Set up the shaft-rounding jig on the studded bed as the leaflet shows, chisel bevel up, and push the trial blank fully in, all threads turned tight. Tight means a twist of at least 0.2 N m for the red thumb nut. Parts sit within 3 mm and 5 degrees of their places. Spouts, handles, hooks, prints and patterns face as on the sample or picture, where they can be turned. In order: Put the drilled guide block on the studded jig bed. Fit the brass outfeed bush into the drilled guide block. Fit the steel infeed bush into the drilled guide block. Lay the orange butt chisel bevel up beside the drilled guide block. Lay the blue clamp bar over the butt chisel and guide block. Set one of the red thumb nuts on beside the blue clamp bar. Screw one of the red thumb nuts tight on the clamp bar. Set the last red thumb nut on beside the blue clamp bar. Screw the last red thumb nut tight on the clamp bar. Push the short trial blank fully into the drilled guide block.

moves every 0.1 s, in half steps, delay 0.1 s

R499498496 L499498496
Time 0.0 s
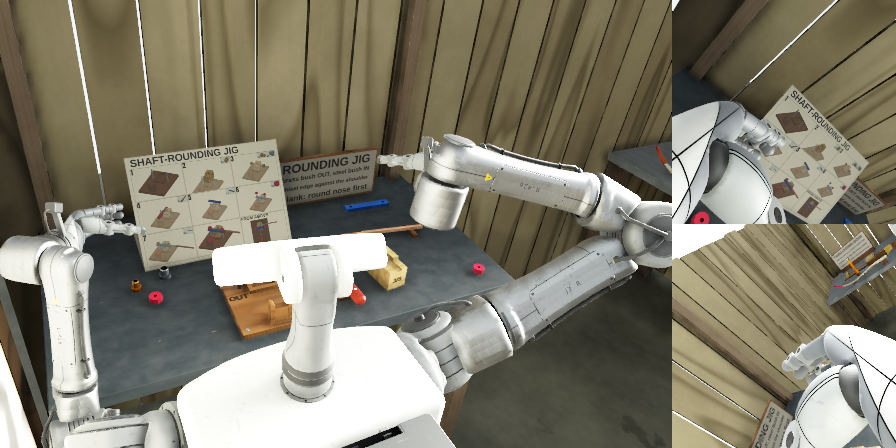C534 R552622497447518583585506553104t509490633i525612635m507613635r489613631e639619434 L414667492578518559562477425104t509510633i525388635m507387635r489387631e411732407

B500497502
B501490507
B502479514
L504498501 B504469521
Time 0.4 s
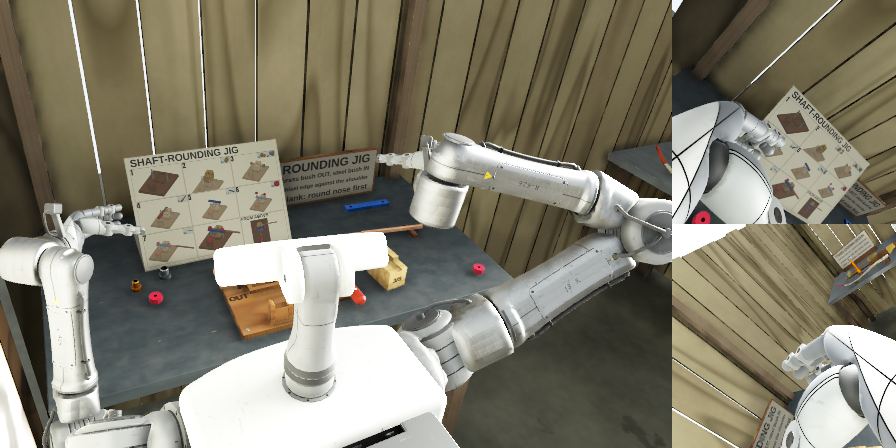C534 R551621499446519582584506554104t509490633i525612635m507613635r489613631e641620439 L414667491577518561564477426104t509510633i525388635m507387635r489387631e414732407

B505459527
B506451533
B507444538
B508438542
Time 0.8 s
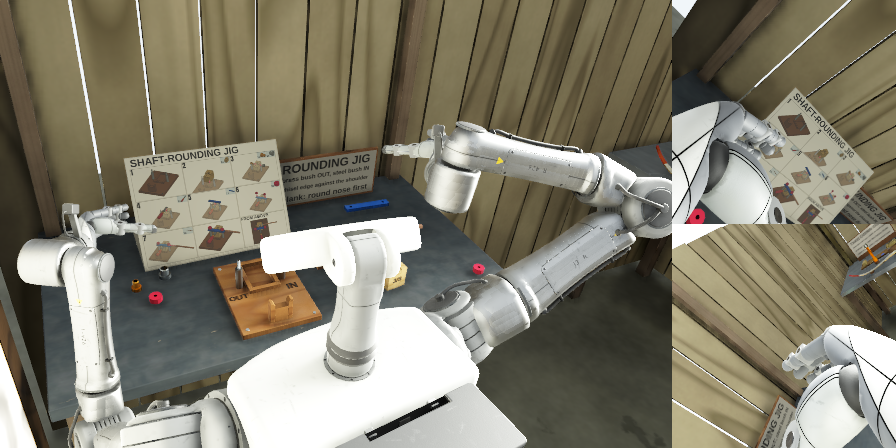C534 R556622514438519576578506562104t509490633i525612635m507613635r489613631e649620462 L419667493571518568570477432104t509510633i525388635m507387635r489387631e426732409

B508434544
B509432546
B509431546
B509432546
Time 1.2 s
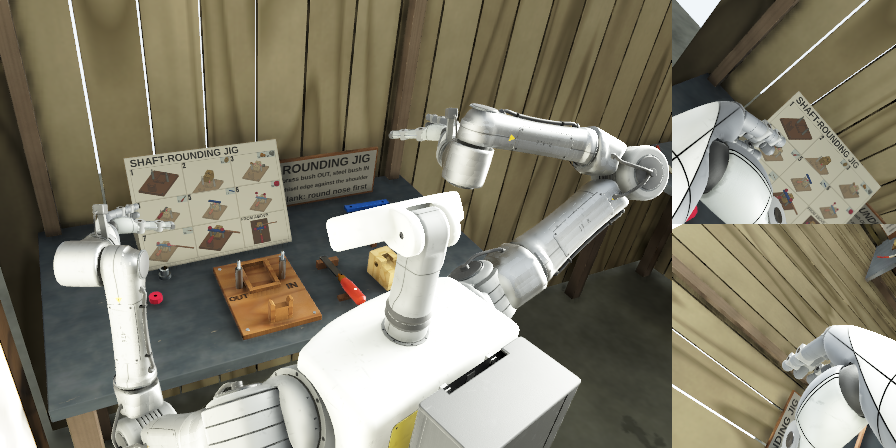C534 R559622535429519568569506572104t509490633i525612635m507613635r489613631e658620495 L426667496562518577579477442104t509510633i525388635m507387635r489387631e444732413

B508435544
B508439541
B507444538
B506452533
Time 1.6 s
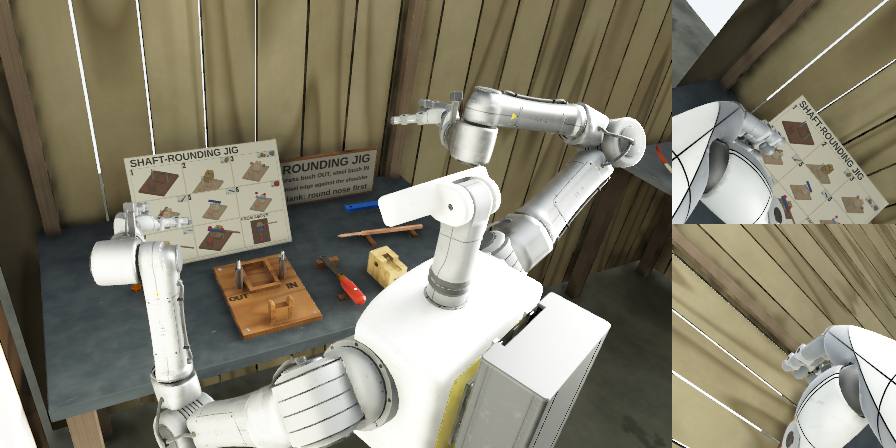C534 R559622554421519558560506580104t509490633i525612635m507613635r489613631e662620527 L432667499552519584585477452104t509510633i525388635m507387635r489387631e460732419

B505461527
R498496492 B503470520
B502480513
B501491506
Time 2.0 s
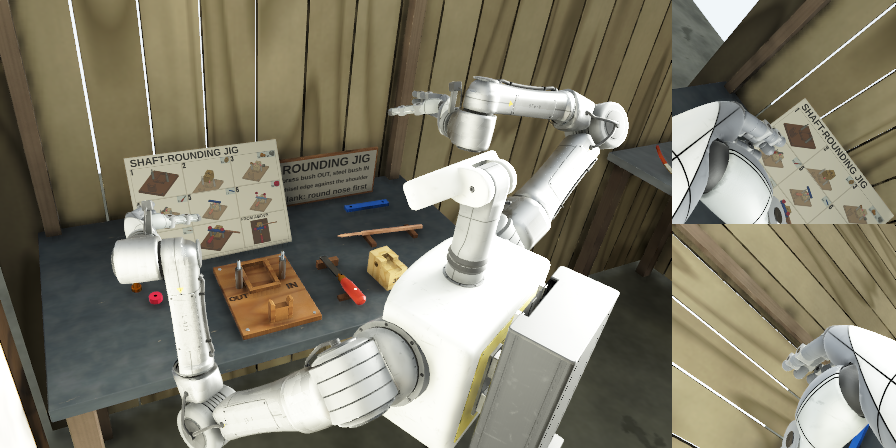C534 R558622564417519553555506583104t509490633i525612635m507613635r489613631e662620541 L434668501547519587588477458104t509510633i525388635m507387635r489387631e466732422

hold
hold
hold
R502504502498500500500
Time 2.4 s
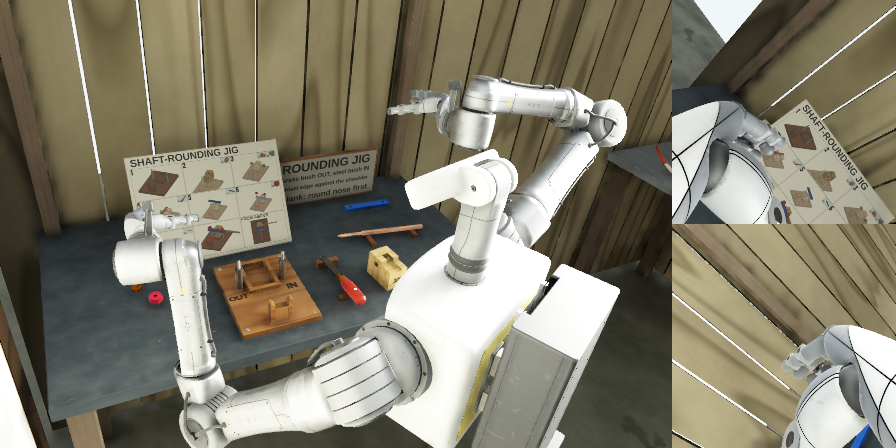C534 R557622563417519553555506583104t509490633i525612635m507613635r489613631e663619543 L434667500546518587588477458104t509510633i525388635m507387635r489387631e468732423

R501512506494500499500e494508511
R495522507490500500500e488514523
R489534508484498499500e483520528
R486544509477498499500e480524533
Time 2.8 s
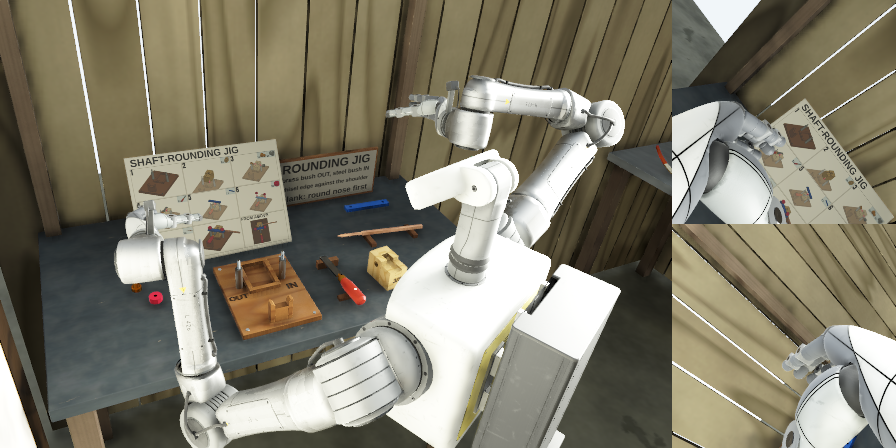C534 R556627566417523551554513583104t509490633i525612635m507613635r489613631e661622546 L434667501546519587588477458104t509510633i525388635m507387635r489387631e468732423

R483554508475498497500e474526540
R477566507470498494500
R470574502468496492500
R464582495465496489500e449528551
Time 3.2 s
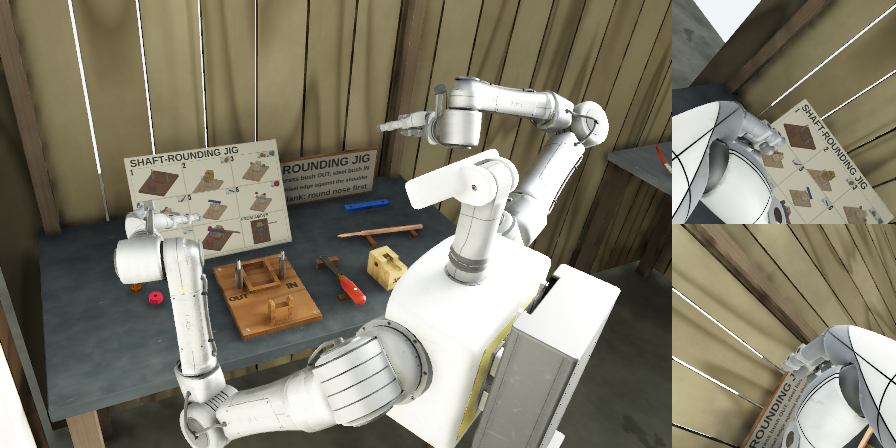C534 R551641567417536543553528580104t509490633i525612635m507613635r489613631e656626554 L434667501546519587588477458104t509510633i525388635m507387635r489387631e468732423

R462586485464496485500e440524553
R458586476465494481500e431520553
R459590470467494478500e424514548
R461592461468494474500e417506544
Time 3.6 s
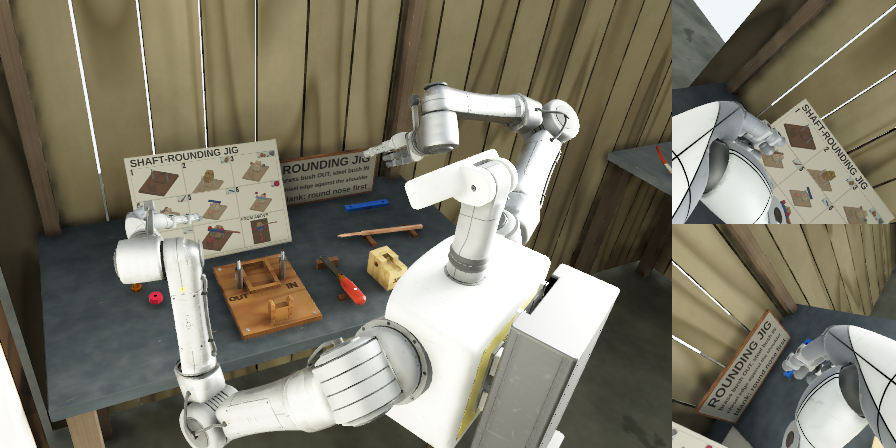C534 R544658564421553531555540574104t509490633i525612635m507613635r489613631e646630562 L434667501546519587588477458104t509510633i525388635m507387635r489387631e468732423

R466586456471494469500e412498539
R474582452475494466500e408492531
R482578453480496463500e407480524
R493570457486498460500e405472516
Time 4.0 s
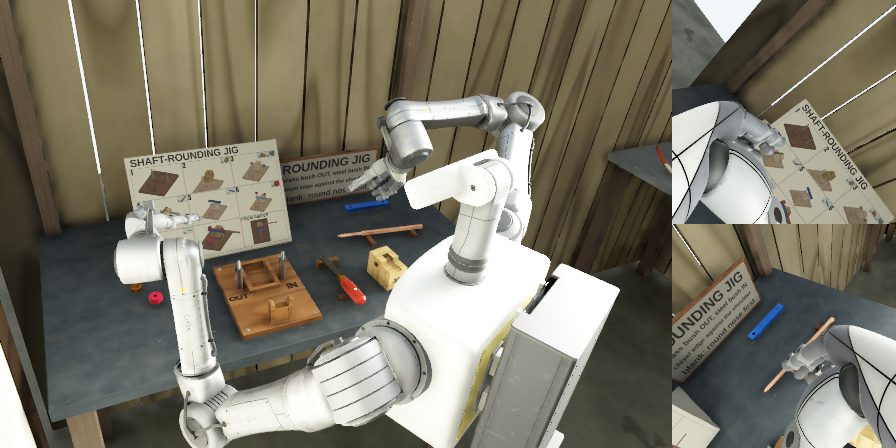C534 R537680553436576514562540567104t509490633i525612635m507613635r489613631e623628571 L434667501546519587588477458104t509510633i525388635m507387635r489387631e468732423

R504560462491500457500e406466507
R514552469495502458500e412460498
R522542477500504459500e418456490
R528530486504506460500e423454483
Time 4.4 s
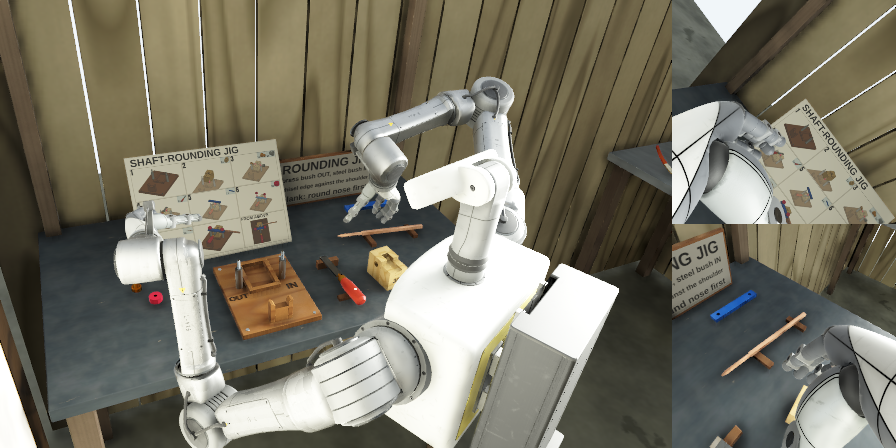C534 R540692547462592512573522565104t509490633i525612635m507613635r489613631e605620571 L434667501546518587588477458104t509510633i525388635m507387635r489387631e468732423

R532520495509508463500e430454480
R533512501511510467500e438454476
R534504505512510471500e445456473
R532498508513510473500e453460473
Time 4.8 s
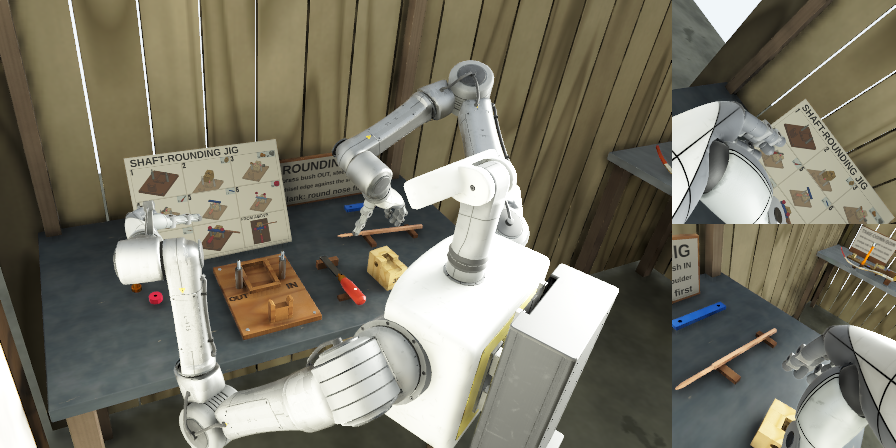C534 R547696547484597519579501561104t509490633i525612635m507613635r489613631e595613567 L434667501546518587588477458104t509510633i525388635m507387635r489387631e468732423

R531494510514510477500e460466476
R526492509512508481500e467472478
R520490508510506488500e478478482
R515492505506506491500e483484487
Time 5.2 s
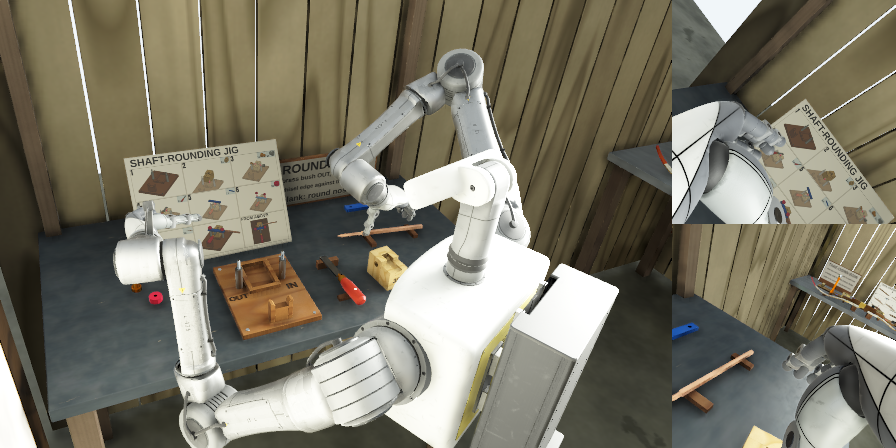C534 R554695550500596528581484556104t509490633i525612635m507613635r489613631e587605562 L434667501546518587588477458104t509510633i525388635m507387635r489387631e468732423

R509494502505504495500e488492492
Re491498498
hold
hold
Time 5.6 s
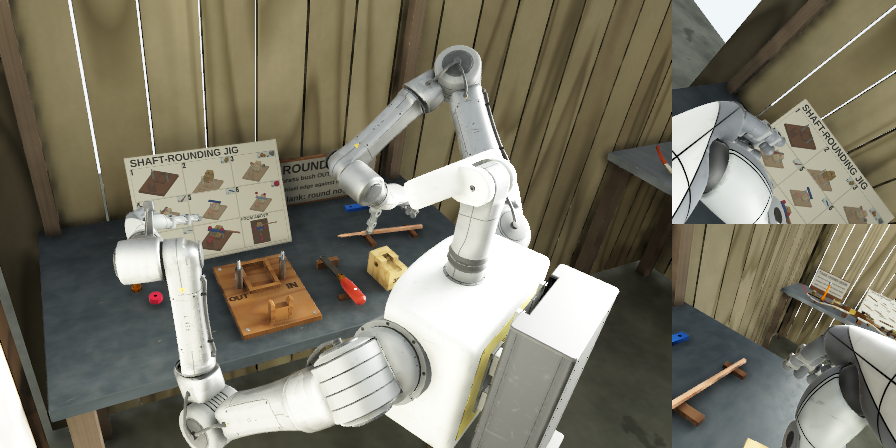C534 R555694551503595531582480553104t509490633i525612635m507613635r489613631e585602560 L434667501546518587588477458104t509510633i525388635m507387635r489387631e468732423

hold
hold
hold
R504498497
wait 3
R502510498t500503501i500497501m500497500r500497500
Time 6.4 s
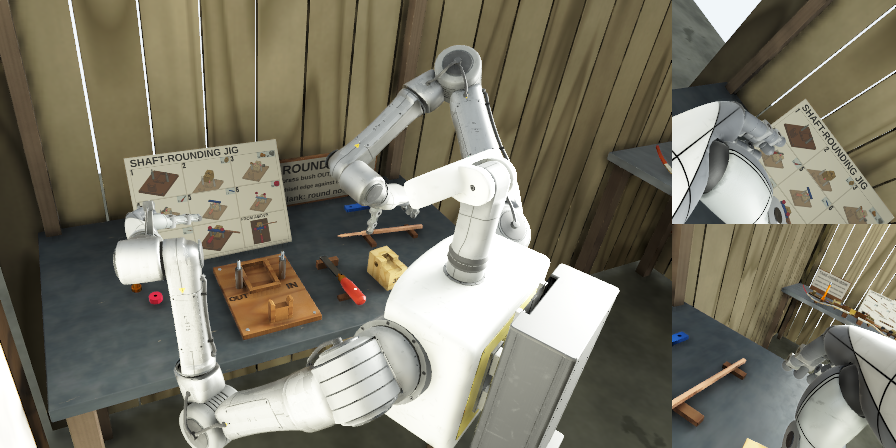C534 R555694551503595531582480553104t509490633i525612635m507613635r489613631e585602560 L434667501546518587588477458104t509510633i525388635m507387635r489387631e468732423

R501524496t501507501i500493501m500493500r500493500
R503546495t501509500i500490500m500490500r500490500
R503562495t502510500i500490499m500489500r500490500
R503570495t500502500i500501500m500499500r500495500
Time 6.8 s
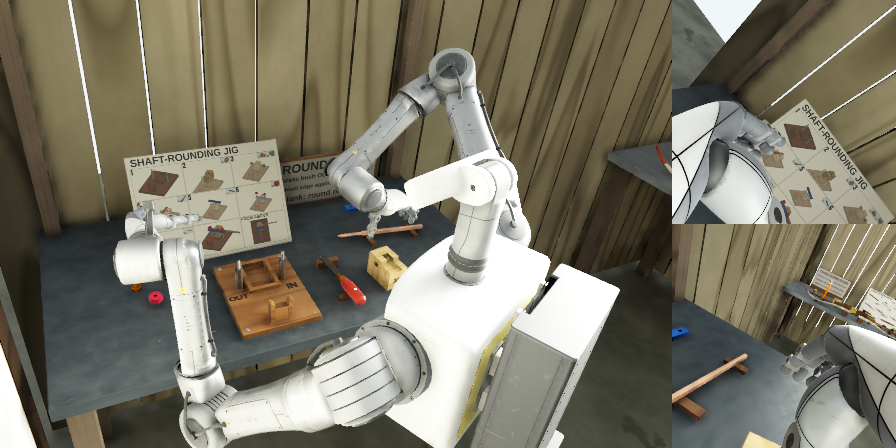C534 R556701550503595531582479553088t510499634i525602636m506604635r489604631e579608562 L434667501546518587588477458104t509510633i525388635m507387635r489387631e468732423

R501568496500502498500t501519501i500491501m500493500r500495500e447542509
R501552496t500502500i500496500m500497500r500498500
R502532498500500500500t500500499i500499499m500496500r500498500
R504514497t499495499i500504499r500499500
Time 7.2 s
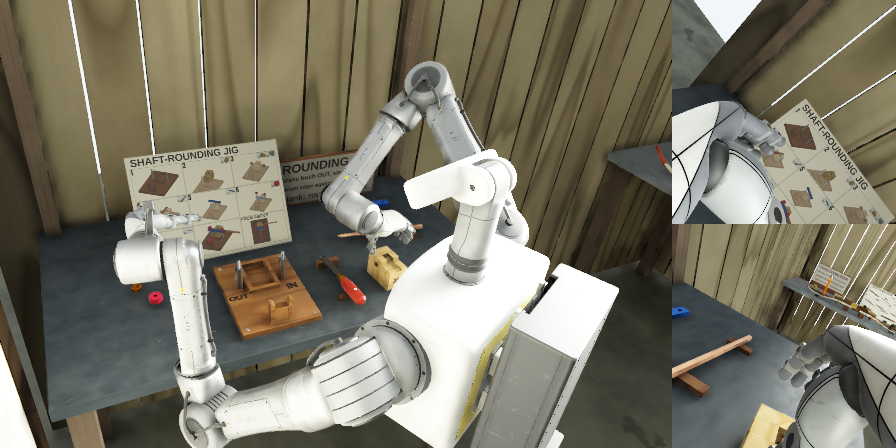C534 R555714550505595531582479552072t512508635i525596636m506598635r489599631e570615563 L434668501546518587588477458104t509510633i525388635m507387635r489387631e468732423

Rt500514499i500494500m500495499
Rt500499500i500499500m500499500
Rt499496500m500501500
Ri500503500
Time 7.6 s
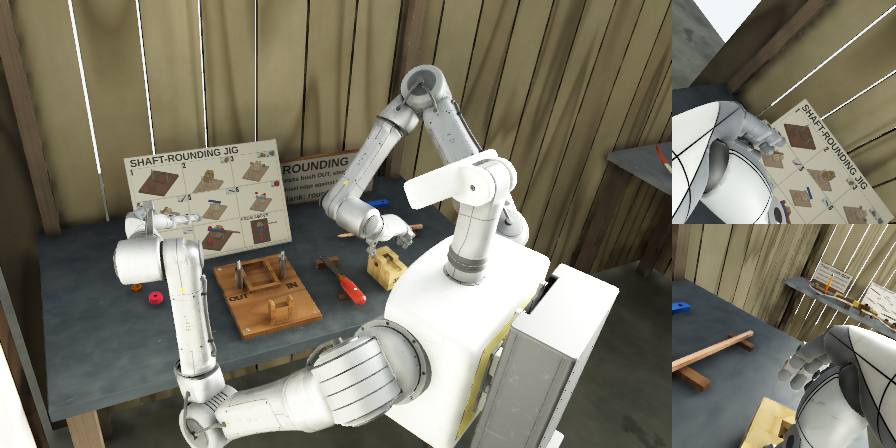C534 R556715550504595531582479553066t512513634i525594636m506595635r489598631e570615563 L434667501546518587588477458104t509510633i525388635m507387635r489387631e468732423

hold
R502506498
R500518498
R500528498
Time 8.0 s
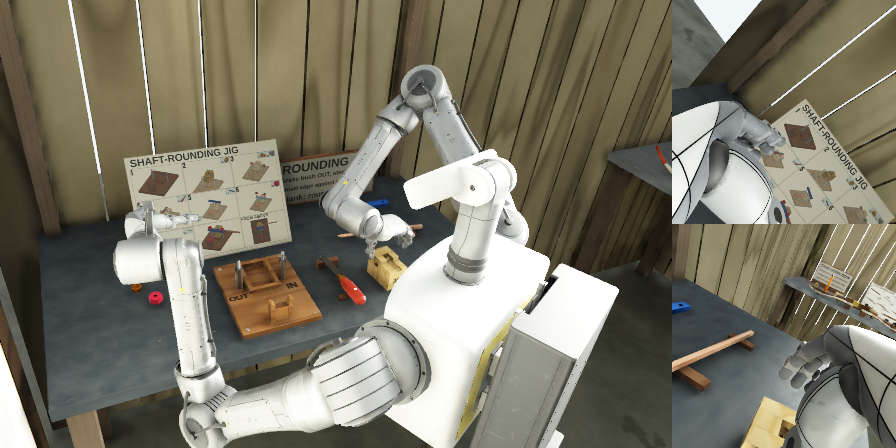C534 R556716550504595531582479553076t511505634i525598636m506597635r489598631e569617564 L434667501546518587588477458104t509510633i525388635m507387635r489387631e468732423

R500534500
R500538500
R500536498500500502500
R502530498
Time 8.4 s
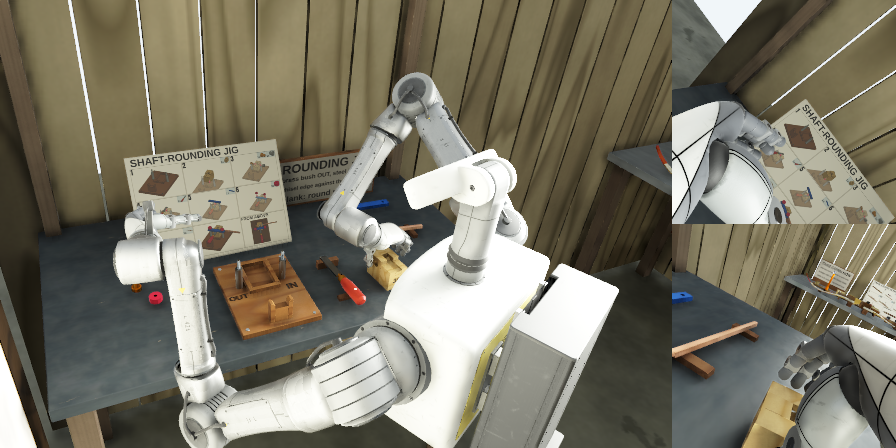C534 R555723550504595531582479553076t511505634i525598636m506597635r489598631e566622565 L434667501546518587588477458104t509510633i525388635m507387635r489387631e468732423

R502522498
R502510498
hold
hold
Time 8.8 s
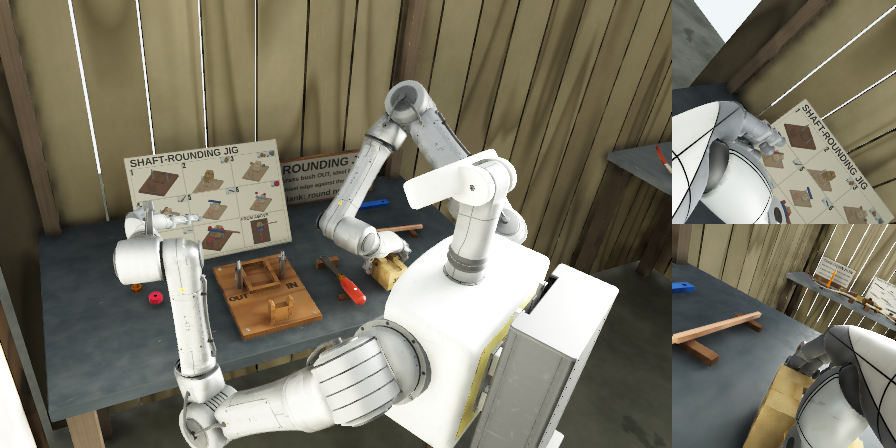C534 R555728550504595531582479553076t511505634i525598636m506597635r489598631e563626565 L434667501546518587588477458104t509510633i525388635m507387635r489387631e468732423

Ri500499500m500498500r500498500
Rt501504500i500496500m500495500r500495500
Rt501503500r500495500
Rt501503500i500496500m500495500r500495500
Rt501503500i500496500m500495500r500495500
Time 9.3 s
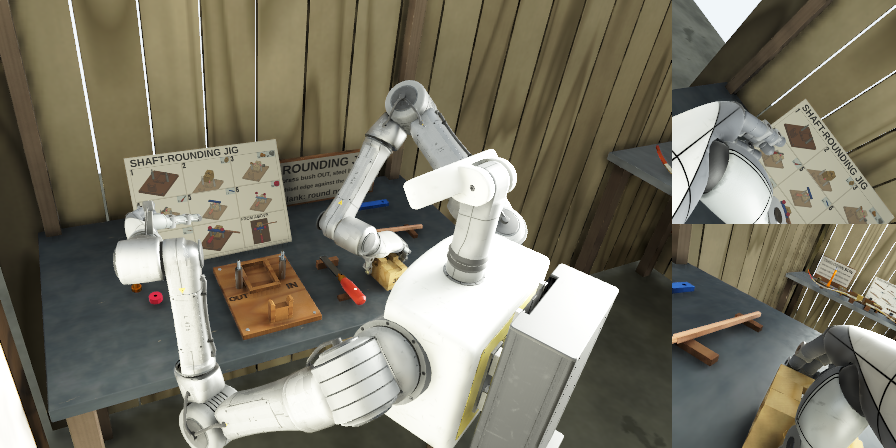C534 R555728550504595531582479553069t512508634i525593636m506592635r489592631e563626565 L434667501546518587588477458104t509510633i525388635m507387635r489387631e468732423

Rt501504500i500496500m500495500r500495500
Rt501504500i500496500m500495500r500495500
Rt501504500i500496500m500495500r500495500
Rt501504500i500495500m500495500r500495500
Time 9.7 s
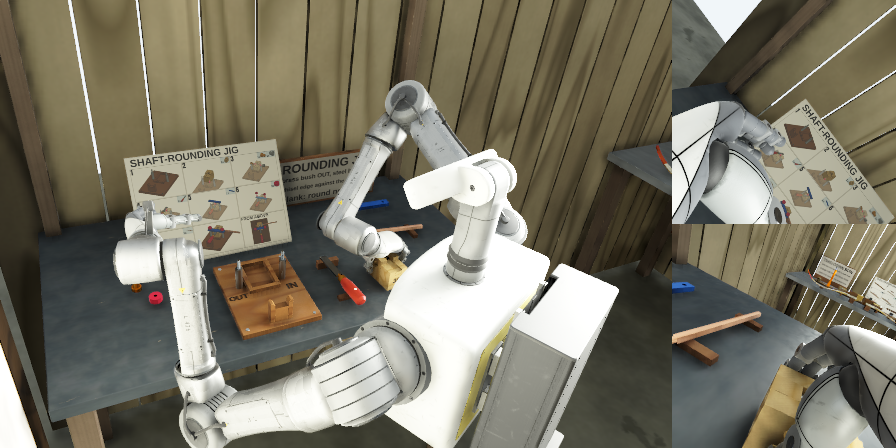C534 R555728550504595531582479553060t512512634i525589636m506586635r489587631e563626565 L434667501546518587588477458104t509510633i525388635m507387635r489387631e468732423

Rt501504500i500495500m500495500r500495500
Rt500499500i500495500m500501500r500495500
Ri500495500m500501500r500501500
Rt500506500i500498500m500498500r500499500
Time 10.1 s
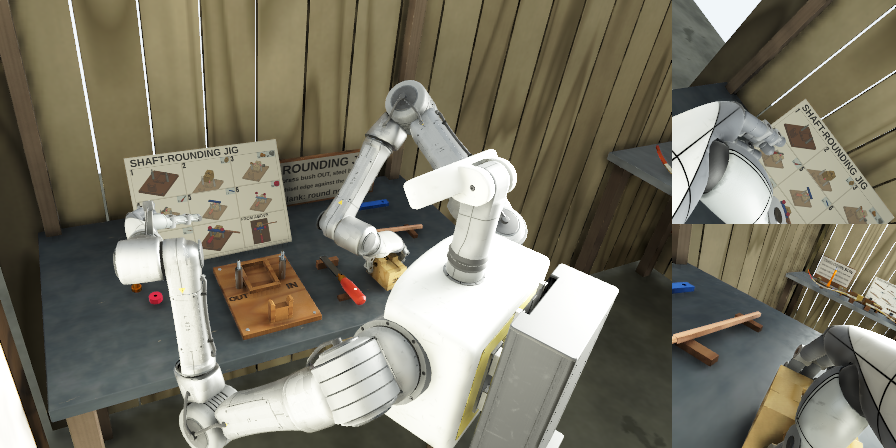C534 R555728550504595531582479553057t512511634i525583636m506584635r489582632e563626565 L434667501546518587588477458104t509510633i525388635m507387635r489387631e468732423

Rt501516499i500495499m500495499r500498500
Rt502524496i499491498m500493498r500497499
Rt502524496i499489498m500493498r500496499
Rt502524496i499487498m500492498
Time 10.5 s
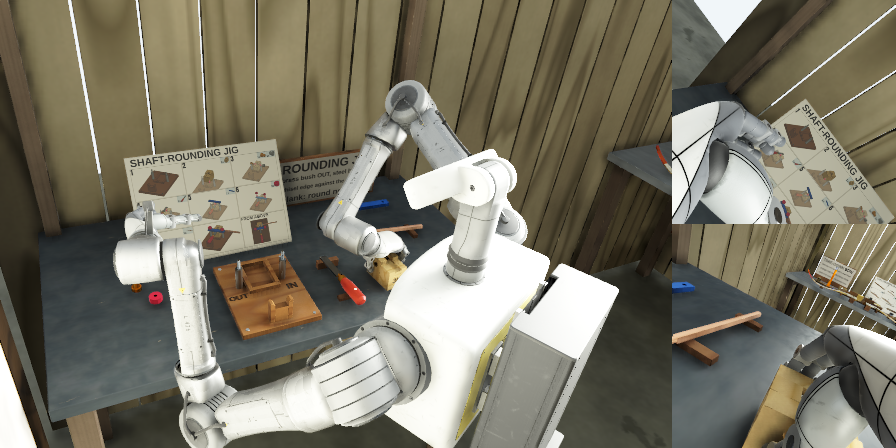C534 R555728550504595531582480553053t513514634i525583635m506583635r489583631e563626565 L434667501546518587588477458104t509510633i525388635m507387635r489387631e468732423

Rt502523496r500497500
Rt502523496
Rt501523496
Rt501523496r500496499
R502496498t501523497
R502486498t501523497 L501500494495498507500
R500470500t501523496 L498500488488498513500
R494446501500500502500t502524496i499488498 L494502481484498520500
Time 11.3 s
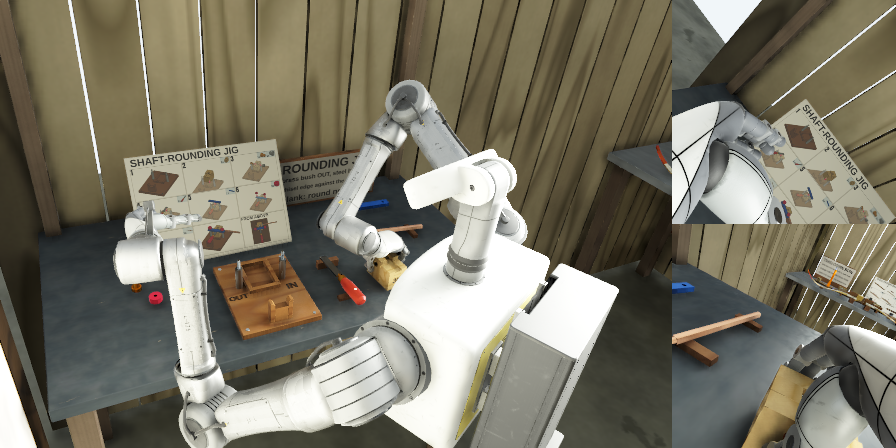C534 R555727550504595531583479553053t513514634i525583635m506582635r489583631e565624565 L434668500545522587589479459104t509510633i525388635m507387635r489387631e466731421

R486426501501500504500t502524496r500497500e536442486 L493504477481496524500
R470414504500500508500t501524496e543436483 L493506475477496527500
R453410510500502510500t501524496e543438483 L493506475475496528500
R443412512501502514500t501524496e537446482 L491506477475496528500
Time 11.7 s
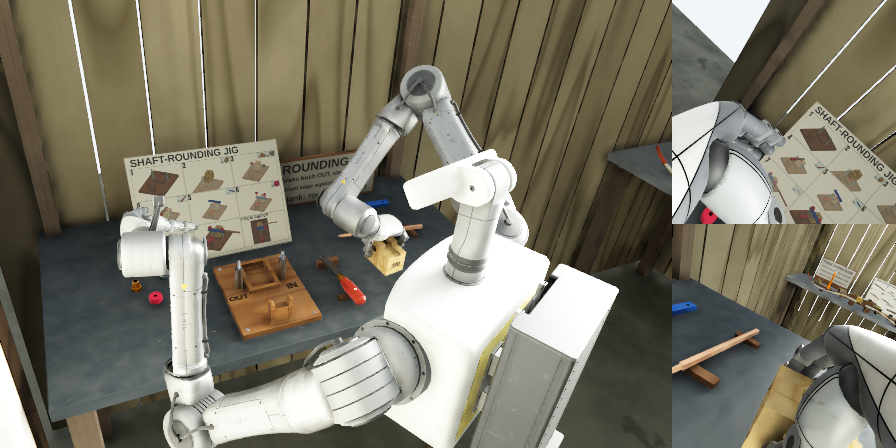C534 R552714551500595531583482553052t513514634i525583635m506582635r489583631e571614563 L432670496538539584592488464104t509510633i525388635m507387635r489387631e461728417

R437416509501500514500t501524496r500496499e529454482 L491506477477496527500
R429426501499500515500t501524496e508466480 L491506475477496527500
R418438490497502515500t501524496e485476479 L492508473476496530500
R410458478497502515500t501524496e460486476 L490510473476498530500
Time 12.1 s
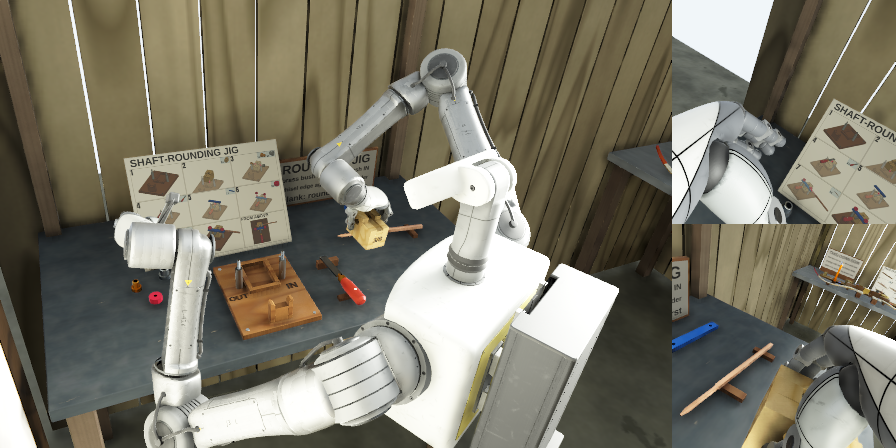C534 R536695552490595530585492552052t513514634i525583635m506582635r489582631e576603558 L429673491524562575595502468104t509510633i525388635m507387635r489387631e454722409

R406474469497500513500t501524496e442496475 L490512471477498527500
R404488463496500511500t501524496e429504474 L488514470477498527500
R404496461496502509500t501524496m500493499e422510471 L487514466476500530500
R402500461495502505500t501524496e417516466 L486516460476502530500
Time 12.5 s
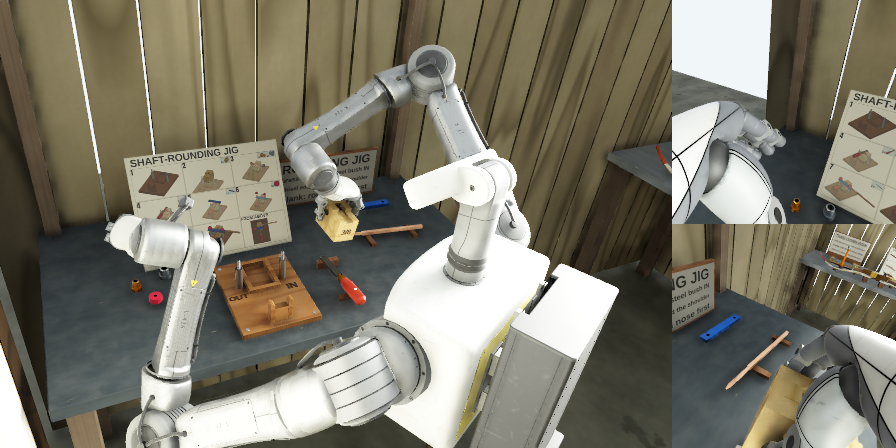C534 R518690547484595528586500551052t513514634i525583635m506582635r489582631e567602553 L426676485510576564594515468104t509510633i525388635m507387635r489387631e450719403

R401500466496502501500t501524496e412522461 L483520457477502527500
R398502472499504494500t501524496e405530454 L480526451477504527500
R395508479500508488500t501524496e394540442 L476530444477506527500
R397524487502508481500t501524496e386546426 L473532438477508527500
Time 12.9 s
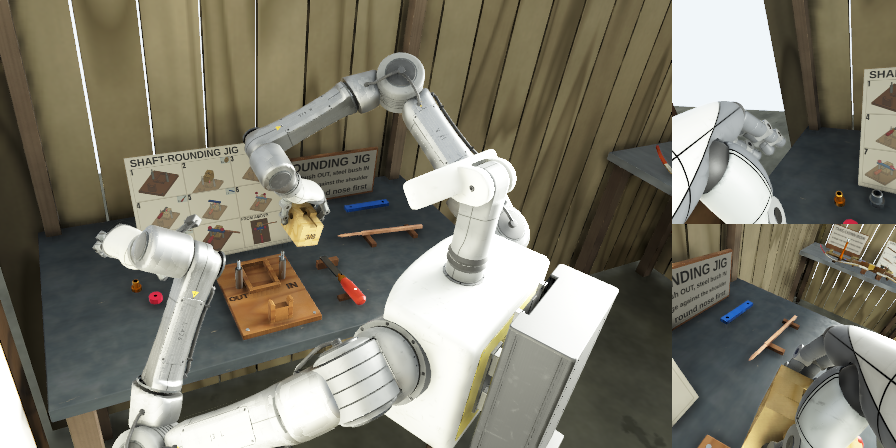C534 R496690540485595526587500549052t513514634i525583635m507582635r489582631e549606545 L422681476494586550589528463104t509510633i525388635m507387635r489387631e448717391

R405544495506508478500t501524496e385564420 L472534436477508527500
R427568503506506480500t501524496 L473532438475508528500
R451588508507504482500t501524496 L476530444475506526500
R475590509506502489500t501524496 L480526451475504526500
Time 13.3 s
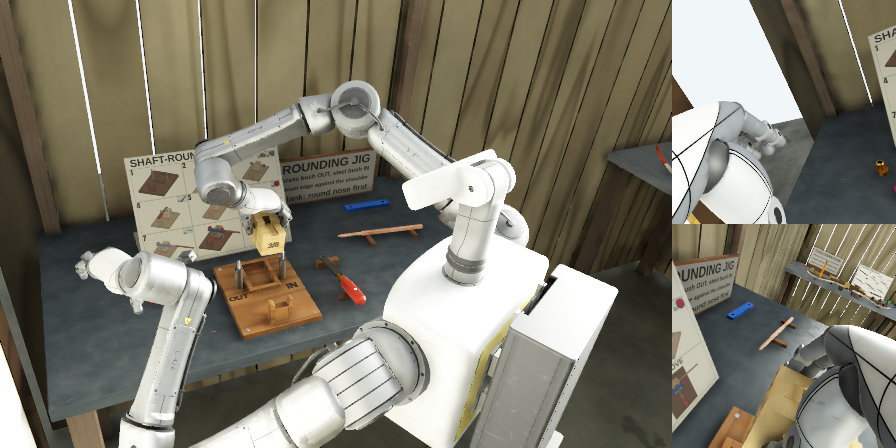C534 R476701538504596529589484542052t513514634i525583635m507582635r489582631e523623528 L413689460476591533578538451104t509510633i525388635m507387635r489387631e451717369

R489582506503502495500t501524496 L485524456476504523500
R498560502t501524496 L489516466483504518500
R504538501t501524496r500497500 L494510479488502511500
R504518501t501524496 L498504490
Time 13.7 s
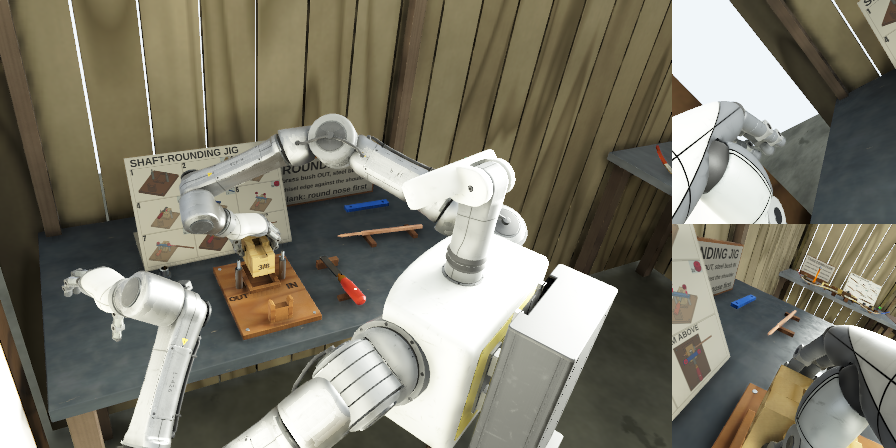C534 R473716539508595530589479540052t513514634i525583635m507582635r489582631e518634527 L409694451463591521571542443104t509510633i525388635m507387635r489387631e453716360

Rt501524496
Rt501524496r500496499
Rt501524496
Rt501524496
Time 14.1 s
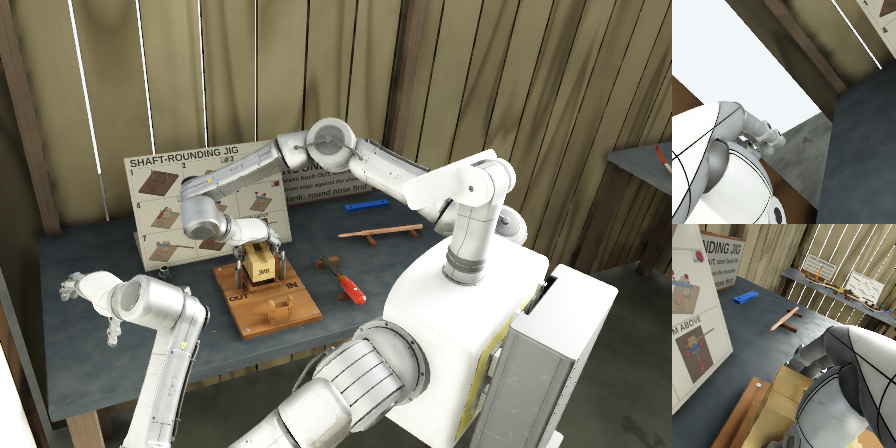C534 R473718539508595531589480541052t513514634i525583635m507582635r489582631e518635527 L409695451462591519570541442104t509510633i525388635m507387635r489387631e453716359

Rt501524496
Rt501524496 L504496501
R506496501t501524496 L506496501
Rt501524496 L506496501
Rt501524496
Rt501524496
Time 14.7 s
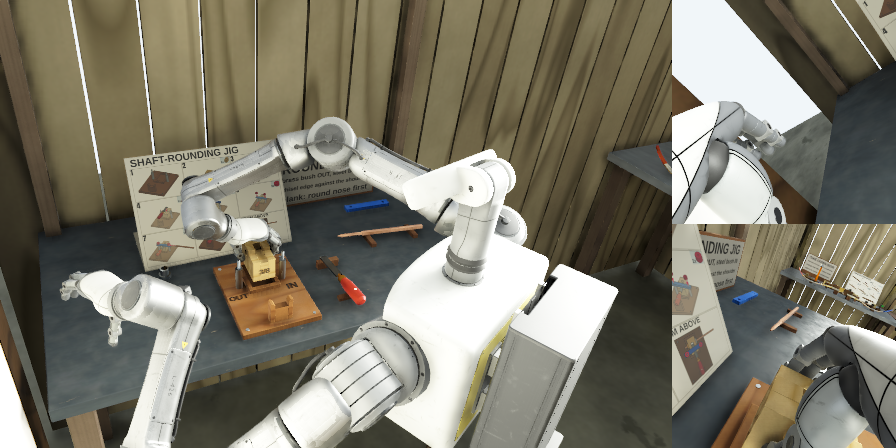C534 R473718540508595531589480541052t513514634i525583635m507582635r489582631e518635527 L409694451463591519571541442104t509510633i525388635m507387635r489387631e453716359

Rt501524496
R504500501t501524496
R504506499498500500500t501524496
R502510500496498501500t501524496
R502512500496498501500t501524496
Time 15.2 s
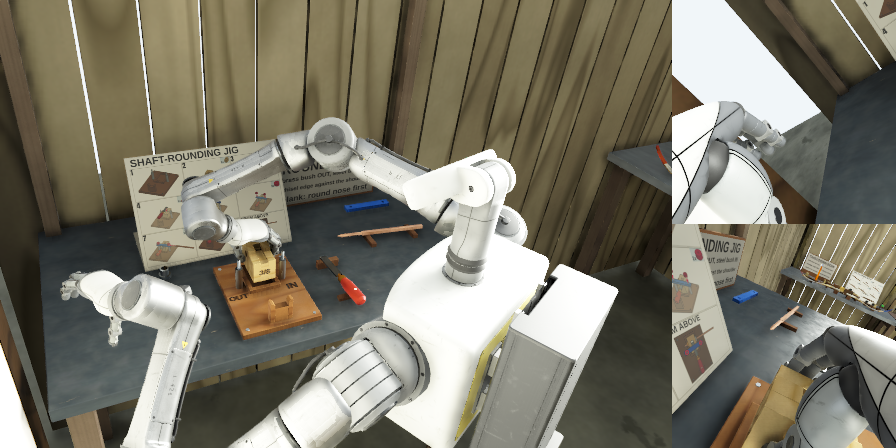C534 R473719539508595529589480541052t513514634i525583635m507582635r489582631e518635528 L409694451463591519571541442104t509510633i525388635m507387635r489387631e453716359

R502510500496500501500t501524496
Rt501524496
Rt501524496
Rt501524496
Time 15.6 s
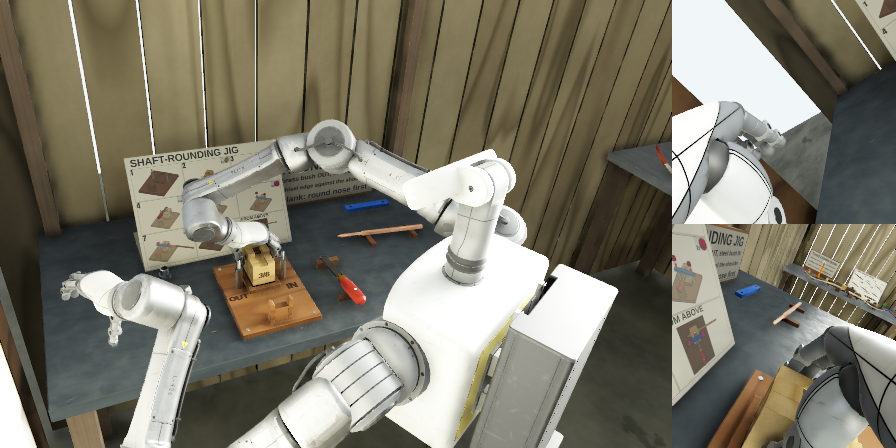C534 R473721539507596528589481542052t513514634i525583635m507582635r489582631e518637528 L409694451463591519571541442104t509510633i525388635m507387635r489387631e453716359

Rt501524496
Rt501524496
R504498499t501524496
Rt501524496
R504502499t501524496
R504504499t501524496
R504506499t501524496
R502506500t501524496
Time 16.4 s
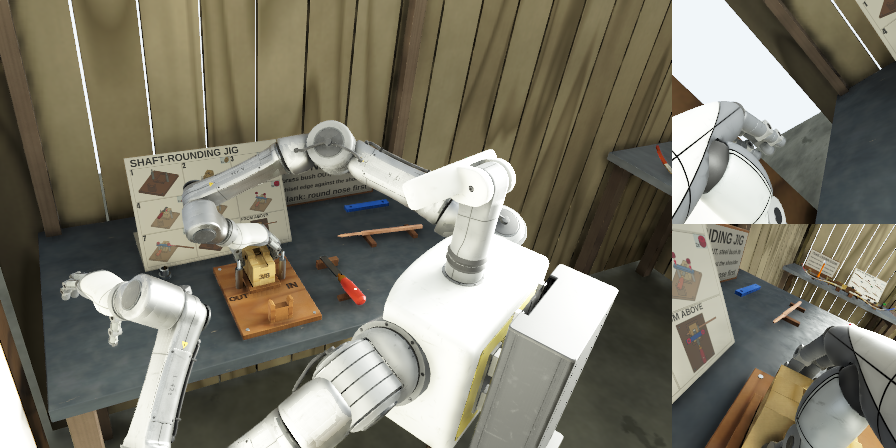C534 R473722539507596528589481542052t513514634i525583635m507582635r489582631e518637528 L409694451463591519571541442104t509510633i525388635m507387635r489387631e453716359

R502508502t501524496
R504508501t501524496
R504506499t501524496
R504504499t501524496
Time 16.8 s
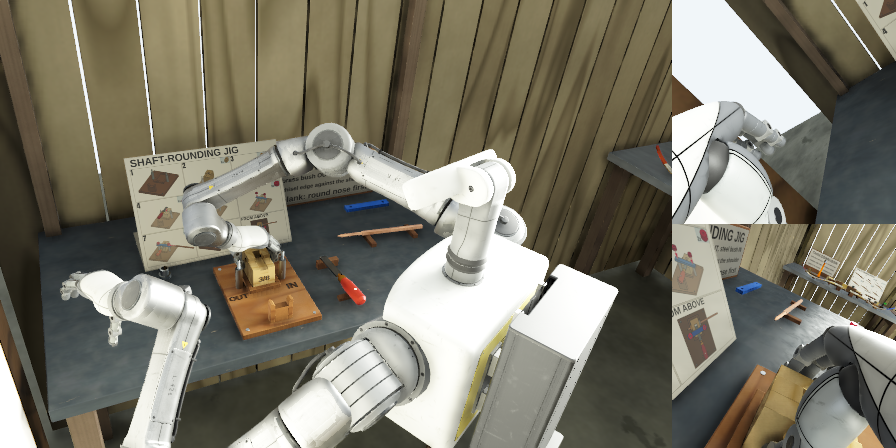C534 R473724539507596528589481542052t513514634i525583635m507582635r489582631e518639528 L409694451463591519571541442104t509510633i525388635m507387635r489387631e453716359

Rt501524496
Rt501524496
Rt501524496
Rt501524496
R502500500502500500500t500515498i499493499m500495499r500498500
Rt500502500i500499500m500499500r500499500
Rt500499500i500501500m500501500r500501500
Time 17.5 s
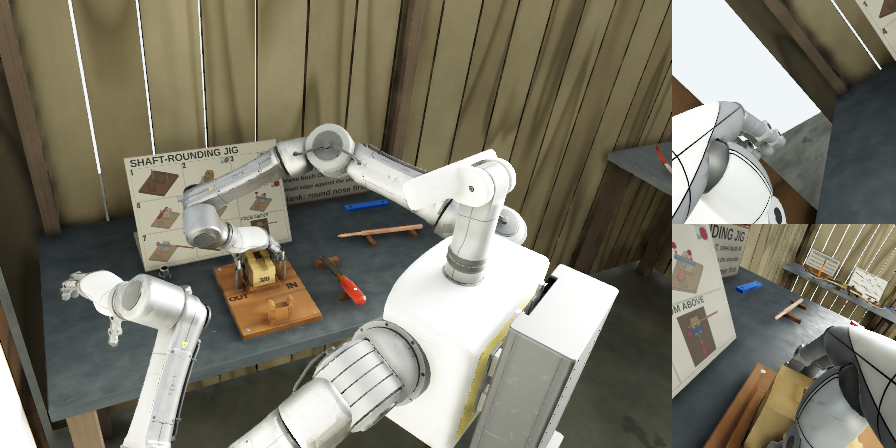C534 R473724539507596529589481542053t512513634i525583635m507583635r489583631e517639528 L409694451463591519571541442104t509510633i525388635m507387635r489387631e453716360

hold
R504500501t500499500i500501500m500501500r500501500
Ri500501500m500501500r500501500
Rt499497500i500504500m500504500r500504500
Rt499494500i500508500m500509500r500510500
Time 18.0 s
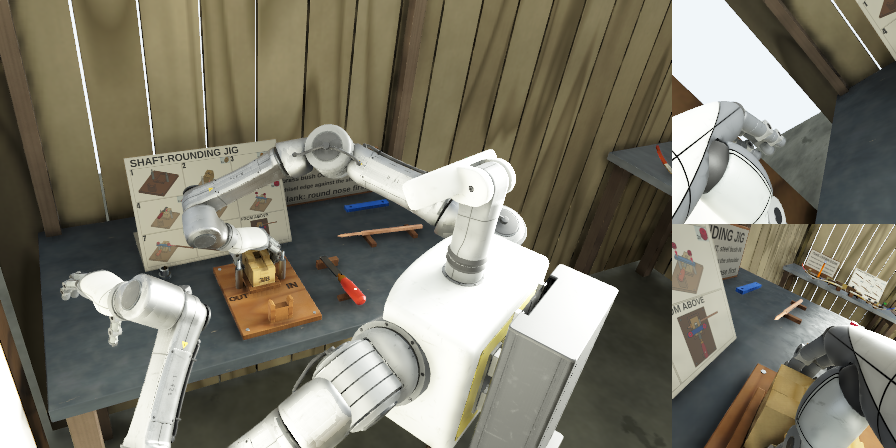C534 R473724539507595529589481542059t512510634i525586635m507585636r489585631e517639528 L409694451463591519571541442104t509510633i525388635m507387635r489387631e453716360

Rt499495500
Rt500499500
Rt500502500i500502500
Ri500501500r500502500
hold
R504496499r499502499
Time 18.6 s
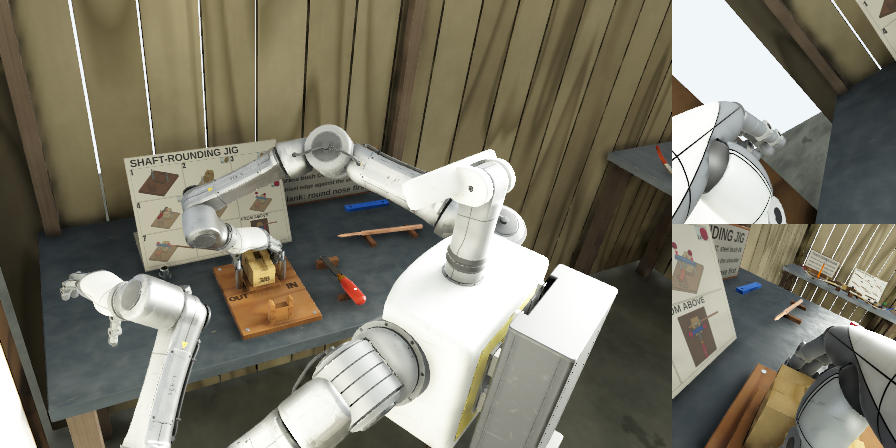C534 R473724539508595529589480542069t512508634i525593635m507593636r489593631e517639528 L409694451463591519571541442104t509510633i525388635m507387635r489387631e453716359

Rr499502499
hold
Rr499503500
hold
Rr499503500
hold
Li498500500m499513500r500505501
Li495500500m498542489r499529498
Li493500500m499559463r499563474
Li494500500m501546449r500560447
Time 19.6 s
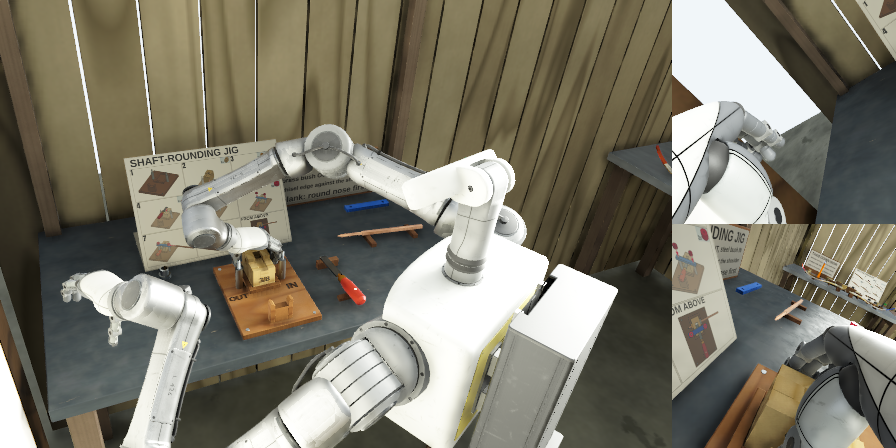C534 R473724539508595529589480542069t512508634i525593635m507593636r489594631e517639528 L409694451463591519571541442090t509510633i521388635m505419629r487409631e453716359

Lm501521460r506533450
Lr502505470
Lm501501495r500500490
Lr500500494
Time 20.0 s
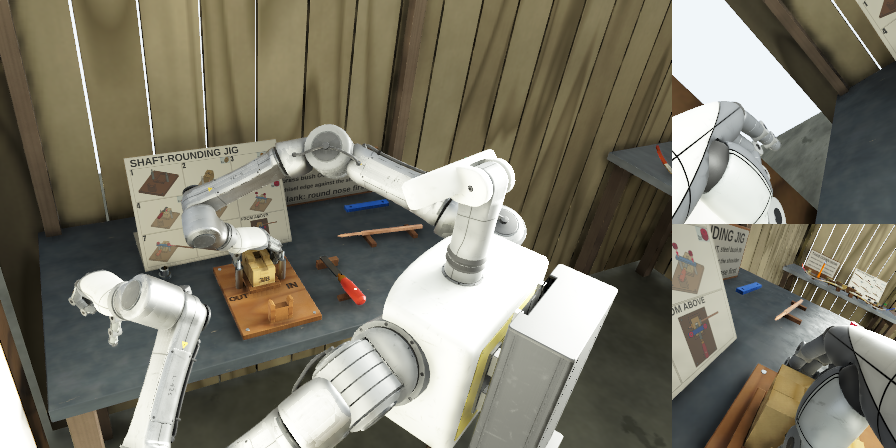C534 R473724539508595529589480542069t512508634i525593635m507593636r489594631e517639528 L409694451463591519571541442073t509510633i517388634m506453582r490457577e453716359

hold
hold
hold
Rr499502499
R504492499 Lt501496500i500507501
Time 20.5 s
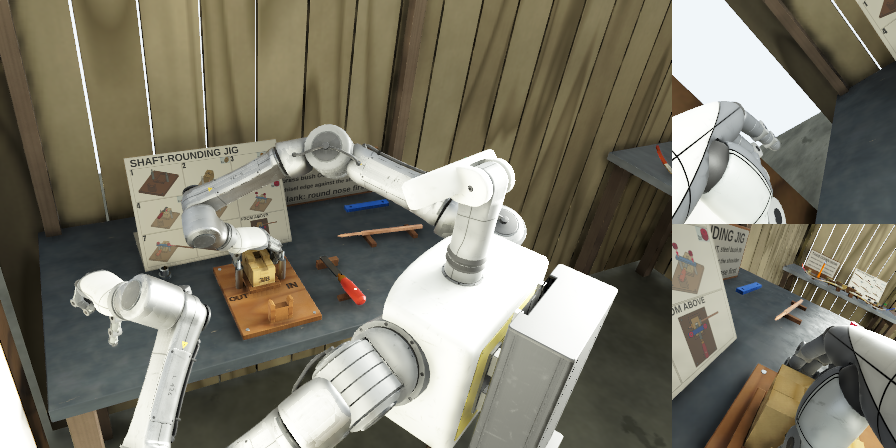C534 R473724539508595529589480542069t512508634i525593635m507593636r489594631e517639528 L409694451463591519571541442073t509510633i517388634m507453581r490457571e453716359

R504480499 Lt501492501i499510501
R506462499 Lt502490501i500512501
R504442499 Lt502490500i500510500
R502434502r500499501 Lt502490500i500510500
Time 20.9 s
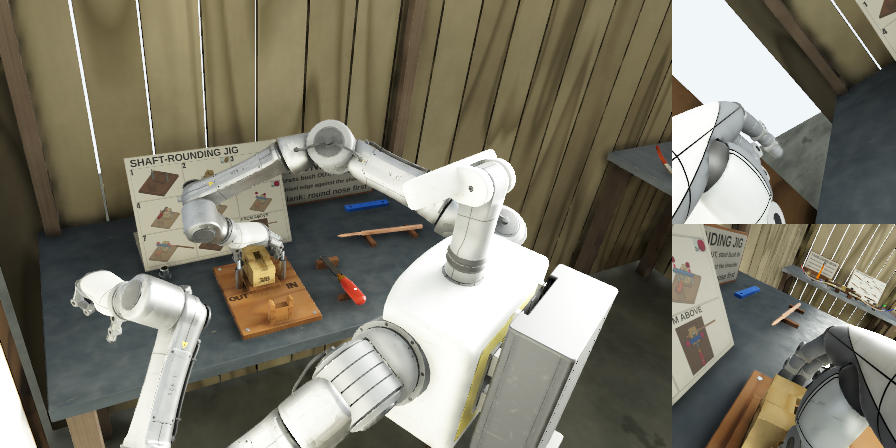C534 R473719539507595529589481542069t512508634i525593635m507593636r488596630e518637528 L409694451463591519570541442058t510501634i516400635m507453581r490457571e453716359

R502444502r501498501 Lt502490500i500510500
R502462502 Lt502490500i500511500
R502482500 Lt502489500i500510500
R504494499 Lt502490500i500505500
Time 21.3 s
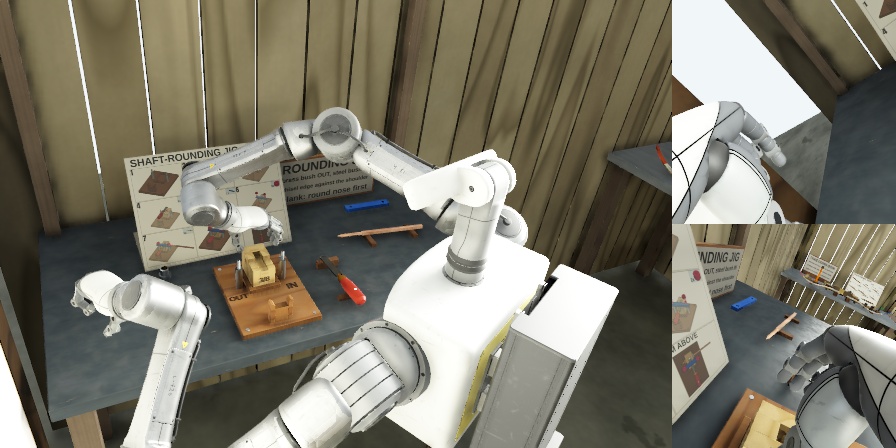C534 R473709539507596529589481542069t512508634i525593635m507593636r489594631e520629528 L409694451463591519571541442035t513486634i516415635m507453581r490457571e453716360

Lt500498500i500503500
Lt500499500
Lt500499500
Lt501497500i500501500
Lt500497500i500505500m500500499
Rt500498501i499504501m499492498r500497499 Lt500491499i501511499m500500497r500500497
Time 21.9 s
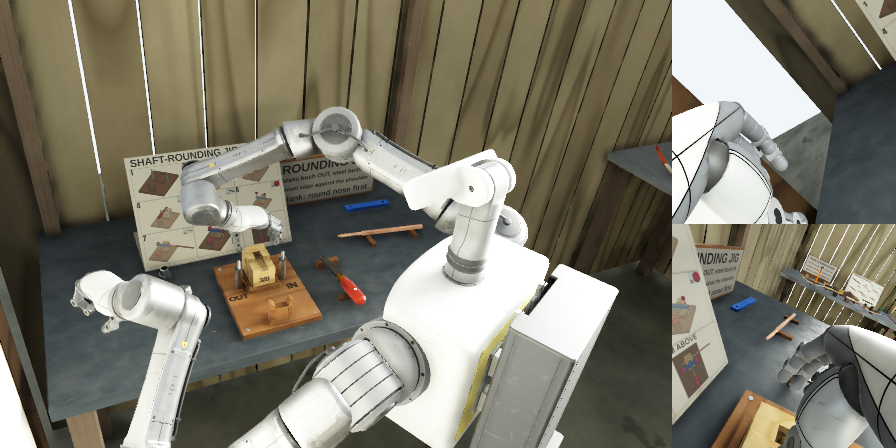C534 R473709539507595529589481542069t512508634i525593635m507593636r489594631e520629528 L409694451463591519571541442028t514480634i516419635m507453581r490457571e453716360

Rt499491501i496511501m499471485r499476493 Lt501486497i502515497m500500496
Rt498486500i494515500m499461465r499458474 Lt501486497i501511497m500500496r500500497
Rt498486498i493513498m501467453r500457450 Lt500491498m500500497r500500497
Rt499491498m501484463r501477453 Lt499497500i500501500m500500497r500500497
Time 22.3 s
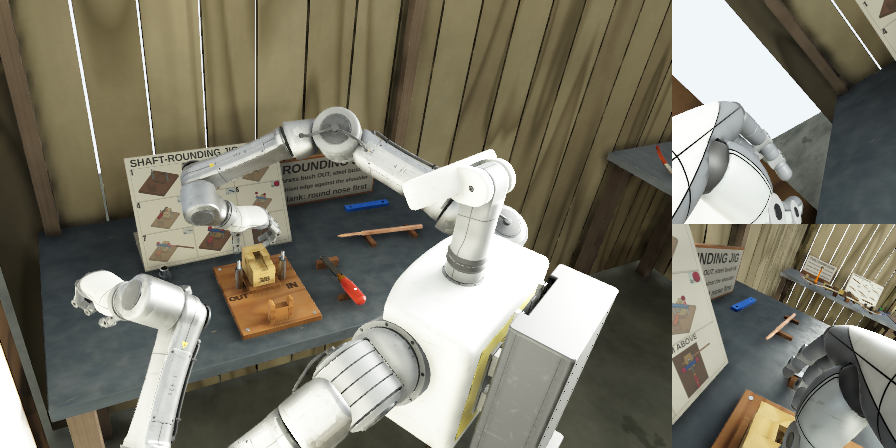C534 R473709539508595529589480542069t510496635i520608636m505556609r488557613e520629528 L409694451463591519571541442007t516466631i518434633m507453576r490456568e453716360

Rm501495486r501493473 Lt499499500m500500497r500500497
Rm500499494r501499492 Lt499500500m500500497r500500497
Rm500500497r501500495 Lt499500500m500500497r500499497
Lt498509503i498491503m500500503r500500502
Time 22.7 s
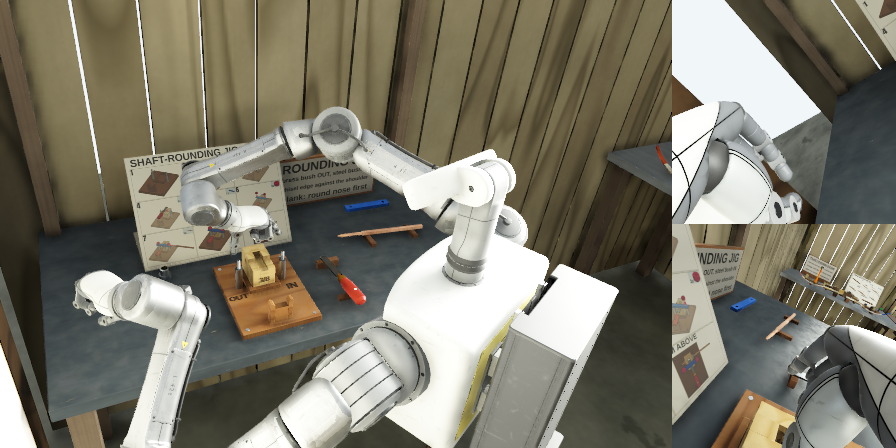C534 R473709539508595529589480542073t509490633i517612634m506547581r489543574e520629528 L409694451463591519571541442005t516465632i518434633m507453572r490456563e453716359

Lt498512503i498488503r500500508
Lt498513502i499487502
Lm500500502
R500498500498498502500t501504501i500498501 L504498499500500502500m500500505
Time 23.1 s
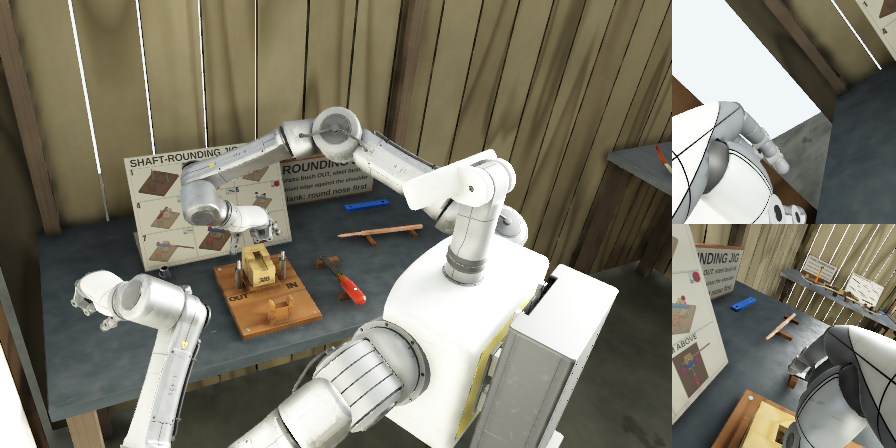C534 R473709539508595529589480542073t509490633i517612634m506547580r490544571e520629528 L409694451463591519571541442026t514478634i517420636m507453576r490456571e453716359

R495498497499490504500t501508501i499494501 L502498500
R489500496499482504500t502510501i500492501 L500498500
R482500493499474506500t502510500i500491500
R476500491498468509500t501509500i500490500e500482488
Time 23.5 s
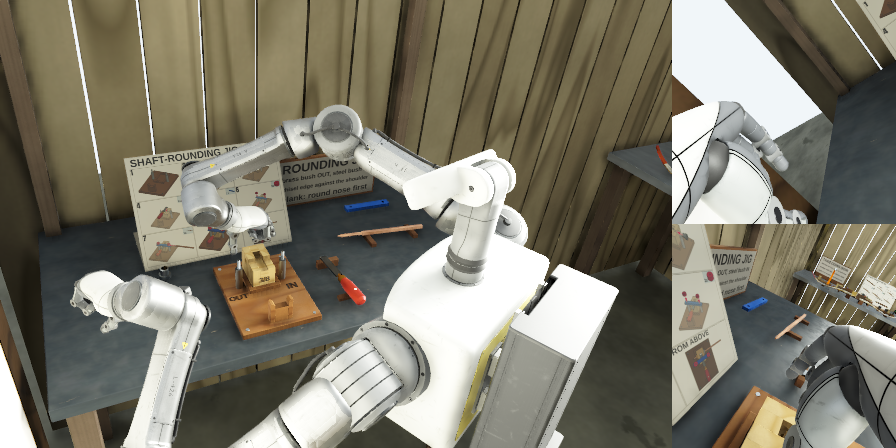C534 R470709538501596528584484552057t510501634i516603636m506547580r490544571e521627527 L409695451462591519570542442027t514480634i517419636m507453580r490456571e453716359

R473500489498464511500t502509500i500490500 L502498500
R472502492498464511500t502510500i500490500
R472502492498462511500t502510500i500490500
R472500492500462510500t502509500i500489500
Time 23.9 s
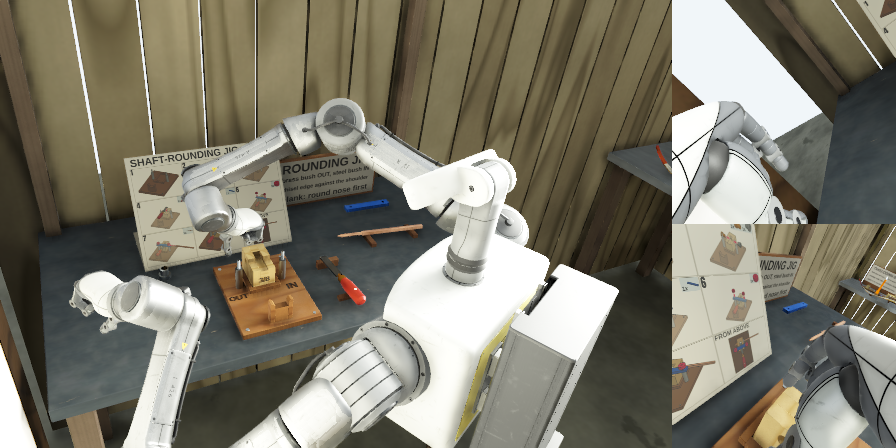C534 R464710536489596526571489570041t512512634i516591636m506547580r490544571e522624526 L409695450462590519570542442027t514480634i517419636m507453580r490456571e453716359

R472500492500462510500t502509500i500489500
R469502490500462510500t501508500i500495500
R469502490502464510500t501507500i500495500
R469502490502464510500t499498500i500496500
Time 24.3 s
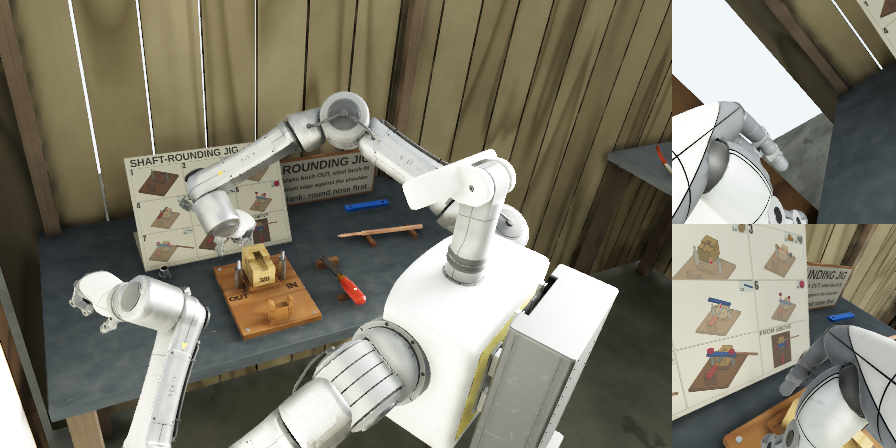C534 R455711534474594521546493588024t514523634i516580636m507547580r490544571e523620526 L409695451462590519570542442027t514480634i517419636m507453580r490456571e453716359

R469500490504462507500t500498500i500499500
R470502492505462505500t500501500i500498500
R469502490507462505500t500506499i500495499
R467502490509462504500t500501500i499499500
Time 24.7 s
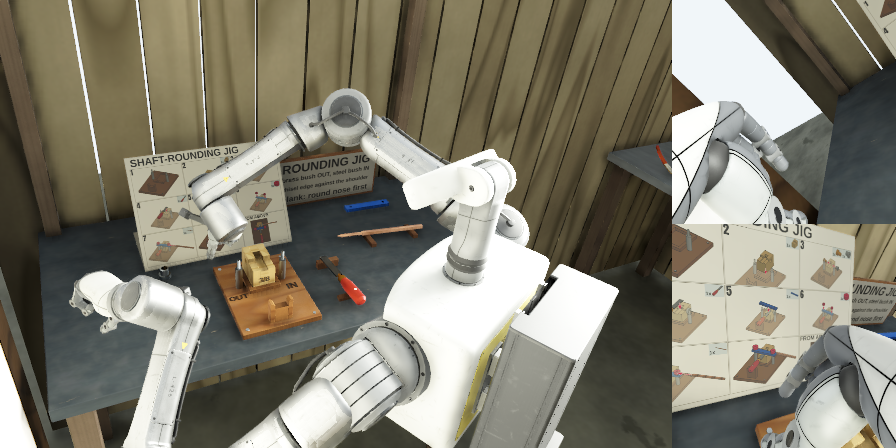C534 R447712532466593516520491597021t514524634i517576635m507547580r490544571e524618526 L409695451462590519570542442027t514480634i517419636m507453580r490456571e453716359

R467500490509462502500t500501500i500499500
R465502491510464500500i500501500
R465502491512464500500t500501500
R465502489512464498500
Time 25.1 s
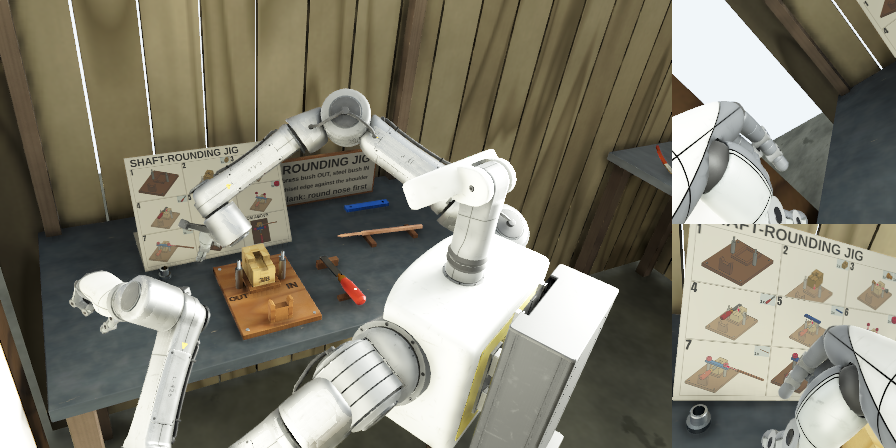C534 R439712529462592513494484598021t514525634i517576635m507547580r490544571e523618524 L409695451462590519570542442027t514480634i517419636m507453580r490456571e453716359

R467500490513464495500e491504486
R467500490515466493500
R465500489514466491500
R465500489514466489500
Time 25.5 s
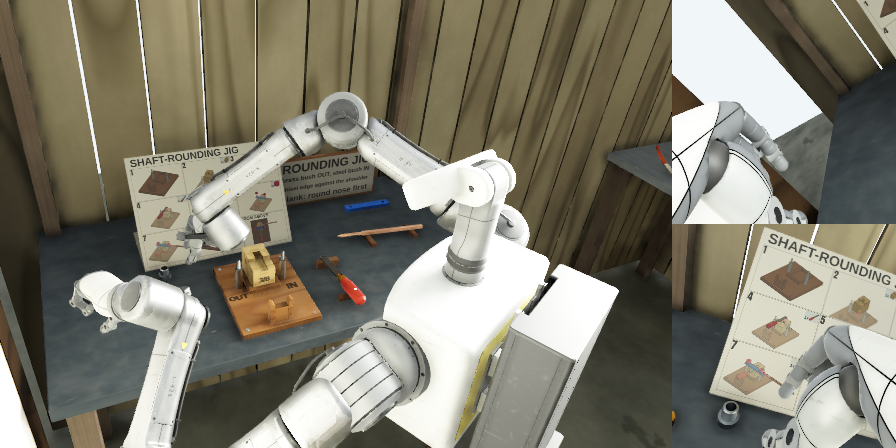C534 R432713527464593513468475591020t514525634i517576635m507547580r490544571e521619521 L409695450462590519570542442027t514480634i517419636m507453580r490456571e453716359

R467500490514468489500
R467500490516468487500
R467500490515470485500
R467500490515470485500
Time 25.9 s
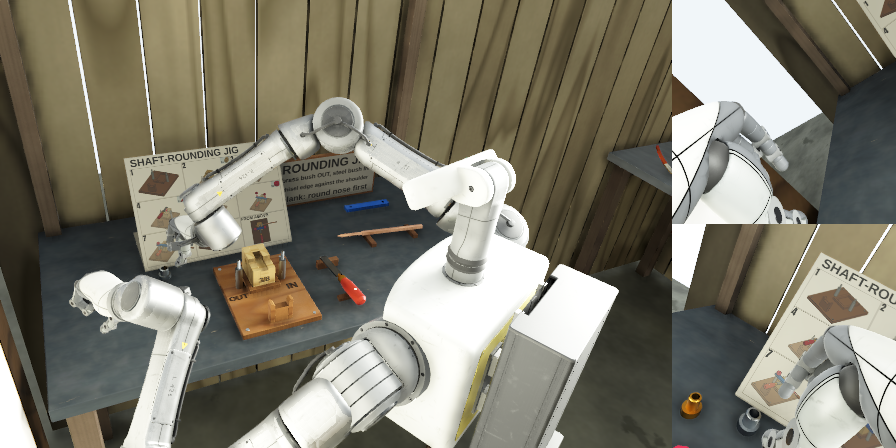C534 R424714525471594515445470578020t514525634i517576635m507547580r490544571e519621519 L409695451462590519570542442027t514480634i517419636m507453580r490456571e453716359

R469500490515470483500
R469502490515470483500
R469500490514472481500
R469500490514472479500
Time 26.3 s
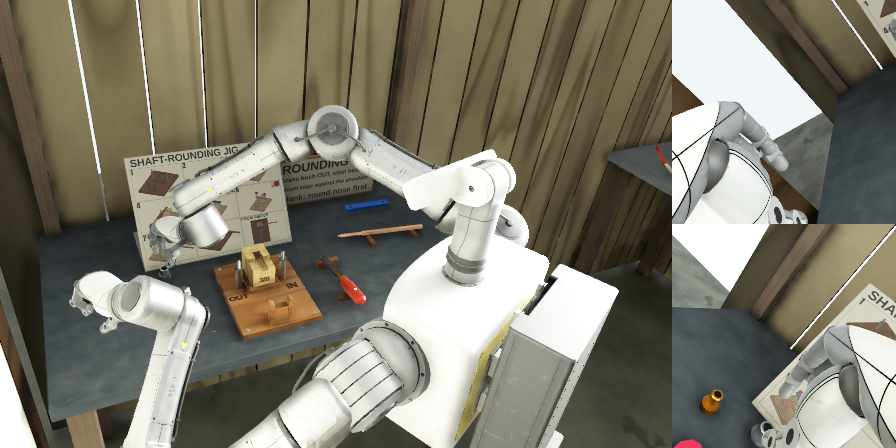C534 R417714523480596521426472561020t514525634i517576635m507547580r490544571e517625518 L409695451462590519570542442027t514480634i517419636m507453580r490456571e453716359

R471500490514474479500
R471502490514474477500
R471500490514474477500
R473502489514474477500
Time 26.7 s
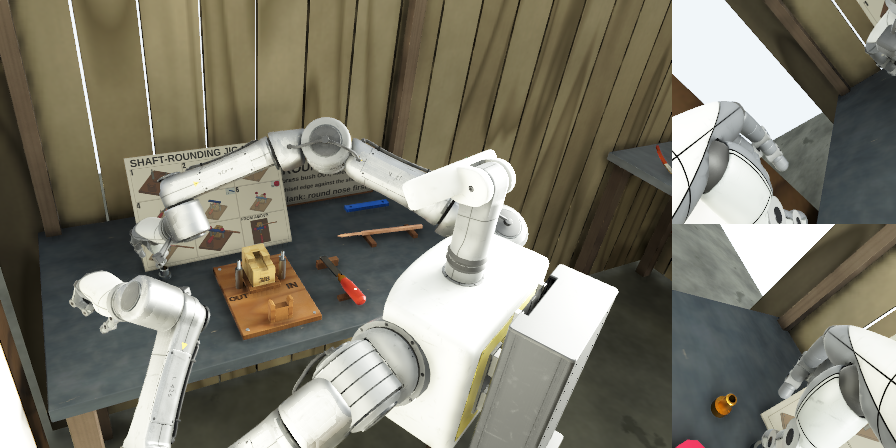C534 R411715521493596528412481543020t514525634i517576635m507547580r490544571e514633516 L409695451462590519570542442027t514480634i517419636m507453580r490456571e453716359

R474502491515474476500
R473506489515474474500
R473516489513476475500
R478524490510478480500
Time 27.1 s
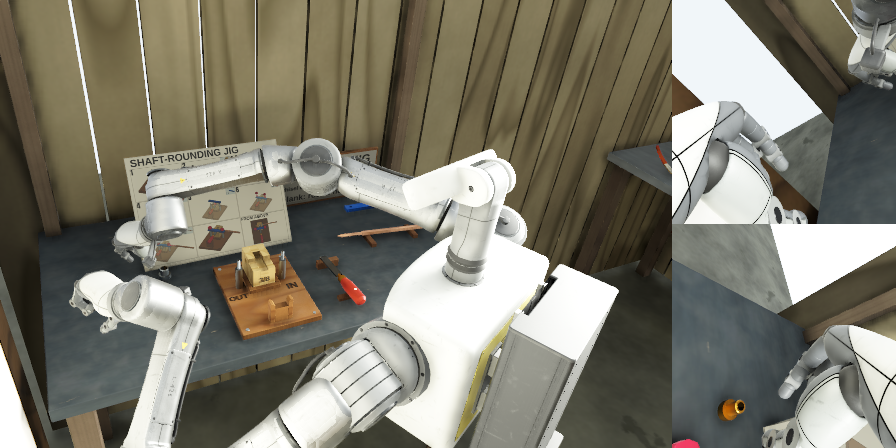C534 R405717519505593538403495525020t514525634i517576635m507547580r490544571e509645510 L409695451462590519570542442027t514480634i517419636m507453580r490456571e453716359

R489528494508486488500
R498524498
R502512500502498500500
R504502501
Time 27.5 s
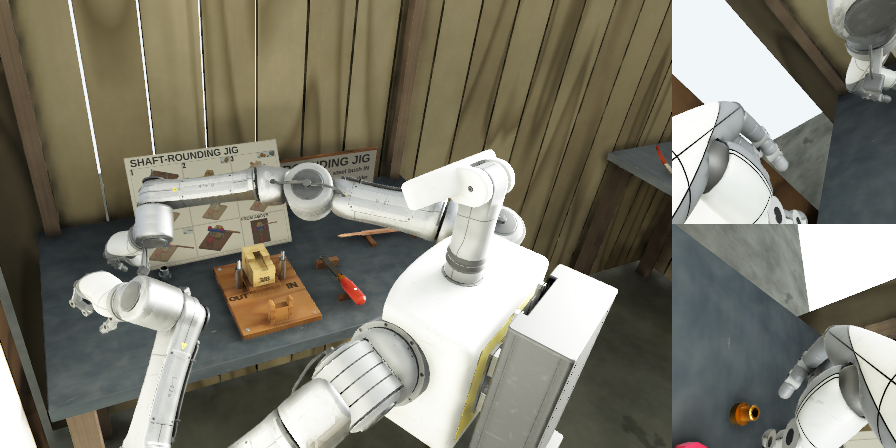C534 R402722518508591541402500518020t514525634i517576635m507547580r490544571e507653506 L409695451462590519570542442027t514480634i517419636m507453580r490456571e453716359

hold
hold
R506506499
R506516499
R504528499500498502500
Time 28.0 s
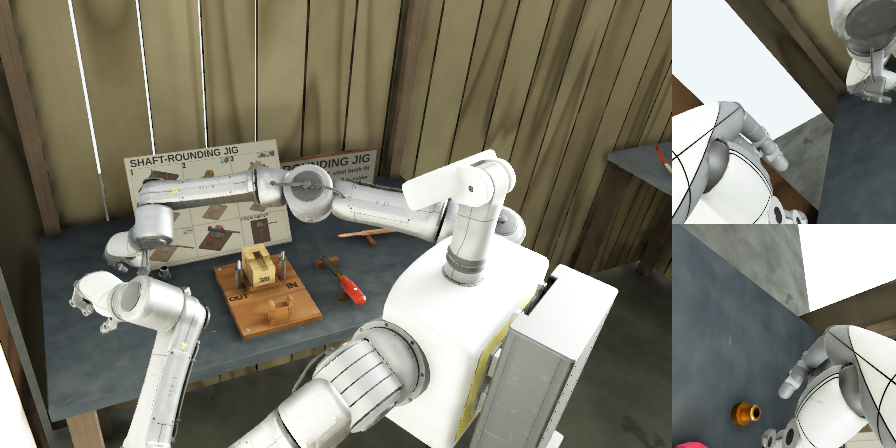C534 R402722519508591541402500518020t514525634i517576635m507547580r490544571e507654506 L409695451462590519570542442027t514480634i517419636m507453580r490456571e453716359

R504532499
R504530499e499540494 Le500500500
R506522499e499536494
R506510501e496524493
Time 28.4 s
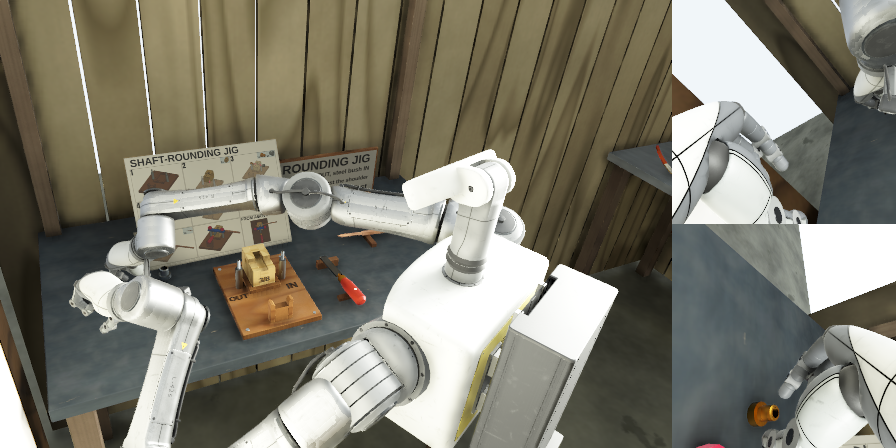C534 R402730518507591541402500517020t514525634i517576635m507547580r490544571e507660506 L409695451462590519570542442027t514480634i517419636m507453580r490456571e453716359

Re499516494
hold
hold
Rt500502500i499499500
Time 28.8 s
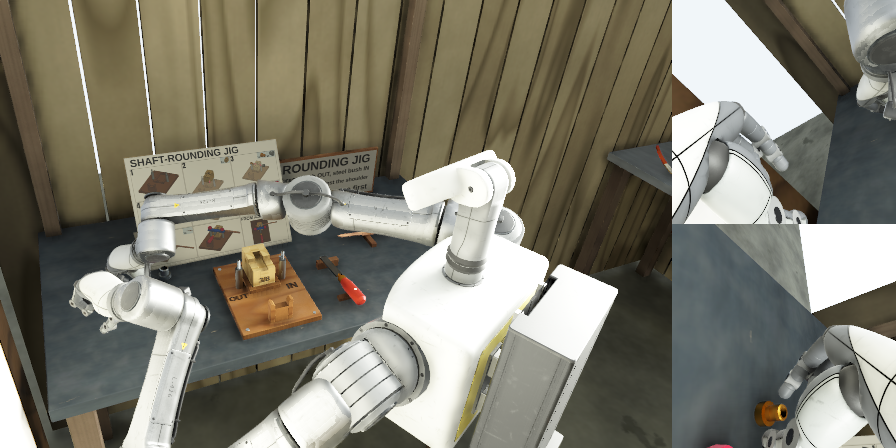C534 R402731518507591542402500517020t514525634i517576635m507547580r490544571e507661506 L409695451462590519570542442027t514480634i517419636m507453580r490456571e453716359

Rt501505500i500496500
hold
Rt501504500i500495500
Rt501504500i500496500
Ri500495500
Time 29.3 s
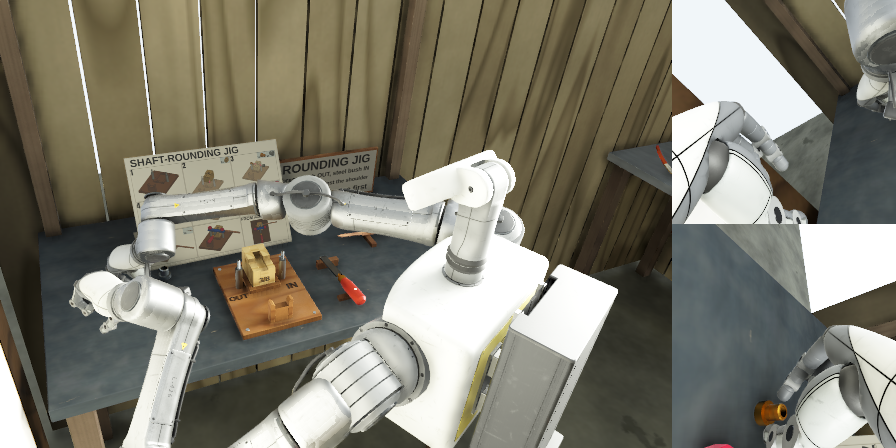C534 R402731518507591542402500517013t515530634i517572635m507547580r490544571e507661506 L409695451462590519570542442027t514480634i517419636m507453580r490456571e453716359

Rt501503500i500495500
Rt501503500i500495500
Rt500504500i500495500
Ri500495500
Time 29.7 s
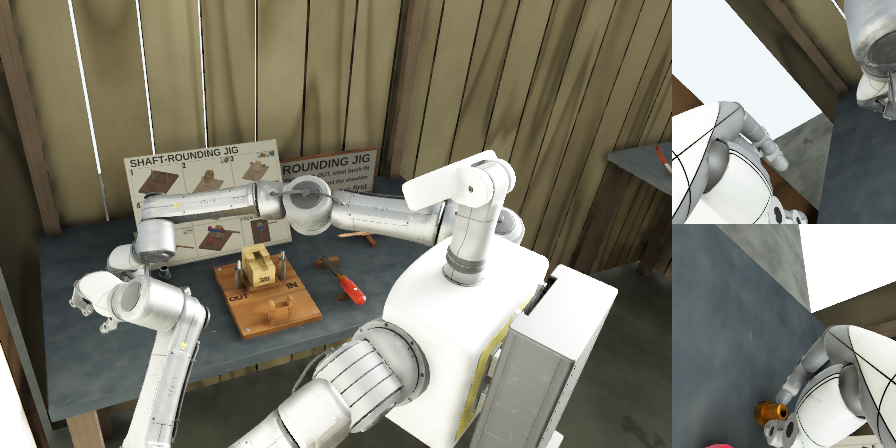C534 R402731518507591542402500517006t516534634i517566636m507547580r490544571e507661506 L409695451462590519570542442027t514480634i517419636m507453580r490456571e453716359

Rt500504500
Rt500503499i501496499
Rt500507498i501493497m500500497r500500498
Rt501511496i502489495r500500497
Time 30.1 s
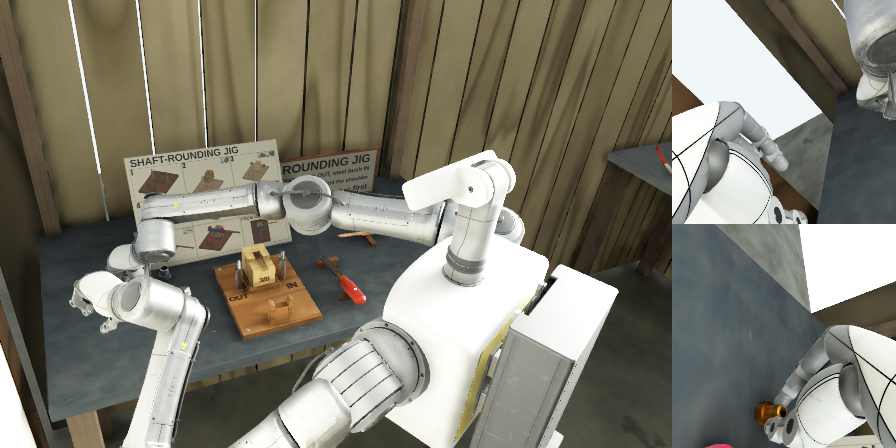C534 R402731518507591542402500517004t516535634i517564636m507547580r490544571e507661506 L409695451462590519570542442027t514480634i517419636m507453580r490456571e453716359

Rt501511496i502490496m500500496r500500497
Rt501512497i502489497m500500497r500500497
Rt501511497m500500497r500500497
Rt501511497m500500497r500500497
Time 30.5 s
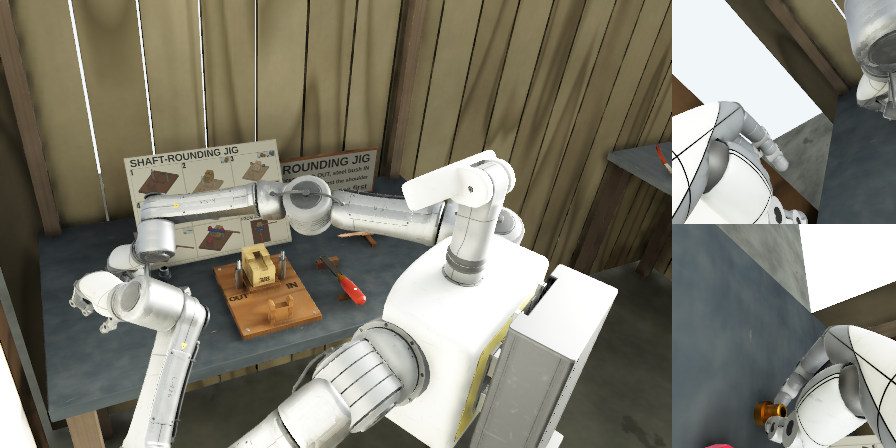C534 R402731518507591542402500517002t516537634i518563635m507547576r490544567e507661506 L409695451462590519570542442027t514480634i517419636m507453580r490456571e453716359

hold
Rt501511497m500500497r500501497
hold
Rt501511497m500500497r500501497
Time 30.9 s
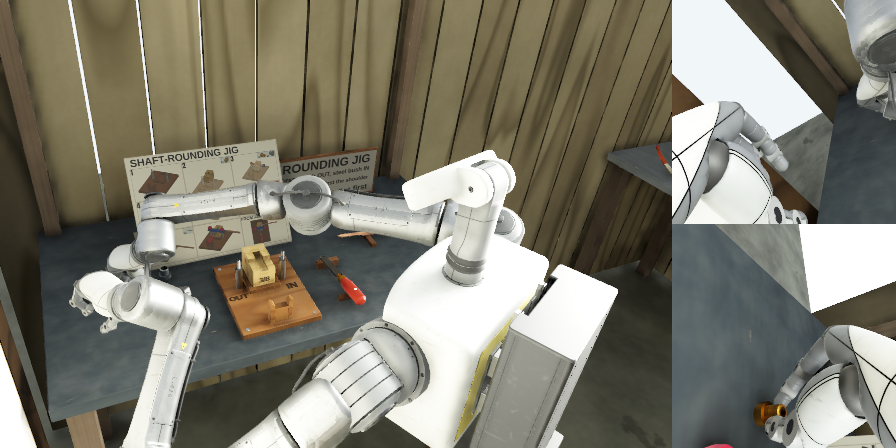C534 R402731518507591542402500517002t516536634i518563636m507547572r490544564e507661506 L409695451462590519570542442027t514480634i517419636m507453580r490456571e453716359

hold
Rt501511496m500500497r499501498
hold
hold
R506484499t501511497m500501499r500501499 L508498509499502494500t501496499i500503499
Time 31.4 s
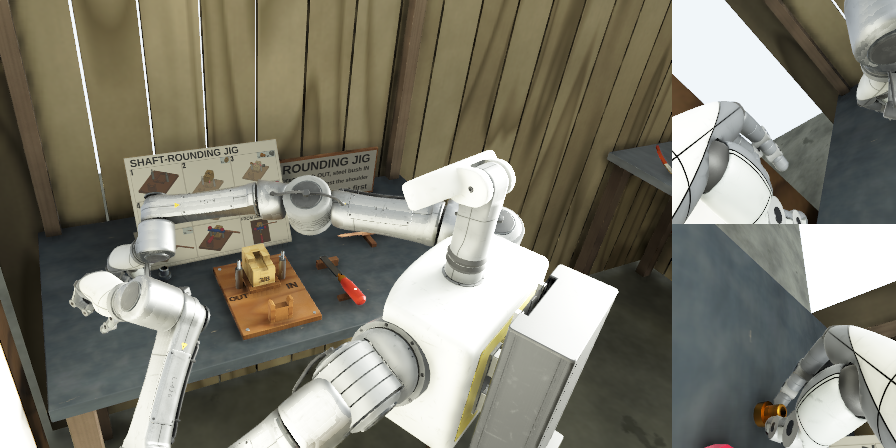C534 R402731518507591542402500517002t516536634i518563636m507548569r489546561e507661506 L409695451462590519570542442027t514480634i517419636m507453580r490456571e453716359

R508466500498500502500 L514498518497502486500t501491499i500508499m500500499r500500499
R518446500493502508500 L520498528497502476500t500497500i499502500m499500500r500501500
R534436495487502515500e525434572 L527498539495502468500t500494499i500506499m500500499r500500499
R547444492480504521500e541428588 L533498548495504464500t500503500i500498500m500500501r500500501
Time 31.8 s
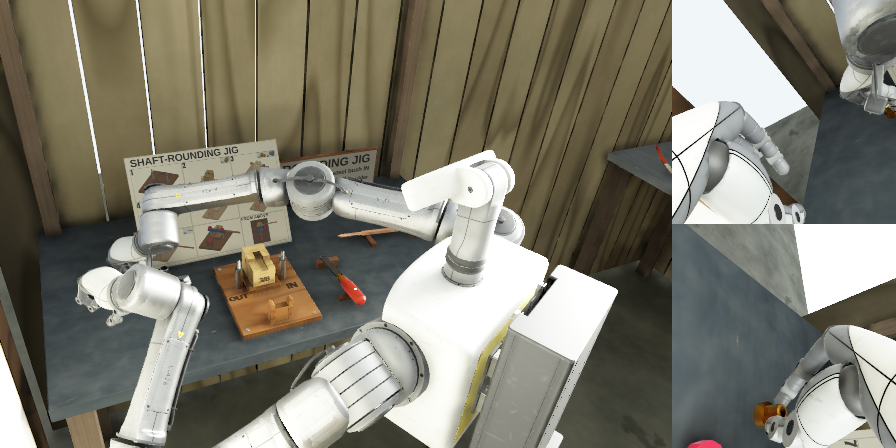C534 R405722518502593538402495518003t516536634i518563636m507548568r489547560e510650515 L412695456477596518575529440019t515474634i516424635m507453580r490457571e448713367

R556458492475506526500 L536498556496504462500
R563468489473506526500 L539500557496504462500e472466553
R567472486471506527500 L540502557496504462500e468452533
R570470485471508527500 L535500550496502462500e467442519
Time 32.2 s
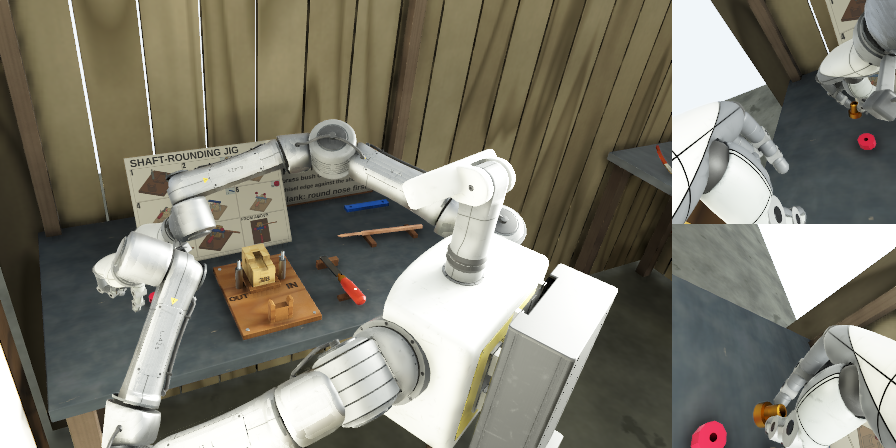C534 R416715515485597520405480524003t516536634i518563636m507548568r489547560e521635532 L421696468505599515578505438022t514476634i517422635m507453581r490456571e442706378

R576468484470508525500 L532500544498502462500e472442512
R580468483470510523500 L527502539496502462500e475442507
R582466483468510521500 L521500534496504462500e483458516
R584466482468510521500 L516502529496504462500e490480531
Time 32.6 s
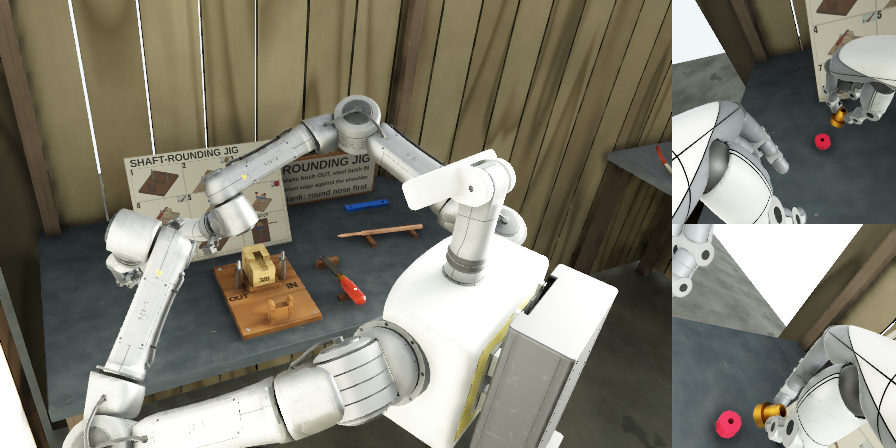C534 R431708511468595501412470536003t516536634i518563636m507548568r489547560e534628546 L428697476532594511575482436022t514476634i517422635m507453581r490456571e437694381

R582468483467510519500 L516502527496502462500e494492538
R578470484465508518500 L516502525494502462500e491480526
R572470485465506518500 L513502524494504462500e490476522
R569474486464506516500 L512502520494504462500
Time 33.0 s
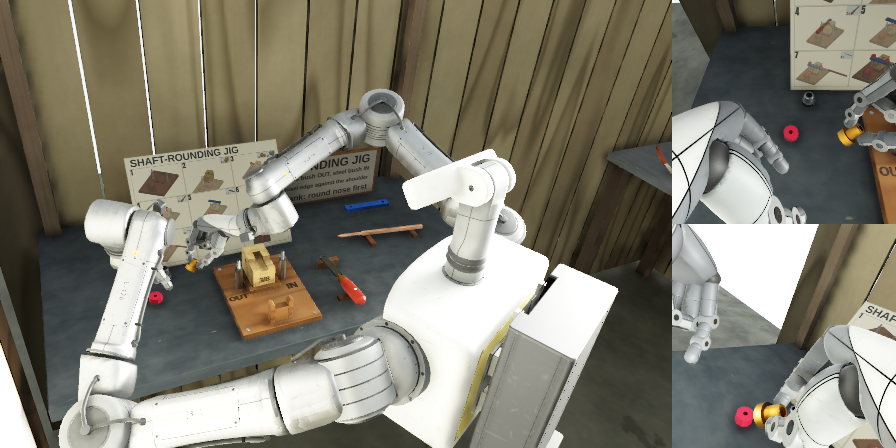C534 R445702507456589484418468547003t516536634i518563636m507548568r489547560e545629556 L431697481555584507567462436022t514476634i517422635m507453581r490456571e436692385

R563478487462504516500 L512504518494502462500
R557480490465504518500 L510504518494502462500e499496535
R553482491467502517500 L510506520494502462500e495482526
R543484491474502512500 L514504519495504464500e496484527
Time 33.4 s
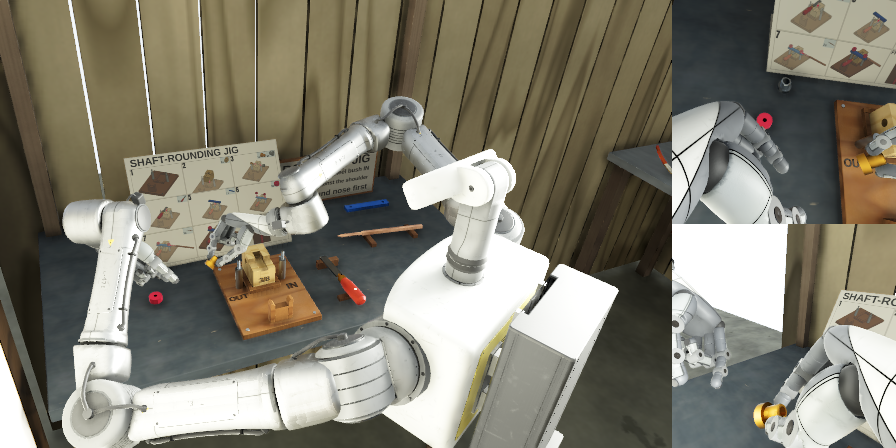C534 R457697504445576465423472558003t516536634i518563636m507548568r489547560e558636566 L434698485576565502551442437022t514476634i517422635m507453581r490456571e435690391

R529490494481500508500 L516504517495504464500
R516494497 L523504520493502465500
R506498499496500503500 L532504526493502465500e503502536
L549502531494502473500e501496526
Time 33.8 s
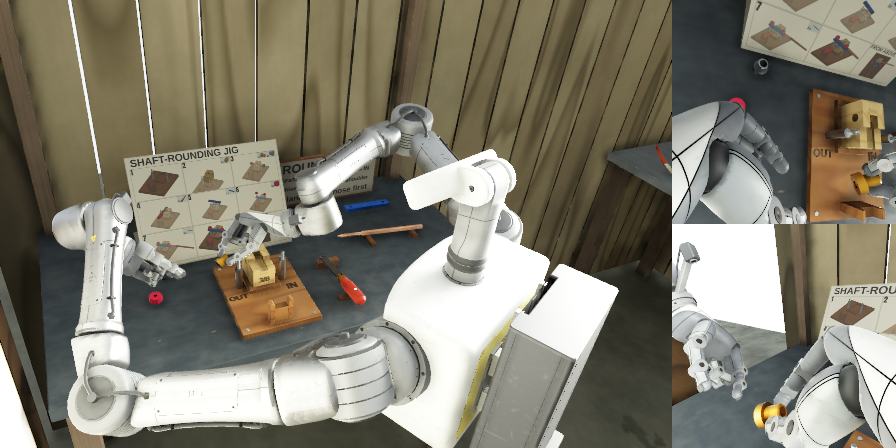C534 R462695503442569457425475561003t516536634i518563636m507548568r489547560e565642571 L438698489590543497532428439022t514476634i517422635m507453581r490456571e435689397

L560498532498502482500e503502522
L554494525500500492500
L540494516
L520498508
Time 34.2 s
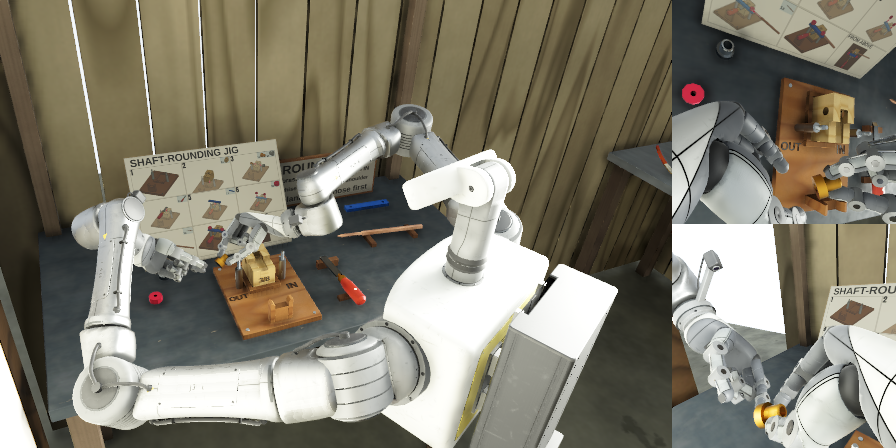C534 R462695503441568457425474561003t516536634i518563636m507548568r489547560e565642571 L449697496595531496523424440022t514476634i517422635m507453581r490456571e435690401

L508500500500500500500
L502498498
hold
L502498500
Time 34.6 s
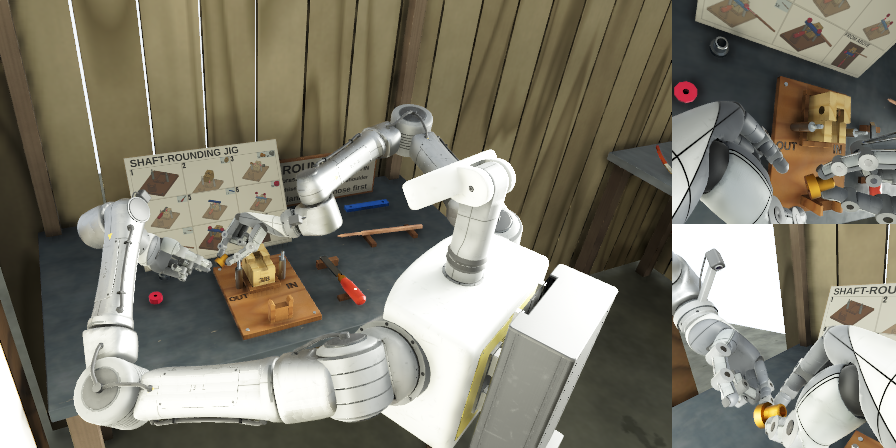C534 R461695503441568457425474561003t516536634i518563636m507548568r489547560e565642571 L450698496595531496523424440022t514476634i517422635m507453581r490456571e435690401

hold
R502498498
R499500496
hold
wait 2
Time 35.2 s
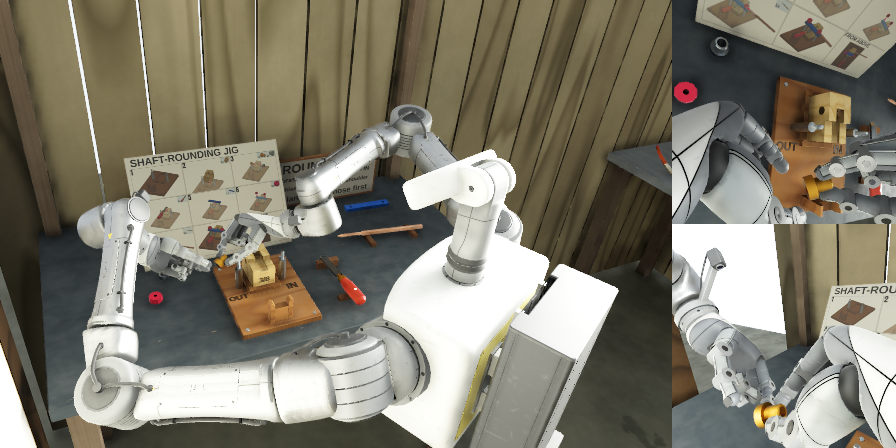C534 R461695503441568457425474561003t516536634i518563636m507548568r489547560e565643571 L450698496595531496523423440022t514476634i517422635m507453581r490456571e435690401

L509500502502498498500
L515500505503498495500
L522498508505498493500
L524498507506496491500
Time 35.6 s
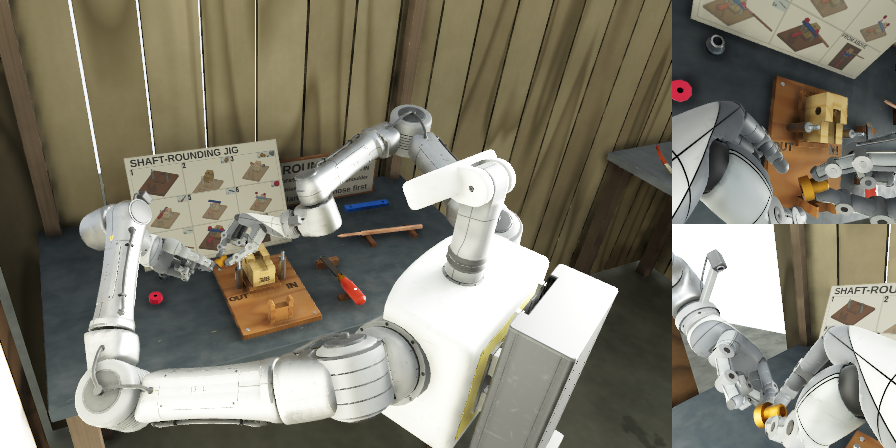C534 R461695503441568457425474561003t516536634i518563636m507548568r489547560e565643571 L453698497596529497521424439022t514476634i517422635m507453581r490456571e436692401

L522500508504496491500
L518498507505496493500
L511498504
hold
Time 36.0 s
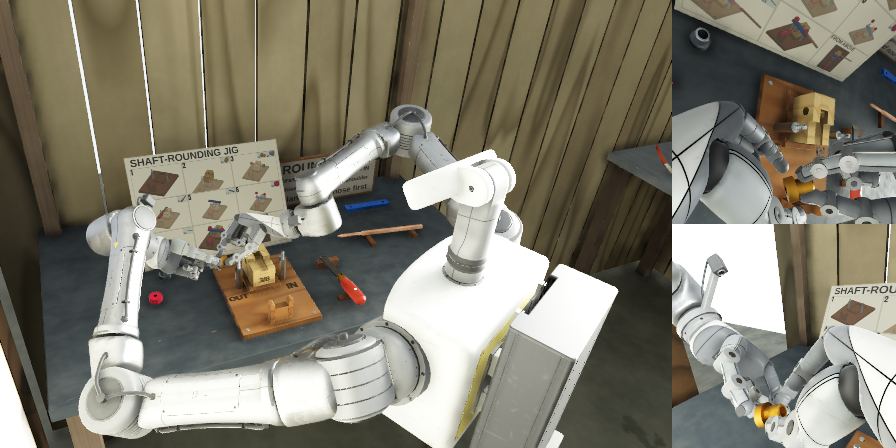C534 R461695503441568457425474561003t516536634i518563636m507548568r489547560e565643571 L456698499597524501519425437022t514476634i517422635m507453581r490456571e437695400

hold
Lt500499500i500501500
Lt501496500i500504500
hold
Li500504500
Lt500497500i499504500
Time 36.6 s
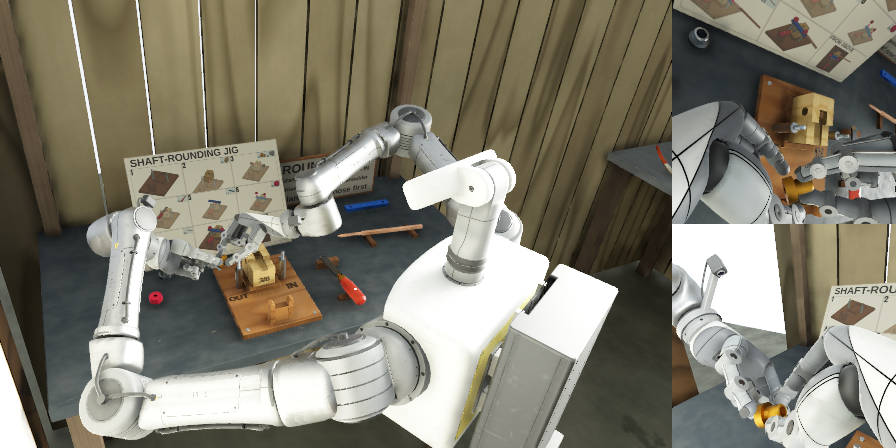C534 R461695503441568457425474561003t516536634i518563636m507548568r489547560e565643571 L456698499597524501519425437017t515473634i517425635m507453581r490456571e437695400

Li499504500
Lt501497501i500505500
Li500505500
Rt503511497 Lt501496500i501505500
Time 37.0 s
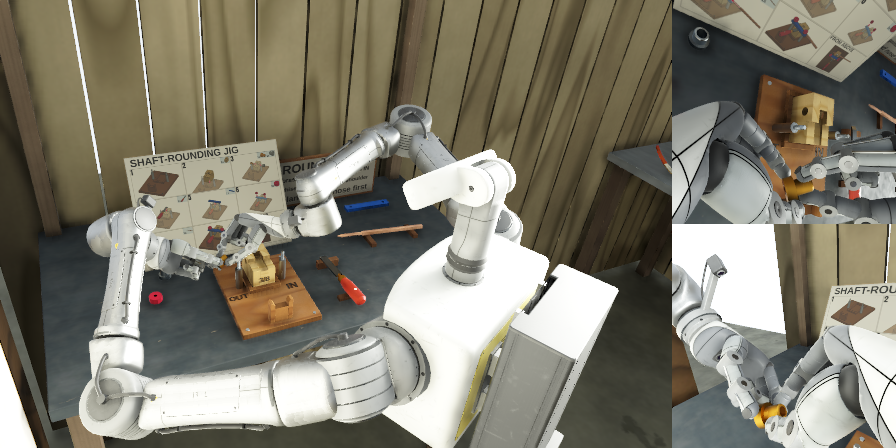C534 R461695503441568457425474561003t516536634i518563636m507548568r489547560e565643571 L456698499597524501519425437012t515470634i516431636m507453581r490456571e437695400

Rt503511497 Lt500499500i500501500
Rt503511497 Lt501492498i501508498m500500498r500500499
Rt503511497 Lt501484495i502516494m500500496r500500497
Rt503511497 Lt502478493i504521492
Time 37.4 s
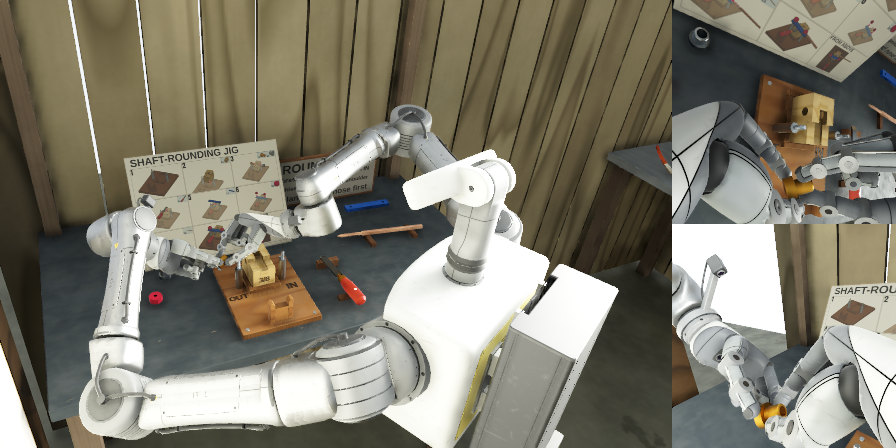C534 R461695503441568457425475561003t516537634i518563636m507548568r489547560e565643571 L456698499597524501519425437010t515468634i516432636m507453579r490456571e437695400

Rt503511497 Lt502479493m500500496r500500497
Rt503511497 Lt502479493m500500497r500500497
Rt504511497 Lt501481494i502519493m500500497r500500497
Rt504511497 Lt502482494m500500497r500500497
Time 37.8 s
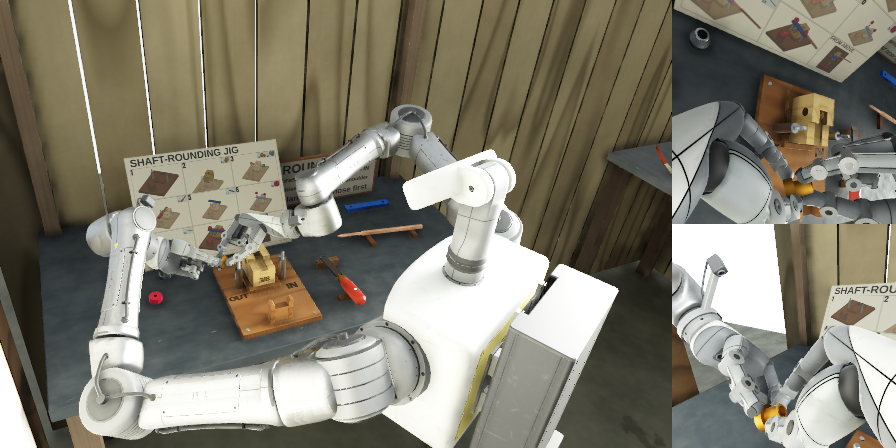C534 R461695502441568456425475561003t516536634i518562636m507548568r489547560e565643571 L456698499597524501519425437005t516465633i518434635m507453574r490456566e437695400

R502498500500500500500t503508498i501492497 Lt501482494m500500497r500500497
Rt501503499i500497499 Lt502481494m500500497r500499497
Rt500499500i500501500 Lt502481494m500500497r500499497
Lt502482494m500500497
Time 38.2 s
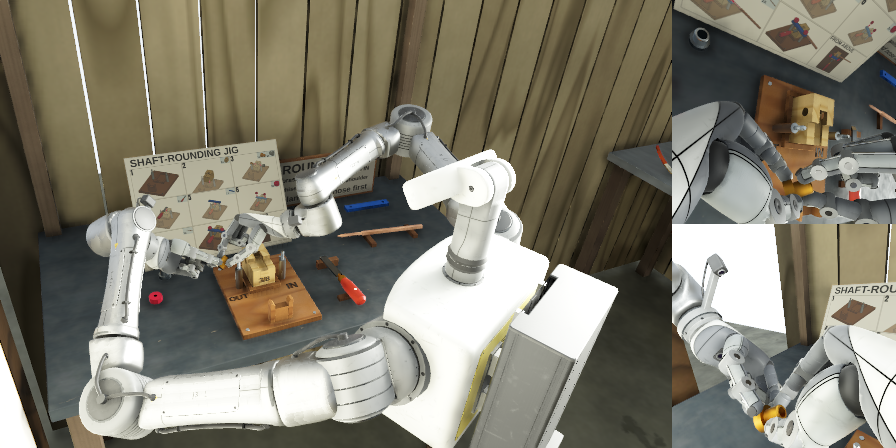C534 R461695502442568456425475561005t516534634i517562635m507548568r489547560e565642571 L456698499597524501519425437004t516464633i517436634m507453571r490456563e437695400

Rt500501500i500502500 Lt501482494m500499498r499499498
Rt500501500 Lt501483494m500499498
Rt500499499i500503500 Lt501483494i503518493m500499499r500498499
Rt499495499i499508500m500499503r500499503 Lt501483494
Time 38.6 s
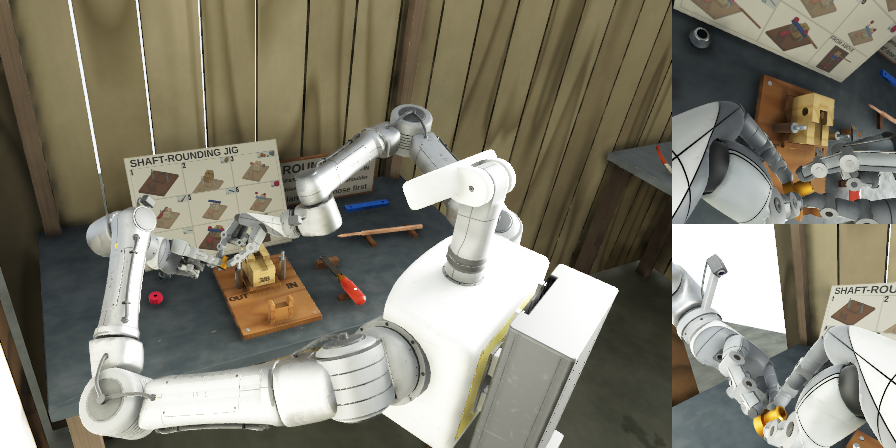C534 R461695503441568456425475561009t515531635i518565635m507548568r489547560e565642571 L456698499597524501519425437002t517463633i517437634m507452568r489454560e437695400

R502498500t499494499i499508500m500500505r500497506 Lt501484495i503516494r500499500
Rm500497505r500498508 Lt500490497i502510497
Rm500499507r500498507 Lt501489496i502511496
Rm500501505r500500505 Lt501488495i502512495
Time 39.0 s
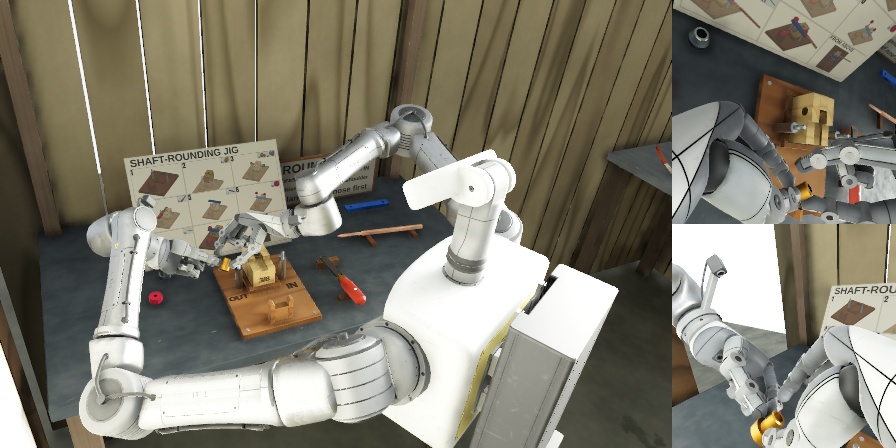C534 R461695503441568456425475561018t514526634i517573635m507546574r489544568e565642571 L456698499597524501519425437000t517458632i519442633m507452568r489453560e437695400

Rm500501505 Lt501487495
Rt500501501 Lt501488495
Rt500502501r500500501 Lt500489496i501511495
Rt500503500m500500501 Lt500488496i501512495
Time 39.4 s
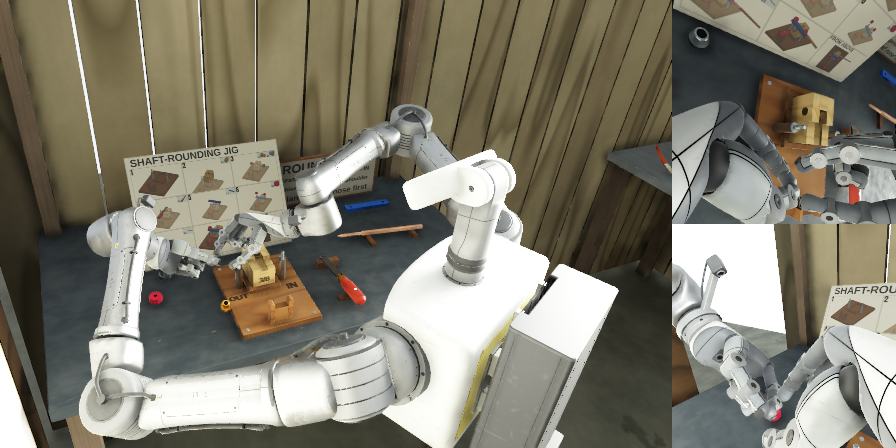C534 R461695503441568456425475561017t515526634i517573635m507547579r489544571e565642571 L456698499597524501519425437000t518456631i519444632m507452568r489453560e437695400

Lt499505503i498494503m499501513r500503511
Lt499503503i499496503
Lt499501502i499498502
Lt500498501i500502501m500500502
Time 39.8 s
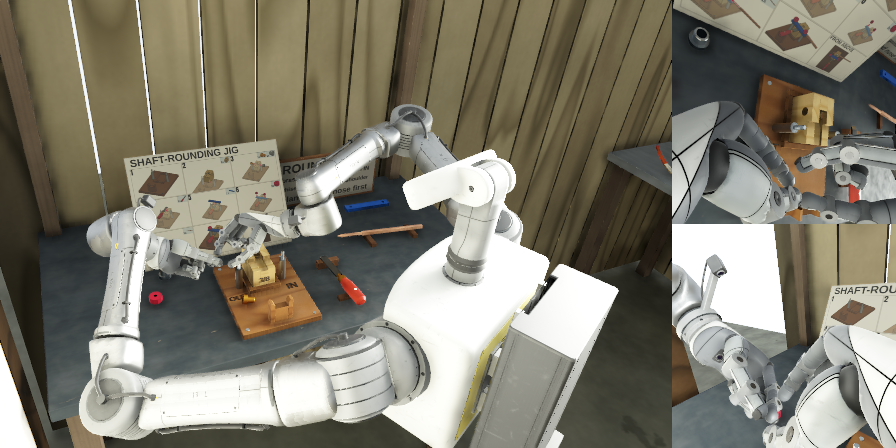C534 R461695503441568456425475561015t515528634i517573635m507547579r489544571e565642571 L456698499597524501519425437000t517459634i517440635m506453580r489456571e437695400

R504496501 L499500496t501496500i501504500
R510492508 L492506489t500498500
R512492510 L491506488498500502500t501489497i502511496m500500498r500500499
L496502493t502481492i503520491m500500496r500500497
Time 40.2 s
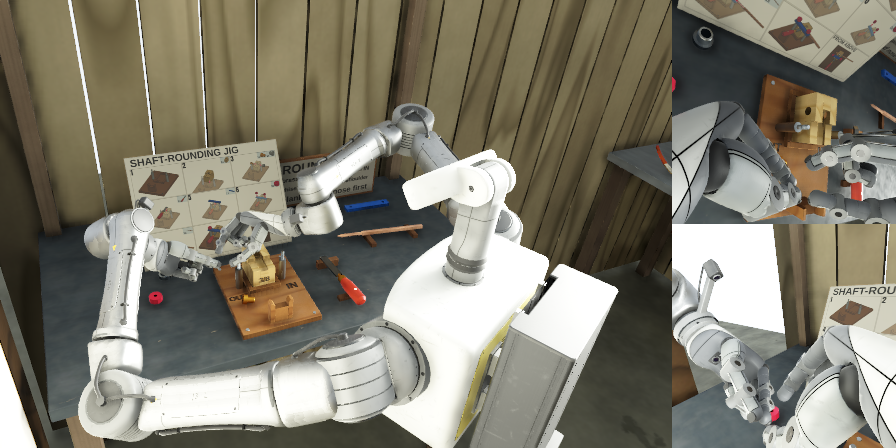C534 R462694504441568457425475561015t515528634i517573635m507547579r489544571e567642571 L454699497597524501519425437000t517456634i518443636m507453580r489456571e437695399

Lt502478491i503522490
Lt502488495i501512495m500500497r500500497
R503498504500502498500 L504498499503500504500t501493496i499509496
R504498511501504496500 L506500501506500511500t500504499i499498499m500500501r500500501
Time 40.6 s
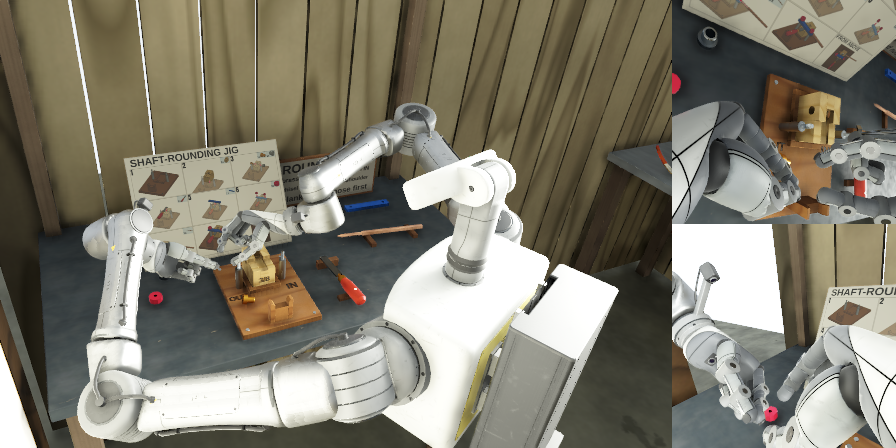C534 R463694504441568456425475561015t515528634i517573635m507547579r489544571e567642572 L454699497597525501520425437000t518455634i519444635m507453576r489456568e437695399

R507496523504508491500 L509502502510502520500t497517500i498482501m500500504r500500503
R508498537507514486500 L513502505512502528500t497522500i498476501m500500505r500500504
R508498549508520482500 L516502507515502532500i498481501m500500502
R508498560510522480500 L516504507517504533500t499508500m500500501
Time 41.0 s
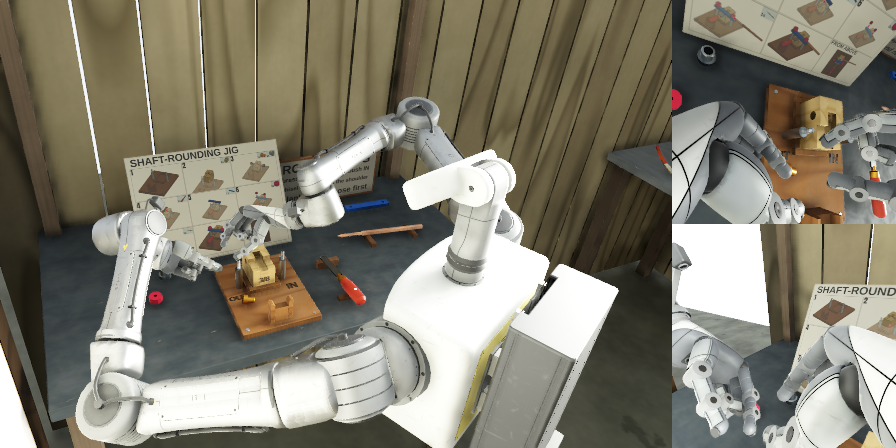C534 R464694511444574463428478566015t515528634i517573635m507547580r489544571e568638571 L456700498592540502530434431018t515473634i517425636m507453580r489456571e437695398

R508496566508526480500 L516506507517504533500i499498500
R508498570508528480500 L518506507517504533500
R511500573506528480500e502472491 L518506507517506533500
R512500575504528481500 L518508507519508533500
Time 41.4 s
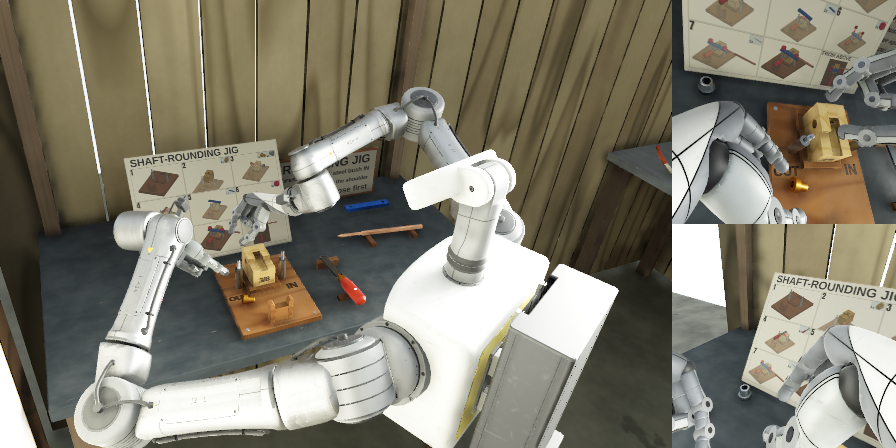C534 R465695528451584479441485579015t515528634i517573635m507547580r489544571e570629569 L458703500578563506543454422024t514478634i516421636m507453580r489456571e437696395

R511498571503528483500 L520510508519510533500
R509498563501526487500 L522510510517510531500t500499501
R507500552502520489500 L522510510517512531500
R505500536503514493500 L524514509516516529500t500499500
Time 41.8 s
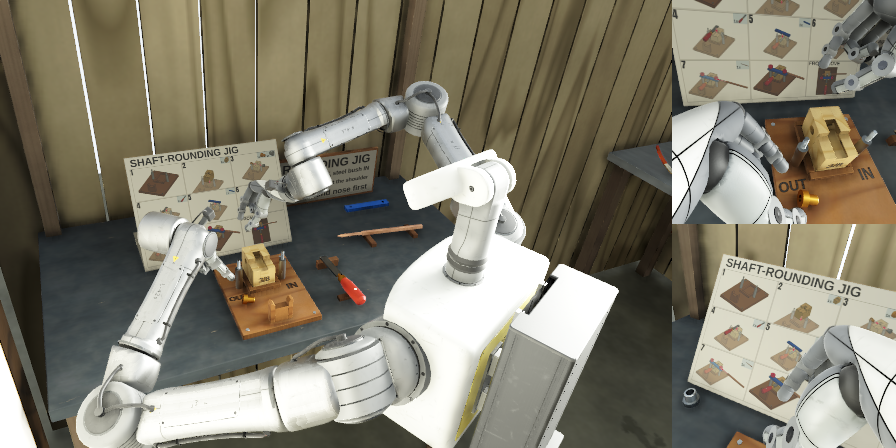C534 R467695542457589488455490588015t515528634i517573635m507547580r489544571e571627569 L462706503561579509545475414024t514477634i516421636m507453580r489456571e438698394

R504498518501508496500 L525516511516518529500
R503498505 L527518511514520530500
L527516511512520528500
L527518513512522528500
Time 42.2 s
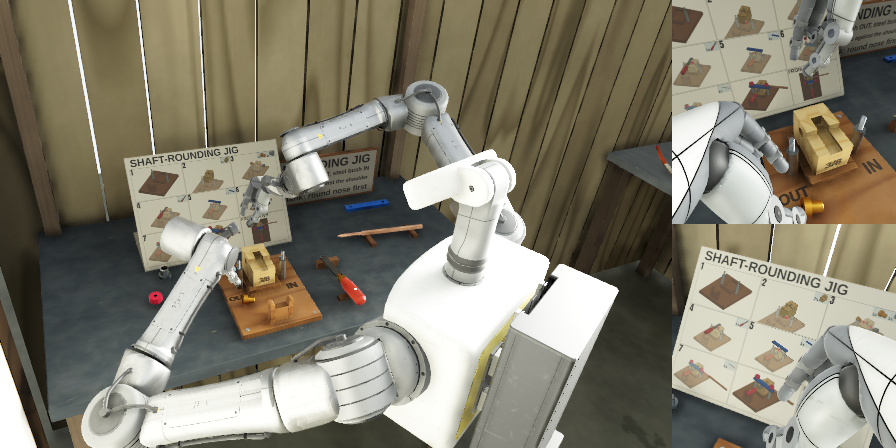C534 R468695544458590490457490590015t515528634i517573635m507547580r489544571e571627569 L466710505544589510535493407023t514476634i516421636m507453580r489456571e439701396

L525522513510522527500
L522532510507520525500
L518536507506516519500
L511536502
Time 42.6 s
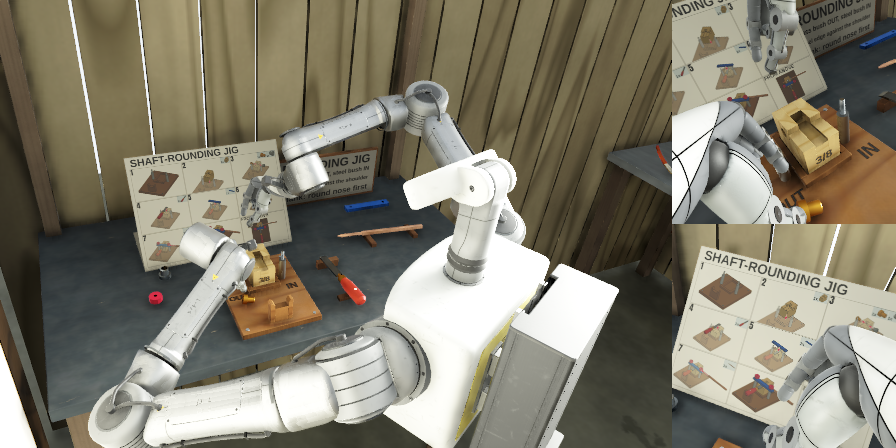C534 R468695545458590490457490590015t515528634i517573635m507547580r489544571e571627569 L470717508530595510521504402023t514476634i516421636m507453580r489456571e441704398

L504526499501502504500
L502512500
hold
R502498500
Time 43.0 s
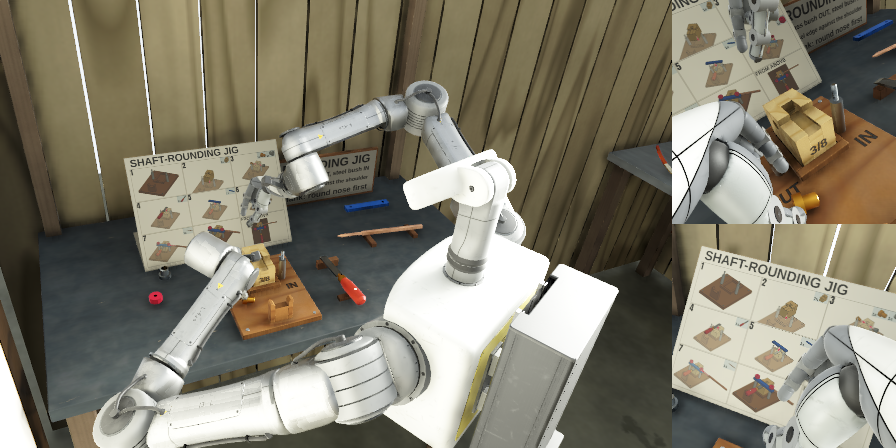C534 R468695545458590490457490590015t515528634i517573635m507547580r489544571e571627569 L470721508528595510520505402023t514476634i516421636m507453580r489456571e442706397

hold
L502498498
hold
R500498498 L501498496
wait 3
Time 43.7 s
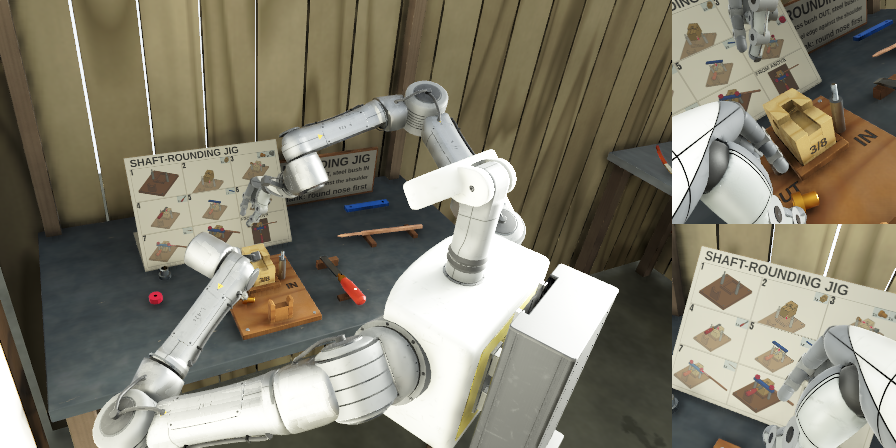C534 R467695544458590490457490590015t515528634i517573635m507547580r489544571e571627569 L470721507528595510520505402023t514476634i516421636m507453580r489456571e442706397

L502506500
L502518500500502498500
L502528498
L502534498
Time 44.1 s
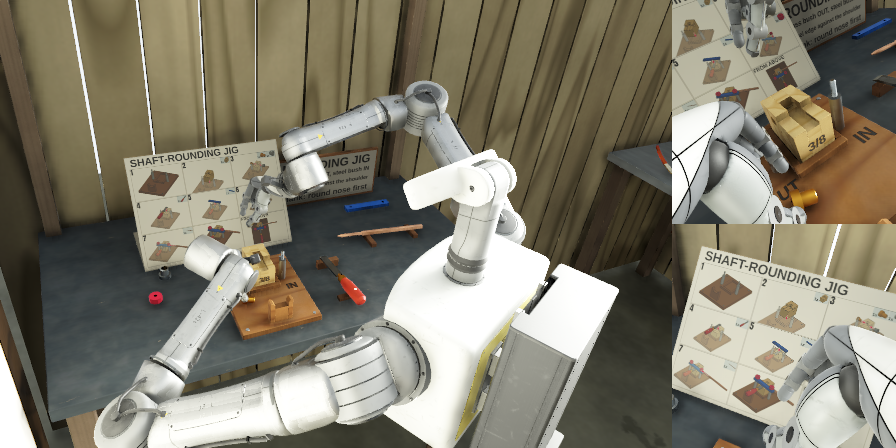C534 R467695545458590490457490590015t515528634i517573635m507547580r489544571e571627569 L470724508529595510520504402023t514476634i516421636m507453580r489456571e442708396

L502530500
L502522500
L502512500500500500500
hold
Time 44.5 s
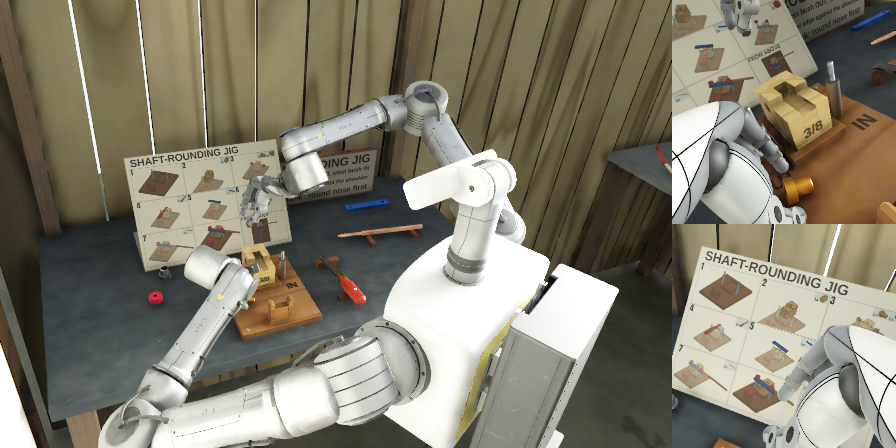C534 R467695545458590490457490590015t515528634i517573635m507547580r489544571e571627569 L470729508529595510520504402023t514476634i516421636m507453580r489456571e444711395

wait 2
Lt500497500i500504500
Lt501496500i500506500
Li500506500
Lt501497500i500506499
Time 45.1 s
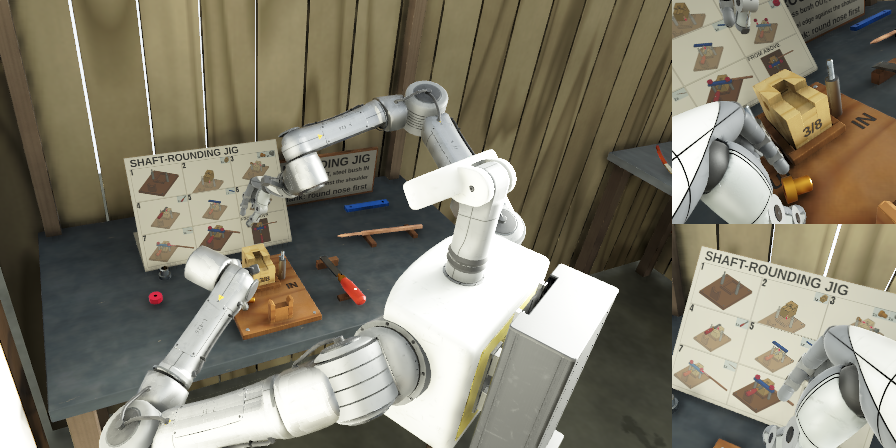C534 R467695545458590490457490590015t515528634i517573635m507547580r489544571e571627569 L470729508529595510520504402018t515473634i516425636m507453580r489456571e444711395

Lt500497501i500506500
Lt500497500i500505500
Lt501496500i500504500
Lt501495500i501506500
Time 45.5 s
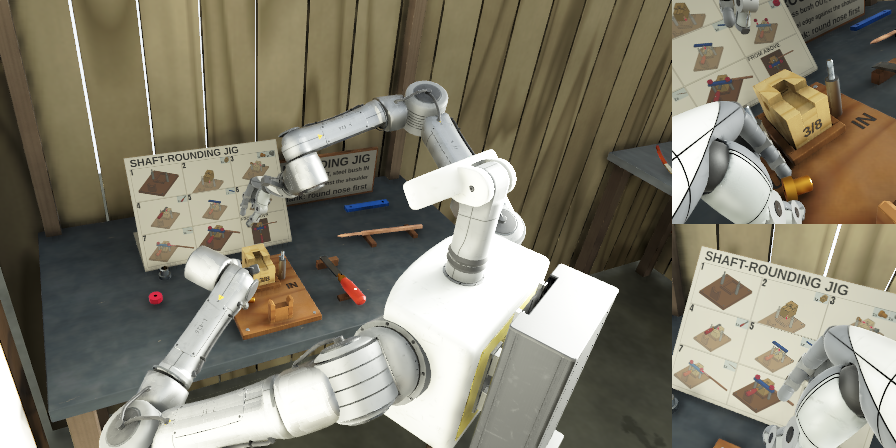C534 R467695545458590490457490590015t515528634i517573635m507547580r489544571e571627569 L470729508529595510520504402012t515470634i517431636m507453580r489456571e444711395

hold
Lt501496499i501505498
Lt502488496i501513495m500500497r500500497
Lt504480493i503520492
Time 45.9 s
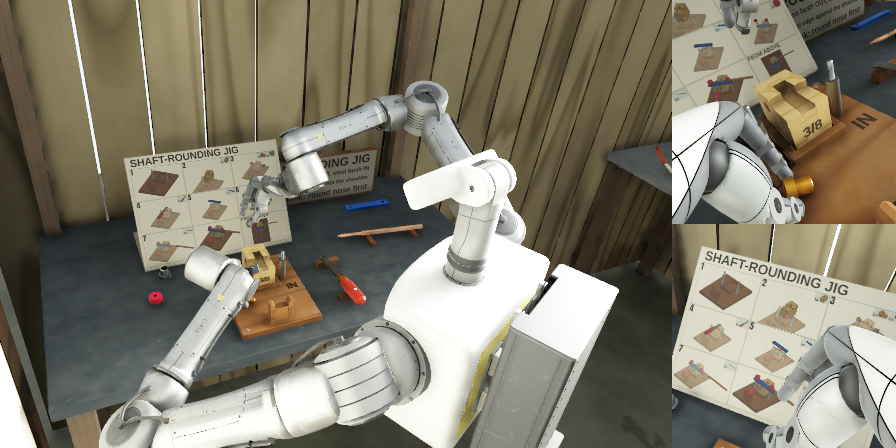C534 R467695545458590490457490590015t515528634i517573635m507547580r489544571e571627569 L470729508529595510520504402009t515469635i517434636m507453580r489456571e444711395

Lt504479493i503520492m500500496r500500497
Lt502478493i504521492m500500497r500500497
Lt502479493m500500497r500500497
Lt502479493m500500497r500500497
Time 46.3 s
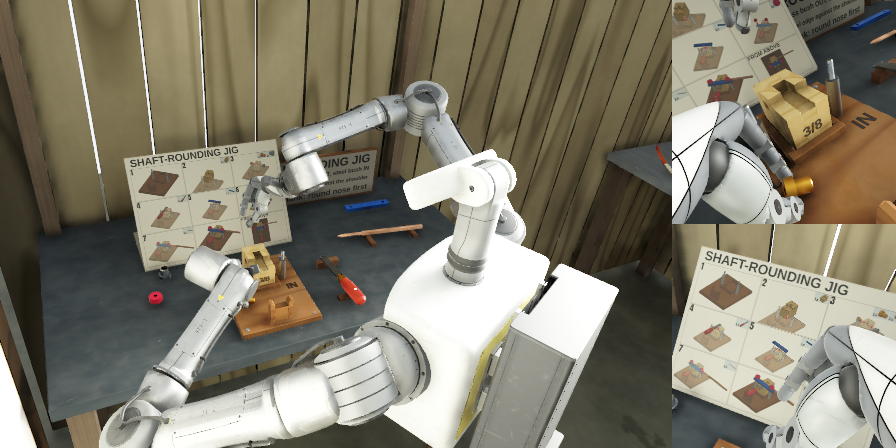C534 R467695545458590490457490590015t515528634i517573635m507547580r489544571e571627569 L470729508529595510520504402007t516467634i517435635m507453575r489456567e444711395

Lt502479493m500500497r500499497
R502502498 L502492498t502479493m500500497r500499497
R502512498 L502478498t502479493m500500497r500499497
R504528499502500500500 L500458500500498498500t502479493m500500497r500499497
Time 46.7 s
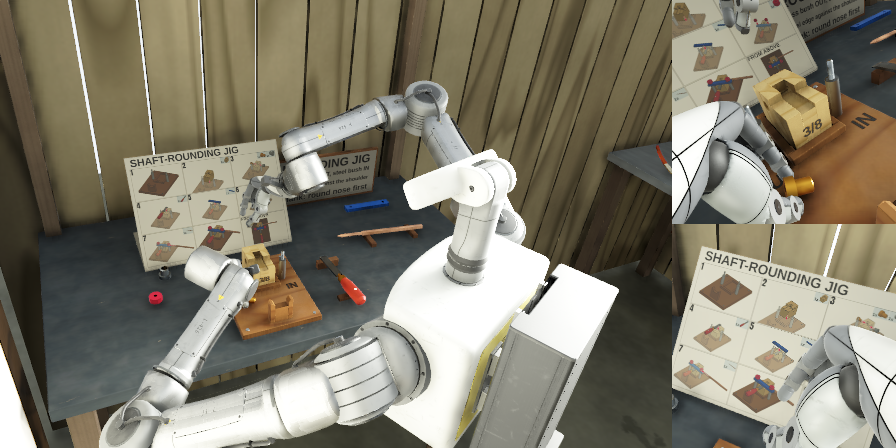C534 R467695544458590490457490590015t515528634i517573635m507547580r489544571e571627569 L470729508529595510520504402007t516467634i518435636m507453572r489455563e444711395

R504544499 L497438505495494497500t502479493m500500497
R504552499 L496428509489486494500t502479493m500499498r500499499
R502554500 L493424514484480493500t502479493
R502548500 L490428519480474492500t502479493m500499499
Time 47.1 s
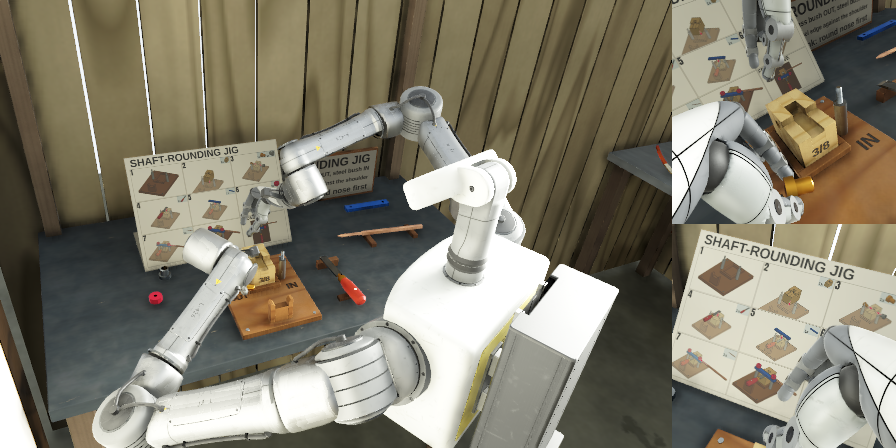C534 R467705545458590491457489590015t515528634i517573635m507547580r489544571e568633570 L469716509532595507527498404008t516467634i518435636m507452568r489454560e439701402

R502534498 L488432519478472490500t503479493
R504518497 L486440519478472490500
L486444521480474490500
L481456528478474490500
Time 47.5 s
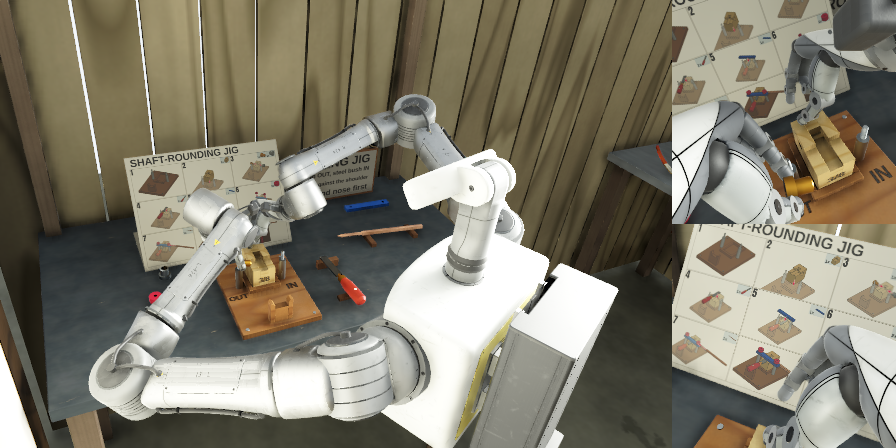C534 R468712545458590491457490590015t515528634i517573635m507547580r489544571e567636570 L466703513538592499544481412008t516467634i518435636m507451568r489454560e437688414

L475472538477474488500
L472488543475476489500
L469496545473478489500
L472506543473480489500
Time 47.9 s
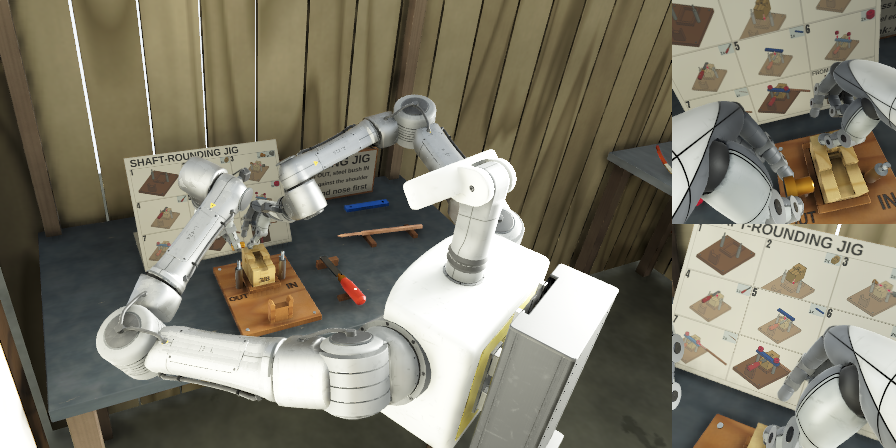C534 R468712545458590491458489590015t515529634i517573635m507547580r489544571e567636570 L461698521547588491556462427008t516467634i518434636m507451568r489454560e439679427

L477516535473482489500
R502498498 L479528529473482487500
L483536526471484488500
L488544521471486488500e527474552
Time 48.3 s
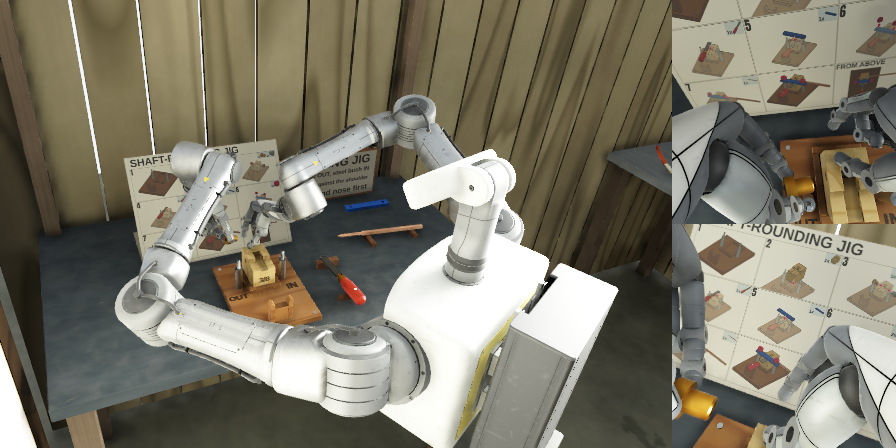C534 R468712545458590491458489590015t515529634i517573635m507547580r489544571e567636570 L457701527556581481560445442008t516467634i518434636m507451568r489454560e443675437

L495552515473486487500e526478548
L504556507478486490500
L518556498485492495500
L525548491491496498500
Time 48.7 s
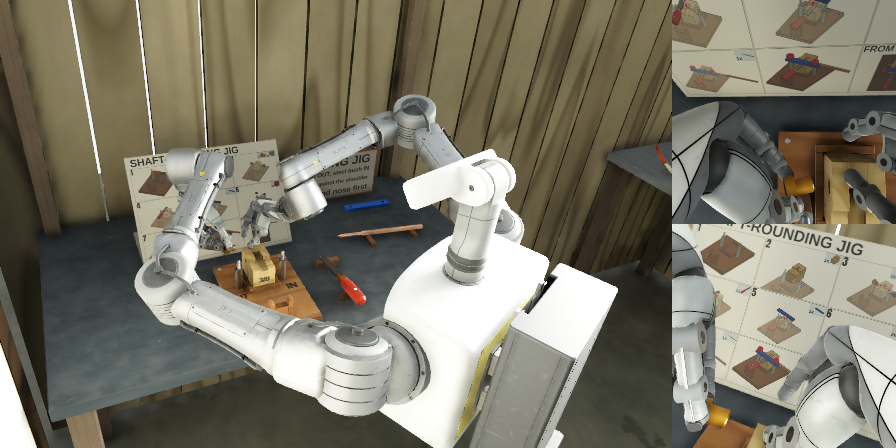C534 R468712545458590491458490590015t515528634i517573635m507547580r489544571e567636570 L456713531567569471558428463008t516467634i518434636m507451568r489454560e449674447

L522532489
L516518490
hold
L501500496
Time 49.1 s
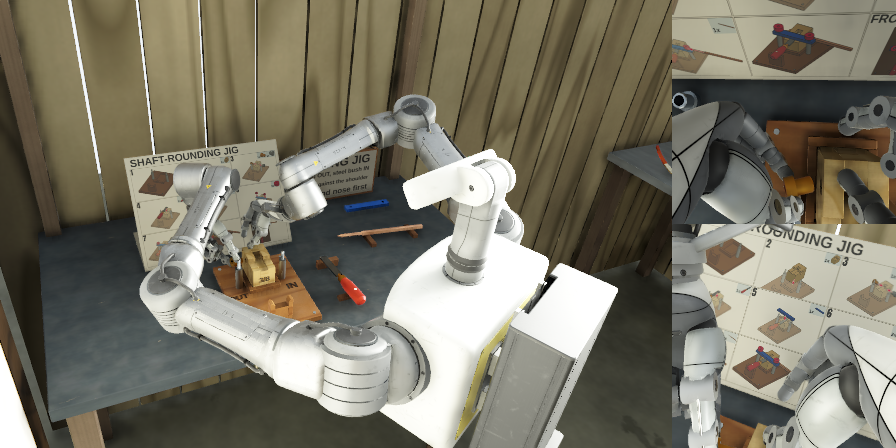C534 R468712545458590491457490590015t515529634i517573635m507547580r489544571e567636570 L460719530567568471558427465008t516467634i518434636m507451568r489454560e449678446

hold
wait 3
R502504498
R502510498 L502498498
R502514498500502500500 Lt505479493
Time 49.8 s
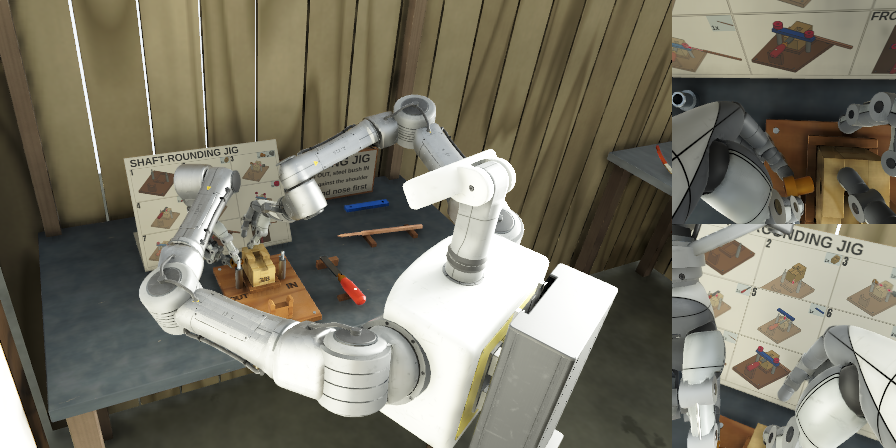C534 R468712545458590491457490590014t515529634i517573635m507547580r489544571e567636570 L460720529567568471558427465008t516467634i518434636m507451568r489454560e449678446

R500520500t500499501 Lt505479493
R498524500 Lt506479493
R498528502502500500500t499497502 Lt506479493
Rt499496502 Lt506479493
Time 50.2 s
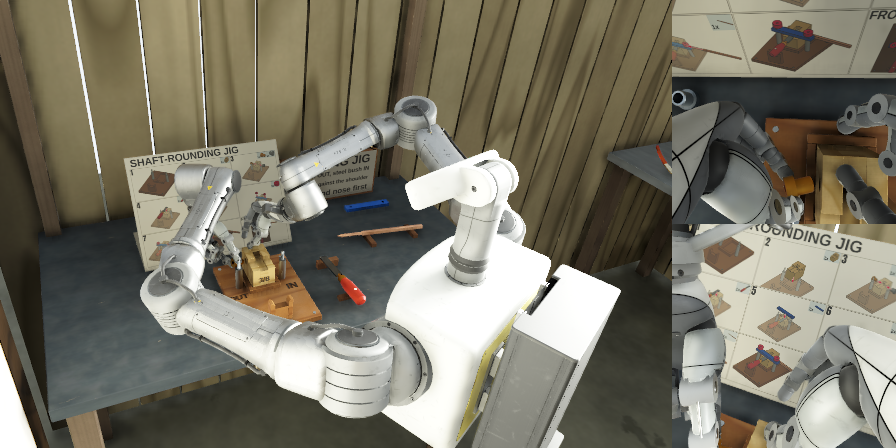C534 R468712544458590490458490590012t516532633i517573635m507547580r489544571e567637570 L460719529567568471558427465008t516467634i518434636m507451568r489454560e449678446

Rt499494502 Lt506479493i502521492
Rt499493502 Lt506479493
Rt498491502 Lt506479493
Lt506475491i504525490
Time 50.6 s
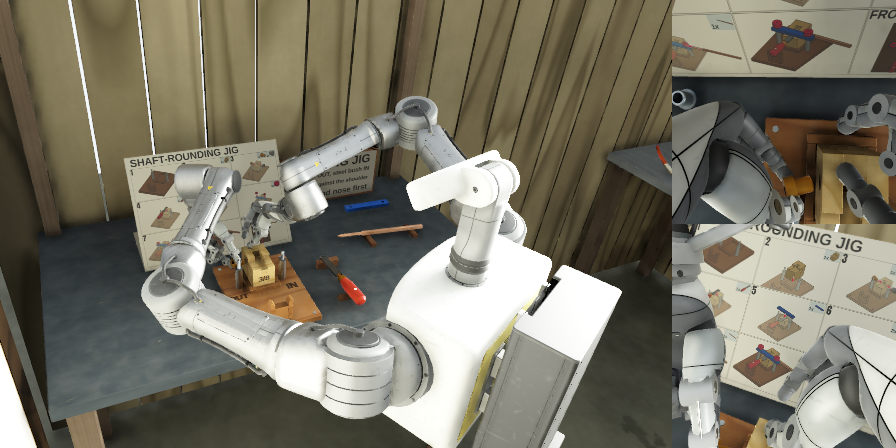C534 R468712544458590490458490590011t516533633i517573635m507547580r489544571e567637570 L460719529567568471558427465008t516467634i517434635m507451567r489454560e449678446

R498532502t498491503 L503500504500500502500t507464484i507535483m500500501
Rt498491503 L503502505t508463483i508536482
Rt498490503 L505502505t508463483i508537481
Rt498489502 L503502504
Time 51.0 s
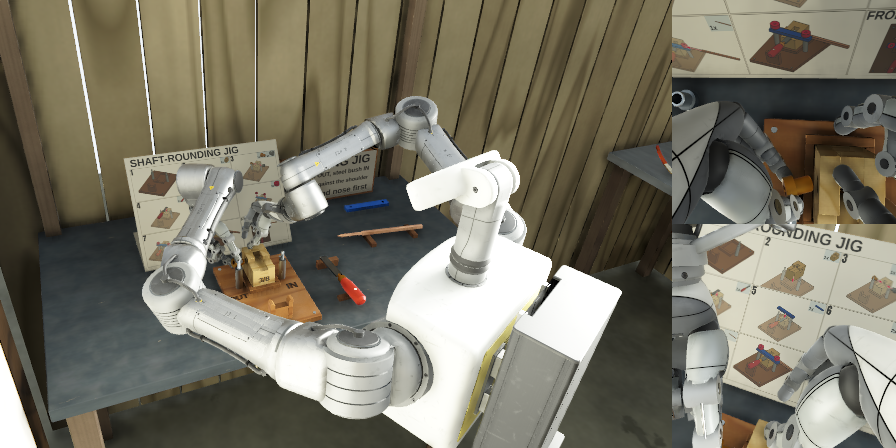C534 R468712544457590490458490590011t516532634i517573635m507547580r489544571e567637570 L461720530567569471559427465007t516466634i517434635m507452568r489454560e449678447

Rt498488502 L503500504
Rt498488502 L502500502
Rt498488502 L502498500
Rt498487502 L500496498502502498500
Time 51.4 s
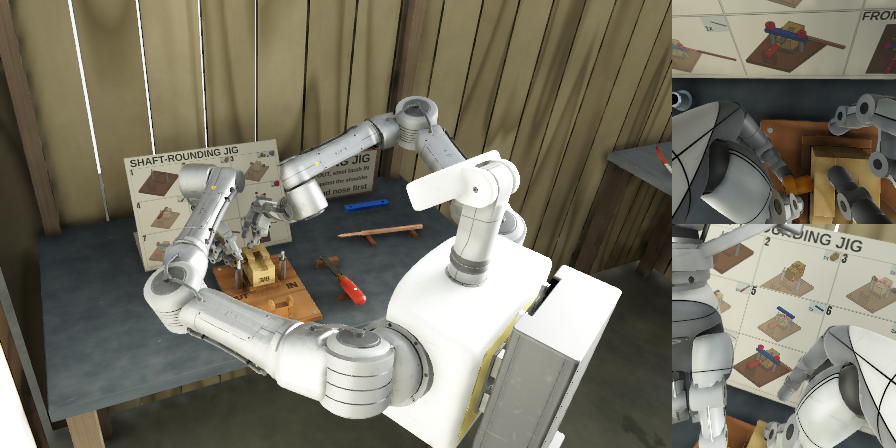C534 R468712544458590490458491590012t515531634i517573635m507547580r489544571e567637570 L462720530567569471559427465007t516466634i517434635m507452568r489454560e449678447

L498498500505508493500
R498534500t498487502 L498502500507512484500
Rt498486502 L496506503510516480500
L497508507511520475500
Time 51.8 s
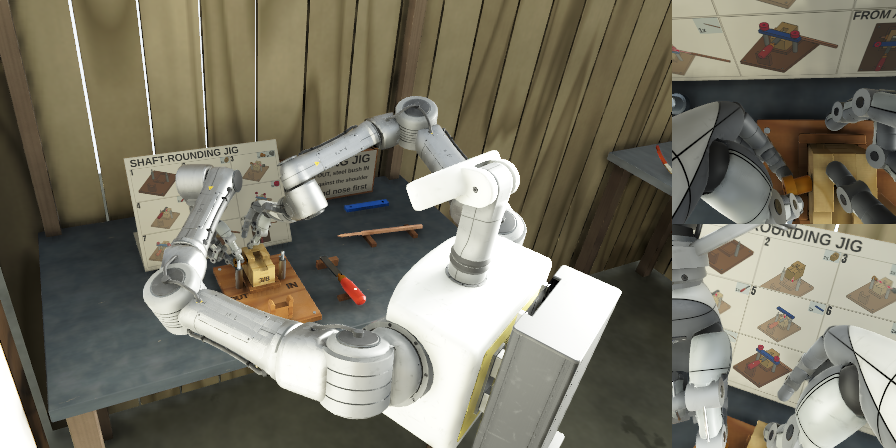C534 R468712544458590490458491590013t515531634i517573635m507547580r489544571e567637570 L462719530569566469554426460007t516466634i517434636m507452568r489454560e449679447

Rt497486502 L500508508511522475500
Rt497485502 L500508510511522475500
L504508509510518480500
L504506507509514484500
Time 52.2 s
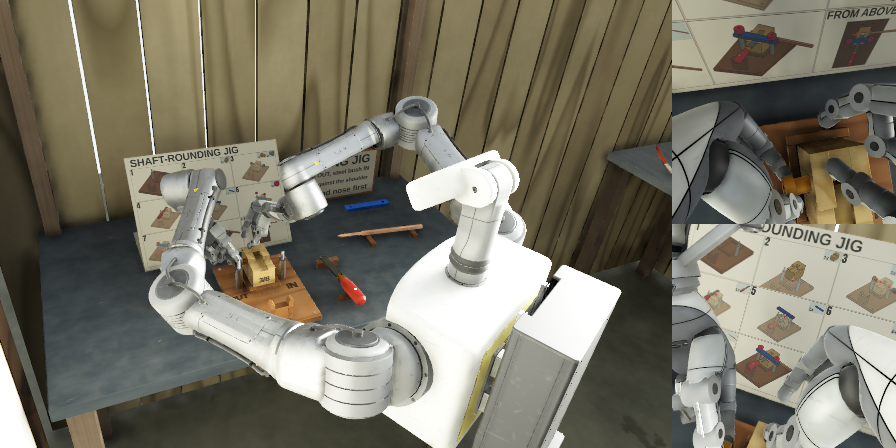C534 R468712544458590490458491590013t515530634i517573635m507547580r489544571e567637570 L462721531574556463533422447007t516466634i517434636m507452568r489454560e452681450

Rt497485502 L505502503501502496500
Rt497484502 L506496501496492509500
L506494499493486516500
L506494499493486516500
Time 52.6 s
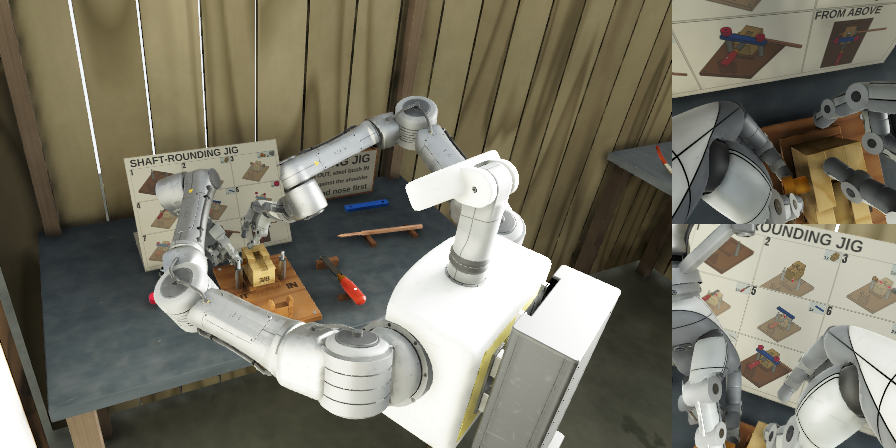C534 R468712544458590490458491590014t515530634i517573635m507547580r489544571e567637570 L462721532575554462528421445007t516466634i517434636m507452568r489454560e453681451

L504500501497496505500
L503502504503506493500
L503504504504508491500
hold
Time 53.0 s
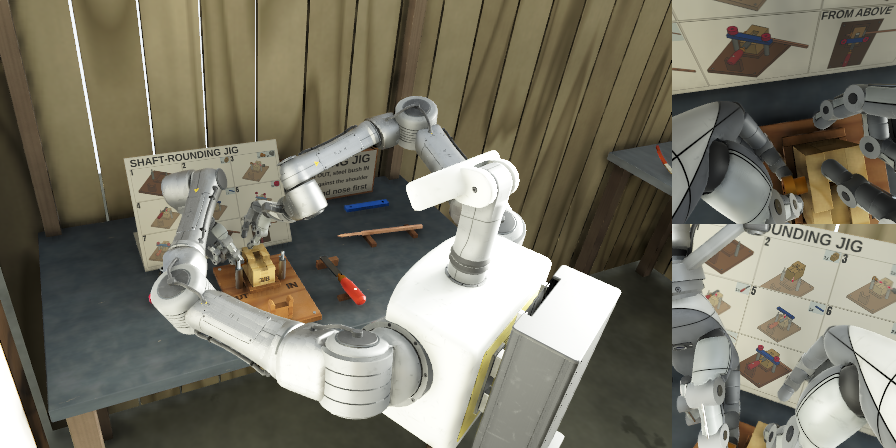C534 R468712544458590490458491590014t515530634i517573635m507547580r489544571e567637570 L463721532574556463533422447007t516466634i517434636m507452568r489454560e452681450

Rt497484503
hold
Lt505472489i506530487
Rt497483502 Lt502490497i502511497
Lt500501500i500499500
L502500502
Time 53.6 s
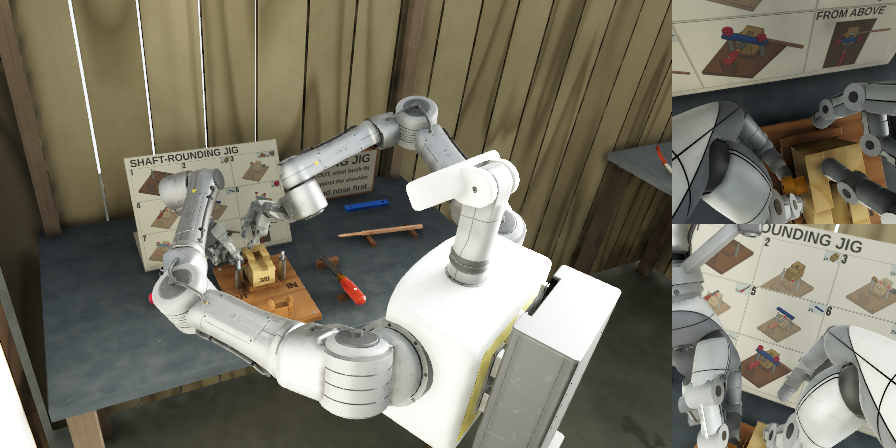C534 R468712544458590490458491590013t515530634i517573635m507547580r489544571e567637570 L463721532575555463530422446008t516467634i517433636m507451568r489454560e453681450

hold
Rt497483501 Lt500500499i500500499
Rt497482501 Lt500502500i500498500
Lt499505500i499495500m500501503r500501503
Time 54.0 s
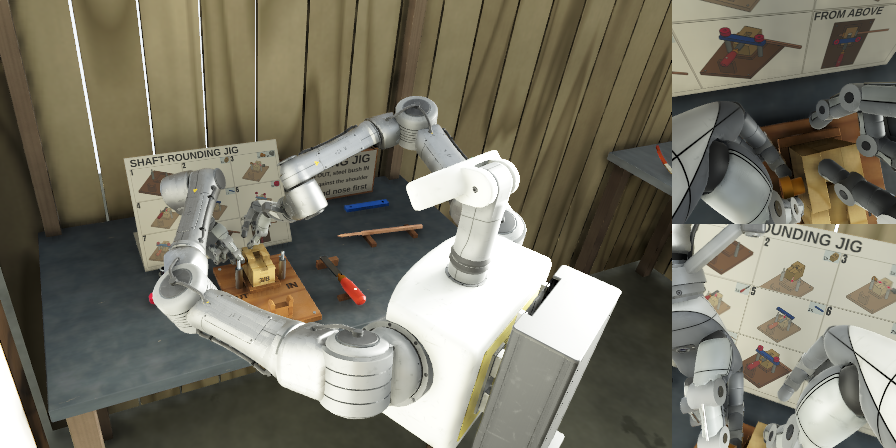C534 R468712545457590490458491590014t515530634i517573635m507547580r489544571e567637570 L463721532575555463530422446011t515469633i516431636m507451568r489454560e453681450

Lm500501505r500502506
Lt500502501i500498500m500500505r500503507
Lm500500505r500501506
Lt500499500m500499504r500500505
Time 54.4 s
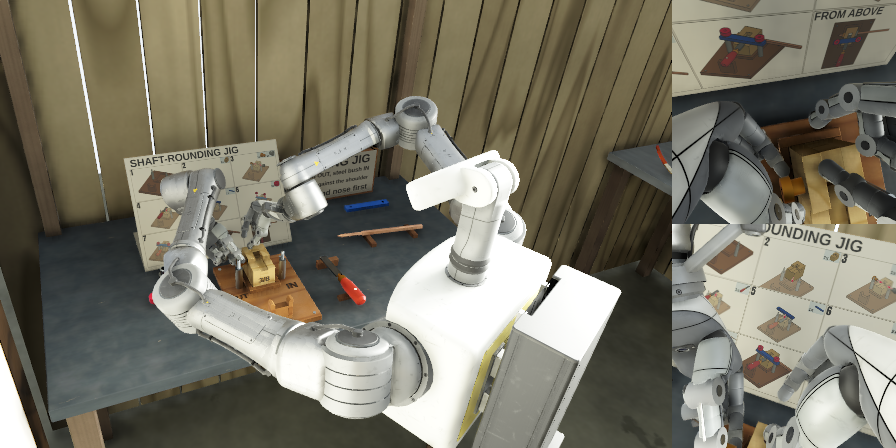C534 R468712545457590490458491590014t515529633i517573635m507547580r489544571e567637570 L463721532575555463530422446017t515472634i516426636m507452574r489457568e453681450

Rt497483502 Lt500499500m500500502r500500503
Lm500500502
Lm500500502
Rt497484503 L489500496m500500502
L480500492m500500502
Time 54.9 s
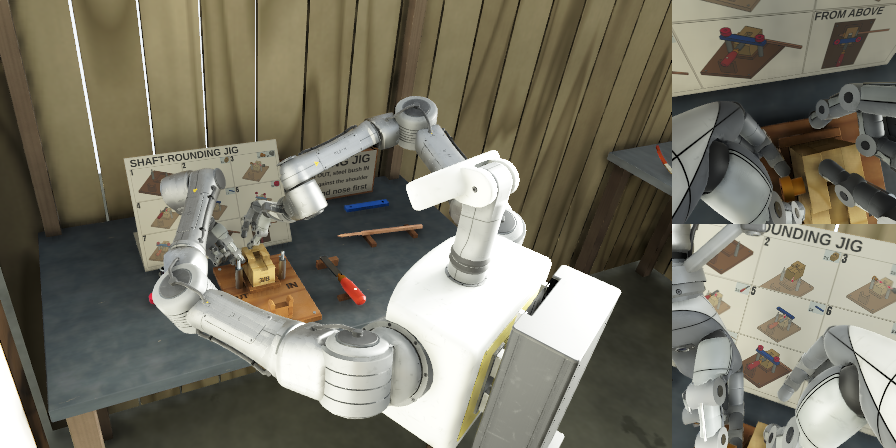C534 R468712545457590490458491590014t515529633i517573635m507547580r489544571e567637570 L463721532575555463530422446016t515471634i516427636m507452578r489457571e453681450

L480500490500504498500
L484500493501508496500m499500502
L491500498501506496500
Rt497483502
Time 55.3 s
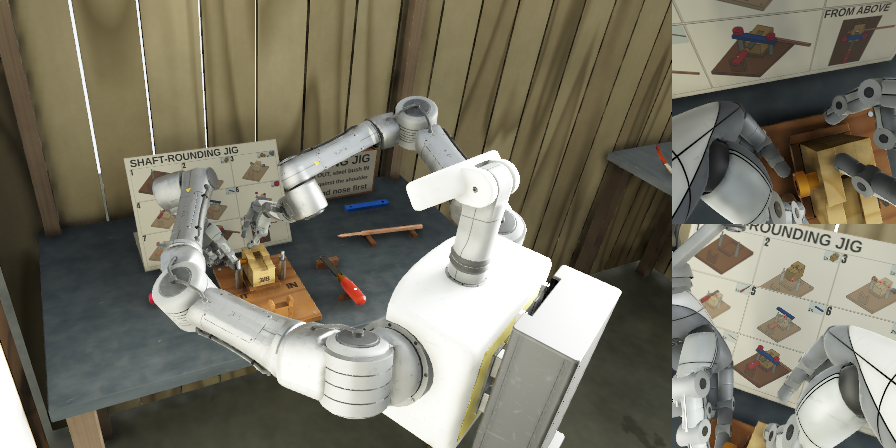C534 R468712544457590490458491590014t515530634i517573635m507547580r489544571e567637570 L460721530575554460527421444016t515471634i516427636m506453580r489457571e453680451

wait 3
L498502500
L496504501
Rt497482502 L496504501
hold
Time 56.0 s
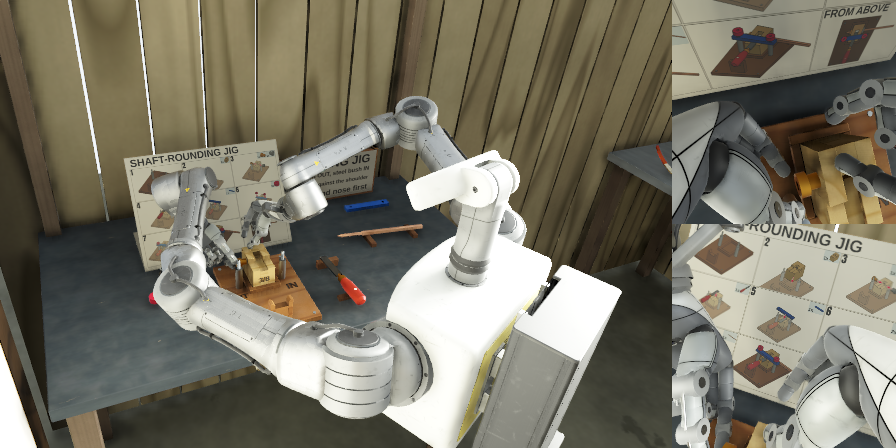C534 R468712544457590490458491590014t515530634i517573635m507547580r489544571e567637570 L459721531575553460527421444016t515471634i516427636m506453580r489457571e453680451

hold
Rt497482501 Lt501497500i500504500
Lt501495500i500507500
Lt501495500
Lt501496500i501507499
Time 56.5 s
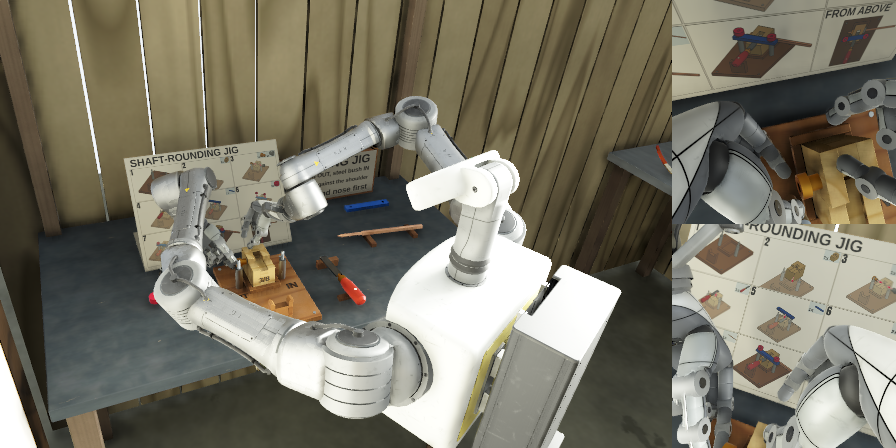C534 R468712545458590490458491590014t515529633i517573635m507547580r489544571e567637570 L459721531575553460527421444010t516468634i517431636m506452580r489457571e453680451

Lt501496500i501507499
Rt497483503 Lt501496500
Rt497484503 Lt501496500i500503500
Lt501496500
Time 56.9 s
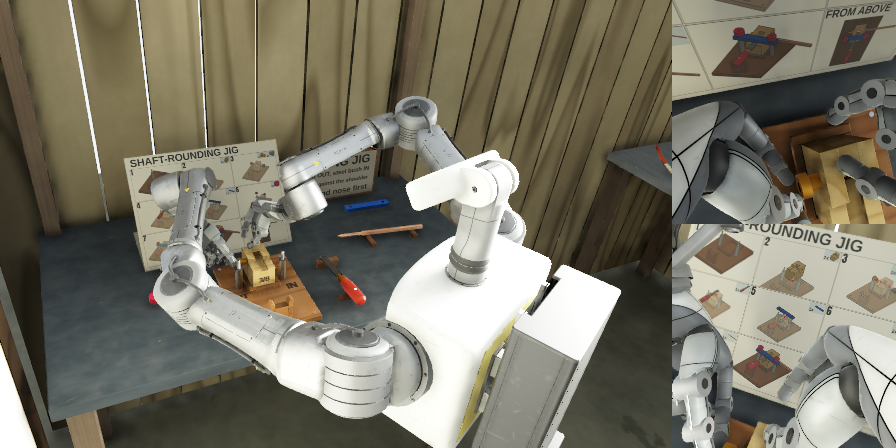C534 R468712545457590490458491590014t515529633i517573635m507547580r489544571e567637570 L459721531575553460527421444001t516463634i518439635m506452580r489457571e453680451

L498502500t500495499i500505499m500501499
Lt500501500i500499500m500501500
Lt500499500i500501500
Lt500492498i501507498m500500498r500500498
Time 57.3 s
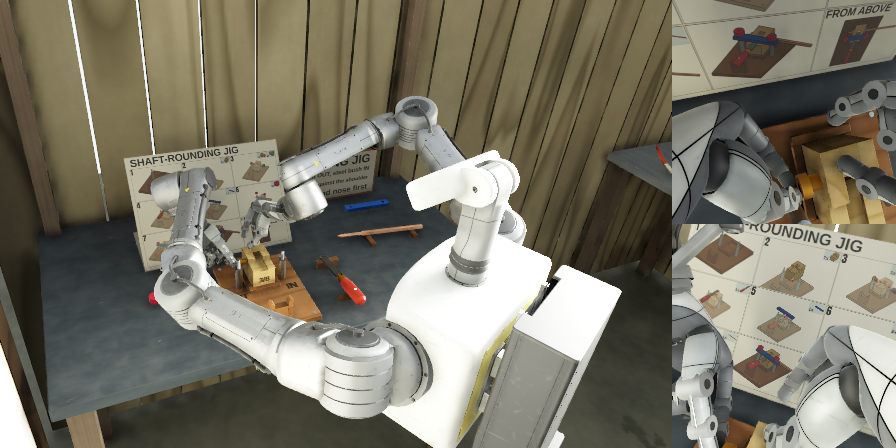C534 R468712544457590490458491590014t515530634i517573635m507547580r489544571e567637570 L459721531575553460527421444000t517460634i518441635m506453580r489457571e453680451

Lt501484495i502514495m501500496r500500497
Lt500502501i500497501m500500501r500500501
hold
L500500500i499496501
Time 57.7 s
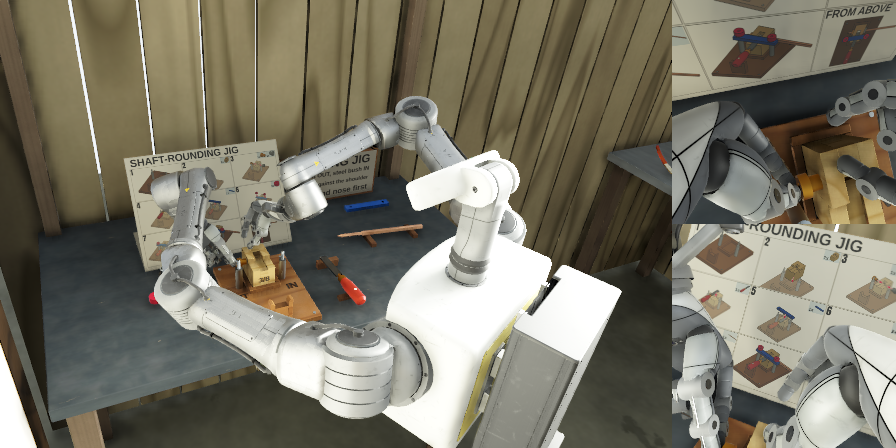C534 R468712544457590490458491590014t515530634i517573635m507547580r489544571e567637570 L459721531575553460527421444000t517457634i518442635m507453579r489457570e453680451

L506500501
L515500503
L517500505
L522500508
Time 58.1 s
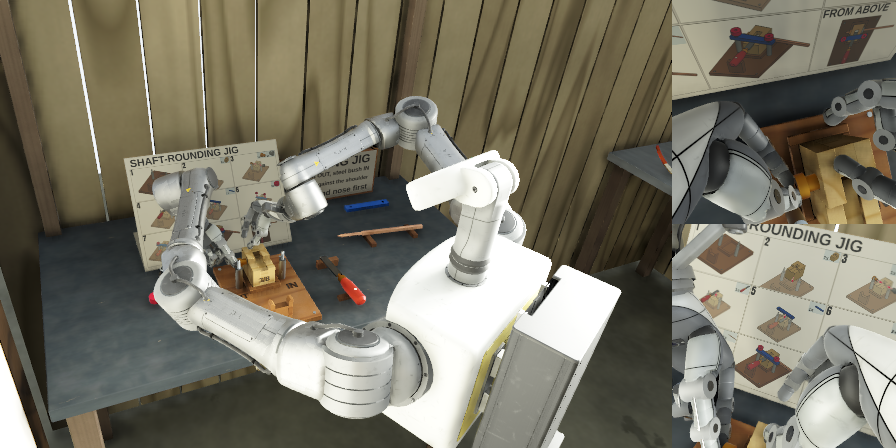C534 R468712544458590490458491590014t515530634i517573635m507547580r489544571e567637570 L460721531575554460527421445000t517459634i517440635m506453581r489456571e453681451

L525500511
L525500511
L524500509
L524502509
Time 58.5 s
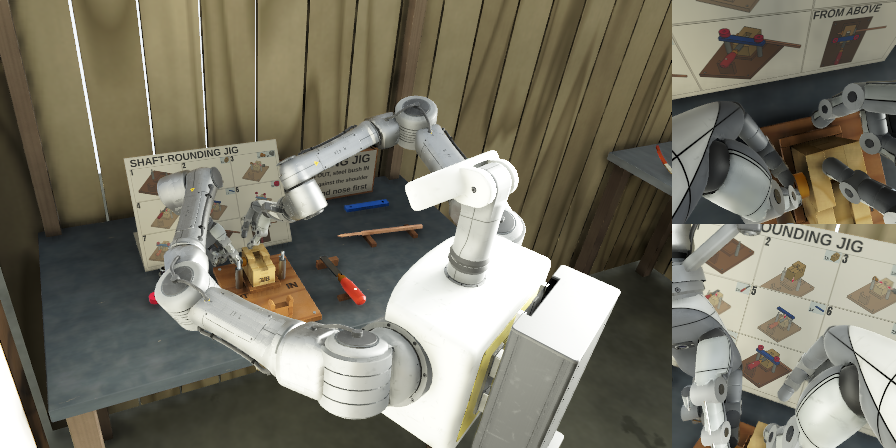C534 R468712544458590490458491590014t515530634i517573635m507547580r489544571e567637570 L463721532575554460527421445000t517459634i517439636m506453581r489456571e454681452

L527500511
L529500512
L533500513
L536500515
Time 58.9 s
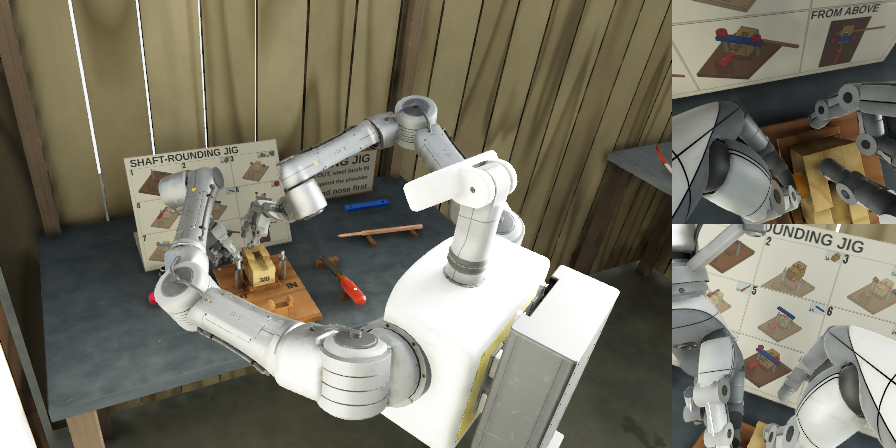C534 R468712544458590490458490590014t515530634i517573635m507547580r489544571e567637571 L463721532575554460527421445000t517459634i517439636m506453581r489456571e454681452

hold
Lt500501500
hold
L535500513
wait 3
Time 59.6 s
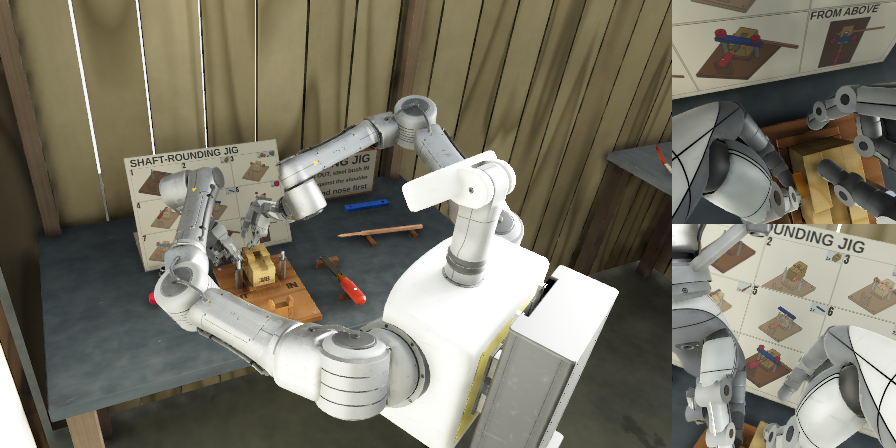C534 R468712544458590490458490590014t515530634i517573635m507547580r489544571e568637571 L463721532574554460528421445000t517459634i517439636m506453581r489456571e454681452

L533500513
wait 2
R502520500 L524500507t499504501i500497501
R506506501t497483503 L513500503t498509500i499493500
R510478500 L498494500t498514500i499488500
R518452500506500499500 L482482500t497517500i499483500
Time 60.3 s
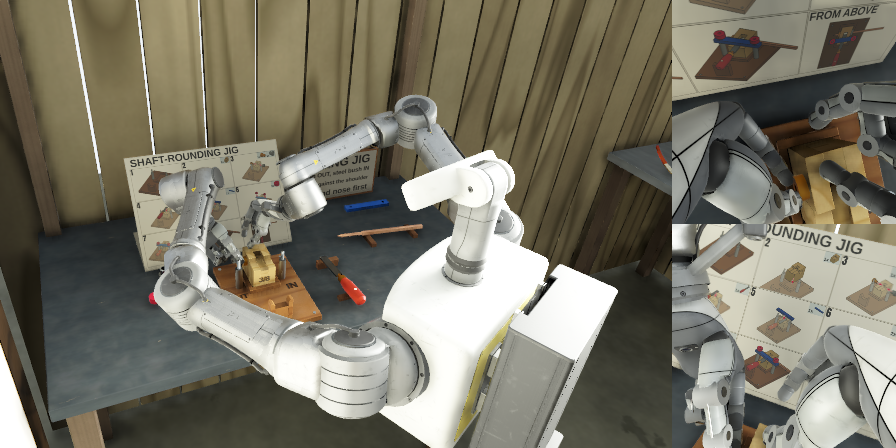C534 R469711545459590490458491590022t514522636i517573635m507547580r489544571e569636570 L463721533575553460526421445007t516467634i517433635m506453581r489456571e454681452

R533440510516496499500t499497500 L462462506503502504500t497517500i499487500
R544448515524492497500t502511498 L453450512508504509500t499507500
R553466528530488496500t502513498 L462458512517506515500t500501500i500498500
R558482533531486493500t502509498 L473474506525506521500t500497500
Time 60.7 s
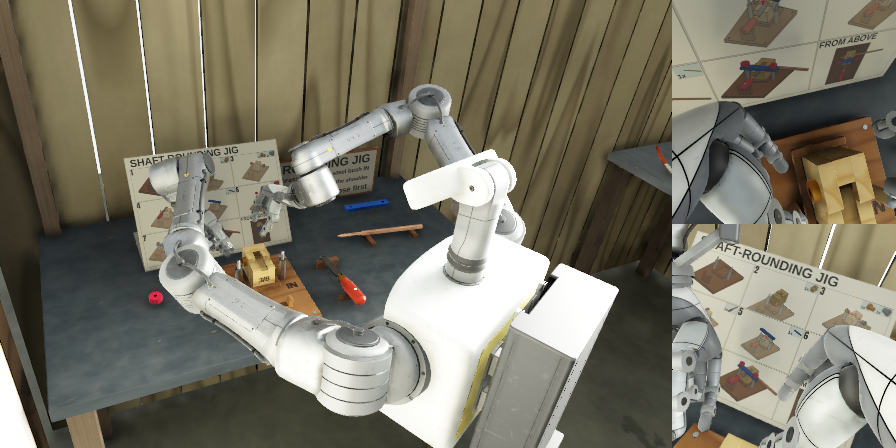C534 R477700549460592502453478585019t514524635i517573635m507547580r489544571e577628571 L454713536570560461529426439027t514480634i516421636m506453581r489456571e455673455

R563488536531486492500e558478506 L483486497528508525500
R569488539531484490500e568480504 L489492494530508524500
R574486544529482490500t500501500e585484505 L492496493529508523500t500499500
R575488546526480488500e593490503 L494498491529508523500
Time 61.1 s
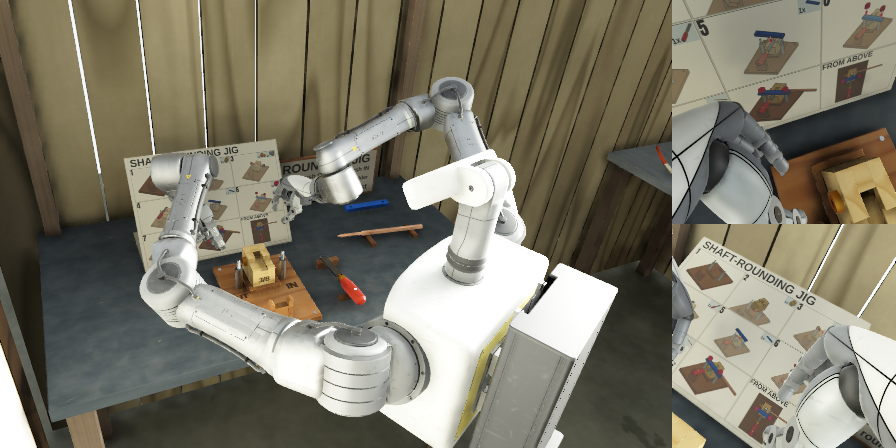C534 R491698559465592518441464572015t515528634i517573635m507547580r489544571e592624572 L450712536556578472537446424025t514478634i516421636m506453581r489456571e447677445

R567488539524482489500e582494499 L492498491527510523500
R556492531521486492500e567498498 L490500492527510523500
R537494523515490493500 L488500492527510523500
R523494514509494496500 L488500492528512525500
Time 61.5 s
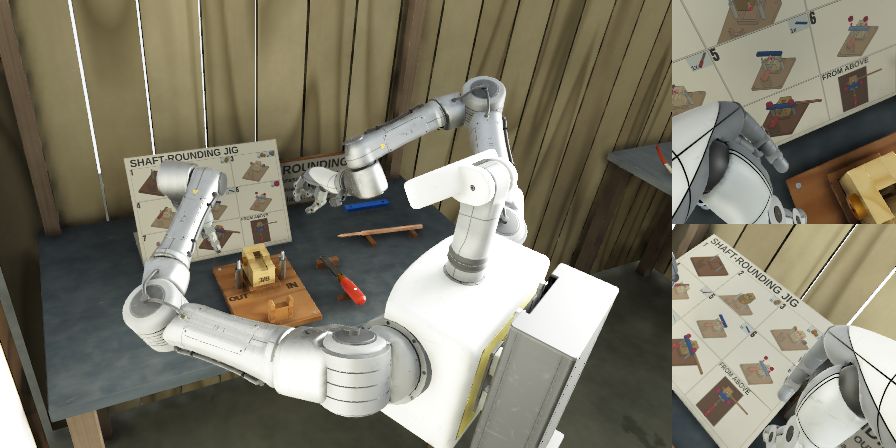C534 R503696567468591527432458560015t515529634i517573635m507547580r489544571e606622572 L448712536541590484538466414024t514478634i516421636m506453581r489456571e444681437

R511496506505498497500 L488500492528514525500
L488502492525516523500
L486502493523516524500
L484502493523518524500
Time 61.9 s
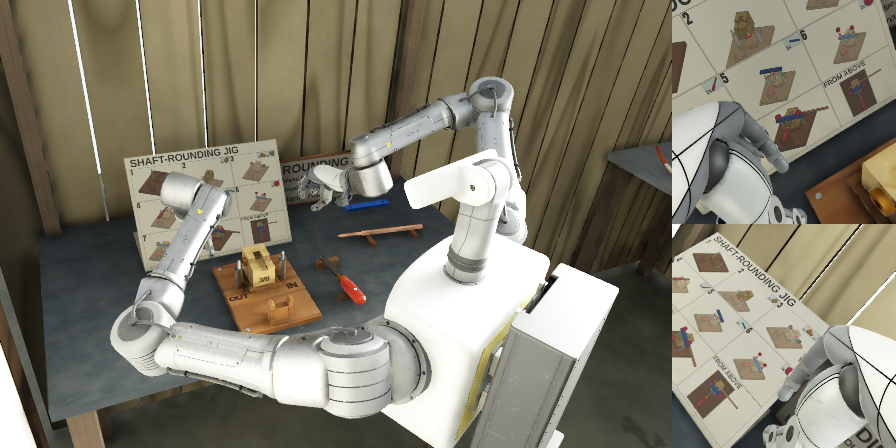C534 R505696568469590529430457558015t515529634i517573635m507547580r489544571e610622571 L444712535521598500531493405024t514478634i516421636m506453581r489456571e440687426

L484504493521520522500
L482502492519522523500
L480504492519524523500
L478504494517528521500
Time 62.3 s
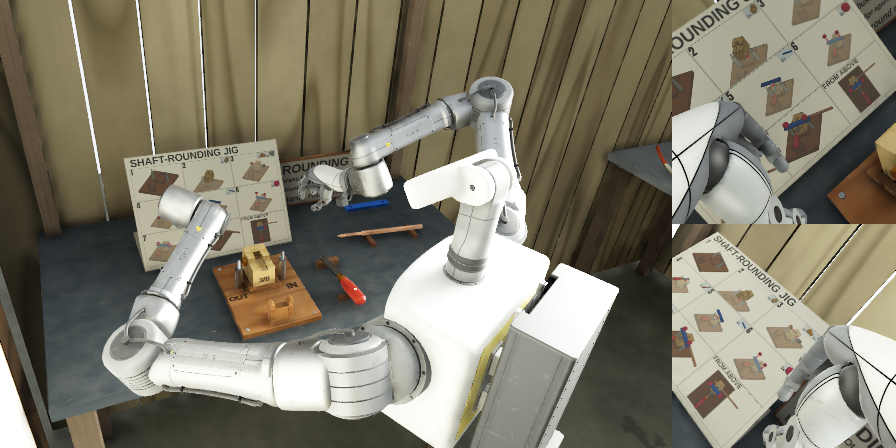C534 R505696568469590529430457558015t515529634i517573635m507547580r489544571e610622571 L440713535505599512515511402024t514478634i516421636m506453581r489456571e439691419

L474504493512530520500
L472502494508532519500
L470504494506532519500
L471502496504532518500
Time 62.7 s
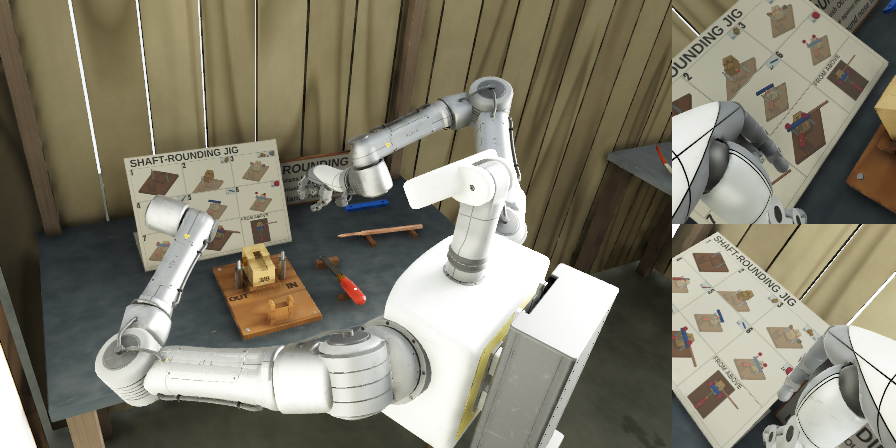C534 R505696568469590529430457558015t515529634i517573635m507547580r489544571e610622571 L433714534494598519490518402024t514478634i516421636m506453581r489456571e438690415

L471502496500534518500
L471502496498534519500
L470504494498532521500
L472502494499530523500
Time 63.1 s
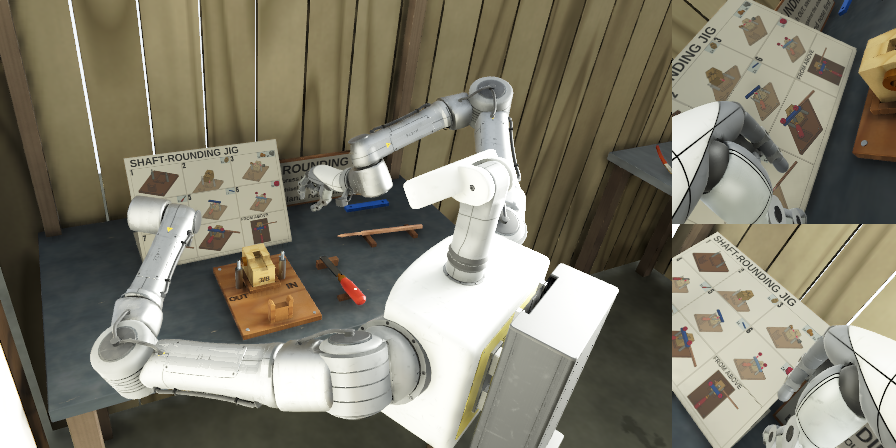C534 R505696568469590529430457558015t515529634i517573635m507547580r489544571e610622571 L426715534485597521465514408024t514478634i516421636m506453581r489456571e437685416

L474504495499528525500
L476506495499528525500
L476514495499526525500
L480524494499522525500
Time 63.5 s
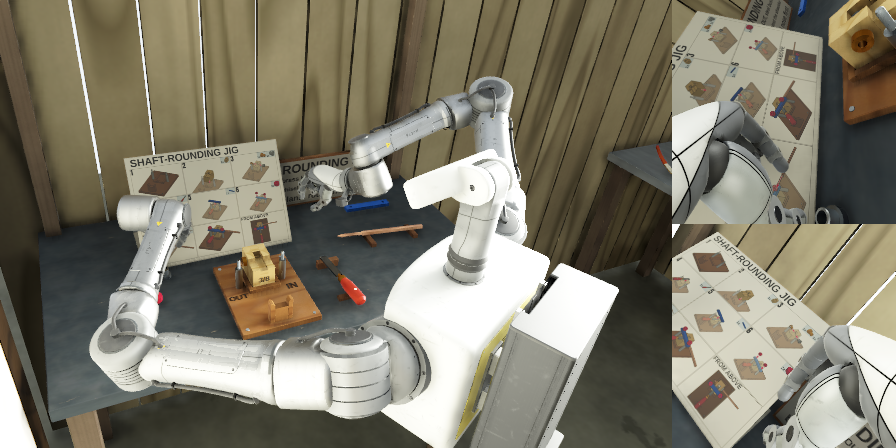C534 R505696568469590529430457558015t515529634i517573635m507547580r489544571e610622571 L420717534473593524445505417024t514478634i516421636m506453581r489456571e436683417

L487530497499514516500
L495528497500508508500
L500516498
L502506498
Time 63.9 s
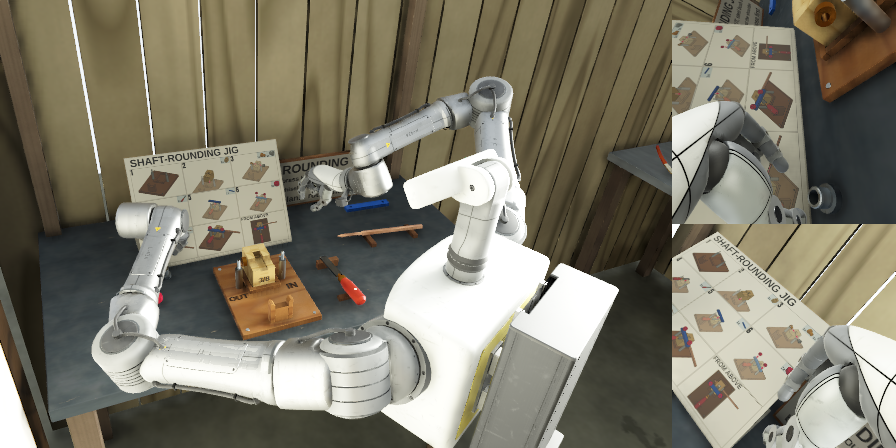C534 R505696568469590529430457558015t515529634i517573635m507547580r489544571e610622571 L418723533467591526438500421024t514478634i516421636m506453581r489456571e437684417

hold
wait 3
L504496497
L503494495
L503494495
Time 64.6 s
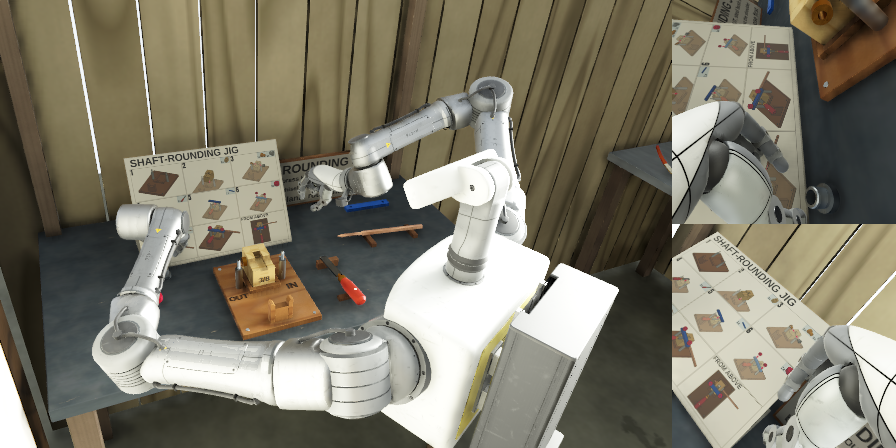C534 R505696568469590529430457558015t515529634i517573635m507547580r489544571e610622571 L419723533467591526438500421024t514478634i516421636m506453581r489456571e437685417

hold
hold
L495506495500498500500
L491514494
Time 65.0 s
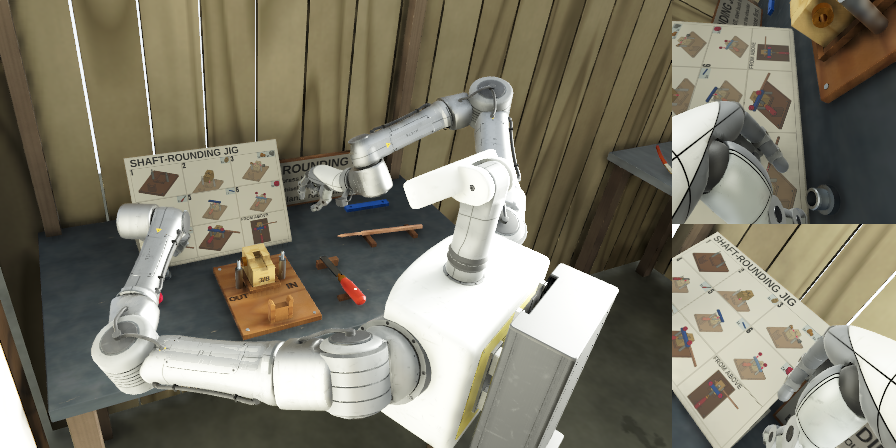C534 R505696568469590529430457558015t515529634i517573635m507547580r489544571e610622571 L419722533467591526439500421024t514478634i516421636m506453581r489456571e437684417

L491526494500498502500e502508500
L497534495
L499532496
L502524498
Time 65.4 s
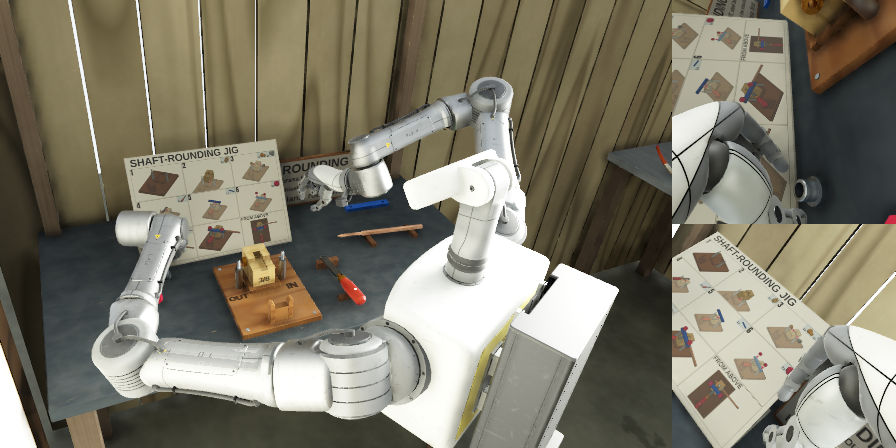C534 R505696568469590529430457558015t515529634i517573635m507547580r489544571e610622571 L417729532466591525440500420024t514478634i516421636m506453581r489456571e437687416

L502510498
hold
hold
L502498498t501496500i500504500
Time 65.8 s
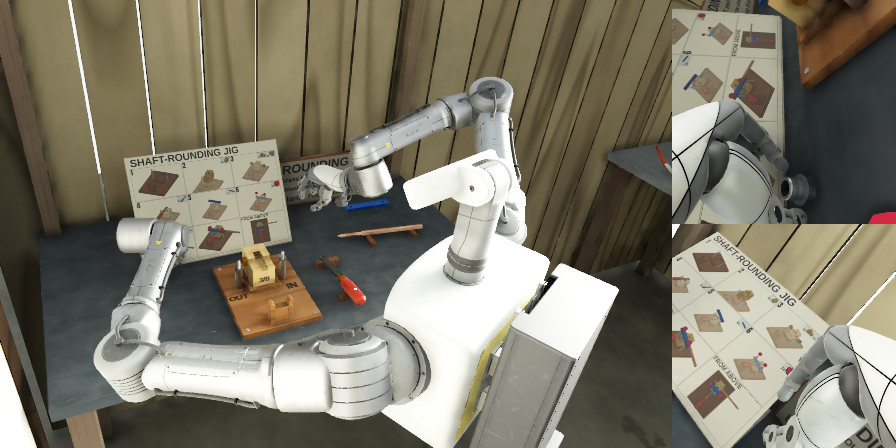C534 R505696568469590529430457558015t515529634i517573635m507547580r489544571e610622571 L417731532466591526440500420024t514478634i516421636m506453581r489456571e437688416

Lt501495500i500505500
Lt501495500i500505500
Lt501496500i500506500
Lt501496500i500506500
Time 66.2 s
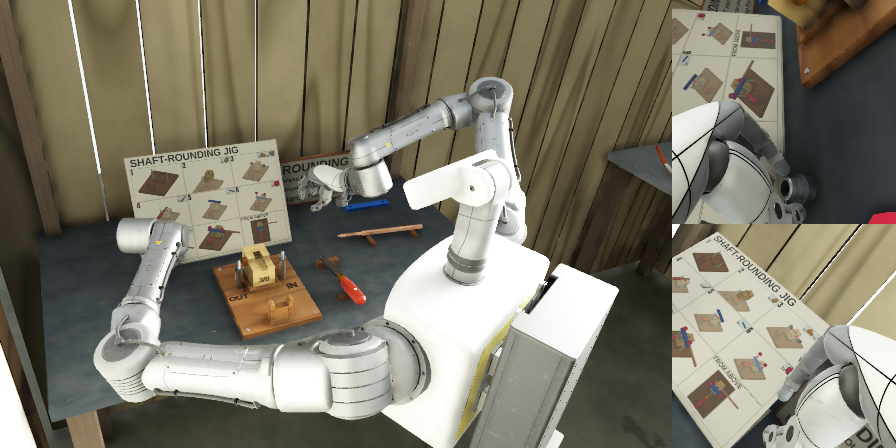C534 R505696568469590529430457558015t515529634i517573635m507547580r489544571e610622571 L417731532466591526440500420016t515472634i517427636m506453580r489456571e437688416

Lt501496500i500506500
Lt501496500i500506500
Lt501496500i500506500
Lt500496500i500507500
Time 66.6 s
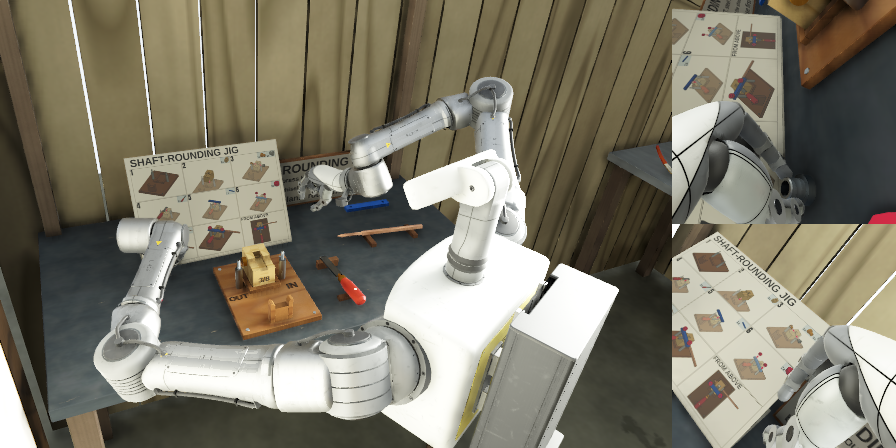C534 R505696568469590529430457558015t515529634i517573635m507547580r489544571e610622571 L417731532466591526440500420009t515468634i517433636m506453580r489456571e437688416

Lt500497499i500504498
Lt500492498i501508497m500500498r500500498
Lt501488496i502511496m500500496r500500497
Lt501487497r500500497
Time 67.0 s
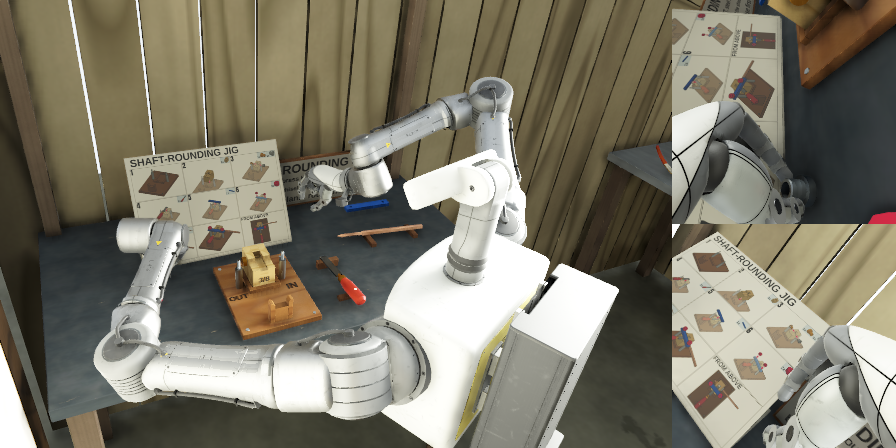C534 R505696568469590529430457558015t515529634i517573635m507547580r489544571e610622571 L417731532466591526440500420007t516468634i517435635m506453579r489456570e437688416

Lt501487497i502511497m500500497r500500497
Lt501487497m500500497r500500497
Lt501488496m500500497r500500497
Lt501488496m500500497r500499497
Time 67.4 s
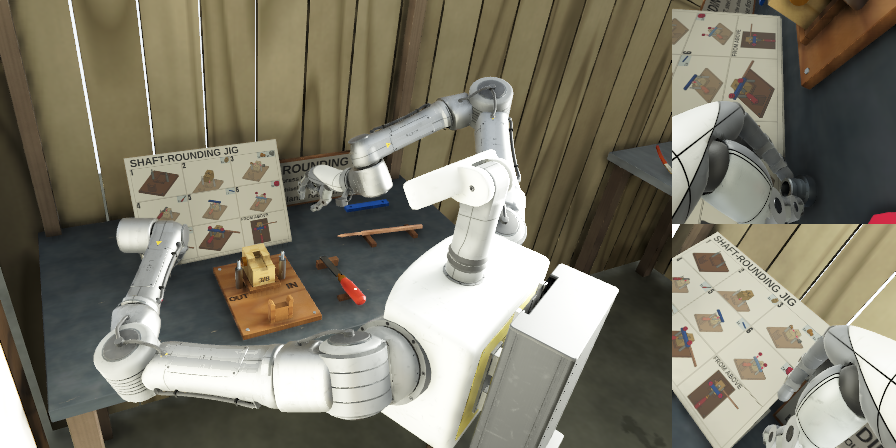C534 R505696568469590529430457558015t515529634i517573635m507547580r489544571e610622571 L417731532466591526440500420007t516467634i517435636m507453575r489456566e437688416

R500498498496500499500t499496500i499504500 L502490498t501488497m500500497r500499497
R497496496489498496500t499493500i500507500 L502476498t501488497m500500497r500499497
R495492497480498492500t499493500i500507500 L508458498504496497500t501488497m500500497r500499497
R493490495471496488500 L520440498507490492500t501488497i501512496m500500497
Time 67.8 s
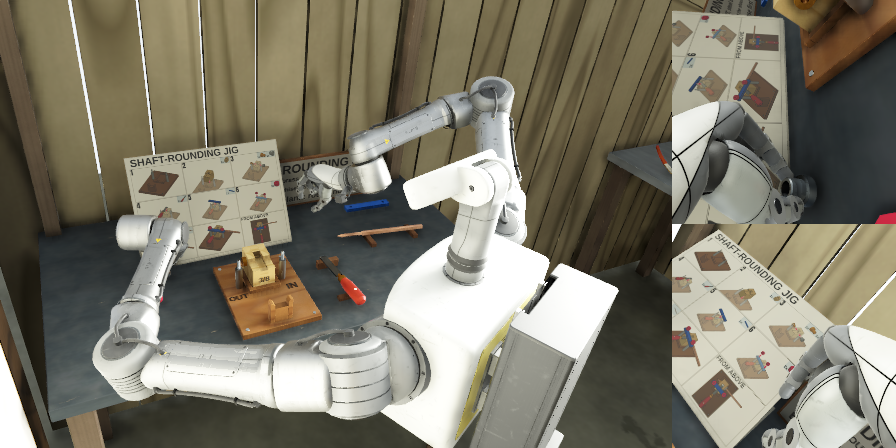C534 R504696568472593522429464560024t514523634i517579635m507547580r489544571e611622571 L418727533467591526440501420007t516467634i517435636m507453571r489455562e437686416

R491486496467496487500 L534438497511484485500t501488497m500499497r500499498
R489484496465496487500t500499500 L545448499516480480500t501488497r500499499
R487486495465496487500 L553462499518476478500t501488496
R485486495465496487500 L555466499518474478500t501488496
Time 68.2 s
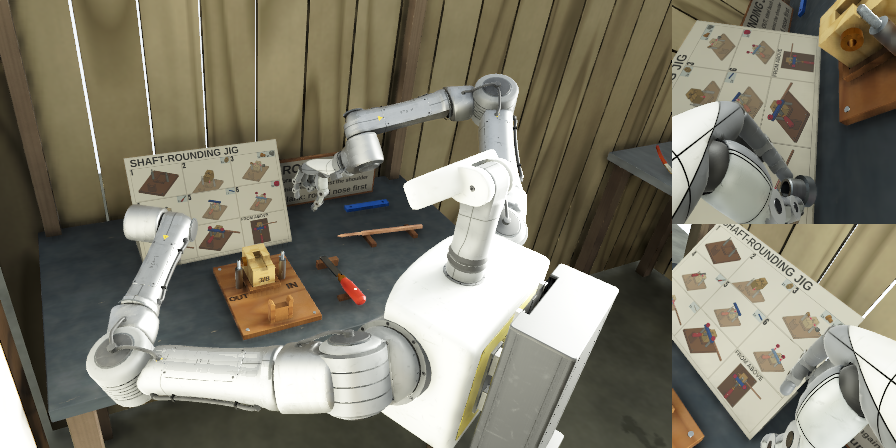C534 R502693566481598497424487564027t514521634i517581635m507547580r489544571e612620570 L427716533474591531453516413008t516467634i517435636m507452568r489454560e436688411

R485488495465496487500 L559470500516472480500t501488497
R487490497465496487500e479510506 L563470499515470483500t501488497
R491492496465496487500 L567468500515468483500t501488497
R491492496465498487500 L568464502512466481500t501487497
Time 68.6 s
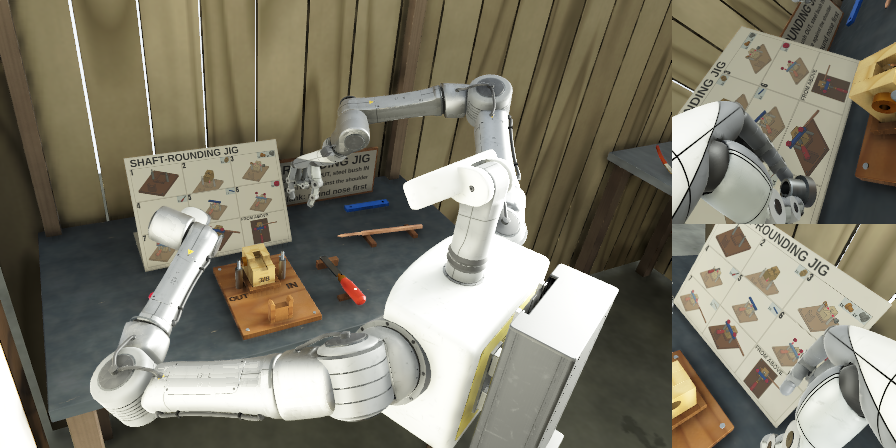C534 R500691565490596475423508563027t514521634i517581635m507547580r489544571e610621571 L438710533478591535473529408008t516467634i517435636m507452568r489454560e438695409

R491494498465498487500 L566464503510466481500t501487497
R493496497465496487500 L566466503510468481500t501488497
R493496497465496489500 L566466501510468481500t501488496
R493496497465496487500 L563466499510468480500t501488496
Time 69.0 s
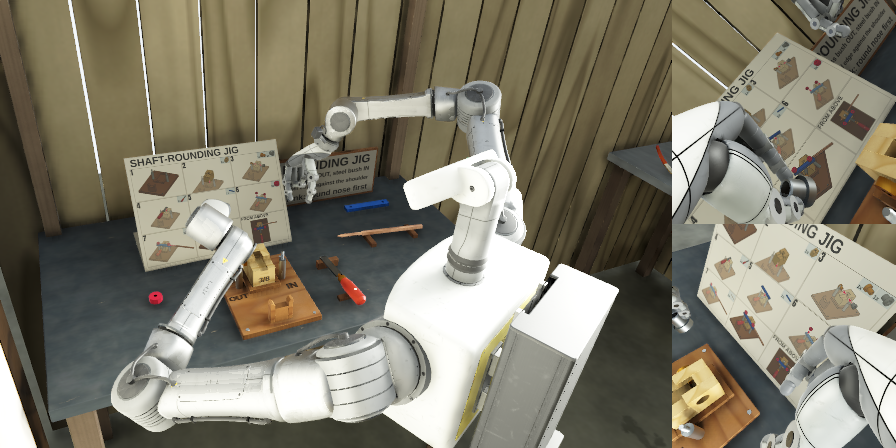C534 R498690564502586449423534555027t514521634i517581635m507547580r489544571e604627573 L453702535482591538504540408008t516467634i517435636m507452568r489454560e445707416

R493498497465496487500 L559468500510470478500t501488497
R495498497465498487500 L555470501511474473500t501488497
R495498497465498487500e459530509 L553472499510476471500t501488497
R495498497465496487500 L551474498510478471500t501487497
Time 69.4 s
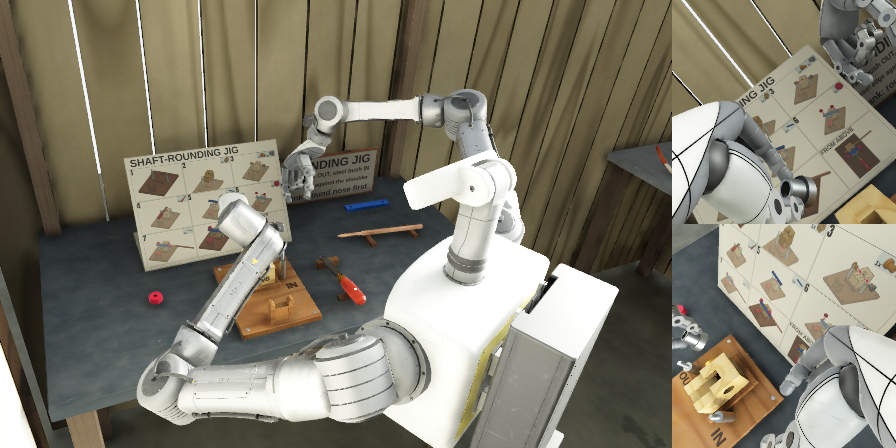C534 R497689563511569429427554541027t514521634i517581635m507547580r489544571e597633575 L466696535491590543530543415008t516467634i517435636m507452568r489454560e453714425

R493500495465496487500 L547476498512482471500t501487497
R492500493467496487500 L542478497514484469500t501488497
R493500487467496487500 L538478498513484467500t501488496
R491500477467498487500 L536478497511486467500t501488496
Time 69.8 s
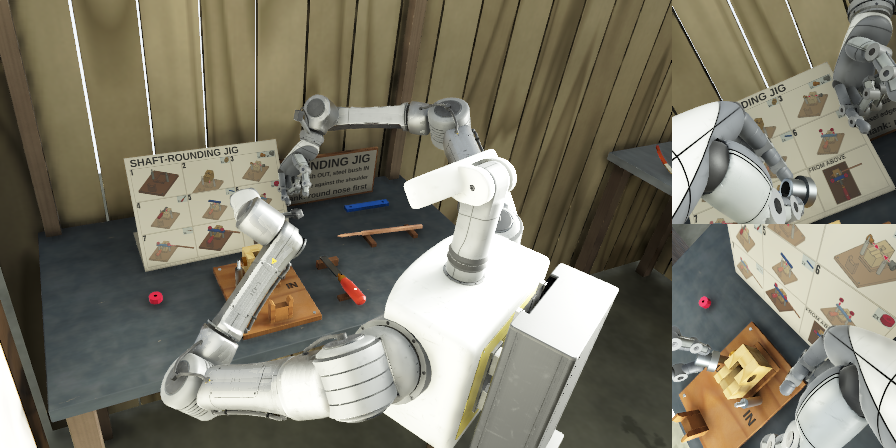C534 R496689562519548414432569523027t514521634i517581635m507547580r489544571e588640576 L475691536506586551551542424008t516467634i517435636m507452568r489454560e461720431

R488498462471498488500e461524498 L536480497511488467500t501488496
R484496444480498492500e469512498 L534482497513488467500t501488497e519512510
R485494438489498496500e479506498 L532482497513488467500t501488497e509506504
R489494449e487504499 L532482495513490467500t501488497e511506504
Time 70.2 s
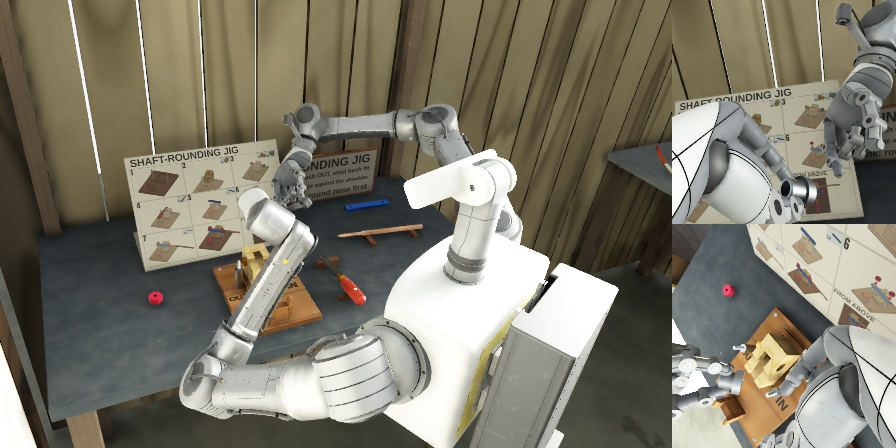C534 R493688552523532408436576511027t514521634i517581635m507547580r489544571e583643576 L483687536521577560566534433008t516467634i517435636m507452568r489454560e466723434

R494496471498500500500e491502498 L530486496510492471500t501487497e507506503
R498498488 L522488497508494478500t501487497e493496497
L514492499505496485500t500488497e489492494
R501498496 Lt500488497e491496496
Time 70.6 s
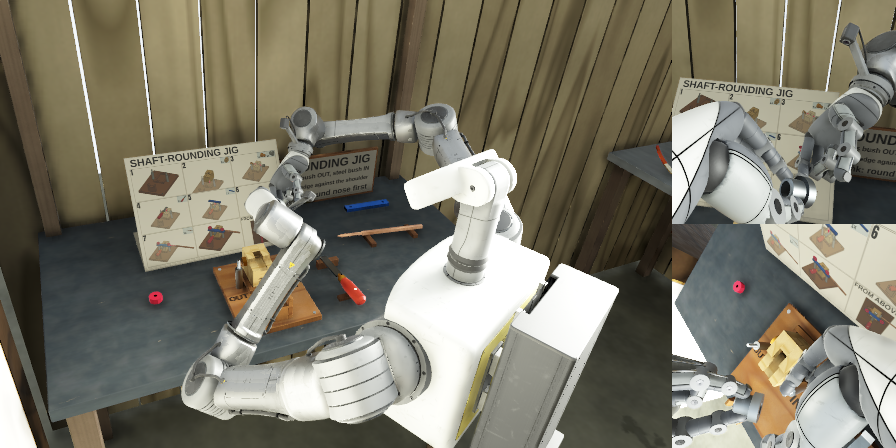C534 R492687549523531408436576510027t514521634i517581635m507547580r489544571e583643576 L488685537531569566575525439008t516467634i517435636m507452568r489454560e466723434

L501496496t500488496
Lt500488496
Lt500488496
Lt500488497
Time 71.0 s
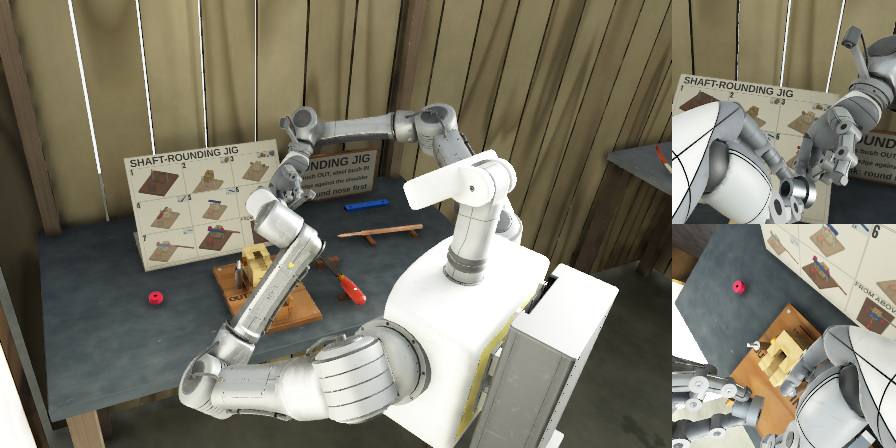C534 R492687548523531408436576510027t514521634i517581635m507547580r489544571e583643576 L488685536531569566575525439008t516467634i517435636m507452568r489454560e465723434

Lt500488497
R499498496 Lt500488497
L502498498502500500500t500487497
Lt500487497
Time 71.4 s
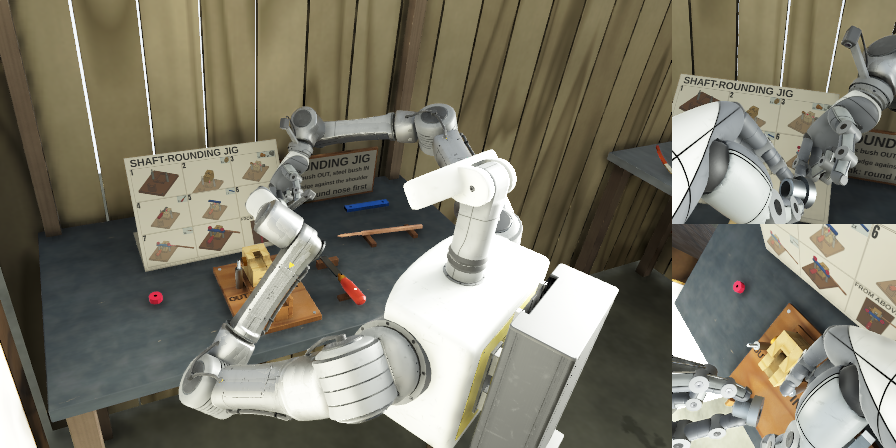C534 R492687548523531408436576510027t514521634i517581635m507547580r489544571e583643576 L488685536531569566575525439008t516467634i517435636m507452568r489454560e465723434

R501498496 Lt500487497
L499498496t500488497
R501498496 Lt500488496
R500498490498500500500 Lt500488496
R496498482496500503500 Lt500488496
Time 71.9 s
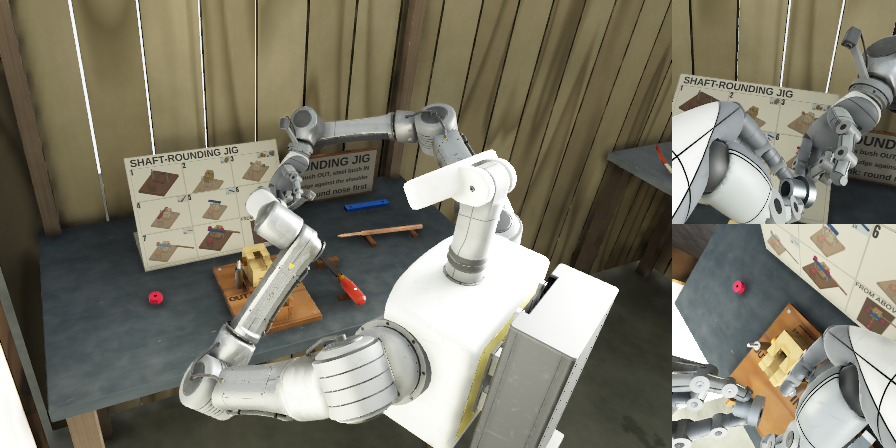C534 R492687548523531408436576510027t514521634i517581635m507547580r489544571e583643576 L488685537531568566575525439008t516467634i517435636m507452568r489454560e466723434

R495496477493500504500 Lt500488497
R497496474493500504500 Lt500488497
R497498476493500504500 Lt500488497
R498498480495500503500 Lt500487497
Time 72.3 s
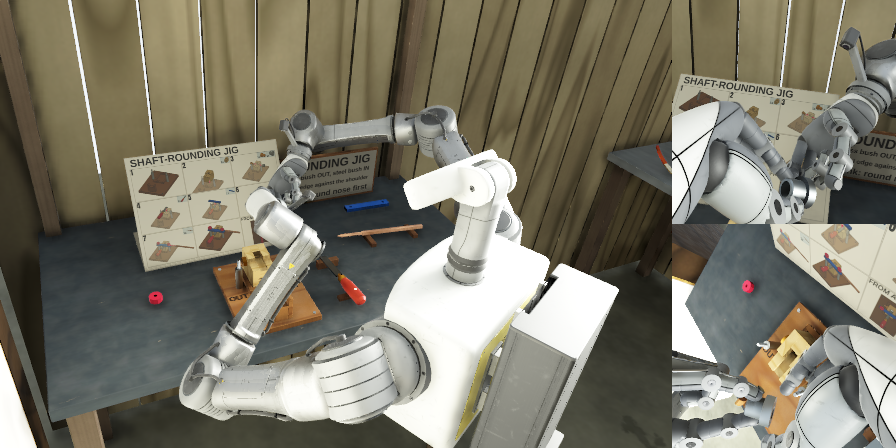C534 R491687544523527406434575506027t514521634i517581635m507547580r489544571e583645577 L488685536531568566575525439008t516467634i517435636m507452568r489454560e466723434

R498498488496500503500 Lt500487497
Lt500487497
Lt500488496
R501498496 Lt500488496
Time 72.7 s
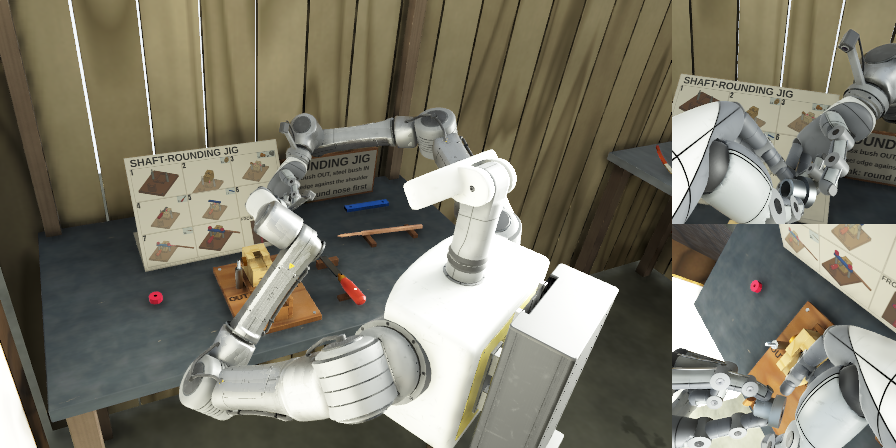C534 R491687542522525406433574504027t514521634i517581635m507547580r489544571e584646577 L488685537531568566575525439008t516467634i517435636m507452568r489454560e466723434

Rt501502500i500498500 Lt500488496
Rt501505500i500495500 Lt500488497
Rt501505500 Lt500488497
Rt501505500i500495500 Lt500488497
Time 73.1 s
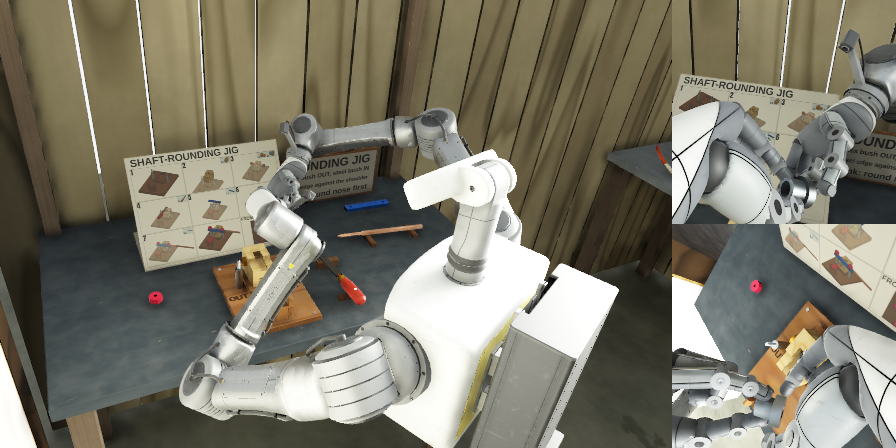C534 R491687542522525406433574504022t514524634i517578636m507547580r489544571e584646577 L488685536531568566575525439008t516467634i517435636m507452568r489454560e466723434

Rt501504500i500495500 Lt500487497
Rt501504500i500495500 Lt500487497
Rt501504500i500495500 Lt500487497
Rt501504500i500499500 Lt500488496
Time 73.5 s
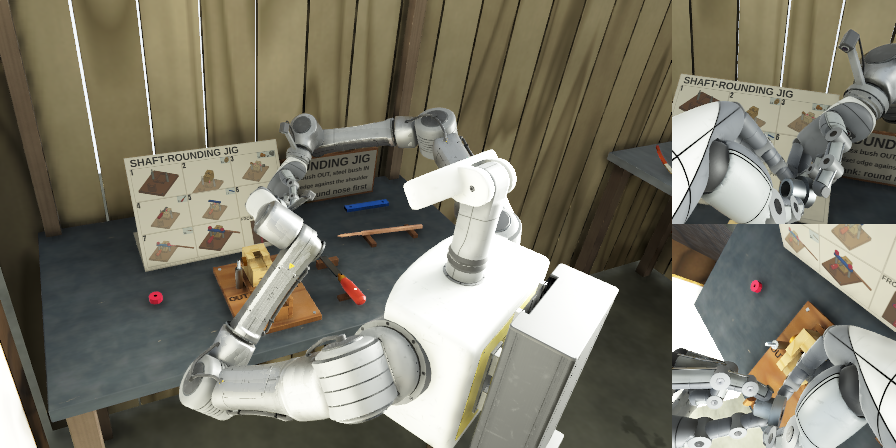C534 R491687542522525406433574504015t515529634i517573636m507547580r489544571e584646577 L488685536531568566575525439008t516467634i517435636m507452568r489454560e466723434

Rt500504499i500495499 Lt500488496
Rt501511497i502487496m500500498r500500497 Lt500488496
Rt502519494i503479493m500500496 Lt500488497
Rt502520494i503479493r500500497 Lt500488497
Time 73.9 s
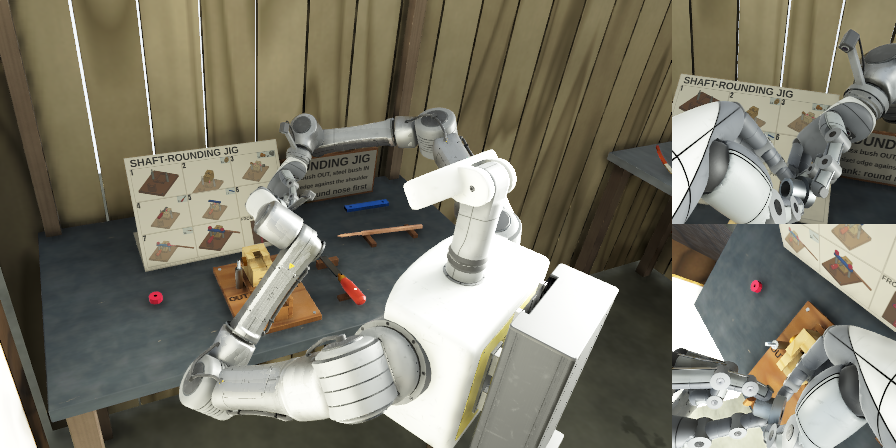C534 R491687542522525406433574504012t515530634i517571635m507547578r489544570e584646577 L488685536531568566575525439008t516467634i517435636m507452568r489454560e466723434

Rt502520494i503479493m500500497r500500497 Lt500488497
Rt502520494m500500497r500500497 Lt500488497
Rt502520494m500500497r500500497 Lt500488497
Rt502520494m500500497r500501497 Lt500488497
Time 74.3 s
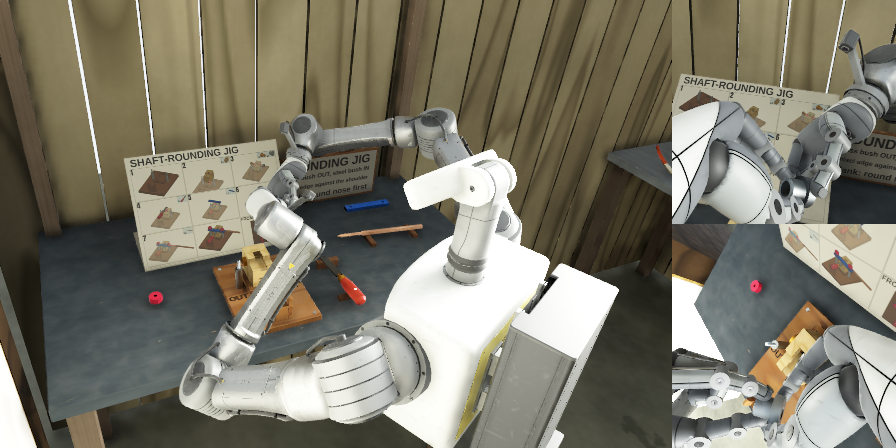C534 R491687542522525406433574504012t515531634i517571635m507547573r489544565e584646577 L488685536531568566575525439008t516467634i517435636m507452568r489454560e466723434

Rt501520494m500500497r500501497 Lt500487497
Rt501520494m500500497r500501497 Lt500491498i502509498
Rt502520494m500500497 Lt500497499i501503499
Rt502520494m500501498r500501498 Lt500501500i500500499
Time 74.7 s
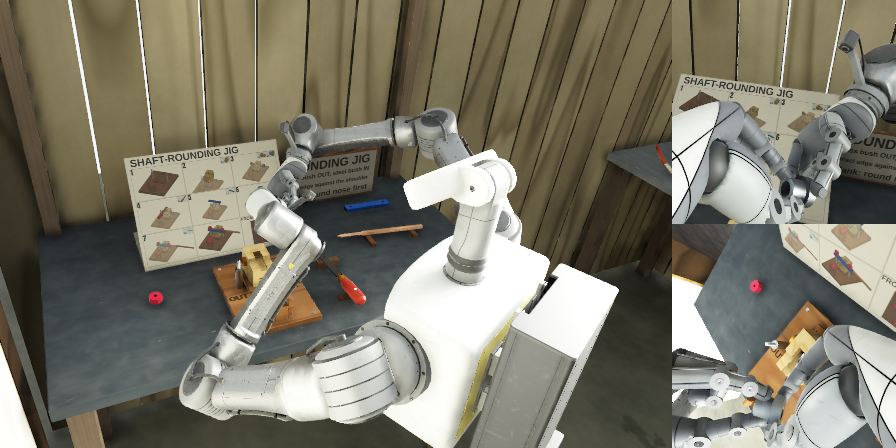C534 R491687542522525406433574504012t515531634i517571635m507547570r489545562e584646577 L488685536531568566575525439008t516468634i517435636m507452568r489454560e466723434

Rt502520494m500501498 Li499500500
Rt502520494m500501499r500501499 Lt500501500i499499500
Rt502520494
Rt502520494 Lt500503500i500497500
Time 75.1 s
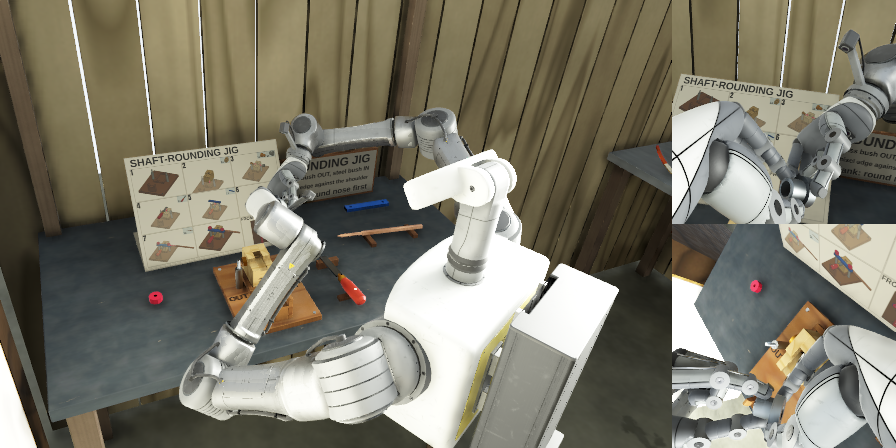C534 R491687542522525406433574504012t515531634i517571635m507548568r489546560e584646577 L488685536531568566575525439011t515470634i516433636m507452568r489454560e466723434

Rt502520494 Lt499506500i500492500m500501503r500501503
Rt502520494 Lt499506500i500492500m500500505r500502506
Rt502520494 Lt500503500m500503506r500503507
Rt502520494 Lm500501507r500501507
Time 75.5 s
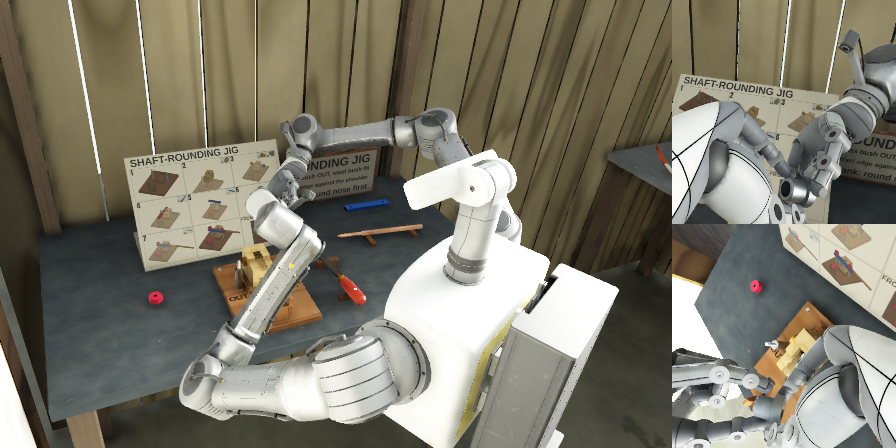C534 R491687542522525406433574504012t515531634i517571635m507548568r489546560e584646577 L488685536531568566575525439020t514475634i517425636m507453573r489456566e466723434

Rt502520494 Lt500499500
Rt502520494 Lm500499504r500500503
Rt502520494
Rt502520494 Lm500499502
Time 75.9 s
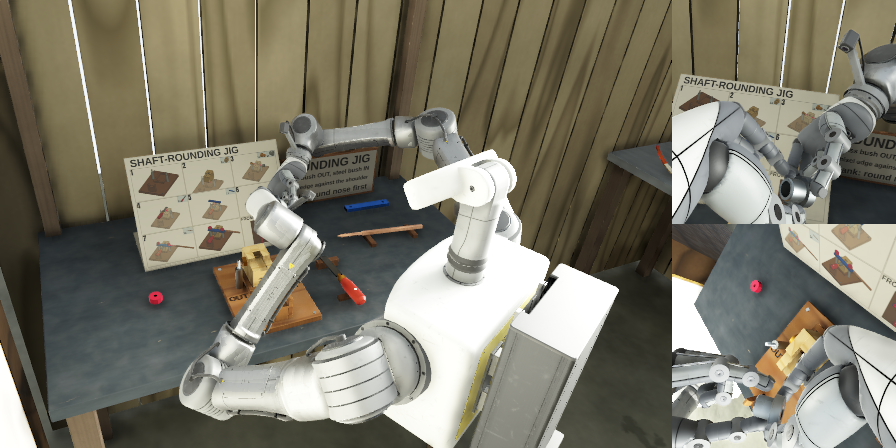C534 R491687542522525406433574504012t515531634i517571635m507548568r489546560e584646577 L488685536531568566575525439020t514474634i517424636m507453579r489457571e466723434

Rt502520494
Rt502520494
R502498498t502520494 L501498496m500500501
R508502507t502520494 L496494489
R513508516504502499500t502520494 L488492482498502502500
R514516518512508498500t502520494 L477502488491508506500
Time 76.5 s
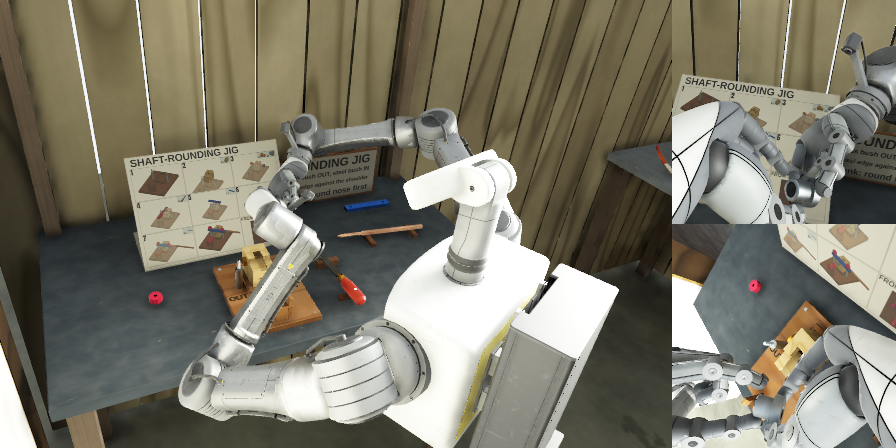C534 R492688544522526406433574505012t515531634i517571635m507548568r489546560e585646577 L487684535531569566575525438020t514474634i517424636m507453580r489457571e465723433

R512518516521512494500t502520494 L470516502486514509500
R506516509529516492500t502520494 L467530519482520512500
R503514504531518492500t502520494 L467540529481522514500
R500516500531520490500t502520494e507460492 L470544533478524513500
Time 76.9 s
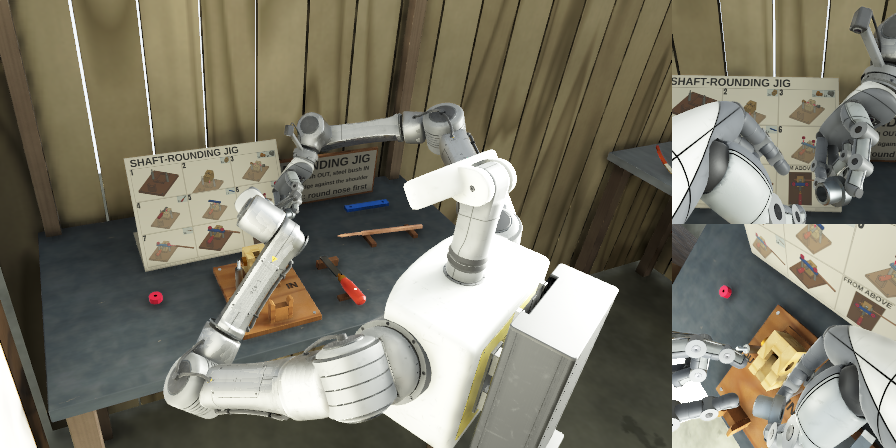C534 R493693547513542410439575526012t515531634i517571635m507548568r489546560e589640576 L481691538533579552564523426019t514474634i517424636m507453580r489457571e458717431

R500516500529522490500t502520494e500456490 L470544535478524513500
R500516500526524488500t502520494 L470544535480526510500
R500518500524526487500t502520494 L472546532480526510500
R500522502519528486500t502520494 L479552525485520507500
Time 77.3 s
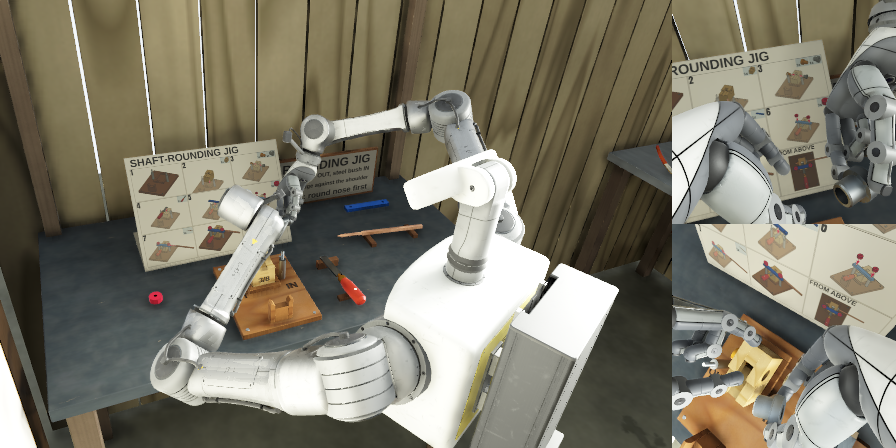C534 R493697548504555417450573546012t515531634i517571635m507548568r489546560e590633575 L475700544534587535549515414019t514474634i517424636m507453580r489457571e454711432

R500524502516530487500t502520494 L485556515491512504500
R498524500511530485500t502520494 L493548506
R498524500509530484500t502520494 L500532500
R498526502505532483500t502520494 L502516498
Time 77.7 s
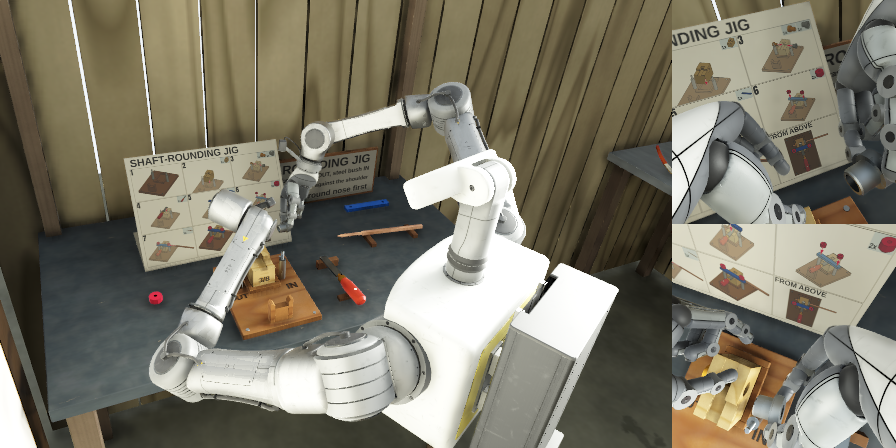C534 R492704549492564424472572563012t515531634i517571635m507548568r489546560e588627573 L472711547534590526542511410019t514474634i517424636m507453580r489457571e454710432

R498528502501532484500t502520494
R497534496497532486500t502520494e470498494
R496538491495530487500t502520494
R493544477496520491500t502520494
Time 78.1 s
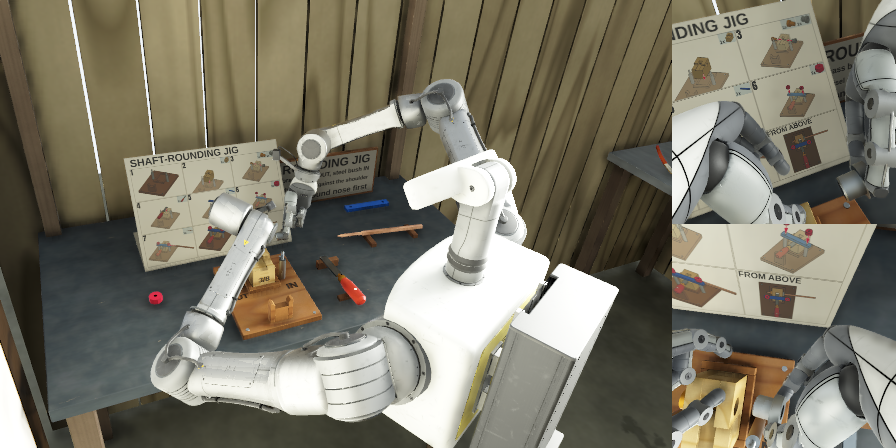C534 R491710550482564425493575566012t515531634i517571635m507548568r489546560e584626572 L473712547534590527542511410019t514474634i517424636m507453580r489457571e454711432

R491546465499510496500t502520494
R491538467t502520494
R495524477t502520494
R500510488t502520494
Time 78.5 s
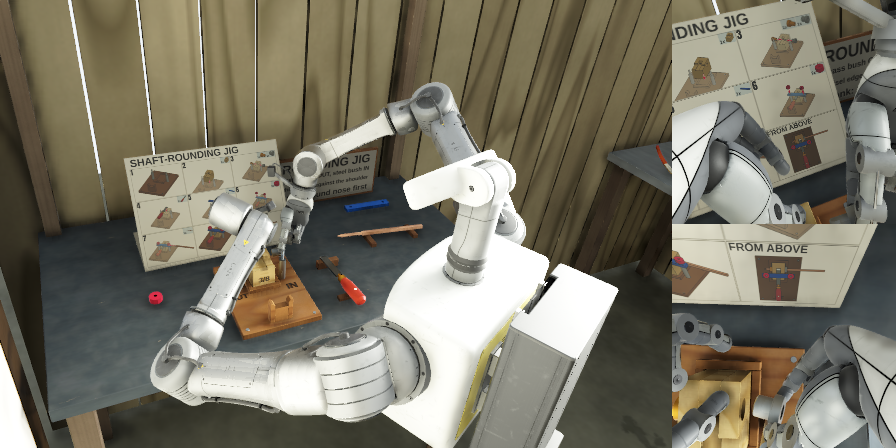C534 R489719544479564426500576565012t515531634i517571635m507548568r489546560e578629571 L472712547534590527542511410019t514474634i517424636m507453580r489457571e454711432

Rt502520494
Rt502520494
Rt502520493
Rt502520493
Rt502520494 L501504496
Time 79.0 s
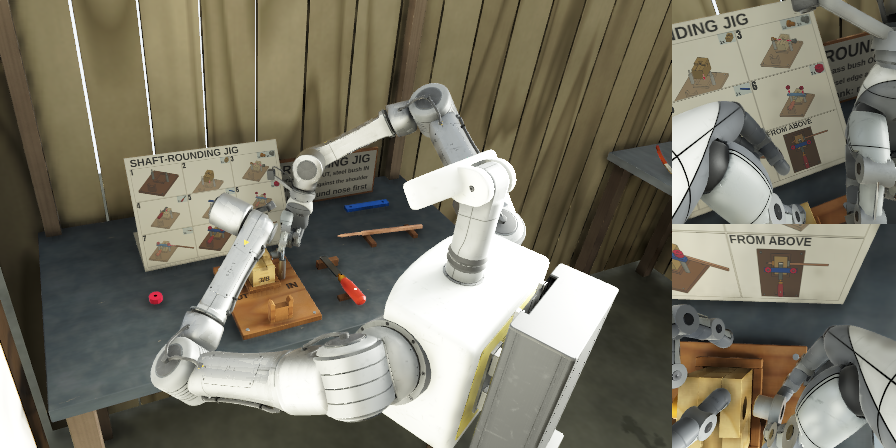C534 R489720543479564426500576565012t515531634i517571635m507548568r489546560e578629571 L473712547534590527542511410019t514474634i517424636m507453580r489457571e454711432

Rt502520494 L501510496
Rt502520494 L500514498
Rt502520494 L500520498498500500500
R500500498t502520494 L500526500
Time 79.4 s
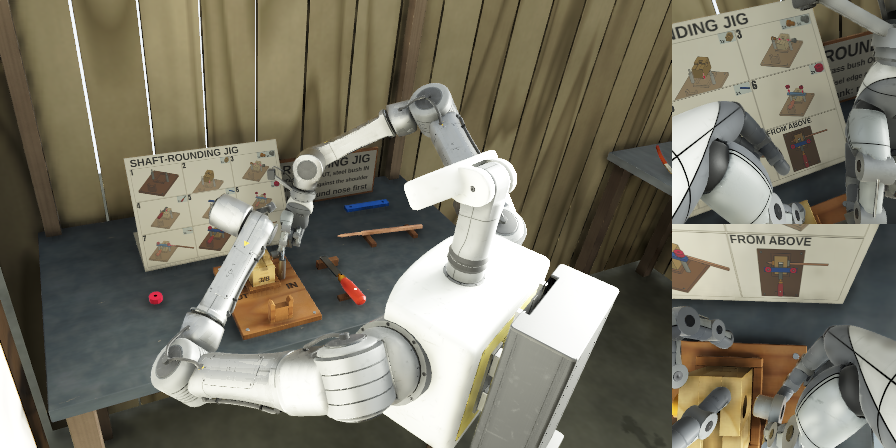C534 R489720543479564426500576566012t515531634i517571635m507548568r489546560e578629571 L473712547534590527542511410018t515473634i517424636m507453580r489457571e454711432

Rt502520494 L498530500
Rt502520494 Lt499504501
Rt502520494
Rt502520494 Lt499506502
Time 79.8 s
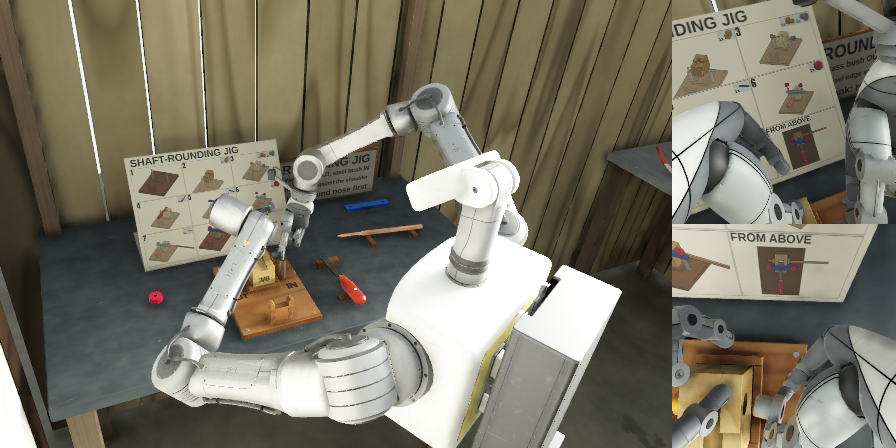C534 R489720543479564426500575566012t515531634i517571635m507548568r489546560e578629571 L473713546535590526542510410016t515471633i517424636m507453580r489457571e454711432

Rt502520494 Lt499506502
R498498500t502524492i503475491 Lt499507502
R496498499500502500500t504535486i506465484 L498532502
R493498497500504500500t504536485i506463483 L498534500t499508502
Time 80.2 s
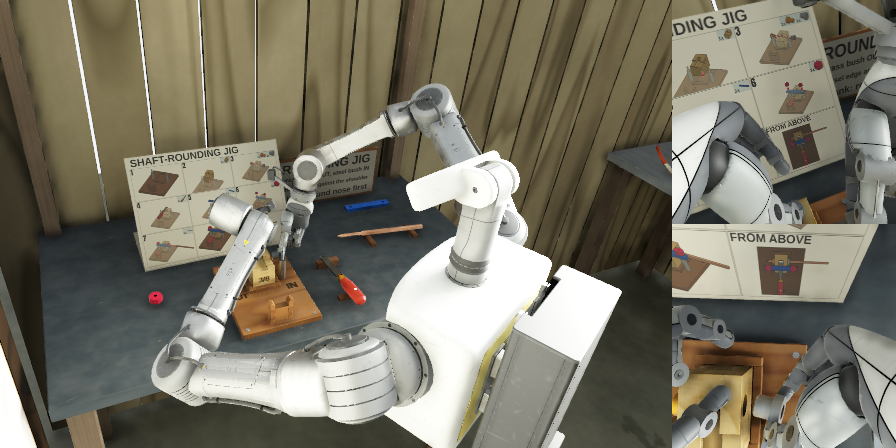C534 R489720543479564426500576566012t515531634i517571635m507548568r489546560e578629571 L473713547535590525542509410016t515471633i517424636m507453580r489457571e454711433

R493500497500504500500t504537484i507463483 L498536500
R495500497500504500500t504537484 Lt498509503
R495500497t504537484
R493500497t504537484 Lt498510503
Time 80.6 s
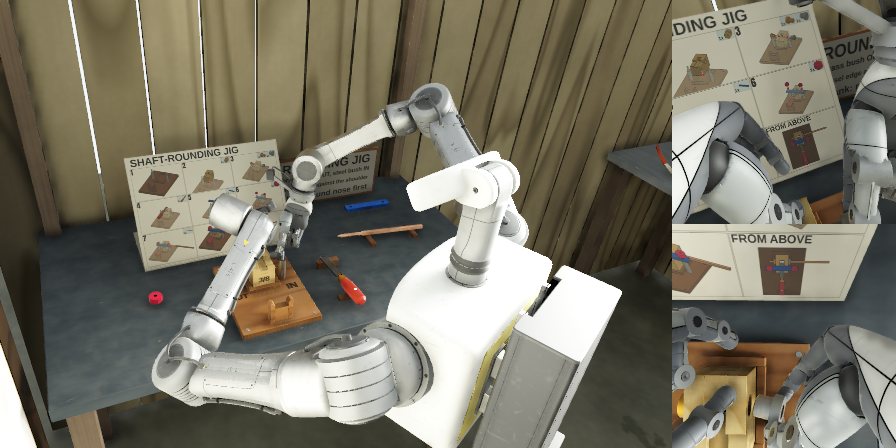C534 R488720542476564427502575566011t515532634i517570635m507548568r489546560e576629571 L473712547535590525542509410016t515471634i517424636m507453580r489457571e454711433

R492500500t504537484 L498536502t498511502
R494500499t504537484 Lt498512502
R498498498t504537484 Lt498513502
R500496498t504537484
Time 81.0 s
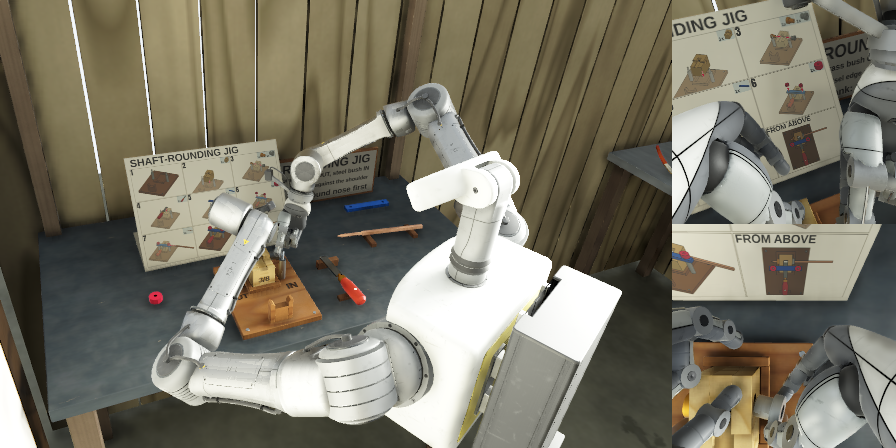C534 R487720542476564427502575566011t515532634i517570635m507548568r489546560e576629571 L473712547535590525542509410016t515471634i517424636m507453580r489457571e454710433

R500496498498498502500t504537484 Lt498513502
R500498498497496505500t504536484 Lt498514502
R498502500493490514500t504536484i507462482
R495504503490482520500t504535485 Lt498514501
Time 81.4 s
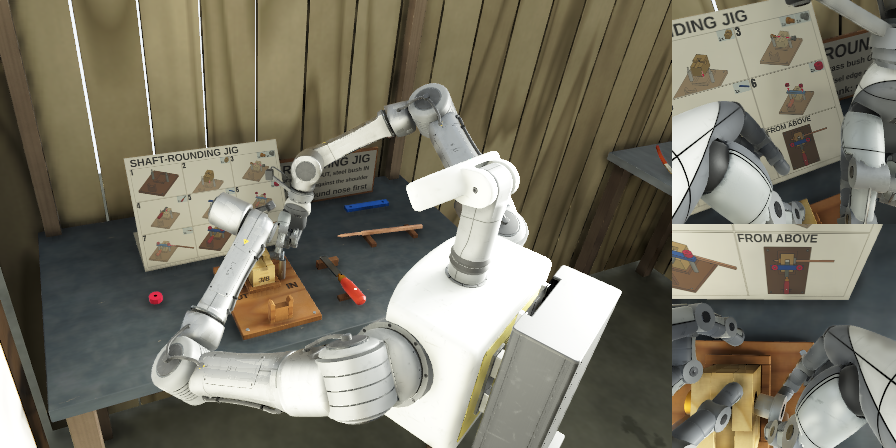C534 R487719541476563426500576565011t516532633i517571635m507548568r489546560e577629571 L473712547535590525542509410017t515472634i517424636m507453580r489457571e454710433

R493506504489478525500t504535485 Lt498515501
R491508504489480525500t504535485
R490508502488482523500t504535485 Lt498515502
R490506502492486518500t503535485
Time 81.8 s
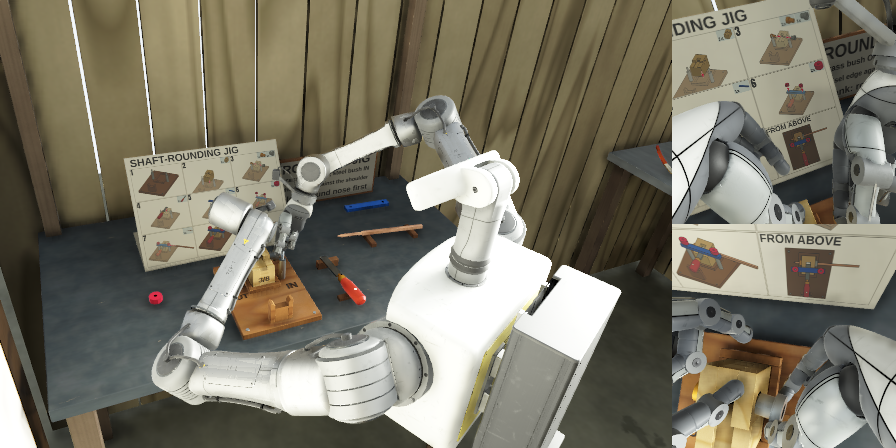C534 R486720542478554419479579558011t516533633i516571635m507548568r489546560e583639575 L473712547535590525542509410018t515473633i517424636m507453580r489457571e454710433

R491500498497498505500t503535485e496506501 Lt497515502
R495496495504508491500t503535485
R496494493507514484500t503535485 Lt497516502
R496494493507514486500t503535485
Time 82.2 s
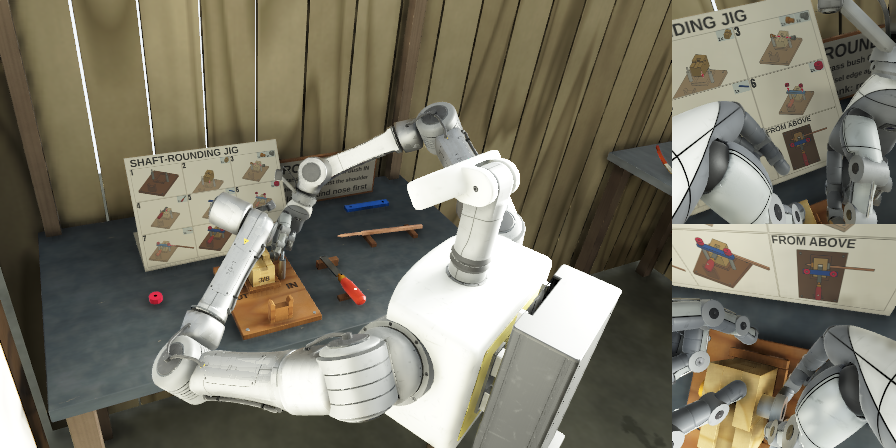C534 R485720542478552418476579556011t516533633i516571635m507548568r489546560e582639575 L473712547535590525542509410018t515473634i517424636m507453580r489457571e454710433

R495498495502504498500t503535485
R493502497497494507500t503535485 L500538498
R494502499495492507500t503535485
Rt503535485 L500538500502500502500
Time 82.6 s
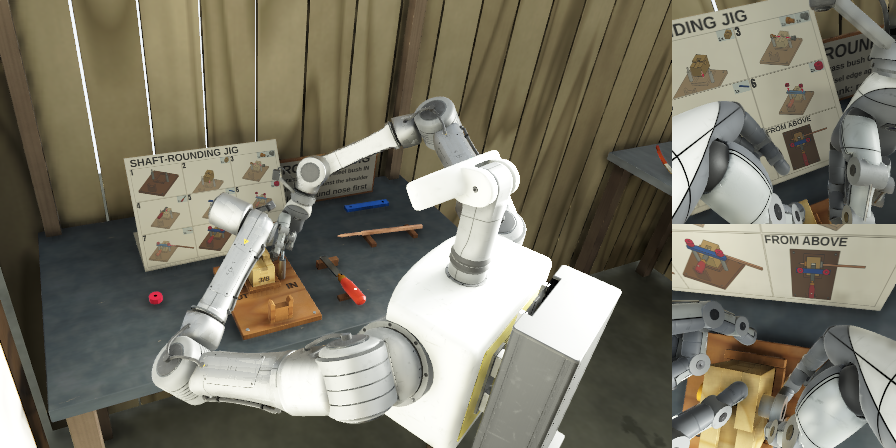C534 R485720542478553418477579557011t516532633i516571635m507548568r489546560e583640575 L473712547535590525542509410018t515473634i517424636m507453580r489457571e454710433

R495500497t503535485i508461482
Rt503535485
R498500498t503535485
Rt503535485i508461481
Rt502535485
Rt502535485 Lt497517502
R498500500t502535485
Rt502535485
Rt502535485
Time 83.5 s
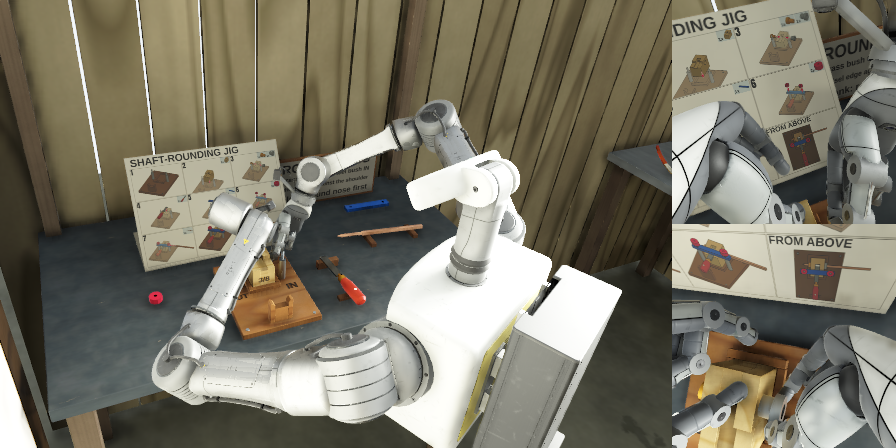C534 R485720542478552417476579556011t516532634i516571635m507548568r489546560e583640576 L473712547535590525542509410018t515473634i517424636m507453580r489457571e454710433

Rt502535485
Rt502533486i507463483
Rt500517495i503481494
R498500498t500499500i500500501
Ri500501500
hold
Rt500500499i500500499
Rt500499500
Rt499496500i500503500
hold
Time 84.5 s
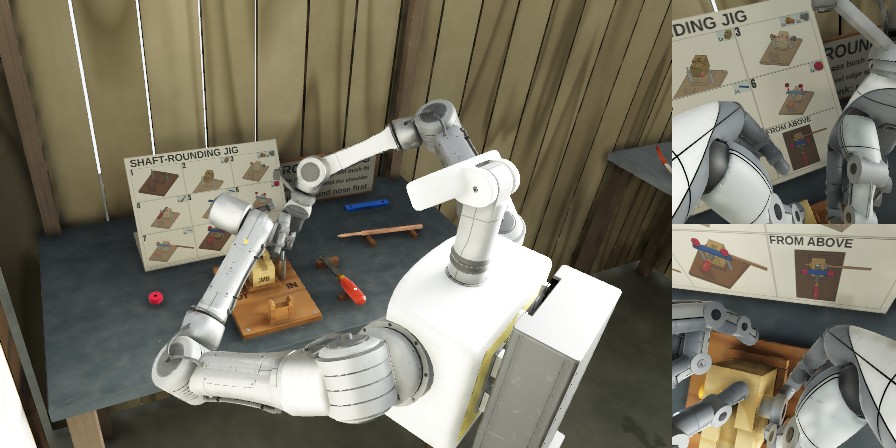C534 R485720542478552417476579556015t515530633i516574635m507548568r489546560e583640576 L473712547535590525542509410018t515473634i517424636m507453580r489457571e454710433

Rt500498500
Rt500499500i501500500m500499504r500499503
Ri501499500m500498507r500498506
Ri500499500m500498508r500497507 Lt497518502
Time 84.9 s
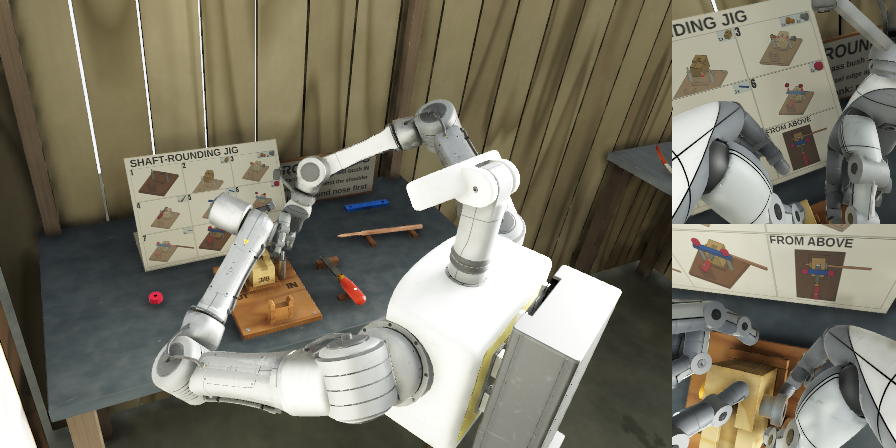C534 R485720542478552417476579556019t515527633i516577636m507548570r489546562e583640576 L473712547535590525542509410018t515473634i517424636m507453580r489457571e454710433

R502502502t500499501m499500507r500499507
R507500503m499501505
R511500504i500499500m500500502r500500503
R516500507500498500500m500500502
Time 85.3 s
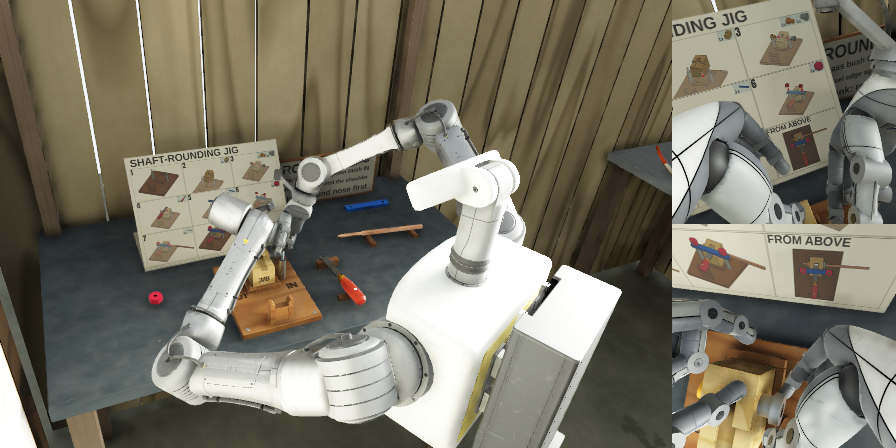C534 R486720542478552417476579556019t514526634i516576636m507547578r489544570e584640576 L473712547535590525542509410018t515473634i517424636m507453580r489457571e454710433

R514502507502496500500
R505504505502494498500
R498504502502494498500
hold
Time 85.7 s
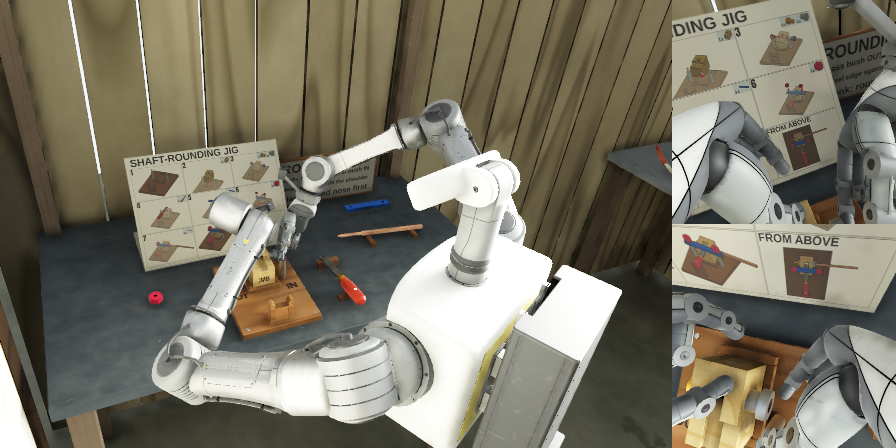C534 R489721543481553417475579556019t514526634i516576636m507546580r489543571e585641576 L473712547535590525542509410018t515473634i517424636m507453580r489457571e454710433

hold
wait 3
R496504503
hold
hold
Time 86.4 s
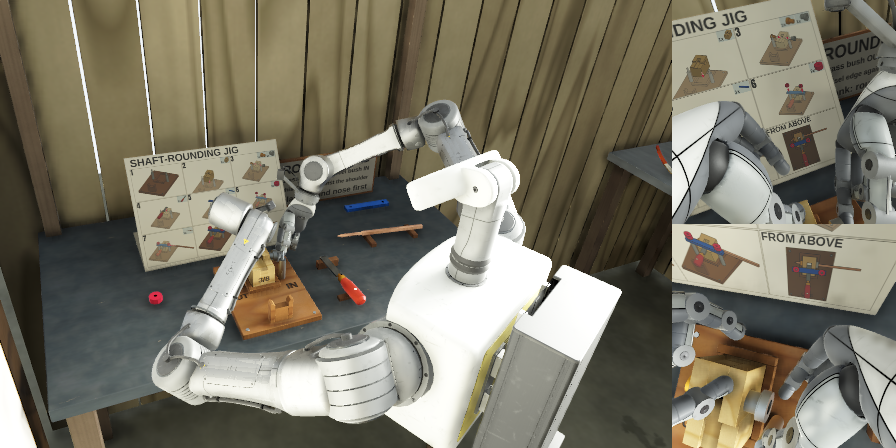C534 R488721544482553417474579556019t514526634i516576636m507546580r489543571e585641576 L473712547535590525542509410018t515473634i517424636m507453580r489457571e454710433

Lt497518501
hold
Rt501502500i500497500
Rt501506500i500494500 L500538498
Ri500494500
Rt501505500i500494500 Lt497518502
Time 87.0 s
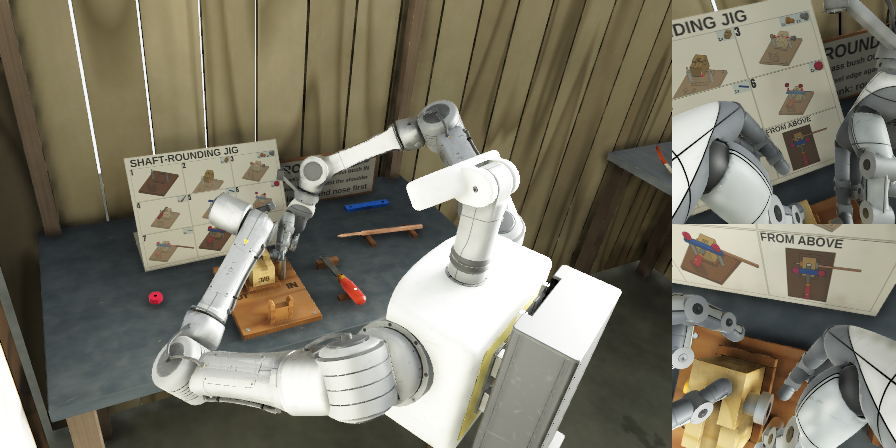C534 R488721544482553417474579556013t515529634i516572636m507546580r489543571e585641576 L473712547535590525542509410018t515473633i517424636m507453580r489457571e454710433

Rt501504500i501494500
Rt501504500i501493500
Rt501504500i501493500 L500540498
Rt501505500
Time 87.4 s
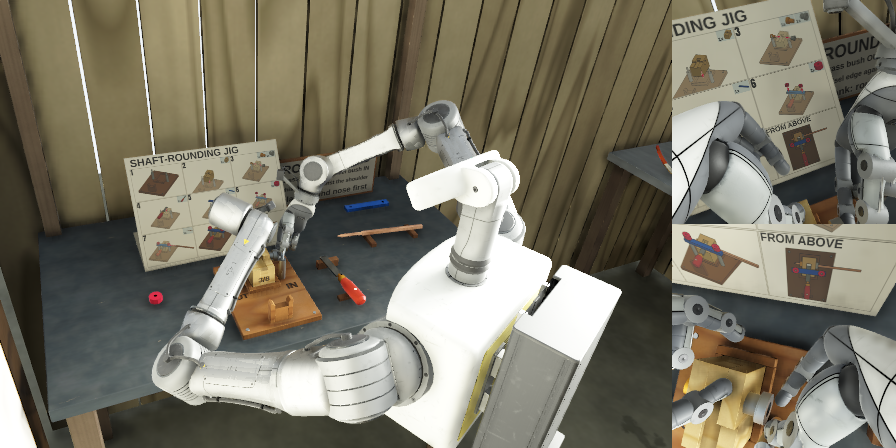C534 R488721544482553417474579556004t516535634i517564636m507547580r489543571e585641576 L473712547535590526542509410018t515473633i517424636m507453580r489457571e454710433

Rt501504500
Rt500502499i500497499 Lt497518503
Rt501506498i501492497m500500498r500500499
Rt500502500i499500500m500501500r500500501
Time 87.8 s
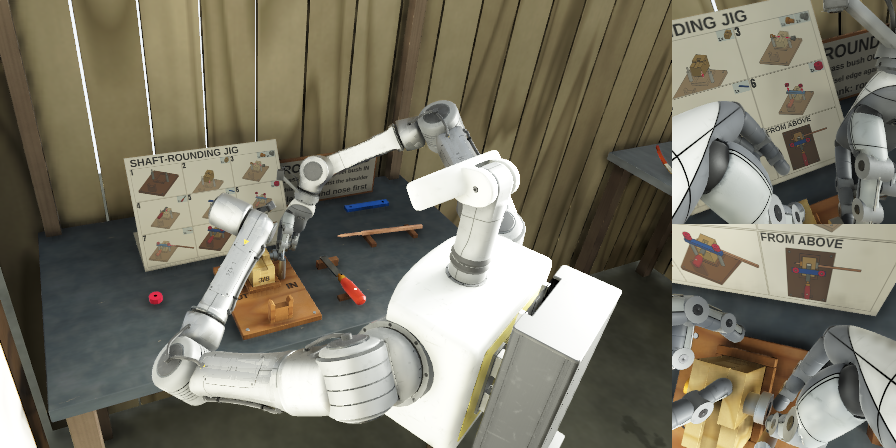C534 R488721544482553417474579556000t517539634i518559635m507547580r489543571e585641576 L473712547535590526542509410018t515472634i517424636m507453580r489457571e454710433

Ri499503501r500500501
Rt500499501m500500501
Lt497519501
hold
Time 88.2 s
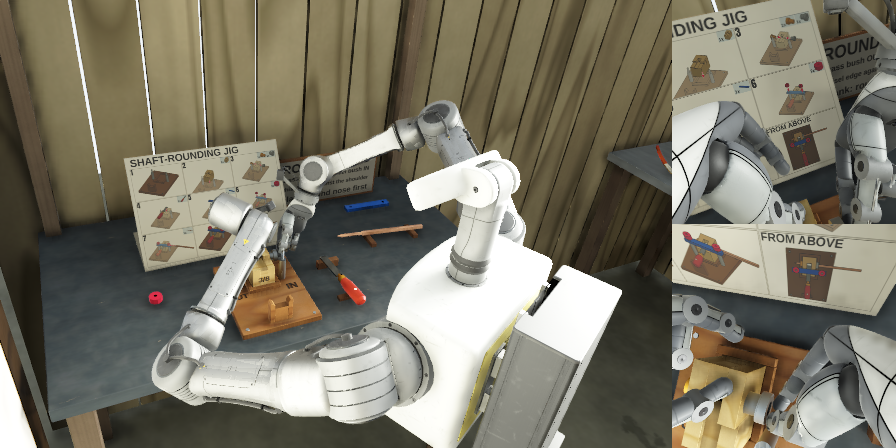C534 R488721544482553417474579556000t517541634i517560636m507547580r489543572e585641576 L473712547535590525542509410017t515472634i517424636m507453580r489457571e454710433

R491500498
R484498493
R480498492 Lt497519502
R478498490500500500500
R478498490
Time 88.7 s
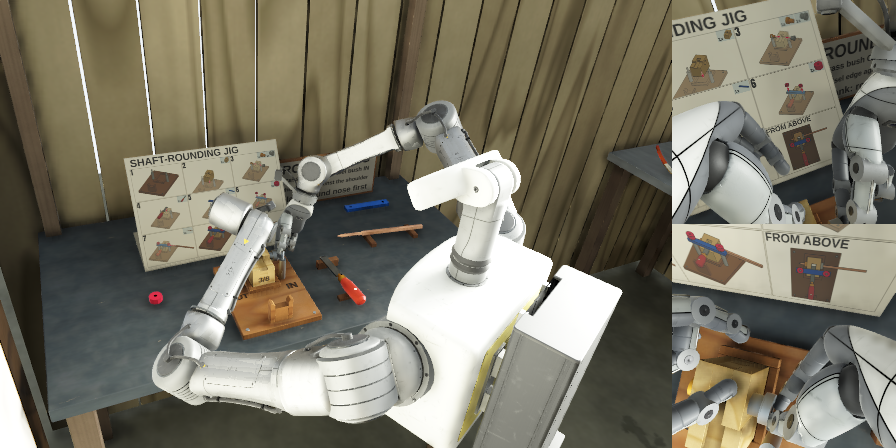C534 R487721543482553417474579556000t517540634i517560636m507547580r489543572e583641576 L473712547535590525542509410018t515473633i517424636m507453580r489457571e454710433

R478498490
R480498490
R480498490
R478498490
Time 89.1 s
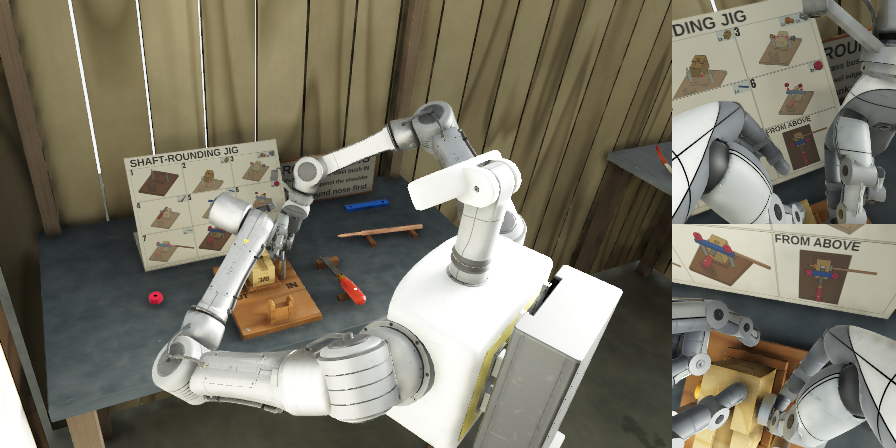C534 R485721542482553417475579556000t517540634i517560636m507547580r489543572e580641575 L473712547535590525542509410018t515473634i517424636m507453580r489457571e454710433

R478498490
R477498486t500501500
R475498487
R475498487i500501500
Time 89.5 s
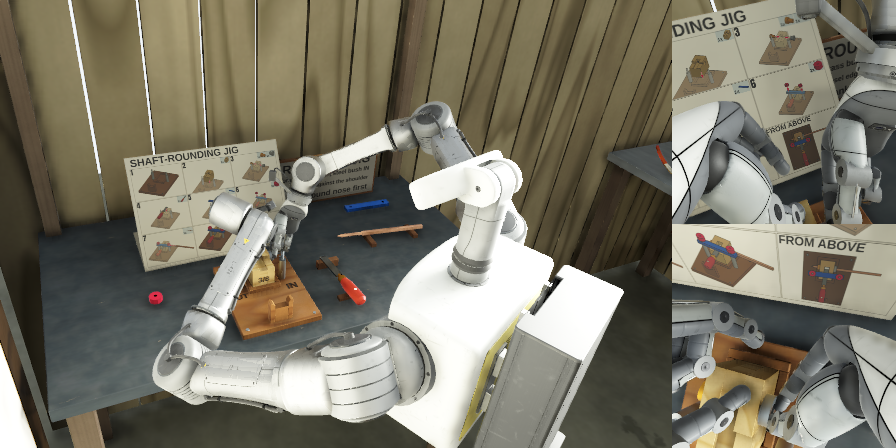C534 R484721542483554417475579556000t517540635i517560636m507547580r489543572e579642575 L473712547534591525541509409018t515473634i517424636m507453580r489457571e454710432

R474498485
Rt500502500
Rt501503500i500502500
hold
hold
Rt501503499
R472498485i500502501
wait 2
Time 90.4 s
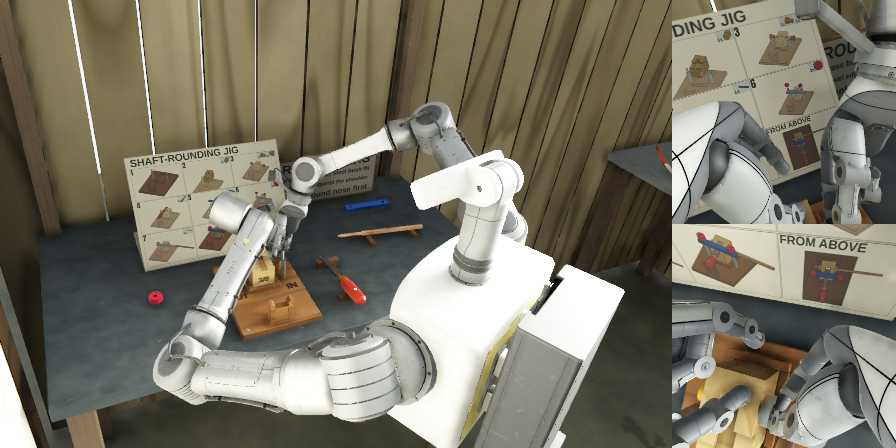C534 R484721542483553417475579556000t517540635i517560635m507547580r489543572e579642575 L473712547534591525541509409018t515473634i517424636m507453580r489457571e454710432

R483496489t500501499i499505501 L500526498
R494494493t500497499i499510501 L497510495
R507490503t499492499i499514501 L494482493
R517482513t498488499i499517500 L493456487502500502500
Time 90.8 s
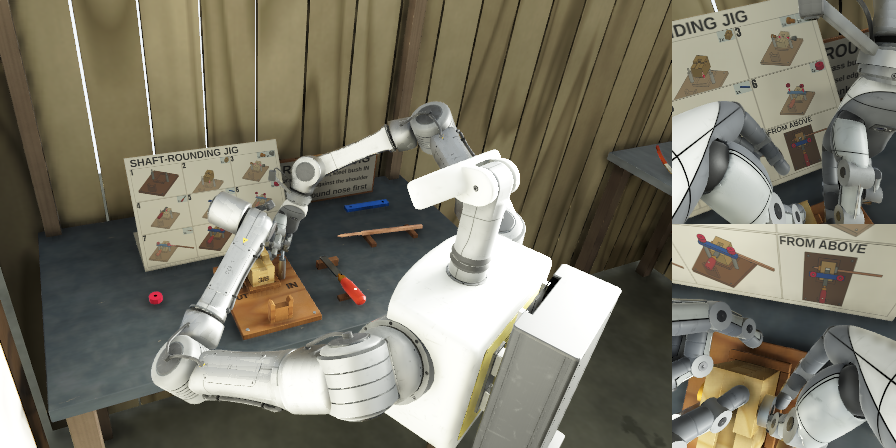C534 R484721543482553417474579556005t516536634i517568636m507547580r489543572e581641575 L471711547535590525542509410027t513481635i517424636m507453580r489457571e453709432

R525464530t498487499i499510499 L497446486t499506500
R523450540t499492500i500502499 L502456489t502489499
R514458538t500498501i500497500 L501476496500500502500t503485499
R505472525t500502501 Lt502488499
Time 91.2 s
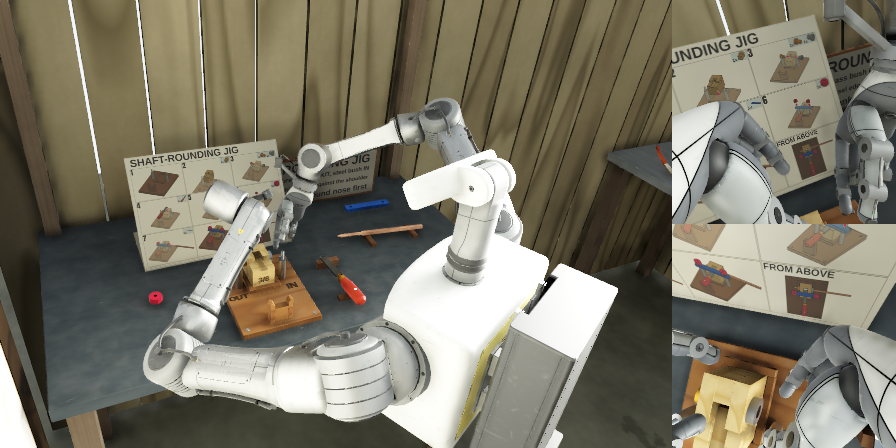C534 R487714549482553417474579556021t514525633i516577635m507547580r489543572e586639576 L471703545534591526542510410028t513483635i517424636m507453580r489457571e451706433

R500486510
hold
hold
hold
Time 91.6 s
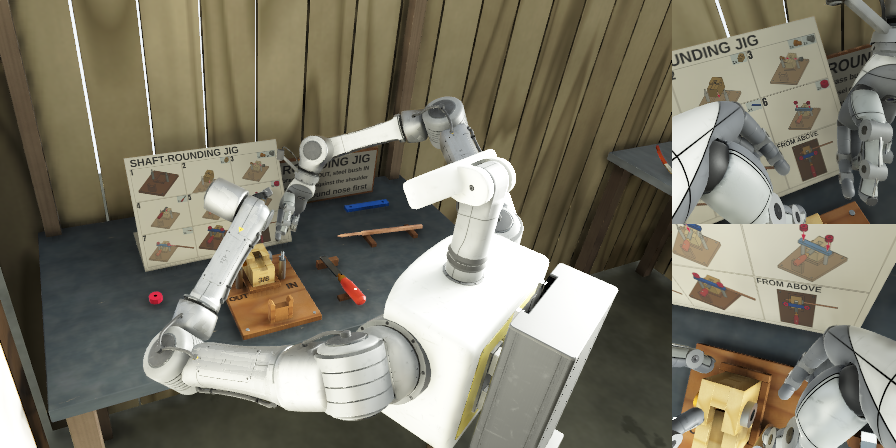C534 R488711552482553417474579556018t515527634i517575635m507547580r489543572e588638576 L470703545534591525541510410020t514474634i517424636m507453580r489457571e451705433

hold
L502500498
R501500496
L501502496
R501498496
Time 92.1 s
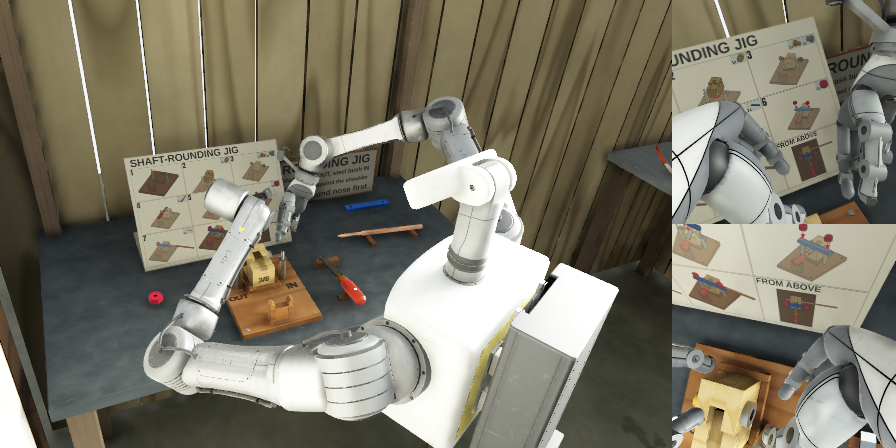C534 R488711552482553417474579556018t515527634i517575635m507547580r489543572e588638576 L471703545534591525541510410020t514474634i517424636m507453580r489457571e451705433

hold
L500498498
hold
Lt500501500i500498500m500500501
Lt499508501i501489501m499499512
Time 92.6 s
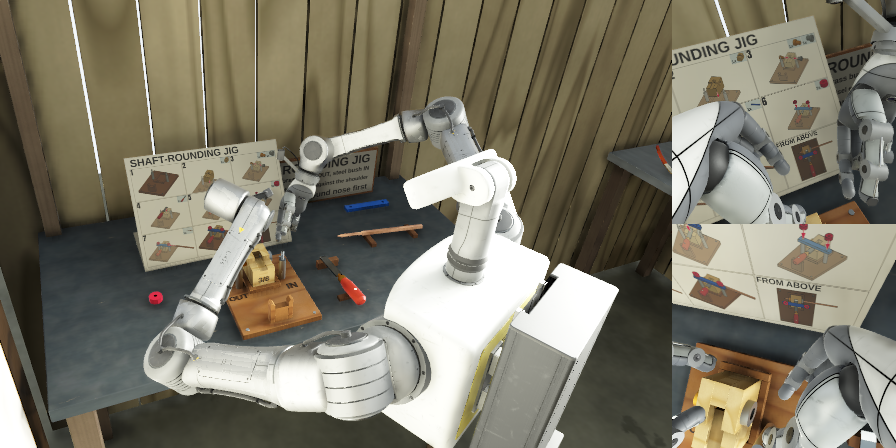C534 R488711552482553417474579556018t515527634i517575635m507547580r489543572e588638576 L471703545534591525541510410020t514475634i517424636m507453580r489457571e451705433

Lt496521502i503478502m498486536
Lt495530500i507471500m499456550
Lt496526497i505477497m500444539
Li506487497m502451516
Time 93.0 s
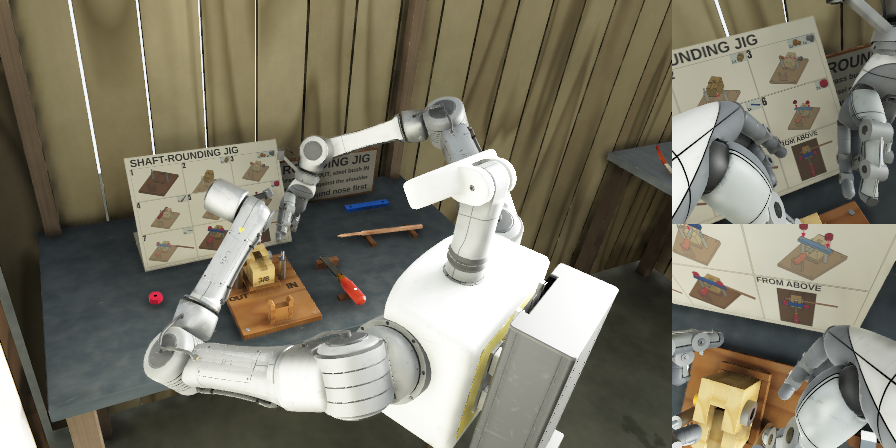C534 R488711552482553417474579556018t515527634i517575635m507547580r489543572e588638576 L471703545534591525541510410085t510504635i522393636m505414633r489457571e451705433

Lm502474502
Lm501489499
hold
R504496499504500501500 Lt501495501i500499499m500505500
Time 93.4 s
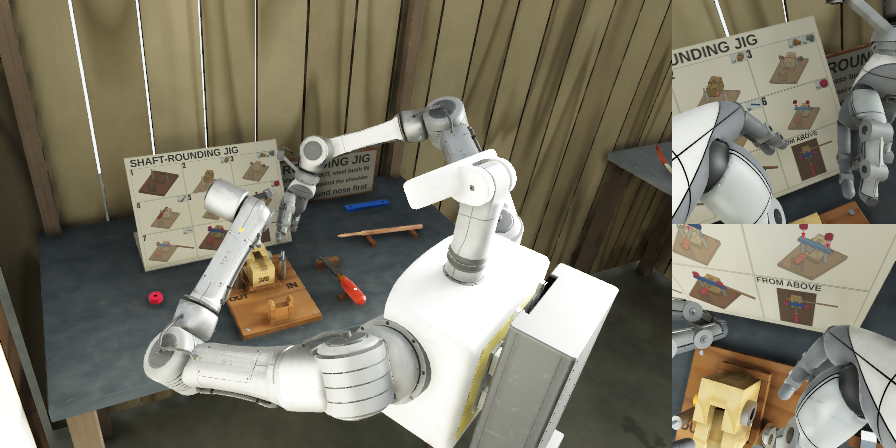C534 R488711552482553417474579556018t515527634i517575635m507547580r489543572e588638576 L471703545534591525541510410104t509510633i526392636m507388635r489457571e451705433

R509494504513500501500 Lt501491501i500503499m500509500
R515490511521502502500 Lt502489500i500505499m500511500
R520486516529502502500e510458490 Lt502490500i500506499m500511500
R524486519533502501500e509450486 L507498494503502504500t502491500i500507499m500511500
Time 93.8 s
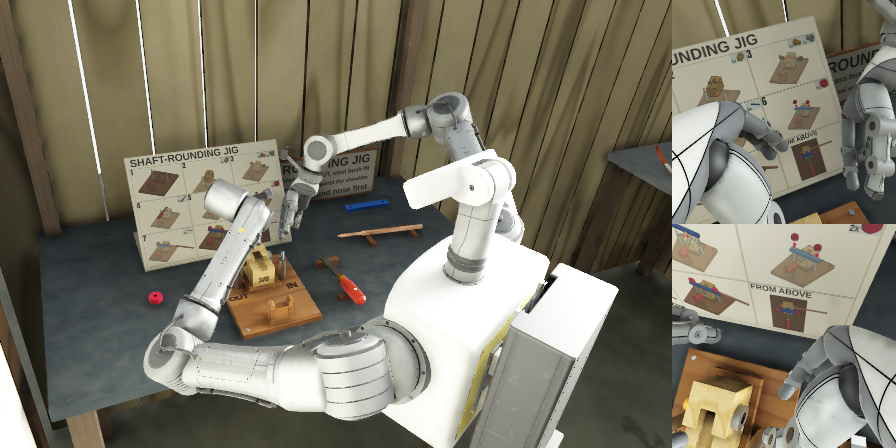C534 R491710555480564425474570566017t515527634i516575635m507547580r489543572e591632575 L471703545534591525541510410082t511497634i525398636m507400635r489457571e451705433

R525486521535502501500 L515498493504506509500t502491500i500509500m500511500
R527486523537502502500 L526498488508510517500t502490500i500510500m500511500
R527484523539502502500 L538496486511516524500t502490500i500510500m500511500
R530484524539502502500 L545498482512520528500t501492500i500510500m500505500
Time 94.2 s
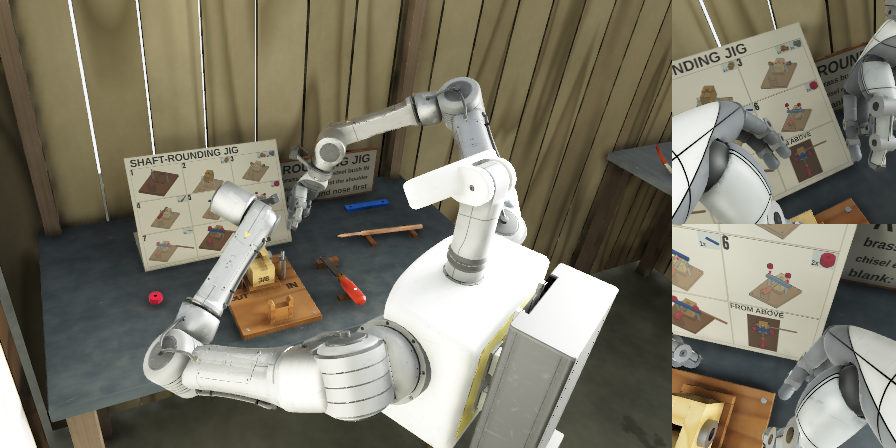C534 R496708561478580445474550583017t515527634i516575635m507547580r489543572e595622571 L475703544525593528533519408057t513486634i525410636m507414635r489457571e452707432

R530484524537502502500 L549498482512522530500t500497500i500505500m500504500
R530486528537500500500 L551498481512522530500t500498500i500505500
R533484532537500500500 L553500481512524528500i500501500m500502500
R538482535539500500500e521486494 L555500478510526527500t500493499i500504499m500504499r500500498
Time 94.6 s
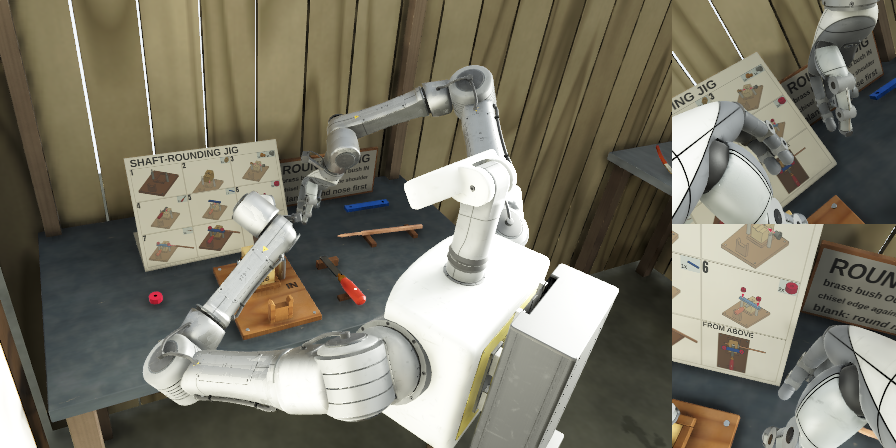C534 R503706569476591468473526593017t515527634i516575635m507547580r489543572e600614568 L485703541509594533512532406048t513482634i525417636m507418635r489457571e452708430

R543482538539500500500 L557498478509528525500t500499500i500501500m500499500r500500501
R549482547538498498500 L559498478507530523500m500499500r500500501
R554480554538498496500 L561500477506532521500
R560476561536498497500 L561500477504532522500
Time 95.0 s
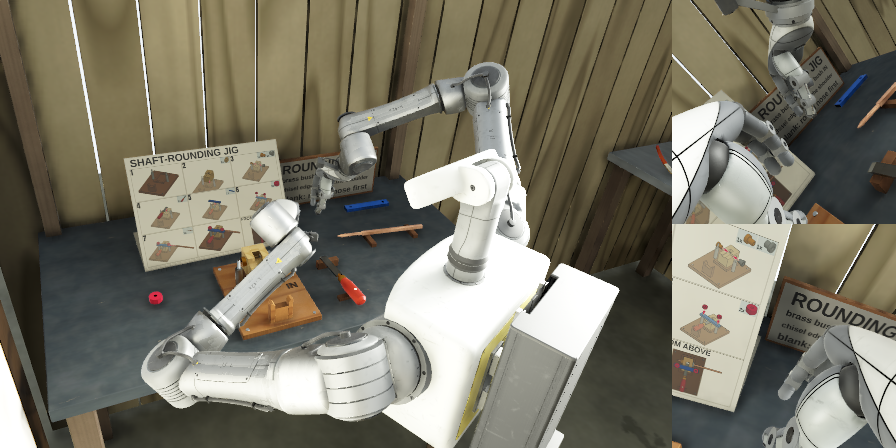C534 R511703578476596490472503596017t515527634i516575635m507547580r489543572e606613567 L496703537501593537489537408045t514480634i525418635m507418635r489457571e451708429

R565476566536496497500e567520500 L563498477504534520500
R568476570538496494500e569526500 L565498476501536516500
R565478566538496494500e560522496 L565500476501536514500
R557480558536498495500 L563500477499536513500
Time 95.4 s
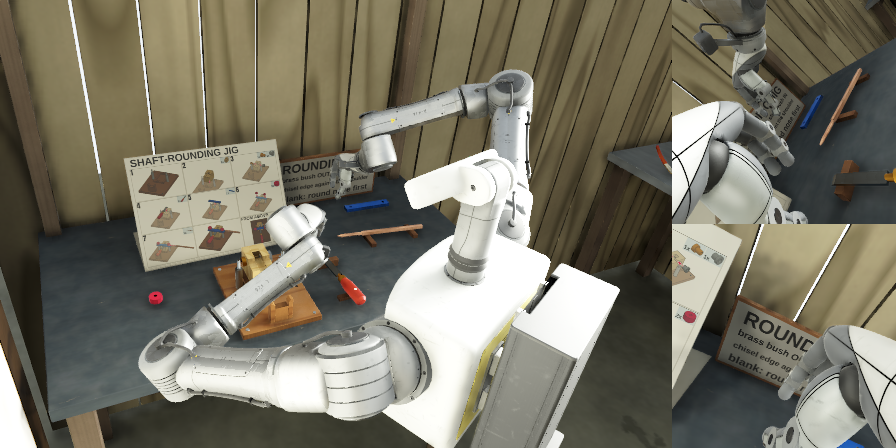C534 R526698596478596518469476592017t515527634i516575635m507547580r489543572e623617566 L511703533497592540459536416046t514480634i525418636m507418635r489457571e449703431

R549482549532498497500 L563504477498538511500
R538486537526498497500 L559508478497538513500
R526490525518500498500 L555516480497536515500
R515492513512500500500 L551524481495534515500
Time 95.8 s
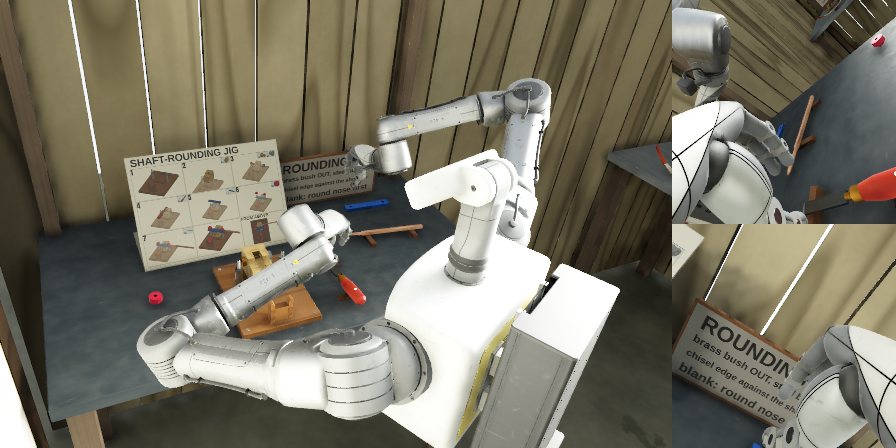C534 R534695605480592534467461586017t515527634i516575635m507547580r489543572e631620565 L522705529498592539437529428046t514480634i525418636m507418635r489457571e448699434

L547534482495534517500
L543544483495532517500
L538554486497528517500
L527552490499520513500
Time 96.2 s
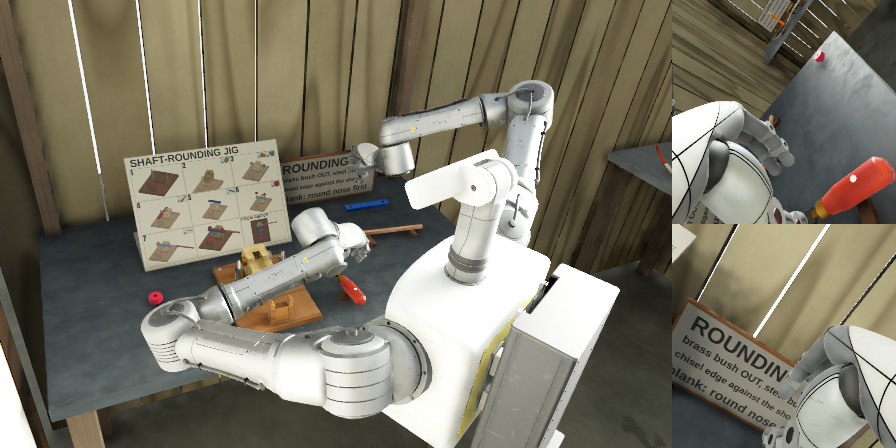C534 R535695606480590537467458584017t515527634i516575635m507547580r489543572e633620565 L532713526496593537419518445046t514480634i525418636m507418635r489457571e449694438

L513542493497510507500
L505526495498504500500
L501512496
hold
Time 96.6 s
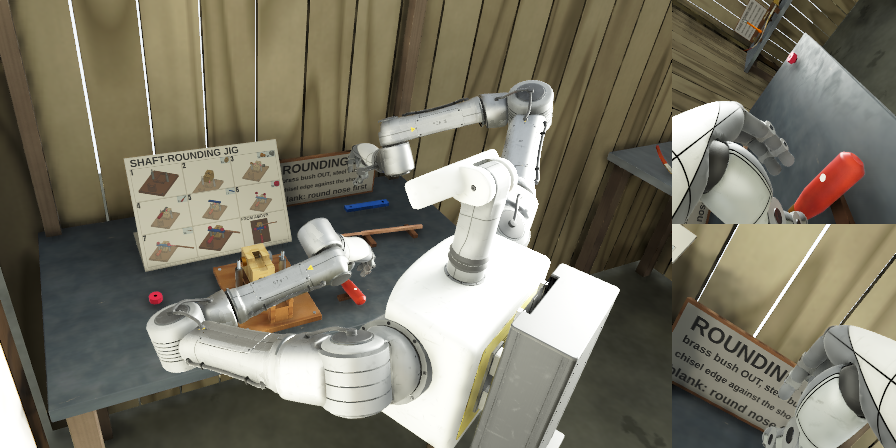C534 R535695606480591537467458584017t515527634i516575635m507547580r489543572e632620565 L534722525494593536414514451046t514480634i525418636m507418635r489457571e450696440

hold
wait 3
R502496498 L500496498
hold
hold
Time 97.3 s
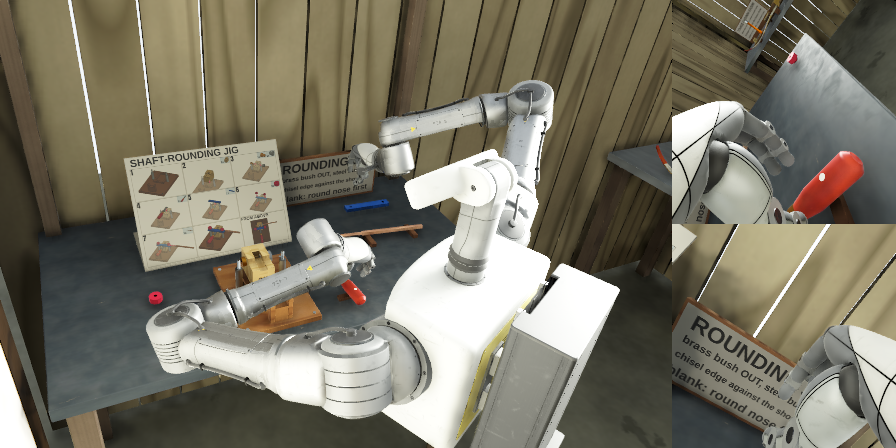C534 R535695606480591537467458584017t515527634i516575635m507547580r489543572e633620565 L534721525495593536414514451046t514480634i525418636m507418635r489457571e450696439

hold
L501508496
L501518496
L501528496
L500532498500500502500
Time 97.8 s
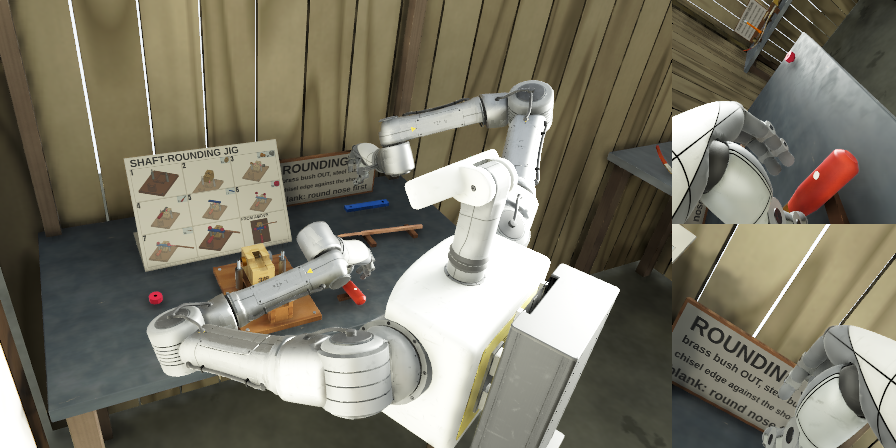C534 R535695606480591537467458584017t515527634i516575635m507547580r489543572e633620565 L534724525495593536414514451046t514480634i525418636m507418635r489457571e451697439

L502532498
L502522498
L501512496
hold
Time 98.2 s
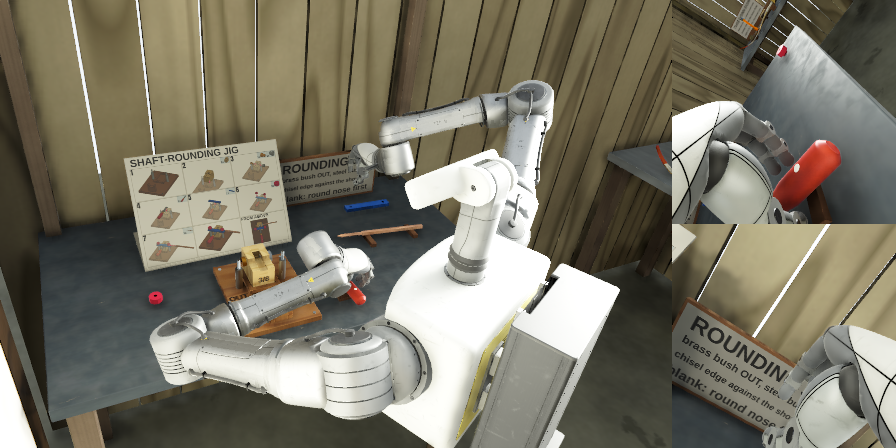C534 R535695606480591537467458584017t515527634i516575635m507547580r489543572e633620565 L534730525494593536414514451046t514480634i525418636m507418635r489457571e452702437

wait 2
Lt501497500i500504500m500503500
Lt501495500i500505500m500504500
Li500505500m500504500
Lt501496500i500505500m500504500
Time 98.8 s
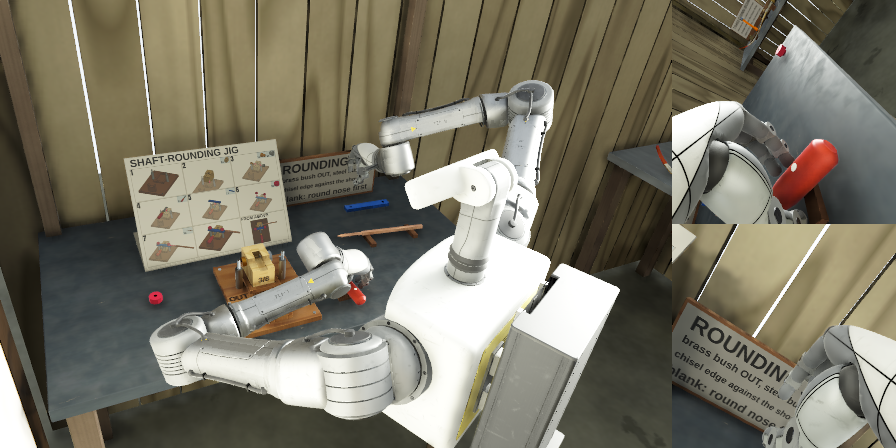C534 R535695606480591537467458584017t515527634i516575635m507547580r489543572e633620565 L534730525494593536414514451039t514477634i525422636m507422635r489457571e452702437

Lt501497500i500505500m500504500
Lt501497500i500505500m500504500
Lt501496500i500505500m500504500
Li500505500m500504500
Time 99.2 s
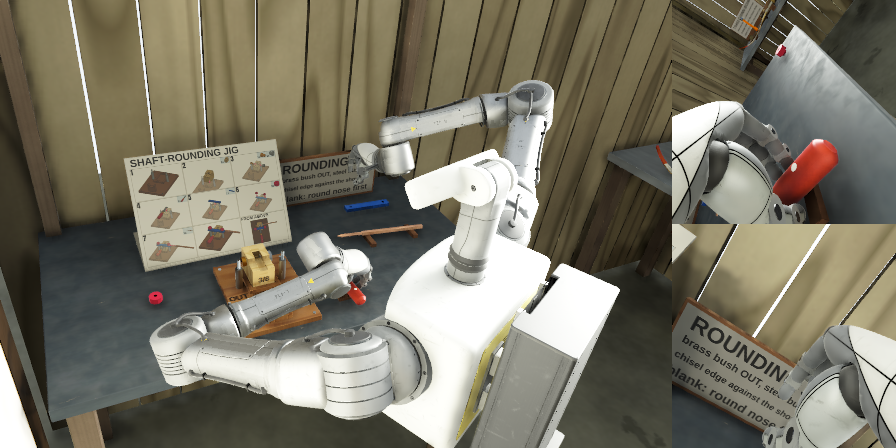C534 R535695606480591537467458584017t515527634i516575635m507547580r489543572e633620565 L534730525494593536414514451030t515473634i525428636m507426635r489457571e452702437

Lt500499500i500503500m500504500
Lt500501500i500500499m500504500
Lm500504500
Lt500496499i500503499m500500499
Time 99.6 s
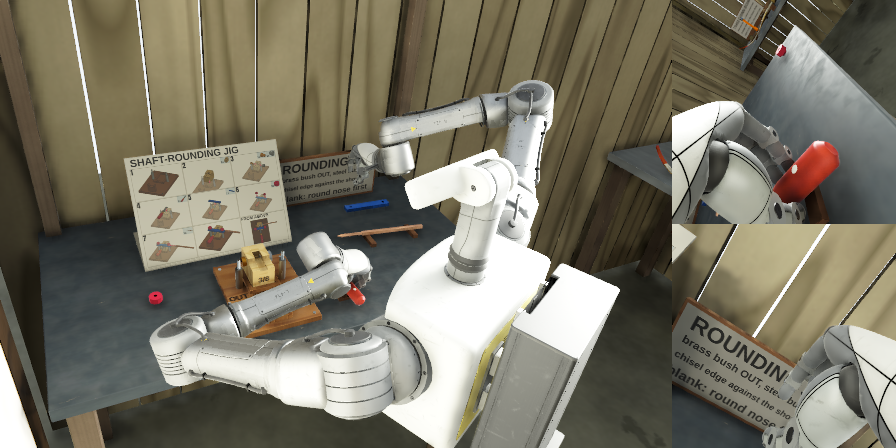C534 R535695606480591537467458584017t515527634i516575635m507547580r489543572e633620565 L534730525494593536414514451027t515474634i526430635m507431635r489457571e452702437

Lt501488498i499507499m500502499r500500498
Lt502483496i499509498m500505498r500500497
Lt501483496i499509498m500506498r500500497
Lt501484496i499510498m500507498r500500497
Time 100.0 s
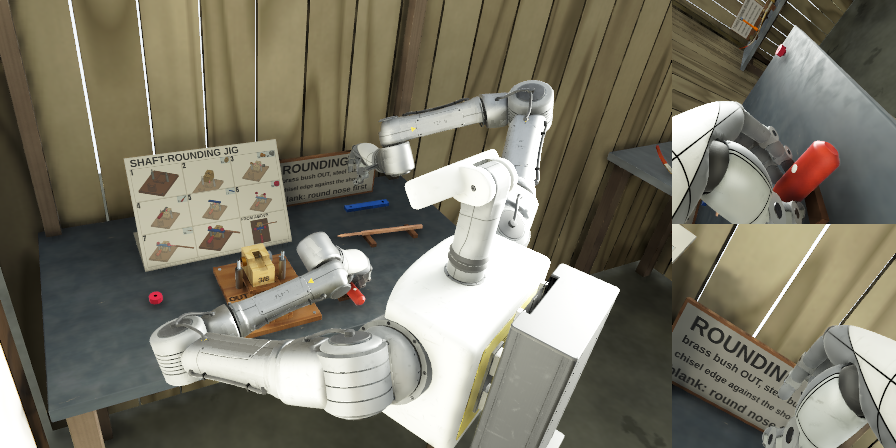C534 R535695606480591537467458584017t515527634i516575635m507547580r489543572e633620565 L534730525494593536414514451024t515471634i526431635m507431635r489457569e452702437

Lt501485496r500500497
Lt501485496r500500497
Lt501484496r500499497
L500492498t501484496i498509497r500499497
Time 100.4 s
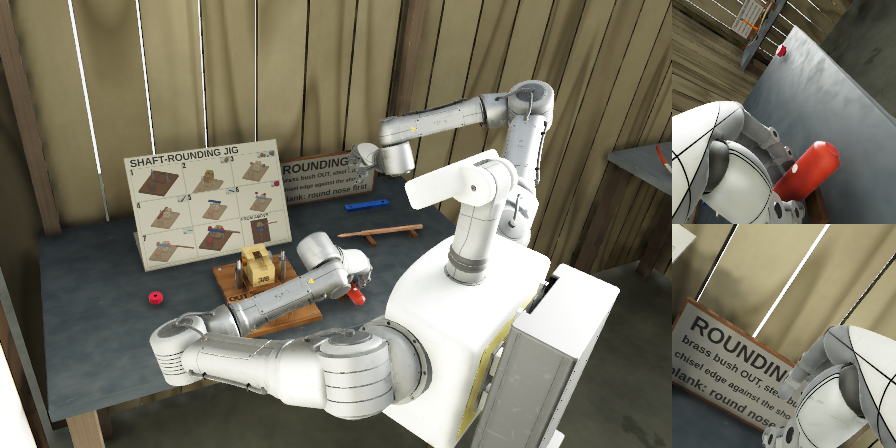C534 R535695606480591537467458584017t515527634i516575635m507547580r489543572e633620565 L534730525494593536414514451023t515471634i526432636m507431635r489456565e452702437

L500478498t501484496r500499497
L497454495t501484496r500499497
L490428492502502500500t501484496
L477410486504502497500t501484496r500499499
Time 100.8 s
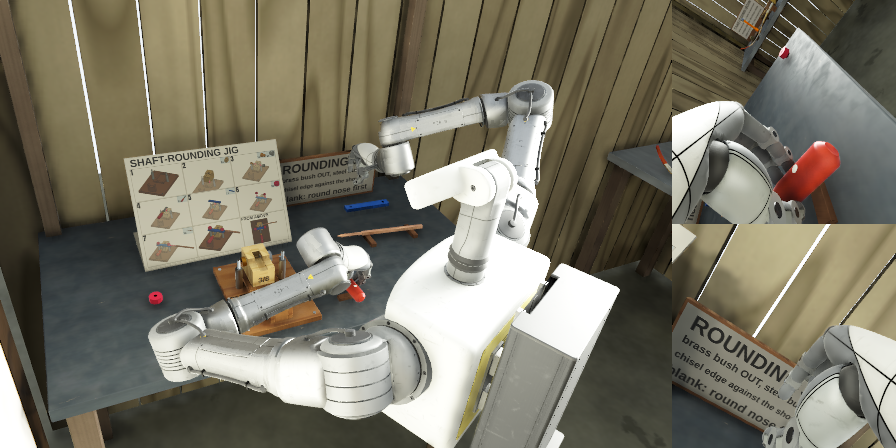C534 R535695606480591537467458584017t515527634i516575635m507547580r489543572e633620565 L534726525494593536414514451023t515471634i526432636m507432635r489455562e451699438

L461402478504504497500t501484496r500499499
L442410469502506498500t501484496
L427426464502506500500t501484496
L414450461500504502500t501484496
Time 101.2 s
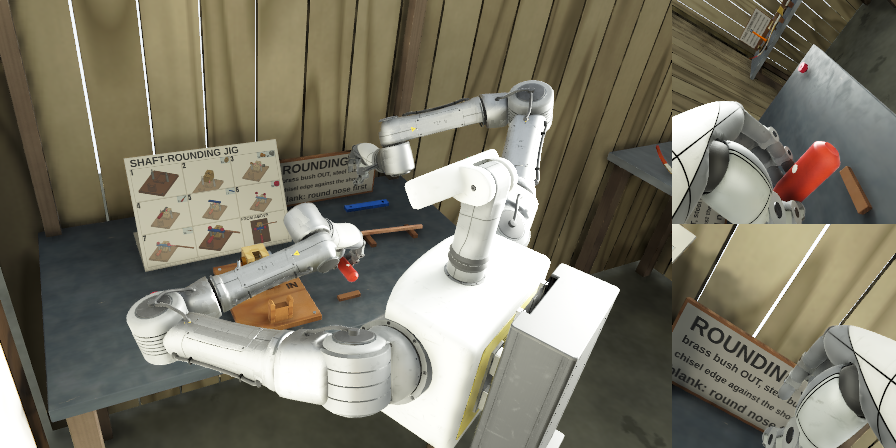C534 R535695606480591537467458584017t515527634i516575635m507547580r489543572e633620565 L524705520497592538413516454023t515471634i526432636m507432635r489454560e440680430

L403476457499504504500t502484496
L398492454495504503500t502484496
L396498450492504502500t502484496
L406506452491506498500t502484496
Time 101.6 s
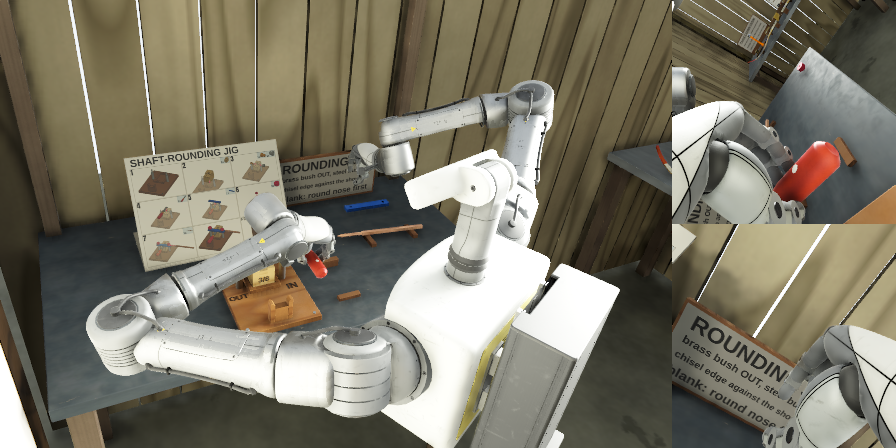C534 R535695606480591537467458584017t515527634i516575635m507547580r489543572e633621565 L507701513496592538411514456023t515471634i526432636m507432635r489454560e434673416

L419518456491506496500t502484496
L444528467t502484496
L470532484496500499500t502484496
L491526494t502484496m499505498
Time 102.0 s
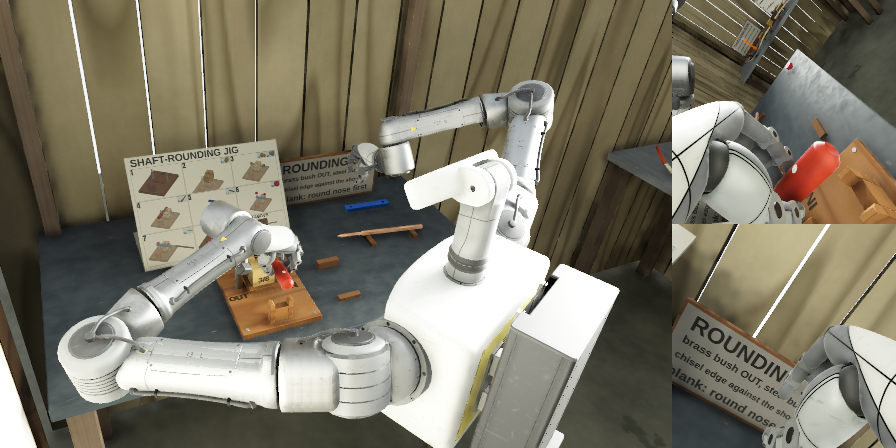C534 R535694606480591537467458584017t515527634i516575635m507547580r489543572e633621565 L490705503499594533410514459023t515471634i526432636m507432635r489454560e431672400

Lt502484496i499510497
Lt502484496
L501498496t502484496
Lt502484496
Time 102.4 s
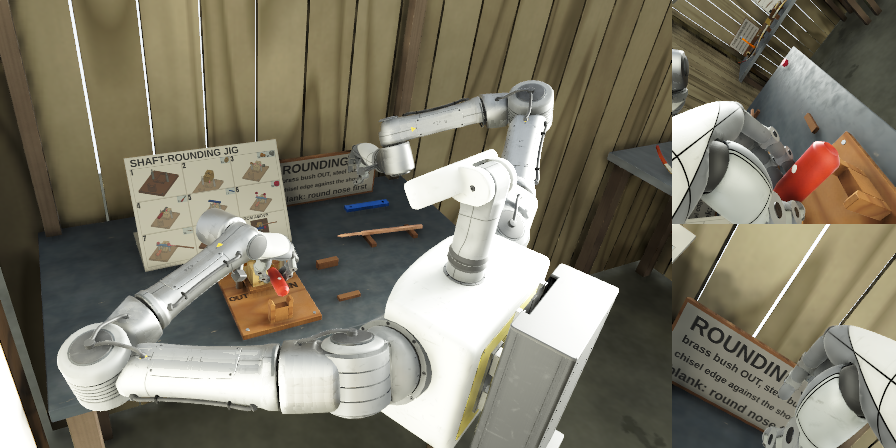C534 R535695606480591537467458585017t515527634i516575635m507547580r489543572e633621565 L489708503499595532410513458023t515471634i526432636m507432635r489454560e432673399

Lt502484496
L500500498t502484496
L500506498504498497500t502484496
L502514498505494495500t502484496
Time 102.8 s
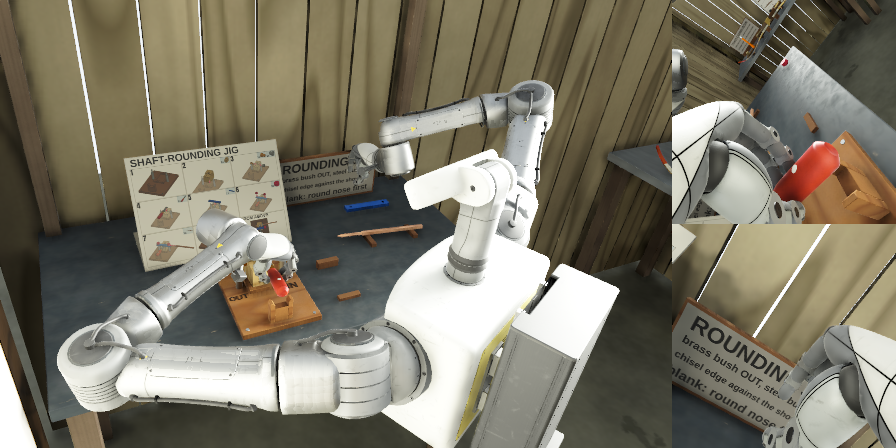C534 R535695606480591537467458584017t515527634i516575635m507547580r489543572e633621565 L489709503500594533410514458023t515471634i526432636m507432635r489454560e432674399

L501516496507492494500t502484496
L501516496507494494500t502484496
L499508496505496497500
hold
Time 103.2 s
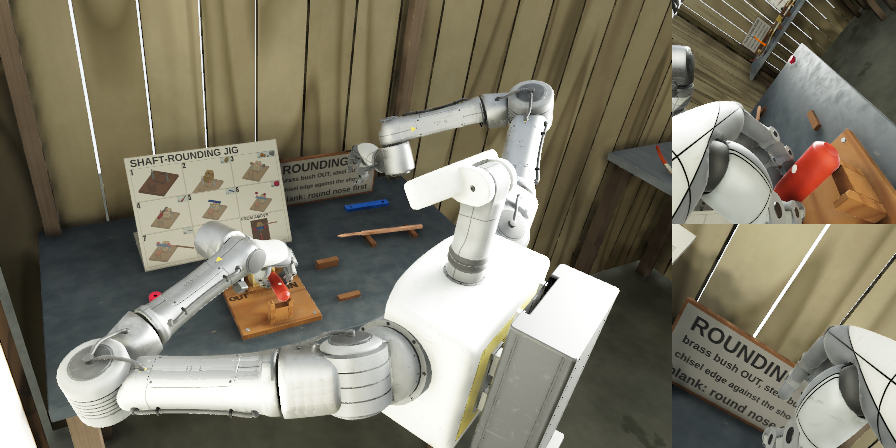C534 R535694606480591537467458584017t515527634i516575635m507547580r489543572e633621565 L489712503502593537413519455023t515471634i526432636m507432635r489454560e432678395

L502498498
hold
hold
L501500496
L501502496
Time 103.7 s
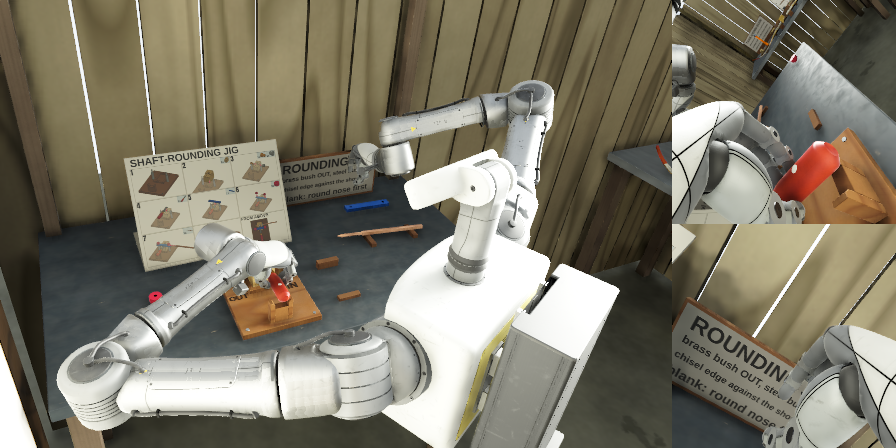C534 R535695606480591537467458584017t515527634i516575635m507547580r489543572e633621565 L489712504501593537413519455023t515471634i526432636m507432635r489454560e432679395

L502504498
L502504498
L504502497
L504500497
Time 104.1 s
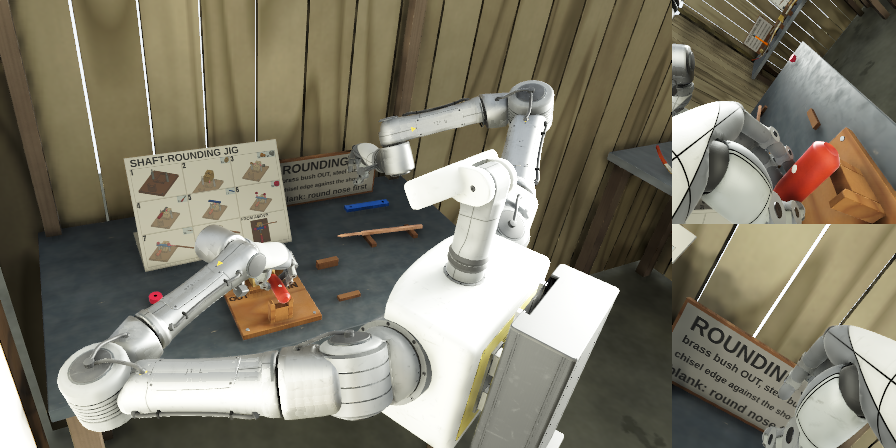C534 R535695606480591537467458584017t515527634i516575635m507547580r489543572e633621565 L489713504501593537413519455023t515471634i526432636m507432635r489454560e432679395

L499500496
L497500495
L497502496
L502504498t502485496i497511496
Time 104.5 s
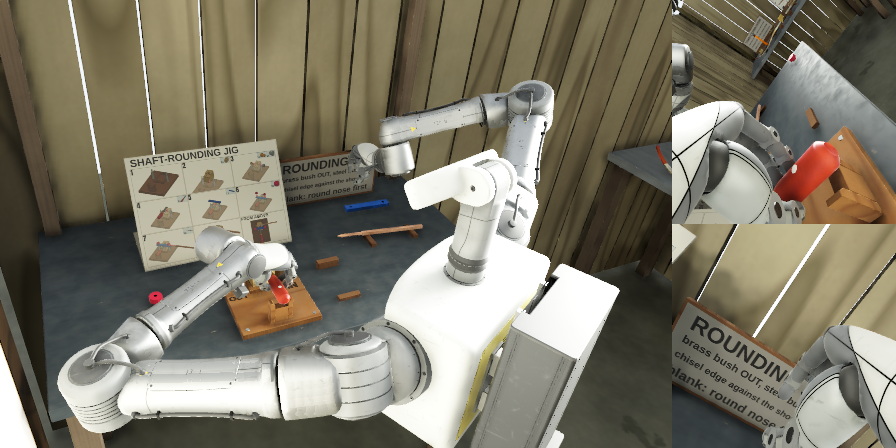C534 R535695606480591537467458584017t515527634i516575635m507547580r489543572e633621565 L489714503501593537413519455023t515471634i526432636m506432635r489454560e432680395

L504506499
L502506498
L501508496502500500500
L501508496504500501500
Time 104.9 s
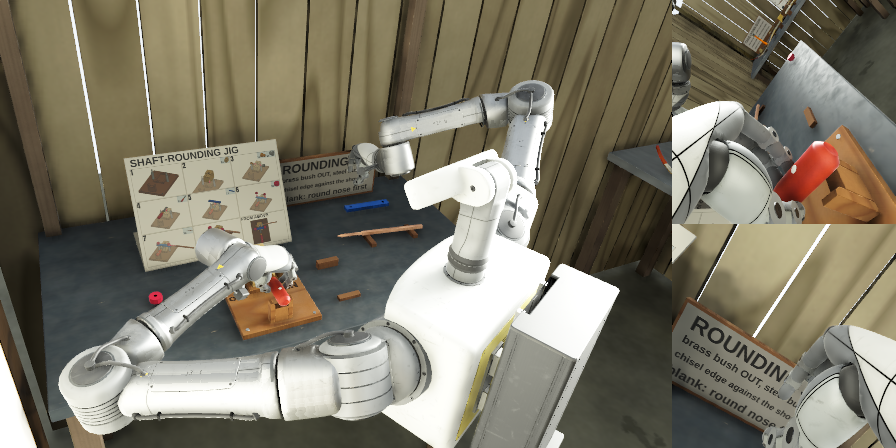C534 R535695606480591537467458584017t515527634i516575635m507547580r489543572e633621565 L489715503502593537413520455023t515472634i525432635m506432635r489454560e433681395

L501510496505500503500
L501510496507500503500t502484496
L502508498507500503500
L500504500t502484496
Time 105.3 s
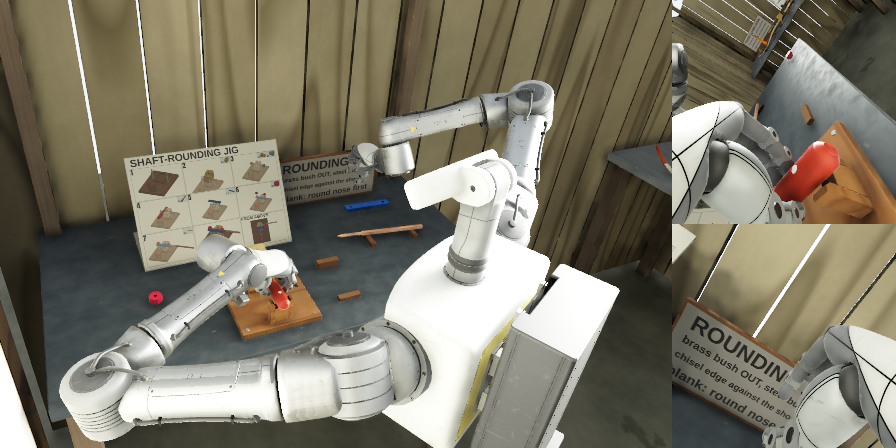C534 R535695606480591537467458584017t515527634i516575635m507547580r489543572e633621565 L490718503500591541413520455023t515471634i525432635m506432635r489454560e433684393

L498500502t502484496
Lt501484496
Lt501484496m500504499
Lt501484496
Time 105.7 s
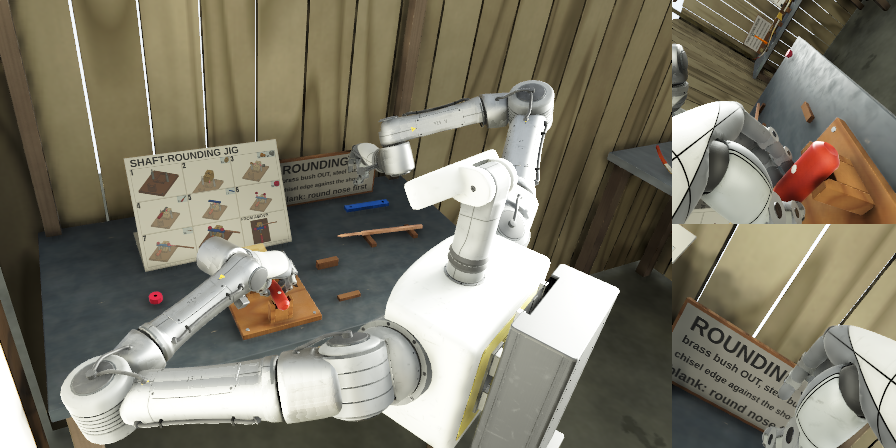C534 R535695606480591537467458584017t515527634i516575635m507547580r489543572e633621565 L489718504500591541413520456023t515471634i525432635m506432635r489454560e433684394

Lt501484496
Lt501491498i499506498m500503499
Lt500498500i500501500m500501500
Lt500501500i500499500m500499500
hold
Lt500501500i500499500m500499500
Li500499500m500499500
Lt499504500i500496500m500496500
Lt499506500i500492500m500491500r500502504
Lt499504500r500501506
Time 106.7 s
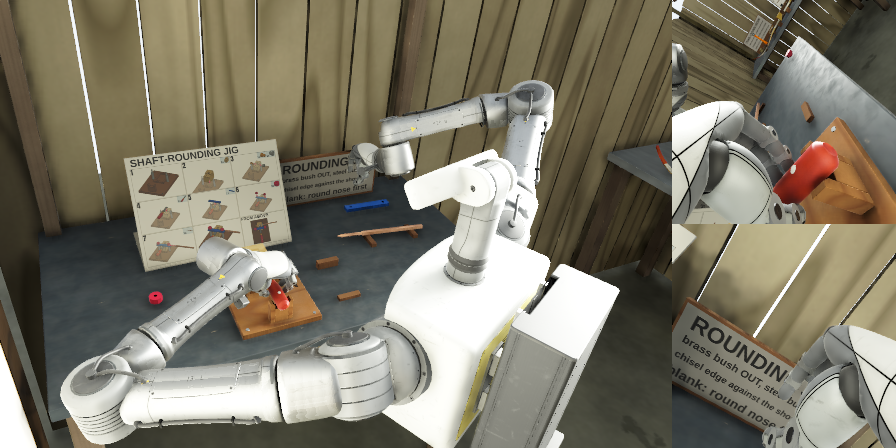C534 R535695606480591537467458584017t515527634i516575635m507547580r489543572e633621565 L489718504500591541413520456032t514476634i525427636m507428635r489454560e433684394

Lt500501500r500501506
Li500498500r500501506
Lr500501505
hold
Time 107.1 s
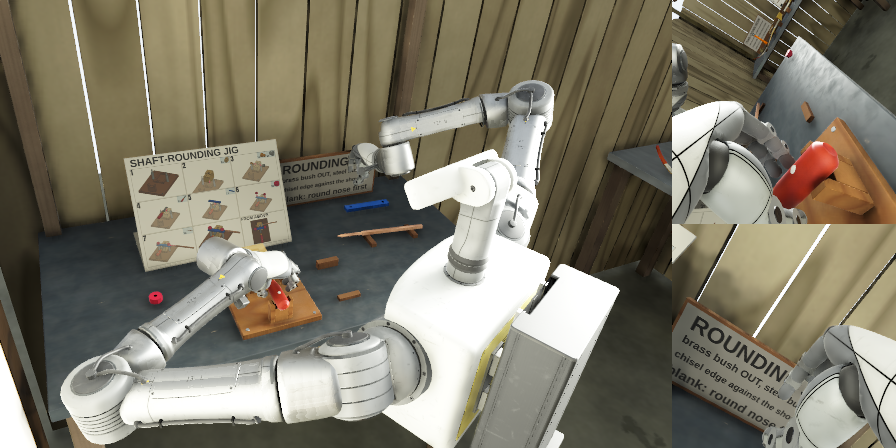C534 R535695606480591537467458584017t515527634i516575635m507547580r489543572e633621565 L489718504500591541413520456041t514478634i525421636m507421635r489456568e433684394

Lr500500502
L500496498
hold
hold
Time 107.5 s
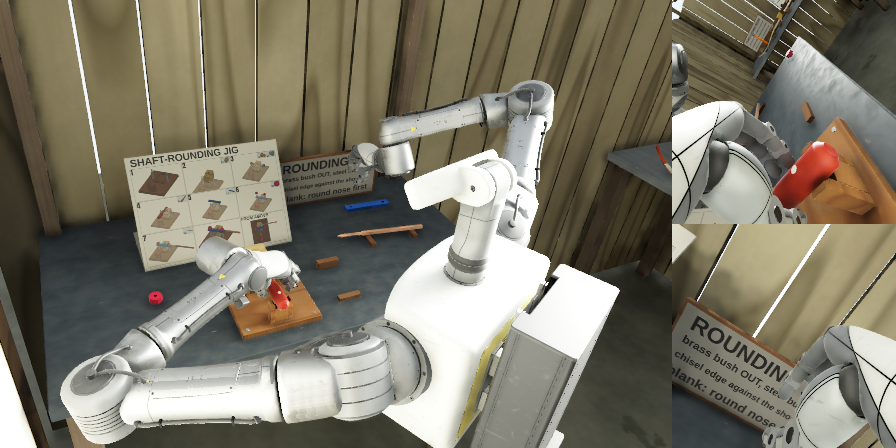C534 R535695606480591537467458584017t515527634i516575635m507547580r489543572e633621565 L489718504500591541413520456041t514478634i525421636m507421635r489456571e433684394

hold
R506502501492500502500t500496500i500503500 L501486496
R511508506484498503500 L499470496
R521516512475496507500 L494452499500494500500
R528524517467494509500 L484442501500486498500
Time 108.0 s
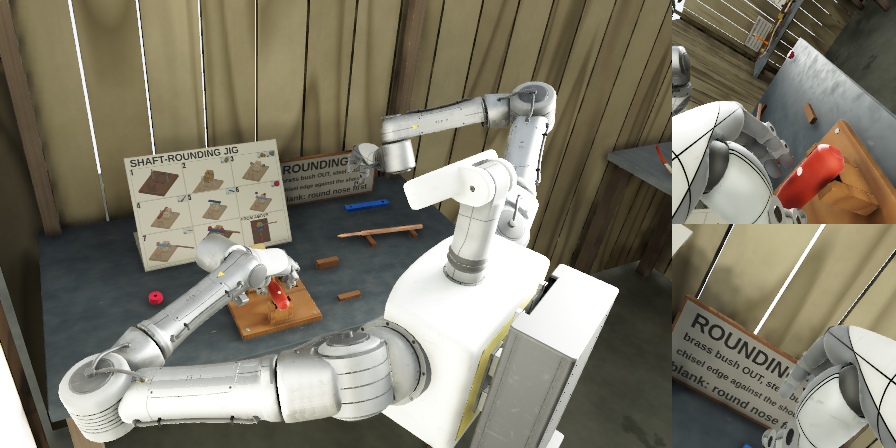C534 R537696607478593530467464587022t514524634i517577635m507547580r489543572e637622564 L489714504499591542413520455041t514478634i525421636m507421635r489456571e432681394

R533530522463494510500e543534493 L470456504497476496500
R535534530464494512500 L457474507497468496500
R538544543464494512500 L451490508499464496500
R540552557464494512500 L450494506501462494500
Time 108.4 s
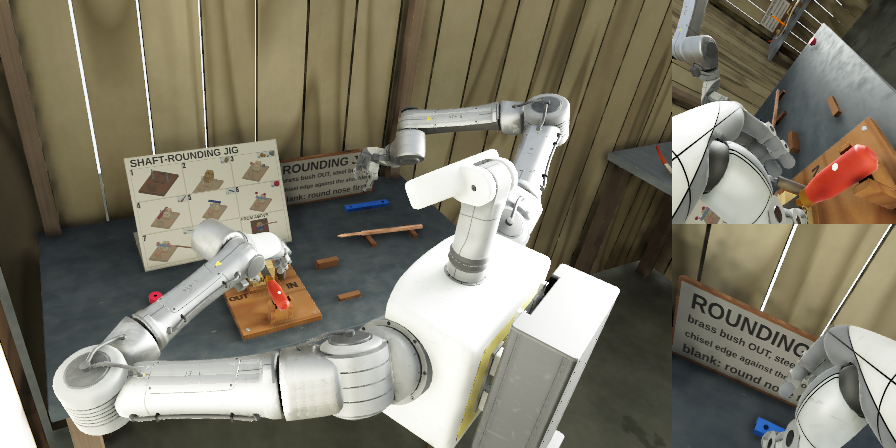C534 R543703612471596504465485592023t514523634i517578635m507547580r489543572e645629562 L481706505494592539423521439041t514478634i525421636m507421635r489456571e432678391

R537554570471496510500 L454494504501464494500
R533554581480498510500e482538522 L455494501501464496500
R528558576488498509500e477548527 L454494497504464497500
R521560563493500506500e479548525 L456496495505464497500
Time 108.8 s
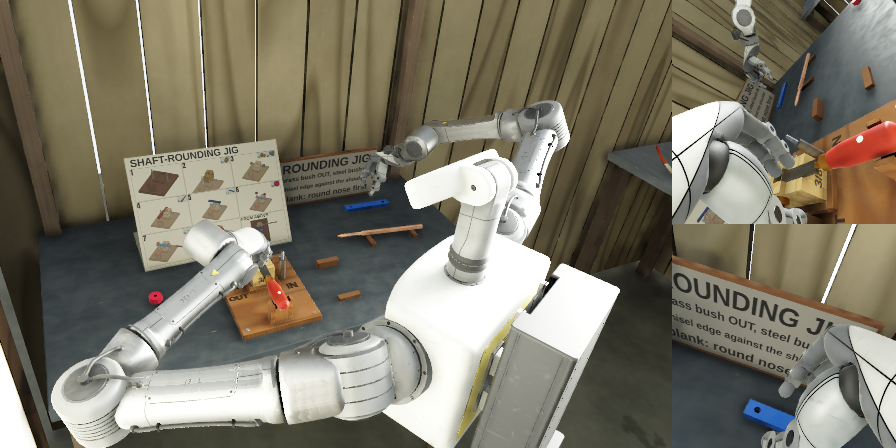C534 R550715626465593485463501593023t514523634i517578635m507547580r489543572e642636566 L471705507488592537443524421041t514478634i525421636m507421635r489456571e433682387

R512550536 L456496495505464497500
R504538511 L456496495505464495500
R502520500 L454496495507464494500
L454494497507464494500
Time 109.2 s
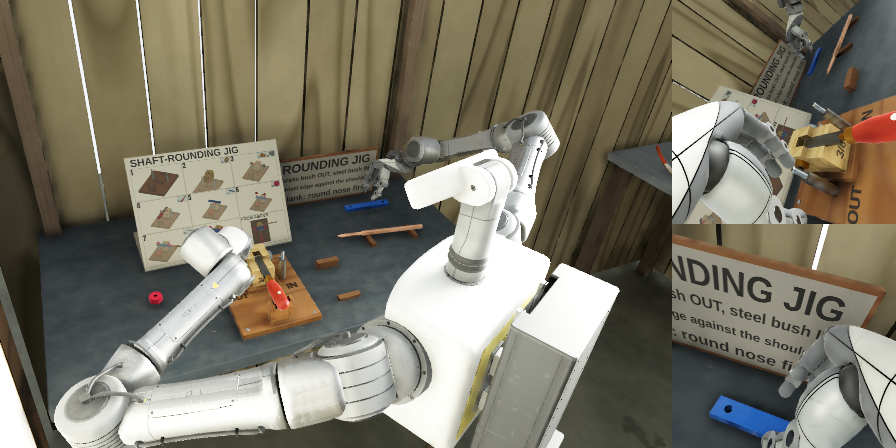C534 R552725633464592483463503593023t514523634i517578635m507547580r489543572e640641568 L461705506481591536467529410041t514478634i525421636m507421635r489456571e435689384

L455494499507464492500
L453494502506464491500
L453496502504464489500
L453496502504466489500
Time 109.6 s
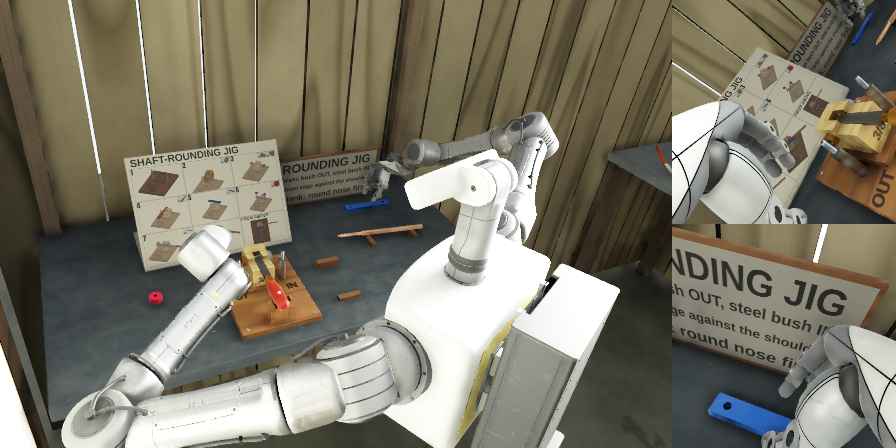C534 R552725633464592483463502593023t514523634i517578635m507547580r489543572e640641568 L451704506478591535493534406041t514478634i525421636m507421635r489456571e437695385

L453494502502466489500
L453492502500466488500
L454492504497466486500
L456494503497466484500
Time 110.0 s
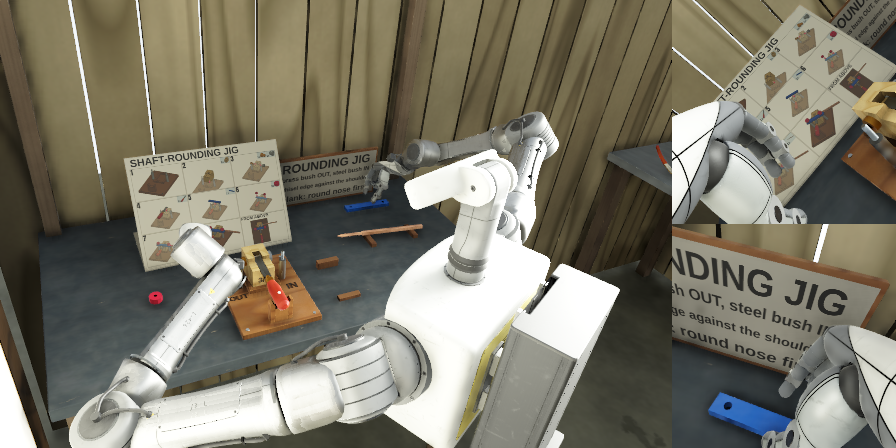C534 R552725633464592483463502593023t514523634i517578635m507547580r489543572e640641568 L441703507479593530520534408041t514478634i525421636m507421635r489456571e437697389

L458494503495468485500e496488529
L455494501493468485500
L455492501489468486500
L458494503489468486500
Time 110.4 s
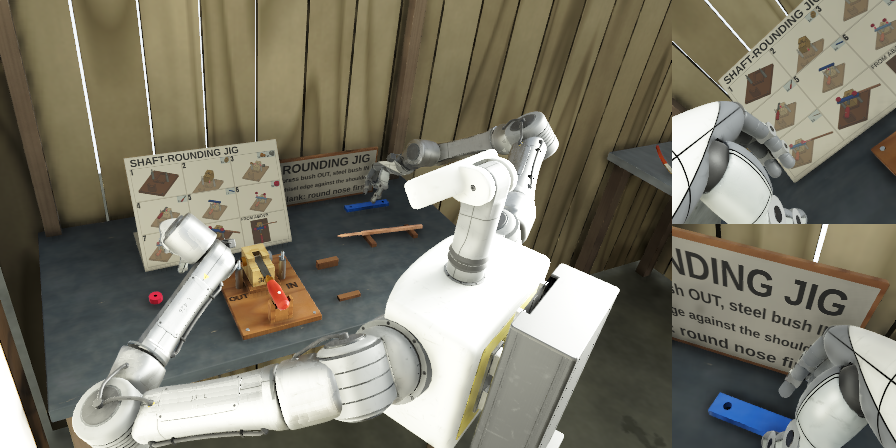C534 R552725633464592483463502593023t514523634i517578635m507547580r489543572e640641568 L432702508484597521545526414041t514478634i525421636m507421635r489456571e436694395

L460492504487468486500
L458494503487468484500
L460494502487470484500
L464494501487472486500
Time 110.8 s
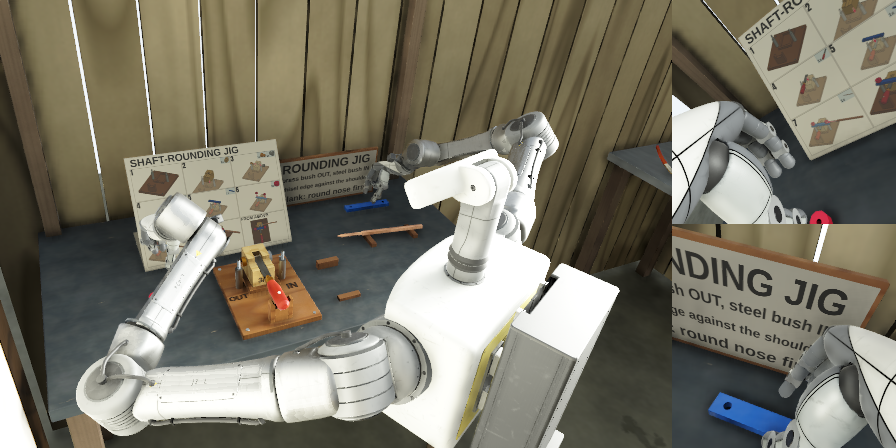C534 R552725633464592483463502593023t514523634i517578635m507547580r489543572e640641568 L423702508493599508566511425041t514478634i525421636m507421635r489456571e435689404

L469494500488478490500
L478496501492484493500
L487496499495490497500
hold
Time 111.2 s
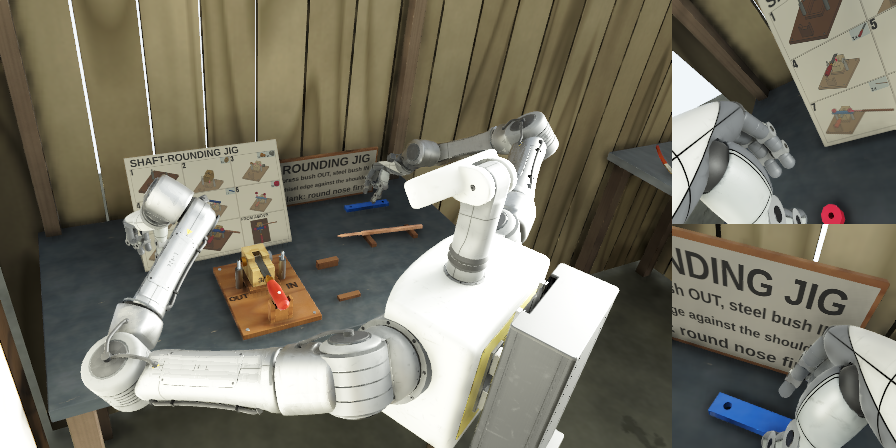C534 R552725633464592483463502593023t514523634i517578635m507547580r489543572e640641568 L417701509500600500577501436041t514478634i525421636m507421635r489456571e435686410

L502498498500500500500
hold
hold
R500506498
R500514498498500500500e495522507
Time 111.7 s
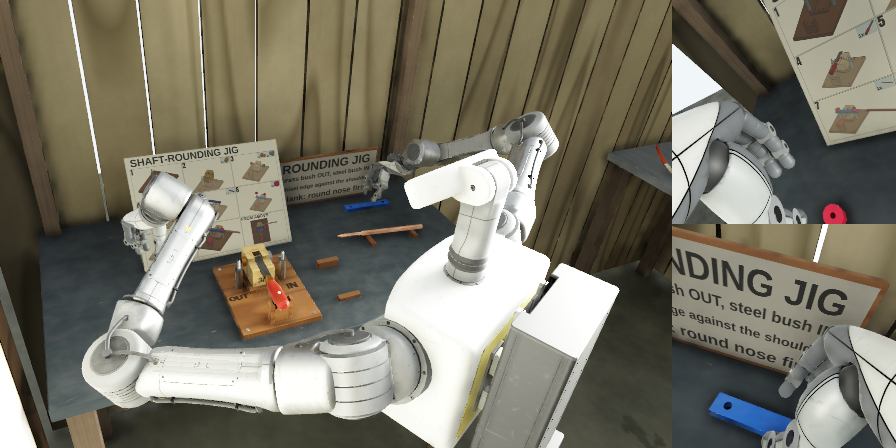C534 R552725633464592483463502593023t514523634i517578635m507547580r489543572e640641569 L417701509500600500577500436041t514478634i525421636m507421635r489456571e435686410

R500526498e496532509
R500532498
R498526498500498502500
R498520498 L499498496
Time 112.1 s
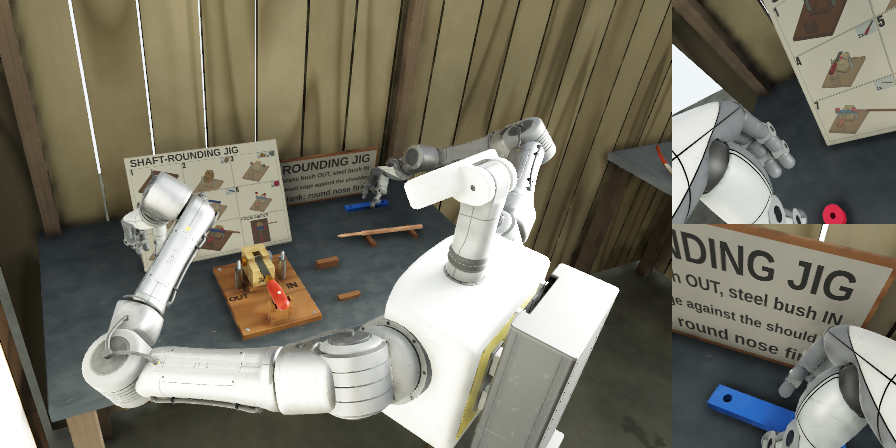C534 R552731634463591482463503593023t514523634i517578635m507547580r489543572e640646570 L417701509500600500577500436041t514478634i525421636m507421635r489456571e435686410

hold
R501502496
Ri499501500
Ri499501500
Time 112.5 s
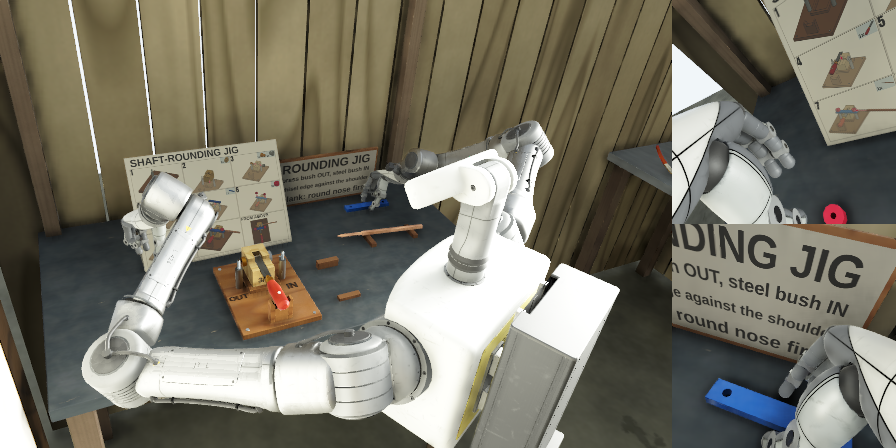C534 R552733634463591482462503592023t514523634i517578635m507547580r489543572e640647570 L417701509500600500577500436041t514478634i525421636m507421635r489456571e435686410

Rt500502500i499500500
Rt501505500i500496500
hold
Rt501504500i500496500
Rt501503500i500495500
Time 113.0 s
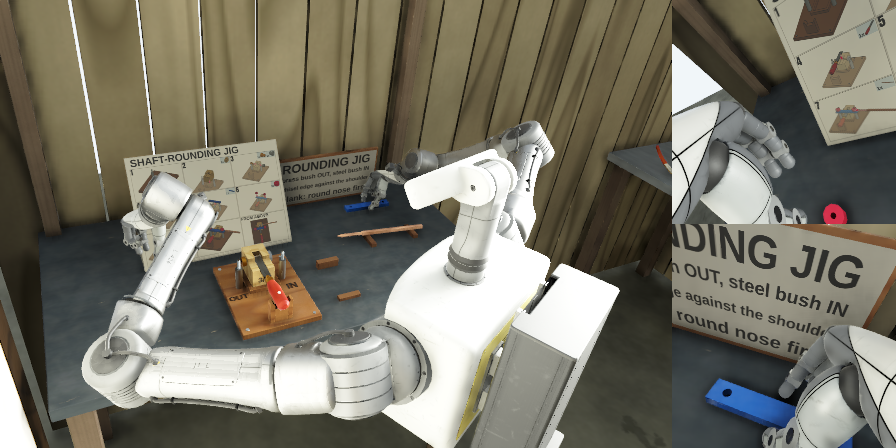C534 R551733634463591482462502592018t515528634i517577635m507547580r489543572e640647570 L417701509500600500577500436041t514478634i525421636m507421635r489456571e435686410

Rt501503500
Rt501503500i500495500
Rt501503500i500494499
Rt501503500i500494499
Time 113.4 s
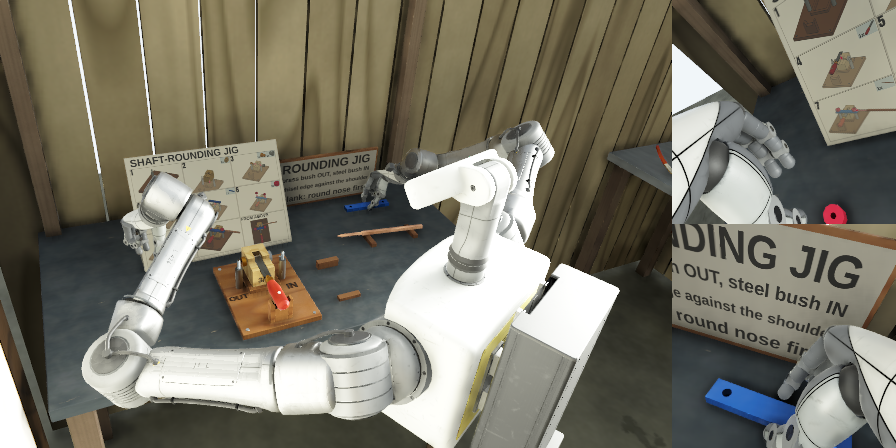C534 R551733634463591482462502592013t515531634i517575636m507547580r489543572e640647570 L417701509500600500577500436041t514478634i525421636m507421635r489456571e435686410

Rt501503501i500494500
Rt500503500
Rt500500499i499499500
Rt500506498i500494498m500500499r500500499
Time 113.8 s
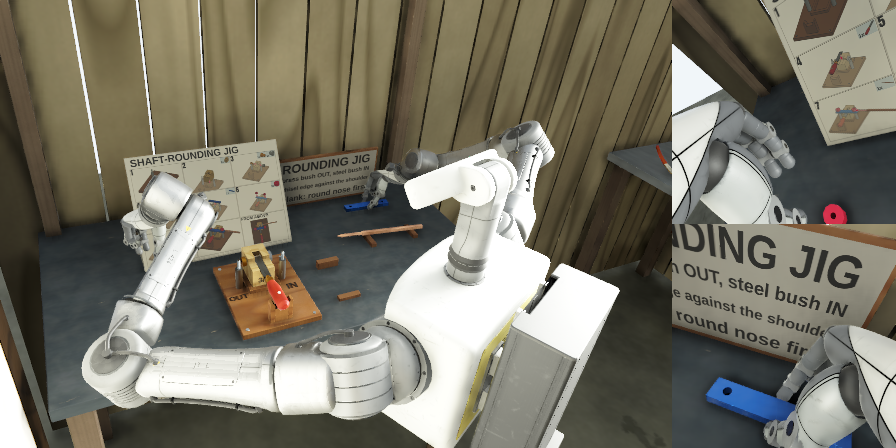C534 R551733634463591482462502592010t516533634i517572636m507547580r489543572e640647570 L417701509500600500577500436041t514478634i525421636m507421635r489456571e435686410

Rt501513496i501487496m500500497r500500497
Rt501517495i502483494m500500496
Rt501516495r500500497
Rt501516495m500500497r500500497
Rt501516495m500500497r500500497
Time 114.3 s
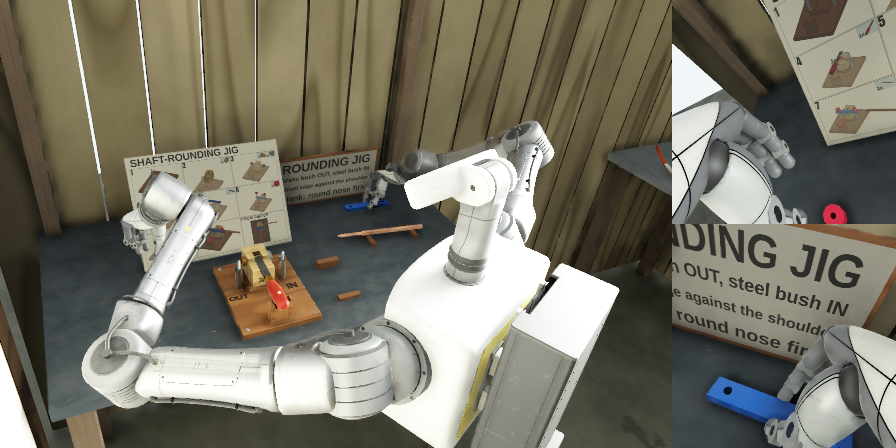C534 R551733634463591482462503592008t516534634i516570635m507547576r489543568e640648570 L417701509500600500577500436041t514478634i525421636m507421635r489456571e435686410

Rt501516495m500500497r500500497
R499498496t501516495m500500497r500501497
R499488496t501516495m500500497r500501497e500502500
R499472494t501516495m500500497r500501497e505498497
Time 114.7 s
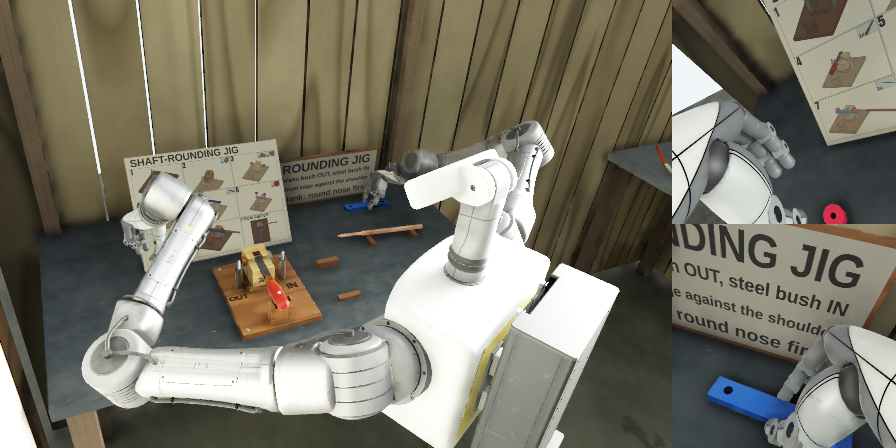C534 R551733634463591482462503592008t516534634i516570635m507547572r489544563e640647570 L417701509500600500577500436041t514478634i525421636m507421635r489456571e435686410

R490450484t500511497i502489497m500500497r500501497e503482495
R479434466t499506499i501493499m500501498r500501498e501468494
R461442441t500508498i502492498m500501498r500502499
R444460420t500510497i502490497m500501499
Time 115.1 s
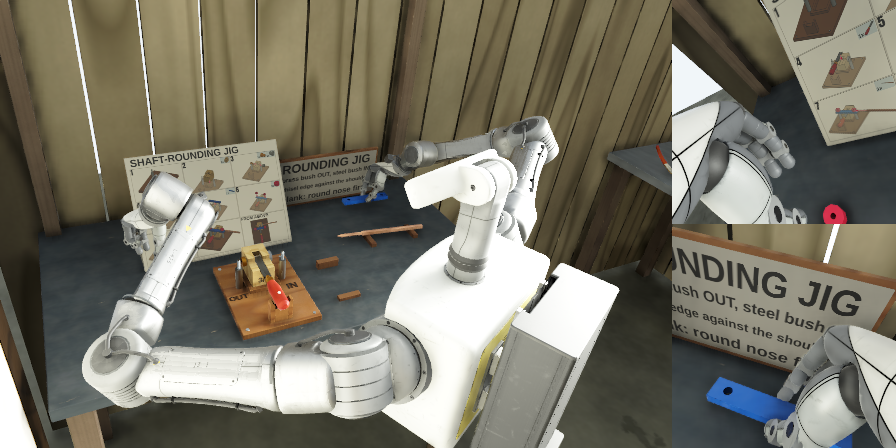C534 R547723627463591482462503592009t516534634i517570635m507548568r489546561e642641568 L417701509500600500577500436041t514478634i525421636m507421635r489456571e435686410

R437472411t500512496i502488496
R438474409500498498500t500514496i501486496
R438476409t501516496i502485496
R438474407500498500500t500516495i502484495
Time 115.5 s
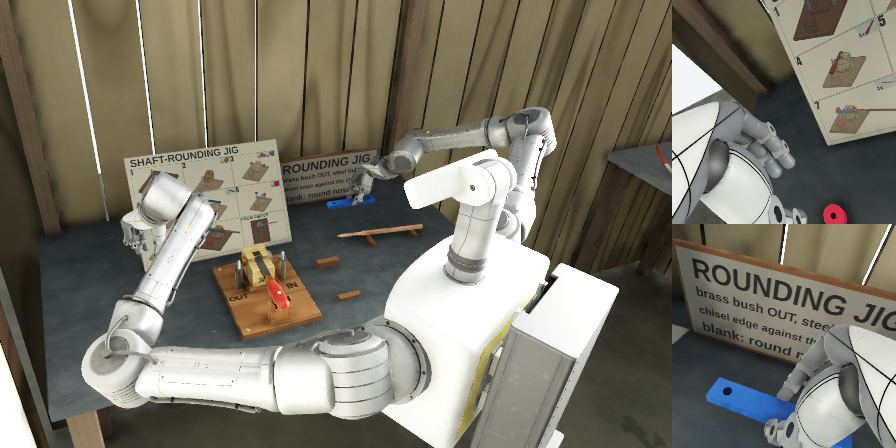C534 R536718611463591482461503592009t516534634i516570635m507548568r489547560e639637568 L417701509500600500577500436041t514478634i525421636m507421635r489456571e435686410

R436474407t500516495
R436476409t500516495e454490516
R432476410t500516495e444488518
R431476412500498500500t500516495e434488518
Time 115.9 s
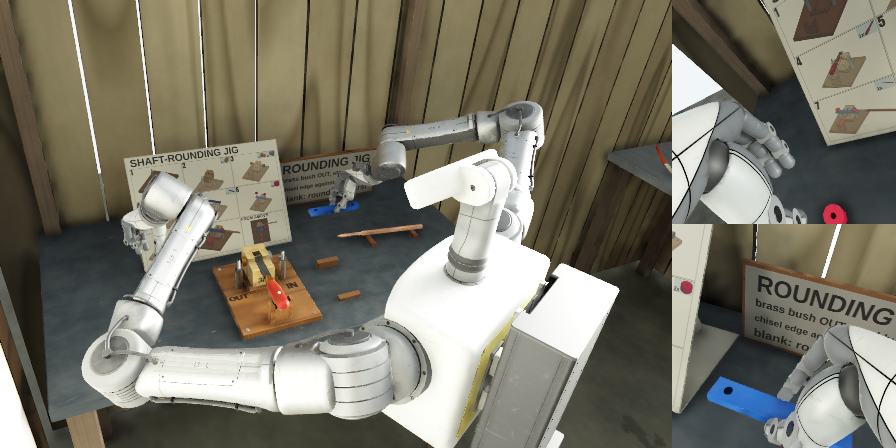C534 R520713590463591482461503592008t516535634i516570635m507548568r489547560e630634571 L417701509500600500577500436041t514478634i525421636m507421635r489456571e435686410

R431476412t500516495e426490517
R431474414t500515495e422490516
R431474414498498498500t500515495e417492515
R433476412t500516495e410490511
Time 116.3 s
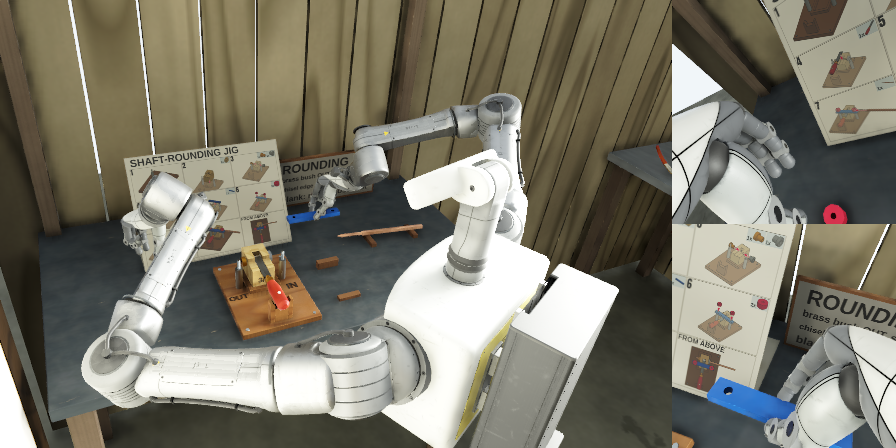C534 R506708572464591481460503592008t516535634i516570635m507548568r489547560e615632574 L417701509500600500577500436041t514478634i525421636m507421635r489456571e435686410

R434478410500498500500t500516495e407488507
R434476410t500516495e402488502
R438476409500498500500t500516495e401488496
R442476406500498500500t499516495e400488490
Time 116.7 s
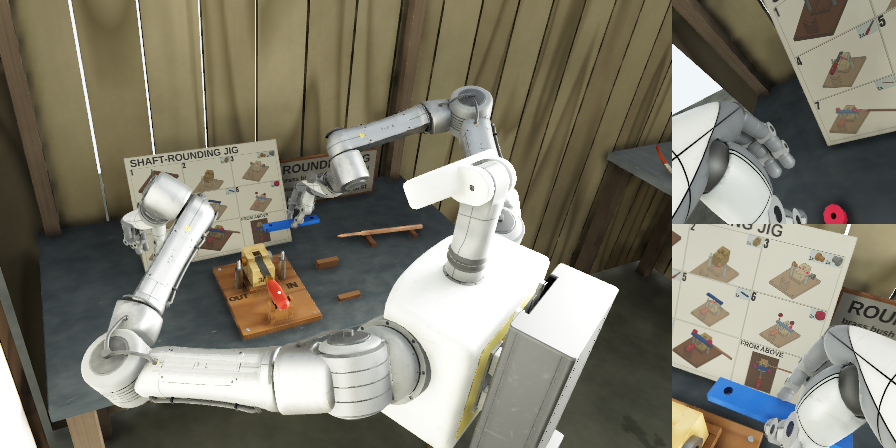C534 R492704553464591481459503591008t516535634i516570635m507548568r489547560e596629574 L417701509500600500577500436041t514478634i525421636m507421635r489456571e435686410

R445476405t499516495e401486484
R449478404t499516495
R455490413500498500500t499516495
R464506428t499516495
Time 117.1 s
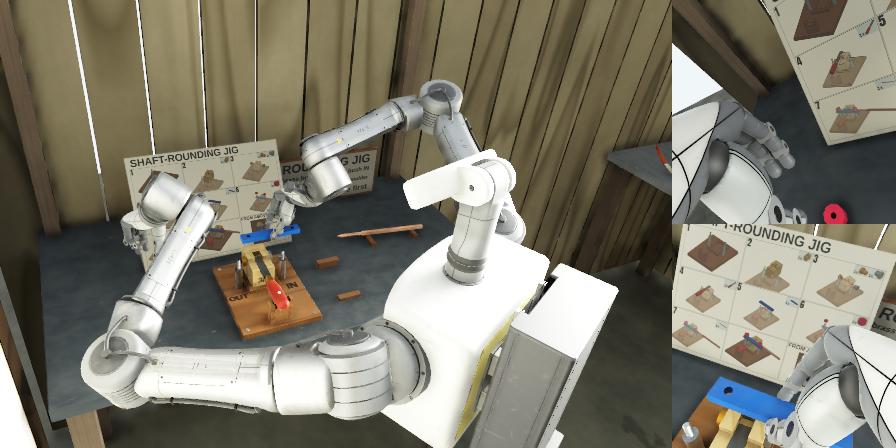C534 R482700536464591481458503591008t516535634i516570635m507548568r489547560e580626571 L417701509500600500577500436041t514478634i525421636m507421635r489456571e435686410

R480518455t499516495
R494524479t499516495
R501518496t499516495
Rt499516495
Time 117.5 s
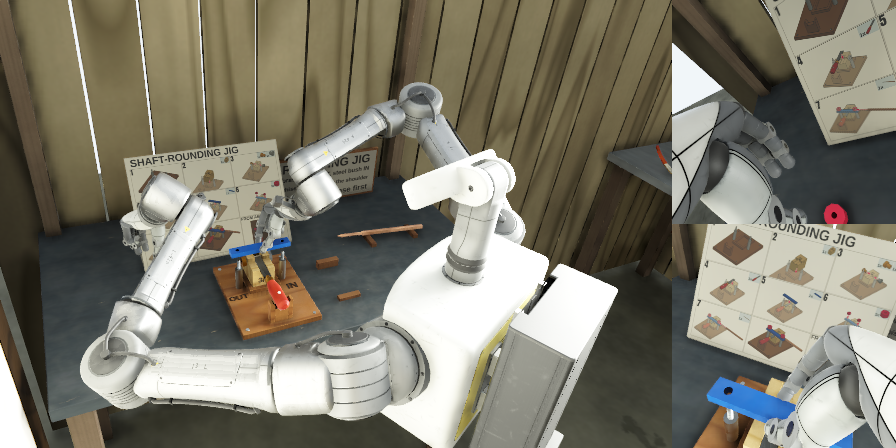C534 R478705528464591480458503591008t516535634i516570635m507548568r489547560e568629568 L417701509500600500577500436041t514478634i525421636m507421635r489456571e435686410

Rt499516495
Rt499516495
Rt498516495
Rt498516495
Rt498516495
R502498502t498516495
Rt498516495
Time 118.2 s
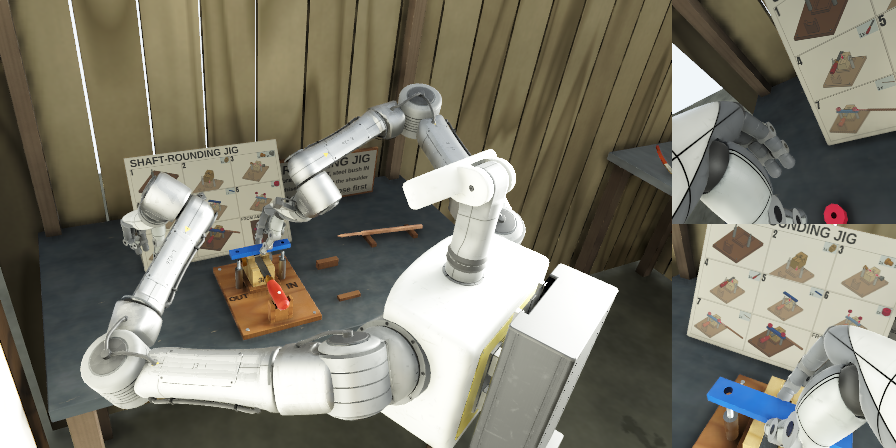C534 R478705528464591480458503591008t516535634i516570635m507548568r489547560e568629568 L417701509500600500577500436041t514478634i525421636m507421635r489456571e435686410

Rt498516495
Rt498516495
Rt498516495
R504500497500500502500t498516495
R505508495501498504500t498516495i503483495
R507512494t498516495
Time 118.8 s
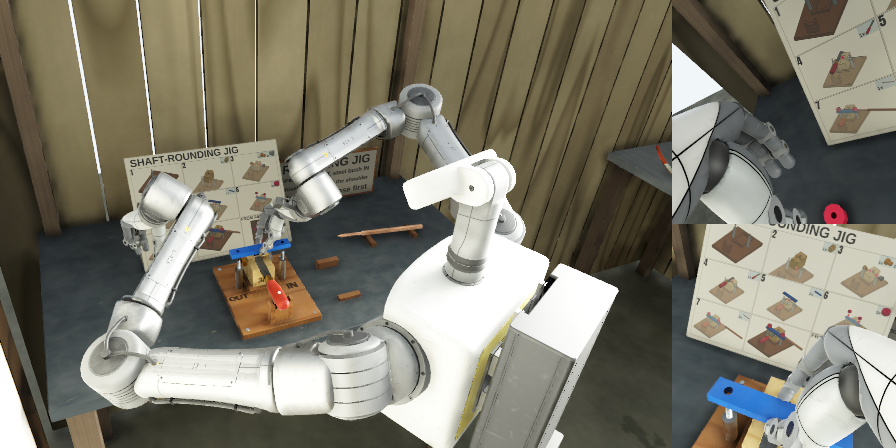C534 R478705529464591480458503591008t516535634i516570635m507548568r489547560e568629568 L417701509500600500577500436041t514478634i525421636m507421635r489456571e435686410

R505512497500498502500t498516495
R504506497t498516495
Rt498516495
Rt497516495
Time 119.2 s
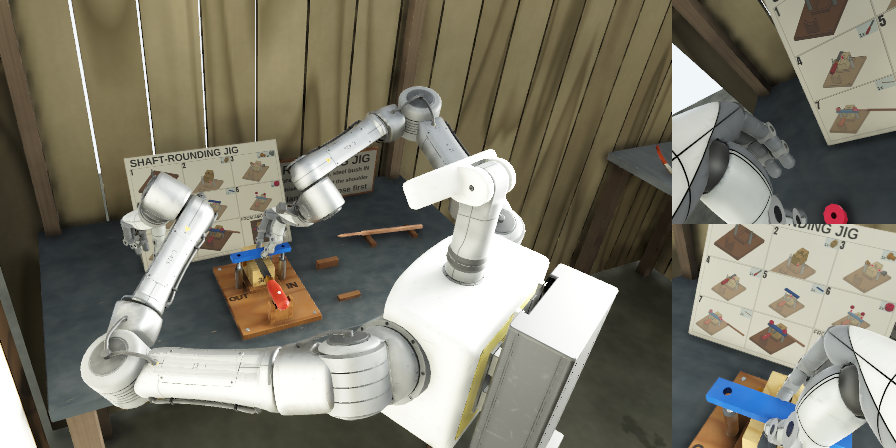C534 R479708528463591480457502590008t516535634i517570635m507548568r489547560e568631569 L417701509500600500577500436041t514478634i525421636m507421635r489456571e435686410

Rt497516495
Rt497516495
R502500500t497516495
R502502500t497516495
R502504500t497516495
R502504500t497516495
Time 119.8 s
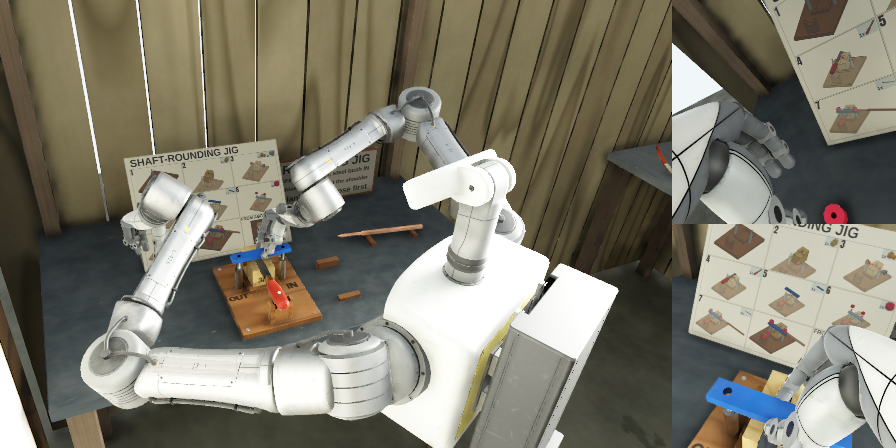C534 R479708528463591480457502590008t516535634i517570635m507548568r489547560e568631569 L417701509500600500577500436041t514478634i525421636m507421635r489456571e435686410

R500504500t497516495
R502504500t497516495
R502506498t497516495
R502506498t497516495
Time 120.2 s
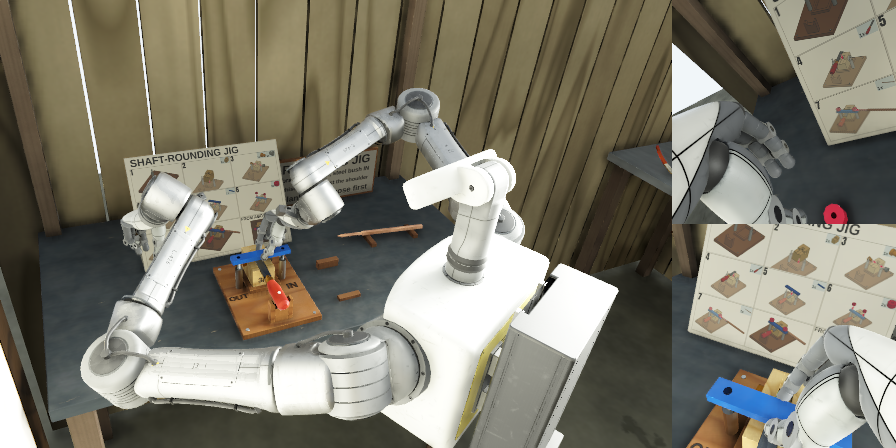C534 R479710528463591480457502590008t516534634i517570635m507548568r489547560e568632569 L417701509500600500577500436041t514478634i525421636m507421635r489456571e435686410

R502508500t497516495
R502508500t497516495
R502508498t497516495
R502508498t497516495
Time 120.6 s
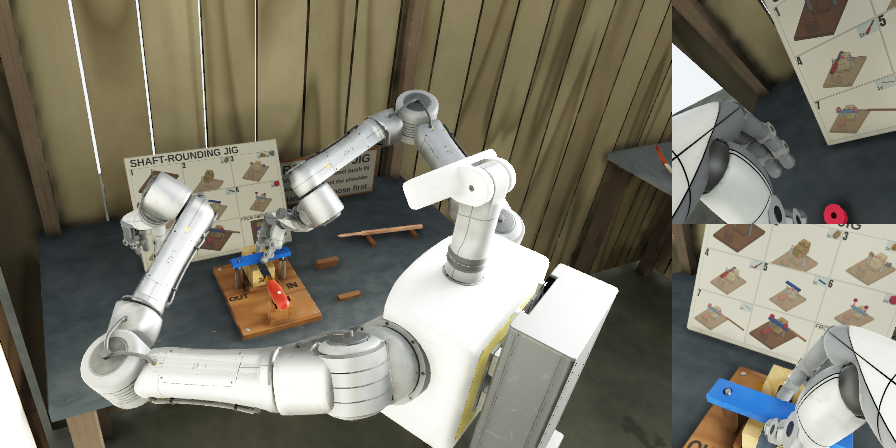C534 R479712528463591480457502590008t516535634i517570635m507548568r489547560e567633569 L417701509500600500577500436041t514478634i525421636m507421635r489456571e435686410

R502508500t497516495
R502508500t497516495e496504499
R502508498t497516495e496504501
R502506498t497516495e496504501
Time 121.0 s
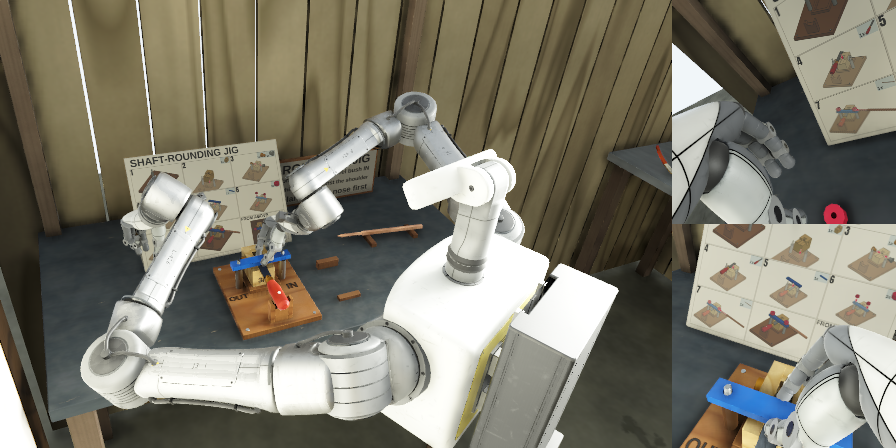C534 R479714528463591480457502590008t516534634i517570635m507548568r489547560e566634569 L417701509500600500577500436041t514478634i525421636m507421635r489456571e435686410

R502504498t497516495
Rt497516495
Rt497516495
Rt497516495
Rt497516495
Rt498509497i501491497
Rt500501500i500499500
Rt500499500i500501500
hold
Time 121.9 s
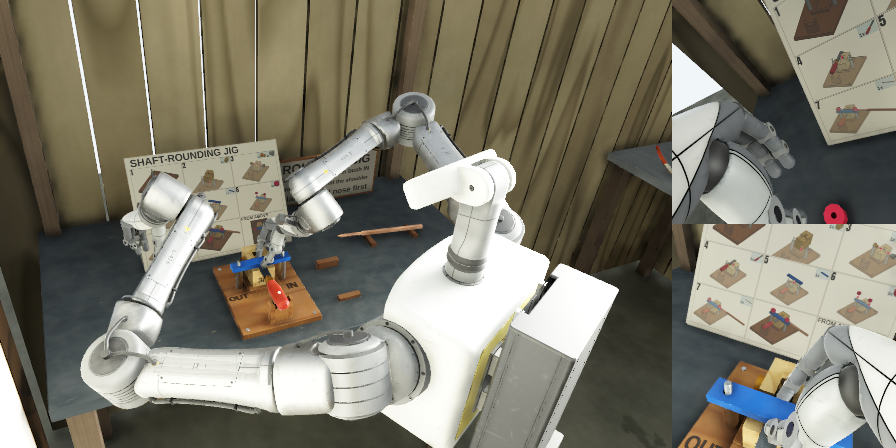C534 R479715528463591480457502590010t516533634i517571635m507548568r489547560e566634569 L417701509500600500577500436041t514478634i525421636m507421635r489456571e435686410

Rt500499500i500501500
hold
Rt499497500i500504500
Rt499496500
Ri500504500
hold
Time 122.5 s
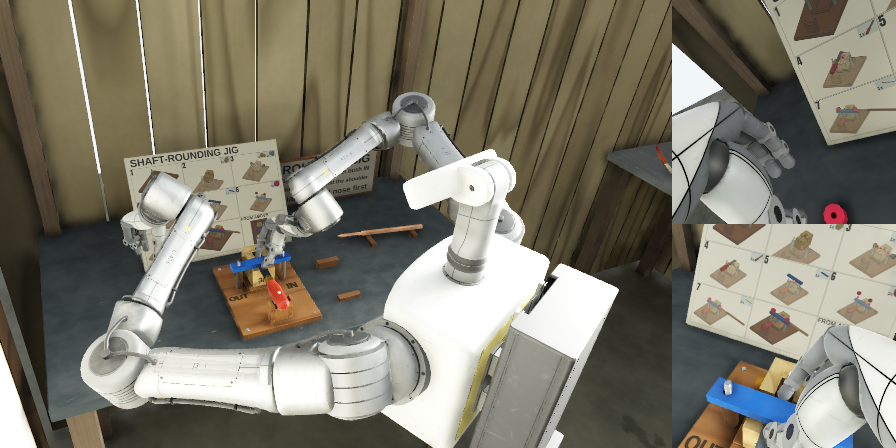C534 R479715528463591480457502590016t515530634i517575635m507548568r489547560e566634569 L417701509500600500577500436041t514478634i525421636m507421635r489456571e435686410

Ri500501500
R502498500
hold
Ri500499500
Rt500501500i500498500
Ri500497500
hold
R502490498t500498500i500499500m500499503r500499503 L502504498t500502500i500497500m500497500
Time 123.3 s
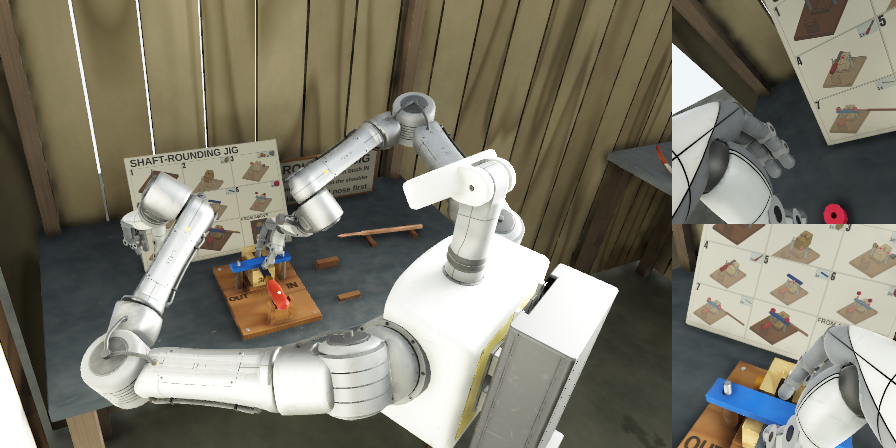C534 R479715528463591480457502590016t515529634i517574635m507548568r489547560e566634569 L417701509500600500577500436041t514478634i525421636m507421635r489456571e435686410

R502478498m500499506r500498506 L502518498
R506460501500502500500i500501500m500500506r500497507 L502538500t500502500
R511438504502508500500m500500507r500498506 L502562500
R519432510506516499500m500500506r500499504 L502580500e512544487
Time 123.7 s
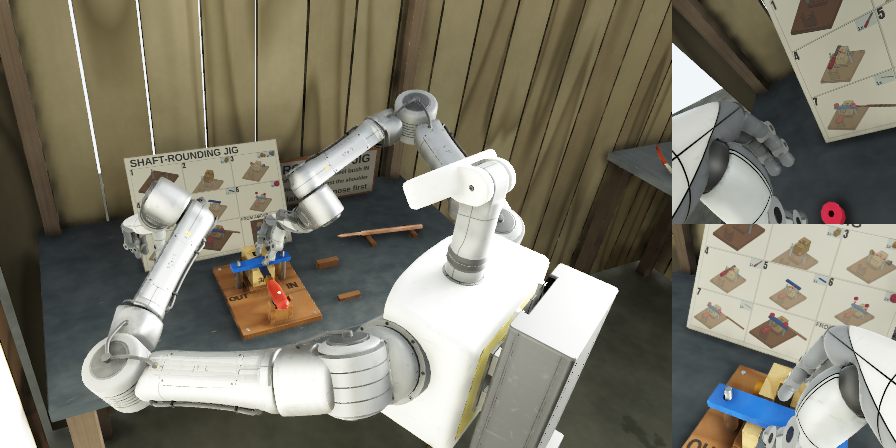C534 R479711528463591480457502590017t515528634i517574635m507547573r489544566e567632569 L417705509500600500577500436045t514480634i525418636m507418635r489456571e436688409

R530450514512526498500m500499504r500500503 L502586500e511542485
R539468519514532497500m500500502 L502574498
R543478522514536497500m500500502 L502554498
R546482525514538497500 L502530500
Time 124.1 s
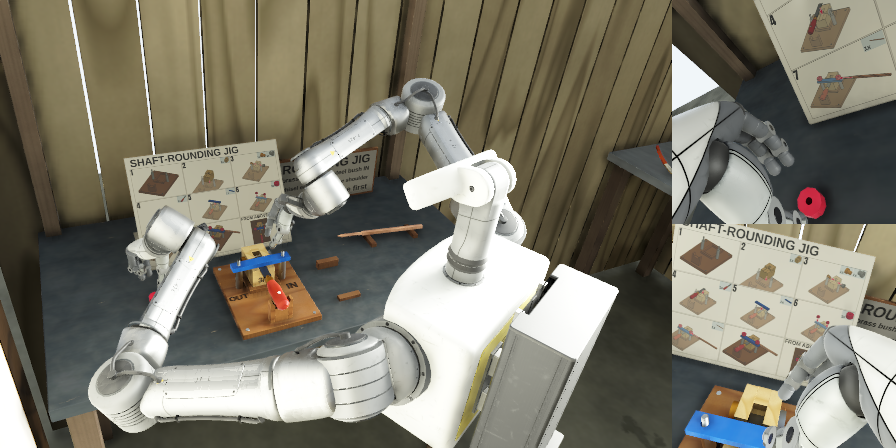C534 R485699533461592495476495597017t515527634i517574635m507547579r489544571e568623566 L417723509500600500577500436046t514480634i525418636m507418635r489456571e439698406

R548484527512538498500e485482487 L502512500
R551482528508538500500
R553480528506538501500
R555482529504540501500
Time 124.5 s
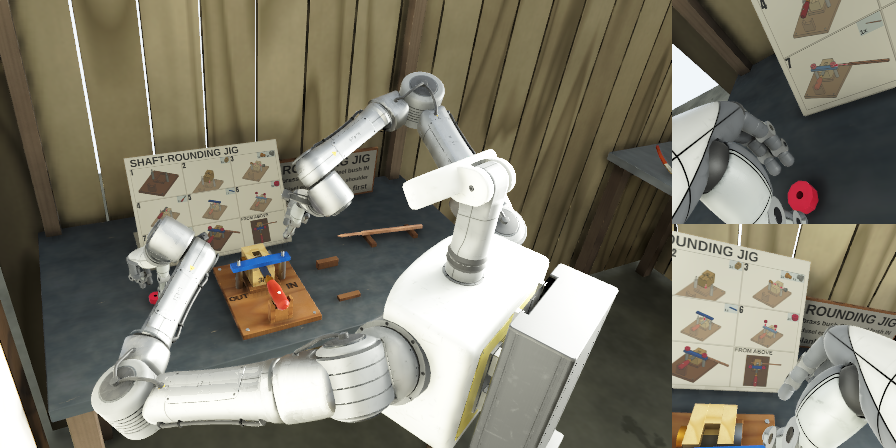C534 R495696539462592511503489599017t515527634i517574635m507547580r489544571e568620565 L417726509500600500577500436046t514480634i525418636m507418635r489456571e439699406

R558482531501540504500
R559482531499540504500e524476497
R561480530496540503500e530454488
R563480530495540503500e539458490
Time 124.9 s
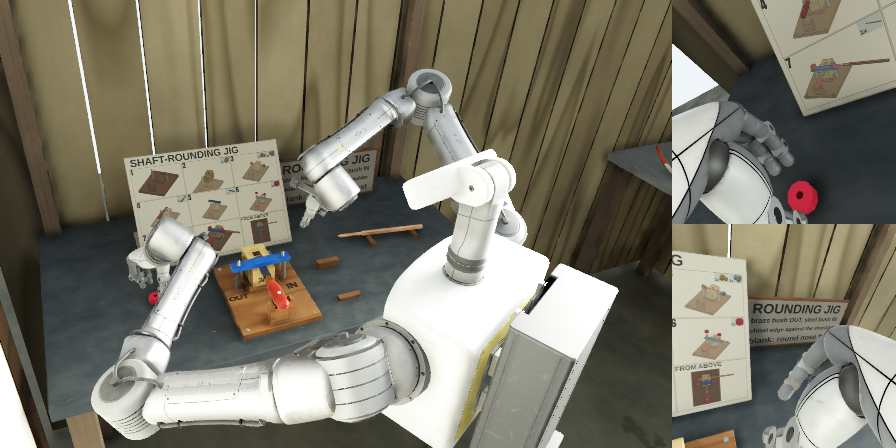C534 R507692546464591521530490595017t515527634i517574635m507547580r489544571e573614564 L417726509500600500577500436046t514480634i525418636m507418635r489456571e439699406

R565480529493540504500e547474500
R567480529491538504500e551476498
R567480529491538504500e555478499
R568480525493540504500
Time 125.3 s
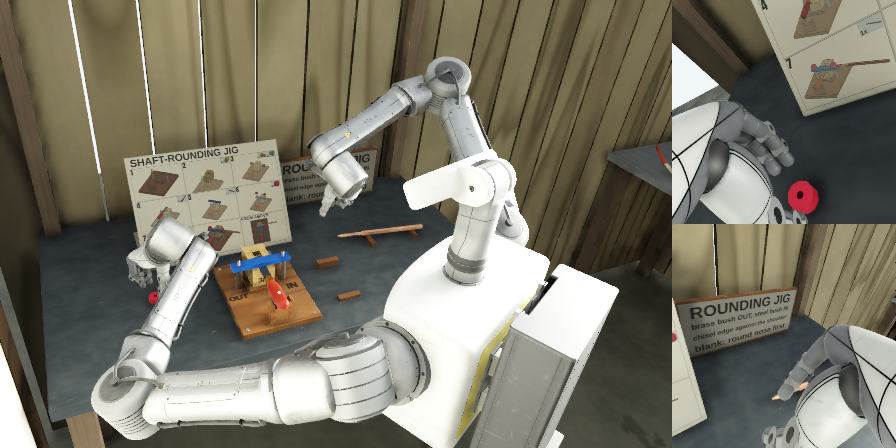C534 R519688552467591525553495585017t515527634i517574635m507547580r489544571e582610563 L417726509500600500577500436046t514480634i525418636m507418635r489456571e439699406

R570480522493540504500
R572480522495538505500e559488498
R572480520495538505500e558484494
R571480516497538505500e556494496
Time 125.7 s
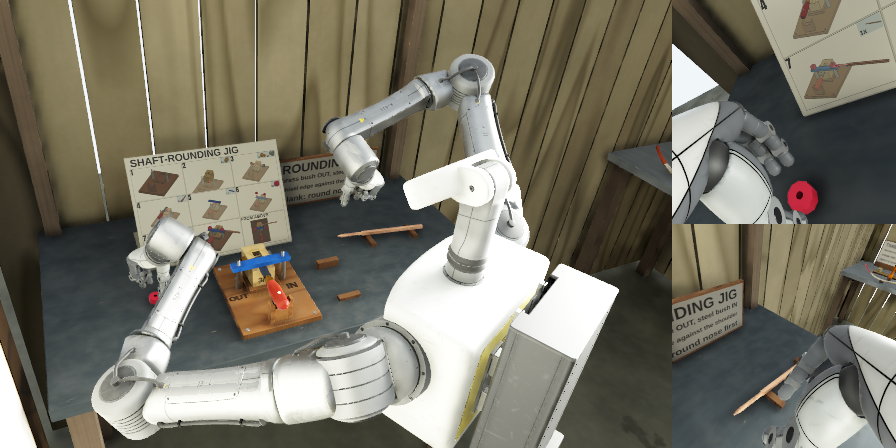C534 R535684558472591529576503565017t515527634i517574635m507547580r489544571e599606564 L417726509500600500577500436046t514480634i525418636m507418635r489456571e439699406

R566482513497536505500e553502499
R555486511499530504500e544498495
R542488507498522502500e531492493
R527492503500514502500e515494493
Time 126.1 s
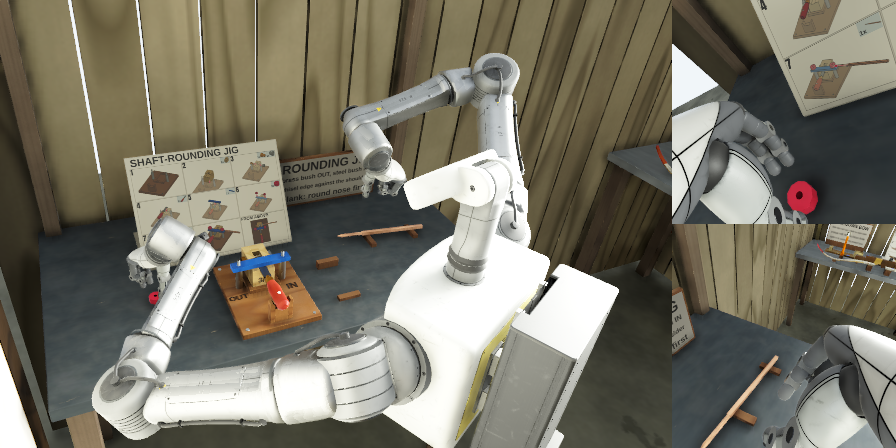C534 R548681561475591534589507545017t515527634i517574635m507547580r489544571e610606563 L417726509500600500577500436046t514480634i525418636m507418635r489456571e439699406

R512494500500508500500
hold
hold
hold
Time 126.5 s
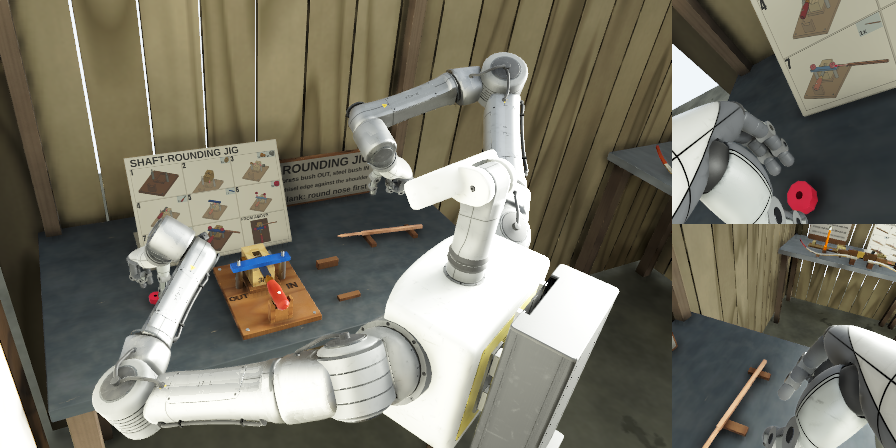C534 R550680562477591535591508540017t515527634i517574635m507547580r489544571e611605562 L417726509500600500577500436046t514480634i525418636m507418635r489456571e439699406

L502506498
L502514498
L502524498
L502528498
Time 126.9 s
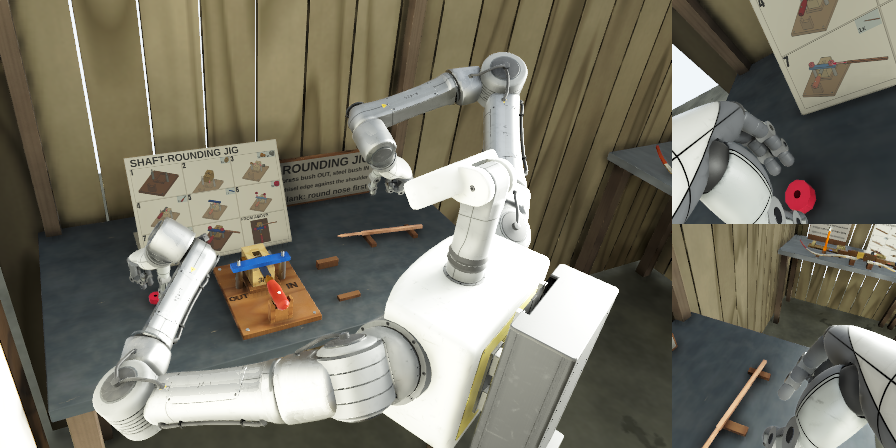C534 R550680562477591535591508540017t515527634i517574635m507547580r489544571e611605562 L417728509500600500577500436046t514480634i525418636m507418635r489456571e439699406

L502526498
L502518498
L502508498
L502502498
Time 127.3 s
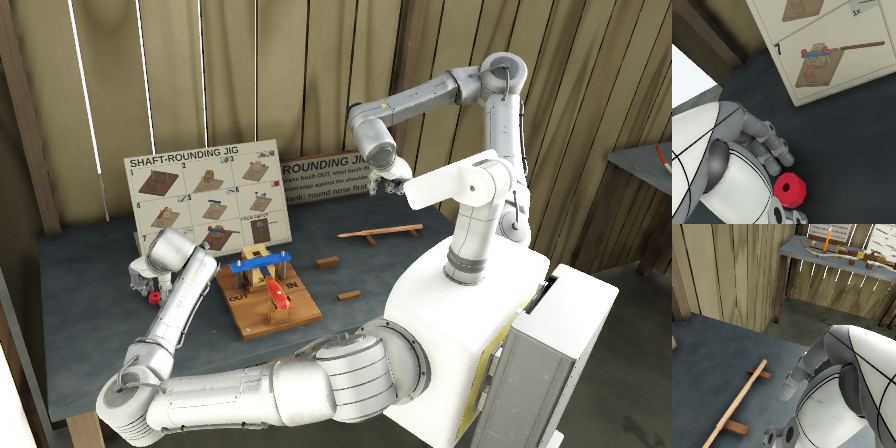C534 R550680562477591535591508540017t515527634i517574635m507547580r489544571e611605562 L417733509500600500577500436046t514480634i525418636m507418635r489456571e441703405

hold
hold
Lt501497500i500502500m500502500
Lt501494500i500506500m500505500
Lt501494500m500505500
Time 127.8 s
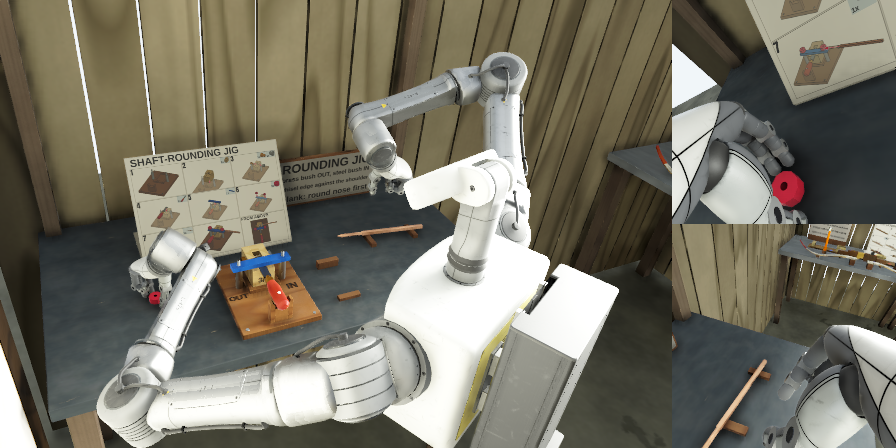C534 R550680562477591535591508540017t515527634i517574635m507547580r489544571e611605562 L417734509500600500577500436041t514477634i525420636m507420635r489456571e441703405

Lt501495500i500506500m500505500
Lt501496500i500506500m500505500
Lt501496500i500506500m500505500
Lt501496500i500506500m500505500
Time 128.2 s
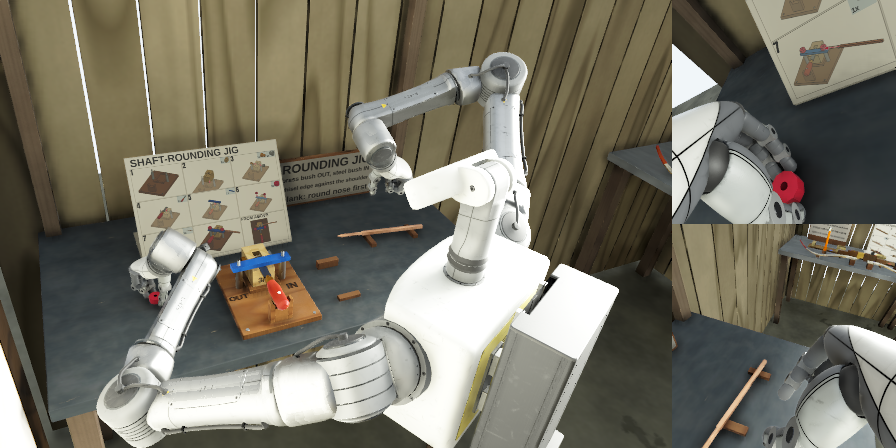C534 R550680562477591535591508540017t515527634i517574635m507547580r489544571e611605562 L417734509500600500577500436029t515472634i525427636m507426635r489456571e441703405

Lt501496500i500506500m500505500
Lt500500499i500501500m500505500
Lt500497499i500503499m500501499
Lt501492498i500504498m500501498r500500499
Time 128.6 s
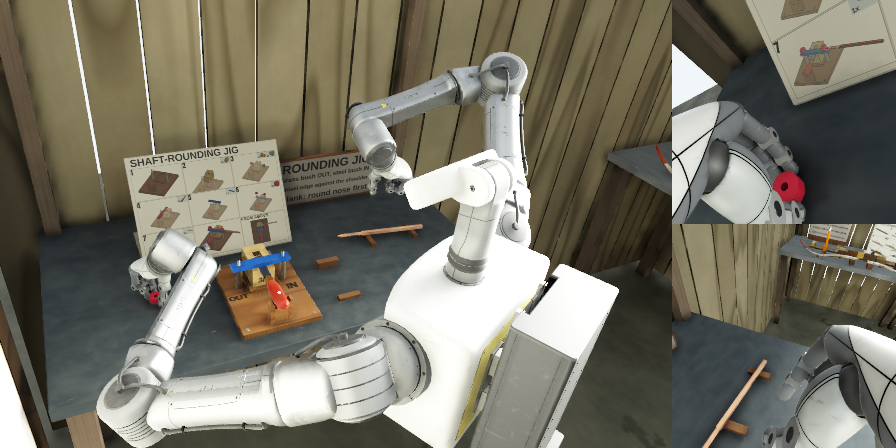C534 R550680562477591535591508540017t515527634i517574635m507547580r489544571e611605562 L417733509500600500577500436025t515472634i526431636m507431636r489456571e441703405

Lt501487497i499506498m500503498r500500497
Lt501488498
Lt501489498m500504499r500500497
Lt501489498i499507499r500500497
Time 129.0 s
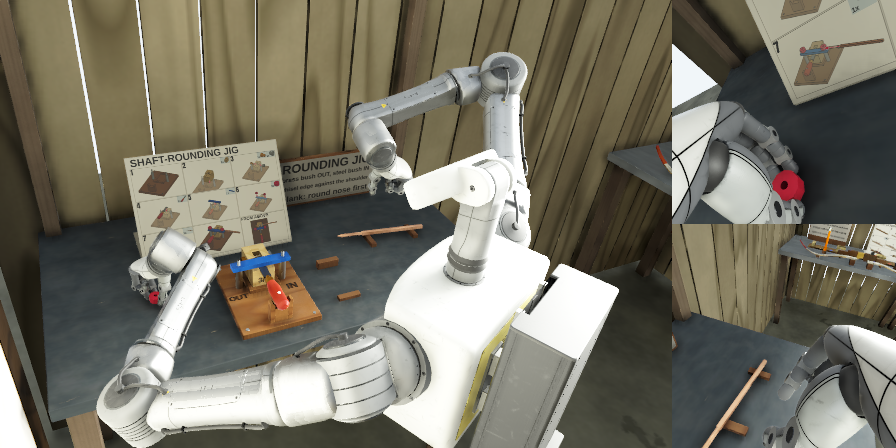C534 R550680562477591535591508540017t515527634i517574635m507547580r489544571e611605562 L417734509500600500577500436023t515470634i526431636m507430635r489456568e441703405

Lt501489497i499507498r500500497
Lt501489497r500499497
L500496498t501489497i499508498m500505499r500499497
L500486498t501488497r500499497
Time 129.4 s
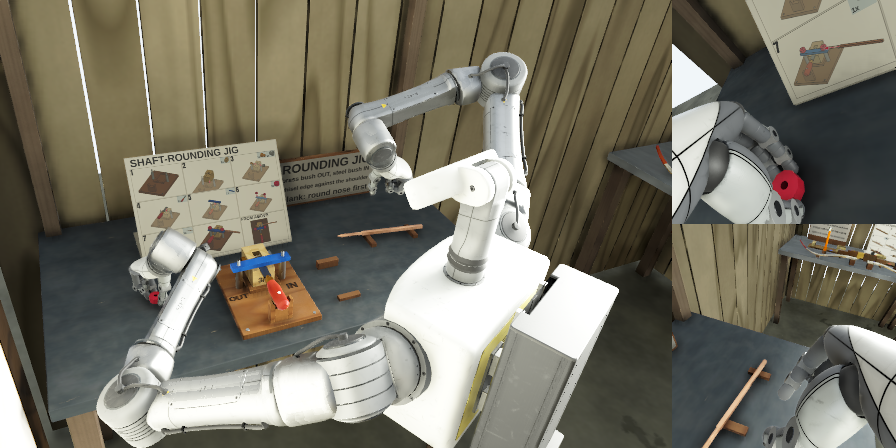C534 R550680562477591535591508540017t515527634i517574635m507547580r489544571e611605562 L417733509500600500577500436023t515470634i526431636m507430635r489455564e441703405

L502470500t501488497r500499497
L513450501502502502500
L527434504505502503500
L553434509507500505500t501488497r500499499
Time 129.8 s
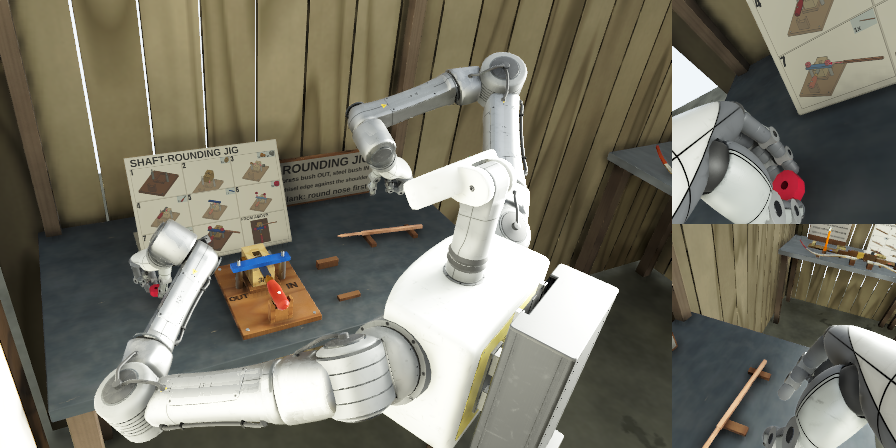C534 R550680562477591535591508540017t515527634i517574635m507547580r489544571e611605562 L420724510499600502576502436023t515470634i526431636m507431635r489454561e439699406

L579444516510500508500
L592450522511500506500e507500533
L593450524509500504500e507494543
L593450524e510488557
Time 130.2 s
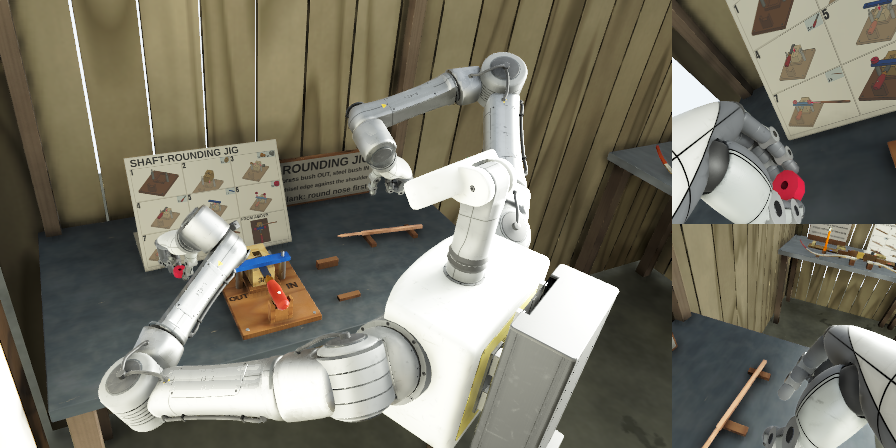C534 R550680562477591535591508540017t515527634i517574635m507547580r489544571e611605562 L434714514494599509576510436023t515470634i526431636m507431635r489454560e440699410

L593452524498500498500
L591452524492500493500e514470575
L589454524490500492500e504442571
L578470523488500492500e498424558
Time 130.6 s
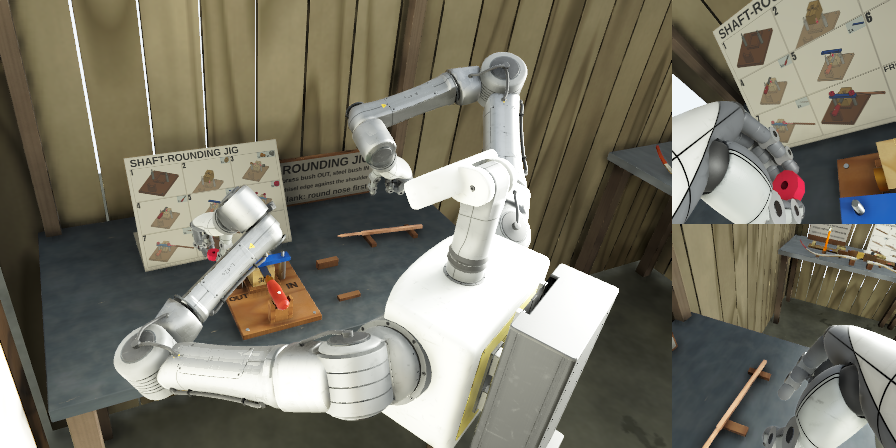C534 R550680562477591535591508540017t515527634i517574635m507547580r489544571e610605562 L456704520497600506577506436023t515470634i526431636m507431635r489453560e442692427

L565488517488500492500e496430542
L539508508e498458521
R499498496 L514518499e496482501
L501514496
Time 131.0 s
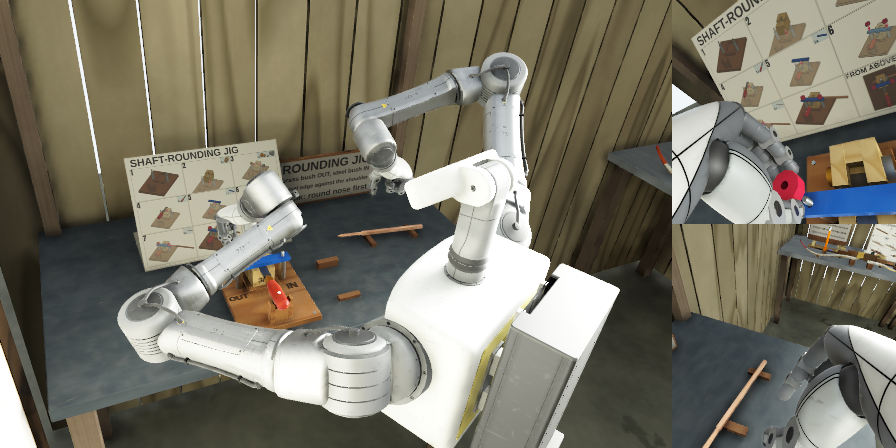C534 R551680562477591535591508540017t515527634i517574635m507547580r489544571e610605562 L465704522500600500577500436023t515470634i526431636m507431635r489453560e442682432

L499504496
hold
hold
L502504498500502502500e498492498
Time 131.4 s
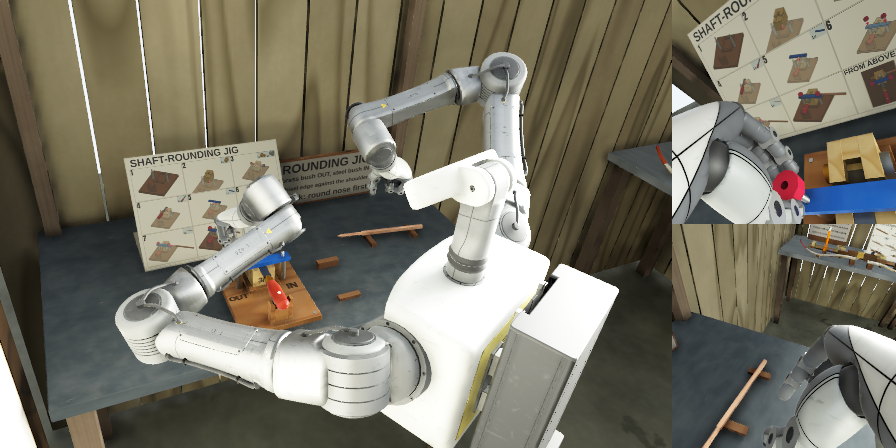C534 R550680562477591535591508540017t515527634i517574635m507547580r489544571e610605562 L465705522500600501577500436023t515470634i526431636m507431635r489453560e442682432

L502510498e495488495
L501510496500500502500e495488495
L501510496e495488495
hold
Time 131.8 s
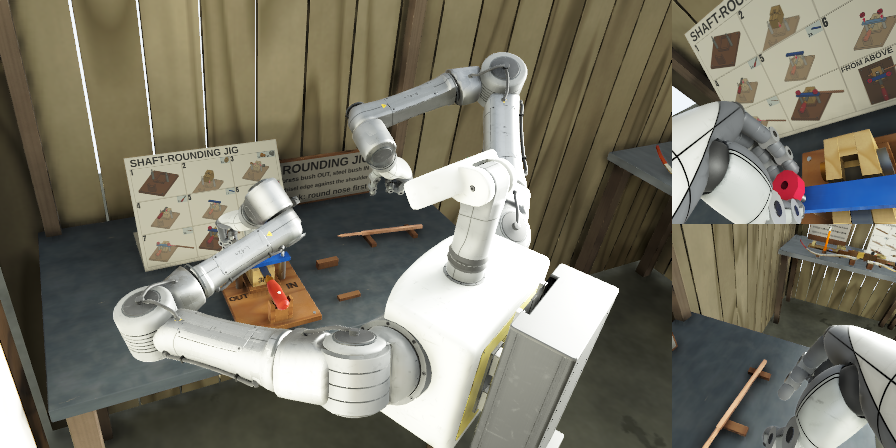C534 R550680562477591535591508540017t515527634i517574635m507547580r489544571e610605562 L465708522499600501576501436023t515470634i526431636m507431635r489453560e441679431

hold
hold
hold
L499502496502500502500
L499504496
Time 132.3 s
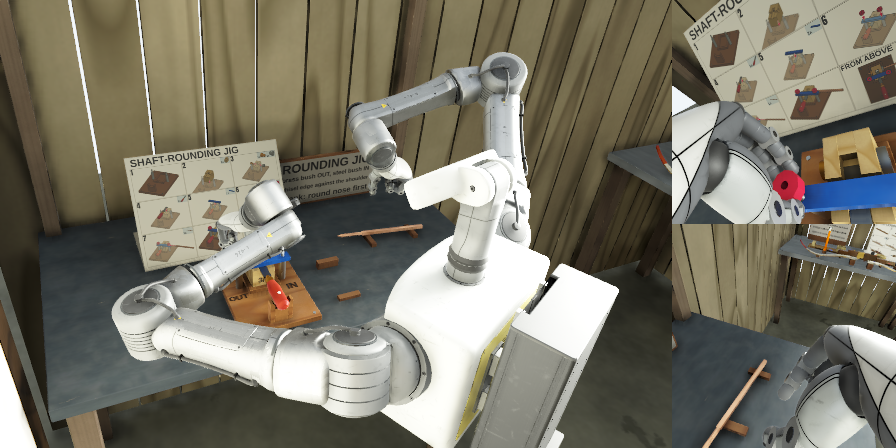C534 R550680562477591535591508540017t515527634i517574635m507547580r489544571e611605562 L465708522499600501576502436023t515470634i526431636m507431635r489453560e440679431

L501504496
L502504498
L502504498
L502504498500498500500
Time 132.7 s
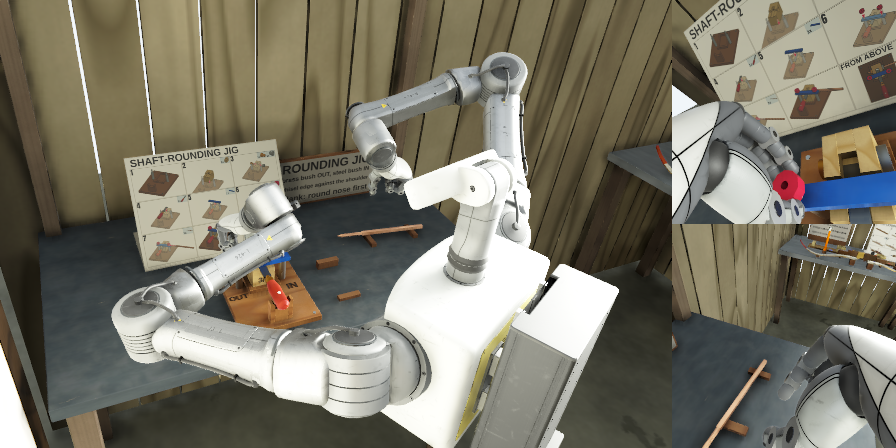C534 R550680562477591535591508540017t515527634i517574635m507547580r489544571e611605562 L465709522498600501576502436023t515470634i526431636m507431635r489453560e440680430

L501504496
L499504496
hold
L502502498
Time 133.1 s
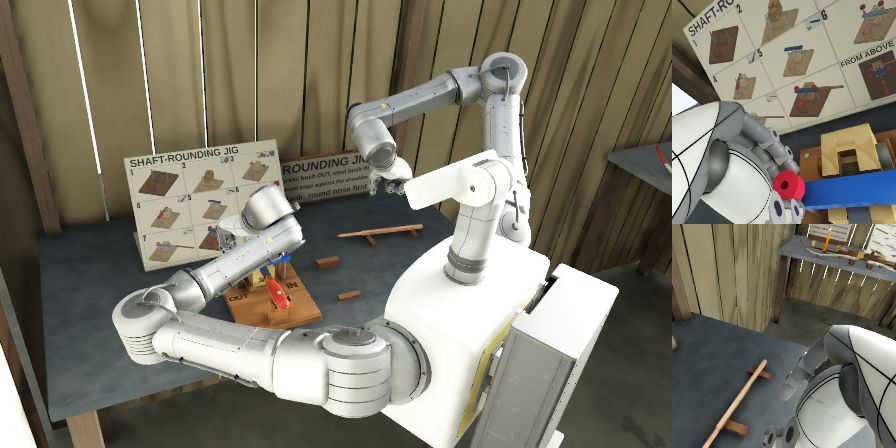C534 R550680562477591535591508540017t515527634i517574635m507547580r489544571e611605562 L465710522498600501577502436023t515470634i526431636m507431635r489453560e441681430

hold
hold
hold
L502498498498542498500
L500498498498584498500
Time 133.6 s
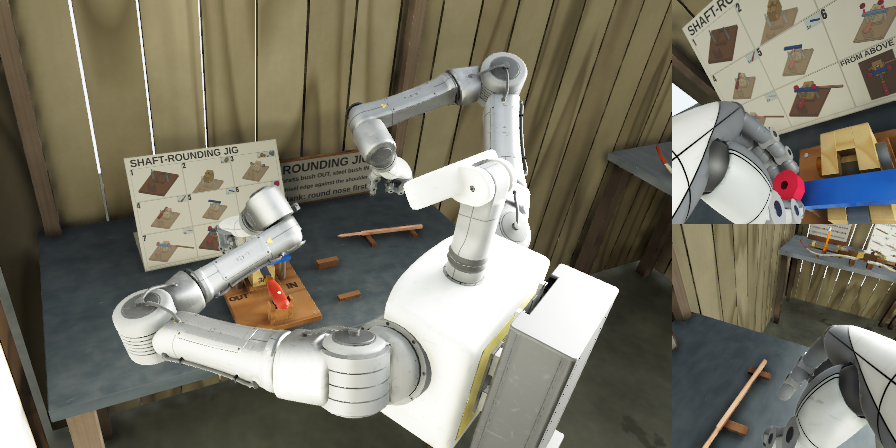C534 R550680562477591535591508540017t515527634i517574635m507547580r489544571e610605562 L465711522498600501575502434023t515470634i526431636m507430636r489453560e440680428

L499498496500602498500
L499498496500602498500
L502498498500604498500
L502498498500602498500
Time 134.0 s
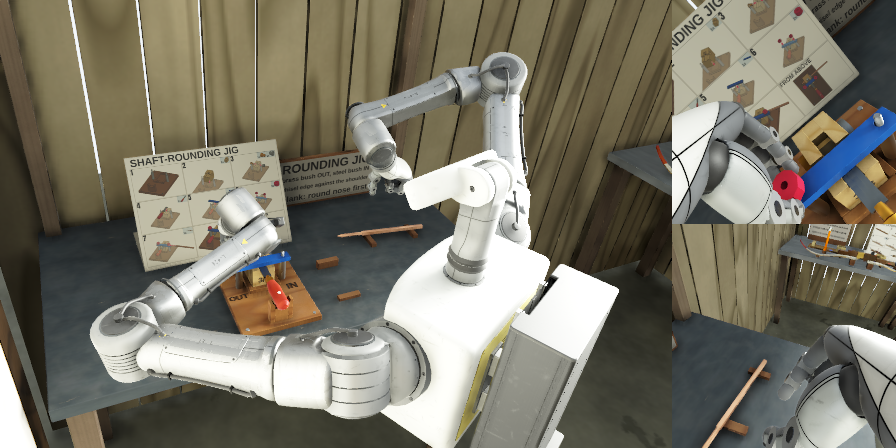C534 R550680562477591535591508540017t515527634i517574635m507547580r489544571e611605562 L465711522499600499513499401023t515470634i526431636m507431635r489453560e435676416

L500498498502602500500
L500498498502602500500
L500498498500602500500
L500498498498604500500
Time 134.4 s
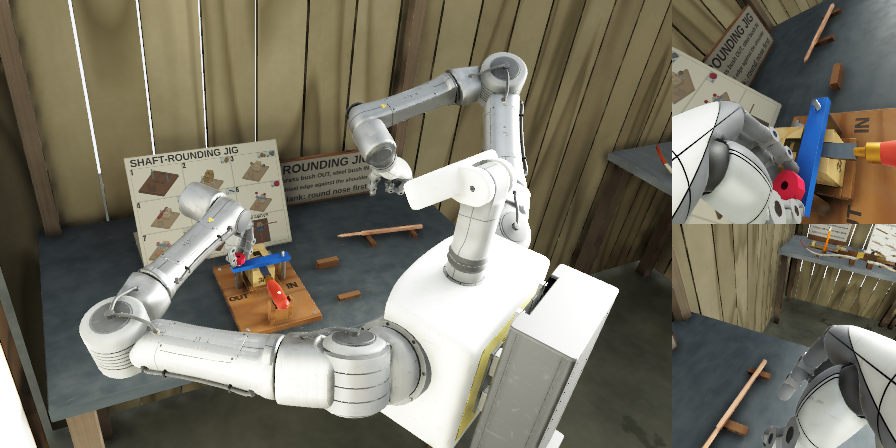C534 R550680562477591535591508540017t515527634i517574635m507547580r489544571e611605562 L465711522499600501442500419023t515470634i526431636m507431635r489453560e435671419

L500500500498604500500
L502498500498604500500
L502498498498604500500
L502498498498596500500
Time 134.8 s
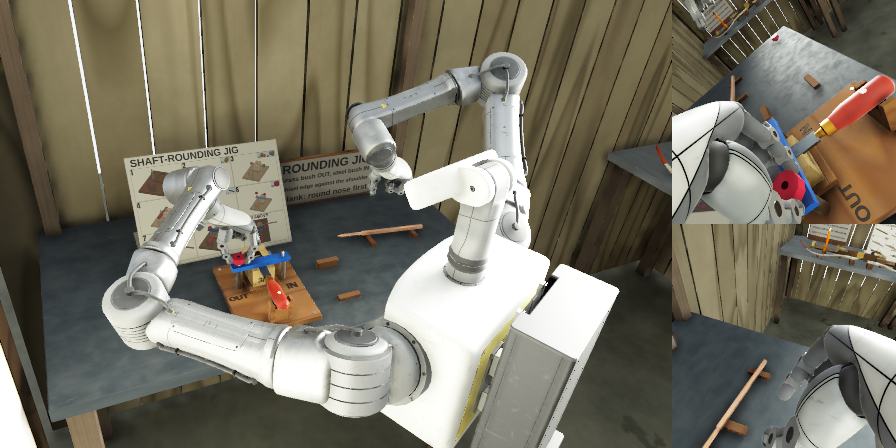C534 R550680562477591535591508540017t515527634i517574635m507547580r489544571e610605562 L465711522500600501402500480023t515470634i526431636m507431635r489453560e442670437

L502498498498562502500
L502498498
hold
L502498498498500502500
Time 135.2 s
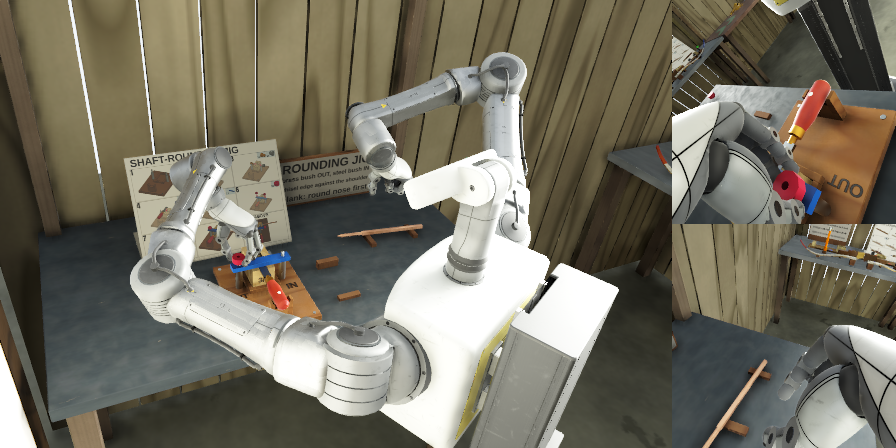C534 R550680562477591535591508540017t515527634i517574635m507547580r489544571e611605562 L465711522500600501401500517023t515470634i526431636m507431635r489453560e446669444

Lt502491498i498506498m500503498
Lt501497499i499502499m500501499
Lt500501500i500499500m500499500
hold
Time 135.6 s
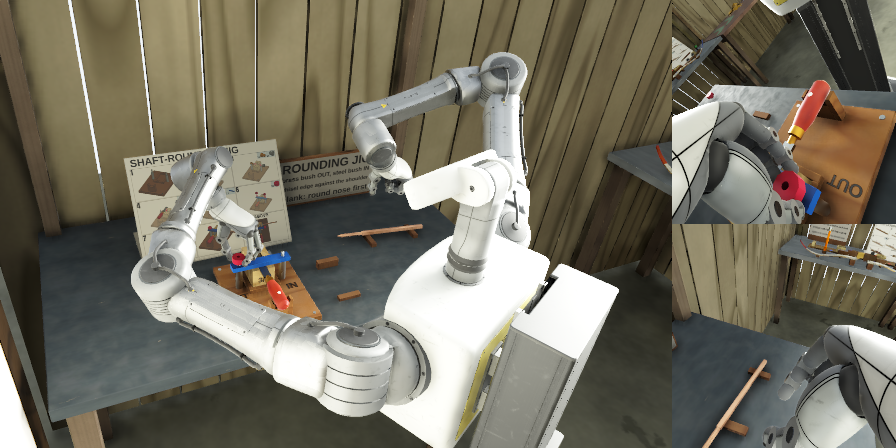C534 R550680562477591535591508540017t515527634i517574635m507547580r489544571e611605562 L465711522500600501401500517023t515471634i526431636m507431635r489453560e446669444

Li500499500m500499500
Lt500501500i500499500m500498500
Lt500503500i500497500m500496500
Lt499506500i500492500m500493501r500501503
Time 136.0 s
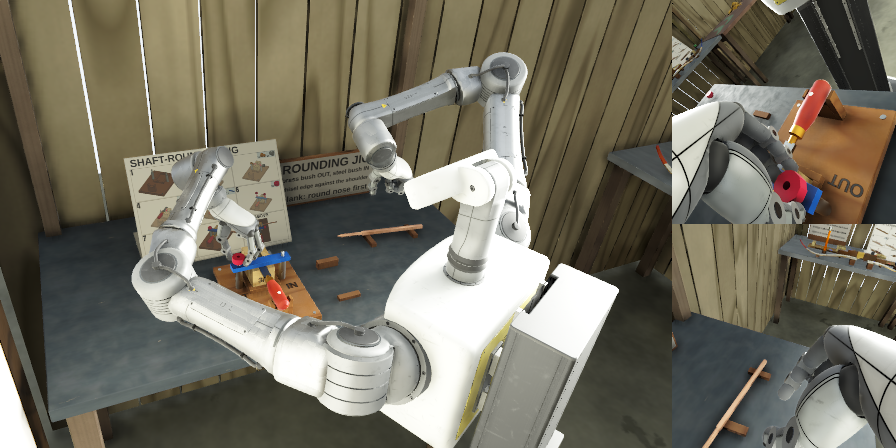C534 R550680562477591535591508540017t515527634i517574635m507547580r489544571e611605562 L465711522500600501401499517028t515473634i526429636m507429635r489453560e446669445

Lt499508500i500490500m500491501r500501506
Lm500493500r500501506
Lt500502500r500501506
Lr500502505
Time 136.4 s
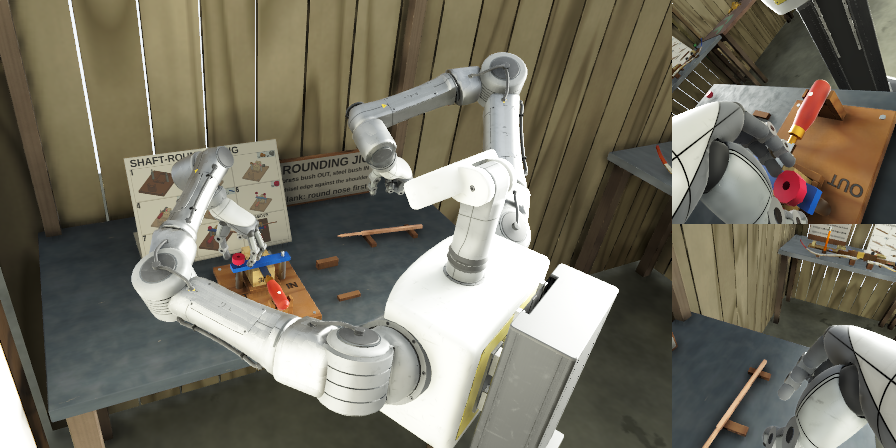C534 R550680562477591535591508540017t515527634i517574635m507547580r489544571e611605562 L465711522499600501401499517045t513480634i526419636m507420635r489455567e446669445

Lm500499500
Lr500501502
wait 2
L503498495
L517498492
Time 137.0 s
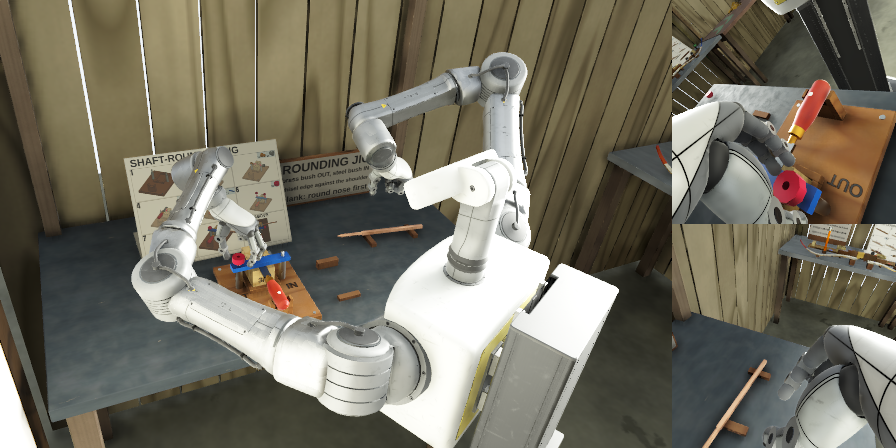C534 R550680562477591535591508540017t515527634i517574635m507547580r489544571e611605562 L465711522499600500401499517045t514480634i526419636m507419635r489457571e446669444

L532496489
L535496501e504494507
L531496514e513492522
L530496518t502491499
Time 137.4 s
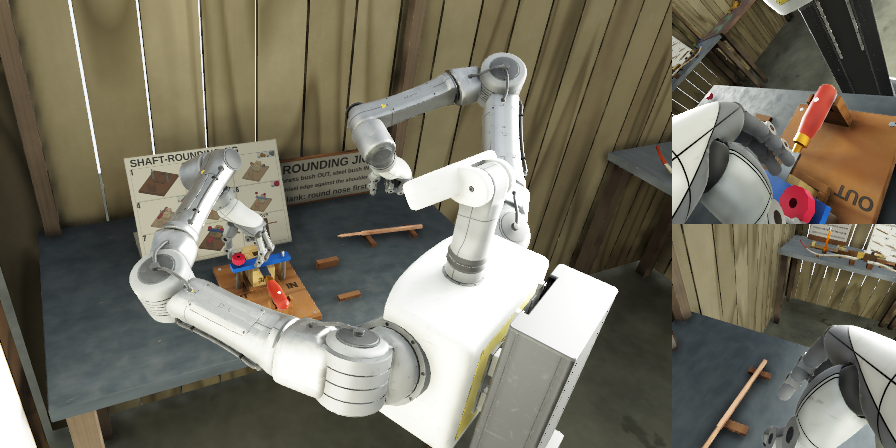C534 R550680562477591535591508540017t515527634i517574635m507547580r489544571e611605562 L470711522499600501401499516053t512488635i526419636m507419635r489457571e446669444

L531498514t502488499
L525498503t502487499
L519498494t502490499
L511498485
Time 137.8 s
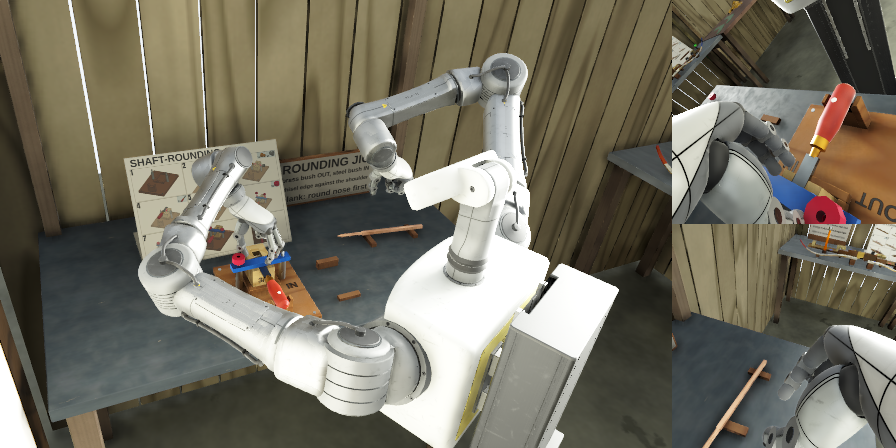C534 R551680562477591535591508540017t515527634i517574635m507547580r489544571e611606562 L476710525499600500401499517041t514476634i526419636m507419635r489457571e448669447

L506500480t500502501
L497500476t499505501
L490500471
L483500467t499508501
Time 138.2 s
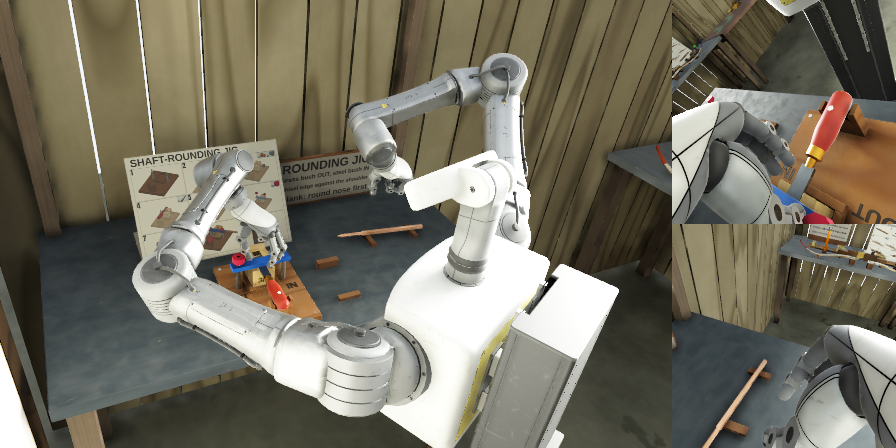C534 R551680562477591534591508540017t515527634i517574635m507547580r489544571e611606562 L477710521499600501401499517037t515472633i526419636m507419635r489457571e446670443

L475500466t498510501
L468500472t498514501
L467502480t497517501
L472502492t497519501
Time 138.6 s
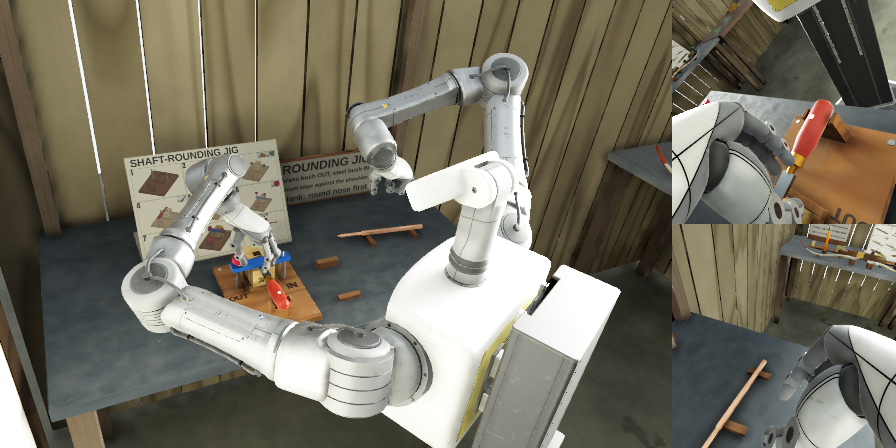C534 R550680561477591535591508540017t515527634i517574635m507547580r489544571e610606562 L472710515499600501401499517037t515472633i526419636m507419635r489457571e443671438

L478502503t497518501
L490498510
L497496515t500499500
L504496520t501492500
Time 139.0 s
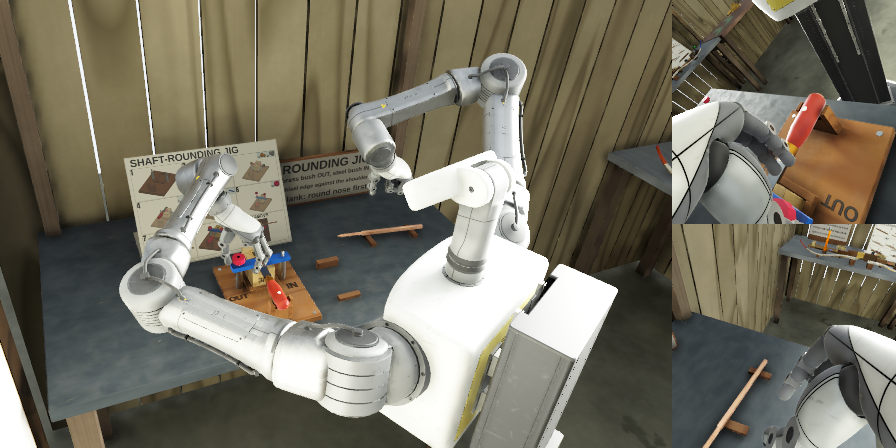C534 R550680562477591534591508540017t515527634i517574635m507547580r489544571e611606562 L469711518500600500401500517054t512489634i526419636m507419635r489457571e443670440

L509500523t501491500
L517500525t502491500
L526498525t502489500
L529498521t502486499
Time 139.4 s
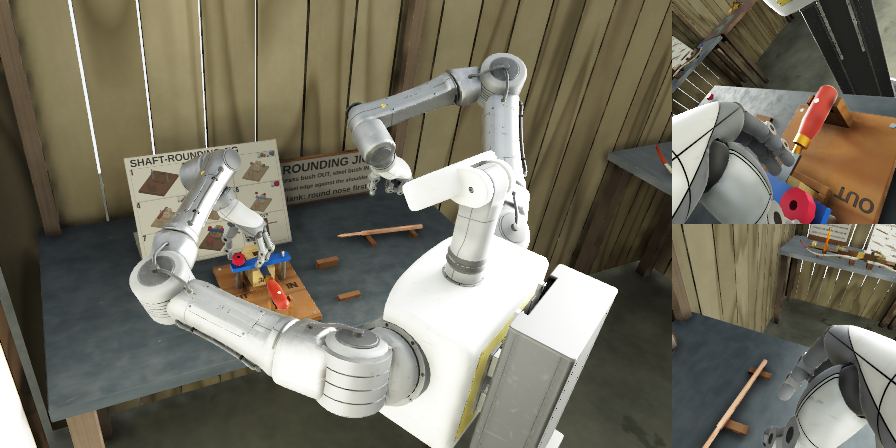C534 R550680562477591535591508540017t515527634i517574635m507547580r489544571e611606562 L471711523500600500401499516054t512489634i526419636m507419635r489457571e447670445

L529498512t503485499e512492520
L525498501t503485499e506494511
L519498494
L511500485t500498500
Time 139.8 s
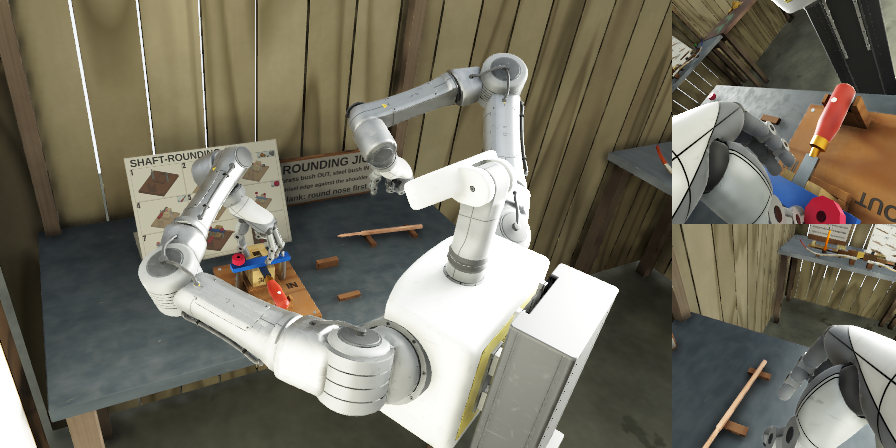C534 R551680562477591535591508540017t515527634i517574635m507547580r489544571e611605562 L477710525499600500401499517038t515473634i526419636m507419635r489457571e448669447

L504502481t499505501
L499500474t499507501
L492498469t499506500
L483498467t499508500
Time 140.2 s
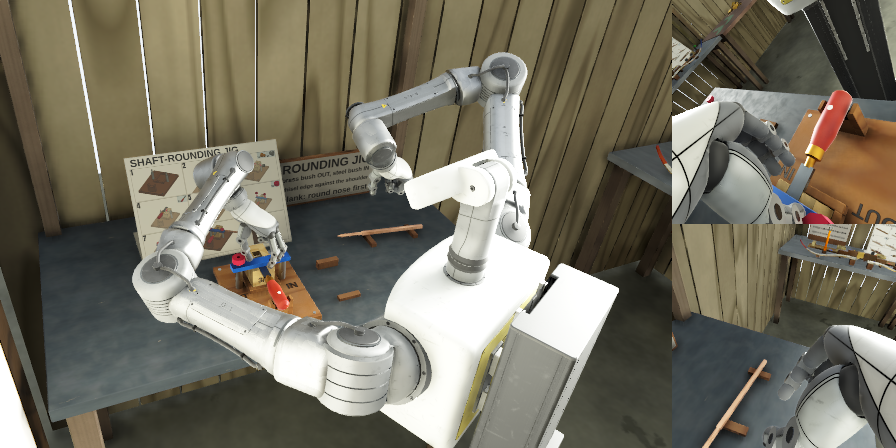C534 R551680562477591534591508540017t515527634i517574635m507547580r489544571e611605562 L477711522499600501401499517038t515473634i526419636m507419635r489457571e446670445

L473498467t498511501
L470500472t498514501
L467502480t497517502
L472502494t497519502
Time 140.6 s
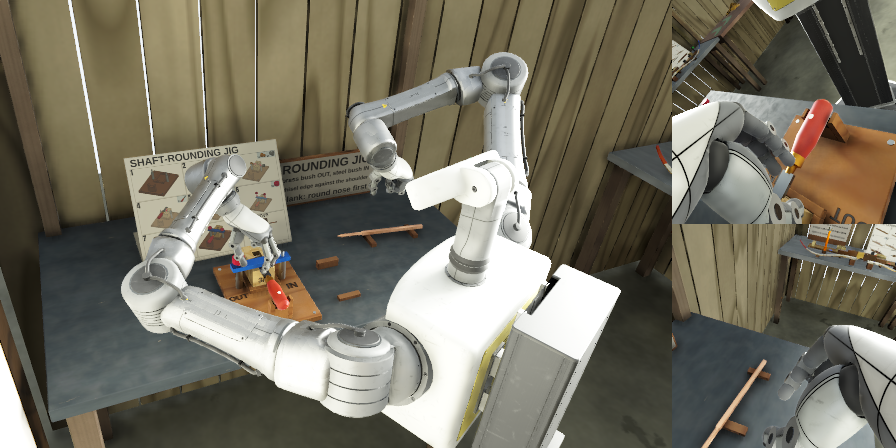C534 R550680561477591535591508540017t515527634i517574635m507547580r489544571e610605562 L472711515499600501401499517038t515473633i526419636m507419635r489457571e443671438

L480502502t497517501
L489500508t498510500
L497498513t500499500
L504496520t501492500
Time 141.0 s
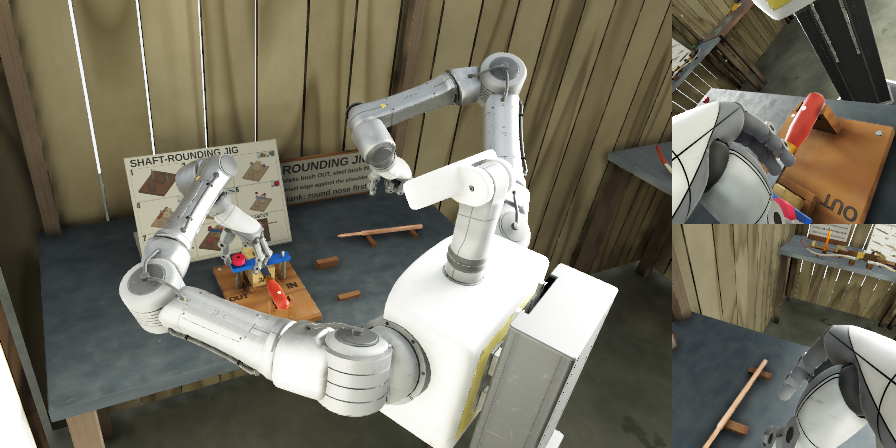C534 R550680562477591534591508540017t515527634i517574635m507547580r489544571e611605562 L469711518500600500401500517054t512489634i526419636m507419635r489457571e443670440

L509498525t502491500
L517498525t501491500
L526498525t502490500
L529498521t502487499
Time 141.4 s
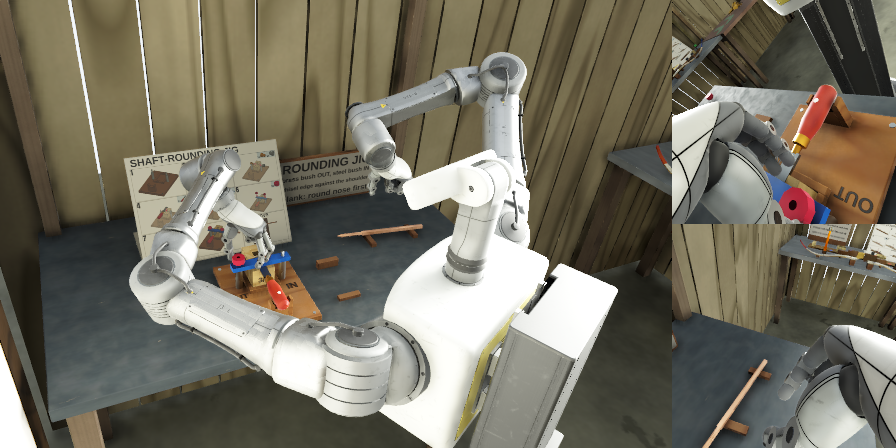C534 R550680562477591535591508540017t515527634i517574635m507547580r489544571e611605562 L471711523500600500401500516054t512489635i526419636m507419635r489457571e447670445

L529498512t503485499
L525498503t503485498
L519498494t502489499e503498505
L511498485t501497500e497500496
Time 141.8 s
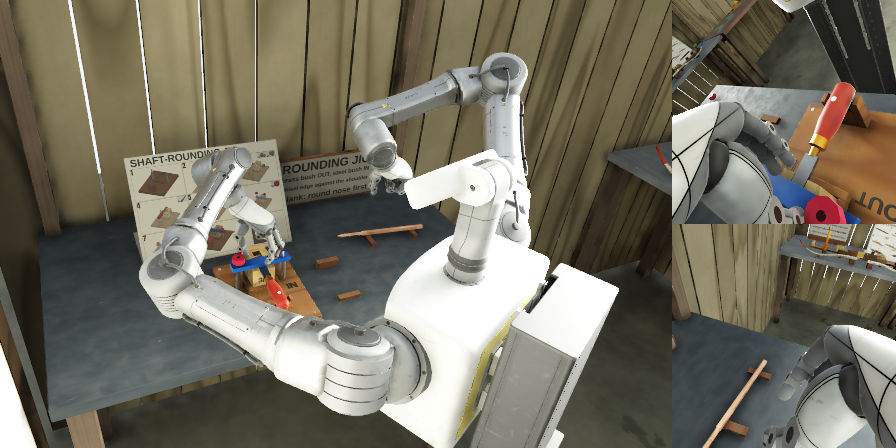C534 R551680562477591535591508540017t515527634i517574635m507547580r489544571e610605562 L476711525499600500401499517038t515473633i526419636m507419635r489457571e448670447

L506500478t499505501e491504488
L499500474t499507501e488506484
L492498471e485500477
L481498467t499508501e485504477
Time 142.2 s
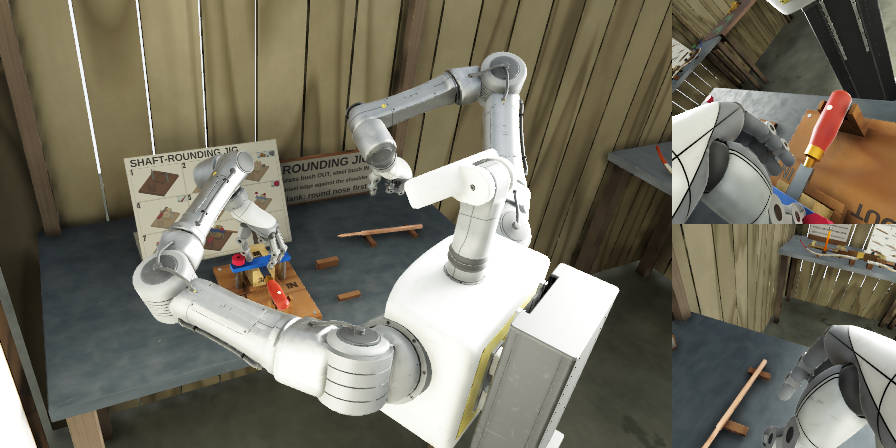C534 R551680562477591534591508540017t515527634i517574635m507547580r489544571e610605562 L477711522499600501401499517038t515473634i526419636m507419635r489457571e446670445

L473500467t498510501e484504475
L468502472t498514501
L467502480t497517501
L472502494t497519501
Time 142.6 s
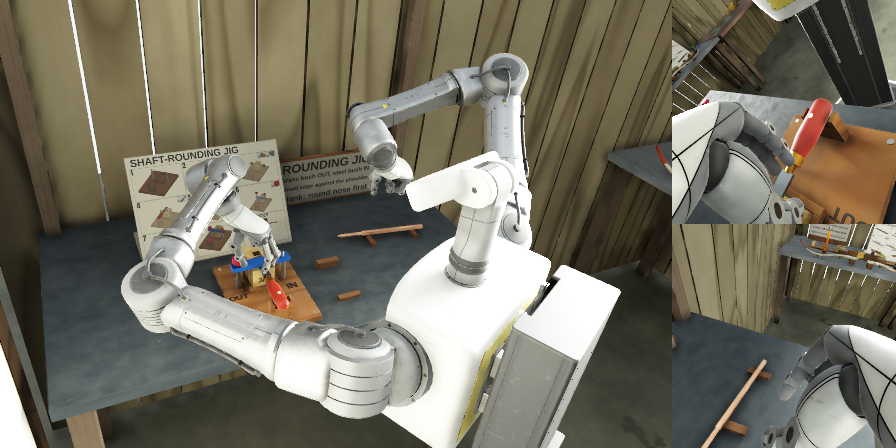C534 R550680561477591535591508540017t515527634i517574635m507547580r489544571e610606562 L472711515499600501401499517038t515473633i526419636m507419635r489457571e442670438

L480500502t497517501
L490498510t498510500
L497496513t500502500
L504498520t501493500
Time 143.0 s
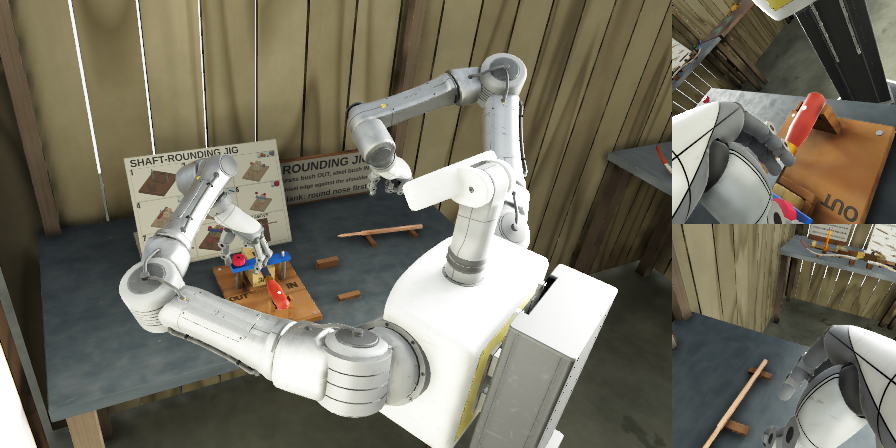C534 R550680562477591534591508540017t515527634i517574635m507547580r489544571e611606562 L469711518500600500401500517055t512490634i526419636m507419635r489457571e443670440

L504498522t501491500
L488498519t502490500
L474498514t502490500
L477498507t501492500
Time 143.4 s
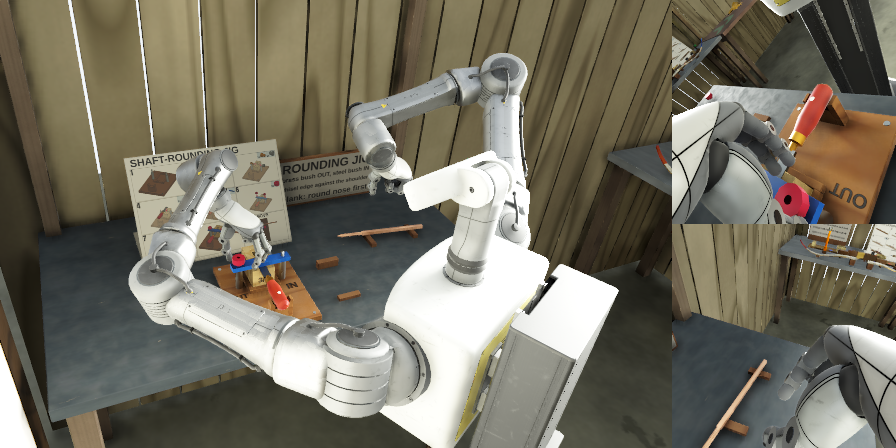C534 R550680562477591535591508540017t515527634i517574635m507547580r489544571e611606562 L467711522500600500401500517045t514480634i526419636m507419635r489457571e446669444

Lt500498500
Lt500501500
hold
L503498495
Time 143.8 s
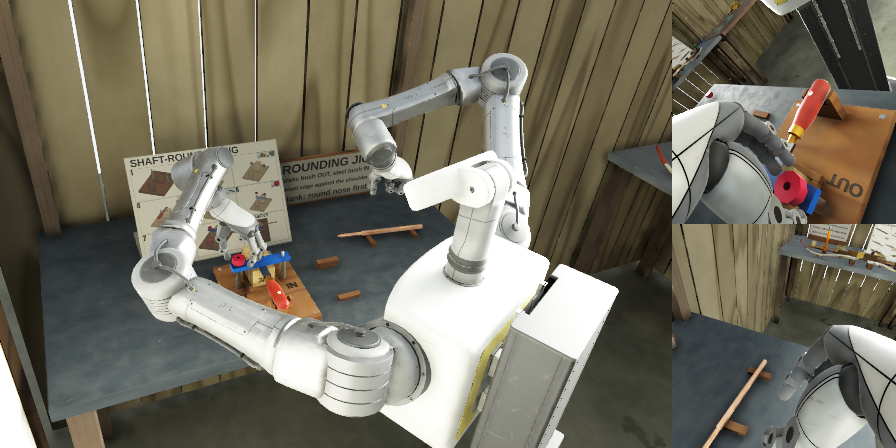C534 R550680562477591535591508540017t515527634i517574635m507547580r489544571e611606562 L465711522500600501401499517044t514479634i526419636m507419635r489457571e446669445

L519498492t500501500
L534498489
L535498499
L529498512500500498500
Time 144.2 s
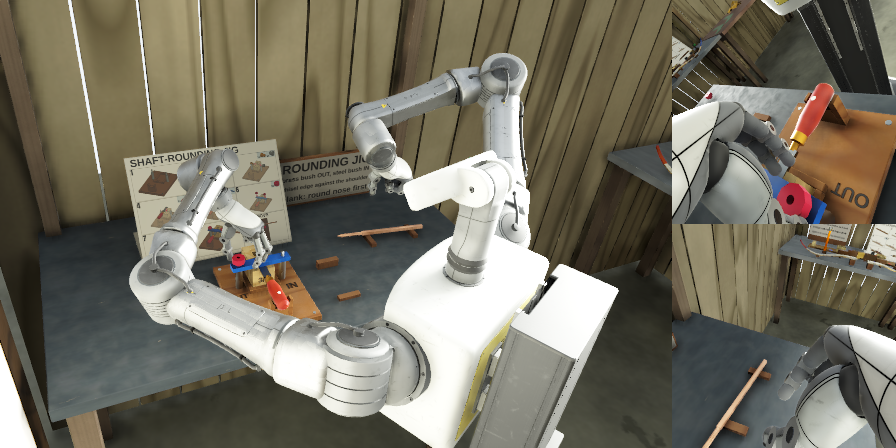C534 R550680562477591535591508540017t515527634i517574635m507547580r489544571e611606562 L470711522499600501401499517053t512488634i526419636m507419635r489457571e446670444

L528500519t502490500
L531500514t502487499
L526498505t502486499
L520498496500500500500t502488499e503494505
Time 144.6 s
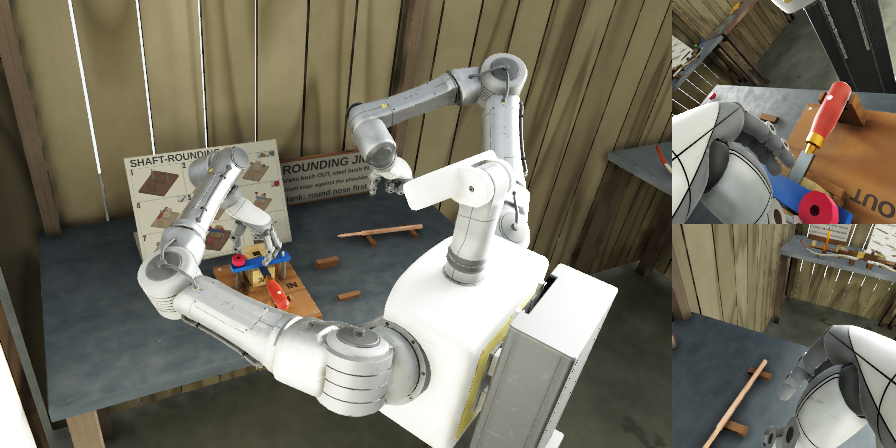C534 R551680562477591534591508540017t515527634i517574635m507547580r489544571e611606562 L475711525500600500401500517047t513482634i526419636m507419635r489457571e448670447

L511498485e497496496
L506498478t500502500
L499500474t499505501
L492500471t499506501
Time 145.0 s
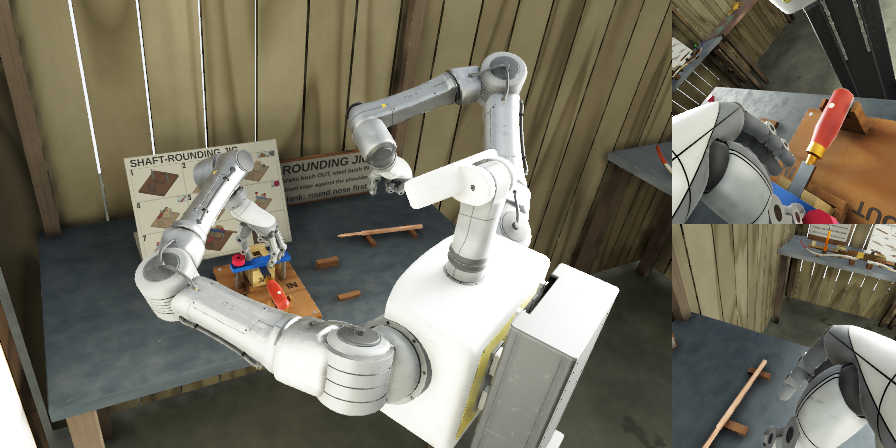C534 R551680562477591535591508540017t515527634i517574635m507547580r489544571e610605562 L477711522500600500401500517038t515473633i526419636m507419635r489457571e447670445

L481500467t499508501
L473500467t498511501
L468502472t497515501
L470502482t497518502
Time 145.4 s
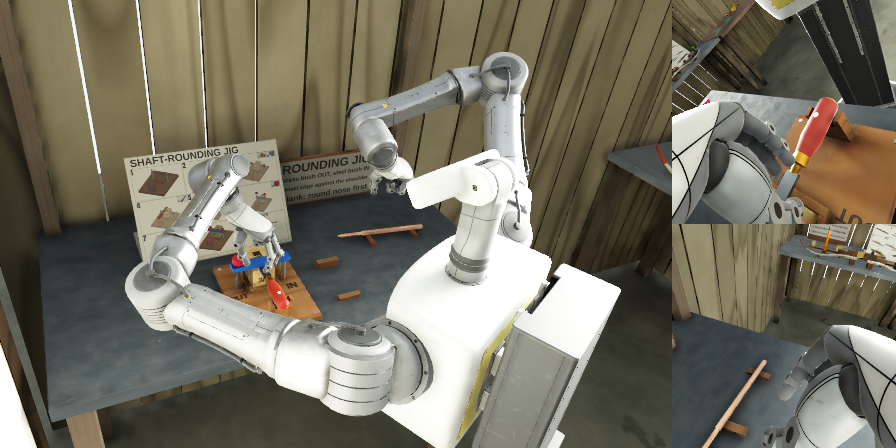C534 R551680561477591535591508540017t515527634i517574635m507547580r489544571e610605562 L474711516499600500401499517034t515469633i526419636m507419635r489457571e443671439

L472502494t497520501
L480500502t497517501
L489498508
L497498513t500497500
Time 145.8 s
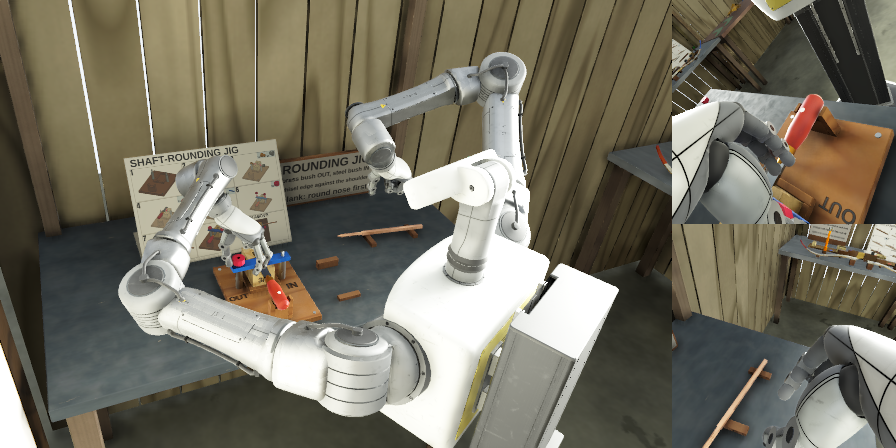C534 R550680562477591534591508540017t515527634i517574635m507547580r489544571e610605562 L469712516500600500401500516054t512489634i526419636m507419635r489457571e443671438

L504498520t501491500
L509498523
L517498525t501492500
L524498526t502490499
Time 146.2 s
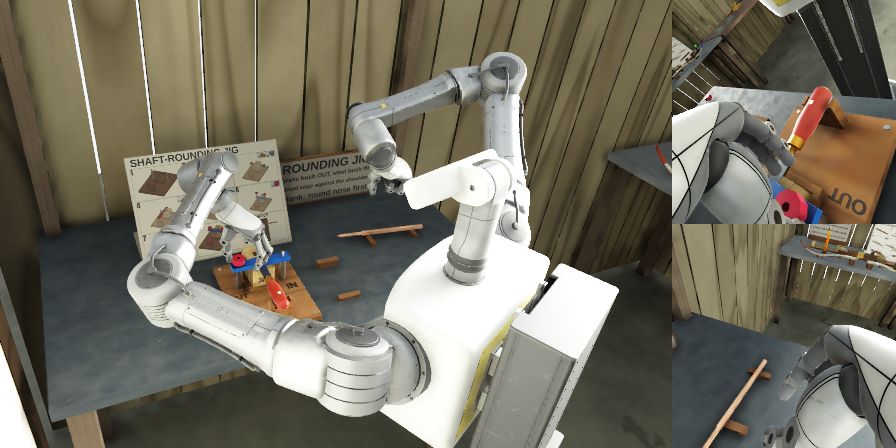C534 R550680562477591535591508540017t515527634i517574635m507547580r489544571e610605562 L470712521500600500401500516054t512489635i526419636m507419635r489457571e446670444

L529498521t502487499
L531498514t503485499
L527498503t503485499
L519498494t502488499e500494500
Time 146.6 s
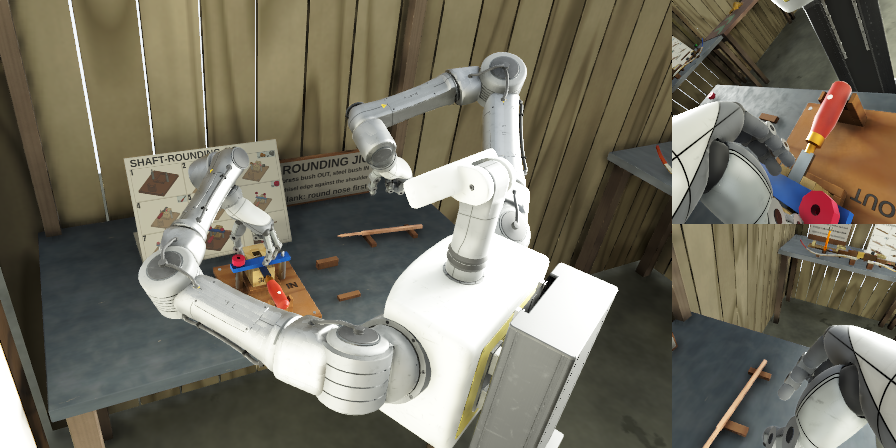C534 R551680562477591534591508540017t515527634i517574635m507547580r489544571e611605562 L476712526500600500401500517041t514476634i526419636m507419635r489457571e449670448

L509498486t501497499e494496493
L504498481t499505501
L499500474t499507501
L492498469t499507501
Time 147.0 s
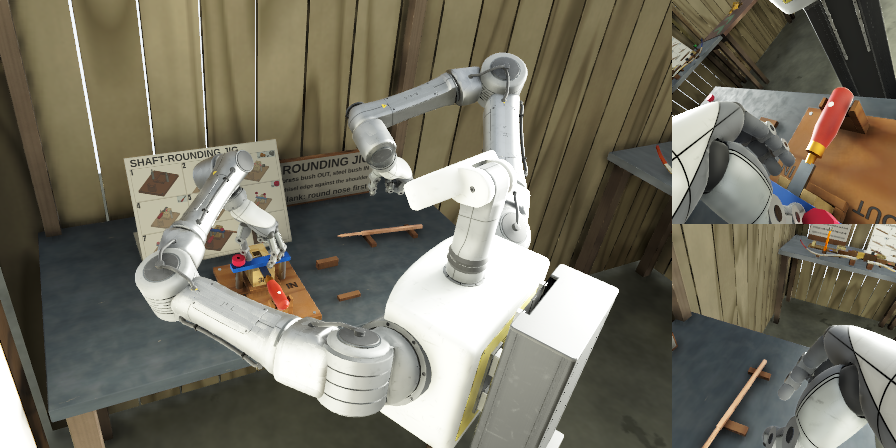C534 R551680562477591534591508540017t515527634i517574635m507547580r489544571e611605562 L477711522500600500401500517038t515473634i526419636m507419635r489457571e446670445

L481500467t499508501
L473500467t498511501
L470502472t497515501
L467502480t497518502
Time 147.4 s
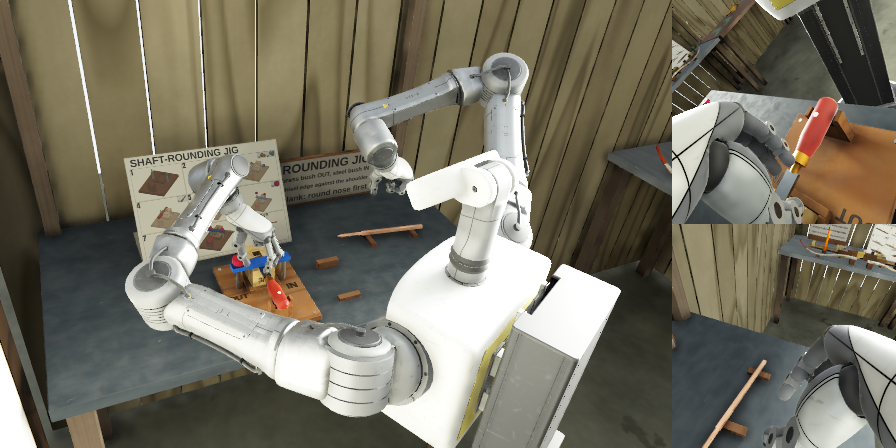C534 R551680561477591535591508540017t515527634i517574635m507547580r489544571e610605562 L474711516499600500401499517034t515469633i526419636m507419635r489457571e443671439

L472502494t497520501
L480502502t497516501
L491498508
L497496513t501497500
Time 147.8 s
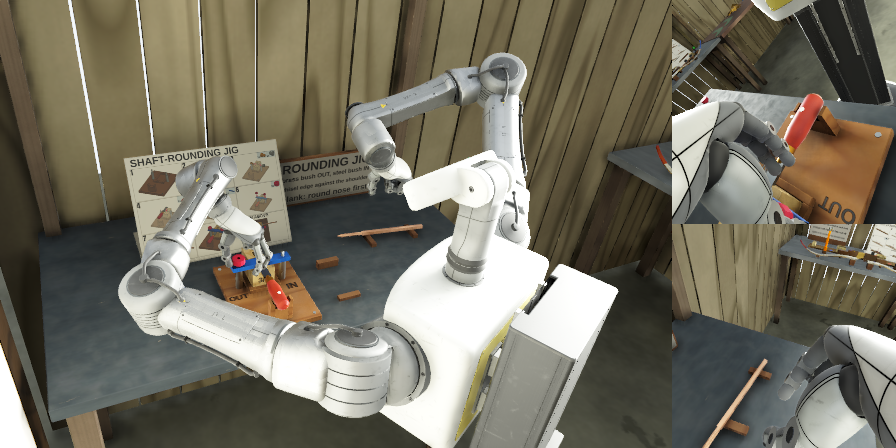C534 R550680562477591534591508540017t515527634i517574635m507547580r489544571e611606562 L469712516500600500401500516055t512490634i526419636m507419635r489457571e443671439

L504496520t501491500
L509500525
L517500525t501491500
L524500526t502489499
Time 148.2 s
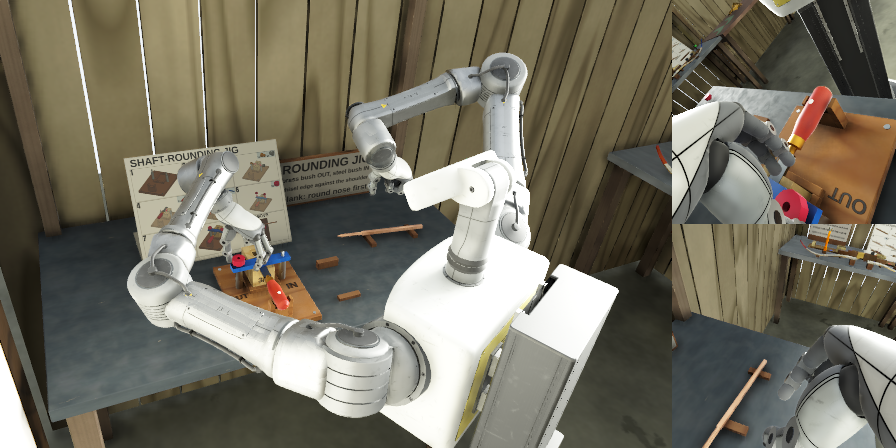C534 R550680562477591535591508540017t515527634i517574635m507547580r489544571e611606562 L470712522500600500401500516054t512489635i526419636m507419635r489457571e446670444

L529498521t502487499
L531498512t503485499
L527498503t502486499
L519498494t502489499
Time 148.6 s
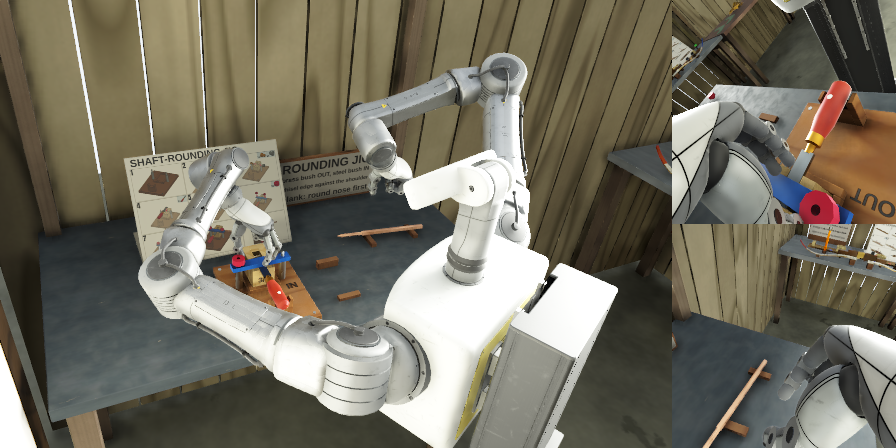C534 R551680562477591534591508540017t515527634i517574635m507547580r489544571e611606562 L476712526500600500401500517042t514477634i526419636m507419635r489457571e449670448

L511500485t501496499e497500496
L508500478t499504500e492500489
L514498470t499507501e488506482
L521498463e485510477
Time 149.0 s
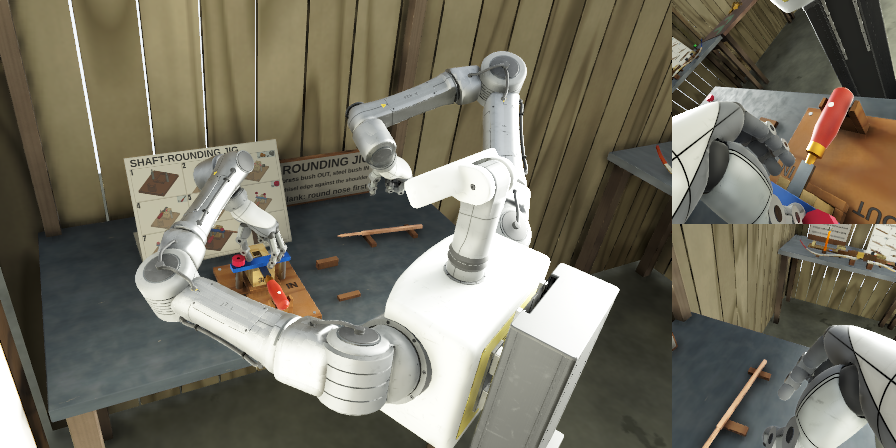C534 R550680562477591534591508540017t515527634i517574635m507547580r489544571e610605562 L478712522499600500401499517041t514476634i526419636m507419635r489457571e447671445

L508498460t499505501e481506469
L489500459t500502500
L473498467
L465498477
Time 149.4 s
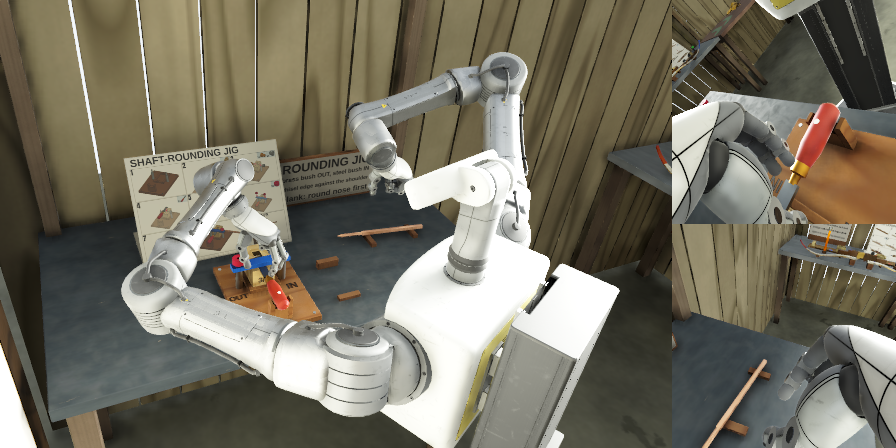C534 R550680562477591535591508540017t515527634i517574635m507547580r489544571e610605562 L477712514499600500401499517045t514480634i526419636m507419635r489457571e442672437

L461498490
L460498504
L460498535
L463498557500494500500
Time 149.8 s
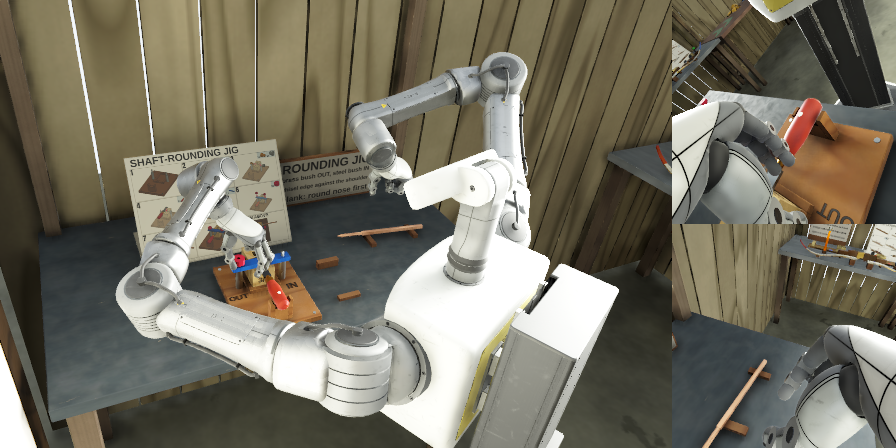C534 R550680562477591535591508540017t515527634i517574635m507547580r489544571e611605562 L468712516500600500401500517045t514480634i526419636m507419635r489457571e443671439

L478498543500460502500
L493498516500422502500e471502451
L497498496502402502500
L498496492502398502500
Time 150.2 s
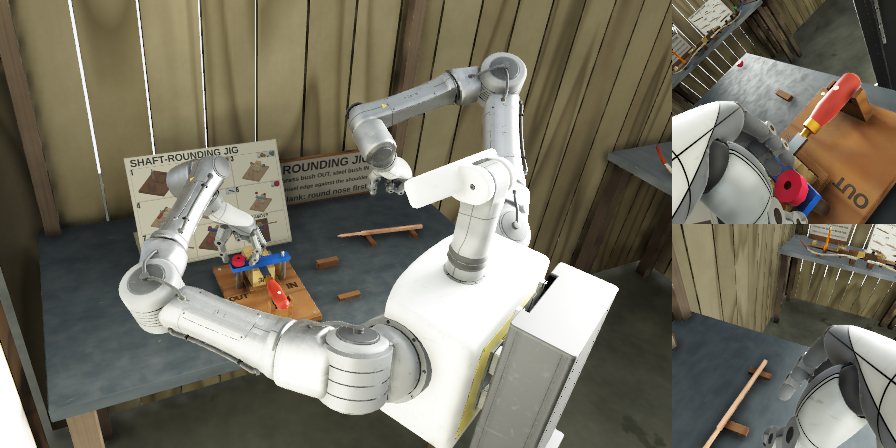C534 R550680562477591534591508540017t515527634i517574635m507547580r489544571e610605562 L465712523499600499404499471045t514480634i526419636m507419635r489457571e440671433

L501498494502398500500
L504498497504398499500
L504498499504398499500
L504496497504398499500
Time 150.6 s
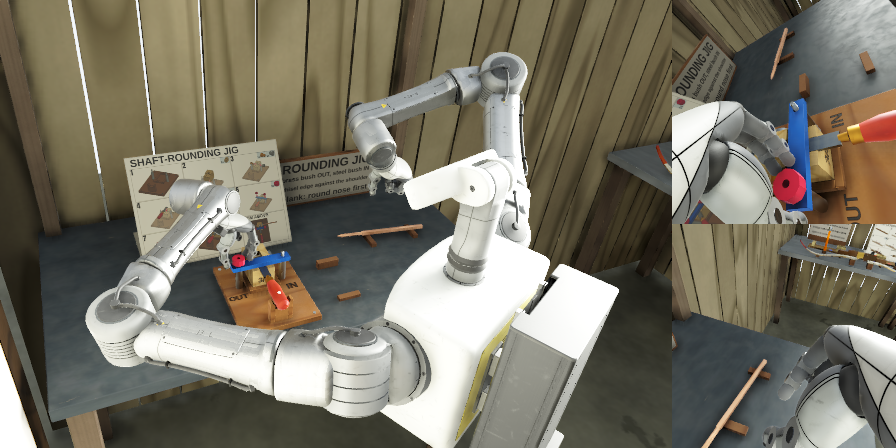C534 R550680562477591534591508540017t515527634i517574635m507547580r489544571e611605562 L465712522499600498449498414045t514480634i526419636m507419635r489457571e434671417

L505498497504400499500
L505498497504400499500
L504498497502398500500
L504498499502398500500
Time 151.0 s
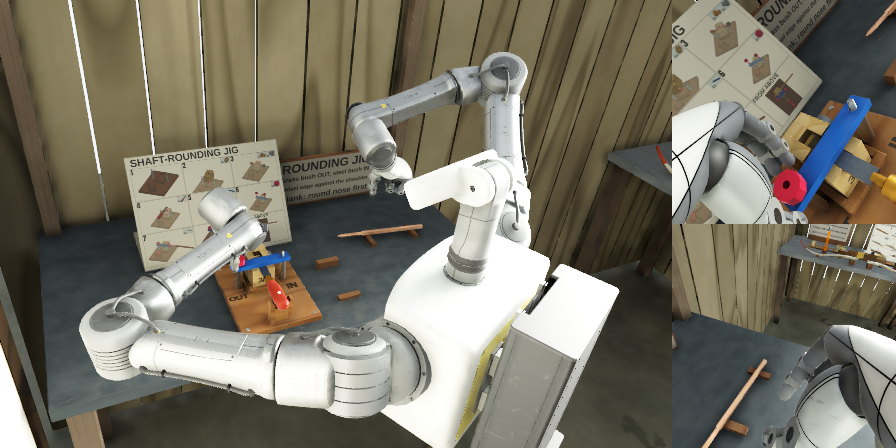C534 R550680562477591535591508540017t515527634i517574635m507547580r489544571e610605562 L465712522500600499519499402045t514480634i526419636m507419635r489457571e434674416

L504498499502398502500
L504498499500398502500
L506498499500398502500e534494587
L506498499500400502500e530440584
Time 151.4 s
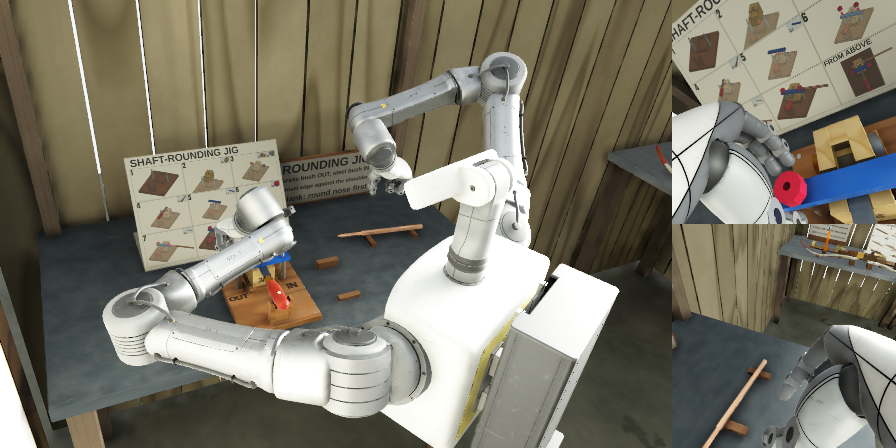C534 R550680562477591535591508540017t515527634i517574635m507547580r489544571e610605562 L465712522501600500580499440045t514480634i526419636m507419635r489457571e440676431

L504496497498400502500e532400583
L502494498498398502500e540384582
L502494498498398502500e551384579
L501494496498404502500e557392570
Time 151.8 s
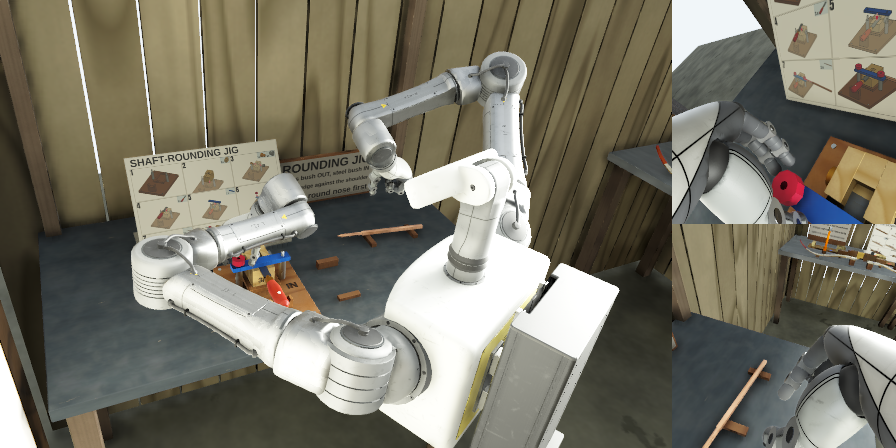C534 R550680562477591535591508540017t515527634i517574635m507547580r489544571e610605562 L465712522500600500600500500045t514480634i526419636m507419635r489457571e445661443

L501494496500438500500e539432541
L499494496500476500500
hold
hold
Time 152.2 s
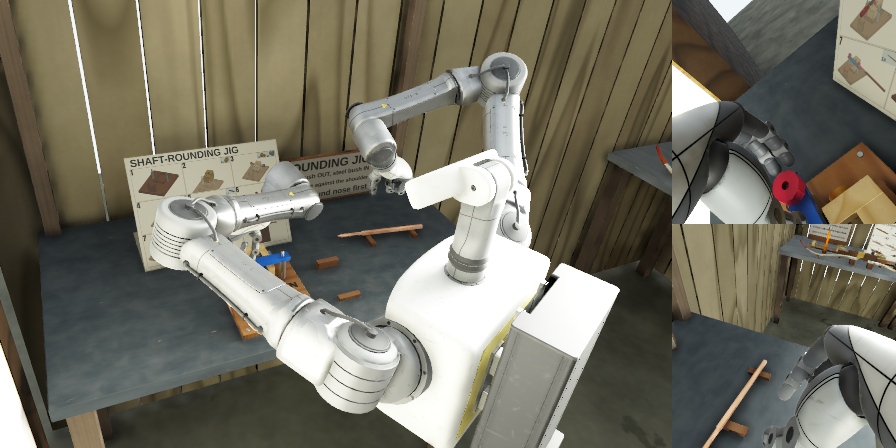C534 R550680562477591535591508540017t515527634i517574635m507547580r489544571e610605562 L465711522500600500593500536045t514480634i526419636m507419635r489457571e452646452

Lt500498500i500504500m500502500
Lt501495500i500507499m500505500e505492505
Li500507499m500505500
Lt501495500i500506500m500505500e505488503
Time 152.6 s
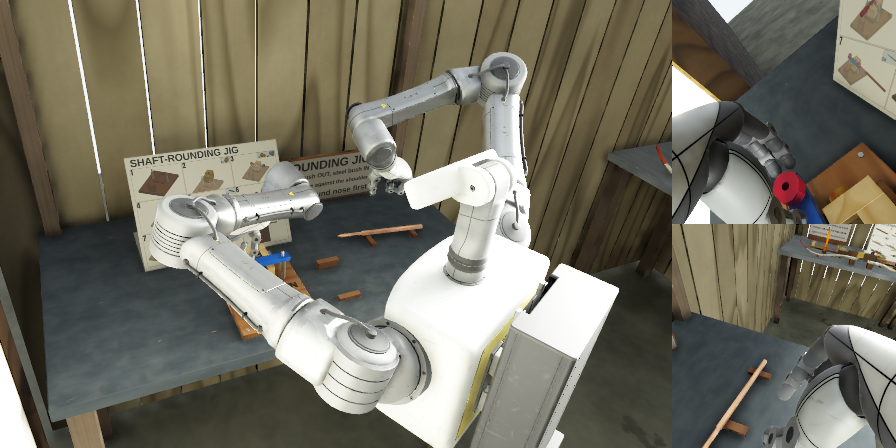C534 R550680562477591535591508540017t515527634i517574635m507547580r489544571e610605562 L465711522500600500593500536038t514477634i526424635m507422635r489457571e453645452

Lt501496500i500504500m500505500
Lt501496500i500504500m500505500
Lt501496500i500505500m500505500
Lt501496500i500505500m500505500
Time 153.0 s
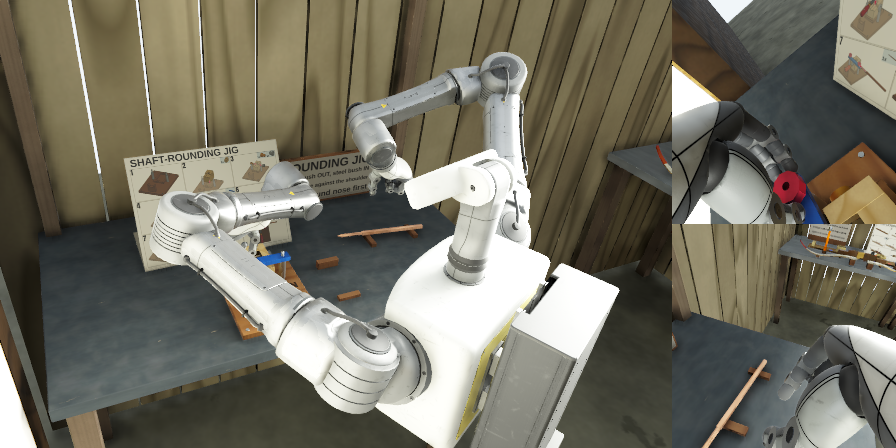C534 R550680562477591535591508540017t515527634i517574635m507547580r489544571e610605562 L465711522500600500593500536026t515472634i526430635m507429635r489457571e453643452

Lt500501500i499500500m500505500
Lt500494499i499503499m500503499
Lt502482495i498509497m500507496r500499498
Lt502476493i498512496m499510495r500500497
Lt502478494r500500497
Lt502478494i498512497r500500497
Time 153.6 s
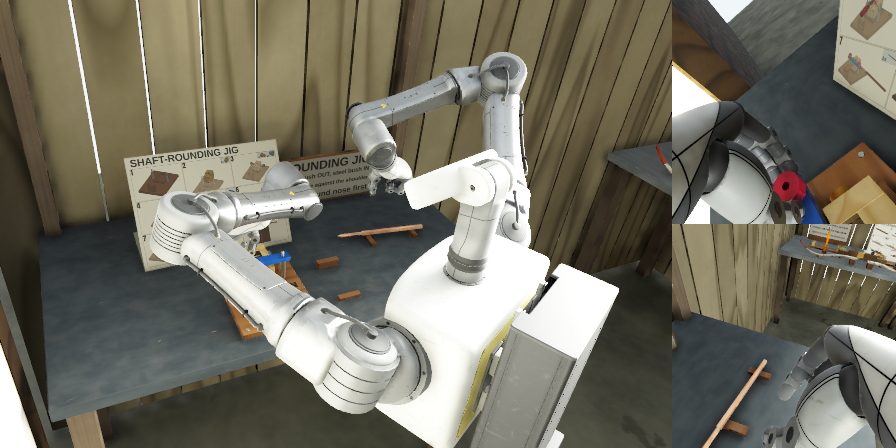C534 R550680562477591535591508540017t515527634i517574635m507547580r489544571e610605562 L465712522500600500593500536022t515470634i526431635m506431635r489456569e453643452

Lt502476492i498514496m500512495r500500497
Lt502473490i498515495m500513494r500500497
Lt502471489i498516494m500514494r500499497
Lt501479493i498512496m500510496r500499497
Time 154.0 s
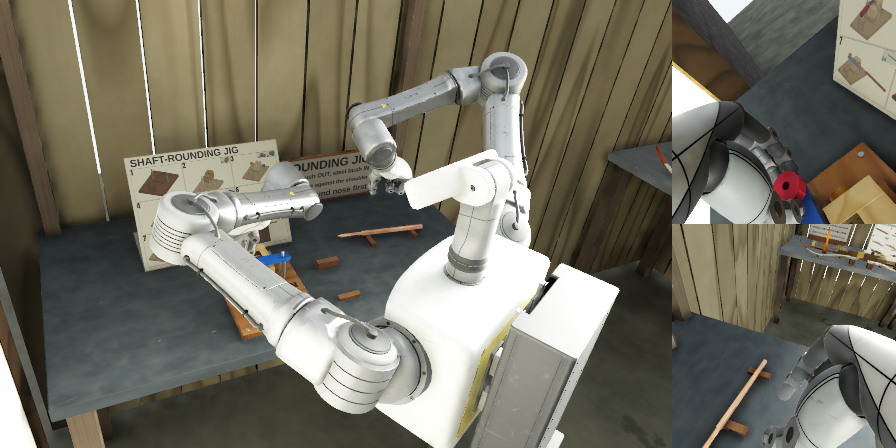C534 R550680562477591535591508540017t515527634i517574635m507547580r489544571e610605562 L465712522500600500593500536022t515469634i526432636m507432635r489456565e453643452

Lt501478493i498513496r500499497
Lt502474491i498514495m499512495r500499497
Lt501477493i498513496m499510496
Lt502474491i498514495m499512495r500499499
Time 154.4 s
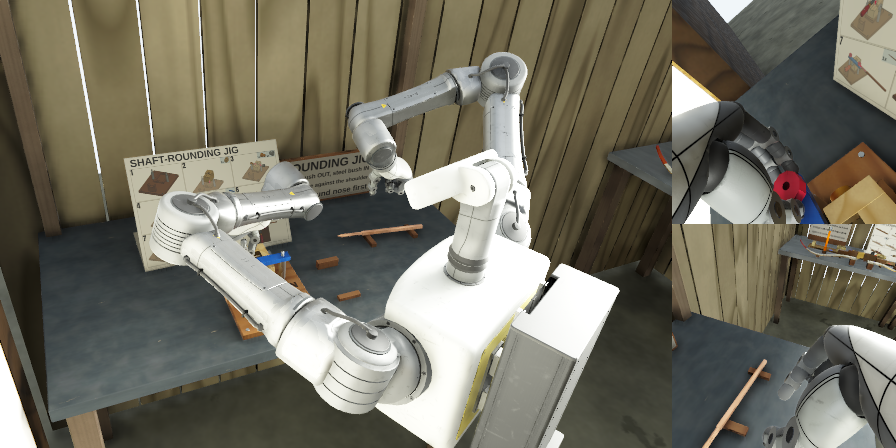C534 R550680562477591535591508540017t515527634i517574635m507547580r489544571e610605562 L465712522500600500593500536022t515470634i526432635m507432635r489455561e453643452

Lt502471490i497515495m500513495r500499499
Lt502470489i497516494m500514494
Lt502470489
Lt502470489
Lt502470489
L500498498500506500500t502470489
L500498500500540500500t502470489e492468479
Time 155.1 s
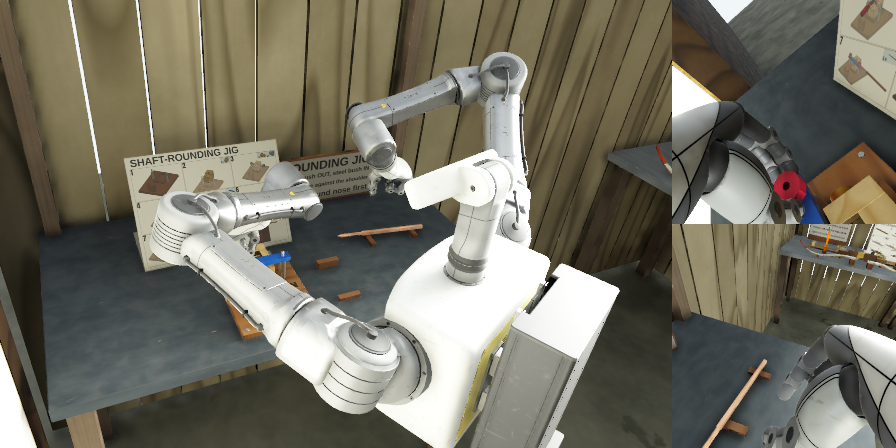C534 R550680562477591535591508540017t515527634i517574635m507547580r489544571e610605562 L465712522500600500594500534021t515470634i526432635m507432635r489454560e453643452

L500498498502580500500t502470489m499513494
L500498498502600500500t502470489e460478435
L500498498500604500500t502470489e449506423
L502496498500604500500t502470489
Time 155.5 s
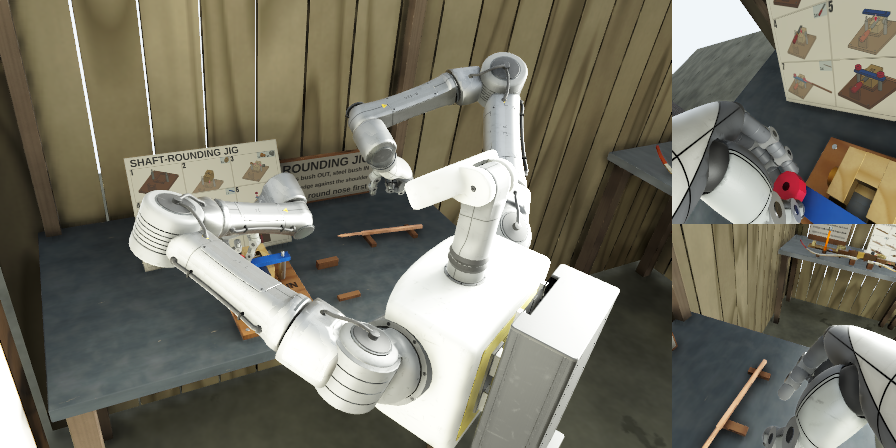C534 R550680562477591535591508540017t515527634i517574635m507547580r489544571e610605562 L465712522500600499596500471021t515470634i526432635m507432635r489454560e446638440

L502496498502604500500t502470489i498516495
L502498498502602500500t502470489e459512412
L502498498502602500500t502470489
L504498499502604498500t501470489e477498431
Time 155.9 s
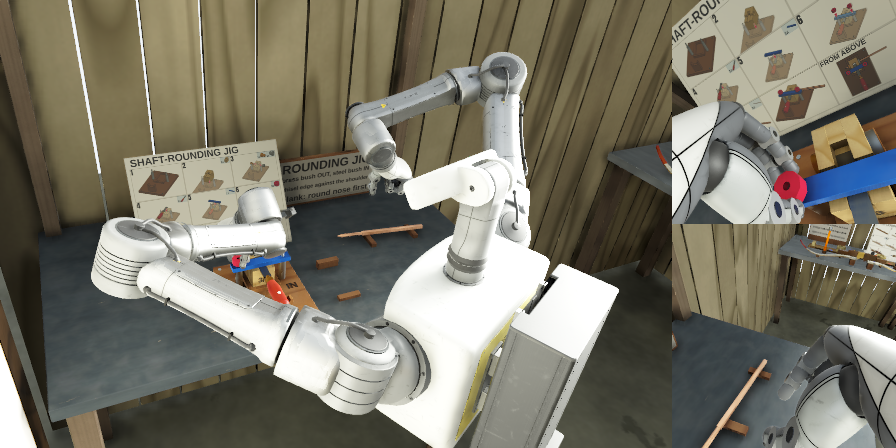C534 R550680562477591535591508540017t515527634i517574635m507547580r489544571e611605562 L465712522499600499551500414020t515469634i526431636m507433635r489454560e437641422

L504498499500602498500t501470489i497517494
L506498499500594498500t501471489m500510495
L506496499502584498500t501471489i496518493m500510496
L504496499502578500500t501471489i496519493
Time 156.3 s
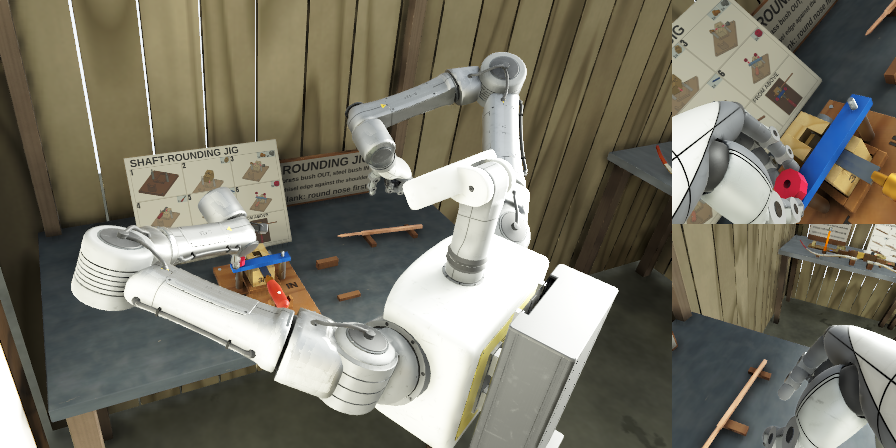C534 R550680562477591535591508540017t515527634i517574635m507547580r489544571e611605562 L464712522500600499487499401020t515469634i527430636m505435634r489454560e437635416

L504496501502576500500t501471489m501509496e499522515
L510496500500578500500t501471489i496523492m501509496e486586521
L511496496500562498500t501471489m501506497e486596519
L513494493500532498500t501471489i497524492m501504498e495554513
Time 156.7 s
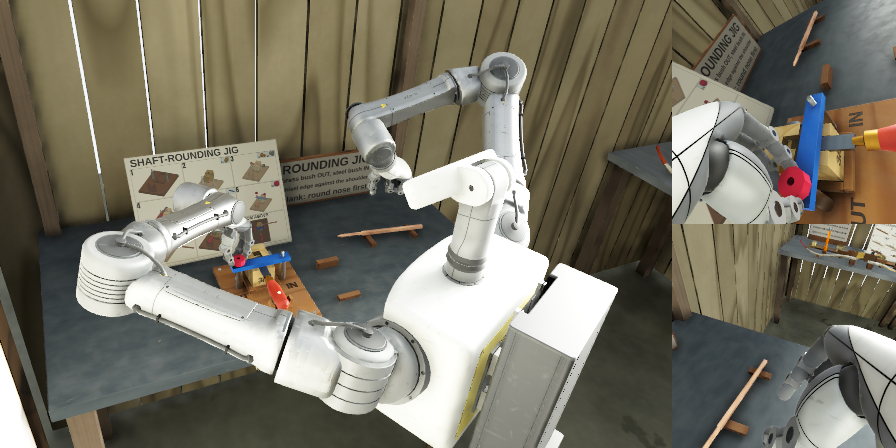C534 R550680562477591534591508540017t515527634i517574635m507547580r489544571e611605562 L463712523499600501441500419016t516467633i525429636m506440633r489454560e435646418

Lt500472490m501502499
L515494493498504500500t500472489i497525491
Lt503471489i497521493m500507496
L514496491t503471489
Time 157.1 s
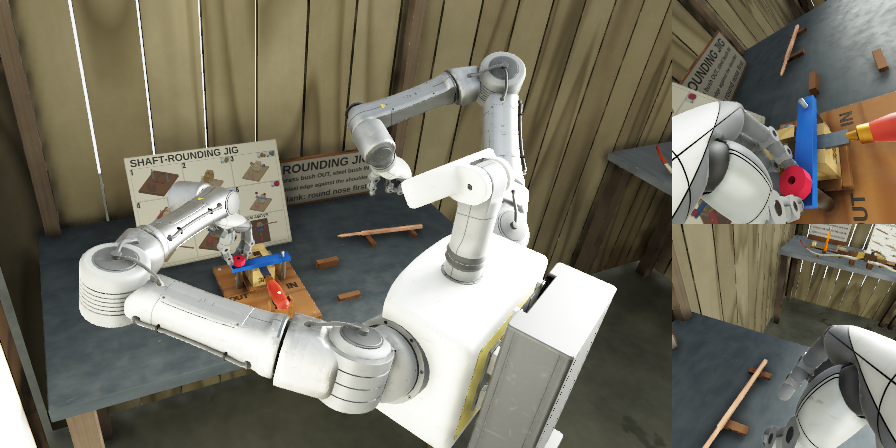C534 R550680562477591535591508540017t515527634i517574635m507547580r489544571e611605562 L463712523499600501438500421016t516467633i526429636m506441633r489454560e435648418

L514496491498526500500t504467486i497524492m500509494
L515496493496566501500t504466485i497525491m500510494
L515496493498574498500t504466485
L518496488497546496500t504465485i497527491m500508496
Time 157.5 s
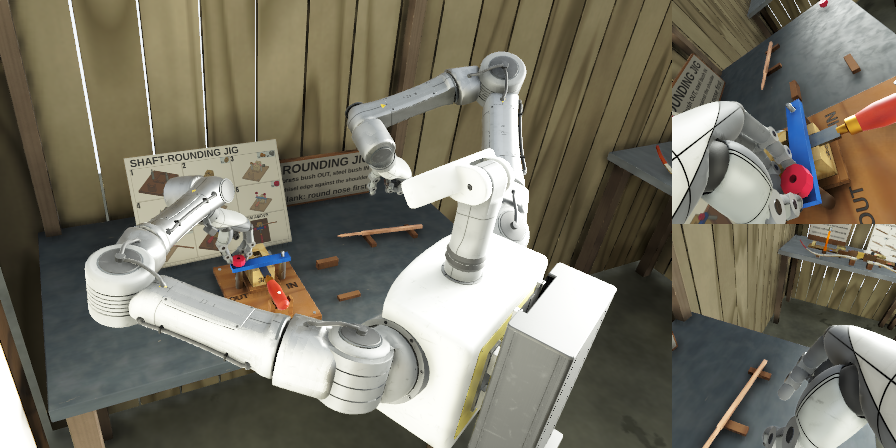C534 R550680562477591534591508540017t515527634i517574635m507547580r489544571e611605562 L463712524499600502416500445010t516464633i525429637m506447629r489454560e436653425

Lt504466485m500504498
Lt504465485
L515498483496504501500t504465484
L503496493500500500500t504465484
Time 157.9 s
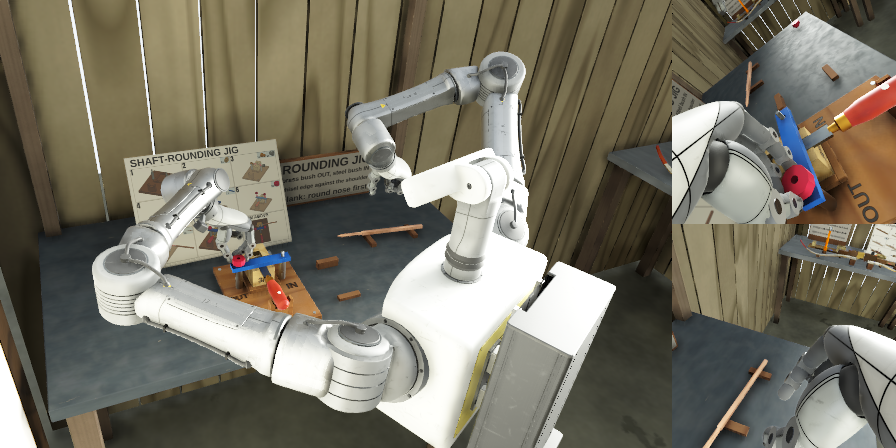C534 R550680562477591534591508540017t515527634i517574635m507547580r489544571e611605562 L464712524500600502413501450009t516465633i526429637m506449629r489454560e437654426

Lt504465484
Lt504466484i496527490
Lt504467485
Lt504467485
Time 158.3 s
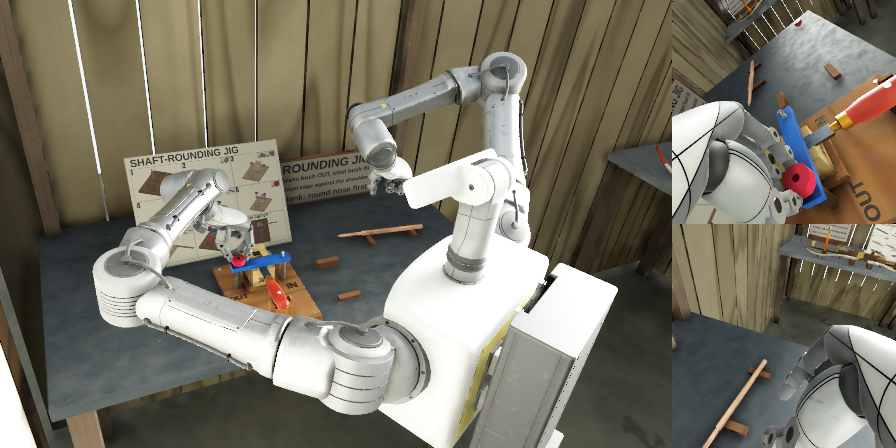C534 R550680562477591534591508540017t515527634i517574635m507547580r489544571e611605562 L463711525500600503414502449007t516463633i528429637m506451628r489454560e437655426

Lt504467485
L501498496500500500500t504468485
Lt504468485
Lt504469485
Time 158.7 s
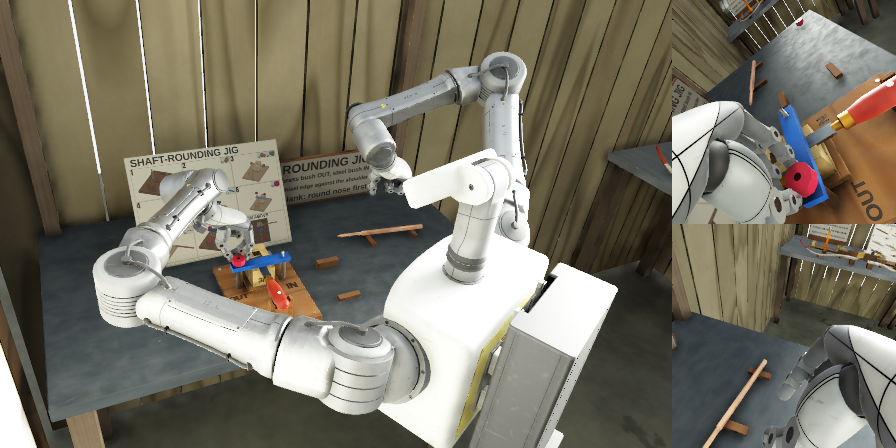C534 R550680562477591535591508540017t515527634i517574635m507547580r489544571e611605562 L463711525500600504414502449005t517462633i529429637m506451628r489454560e437655426

Lt504469485i493528489
L502498498500500500500t504469485
Lt504469486
L502498498t505467485i495531489m500503500
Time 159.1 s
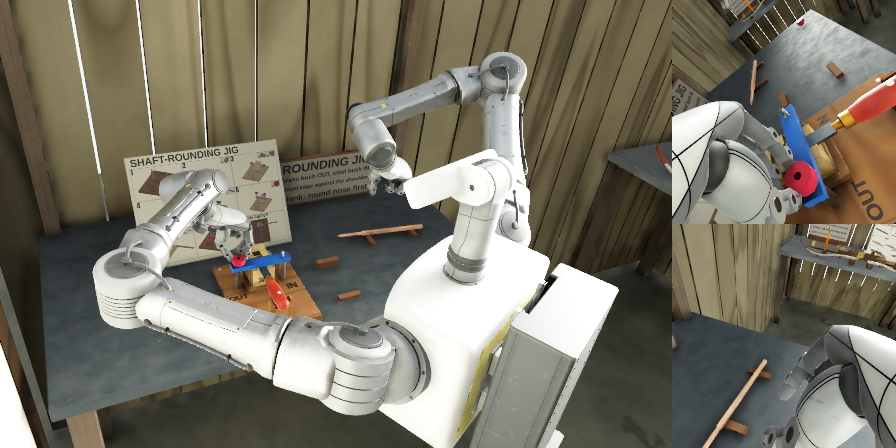C534 R550680562477591535591508540017t515527634i517574635m507547580r489544571e610605562 L463712525500600504414503448005t517461633i526429637m506451628r489454560e437656426

L502498498t504467485
Lt504468485
Lt502483494i500516495m500501499
Lt500500499i501499500m500499500
hold
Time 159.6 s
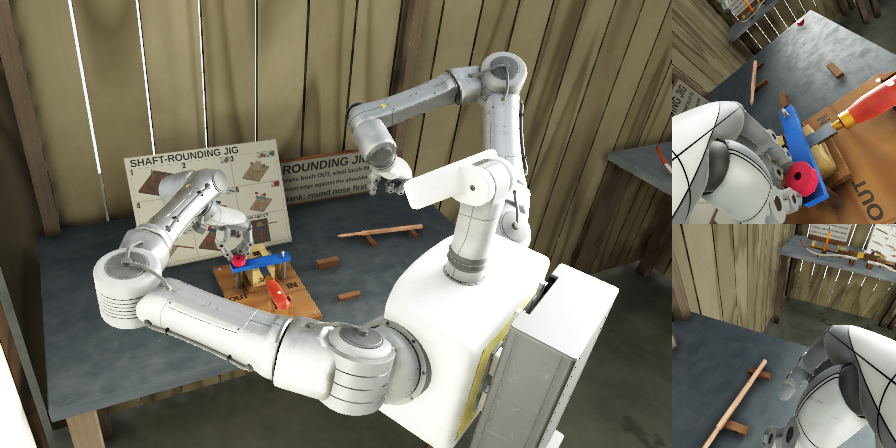C534 R550680562477591535591508540017t515527634i517574635m507547580r489544571e610605562 L463711525500600504414502449006t517462633i525429638m506452628r489454560e437656426

Lt500500499i500499500m500498500
Lt500499500i500499500m500498500
Lt500501500i500499499m500498500
Lt499504500i499496499m500494501r500500501
Lt499509500i500496498m501484504r500502505
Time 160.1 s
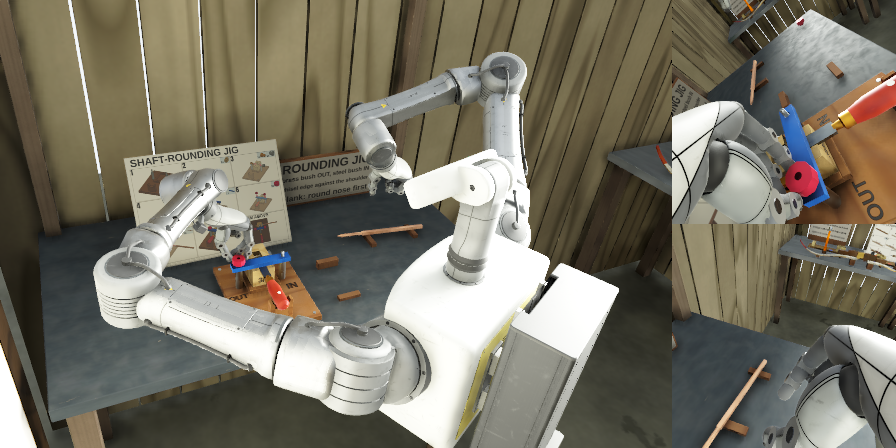C534 R550680562477591535591508540017t515527634i517574635m507547580r489544571e610605562 L463711525500600504414502449010t516464633i525427637m506449628r489454560e437656426

Lt498511501i501495499m501479506r500503507
Lt498511501i501494499m500479505r500503507
Lt499508501i501495500m500485503r500501506
Li500498500m500491501
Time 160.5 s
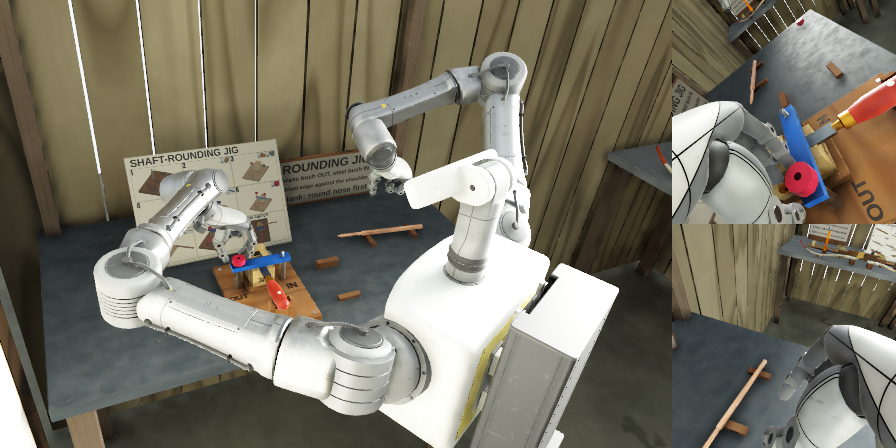C534 R550680562477591535591508540017t515527634i517574635m507547580r489544571e610605562 L463711525500600504414502449038t514477634i525420636m507425635r489457568e437656426

hold
Lr500500501
hold
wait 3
L516498480498498500500
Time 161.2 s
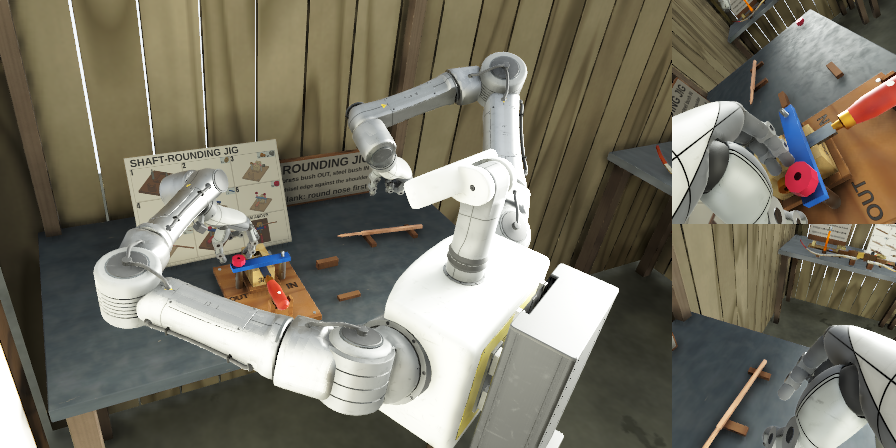C534 R550680562477591535591508540017t515527634i517574635m507547580r489544571e610605562 L463711525500600504414502449045t514480634i525419636m507419635r489457571e437656426

L531498465494494501500
L526496468494480499500
L512496481496468499500e493480475
L504498491500462498500e494474473
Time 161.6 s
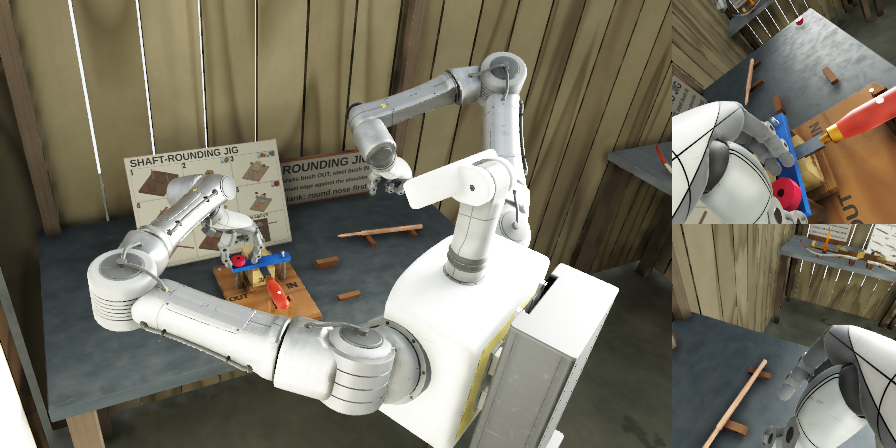C534 R550680562477591535591508540017t515527634i517574635m507547580r489544571e610605562 L467711520500600500420500440045t514480634i525419636m507419635r489457571e435652420

L502498498500462500500e496478480
L502500498500462500500
L502496498502462500500
L501500496502462500500e501474485
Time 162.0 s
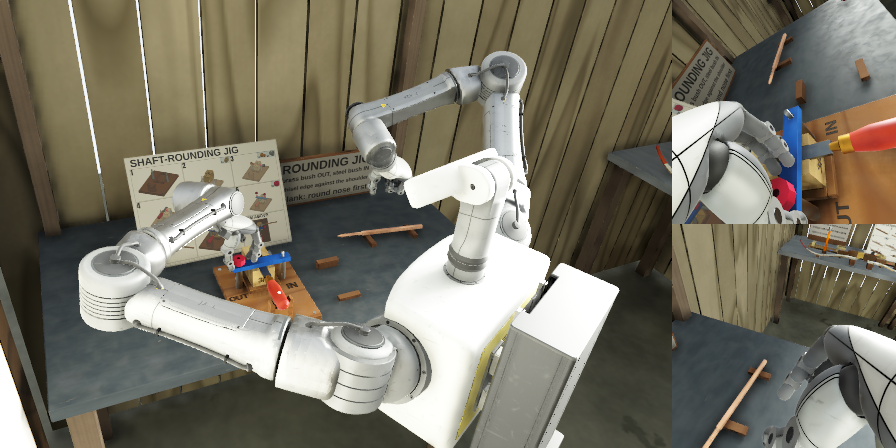C534 R550680562477591535591508540017t515527634i517574635m507547580r489544571e610605562 L467711520500600499437499423045t514480634i525419636m507419635r489457571e434648417

L499498496500462500500
L502498498500462500500
L502498498502462500500
L502500498502460500500
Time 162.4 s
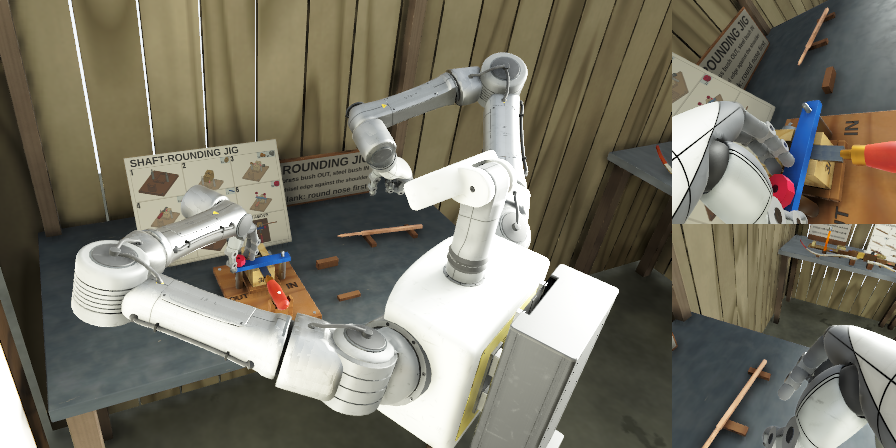C534 R550680562477591535591508540017t515527634i517574635m507547580r489544571e611605562 L467711520500600500464500407045t514480634i525419636m507419635r489457571e434643413

L502498498500460500500
L502498498500462500500
L502500498500462500500
L502500498500460500500
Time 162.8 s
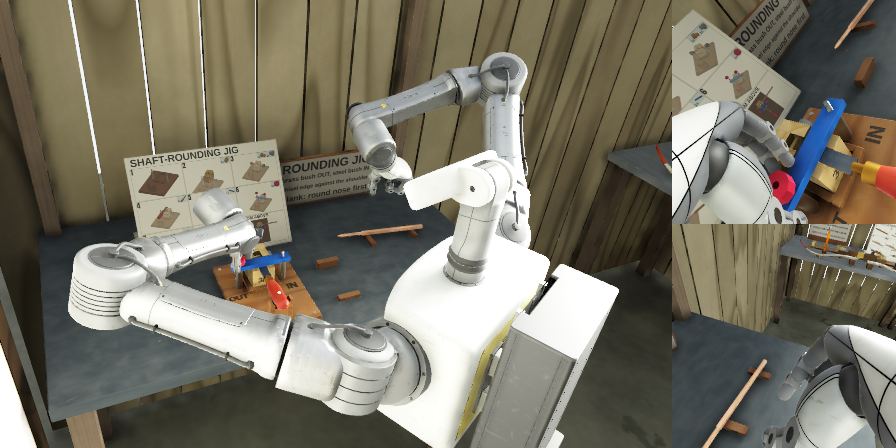C534 R550680562477591535591508540017t515527634i517574635m507547580r489544571e611605562 L467711520500600500491500400045t514480634i525419636m507419635r489457571e434645413

L502498498500462500500
L500498498500462500500m499501500
L499498496500462500500
L501500496500462500500
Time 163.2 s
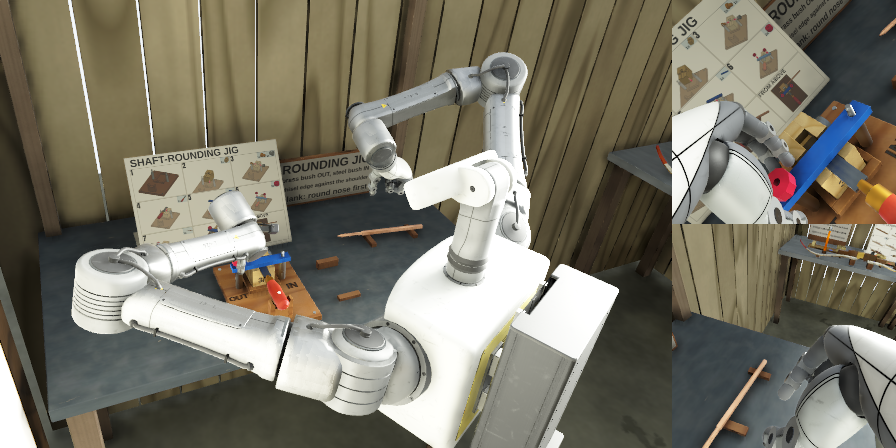C534 R550680562477591535591508540017t515527634i517574635m507547580r489544571e611605562 L467711520500600500516500401045t514480634i525419636m507417636r489457571e434647414

L501500496500460500500
L501500496500460502500m500504499
L501498496500462502500m500504499
L502498498500462500500m500505499
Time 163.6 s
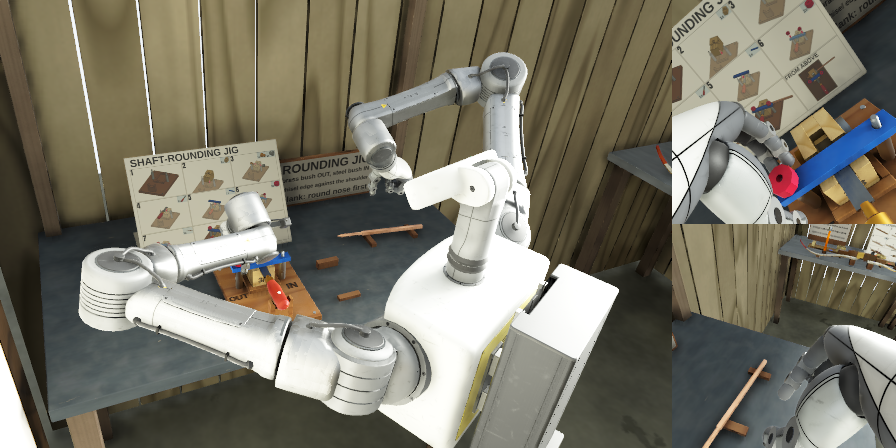C534 R550680562477591535591508540017t515527634i517574635m507547580r489544571e611605562 L467711520500600500546500411046t514480634i525419636m507417636r489457571e435650420

L502498498500462500500e511494532
L503498495500462500500m500505499
L503498495498462500500
L501500496498462500500i500501499m500506498
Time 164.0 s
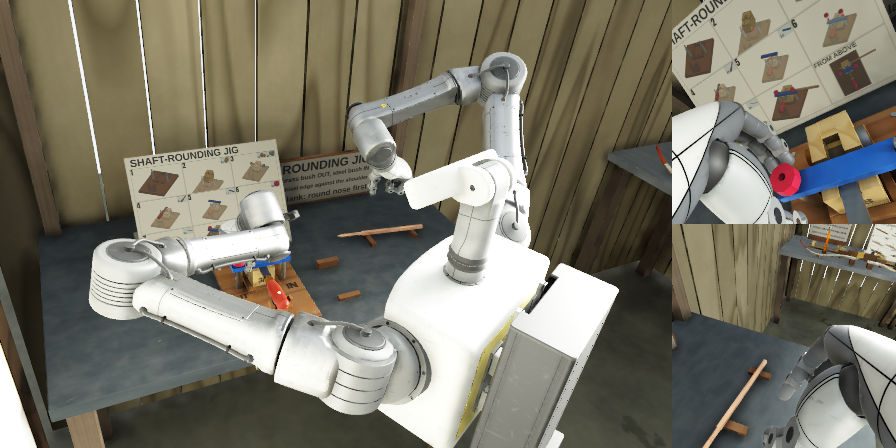C534 R550680562477591535591508540017t515527634i517574635m507547580r489544571e610605562 L468711520500600501569500428046t514480634i526418636m507416636r489457571e437649426

L501500494498462500500
L501500494500460500500m500506499
L503498495500460500500
L504498497498462500500i500503500
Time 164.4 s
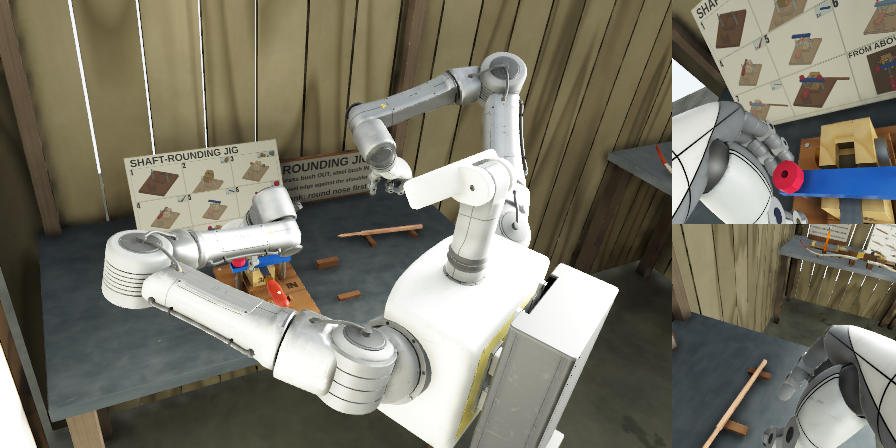C534 R550680562477591535591508540017t515527634i517574635m507547580r489544571e610605562 L467712520500600501587500450045t514480634i526417635m507420635r489457571e440650433

L504498497498462500500e520494539
L504498497498462500500i499504500
L503498495498462500500m500502500e521482534
L501500496500462500500i498505500e525462534
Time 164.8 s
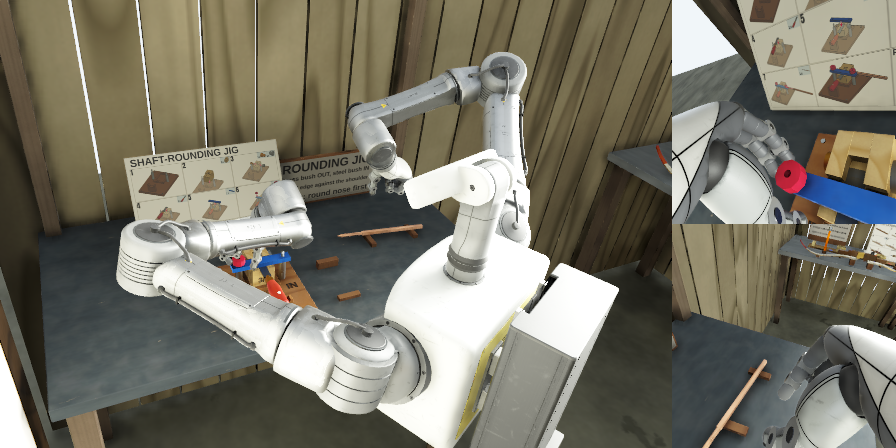C534 R550680562477591535591508540017t515527634i517574635m507547580r489544571e610605562 L467711520500600501596500473044t514480634i527417635m507421635r489457571e443649439

L501498496500462500500m500499500e530452535
L503498495498462500500m500497500e532454534
L502498498498460500500i500504499e534460536
L502498498500462500500m500498500e531466530
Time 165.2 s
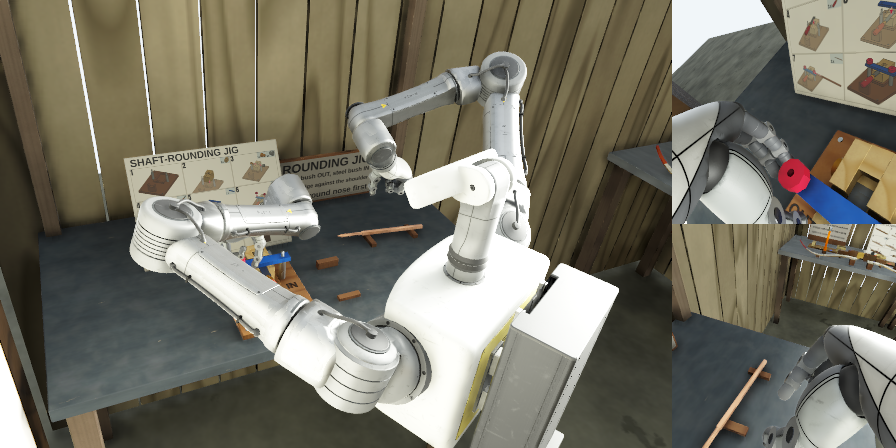C534 R550680562477591535591508540017t515527634i517574635m507547580r489544571e610605562 L467712520500600500600500501044t514480634i525419636m507421635r489457571e448640445

L502496498500464500500e532464528
L501496496500468500500e528474525
L501496496500476500500e523480520
L502498498500488500500
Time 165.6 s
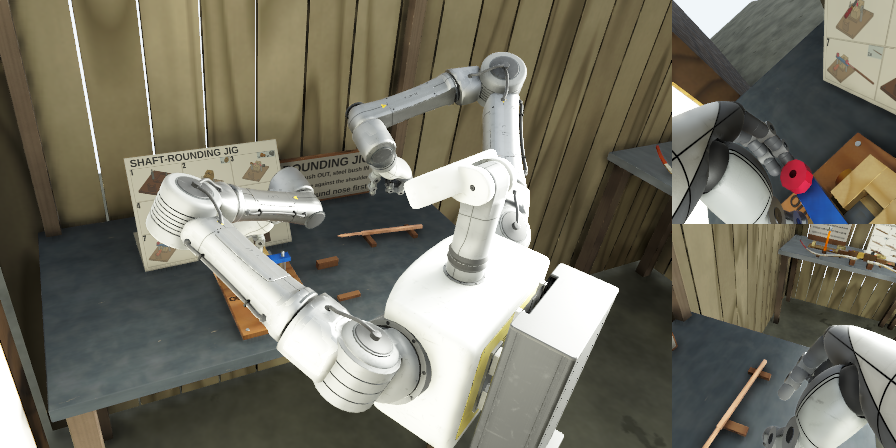C534 R550680562477591535591508540017t515527634i517574635m507547580r489544571e610605562 L467711520500600500596500529044t514480634i526420635m507419635r489457571e456632452

Li500501500
hold
hold
L491498506500500498500t501496500i500499500m500503500
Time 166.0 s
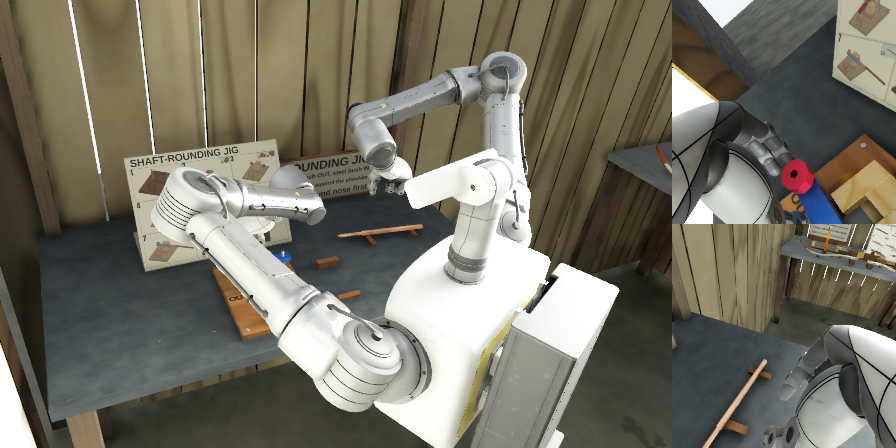C534 R550680562477591535591508540017t515527634i517574635m507547580r489544571e610605562 L468711520500600500595500532044t514480634i525421635m507419635r489457571e456632452

L482500514t501495500m500504500
L484500512t501495500m500504500
Lt501496500m500504500
Lt501496500m500504500
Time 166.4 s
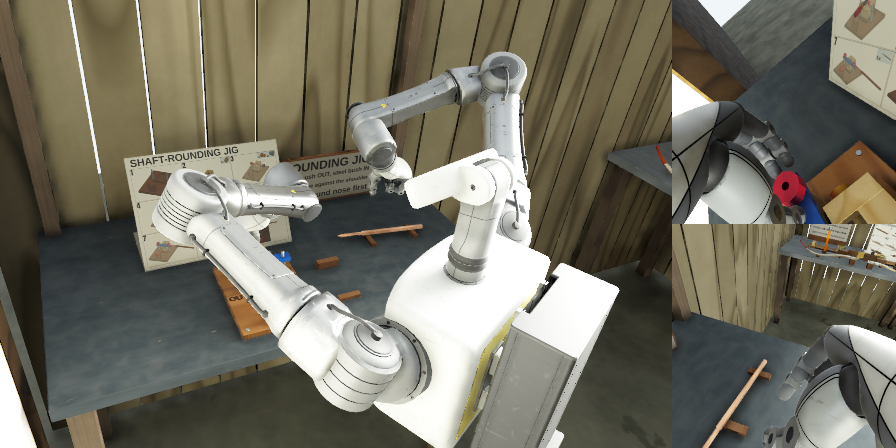C534 R550680562477591534591508540017t515527634i517574635m507547580r489544571e610605562 L465712522501600500595499532036t514474634i526420635m507424635r489457571e456633453

Lt501496500m500504500
Lt501496500m500504500
Lt500501500m500504500
Lm500504500
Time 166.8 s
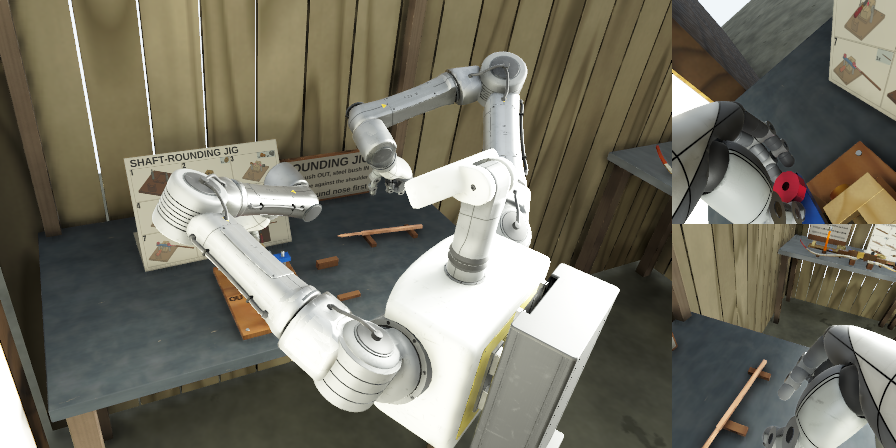C534 R550680562477591535591508540017t515527634i517574635m507547580r489544571e610605562 L465712522501600500595500532031t515472634i526420635m507429635r489457571e456633453

Lm500504500
Lt500494499i500502500m500502499
L502498498t501484496i499506499m500505497r500499498
Lt502481495i499508499m500507497r500500497
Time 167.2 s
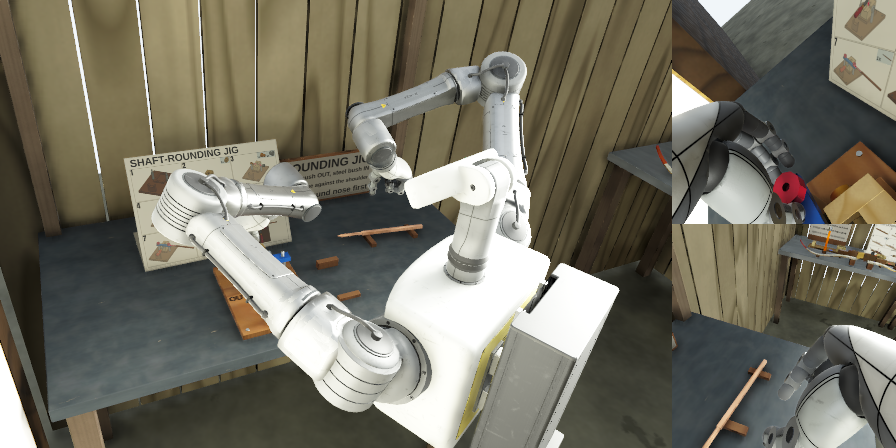C534 R550680562477591535591508540017t515527634i517574635m507547580r489544571e610605562 L465712522501600500595500532030t515472634i525421635m507431635r489457571e456633453

Lt501484496r500500497
Lt501481494i500505499m499510496r500500497
Lt502478493i500505499m499513495r500500497
Lt502475491i500506498m499515494r500500497
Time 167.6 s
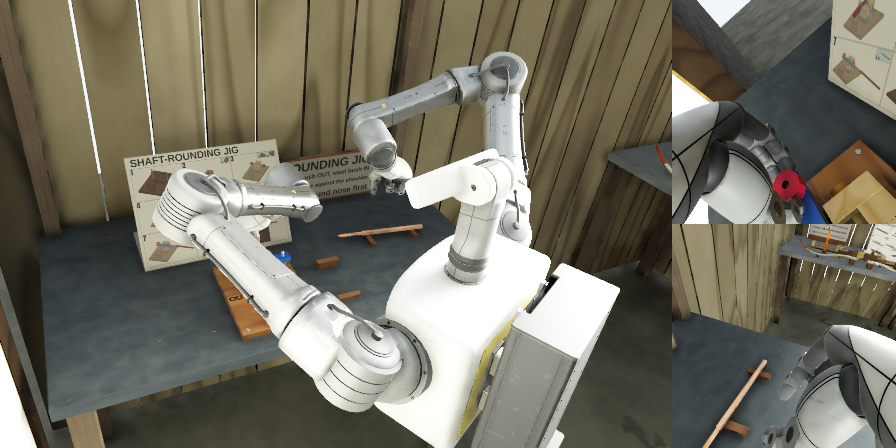C534 R551680562477591535591508540017t515527634i517574635m507547580r489544571e610605562 L465712522501600500595500532023t515469634i525428634m507431635r489457567e456633453

Lt502471489i499507498m499516493r500499497
L498496498500506500500t503466486i499510497m499518492r500499497
L498496498500538500500t503466486r500499497
L497496496502566500500t503465485i499511497m500520491e471488457
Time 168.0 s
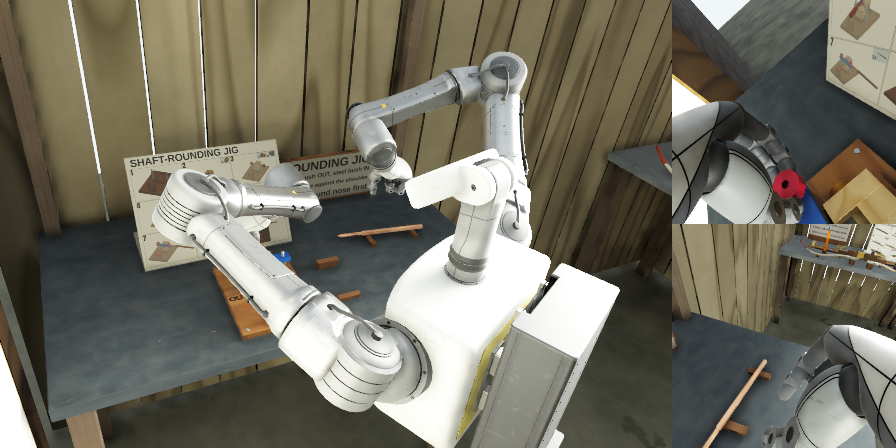C534 R550680562477591535591508540017t515527634i517574635m507547580r489544571e610605562 L465712522501600499596500527021t516468633i525429634m506431635r489456563e456633453

L497496496502552500500t503466486i499512497r500499498
Lt503466485m500518492r500498499
Lt503465486m499516493
Lt503465486
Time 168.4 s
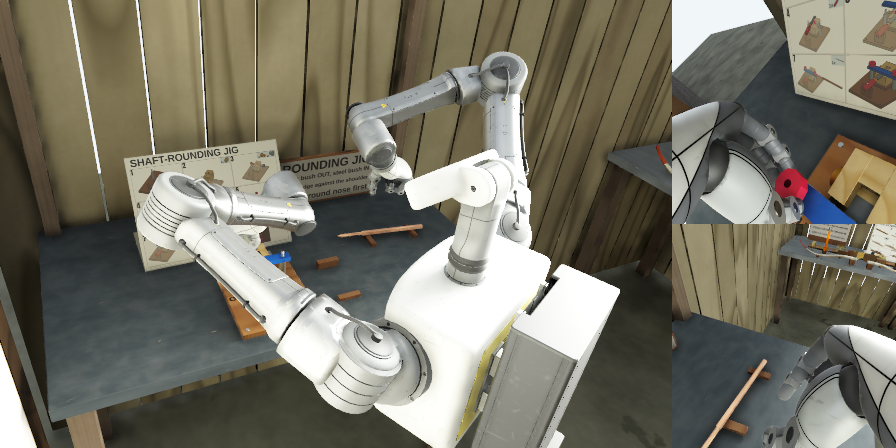C534 R550680562477591535591508540017t515527634i517574635m507547580r489544571e610605562 L465712522501600499600499499020t516467633i525428634m505434634r489454561e452631447

Lt502473490i499510497m500512495
L498498498t500491497i500504499m501504498
L499498496500500498500t500501500i500501500m501500500
Li500499500m501500500
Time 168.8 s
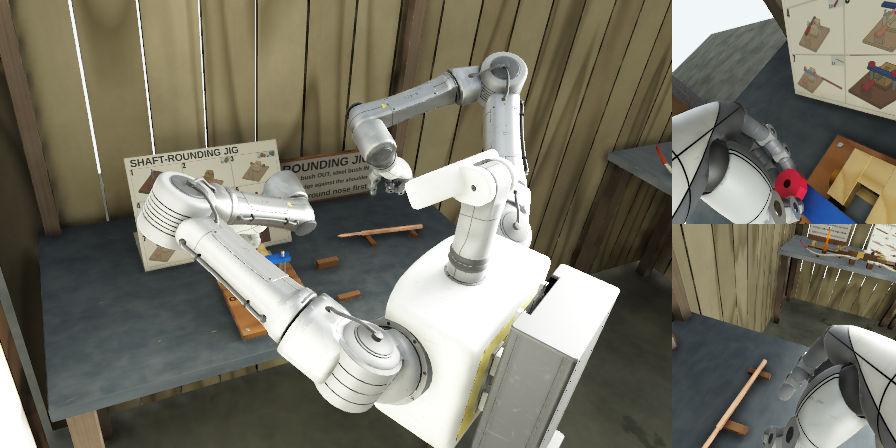C534 R550680562477591535591508540017t515527634i517574635m507547580r489544571e610605562 L465712521501600499600499500022t515469634i525428634m505433635r489453561e452631446

Lt500501500m500499500
Li500499500
Lt500502500i500497500m500497500
L500496498t499508500i500492501m500490500r500502503
Lt499508500i500491501m501487500r500501505
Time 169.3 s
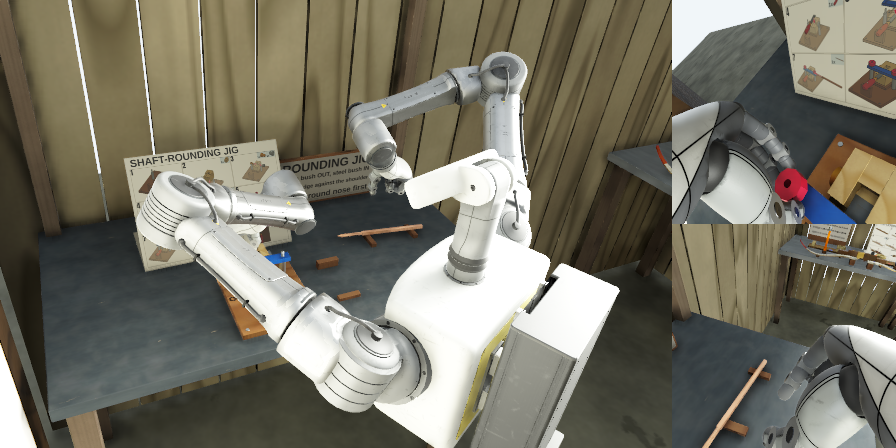C534 R550680562477591535591508540017t515527634i517574635m507547580r489544571e610605562 L465712522502600499600498499031t515473634i525423635m505428635r489454561e452631446

Lm501491500r500501506
L501498496i501498500m501498500r500501506
Li501501500r500501505
Rt499496501i500506501m499500504 Li500502500r500501504
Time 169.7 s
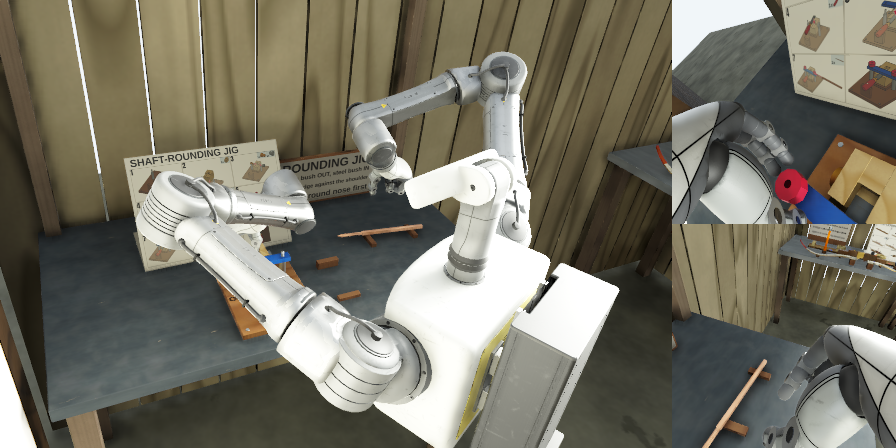C534 R550680562477591535591508540017t515527634i517574635m507547580r489544571e610605562 L465711521502600499600498499043t514478634i526417635m507420635r489456568e452631446

Rt497485502i502517502m498504522 Li500503500
Rt495472501i505529501m498528545
Rt495469498i504527499m500554547
Rt497478497i506518498m501554529
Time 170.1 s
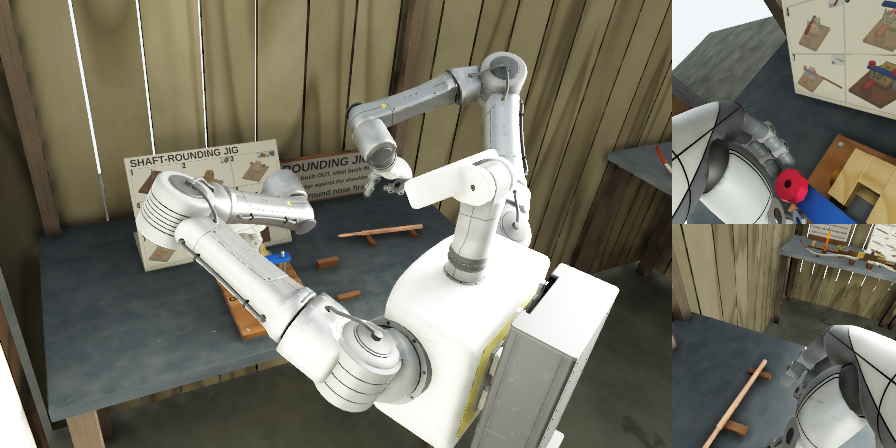C534 R550680562477591535591508540072t510500636i521604637m505574627r489544571e610605562 L465711521502600499600498499042t514478634i526420635m507421635r489456571e452631446

Ri505509498m501538508
Rm501518500
hold
R502500498t500502501i500499501m500498500 L499496496
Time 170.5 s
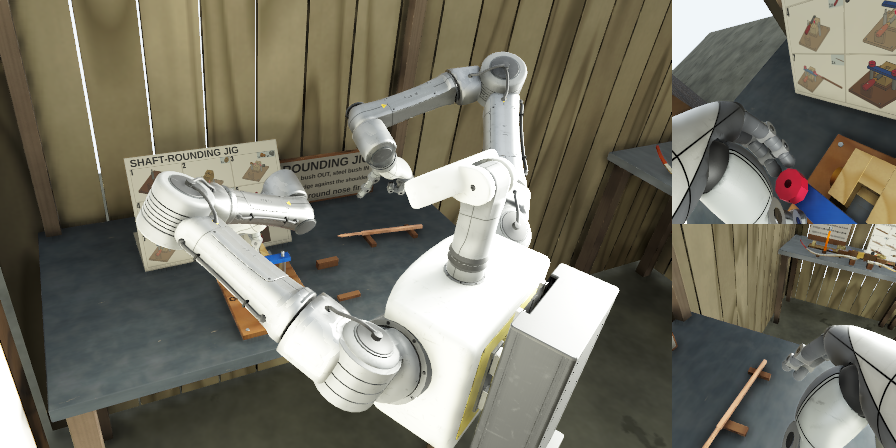C534 R550680562477591535591508540104t509490633i526612635m507612635r489544571e610605562 L465711521502600499600498499042t514478634i526420635m507421635r489456571e452631446

R510504500500502500500t501506501i500495501m500492500 L499486496
R521510502498506500500t501509500i500492500m500489500 L499472494502500502500
R538520506498514500500t501509500i500491500m500489500 L495454485508500507500
R555530509498520500500t501506499i500491500m500489500 L486446470512500510500
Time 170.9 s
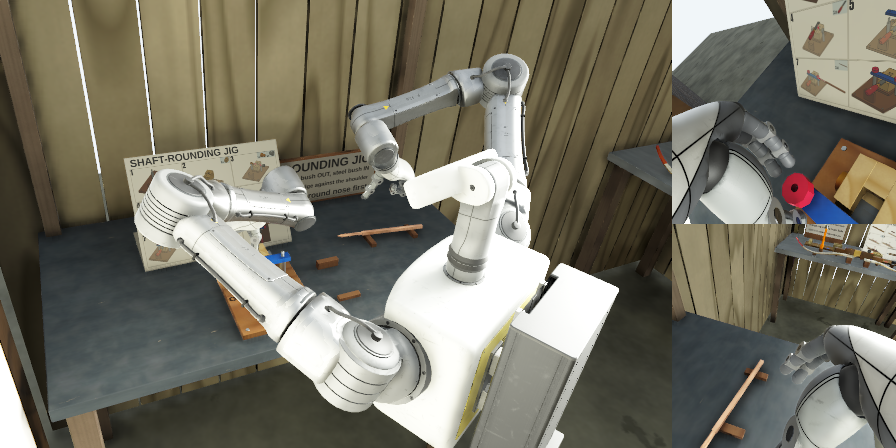C534 R553682563478591534592508538089t510498635i526604636m507603635r489544571e612606563 L465708521501600500600499499042t514478634i526420635m507421635r489456571e452629445

R570540510498524500500t501505499i500490500m500489500 L472460453522500516500
R580546510498528500500t501507500i500490500m500490500 L461478439526500519500
R588548508502530500500t502509500i500490500m500490500 L452490426527500521500e461498420
R589546506504530499500t502510500i500490500m500495500 L444492420525498521500e462502414
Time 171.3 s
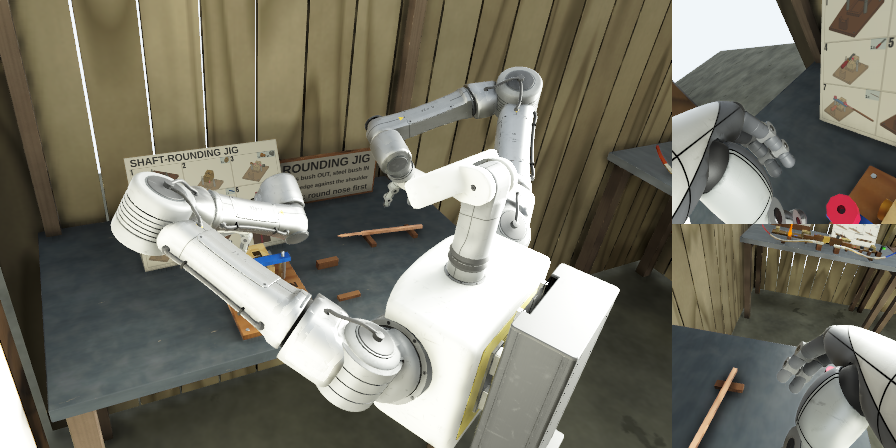C534 R569691566484592537598509520068t511506634i525592636m506589635r489544571e623613564 L458700512489598516599512500042t514478634i526420635m507421635r489456571e447625433

R592546501504528497500t502511500i500496500m500495500 L439490415520498518500e464506407
R591544497501528496500t501504500i500495500 L437490413512498516500e468506405
R590542491495528497500t501503500 L435490413502498512500e476502405
R589542488491528498500t499500500i500499500 L434490418498498511500e485496407
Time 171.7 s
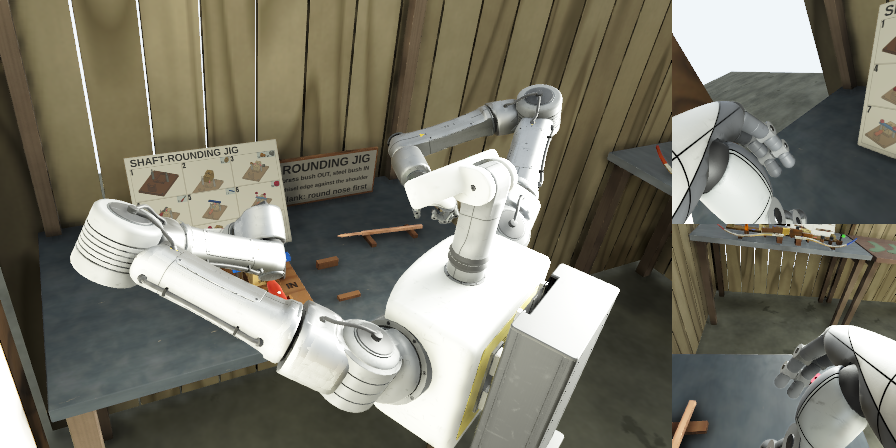C534 R591702566494592540600508497050t513516634i525583636m506583635r489544571e642624562 L443698492475593528597525503042t514478634i526420635m507421635r489456571e438625409

R591544485485526499500t500506499i500498499m500497499r500500499 L432488418496498509500
R588542482480526500500t500501500i500499500m500499500r500500501 L434488418496498509500
R579538479476524501500t500501500i500499500r500500501 L441490422498498509500
R571532479474522501500t500500501e562524454 L451492433500498508500e502504422
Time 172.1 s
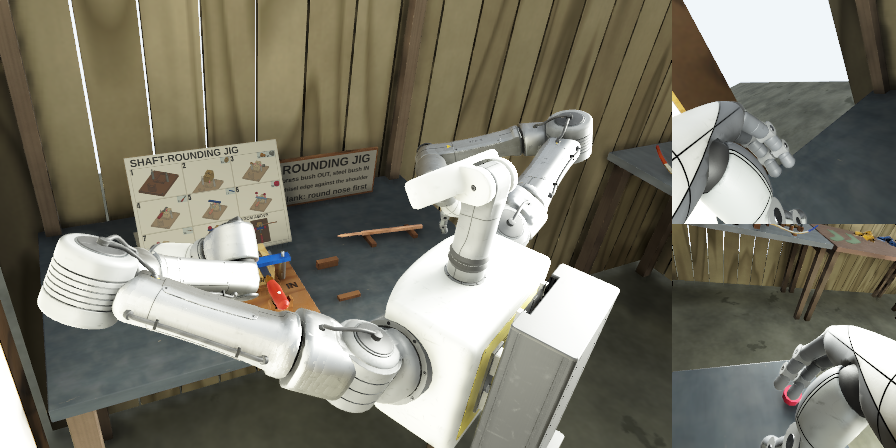C534 R609712563500596527597506477047t513519634i525582636m506581635r489544571e661635553 L429696476469592525595531503042t514478634i526420635m507421635r489456571e437625388

R563530479470520502500e546508458 L465494450499498506500
R557532480470518502500e535500464 L479496468
R547538482474514503500 L490498484500500502500
R538544486480512502500
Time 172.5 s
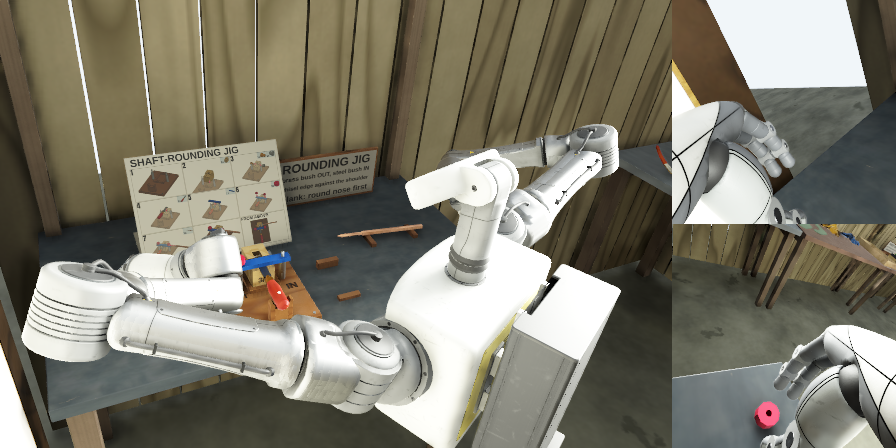C534 R621719558500600506593502464046t513519634i525582635m506581635r489544572e670637545 L424695468466591525594534504042t514478634i526420635m507421635r489456571e438626379

R522538489488508500500
R509528494e488490511
R503514495498500500500e489490508
hold
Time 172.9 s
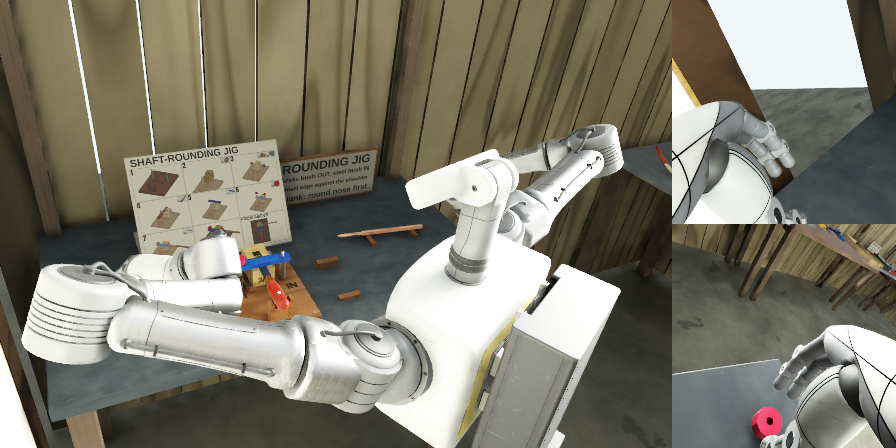C534 R624726557500600500592500461046t513519634i525582635m506581635r489544572e669635545 L424695468466591525594534504042t514478634i526420635m507421635r489456571e438626378

hold
R500498498
hold
R500506498
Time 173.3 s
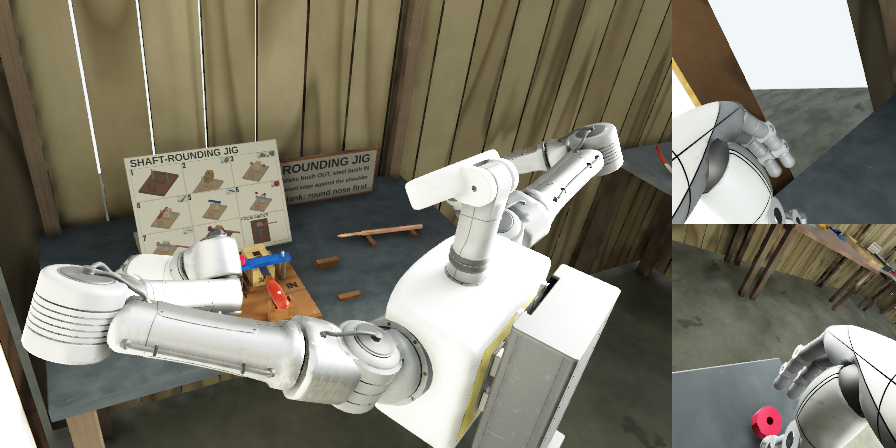C534 R624726557500600500592500461046t513519634i525582635m506581635r489544572e669635545 L424695468466591525594534504042t514478634i526420635m507421635r489456571e438626379

R500514498
R499522496
R499526496
R499524496
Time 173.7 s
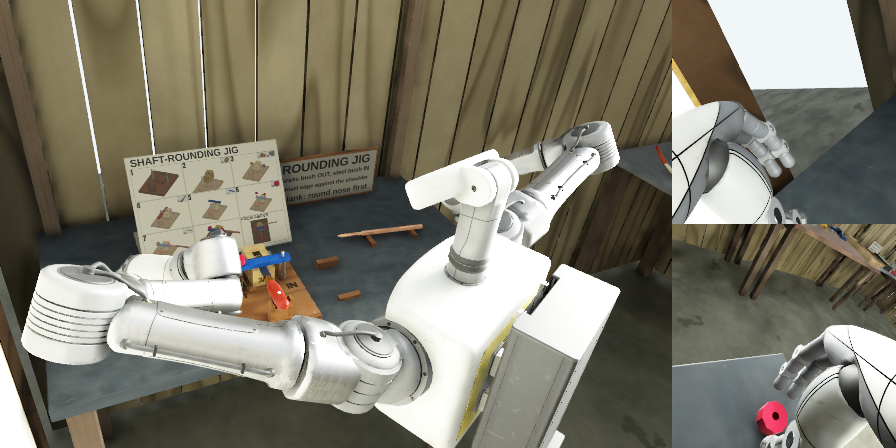C534 R624730557500600500592500461046t513519634i525582635m506581635r489544572e667635547 L424695468466591525594534504042t514478634i526420635m507421635r489456571e438626379

R500518498
hold
hold
R501498496
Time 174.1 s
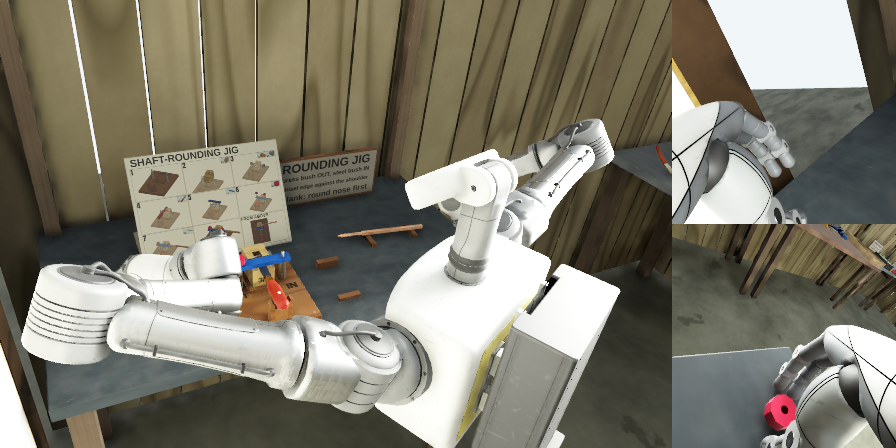C534 R624733557500600500592500461046t513519634i525582635m506581635r489544572e665635550 L424695468466591525594534504042t514478634i526420635m507421635r489456571e438626379

hold
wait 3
R499498496
hold
hold
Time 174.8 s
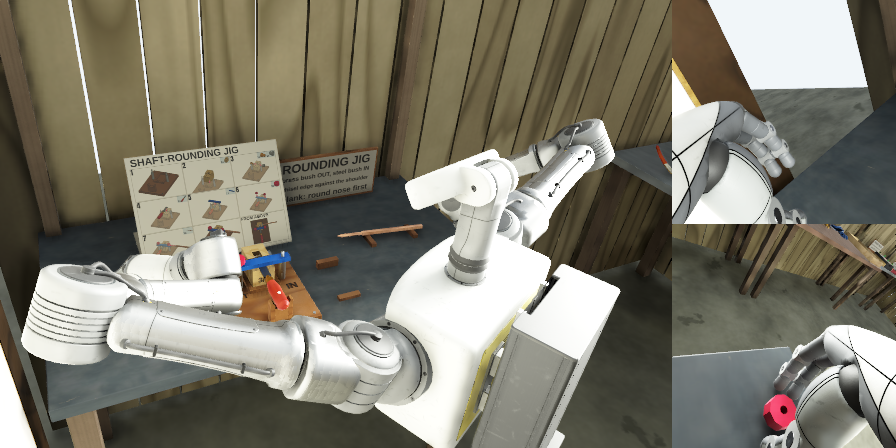C534 R624734556500600500592500461046t513519634i525582635m506581635r489544572e665635550 L424695468466591525594534504042t514478634i526420635m507421635r489456571e438626379

hold
Rt501504500i500496500m500497500
Rt501506500i500495500m500495500
Rt501506500i500495500m500495500
Rt501505500i500495500m500495500
Rt501505500i500495500m500495500
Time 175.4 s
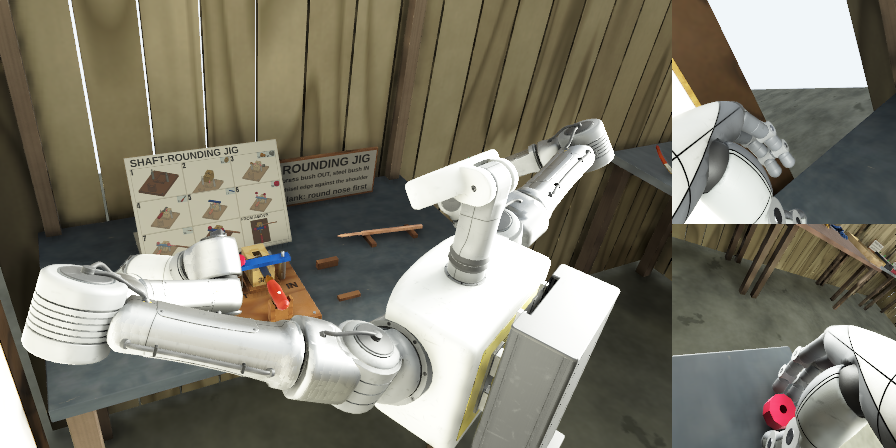C534 R624734556500600500592500461035t514525634i525576635m506576635r489544572e665635550 L424695468466591525594534504042t514478634i526420635m507421635r489456571e438626379

Rt501505500i500495500m500495500
Rt501505500i500495500m500495500
Rt501505500i500495500m500495500
Rt500502499i500499499m500499499
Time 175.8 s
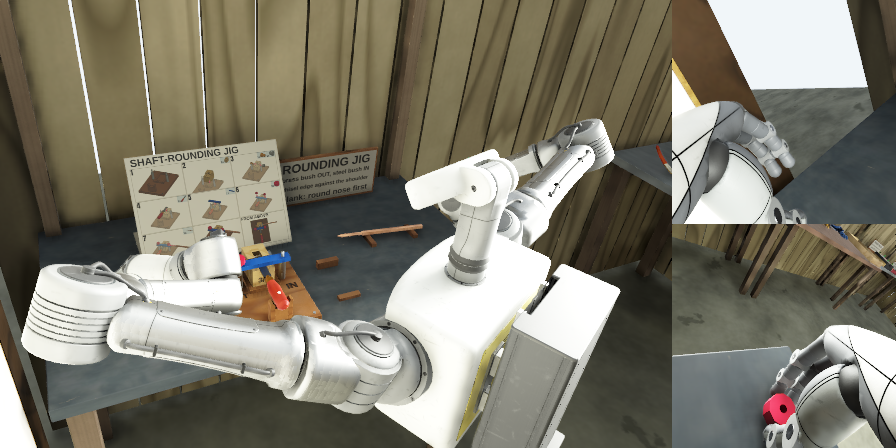C534 R624733556500600500592500461025t515529635i526571636m506570636r489544572e665635550 L424695468466591525594534504042t514478634i526420635m507421635r489456571e438626379

Rt501507498i500498499m500498499r500500498
Rt501512497i499496499m500496498r500500497
Rt501512497i499494499m500495498r500500497
Rt501511497i499493498m500494498r500500497
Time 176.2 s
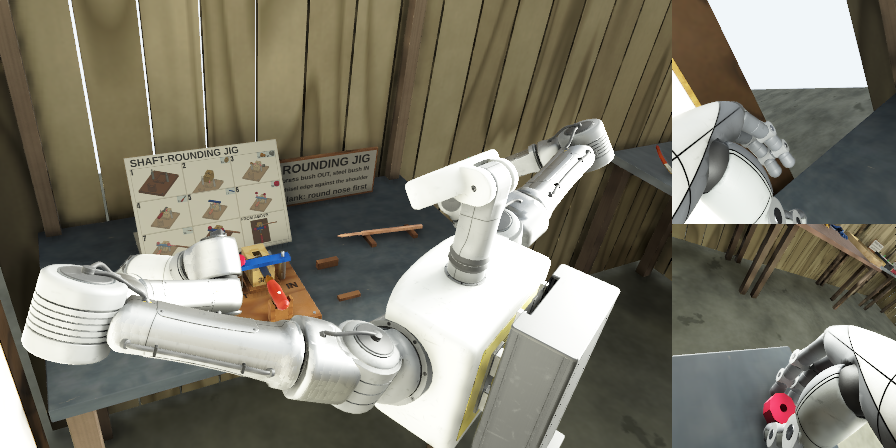C534 R624734556500600500592500461023t515531634i526571636m506571635r489544569e665635550 L424695468466591525594534504042t514478634i526420635m507421635r489456571e438626379

Rt501511497r500500497
Rt501511497r500500497
Rt501512497r500501497
Rt501512497r500501497
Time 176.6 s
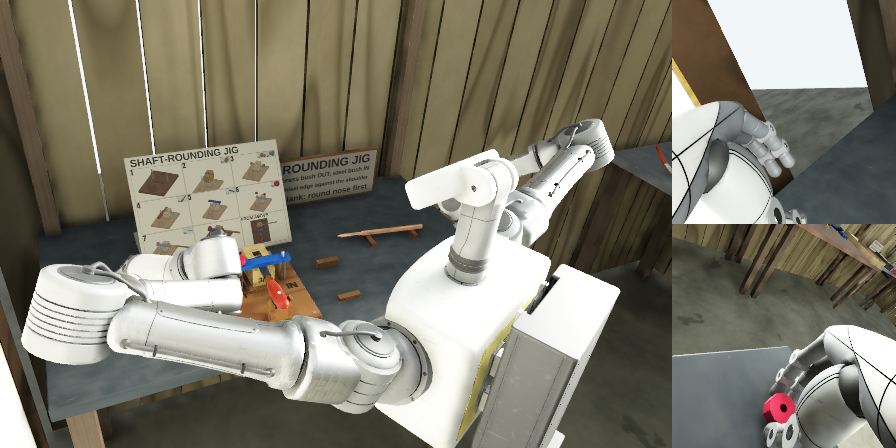C534 R624734556500600500592500461023t515531634i526570635m506570635r489544565e665635550 L424695468466591525594534504042t514478634i526420635m507421635r489456571e438626379

R500490498t501512497r500501497
R500478498t501512497r500501497
R492460502504498499500t501512497
R477446507508492498500t501512497r500501498
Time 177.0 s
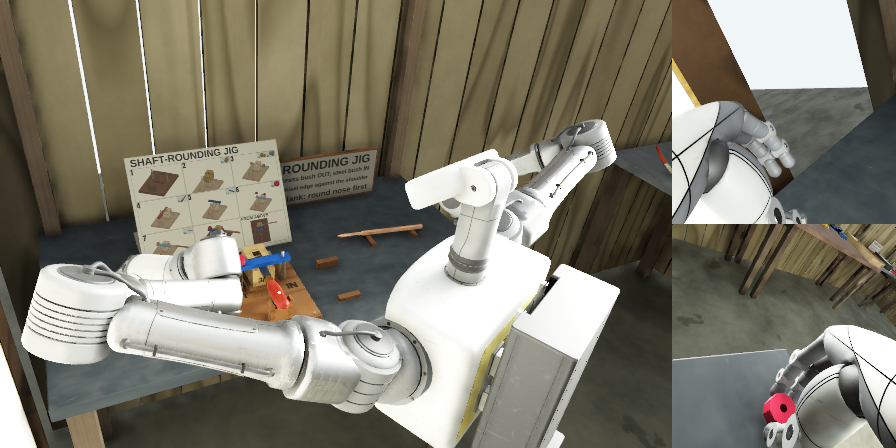C534 R623729557500600501592500461023t515531634i526570635m506570635r489546561e667635548 L424695468466591525594534504042t514478634i526420635m507421635r489456571e438626379

R454448516512486498500t501512497r500501499
R432462524518478496500t501512497
R415476532522472497500t501512497
R408482531524468497500t501512497
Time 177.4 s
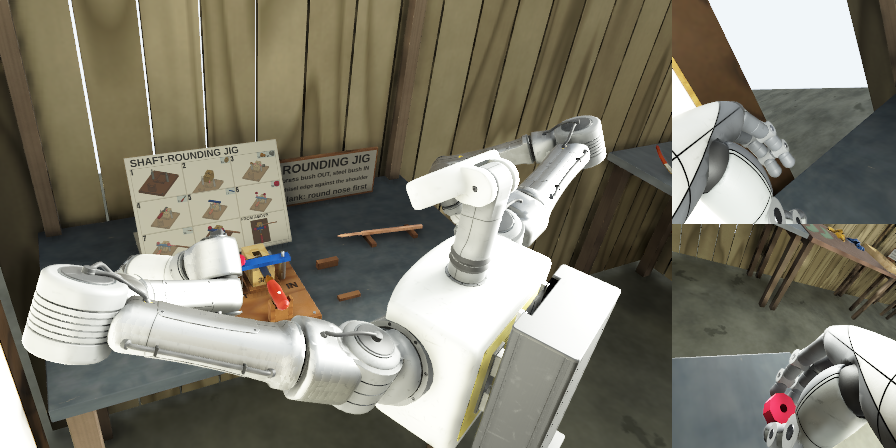C534 R610721562501599513597503476023t515531634i526570635m506570635r489546560e658634556 L424695468466591525594534504042t514478634i526420635m507421635r489456571e438626379

R405482526522468499500t501512497
R402482518521470502500t501512497e397486556
R399484513519470502500t501512497e394482551
R397484507517470505500t501512497e392484541
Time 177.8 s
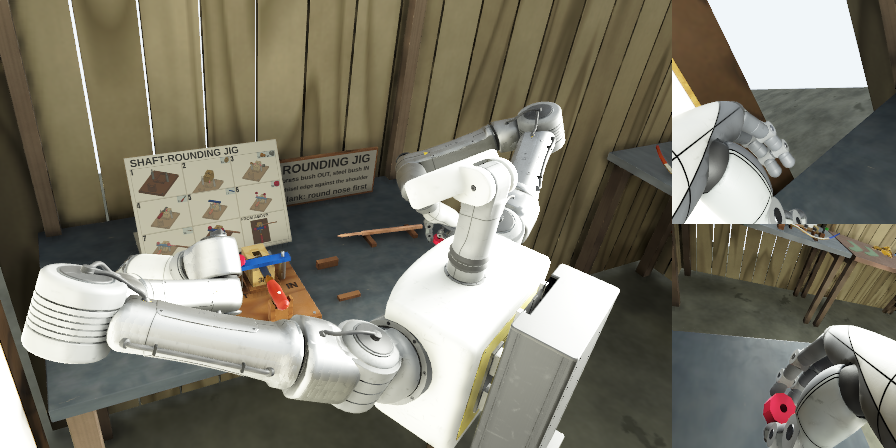C534 R589718568496596527600504499023t515531634i526570635m506570635r489546560e637632567 L424695468466591525594534504042t514478634i526420635m507421635r489456571e438626379

R396484501515470505500t501512497
R395484495513470505500t501512497
R396484491511470504500t501512497
R397484485509470504500t501512497
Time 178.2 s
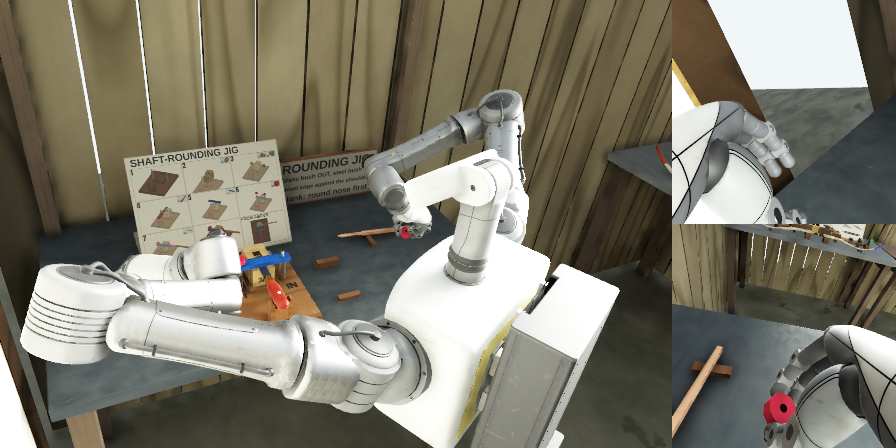C534 R569715568488593534598506518023t515531634i526570635m506570635r489546560e620630572 L423695468466591525594534504042t514478634i526420635m507421635r489456571e438626379

R397484478505470505500t501512497
R399482474503468504500t501512497e403486498
R400482472502468502500t501512497e405484493
R401482466500468500500t501512497e408486489
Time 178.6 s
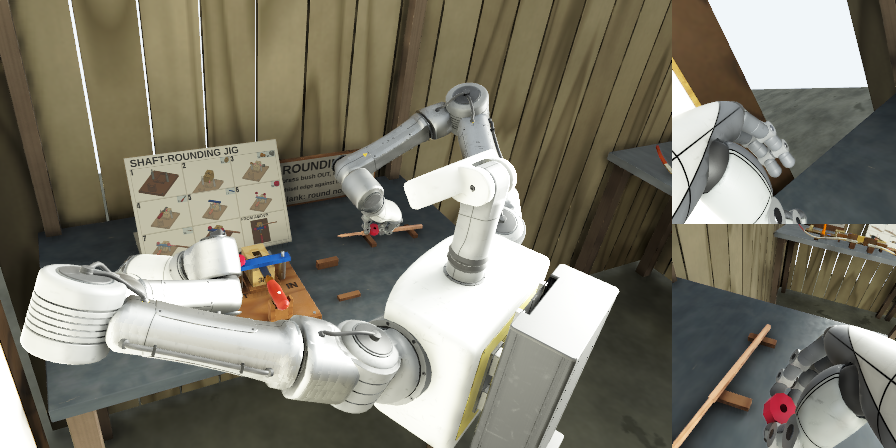C534 R544711563478592533590506542023t515531634i526570635m506570635r489546560e594627573 L423695468466591525594534504042t514478634i526420635m507421635r489456571e438626378

R402482461497466496500t501512497 L502498498
R406480460497466495500t501512497
R409480458494466493500t501512497
R413480457492466489500t501512497
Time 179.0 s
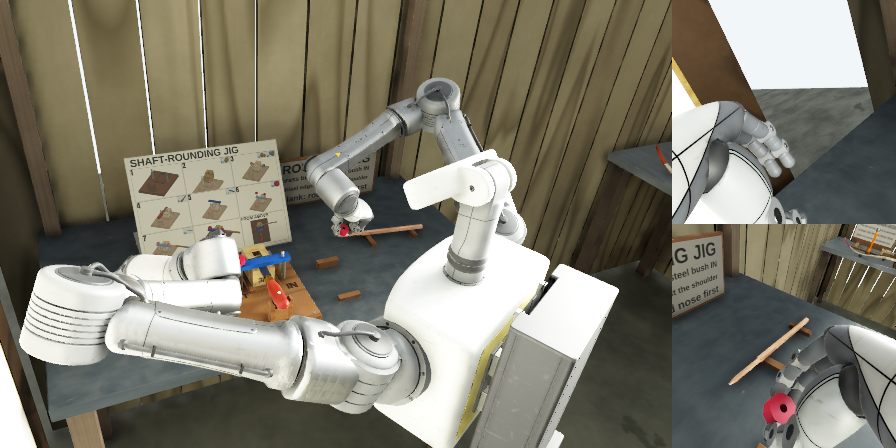C534 R526708555475593526580504560023t515531634i526570635m506570635r489546560e580625570 L423695468466591525594534504042t514478634i526420635m507421635r489456571e438626378

R420480458491466488500t501512497
R426482460491466486500t501512497
R433482461490468484500t501512497e442478465
R437482464490468484500t501512497e442466455
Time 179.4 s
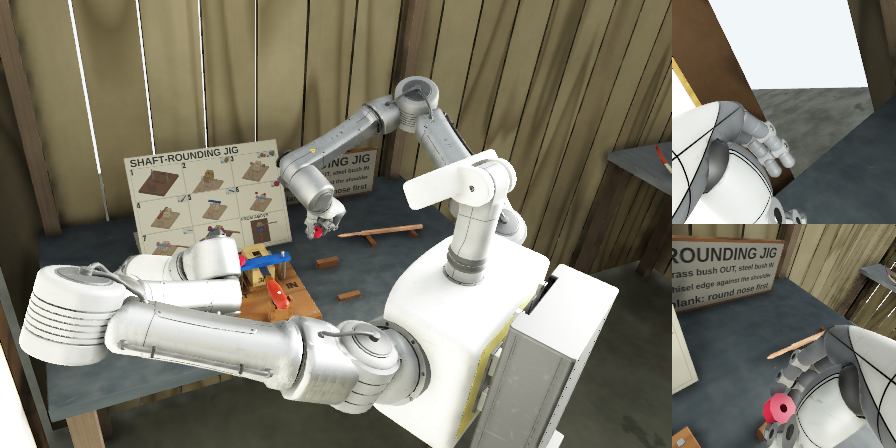C534 R507704545482597513561501579023t515531634i526570635m506570635r489546560e562622563 L423695468466591525594534504042t514478634i526420635m507421635r489456571e438626378

R440482466490470482500t501511497e449474462
R444482467490470482500t501511497
R448490468490470482500t501512497
R453504471492472481500t501512497
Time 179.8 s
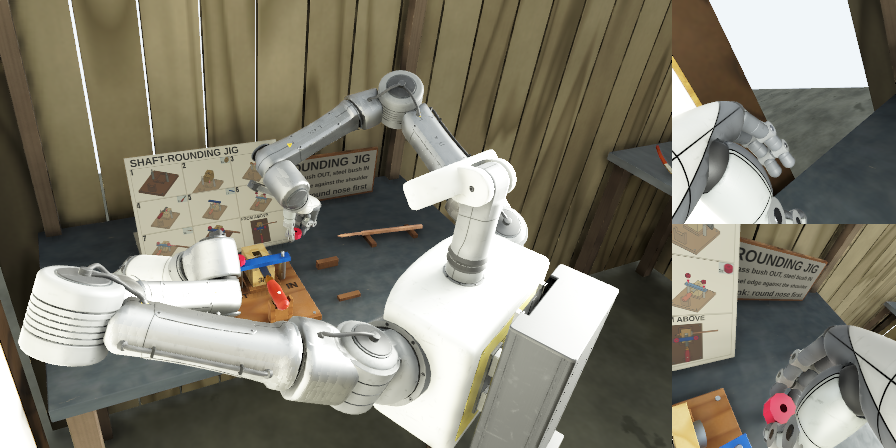C534 R496701538493600505544499590023t515531634i526570635m506570635r489546560e554618557 L423695468466591525594534504042t514478634i526420635m507421635r489456571e438626378

R467516478493480487500t501512497
R483524489497490495500t501511497
R497520496t501511497
R504510499t501512497
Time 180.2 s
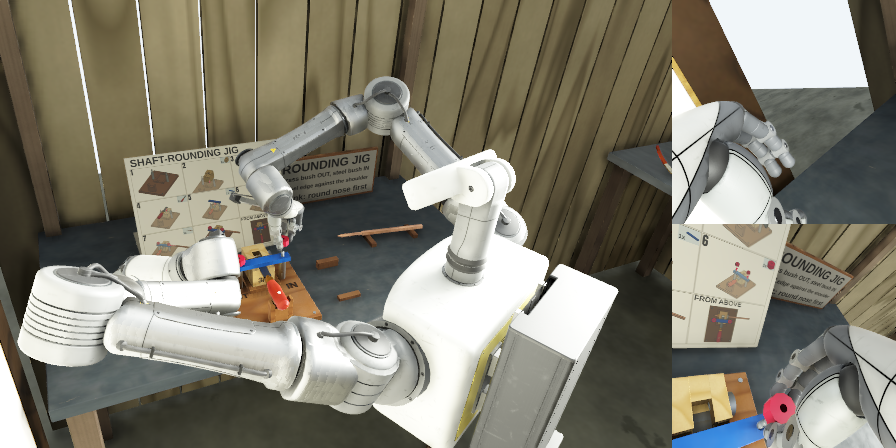C534 R490705534501600500533499594023t515531634i526570635m506570635r489546560e547621553 L423695468466591525594534504042t514478634i526420635m507421635r489456571e438626378

Rt501512497
Rt500511497
Rt500511497
Rt500511497
Rt500512497
R505498503t500512497
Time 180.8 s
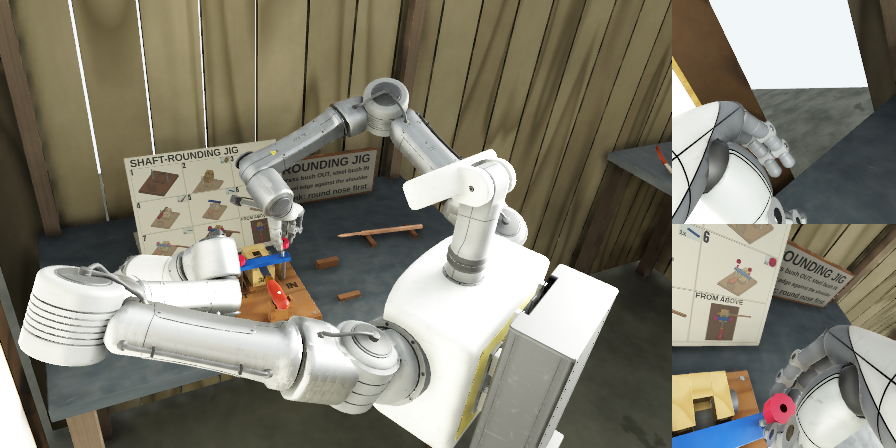C534 R490706534501600500533499594023t515531634i526570635m506570635r489546560e546622553 L423695468466591525594534504042t514478634i526420635m507421635r489456571e438626378

Rt500512497
Rt500512497
Rt500512497
Rt500511497
R504500499t500511497
R504504497t500512497
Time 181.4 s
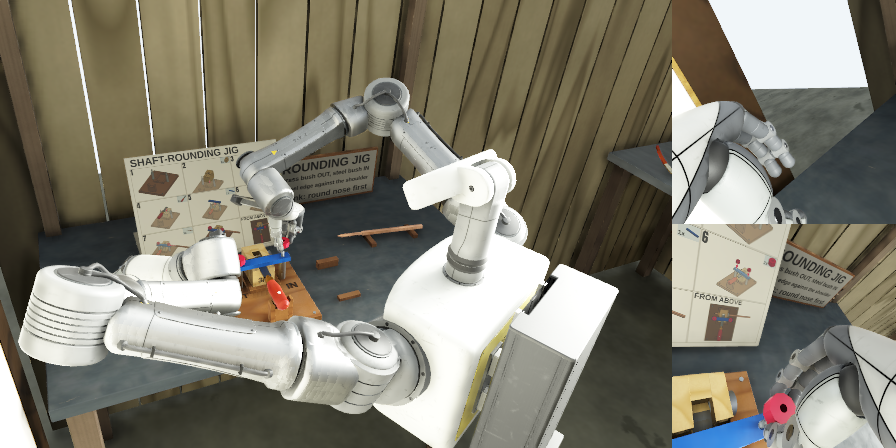C534 R491706535501600500533499594023t515531634i526570635m506570635r489546560e546622554 L423695468466591525594534504042t514478634i526420635m507421635r489456571e438626378

R503508495500498500500t500512497
R501508496t500512497
R501506496t500511497
Rt500511497
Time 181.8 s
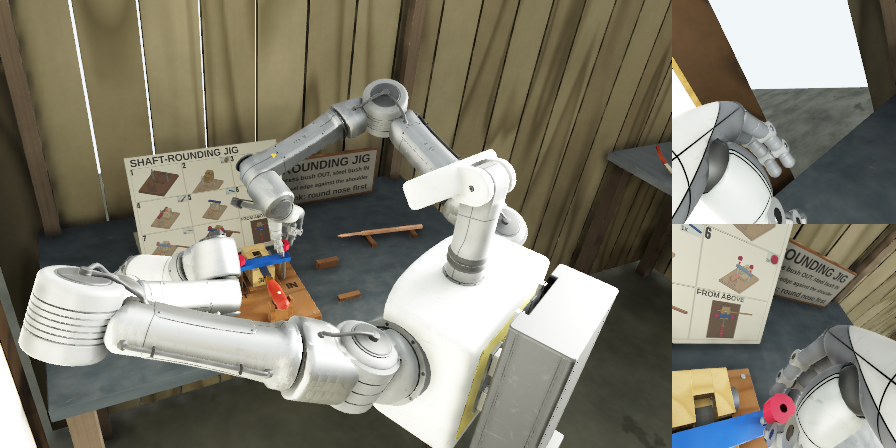C534 R491708534501600501532499595023t515531634i526570635m506570635r489546560e545623553 L423695468466591525594534504042t514478634i526420635m507421635r489456571e438626378

R504500499t500512497
Rt500512497
Rt500511497
Rt500511497
R502500502t500511497
R502502502t500512497
R502504500t500512498
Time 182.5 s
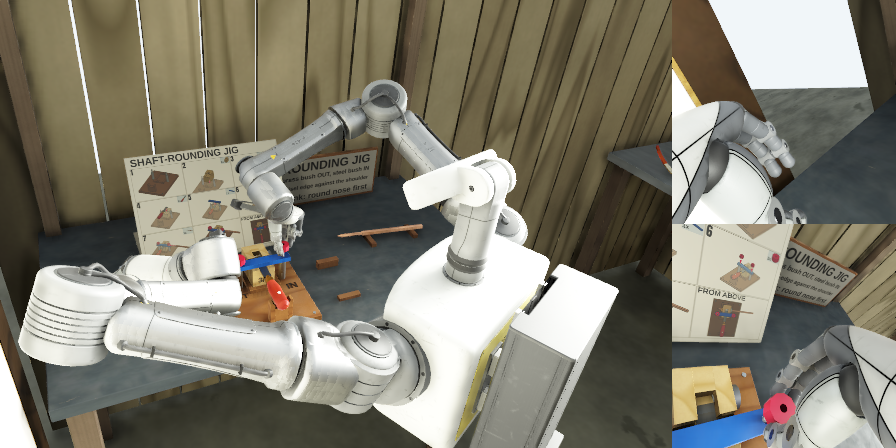C534 R491708534501600501532499595023t515531634i526570635m506570635r489546560e545623553 L423695468466591525594534504042t514478634i526420635m507421635r489456571e438626378

R502506500t500511498
Rt500512497
R504504499t500512497
R504504499t500512497
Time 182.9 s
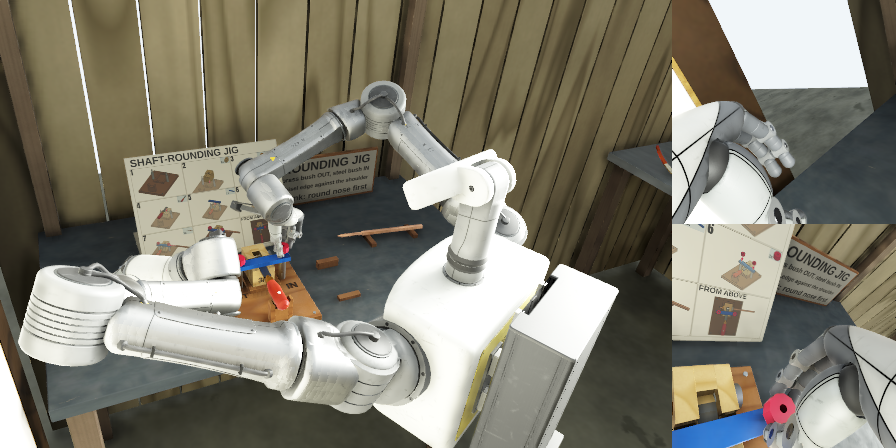C534 R490709534501600501532499595023t515531634i526570635m506570635r489546560e545624553 L423695468466591525594534504042t514478634i526420635m507421635r489456571e438626378

R502504502t500511497
R502504502t500511497
R502504500t500512497
Rt500512497
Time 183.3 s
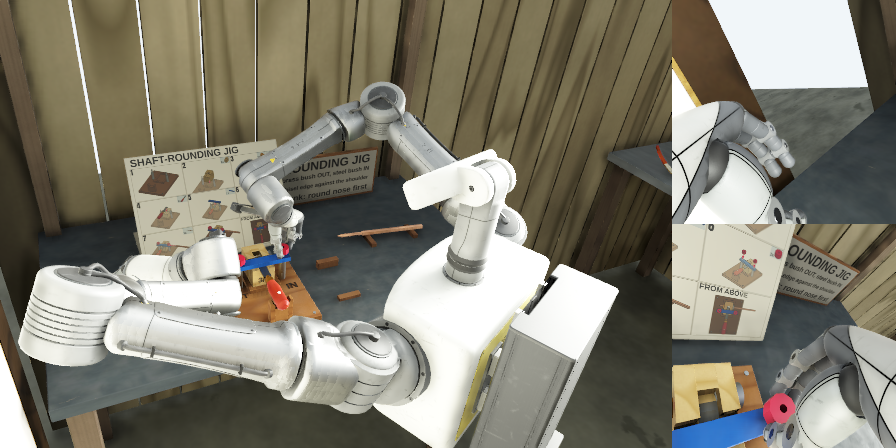C534 R491711534501600501532499595023t515531634i526570635m506570635r489546560e545624554 L423695468466591525594534504042t514478634i526420635m507421635r489456571e438626378

Rt500511497m500494498
Rt500511497
Rt500511497
R502500500500508500500t500511497
R504500499500544500500t500511497e479510488
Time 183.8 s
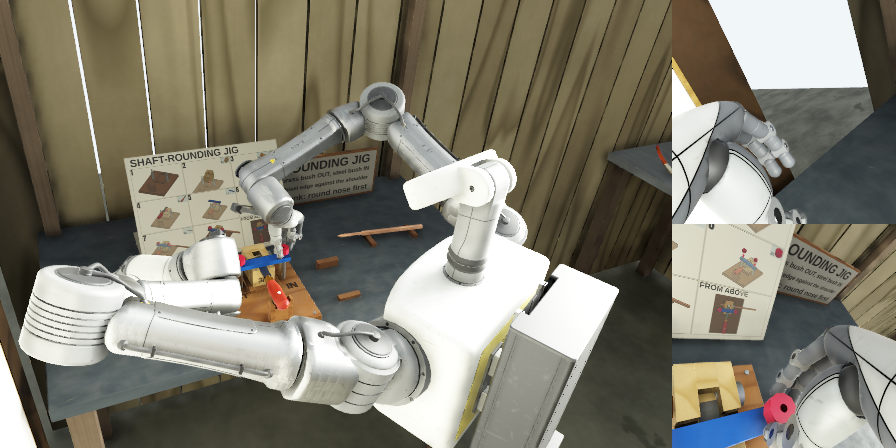C534 R491711534501600500534499594023t515531634i526570635m506570635r489546560e544625553 L423695468466591525594534504042t514478634i526420635m507421635r489456571e438626378

R504500501500582502500t500511497e469508478
R504500501500602502500t500511497e466506474
R504500501500606500500t500512497e474512483
R504500501500606500500t500512497
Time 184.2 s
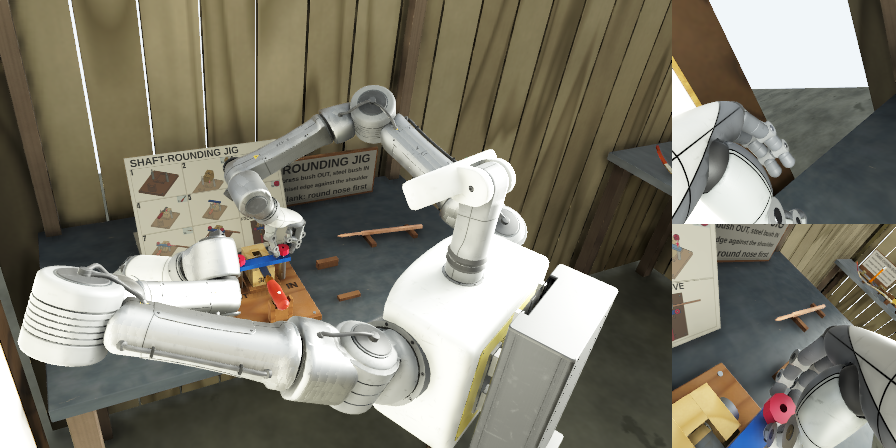C534 R491711534500600500585500553023t515531634i526570635m507570635r489546560e539626549 L423695468466591525594534504042t514478634i526420635m507421635r489456571e438625378

R505500503500604500500t500512497
R505500503500604500500t500512497
R505502503500606502500t500512497e521534530
R507502503500606502500t500512497
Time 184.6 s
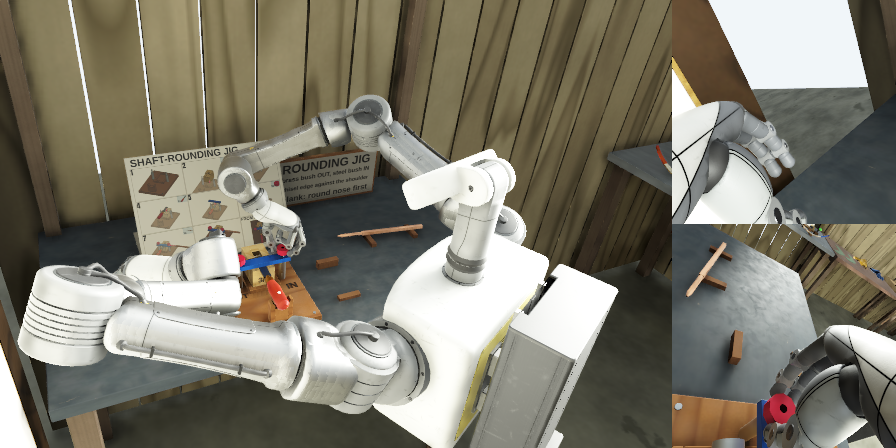C534 R490711534501600501598500479023t515531634i526570635m506570635r489546560e541633554 L423695468466591525594534504042t514478634i526420635m507421635r489456571e438626378

R507500503500598502500t500512497
R505500503498564500500t500512497
Rt501512497i499495499
Rt501512497
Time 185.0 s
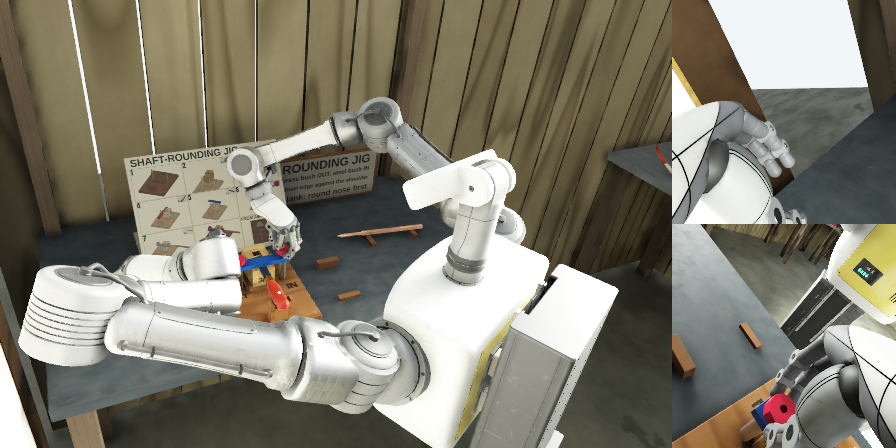C534 R490711534501600500577499437023t515530634i526569635m506569635r489546560e546635559 L423695468466591525594534504042t514478634i526420635m507421635r489456571e438626378

Rt501512497
Rt500509498i499496499m500496499
Rt500503500i500499500m500499500
Rt500499500i500501500m500501500
hold
Rt500499500i500501500m500501500
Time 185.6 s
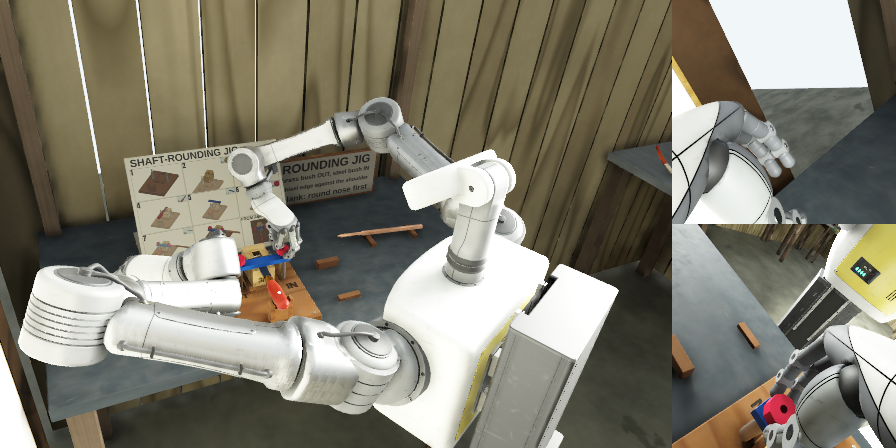C534 R491711534501600500577499437026t515529635i526570635m506571635r489546560e547635559 L423695468466591525594534504042t514478634i526420635m507421635r489456571e438626378

Ri500501500m500501500
R504500499t500497500i500503500m500503500
Rt499494500i500507500m500507500r500499503
Rt499493500i500509500m500509500r500499506
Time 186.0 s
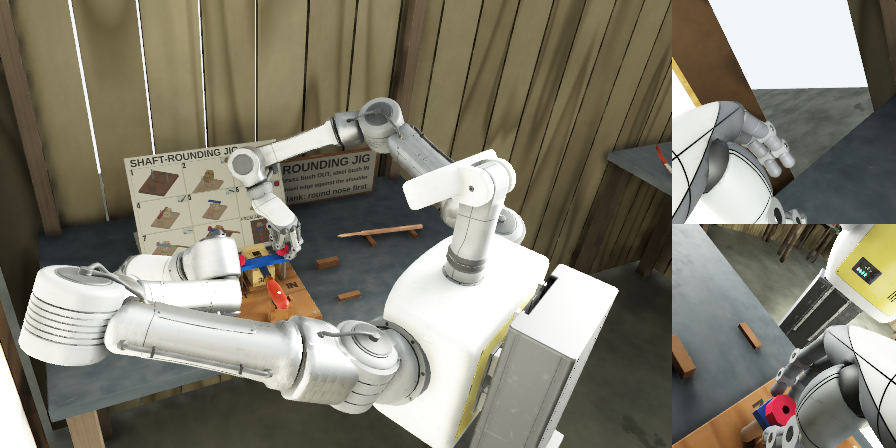C534 R491711534501600500577499437033t514525634i526574635m506575635r489546561e547636560 L423695468466591525594534504042t514478634i526420635m507421635r489456571e438626378

Rr500499506
Rr500499506
Rr500498505
hold
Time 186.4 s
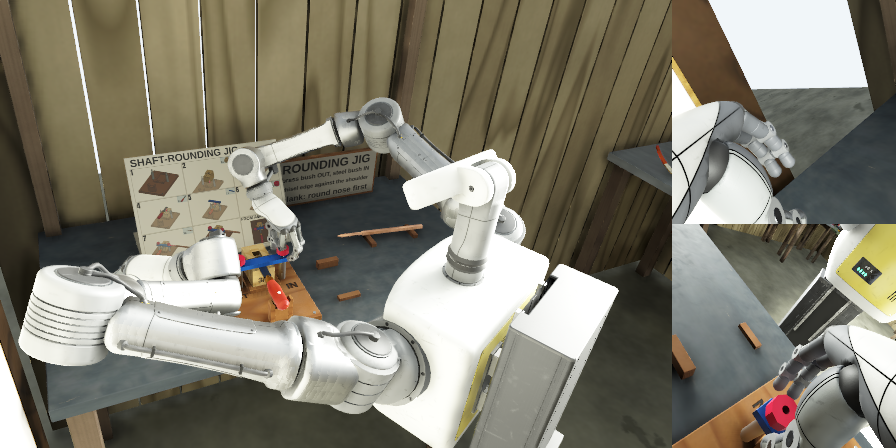C534 R491711534501600500578499437044t514521634i526581635m506581635r489544569e547636560 L423695468466591525594534504042t514478634i526420635m507421635r489456571e438626378

hold
Rr500500501
hold
R505498497
R518496488
R531494481
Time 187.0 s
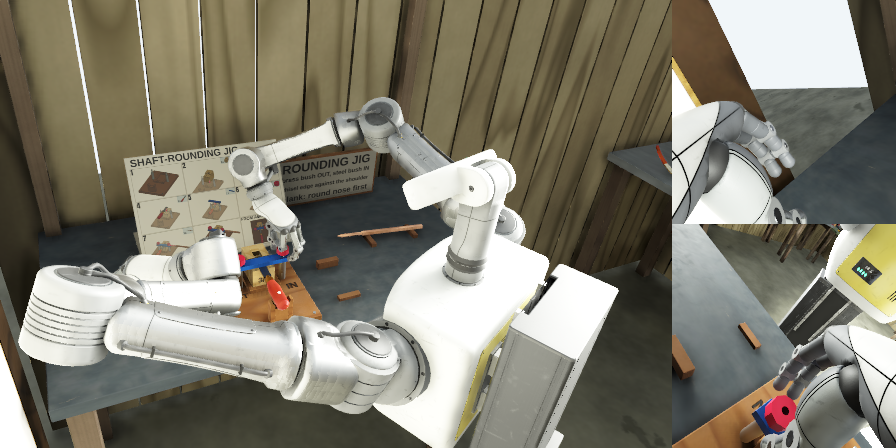C534 R491711534501600500578500437044t514521634i526581635m506582635r489543571e547635560 L423695468466591525594534504042t514478634i526420635m507421635r489456571e438626378

R539494490
R539496502
R540496504t502511499
R536496499t503516499
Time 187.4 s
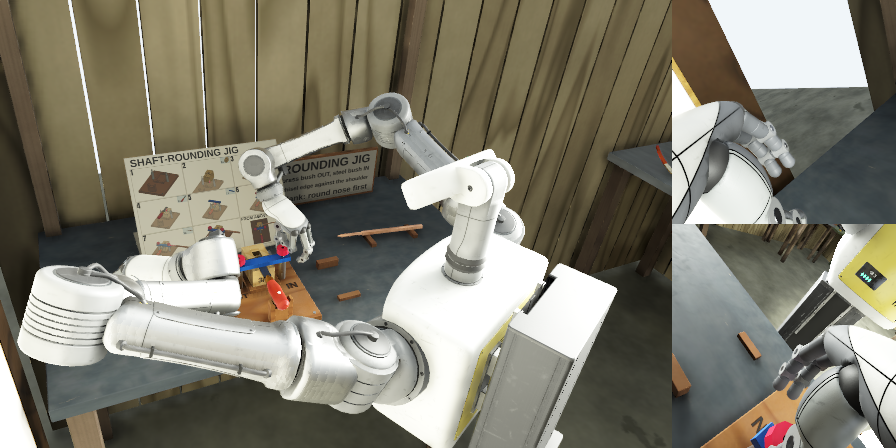C534 R499711533500600500577500437056t512508635i526581635m506582635r489543571e554633563 L423695468466591525594534504042t514478634i526420635m507421635r489456571e438626378

R529498492t503518498
R519498484t503516498e502494500
R507498482
R496498482t500497501
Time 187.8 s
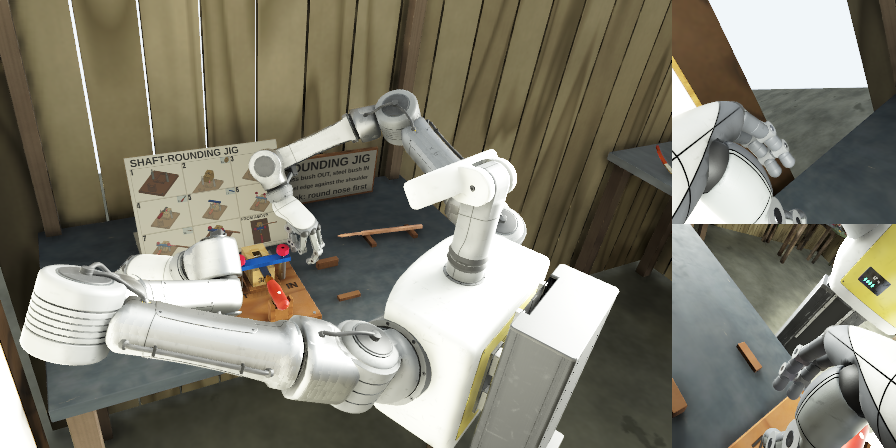C534 R503710531500600500578500437037t515528633i526581635m506582635r489543571e556631564 L424695468466591525594534504042t514478634i526420635m507421635r489456571e438625378

R486500482t499493501
R480500482
R474500481t498491501
R466500485t498487502
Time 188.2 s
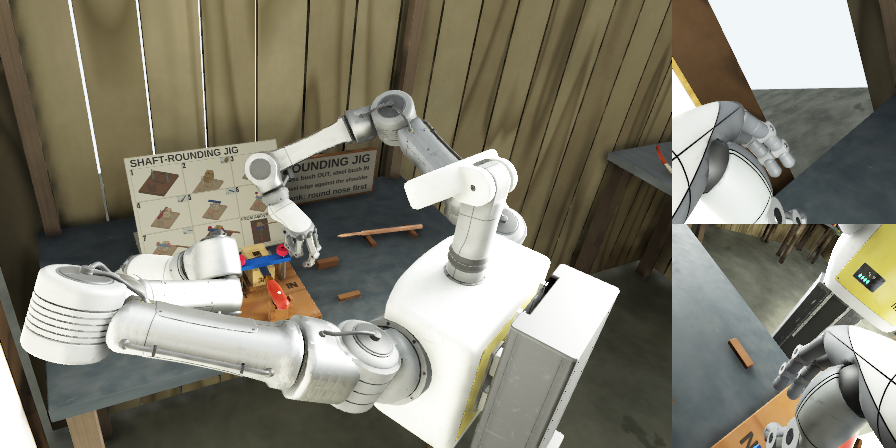C534 R500710527501600500577499437033t516532632i526581635m506582635r489543571e552632562 L424695468466591525594534504042t514478634i526420635m507421635r489456571e438626378

R464500493t497483502
R467502501t496480503
R476504511t496477503
R487504517t497483501
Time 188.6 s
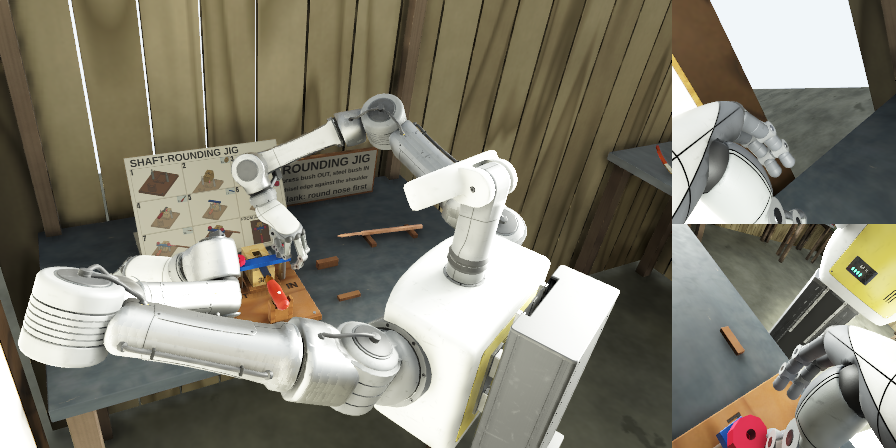C534 R492711526501600500578499437049t513516635i526581635m506582635r489543571e547634559 L423695468466591525594534504042t514478634i526420635m507421635r489456571e438626378

R499500516t500497500
R507496515t501507499
R516496517t502509499
R524498517t501507499
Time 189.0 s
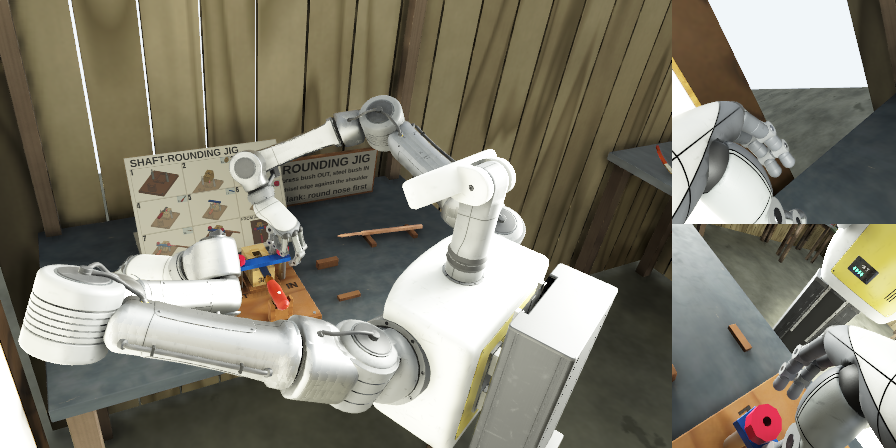C534 R493711530500600500578500437051t513514634i526581635m506582635r489543571e548634560 L423695468466591525594534504042t514478634i526420635m507421635r489456571e438625378

R532500518t501507500
R538500515t502511500
R538498506t502514500
R536498499t503518499
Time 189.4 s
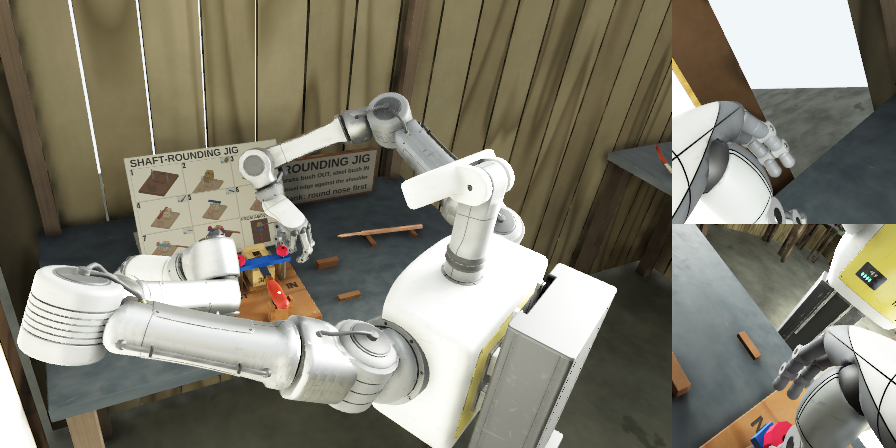C534 R499711533500600500577500437056t512509634i526581635m506582635r489543571e554633563 L423695468466591525594534504042t514478634i526420635m507421635r489456571e438625378

R529498490t503520499
R519498484t503518498
R507500484t501506499
R499500484t499495500
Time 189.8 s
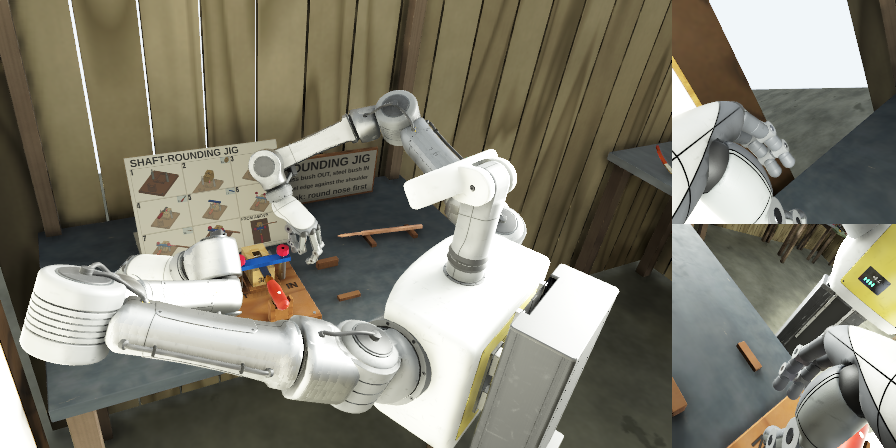C534 R503711531500600500578500437035t515530633i526581635m506582635r489543571e556632564 L424695468466591525594534504042t514478634i526420635m507421635r489456571e438625378

R488500482t498491501
R481498479
R474500481t498491501e468504482
R466500485t498488502
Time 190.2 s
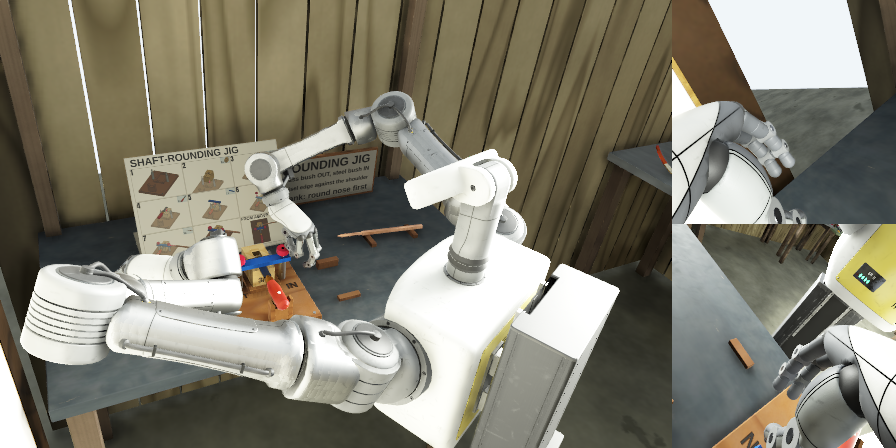C534 R500711527501600500577499437033t516532632i526581635m506582635r489543571e552632562 L424695468466591525594534504042t514478634i526420635m507421635r489456571e438626378

R463500491t497484502
R465502501t496480502
R473504510t496477502
R487502515t497481501
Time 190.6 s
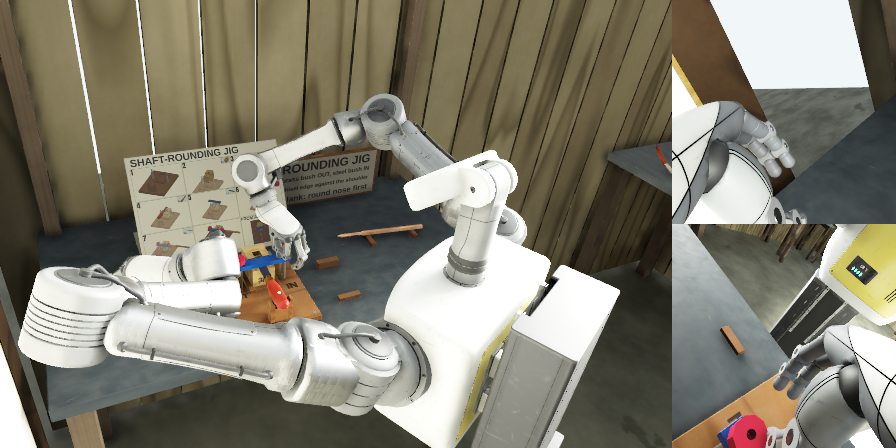C534 R493711526501600500578500437044t514521634i526581635m506582635r489543571e548633559 L423695468466591525594534504042t514478634i526420635m507421635r489456571e438626378

R499498516t499495500
R510496516t501507500
R518498517t502510500
R524500517
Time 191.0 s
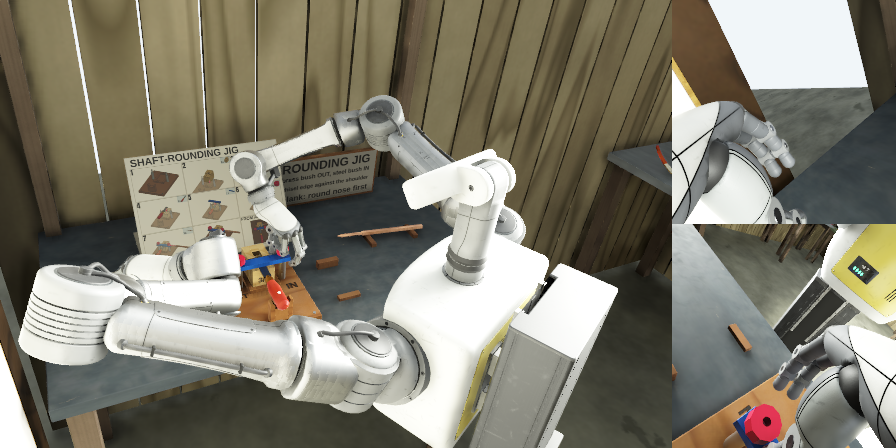C534 R493711530500600500578500437051t512513635i526581635m506582635r489543571e548634560 L423695468466591525594534504042t514478634i526420635m507421635r489456571e438625378

R530500518t501508499
R536500515t502511499
R539500508t502514499
R539498500t503518499
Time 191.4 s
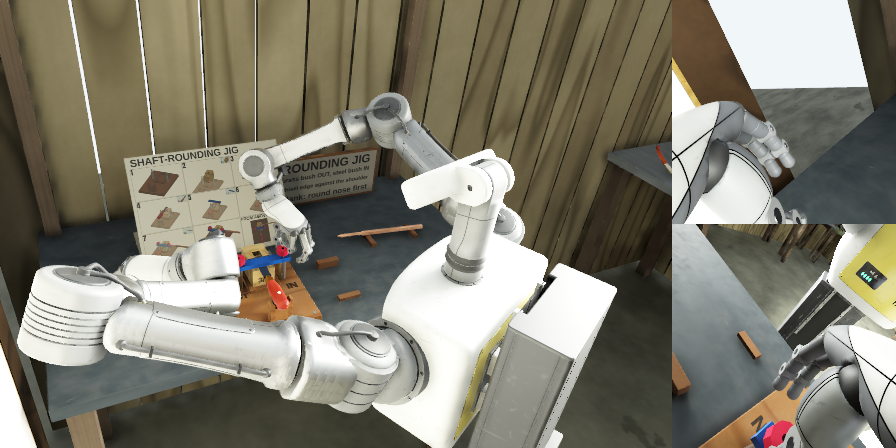C534 R497711533500600500578500437056t512509634i526581635m506582635r489543571e552633562 L423695468466591525594534504042t514478634i526420635m507421635r489456571e438626378

R531498490t503520499
R519498484t503516498
R505500485t500502500
R496500482t499494501
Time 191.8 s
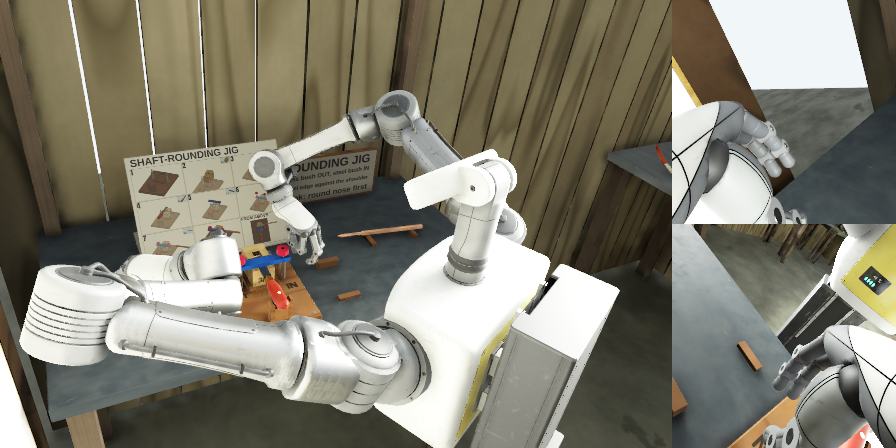C534 R503711531500600500578500437036t515529633i526581635m506582635r489543571e556632564 L424695468466591525594534504042t514478634i526420635m507421635r489456571e438626378

R488500482t499492501
R482498481t499494501
R474498481t498491501
R466500483t498487501
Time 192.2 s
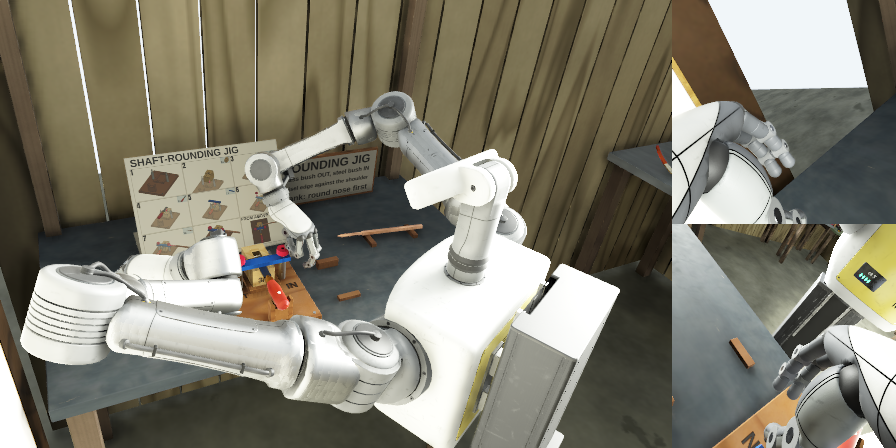C534 R500711527501600500577499437033t516532633i526581635m506582635r489543571e553633562 L424695468466591525594534504042t514478634i526420635m507421635r489456571e438626378

R463502489t497483502e465508481
R465502499t496479502e470506482
R473502510t496477502
R485502517t497482500
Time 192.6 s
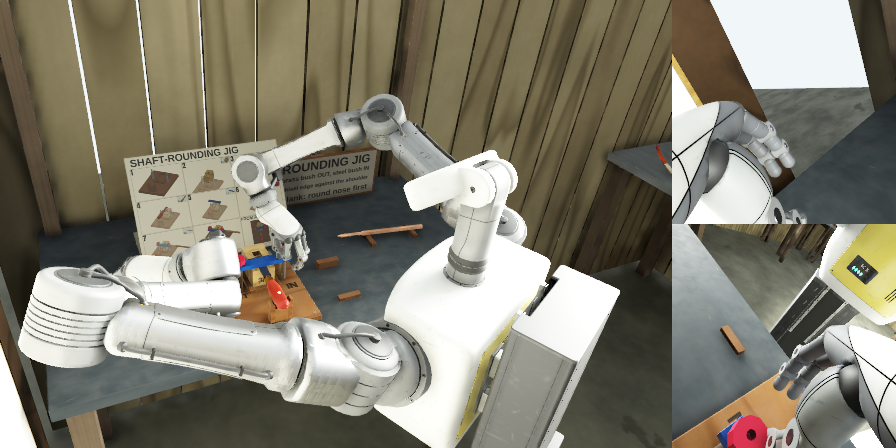C534 R492711526501600500578499437049t513516634i526581635m506582635r489543571e547634559 L423695468466591525594534504042t514478634i526420635m507421635r489456571e438626378

R499500516t500498500
R510498516t501507500
R518496517t502509500
R518498519t501507500
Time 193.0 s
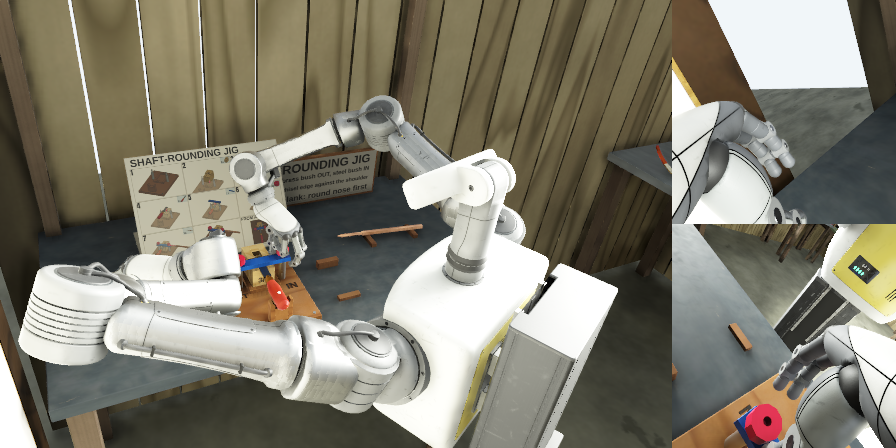C534 R493711530500600500578500437051t513514634i526581635m506582635r489543571e548634560 L423695468466591525594534504042t514478634i526420635m507421635r489456571e438626378

R501500522t501508500
R485498524t502510500
R485498515t501508499
Rt500502500
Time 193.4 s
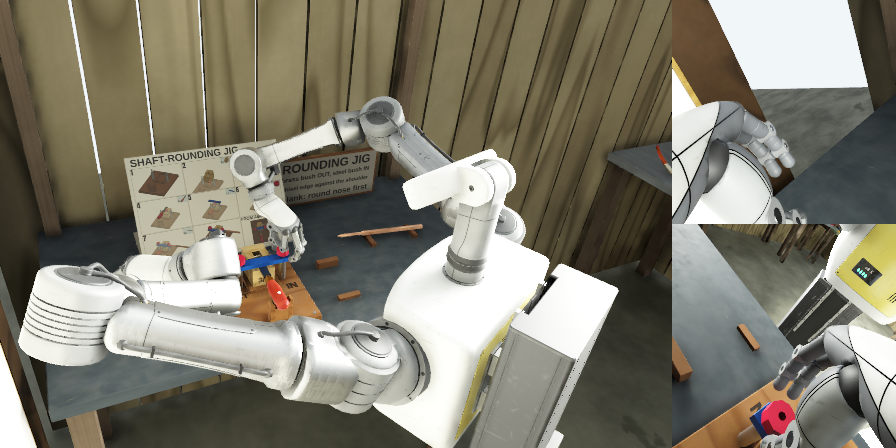C534 R491711534501600500577499437043t514522634i526581635m506582635r489543571e547635560 L423695468466591525594534504042t514478634i526420635m507421635r489456571e438626378

R500500500t500499500
Rt500497500
R505498497
R518498488500500502500
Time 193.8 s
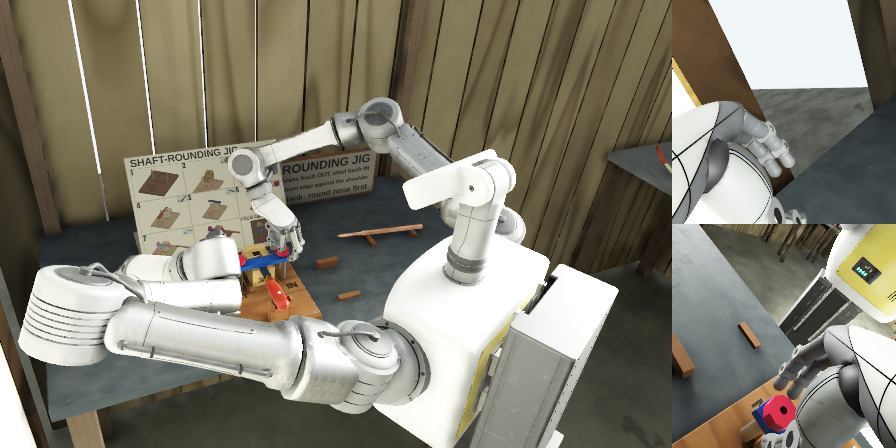C534 R491711534501600500578499437044t514521634i526581635m506582635r489543571e547635559 L423695468466591525594534504042t514478634i526420635m507421635r489456571e438626378

R533496483
R539496490
R539498502t501505500
R538498504t502512500
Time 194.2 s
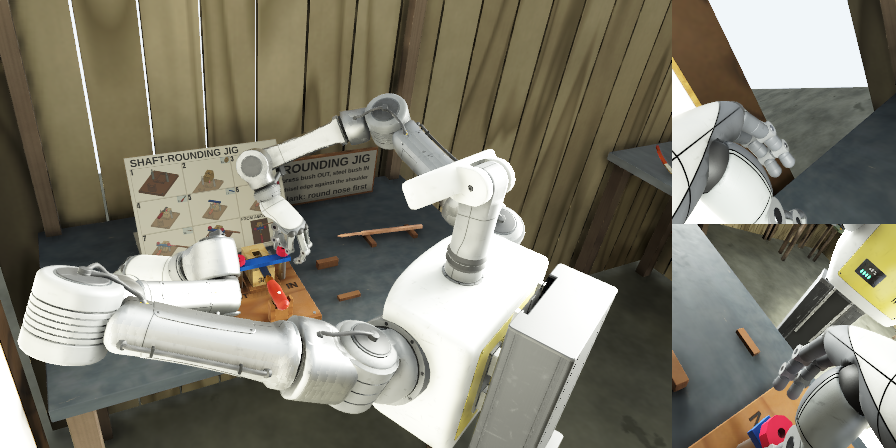C534 R496711532499600500578501437056t512509634i526581635m506582635r489543571e551634562 L423695468466591525594534504042t514478634i526420635m507421635r489456571e438626378

R535498501t503516500
R529498492t503519499
R519498484t503517499
R507498482t502509499
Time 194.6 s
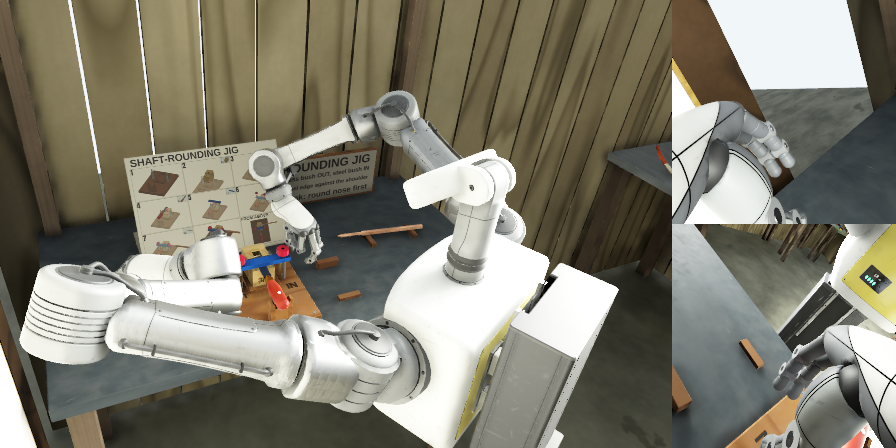C534 R503711532500600500577500437039t514526634i526581635m506582635r489543571e557632564 L424695468466591525594534504042t514478634i526420635m507421635r489456571e438626378

R496500482500500500500t500498500
R488500482t499493501e479500488
R482500481
R474498481t498491501
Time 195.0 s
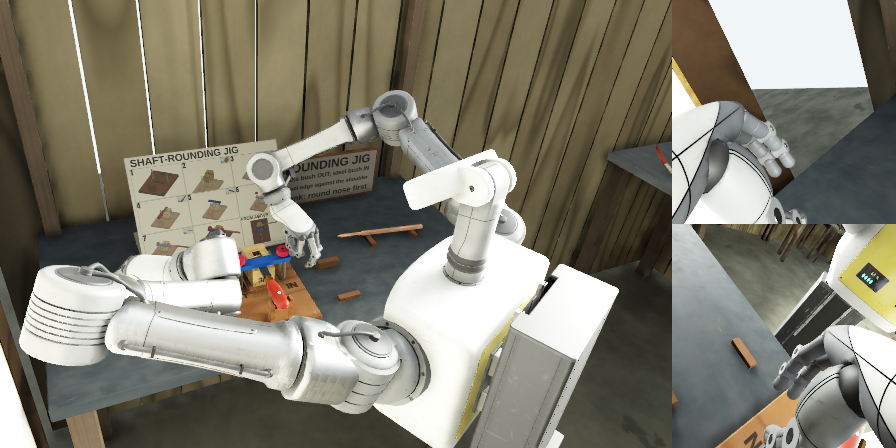C534 R501711529500600500577500437036t515529633i526581635m506582635r489543571e555632563 L424695468466591525594534504042t514478634i526420635m507421635r489456571e438626378

R466500485t498487501
R463500491t497483501
R465502501t497480502
R473504510t496478502
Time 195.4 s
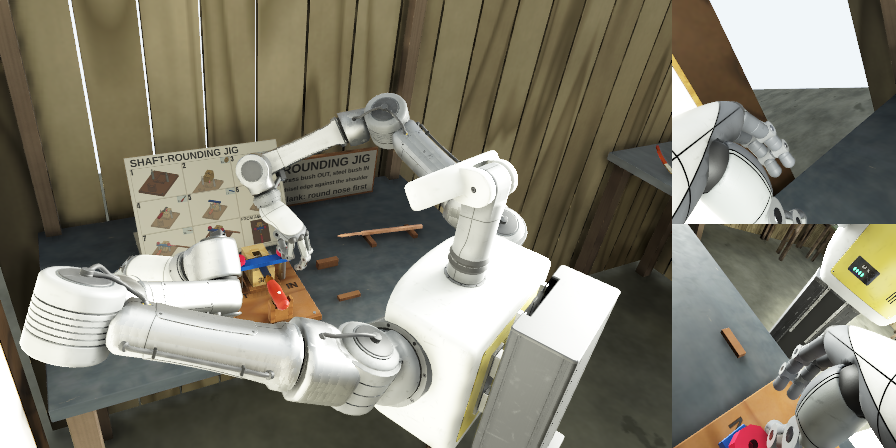C534 R494711525500600500578500437040t514525633i526581635m506582635r489543571e548633559 L423695468466591525594534504042t514478634i526420635m507421635r489456571e438626378

R487502515t497484501
R501498516t500499500
R510496516t501507500
R516498517t502509500
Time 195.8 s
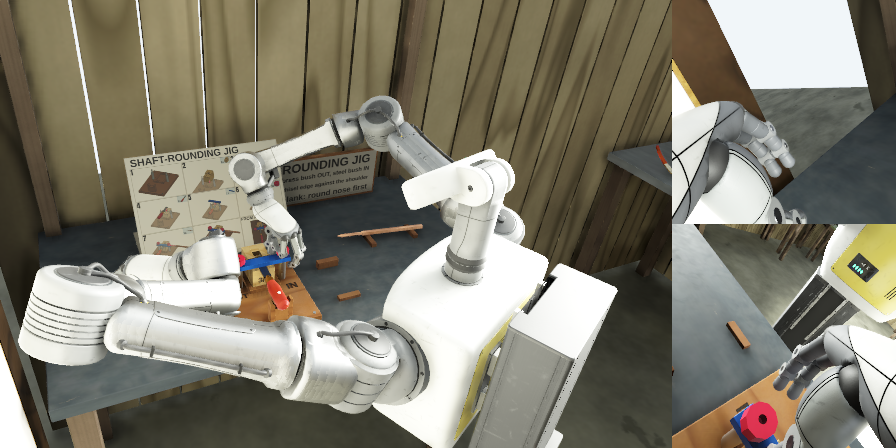C534 R492711529500600500577500437051t513514634i526581635m506582635r489543571e548634560 L423695468466591525594534504042t514478634i526420635m507421635r489456571e438626378

R522500518
R530500518t501507499
R538500515t502510499
R540500508t502513499
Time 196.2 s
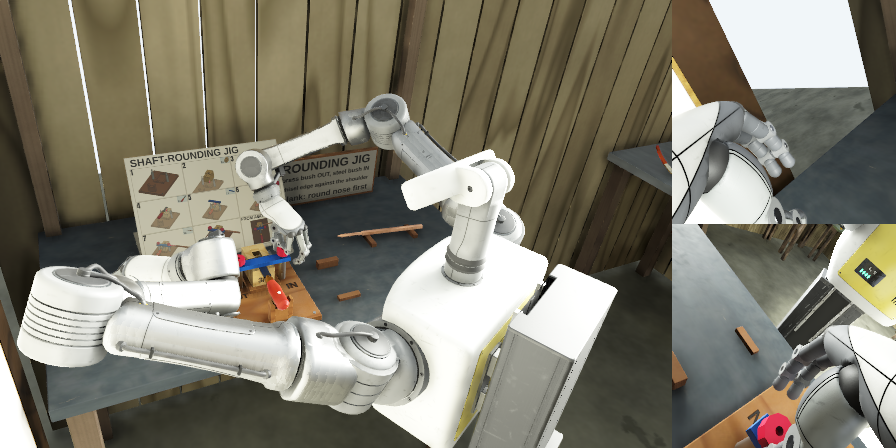C534 R495711532499600500578501437055t512510634i526581635m506582635r489543571e551634561 L423695468466591525594534504042t514478634i526420635m507421635r489456571e438626378

R539498500t503517499
R531498490t503519499
R519498484t503516498
R505498483t501507499
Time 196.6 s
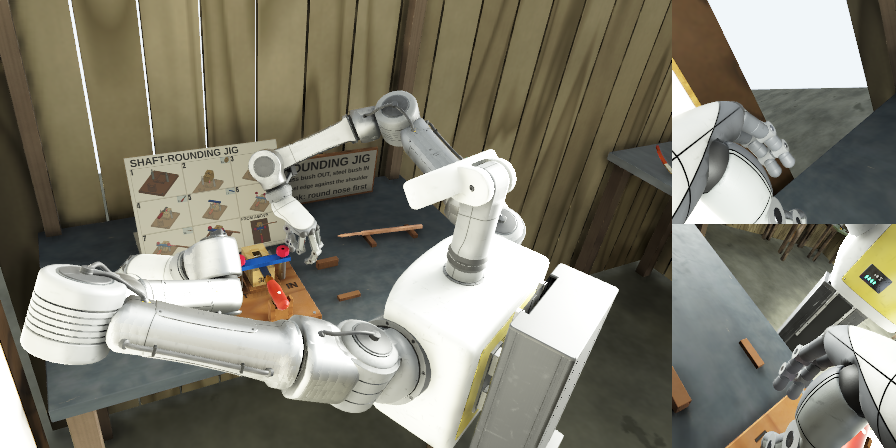C534 R502711532499600500577501437040t514525633i526581635m506582635r489543571e556632564 L424695468466591525594534504042t514478634i526420635m507421635r489456571e438626378

R496500482t499496501
R488500482t499492501
R482500481e472500485
R474500481t498490501
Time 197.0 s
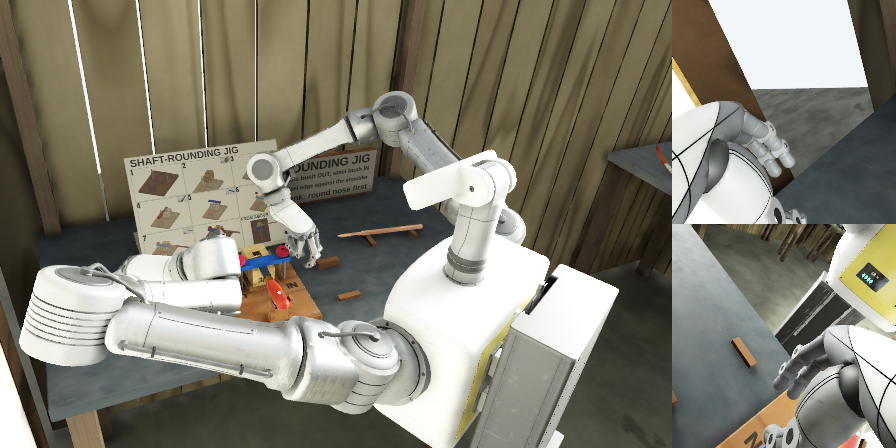C534 R501711528500600500577500437034t515530632i526581635m506582635r489543571e554632563 L424695468466591525594534504042t514478634i526420635m507421635r489456571e438626378

R466500485t498487502
R463500491t497483502
R465502501t496479502
R476504511t496477502
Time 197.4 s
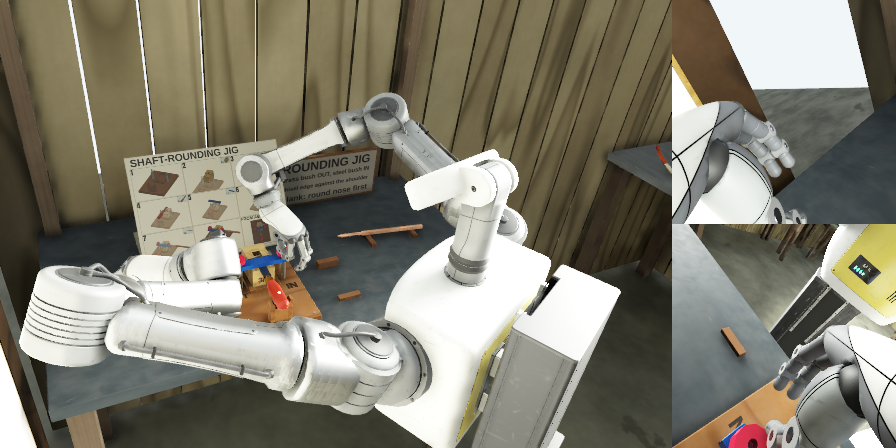C534 R495711525500600500578500437036t515529633i526581635m506582635r489543571e549633560 L423695468466591525594534504042t514478634i526420635m507421635r489456571e438625378

R487502515t497485501
R499498515t500501500
R509496514t501508500
R518498517t502509500
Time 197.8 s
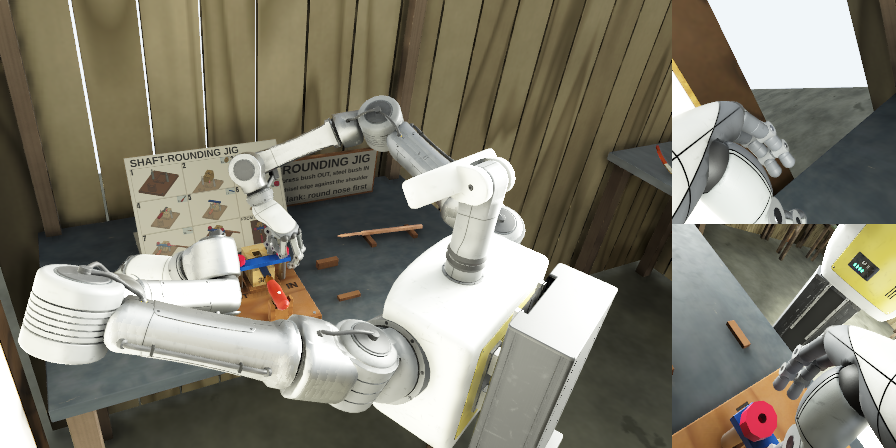C534 R492711529500600500577500437051t513514634i526581635m506582635r489543571e547634559 L423695468466591525594534504042t514478634i526420635m507421635r489456571e438625378

R524498519t501506500
R531500520t501506500
R538500515t502510499
R540500506t502513499
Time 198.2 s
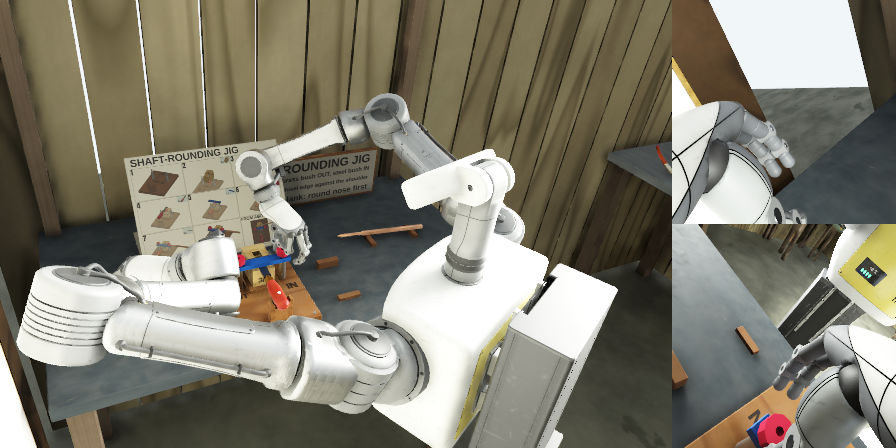C534 R496712533499600500577501437056t512509634i526581635m506582635r489543571e552633562 L423695468466591525594534504042t514478634i526420635m507421635r489456571e438625378

R537498500t503517499
R529498492t503520499
R519498484t503517498
R507500482t501507499
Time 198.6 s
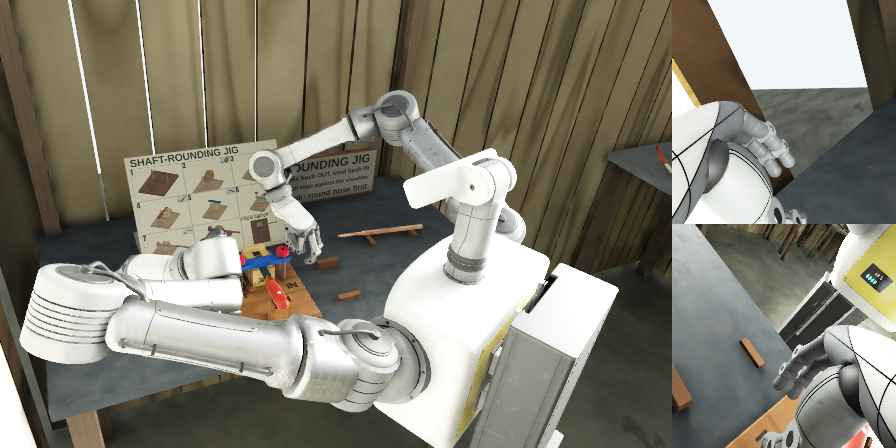C534 R502711532499600500577501437038t515527633i526581635m506582635r489543571e557632564 L424695468466591525594534504042t514478634i526420635m507421635r489456571e438625378

R496500482t499496500
R488500482t499492501
R482498481
R474498481t498490502
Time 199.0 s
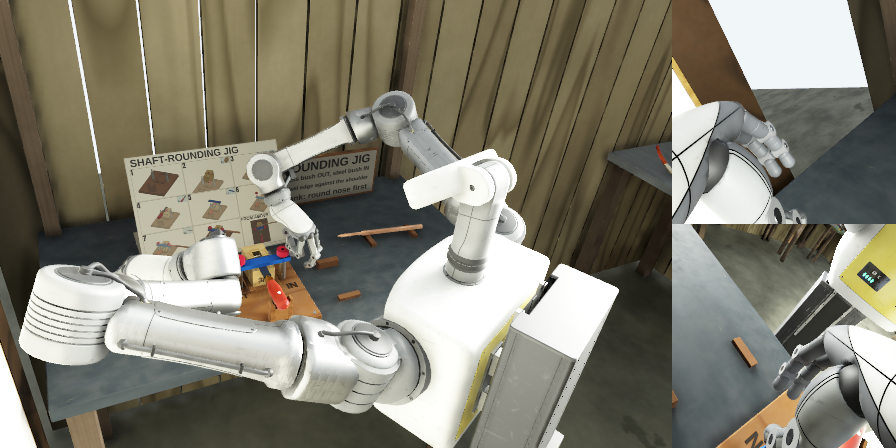C534 R501712529500600500577500437035t515530633i526581635m506582635r489543571e555632563 L424695468466591525594534504042t514478634i526420635m507421635r489456571e438625378

R466500485t498487502
R463500491t497482502
R465502499t496478502
R471504508t496475502
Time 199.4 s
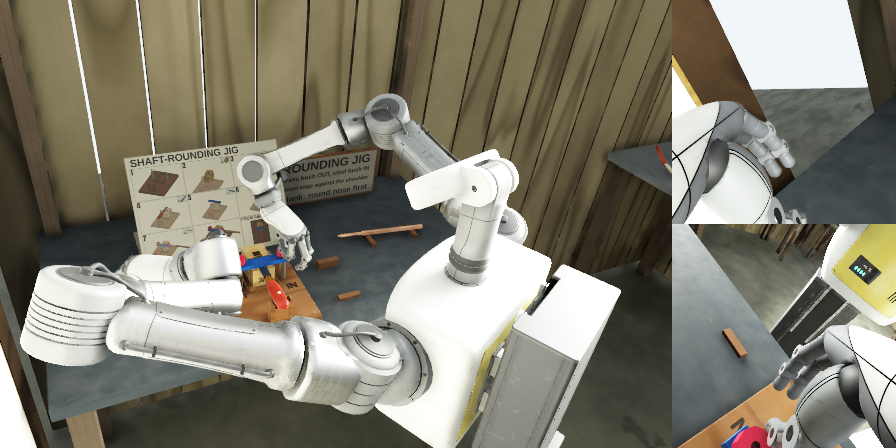C534 R495711525500600500577500437031t516534632i526581635m506582635r489543571e548634560 L424695468466591525594534504042t514478634i526420635m507421635r489456571e438626378

R479506519t495472502
R490502539t497482500
R496498550500494500500t501503500e495504497
R499496535500458502500t502511500e476496481
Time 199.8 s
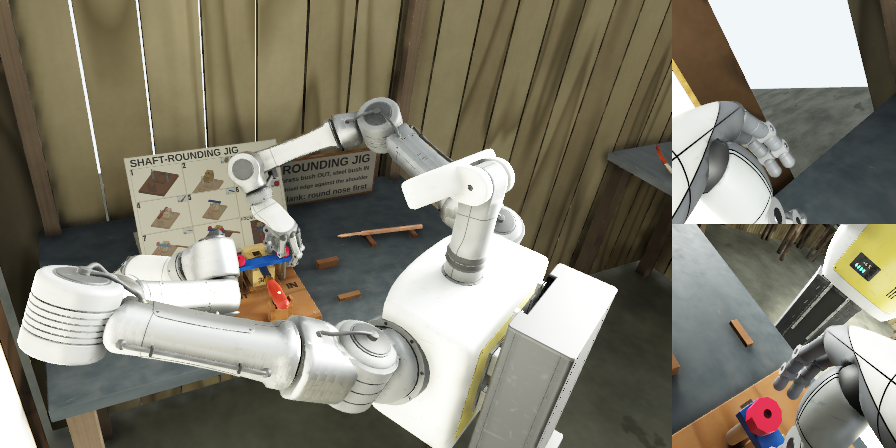C534 R491712533500600500578500438057t512508634i526581635m506582635r489543571e547635559 L423695468466591525594534504042t514478634i526420635m507421635r489456571e438626378

R500496512500418502500t502512500e456490464
R500496498502398500500e455482458
R502498498502394500500
R504498497502394500500
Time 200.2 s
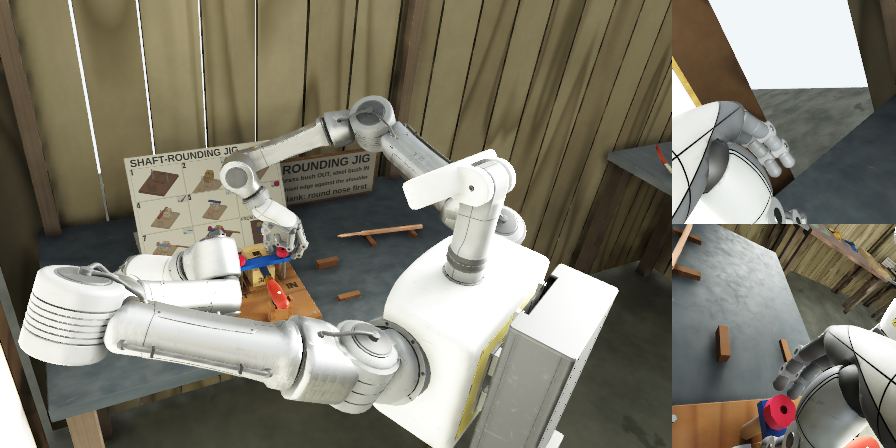C534 R490712534499600499600501499045t513520634i526581635m506582635r489543571e540631553 L423695468466591525594534504042t514478634i526420635m507421635r489456571e438625378

R504498499502394500500
R502496500502394500500e495460477
R502496500502392500500
R504496499502392500500
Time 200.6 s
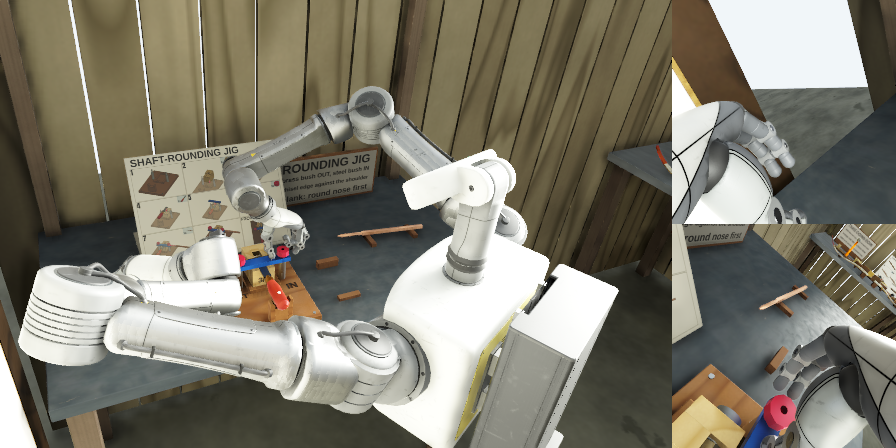C534 R490712534500600500572501569045t514520634i526581635m506582635r489543571e540623549 L423695468466591525594534504042t514478634i526420635m507421635r489456571e438626378

R504496499502394500500
R502498500502396500500
R502498500500396500500e549470520
R504498499500396500500
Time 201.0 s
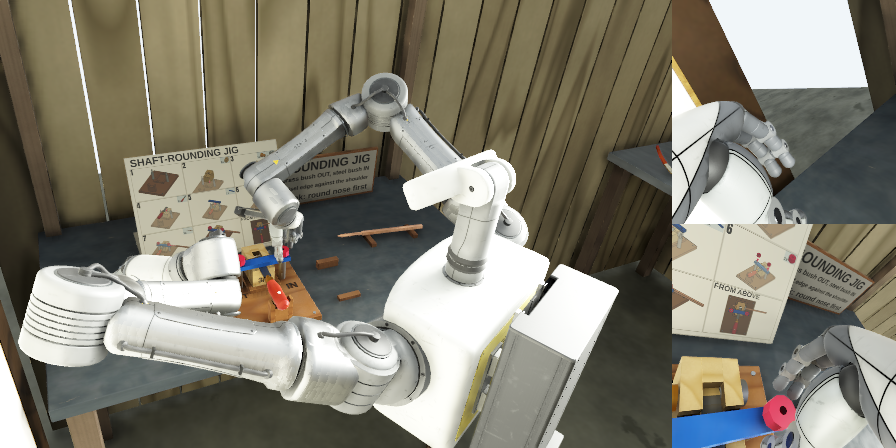C534 R490712534500600500504500600045t514520634i526581635m506582635r489543571e548616552 L423695468466591525594534504042t514478634i526420635m507421635r489456571e438626378

R504496499500396500500
R504498501500396500500e585492546
R504498501498396500500
R504498499498396500500e596508547
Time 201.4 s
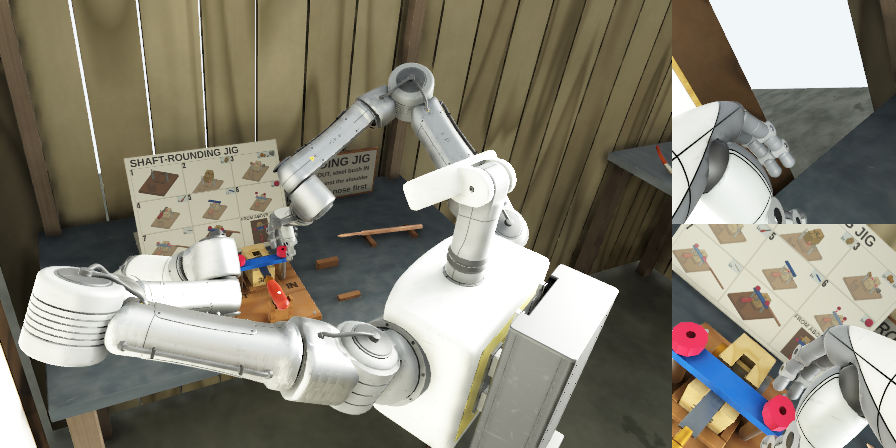C534 R490712534501600501441500580045t514520634i526581635m506582635r489543571e560614558 L423695468466591525594534504042t514478634i526420635m507421635r489456571e438626378

R504498501498398500500
R504500501498410500500e572514530
R504500499496422501500e550504516
R502498500496434501500
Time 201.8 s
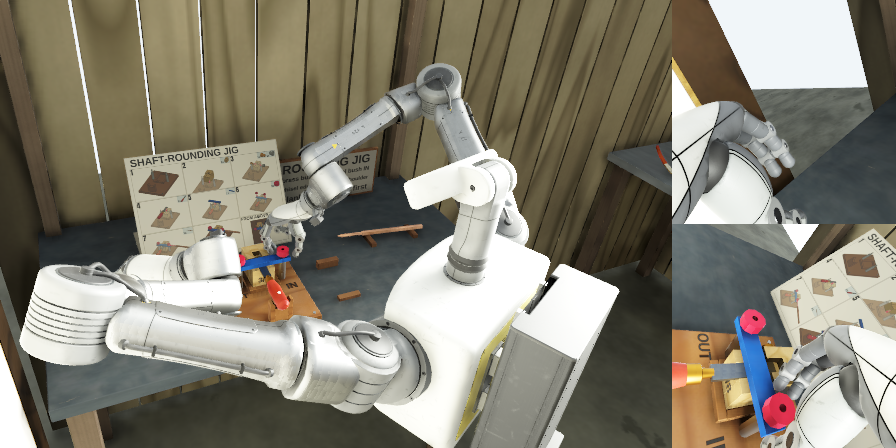C534 R491712534501600502403501523045t514520634i526581635m506582635r489543571e577615565 L424695468466591525594534504042t514478634i526420635m507421635r489456571e438626378

R498496502496460503500e520510510
R498498502496486503500
hold
hold
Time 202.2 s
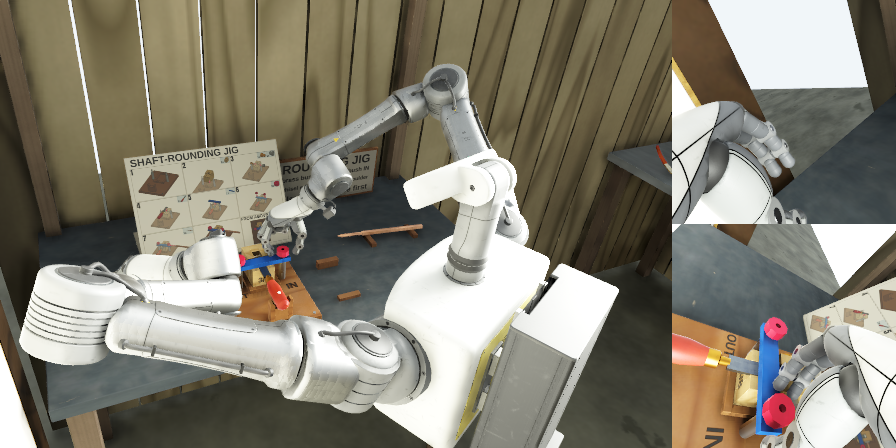C534 R491711534500600500400500498045t514520634i526581635m506582635r489543571e582616567 L423695468466591525594534504042t514478634i526420635m507421635r489456571e438626378

hold
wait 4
R502498498t500503500i500497500m500496500
Rt501504500i500495500m500495500
Rt501504500m500495500
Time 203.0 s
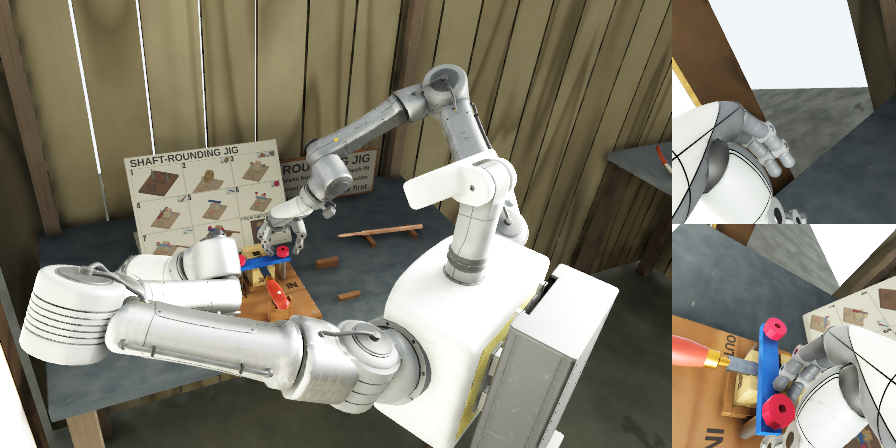C534 R491711534500600500400500499042t514521634i526579635m506579635r489543571e583616567 L423695468466591525594534504042t514478634i526420635m507421635r489456571e438626378

Rt501504500i500495500m500495500
Rt501504500i500495500m500495500
Rt501504500i500495500m500495500
Rt501504500i500495500m500495500
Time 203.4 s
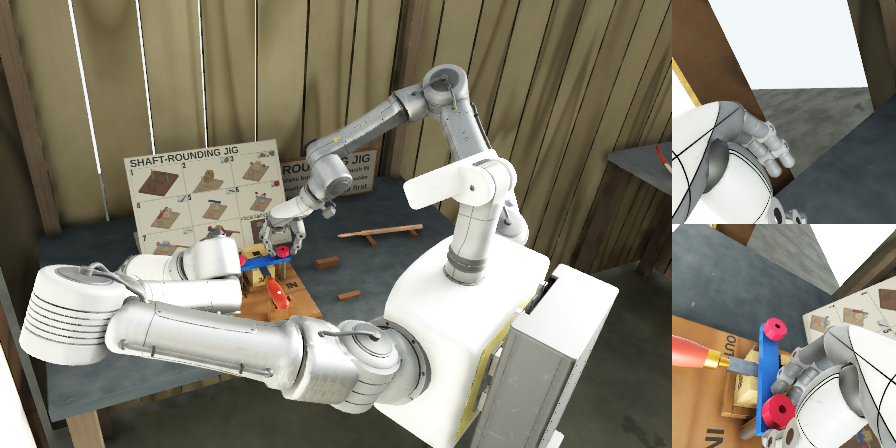C534 R491711534500600500400500499030t515526634i526572635m506573635r489543571e582616567 L423695468466591525594534504042t514478634i526420635m507421635r489456571e438626378

Rt501504500i500495500m500495500
Rt501504500i500498500m501495500
Rt500506499i499497499m500497499
Rt501517495i498492497m500492496r500500497
Rt502522493i498489497m499490495
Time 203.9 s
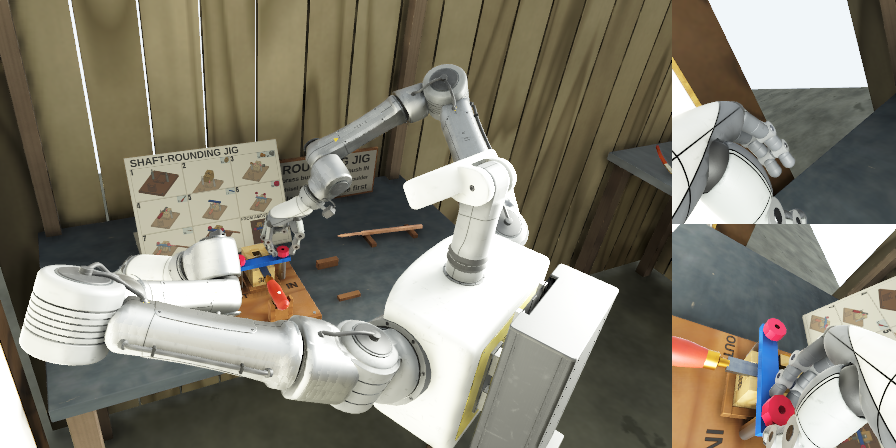C534 R490711534500600500400500499023t515529634i526569635m507569636r489543571e582616567 L423695468466591525594534504042t514478634i526420635m507421635r489456571e438626378

Rt502521494r500500497
Rt502523492i498488496m500489495r500500497
Rt502526491i498487496m500488495r500500497
Rt503529489i498485495m499486494r500500497
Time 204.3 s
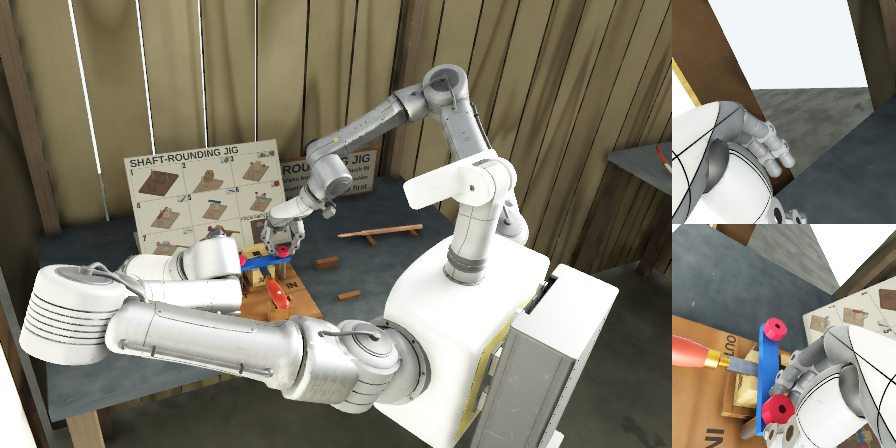C534 R491711534500600500400500498022t515530634i526569635m507568635r489543566e583616567 L423695468466591525594534504042t514478634i526420635m507421635r489456571e438626378

R504498497500506500500t503529489r500501497
R504500497502530498500t503529490r500501497e483502497
R504500497502556498500t502528490r500501497
R502498498502576500500t502528490
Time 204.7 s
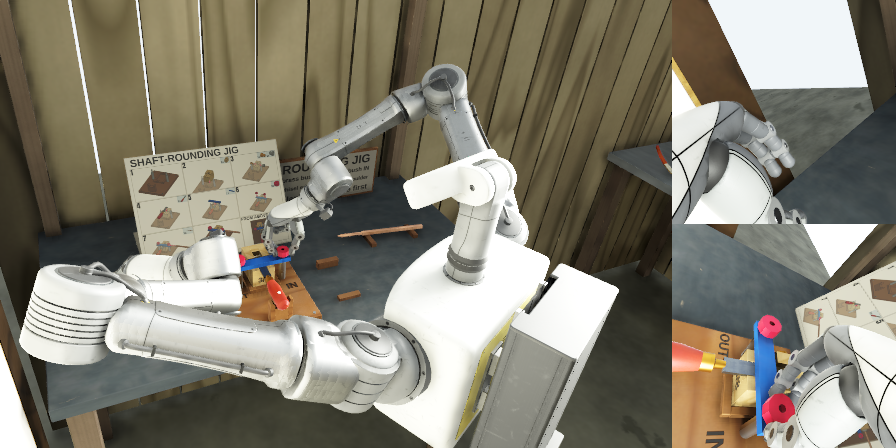C534 R491712534501600500402501518021t515531634i527568635m506569635r489545562e580615566 L423695468466591525594534504042t514478634i526420635m507421635r489456571e438626378

R502498498502588502500t502528490r500501498
R502498500502594502500t502528489m500485493
R502498502502596500500t502528490i497488496r500502499
R502498502502598500500t502527490e407496456
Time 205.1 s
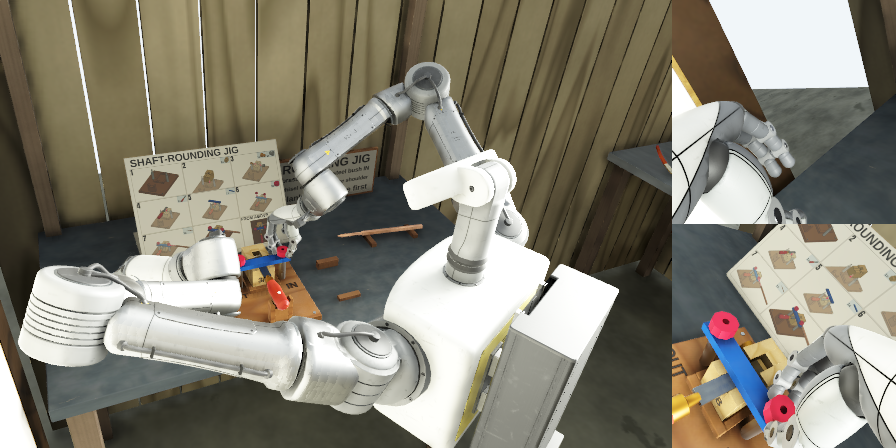C534 R490712534500600499433500574020t516532634i528566635m506569635r489546560e566614561 L423695468466591525594534504042t514478634i526420635m507421635r489456571e438626378

R502498502502598500500t502527490
R504498501502598500500t502527490
R505498503502598500500t502528490m500484493
R509498504502598498500t502530489i496487496m500479492e435518464
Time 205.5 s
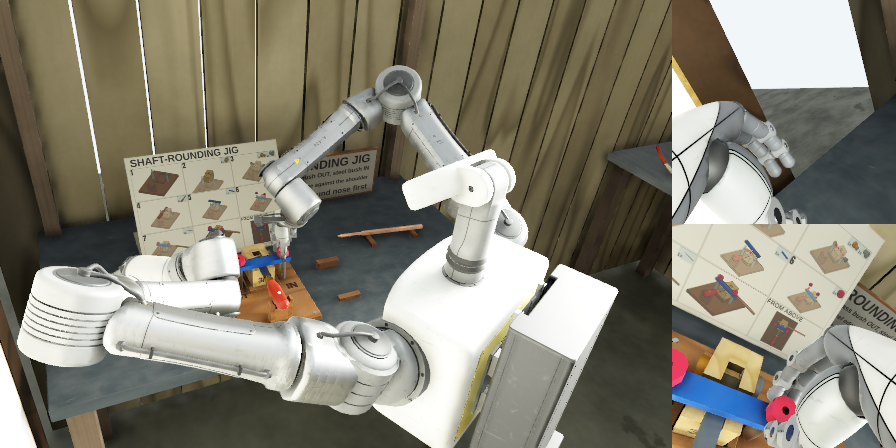C534 R489712533499600500487500599018t516533633i527564635m506571636r489547560e553614554 L423695468466591525594534504042t514478634i526420635m507421635r489456571e438626378

R515498503500596498500t502529489i496490496m499478491e446514464
R515498501500598500500t502529489
R512498500500598500500t503531488
R508500498500580500500t503532488m500480491
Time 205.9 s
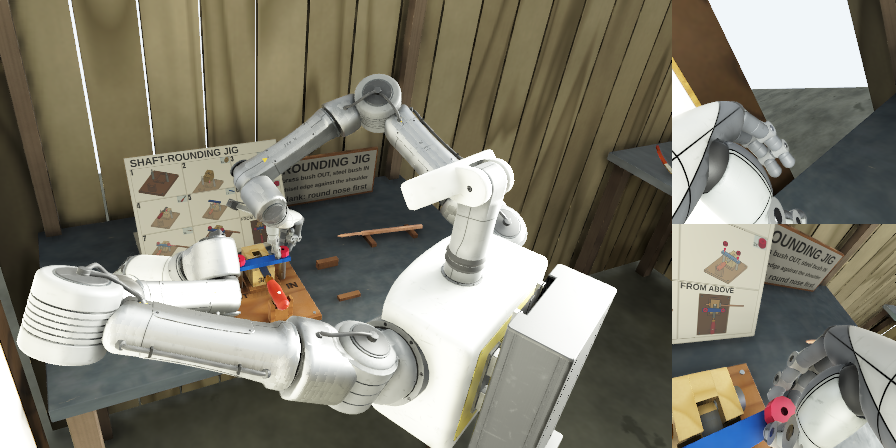C534 R490711535499600501560500580019t515531634i527564635m506569636r489547560e541620547 L423695468466591525594534504042t514478634i526420635m507421635r489456571e438625378

R511500496500544498500t503531488i496487495m500482492
Rt503530488i497489496
Rt503531488i497489496
Rt503531488
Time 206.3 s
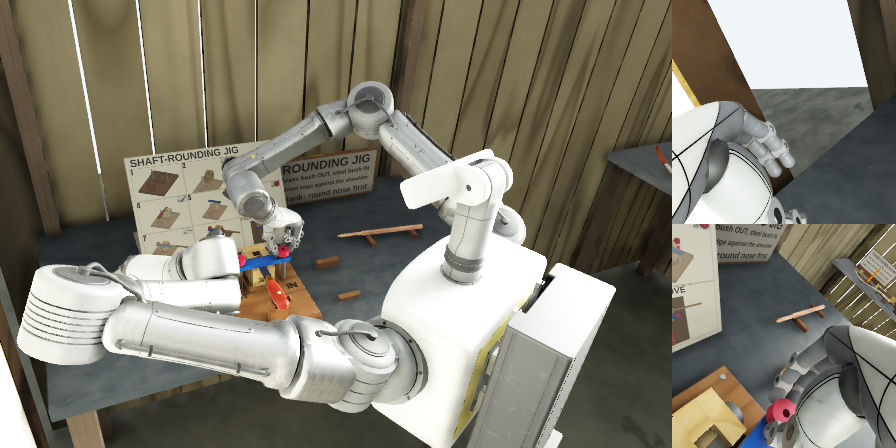C534 R490711535500600502574499567019t515531634i526563635m507569636r489547560e539622547 L423695468466591525594534504042t514478634i526420635m507421635r489456571e438625378

R511500494496516501500t504536485i496485494m499479491
R511500492496548501500t504537484m499479490
R512500491498560500500t504537484
R511500492498538498500t504537484
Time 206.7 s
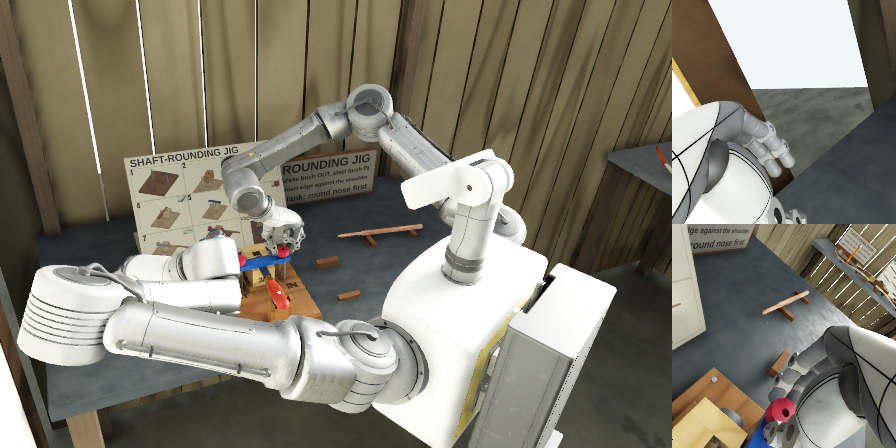C534 R490711535500600501587499550019t515531634i526563635m506570636r489547560e539624548 L423695468466591525594534504042t514478634i526420635m507421635r489456571e438626378

Rt505538484
Rt505538484
Rt505538483i496484493m501480491
R507500494t502522493i498491497m501489496
R504498497500502500500t500502500i500499500m499499500
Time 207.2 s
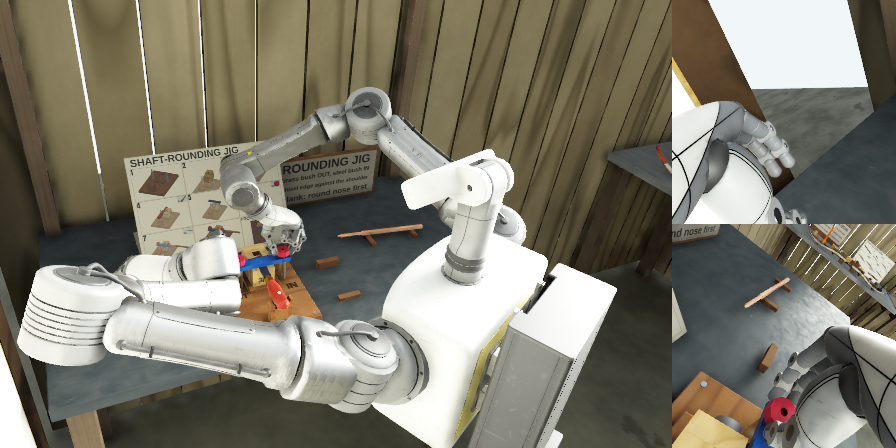C534 R490711535501600501591499541020t515531634i526564635m506569636r489547560e538626548 L423695468466591525594534504042t514478634i526420635m507421635r489456571e438626378

Rt500499500i499500500m499500500
R502500498500500500500i499501500m499500500
Rt500500499m500501499
Ri499500499m500501499
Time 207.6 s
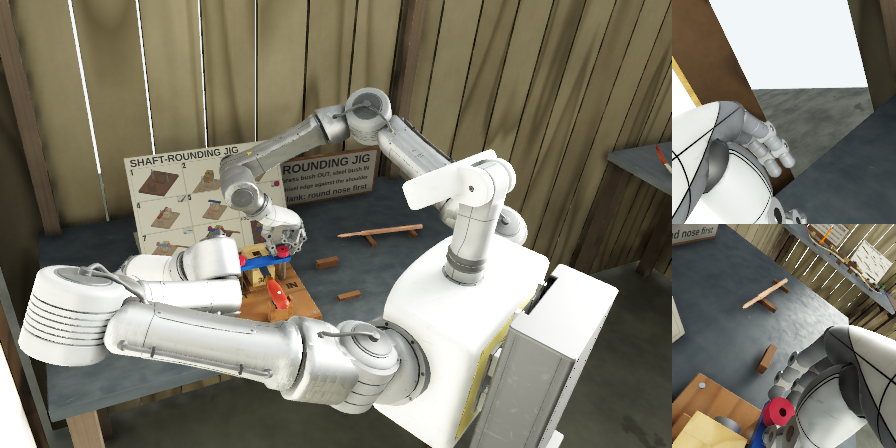C534 R490711534501600502591498541025t515528634i527567636m505570636r489547560e537626548 L423695468466591525594534504042t514478634i526420635m507421635r489456571e438626378

Rt500497499i499503499m500505499
R502498500t499494500i500510500m500507500r500498505
Rt499493500i499514500m501509500r500497507
Rt499496501m501505500r500497507
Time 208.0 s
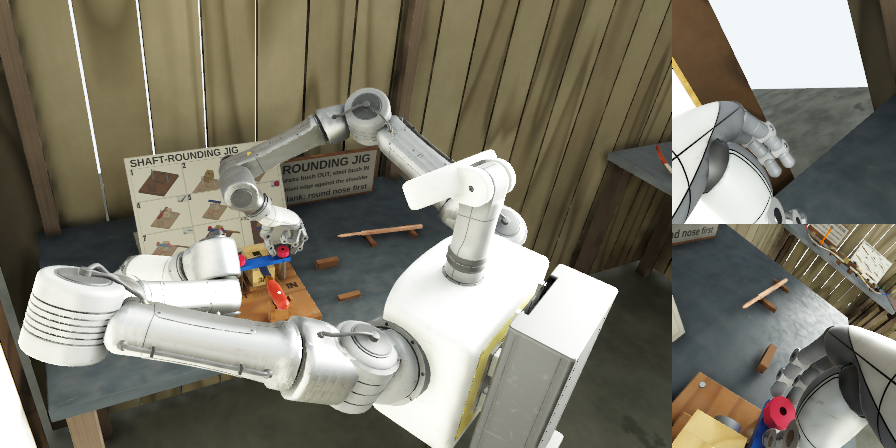C534 R490711534501600502591498541035t514524634i526574635m505576636r489545563e537626548 L423695468466591525594534504042t514478634i526420635m507421635r489456571e438626378

Rt500499500i499503500r500499506
Rm501500500
hold
R504498499i500499500r500500501
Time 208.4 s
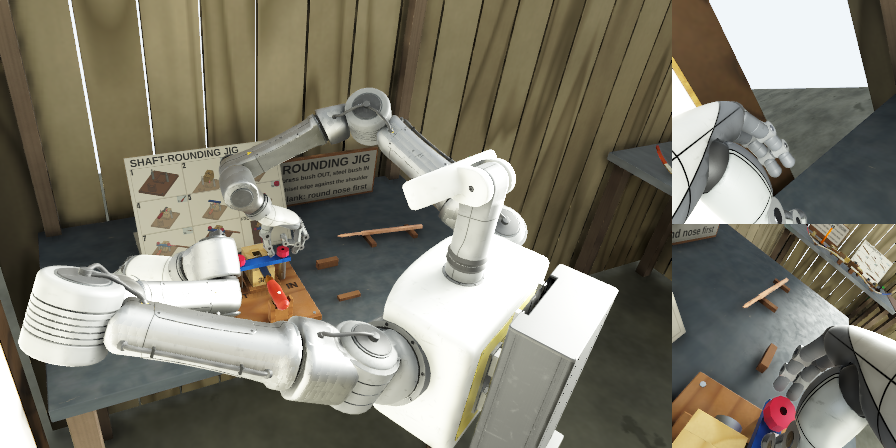C534 R490711534501600501591498541042t514522634i525580635m507580636r489544571e537626548 L423695468466591525594534504042t514478634i526420635m507421635r489456571e438626378

hold
Lt499502501i499496501m500503499
Lt498511502i497486502m499517488
Lt496522501i495477501m499529469
Lt496526498i493476498m500525458
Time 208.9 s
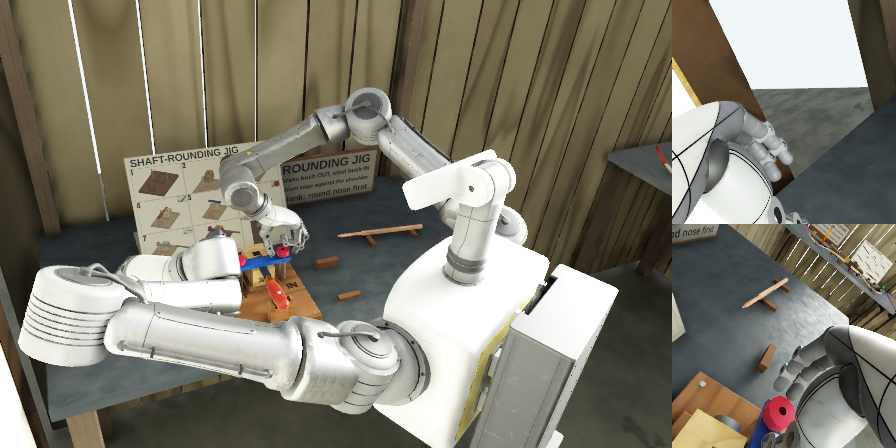C534 R490711534501600501591498541042t514522634i525580635m507580636r489544571e538626548 L423695468466591525594534504048t512486635i524410637m506433627r489456571e438626378

Lt497520497i494482497m501513465
hold
Li498497499m501502492
Lm500500494
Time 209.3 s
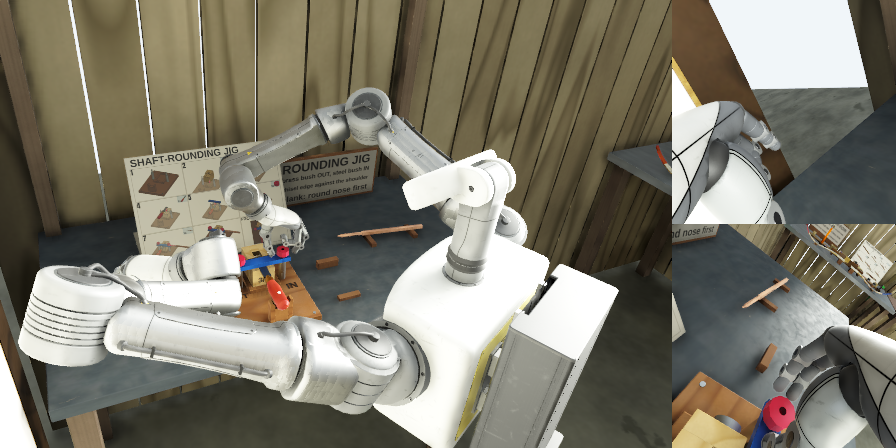C534 R490711534501600501591498541042t514522634i525580635m507580636r489544571e538626548 L423695468466591525594534504073t509510633i517388634m507453585r489456571e438626378

hold
hold
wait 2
R502496502 Lt500499501i500502501
R502488502 Lt501493501i500508501
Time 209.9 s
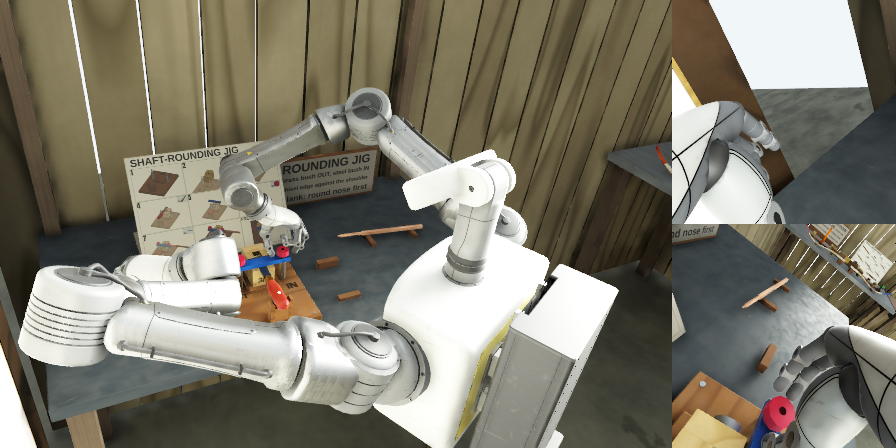C534 R490711534501600501591498541042t514522634i525580635m507580636r489544571e538626548 L423695468466591525594534504073t509510633i516388634m506453580r489456571e438626378

R504478501 Lt502490501i500511501
R504466499500500502500e505478495 Lt502490500i500510500
R504458501 Lt501494500i500505498
R504462501 Li500505499
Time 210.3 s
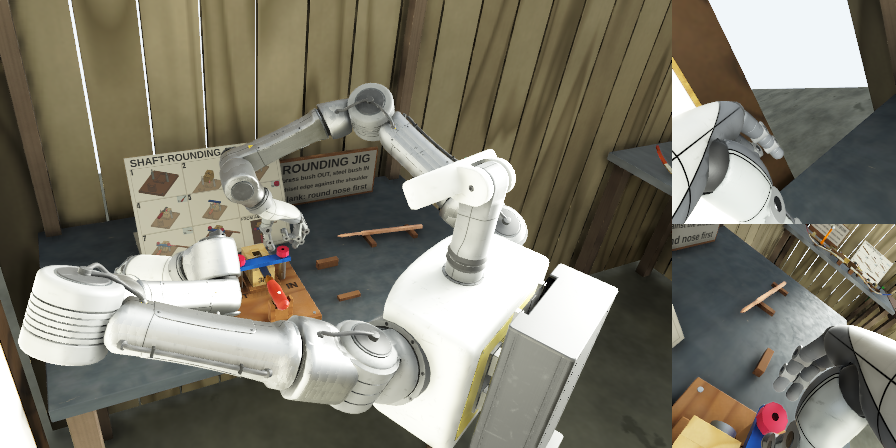C534 R490705534500600502591499541042t514522634i525580635m507580636r489544571e539621547 L423695468466591525594534504054t511498635i516402635m506453580r489456571e438625378

R504472501 Lt501498499i500508500
R502486502 Lt501494500i500510500
Lt502491500i500511500
Lt502489500i500505500
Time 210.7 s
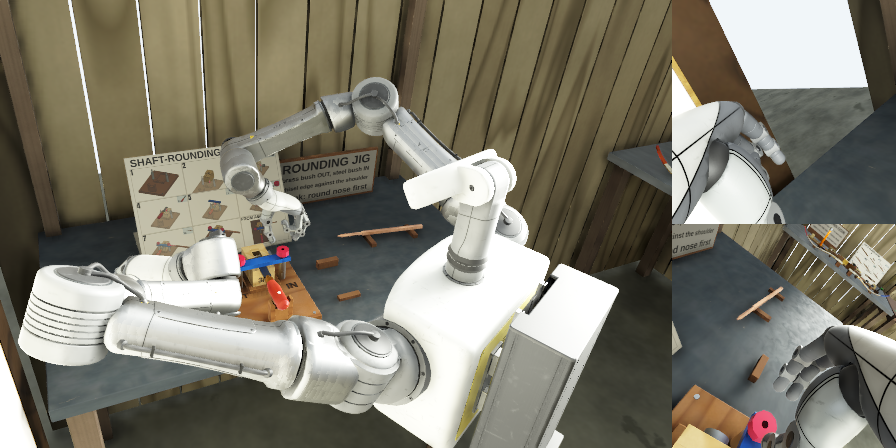C534 R490701535500600502591499541042t514522634i525580635m507580636r489544571e540619547 L423695468466591525594534504046t511494634i516411635m506453580r489456571e438625378

R504498499 Lt502490500i500505500
Lt501496500i500501500
Lt500494499i501510499m500500499r500500499
L504498501t500503500i500501500m501500500r500501500
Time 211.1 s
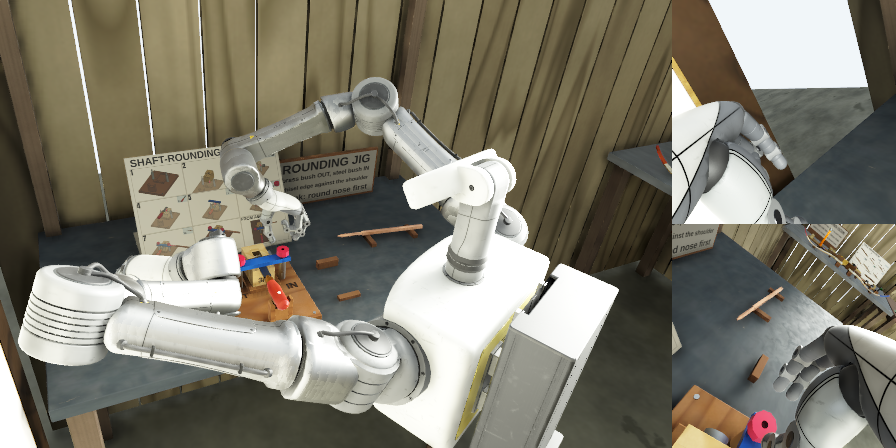C534 R490701535500600502591499541042t514522634i525580635m507580636r489544571e540619547 L423695468466591525594534504032t513483634i517418635m506453580r489456571e438625378

R504498501 Lt500500501i500501500
L504498501t500497501m500500501r500500501
Lt501496500
L504496501t500493499i500506500m499500500r500499500
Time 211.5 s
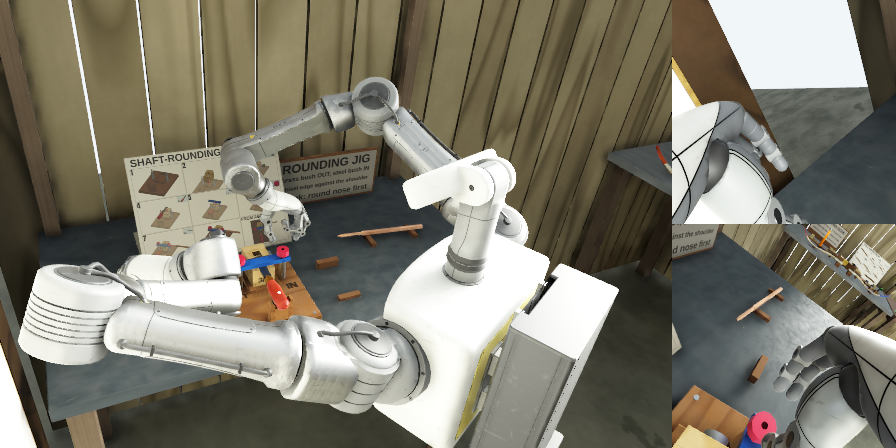C534 R491701535500600502591499541042t514522634i525580635m507580636r489544571e540619547 L424695468466591525594534504029t513481635i517419635m507453580r489457572e438625379

Lt500498499i499500500
Rt500499501i500502501m500499499 Li500498500
Rt499493502i499510502m499489494 Lt500501500
Rt497482502i495521502m499476478 Li500499500
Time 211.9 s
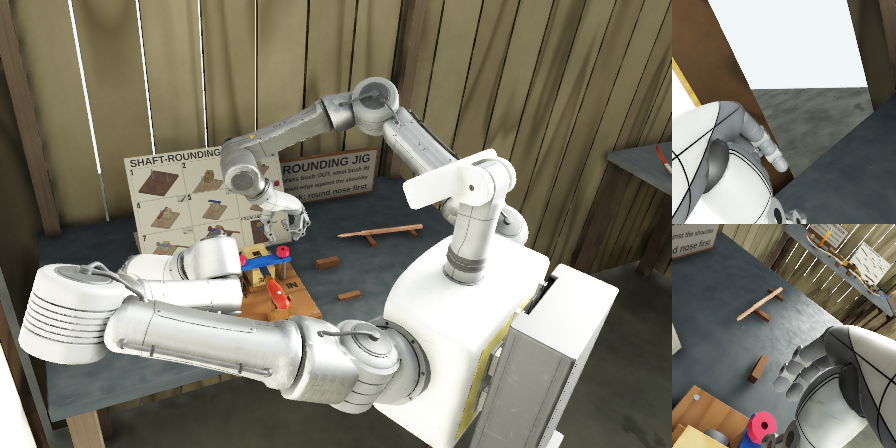C534 R491701535500600502591499541043t514521634i525581636m507579635r489544571e540619547 L424695468466591525594534504027t514479634i516419635m506453580r489456571e438625379

Rt496474499i493526499m500471458
Rt497477497i494521496m500481455
Rt498486497i496511497m501493474
Rm501498492
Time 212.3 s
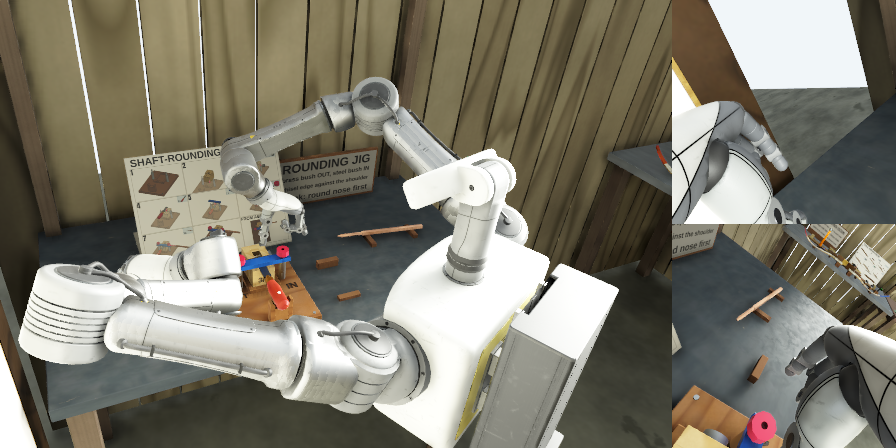C534 R491701535500600502591499541070t509492633i518609635m506547585r489544571e540619547 L424695468466591525594534504027t514479634i516419635m506453580r489456571e438625379

Rm500500496
Ri499502499
R507498505500496502500t501506501i499496501 L505498505498502498500
R511498514501492506500t501509501i499493501 L507500513495506497500
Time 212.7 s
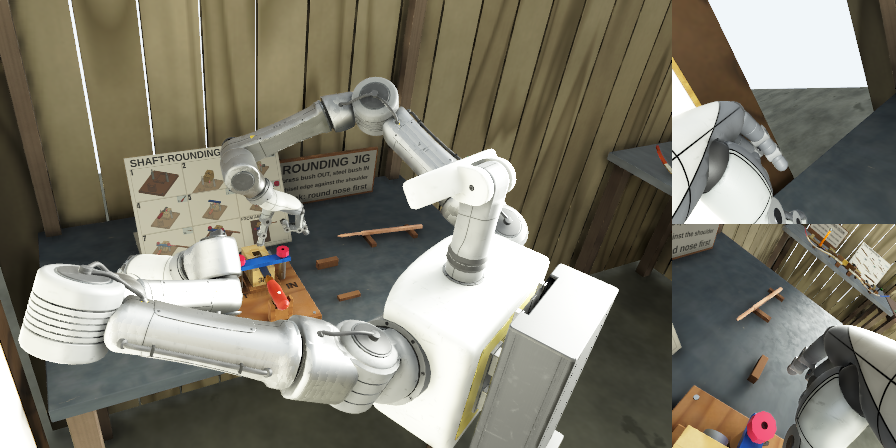C534 R491701535500600502591499542070t509492633i516609635m506547581r489544571e541619548 L424695469467591525594534503027t514479634i516419635m506453580r489456571e438625379

R522498526502488510500t502511501i500492500 L510502529492510491500
R531498542504482511500t502511500i500494499 L513504542487516486500
R542500557509474512500t502510500 L517504554482522483500
R550500563511470514500t502509500i500495499 L519504561482526483500
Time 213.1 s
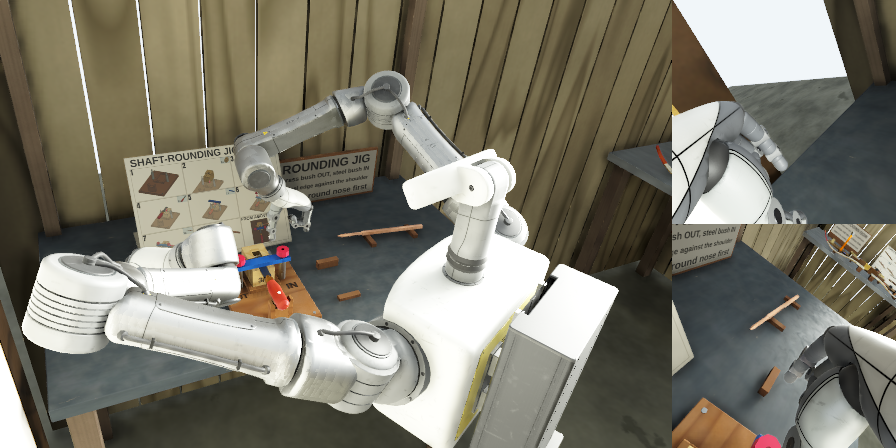C534 R496701543492600505584504554050t511506634i516598636m506547581r489544571e550616553 L426697476478595519596525490027t514479634i516419635m506453580r489456571e438623384

R555498566513470514500t502509500i500492500 L520504565486528482500e505484544
R559498567515468511500t502510500i500490500e579478528 L521506569488530484500
R563498567514468509500t502510500i500490500e583480526 L521506569488530484500
R565498568516468507500t502509500i500490500 L521506569490530484500
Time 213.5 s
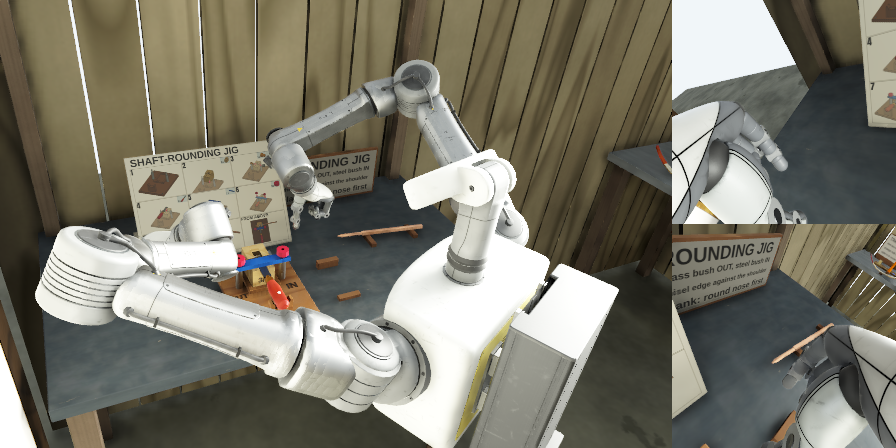C534 R507701558481598511569506572033t513518634i516587636m506547581r489544571e568611560 L430698491493599512594511468027t514479634i516419635m506453580r489456571e439620394

R569498567515468503500t501507500i500490500 L520506565490530482500
R573498566514468499500t501507500i500489500 L517508560489528478500
R579500565514466497500t501507500i500495500 L513506554489524476500
R582500562514466497500t500502500i499494500e611504514 L512506549488522474500
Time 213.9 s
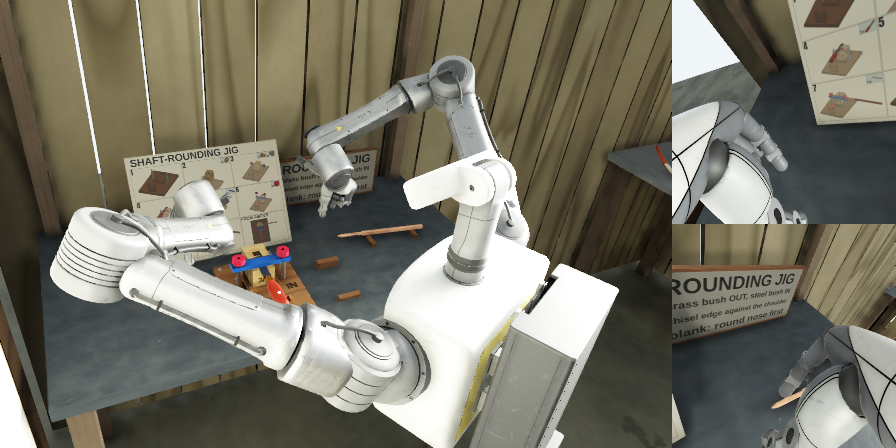C534 R520701571477596515552499585019t515526634i517576636m506547580r489544571e584610564 L434700502508600505587495451027t514479634i516419635m506453580r489456571e439620401

R586498560511466496500i500498500e624508507 L509504543488520474500
R590498557509466496500t500507498i501490498m500500499r500500499e639522502 L508504539488516474500
R591498553505464497500t500501500i500497500m501500500r500500501e661552497 L507504535488514472500
R592498548502464498500t500503499i500496499r500500501e674566484 L507504533488514470500
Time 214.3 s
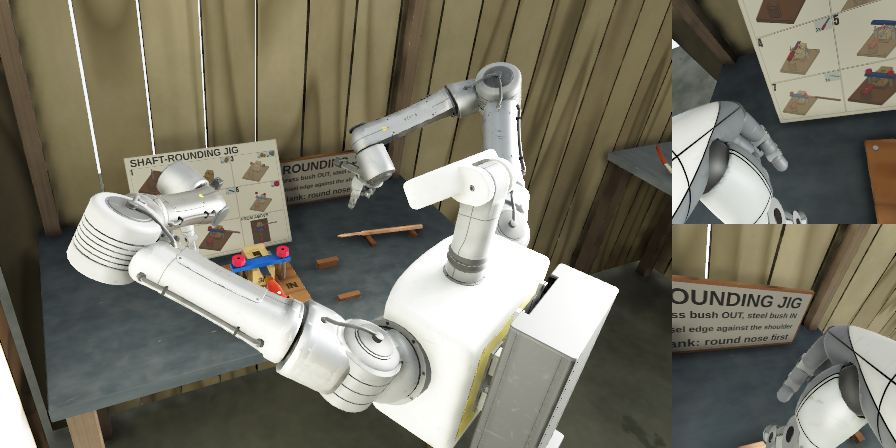C534 R540701585475596515525492597010t515531633i517569635m507547580r489544571e622615566 L437702512530595492575471441027t514479634i516419635m506453580r489456571e441621413

R591502544498466500500t500510498i501490497m500500498r500500498e668572465 L505506532488514470500
R585508537496466501500t500499500i500502500m499500500r501500500e653576452 L504506528486512470500
R578518533495464503500t499496501e635578443 L503506526485512468500
R571528528491464508500i499507502r500500501e610564438 L503506526487512468500
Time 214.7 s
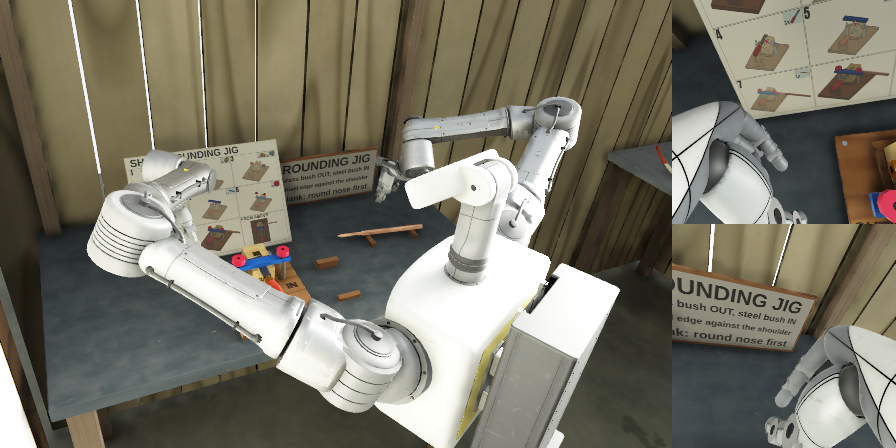C534 R556703593472596507502494600007t516534633i517567634m507547579r490544571e649627560 L438702518547586481563452439027t514479634i516419635m506453580r489456571e441626422

R560540522490466512500e584546444 L505506525487510468500
R552552516489468515500e554528456 L505506525485510468500
R539558510489472517500e531512473 L503506524486510470500
R532562508489478515500e505492493 L503508524488510470500
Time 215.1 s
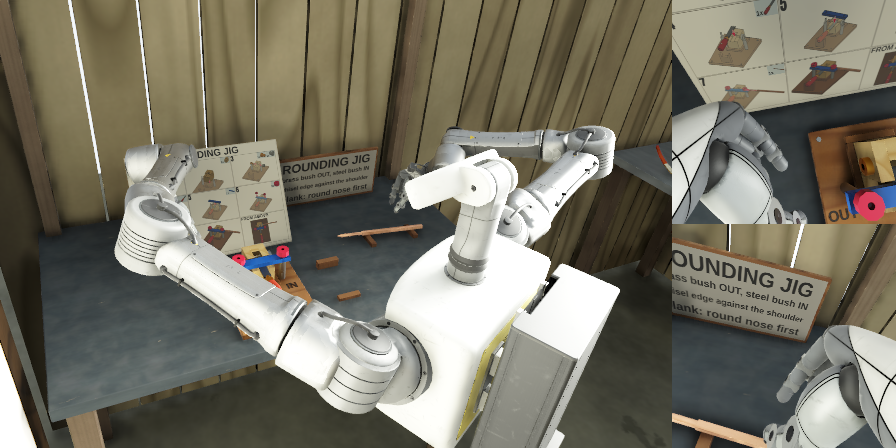C534 R569714598464593490476501597013t515529634i517571635m506547580r489544571e669639546 L440703524566568467541431441027t514479634i516419635m506453580r489456571e446640441

R522556506492486510500 L500506520490508473500
R511544502 L501506514492506479500
R502524498 L505502503493504487500
R501510494
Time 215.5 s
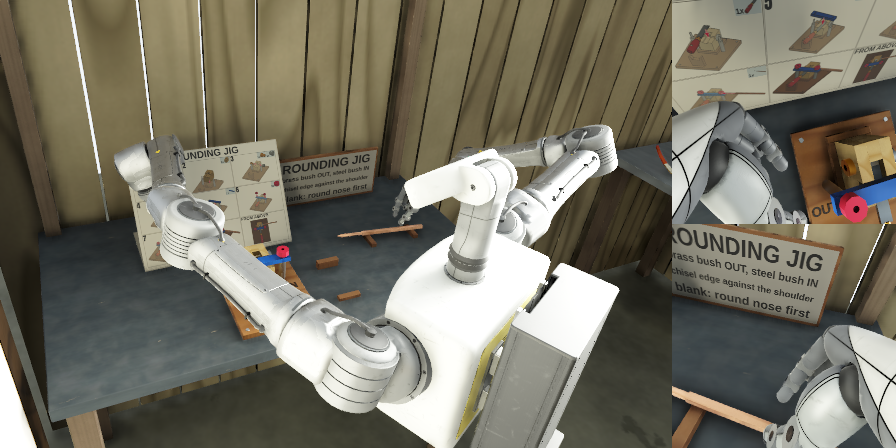C534 R571724599461591485470503595013t515529634i517571635m506547580r489544571e668637547 L441704528574554459526422444027t514479634i516419635m506453580r489456571e458651460

hold
R499496494
L503498493
hold
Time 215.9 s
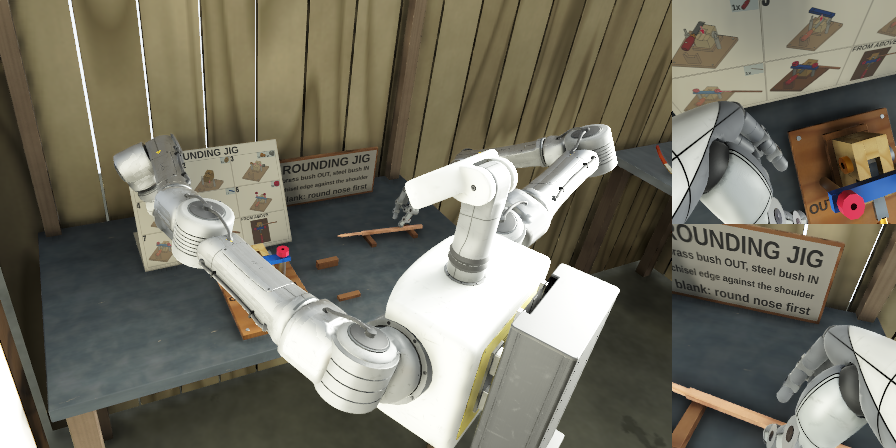C534 R571724598460591485470503595013t515529634i517571635m506547580r489544571e668637547 L441704528574554459526421444027t514479634i516419635m506453580r489456571e459651460

hold
hold
hold
R497496496
R495496495
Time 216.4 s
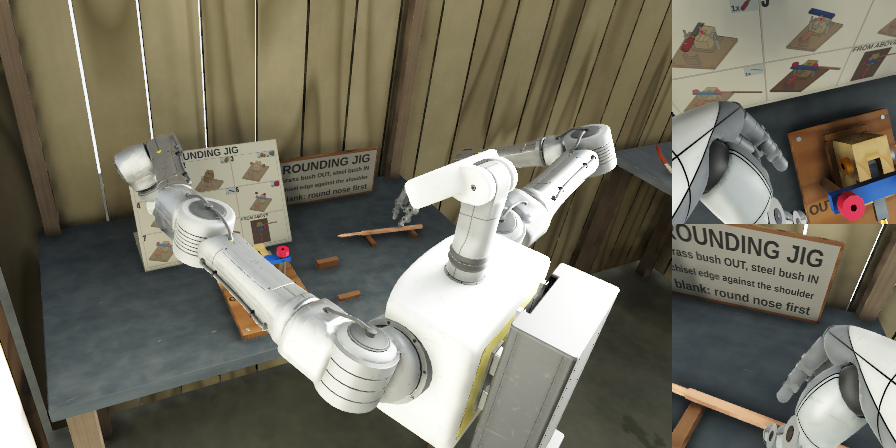C534 R571724599460591485470503595013t515529634i517571635m506547580r489544571e668637548 L441704528574554459526421444027t514479634i516419635m506453580r489456571e459651461

hold
hold
hold
R502506498
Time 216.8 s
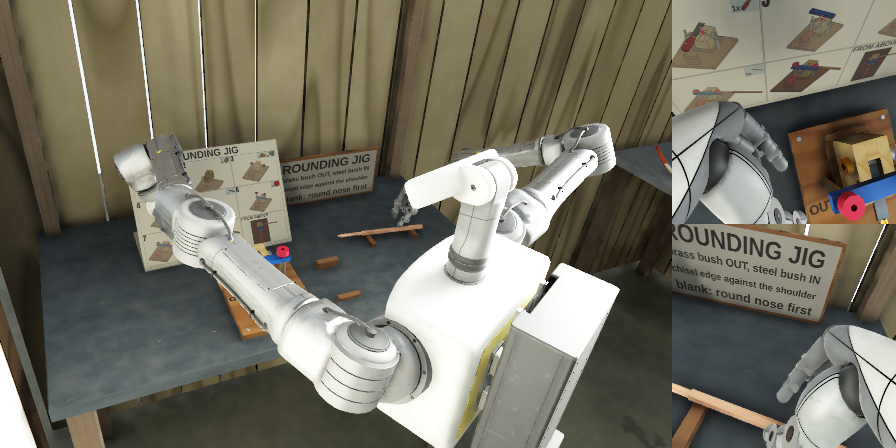C534 R571724598460591485470503595013t515529634i517571635m506547580r489544571e667637548 L441704528574554459526421444027t514479634i516419635m506453580r489456571e459651461

R502516498
R502524498e477490519
R501528496
R503528495
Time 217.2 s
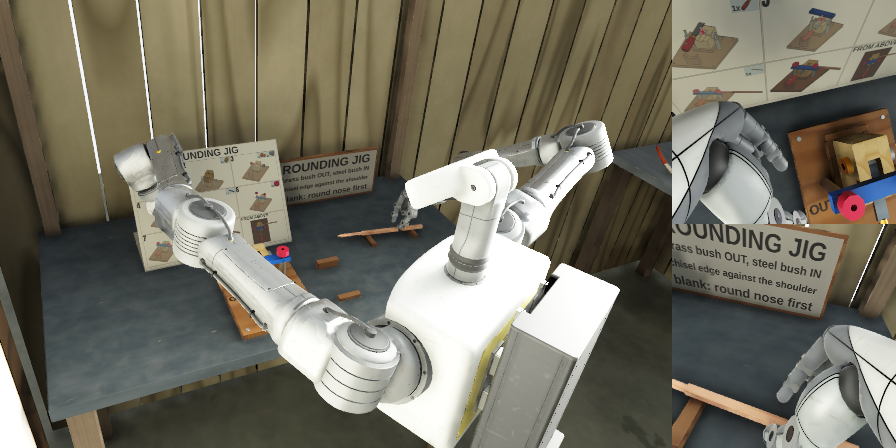C534 R571728598460591485470503595013t515529634i517571635m506547580r489544571e666636549 L441704528574554459527421444027t514479634i516419635m506453580r489456571e459651461

R502518498502500502500
R502510498
L505498493
hold
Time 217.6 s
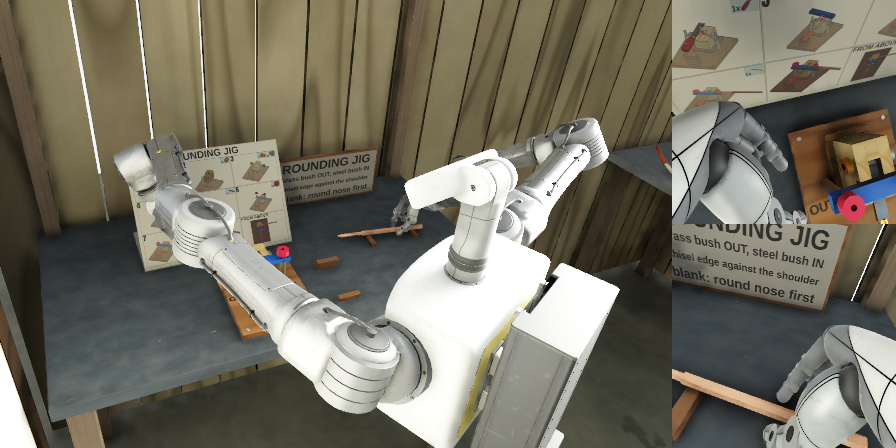C534 R571732598460590485470502595013t515529634i517571635m506547580r489544571e663636552 L441704528574554459526421444027t514479634i516419635m506453580r489456571e459651461

hold
Rt501503500i500497500
Rt501505500i500495500
Ri500495500
Rt501504500i500495500
Rt500503500i500495500
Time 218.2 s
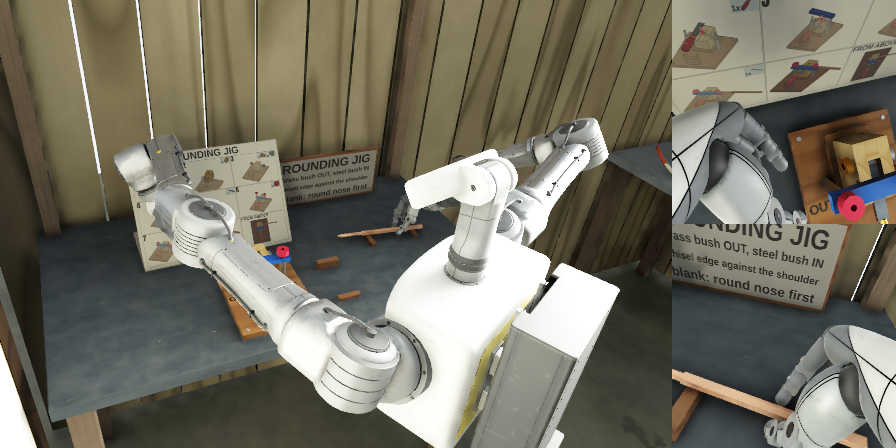C534 R571732598460590485470502595006t516534634i517566636m506547580r489544571e663636552 L441704528574554459526421444027t514479634i516419635m506453580r489456571e459651461

Rt500503500i500495500
Rt501503501i501494500
Rt501503501i501494500
Rt500500499i500497500
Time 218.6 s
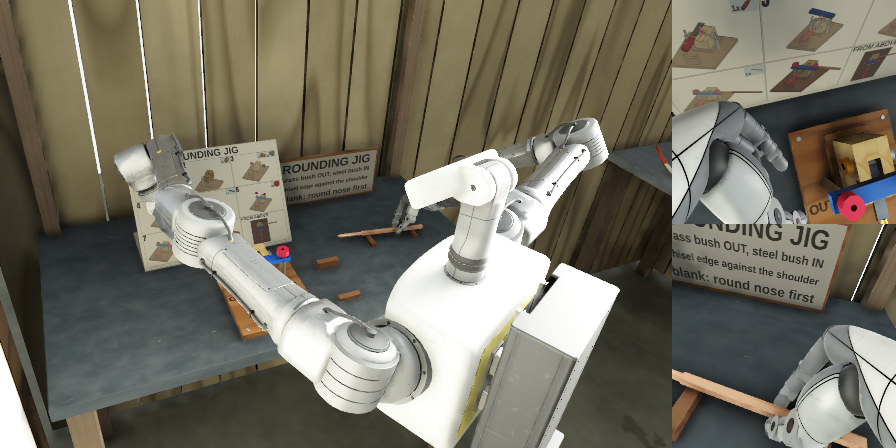C534 R571732598460590485470502595001t516537635i517561636m506547580r489544571e663636552 L441704528574554459526421444027t514479634i516419635m506453580r489456571e459651461

Rt501510496i502490496m500500499r500500499
Rt502520492i503480491m501500496r500500497
Rt503527489i505475487r500500497
Rt503526489m500500497r500500497
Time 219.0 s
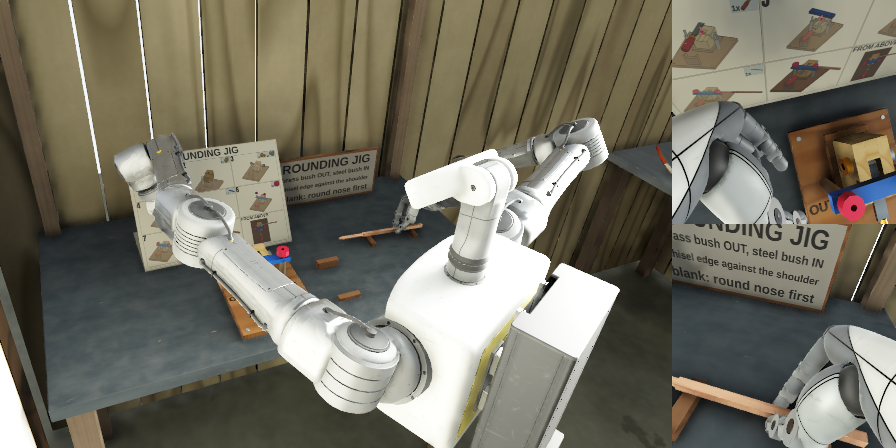C534 R571732598460590485470502595000t517538634i518558635m507547577r489544569e663636552 L441704528574554459526421444027t514479634i516419635m506453580r489456571e459651461

Rt503526489m500500497r500500497
Rt503526489m500500497r500500497
Rt503525490i505475488m500500497r500500497
Rt503525490m500500497r500501497
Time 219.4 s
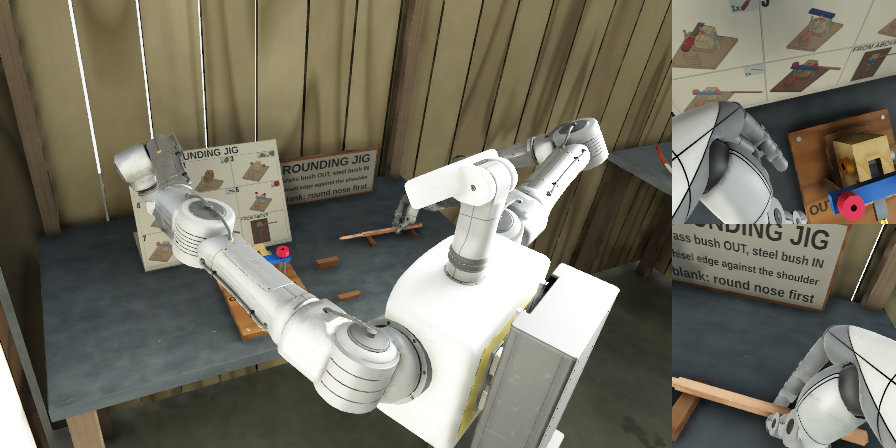C534 R571732598460590485470502595000t517539633i518558635m507547574r489544565e663636552 L441704528574554459526421444027t514479634i516419635m506453580r489456571e459651461

R499490496t503525490m500500497r500501497 L509502494t501497500i500503500
R499478496t503525490m500500497r500501497 L518510498t501496500i500506500
R494462493502498500500t503525490m500500497r500501498 L532524506t501496500
R485448487504498497500t503525490m500501498 L548540515502500498500t501497500i500504500
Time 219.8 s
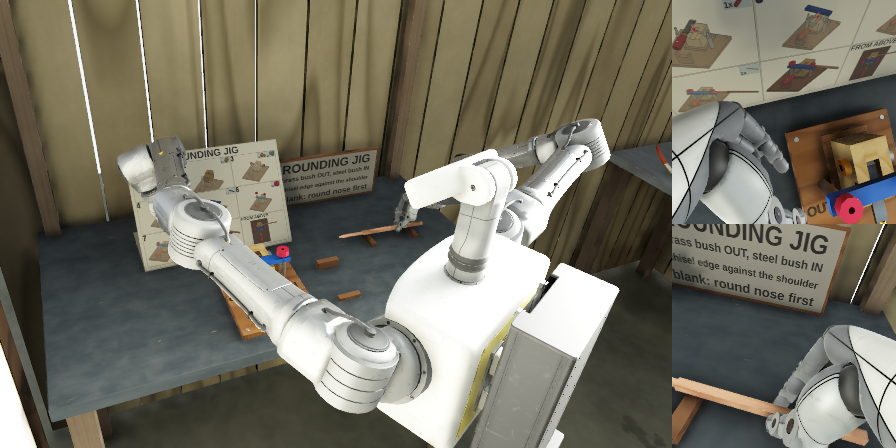C534 R571728598460591486470502595000t517539633i518558635m507547570r489545561e665635550 L444707529574554459526421444022t514476634i517423635m506453580r489456571e457651459

R464450473505498497500t503525490m500501498r500502499 L561550520t500497500i499504500
R437466454509496496500t503525490 L567552519t500497500i499504500e498516500
R421482443511494496500t503525490 L561546508500498500500t501497500i500504500e493508495
R416488438509494496500t503525490 L550534496t500500501i500501500e487502484
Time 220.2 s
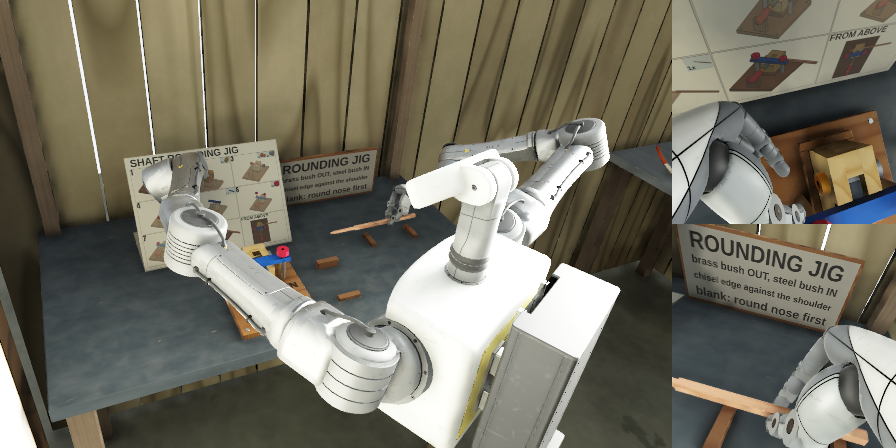C534 R560721590463592490467497594000t517539633i518558635m507548568r489547560e661634553 L457718533574553459526421444016t515473634i516427635m506453580r489456571e455654457

R419490433504494499500t503525490 L539520490t500493499i501508498m500500499r500500499e487498486
R424488428500492500500t503525490 L531508492t500500501i500501500m501500500r500501500
R429492425494492501500t503525490 L528504496t500498500i500501500
R432492426491492504500t503525490e429486539 L521500502t501491498i501508498m500500498r500500498
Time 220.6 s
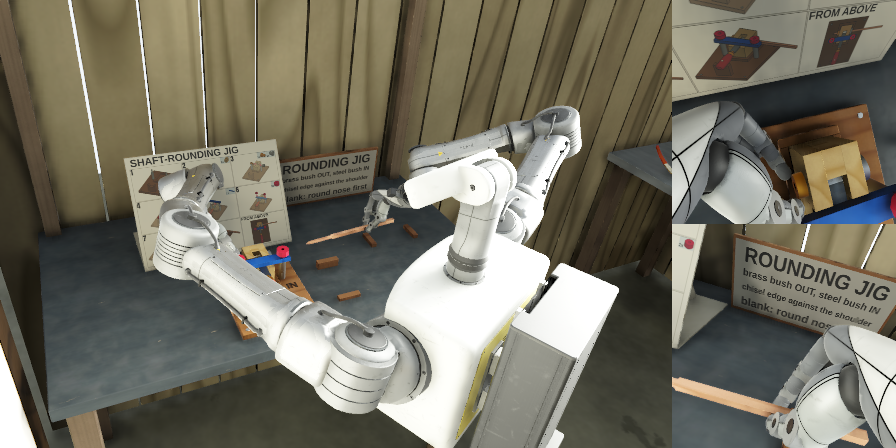C534 R543719576464592488462497593000t517539633i518558635m507548568r489547560e648632562 L464721532574553459526421444012t515470634i517429635m507453580r489457571e453653454

R437496431489492504500t503525490e423486534 L513498501t500501500i499499500m500500501r500499500
R443500440491492504500t503525490 L506498499r500500501
R454504454t503525490 Li499496501
R466506472498498500500t503525490
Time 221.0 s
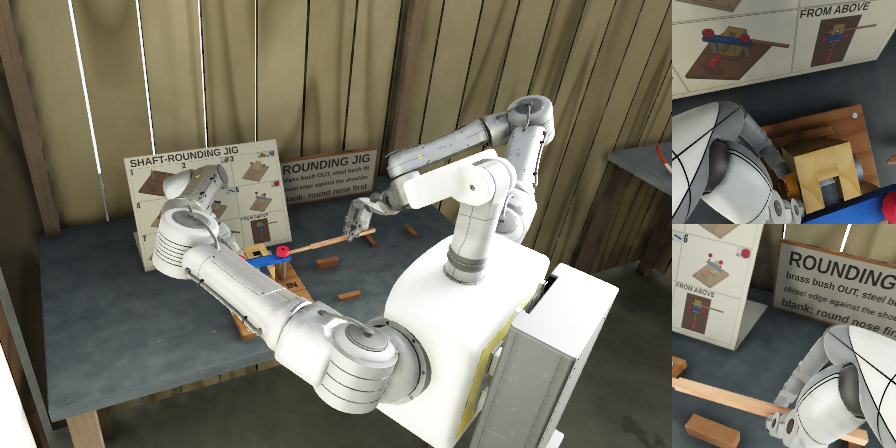C534 R531720563462591481458502591000t517539633i518558635m507548568r489547560e634630568 L465721533574553459526421444012t515470634i516430635m507453580r489457571e453652454

R479504486t503525490
R492502493t503525490
Rt503525490
Rt503525490
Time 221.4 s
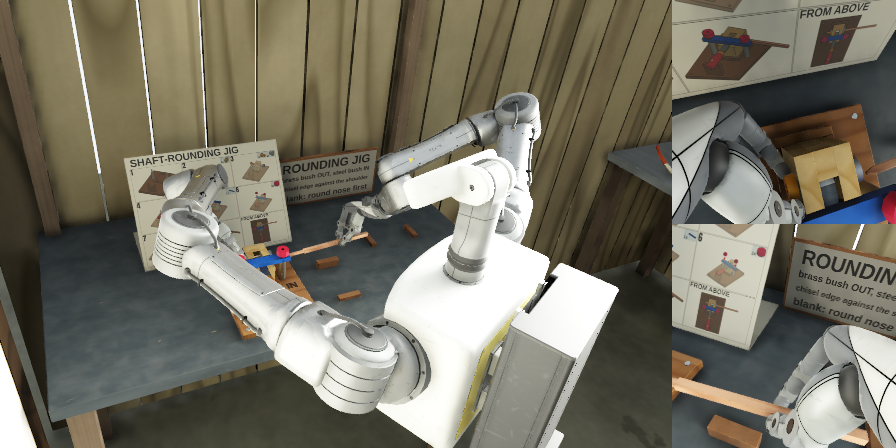C534 R528721562463591480458502591000t517539633i518558635m507548568r489547560e630630570 L465721533574553459526421444013t515470634i516429635m507453581r489457572e453652454

Rt503525490
Rt503525490
Rt503525490 Li500498500
R502498500t503525490
Rt503525490
Rt503525490
Rt503525490
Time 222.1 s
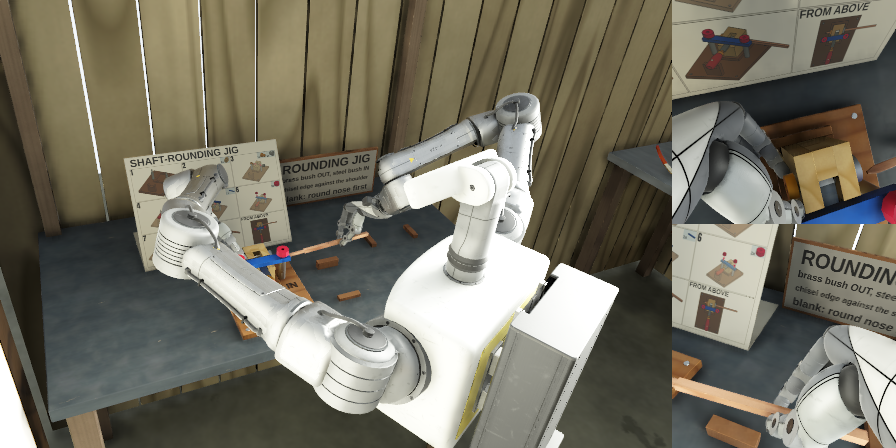C534 R528720562463591480458502591000t517539633i518558635m507548568r489547560e630630570 L465721533574553459526421444013t515470634i516428636m507453581r489457572e453652454

Rt503525490 Li501499501
Rt503525490
Rt503525490 Lt500499500i500500501
Rt503525490 L508498498t501495500i500504500
Rt503525490 L512498500i501506500
Rt503525490 L512498500t501496500i501507500
Rt503525490 L515498501t500501500i501508500
Rt503525490 Li501510499
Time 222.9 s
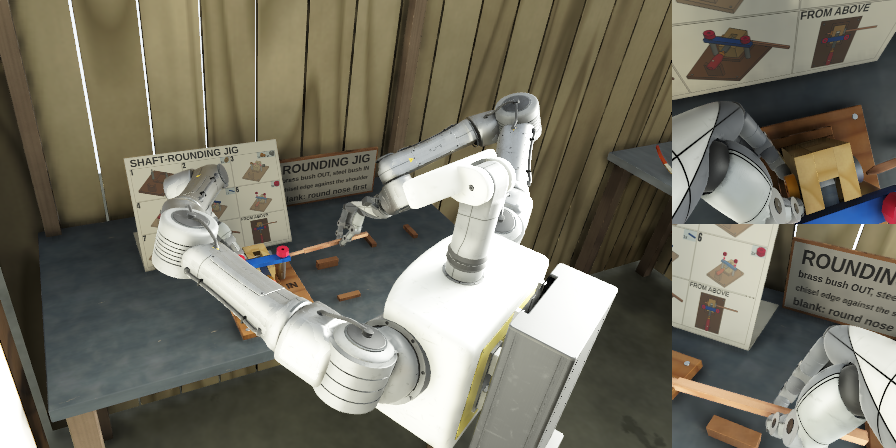C534 R528721562463591480458502591000t517539633i518558635m507548568r489547560e630630569 L465721533574554460527421445010t515468635i516430637m507453581r489457572e453652454

Rt503525490 L516498501i502512499
Rt503525490 L518498500i502513498
Rt503525490 Lt501493499i502512497m499500499
Rt503525490 Lt502482495i504523492m500500497r500499497
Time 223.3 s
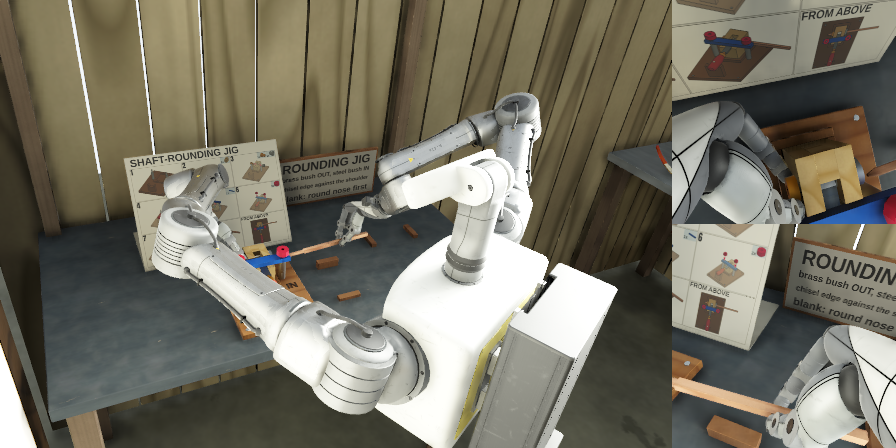C534 R528721562463591480458502591000t517539633i518558635m507548568r489547560e630630569 L465721533574554460528421445010t515470635i516434638m507453581r489457572e453652454

Rt503525490 Lt503472490i506533485m500500496r500500497
Rt503525490 Lt503469488i507536483r500500497
Rt503525490 Lt503469488i507537483m500500497r500500497
Rt503525490 Lt503470488m500500497r500500497
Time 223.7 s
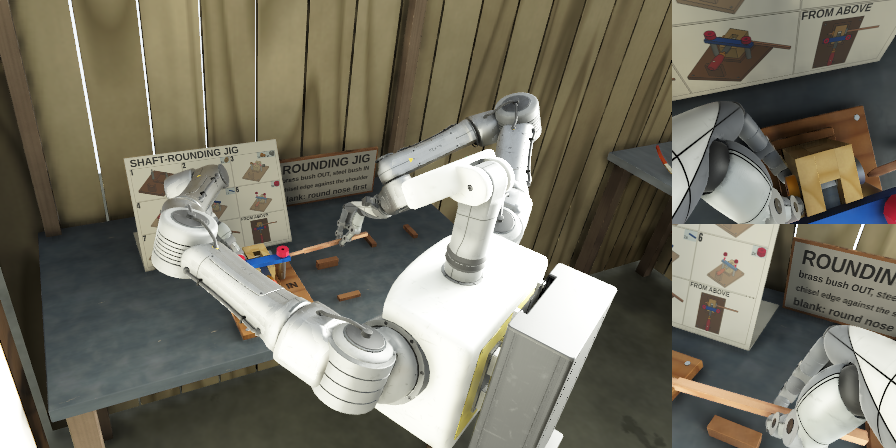C534 R528720562463591480458502591000t517539633i518558635m507548568r489547560e630630569 L465721533574554460528421445007t516467634i516434637m507453577r489457569e453652454

Rt503525490 Lt503470488m500500497r500500497
Rt503525490 Lt503470488m500500497r500499497
Rt503525490 Lt503470488m500500497r500499497
Rt503525490 Lt503470489m500500497r500499497
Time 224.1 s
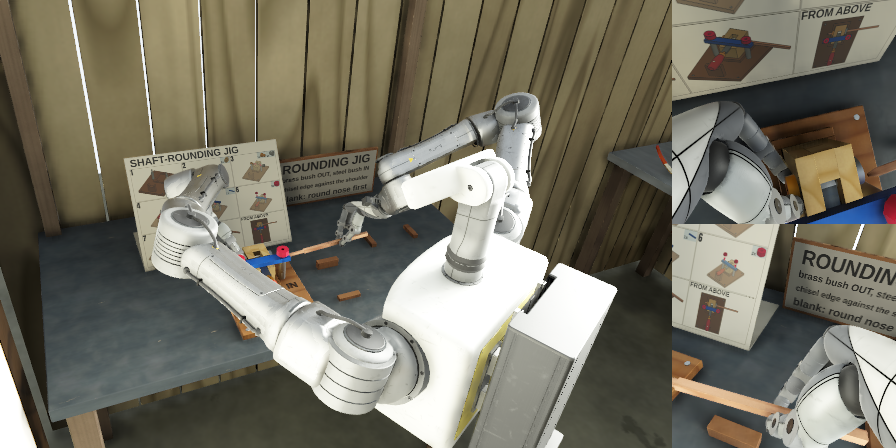C534 R528720562463591480458502591000t517539633i518558635m507548568r489547560e630630569 L465721533574554460528421445007t516466634i516434637m507453573r489456565e453652454

R501500496505504503500t503525490 Lt503470488m500500497r500499497
R496498491508508507500t503525490 Lt503470488m500500497
R487498486510508508500t503525490 Lt503470488m500499497r500499499
R481498486510508508500t503525490 Lt503470488r500499499
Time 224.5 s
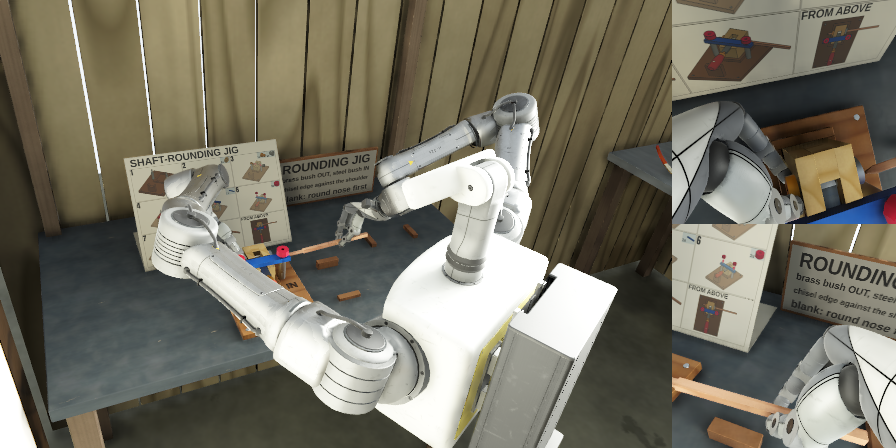C534 R527720561459590485461498592000t517539633i518558635m507548568r489547560e627631571 L465721533574554460528421445007t516466634i516434637m507453569r489455561e453652454

R476498485506506507500t503525490 Lt503470488
R472496483503502504500t503525490 Lt503470488
R472498483t503525490 Lt503470488
R472498483t503525490 Lt503470488
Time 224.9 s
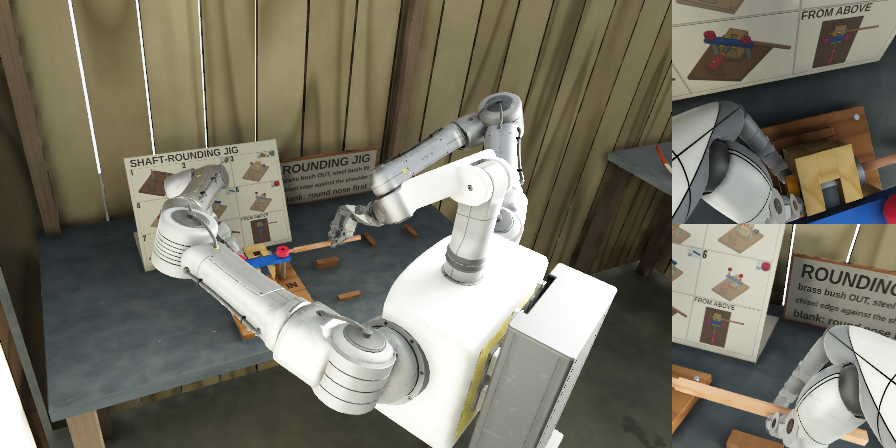C534 R521720558456589489464493593000t517539633i518558635m507548568r489547560e617632573 L465721533574554460528421445007t516466634i516434637m507452568r489454560e453652454

R474498485t503525490e453498508 Lt503470488
R481498490t503525490e458496505 Lt503470488
R491498494t503525490 Lt503470488
Rt503525490 Lt503470488
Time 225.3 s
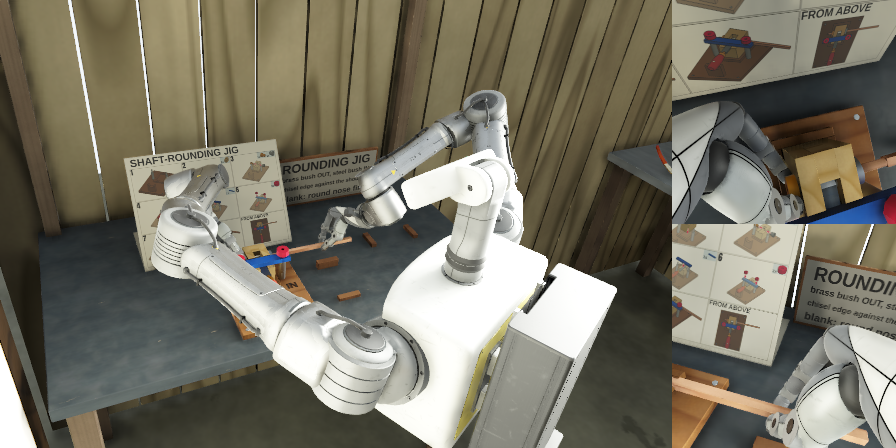C534 R515720556456589489464493593000t517539633i518558635m507548568r489547560e610631574 L465721533574554460528421445007t516466634i516434637m507452568r489454560e453652454

Rt503525490 Lt503470488
Rt503525490 Lt503470488
Rt503525490 Lt503470488
Rt503525490 Lt503470488
Rt503525490 Lt503470488
R506498501t503525490 Lt503470488
Rt503525490 Lt503470488
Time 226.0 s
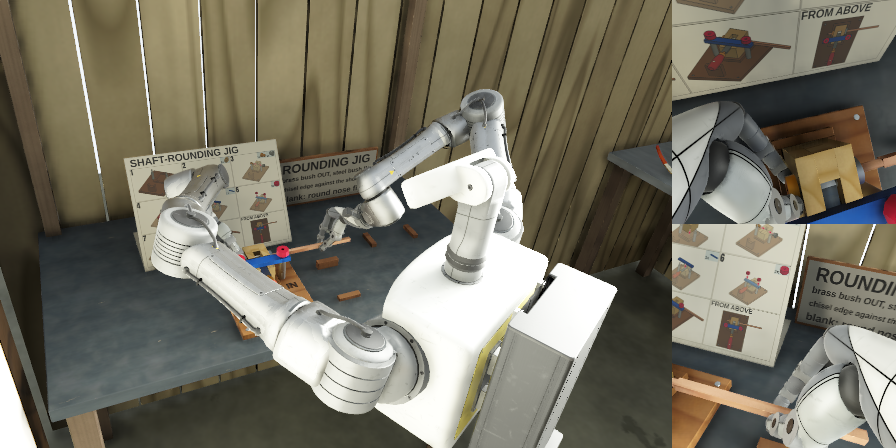C534 R515720556456589489464493593000t517539633i518558635m507548568r489547560e611631574 L465721533574554460528421445007t516466634i516434637m507452568r489454560e453652454

Rt503525490 Lt503470488
Rt503525490 Lt503470488
Rt503525490 Lt503470488
R502500498t504533485i507468482 Lt503470488
R497500495t504535483i507466480 Lt503470488
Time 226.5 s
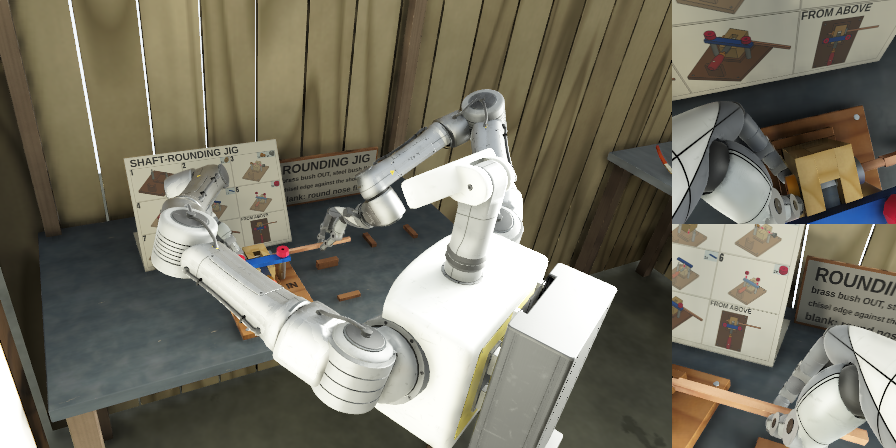C534 R515720556456589489464493593000t517539633i518558635m507548568r489547560e611631574 L465721533574554460528421445007t516466634i516434637m507452568r489454560e453652454

R495500495t504535483 Lt503470488
R495498495t504535483 Lt503470488
R495498495t504535483 Lt503470488
R492498493t504534483 Lt503470488
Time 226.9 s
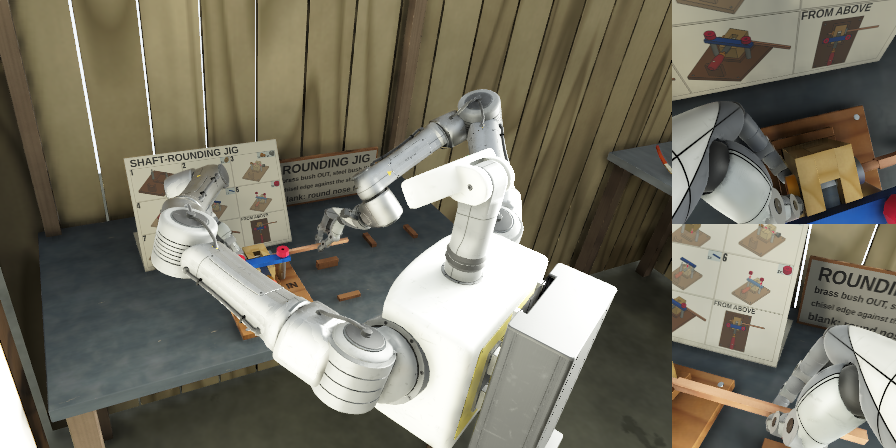C534 R514721555456589489464493593000t517539633i518558635m507548568r489547560e608632575 L465721533574554460528421445007t516466634i516434637m507452568r489454560e453652454

R492498493t504534483 Lt503470488
R492498493t504534483 Lt503470488
R492498493t504534484i507465480 Lt503470488
R492498493t504534484 Lt503470488
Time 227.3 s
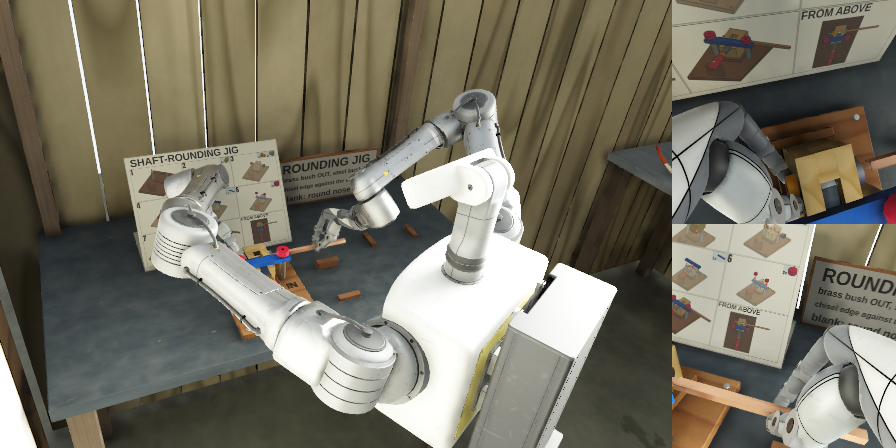C534 R512721554456589489464493593000t517540633i518559635m507548568r489547560e606632575 L465721533574554460528421445007t516466634i516434637m507452568r489454560e453652454

R493498495t504534483 Lt503470488
R493498495t504534483 Lt503470488
R493498495t504534483 Lt503470488
R492498493t504534483 Lt503470488
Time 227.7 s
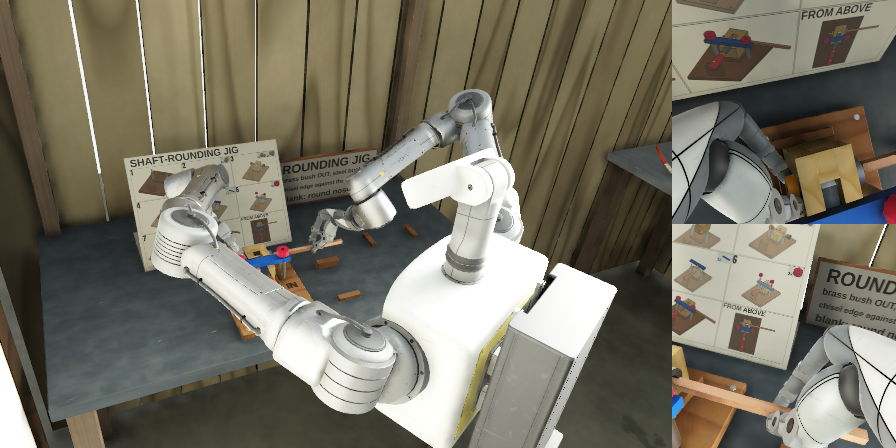C534 R510721553456589489464493593000t517540633i518559635m507548568r489547560e603632575 L465721533574554460528421445007t516466634i516434637m507452568r489454560e453652454

R492498493t504534483 Lt503470488
R492498493t504534483 Lt503470488
R492498493t504534483 Lt503470488
R494498493t504534483 Lt503470488
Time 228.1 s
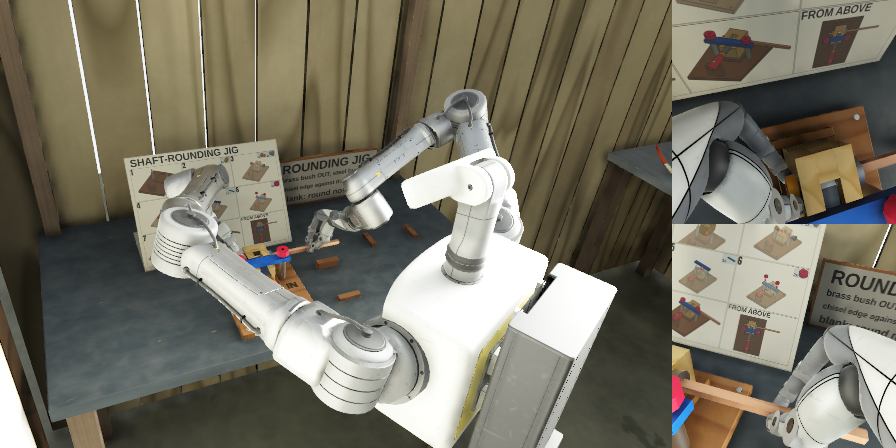C534 R507721552456589489464493593000t517540633i518559635m507548568r489547560e600632575 L465721533574554460528421445007t516466634i516434637m507452568r489454560e453652454

R494498493t504534483 Lt503470488
R493498495t504534483 Lt503470488
R493498495t504534483 Lt503470488
R493498495t504534483 Lt503470488
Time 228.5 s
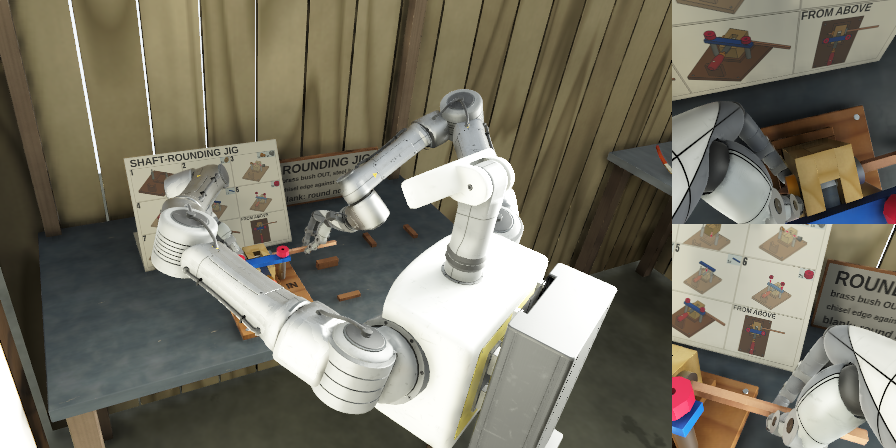C534 R505721551456589489464493593000t517540633i518559635m507548568r489547560e597632575 L465721533574554460528421445007t516466634i516434637m507452568r489454560e453652454

R492498493t504534483 Lt503470488
R492498493t504534483 Lt503470488
R492498493t504534483 Lt503470488
R493498495t504534483 Lt503470488
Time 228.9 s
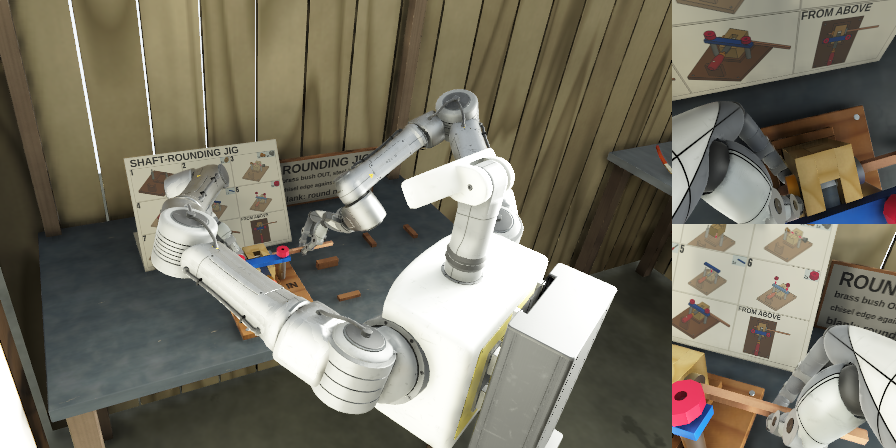C534 R503721550456589489464493593000t517540633i518559635m507548568r489547560e594633575 L465721533574554460528421445007t516466634i516434637m507452568r489454560e453652454

R493498495t504534483 Lt503470488
R495500495t504534483 Lt503470488
R495498495t504534483 Lt503470488
R492498493t504534483 Lt503470488
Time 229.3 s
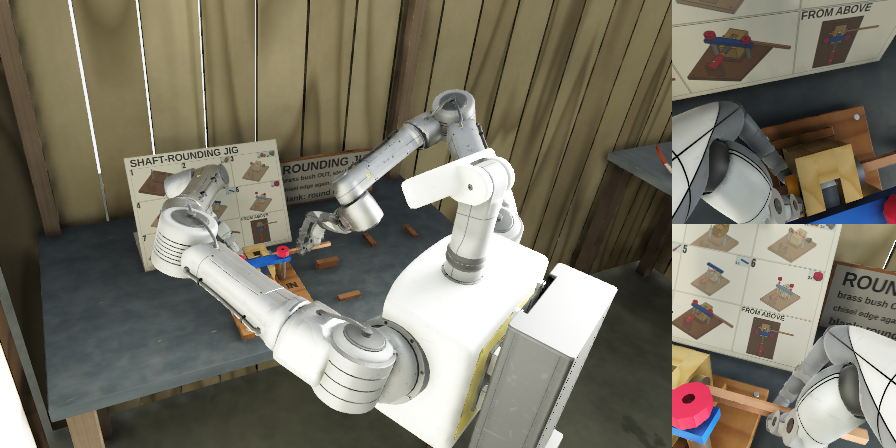C534 R502721550456589489464493593000t517540633i518559635m507548568r489547560e593633575 L465721533574554459528421445007t516466634i516434637m507452568r489454560e453652454

R492498493t504534483 Lt503470488
Rt504534483 Lt503470488
Rt504534483 Lt503470488
Rt504534483 L518496500t503470488
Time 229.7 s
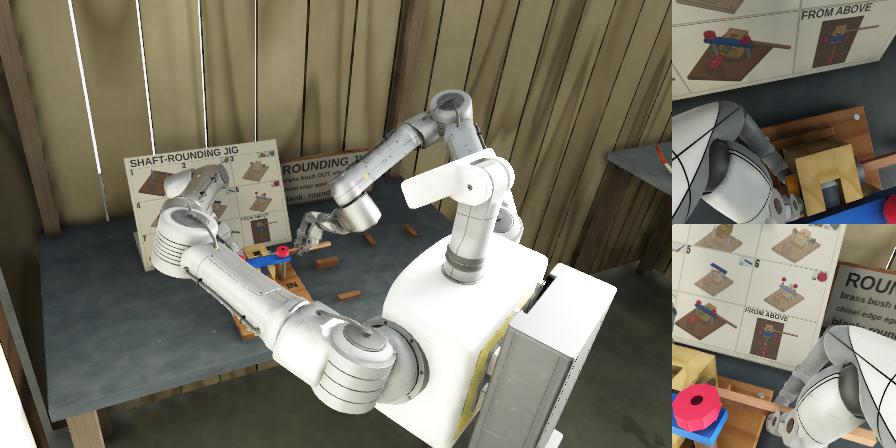C534 R500721549456589489464493593000t517540633i518559635m507548568r489547560e591633575 L465721533574554460528421445007t516466634i516434637m507452568r489454560e453652454

Rt504534483 Lt503470488
Rt502518494i504481492 L514498499501502496500t501484496i503520494
Rt500501500i500499500 L509498496t500501500i500501500
Rt500499500i496500500 L507498494i500499500
Ri491501499
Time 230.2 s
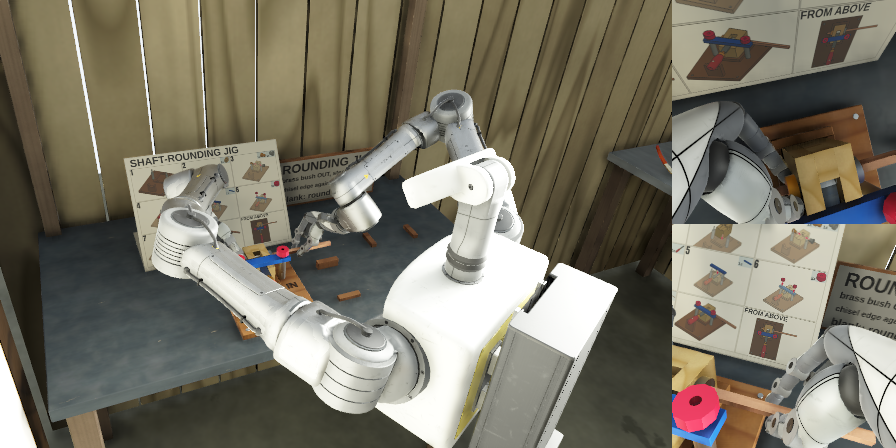C534 R501721549456589489464493593001t516538634i520561636m507548568r489547560e591633575 L465721533574554459527421444010t516468634i516432638m507452568r489454560e453652454

R502498498t500500499i498500499 Lt500501500i500500499
Rt500500499i499501499 Li500500499
Rt499496499i499505499m500500501r500500501 Lt499505500i499496499m500500501r500500501
Rt498492500i498511499m500500502r500498505 Lt499507500i500492498m500500502r500502505
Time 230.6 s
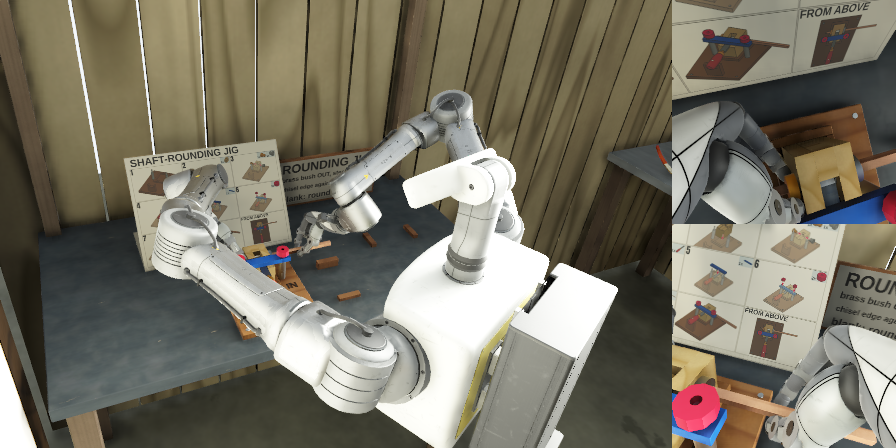C534 R501721549456589489464493593003t516536633i517562635m507548568r489547560e591633575 L465721533574553459526421444012t515470634i516431637m507452568r489454560e453652454

Rt499492501i499510500m500499508r500499505 Li500492498m500501508r500503507
Rt499496501i499505501m500499505r500499506 Lt499506500i500493498m500501505r500502507
Rt500500501m500497505r500499505 Lt499507500m500503505r500501506
Ri500499500m500498504r500498505 Lt500501501i501500501m499500506r500500504
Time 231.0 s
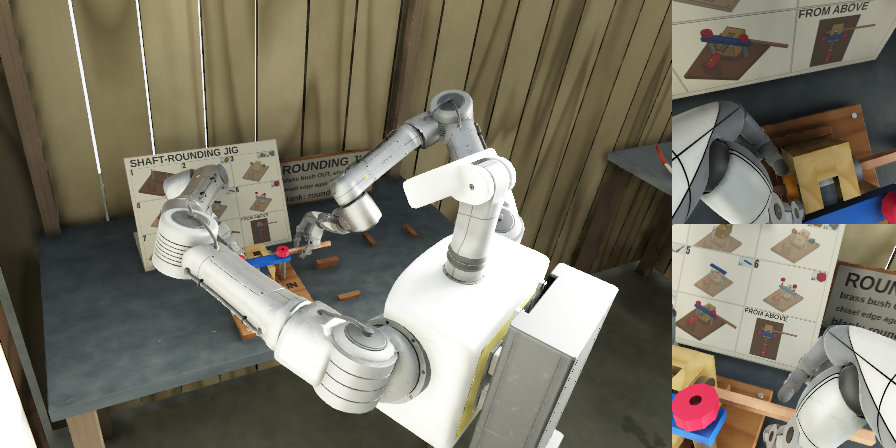C534 R501721549456589489464493593014t515529634i516572636m507546574r489545568e591633575 L465721533574553459526421444016t515472633i516425634m507453575r489457569e453652454

Li501500502
R499498494r500499502 Lt500500501i501501501r500500501
Rm500501502 Li501500500
R499498496 Lt500492498i501508498m500500499r500500499
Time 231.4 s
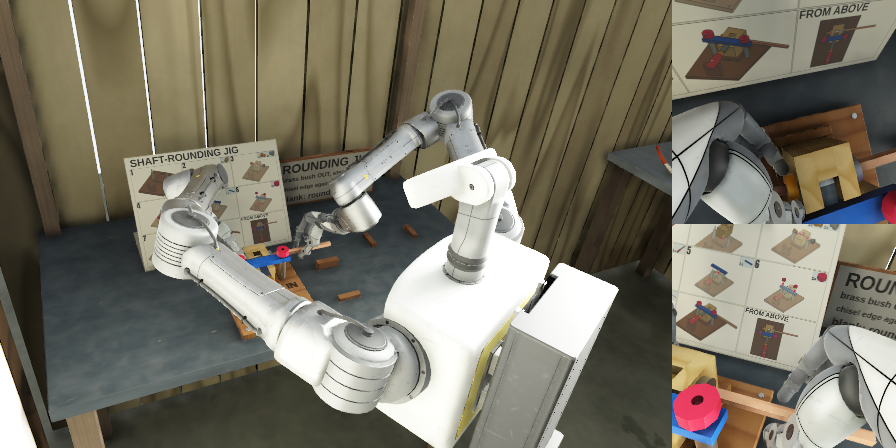C534 R500721549456589489464493593012t515530634i516571635m507545577r489543571e591633575 L465721533574553459526421444016t515471634i516425635m506453579r489457571e453652454

Lt501484496i502516497m500500496r500500497
Rm499501501 Lt502479493i503522494
Rt500502500i500499500m499501502 Lt502482494i503516495m500500497r500500497
Rt501505500i500496500 Lt501487496i502510497m500500497r500500497
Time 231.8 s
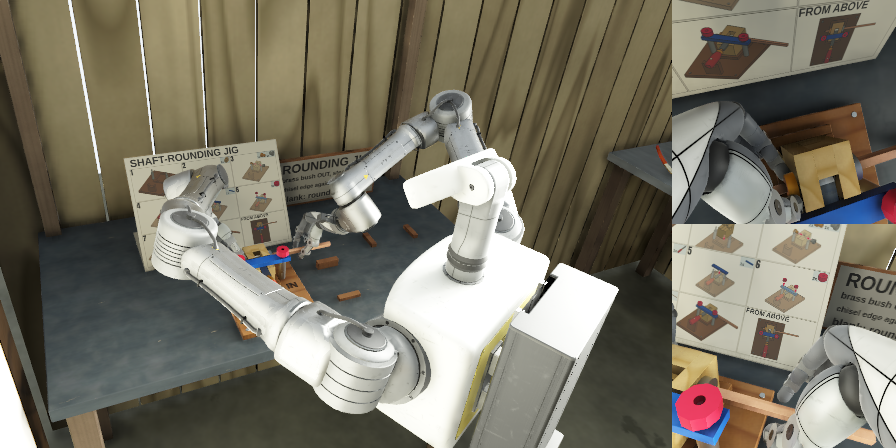C534 R500721548456589489464493593012t515530634i516571635m507546579r489543571e590633575 L465721533574553459526421444007t516465633i517432634m507453575r489457568e453652454

R502496498t501505500m500501501 Lt500492499i501506499m500500497r500500497
Rt501505500i500495500e495494497 Lt500495499i501503500m500500497r500499497
Rt501504500i501495500 Lt500497499i501501500m500500497r500499497
Rt501504500i501495500 Lt500498499i500499500m500499498
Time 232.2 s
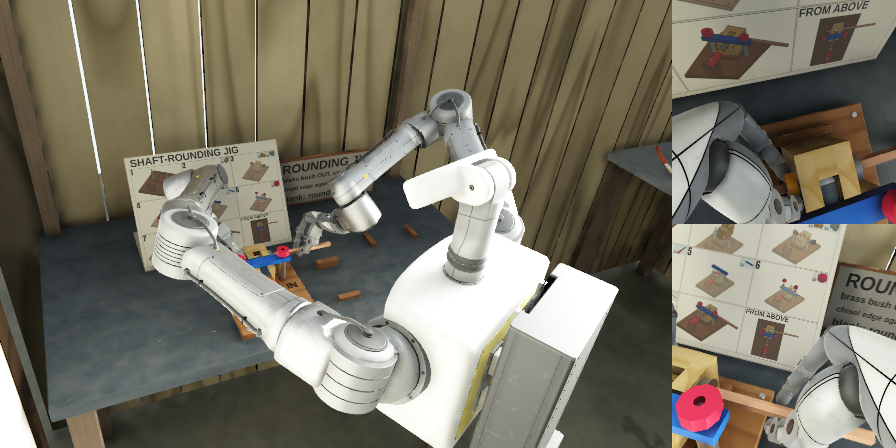C534 R500720548456589489464493593003t516537634i517566636m507547580r489543571e590632575 L465721533574553459526421444008t516466634i517431634m507453571r489456564e453653454

Rt501504500i501495500 Lt500499500m500499500r500499499
Rt501504500i500495500 Lt499500500i500498500m500500502r500499501
Rt500501500i500499500 Li500498501m500500503r500500503
Rt501511496i502489496m500500498r500500499 Lt500501500i500498501m500500504r500501504
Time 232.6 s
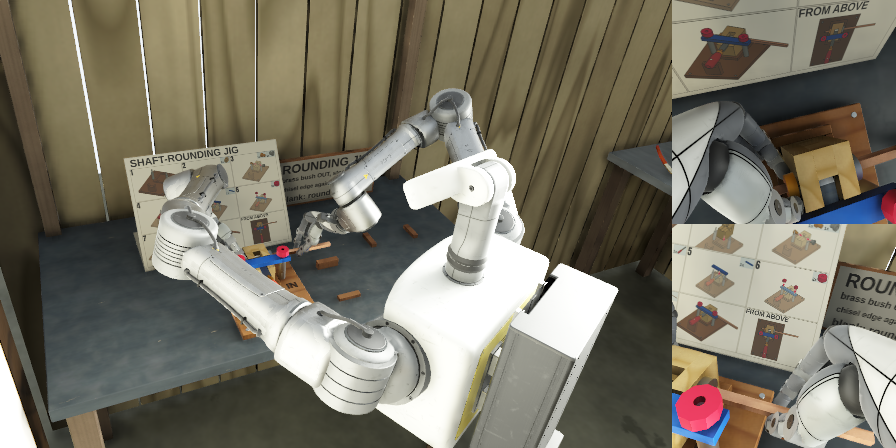C534 R500720548456589489464493593000t517539635i517563636m507547580r489543571e590632575 L465721533574553459526421444009t516467634i516430634m507453572r489455564e453653454

Rt502523491i504478490m500500496r500500497 Lm500500504
Rt503530486i505471485 Lr500501502
Rt503529486m500500497r500500497 Lm500500503r500500502
R500498498496500499500t503530486m500500497r500500497 Li500498501
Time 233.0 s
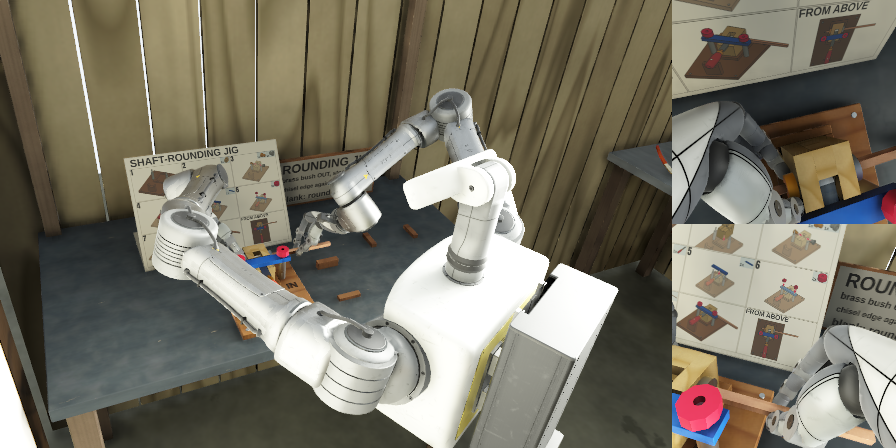C534 R500720548456589489464493593000t517541634i518561635m507547576r489543568e590632575 L465721533574553459526421444010t516468634i516430635m507453576r489456568e453653454

R500498500491500496500t503529487m500500497r500500497
R500498500489500494500t503529487i505471486m500500497r500500497 Lm500500501r500500501
R500498500487500495500t503529487m500500497r500501497
R498498500489500494500t503529487m500500497r500501497
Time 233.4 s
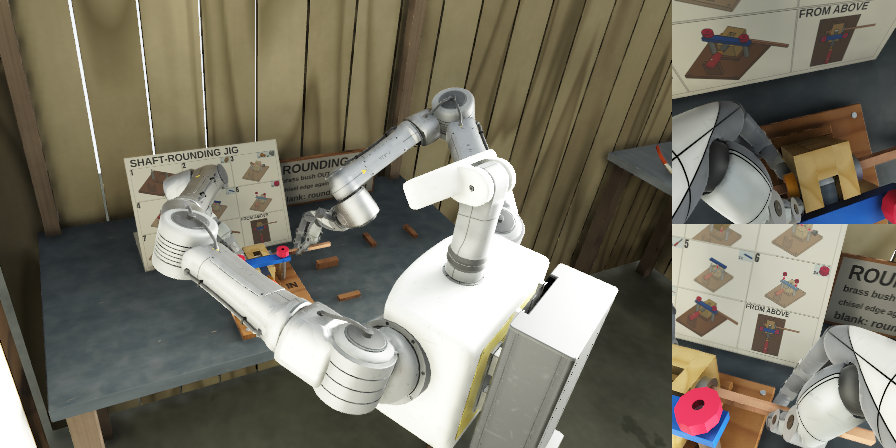C534 R500720548459590482464502593000t517541634i517561635m507547572r489544564e592631575 L465721533574553459526421444010t516468634i516430635m507453578r489456569e453653454

R500498500489500496500t504529486m500500497r500501497
R500498498493500497500t504529486m500500497r500501498
Rt503529486m500501497r500501499 Lm500500501
Rt503529487r500502499 Lr500500501
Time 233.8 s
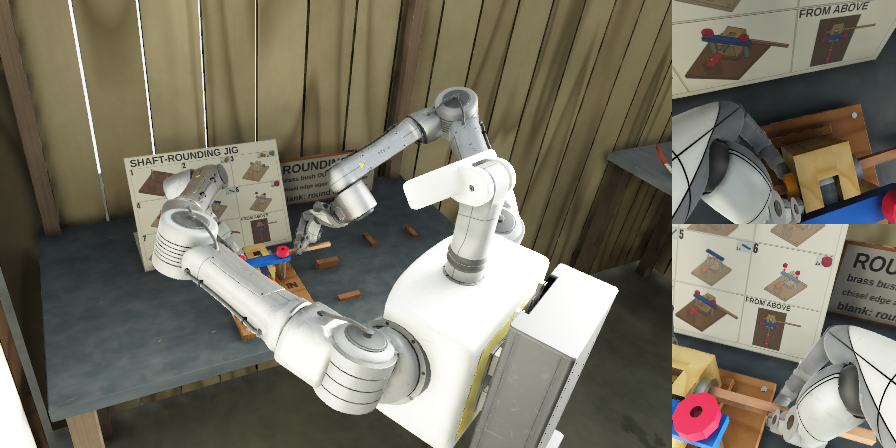C534 R500720549461589478464507593000t517541634i517561635m507548569r489545561e593631574 L465721533574553459526421444010t516468634i516430635m507453578r489456569e453653454

Rt503529487i506471485
Rt502522491i504478490
Rt500508497i501492497r500499500
Rt500499500i499500500r500499501
Ri499500500
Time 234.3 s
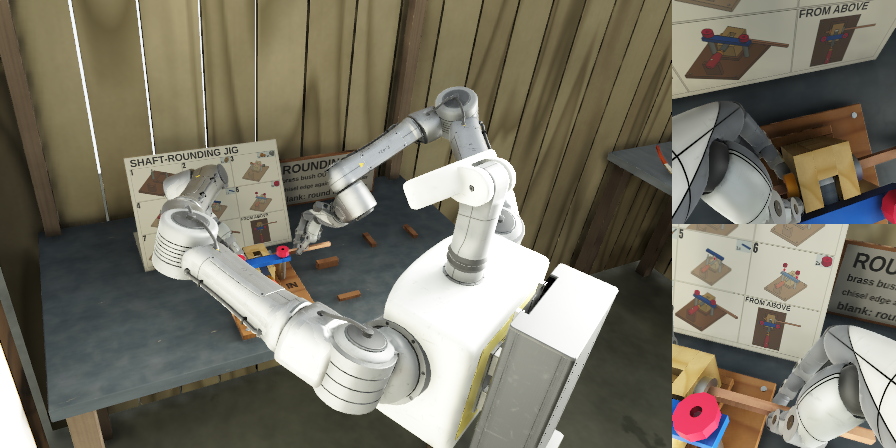C534 R500720549461589478464507593000t517541634i518562636m507549568r489546560e593631574 L465721533574553459526421444010t516468634i516430635m507454578r489456570e453653454

Ri500501500
Rt500500499
Rt500498499i500502499
Rt499493500i499507499m500500502r500499503
Rt499491500i499509499m500500505r500499506
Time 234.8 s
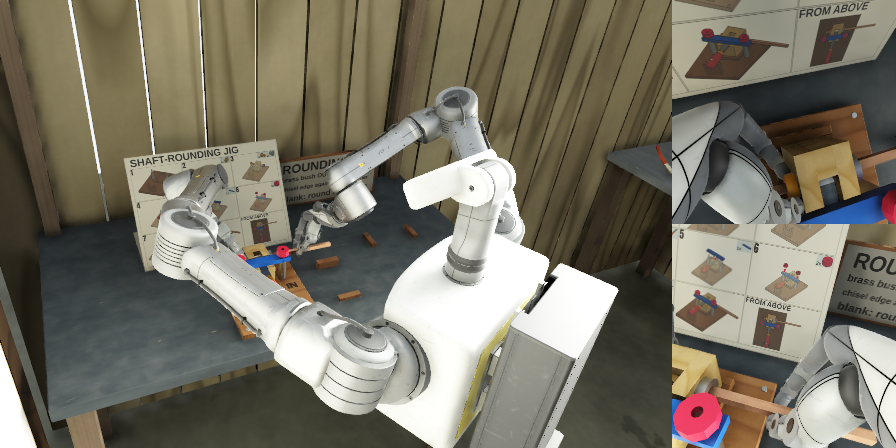C534 R500720548461589478464507593002t517538633i517564635m507549568r489546561e593631574 L465721533574553459526421444010t516468634i516430635m507454578r489456570e453653454

Rt499494501i499506501m500497507r500499506
Rm500499507r500499506
Rm500501504r500499504
Rm500501505
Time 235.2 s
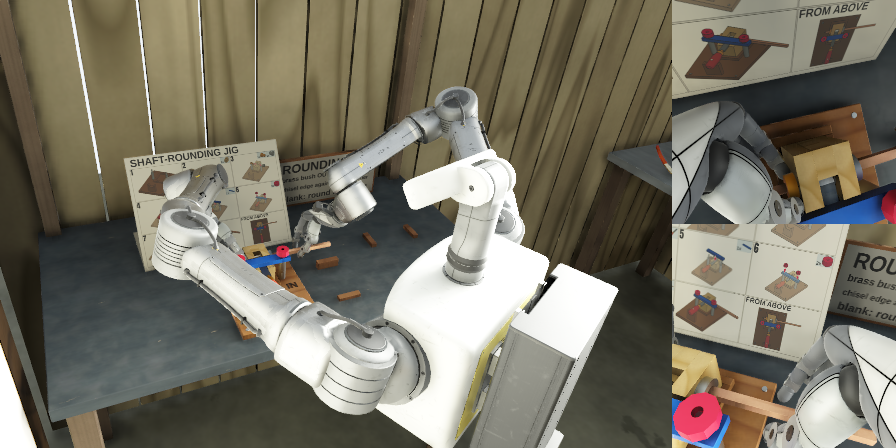C534 R500720548461589478464507593013t515530634i516572636m507547576r489544569e593631574 L465721533574553459526421444010t516468634i516430635m507454578r489456570e453653454

Rm500500502r500500501
Rm500500502r500500501
Rm500500502
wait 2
Rt500504500i500495500
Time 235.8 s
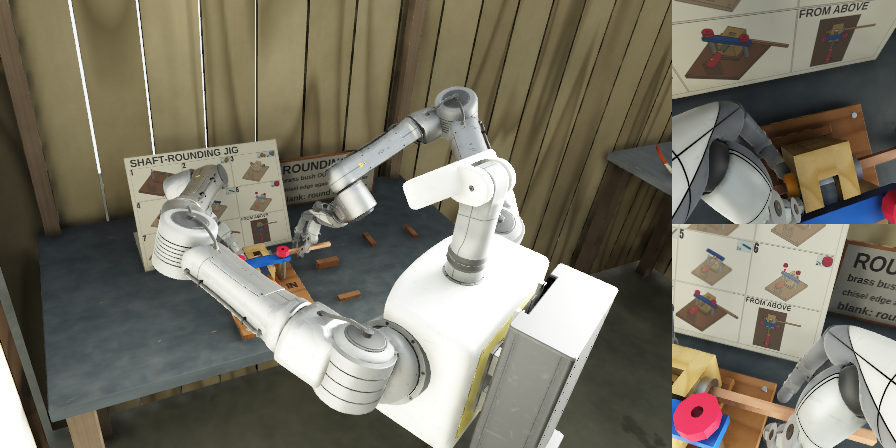C534 R500720548461589478464507593013t515530634i516572636m507547580r489544571e593631574 L465721533574553459526421444010t516468634i516430635m507454578r489456570e453653454

Rt501505500i501493500
Rt501505500i501493500
Rt501505500i501493499
Rt501504500i501493500
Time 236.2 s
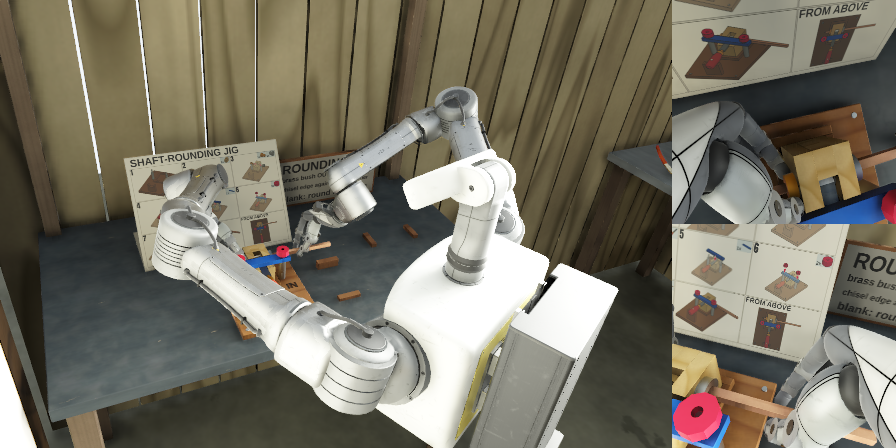C534 R500720548461589478464507593003t516536634i517563636m507547580r489544571e593631574 L465721533574553459526421444010t516468634i516430635m507454578r489456570e453653454

Rt500504500i500494500
Rt500501500i500498500
Rt501511496i502488495m500500498r500500499
Rt502523491i504477489m500500496r500500497
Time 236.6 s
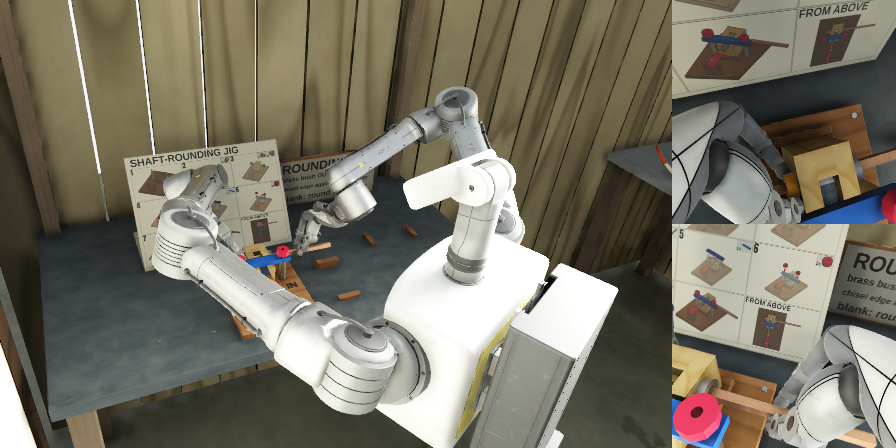C534 R500720549461589478464507593000t516538634i518560636m507547580r489544571e593631574 L465721533574553459526421444010t516468634i516430635m507454578r489456570e453653454

Rt504531486i506470484
Rt503529487m500500497r500500497
Rt503530487m500500497r500500497
Rt503530487m500500497r500500497
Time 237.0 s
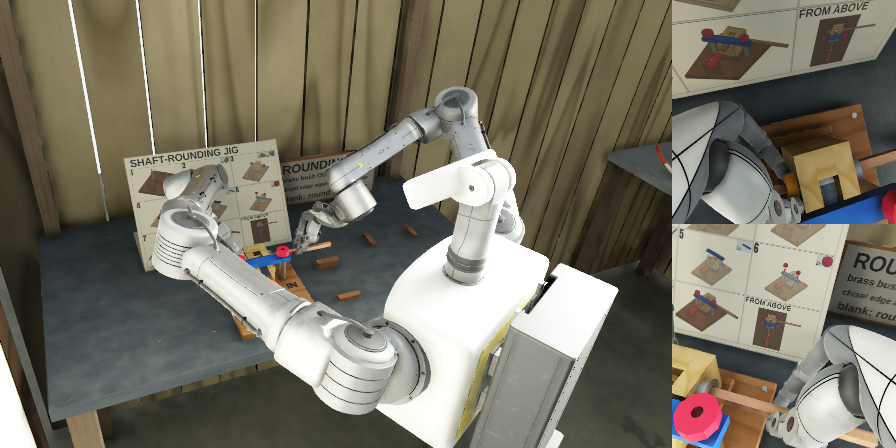C534 R500720548461589478464507593000t517539634i518559635m507547575r489544567e593631574 L465721533574553459526421444010t516468634i516430635m507454578r489456570e453653454

Rt504530486m500500497r500500497
Rt504530486m500500497r500501497
Rt504530486m500500497r500501497
Rt503529487m500500497r500501497
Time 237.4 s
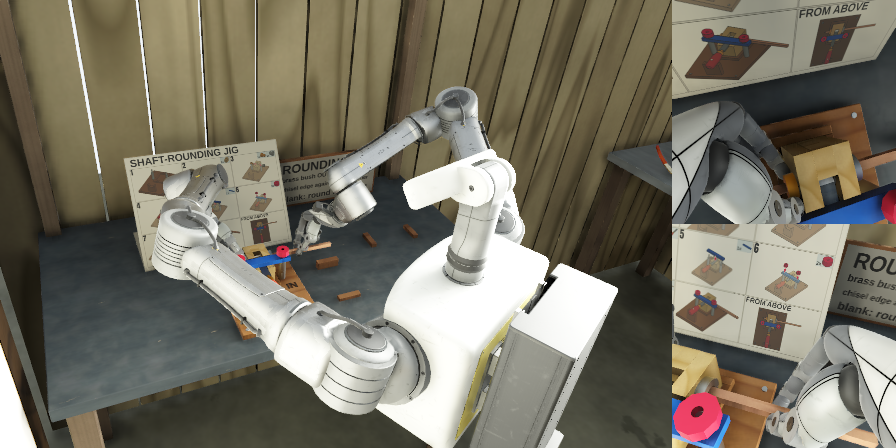C534 R500720548461589478464507593000t517540634i518559635m507547572r489544563e593631574 L465721533574553459526421444010t516468634i516430635m507454578r489456570e453653454

Rt503529487m500500497r500501498
R502498498502500502500t503529487m500501497
R502498498507500503500t503529487r500502499
R501498496509500504500t503529487
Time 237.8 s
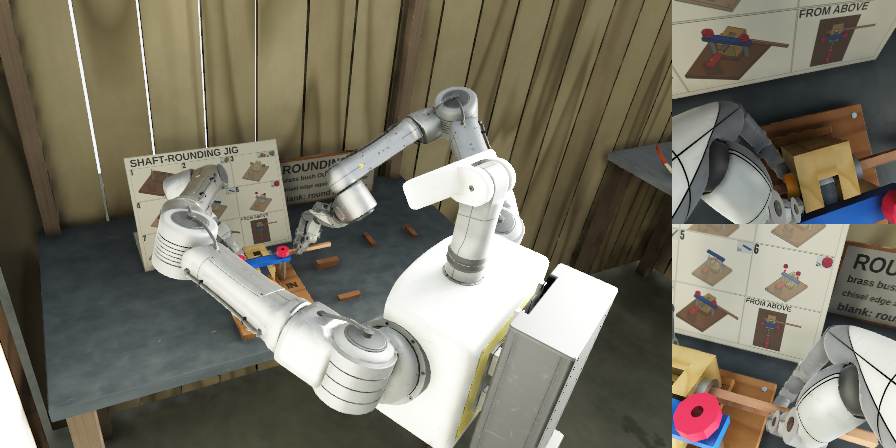C534 R500720549460590480464505593000t517540634i518559635m507548568r489546561e593631574 L465721533574553459526421444010t516468634i516430635m507454578r489456570e453653454

R501498496511500506500t503529487
R501498496511500506500t503529487
R503498495511500504500t503529487
R501498496507500505500t503529487
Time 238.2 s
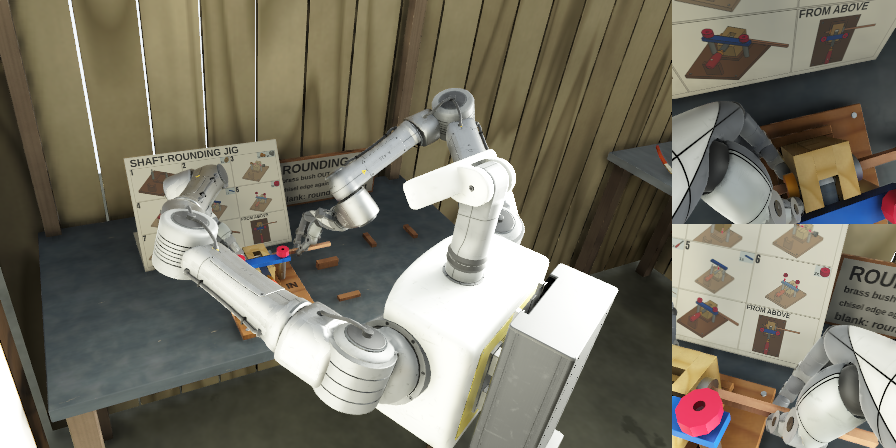C534 R500720548458589486463498593000t517540634i518559635m507549568r489547560e591632575 L465721533574553459526421444010t516468634i516430635m507454578r489456570e453653454

Rt503529487
Rt503529487
Rt503529487
Rt503529487
Rt503529487
Rt501515495i503485494
Rt500501500i500499500
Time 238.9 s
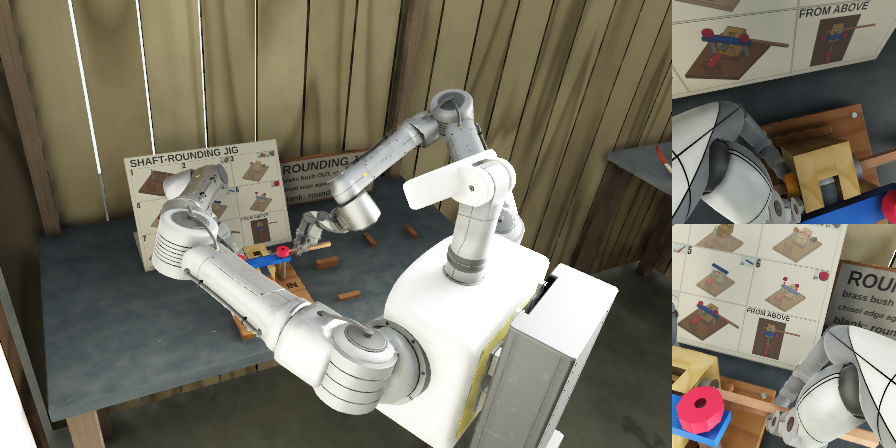C534 R500720548456589487463495593000t517540634i518559635m507549568r489547560e591633575 L465721533574553459526421444010t516468634i516430635m507454578r489456570e453653454

Rt500499500i499500500
Ri499500500
Rt500500499i500500499
Rt500500499i500501499
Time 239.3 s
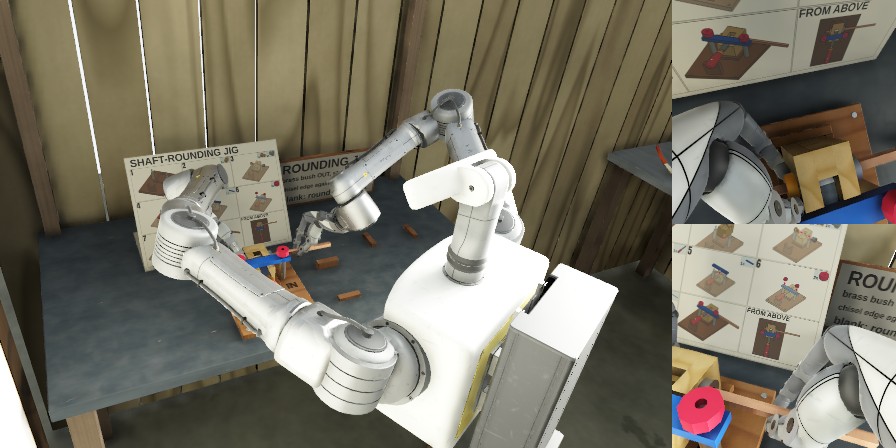C534 R500720548456589487464495593001t516537634i517561636m507549568r489547560e591633575 L465721533574553459526421444010t516468634i516430635m507454578r489456570e453653454

Rt499496499i499505499m500500501 Lt499503500
Rt499492500i499511499m500500502r500498505 Lt500500501
Ri499509500m500499507
Rt499497501m500499505r500499506 Lt500498500
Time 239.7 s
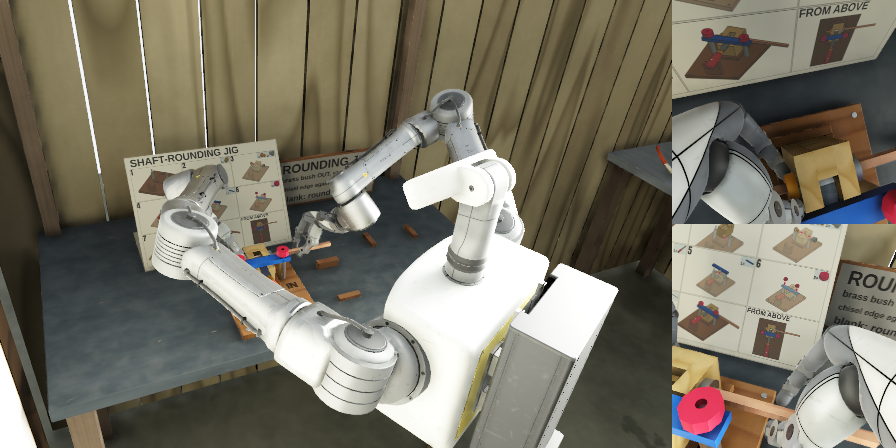C534 R500720548456589487464495593011t515532634i517568635m507548569r489546563e591633575 L465721533574553459526421444011t515469634i516430635m507454578r489456570e453653454

Ri500501501m499499507r500499506 Lt500502500
Rm499500506
Rm500500505r500499503
Rr500499502
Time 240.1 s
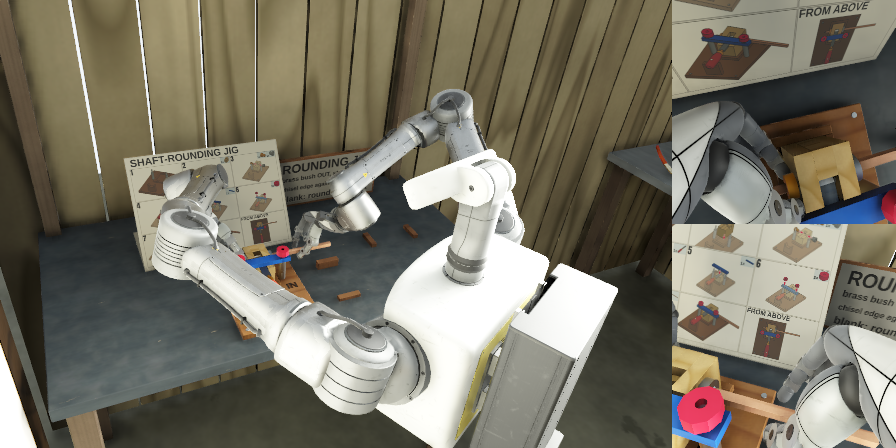C534 R500720548456589487464495593013t515530634i517572636m507547579r489544570e591633575 L465721533574553459526421444011t515469634i516430635m507454578r489456570e453653454

hold
Rm500500501
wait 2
R504486501504502499500t500497500i500503500 L496492503505500503500i500498500
R507470505510502498500t499494500i500506500 L487482507508500509500t499505500i500495500m500499501
R512450510516504497500t499491500i500509500e504464491 L470468512513498516500t499507500i500493500m500499502r500501501
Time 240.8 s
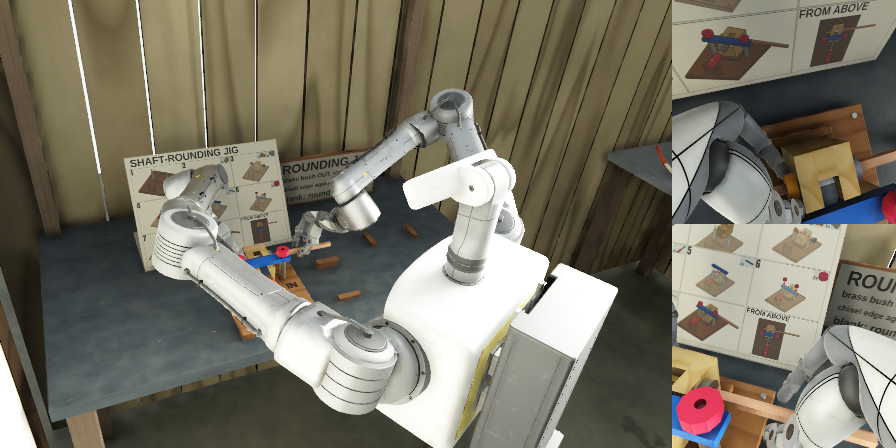C534 R500719549456589489464494593015t515529634i517573636m507547580r489543571e591631574 L465720534573555460527423443013t515470634i516428635m507453579r489456570e453651453

R515432515519504494500t498490500i499510500e511452485 L460458512519496521500t499507500i500493500
R519414521525506493500e517446482 L457448509522496526500r500500501
R523404524531506492500i500503500e520446479 L457442501524496528500
R523410524531506492500e518452480 L461440498525496530500
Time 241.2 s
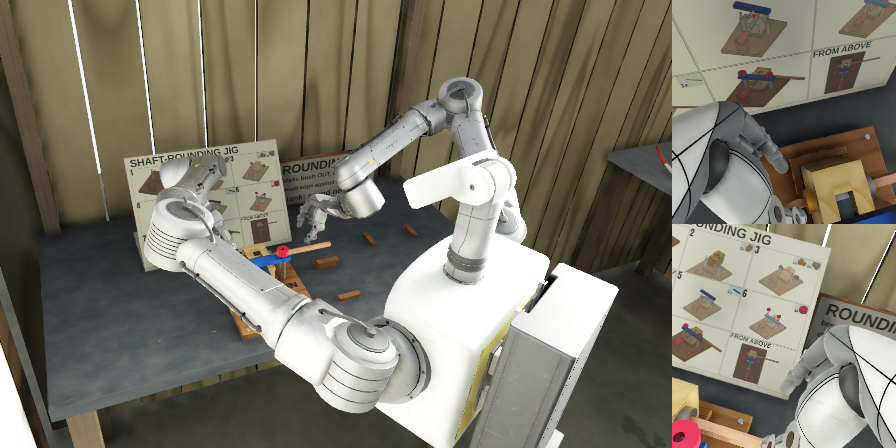C534 R504704554460591505467481592031t513518635i516584636m507547580r489543571e595620571 L456712537564571470540436435025t514478634i516421635m507453580r489457571e450641447

R521424520527506492500 L464440495525496530500
R513446516520506496500 L466444495524496528500
R508466509512504498500 L471448496522496526500
R505484503 L477462497517498521500e499462474
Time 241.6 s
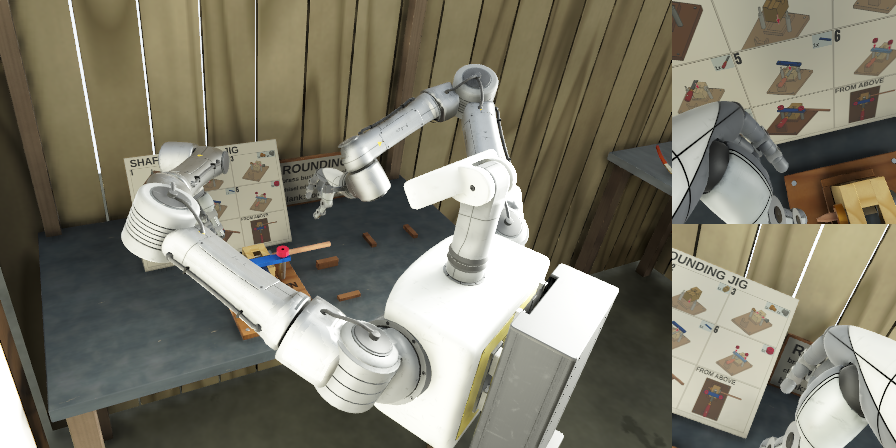C534 R508690559464591522469467589032t513518635i516584636m507547580r489543571e599614568 L447701537548586485553458427025t514478634i516421635m507453580r489456571e447629437

R502494500 L485474497511498514500
R502498498502500500500 L493486497
hold
hold
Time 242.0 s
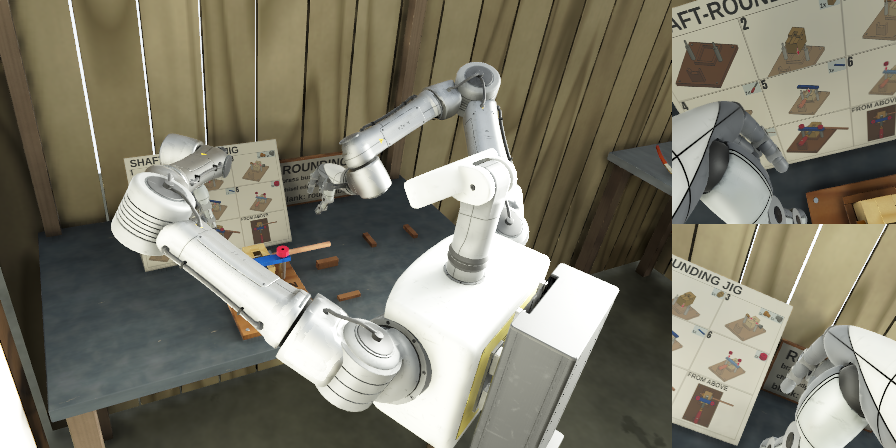C534 R508689560464591523469465589032t513518635i516584636m507547580r489543571e599613568 L444697537540591491557468425025t514478634i516421635m507453580r489456571e447625434

hold
hold
hold
L499498494
R500498498
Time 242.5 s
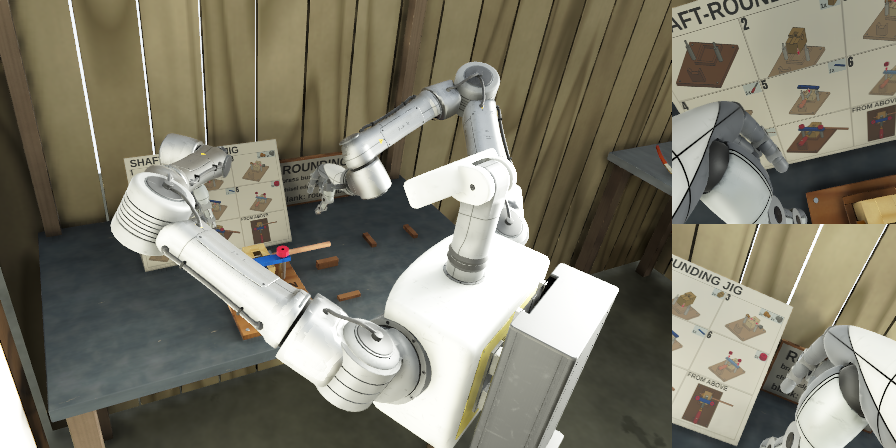C534 R508689559465591523469465589032t513518635i516584636m507547580r489543571e598613568 L444697537540591491557467425025t514478634i516421635m507453580r489456571e447625434

hold
L501498496
hold
hold
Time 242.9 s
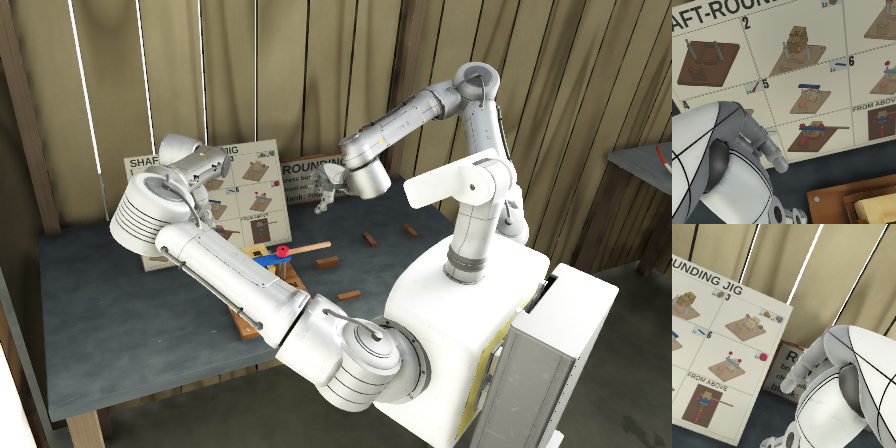C534 R508689560465591523469465589032t513518635i516584636m507547580r489543571e598613568 L444697537540591491557467425025t514478634i516421635m507453580r489456571e447625434

hold
hold
hold
hold
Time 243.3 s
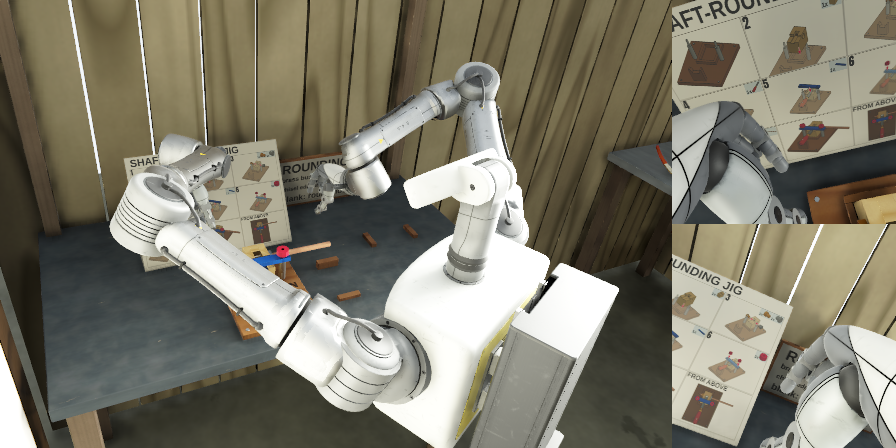C534 R508689560465591523469465589032t513518635i516584636m507547580r489543571e598613568 L444697537540591491557467425025t514478634i516421635m507453580r489456571e447625434

done
